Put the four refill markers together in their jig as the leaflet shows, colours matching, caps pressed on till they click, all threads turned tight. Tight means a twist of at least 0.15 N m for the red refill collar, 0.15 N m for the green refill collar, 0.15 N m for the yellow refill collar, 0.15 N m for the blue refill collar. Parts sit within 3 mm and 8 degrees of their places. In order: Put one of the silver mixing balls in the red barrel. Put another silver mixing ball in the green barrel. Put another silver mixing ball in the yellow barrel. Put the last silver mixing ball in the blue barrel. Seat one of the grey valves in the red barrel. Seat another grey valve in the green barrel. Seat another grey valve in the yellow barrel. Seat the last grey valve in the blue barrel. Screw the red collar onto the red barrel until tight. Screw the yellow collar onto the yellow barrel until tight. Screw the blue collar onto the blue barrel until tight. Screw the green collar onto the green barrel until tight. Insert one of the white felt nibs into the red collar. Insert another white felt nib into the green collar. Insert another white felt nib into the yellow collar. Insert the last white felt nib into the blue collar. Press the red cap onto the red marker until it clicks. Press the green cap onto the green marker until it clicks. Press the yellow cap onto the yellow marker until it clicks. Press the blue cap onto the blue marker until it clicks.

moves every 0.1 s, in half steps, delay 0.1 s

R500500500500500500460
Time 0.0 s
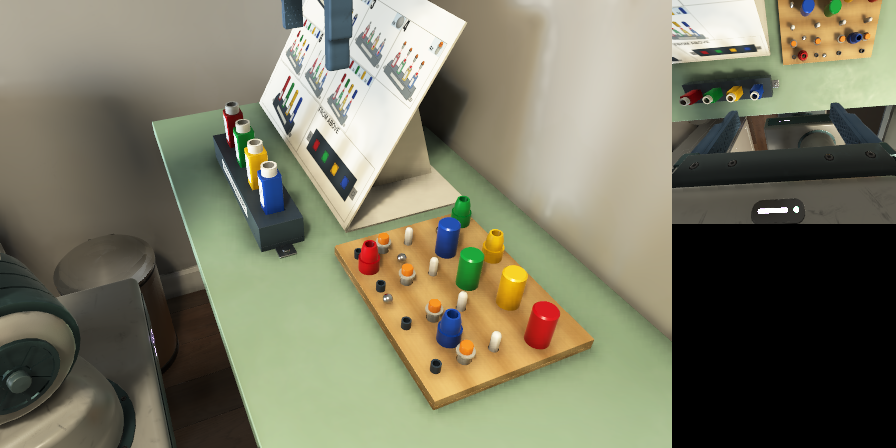C538 R493547384500600500538500408110e428490326

R508506497500500500460
R518516495500500500460
R536530491500500500460
R554544486500500500460
R569556483500500500486
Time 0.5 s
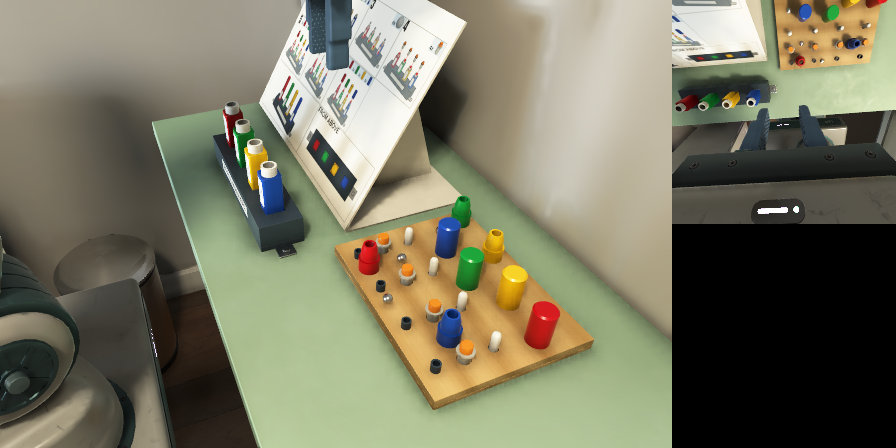C538 R498551383500600500538500408025e430490327

R579562481
R584566479
R584568479
R583568481
R581568480
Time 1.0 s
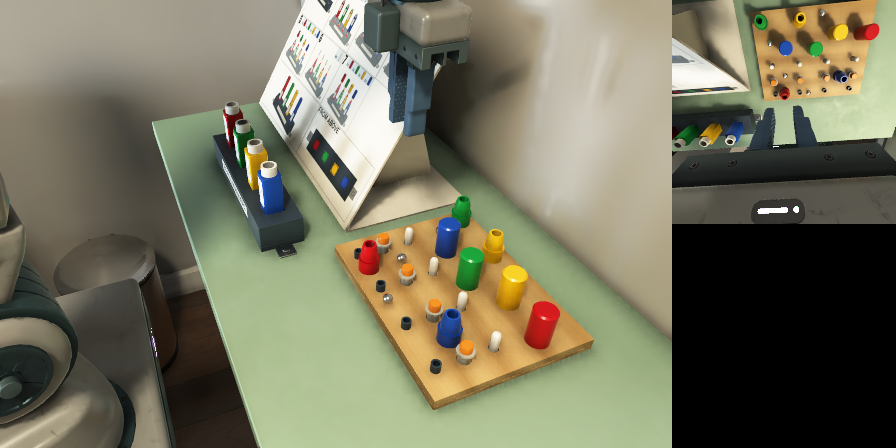C538 R519568378499600500538500408022e442492336

R582568478
R582568478
R581570480
R579570481
R571564482
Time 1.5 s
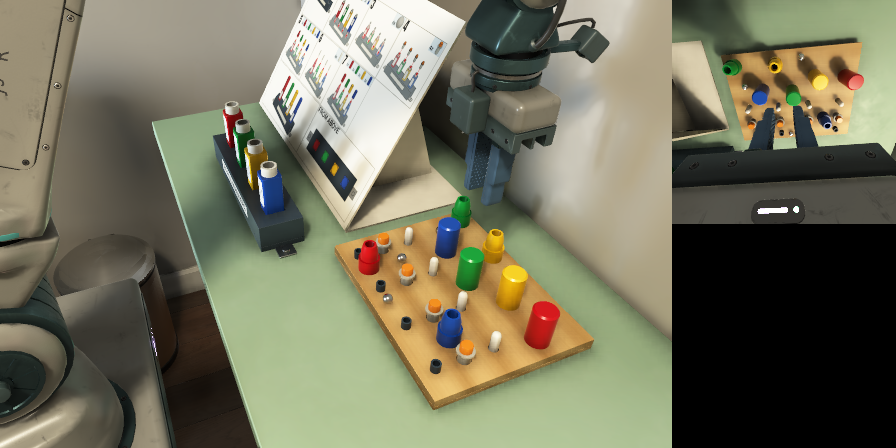C538 R542587372500600500538500408022e464500347

R561554485
R543542490
R528532494
R515520496
hold
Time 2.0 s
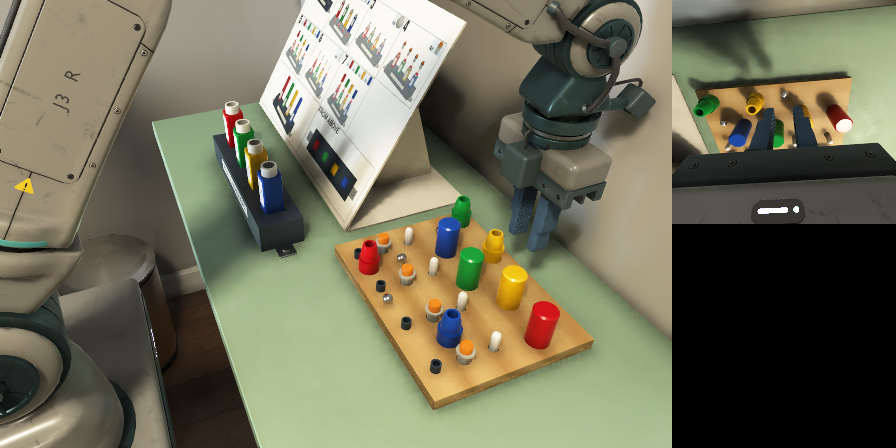C538 R552597370500600500539500408022e474505349

hold
hold
R500502500
R502514501
R504528502
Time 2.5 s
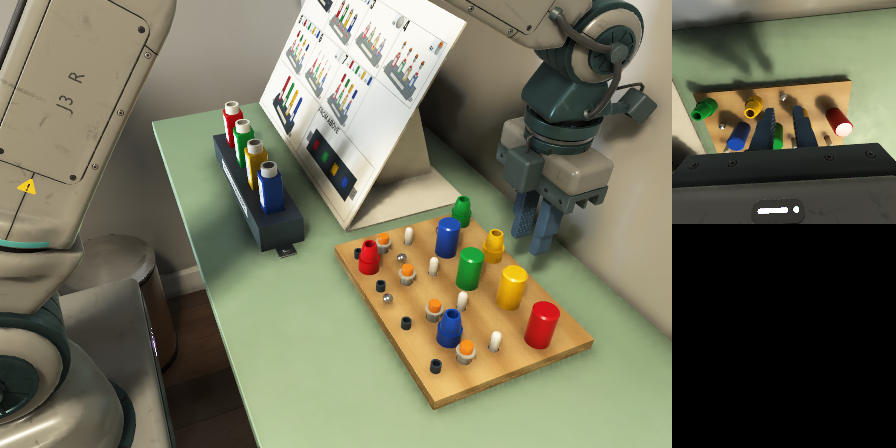C538 R553599370500600500539500408022e475506350

R504542502
R500548500
R498546499
R500536500
R500524500
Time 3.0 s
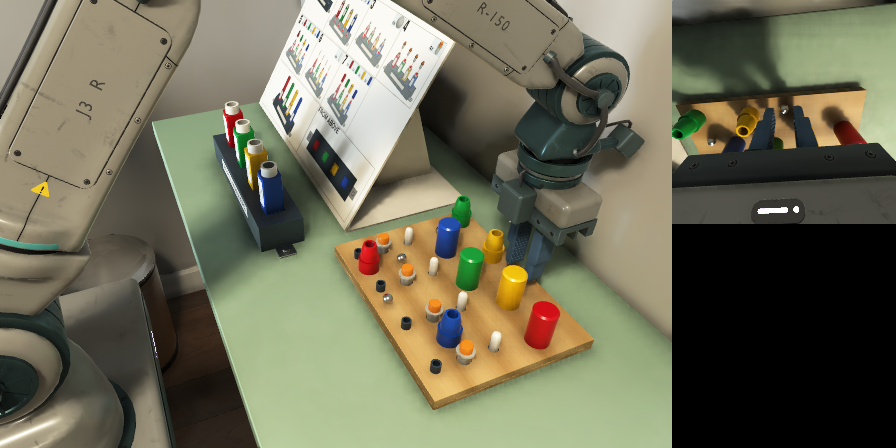C538 R553609370500600500539500408022e478509351

R500514500
R500506500
hold
hold
R500500500500500500486
hold
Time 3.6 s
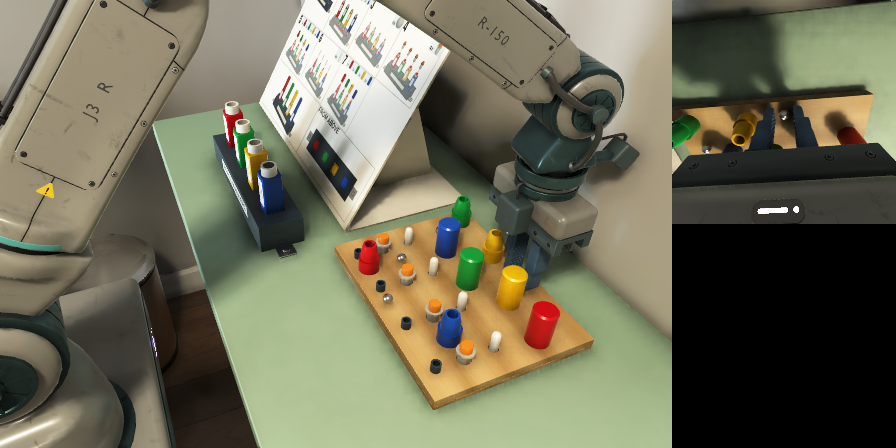C538 R553612370500600500539500408022e479510352

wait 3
R500498500500500500497
R500498500500500500497
R500500500500500500497
R500500500500500500497
R500490500500500500497
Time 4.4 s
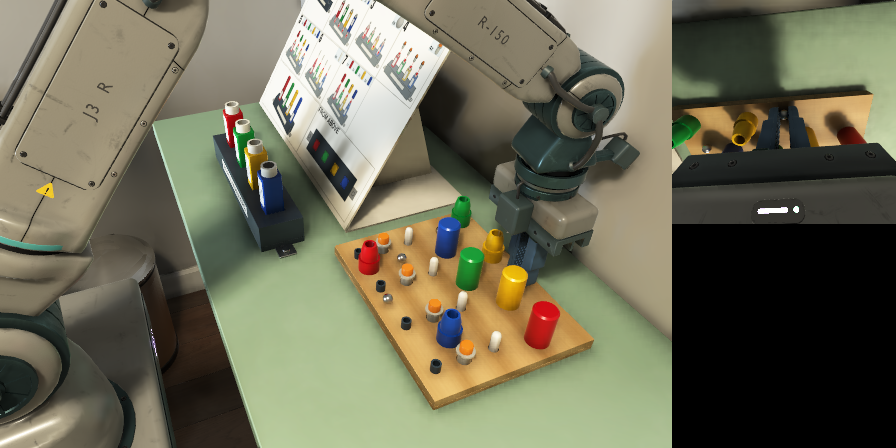C538 R553612370500600500539500408010e479510352

R500474500500500500497
R497448501500500500497
R492424503500500500497
R479406507500500500497
R462398513500500500497
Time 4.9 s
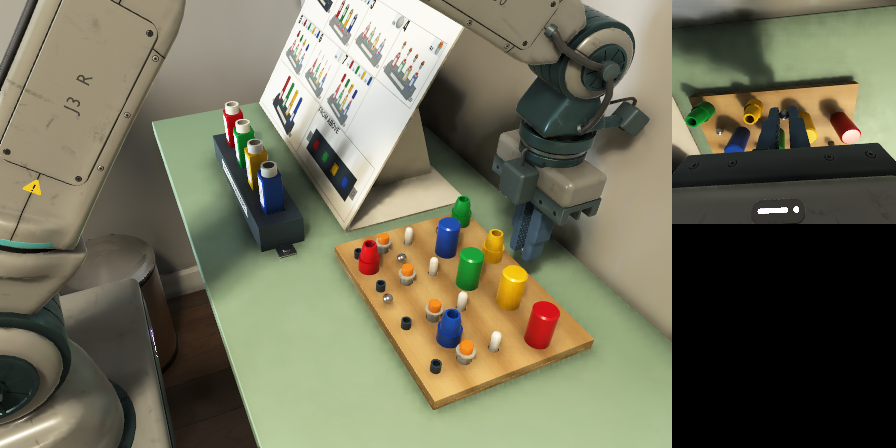C538 R552599370500600500539500408010e475507350

R445404522499500502497
R429416532
R415434541500500500497
R408448546500500500497
R401464551
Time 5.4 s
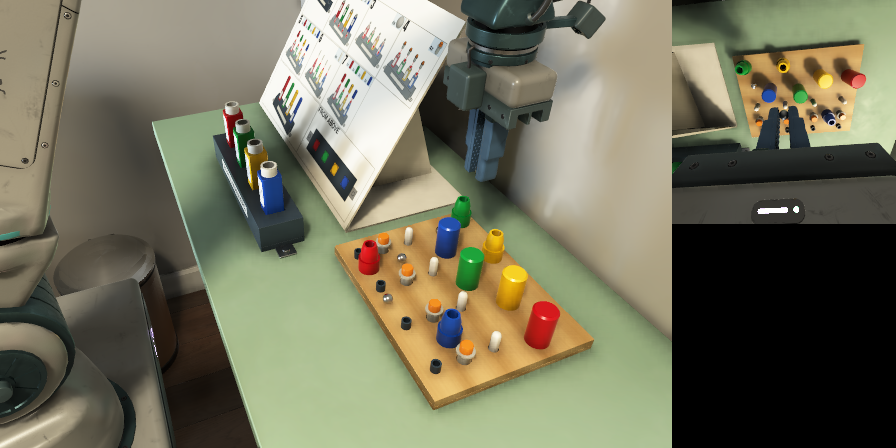C538 R535578378501600500538500408010e459498346

R400476558499500502497
R401486560
R402494563
R403502566
R404506568
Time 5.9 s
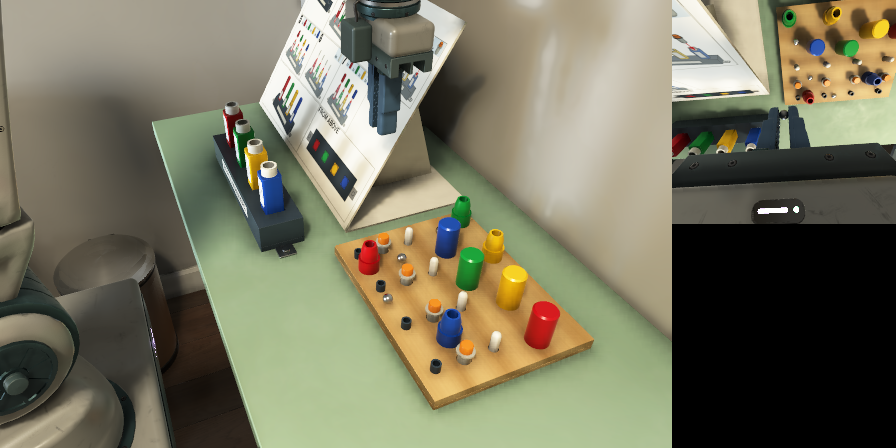C538 R509573393500600500538500408010e444493341

R406510572
R408514573
R412518575
R414520575
R416520579
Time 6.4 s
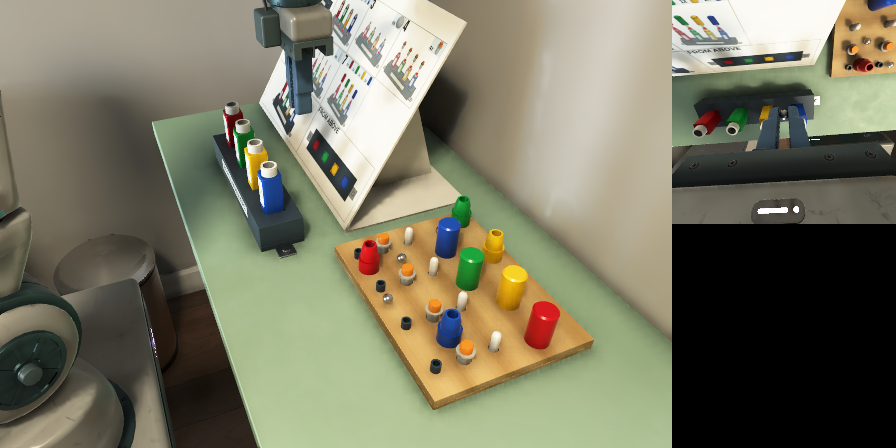C538 R486577412500600499538499408010e439492343

R418522580
R425524579
R434524574
R443522565502500501500
R452522557
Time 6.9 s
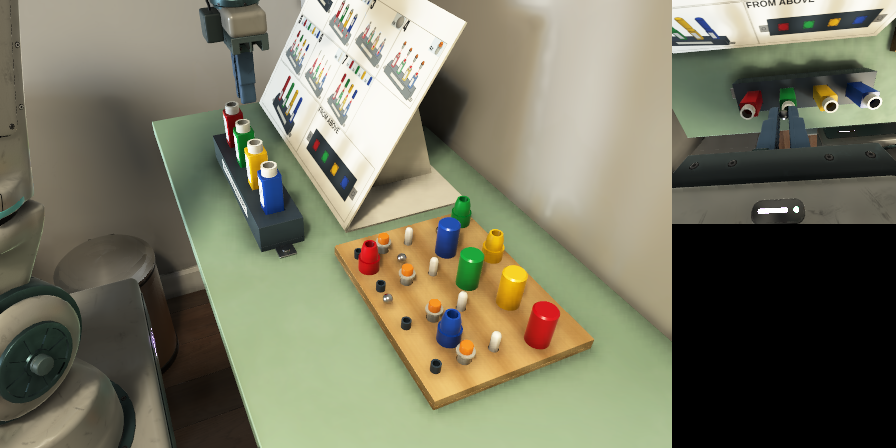C538 R465583433500600499538499408010e439495355

R463520547
R475520537
R485520522502500501497
R494516508
R498510499500500500500
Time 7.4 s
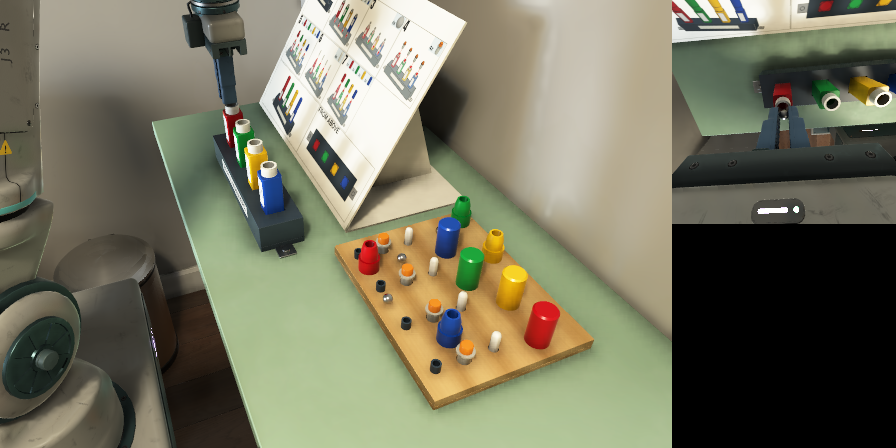C538 R459588441500600500538500408010e440498362

R500504500500500500497
hold
hold
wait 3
R504500500
R510500503
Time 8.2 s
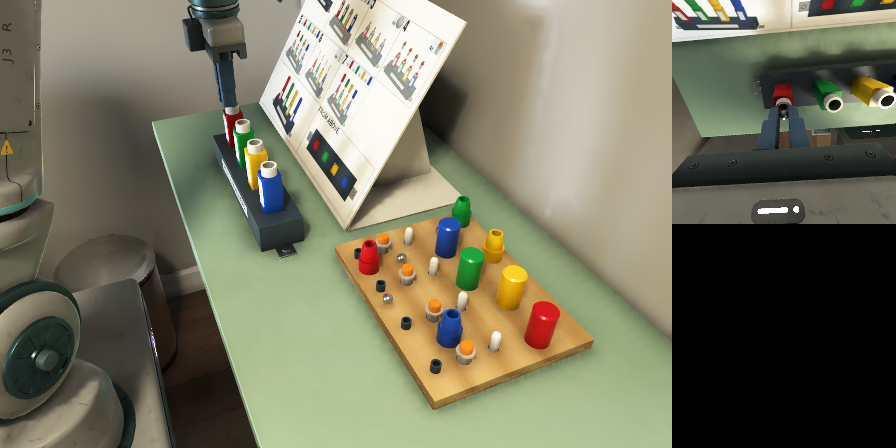C538 R459589441500600500538500408010e440498362

hold
hold
hold
R500500500500500500510
R500500500500500500508
hold
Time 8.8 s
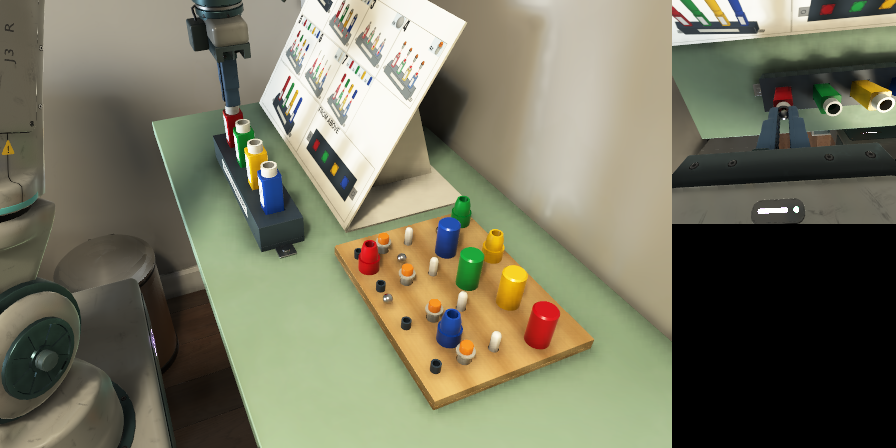C538 R460589442500600500538500408019e441498363

hold
R501498498
R501484498500506500500
R504470491500514500504
R520460470500526500500
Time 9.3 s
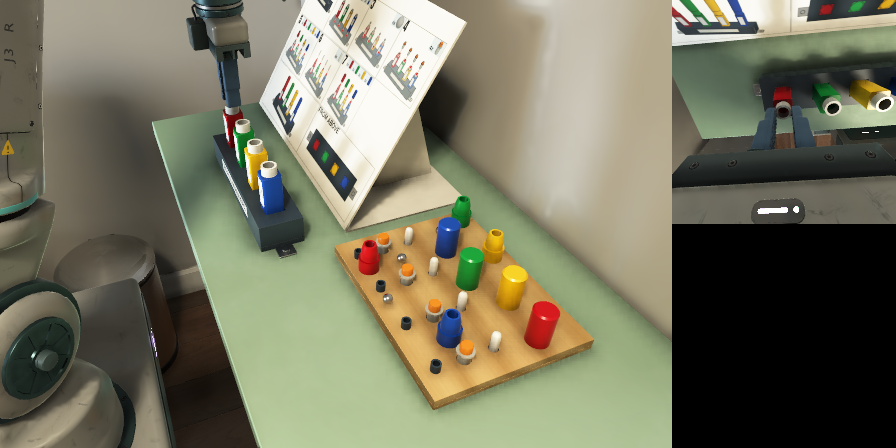C538 R461588442500600500537500407018e441498362

R536462444500534500500
R553476424500540500500
R562492415498540499500
R569504411498540499500
R570510412500538500500
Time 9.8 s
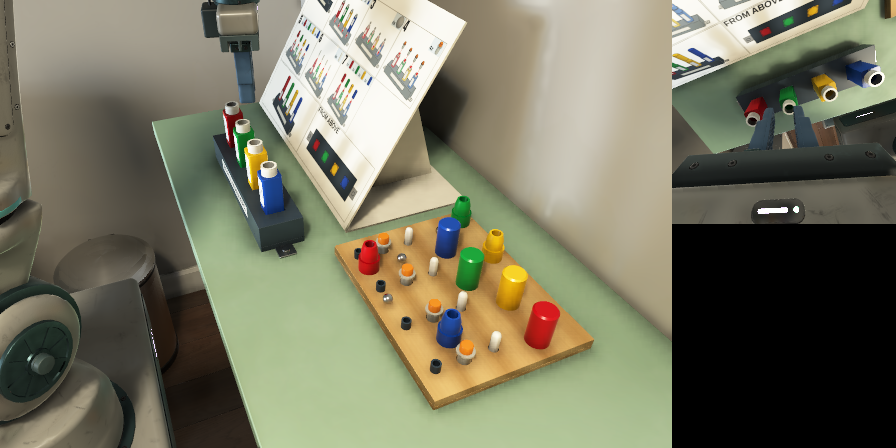C538 R470581427500600500508500400022e438494351

R571514415500536500500
R572518417498534499500
R574522418498532499500
R576524419500532500500
R577524422500532500500
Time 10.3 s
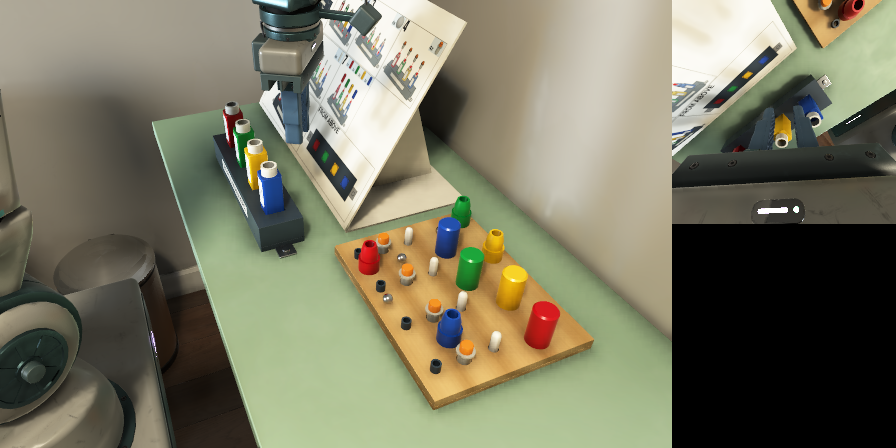C538 R489585405500600500476500403022e439492342

R578526425498530499500
R578528427498530499500
R578530429500532500500
R569528438500534500500
R558524451501532498500e527510518
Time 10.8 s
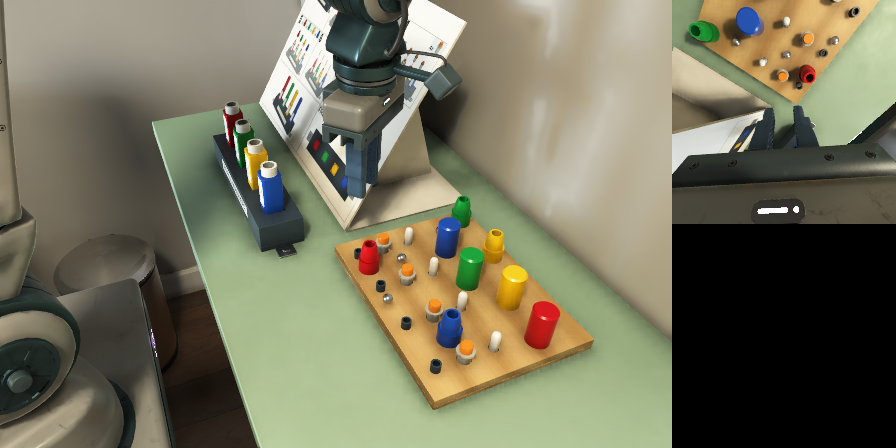C538 R509592386499600500450500413022e445493342

R541522467498528499500
R527516482498524499500
R515510492
hold
hold
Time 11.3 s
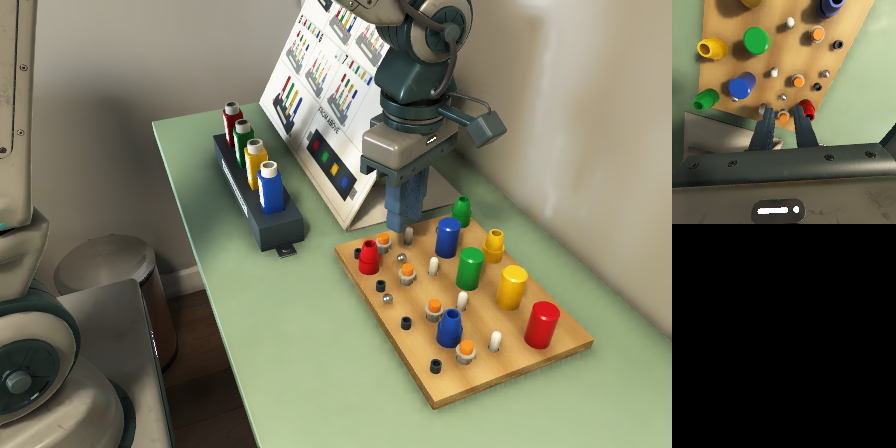C538 R519597378500600500432500427022e450495346

R498500499
R498502499
R499514502
R501530503
R501546503500502500500
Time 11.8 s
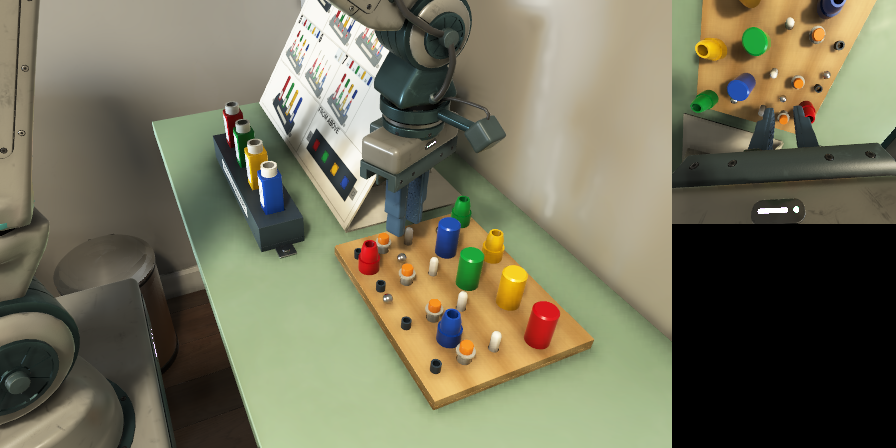C538 R519600378500600500432499427022e451496347

R500552500
R498546499
R500536500
R500524500
R500516500
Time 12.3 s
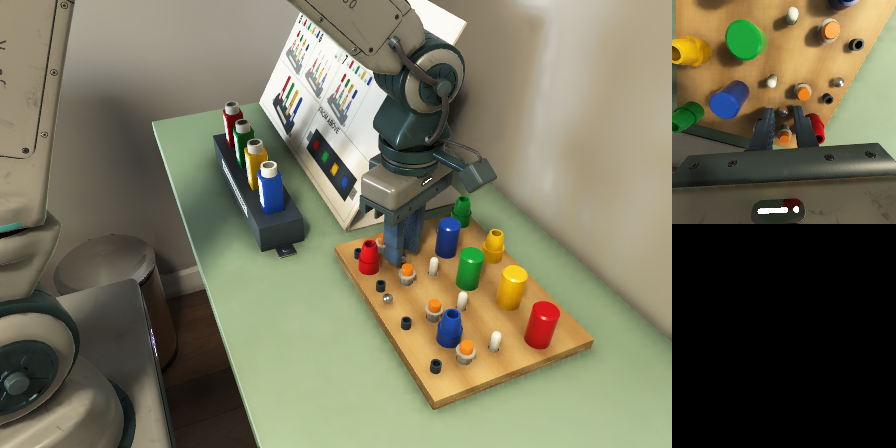C538 R519610378500600500431499427022e455498351

hold
R500502500
hold
R498500499500500500485
hold
R500500500
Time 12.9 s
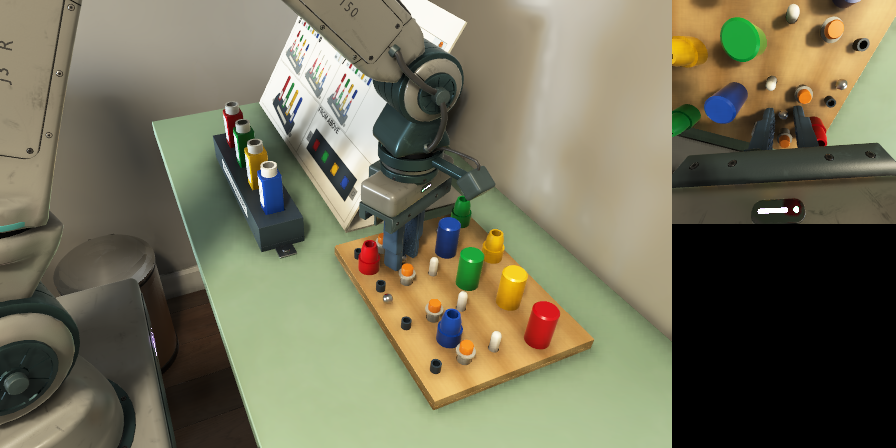C538 R519612378500600500431500427021e456498351

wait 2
R500500500500500500497
R500500500500500500497
R500500500500500500497
hold
R500500500500500500497
R500500500500500500497
R500500500500500500497
R500498500500500500497
R500498500500500500497
R500490500500498500497
R500476500500496500500
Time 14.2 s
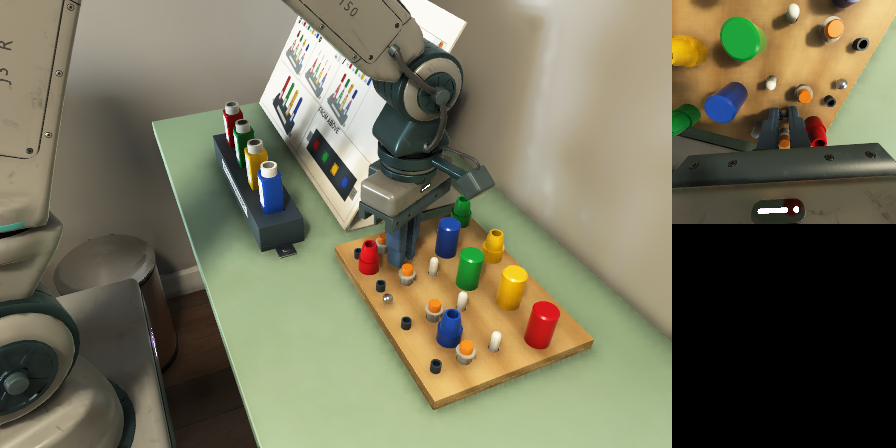C538 R519611378500600500431500427010e456498351

R496454504500492500497
R487432513500486500500
R471422528500482500497
R455422542500480500500
R439432555500480500500
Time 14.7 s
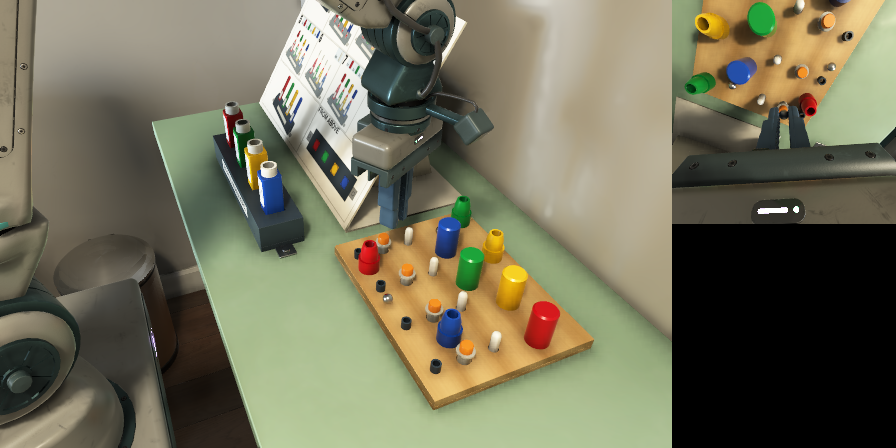C538 R515597382500600500440500420010e450495346

R432444565500480500500
R427456571500480500500
R423466574501480503500
R420474572501480503500
R419480574500482500500
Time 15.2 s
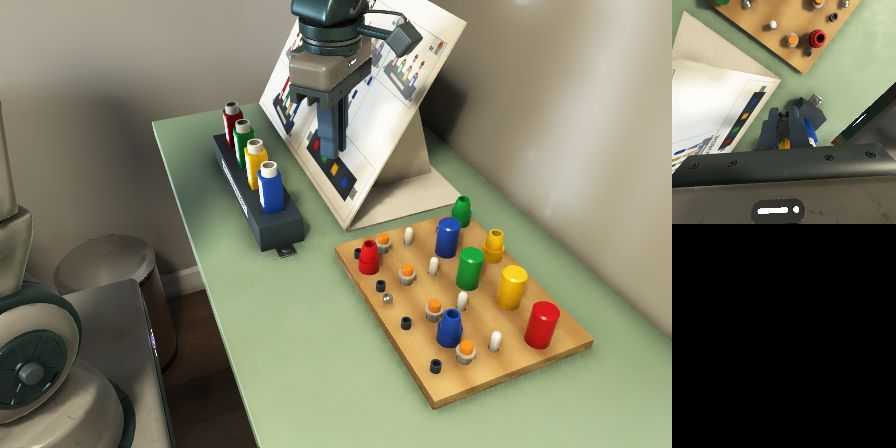C538 R496584400500600500455500411010e440492342

R419486574500482500500
R421492575500480500500
R425496570502480501500
R430502564502480501500
R441510556502480501500
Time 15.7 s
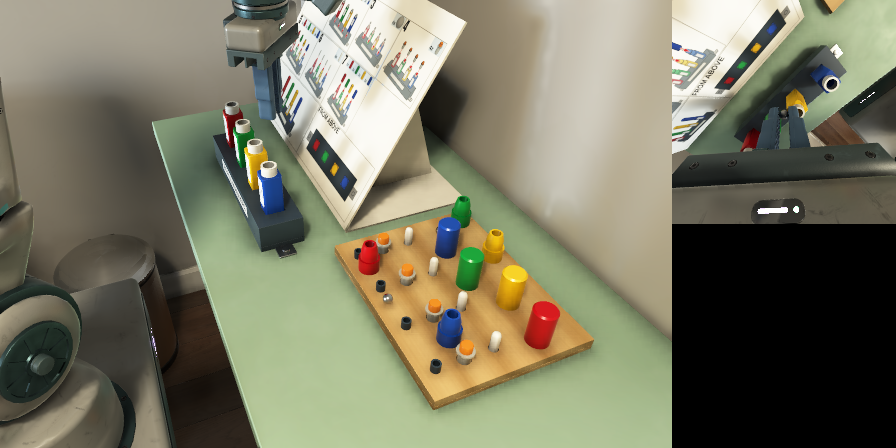C538 R476581418500600500471500404010e437492345

R452518548499480502500
R463524533499482502500
R477528520500486500500
R489526508502490501500
R496520503
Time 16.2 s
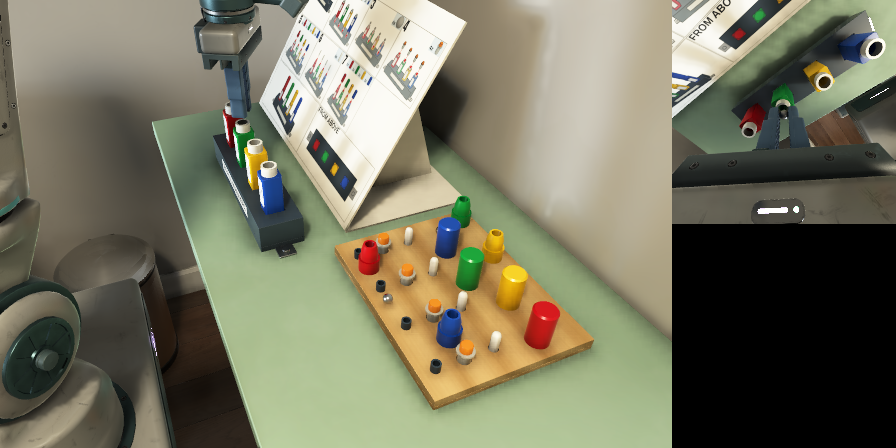C538 R466588428500600500487500401010e437494353

R501512498
hold
hold
hold
R502500501500500500510
R500500500500500500508
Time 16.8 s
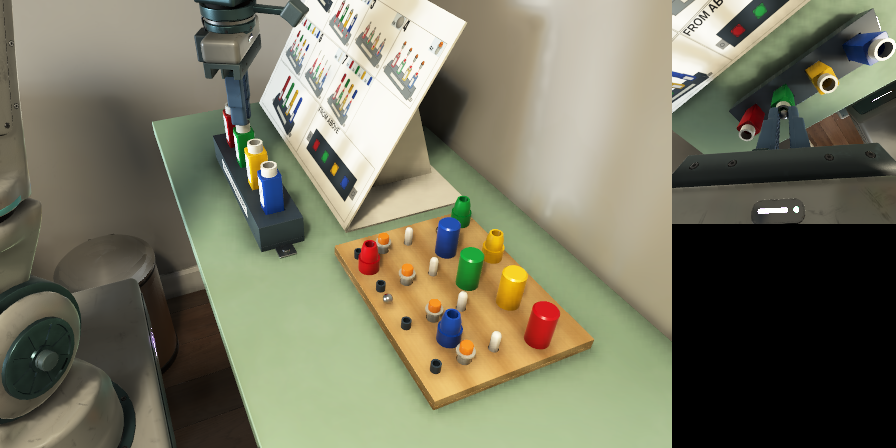C538 R466589427500600500487500401010e438494353

R500500500
hold
R500492500500502500500
R501478498500506500500
R512466486501512498504
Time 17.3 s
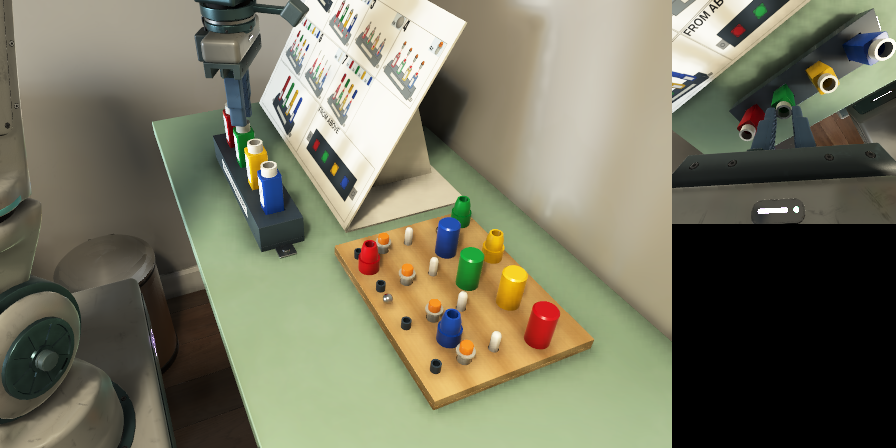C538 R466589428500600500487500401018e438494353

R527460464501520498500
R543468441500526500500
R553482424499526502500
R561498414498526499500
R561506412498526499500
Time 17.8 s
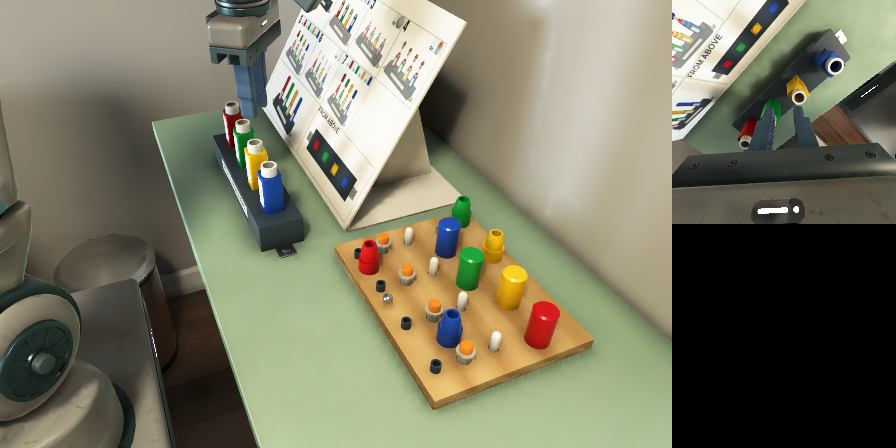C538 R475581415500600500468500405022e435492342

R561512412500526500500
R562518415500526500500
R562522415500526500500
R561522414498526499500
R561524414498526499500
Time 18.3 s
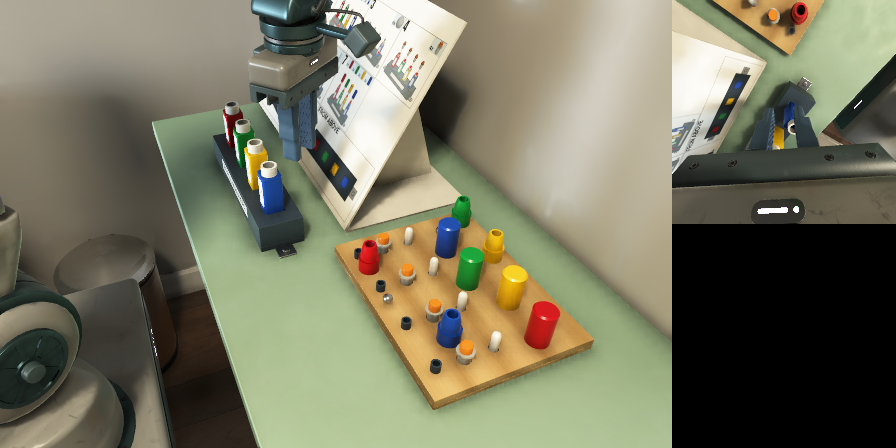C538 R490585394500600500448500414022e435491336

R560526416498526499500
R559528417500526500500
R559528417500524500500
R553528424500524500500
R545526435498524499500
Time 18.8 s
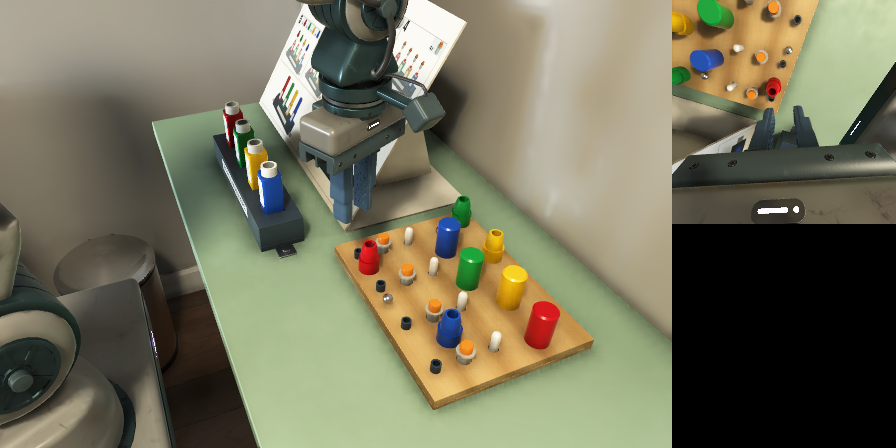C538 R505591373500600501430500428022e438491334

R533522452498524499500
R522518469498520499500
R513514482501514498500
hold
hold
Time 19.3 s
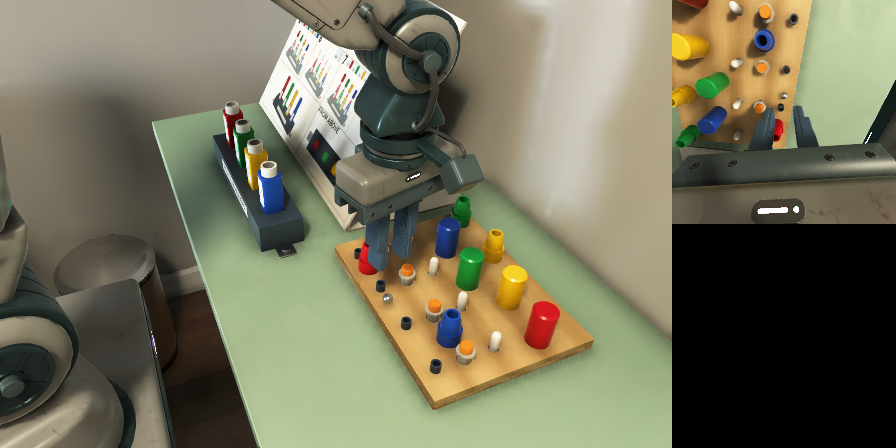C538 R513597361500600500418500443022e443492336

hold
hold
hold
R500516500
R500532500
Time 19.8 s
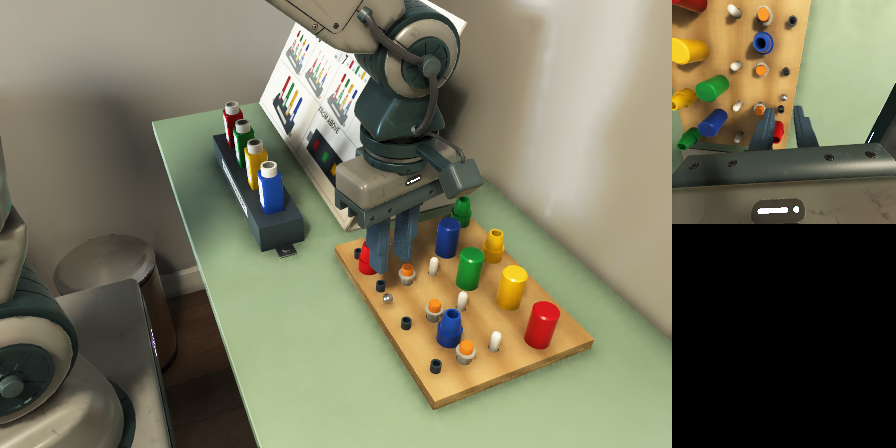C538 R513597361500600500418501443022e443492336

R500546500
R500550500
R500548500
R500538500
R498526499
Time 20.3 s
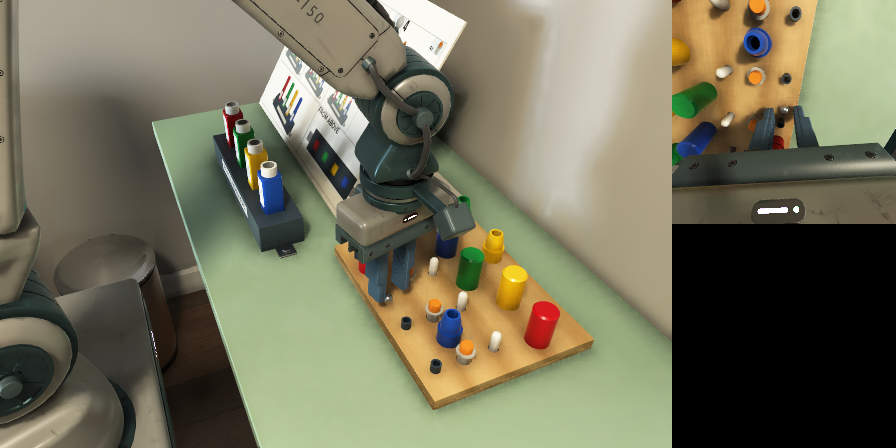C538 R513610361500600500418500443022e450494341

R498514499
R500506500
hold
R500500500
R500500500499500502485
hold
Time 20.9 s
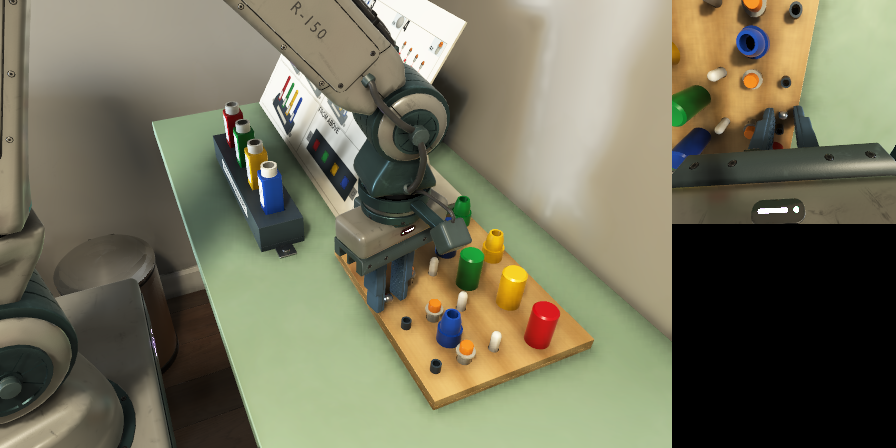C538 R513612361500600500418500443022e451494342

R500500500500500500500
hold
hold
R502500501500500500497
R500500500500500500497
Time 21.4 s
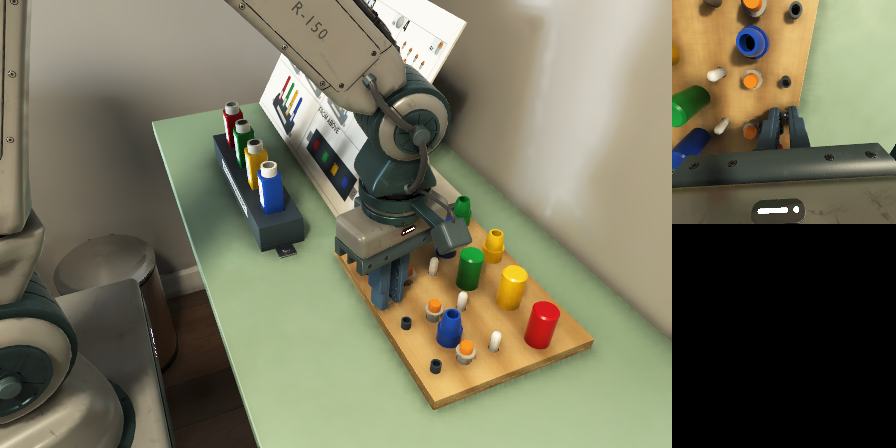C538 R513612361500600500418500443010e451494342

hold
R500498500500500500497
R500500500500500500497
R501500498500500500497
R501500498500500500497
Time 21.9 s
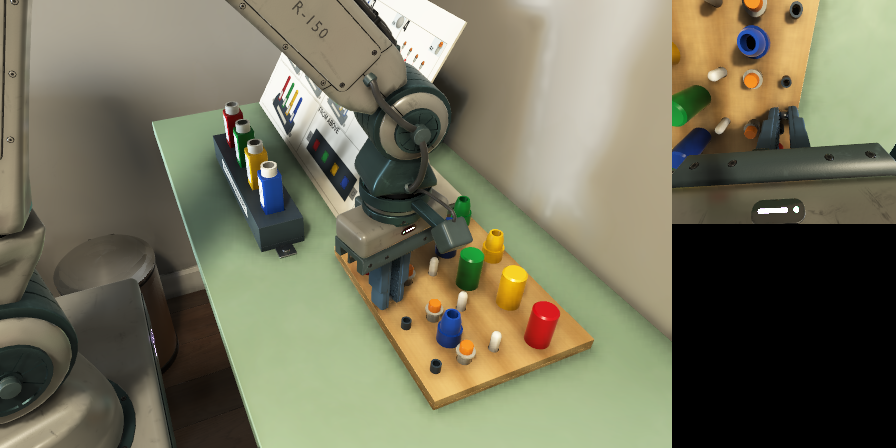C538 R513612361500600500418500443010e451494342

hold
hold
R499484502500496500500
R497464505500490500500
R487442518500480500497
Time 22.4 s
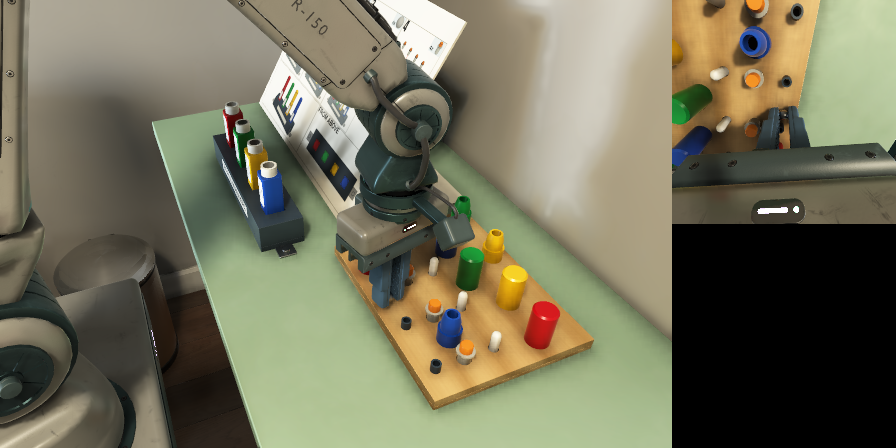C538 R513610361500600500419500441010e450494342

R475430532500474500500
R459428551500472500500
R450432565500474500500
R440444575499478502500
R438452581499480502500
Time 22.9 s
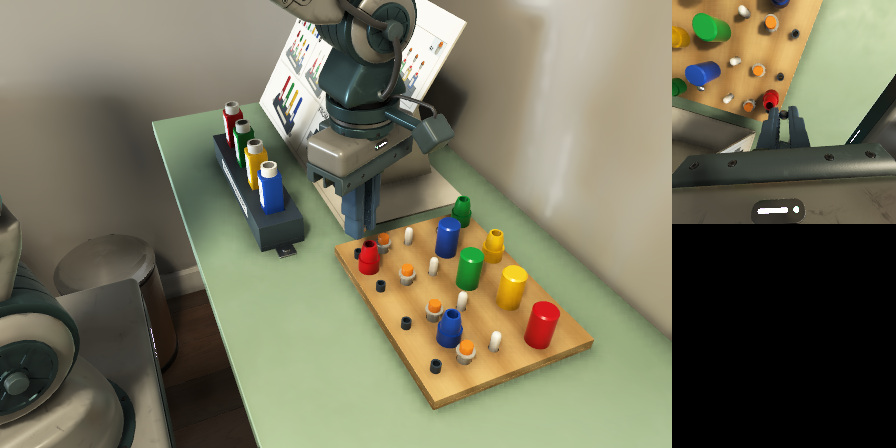C538 R504593373501600500434500425010e439491335

R434464583500480500500
R433470585502480501500
R433480585502478501500
R433488585500476500500
R436496580500470500500
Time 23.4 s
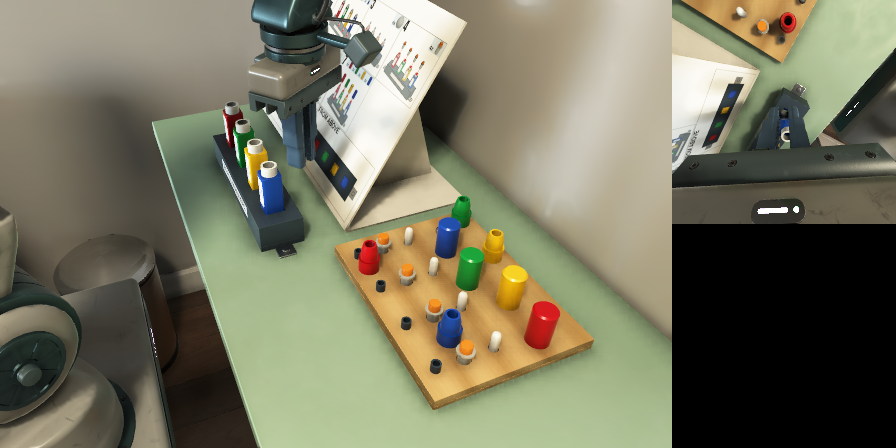C538 R485584397501600500451500413010e434491335

R442500572502464501500
R452506561502462501500
R462510550501462503500
R472516538499466502500
R481520524500474500500
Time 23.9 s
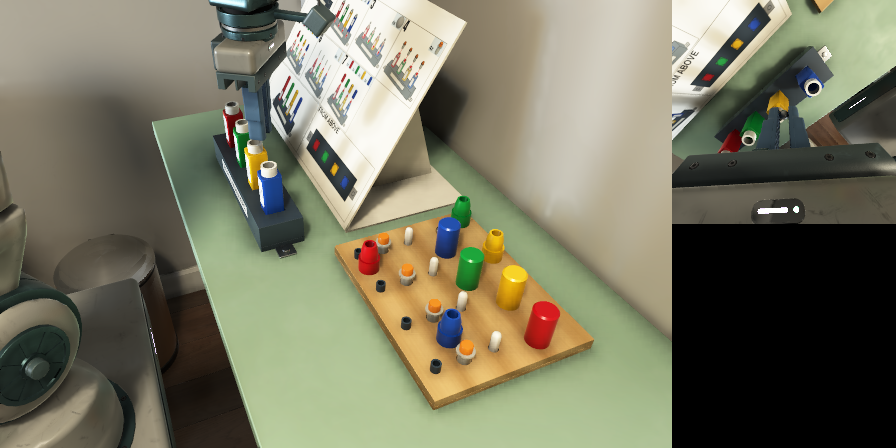C538 R474586411500600500478500402010e435491340

R489518513500486500500
R496514503
hold
hold
hold
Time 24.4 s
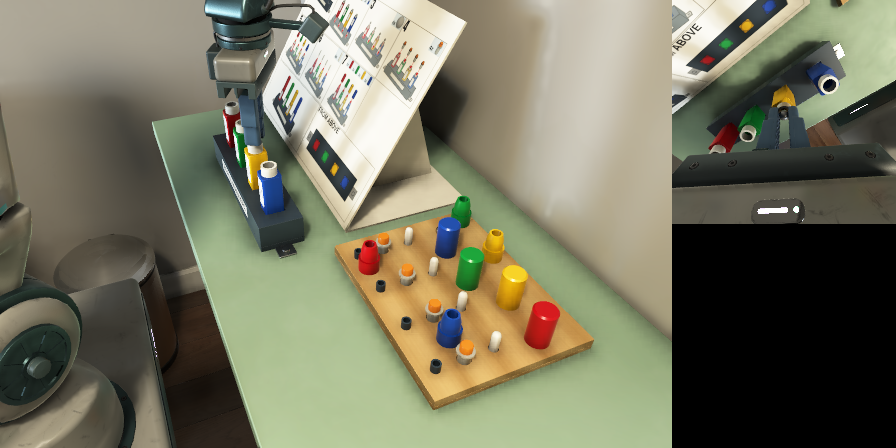C538 R472589413500600500487499401010e436492344

R500500500500500500510
R500500500500500500508
hold
R500492500
R501486498500498500504
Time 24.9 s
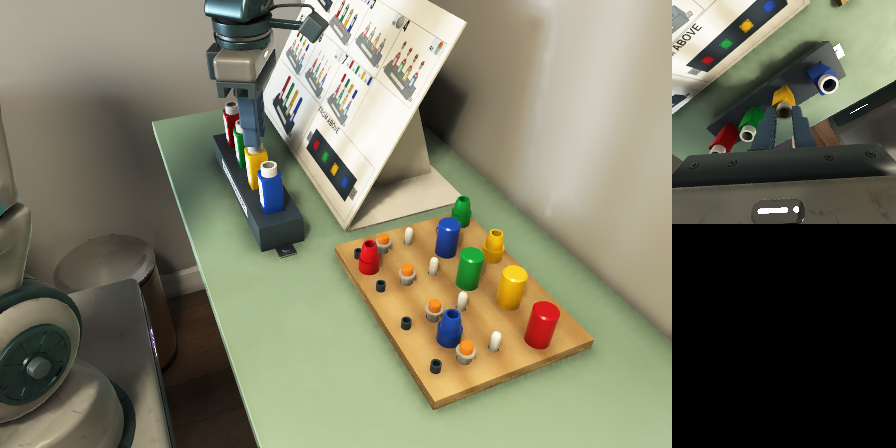C538 R472589413500600499487499401018e436492344

R501478494501490498500
R503472486500480500500
R507472472500470500500
R513476460500464500500
R519482449500462500500
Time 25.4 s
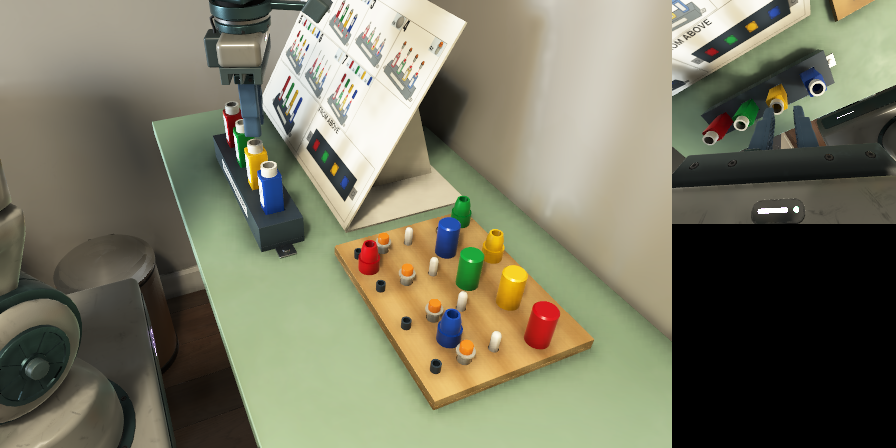C538 R473583409500600500504500400022e434491340

R524486443500462500500
R528494443500462500500
R532500444500460500500
R537504447500460500500
R543506450498462499500
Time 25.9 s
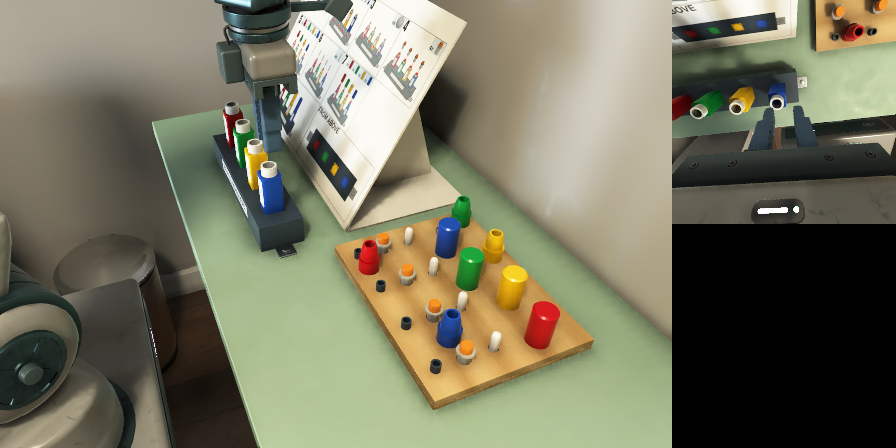C538 R480581395500600501538501407022e431490331

R546508452498462499500
R548512457498462499500
R552514463500462500500
R555516469500462500500
R560516478500460500500
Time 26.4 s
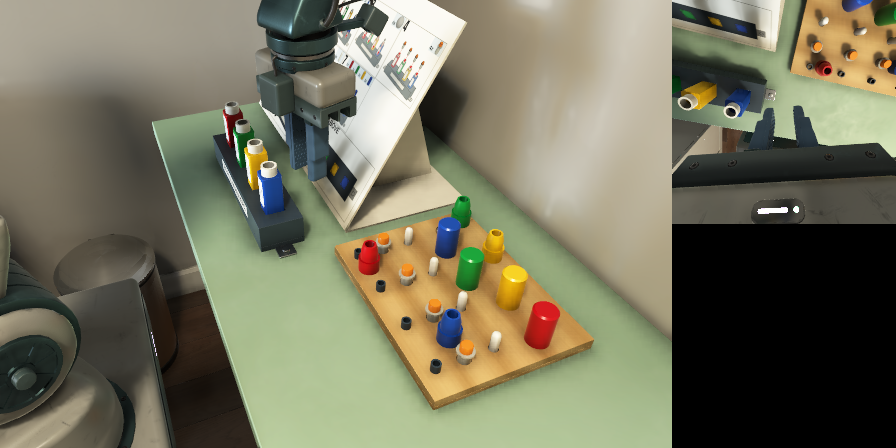C538 R492584384500600500567500426022e432490330

R562518484498460499500
R563518491498462499500
R562518497500462500500
R562520502500462500500e540512542
R562520506500460500500
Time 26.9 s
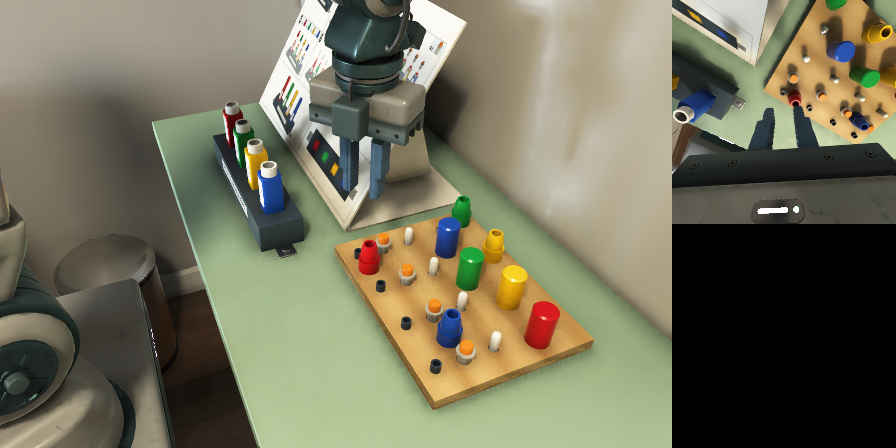C538 R510589381500600500590500456022e443492340

R559520516500460500500
R561518517501462498500
R556518521501462498500
R551518523500462500500
R543516521500462500500
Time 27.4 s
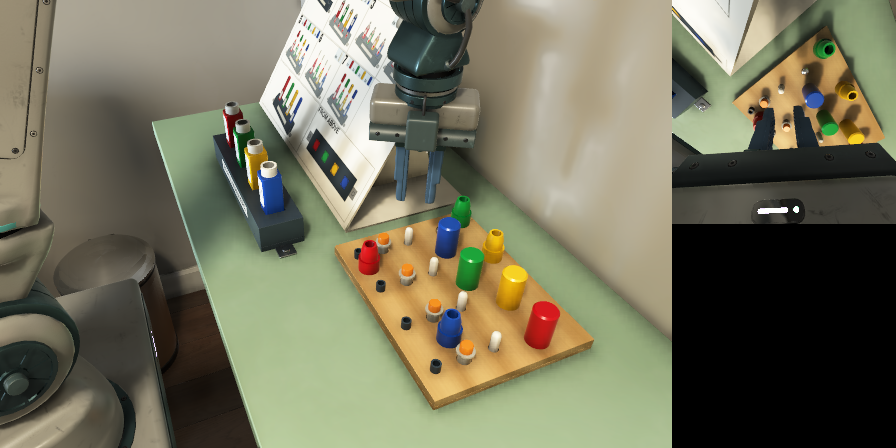C538 R525594386500600500599500490022e455497350

R537514520501462498500
R529510519501462498500
R523510516500462500500
R517510511500468500500
R511508505500474500500
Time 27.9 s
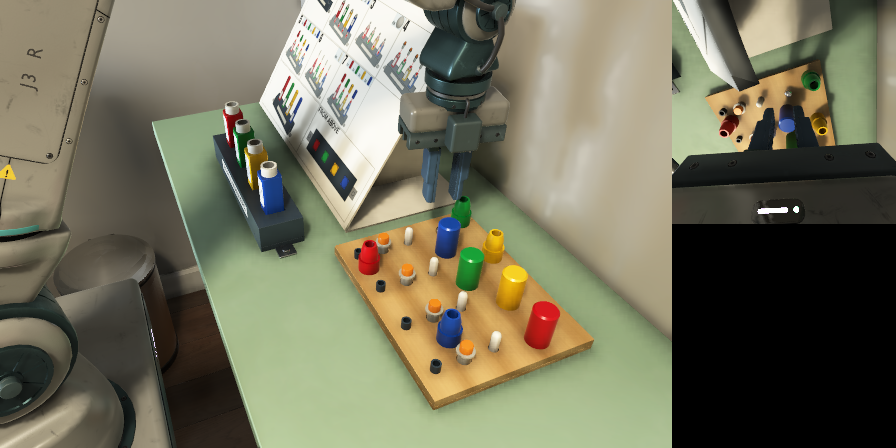C538 R532597390500600500598500520022e461501353

R504504504
hold
hold
hold
R501514498
R501530498
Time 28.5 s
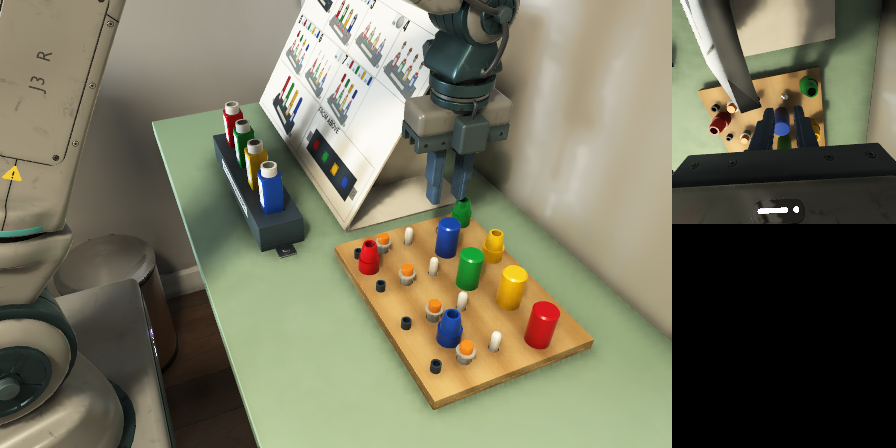C538 R533597391500600500596500528022e463502354

R500546500500498500500
R500550500
R500546500
R500536500
R500524500
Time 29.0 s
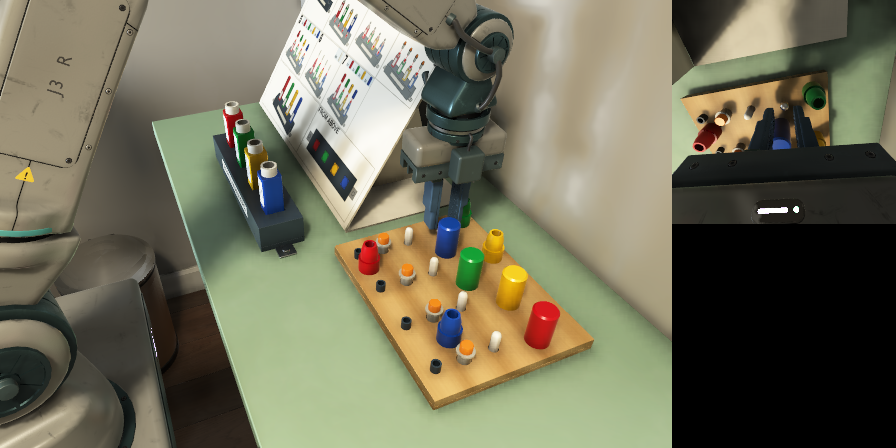C538 R533608391500600499596500529022e467504356

R498516499
hold
R500502500
hold
R500500500500500500485
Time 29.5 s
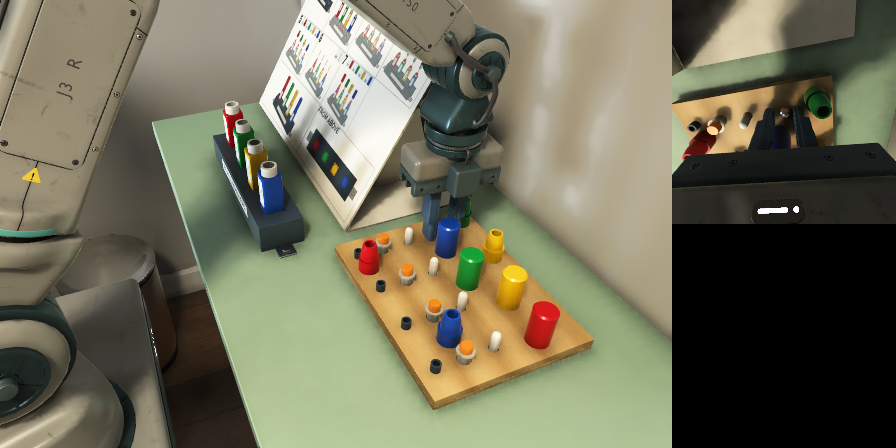C538 R533612391500600500596500529022e468505357

hold
hold
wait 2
R500500500502500501497
R500500500502500501497e497500505
R500500500500500500497
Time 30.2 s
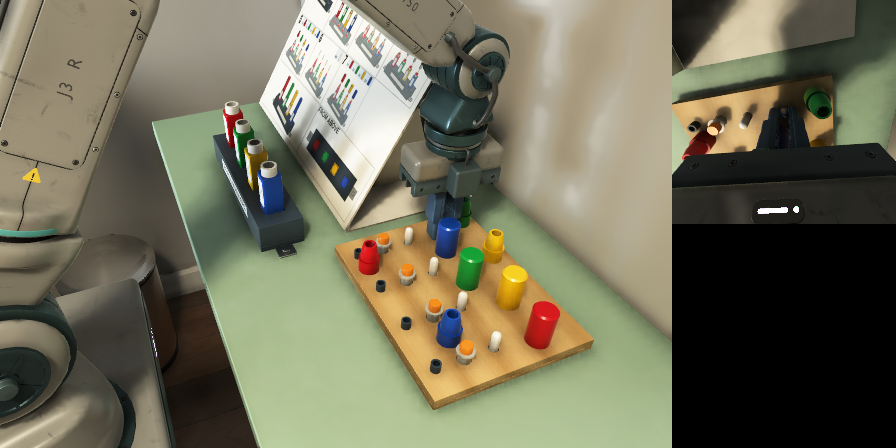C538 R533612391500600500596500529010e468505357

R500500500498500499497
hold
hold
hold
R500484500500504500500
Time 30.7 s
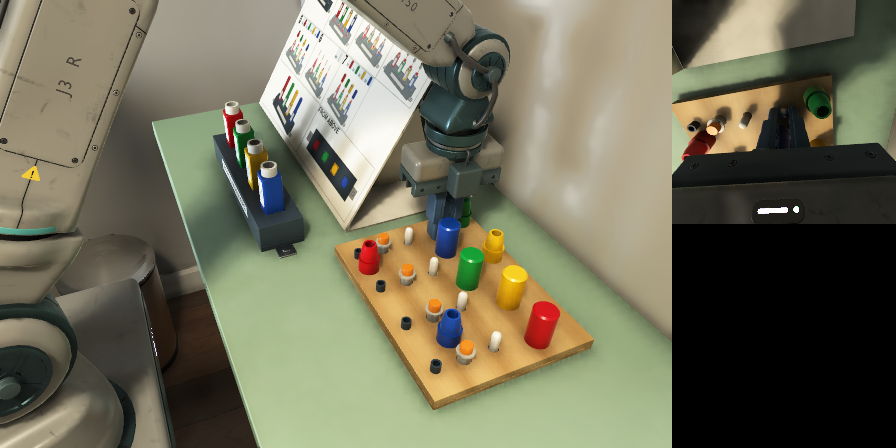C538 R533612391500600500596500529010e468505358

R500464500500508500500
R497438501500516500497
R494420499500524500500
R487404498500530500500
R478398496500530500500
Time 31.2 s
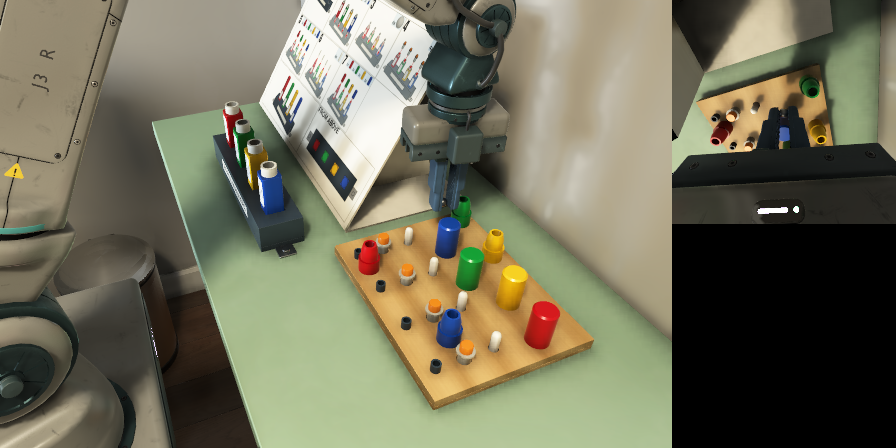C538 R532598391500600500599500516010e463502355

R463400497500530500500
R446408496500530500500
R425428498500528500500
R408452501499528502500
R396480507499530502500
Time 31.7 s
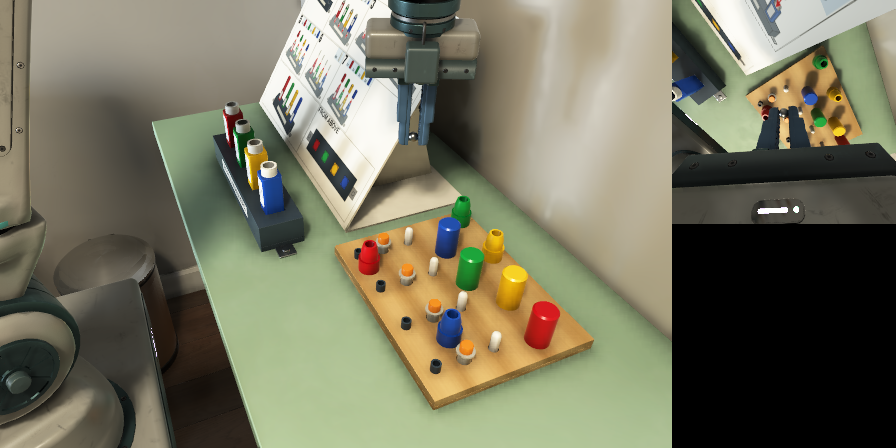C538 R518575390501600500599499489010e449494345

R393502509499530502500
R395518513500528500500
R402528518500528500500
R412534521500530500500
R422536522501530503500
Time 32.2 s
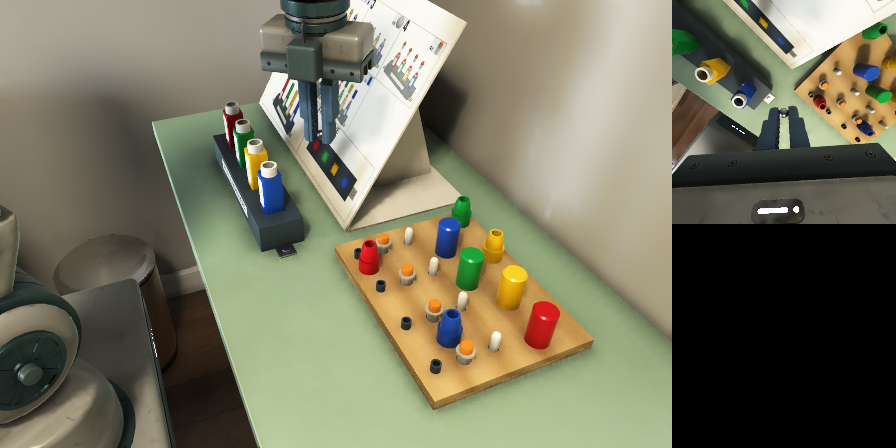C538 R490579394501600500592499461010e434490334

R437534520501530503500
R449530517502528501500
R462528513500524500500
R476526508500520500500
R490522506
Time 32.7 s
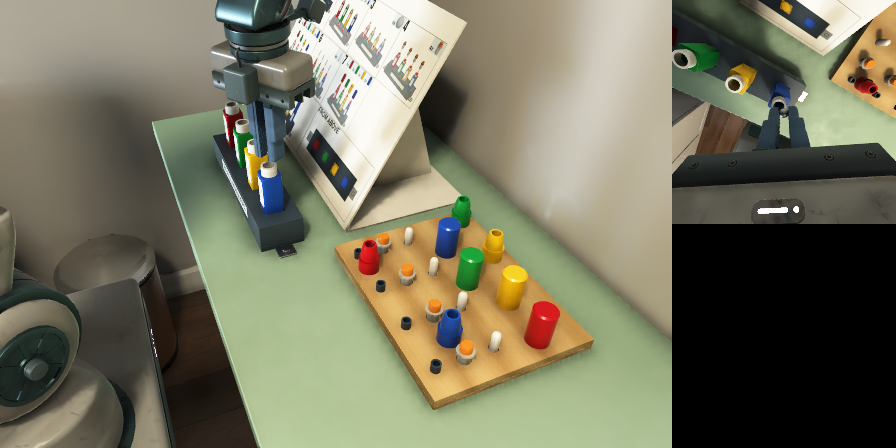C538 R478587398500600500581500441010e432490334

R496514503
R500506500
hold
hold
R500500500500500500510
R500500500500500500508
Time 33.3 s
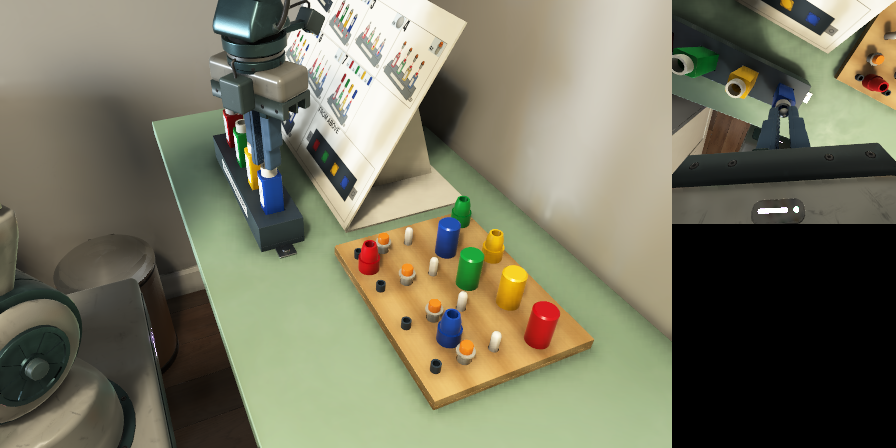C538 R477589398500600500580500440010e433490335

hold
hold
R503492499
R505480498
R522476491500500500504
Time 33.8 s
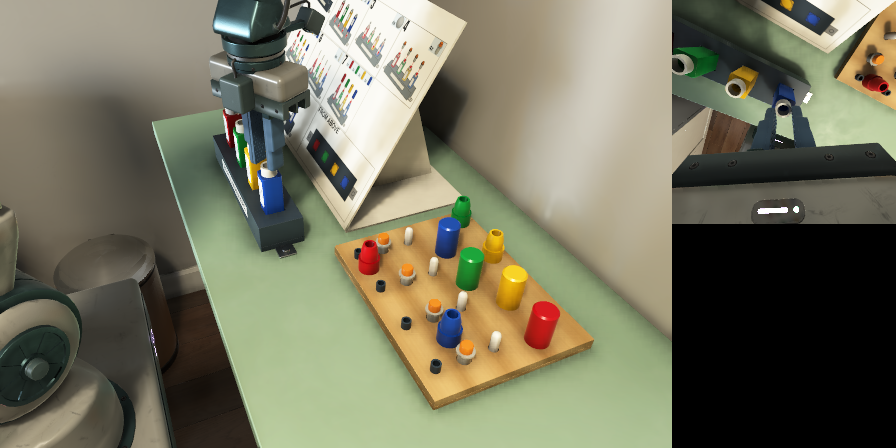C538 R478589398500600500580500440018e433490334

R551484478
R575500470
R589516464
R594528464
R594534464
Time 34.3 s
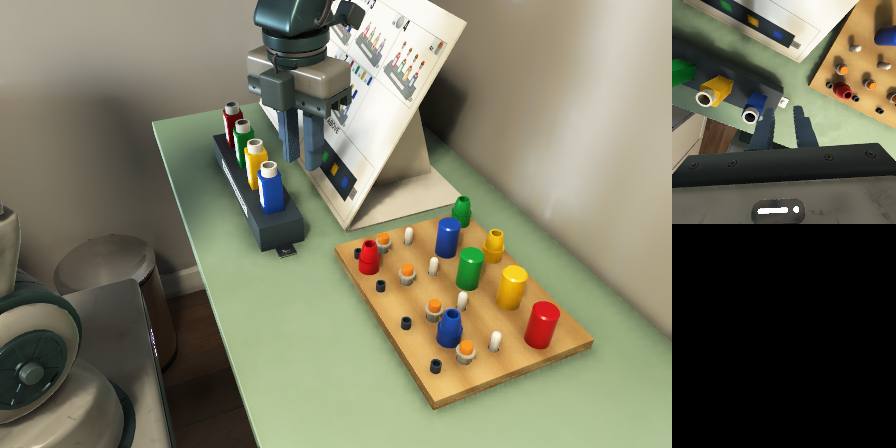C538 R494587392500600500580500440022e438491338

R584534466
R571532470
R551528478
R534524486
R518516491
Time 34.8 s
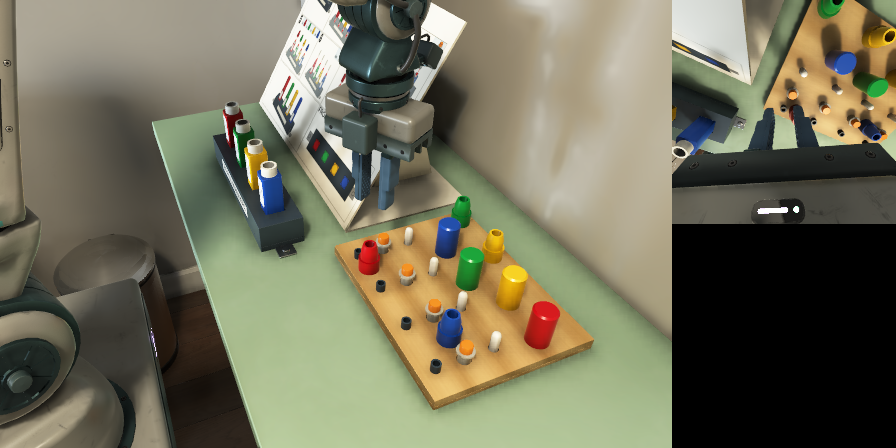C538 R511595385500600500580500440022e447494344

R506508496
hold
hold
R500500500
R500510500
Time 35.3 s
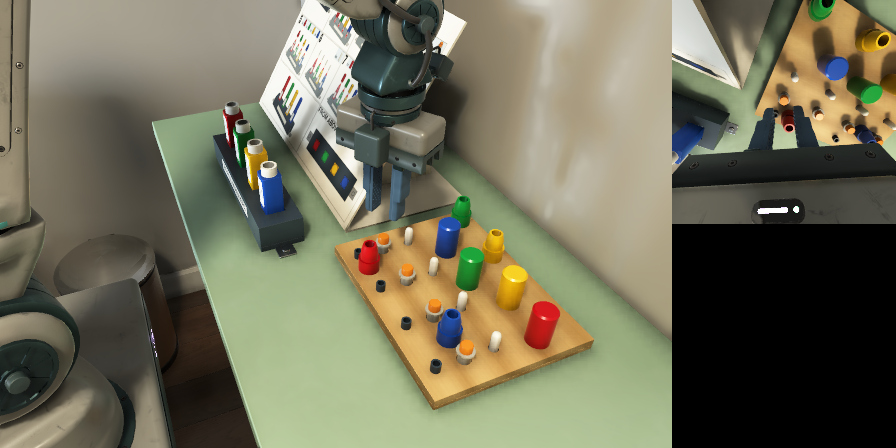C538 R513597384500600500580500440022e449494345

R502528501
R502542501
R500548500
R498540499
R500528500
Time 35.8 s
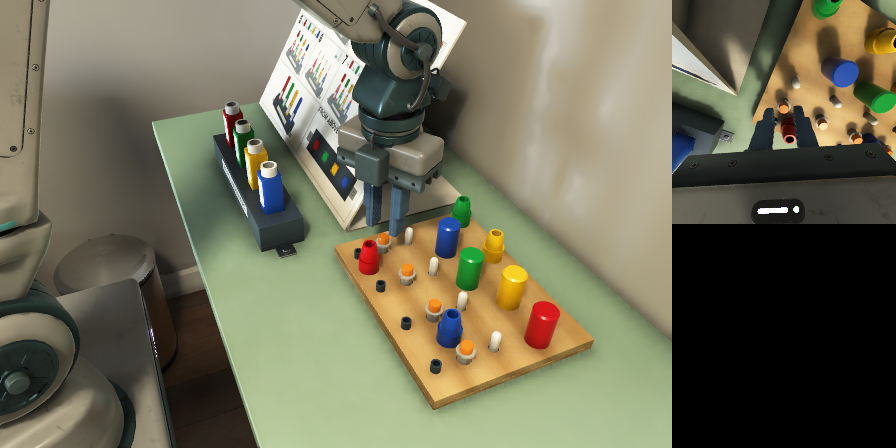C538 R514605384500600500580500440022e452496348

R500514500
hold
R501500498
R501500498500500500484
hold
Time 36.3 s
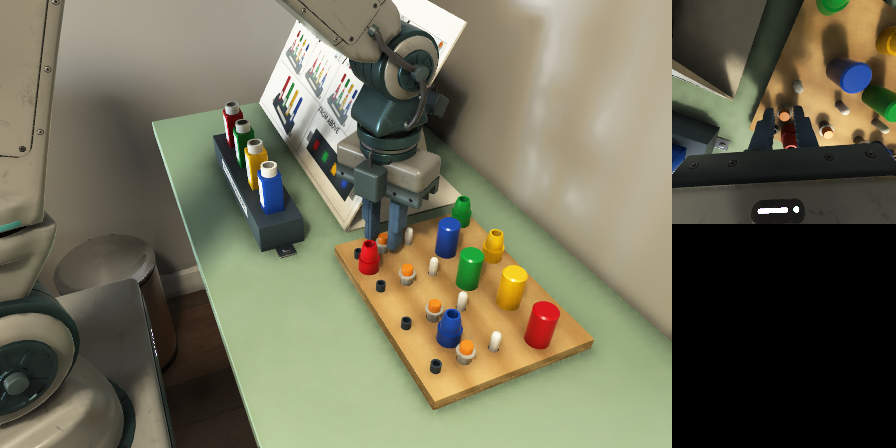C538 R514609384500600500580500440022e453497349

R500500500
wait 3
R500484500
R498466504
R489444513
R476432526
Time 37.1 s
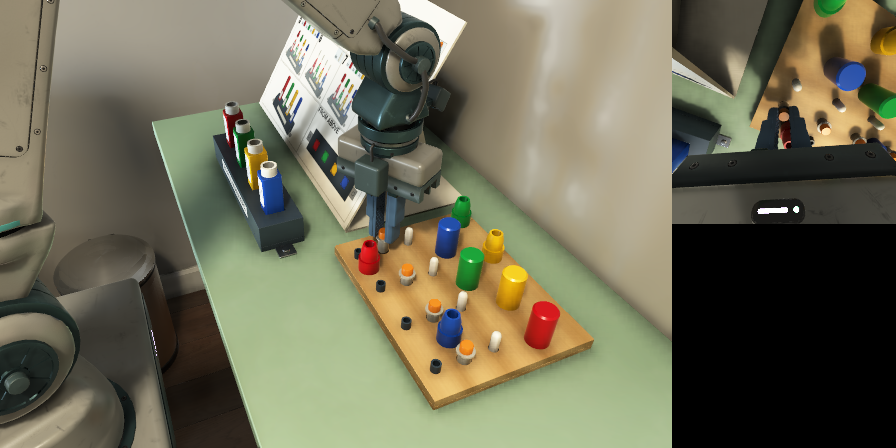C538 R514605384500600500580500440012e452496348

R460426545
R447432558
R437442569
R433450572
R431458575
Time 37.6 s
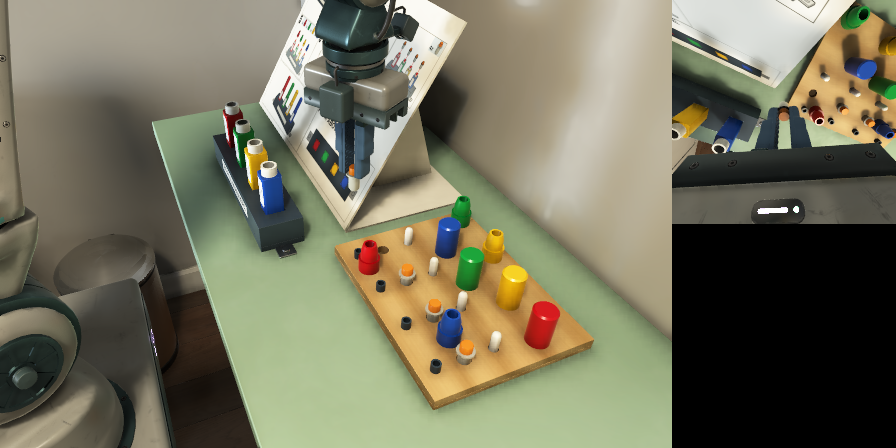C538 R503588396500600500580500440012e443493344

R429466576
R427472580
R427478580
R426484582
R426488582
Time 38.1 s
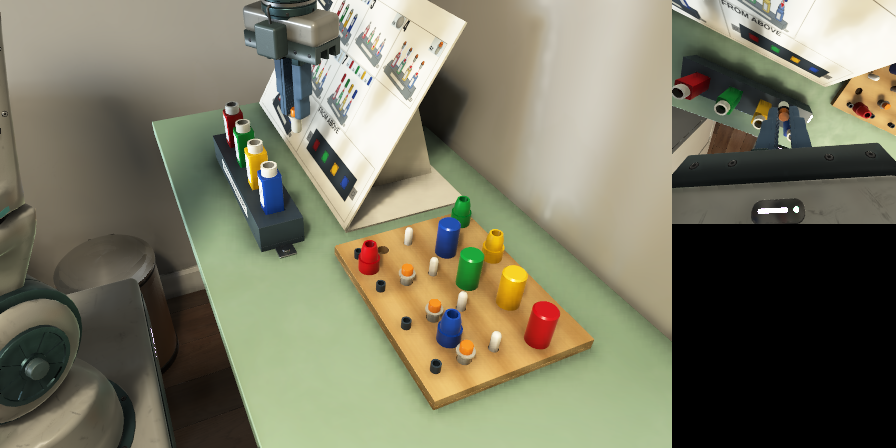C538 R484580416500600499580499440012e439493347

R425494579e489510539
R429498576e488512543
R437504569502500501500
R449508557
R463512539
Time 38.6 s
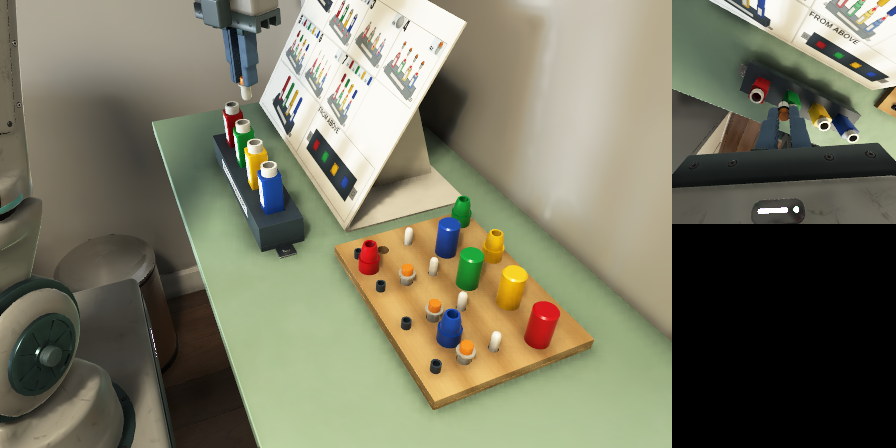C538 R466578436500600500580499440012e437496357

R474512525
R488508512
hold
hold
hold
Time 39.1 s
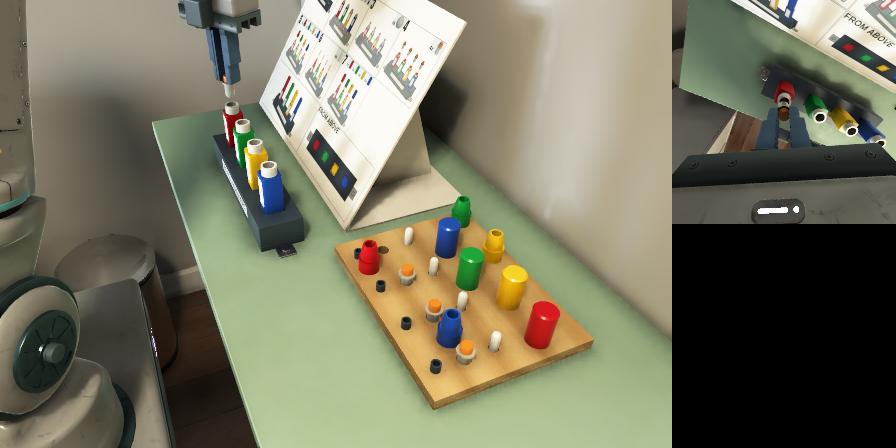C538 R460580442500600500580500440012e437497361

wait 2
R501504498
R501508498
R501512498
R500512500
R500510500
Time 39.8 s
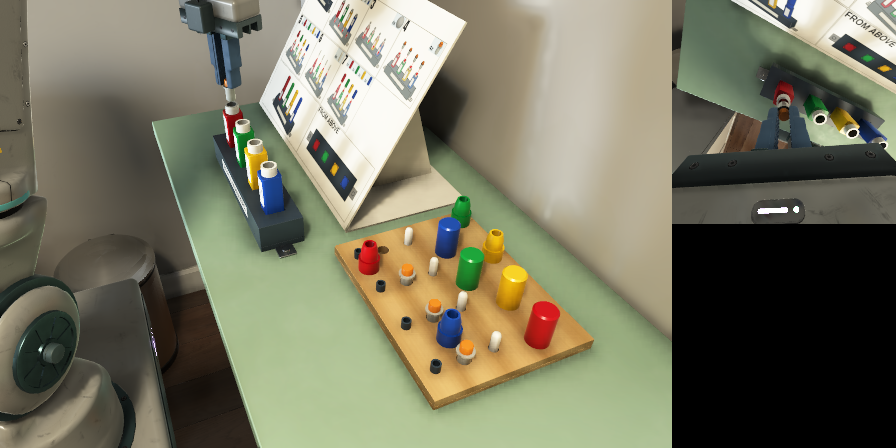C538 R460582442500600500580500440012e437497361

R500510500
R500510500
R500512500
R500512500
R501512498
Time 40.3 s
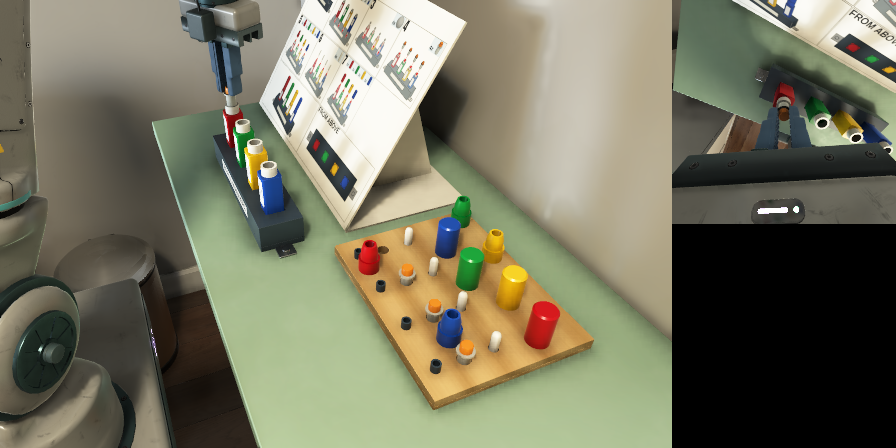C538 R460585442500600500580500440012e437498362

R501510498
R500510500
R500510500
R500510500
R498510499
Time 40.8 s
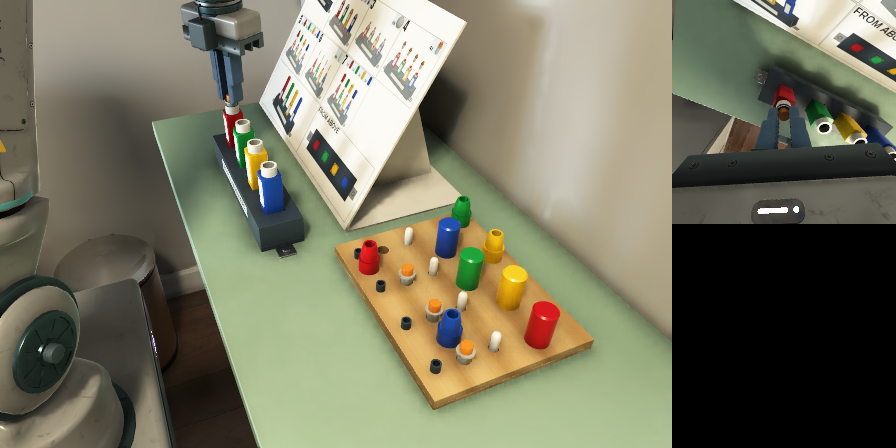C538 R460588442500600500580500440012e437498363

R498508499
R500506500
hold
hold
R500500500
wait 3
R500500500500500500510
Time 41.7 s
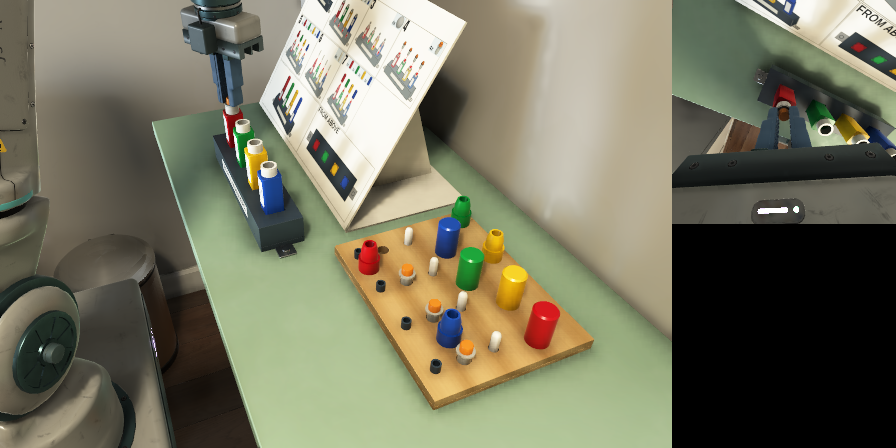C538 R460589442500600500580500440012e437498364

R500500500500500500507
hold
hold
R501494498
R501482498
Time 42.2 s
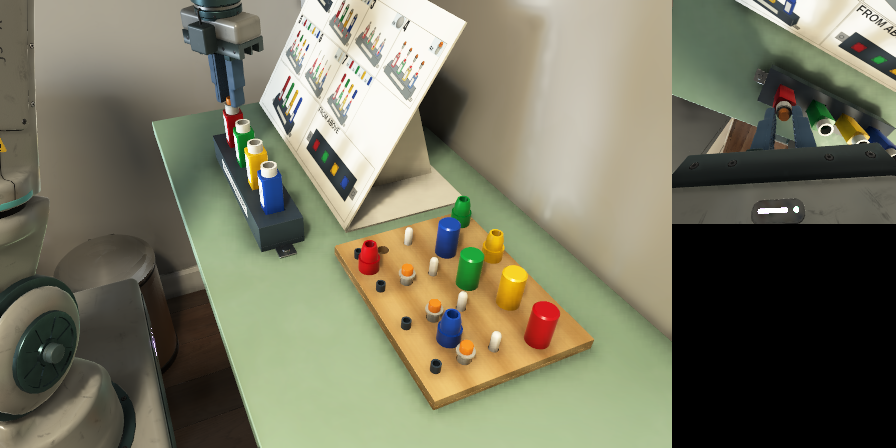C538 R460589442500600500580500440019e437498364

R509470491500500500504
R525460472
R543462450
R558476428
R565492418
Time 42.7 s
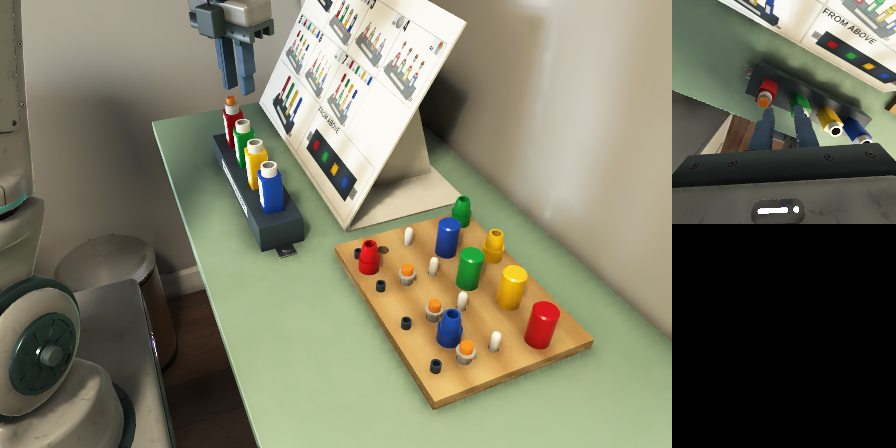C538 R468581432500600500580500440023e437495355

R569502416
R569508416
R568512417
R569516418
R568518417
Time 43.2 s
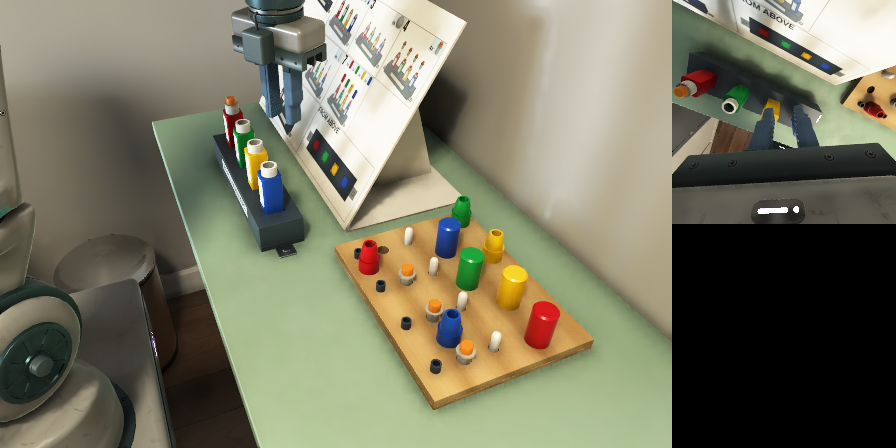C538 R484583413500600500580501440023e438493346

R568520417
R568522417
R568524417
R567524419
R566524421
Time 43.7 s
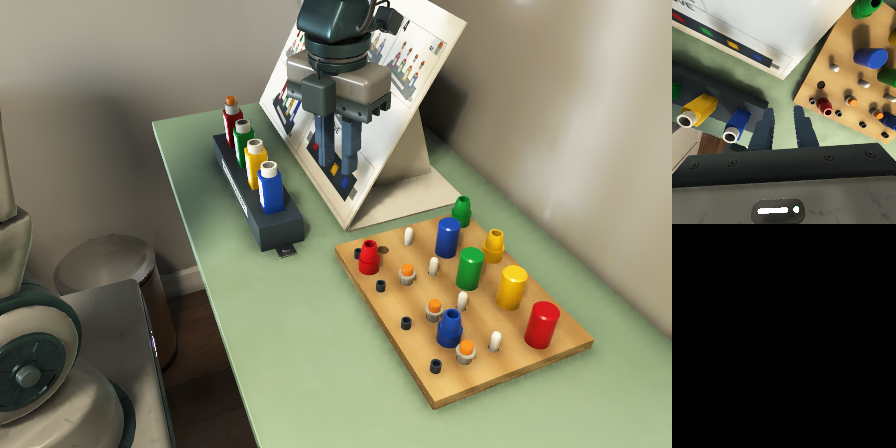C538 R501588392500600500580501440023e440492341

R564526420
R560528425
R553526435
R543522450
R529518468
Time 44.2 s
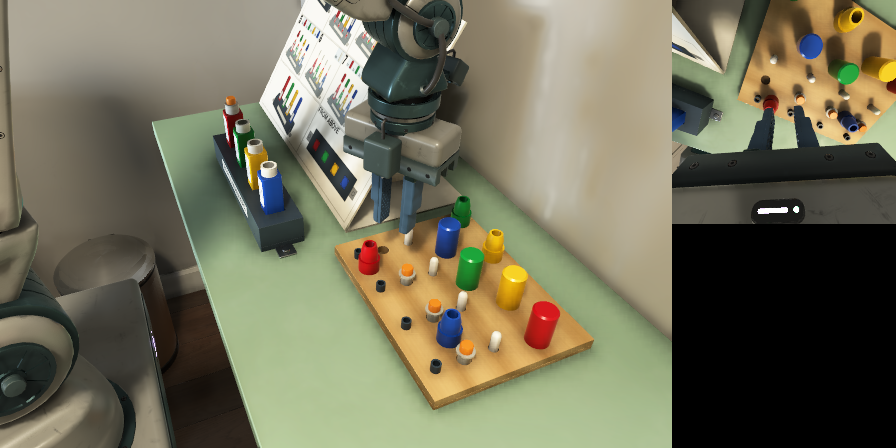C538 R516595373500600500580501440023e447493341

R517514479
hold
hold
hold
hold
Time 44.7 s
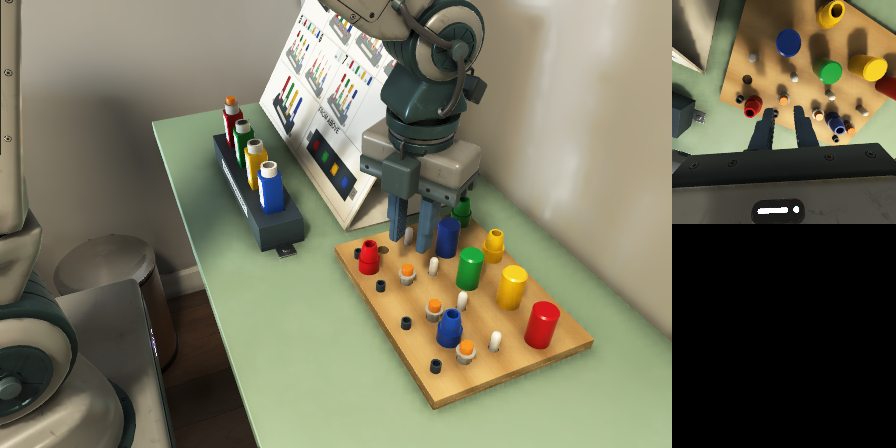C538 R519597369500600500580500440023e450494342

R500518500
R500538500
R500548500
R500546500e518510522
R500534500
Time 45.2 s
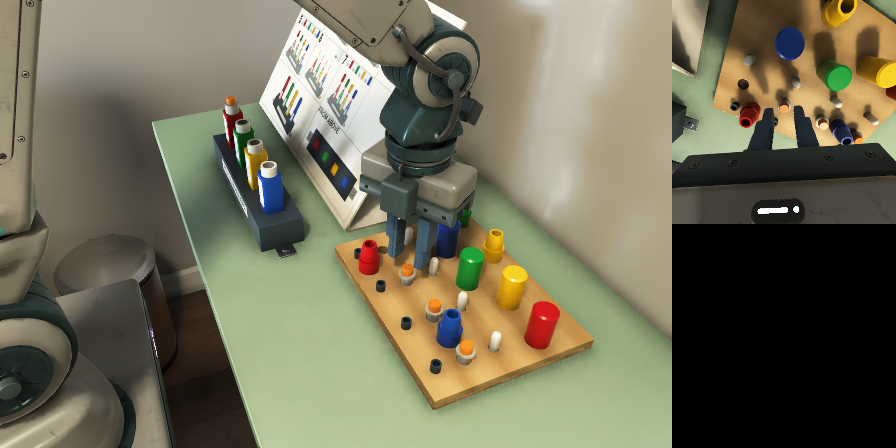C538 R520605370500600500580500440023e452495344

R499522502
hold
hold
R500500500
R500500500500500500484
hold
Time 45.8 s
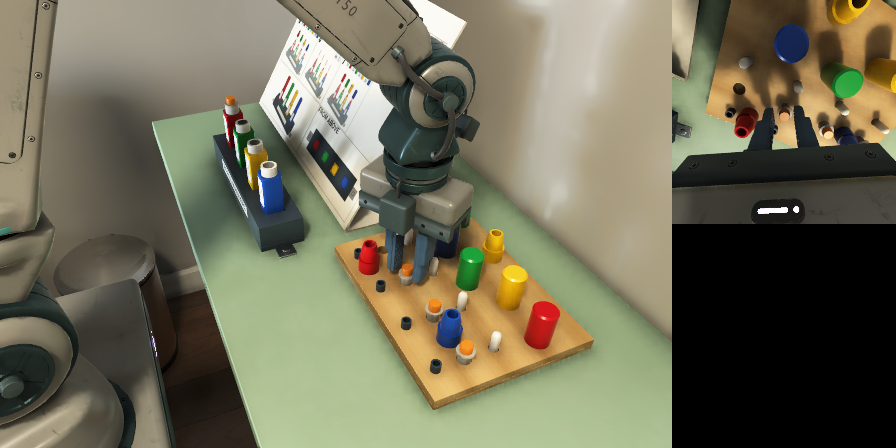C538 R519609370500600500580500440023e454496346

hold
hold
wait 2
R500484500
R501466503
R496448518
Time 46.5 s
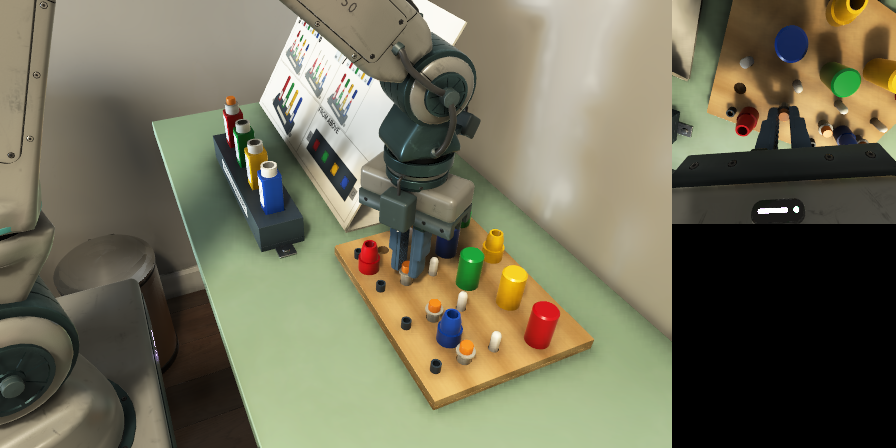C538 R520607370500600500580500440012e454496346

R487438540
R474438565
R463446580
R454456589
R447462590
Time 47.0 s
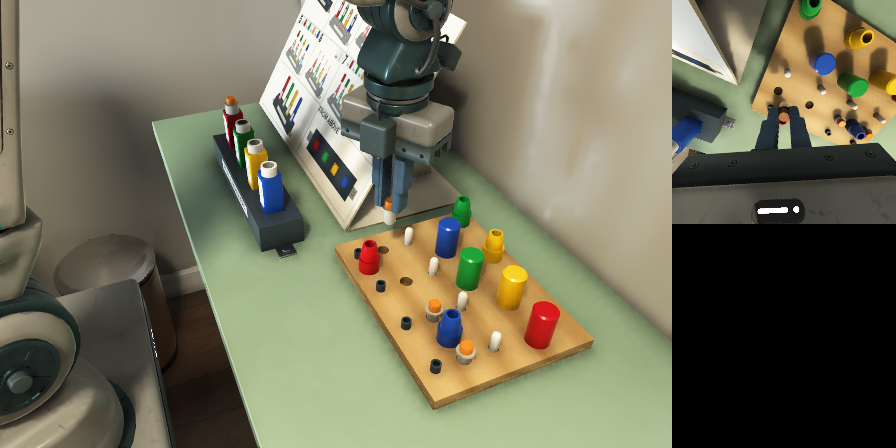C538 R512591386500600500580500440012e446494344

R441468587
R436474584
R432476583
R425478579
R421480575
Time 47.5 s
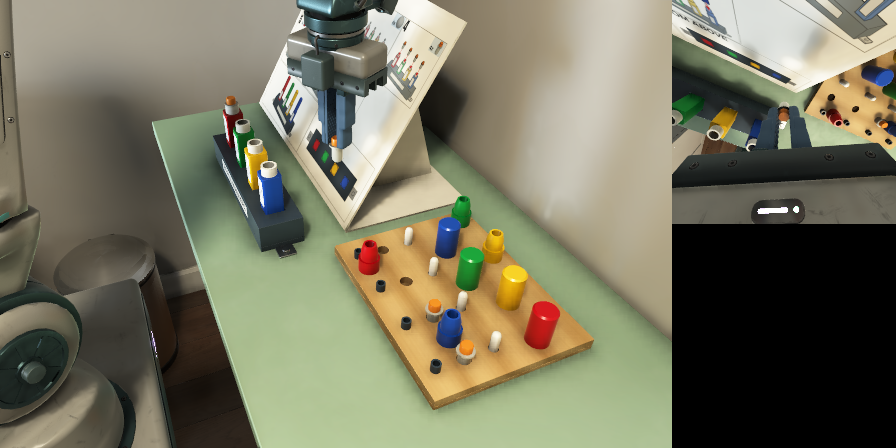C538 R497584406500600500580500440012e442494346

R418482571
R414484565
R415486558
R421490548
R430496537
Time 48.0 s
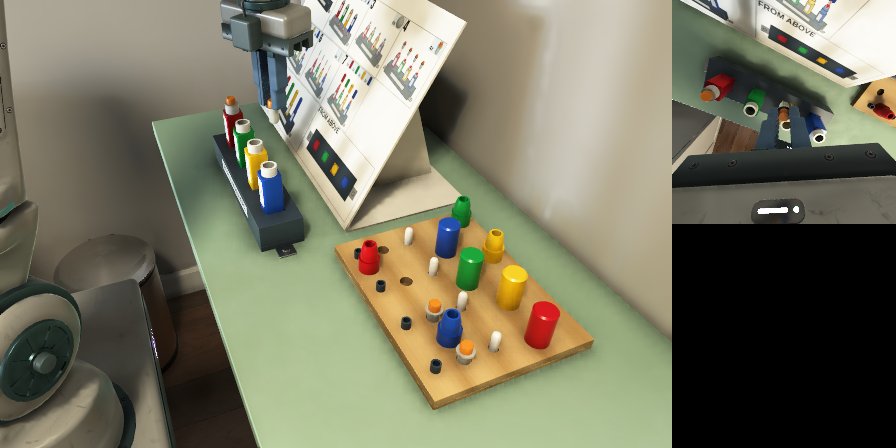C538 R476580423500600500580500440012e438494349

R450502524
R467504513
R484504505
hold
hold
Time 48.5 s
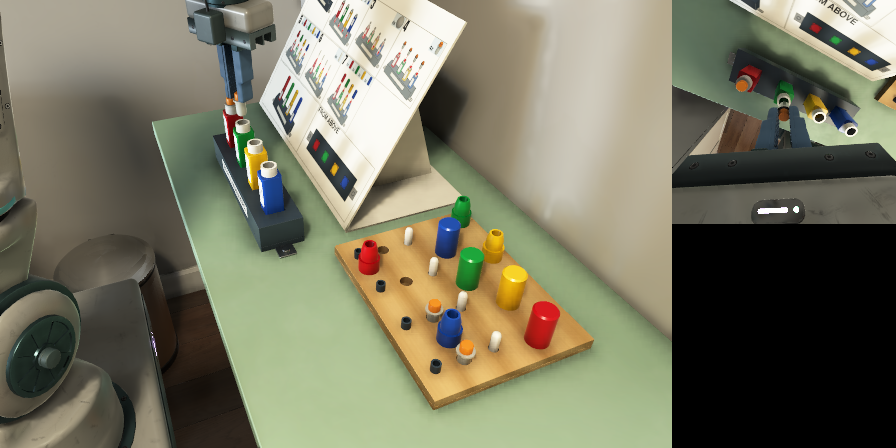C538 R466581428500600500580500440012e436494351

hold
R501502498
R500506500
R500508500
R500510500
R500510500
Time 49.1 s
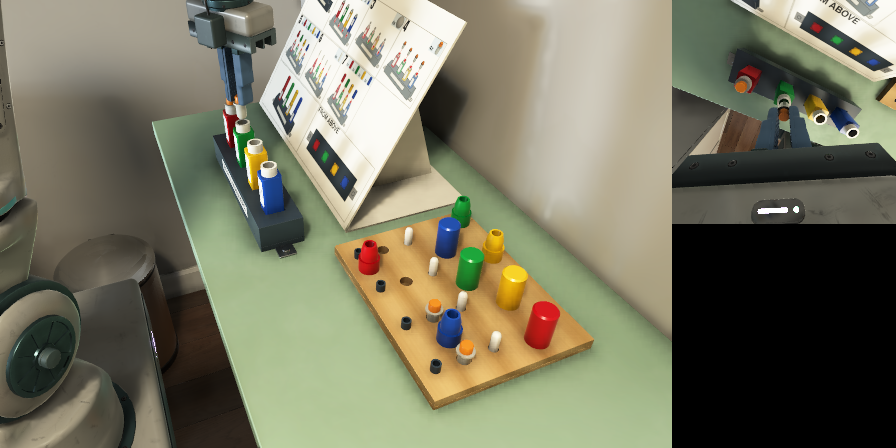C538 R466582428500600500580500440012e436494351

R500512500
R500510500
R499510497
R499510497
R500512500
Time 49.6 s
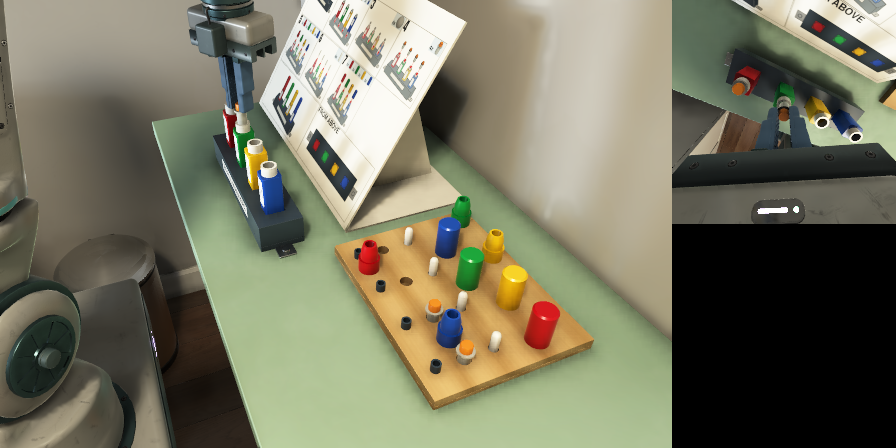C538 R466585427500600500580500440012e436494352

R500512500
R500510500
R500510500
R500510500
R500510500
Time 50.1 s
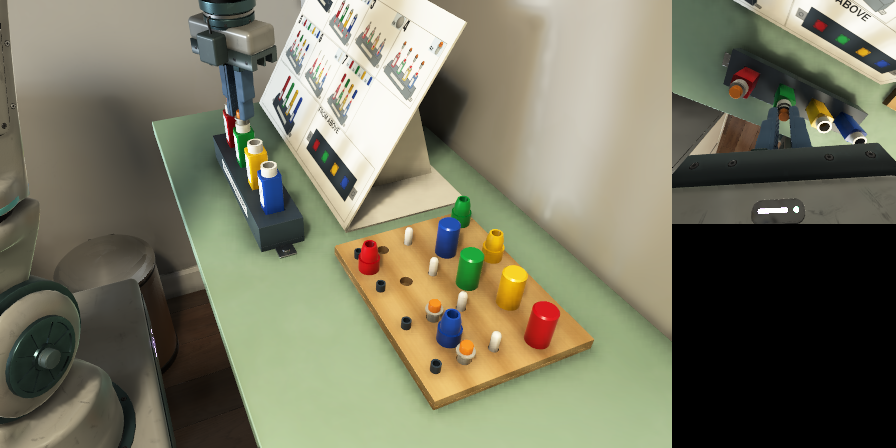C538 R466588428500600500580500440012e437494353

R501510498
R501508498
hold
hold
R500500500
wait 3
R500500500500500500510
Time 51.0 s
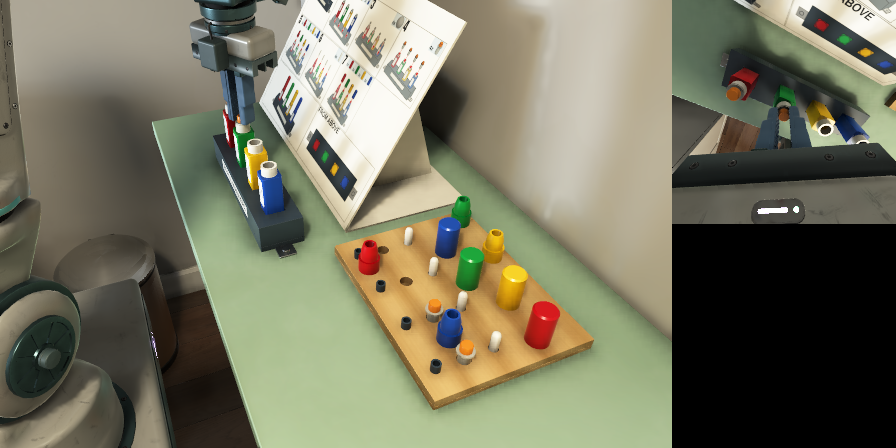C538 R466589428500600500580500440012e437495353

R500500500500500500507
hold
hold
R501494498
R501482498
R507468490500496500503
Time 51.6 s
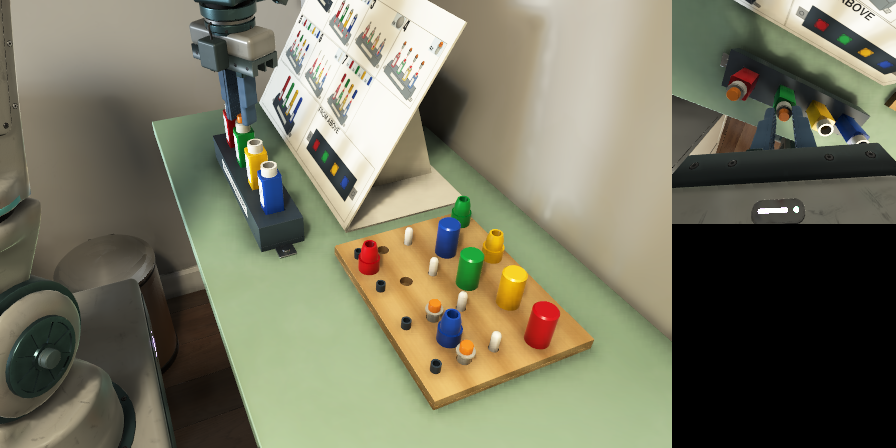C538 R466589428500600500580500440019e437495353

R523460471500490500500
R543462450500486500500
R559476431500484500500
R567492419500484500500
R569502416500486500500
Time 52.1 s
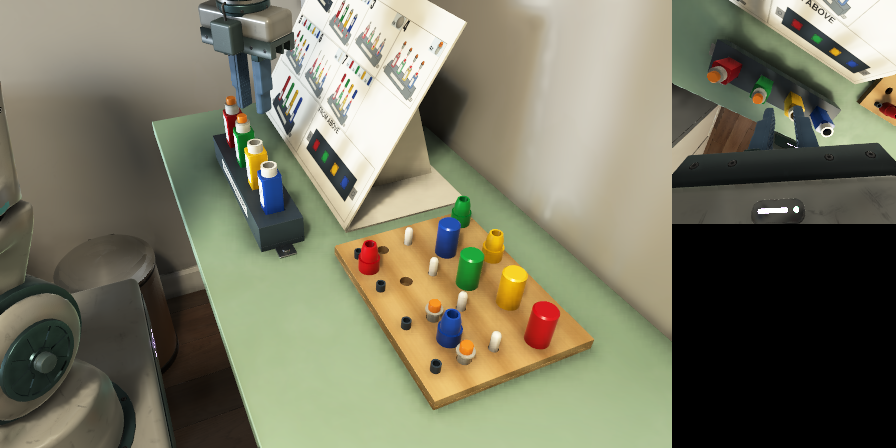C538 R474581418500600500585500447022e436492345

R569508416500486500500
R568514417498486499500
R568518417498486499500
R568518417498486499500
R569520416500486500500
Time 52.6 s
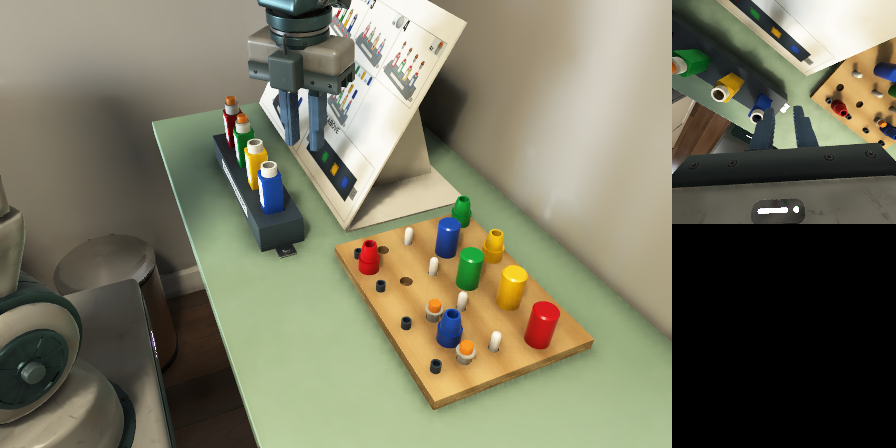C538 R491583397500600500591500459022e436491337

R569520418500486500500
R567522419500486500500
R567524419498486499500
R567526419499486497500
R566528421499484497500
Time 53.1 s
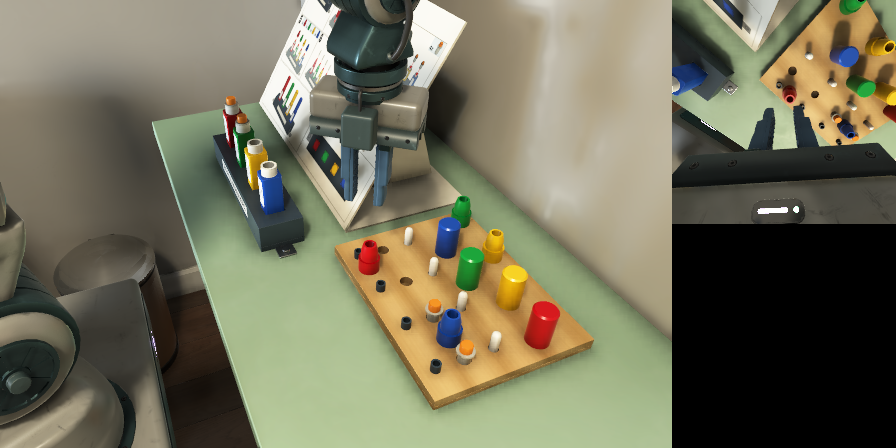C538 R509589376499600500596501470022e441492337

R560528425500484500500
R553526435500486500500
R543522450500486500500
R528518465498488499500
R517514479498492499500
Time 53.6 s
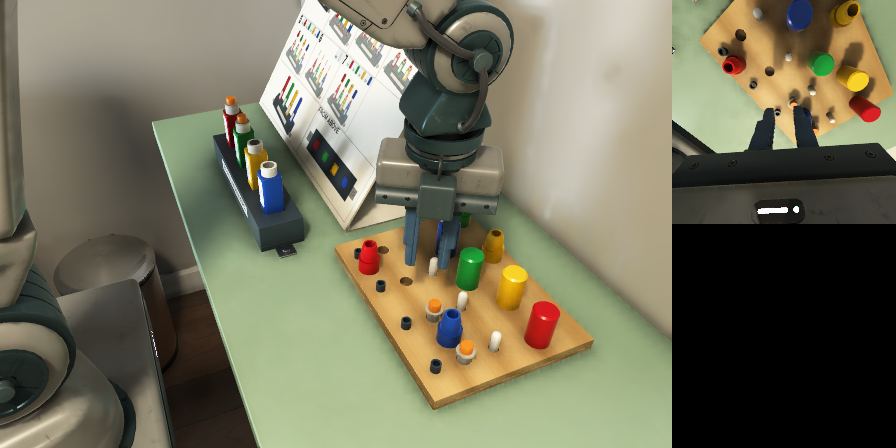C538 R523596358500600501599500484022e450494338

R506506492
hold
R500500500
hold
R500508500
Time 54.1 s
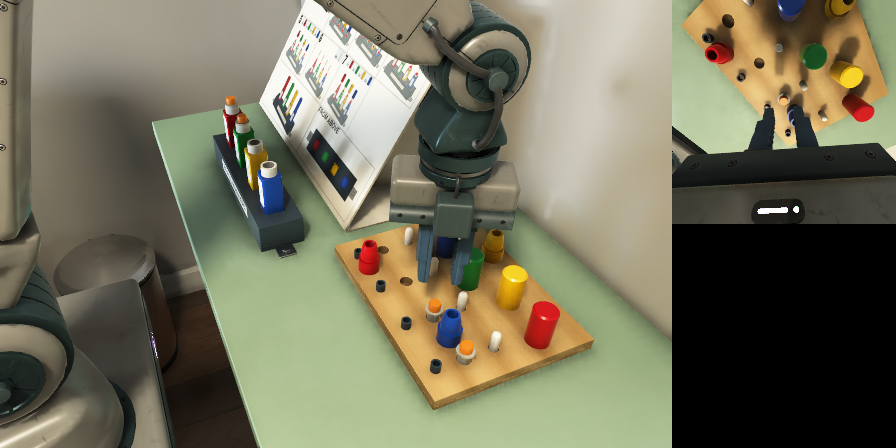C538 R525597355500600500599500487022e452494339

R500524500
R500540500
R500546500e519510521
R498542499e517508520
R499530502
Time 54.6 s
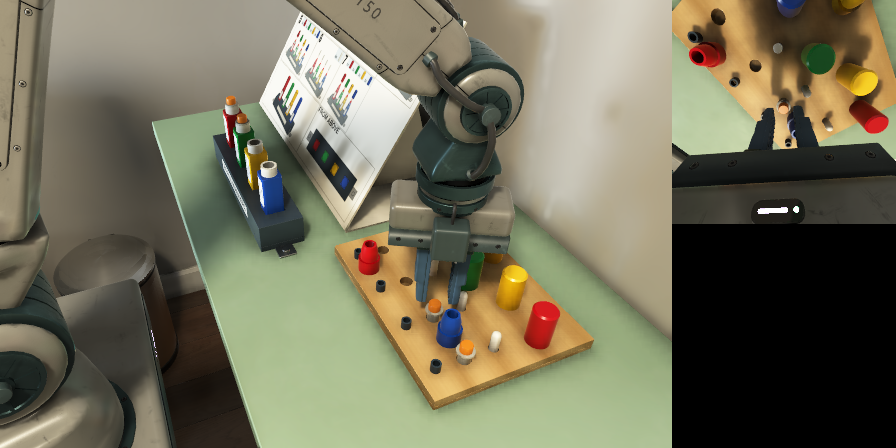C538 R525605355500600500599500487022e455496341

R500518500
hold
hold
R500498500500500500485
R500500500
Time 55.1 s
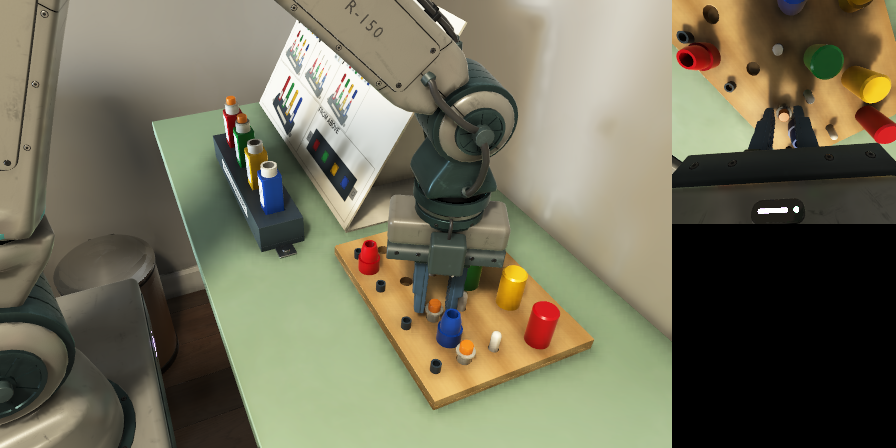C538 R525609355500600500599500487022e457497343

hold
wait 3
R500484500
R498468504
R490448515
R480438532500502500500
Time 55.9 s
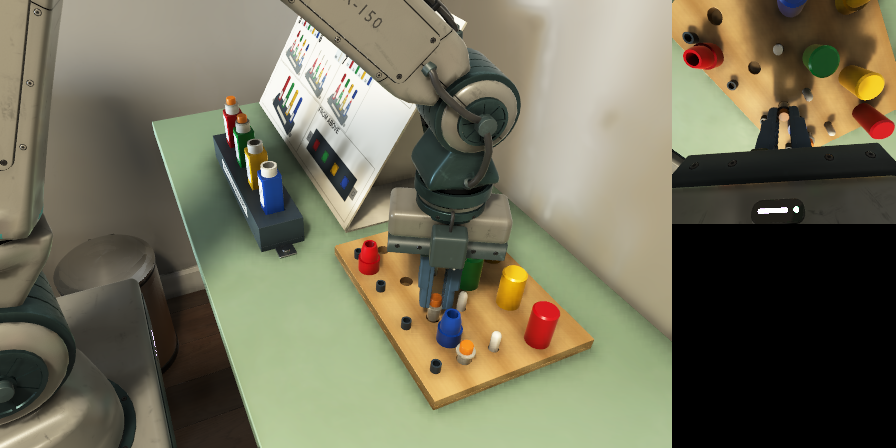C538 R525604356500600500599500487012e454495341

R466436555500506500500
R454444571500510500500
R443456579500512500500
R438462581500512500500
R435468582502516501500
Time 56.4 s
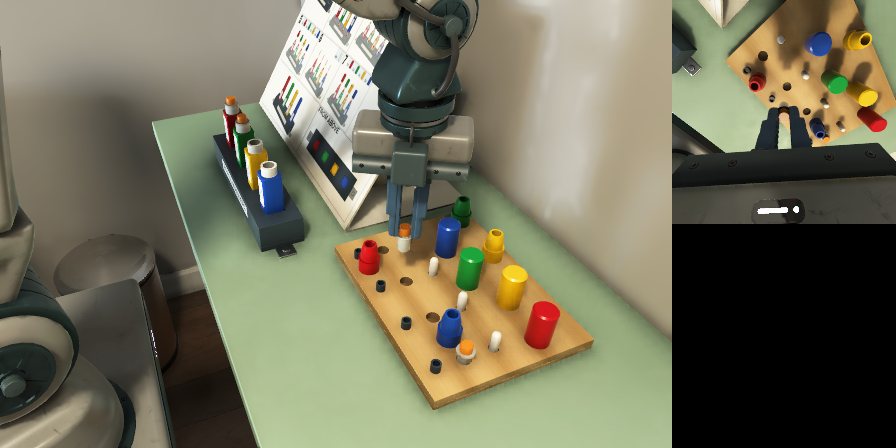C538 R516591370500600500598500481012e444492338

R433472581502518501500
R430476579502522501500
R428478578500522500500
R426480577500524500500
R425482575502524501500
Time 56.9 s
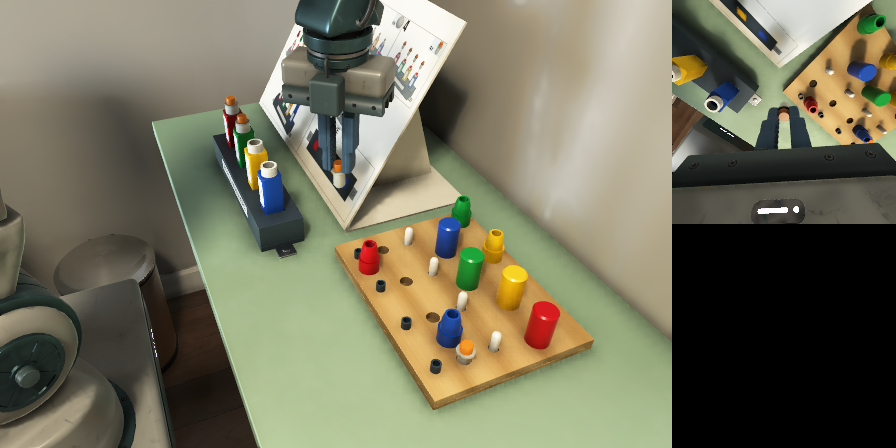C538 R496583392501600500593499463012e437491337

R422484571502524501500
R422486568501522503500
R430490559499520502500
R441496547500518500500
R457500532502516501500
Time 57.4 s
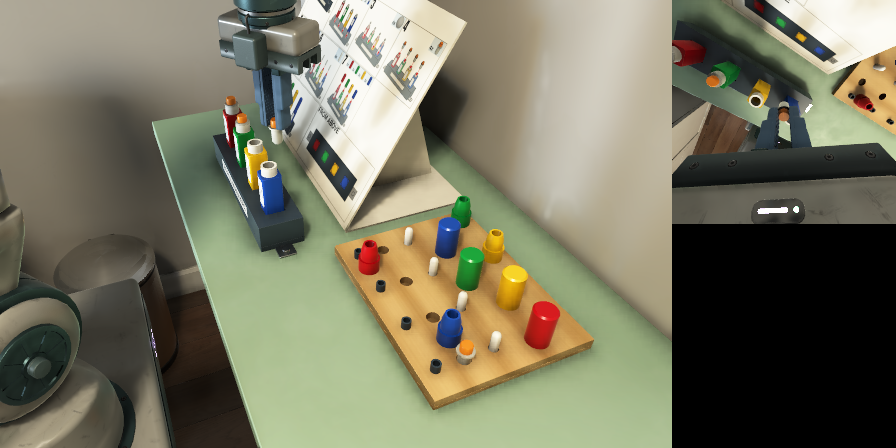C538 R479580408500600500584500446012e435491339

R471504522502510501500
R487504509500506500500
R495502502500502500500
hold
hold
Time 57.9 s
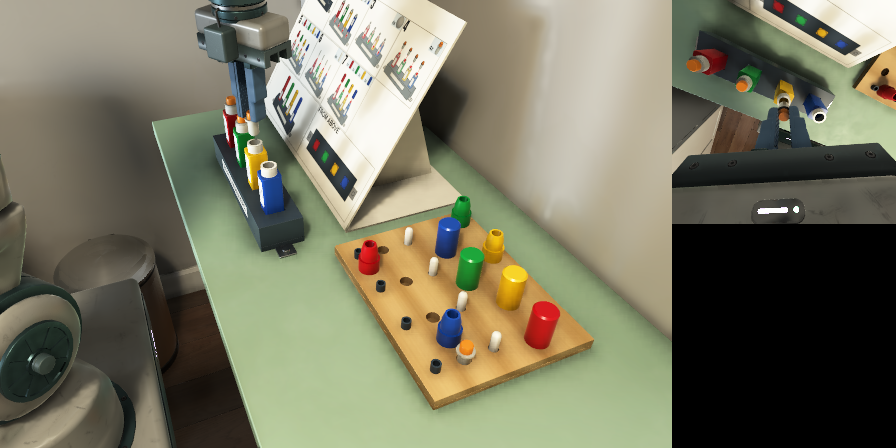C538 R472581413500600500580500439012e434491340

hold
R500504500
R501508498
R500512500
R500512500
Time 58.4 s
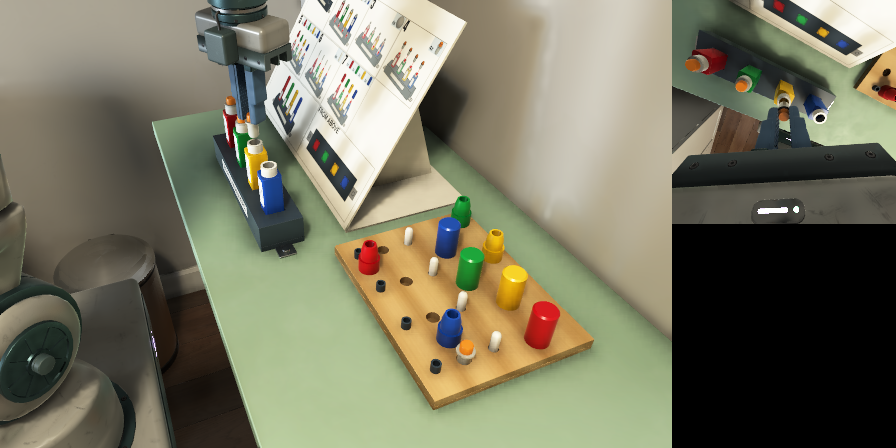C538 R472582413500600500580500440012e434491341

R500510500
R501510498
R501510498
R500512500
R500510500
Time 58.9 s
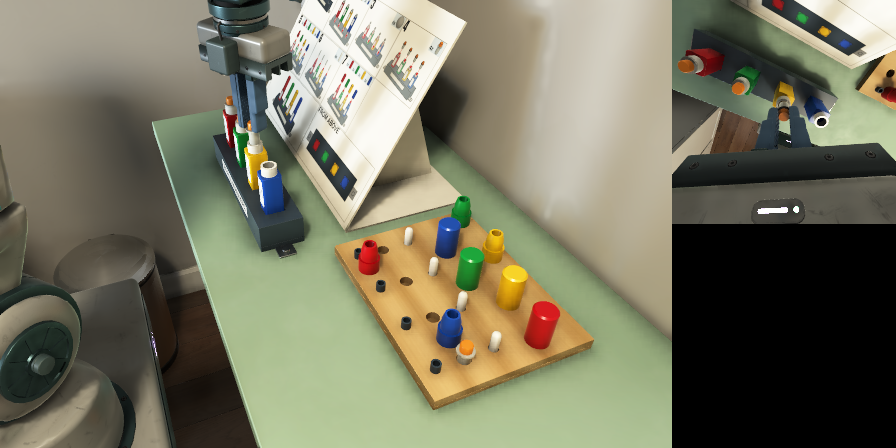C538 R472584413500600500580500440012e435492341

R500510500
R500510500
R498512499
R498512499
R500510500
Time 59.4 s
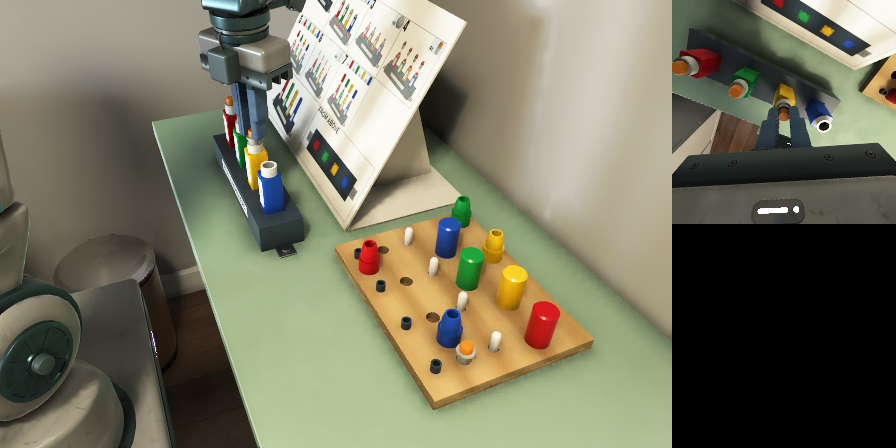C538 R472587413500600500580500439012e435492343

R500510500
R500508500
hold
hold
R500502500500500500510
R500502500500500500507
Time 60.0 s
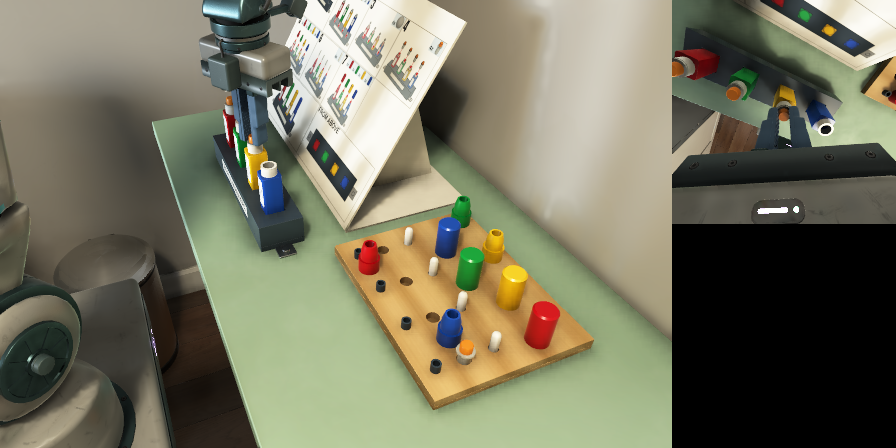C538 R472589413500600500580500440012e436492343

hold
hold
R501496498
R501484498500498500500
R504470496500496500503
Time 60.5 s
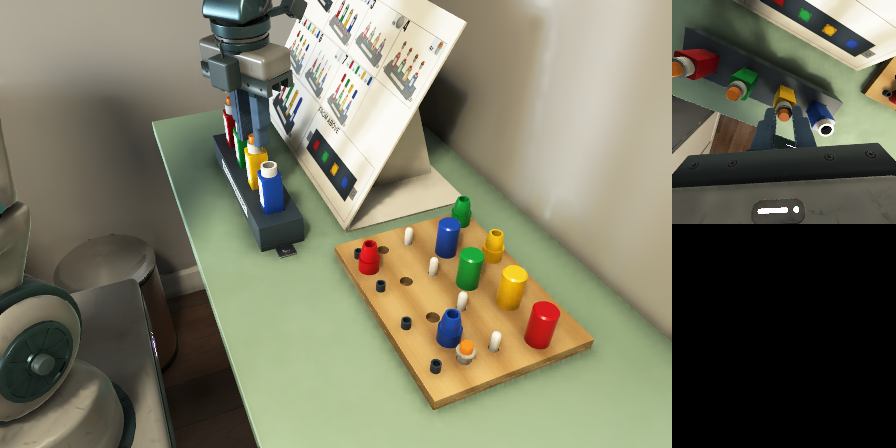C538 R472589413500600500580500440019e436492343

R520460478500488500500
R537460456500480500500
R553472435500476500500
R563488422500476500500
R568500417500478500500
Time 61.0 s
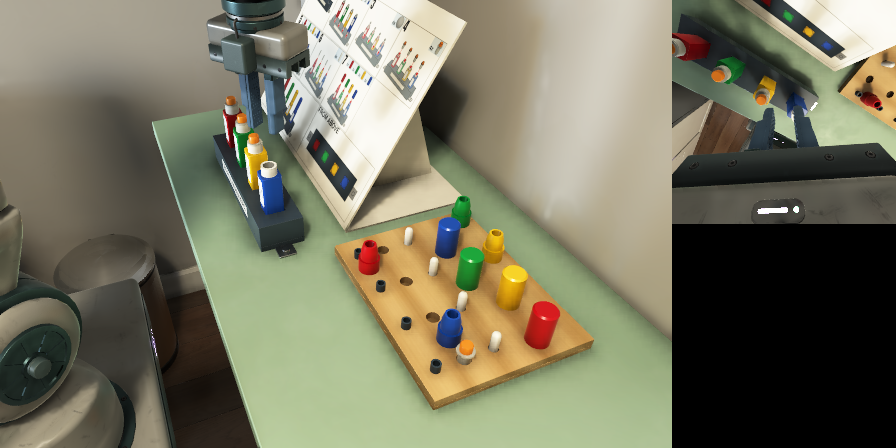C538 R479581405500600500587500450022e434491337

R570506417498478499500
R569512416498478499500
R570516417498478499500
R568518417500478500500
R568520417500478500500
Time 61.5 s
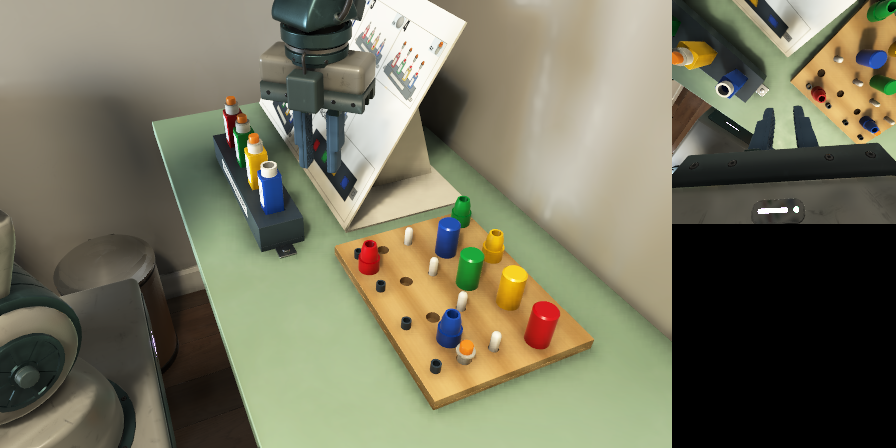C538 R496583384500600500595500468022e434490332

R568522417500478500500
R568524417498478499500
R567524419498476499500
R567524419498476499500
R567526419500476500500
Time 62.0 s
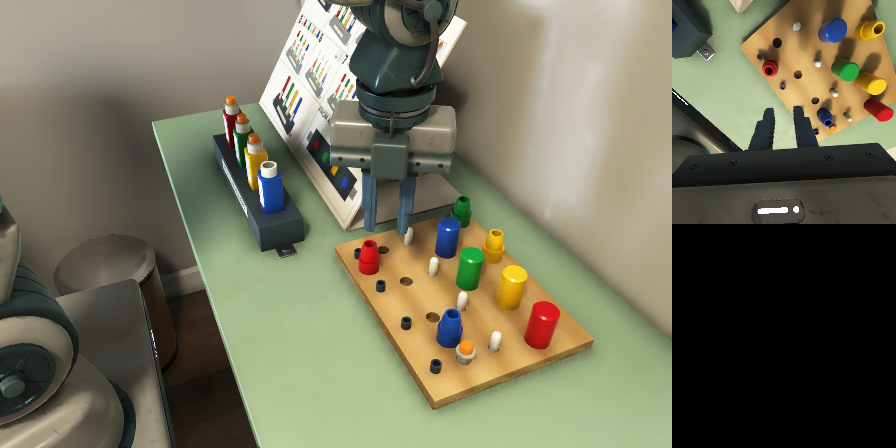C538 R513589362500600500599500488022e441491334

R565528423500476500500e547512521
R555526434499474497500
R545524446499474497500
R530520461500478500500
R520516474500482500500
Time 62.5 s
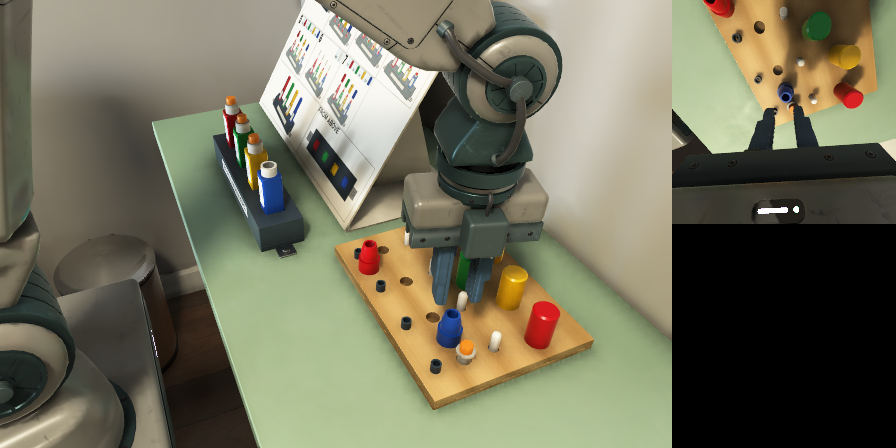C538 R528595344500600500599500510022e452494338

R510508489
hold
hold
hold
R500520500
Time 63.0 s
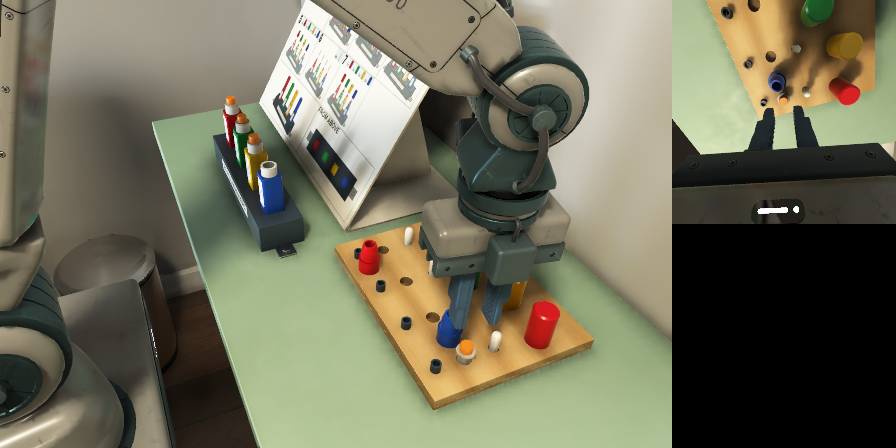C538 R531597341500600500598500518022e455495338

R499538502
R499548502
R498544499
R499534497
R500522500
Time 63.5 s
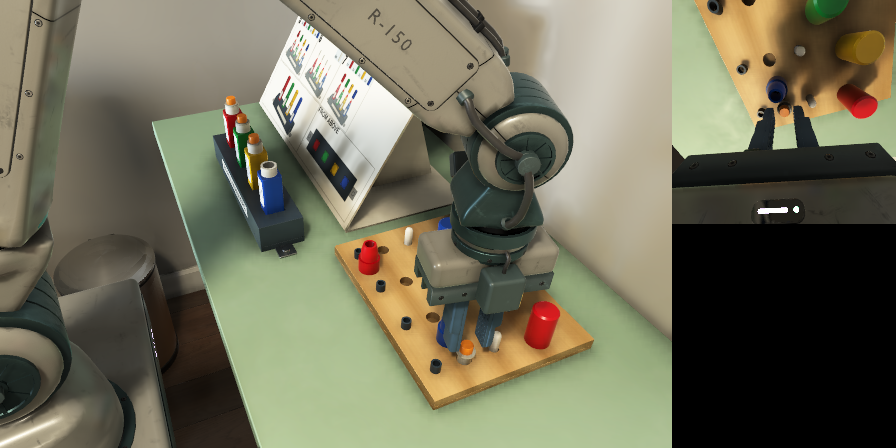C538 R531607341500600500598500518022e460497341

hold
hold
hold
R500500500500498500485
hold
R500500500500500500500
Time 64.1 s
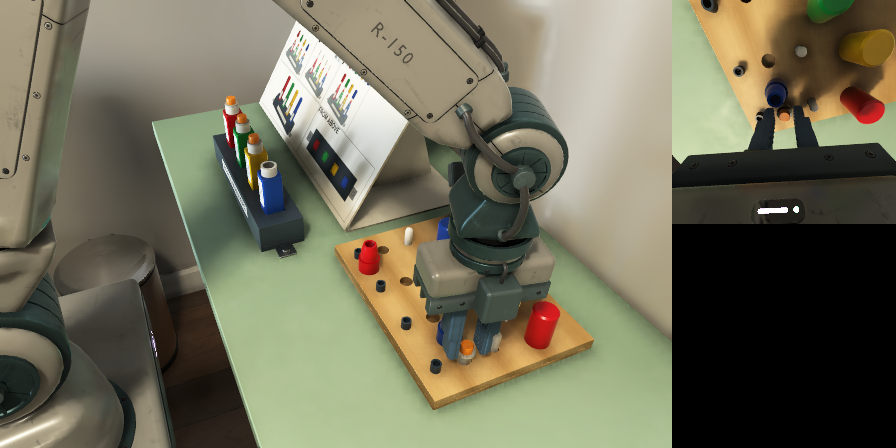C538 R531609341500600500598500519014e461498341

hold
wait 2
R500484500
R500464500
R496438503500506500500
R488420505500514500500
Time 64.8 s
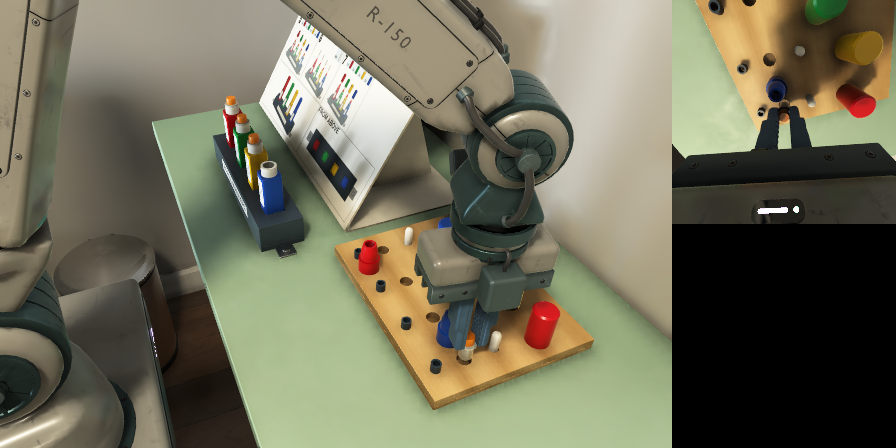C538 R531604341500600500598500518012e459497340

R475406510500520500500
R460402518500524500500
R446410529500524500500
R434422539499524502500
R424438549499524502500
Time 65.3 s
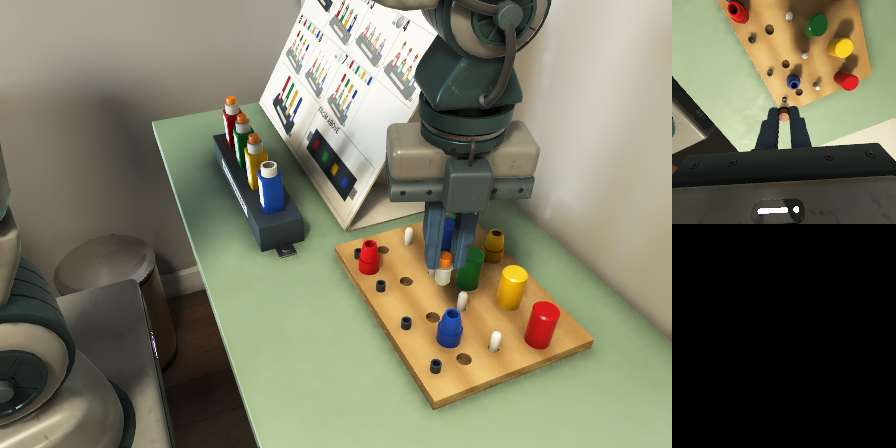C538 R521581346501600500600499499012e442492332

R420452558499526502500
R416466566500526500500
R417478573502526501500
R421490579502524501500
R425500583501524503500
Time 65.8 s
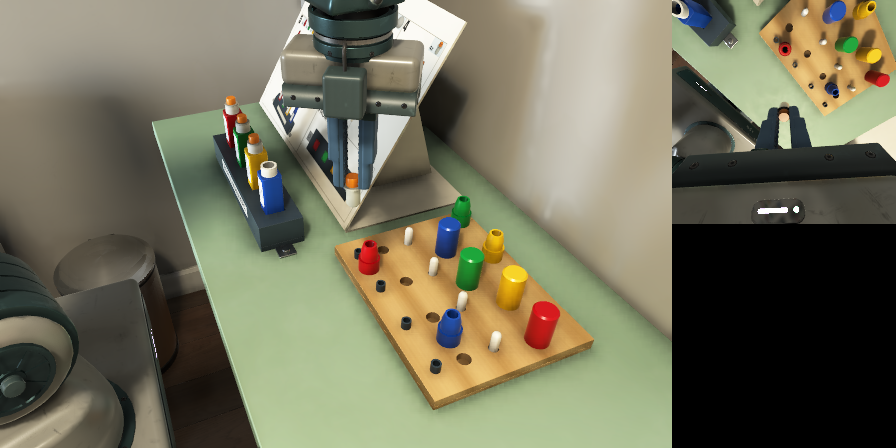C538 R500571362501600500597499477012e427490322

R430508588499524502500
R435516591502526501500
R443522592502526501500
R448528591502526501500
R459530582502524501500
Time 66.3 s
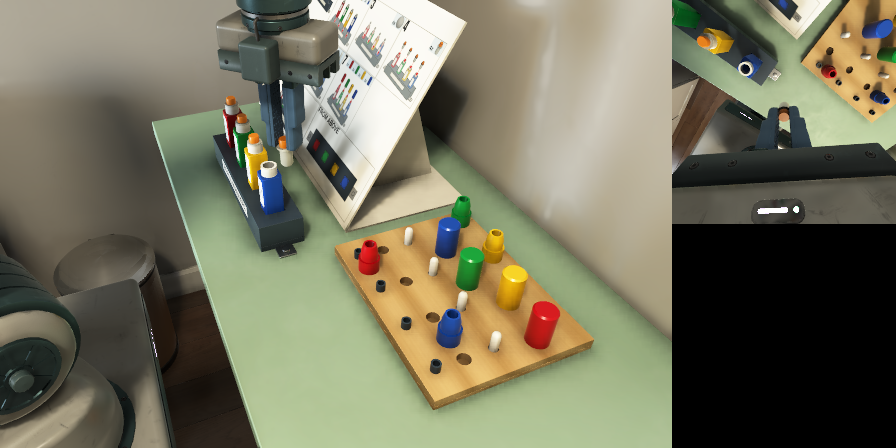C538 R484574385500600500590500455012e426490324

R470530570502524501500
R482524549502522501500
R489520530500516500500
R496512513500508500500
hold
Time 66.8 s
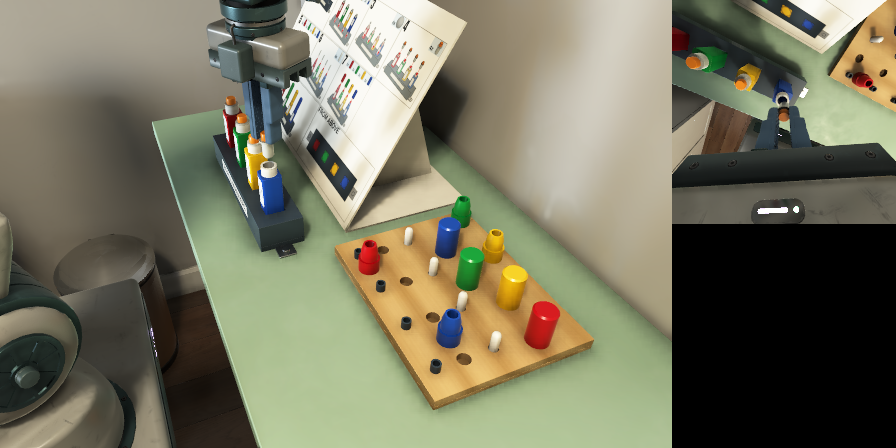C538 R478581399500600500580500440012e431490332

hold
hold
hold
R498504499
R498508499
R498510499
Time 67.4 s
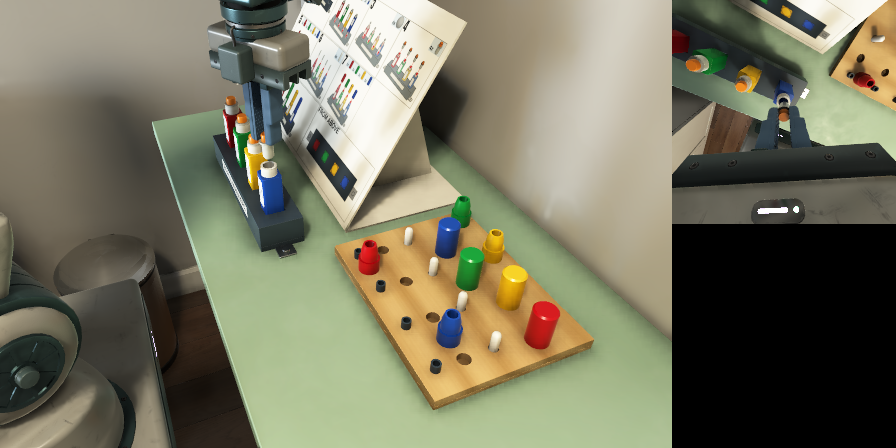C538 R478581399500600500580500440012e431490332

R500510500
R500510500
R500512500
R500512500
R501510498
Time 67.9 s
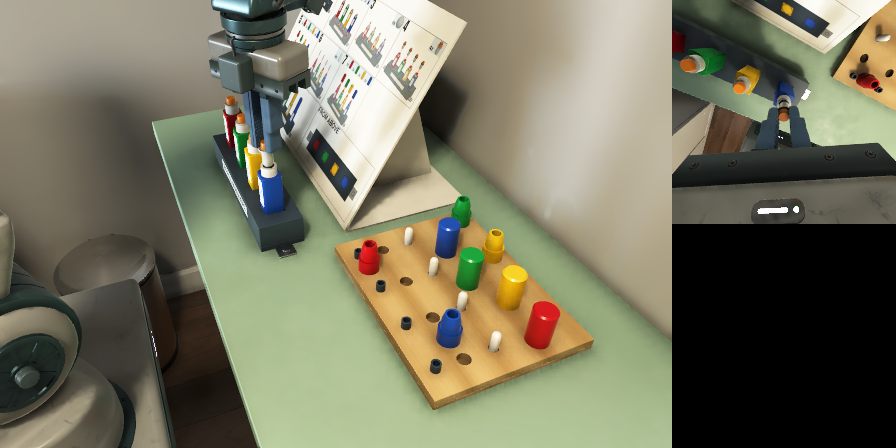C538 R478584399500600500580500440012e432491333

R501510498
R501510498
R500512500
R500512500
R500510500
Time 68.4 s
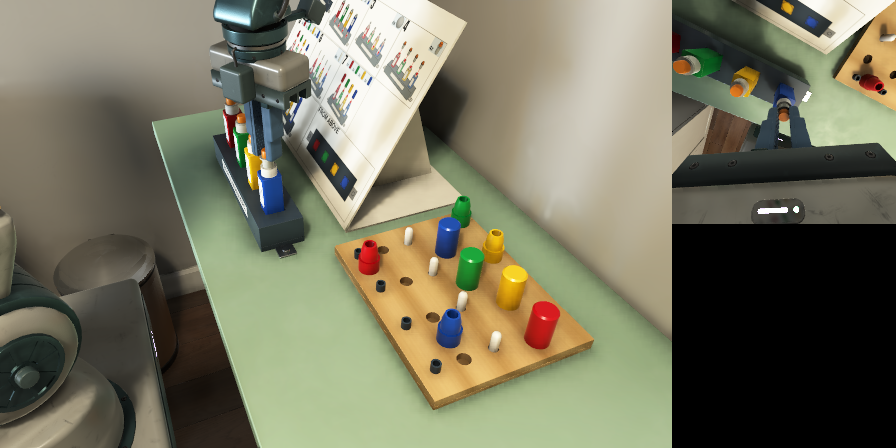C538 R478587399500600500580500440012e433491334

R500510500
R500510500
R500508500
R501504498
hold
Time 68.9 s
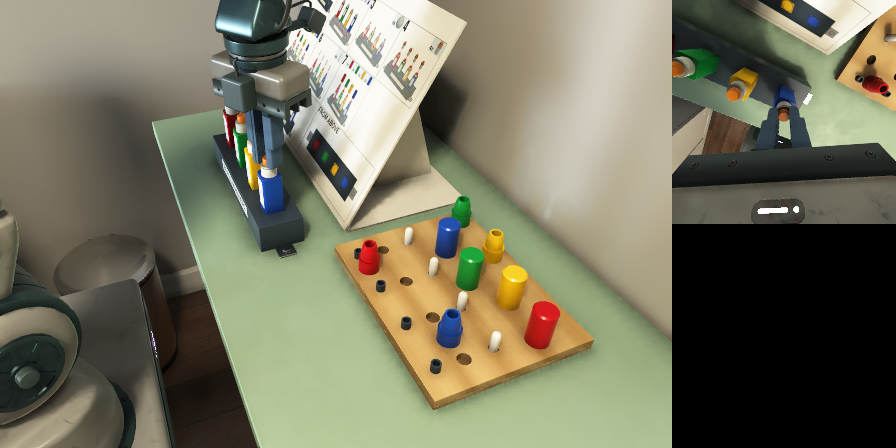C538 R478589399500600500580500440012e433491335

hold
R500502500500502500510
R500502500500502500507
hold
hold
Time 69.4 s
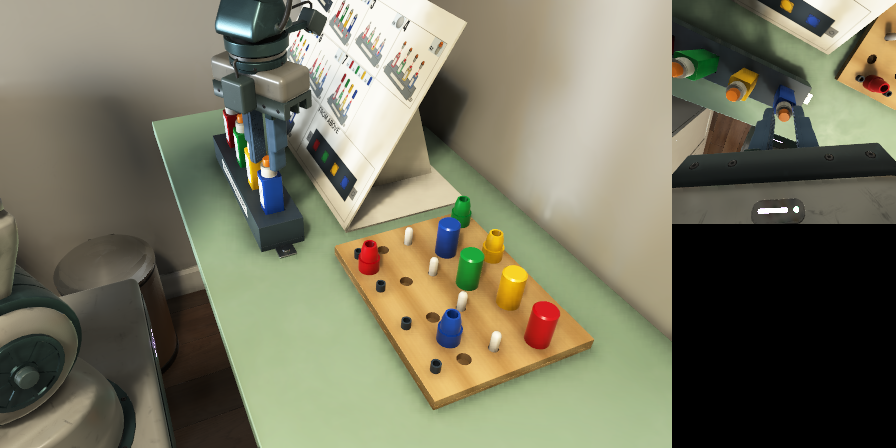C538 R478590399500600500579500439020e433491335

R500496500500498500500
R501482498500496500500
R504468496500490500517
R525458481500478500500
R549462464500468500500
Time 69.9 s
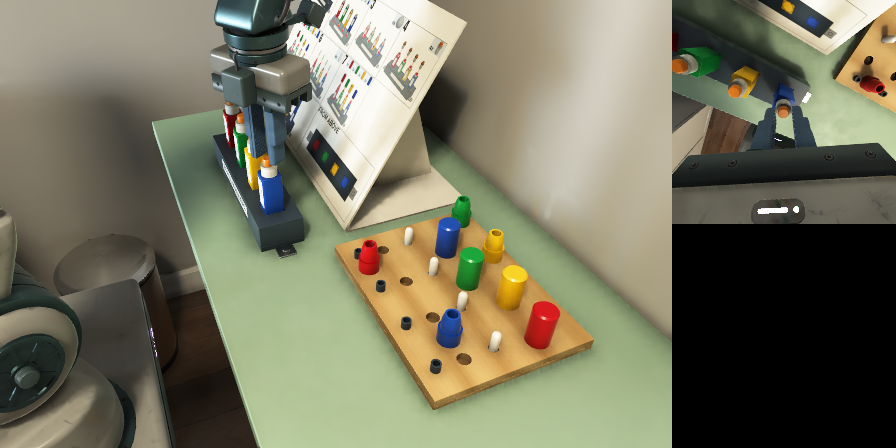C538 R478586398500600500581500442021e432491334

R570488448500464500500
R581518440500462500500
R585542437500462500500
R581550440500464500500
R569552447498466499500
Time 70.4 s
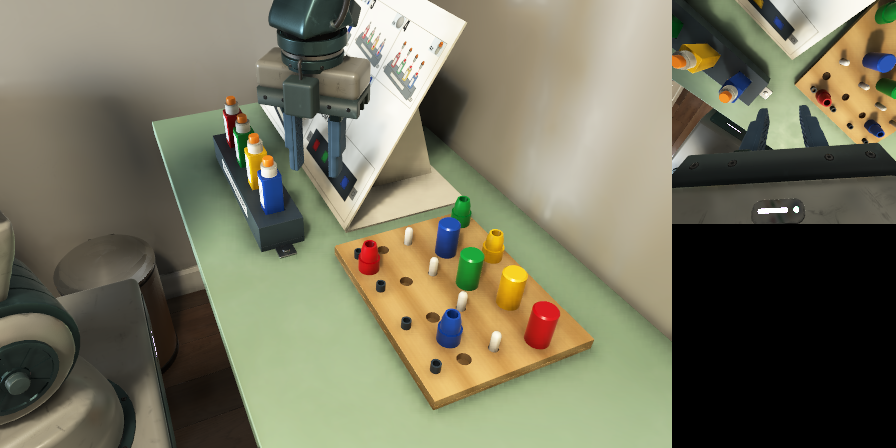C538 R495586386499600500595501470036e435491334

R557546457499466497500
R539538470501472498500
R522528482501478498500
R511516492
hold
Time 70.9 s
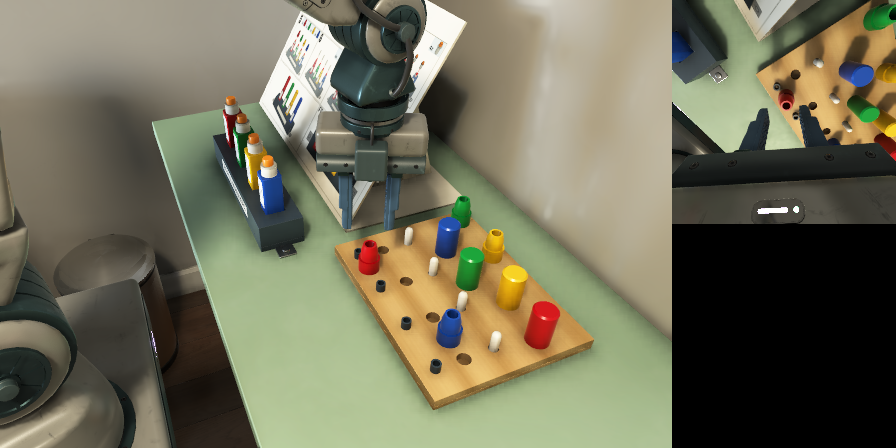C538 R508597376500600500600500496036e444492338

R500498500500500500500
hold
hold
R500514500
R500530500
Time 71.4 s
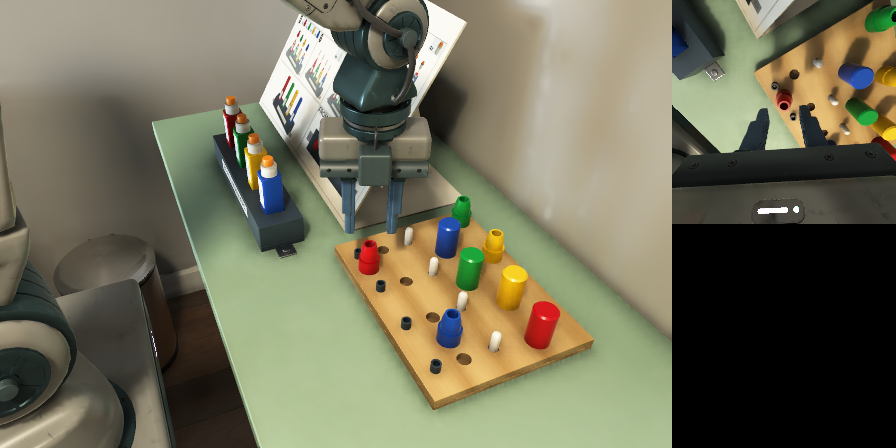C538 R509597376500600500600500498036e444493338

R500546500
R500550500
R498546499e519508525
R500536500
R500524500
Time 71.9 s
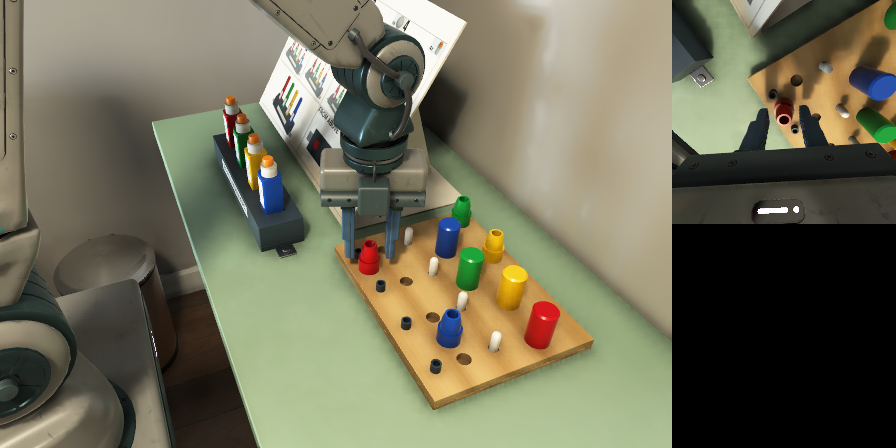C538 R509608376500600500600500498036e449494342

R501514498
R500506500
hold
R500500500
R500500500500500500464
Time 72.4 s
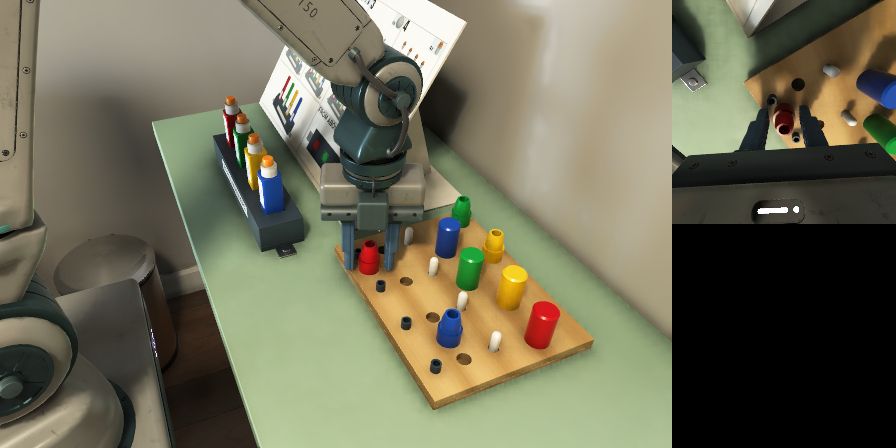C538 R509611376500600500600500498036e451495345

hold
R500500500
hold
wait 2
R500482500
R497464505
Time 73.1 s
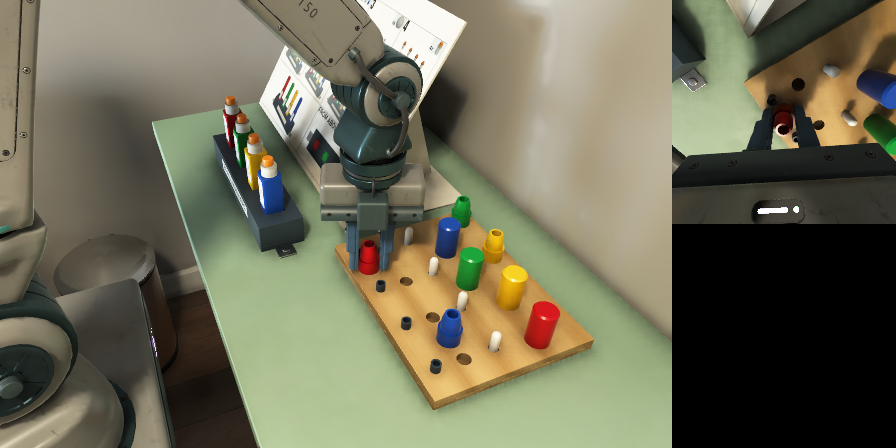C538 R509610376500600500600500498025e450495344

R487444518
R473434536
R460430554
R450434569
R444444577
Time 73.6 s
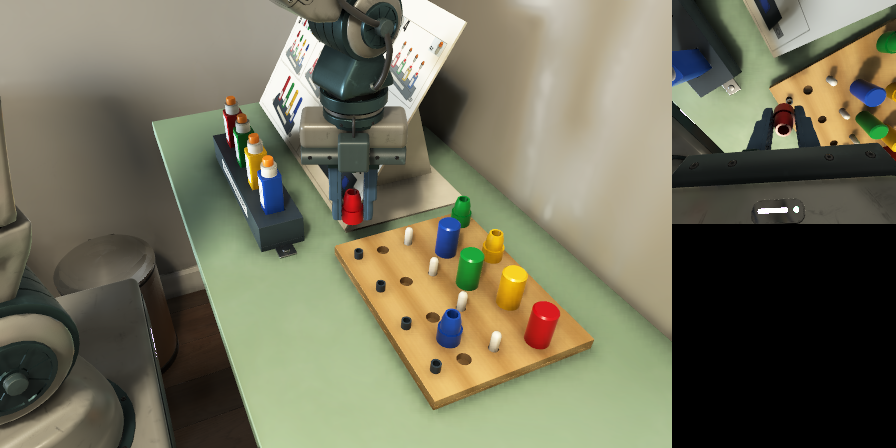C538 R502596384500600500600500498025e443492340

R441452583
R438458585
R437464587
R437470587
R436476589
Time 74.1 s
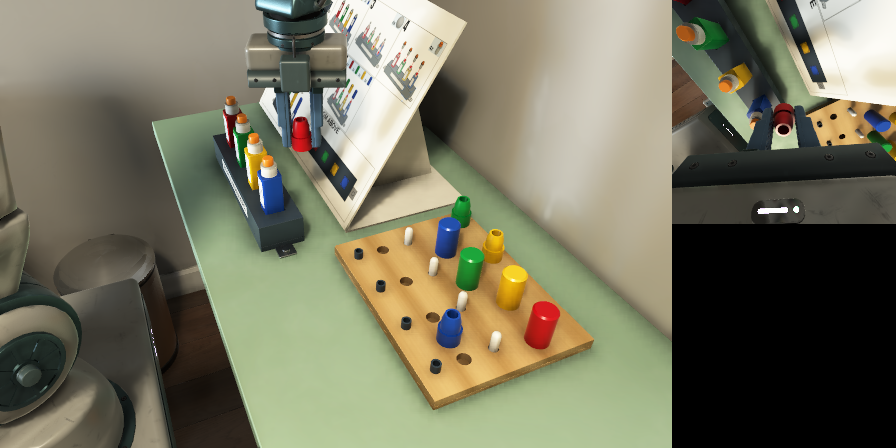C538 R487584406500600500600500498025e438492341

R433482590
R433486590
R435492591
R437496587
R442502576
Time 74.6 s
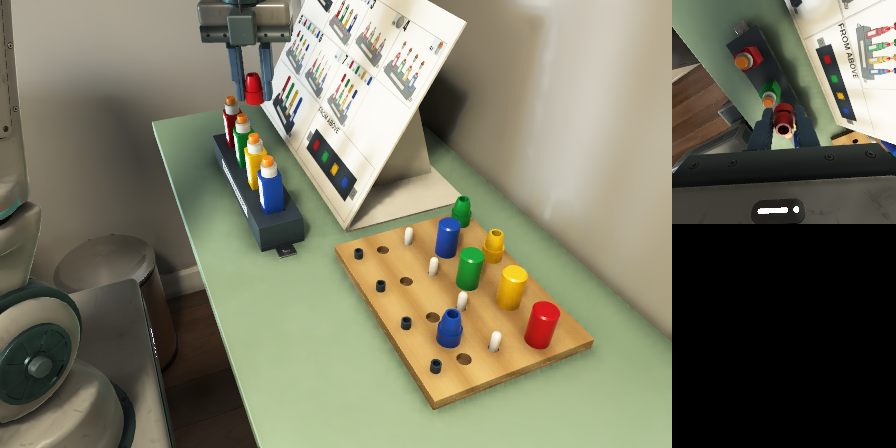C538 R468580431500600500600500498025e439495353

R453506564
R466510546
R479512530
R489508513
hold
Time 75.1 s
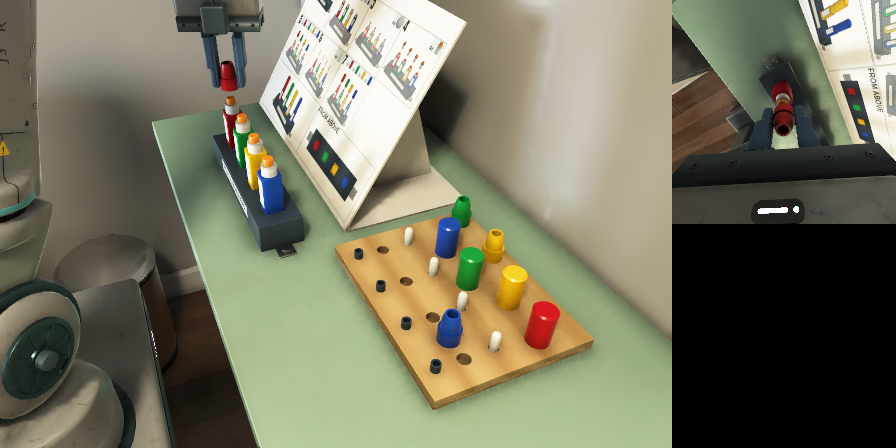C538 R460582442500600500600500498025e440497361

hold
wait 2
R500514500
R500528500
R500530500
R501522498500496500500
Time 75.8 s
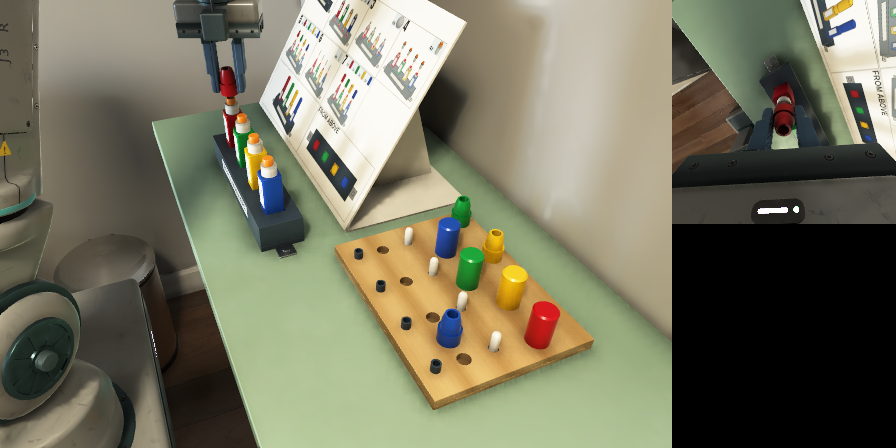C538 R460586442500600500600500498025e440498362

R501512498500472500500
R501508498500446500500
R502504501500420500500
R500502500500406500500
R500502500500410500500
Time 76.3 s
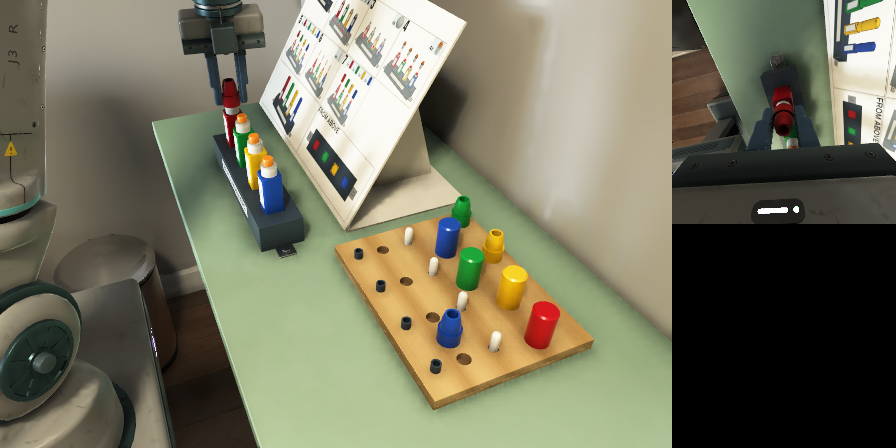C538 R460589442500600500595500532025e442499362

R500504500500426500500
R500504500500458500500
R501504498500484500500
hold
hold
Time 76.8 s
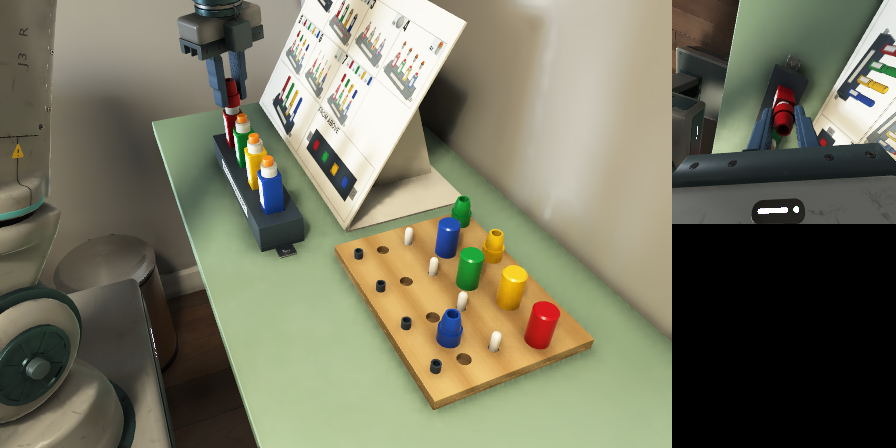C538 R460589442500600500566500575025e444499362

R501504498500478500500e496500503
R501504498500454500500
R501504498500444500500
R500502500500446500500
R500498500500466500500
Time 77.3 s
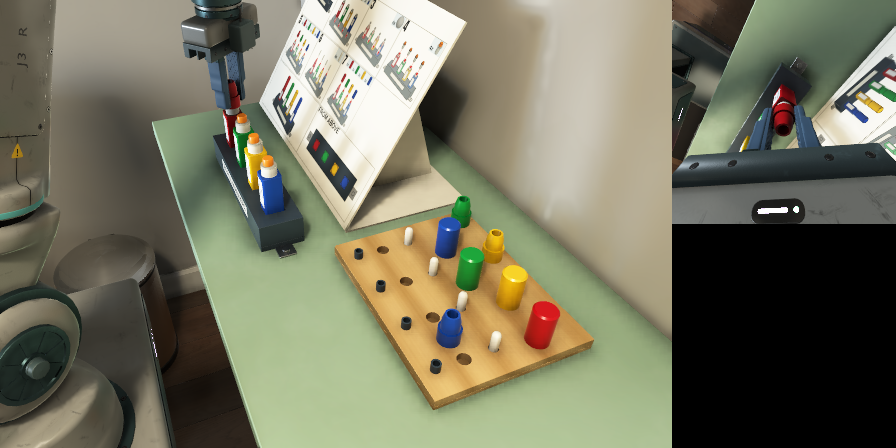C538 R460589442500600500544500590025e444499362

hold
R500500500500498500500
hold
hold
R500500500500474500500
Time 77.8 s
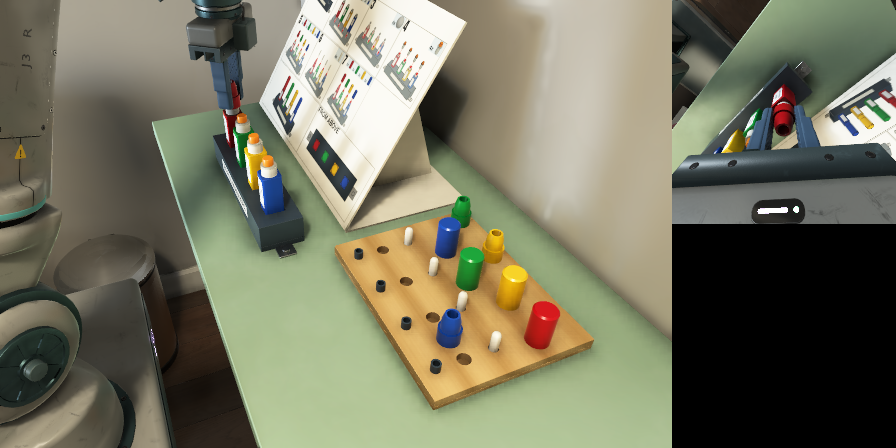C538 R460589442500600500529500596025e445499362

R500500500500444500500
R500502500502422501500
R500502500502412501500
R500502500500414500500
R500502500500424500500
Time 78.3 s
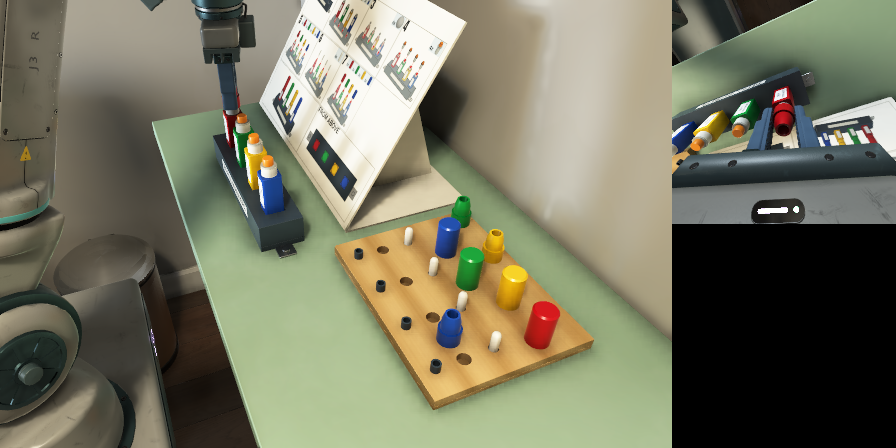C538 R460590442500600500480500598025e448499361

R500504500503452499500
R500504500502486501500
R500502500500524500500
R499502502500554500500
R499502502500582500500
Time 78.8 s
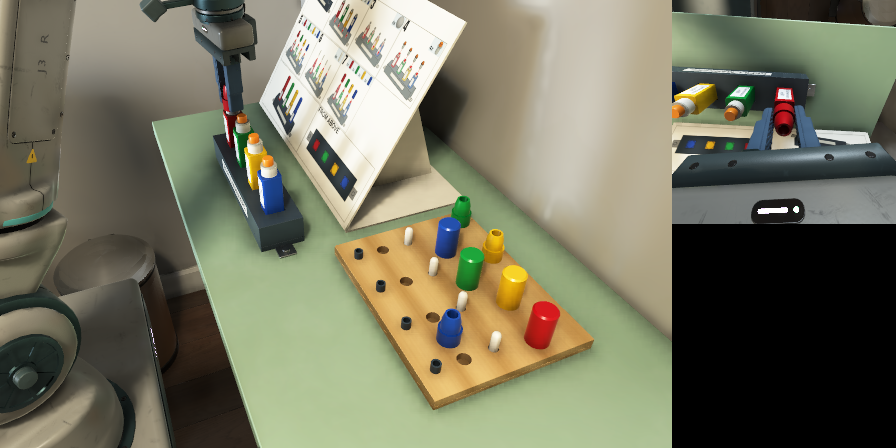C538 R460590442500600500453500588025e449499361

R500502500500600500500
R500502500500608500500
R500502500500610500500
R500502500500610500500
R500502500500610500500
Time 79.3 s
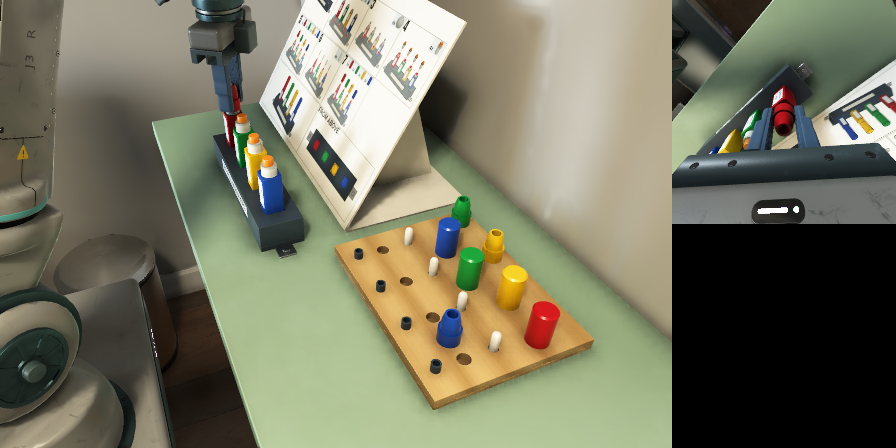C538 R460590442500600500535500594025e446499362

R500502500500610500500
R500502500500610500500
R500502500500608500500
R500502500498608499500
R500502500498610499500
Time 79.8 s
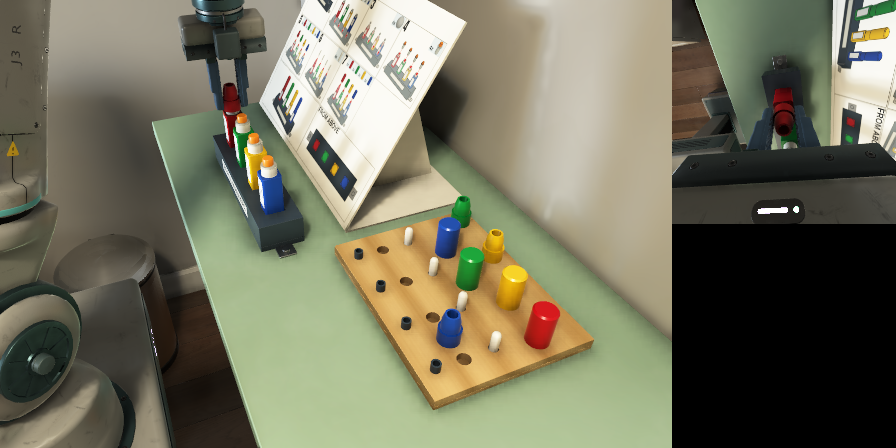C538 R460591442500600500597500523025e442499363

R500502500500610500500
R501502498500610500500e479500505
R501502498500610500500
R500502500498608499500
R500502500498608499500
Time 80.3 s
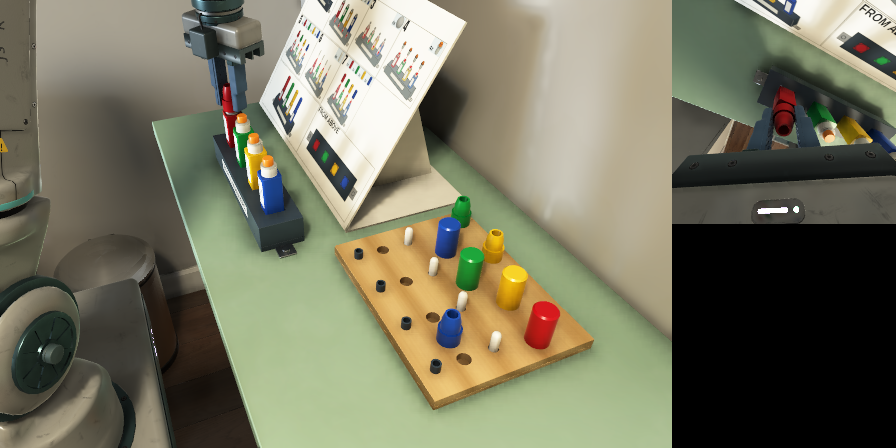C538 R460591442500600501573501432025e437499364

R501502498500610500500
R501502498500610500500
R501502498500610500500
R500502500499610502500
R500502500499608502500
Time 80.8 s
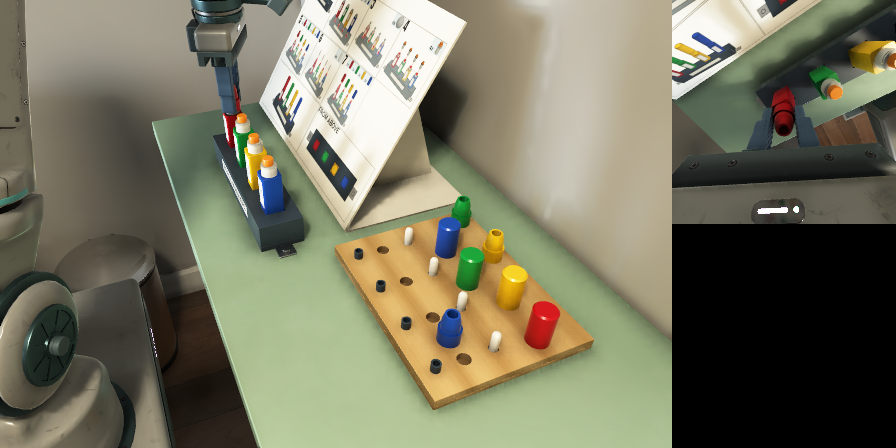C538 R460591442500600501485501401025e434499365

R500502500500608500500
R500502500500610500500
R501502498500606500500
R501502498500588500500
R500502500500568500500
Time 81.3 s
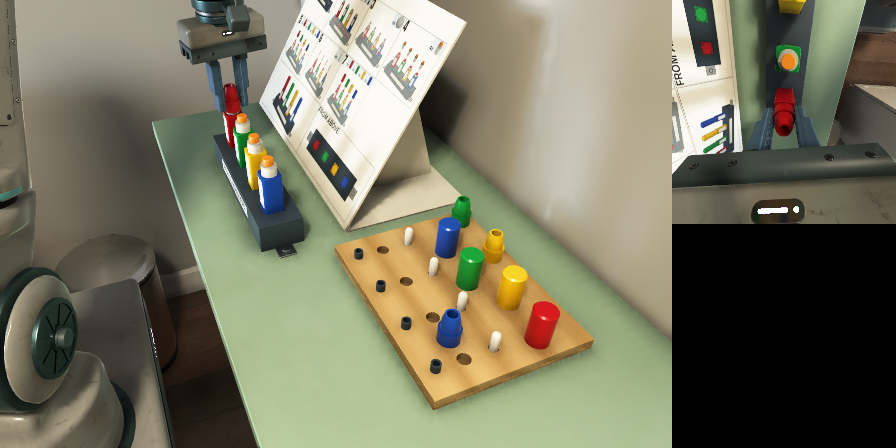C538 R460591442500600501407500464025e430499366

R500502500500538500500
R500502500500514500500
hold
hold
R500500500498498499510
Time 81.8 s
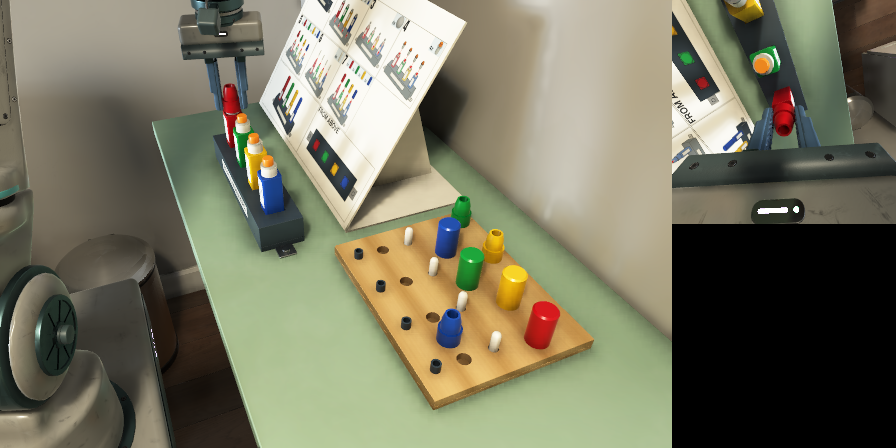C538 R460591442500600501401500487025e429499367

R500500500498498499508
R502500501500494500500
R503500499502472501500
R503500499500446500500
R500500500500418500500
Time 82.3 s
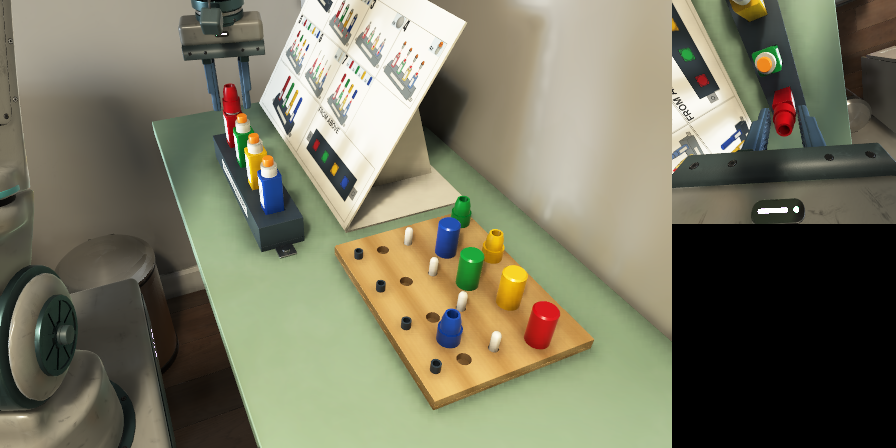C538 R460591442500600500402500479033e430499367

R499500502499402502500
R500498500499394502500
R500498500500392500500
R498498499500392500500e507498495
R500500500500394500500
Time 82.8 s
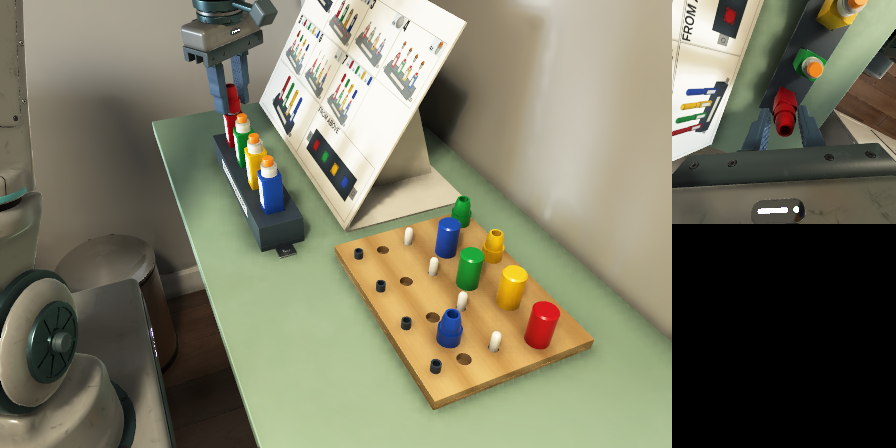C538 R460591442500600500451500413033e433499366

R500500500500394500500
R500500500500392500500
R501500498500392500500
R500500500499392502500
R500500500499394502500
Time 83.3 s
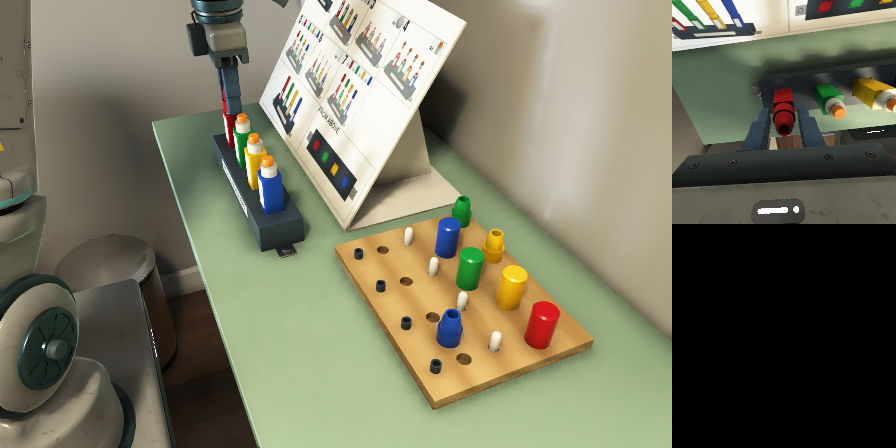C538 R460591442501600500543500410033e436499365

R500500500500394500500
R500500500500392500500
R500500500500392500500
R500500500500392500500
R498500499500392500500
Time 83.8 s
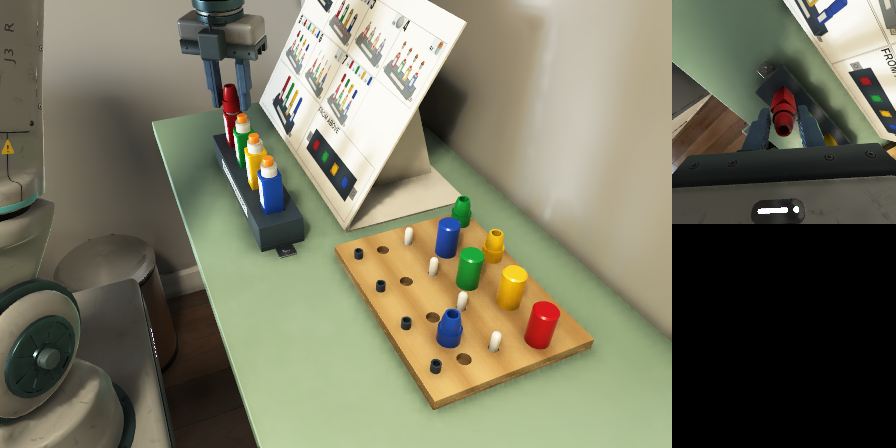C538 R460591442500600500600500493033e441499364

R501500498500394500500e508500497
R500500500500394500500
R500498500500392500500
R500498500500392500500
R500500500502394501500
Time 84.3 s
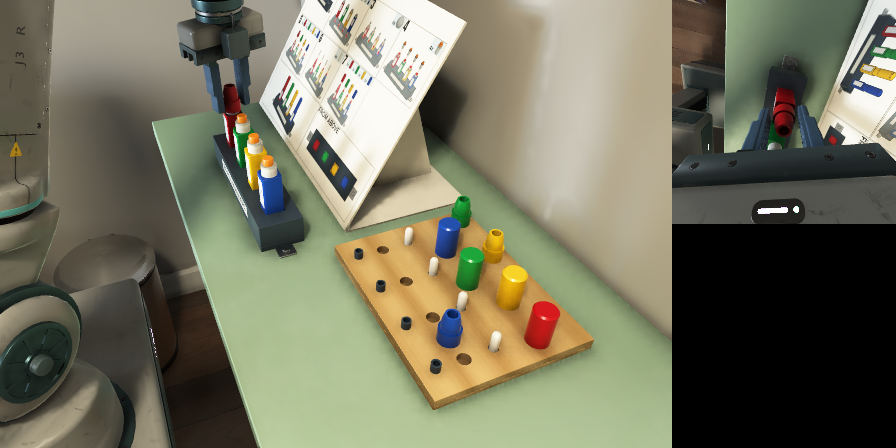C538 R460591442500600500570500571033e444499363

R500500500502394501500
R501500498500392500500
R500498500500392500500
R500500500500392500500
R500500500502396501500e511502496
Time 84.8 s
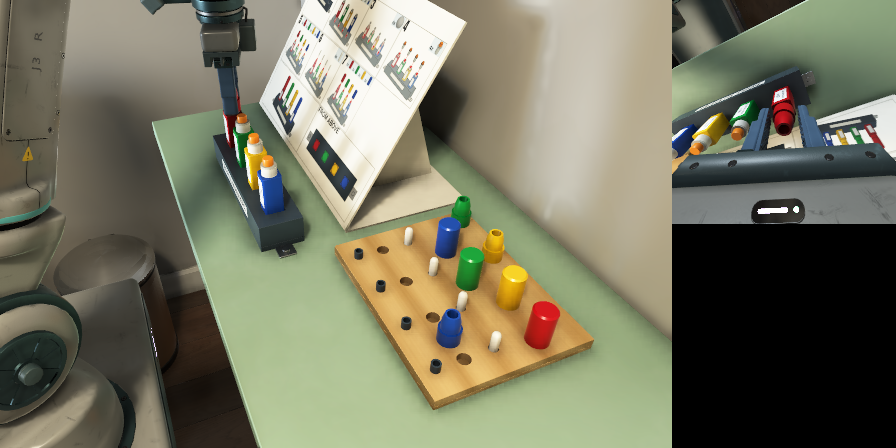C538 R460591442500600500473500596033e449500362

R500500500502412501500
R500498500500434500500
R500500500500464500500
R500500500500486500500
hold
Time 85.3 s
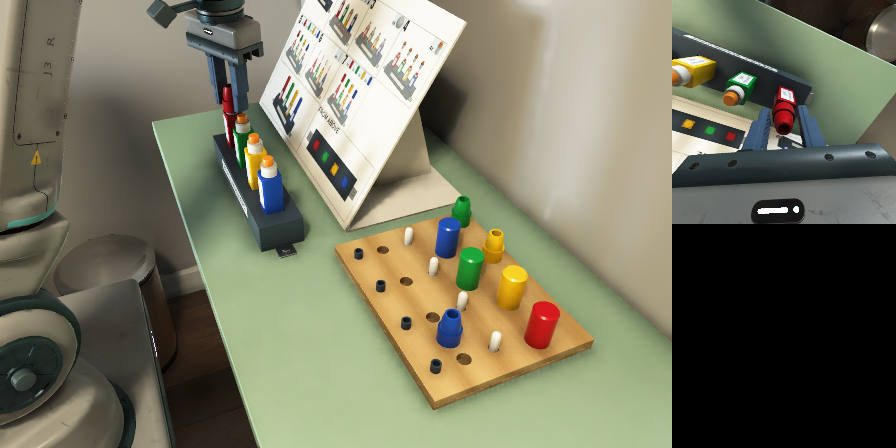C538 R461591442500600500424500565033e451500361

hold
R500500500500502500467
hold
hold
hold
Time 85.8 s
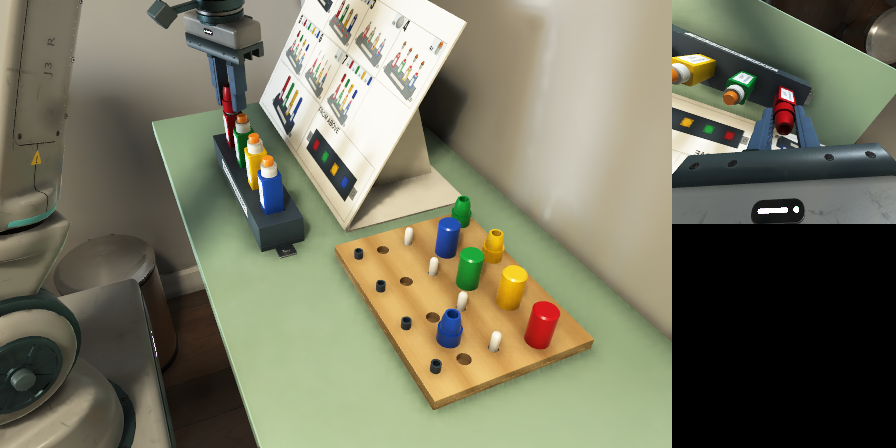C538 R460591442500600500424500565024e451500361

R500500500500504500500
R500500500500526500500
R500500500500554500500
R500500500500582500500
R500500500500598500500
R500500500500606500500
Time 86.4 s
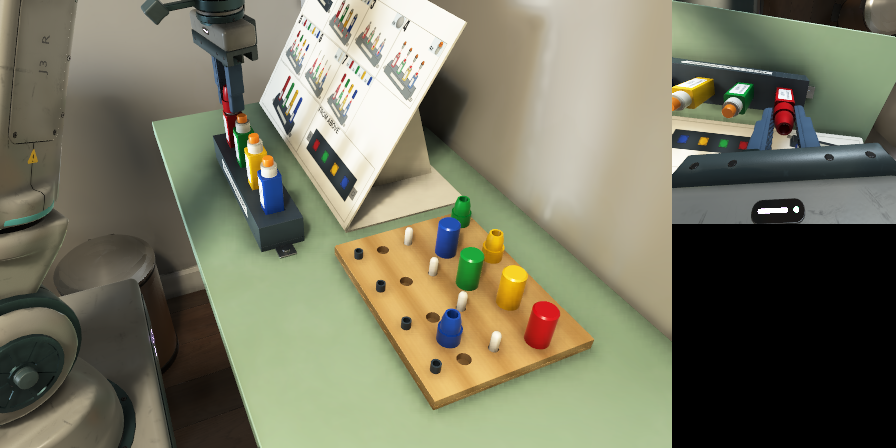C538 R460591442500600500450500587024e449500362

R500502500500608500500
R500502500500608500500
R500502500499606502500
R500502500499606502500
R500502500499608502500
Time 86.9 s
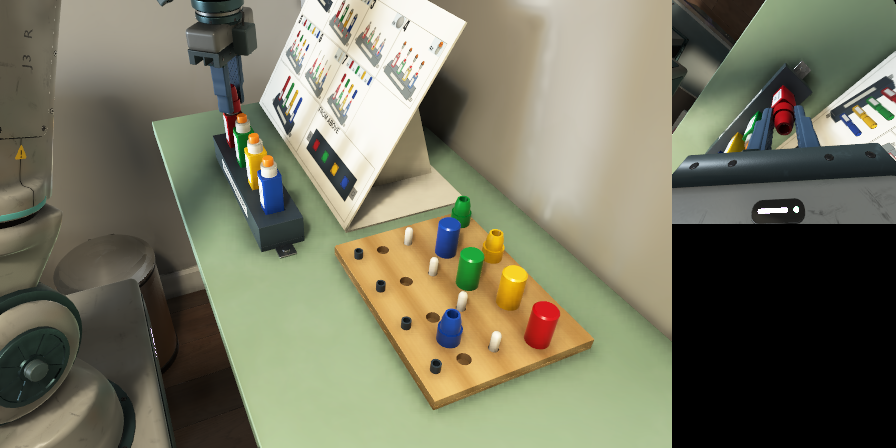C538 R460591442500600500541500591024e445499362

R500502500498608499500
R500502500498608499500
R500502500499608502500
R500502500499608502500
R500502500500606500500
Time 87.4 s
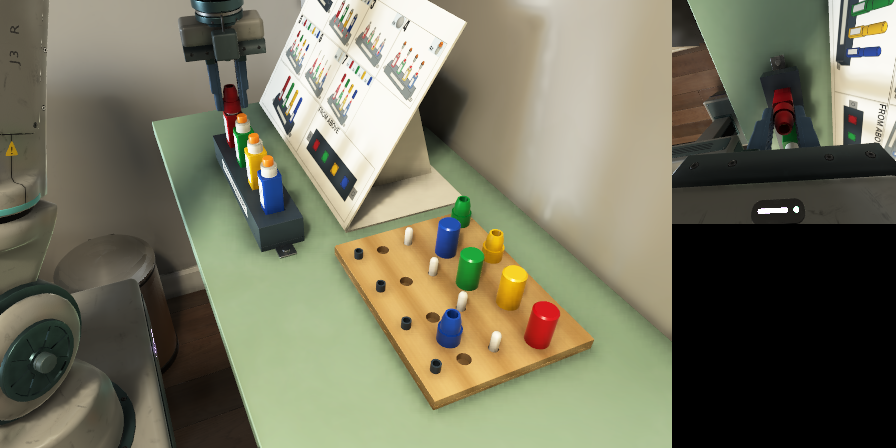C538 R460591442500600500598500518024e441499363

R500502500500606500500
R500502500500608500500
R500502500500608500500
R500502500500608500500
R500502500502608501500
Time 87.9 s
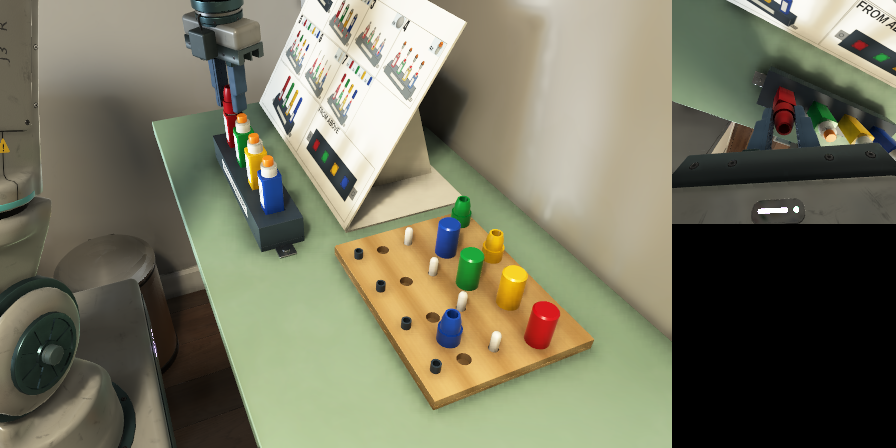C538 R460591442501600500571499430024e438499365

R500502500502608501500
R500502500502606501500
R502502501500606500500
R502502501500608500500e479502507
R502502501501608498500
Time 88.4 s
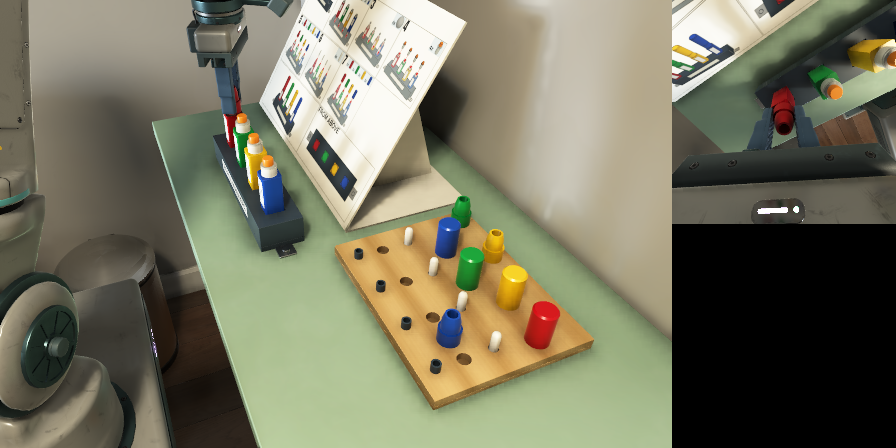C538 R460591442500600499484499401024e435499366

R500502500501608498500
R502502501501608498500
R503502499501604498500
R503502499501588498500
R503502499501566498500
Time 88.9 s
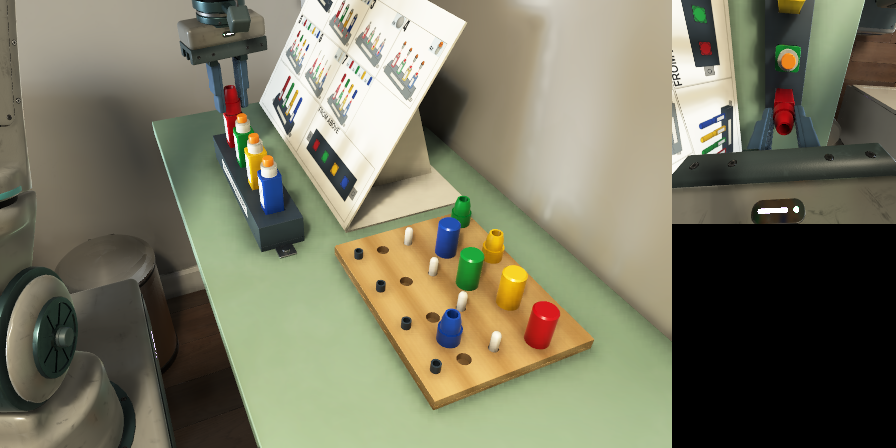C538 R460591442499600500407499464024e430500367

R503502499501538498500
hold
hold
hold
R502502501501498498510
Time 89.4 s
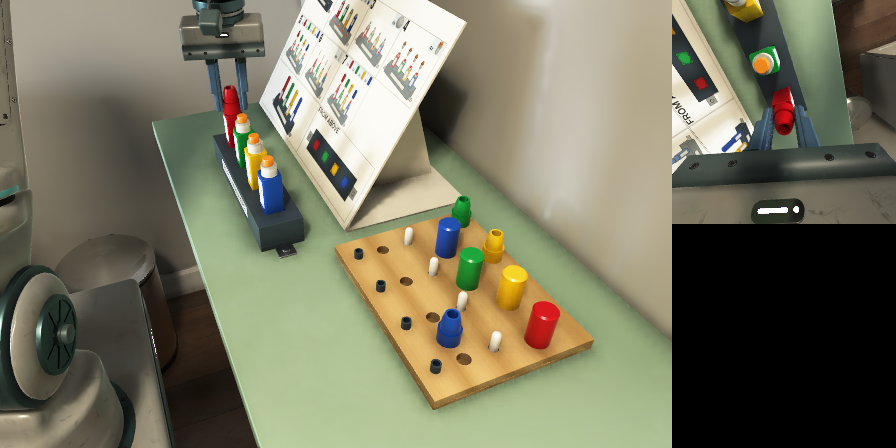C538 R460591442499600500401499487024e429500368

R502502501501498498509
hold
hold
R498500499500486500500
R500500500500460500500
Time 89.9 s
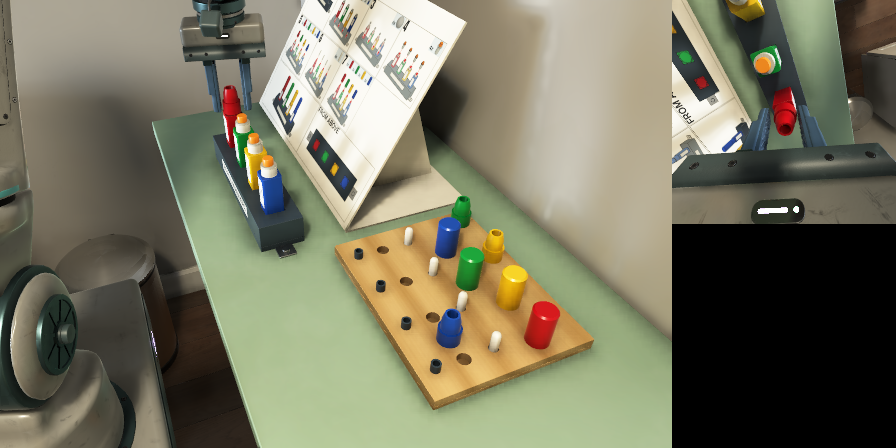C538 R461592442500600500401500485033e429500368

R500500500500432500500
R501498498500408500500
R501498498500396500500
R500500500500394500500
R500500500500394500500
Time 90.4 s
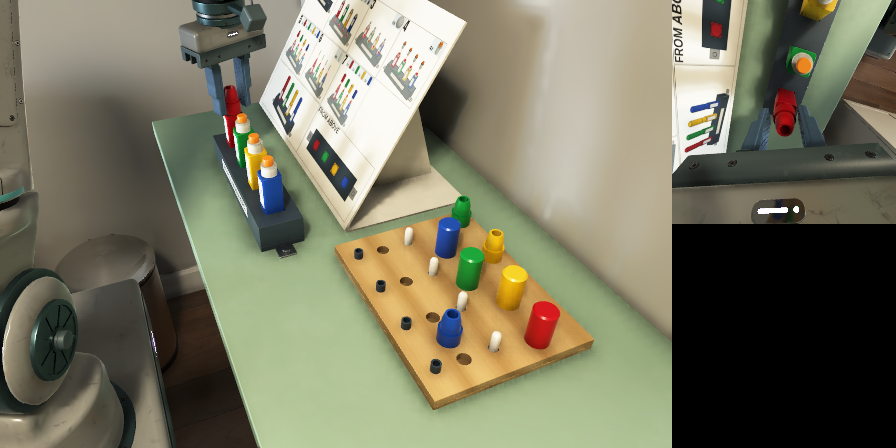C538 R461592442500600500442500418033e433499366

R500500500500392500500
R501498498500392500500
R500500500500392500500
R500500500500394500500
R500500500499394502500
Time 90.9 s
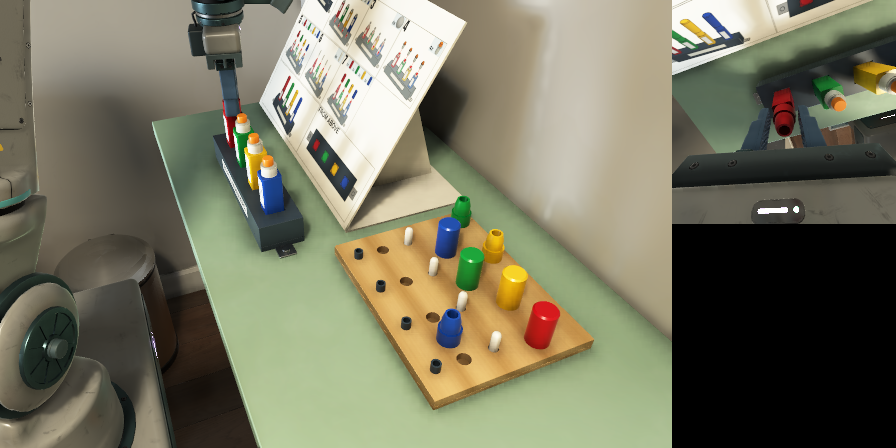C538 R460592442501600500525500403033e436499365

R500500500499392502500
R500500500500392500500
R500500500500392500500e506500496
R500498500500394500500
R500500500500394500500
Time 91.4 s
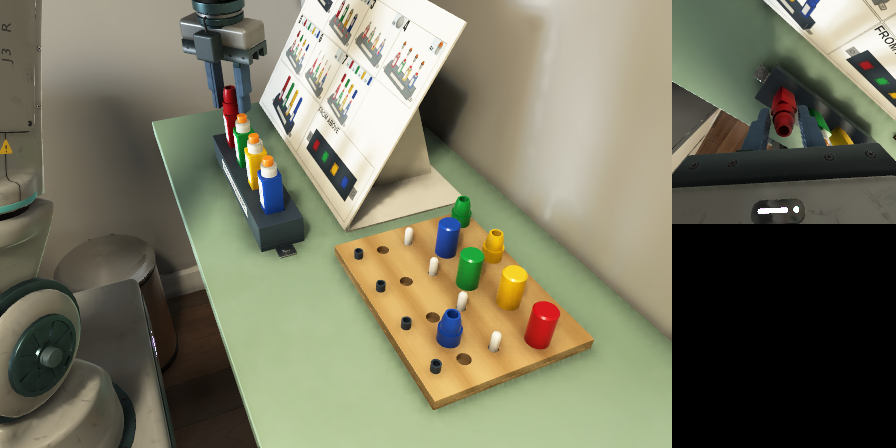C538 R460592442500600500597500474033e439499364

R500500500500392500500
R498500499500392500500
R500500500500392500500
R501500498500394500500
R501498498502394501500
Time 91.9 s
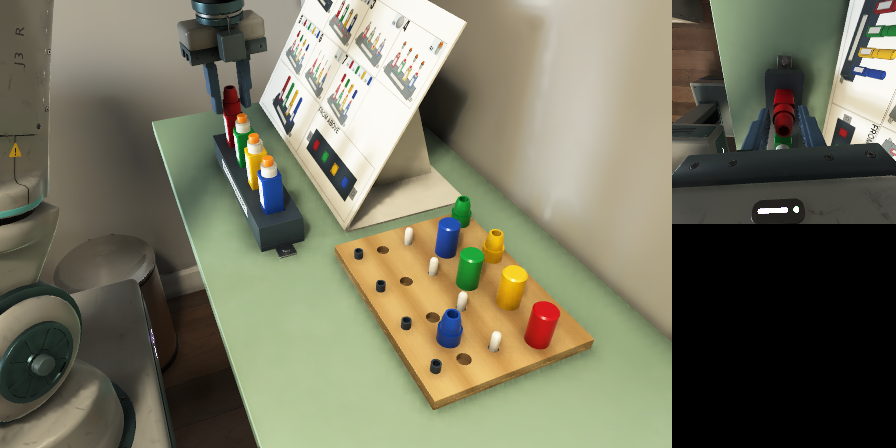C538 R461592442500600500577500564033e443499363

R498498499502392501500
R500500500500392500500
R500500500500392500500
R500500500500394500500
R500498500500394500500e510500498
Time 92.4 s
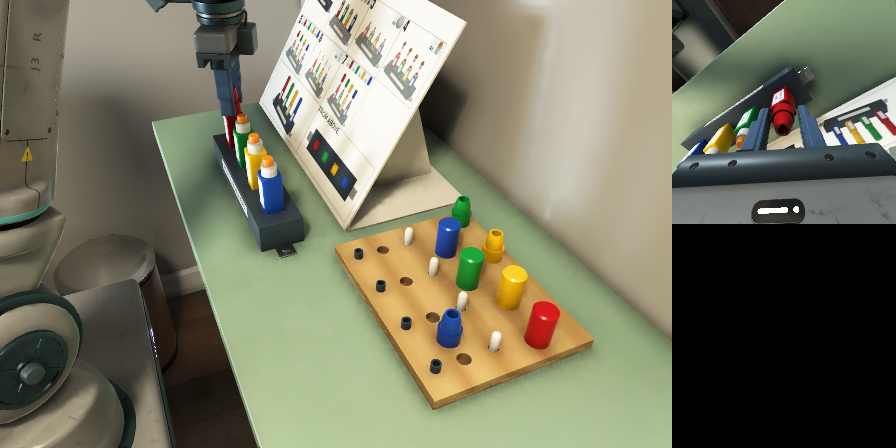C538 R460592442500600500501500600033e447500362

R500500500500392500500
R499500502502402501500
R501500498502422501500
R500500500502448501500
R500500500501476498500
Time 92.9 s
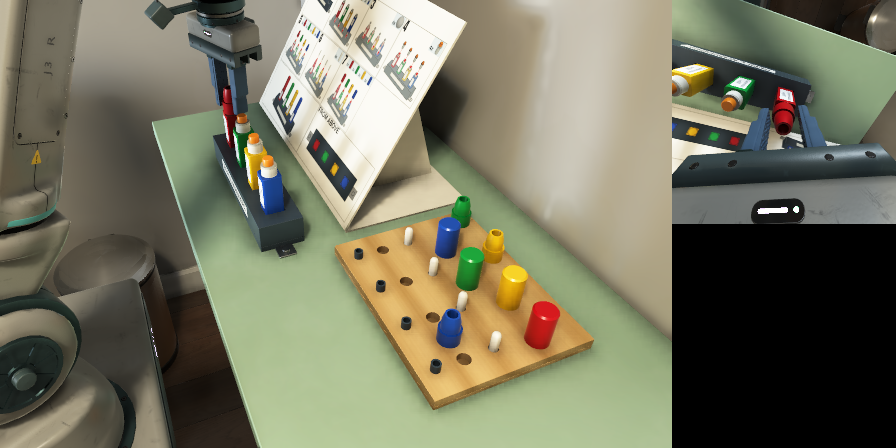C538 R460592442500600500427500569033e451500361

hold
hold
hold
R500500500499500502467
hold
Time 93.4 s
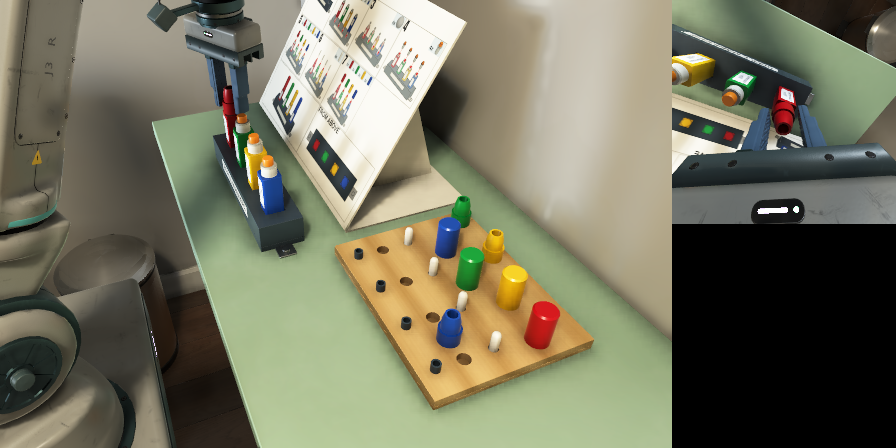C538 R460592442500600500423500564033e451500361

R500500500500500500500
hold
R500500500500516500500
R500500500500542500500
R500500500500568500500
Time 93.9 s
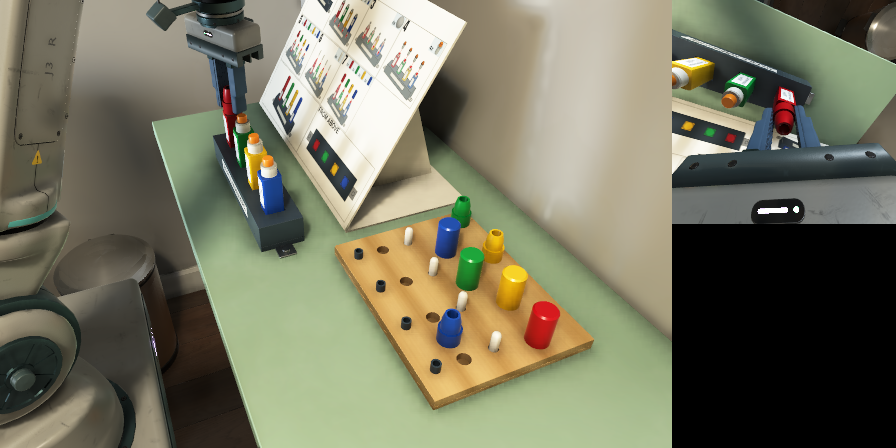C538 R460592442500600500429500570025e451500361

R500500500500586500500
R500500500500598500500
R500500500500602500500
R500500500500602500500
R500500500499602502500
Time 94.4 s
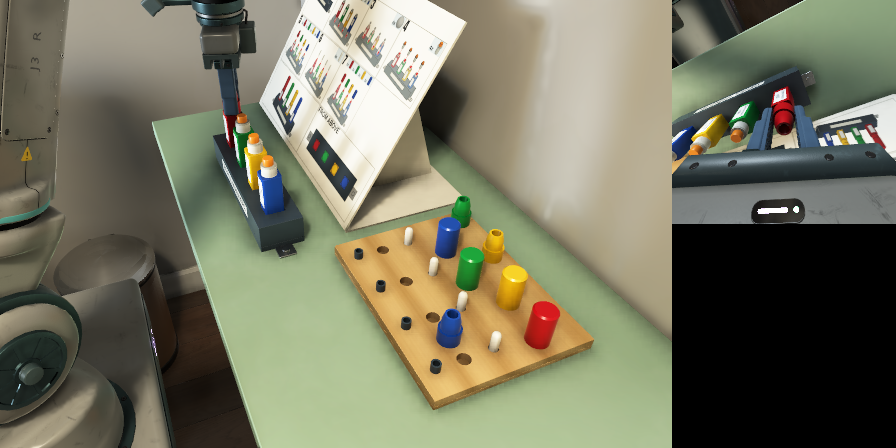C538 R460592442500600500501500600025e447499362

R500500500499602502500
R500500500500602500500
R500502500498602499500
R500502500500602500500
R500502500500588500500
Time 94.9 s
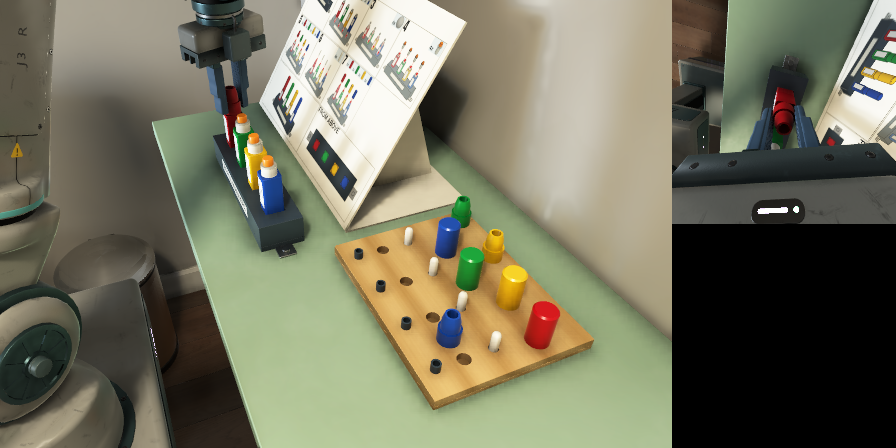C538 R460592442500600500580500560025e444499363

R500502500499564502500
R500502500499538502500
R500502500500518500500
R500502500500506500500
hold
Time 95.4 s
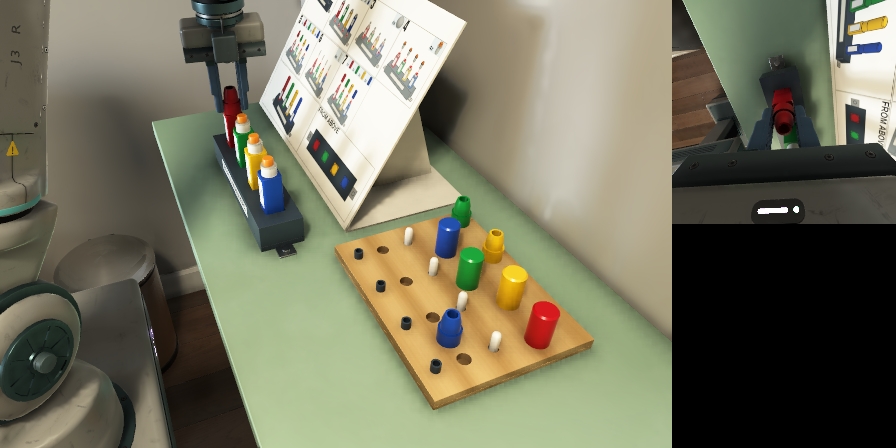C538 R460592442500600500597500524025e442499364

hold
R500502500500500500510
R500502500500500500508
hold
hold
R500490500
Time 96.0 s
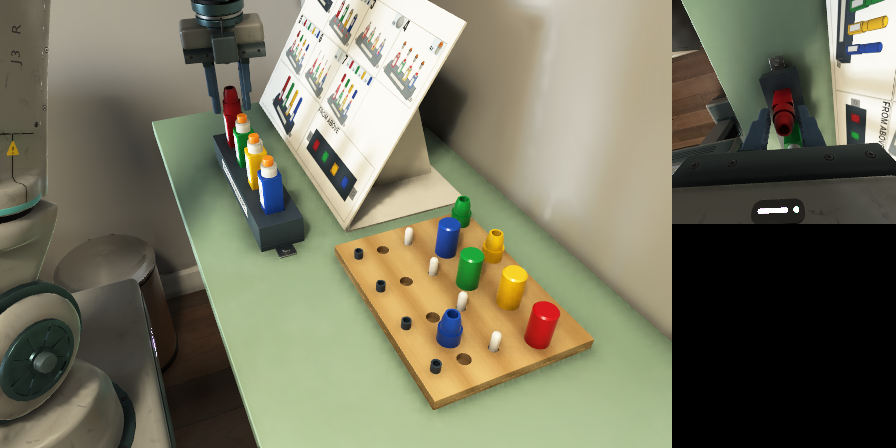C538 R460592442500600500597500523033e442499364

R500474500
R503450495
R504428487
R510422462500500500503
R521434430
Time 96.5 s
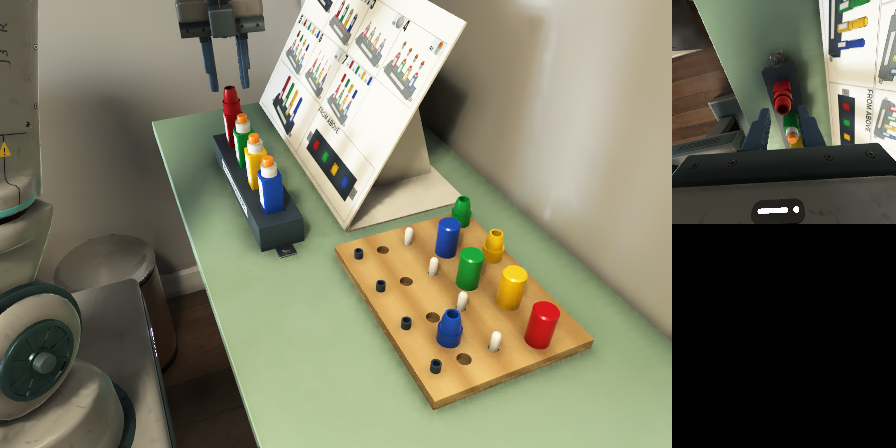C538 R461580440500600500597500523033e441497360

R535458406
R546478398
R552496399
R560506400
R569512407
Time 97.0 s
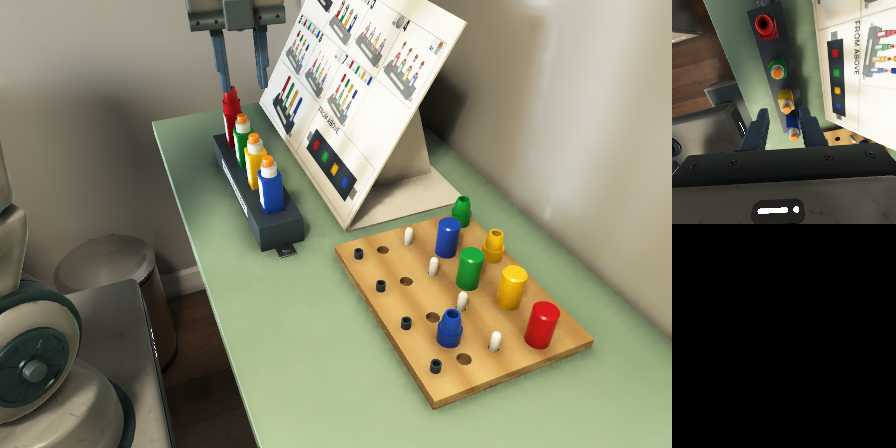C538 R473574413500600501597500523036e434491339

R574516414
R579522421
R584526425
R589528433
R593530439
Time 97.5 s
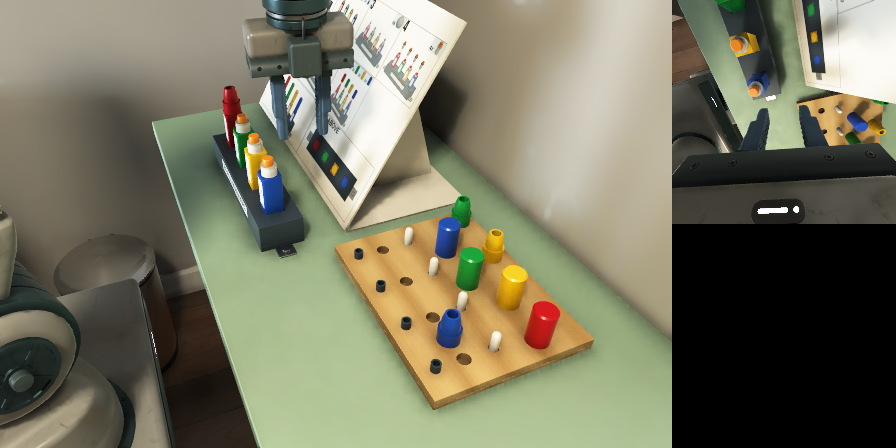C538 R491579395500600501597500523036e434491334

R598530446
R602532452
R605534460
R605536469e565522544
R607536477
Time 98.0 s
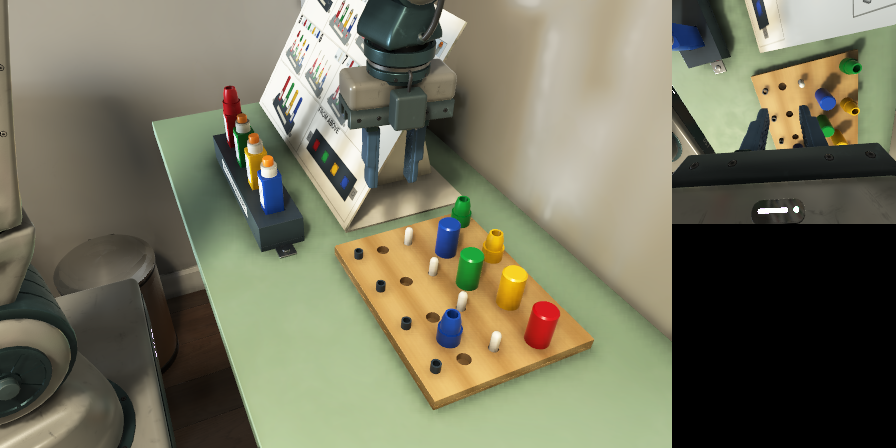C538 R517587382500600500597500523036e446493340

R607534486
R601534490
R589530497
R568524502
R547520505
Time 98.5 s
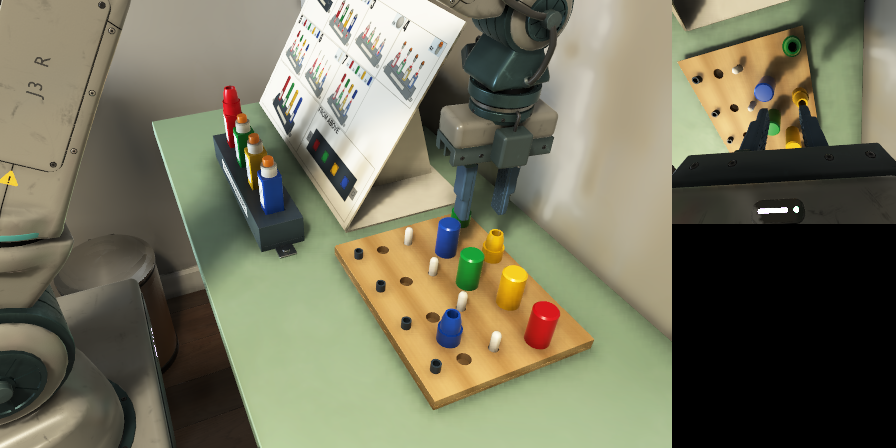C538 R544596380500600500597500524036e468503351

R525514503
hold
hold
hold
hold
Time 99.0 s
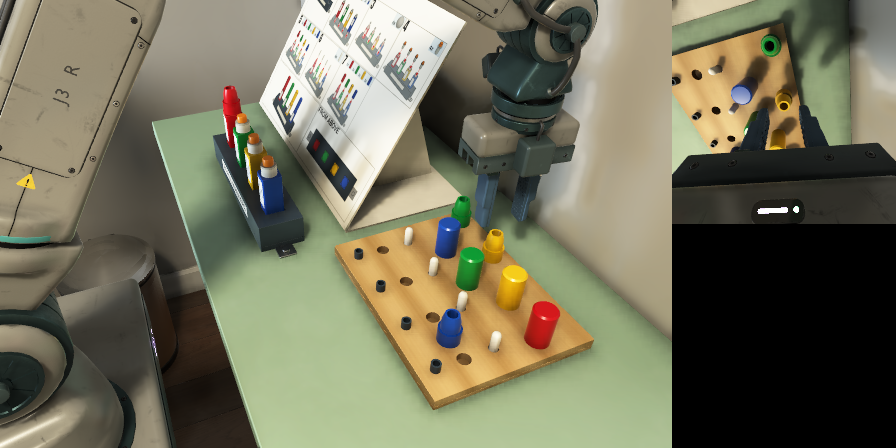C538 R547597380500600500597500523036e471505352

R500514500
R500530500
R500544500
R500548500
R500544500
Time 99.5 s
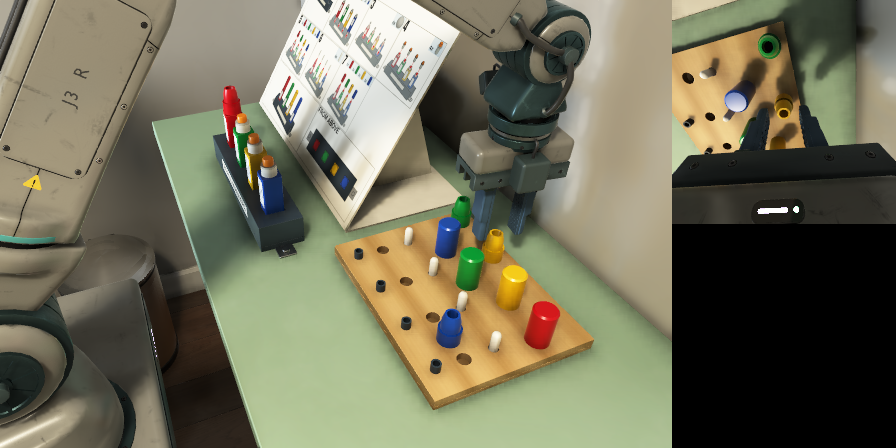C538 R547605380500600500597500524036e474507354

R500536500
R498524499
R498514499
R500506500
hold
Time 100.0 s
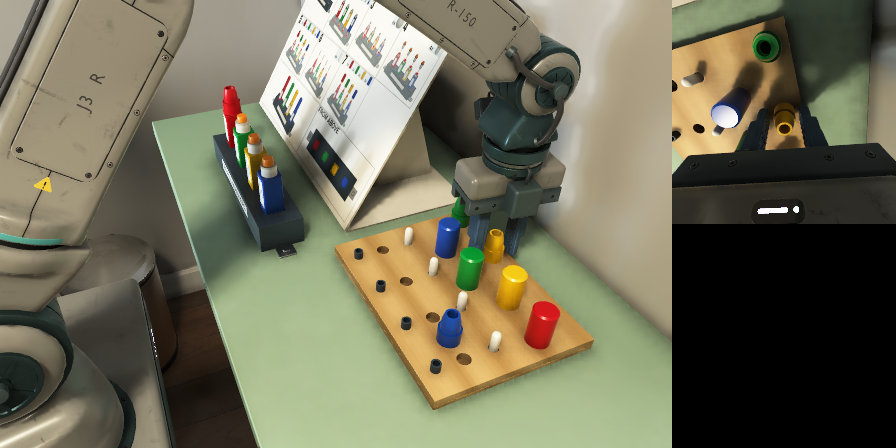C538 R547611380500600500597500524036e475508355

hold
R500498500500502500464
hold
hold
hold
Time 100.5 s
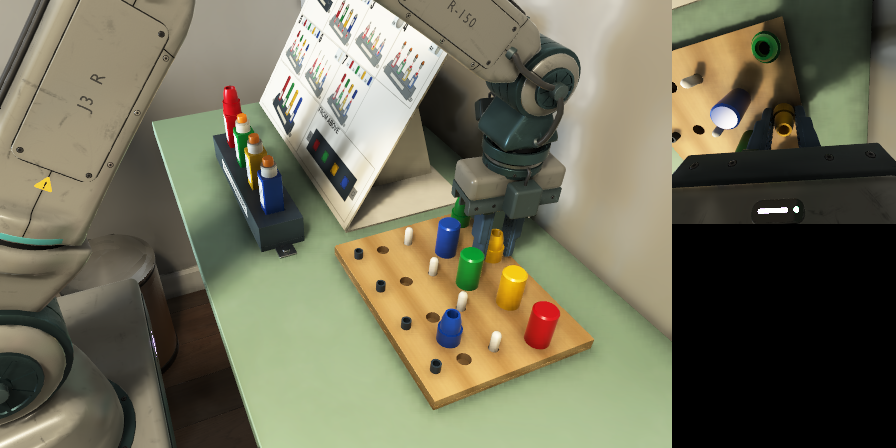C538 R547611380500600500597500523025e476509355

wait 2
R500484500
R498464499
R493438501
R485420504
R470406507
R454404511
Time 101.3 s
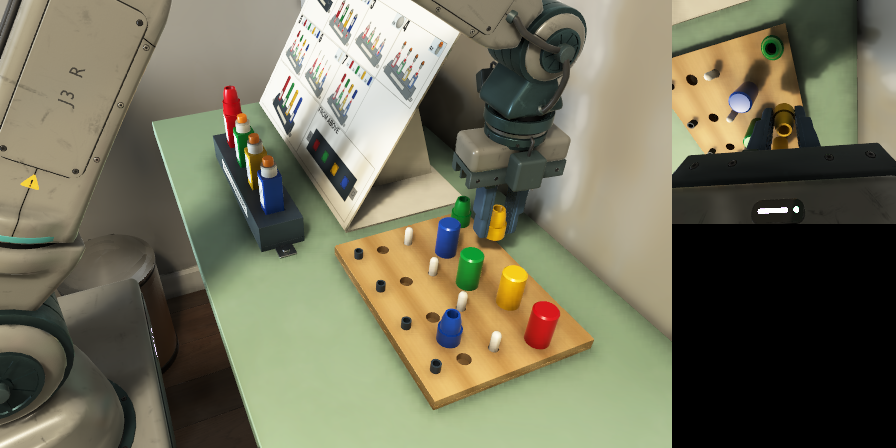C538 R546600381500600500597499523025e471505352

R437412518
R424424523
R412440528
R404452533
R399466537
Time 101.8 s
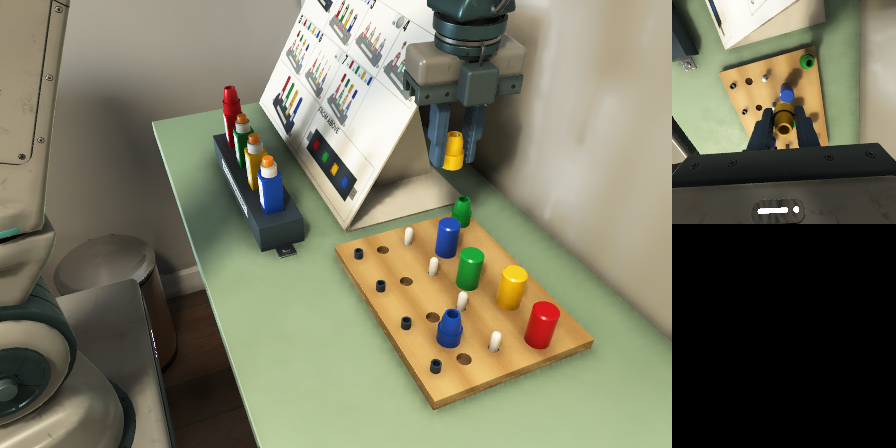C538 R529579385501600500597499522025e454496346

R398476539
R398488543
R399496546
R398504548
R400510549
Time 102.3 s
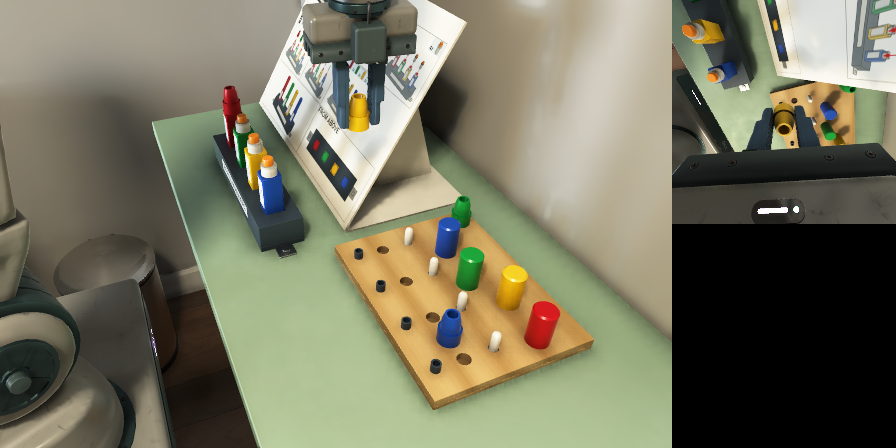C538 R503573396501600500597499522025e440492339

R403518552
R409524553
R421528548
R436526540
R455524527
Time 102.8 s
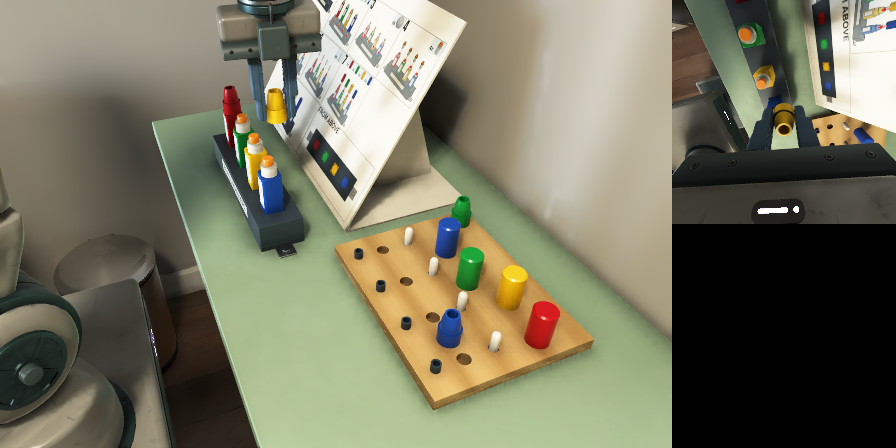C538 R477579410500600500597500523025e435491339

R473518518
R488510507500502500500
R496504503
hold
hold
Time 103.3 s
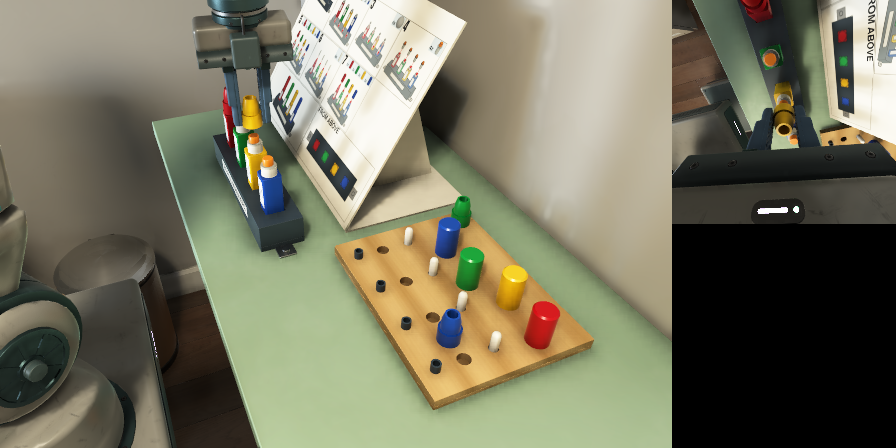C538 R472582413500600500598500522025e435492341

hold
R501514498
R499528497
R499530497
R500522500500494500500
R500514500500472500500
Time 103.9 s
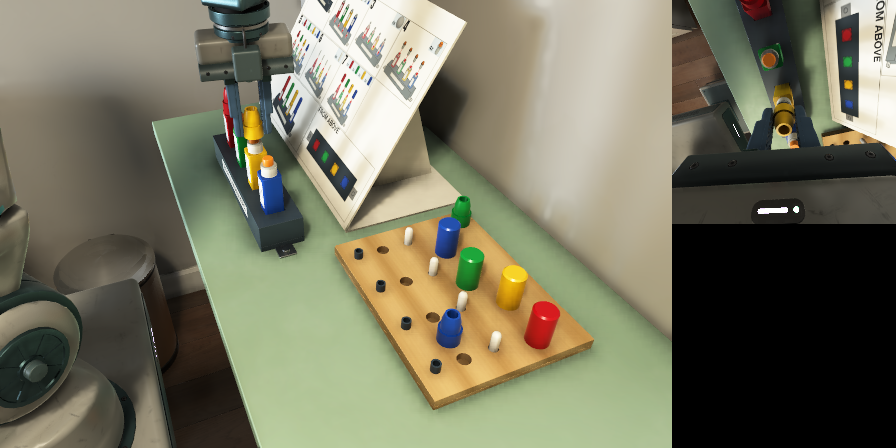C538 R472587413500600500598500522025e436492342

R502508501500446500500
R500502500500420500500
R500502500500406500500
R500502500500410500500
R500504500500426500500
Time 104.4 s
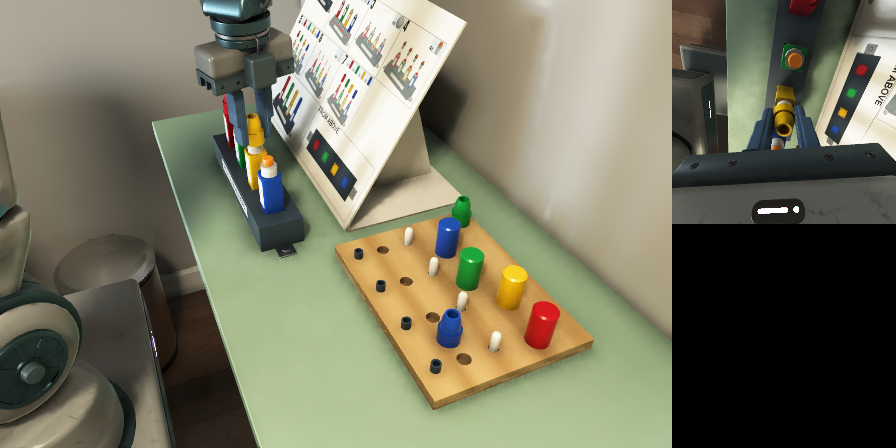C538 R472589413500600500568500574025e437492343

R500502500500458500500
R501502498500484500500
hold
hold
R500502500500478500500
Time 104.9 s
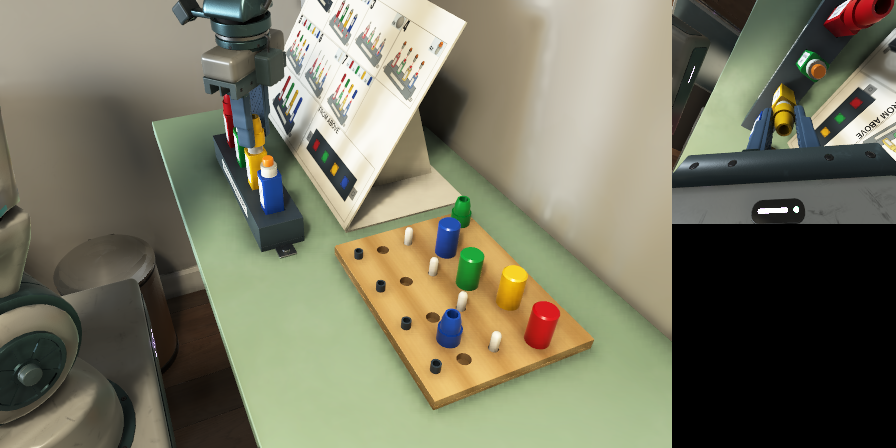C538 R472589413500600500546500589025e437492343

R500502500500456500500
R500502500500444500500
R500502500500446500500
R500502500500464500500
hold
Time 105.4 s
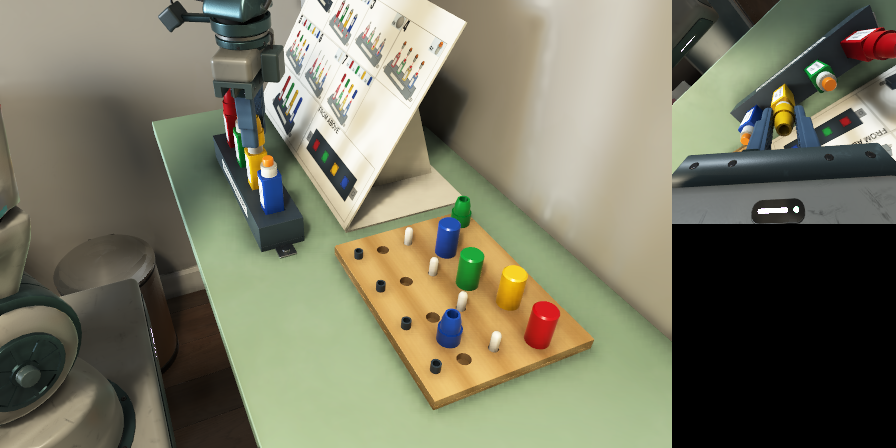C538 R472589413500600501508499600025e437492342

hold
hold
R500502500500478500500
R498502499500454500500
R498502499498444499500
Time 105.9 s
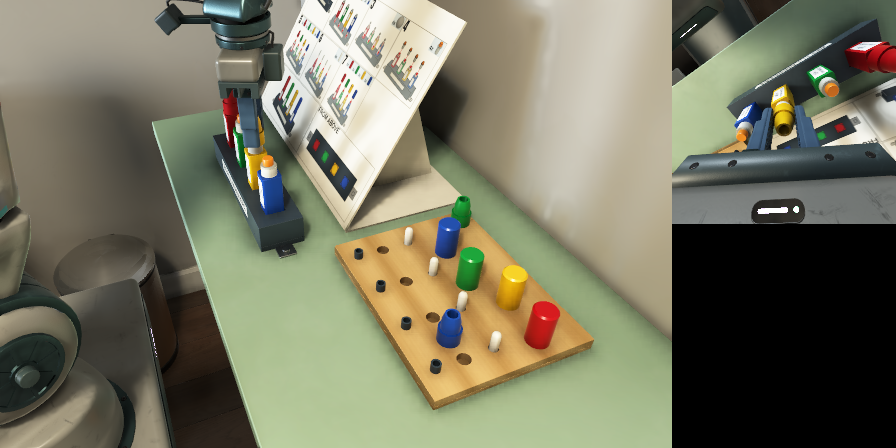C538 R472589413500600501500499600025e437492342

R500502500498446499500
R500502500500466500500
R500502500502486501500
R500502500
hold
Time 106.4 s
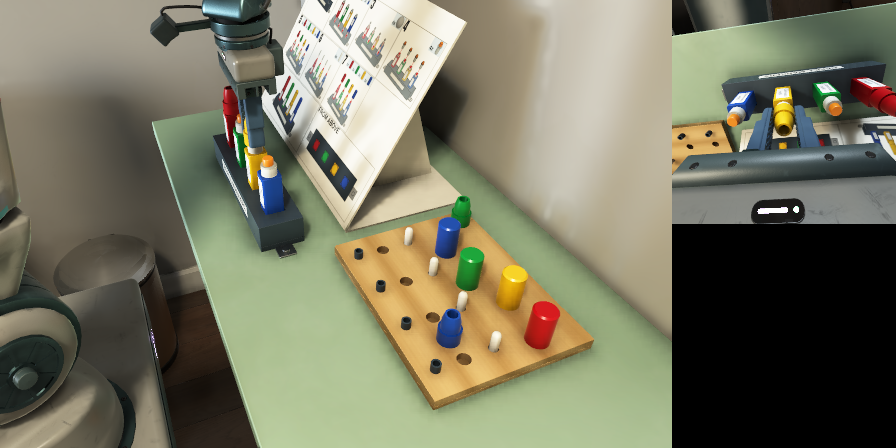C538 R472589413500600501464500593025e437492342

R500502500499500502500
R500504500500490500500
R500504500500478500500
R500504500500472500500
R500502500500474500500
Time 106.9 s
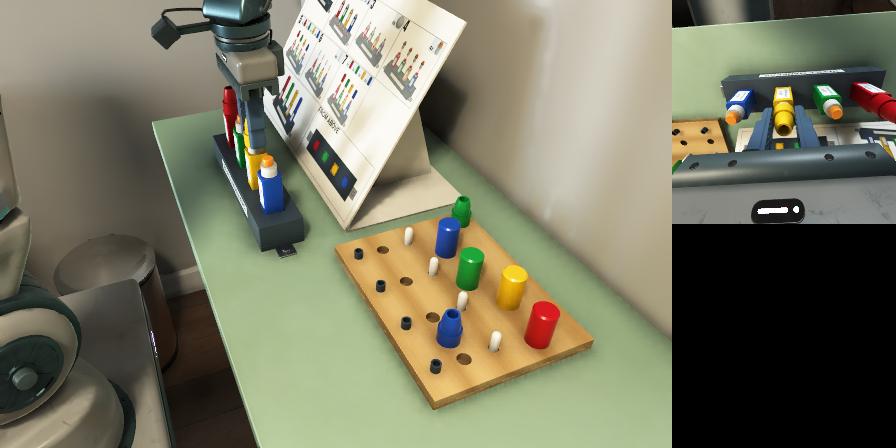C538 R472589413500600500457500590025e438492342

R500504500500484500500
R500504500500498500500
R500504500500526500500
R500502500500554500500
R500500500500584500500
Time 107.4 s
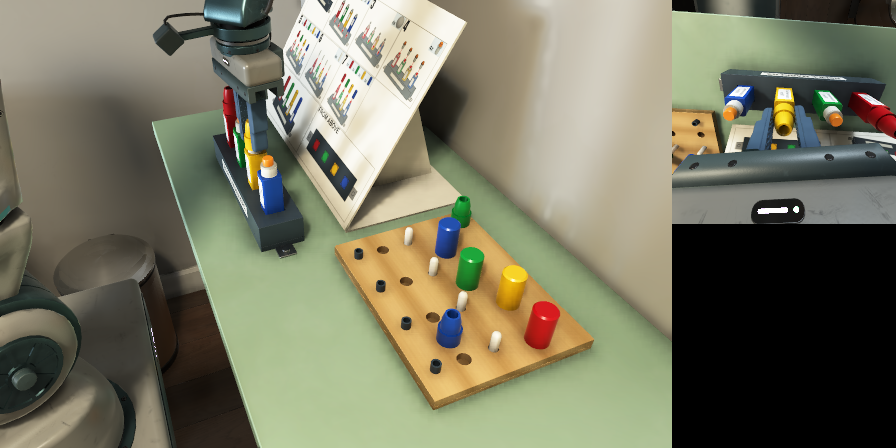C538 R472590413500600500452500588025e438492343

R500500500500602500500
R500500500500612500500
R500500500500614500500
R500500500500614500500
R500500500500614500500
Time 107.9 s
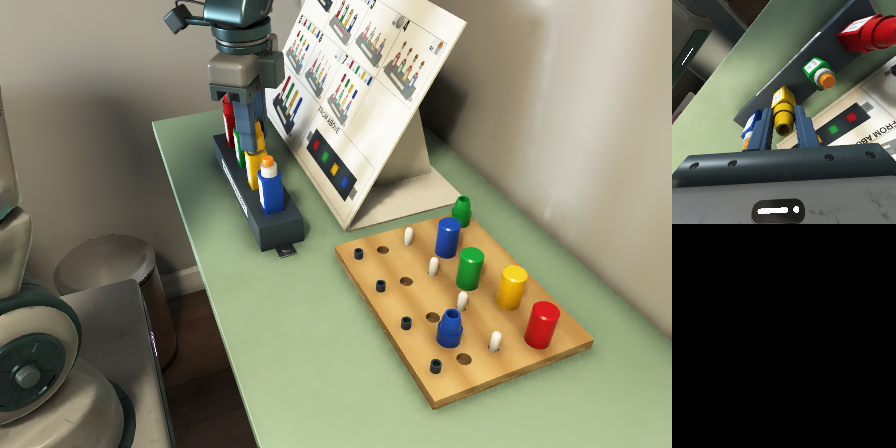C538 R472590413500600500537500593025e438492343

R500500500500614500500
R500500500500614500500
R500500500500614500500
R500500500500614500500
R500500500500614500500
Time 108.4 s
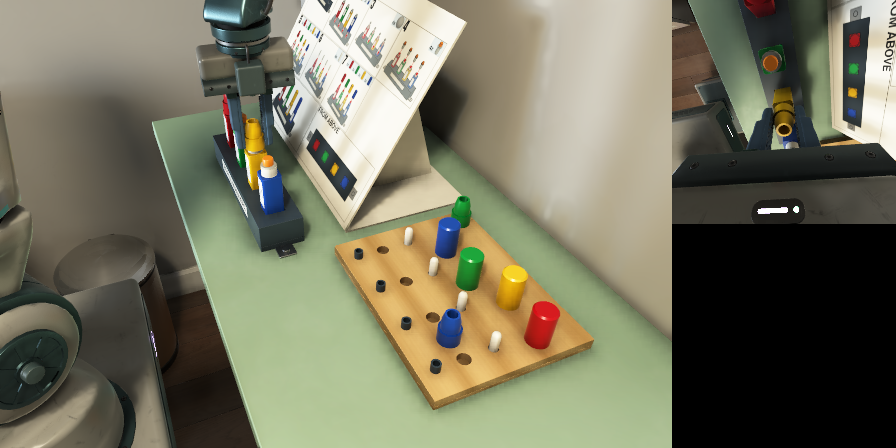C538 R472591413500600500599500517025e437492344

R500500500500614500500
R498500499502614501500
R498500499502614501500
R498500499500614500500
R500500500499614502500e492500507
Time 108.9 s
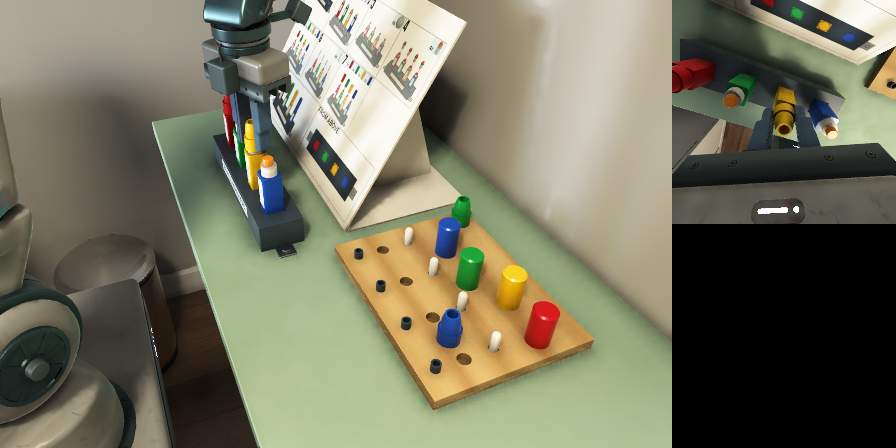C538 R472591413501600500558500419025e437492344

R500500500500614500500
R500500500500614500500
R500500500500614500500
R500500500502614501500
R500500500500614500500
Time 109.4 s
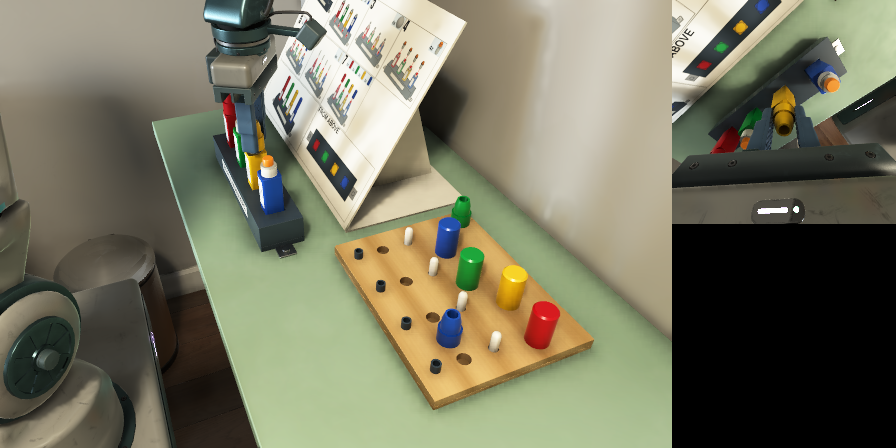C538 R472591413500600500471500404025e435492345

R500500500500614500500
R500500500500614500500
R500500500500612500500
R500500500500594500500
R500500500500568500500
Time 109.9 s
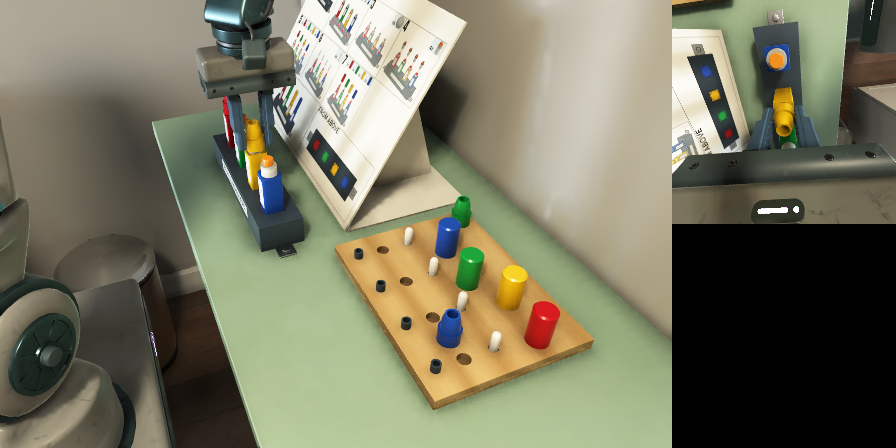C538 R472591413500600500404500474025e435492345

R500498500500538500500
hold
hold
hold
R500498500500500500510
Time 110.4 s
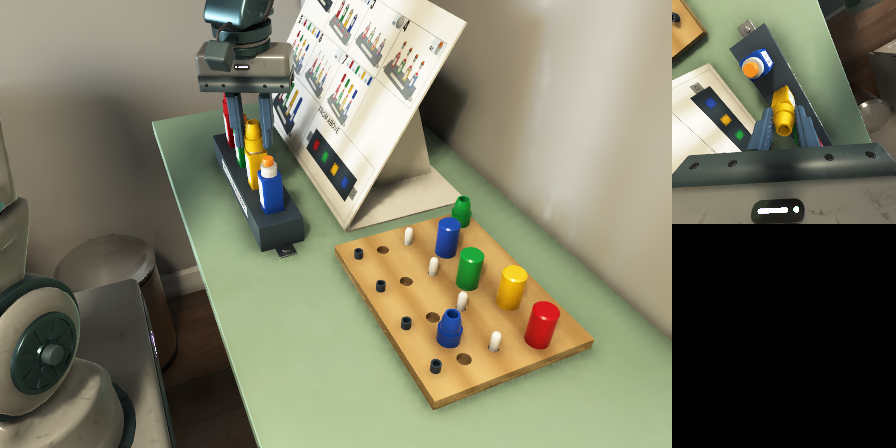C538 R472591413500600500400500506025e435492345

R500498500500500500508
hold
hold
R500502500500486500500
R501500498500460500500
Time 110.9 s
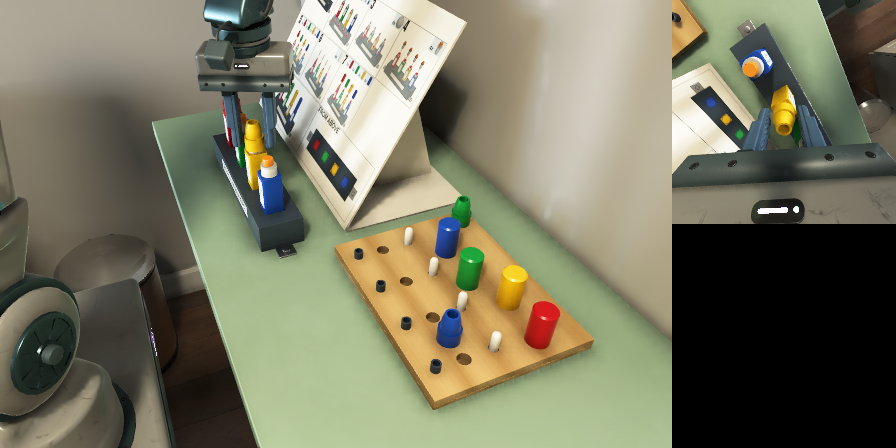C538 R472591413500600500400500503033e435492345

R501500498500430500500
R501500498500408500500
R500500500500398500500
R500500500500394500500
R500500500500392500500
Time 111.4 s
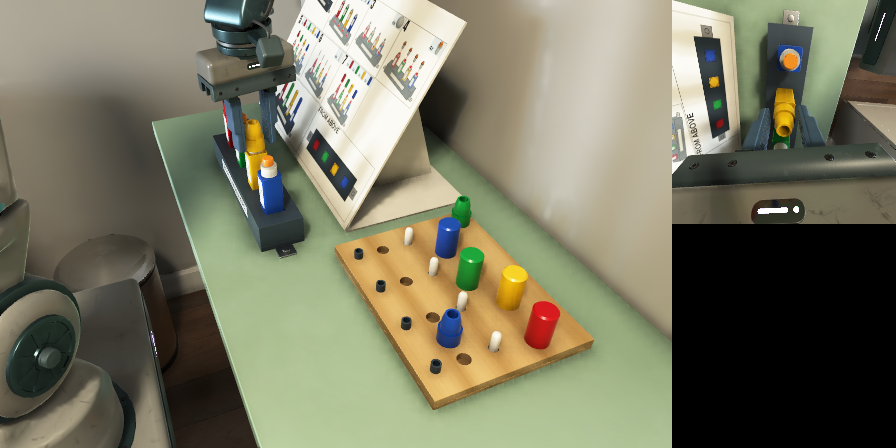C538 R472591413500600500421500439033e435492345

R501500498500392500500
R500500500500392500500
R500500500500392500500
R500500500500394500500
R500500500500394500500
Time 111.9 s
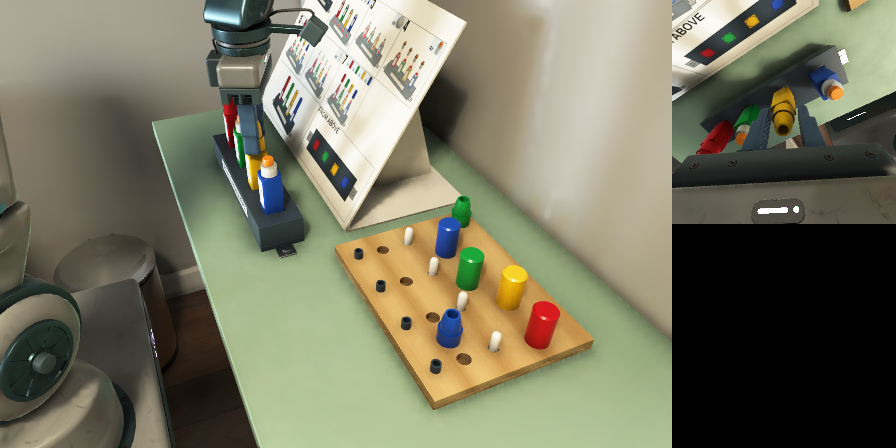C538 R472591413500600500515500401033e436492344

R498500499500392500500
R498500499498392499500
R501500498498392499500
R500500500499392502500
R500500500499394502500
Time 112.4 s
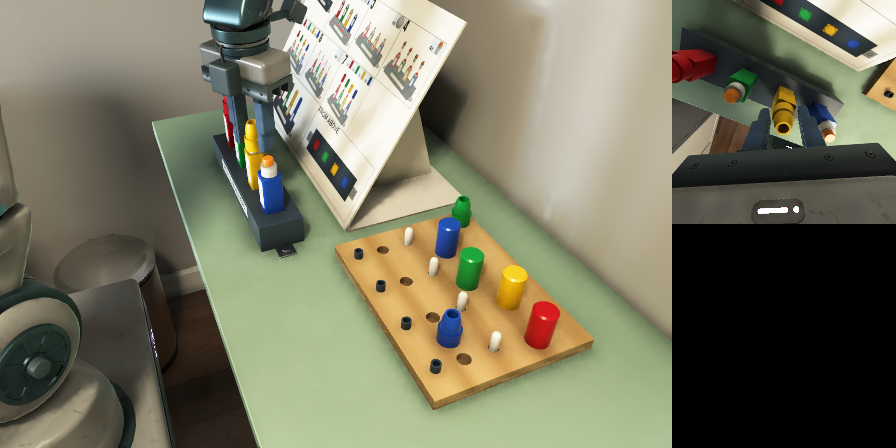C538 R472591413500600500585500447033e436492344

R500500500500394500500
R500500500500392500500
R500498500500392500500
R502500501500392500500
R500500500500392500500
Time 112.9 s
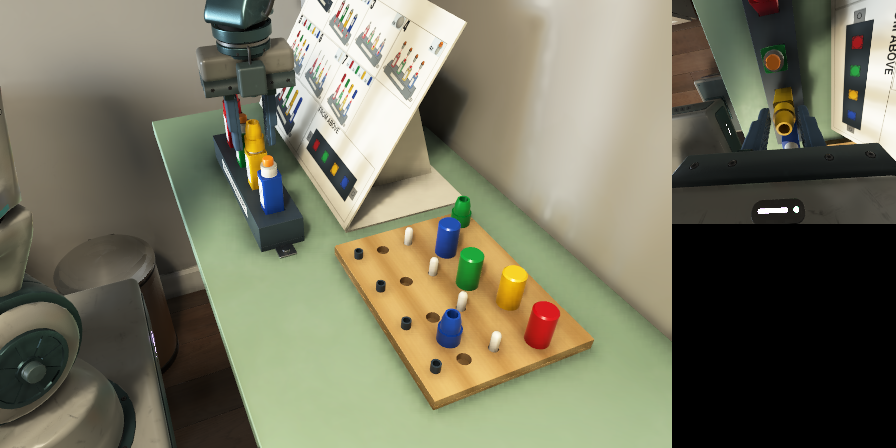C538 R472591413500600500592500539033e437492344

R500500500500392500500
R501498498500394500500
R501500498502394501500
R500500500502392501500
R500500500500392500500e495500502
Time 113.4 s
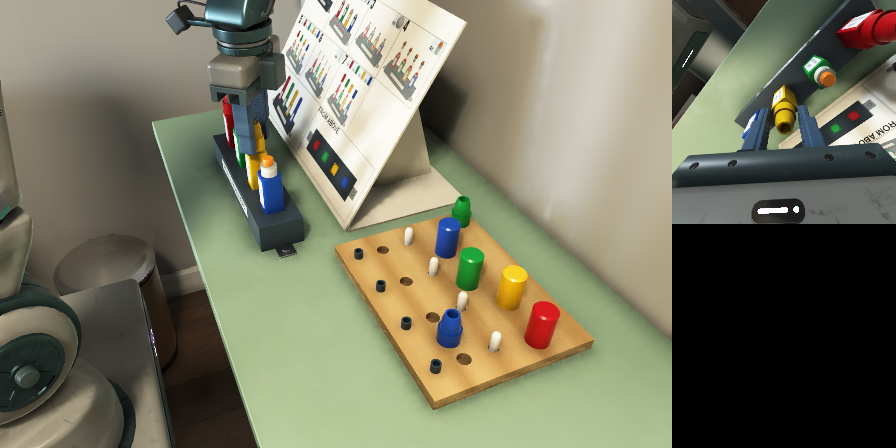C538 R472591413500600500511500599033e438492343

R500500500500392500500
R497500501500404500500
R501500498500422500500
R501500498500448500500
R500500500500476500500
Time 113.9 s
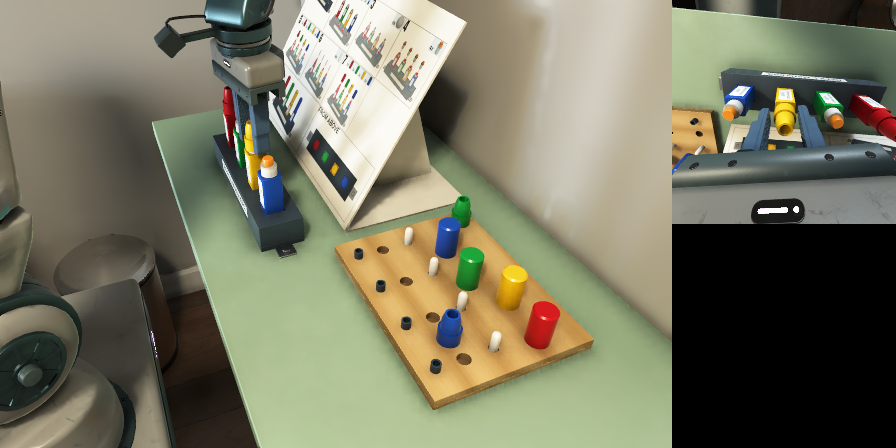C538 R472591413500600500442500582033e438492343

hold
hold
R500500500500500500467
hold
hold
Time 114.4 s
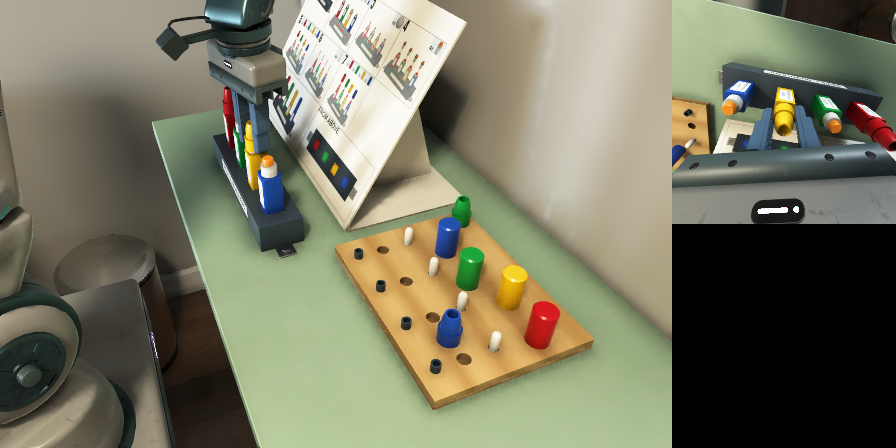C538 R472591413500600500437500578025e438492343

hold
R500500500500504500500
R500500500500528500500
R500500500500556500500
R500500500500580500500
R500500500500596500500
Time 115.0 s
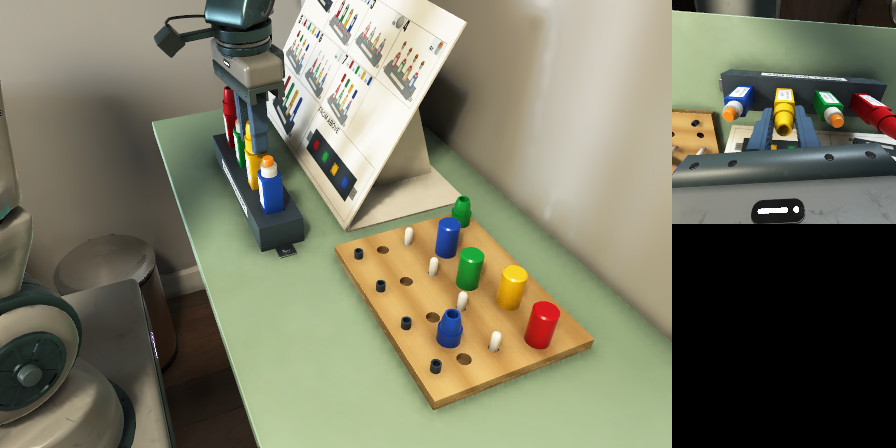C538 R472591413500600500454500589025e438492344

R500500500500606500500
R500500500500608500500
R501500498500608500500
R501500498500608500500
R501500498500608500500
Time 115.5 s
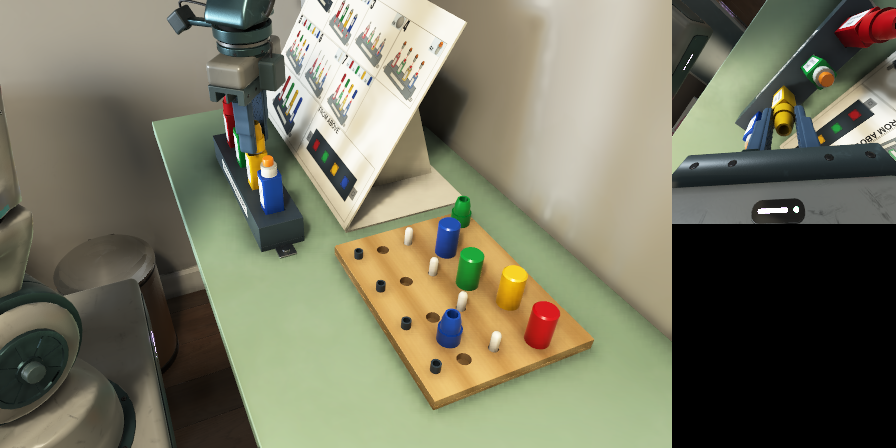C538 R472591413500600500550500586025e437492344

R500500500498608499500
R500500500498608499500
R500500500500606500500
R501500498500606500500
R501500498500608500500
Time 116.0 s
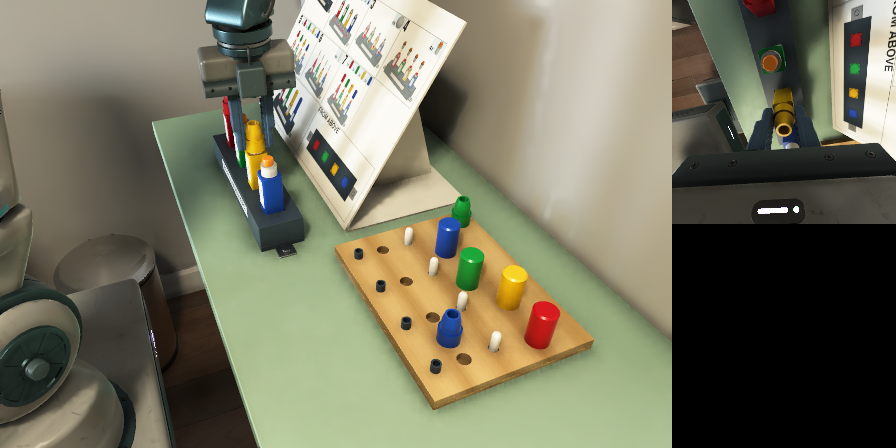C538 R472591413500600500598500518025e437492344

R500500500500608500500
R500500500498608499500
R500500500498608499500
R501500498500608500500
R501500498501608498500
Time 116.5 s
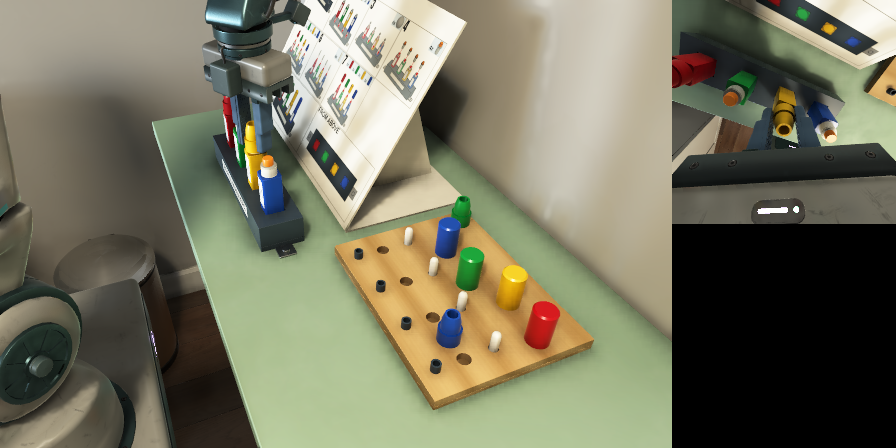C538 R472591413500600500571500430025e436492345

R499500497500608500500
R500500500498606499500
R500500500498606499500
R500500500500608500500
R501500498500608500500
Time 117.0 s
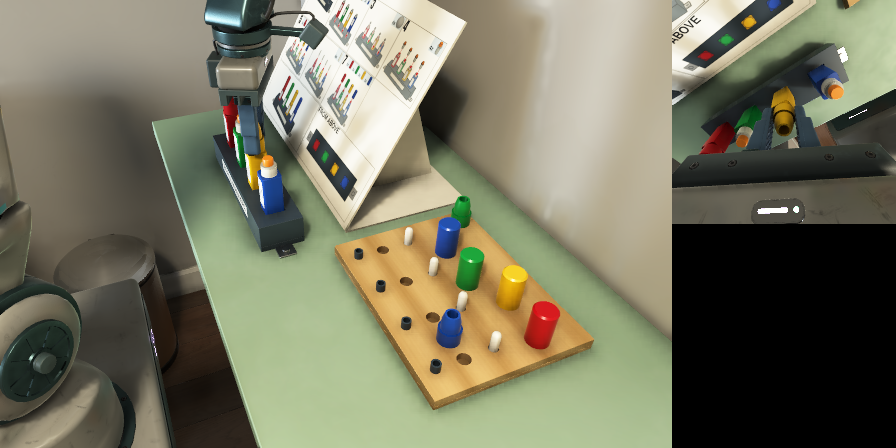C538 R472591413500600500483500401025e436492345

R501500498500608500500
R500500500500608500500
R500500500500608500500
R500500500500604500500
R500500500500588500500
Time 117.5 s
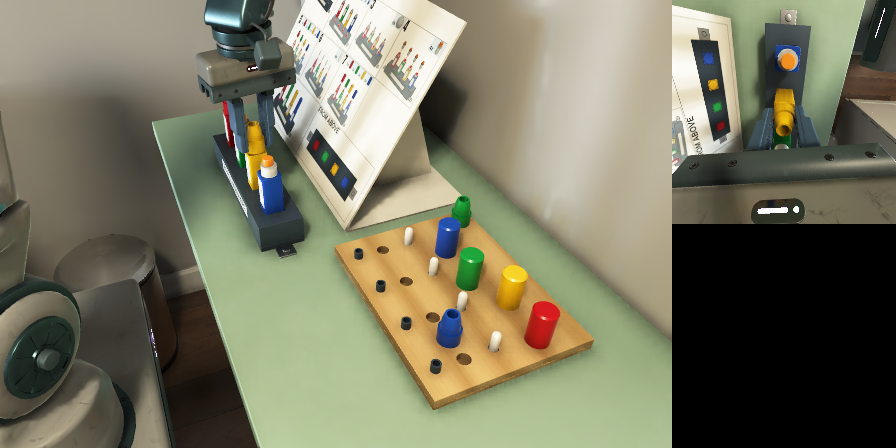C538 R472591413500600500409500458025e435492345

R500500500500566500500
R500500500500538500500
hold
hold
hold
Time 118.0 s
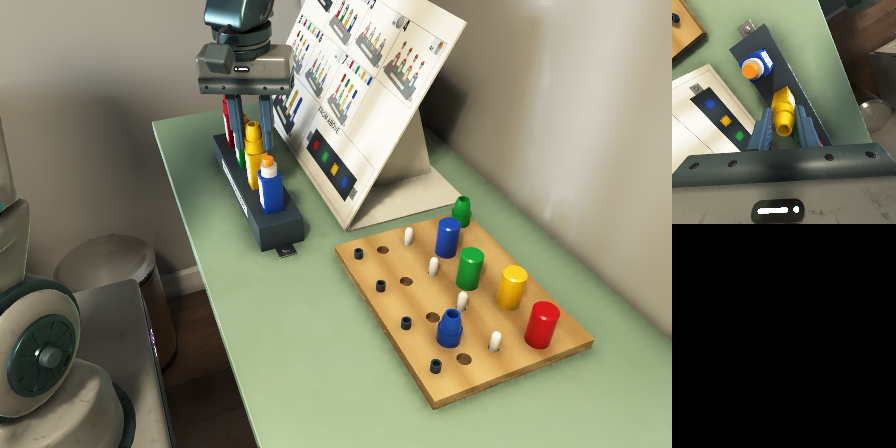C538 R472592413500600500400500506025e435492345

R500500500500500500510
R500500500500500500508
hold
hold
R500498500500484500500
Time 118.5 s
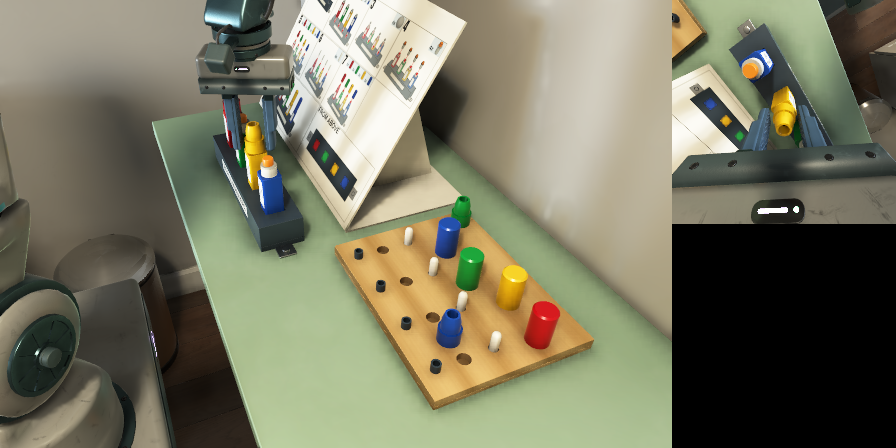C538 R472592413500600500400500506033e435492345

R500498500500458500500
R501500498500432500500
R501500498500410500500
R501500498500398500500
R500500500500392500500
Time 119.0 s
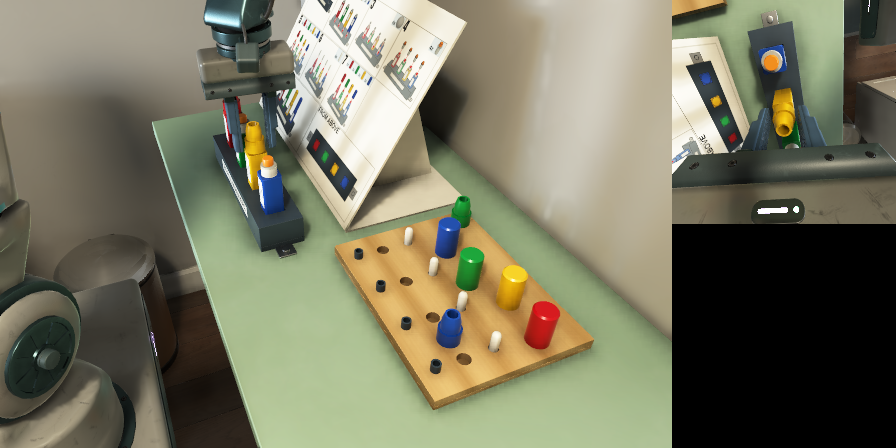C538 R472591413500600500407500463033e435492345

R500500500500392500500
R500500500499392502500
R500500500499394502500
R500500500500394500500
R500500500500392500500
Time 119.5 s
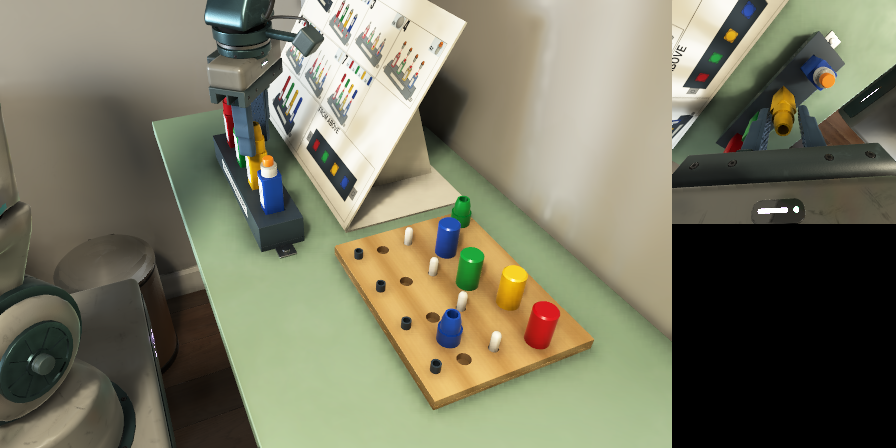C538 R472591413500600500477500403033e436492345

R500500500500392500500
R500500500500392500500
R500500500500392500500
R500500500500394500500
R500500500500394500500e496500503
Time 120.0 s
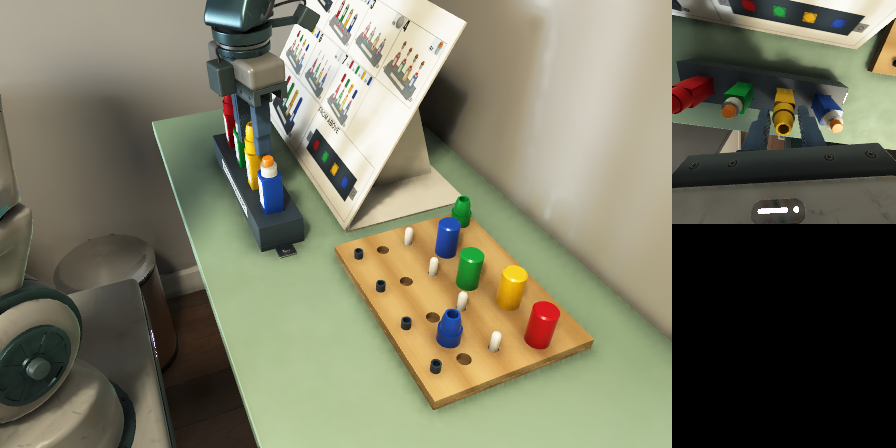C538 R472591413500600500567500425033e437492344

R500500500500392500500
R498498499500392500500
R501500498500392500500
R500500500500392500500
R500500500500392500500
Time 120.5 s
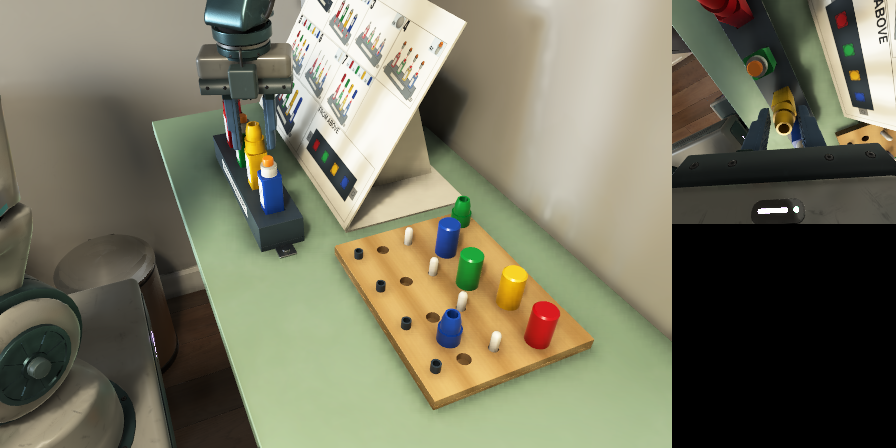C538 R472591413500600500598500521033e437492344

R500500500500394500500
R501500498500394500500
R500500500500392500500
R500500500500392500500
R500500500500392500500
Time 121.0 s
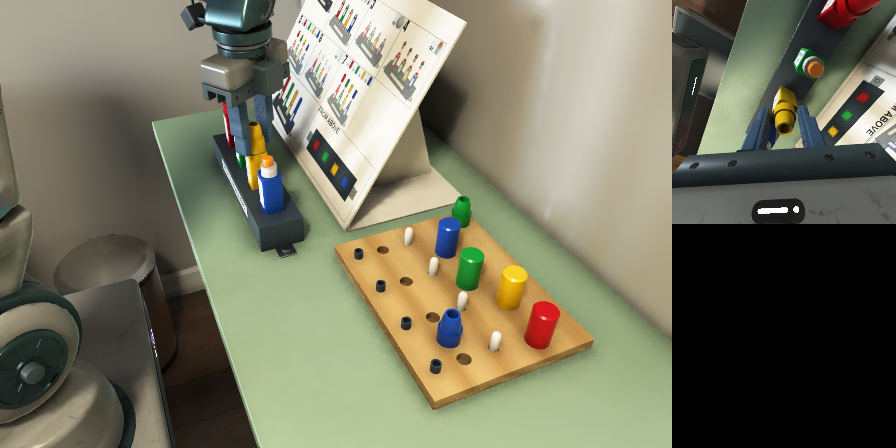C538 R472592413500600500548500588033e438492344

R500498500500394500500
R500498500500394500500
R500500500500404500500
R500500500502420501500
R500500500502448501500
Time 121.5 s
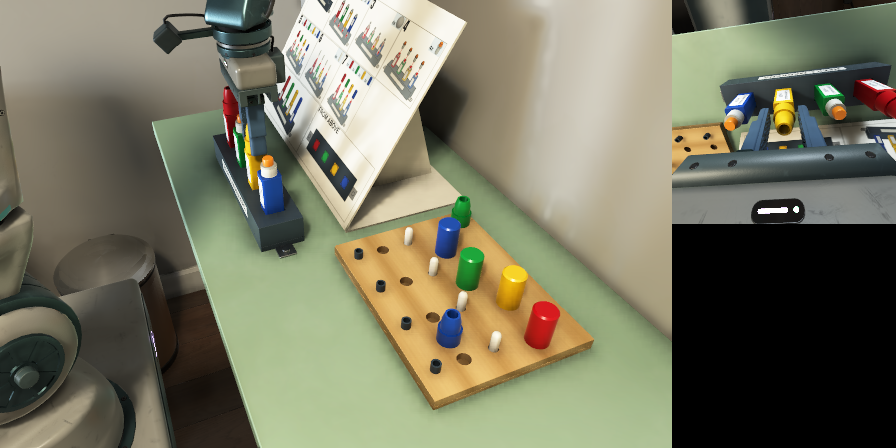C538 R472591413500600499458501591033e438492344

R500500500500476500500
hold
hold
R501500498500500500467
hold
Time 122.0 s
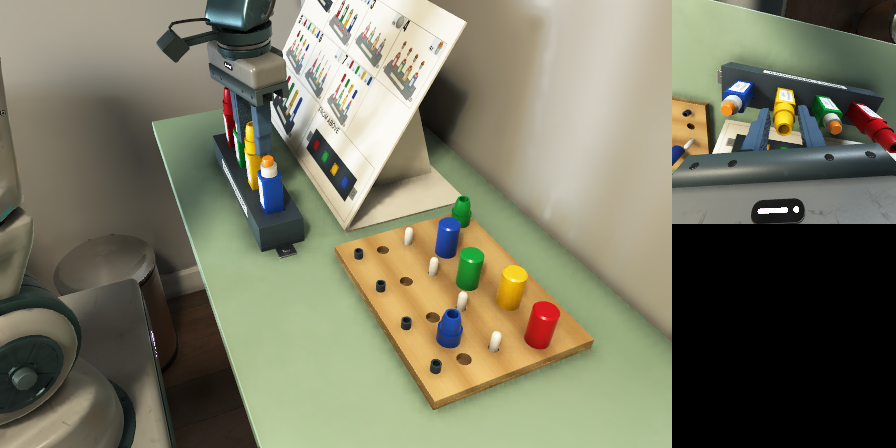C538 R472592413500600500437500578033e439492343

hold
hold
R500500500500506500500
R500500500500528500500
R500500500500554500500
R500500500500584500500
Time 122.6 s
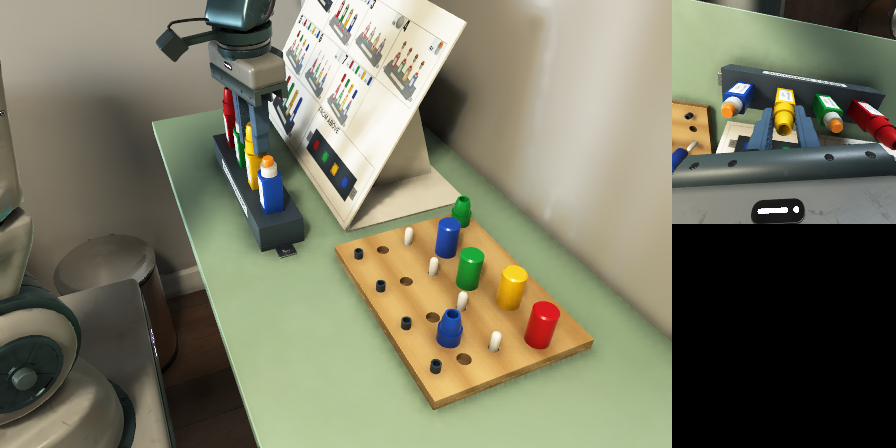C538 R472592413500600500444500583025e439492343

R500500500500604500500
R500500500500612500500
R500500500500614500500
R500500500501616498500
R501500498501616498500
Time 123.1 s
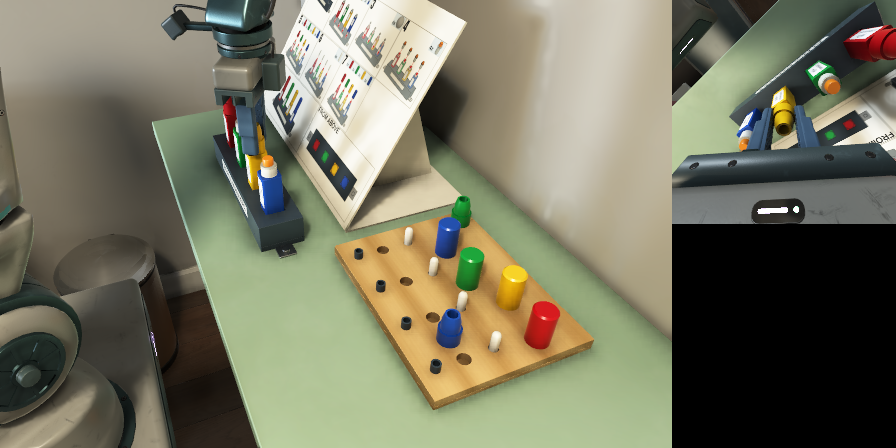C538 R472592413500600500528500596025e438492344

R501500498500614500500
R501500498500610500500
R500500500500584500500
R500500500500554500500
R500500500500528500500
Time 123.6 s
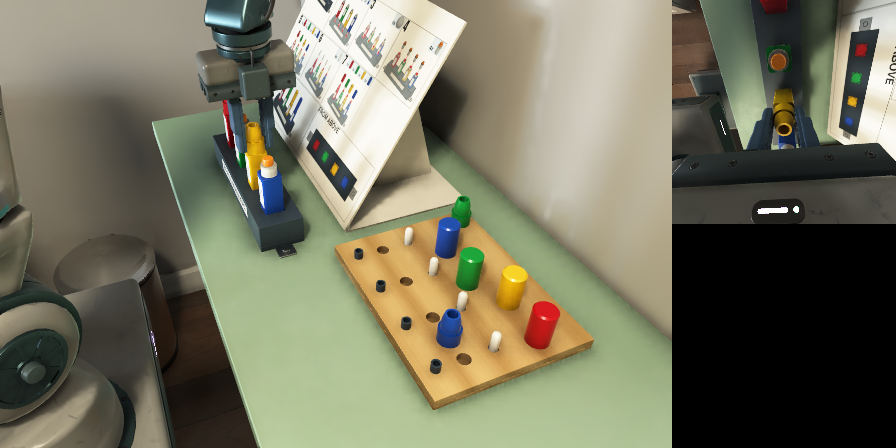C538 R472592413500600500594500534025e437492344

hold
hold
hold
R501500498500502500510
R501500498500502500508
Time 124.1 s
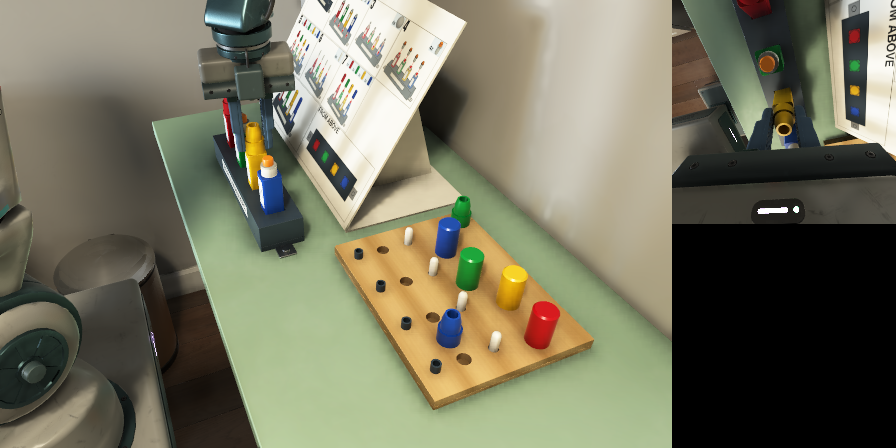C538 R472592413500600500597500522025e437492344

hold
hold
R500490500
R500476500
R501452498
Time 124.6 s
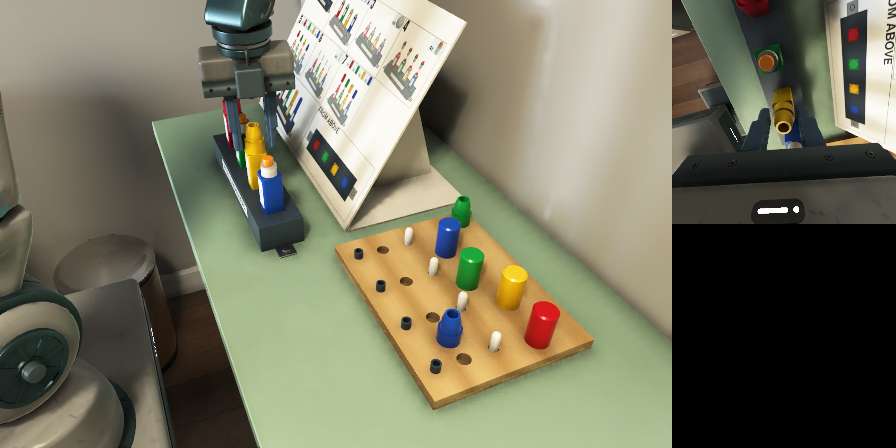C538 R472590413500600500598500522033e437492343

R504430496
R520422478500500500503
R541432453
R560456434
R570482421
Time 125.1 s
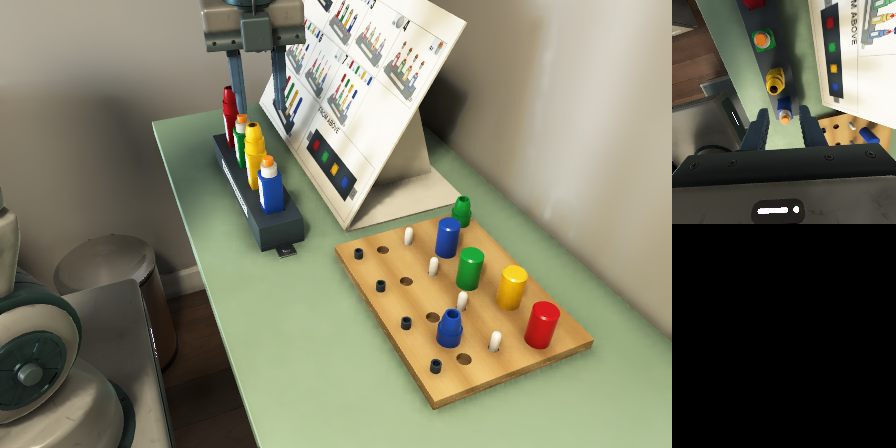C538 R478574407500600501598500522036e433491336

R572506417498500499500
R573516416
R570524417
R570528417
R569534418
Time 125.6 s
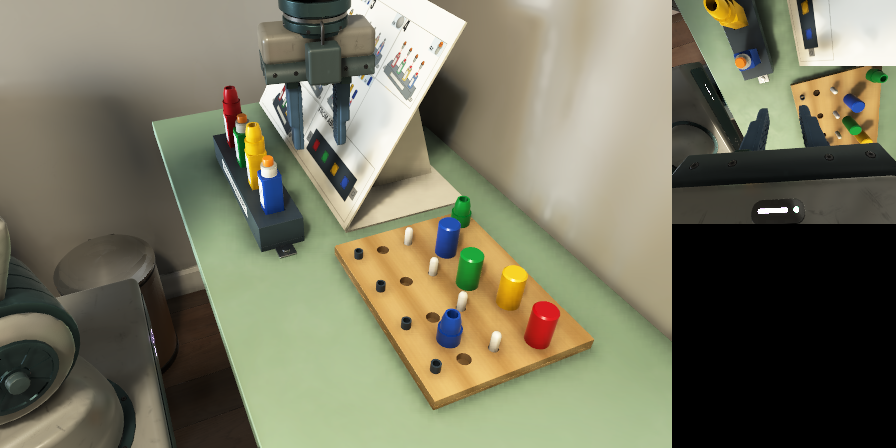C538 R496577385500600500598500522036e433490331

R569536418
R569538420
R569538420
R569540420
R568542422e547510523
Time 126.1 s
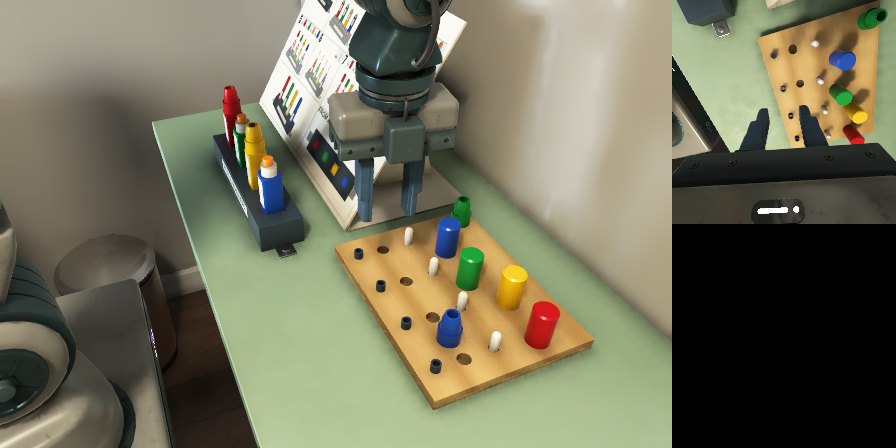C538 R514586365500600500598500522036e439491333

R560542429
R552538441
R541532453
R527524469
R515516483
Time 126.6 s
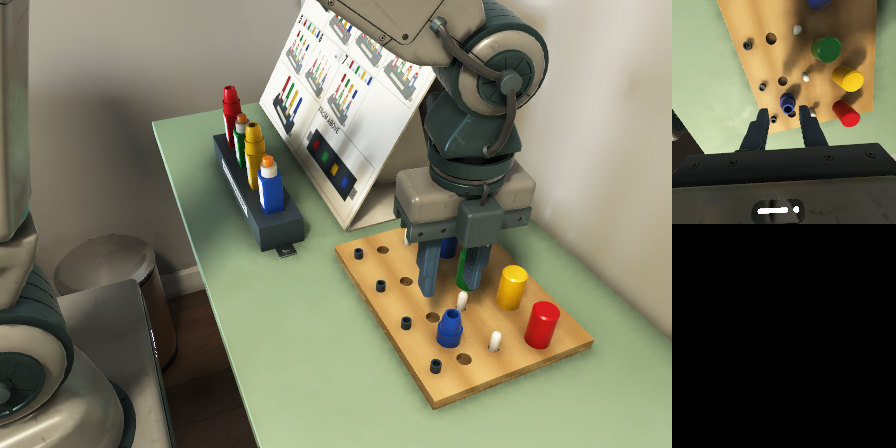C538 R527596349500600500598500522036e451494338

hold
R501502498
hold
hold
R499514502
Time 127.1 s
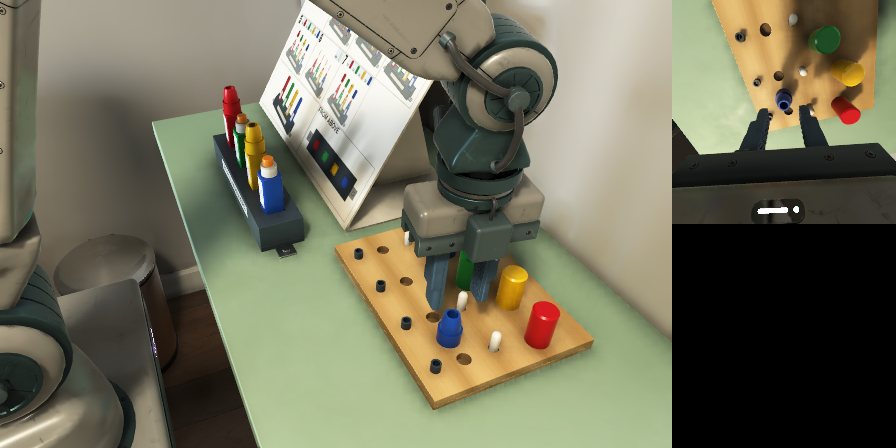C538 R528597347500600500598500522036e453494338

R499530502
R500544500
R500548500
R498546499
R498536499
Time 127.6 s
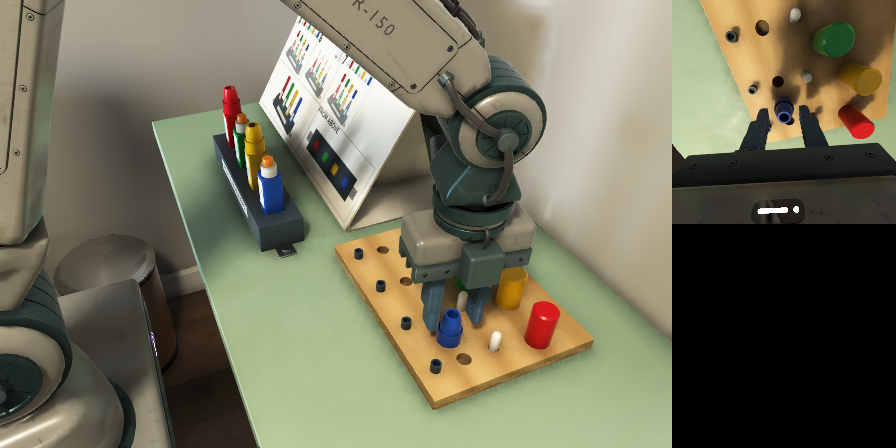C538 R528606348500600500598500522036e457496340

R500524500
R500514500
hold
R500502500
R500500500
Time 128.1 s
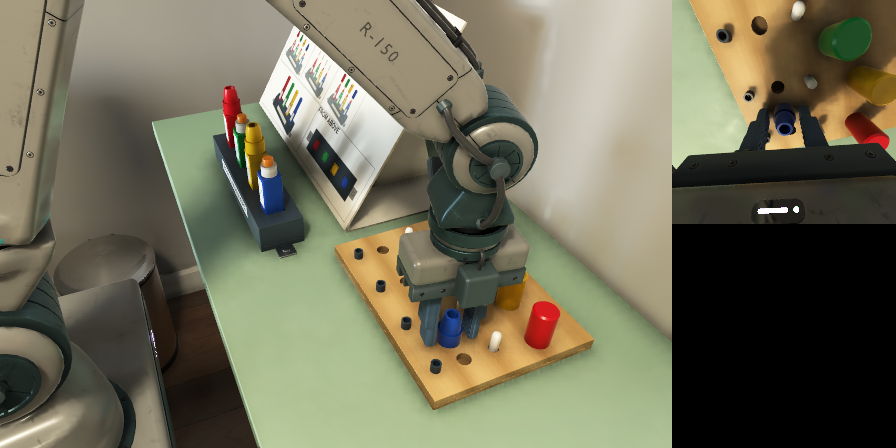C538 R528611348500600500598500522036e460497342

R500500500500500500464
hold
hold
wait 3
R499484502
R496466504
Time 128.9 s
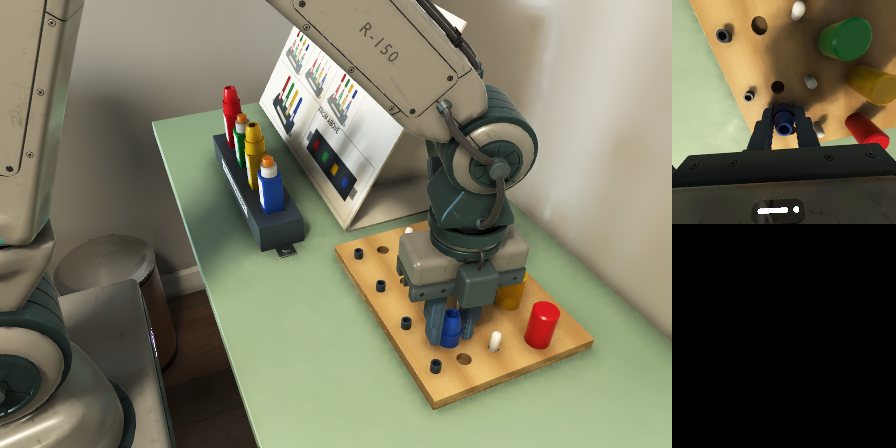C538 R528611348500600500598500522024e460497342

R483446516500502500500
R468436533499504502500
R449436553499504502500
R437444565500504500500
R429454572500504500500
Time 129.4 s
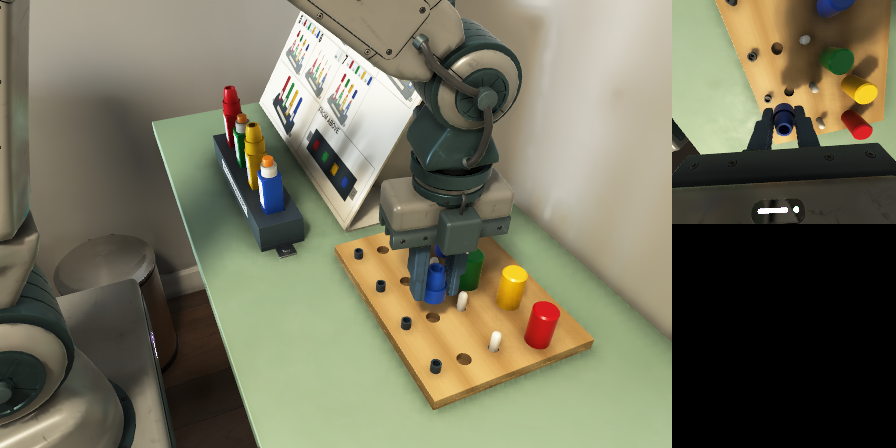C538 R522598354500600500598500519024e449493338

R427460575500506500500
R426466577
R424468576502504501500
R424472576502504501500
R424474576501506503500
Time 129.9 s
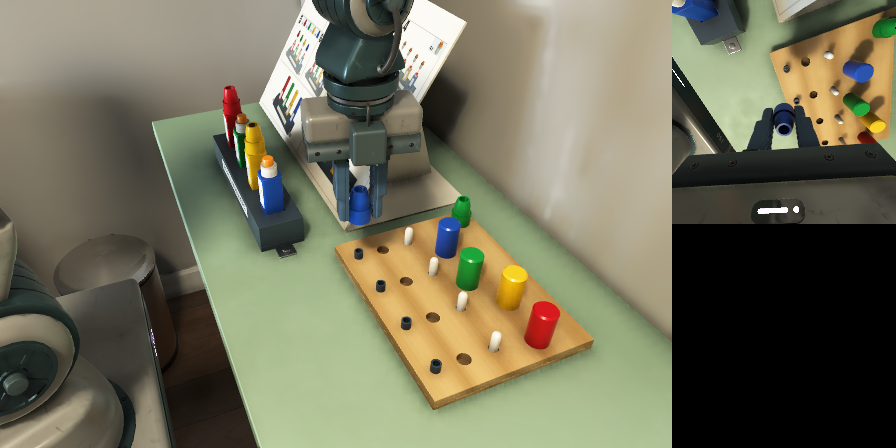C538 R503588373501600500599499515024e436491332

R423478578
R426480577500504500500
R433484567500504500500
R444490555502506501500
R460498540
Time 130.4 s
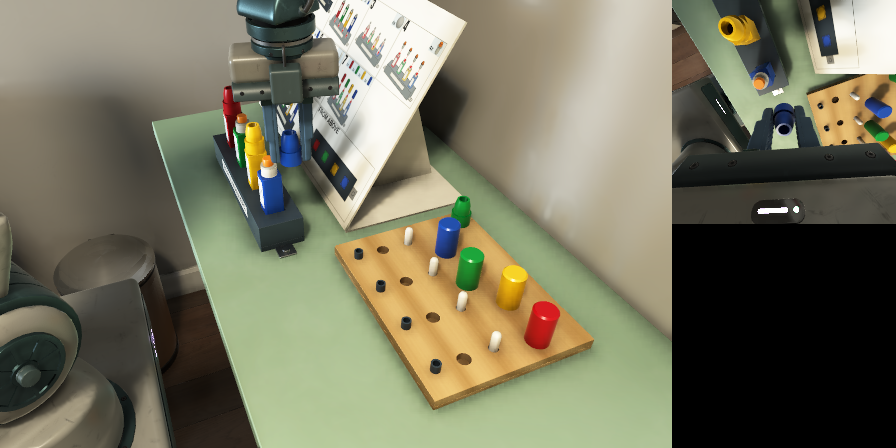C538 R484582393501600499599499511024e431490331

R473502527
R488502514500502500500
R496502504
hold
hold
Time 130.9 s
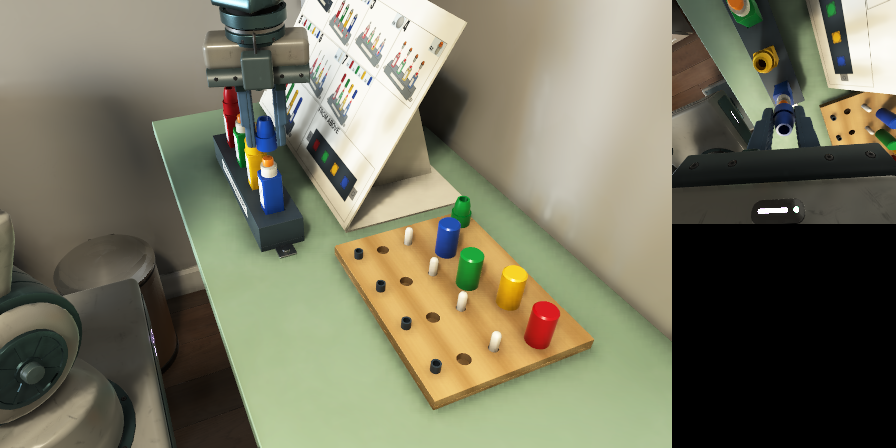C538 R478582399500600500600500509024e431490332

R501514498
R501526498
R500530500
R500522500500496500500
R500514500500472500500
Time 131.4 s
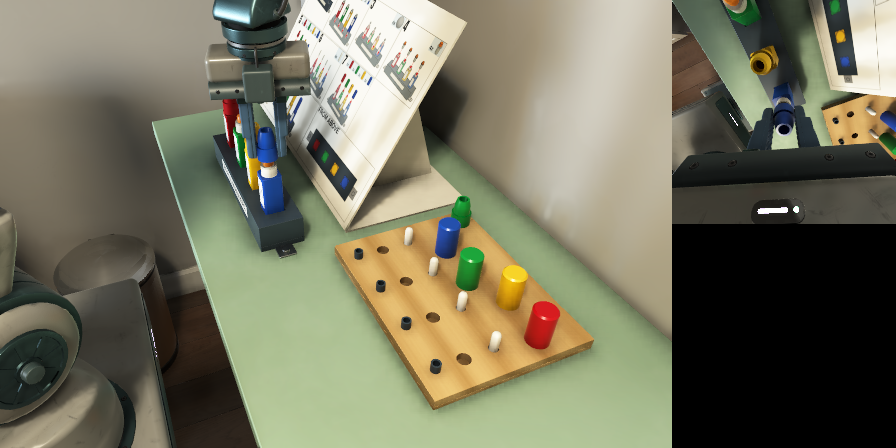C538 R478587399500600500600500509024e432491334

R501508498500446500500
R500504500500420500500
R500502500500406500500
R500502500500410500500
R501504498500426500500
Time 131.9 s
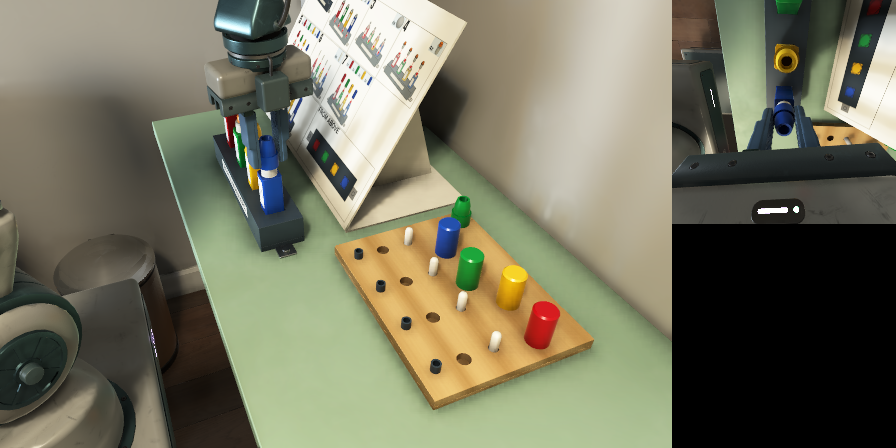C538 R478589399500600500582500557024e433491335

R500502500500456500500
hold
hold
hold
R500500500500474500500
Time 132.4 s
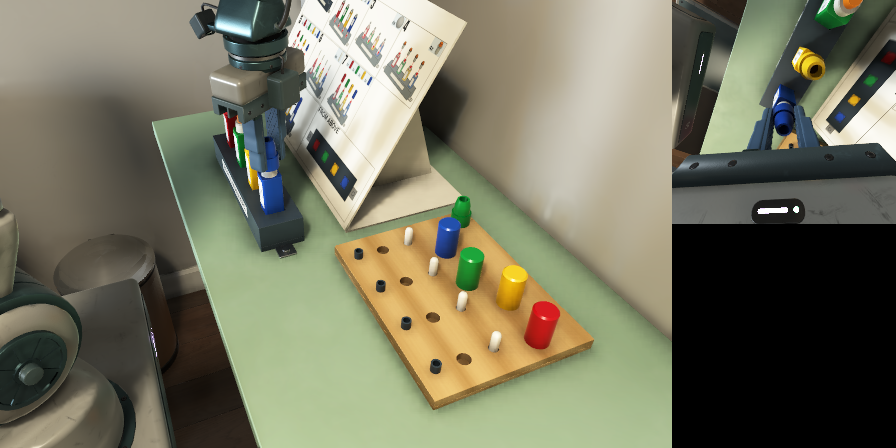C538 R478589399500600500557500582024e433491335

R500502500500446500500
R500502500500432500500
R500502500500432500500
R500500500500432500500
R501502498500432500500
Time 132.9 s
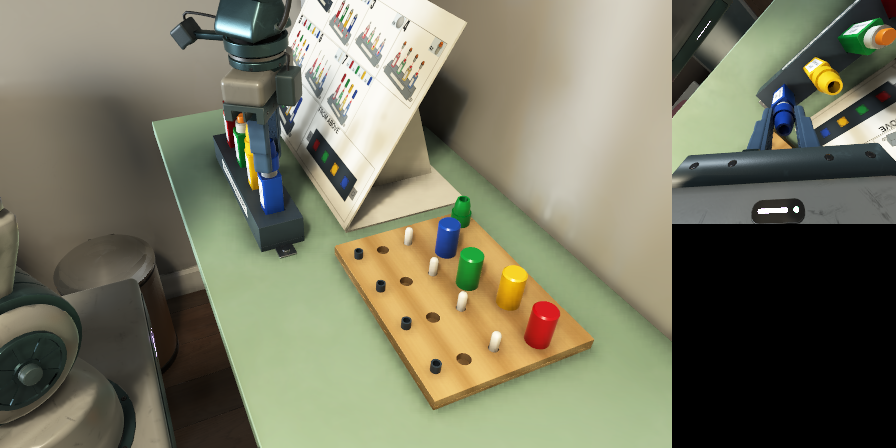C538 R478590399500600500518500598024e433491335

R501502498500430500500
R500502500500430500500
R500502500500454500500
R500504500500486500500
R500502500500524500500
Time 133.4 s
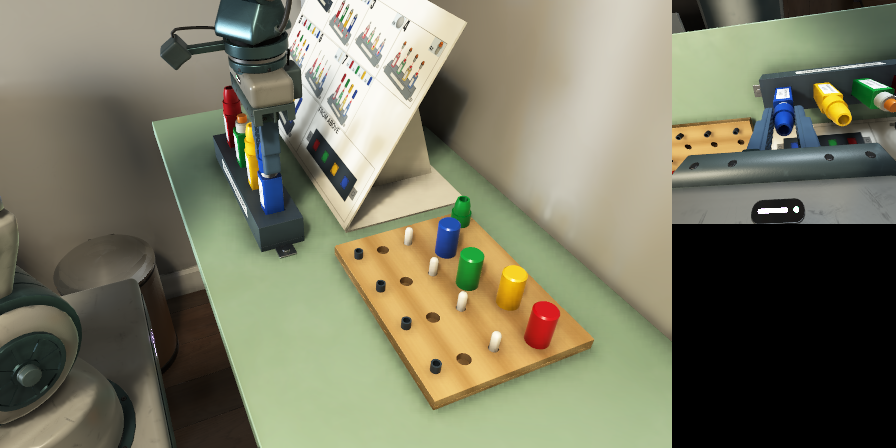C538 R478590399500600500462500593024e433491335

R500500500500556500500
R500500500500584500500
R500500500500602500500
R501502498500610500500
R501502498500612500500
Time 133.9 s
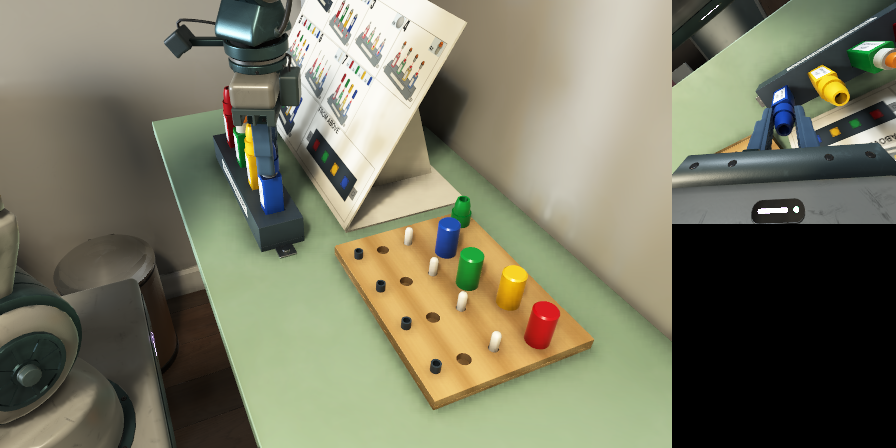C538 R478590399500600500515500599024e433491335

R501500498500614500500
R500500500500614500500
R500500500500614500500
R500500500500612500500
R500500500500612500500
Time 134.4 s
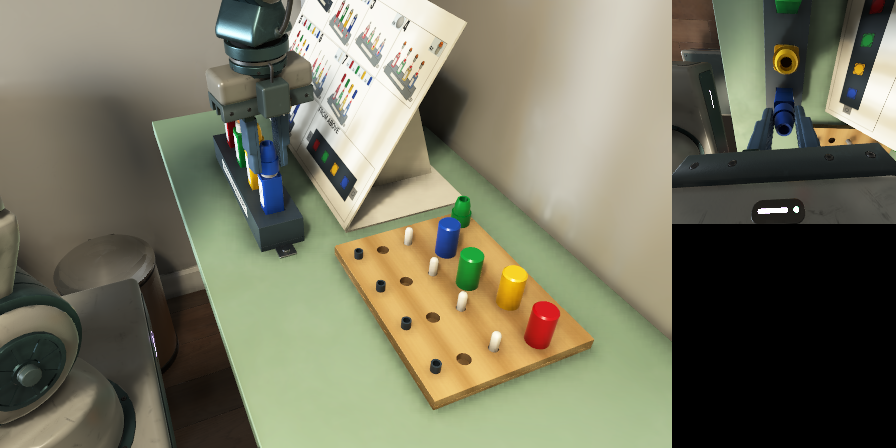C538 R478590399500600500592500540024e434491335

R500500500500614500500
R500500500500614500500
R500500500498612499500
R500500500498612499500
R501500498500614500500
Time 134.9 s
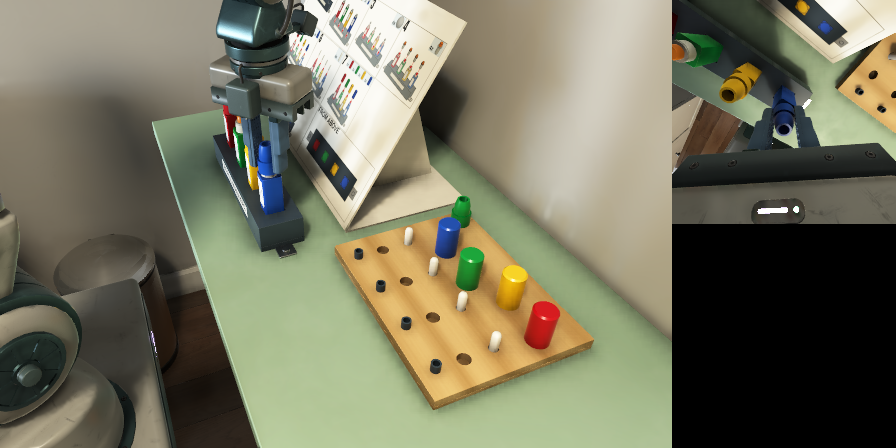C538 R478591399500600500583500444024e434491336

R501500498501614498500
R501500498500614500500
R501500498498612499500
R500500500498614499500
R500500500498614499500
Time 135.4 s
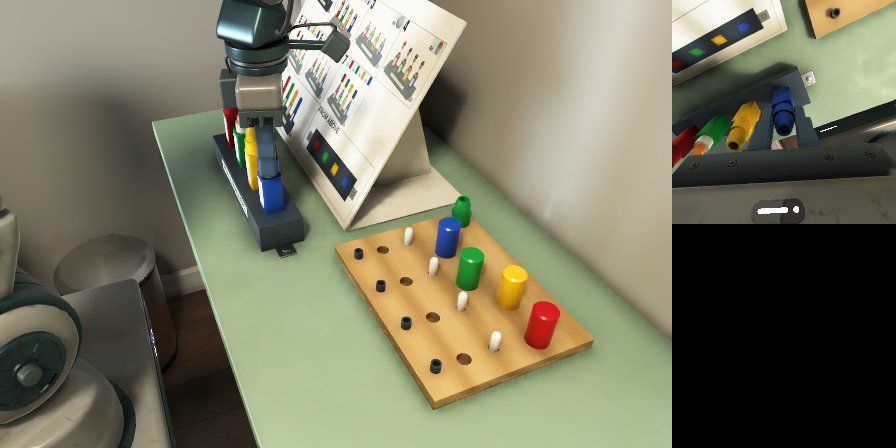C538 R478591399500600500497500400024e434491336

R501500498500614500500
R501500498500612500500
R501500498500612500500
R500500500498614499500
R500500500498610499500
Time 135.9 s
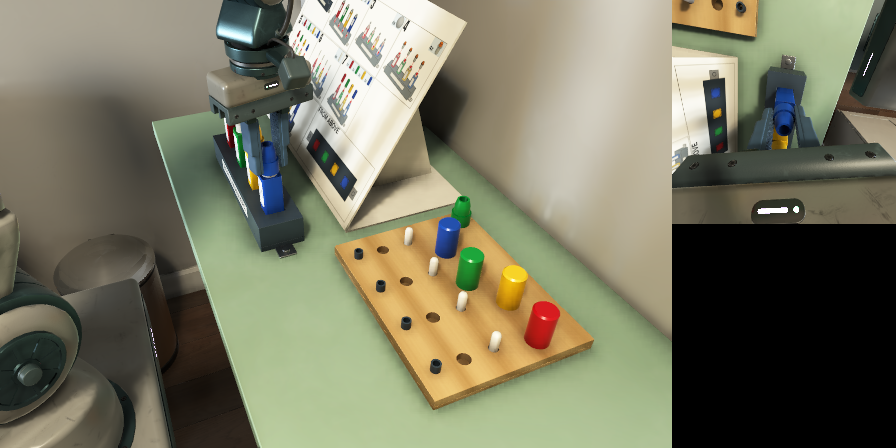C538 R478591399500600500414500449024e434491336

R500500500498592499500
R500500500500568500500
R500500500500538500500
hold
hold
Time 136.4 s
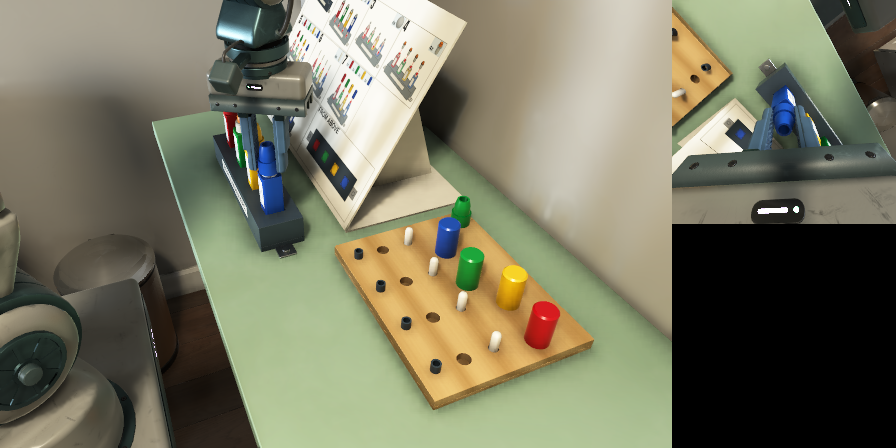C538 R478591399500600500402500519024e434491336

hold
R501500498500500500510
R501500498500500500509
hold
hold
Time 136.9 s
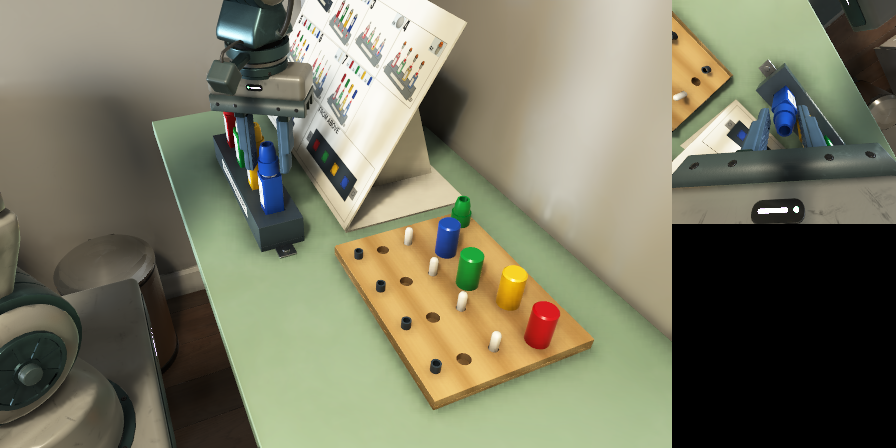C538 R478591399500600500402500519033e434491336

R500498500500486500500
R500498500500460500500
R500500500500432500500
R498500499500408500500
R500500500500396500500
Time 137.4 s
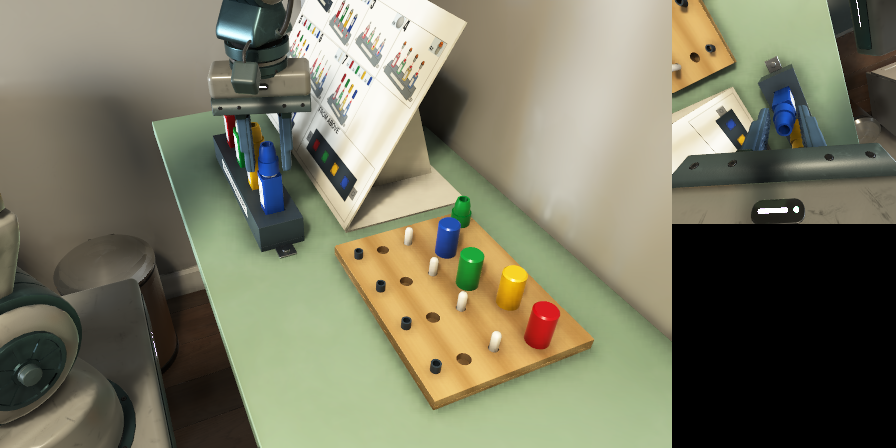C538 R478591399500600500403500476033e434491336

R500500500500394500500
R500500500500394500500
R500500500500392500500
R500500500500392500500
R500500500499392502500
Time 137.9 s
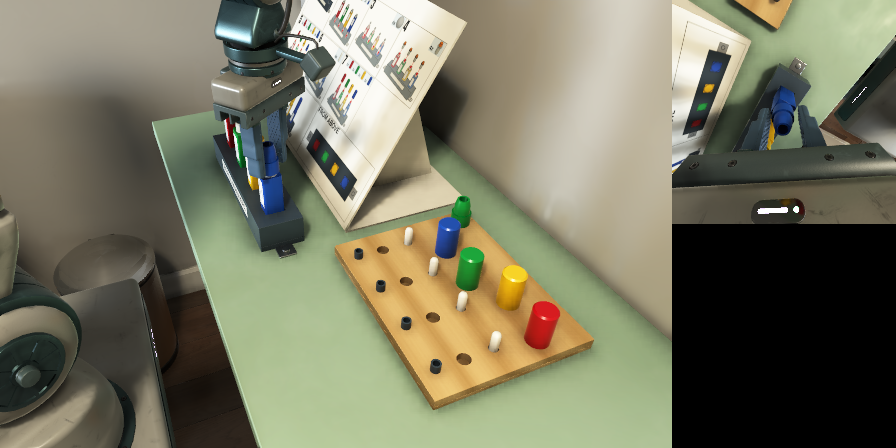C538 R478591399500600500455500410033e434491335

R500500500499392502500
R500500500500392500500
R500500500500394500500
R501500498500394500500
R500500500500392500500
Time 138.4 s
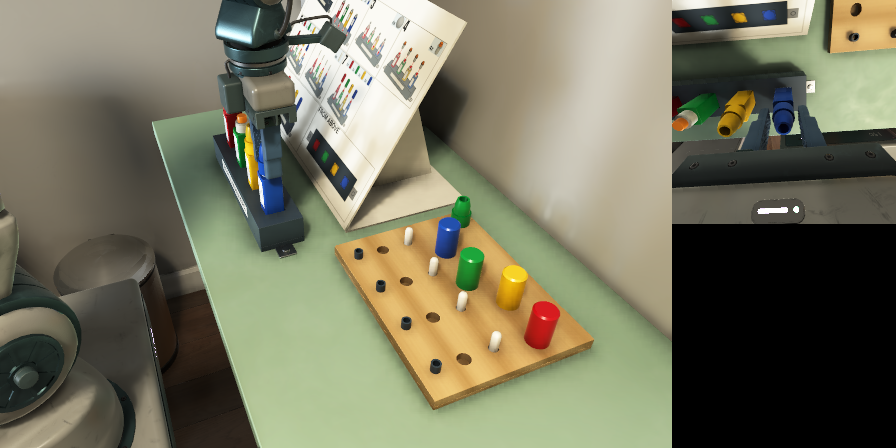C538 R478591399500600500547500412033e434491336

R500500500500392500500
R500500500500392500500
R500500500500392500500
R500500500500394500500
R500498500500394500500
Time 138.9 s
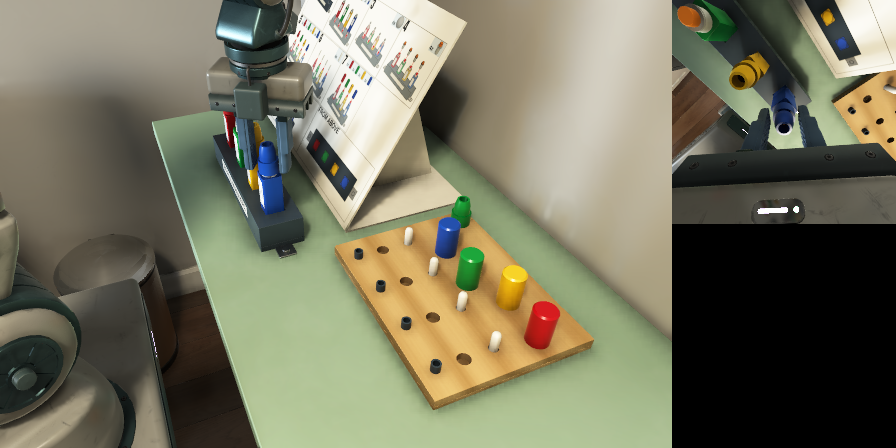C538 R478591399500600500599500489033e434491336

R501500498500392500500
R500500500500392500500
R500500500500392500500
R500500500500392500500
R500500500500392500500
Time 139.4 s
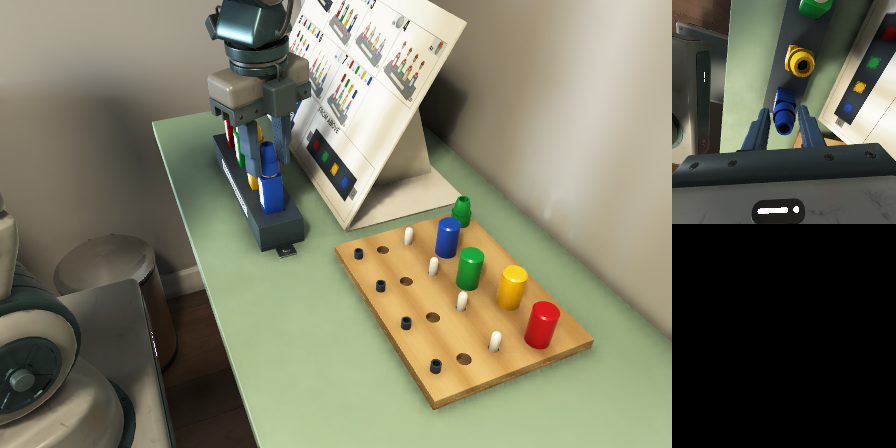C538 R478591399500600500566500575033e434491336

R500500500500394500500
R500500500500394500500
R501500498500392500500
R500500500500402500500
R500500500500422500500
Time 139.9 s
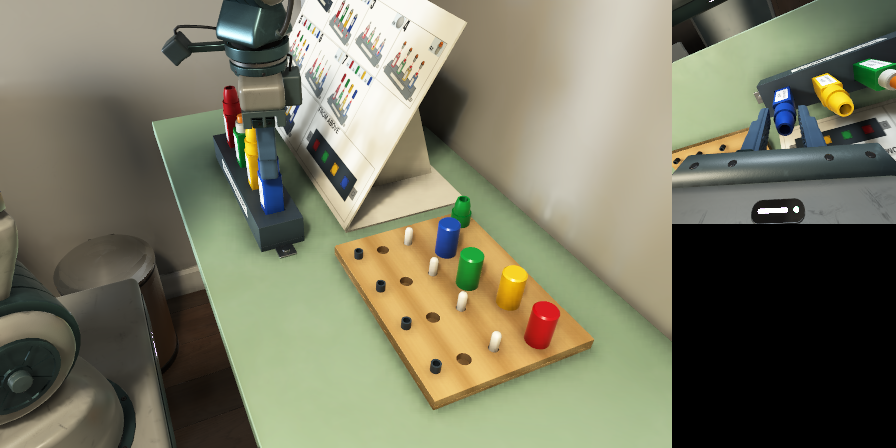C538 R478591399500600500477500597033e434491336

R500500500500448500500
R500498500500476500500
R500498500
hold
R501500498500500500467
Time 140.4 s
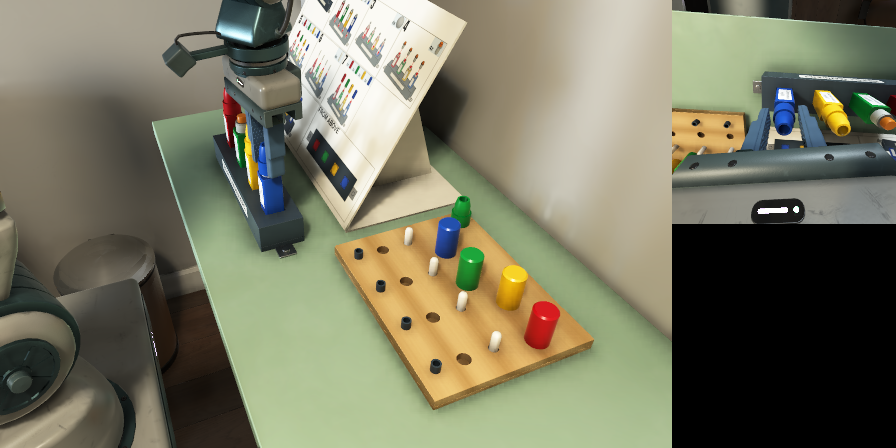C538 R478591399500600500448500586033e434491336

hold
hold
hold
R500500500500506500500
R500500500500528500500
R500500500500554500500
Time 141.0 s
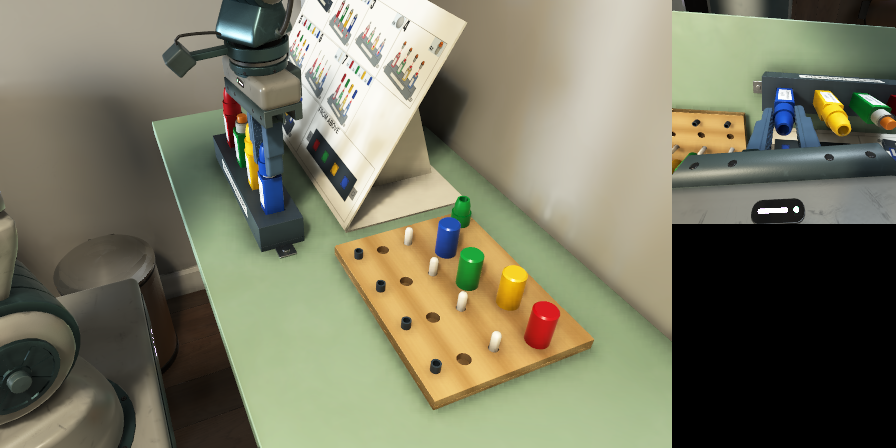C538 R478591399500600500451500587025e434491336

R500500500500580500500
R500502500500598500500
R500502500501606498500
R500500500501608498500
R500500500500608500500
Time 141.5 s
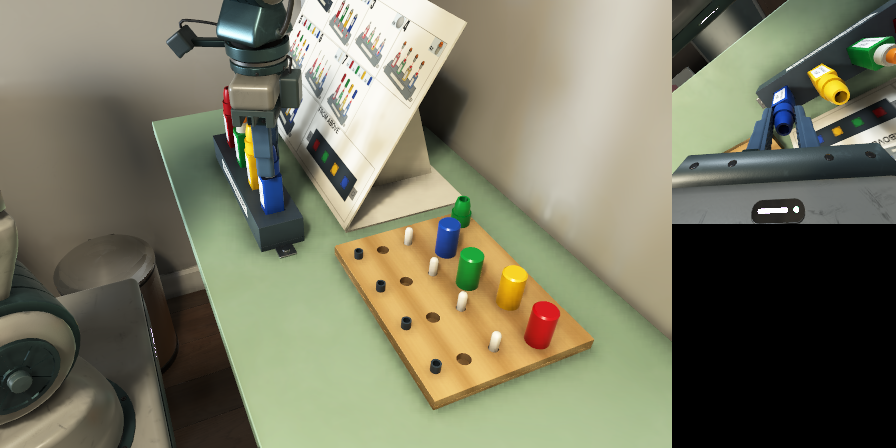C538 R478591399500600500527500596025e434491336

R500500500500608500500
R500500500500608500500
R501500498500606500500
R501500498500606500500
R501502498501608498500
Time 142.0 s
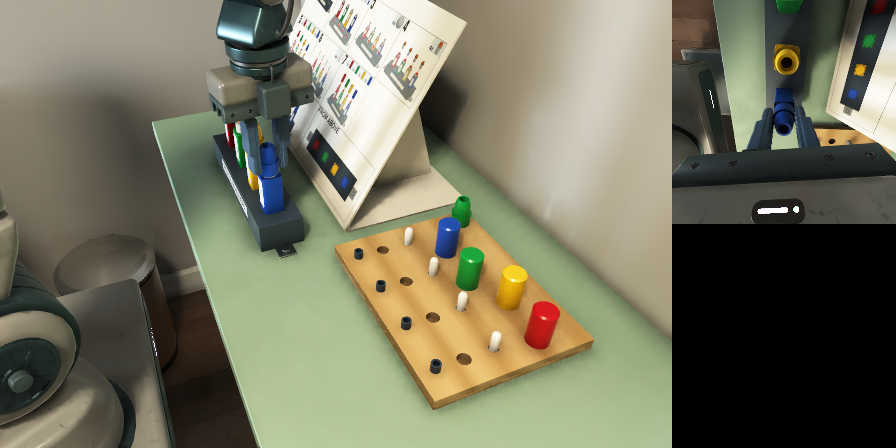C538 R478591399500600500591500542025e434491336

R500502500499608497500
R500502500498608499500
R500502500500608500500
R501500498500608500500
R501500498500608500500
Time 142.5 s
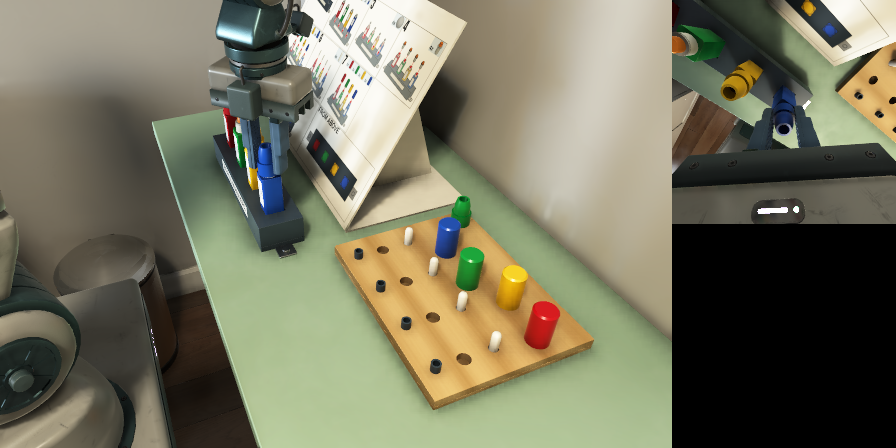C538 R478591399500600500586500449025e434491336

R501500498500608500500
R501500498498608499500
R501500498498608499500
R500500500498606499500
R500500500498606499500
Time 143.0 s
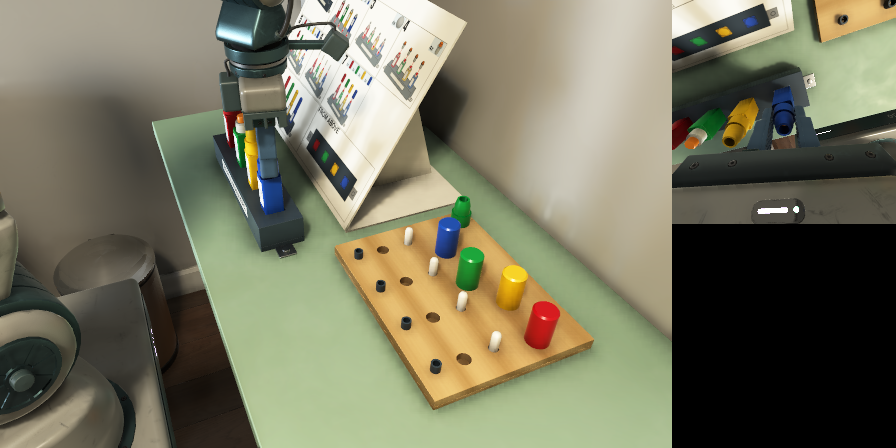C538 R478591399500600501498501400025e434491335

R501502498498608499500
R501502498500608500500
R501502498500608500500
R501502498500608500500
R500502500498608499500
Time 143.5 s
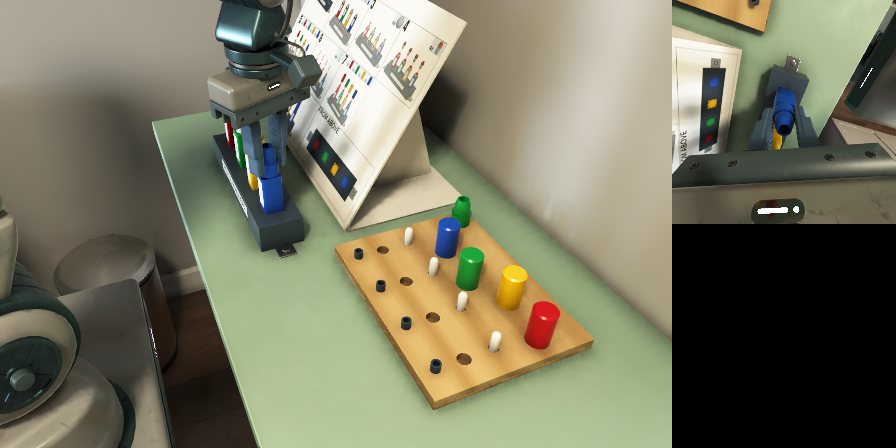C538 R478591399500600501423500436025e434491335

R500502500497604501500
R500500500499588502500
R501500498500566500500
R501500498500538500500
hold
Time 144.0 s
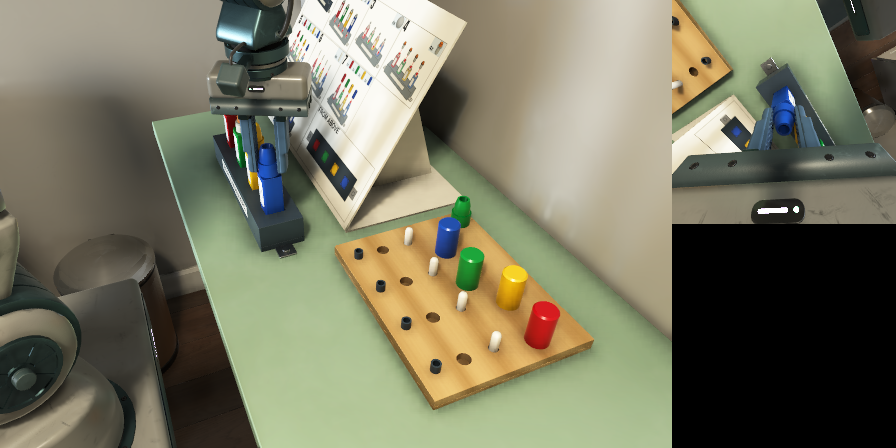C538 R478591399500600500401500513025e434491336

hold
R500500500
R500500500500500500510
R500500500500500500508
hold
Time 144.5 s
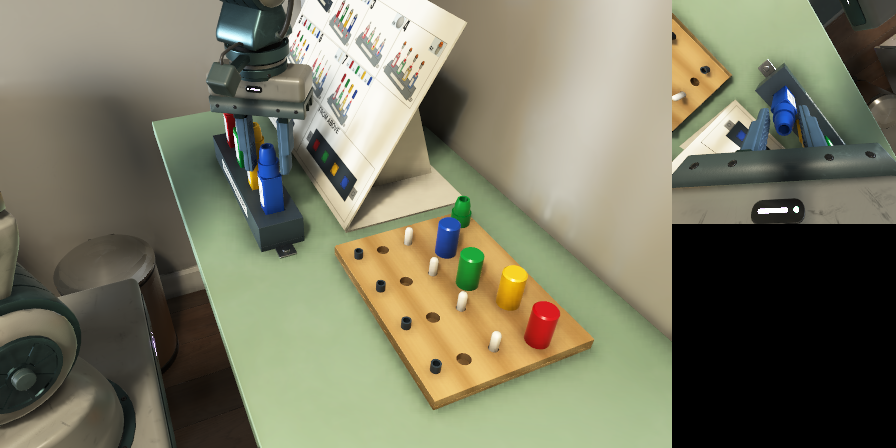C538 R478591399500600500402500519033e434491336

hold
R500500500500494500500
R500500500500472500500
R500500500500446500500
R500500500500420500500
R500500500500402500500
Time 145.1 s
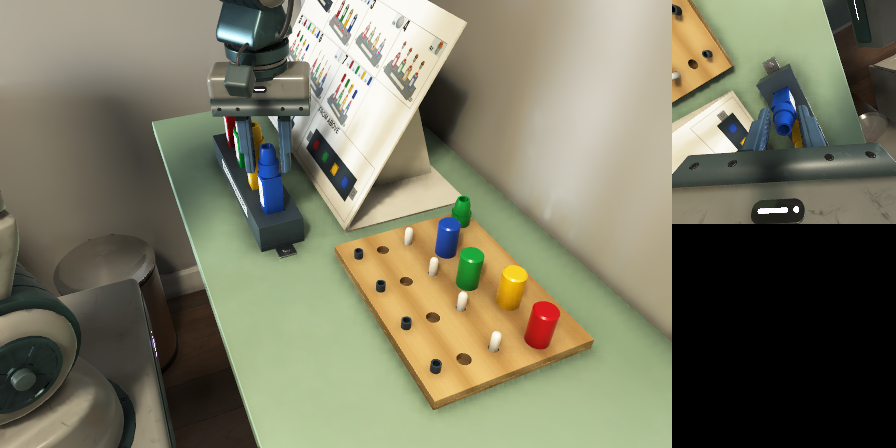C538 R478591399500600500400500493033e434491336

R500500500500394500500
R500500500500392500500
R500500500500392500500
R501500498500392500500
R501500498500394500500
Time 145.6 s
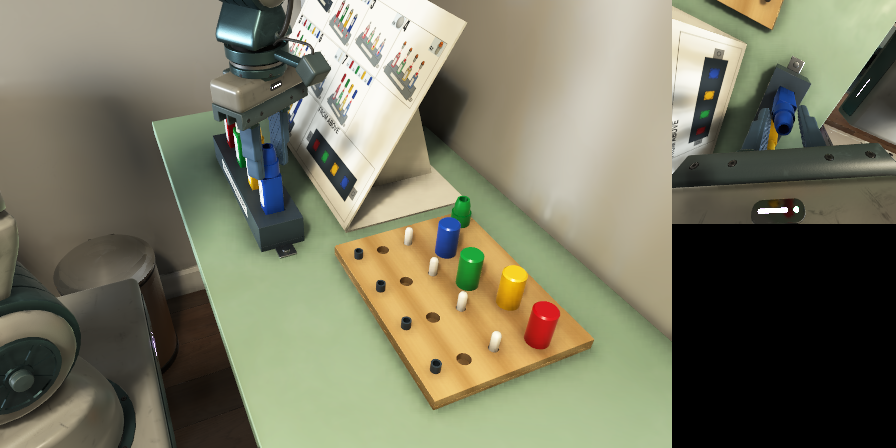C538 R478592399500600500447500415033e434491336

R500500500500394500500
R500500500500392500500
R500500500500392500500
R500500500500392500500
R500500500500392500500
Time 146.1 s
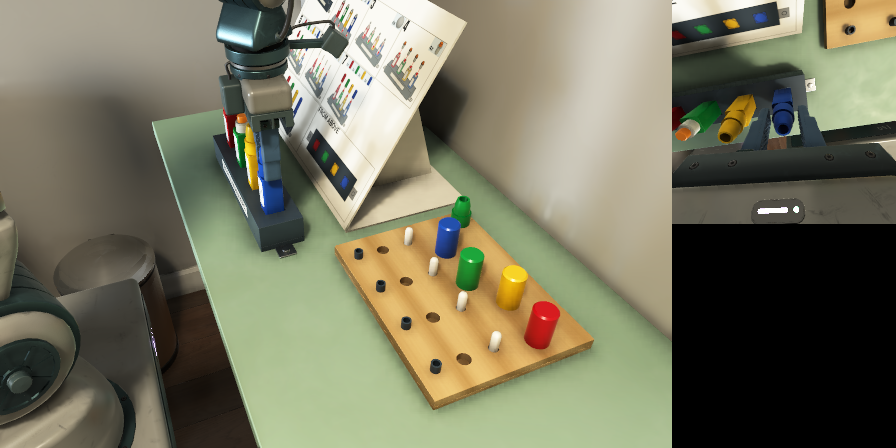C538 R478592399500600500539500408033e434491336

R500500500500392500500
R500500500500394500500
R500500500498394499500
R500500500498392499500
R500498500500392500500
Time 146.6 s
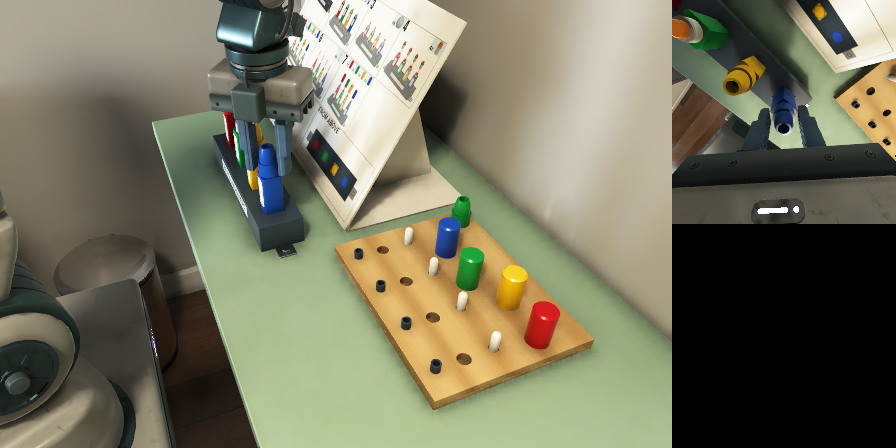C538 R478592399500600500599500489033e434491336

R500498500500392500500
R500500500500392500500
R500500500500392500500
R501500498500394500500
R501500498500394500500
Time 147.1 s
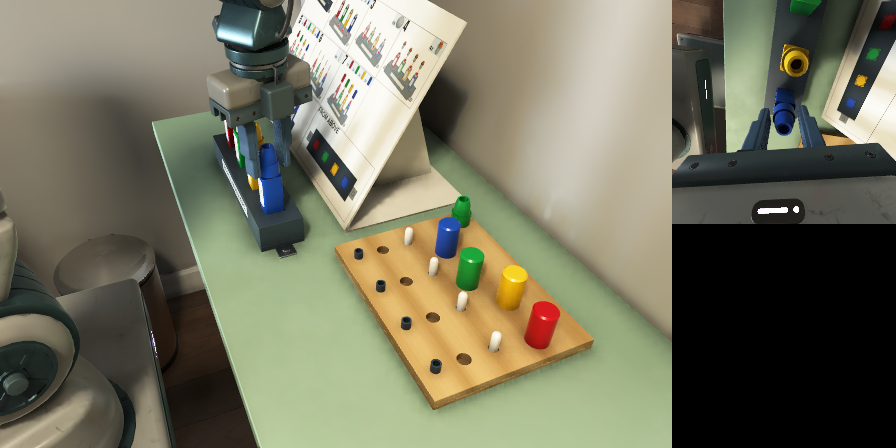C538 R478591399500600500573500568033e434491336

R500500500500392500500
R500500500500392500500
R500500500500392500500
R500500500500396500500
R500500500500412500500
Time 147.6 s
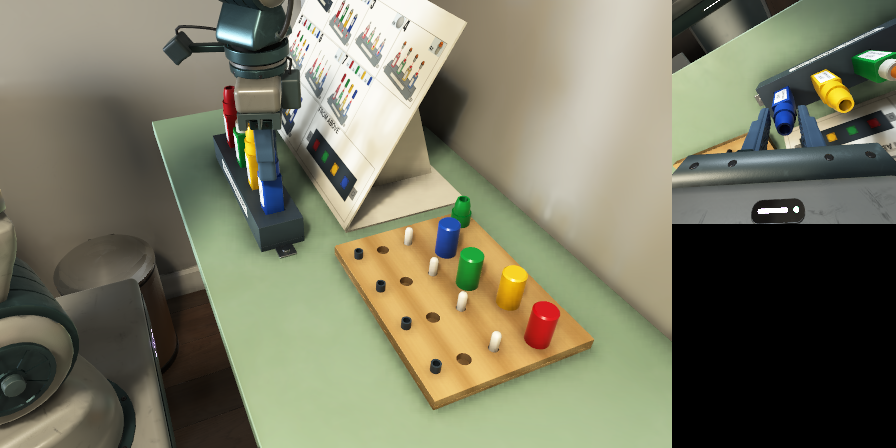C538 R478592399500600500486500599033e434491336

R500500500500434500500
R500500500500464500500
R500500500500486500500
hold
hold
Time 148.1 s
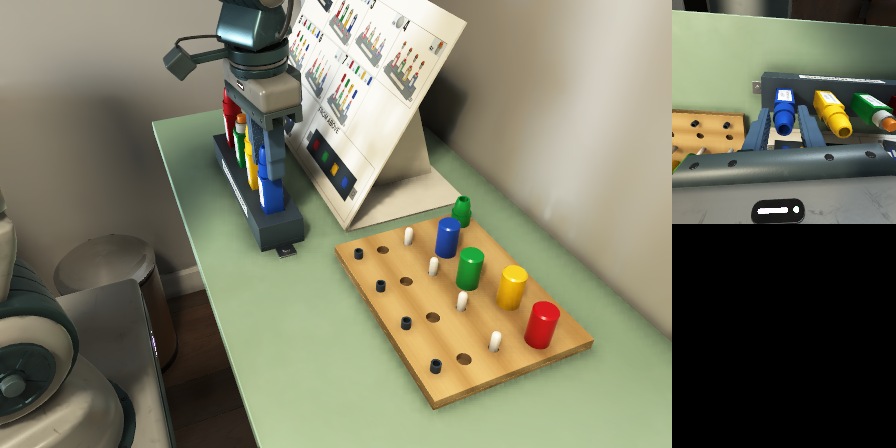C538 R478592399500600500448500585033e434491336

R500500500500502500467
hold
R500500500500500500500
hold
R500500500500504500500
R500500500500528500500
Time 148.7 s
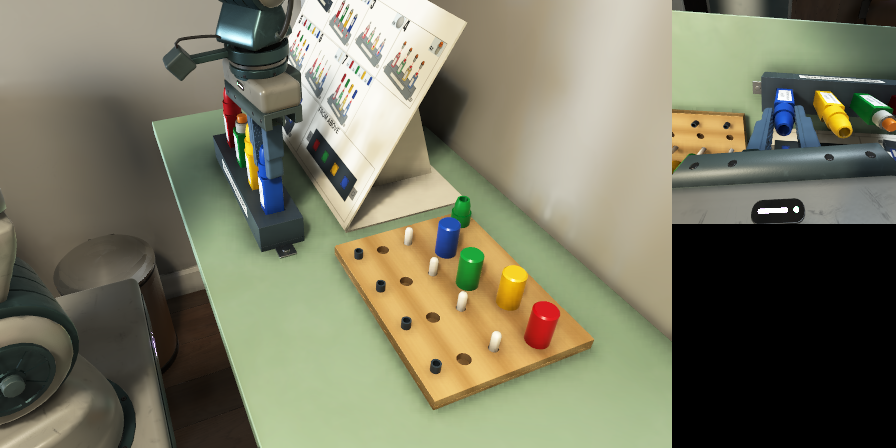C538 R478592399500600500449500586025e434491336

R500500500500554500500
R500500500500576500500
R500500500500588500500
R500500500500592500500
R500500500500594500500
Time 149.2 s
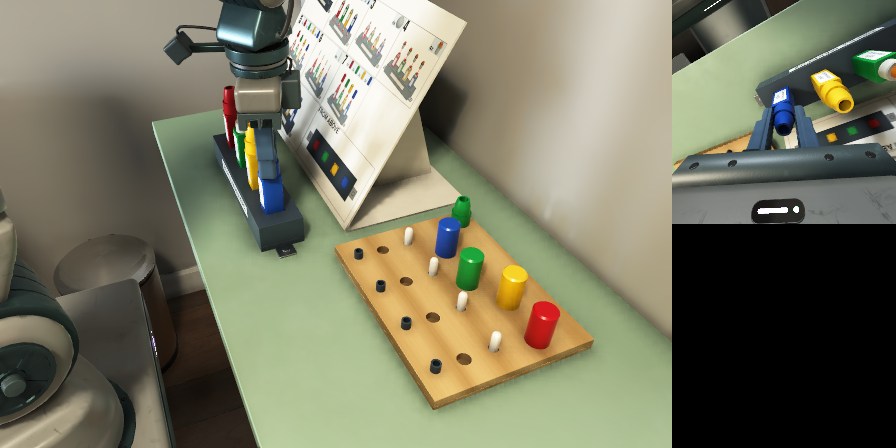C538 R478592399500600500504500600025e434491336

R500500500501594498500
R501500498501594498500
R501500498500594500500
R501500498500594500500
R500500500500594500500
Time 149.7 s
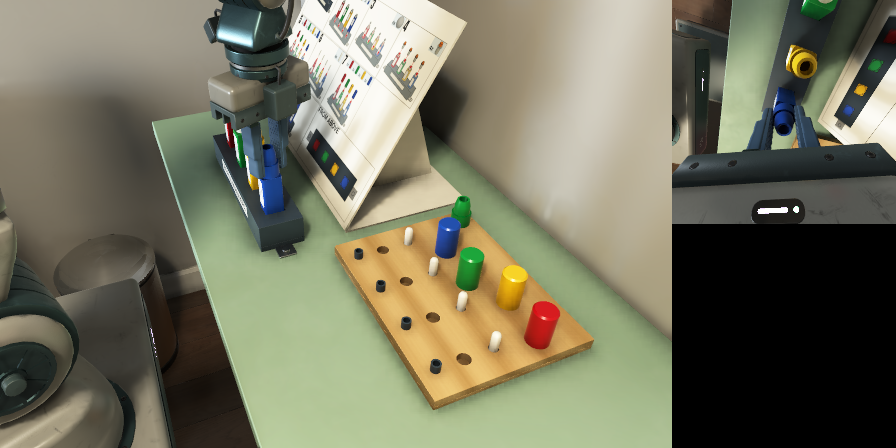C538 R478592399500600500577500564025e434491336

R500500500500592500500
R500500500498572499500
R500500500498550499500
R501500498500526500500
hold
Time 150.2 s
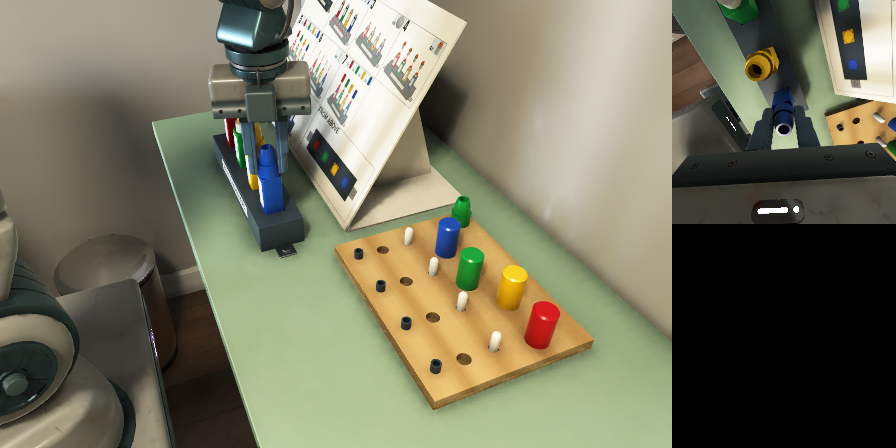C538 R478592399500600500600500507025e434491336

hold
R501500498498502499510
R501500498498502499508
R500496500
R500484500
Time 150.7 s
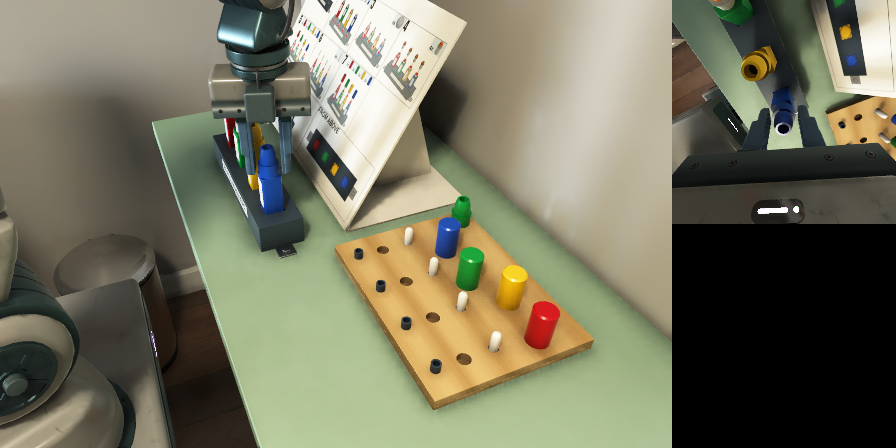C538 R478592399500600500600500504033e434491336

R500466500
R502444496503498499500
R509426491503496499503
R531426473502492501500
R555440456502488501500
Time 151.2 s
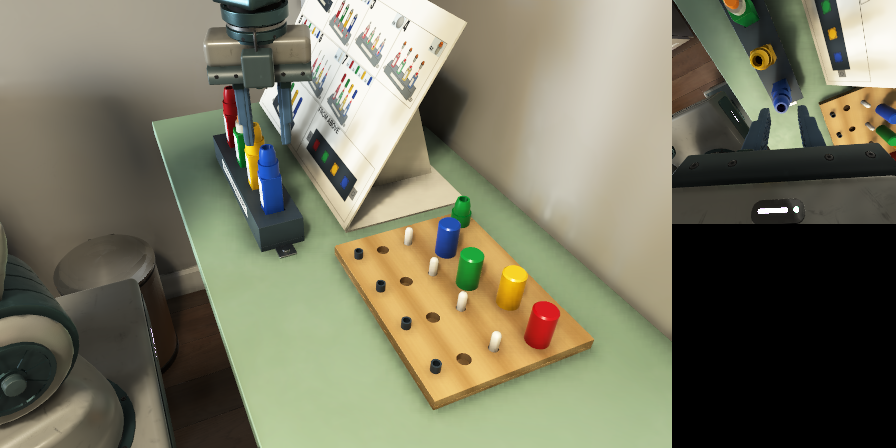C538 R480577396500600501600500507033e429490330

R579468448504488502500
R590494449504488500500
R597518461504488500500
R599530471504488500500
R601538485504488502500
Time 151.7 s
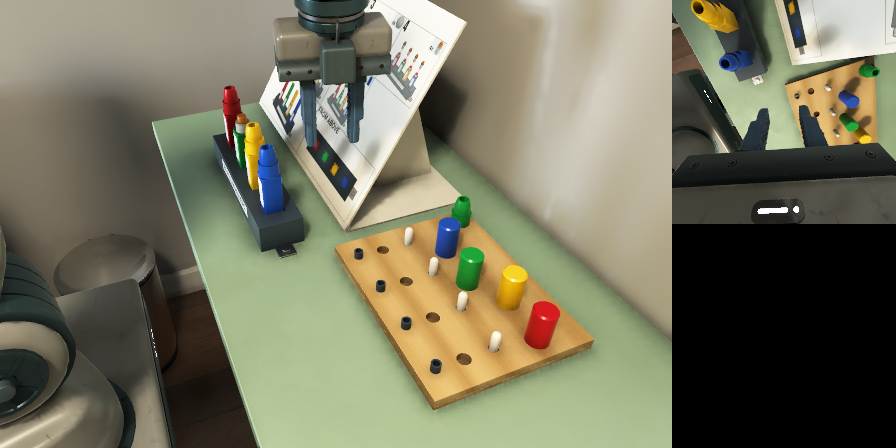C538 R500575386499600505598500517036e433490331

R599542498502488501500
R597548512504488500500
R592548521504488500500e580528551
R589548533504488500500
R582548543504488500500
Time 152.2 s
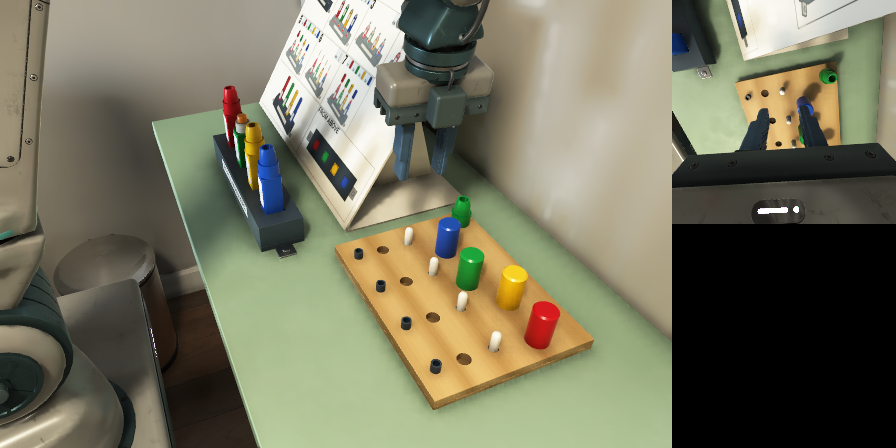C538 R525586387497600508596501528036e454495342

R568544543504490500500
R554536540504490500500
R535528533504490500500
R521520521504492500500
R508510511
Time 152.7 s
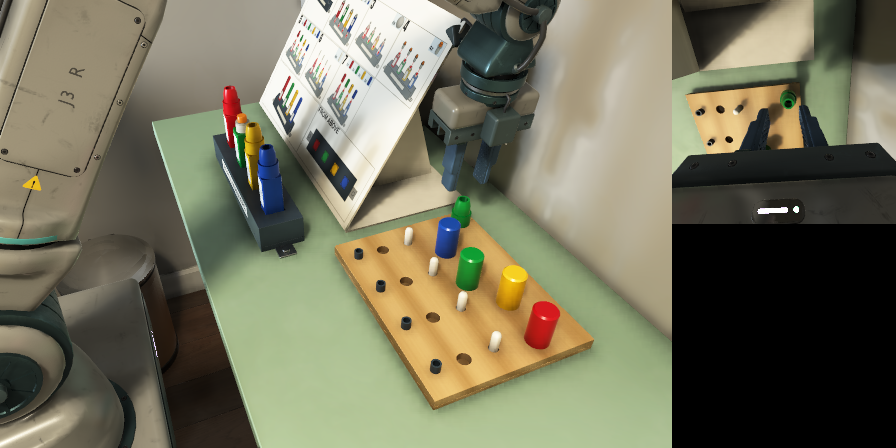C538 R540596397495599510593501538036e471505352

hold
hold
R500500500
R500502500
R500514500
R500530500
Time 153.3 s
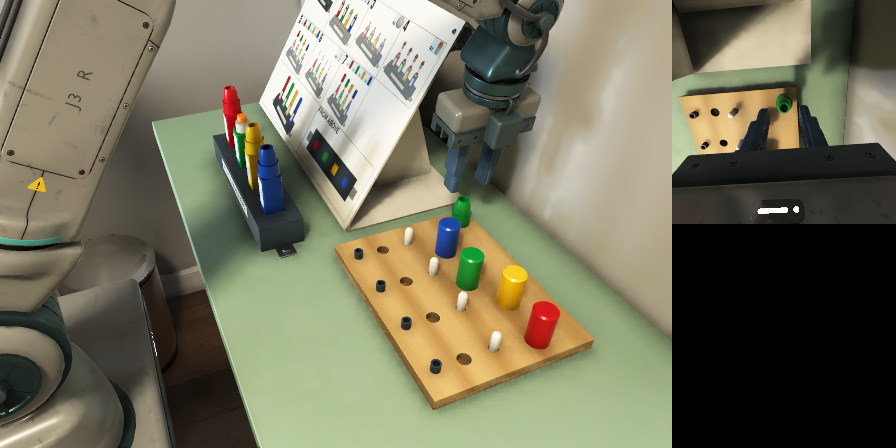C538 R540598398495599511592500538036e472506353

R500544500
R500548500
R500544500
R500536500
R498524499
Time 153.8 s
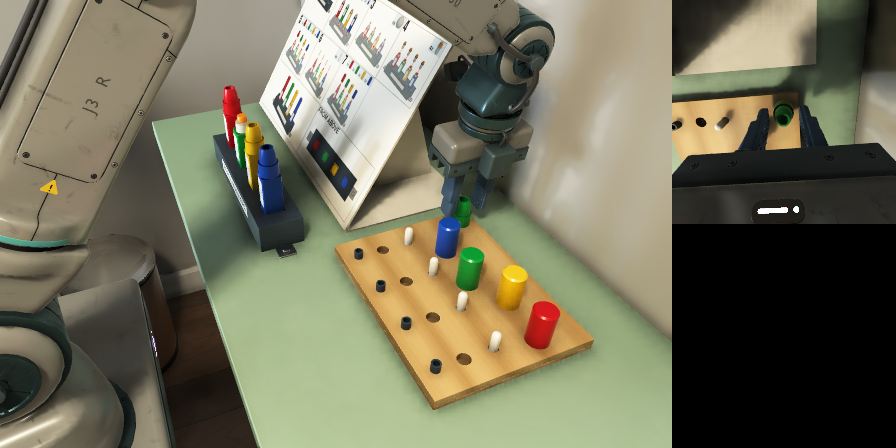C538 R541608398495599511592500538036e475508354

R500514500
hold
R500502500
R498500499500500500464
hold
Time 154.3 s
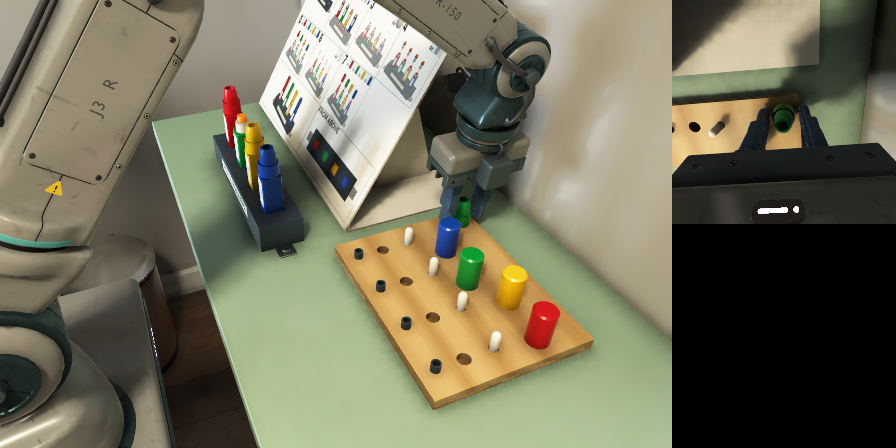C538 R541611398495599511592500538035e477509355

R500500500
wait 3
R500482500500502500500
R498462499500508500500
R490434493500518500500
R478416487500524500500
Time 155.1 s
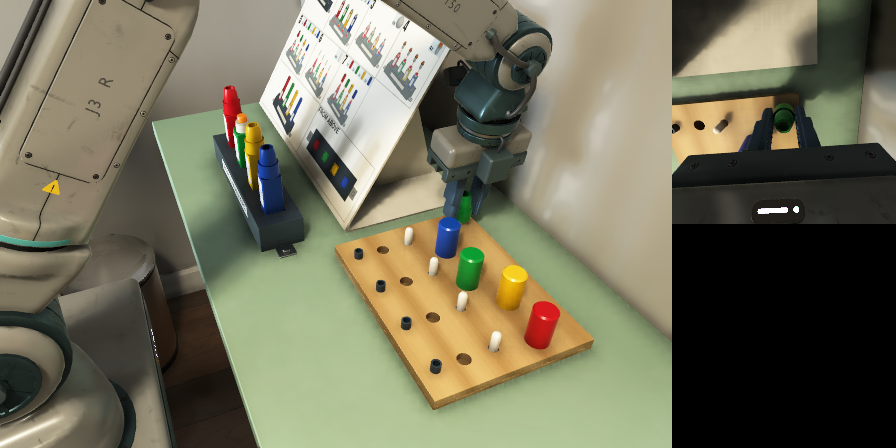C538 R540607398495599511593500536025e475508354

R456410480500528500500
R436414475500530500500
R418426473498530499500
R405440475497528501500
R395456486499528502500
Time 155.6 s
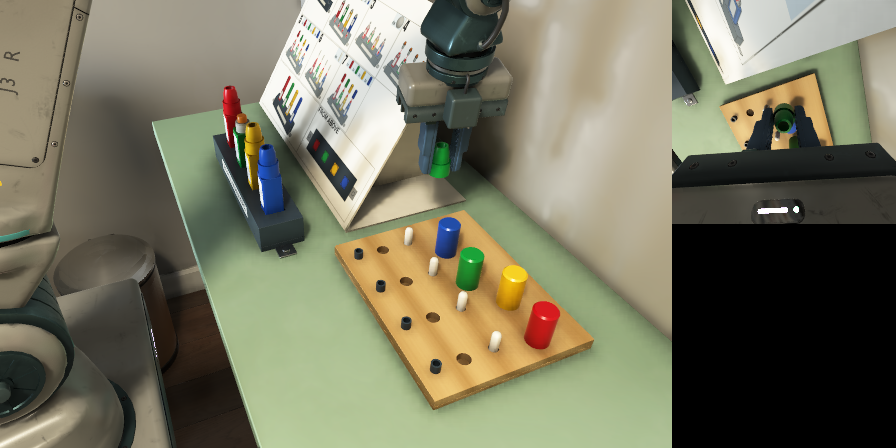C538 R528586393499599512599499512025e457497346

R391466495499528502500
R386476508500528500500
R386484522500530500500
R390492537499530502500
R397496550499528502500
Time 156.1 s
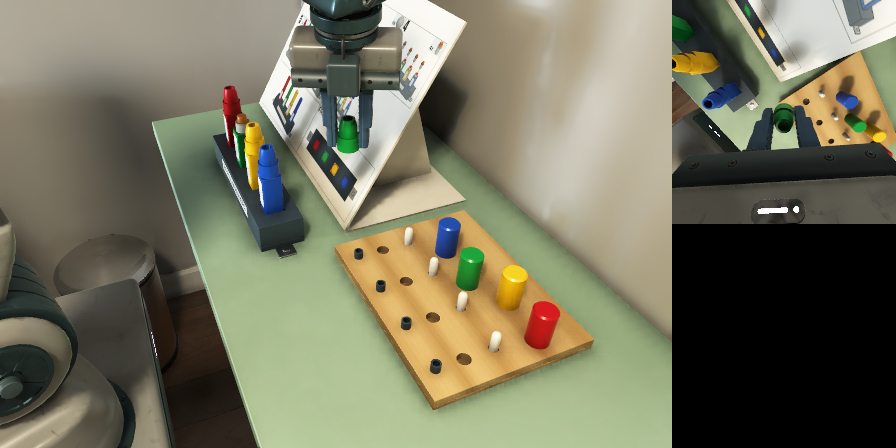C538 R497578394503599512599499483025e432490331

R405502565499528502500
R412506575502530501500
R422510584502530501500
R431510589502530501500
R448512588502528501500
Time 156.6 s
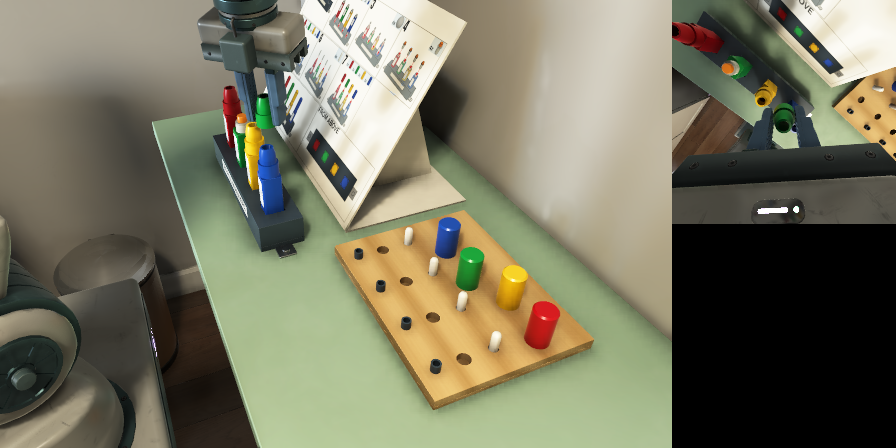C538 R476579410505599511592499461025e431490333

R460512576502528501500
R475512555502524501500
R487510536500520500500
R496506518
R499502506500504500500
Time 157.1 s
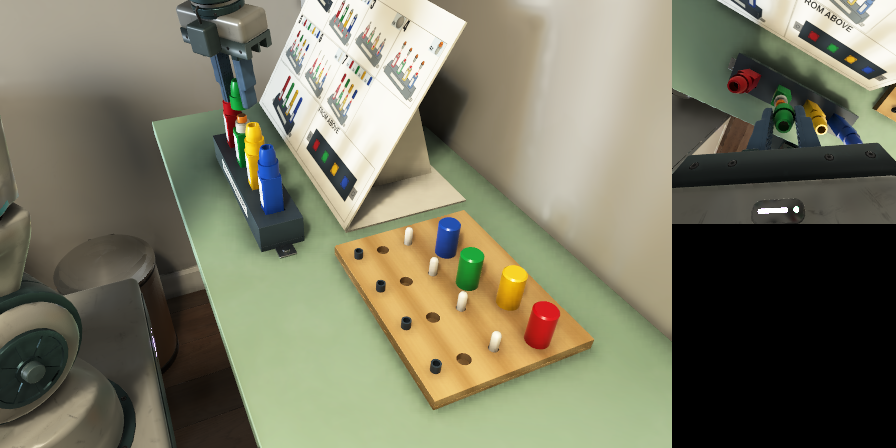C538 R466582427508599510581500441025e436492344

R500500500
hold
R501502498
R501514498
R501526498
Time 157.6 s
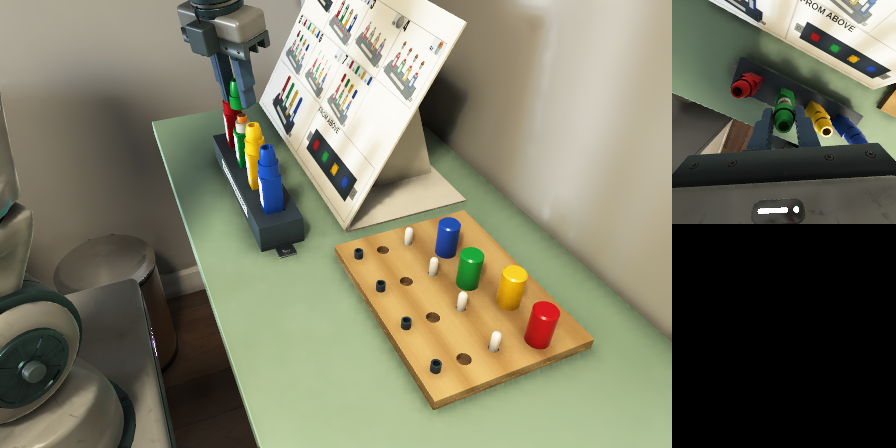C538 R466582428508599509580500440025e436492345

R500528500
R500522500500498500500
R500514500502490501500
R501508498502482501500
R501504498500472500500
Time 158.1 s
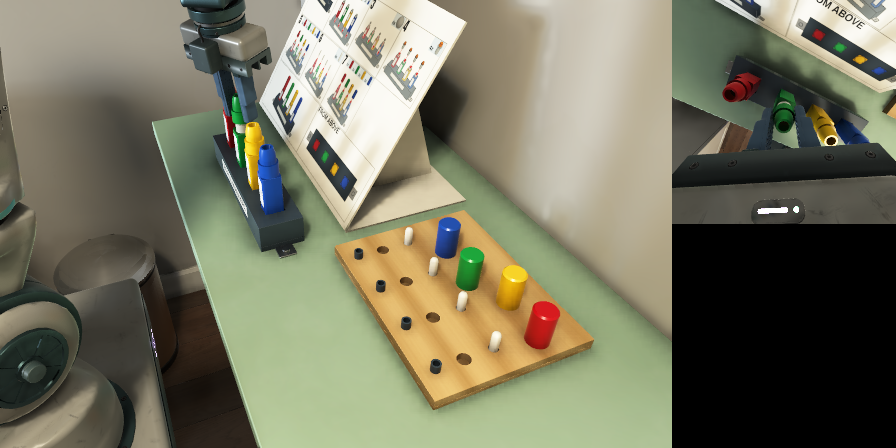C538 R466588428507599510581500442025e437493346

R500502500500466500500
R500504500500468500500
R500504500500476500500
R501504498498486499500
hold
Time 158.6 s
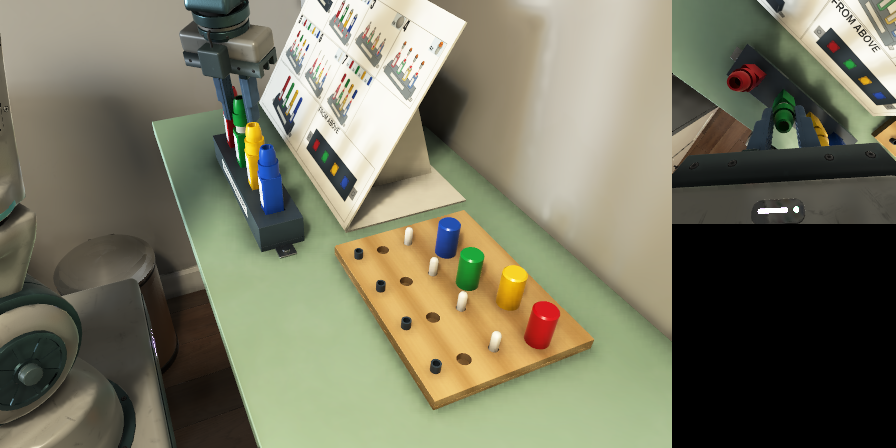C538 R466589428504599512593500464025e438493346

hold
R498504499500492500500
R498504499500484500500
R500504500500480500500
R500504500497480501500
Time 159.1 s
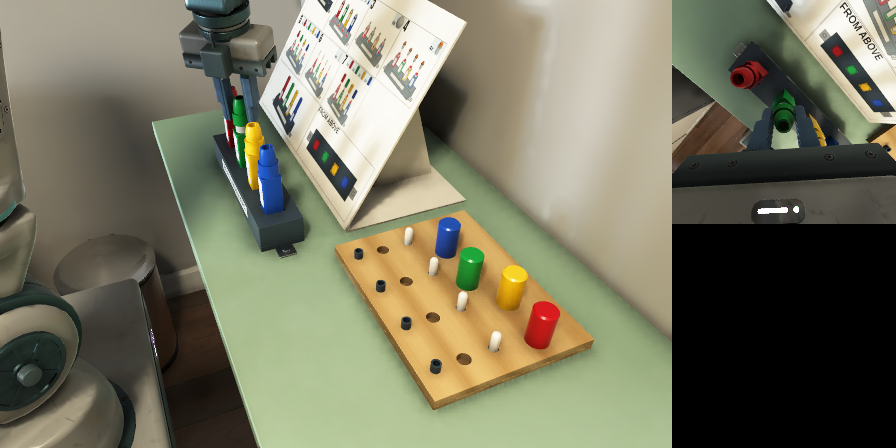C538 R466589428504599512596500473025e438493346

hold
R500500500500496500500
hold
hold
R500502500
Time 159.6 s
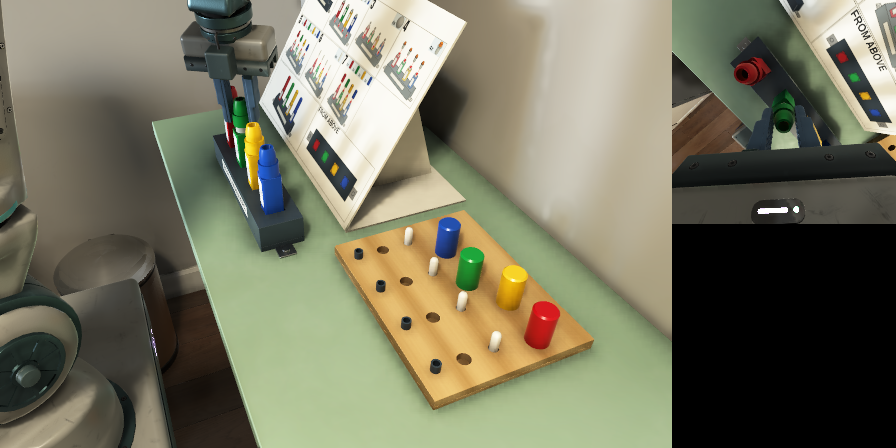C538 R466589428502599512598500480025e439493346

R500504500
R498506499
R500504500500502500500
R500502500500514500500
R500502500500530500500
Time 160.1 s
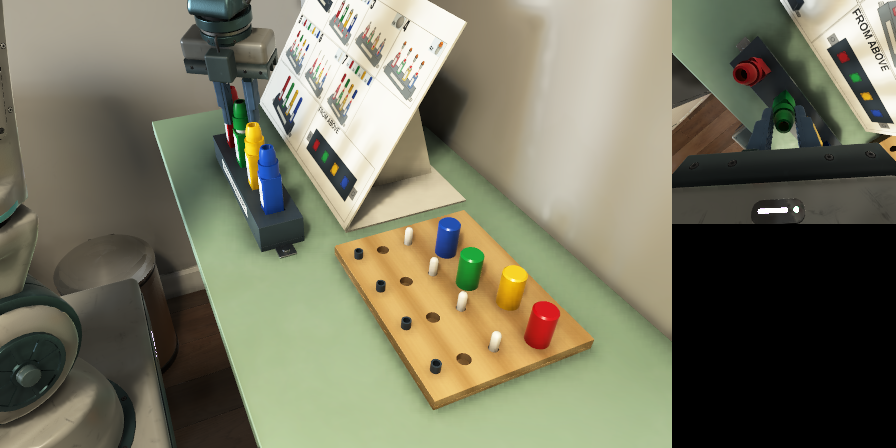C538 R466590428503599512598500480025e439493347

R500502500500538500500
R500502500500540500500
R500502500500540500500
R500500500500538500500
R500500500500538500500
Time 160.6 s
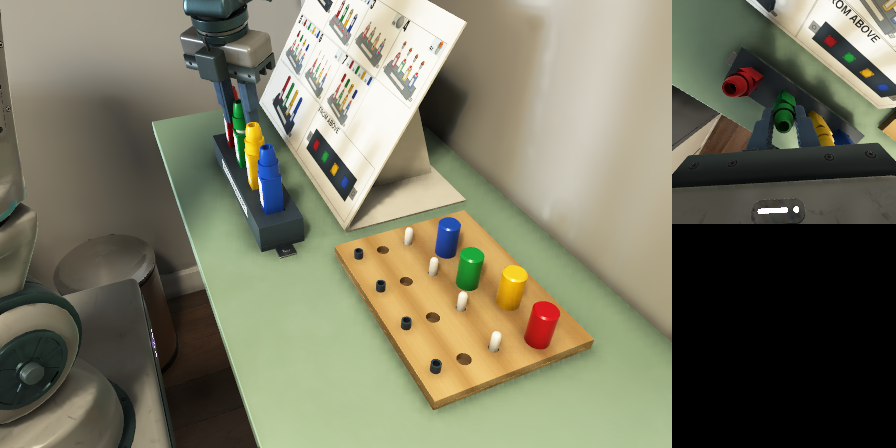C538 R466590428506599511587500451025e438493347

R500500500500538500500
R500500500500540500500
R500500500500540500500
R500500500500538500500
R500500500500536500500
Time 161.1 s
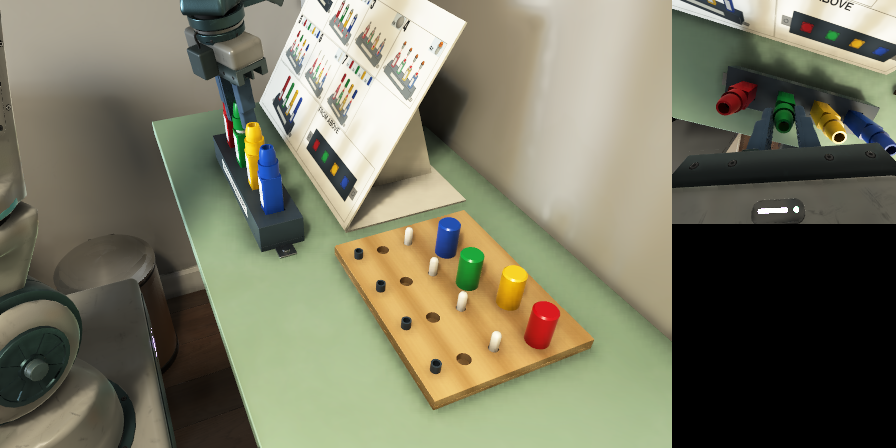C538 R466590428510599508562500422025e437493348

R500500500500522500500
R500500500500508500511
hold
hold
hold
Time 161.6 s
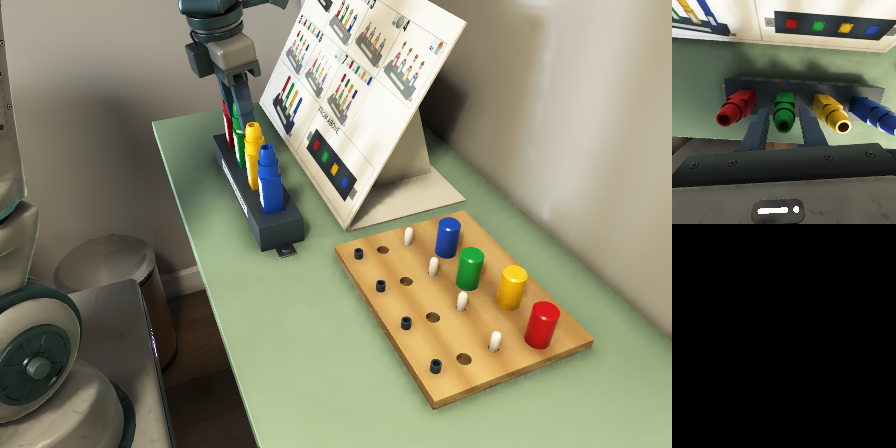C538 R466590428511599506551500414036e437493349

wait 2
R501502498492500512500
R498500499487500522500
R501500503491500518500
R500500500496500507500
hold
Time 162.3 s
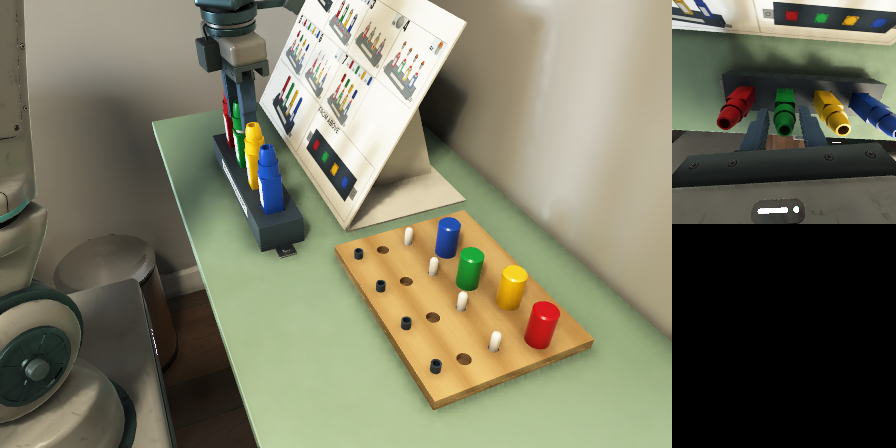C538 R466590428500600500551500414036e441495352

R500500500
hold
hold
R500500500500500500464
hold
hold
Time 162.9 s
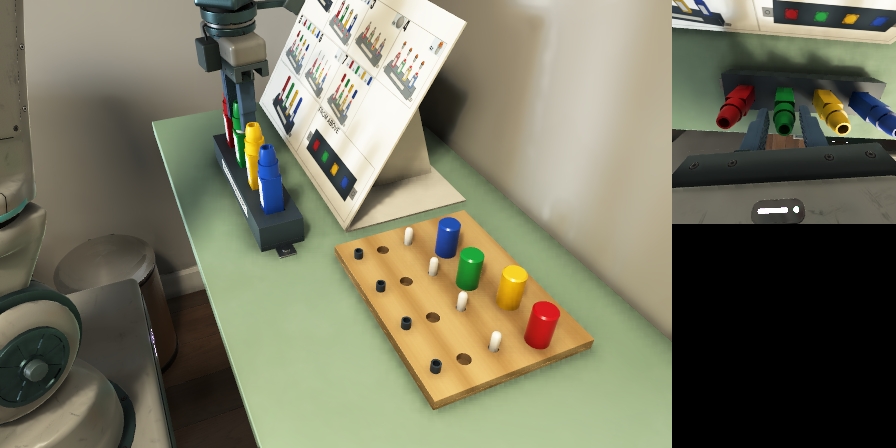C538 R466590428500600500551500414025e441495352

hold
R500500500500504500500
R500500500500528500500
R500500500500556500500
R500500500500584500500
R500500500500600500500
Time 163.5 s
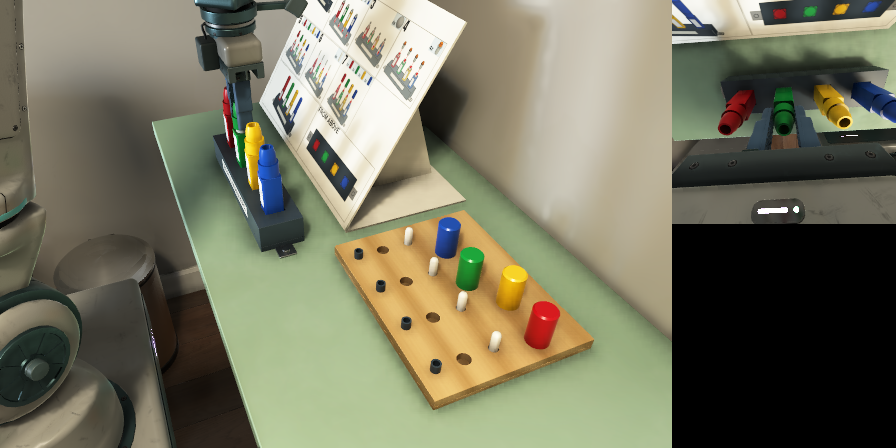C538 R466590428500600500534500406025e440495353

R500500500500610500500
R500500500500612500500
R500500500500612500500
R500500500500612500500
R500500500500612500500
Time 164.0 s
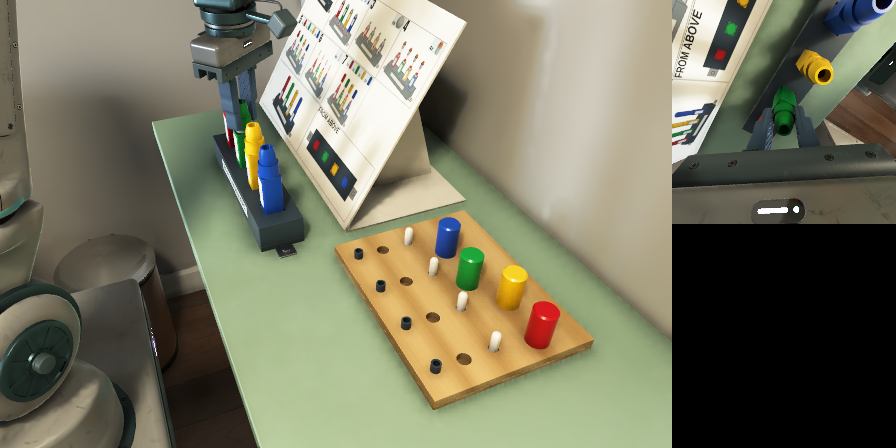C538 R466590428500600500443500418025e438495353

R500500500500608500500
R500500500500592500500
R500500500500568500500
R500500500499538502500
hold
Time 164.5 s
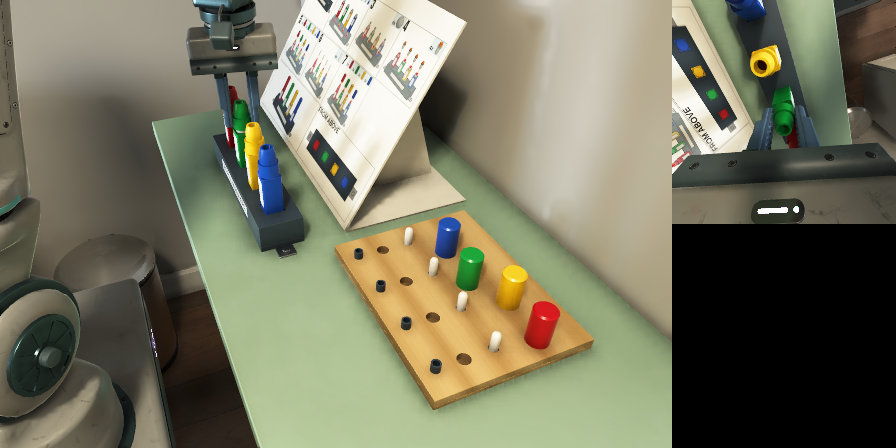C538 R466590428501600500401501489025e437495354

hold
R500500500500500500500
hold
hold
R500500500500500500510
R500500500500500500508
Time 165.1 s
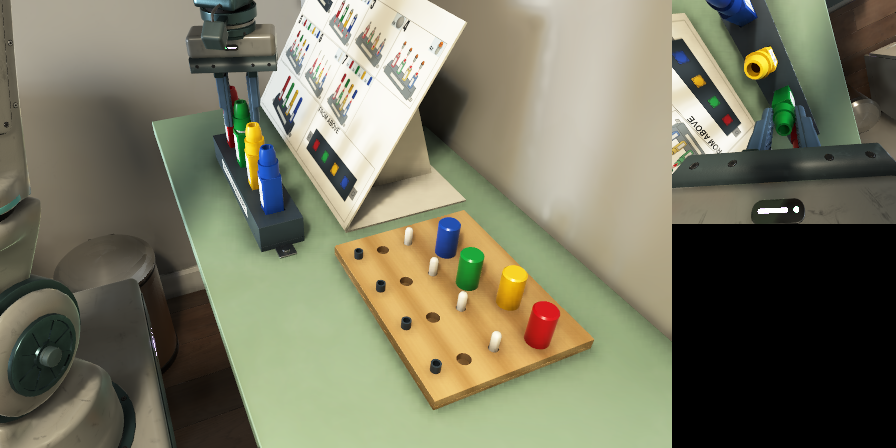C538 R466590428500600500400500495025e437495354

R501500498500496500500
R501500498500472500500
R501500498500446500500
R500500500500420500500
R500500500500402500500
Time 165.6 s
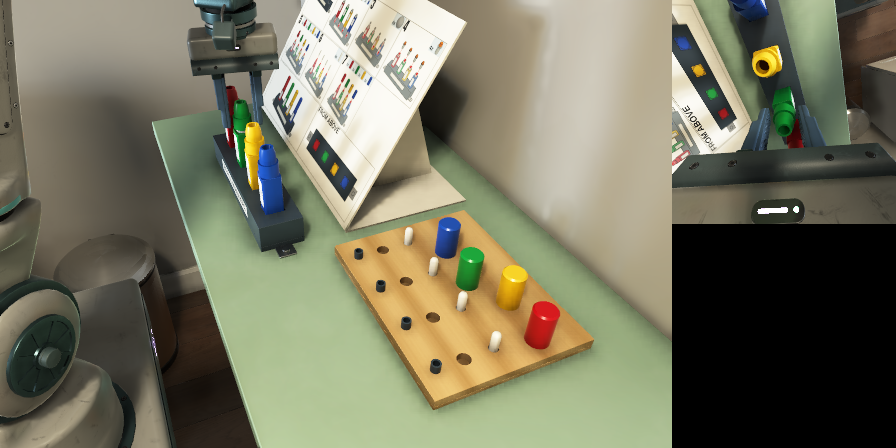C538 R466590428500600500405500470033e437495354

R500500500500394500500
R501500498499392502500
R500498500499392502500
R500498500500392500500
R500500500500392500500
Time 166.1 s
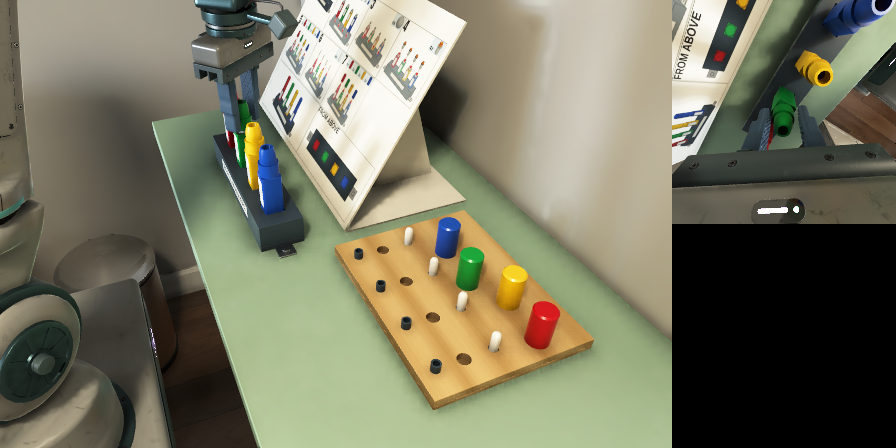C538 R466590428500600500469500405033e439495353

R500500500500394500500
R500500500500394500500
R500500500500392500500
R501500498500392500500
R500500500499392502500e502500501
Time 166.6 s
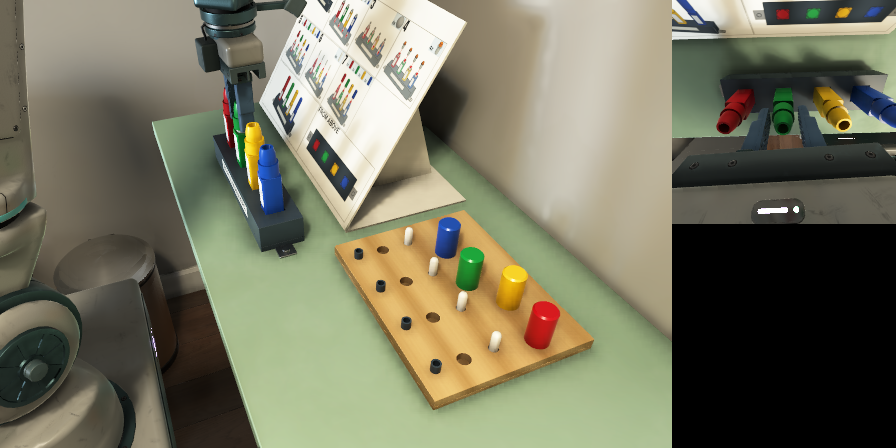C538 R466590428501600500552500415033e441495352

R500500500500392500500
R497500501500392500500
R501500498500394500500
R501498498500394500500
R500498500500392500500
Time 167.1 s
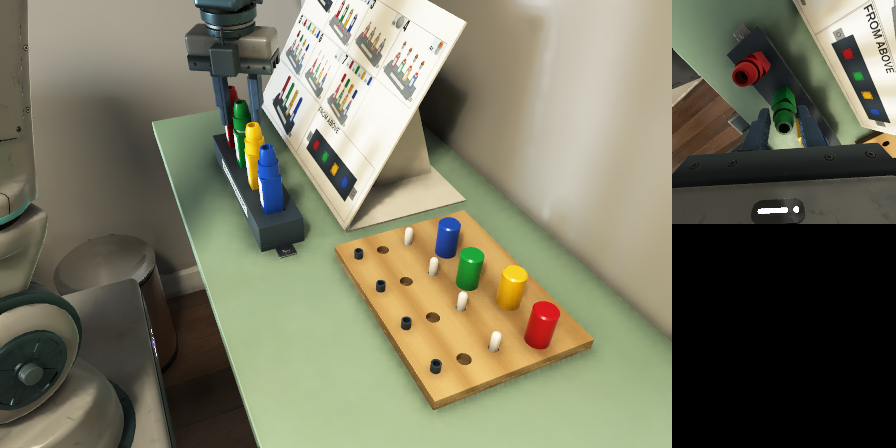C538 R466590427500600500600500493033e442495352

R500500500500392500500
R500500500500392500500
R500500500500394500500
R500500500500394500500
R500500500500392500500
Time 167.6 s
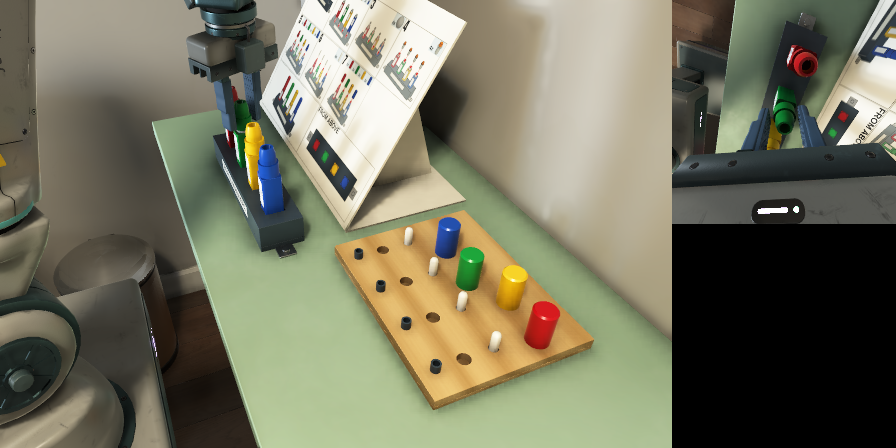C538 R466590428500600500563500578033e445495351

R500500500500392500500
R500500500502392501500
R500500500502392501500
R501498498500396500500
R500498500500412500500
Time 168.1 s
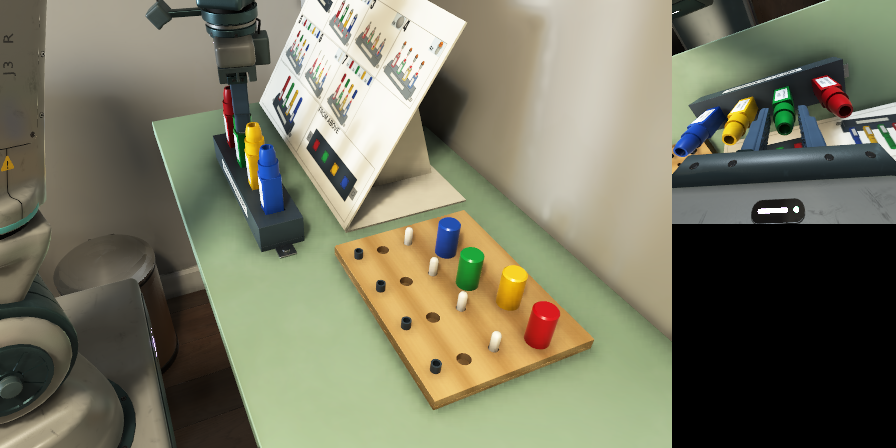C538 R466591428500600500472500596033e448495350

R500500500500434500500
R500500500500464500500
hold
R500500500500498500500
hold
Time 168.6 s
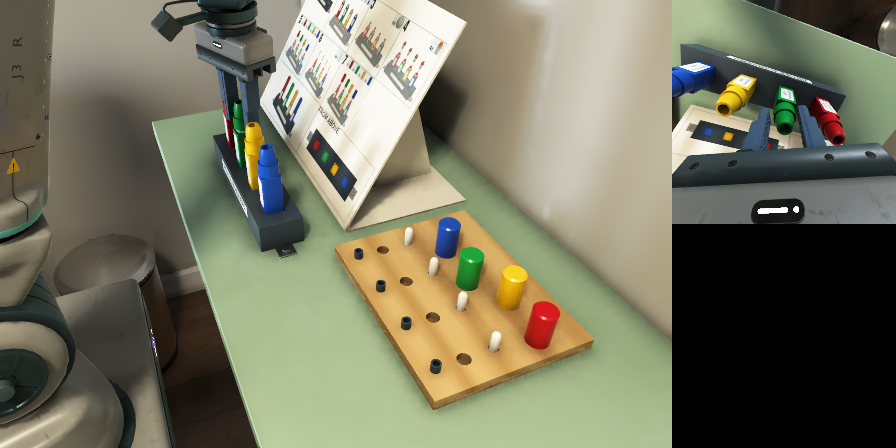C538 R466590428500600499430500571033e449496350

R500500500502500501467
hold
hold
hold
R498500499500516500500
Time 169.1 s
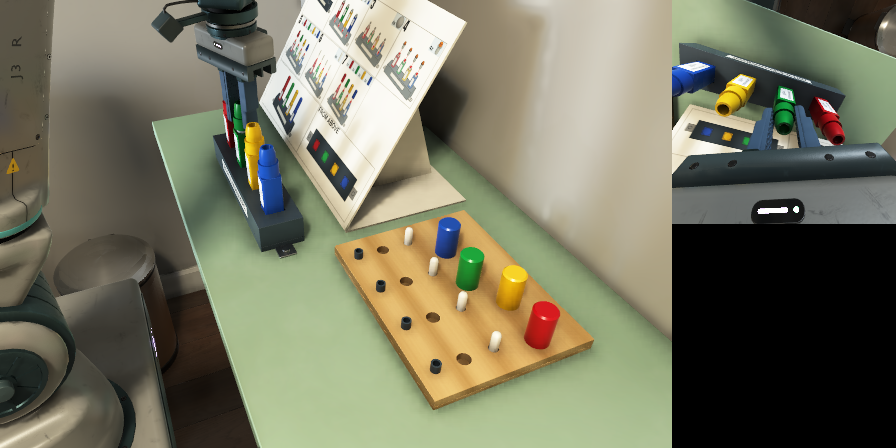C538 R466590428500600500429500571025e449496349

R498500499500540500500
R500500500498568499500
R501500498498590499500
R501500498500604500500
R501500498500608500500
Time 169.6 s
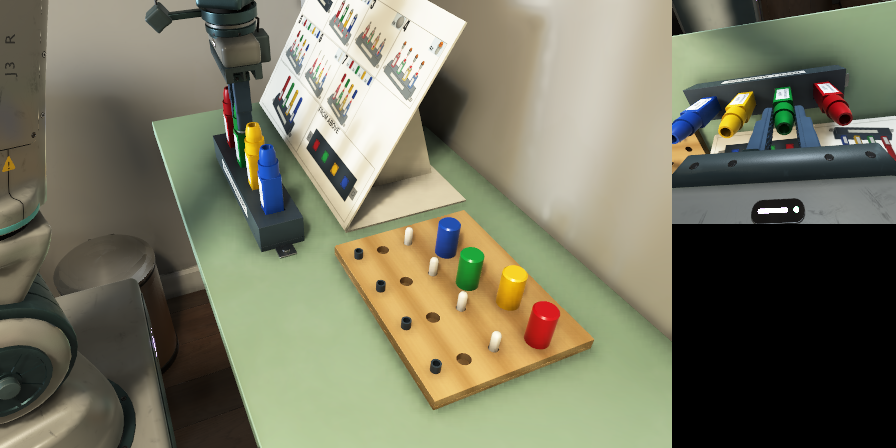C538 R466590428500600500475500597025e448495350

R500500500499608502500
R500500500499606502500
R500502500500606500500
R500502500500608500500
R500502500500608500500
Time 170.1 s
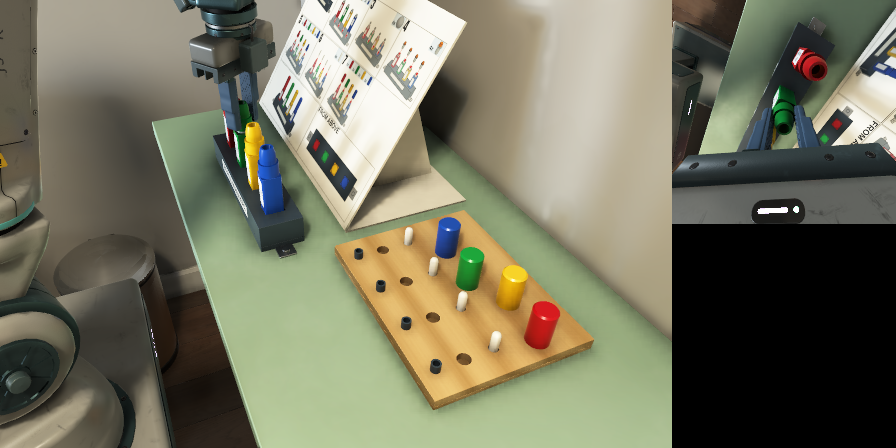C538 R466591428500600500565500576025e445495351

R500502500500608500500
R500502500500608500500
R500502500500608500500
R500502500500608500500
R500502500500606500500
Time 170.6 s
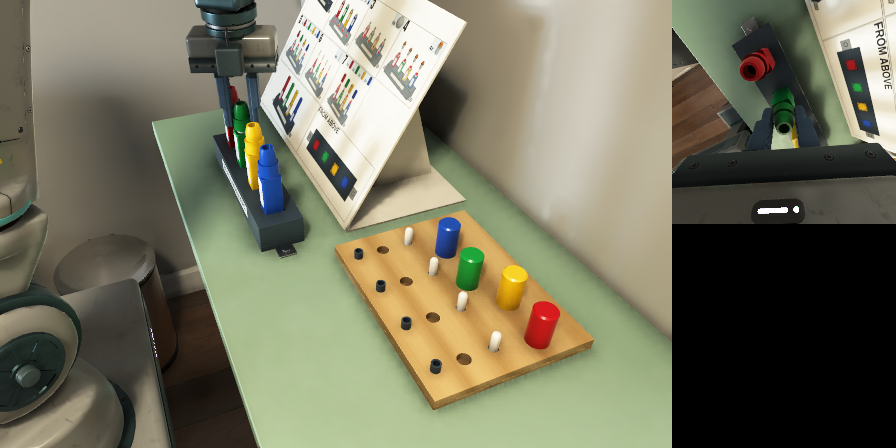C538 R466591428500600500598500480025e442495352

R500502500500606500500
R500502500500608500500
R500502500500608500500
R500502500500608500500
R500502500501608498500
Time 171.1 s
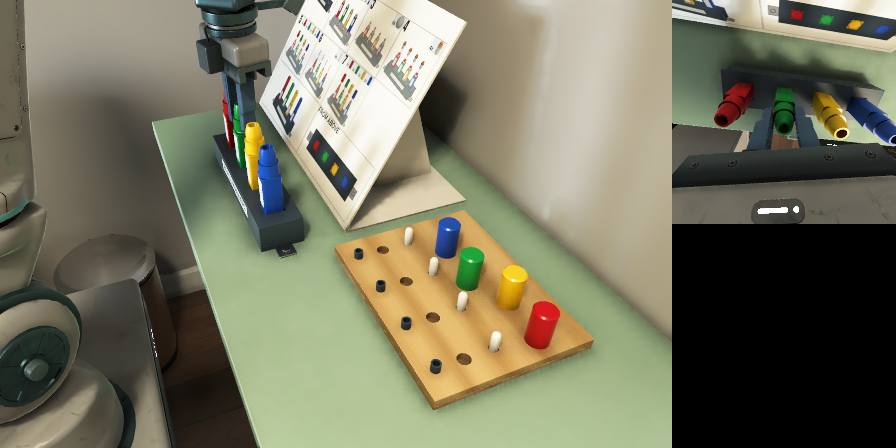C538 R466591428500600499549500413025e441495353

R500502500501608498500
R500502500500608500500
R500502500500606500500
R501502498500606500500
R501502498501608498500
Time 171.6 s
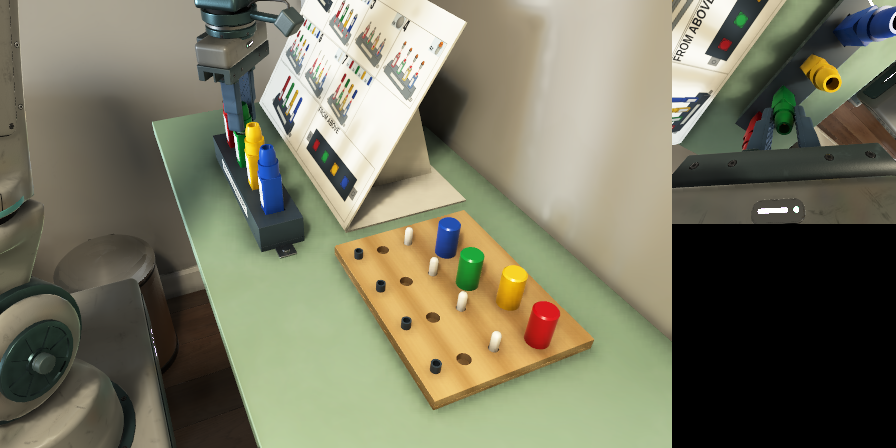C538 R466591428500600500457500410025e439495354

R501502498501608498500
R500502500500608500500
R502502501500598500500
R502502501500578500500
R500502500500552500500
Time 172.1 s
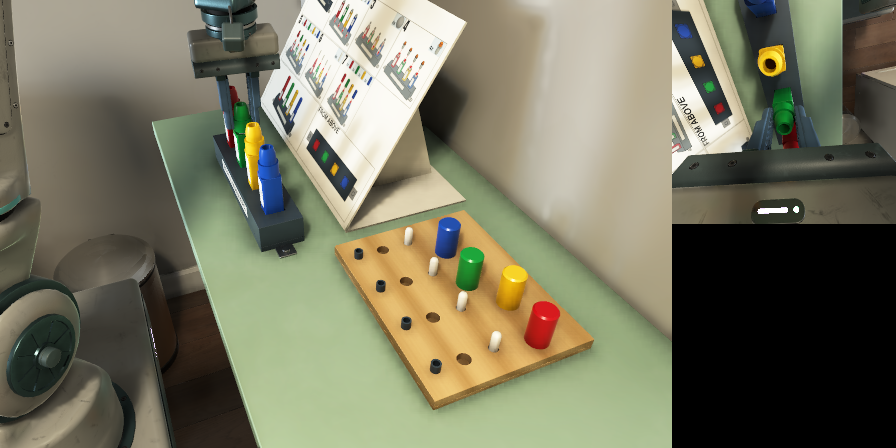C538 R466591427500600500402500479025e437495354

hold
R500502500499506497500
hold
hold
R503502499
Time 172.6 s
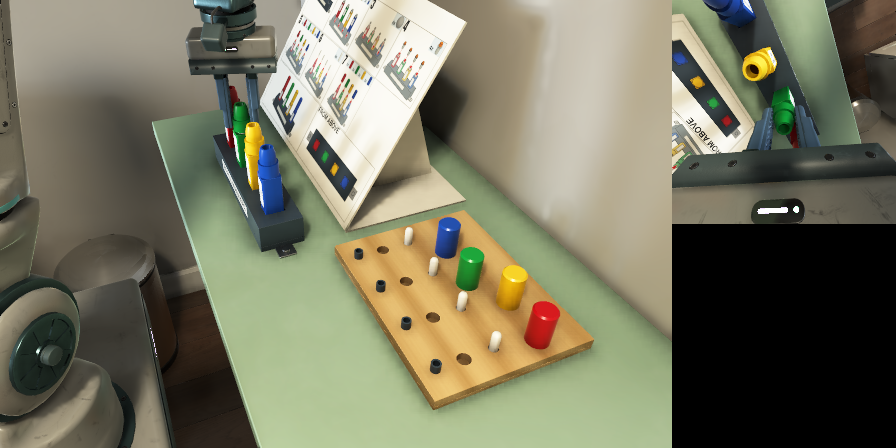C538 R466591428500600500400500496025e437495354

R503502499500498500510
R503502499500498500508
hold
hold
R500498500500486500500
R500500500500460500500
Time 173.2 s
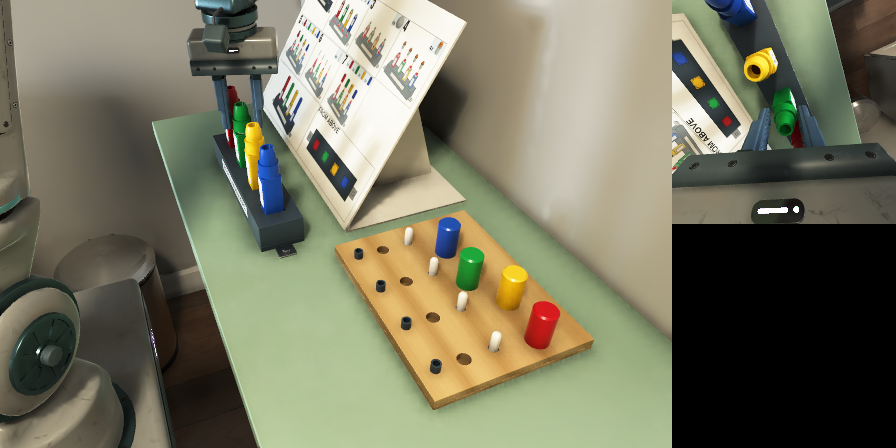C538 R466591427500600500400500494033e437495354

R500500500500430500500
R500500500500408500500
R500498500500398500500
R500500500500394500500
R500500500500392500500
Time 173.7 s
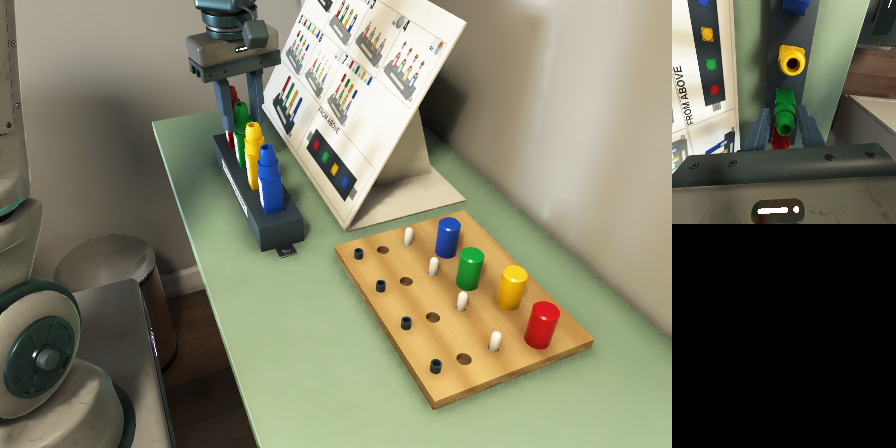C538 R466591427500600500422500437033e438495354

R500500500500392500500
R500500500500392500500
R500500500500394500500
R500500500499394502500
R501500498499392502500
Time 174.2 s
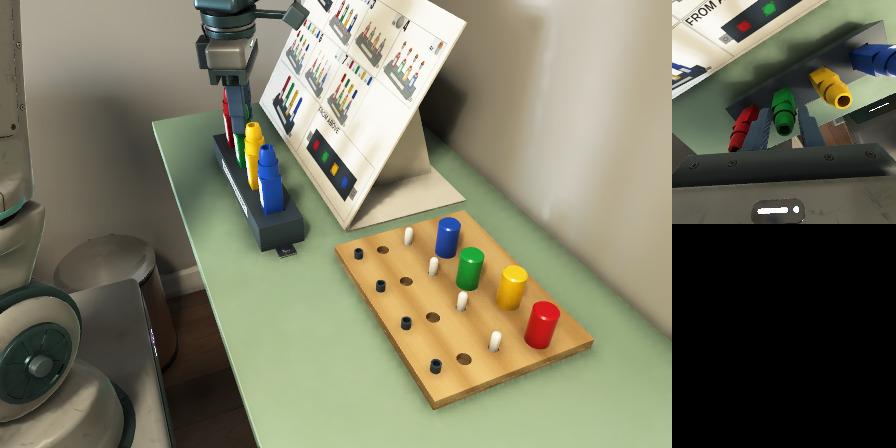C538 R466591428501600500507500400033e440495353

R500500500500392500500
R500500500500392500500
R498498499500392500500
R500500500500394500500
R500500500500394500500
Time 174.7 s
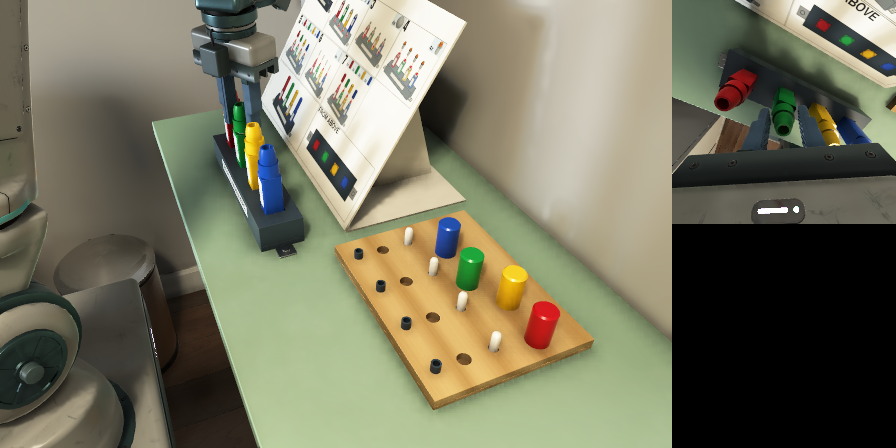C538 R466591428500600500590500457033e442495352

R500500500500392500500
R500500500500392500500e501500498
R501500498500392500500
R500500500500392500500
R501500498500394500500
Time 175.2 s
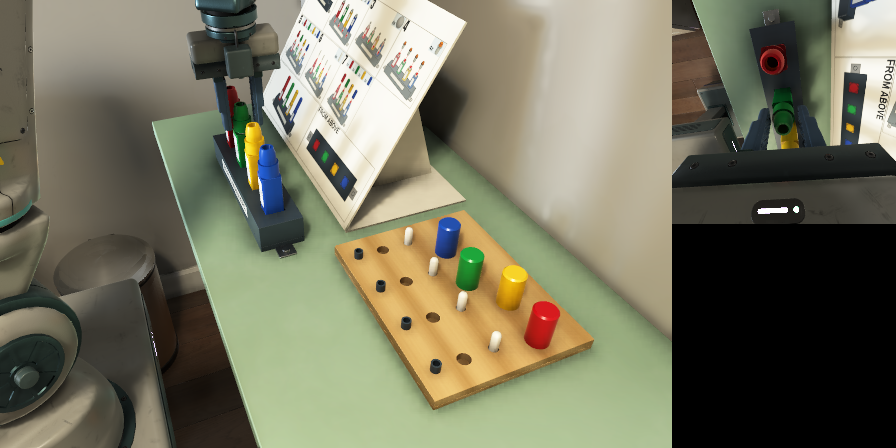C538 R466591428500600500591500541033e443495352

R500498500500394500500
R500498500500392500500
R500500500500392500500
R500500500500392500500
R500500500502394501500
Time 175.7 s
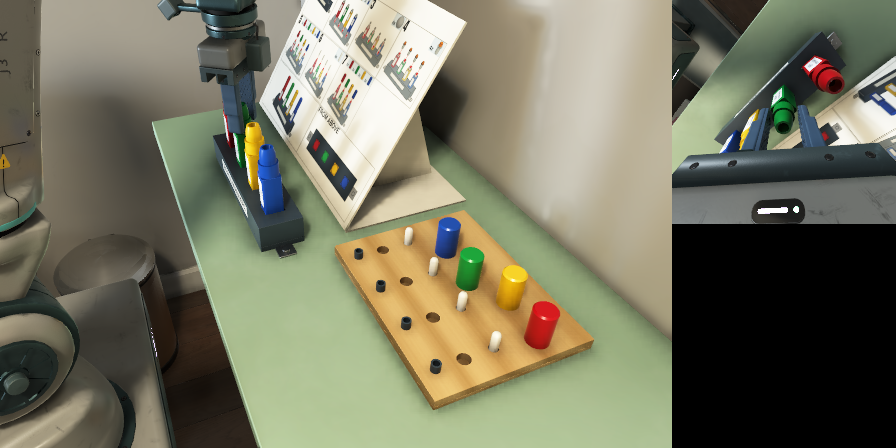C538 R466591427500600500510500600033e447495351

R500500500502394501500
R501500498500404500500
R500498500500420500500
R500498500500448500500
R500500500500476500500
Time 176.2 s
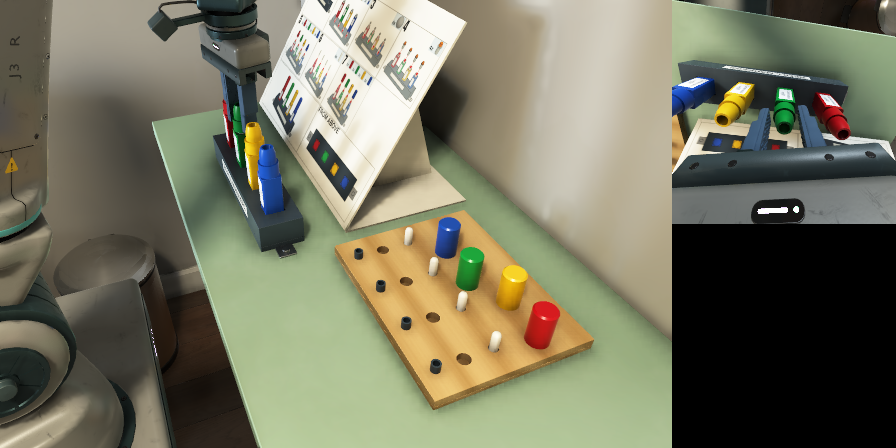C538 R466591428500600500437500578033e449496350

hold
hold
R500500500500500500467
hold
hold
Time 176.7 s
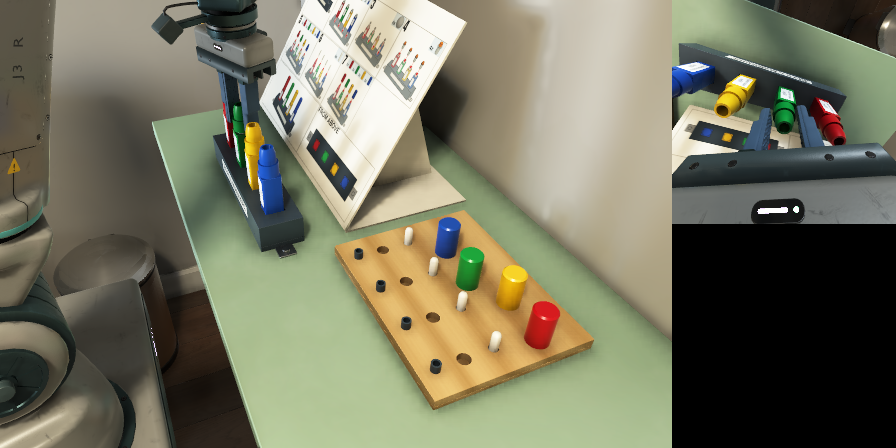C538 R466591428500600500429500571025e450496350

hold
R500500500500506500500
R500500500500528500500
R500500500500556500500
R500500500500584500500
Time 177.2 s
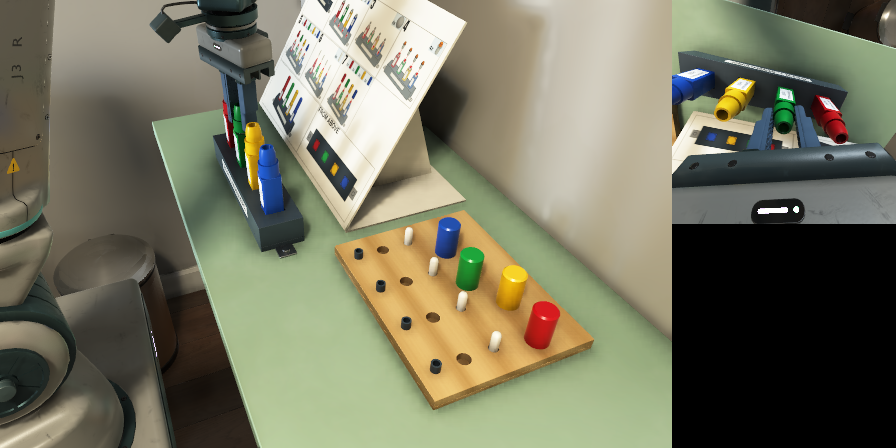C538 R466591427500600500439500579025e449496350

R500500500500602500500
R500500500500612500500
R500500500500614500500
R500500500500614500500
R500502500500614500500
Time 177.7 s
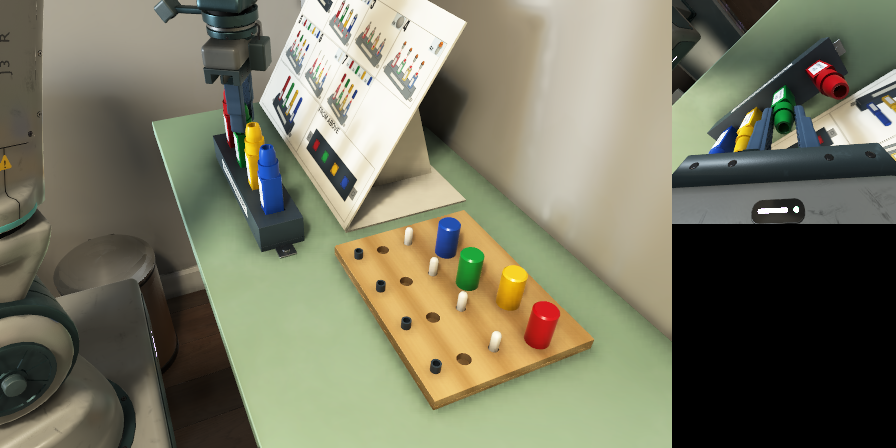C538 R466591427500600500527500596025e446495351

R500502500498614499500
R500502500498614499500
R500502500498614499500
R500502500500614500500
R500502500500614500500
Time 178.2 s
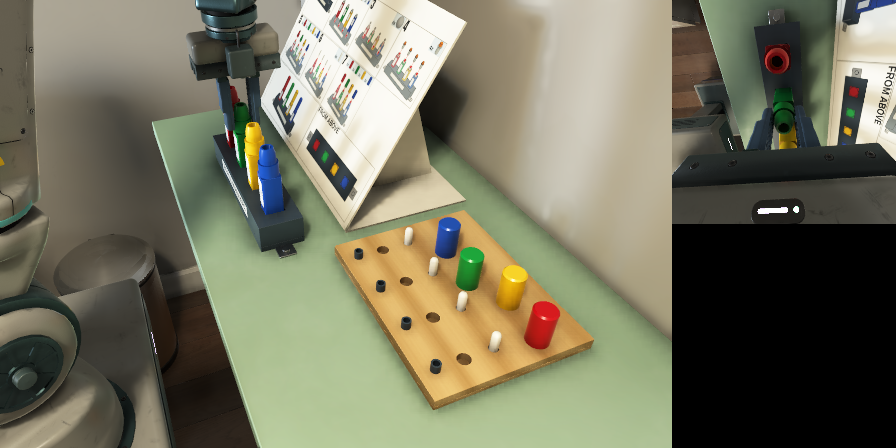C538 R466591427500600500596500527025e444495352

R500502500500614500500
R502502501500614500500
R502502501500614500500
R502502501500614500500
R502502501500614500500
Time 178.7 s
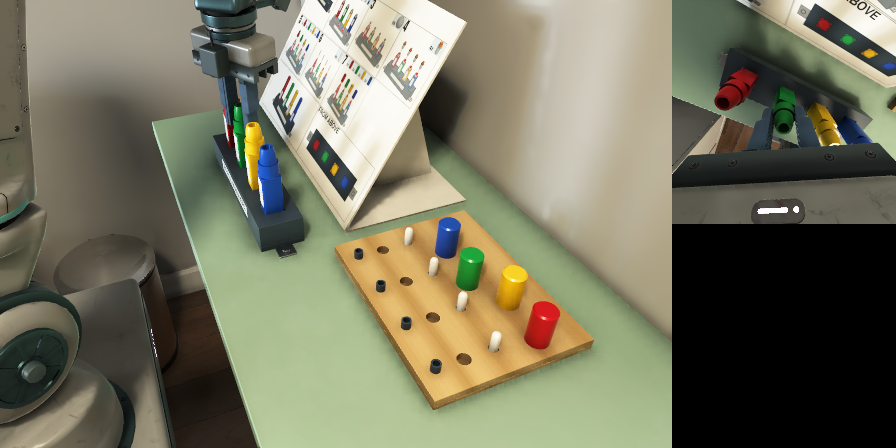C538 R466591428500600500567500425025e441495353

R503502499500614500500
R503502499500614500500
R501502498500614500500
R501502498498610499500
R501502498498586499500
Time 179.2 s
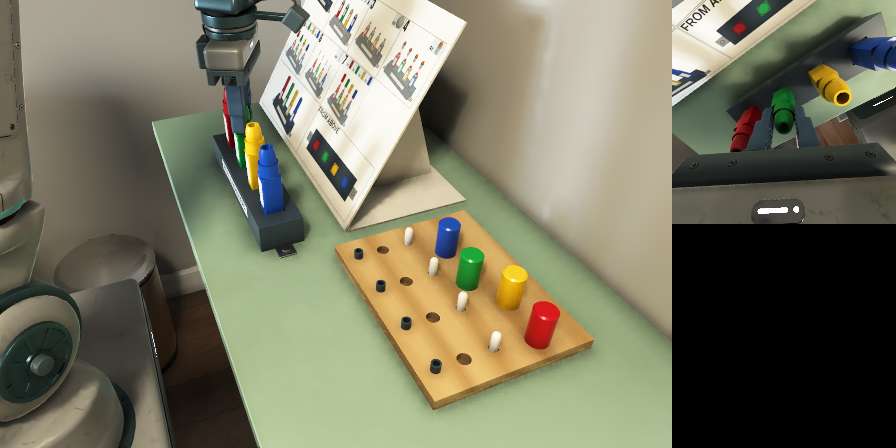C538 R466591428500600500482500402025e439495353

R501502498500556500500
R501502498500526500500
hold
R501502498500502500500
hold
R501502498500502500510
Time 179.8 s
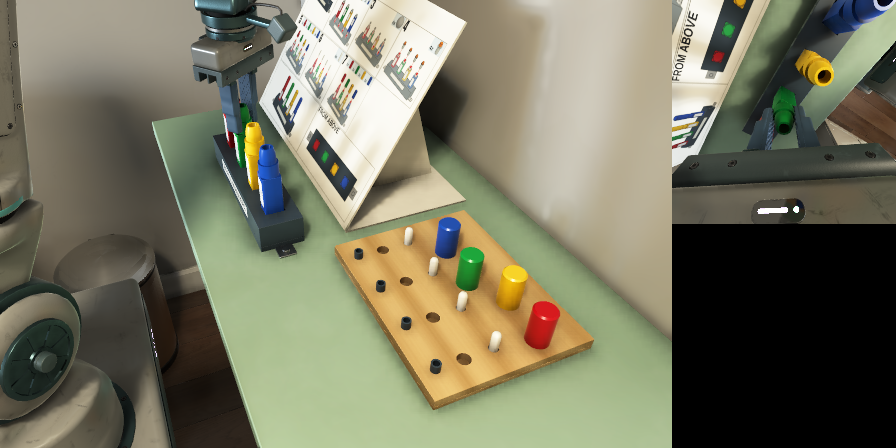C538 R466591428500600500449500414024e438495354

R501502498498500499508
R500498500
R499484502500500500500
R500466500
R502442496
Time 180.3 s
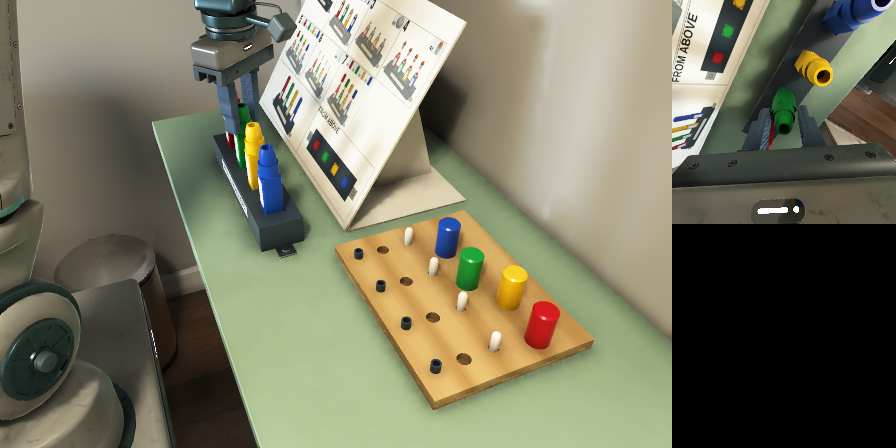C538 R466591427500600500449500414032e438495353

R504424488500502500488
R511420463500506500500
R520428436500506500500
R532448418500506500500
R544468410498506499500
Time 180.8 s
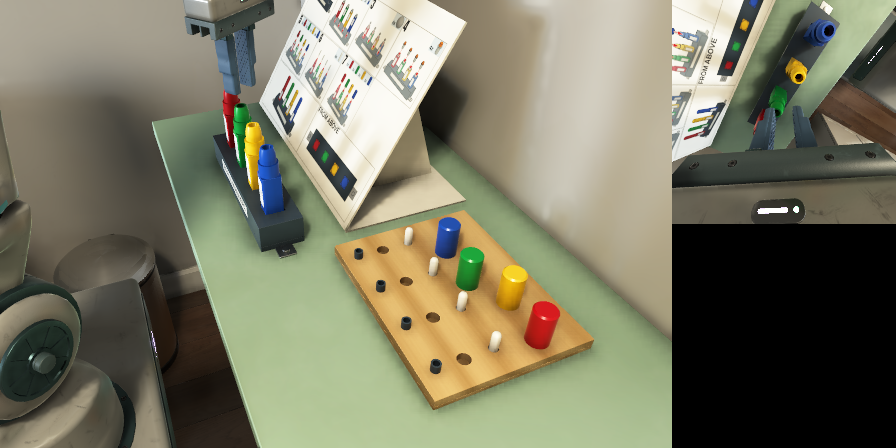C538 R468573420500600500446501416020e434492343

R557488412498508499500
R567502415499508502500
R576514424499506502500
R582522434498506499500
R587530445498506499500
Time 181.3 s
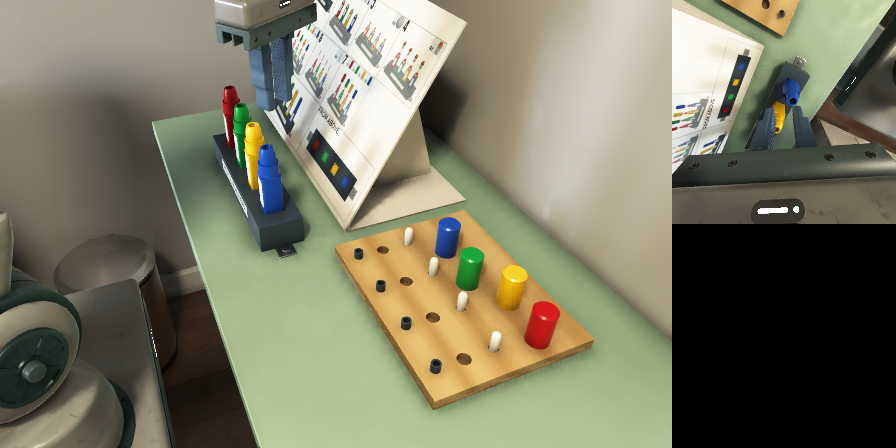C538 R483570398500600501441500419020e431490331

R592536454500508500500
R596542465500508500500
R595548476498506499500
R589556486499506497500
R583562494501506498500
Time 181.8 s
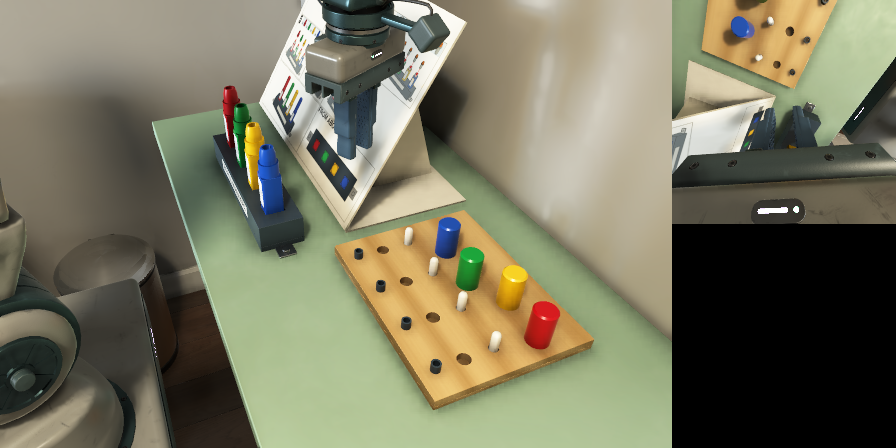C538 R509581387499600500436499423020e444493342

R563562500500508500500
R544560502500508500500e541520543
R523548503501506498500
R510534503
R503516499
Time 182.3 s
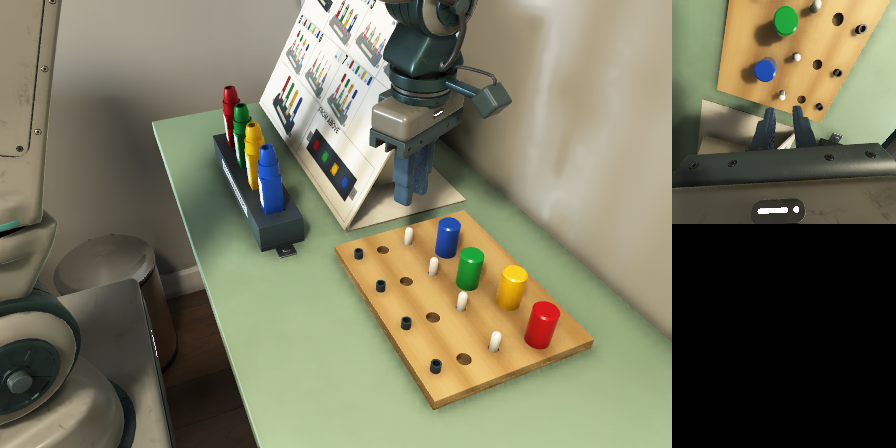C538 R521595387500600500432500427020e453497350

R500506500500502500500
hold
hold
R500514500
R500528500
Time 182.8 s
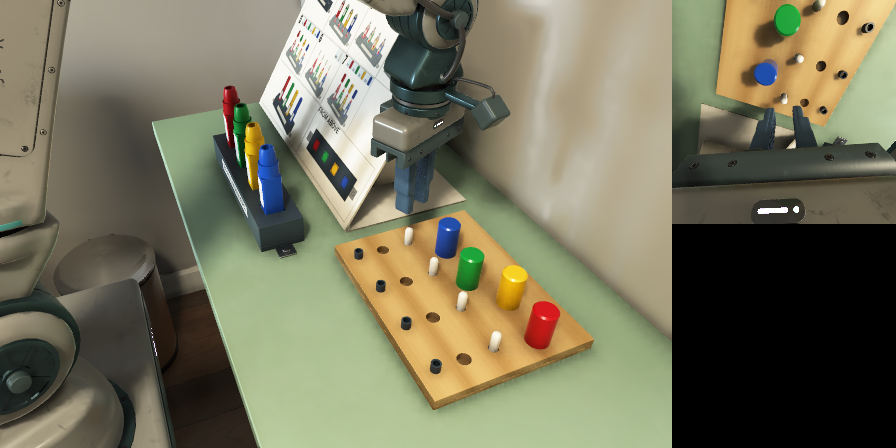C538 R522597387500600500431500427020e454497351

R500542500
R501546498
R499542497
R500534500
R499522502
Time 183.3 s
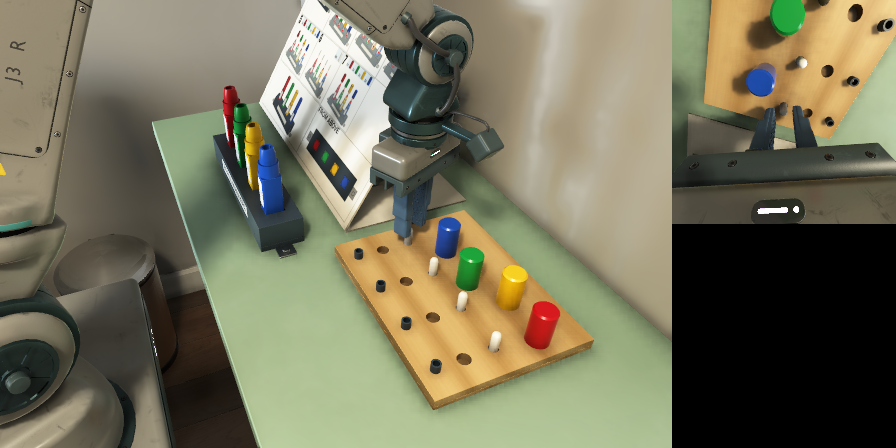C538 R522607387500600500431500427020e458499354

R500514500
hold
R500502500
R500500500500500500479
hold
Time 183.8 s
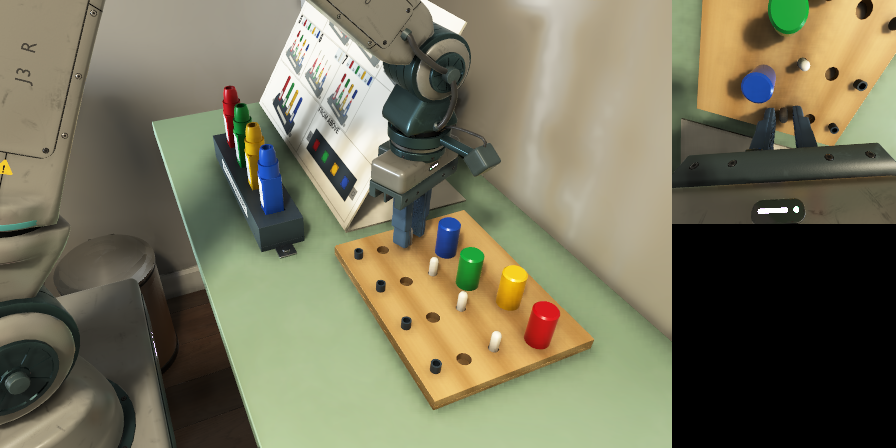C538 R522610387500600500431500427020e459500355

hold
hold
hold
hold
R500484500
R497466501500498500500
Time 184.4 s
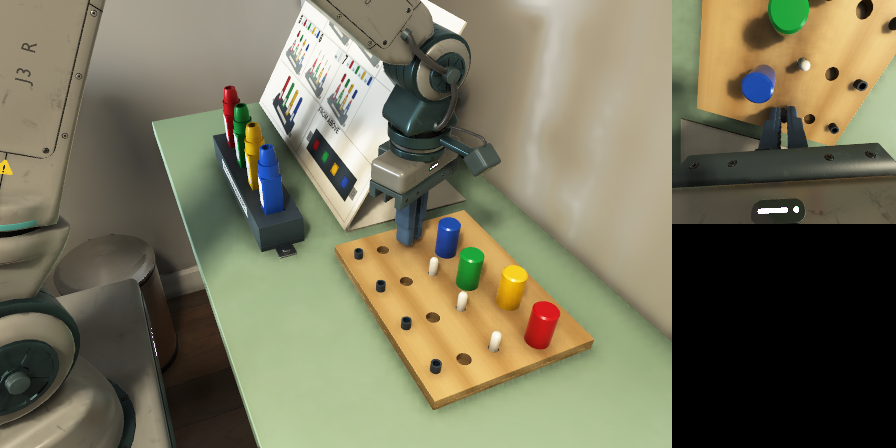C538 R522610387500600500431500427007e459500355

R492440498500494500500
R483424498500492500500
R466412497500488500500
R445412498500484500500
R427420499500482500500
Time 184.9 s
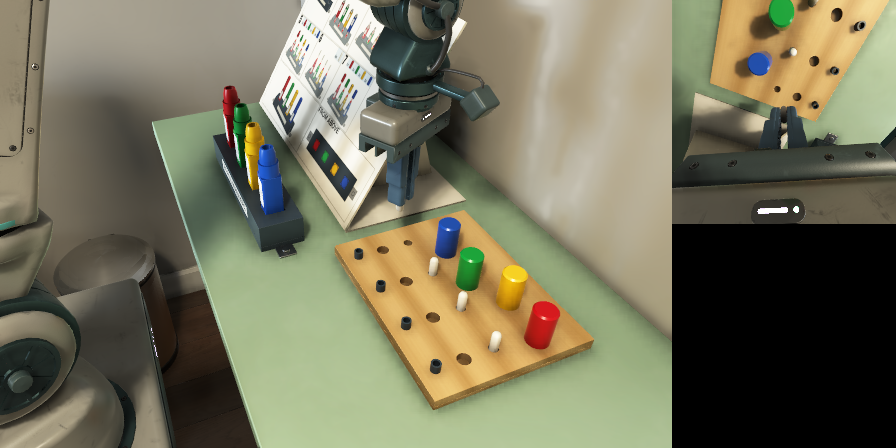C538 R517593387500600500437500423007e451496348

R415432505500482500500
R409446513499484502500
R404456522499484502500
R402466532499484502500
R403472543500482500500
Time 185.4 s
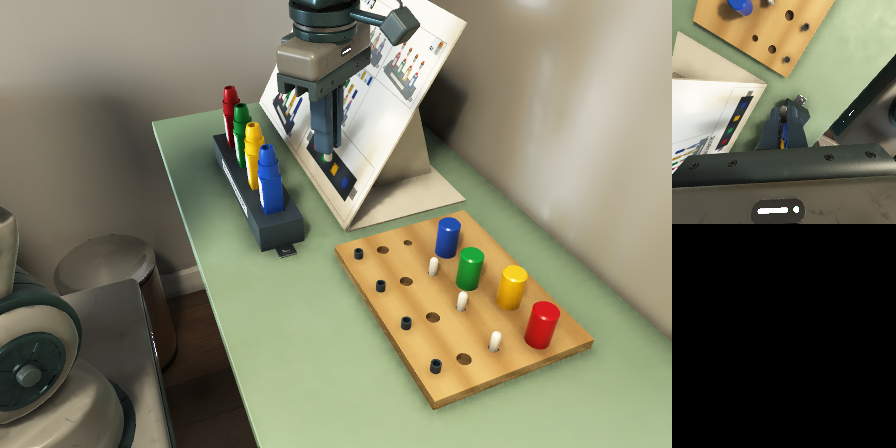C538 R491577391500600500451501413007e433490332

R406480554499482502500
R414484565499482502500
R422490575499484502500
R431496584500484500500
R440500593502484501500
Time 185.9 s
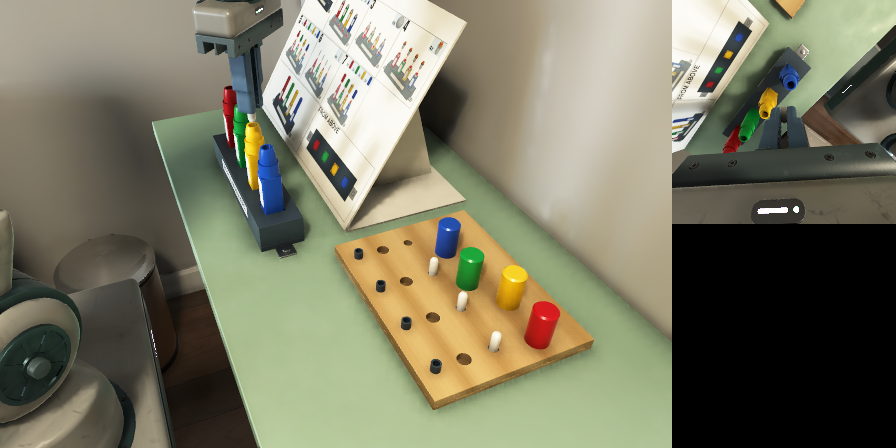C538 R472573406500600499463499407007e430490332

R449502598502482501500
R461504601502482501500
R473506600502484501500
R483508592502484501500
R491510576502484501500
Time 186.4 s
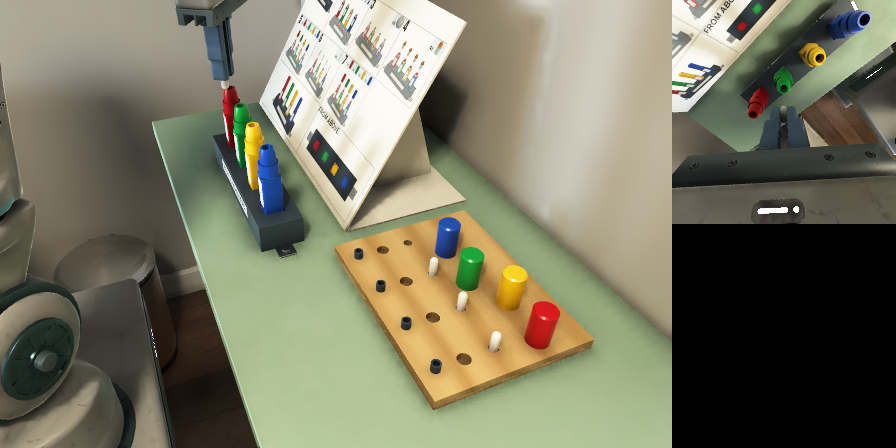C538 R461574433500600500479500402007e437494352

R498510555500486500500
R501508534500488500500
R501506516
R500502504
hold
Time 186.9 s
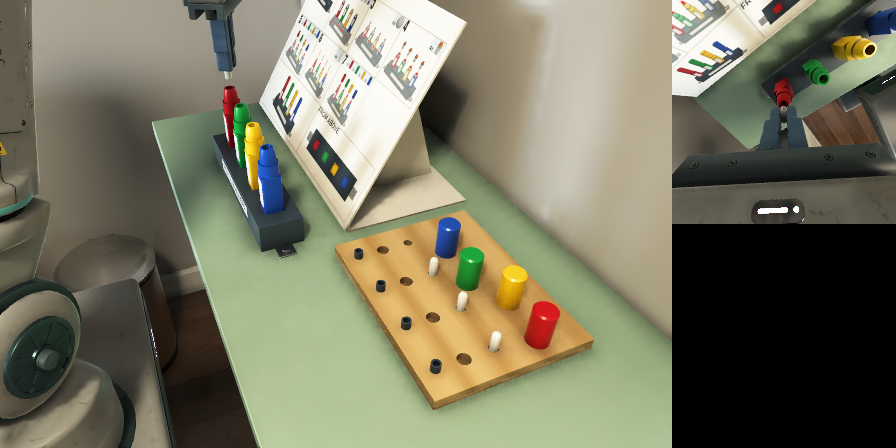C538 R460576442500600499487499401007e439497360

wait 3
R500504500
R500508500
R500510500
R500510500
R500510500
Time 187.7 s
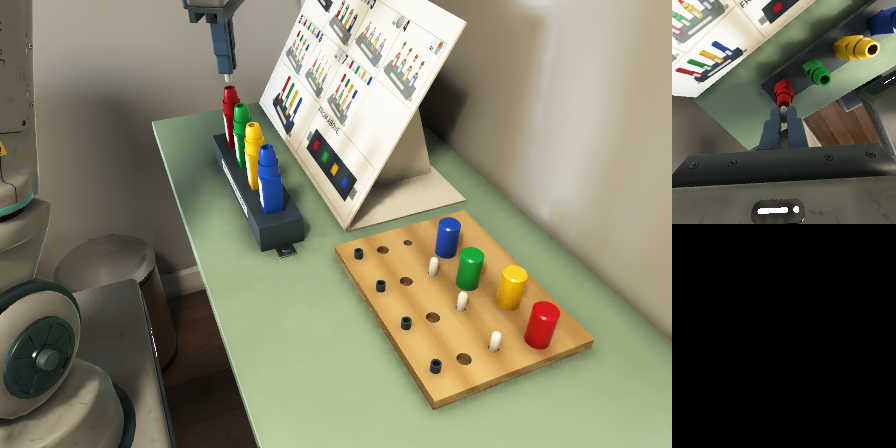C538 R460577442500600500487500401007e439497360

R500510500
R500510500
R501510498
R501510498
R500510500
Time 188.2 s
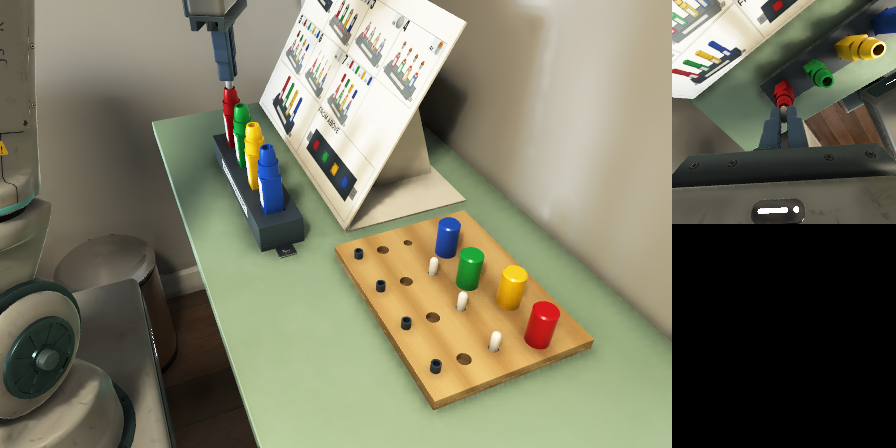C538 R460580442500600500487500401007e439497361

R500510500
R500510500
R498510499
R500508500
R500504500
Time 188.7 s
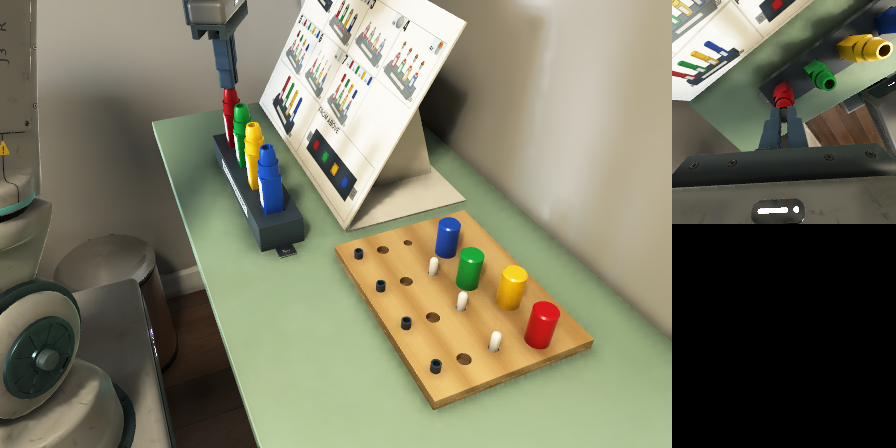C538 R460582442500600500487500401007e440498361

hold
hold
R501502498500500500510
hold
R500500500
hold
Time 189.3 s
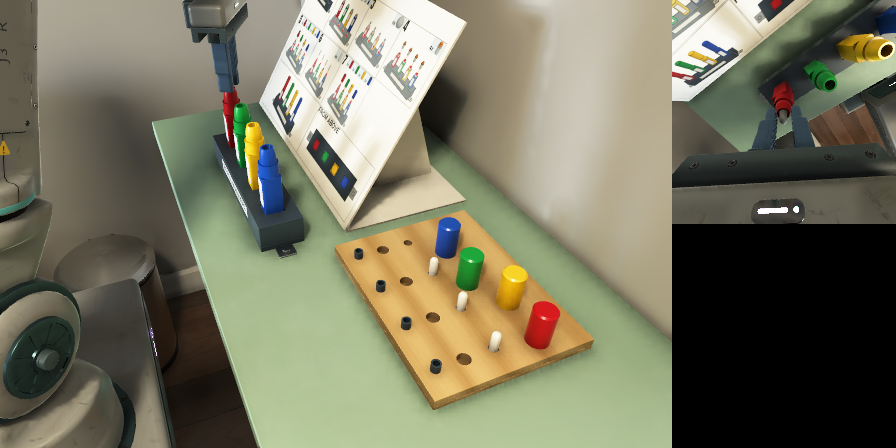C538 R460583442500600499487499401017e440498361

R500490500
R500474500
R512458490500498500503
R530450470
R553458446500498500500
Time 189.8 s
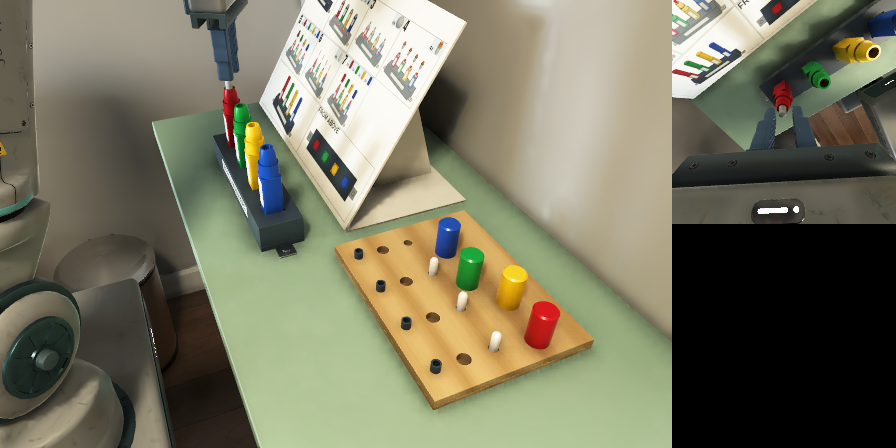C538 R462577441500600499488499401020e439497360

R569474429500496500500
R578494420500494500500
R580506419500494500500
R581514417500494500500
R580518419500494500500
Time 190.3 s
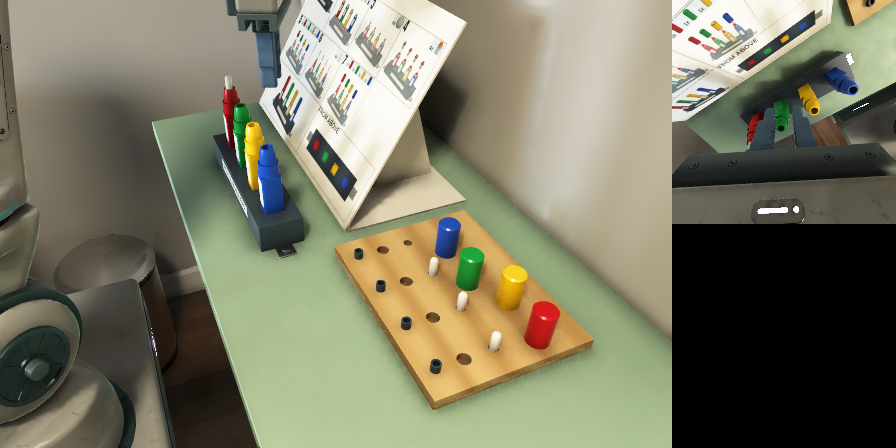C538 R480573422500600500492500400020e439493348

R580520419500494500500
R578522418498494499500
R578526418498492499500
R578528418498492499500
R579530421500494500500
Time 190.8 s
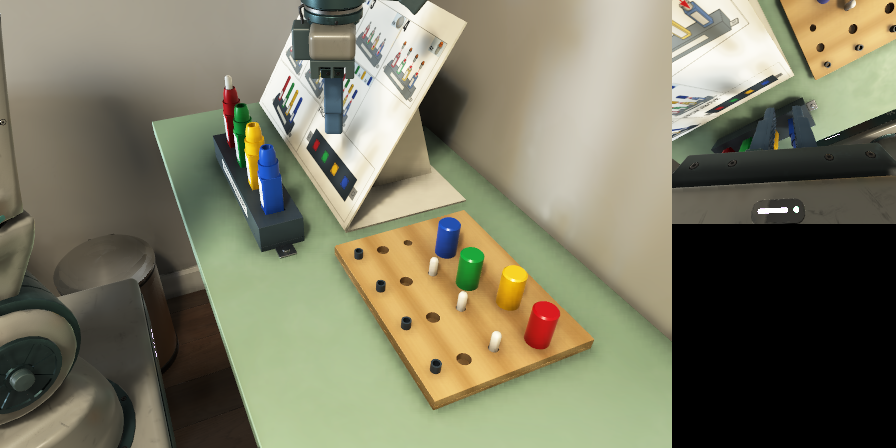C538 R500579401500600500498500400020e442493343

R577532422500494500500
R577536422501494498500
R574540423499492497500
R568542431498494499500
R557544443500494500500
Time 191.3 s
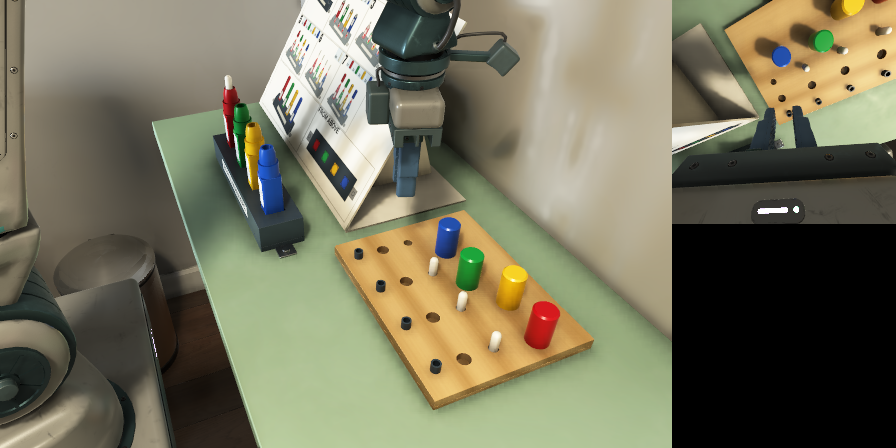C538 R520589381500600500505500400020e449494342

R541540458500494500500e530512512
R524534474
R510522489
R504510496
R501502498500498500500
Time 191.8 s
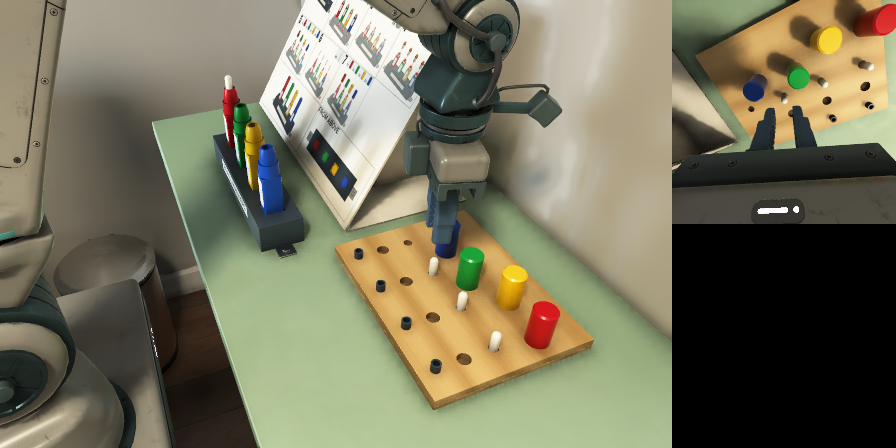C538 R528597373500600500508500400020e457497345

hold
hold
hold
R500514500
R500528500
R500542500
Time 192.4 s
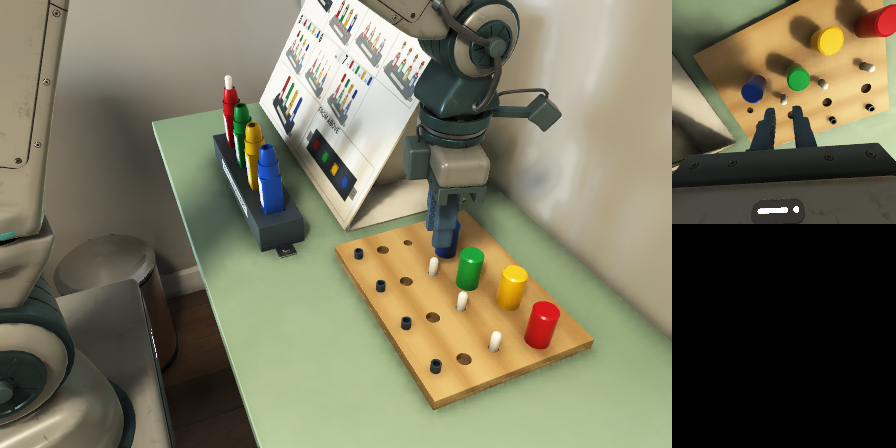C538 R528599373500600500509500400020e457497345

R498546499
R500542500
R500534500
R500524500
R500514500
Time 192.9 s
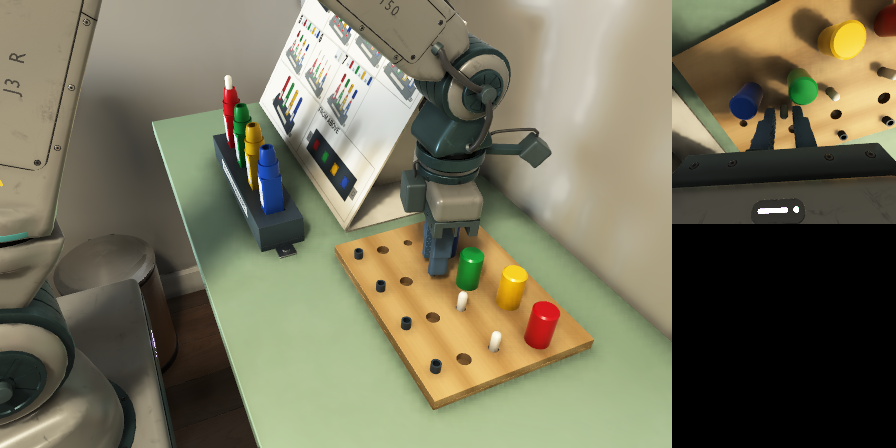C538 R528609373500600500509500400020e461499348

hold
hold
R500500500500500500480
hold
hold
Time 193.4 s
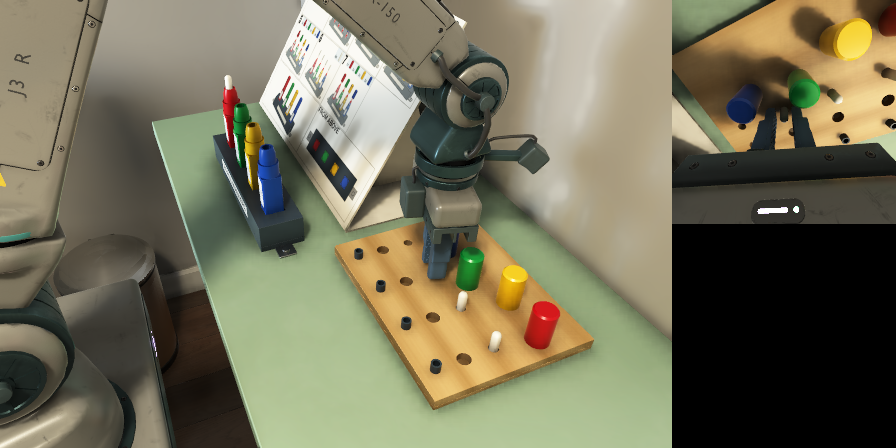C538 R528610373500600500509500400008e462500348

hold
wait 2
R500484500
R497464501
R486440511
R471426526
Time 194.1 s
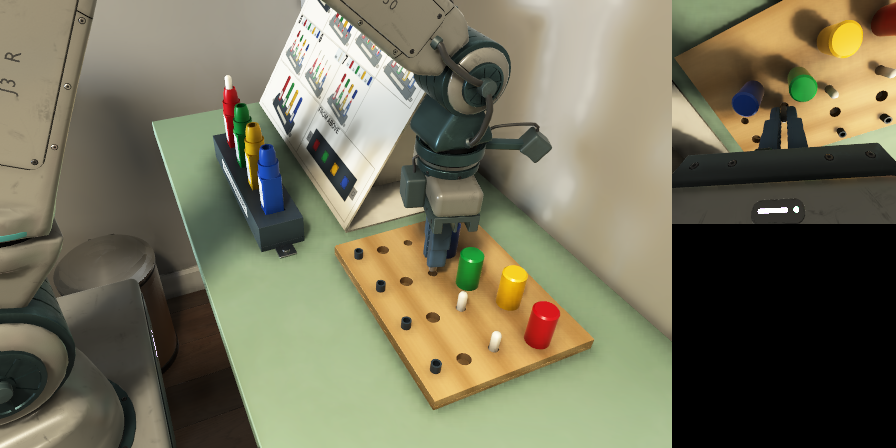C538 R527604374500600500509500400007e459498346

R452422543
R439426555500500500500
R429434563
R424444567
R423452569
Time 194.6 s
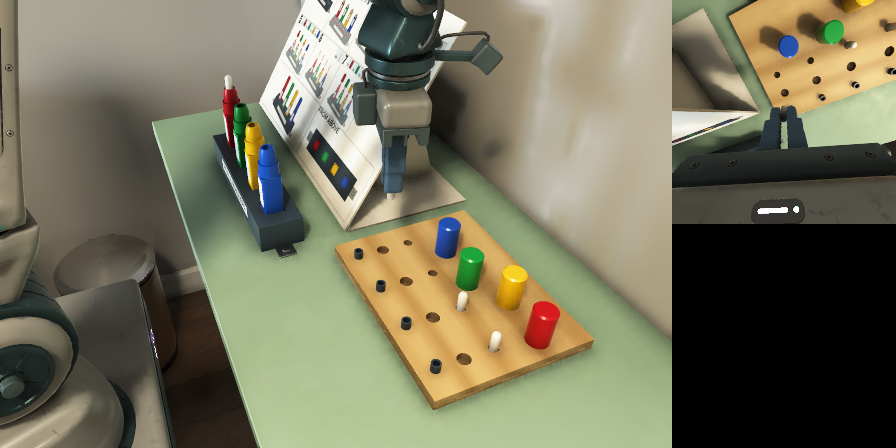C538 R513587386500600500509500400007e447494342

R422456571
R418462571
R415468572
R416474575
R415478576
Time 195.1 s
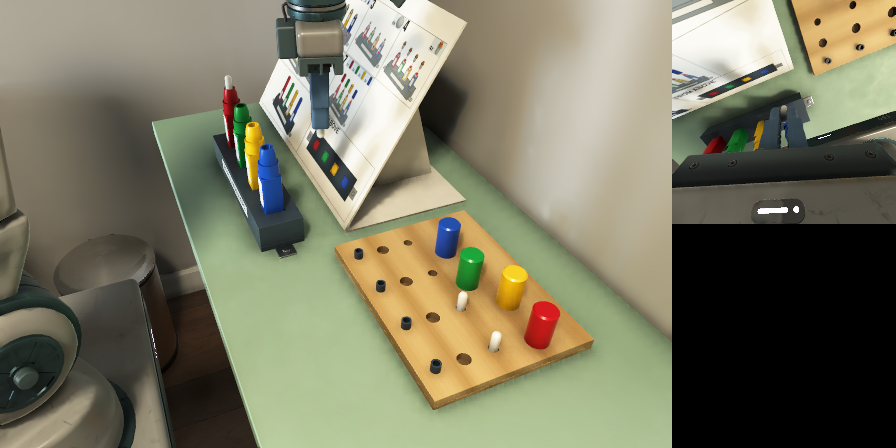C538 R492577404500600500509500400007e439492340

R414484575
R416490575
R425498566
R438502554
R456506539
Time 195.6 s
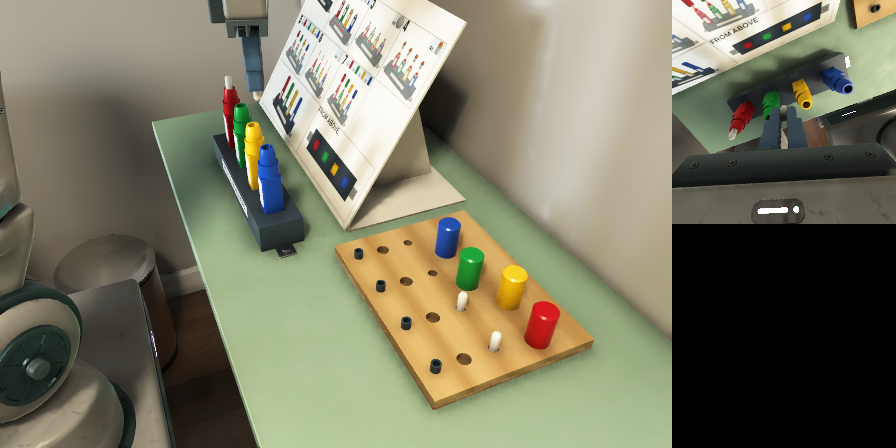C538 R471574423500600499509499400007e437493345

R471508526
R487508513
hold
hold
hold
R501502498
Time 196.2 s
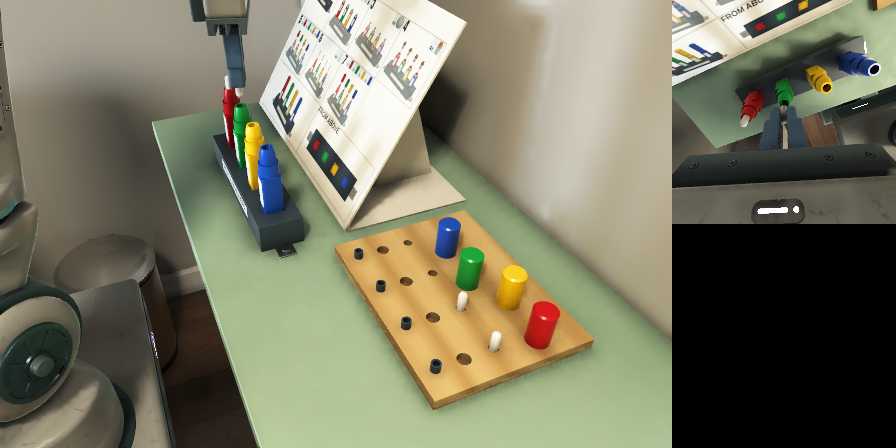C538 R466576428500600500509500400007e437493349

R499506497
R499508497
R500510500
R500510500
R500510500
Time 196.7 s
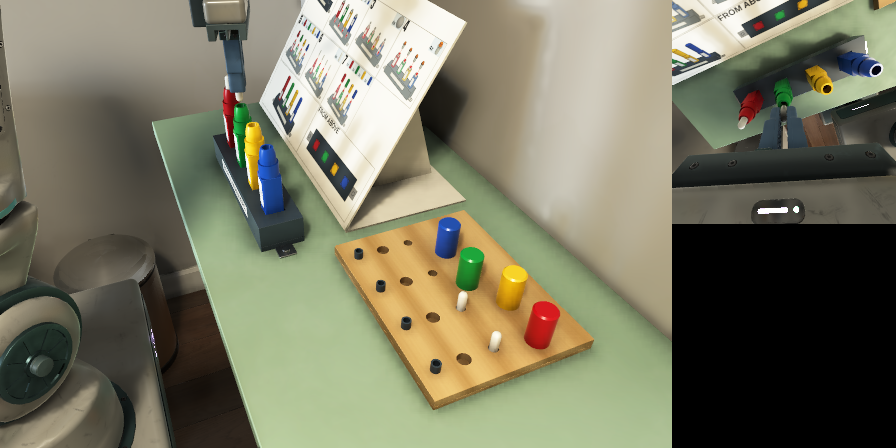C538 R466577427500600500509500400007e437493349

R500510500
R500512500
R500512500
R500510500
R500510500
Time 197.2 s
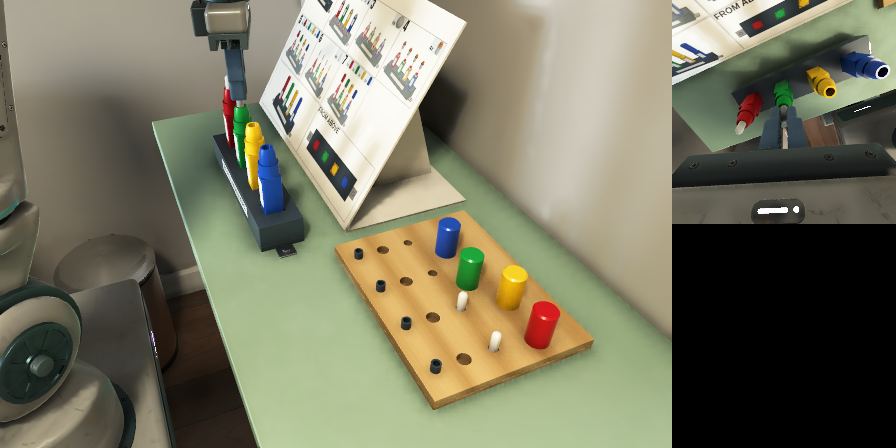C538 R466580427500600500509500400007e438494350

R501510498
R501510498
R500508500
R500506500
hold
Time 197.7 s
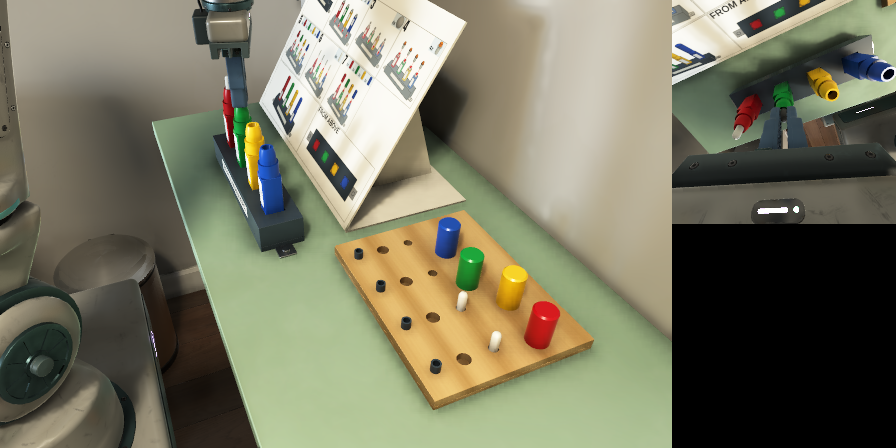C538 R466583427500600500509500400007e438494350

hold
R500502500500500500510
hold
hold
hold
R501490498
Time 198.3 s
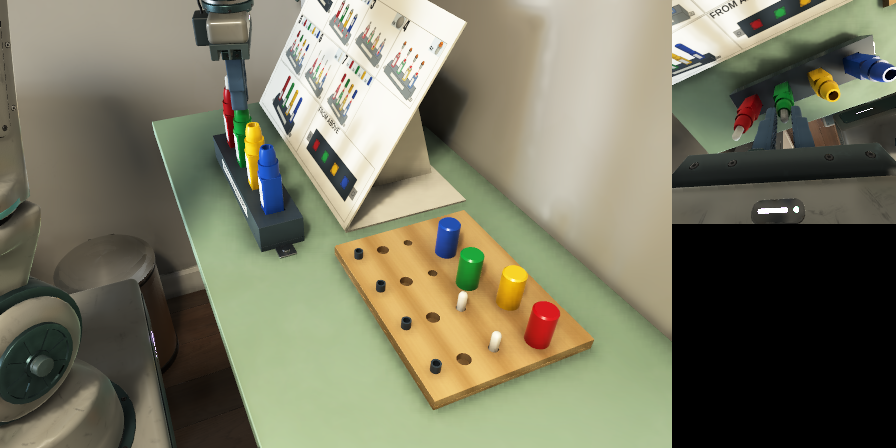C538 R466583427500600500509500400017e438494350

R500474500
R510456489500500500503
R528446471500498500500
R552450450500494500500
R569466434500492500500
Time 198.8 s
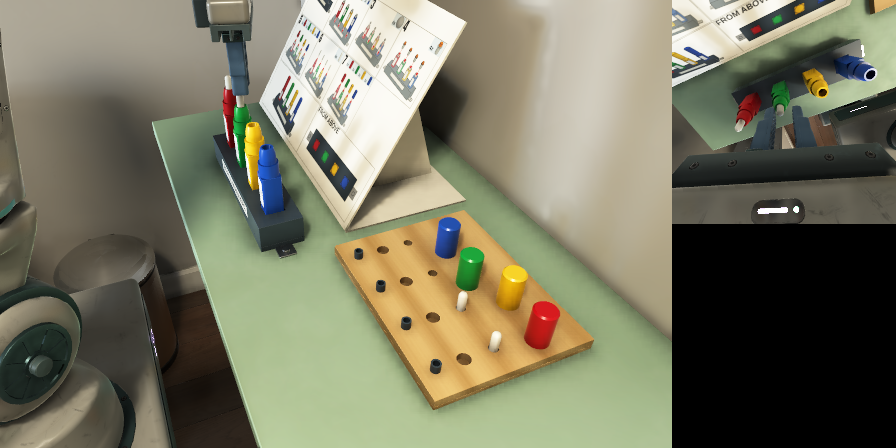C538 R468575425500600500509500400020e437493347

R578486423500492500500
R581502417500490500500
R579510417498490499500
R578518418498490499500
R580522419500490500500
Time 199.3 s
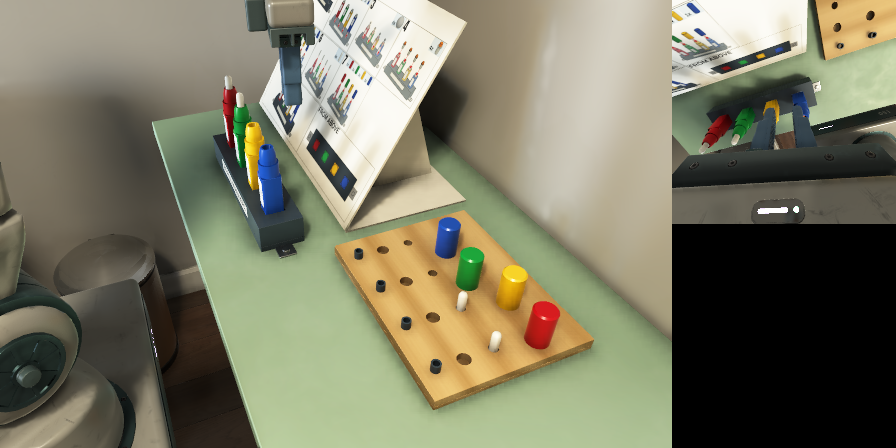C538 R488572405500600500517500402020e436491338

R580526419500488500500
R579530421498488499500
R577536422498490499500
R577538422500490500500
R577540422500490500500
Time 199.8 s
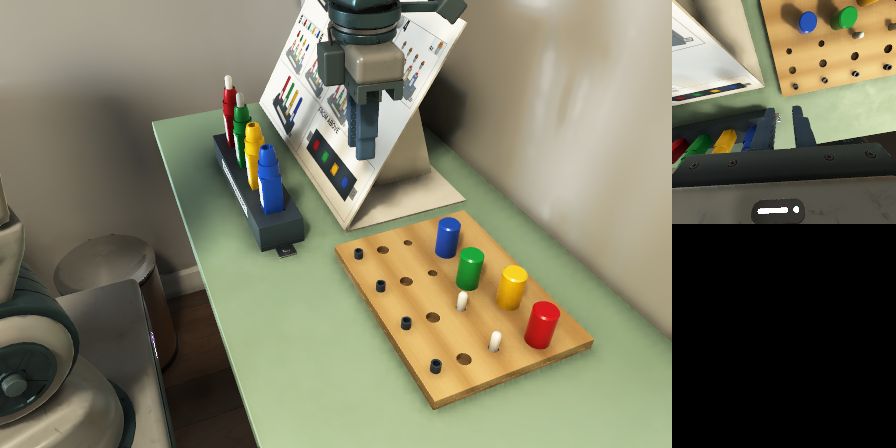C538 R508579385500600500527500404020e441492337

R576544424498490499500
R572548426498492499500
R565548432501492498500
R556544441501492498500
R543538454
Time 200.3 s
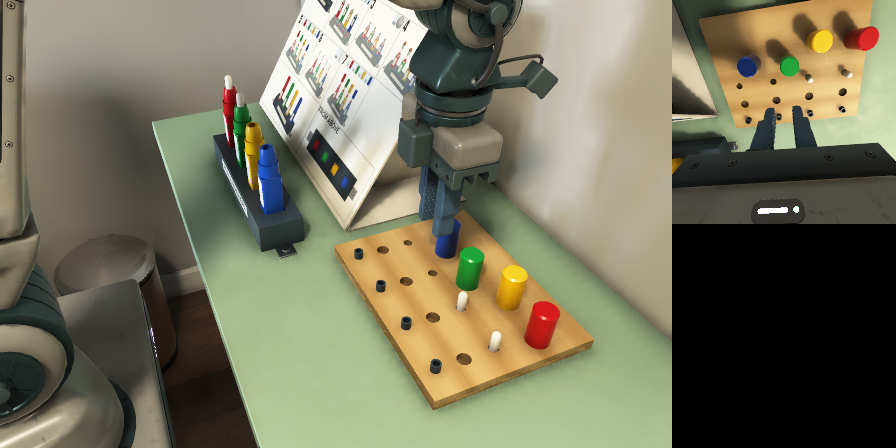C538 R527591366500600500535500406020e452495340

R529530472500496500500e527510513
R517518484500496500500
hold
hold
hold
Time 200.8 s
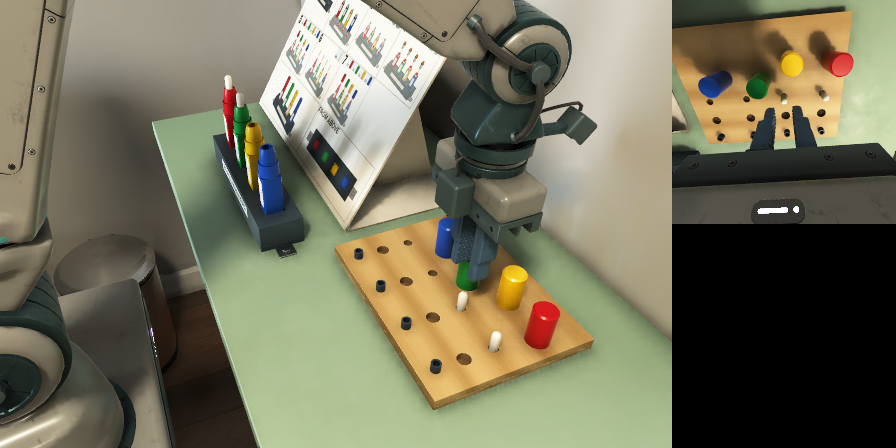C538 R534597359500600500539500408020e459497342

hold
R500514500
R500530500
R500542500
R498546499
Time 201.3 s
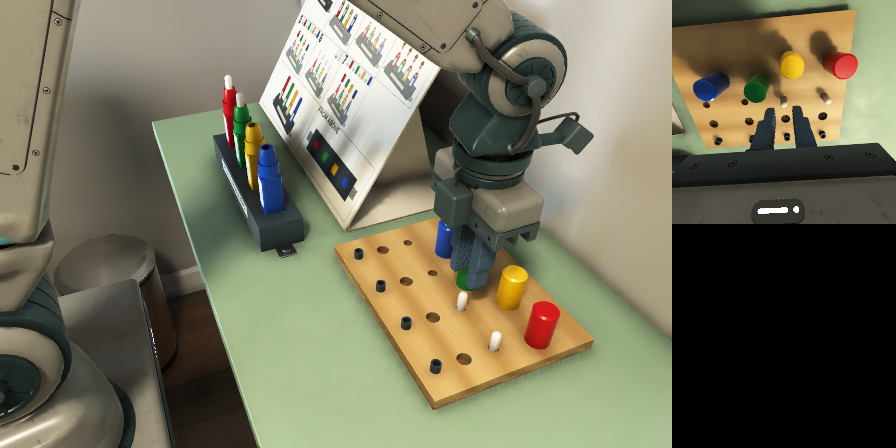C538 R534601359500600500539500408020e460497342

R498542499
R500534500
R500522500
R500514500
hold
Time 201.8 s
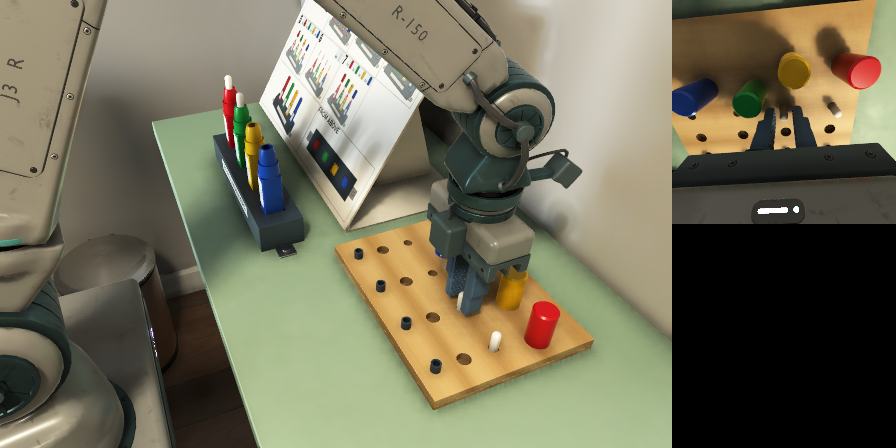C538 R534610359500600500539500408020e464500344

hold
hold
R500500500500500500480
hold
hold
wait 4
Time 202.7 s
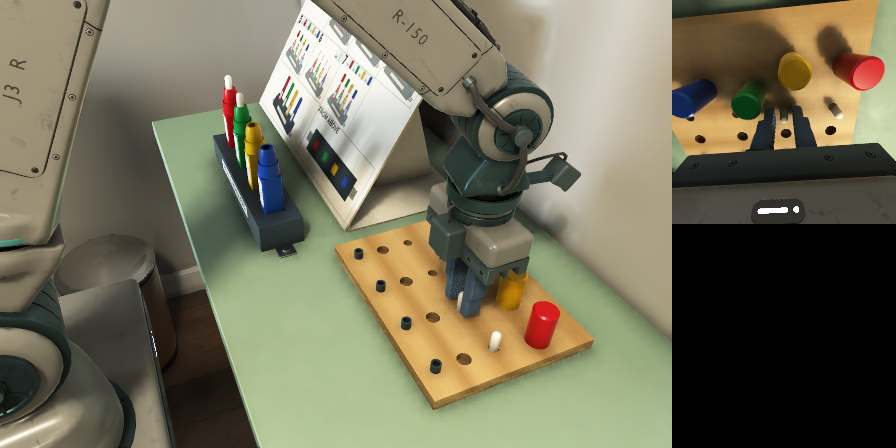C538 R534610359500600500539500408009e465500345

hold
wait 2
R500482500
R496462503
R484440510
R465426521
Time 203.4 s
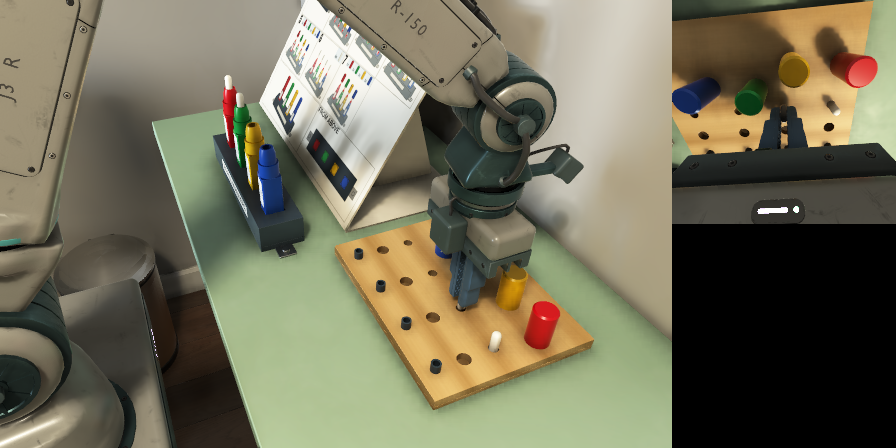C538 R533607359500600500539500408007e463499344

R446422533
R430426546
R422436553
R419444560500500500500
R417452564
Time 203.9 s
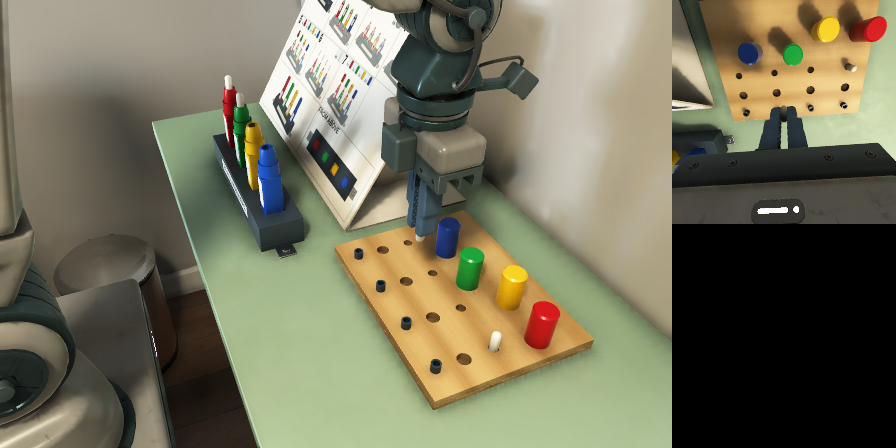C538 R517587370500600500539500408007e443492336

R415456567
R416464570
R417468573
R417474577
R418478580
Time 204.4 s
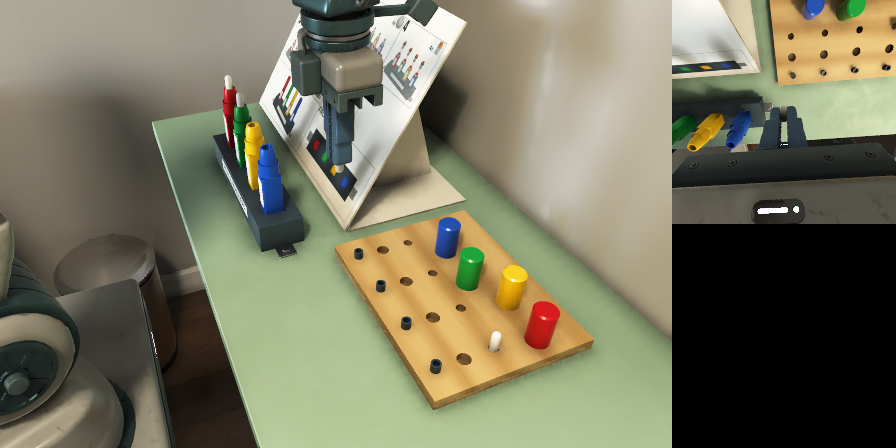C538 R498578386500600500539500408007e434491332

R420484581
R424490581
R432496574
R444502564
R462508546
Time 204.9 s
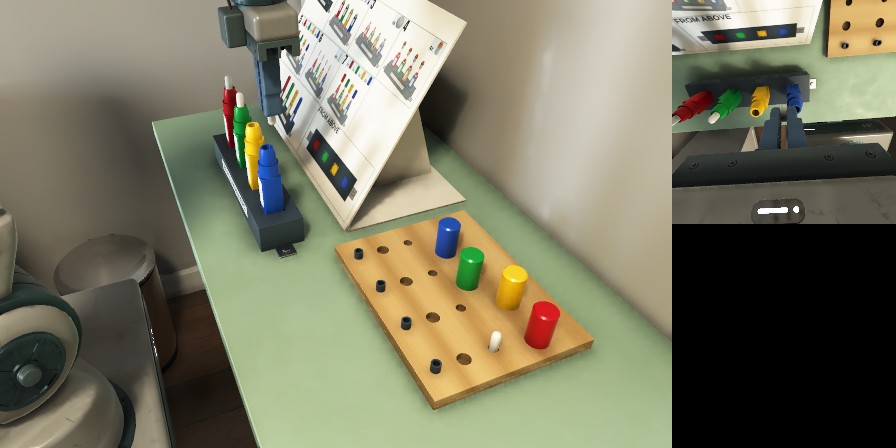C538 R478574406500600500539500408007e433491335

R476510530
R490506515
hold
hold
hold
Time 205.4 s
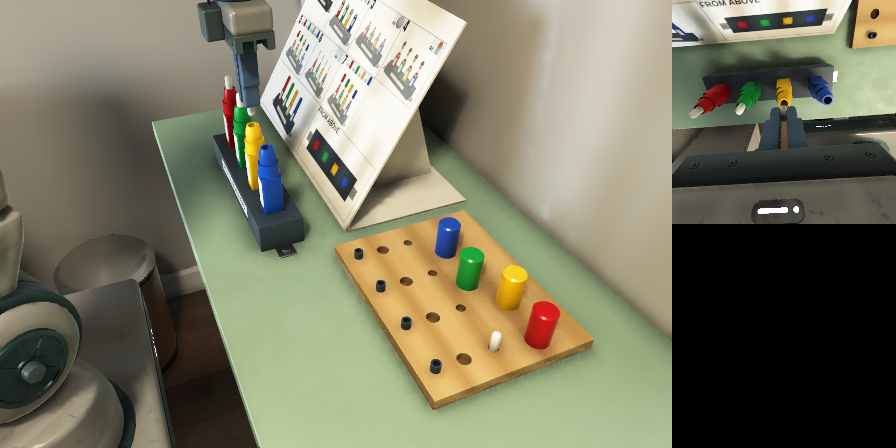C538 R472576413500600500539500408007e434491339

hold
R500500500
R500504500
R498508499
R498510499
R500510500
R500512500
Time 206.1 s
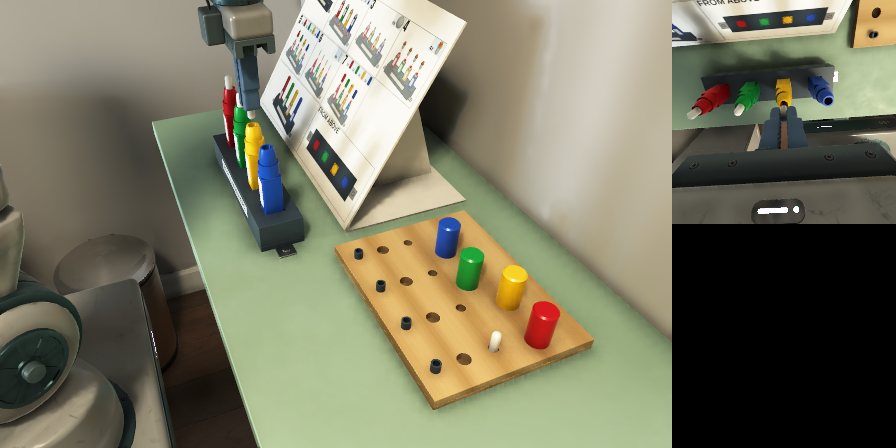C538 R472577413500600500539500408007e434491339

R501512498
R501510498
R500510500
R500510500
R500510500
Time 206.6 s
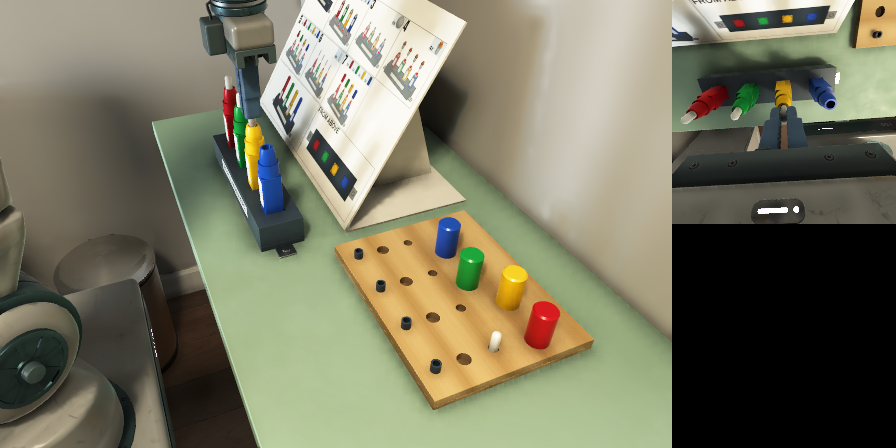C538 R472580413500600500539500408007e435491340

R500510500
R500510500
R500510500
R500508500
hold
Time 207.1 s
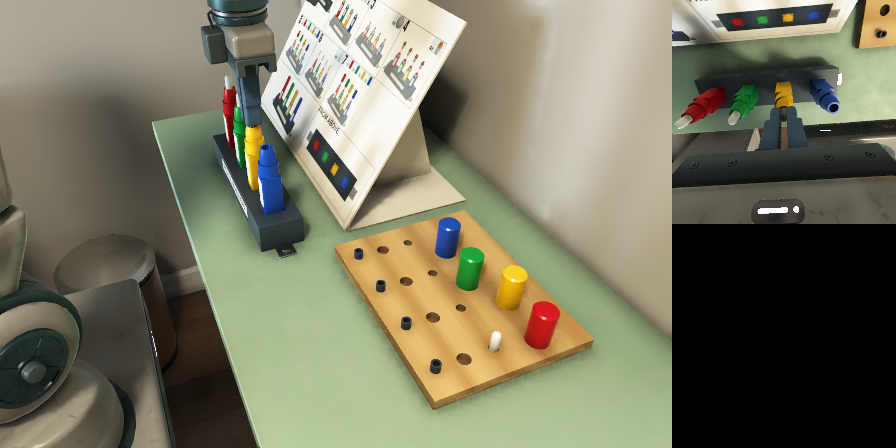C538 R472583413500600500539500408007e435492341

hold
R500502500500500500510
hold
hold
hold
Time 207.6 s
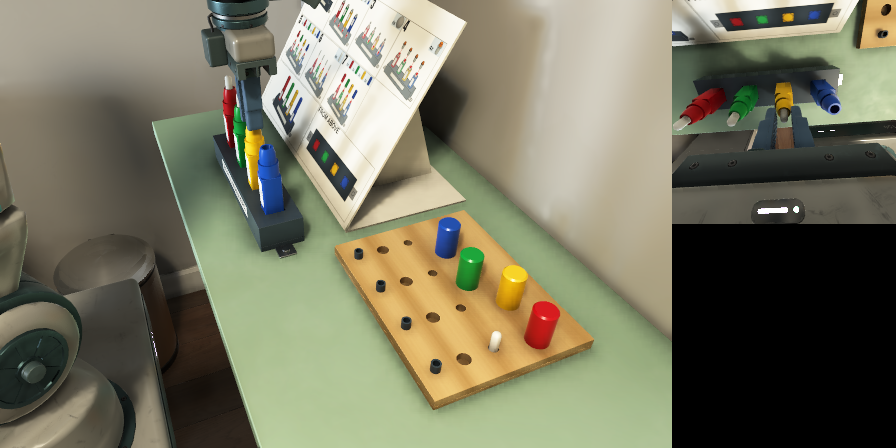C538 R472583413500600500539500408017e435492341

R501496498
R501482498
R504466497500500500503
R518450482
R539444461
R560458438
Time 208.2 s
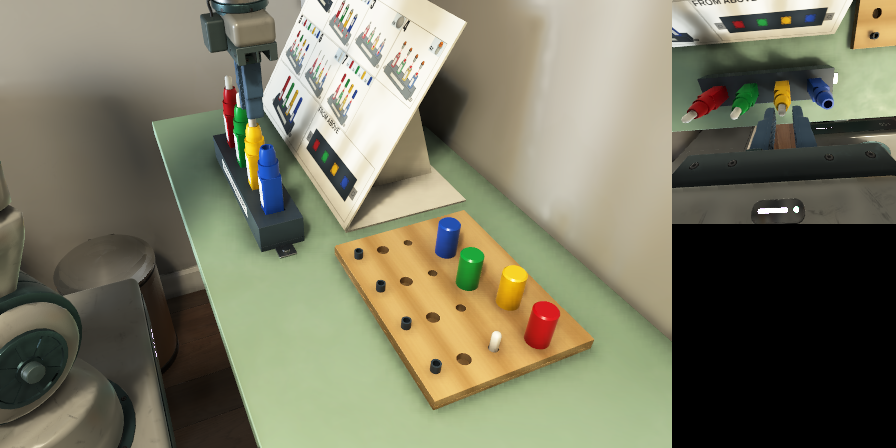C538 R474575411500600500539500408020e433491336

R575478426
R580496419
R581504417
R580514419
R580520419
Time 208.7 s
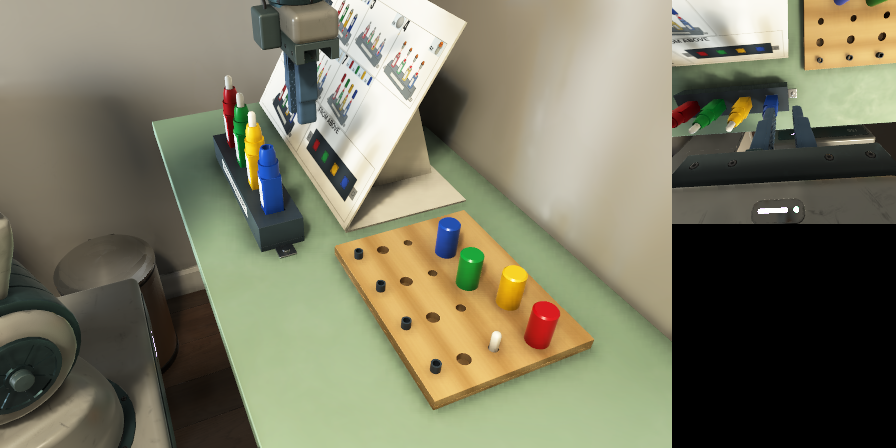C538 R491572393500600501539501408020e433490332

R580526419
R578528418
R578532420
R577536422
R577540422
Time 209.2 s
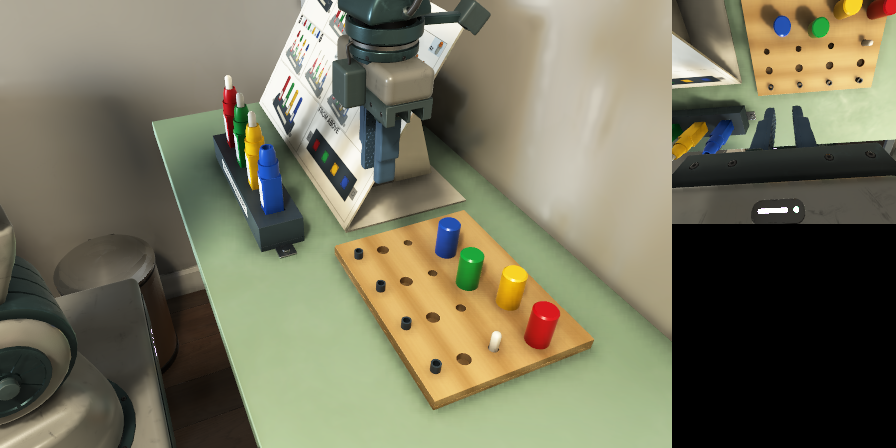C538 R512578372500600501539501408020e439491333

R576542424
R575546425
R571548428
R563546435
R551542447
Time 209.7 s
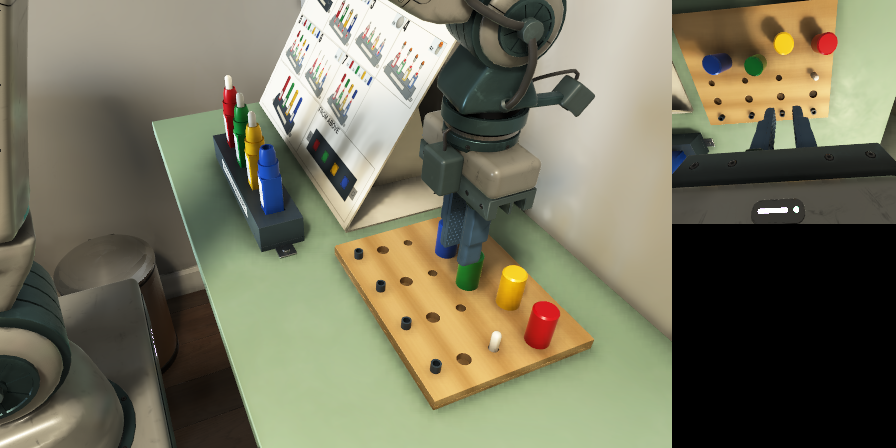C538 R533591351500600500539500408020e456495338

R536534464
R520526477e526510511
R510512489
hold
hold
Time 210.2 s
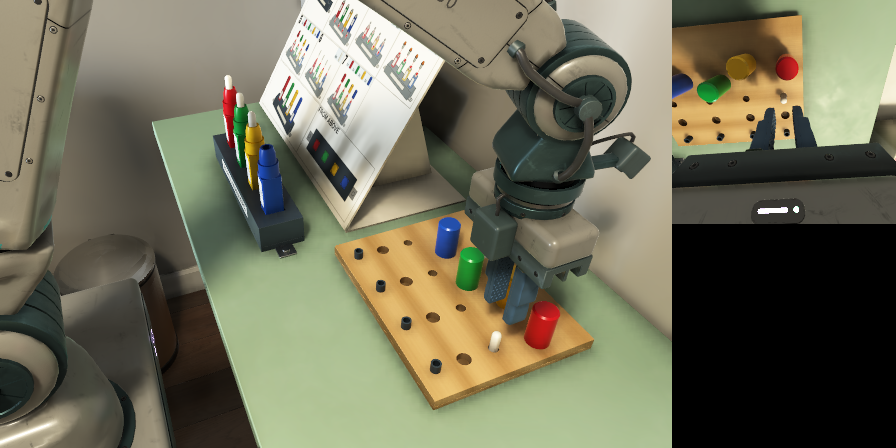C538 R539597344500600500539500408020e462498339

hold
hold
R499514502
R499530502
R500542500
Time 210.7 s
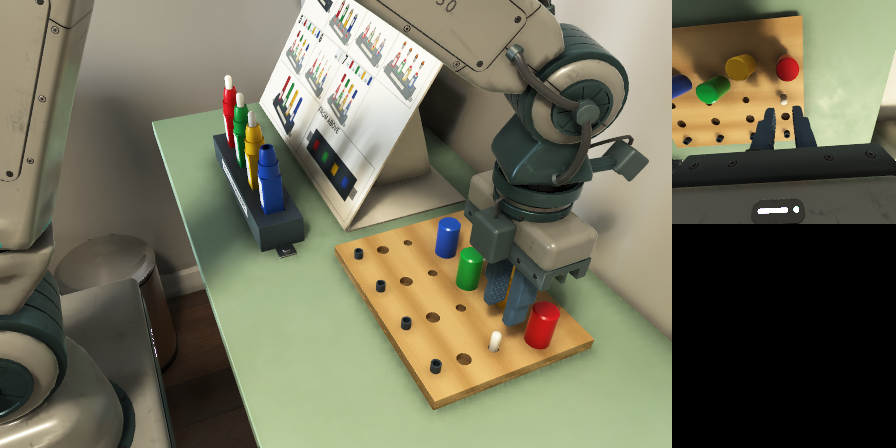C538 R539599344500600500539500408020e463498340

R500546500
R500542500
R500534500
R499522497
R501514498
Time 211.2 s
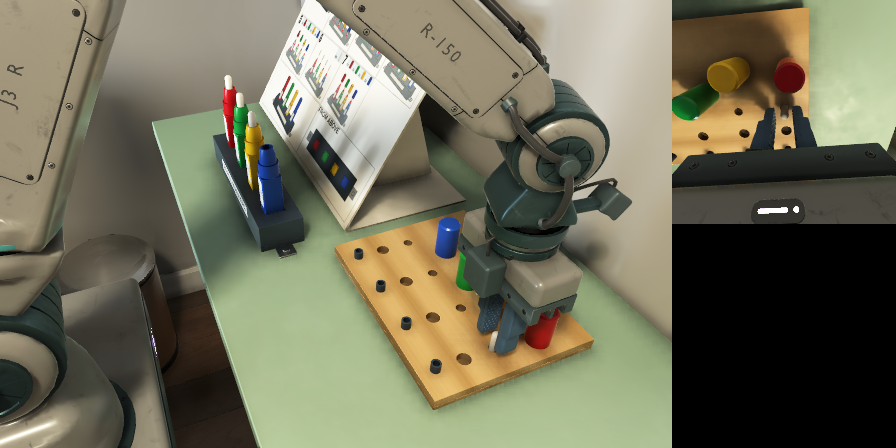C538 R540610344500600500539500408020e468501341

R500506500
hold
hold
R500500500500500500480
hold
hold
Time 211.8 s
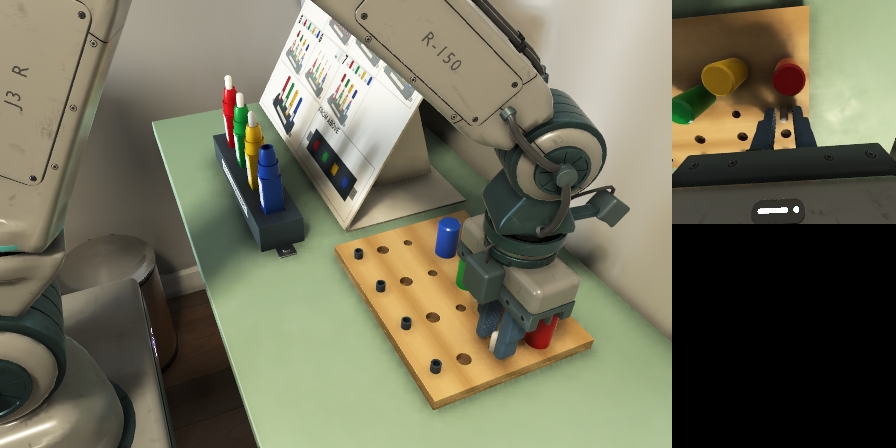C538 R540610344500600500539500408009e468501342

hold
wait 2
R500484500
R496464503
R484442514
R469432527
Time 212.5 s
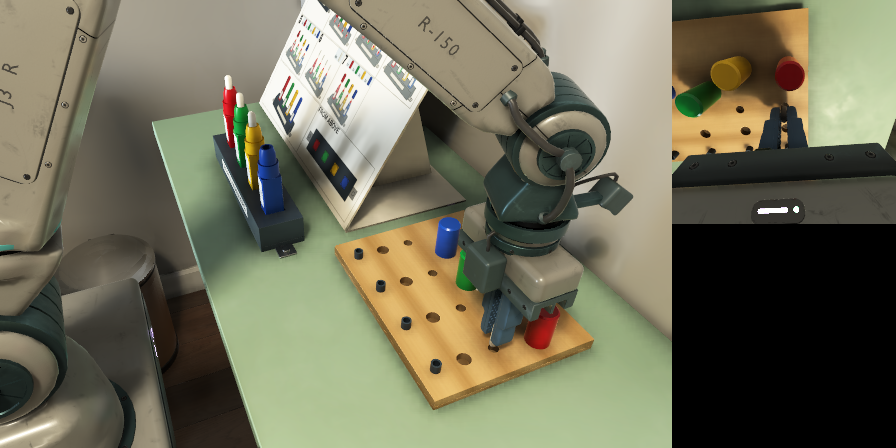C538 R539606345500600500539500408007e467500341

R449432544
R435440559
R425448566
R422454568
R421460570
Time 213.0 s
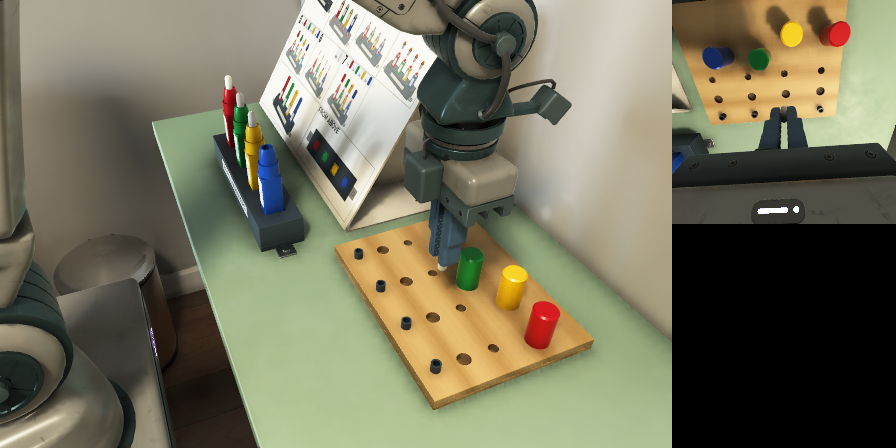C538 R524590358501600500539500408007e450493337

R420464572
R420468572
R418470571
R417472573
R417472573
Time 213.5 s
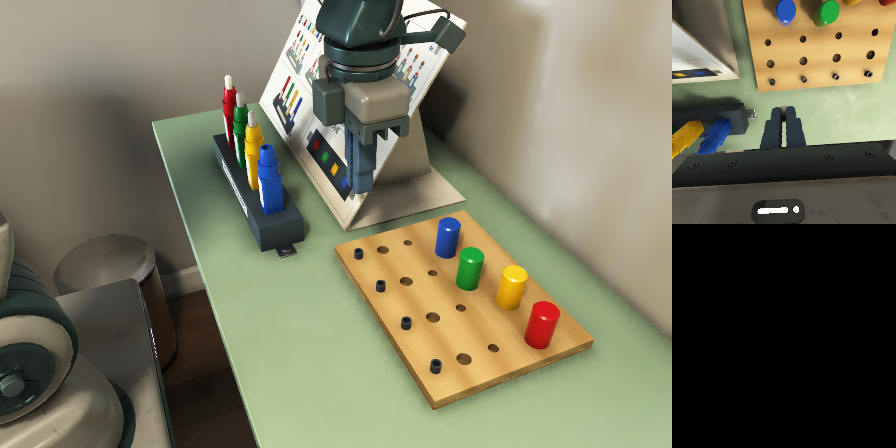C538 R503581377500600500539500408006e436490332

R419474574
R421478570
R429482563
R438488552
R456496539
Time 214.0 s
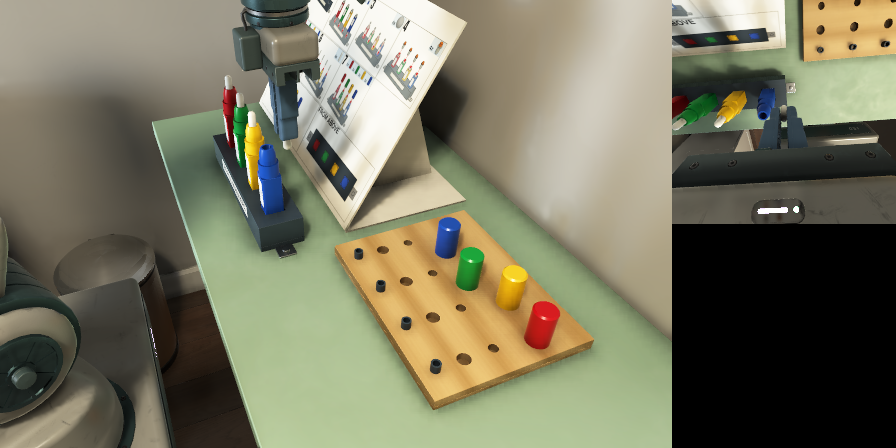C538 R483576394500600500539500408007e430490330

R471502526
R487502513
hold
R500500500
hold
hold
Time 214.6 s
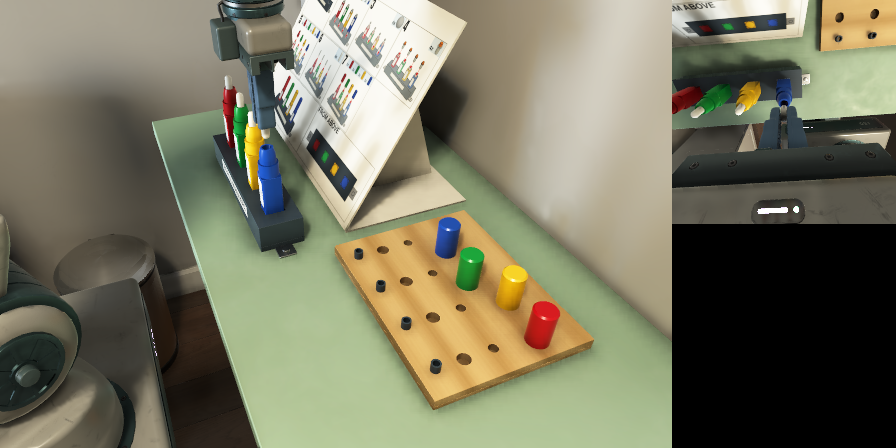C538 R478576399500600500539500408007e430490331

R500504500
R500508500
R500510500
R500510500
R498510499
R500510500
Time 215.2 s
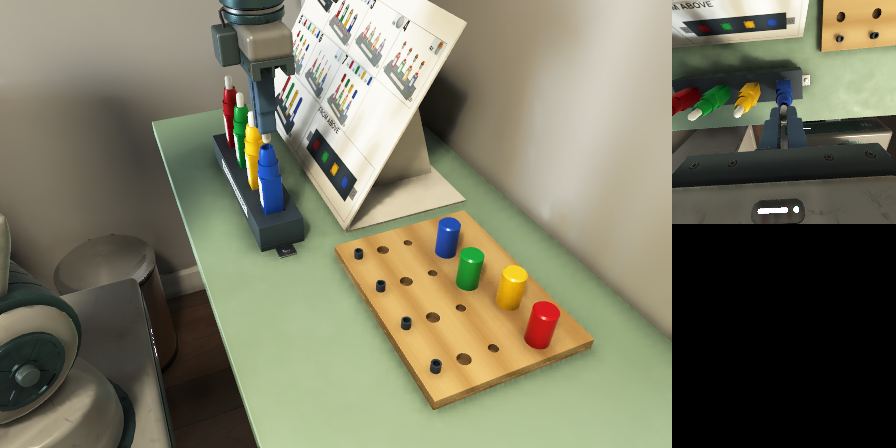C538 R478578399500600500539500408007e430490331

R500510500
R500510500
R501510498
R501512498
R500512500
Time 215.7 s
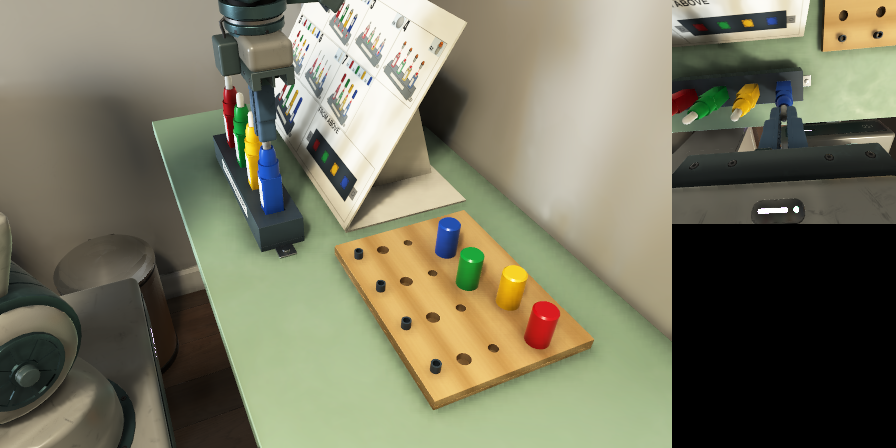C538 R478580399500600500539500408007e431490332

R500510500
R500508500
R500508500
R500506500
hold
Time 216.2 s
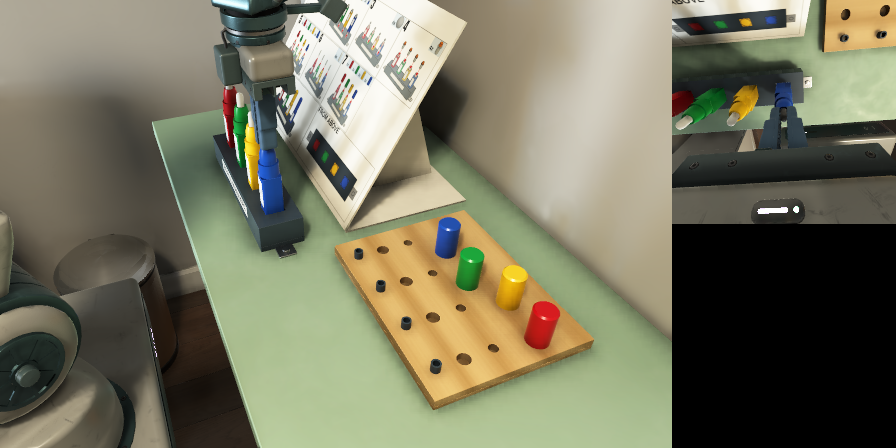C538 R478582399500600500539500408007e431490333

hold
R500500500
hold
hold
hold
R500500500500500500510
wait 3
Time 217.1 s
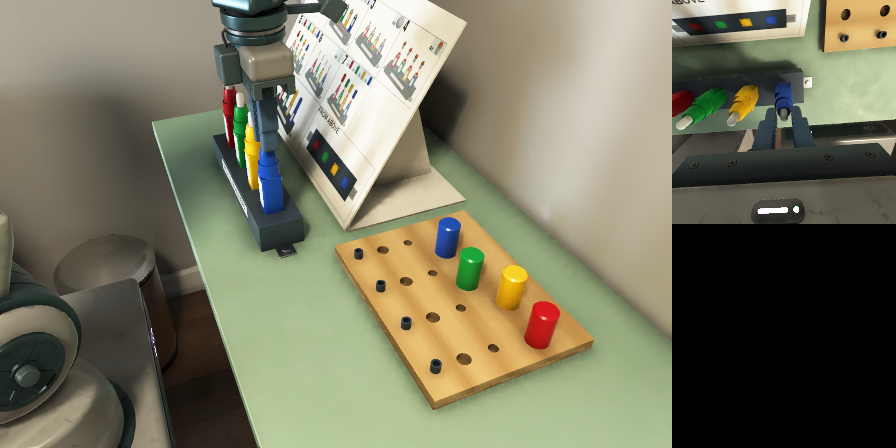C538 R478583399500600500539500408017e431490333

R500494500
R500482500
R508466497500500500520
R530450493
R559448485
R584464475
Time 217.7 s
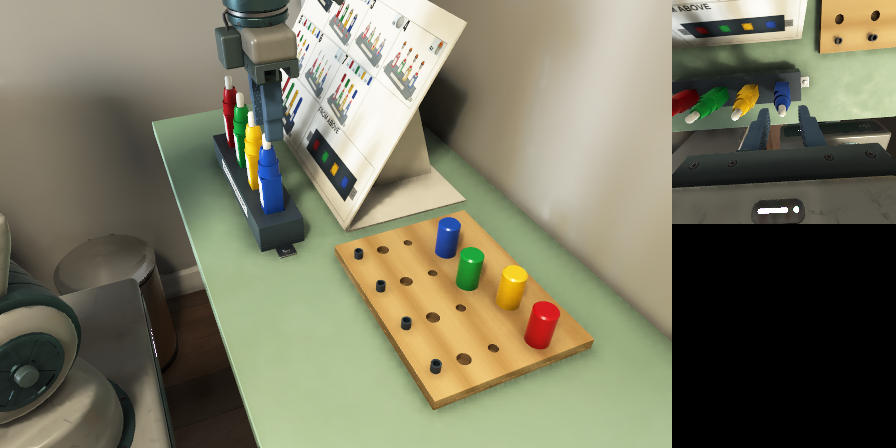C538 R480576398500600500539500408037e431490331

R597484466
R604498458
R602508452
R599516449
R595522444
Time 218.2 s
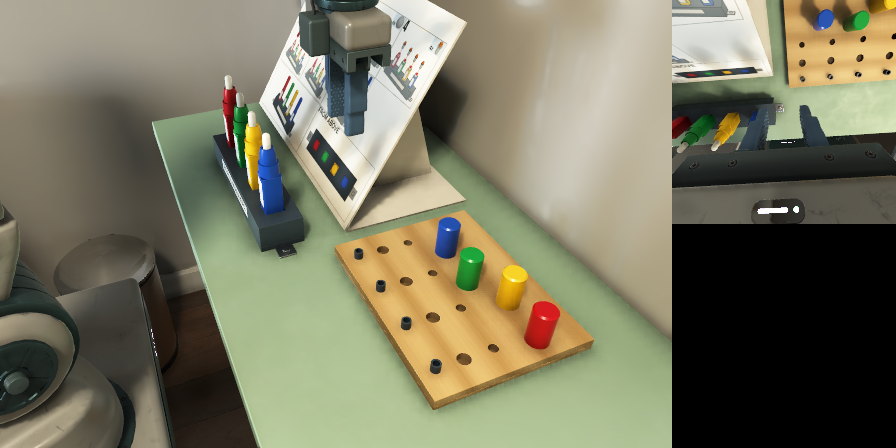C538 R504572389500600500539500408037e438491336

R592528441
R589532437
R586536435
R580538433
R575542430
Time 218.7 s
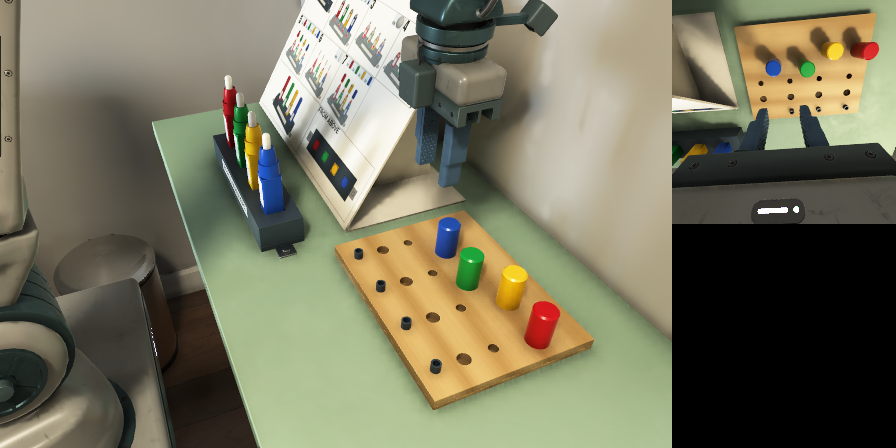C538 R528579374500600500539500408037e451494341

R574544427
R568548426
R561546430
R549544437
R536538449
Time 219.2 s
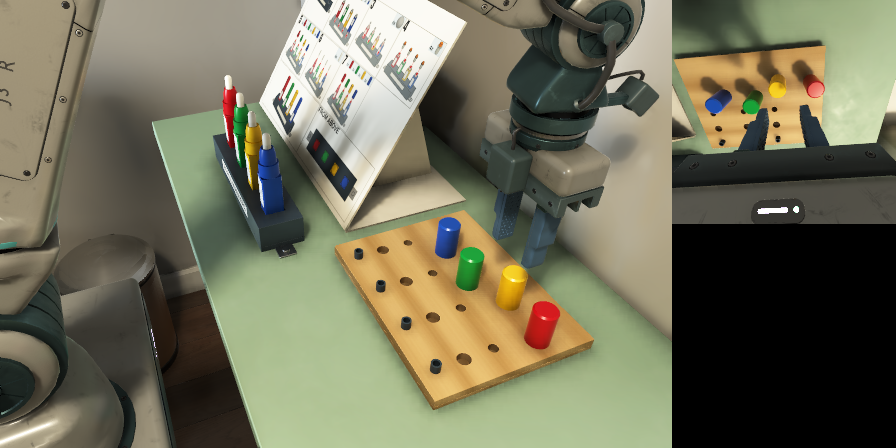C538 R546591355500600500539500408037e466500342

R524530465
R512520479
hold
R499502497
R500500500
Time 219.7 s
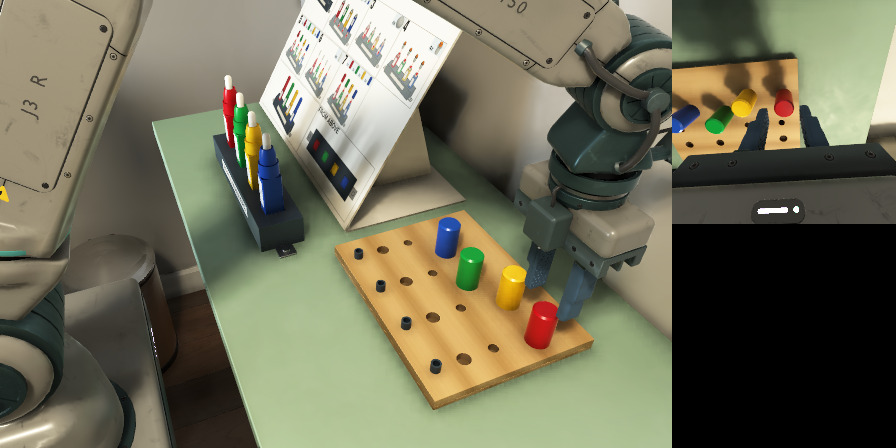C538 R552597347500600500539500408037e472503341

hold
R500506500
R500520500
R500536500
R500542500
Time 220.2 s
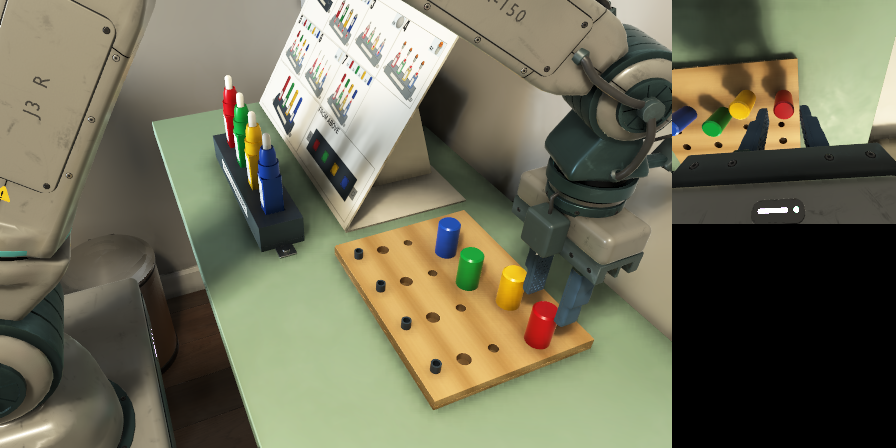C538 R552600347500600500539500408037e473503341

R499536502
R499526502
R500516500
hold
hold
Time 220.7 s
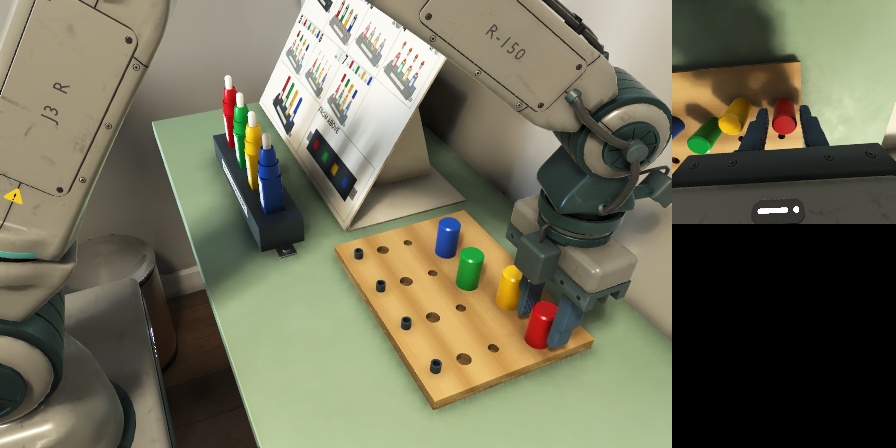C538 R552607347500600500539500408037e476505342

R500498500500500500463
hold
hold
hold
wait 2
R500484500
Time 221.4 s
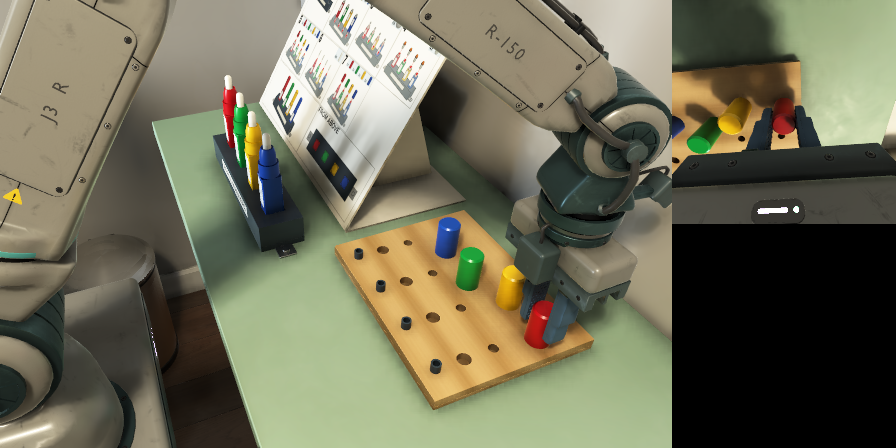C538 R552607347500600500539500408026e476505342

R498464504
R485440517
R471426532
R453424550
R440432562
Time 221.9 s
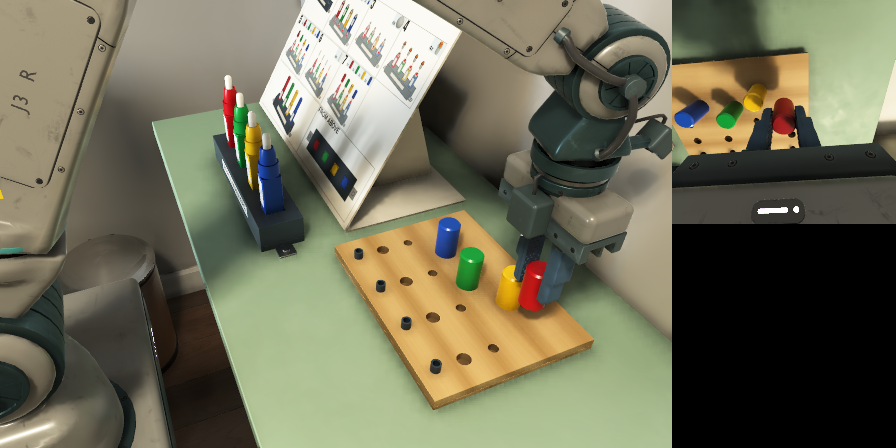C538 R548594352501600500539500408026e470501341

R430444573
R427452575
R423458578
R422462580
R422468580
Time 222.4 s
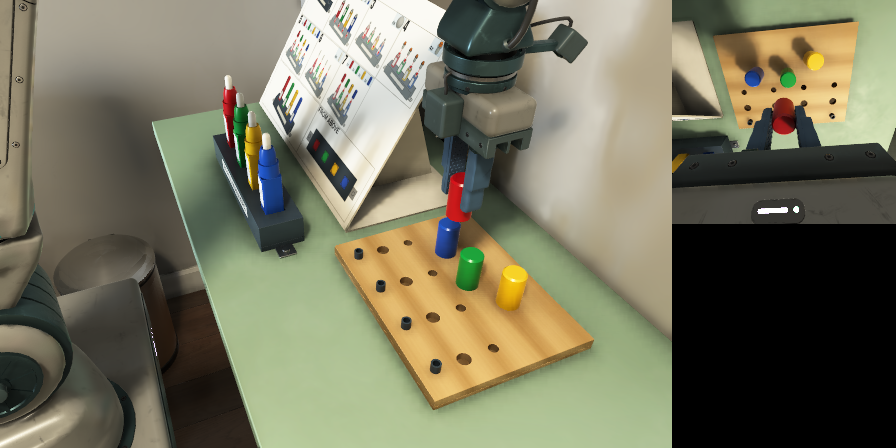C538 R529581371500600500539500408026e453495340

R422470582
R422474582
R422476582
R422478582
R421478583
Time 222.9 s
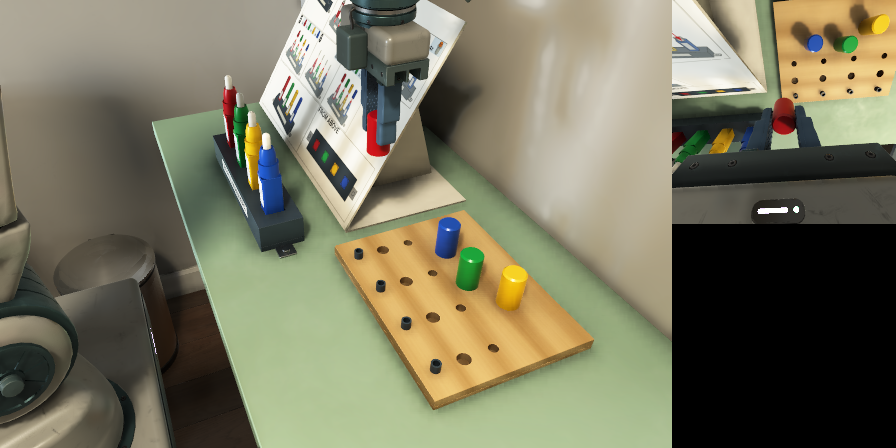C538 R509574392500600500539500408026e443492340

R419480583
R419484583
R419486583
R419486583
R421488583
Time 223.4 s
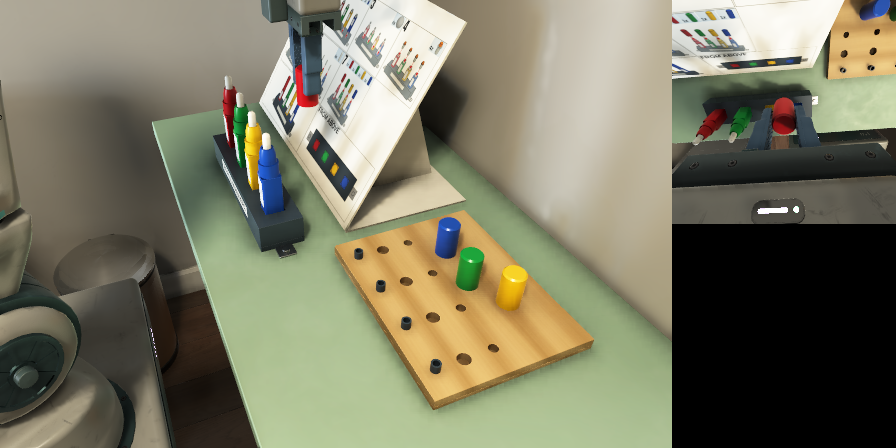C538 R488569413500600500539500408026e439492342

R421490583
R419496583
R422500582
R429506572
R441510560
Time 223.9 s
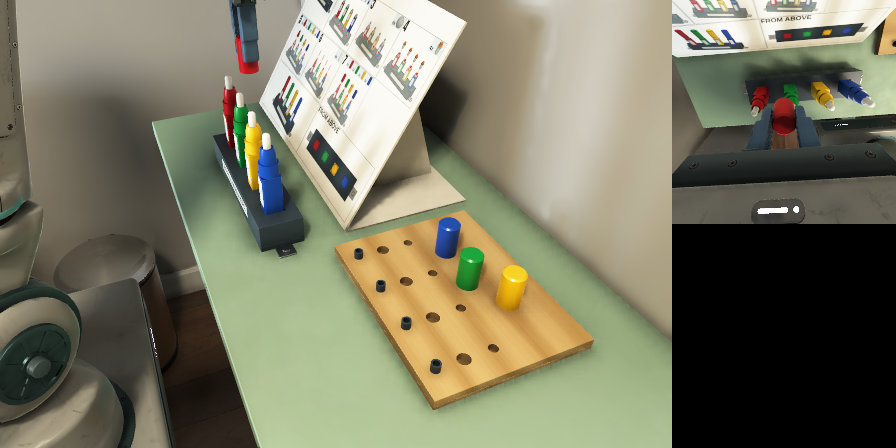C538 R468568434500600500539499408026e439494352

R460516540
R478520522
R491514509
hold
hold
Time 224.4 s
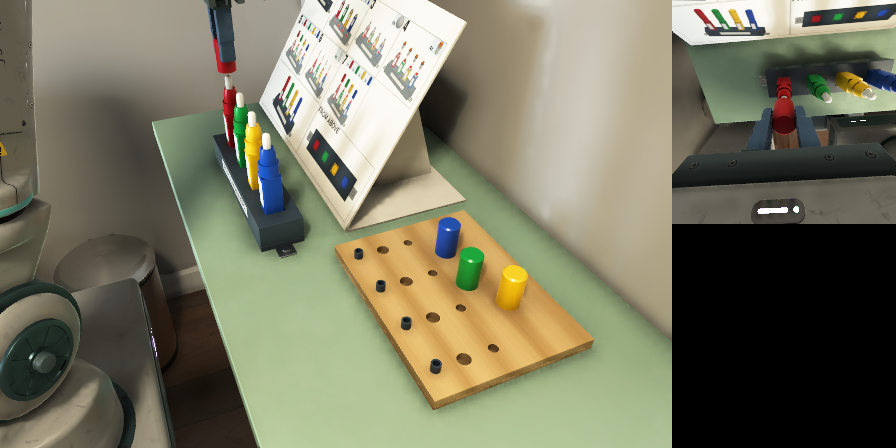C538 R460572442500600500539500408026e440497359

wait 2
R501510498
R501520498
R501528498
R500530500
R500530500
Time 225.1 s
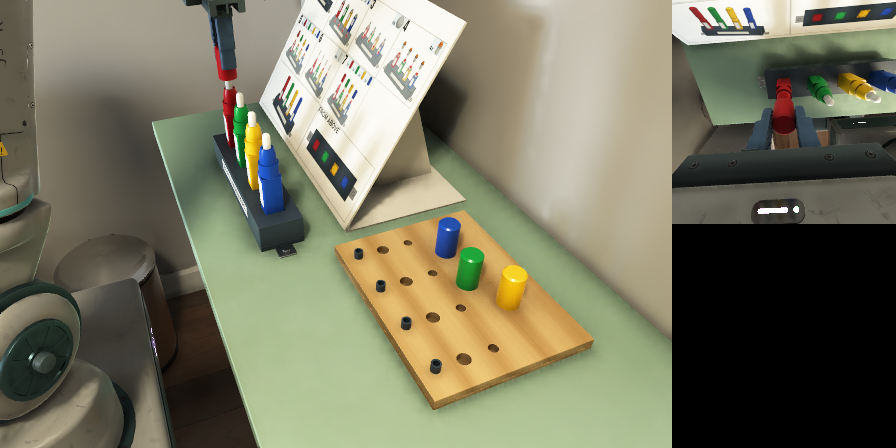C538 R460576442500600500539500408026e440497359

R500530500
R500524500
R501520498
R500516500
R500516500
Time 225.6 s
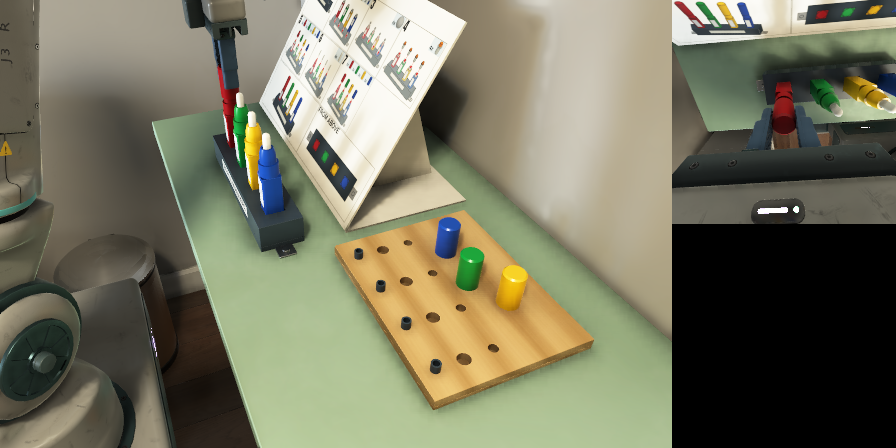C538 R460582442500600500539500408026e441498361

R500512500e493500505
R500512500
R500510500
R500508500
R500502500
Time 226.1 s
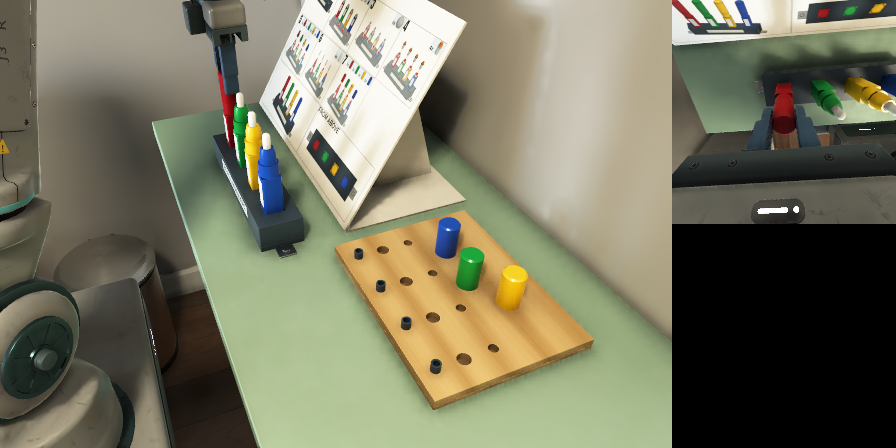C538 R460583442500600500539500408026e440497362

R500498500
R500496500
hold
hold
R500496500500500500510
R500496500500500500508
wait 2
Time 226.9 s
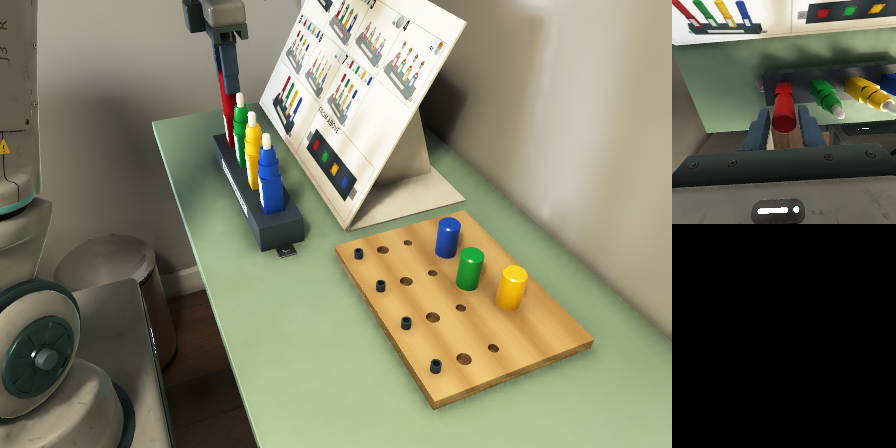C538 R460583442500600500539500408034e440497361

R500492500
R501476498
R504454496
R511432492
R525426477500500500503
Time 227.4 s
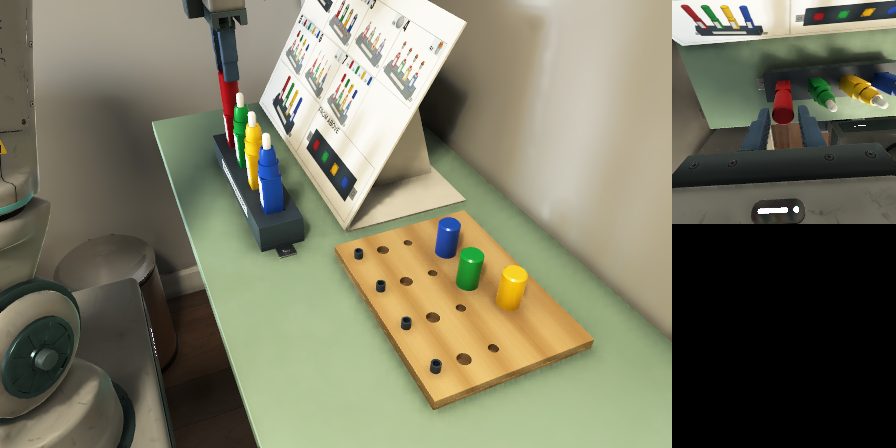C538 R461576441500600500539500408034e439497360

R546434456
R567454437
R578476427
R580494424
R580506424
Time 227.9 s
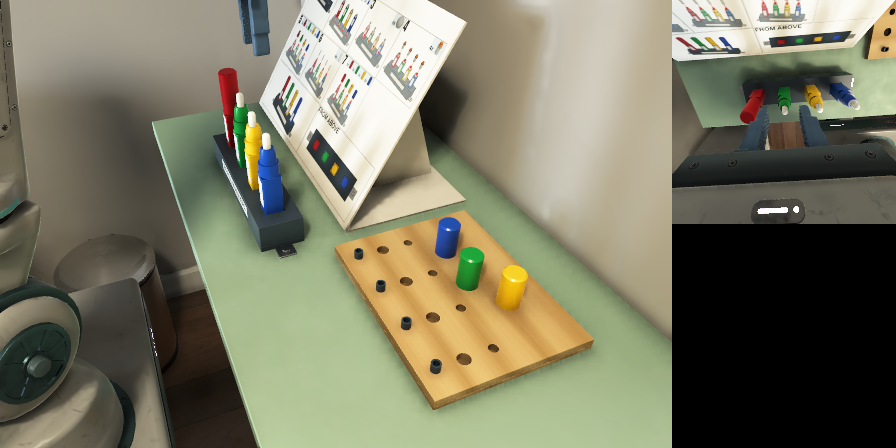C538 R475564428500600500539500408037e439494350

R579514425
R579520425
R578526425
R577530426
R576534428
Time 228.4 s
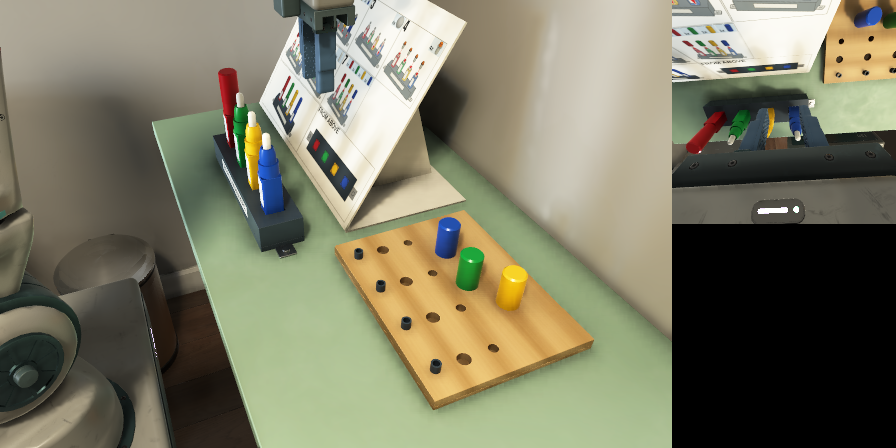C538 R496569408500600500539500408037e440492343

R576538428
R576540428
R575542430
R575544430
R572548431
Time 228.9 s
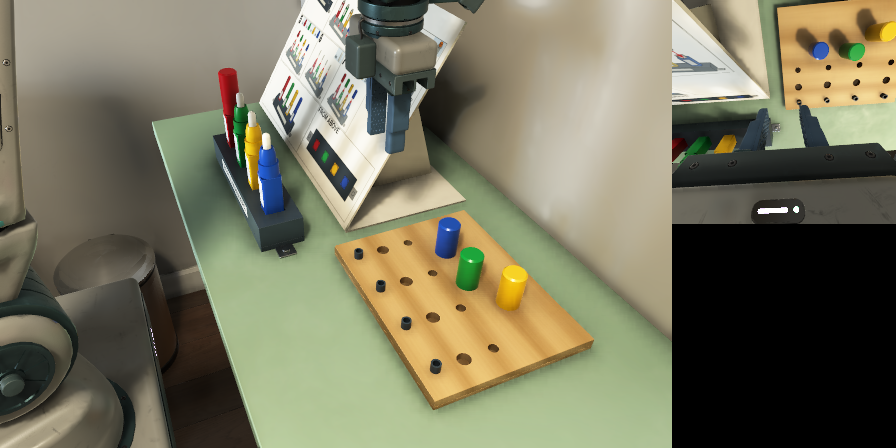C538 R515579390500600500539500408037e446493342

R570550432
R569552434
R563550440
R554546449
R539538461
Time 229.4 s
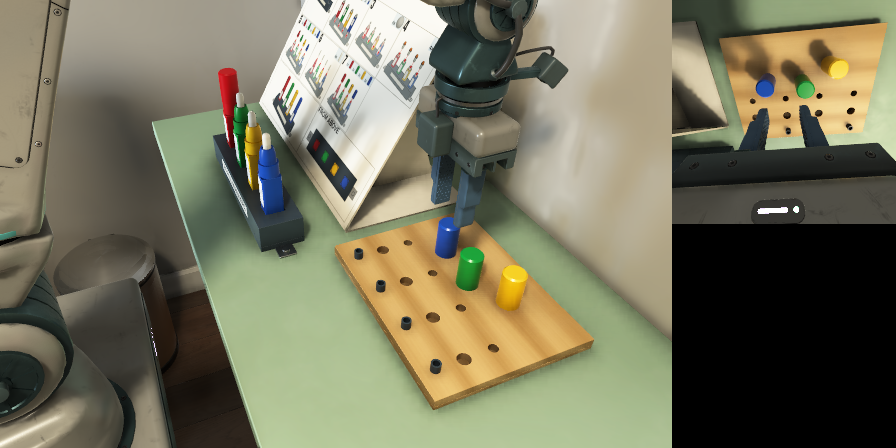C538 R534593372500600500539500408037e460497344

R526528475
R513518487
R505508494
hold
hold
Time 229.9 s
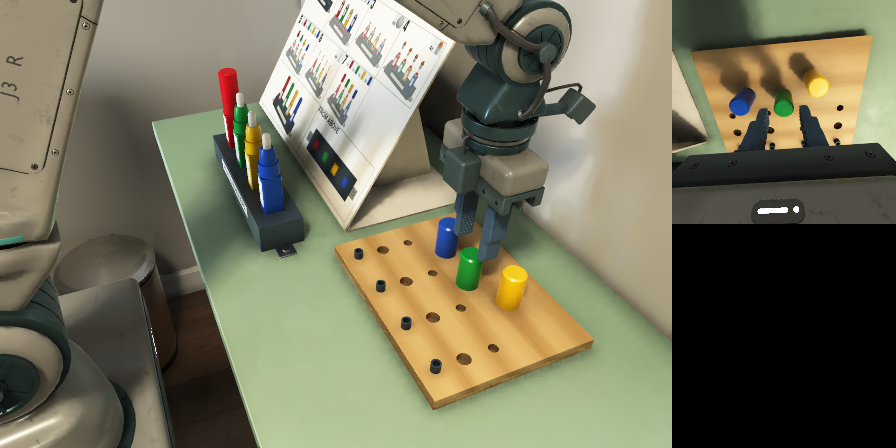C538 R537597369500600500539500408037e463499345

R500516500
R500534500
R500542500
R500538500
R500530500
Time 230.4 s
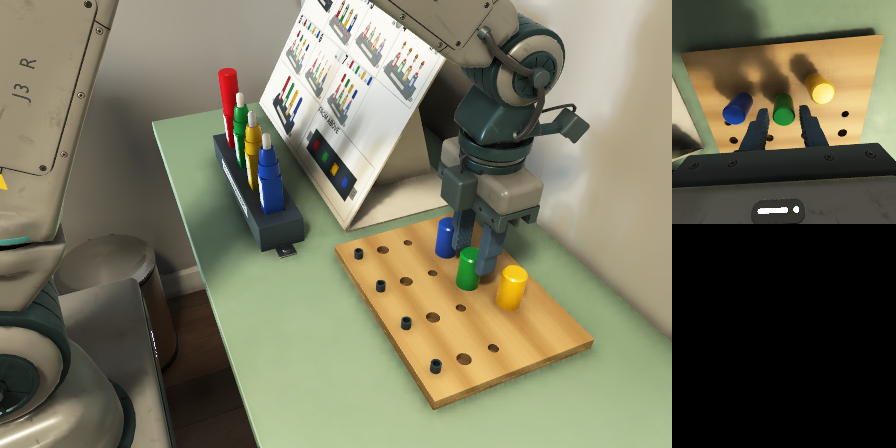C538 R537604369500600500539500408037e465500346

R500520500
hold
hold
hold
R500500500500500500463
hold
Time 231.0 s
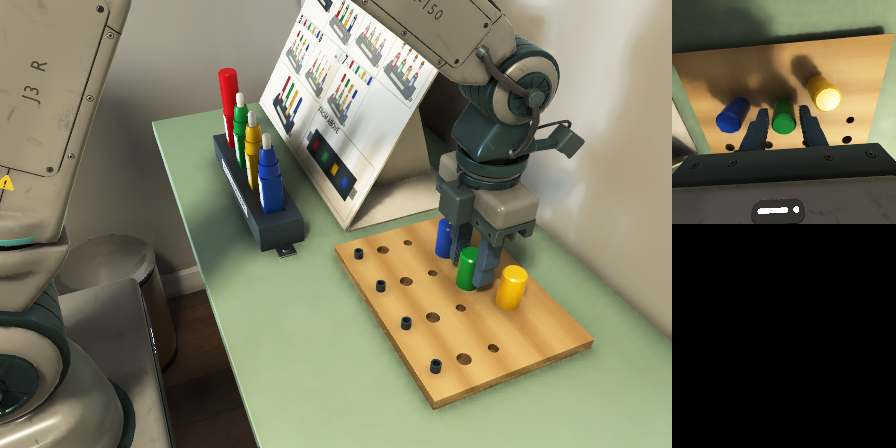C538 R537607369500600500539500408037e467501347

hold
hold
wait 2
R499484502
R496466504
R482444513
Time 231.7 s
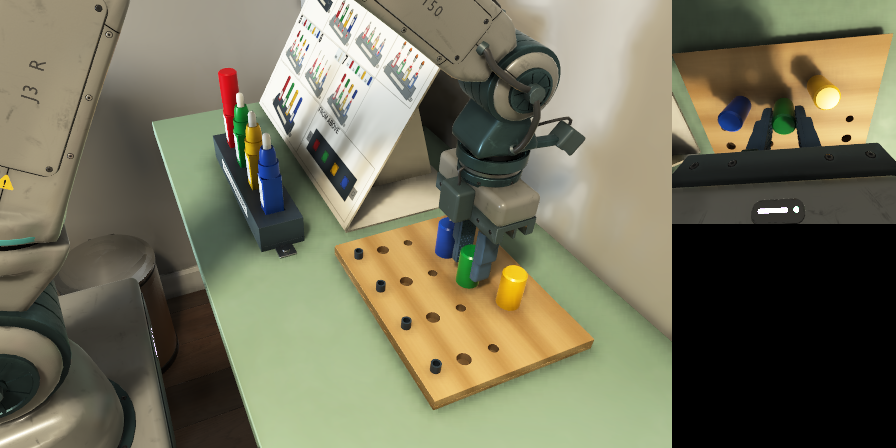C538 R537605369500600500539500408026e467501347

R466432528
R447428543
R436432553
R429440558
R424446563
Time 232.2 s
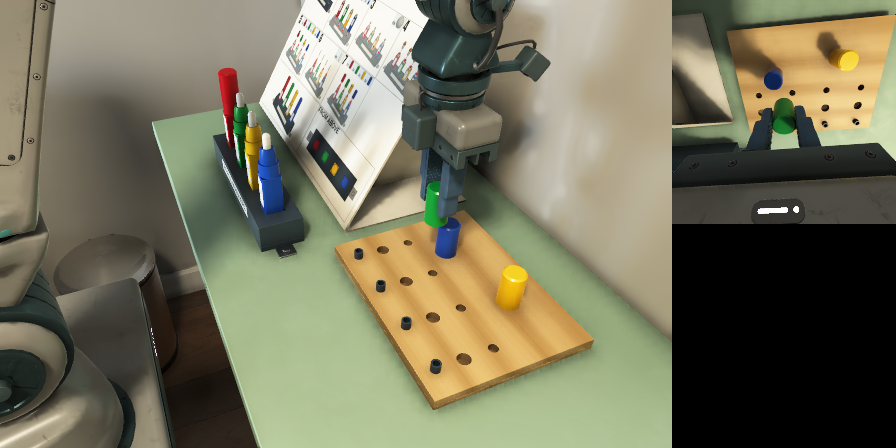C538 R526588378501600500539500408026e455496343

R421454566
R421458566
R420462567
R419464569
R417470568
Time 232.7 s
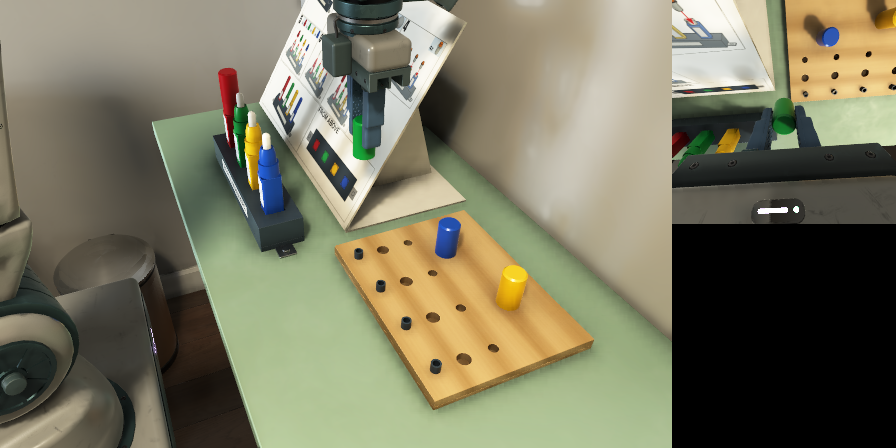C538 R505577395500600500539500408026e443492341

R416474570
R416478570
R413482571
R414486569
R417490568
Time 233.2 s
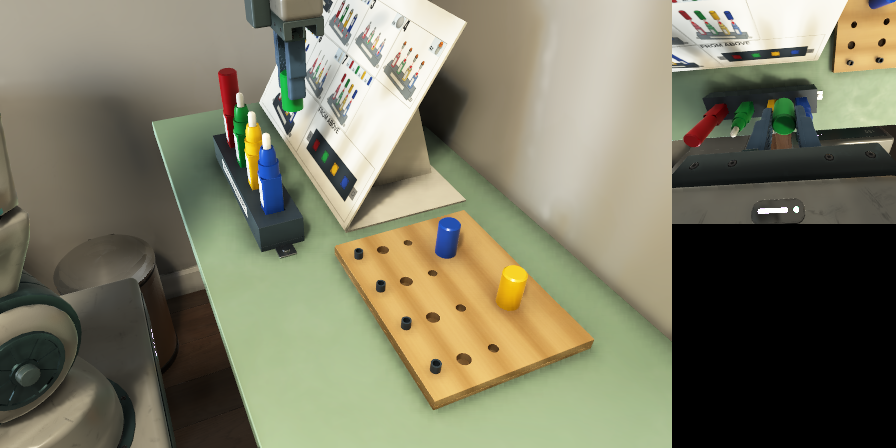C538 R483571414500600500539500408026e438492341

R428496560
R439502550
R455506536
R471508523
R486506511
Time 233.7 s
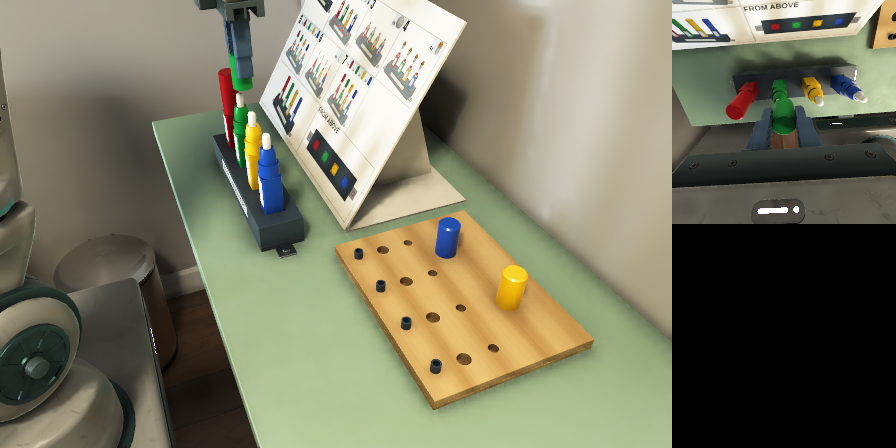C538 R467571427500600500539500408026e437493347

hold
hold
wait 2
R500510500
R500520500
R500528500
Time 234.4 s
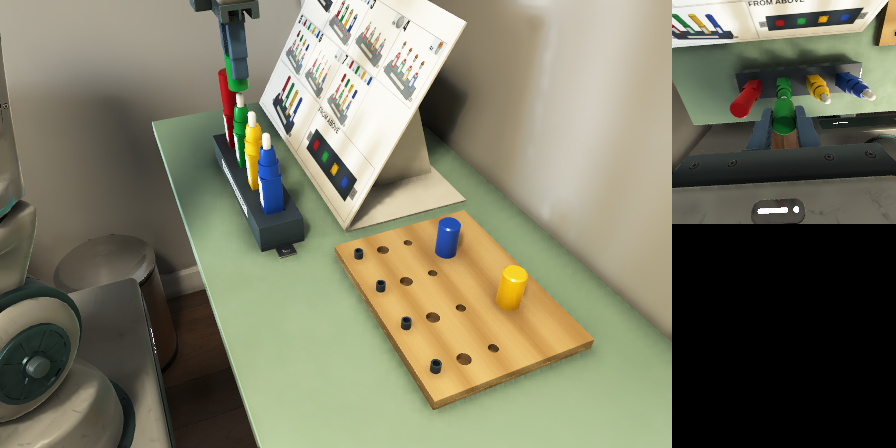C538 R466573427500600500539500408026e437493348

R500530500
R501530498
R500530500
R500526500
R500520500
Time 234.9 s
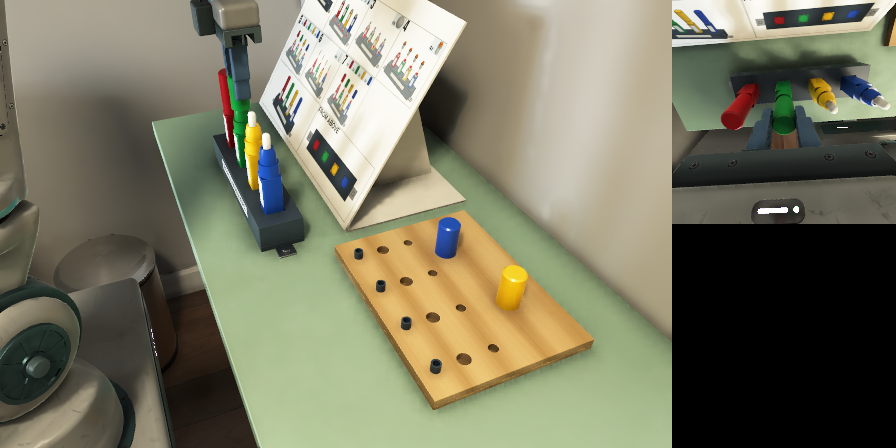C538 R466580427500600500539500408026e438493349

R501516498
R501514498
R500512500
R500512500
R501510498
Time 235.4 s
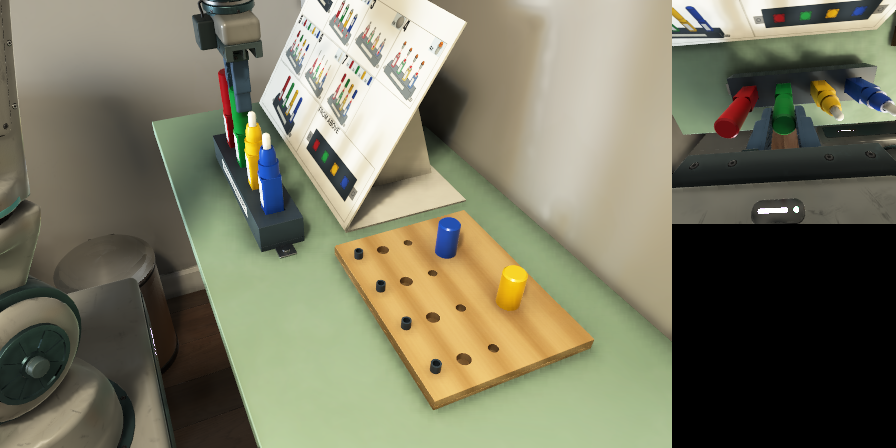C538 R466583427500600500539500408026e439494351

R501508498
R501504498
R501500498
R501498498
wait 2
R501498498500500500510
R501498498500500500508
R500498500
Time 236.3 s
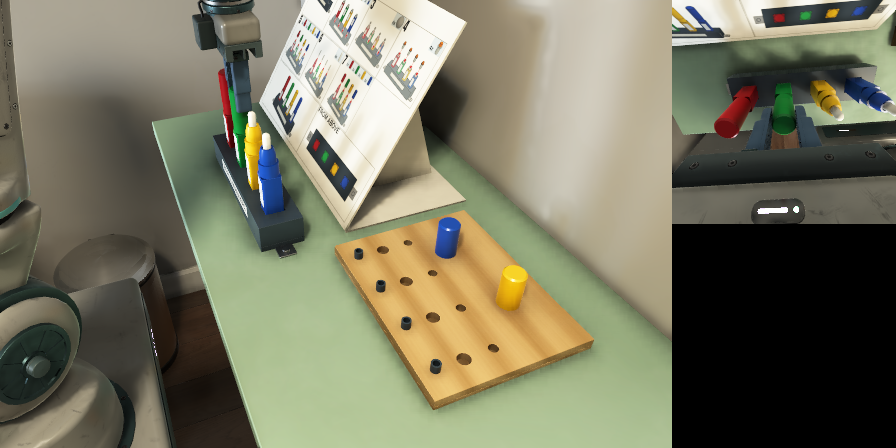C538 R466583427500600500539500408036e439494350

hold
R500492500
R500476500
R504454497
R512432495
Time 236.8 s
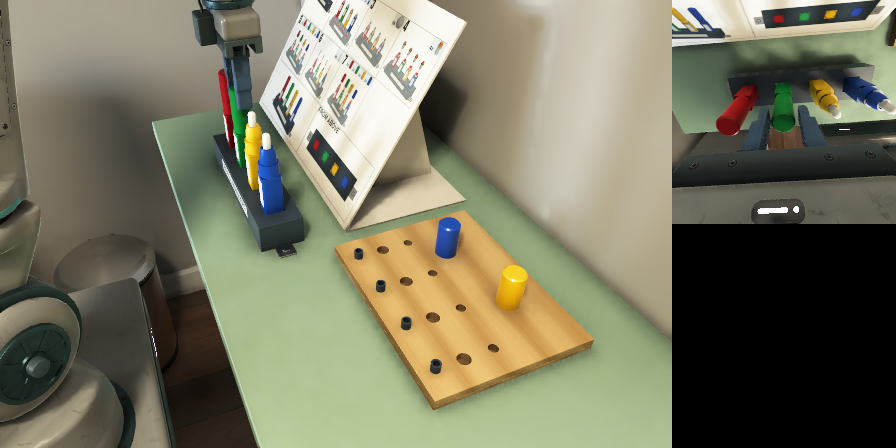C538 R466581427500600500539500408034e438493350

R530426484500500500503
R556434468
R576454451
R587474442
R590494440
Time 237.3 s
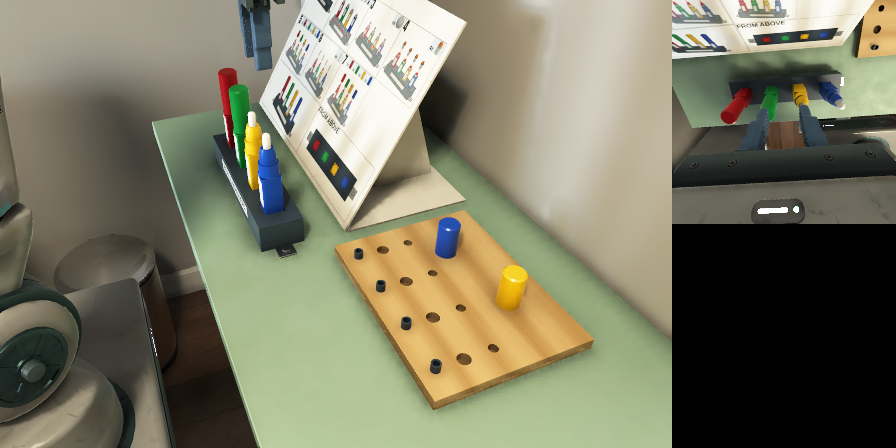C538 R477565421500600500539500408037e438492344

R591508438
R588516434
R587520433
R584526434
R584532434
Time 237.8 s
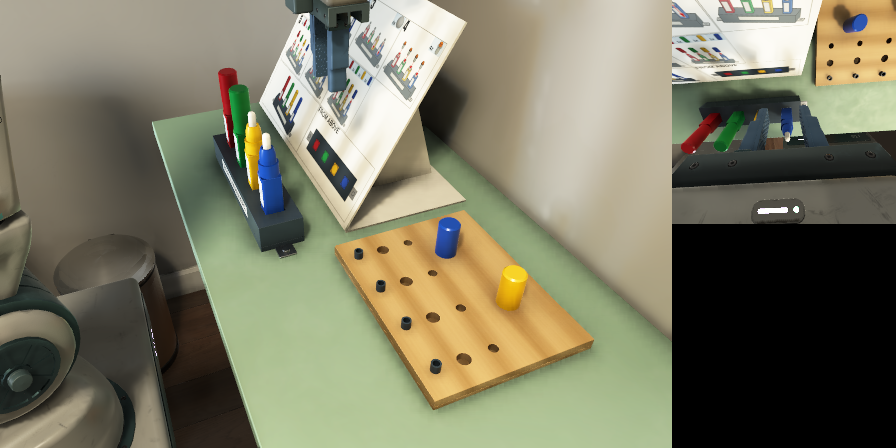C538 R499567405499600500539501408037e441492341

R581534435
R579536434
R578540434
R574544432e534512512
R572546431
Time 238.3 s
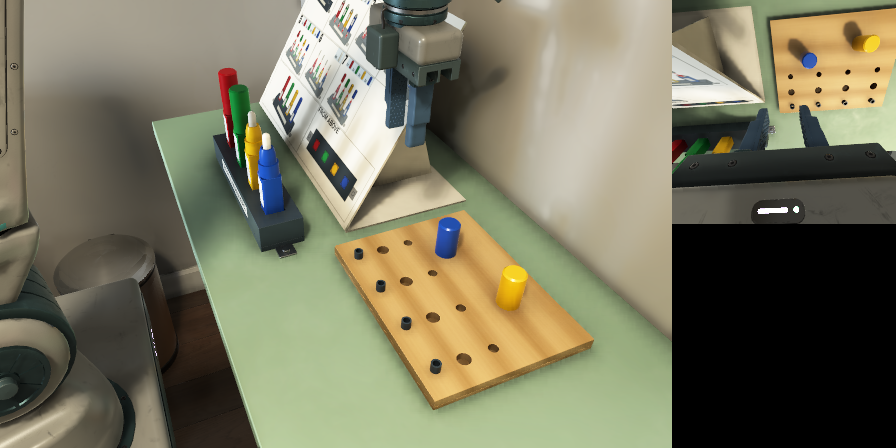C538 R522577386500600500539501408037e451494343

R571548433
R572550431
R569552434
R560548438
R549544446
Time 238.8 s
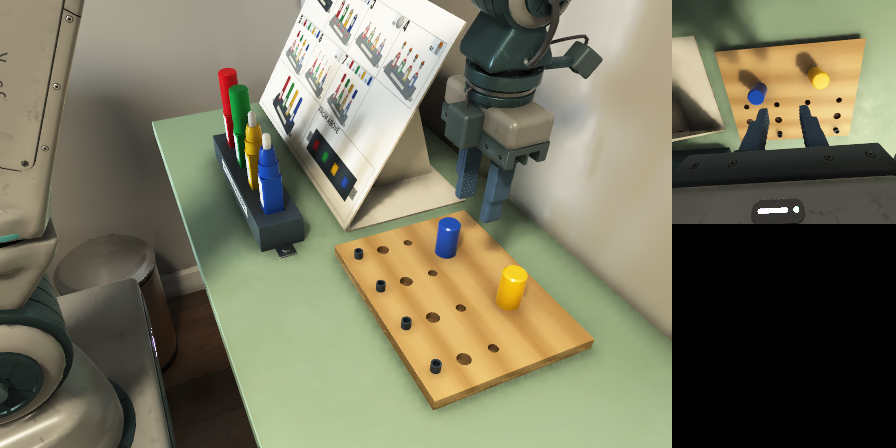C538 R539588370500600500539501408037e461498345

R536538460
R524530474
R514518485
hold
hold
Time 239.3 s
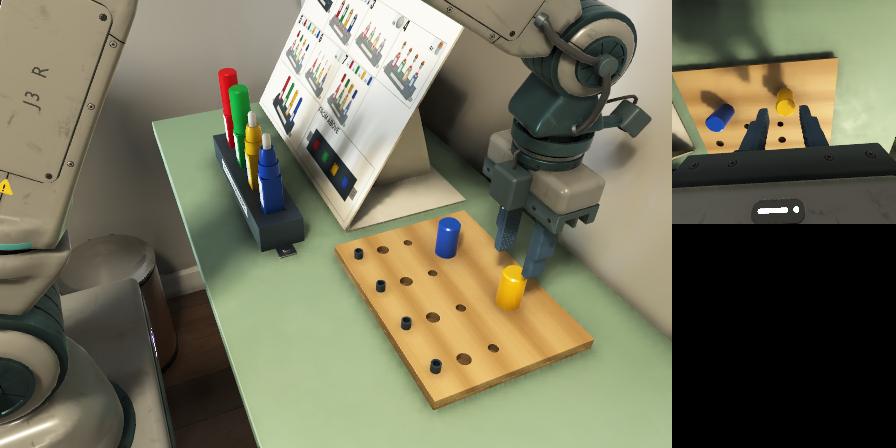C538 R547597361500600500539500408037e470502345

hold
hold
R500516500
R499534502
R499544502
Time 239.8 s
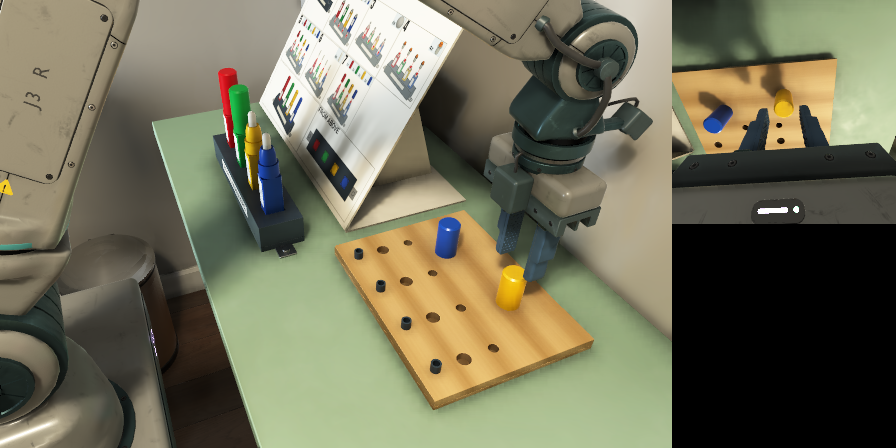C538 R547599361500600500539500408037e471503345

R498540499
R498528499
R500518500
hold
hold
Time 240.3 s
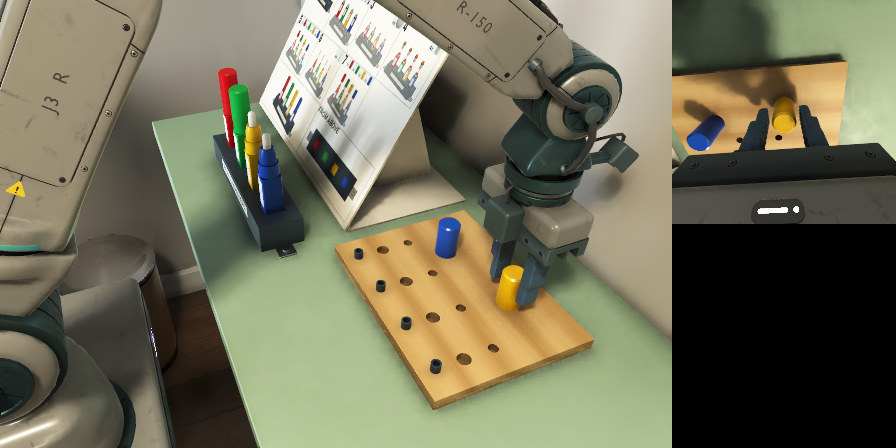C538 R547607361500600500539500408037e473504346

R500500500
R500500500500500500463
hold
hold
hold
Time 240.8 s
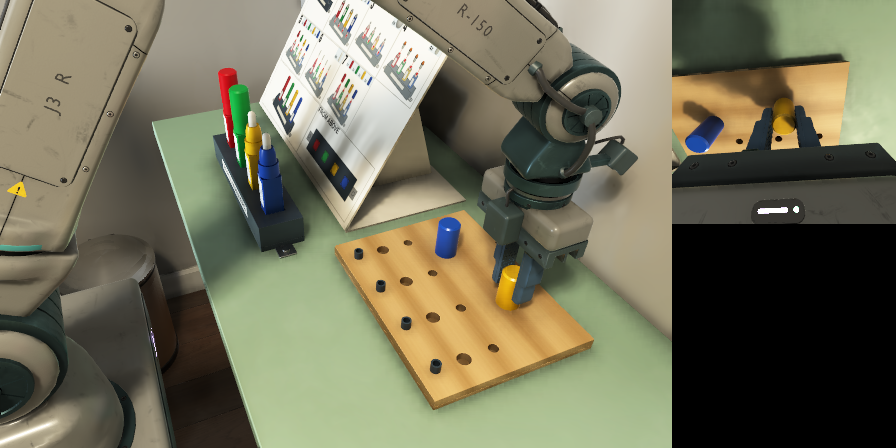C538 R547607361500600500539500408026e473504346

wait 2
R500484500
R496466503
R480444513
R463432524
R446428538
R432432547
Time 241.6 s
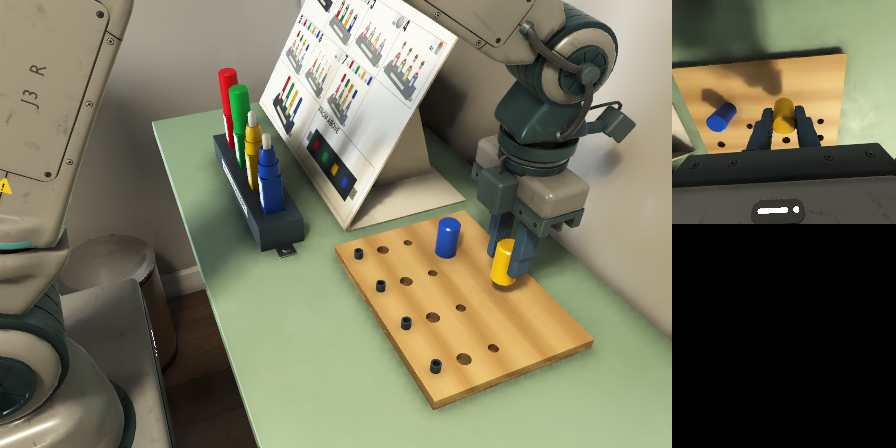C538 R544597363500600500539500408026e467501345

R424440554
R421446557
R418452558
R415456558
R413462559
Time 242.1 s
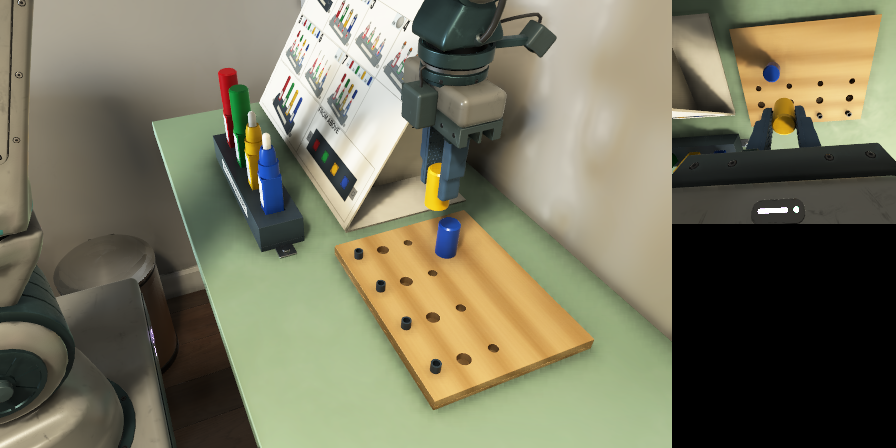C538 R524582377500600500539500408026e450494341

R412466561
R412470561
R412472561500500500500
R411478563
R411482563
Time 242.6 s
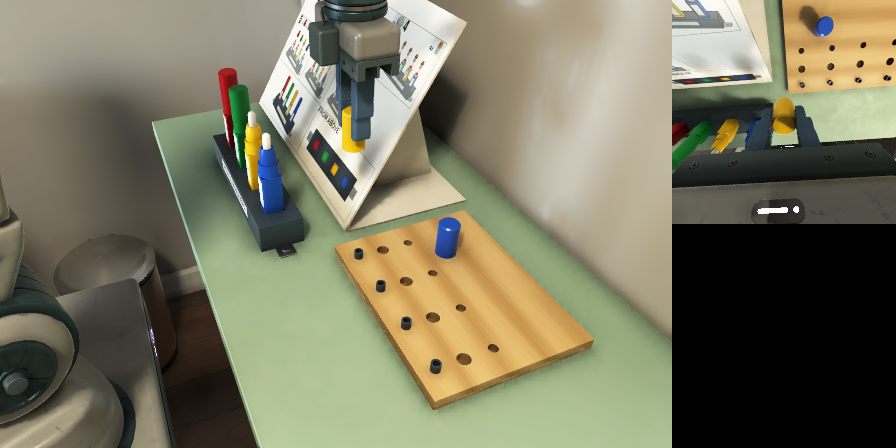C538 R499573394501600500539500408026e437491336

R409486562
R412490561
R421496555
R435500546
R454506531
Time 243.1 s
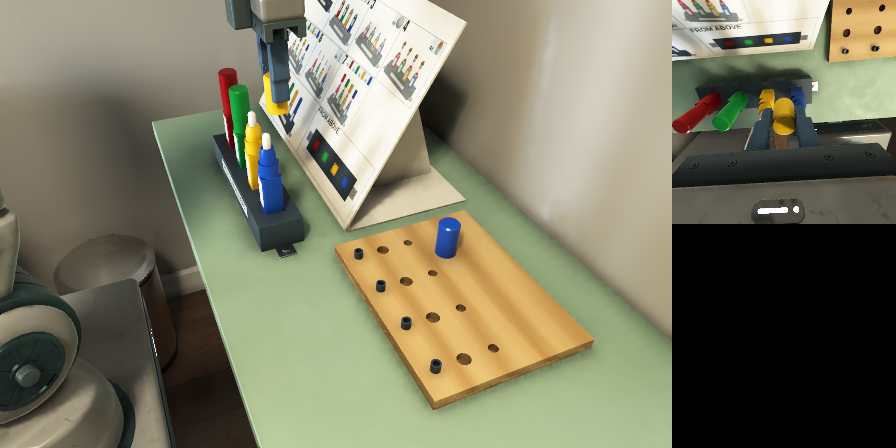C538 R479570408501600500539500408026e434491336

R470508521
R487506509
R496502503
hold
R500500500
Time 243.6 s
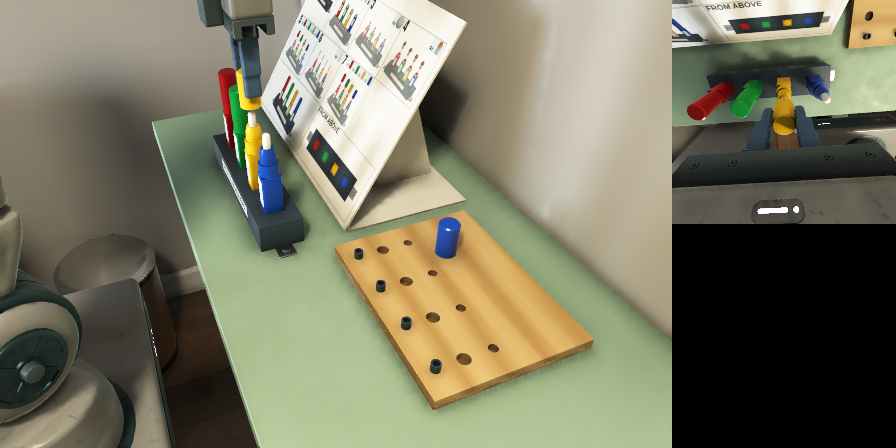C538 R472571413500600500539500408026e433491338

R500502500
R500510500
R500520500
R500528500
R498530499
R499532497
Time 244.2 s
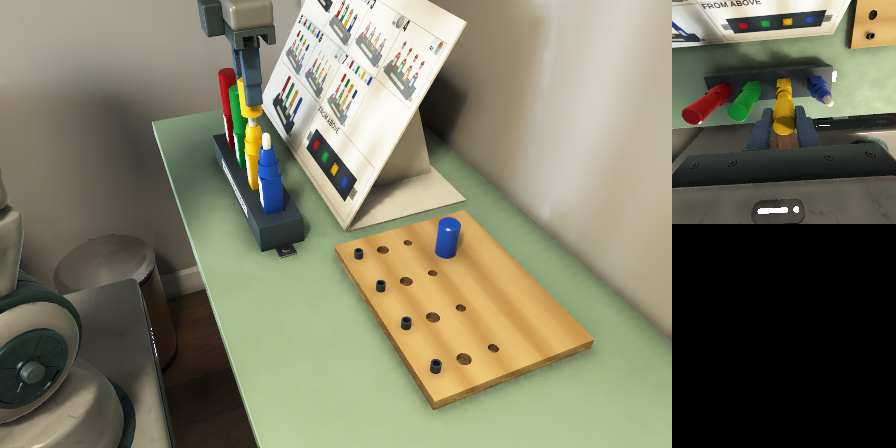C538 R472576413500600500539500408026e434491339

R500530500
R500526500
R500520500
R501516498
R501514498
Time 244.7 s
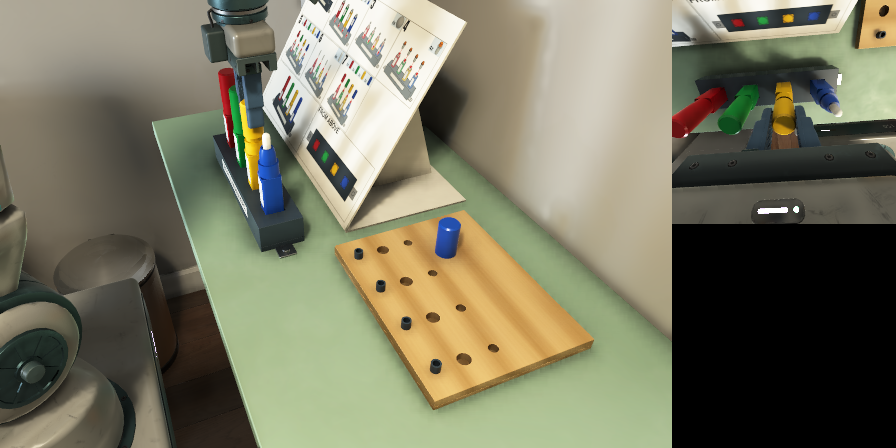C538 R472583413500600500539500408026e435491341

R500512500
R500514500
hold
R500508500
R500504500
R500500500
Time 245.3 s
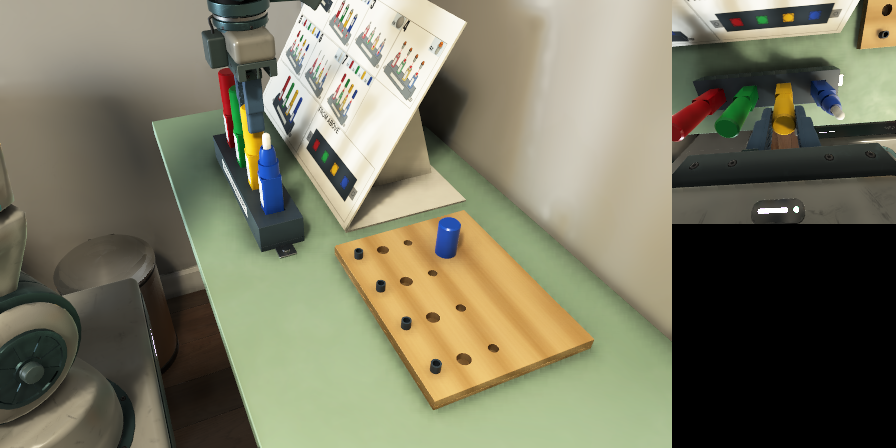C538 R472583413500600500539500408026e436491341

R500498500
hold
hold
R501498498500500500510
R501498498500500500508
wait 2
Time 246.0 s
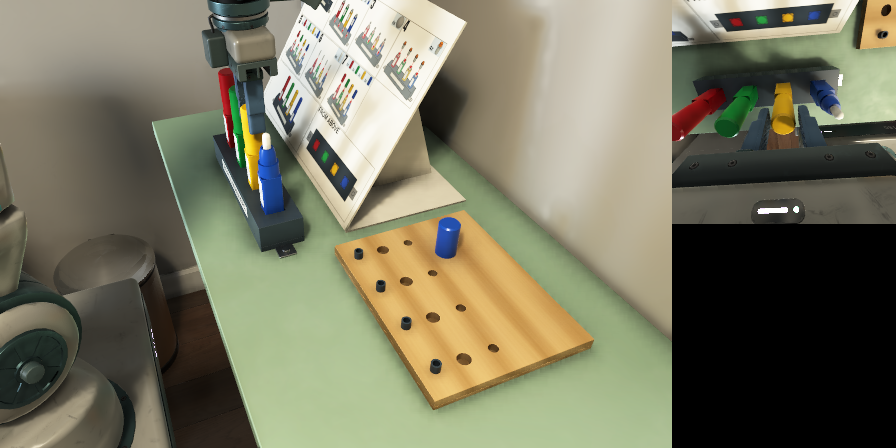C538 R472583413500600500539500408034e435491341

R500490500
R500474500
R504450497
R508426488
R523420471500500500503
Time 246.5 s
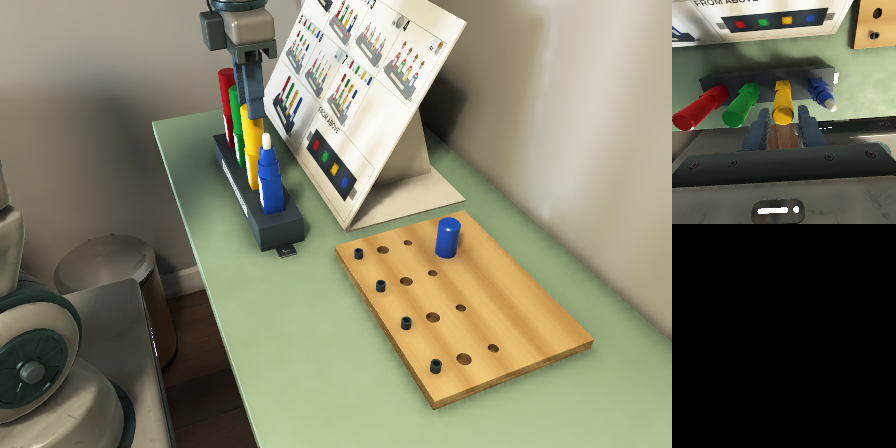C538 R472576413500600500539500408034e434491339

R546434447
R570460432
R584484425
R590506431
R594522437
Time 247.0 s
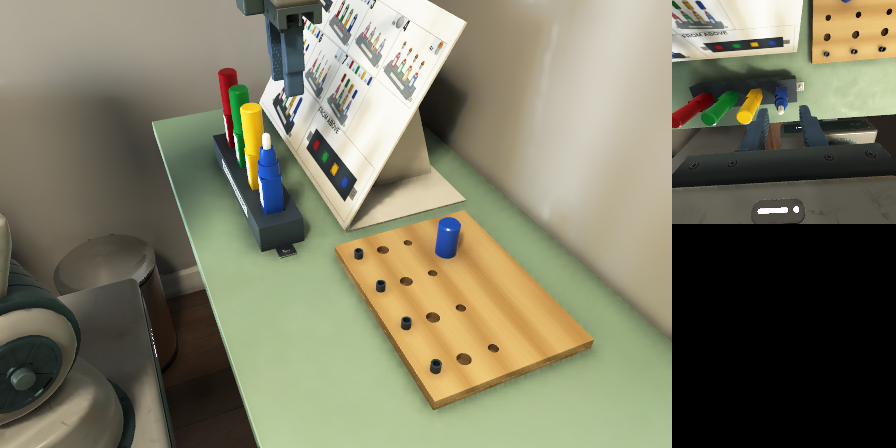C538 R487564398500600501539501408037e432490332

R596534445
R599542453
R599548462
R599554471
R596562478
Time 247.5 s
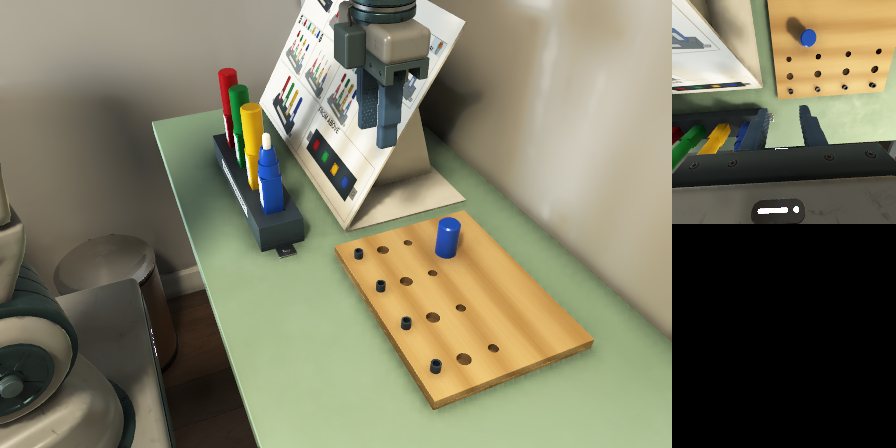C538 R513574385500600500539500408037e441492337

R589570486
R575574493
R557572497
R535562502
R515548501
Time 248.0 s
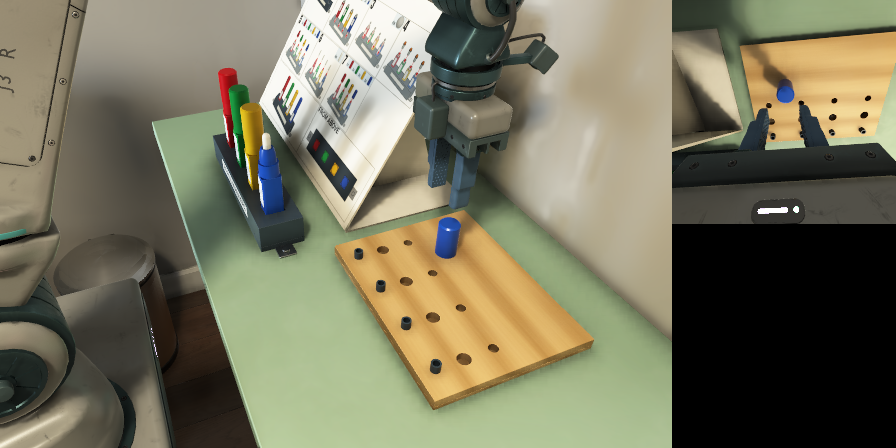C538 R533593383500600500539500408037e461499348

R504530502
hold
R500502500
hold
hold
R500516500e504504511
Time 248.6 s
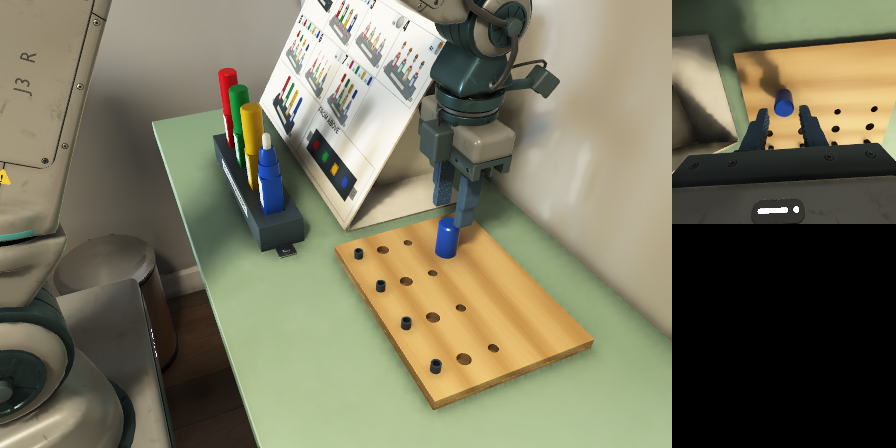C538 R533597383500600500539500408037e462500349

R500534500
R500544500
R500538500
R498528499
R500518500
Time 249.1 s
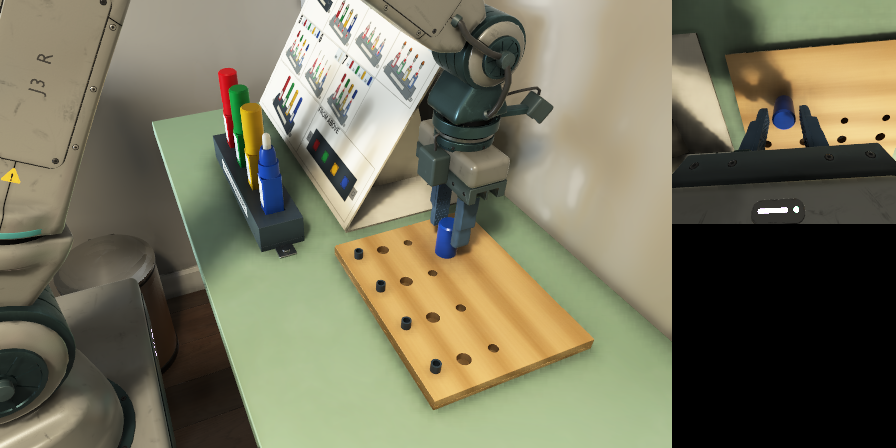C538 R533606383500600500539500408037e465501352

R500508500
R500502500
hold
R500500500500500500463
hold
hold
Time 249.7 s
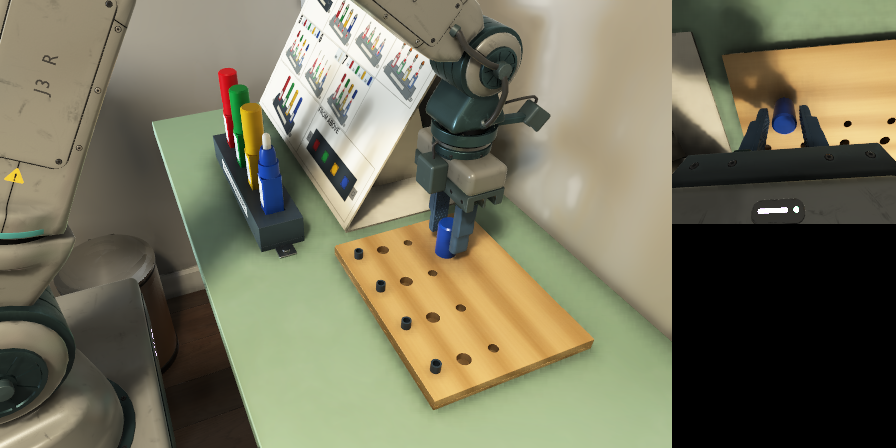C538 R533607383500600500539500408026e466502352

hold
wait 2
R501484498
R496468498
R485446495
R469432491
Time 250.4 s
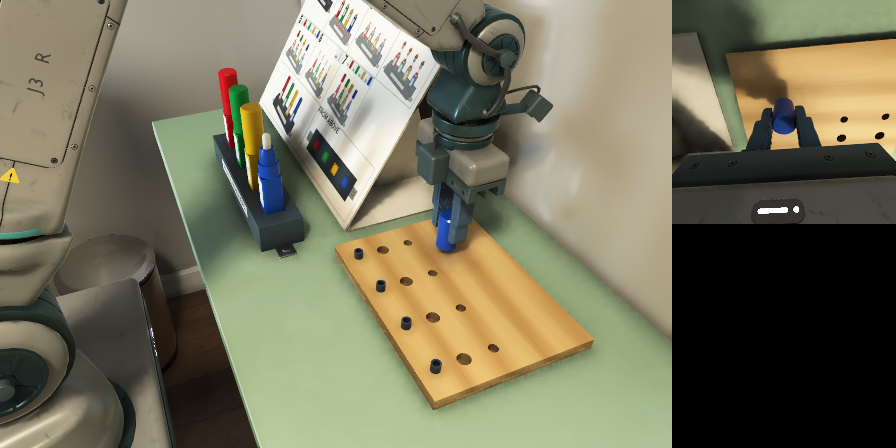C538 R533603383500600500539500408026e464501351

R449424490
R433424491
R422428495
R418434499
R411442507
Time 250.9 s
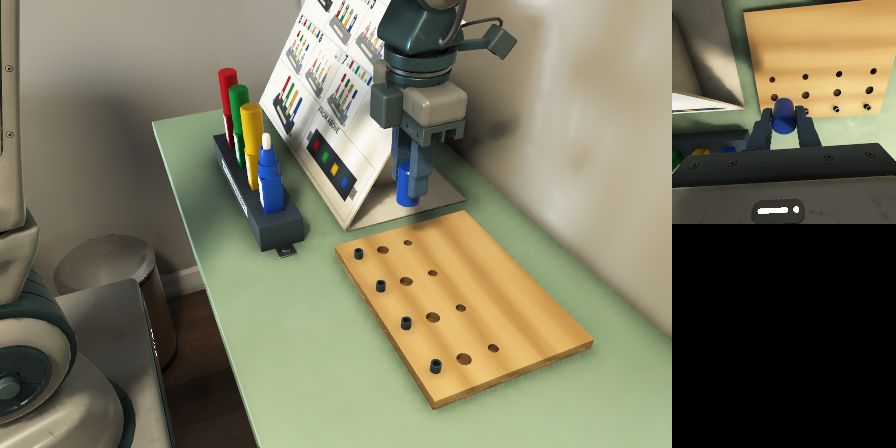C538 R517584381501600500539500408026e448494342

R410448516
R407454525
R407462534
R409472544
R415480549
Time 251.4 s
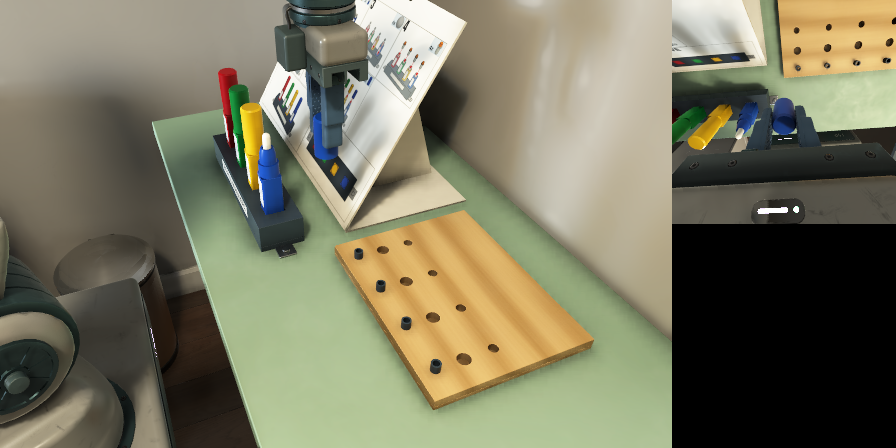C538 R494572387500600500539500408026e432490330

R429490549
R444498546
R462504537
R479508525
R489506513
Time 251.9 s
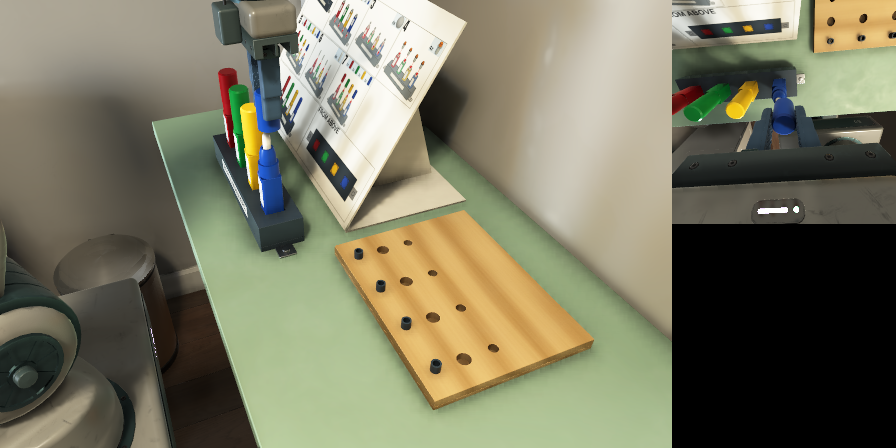C538 R478571398500600500539500408026e429490330

hold
hold
hold
R501510498
R500522500
R500530500
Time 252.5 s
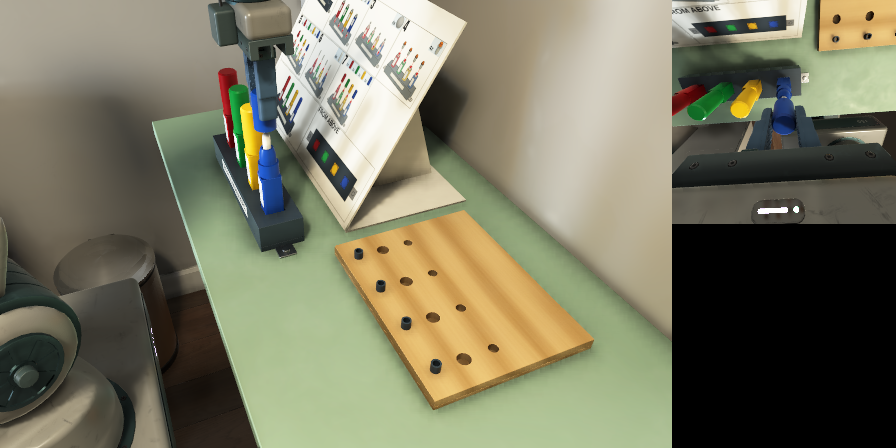C538 R478572399500600500539500408026e429490330

R500530500
R501530498
R499530497
R500526500
R500520500
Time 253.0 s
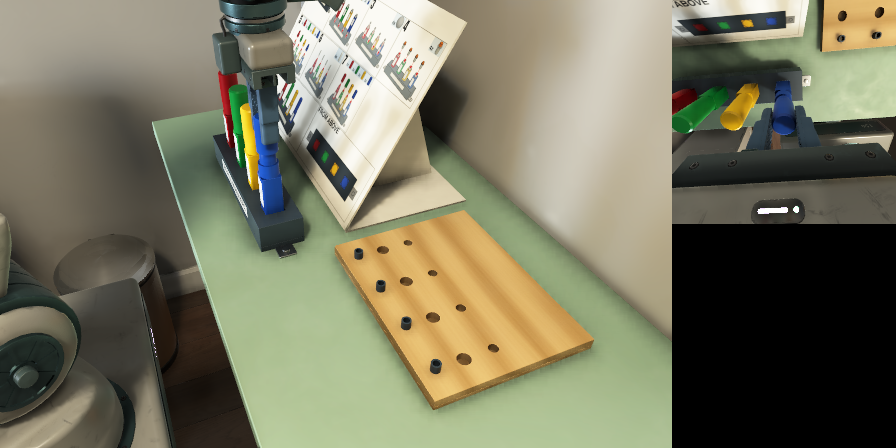C538 R478581399500600500539500408026e431490332

R500516500
R500514500
R500512500
R500514500
hold
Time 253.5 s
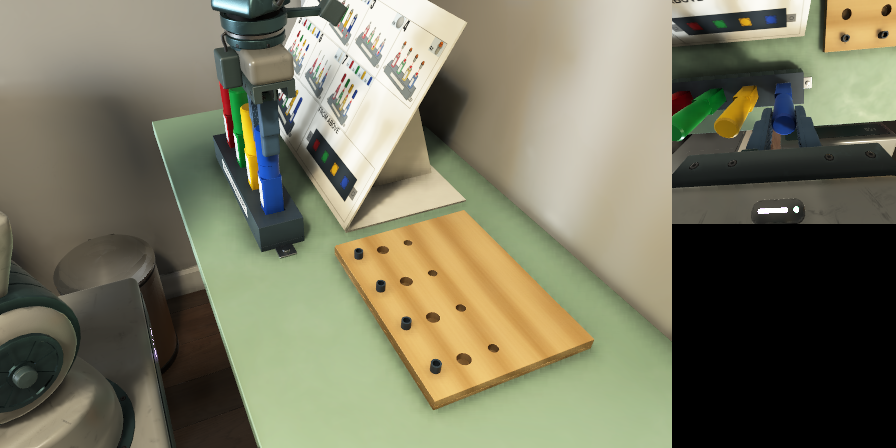C538 R478583399500600500539500408026e432490333

R501508498
R501504498
R501500498
R501498498
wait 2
R500498500500500500510
R500498500500500500508
hold
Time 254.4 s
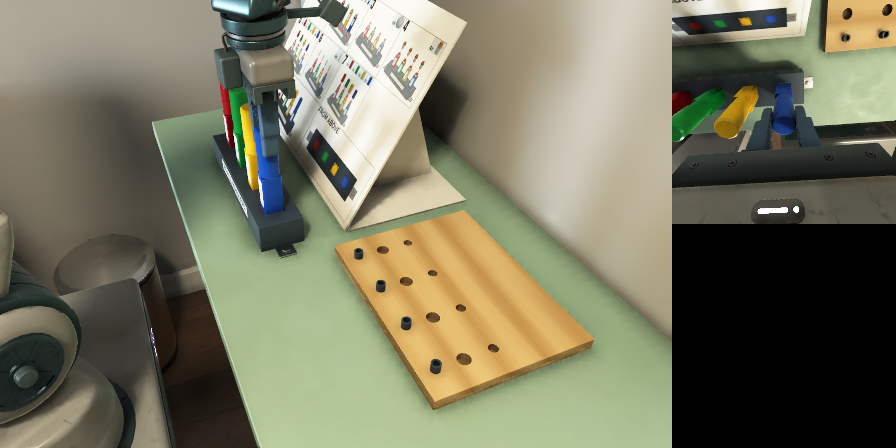C538 R478584399500600500539500408031e432490333

hold
R500490500
R500474500
R498450504
R496426512
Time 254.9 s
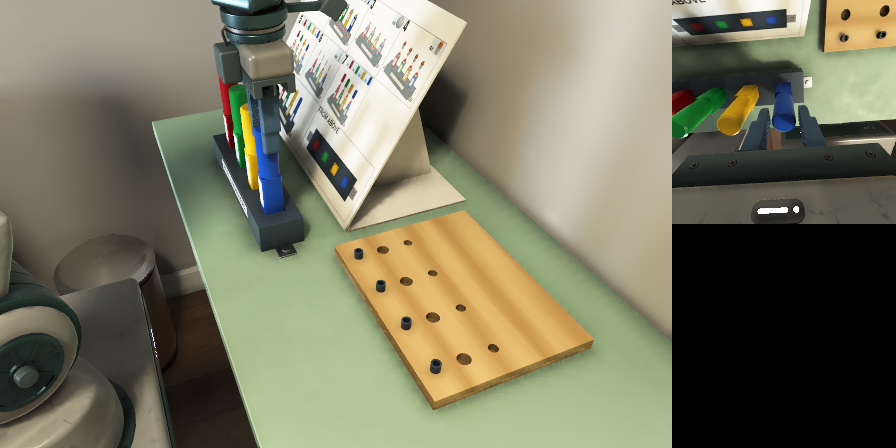C538 R478581399500600500539500408034e431490332

R490408524500500500540
R486400538498500499540
R482406545498500499531
R482418545
R486438538
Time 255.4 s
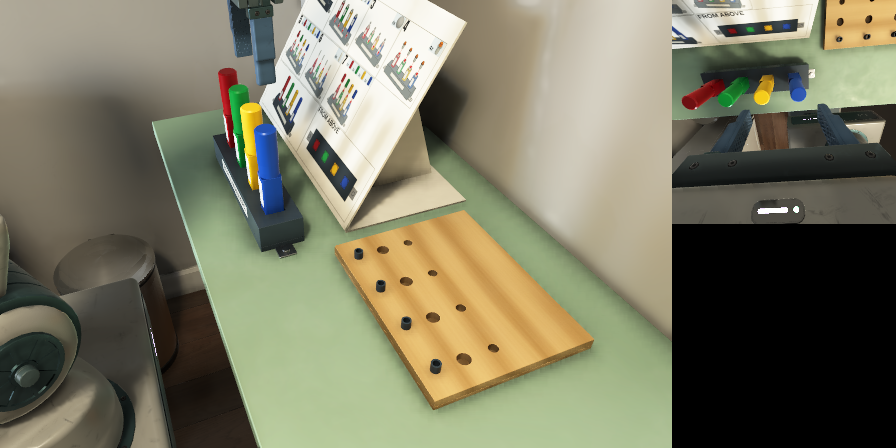C538 R475558405501600500539500408080e430490331

R488458528
R494478517
hold
hold
hold
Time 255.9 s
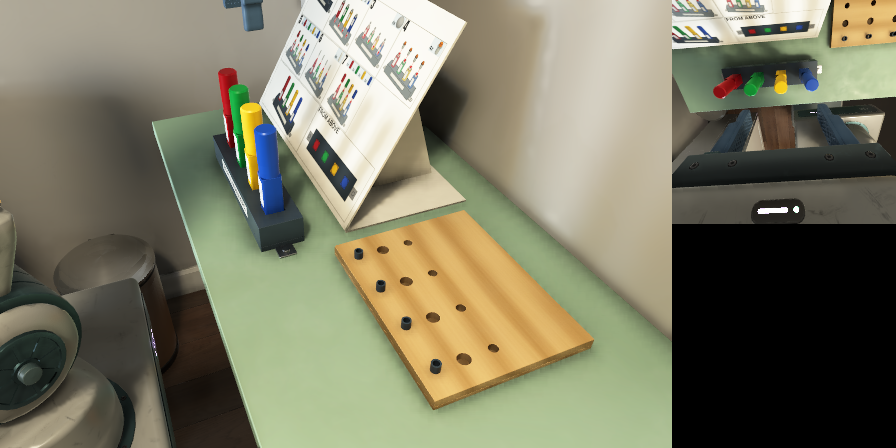C538 R473548412500600500539499408080e431490335

hold
hold
hold
hold
hold
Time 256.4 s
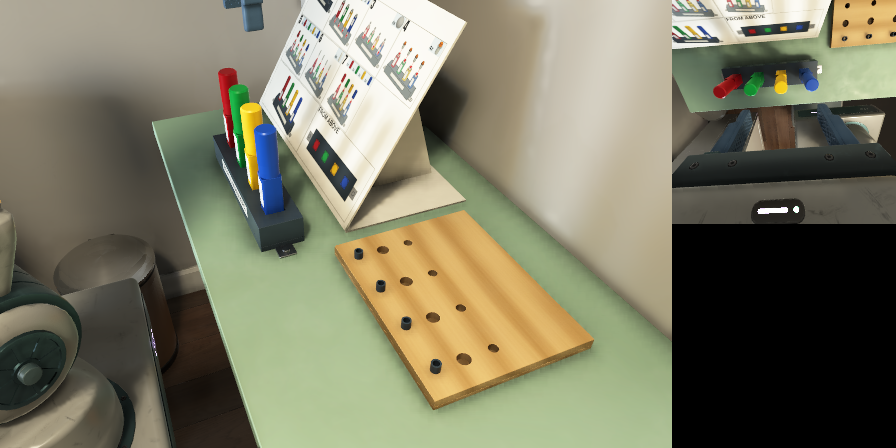C538 R473549412500600500539500408080e431490335

hold
hold
hold
hold
hold
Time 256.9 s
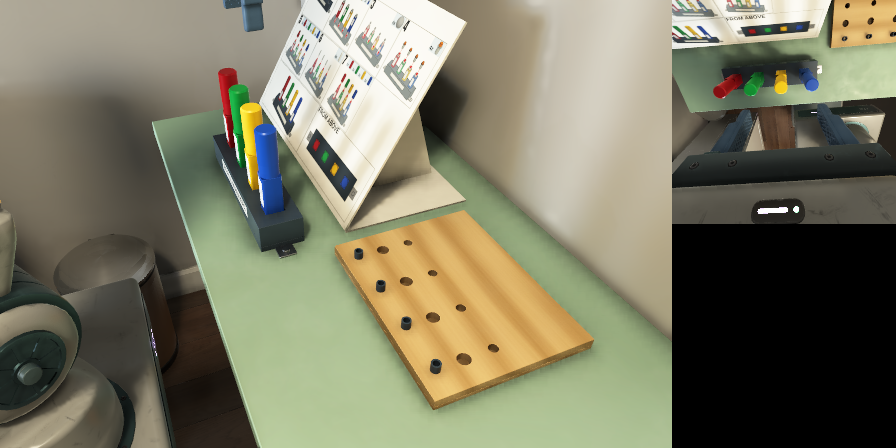C538 R473549412500600500539500408080e431490334

done
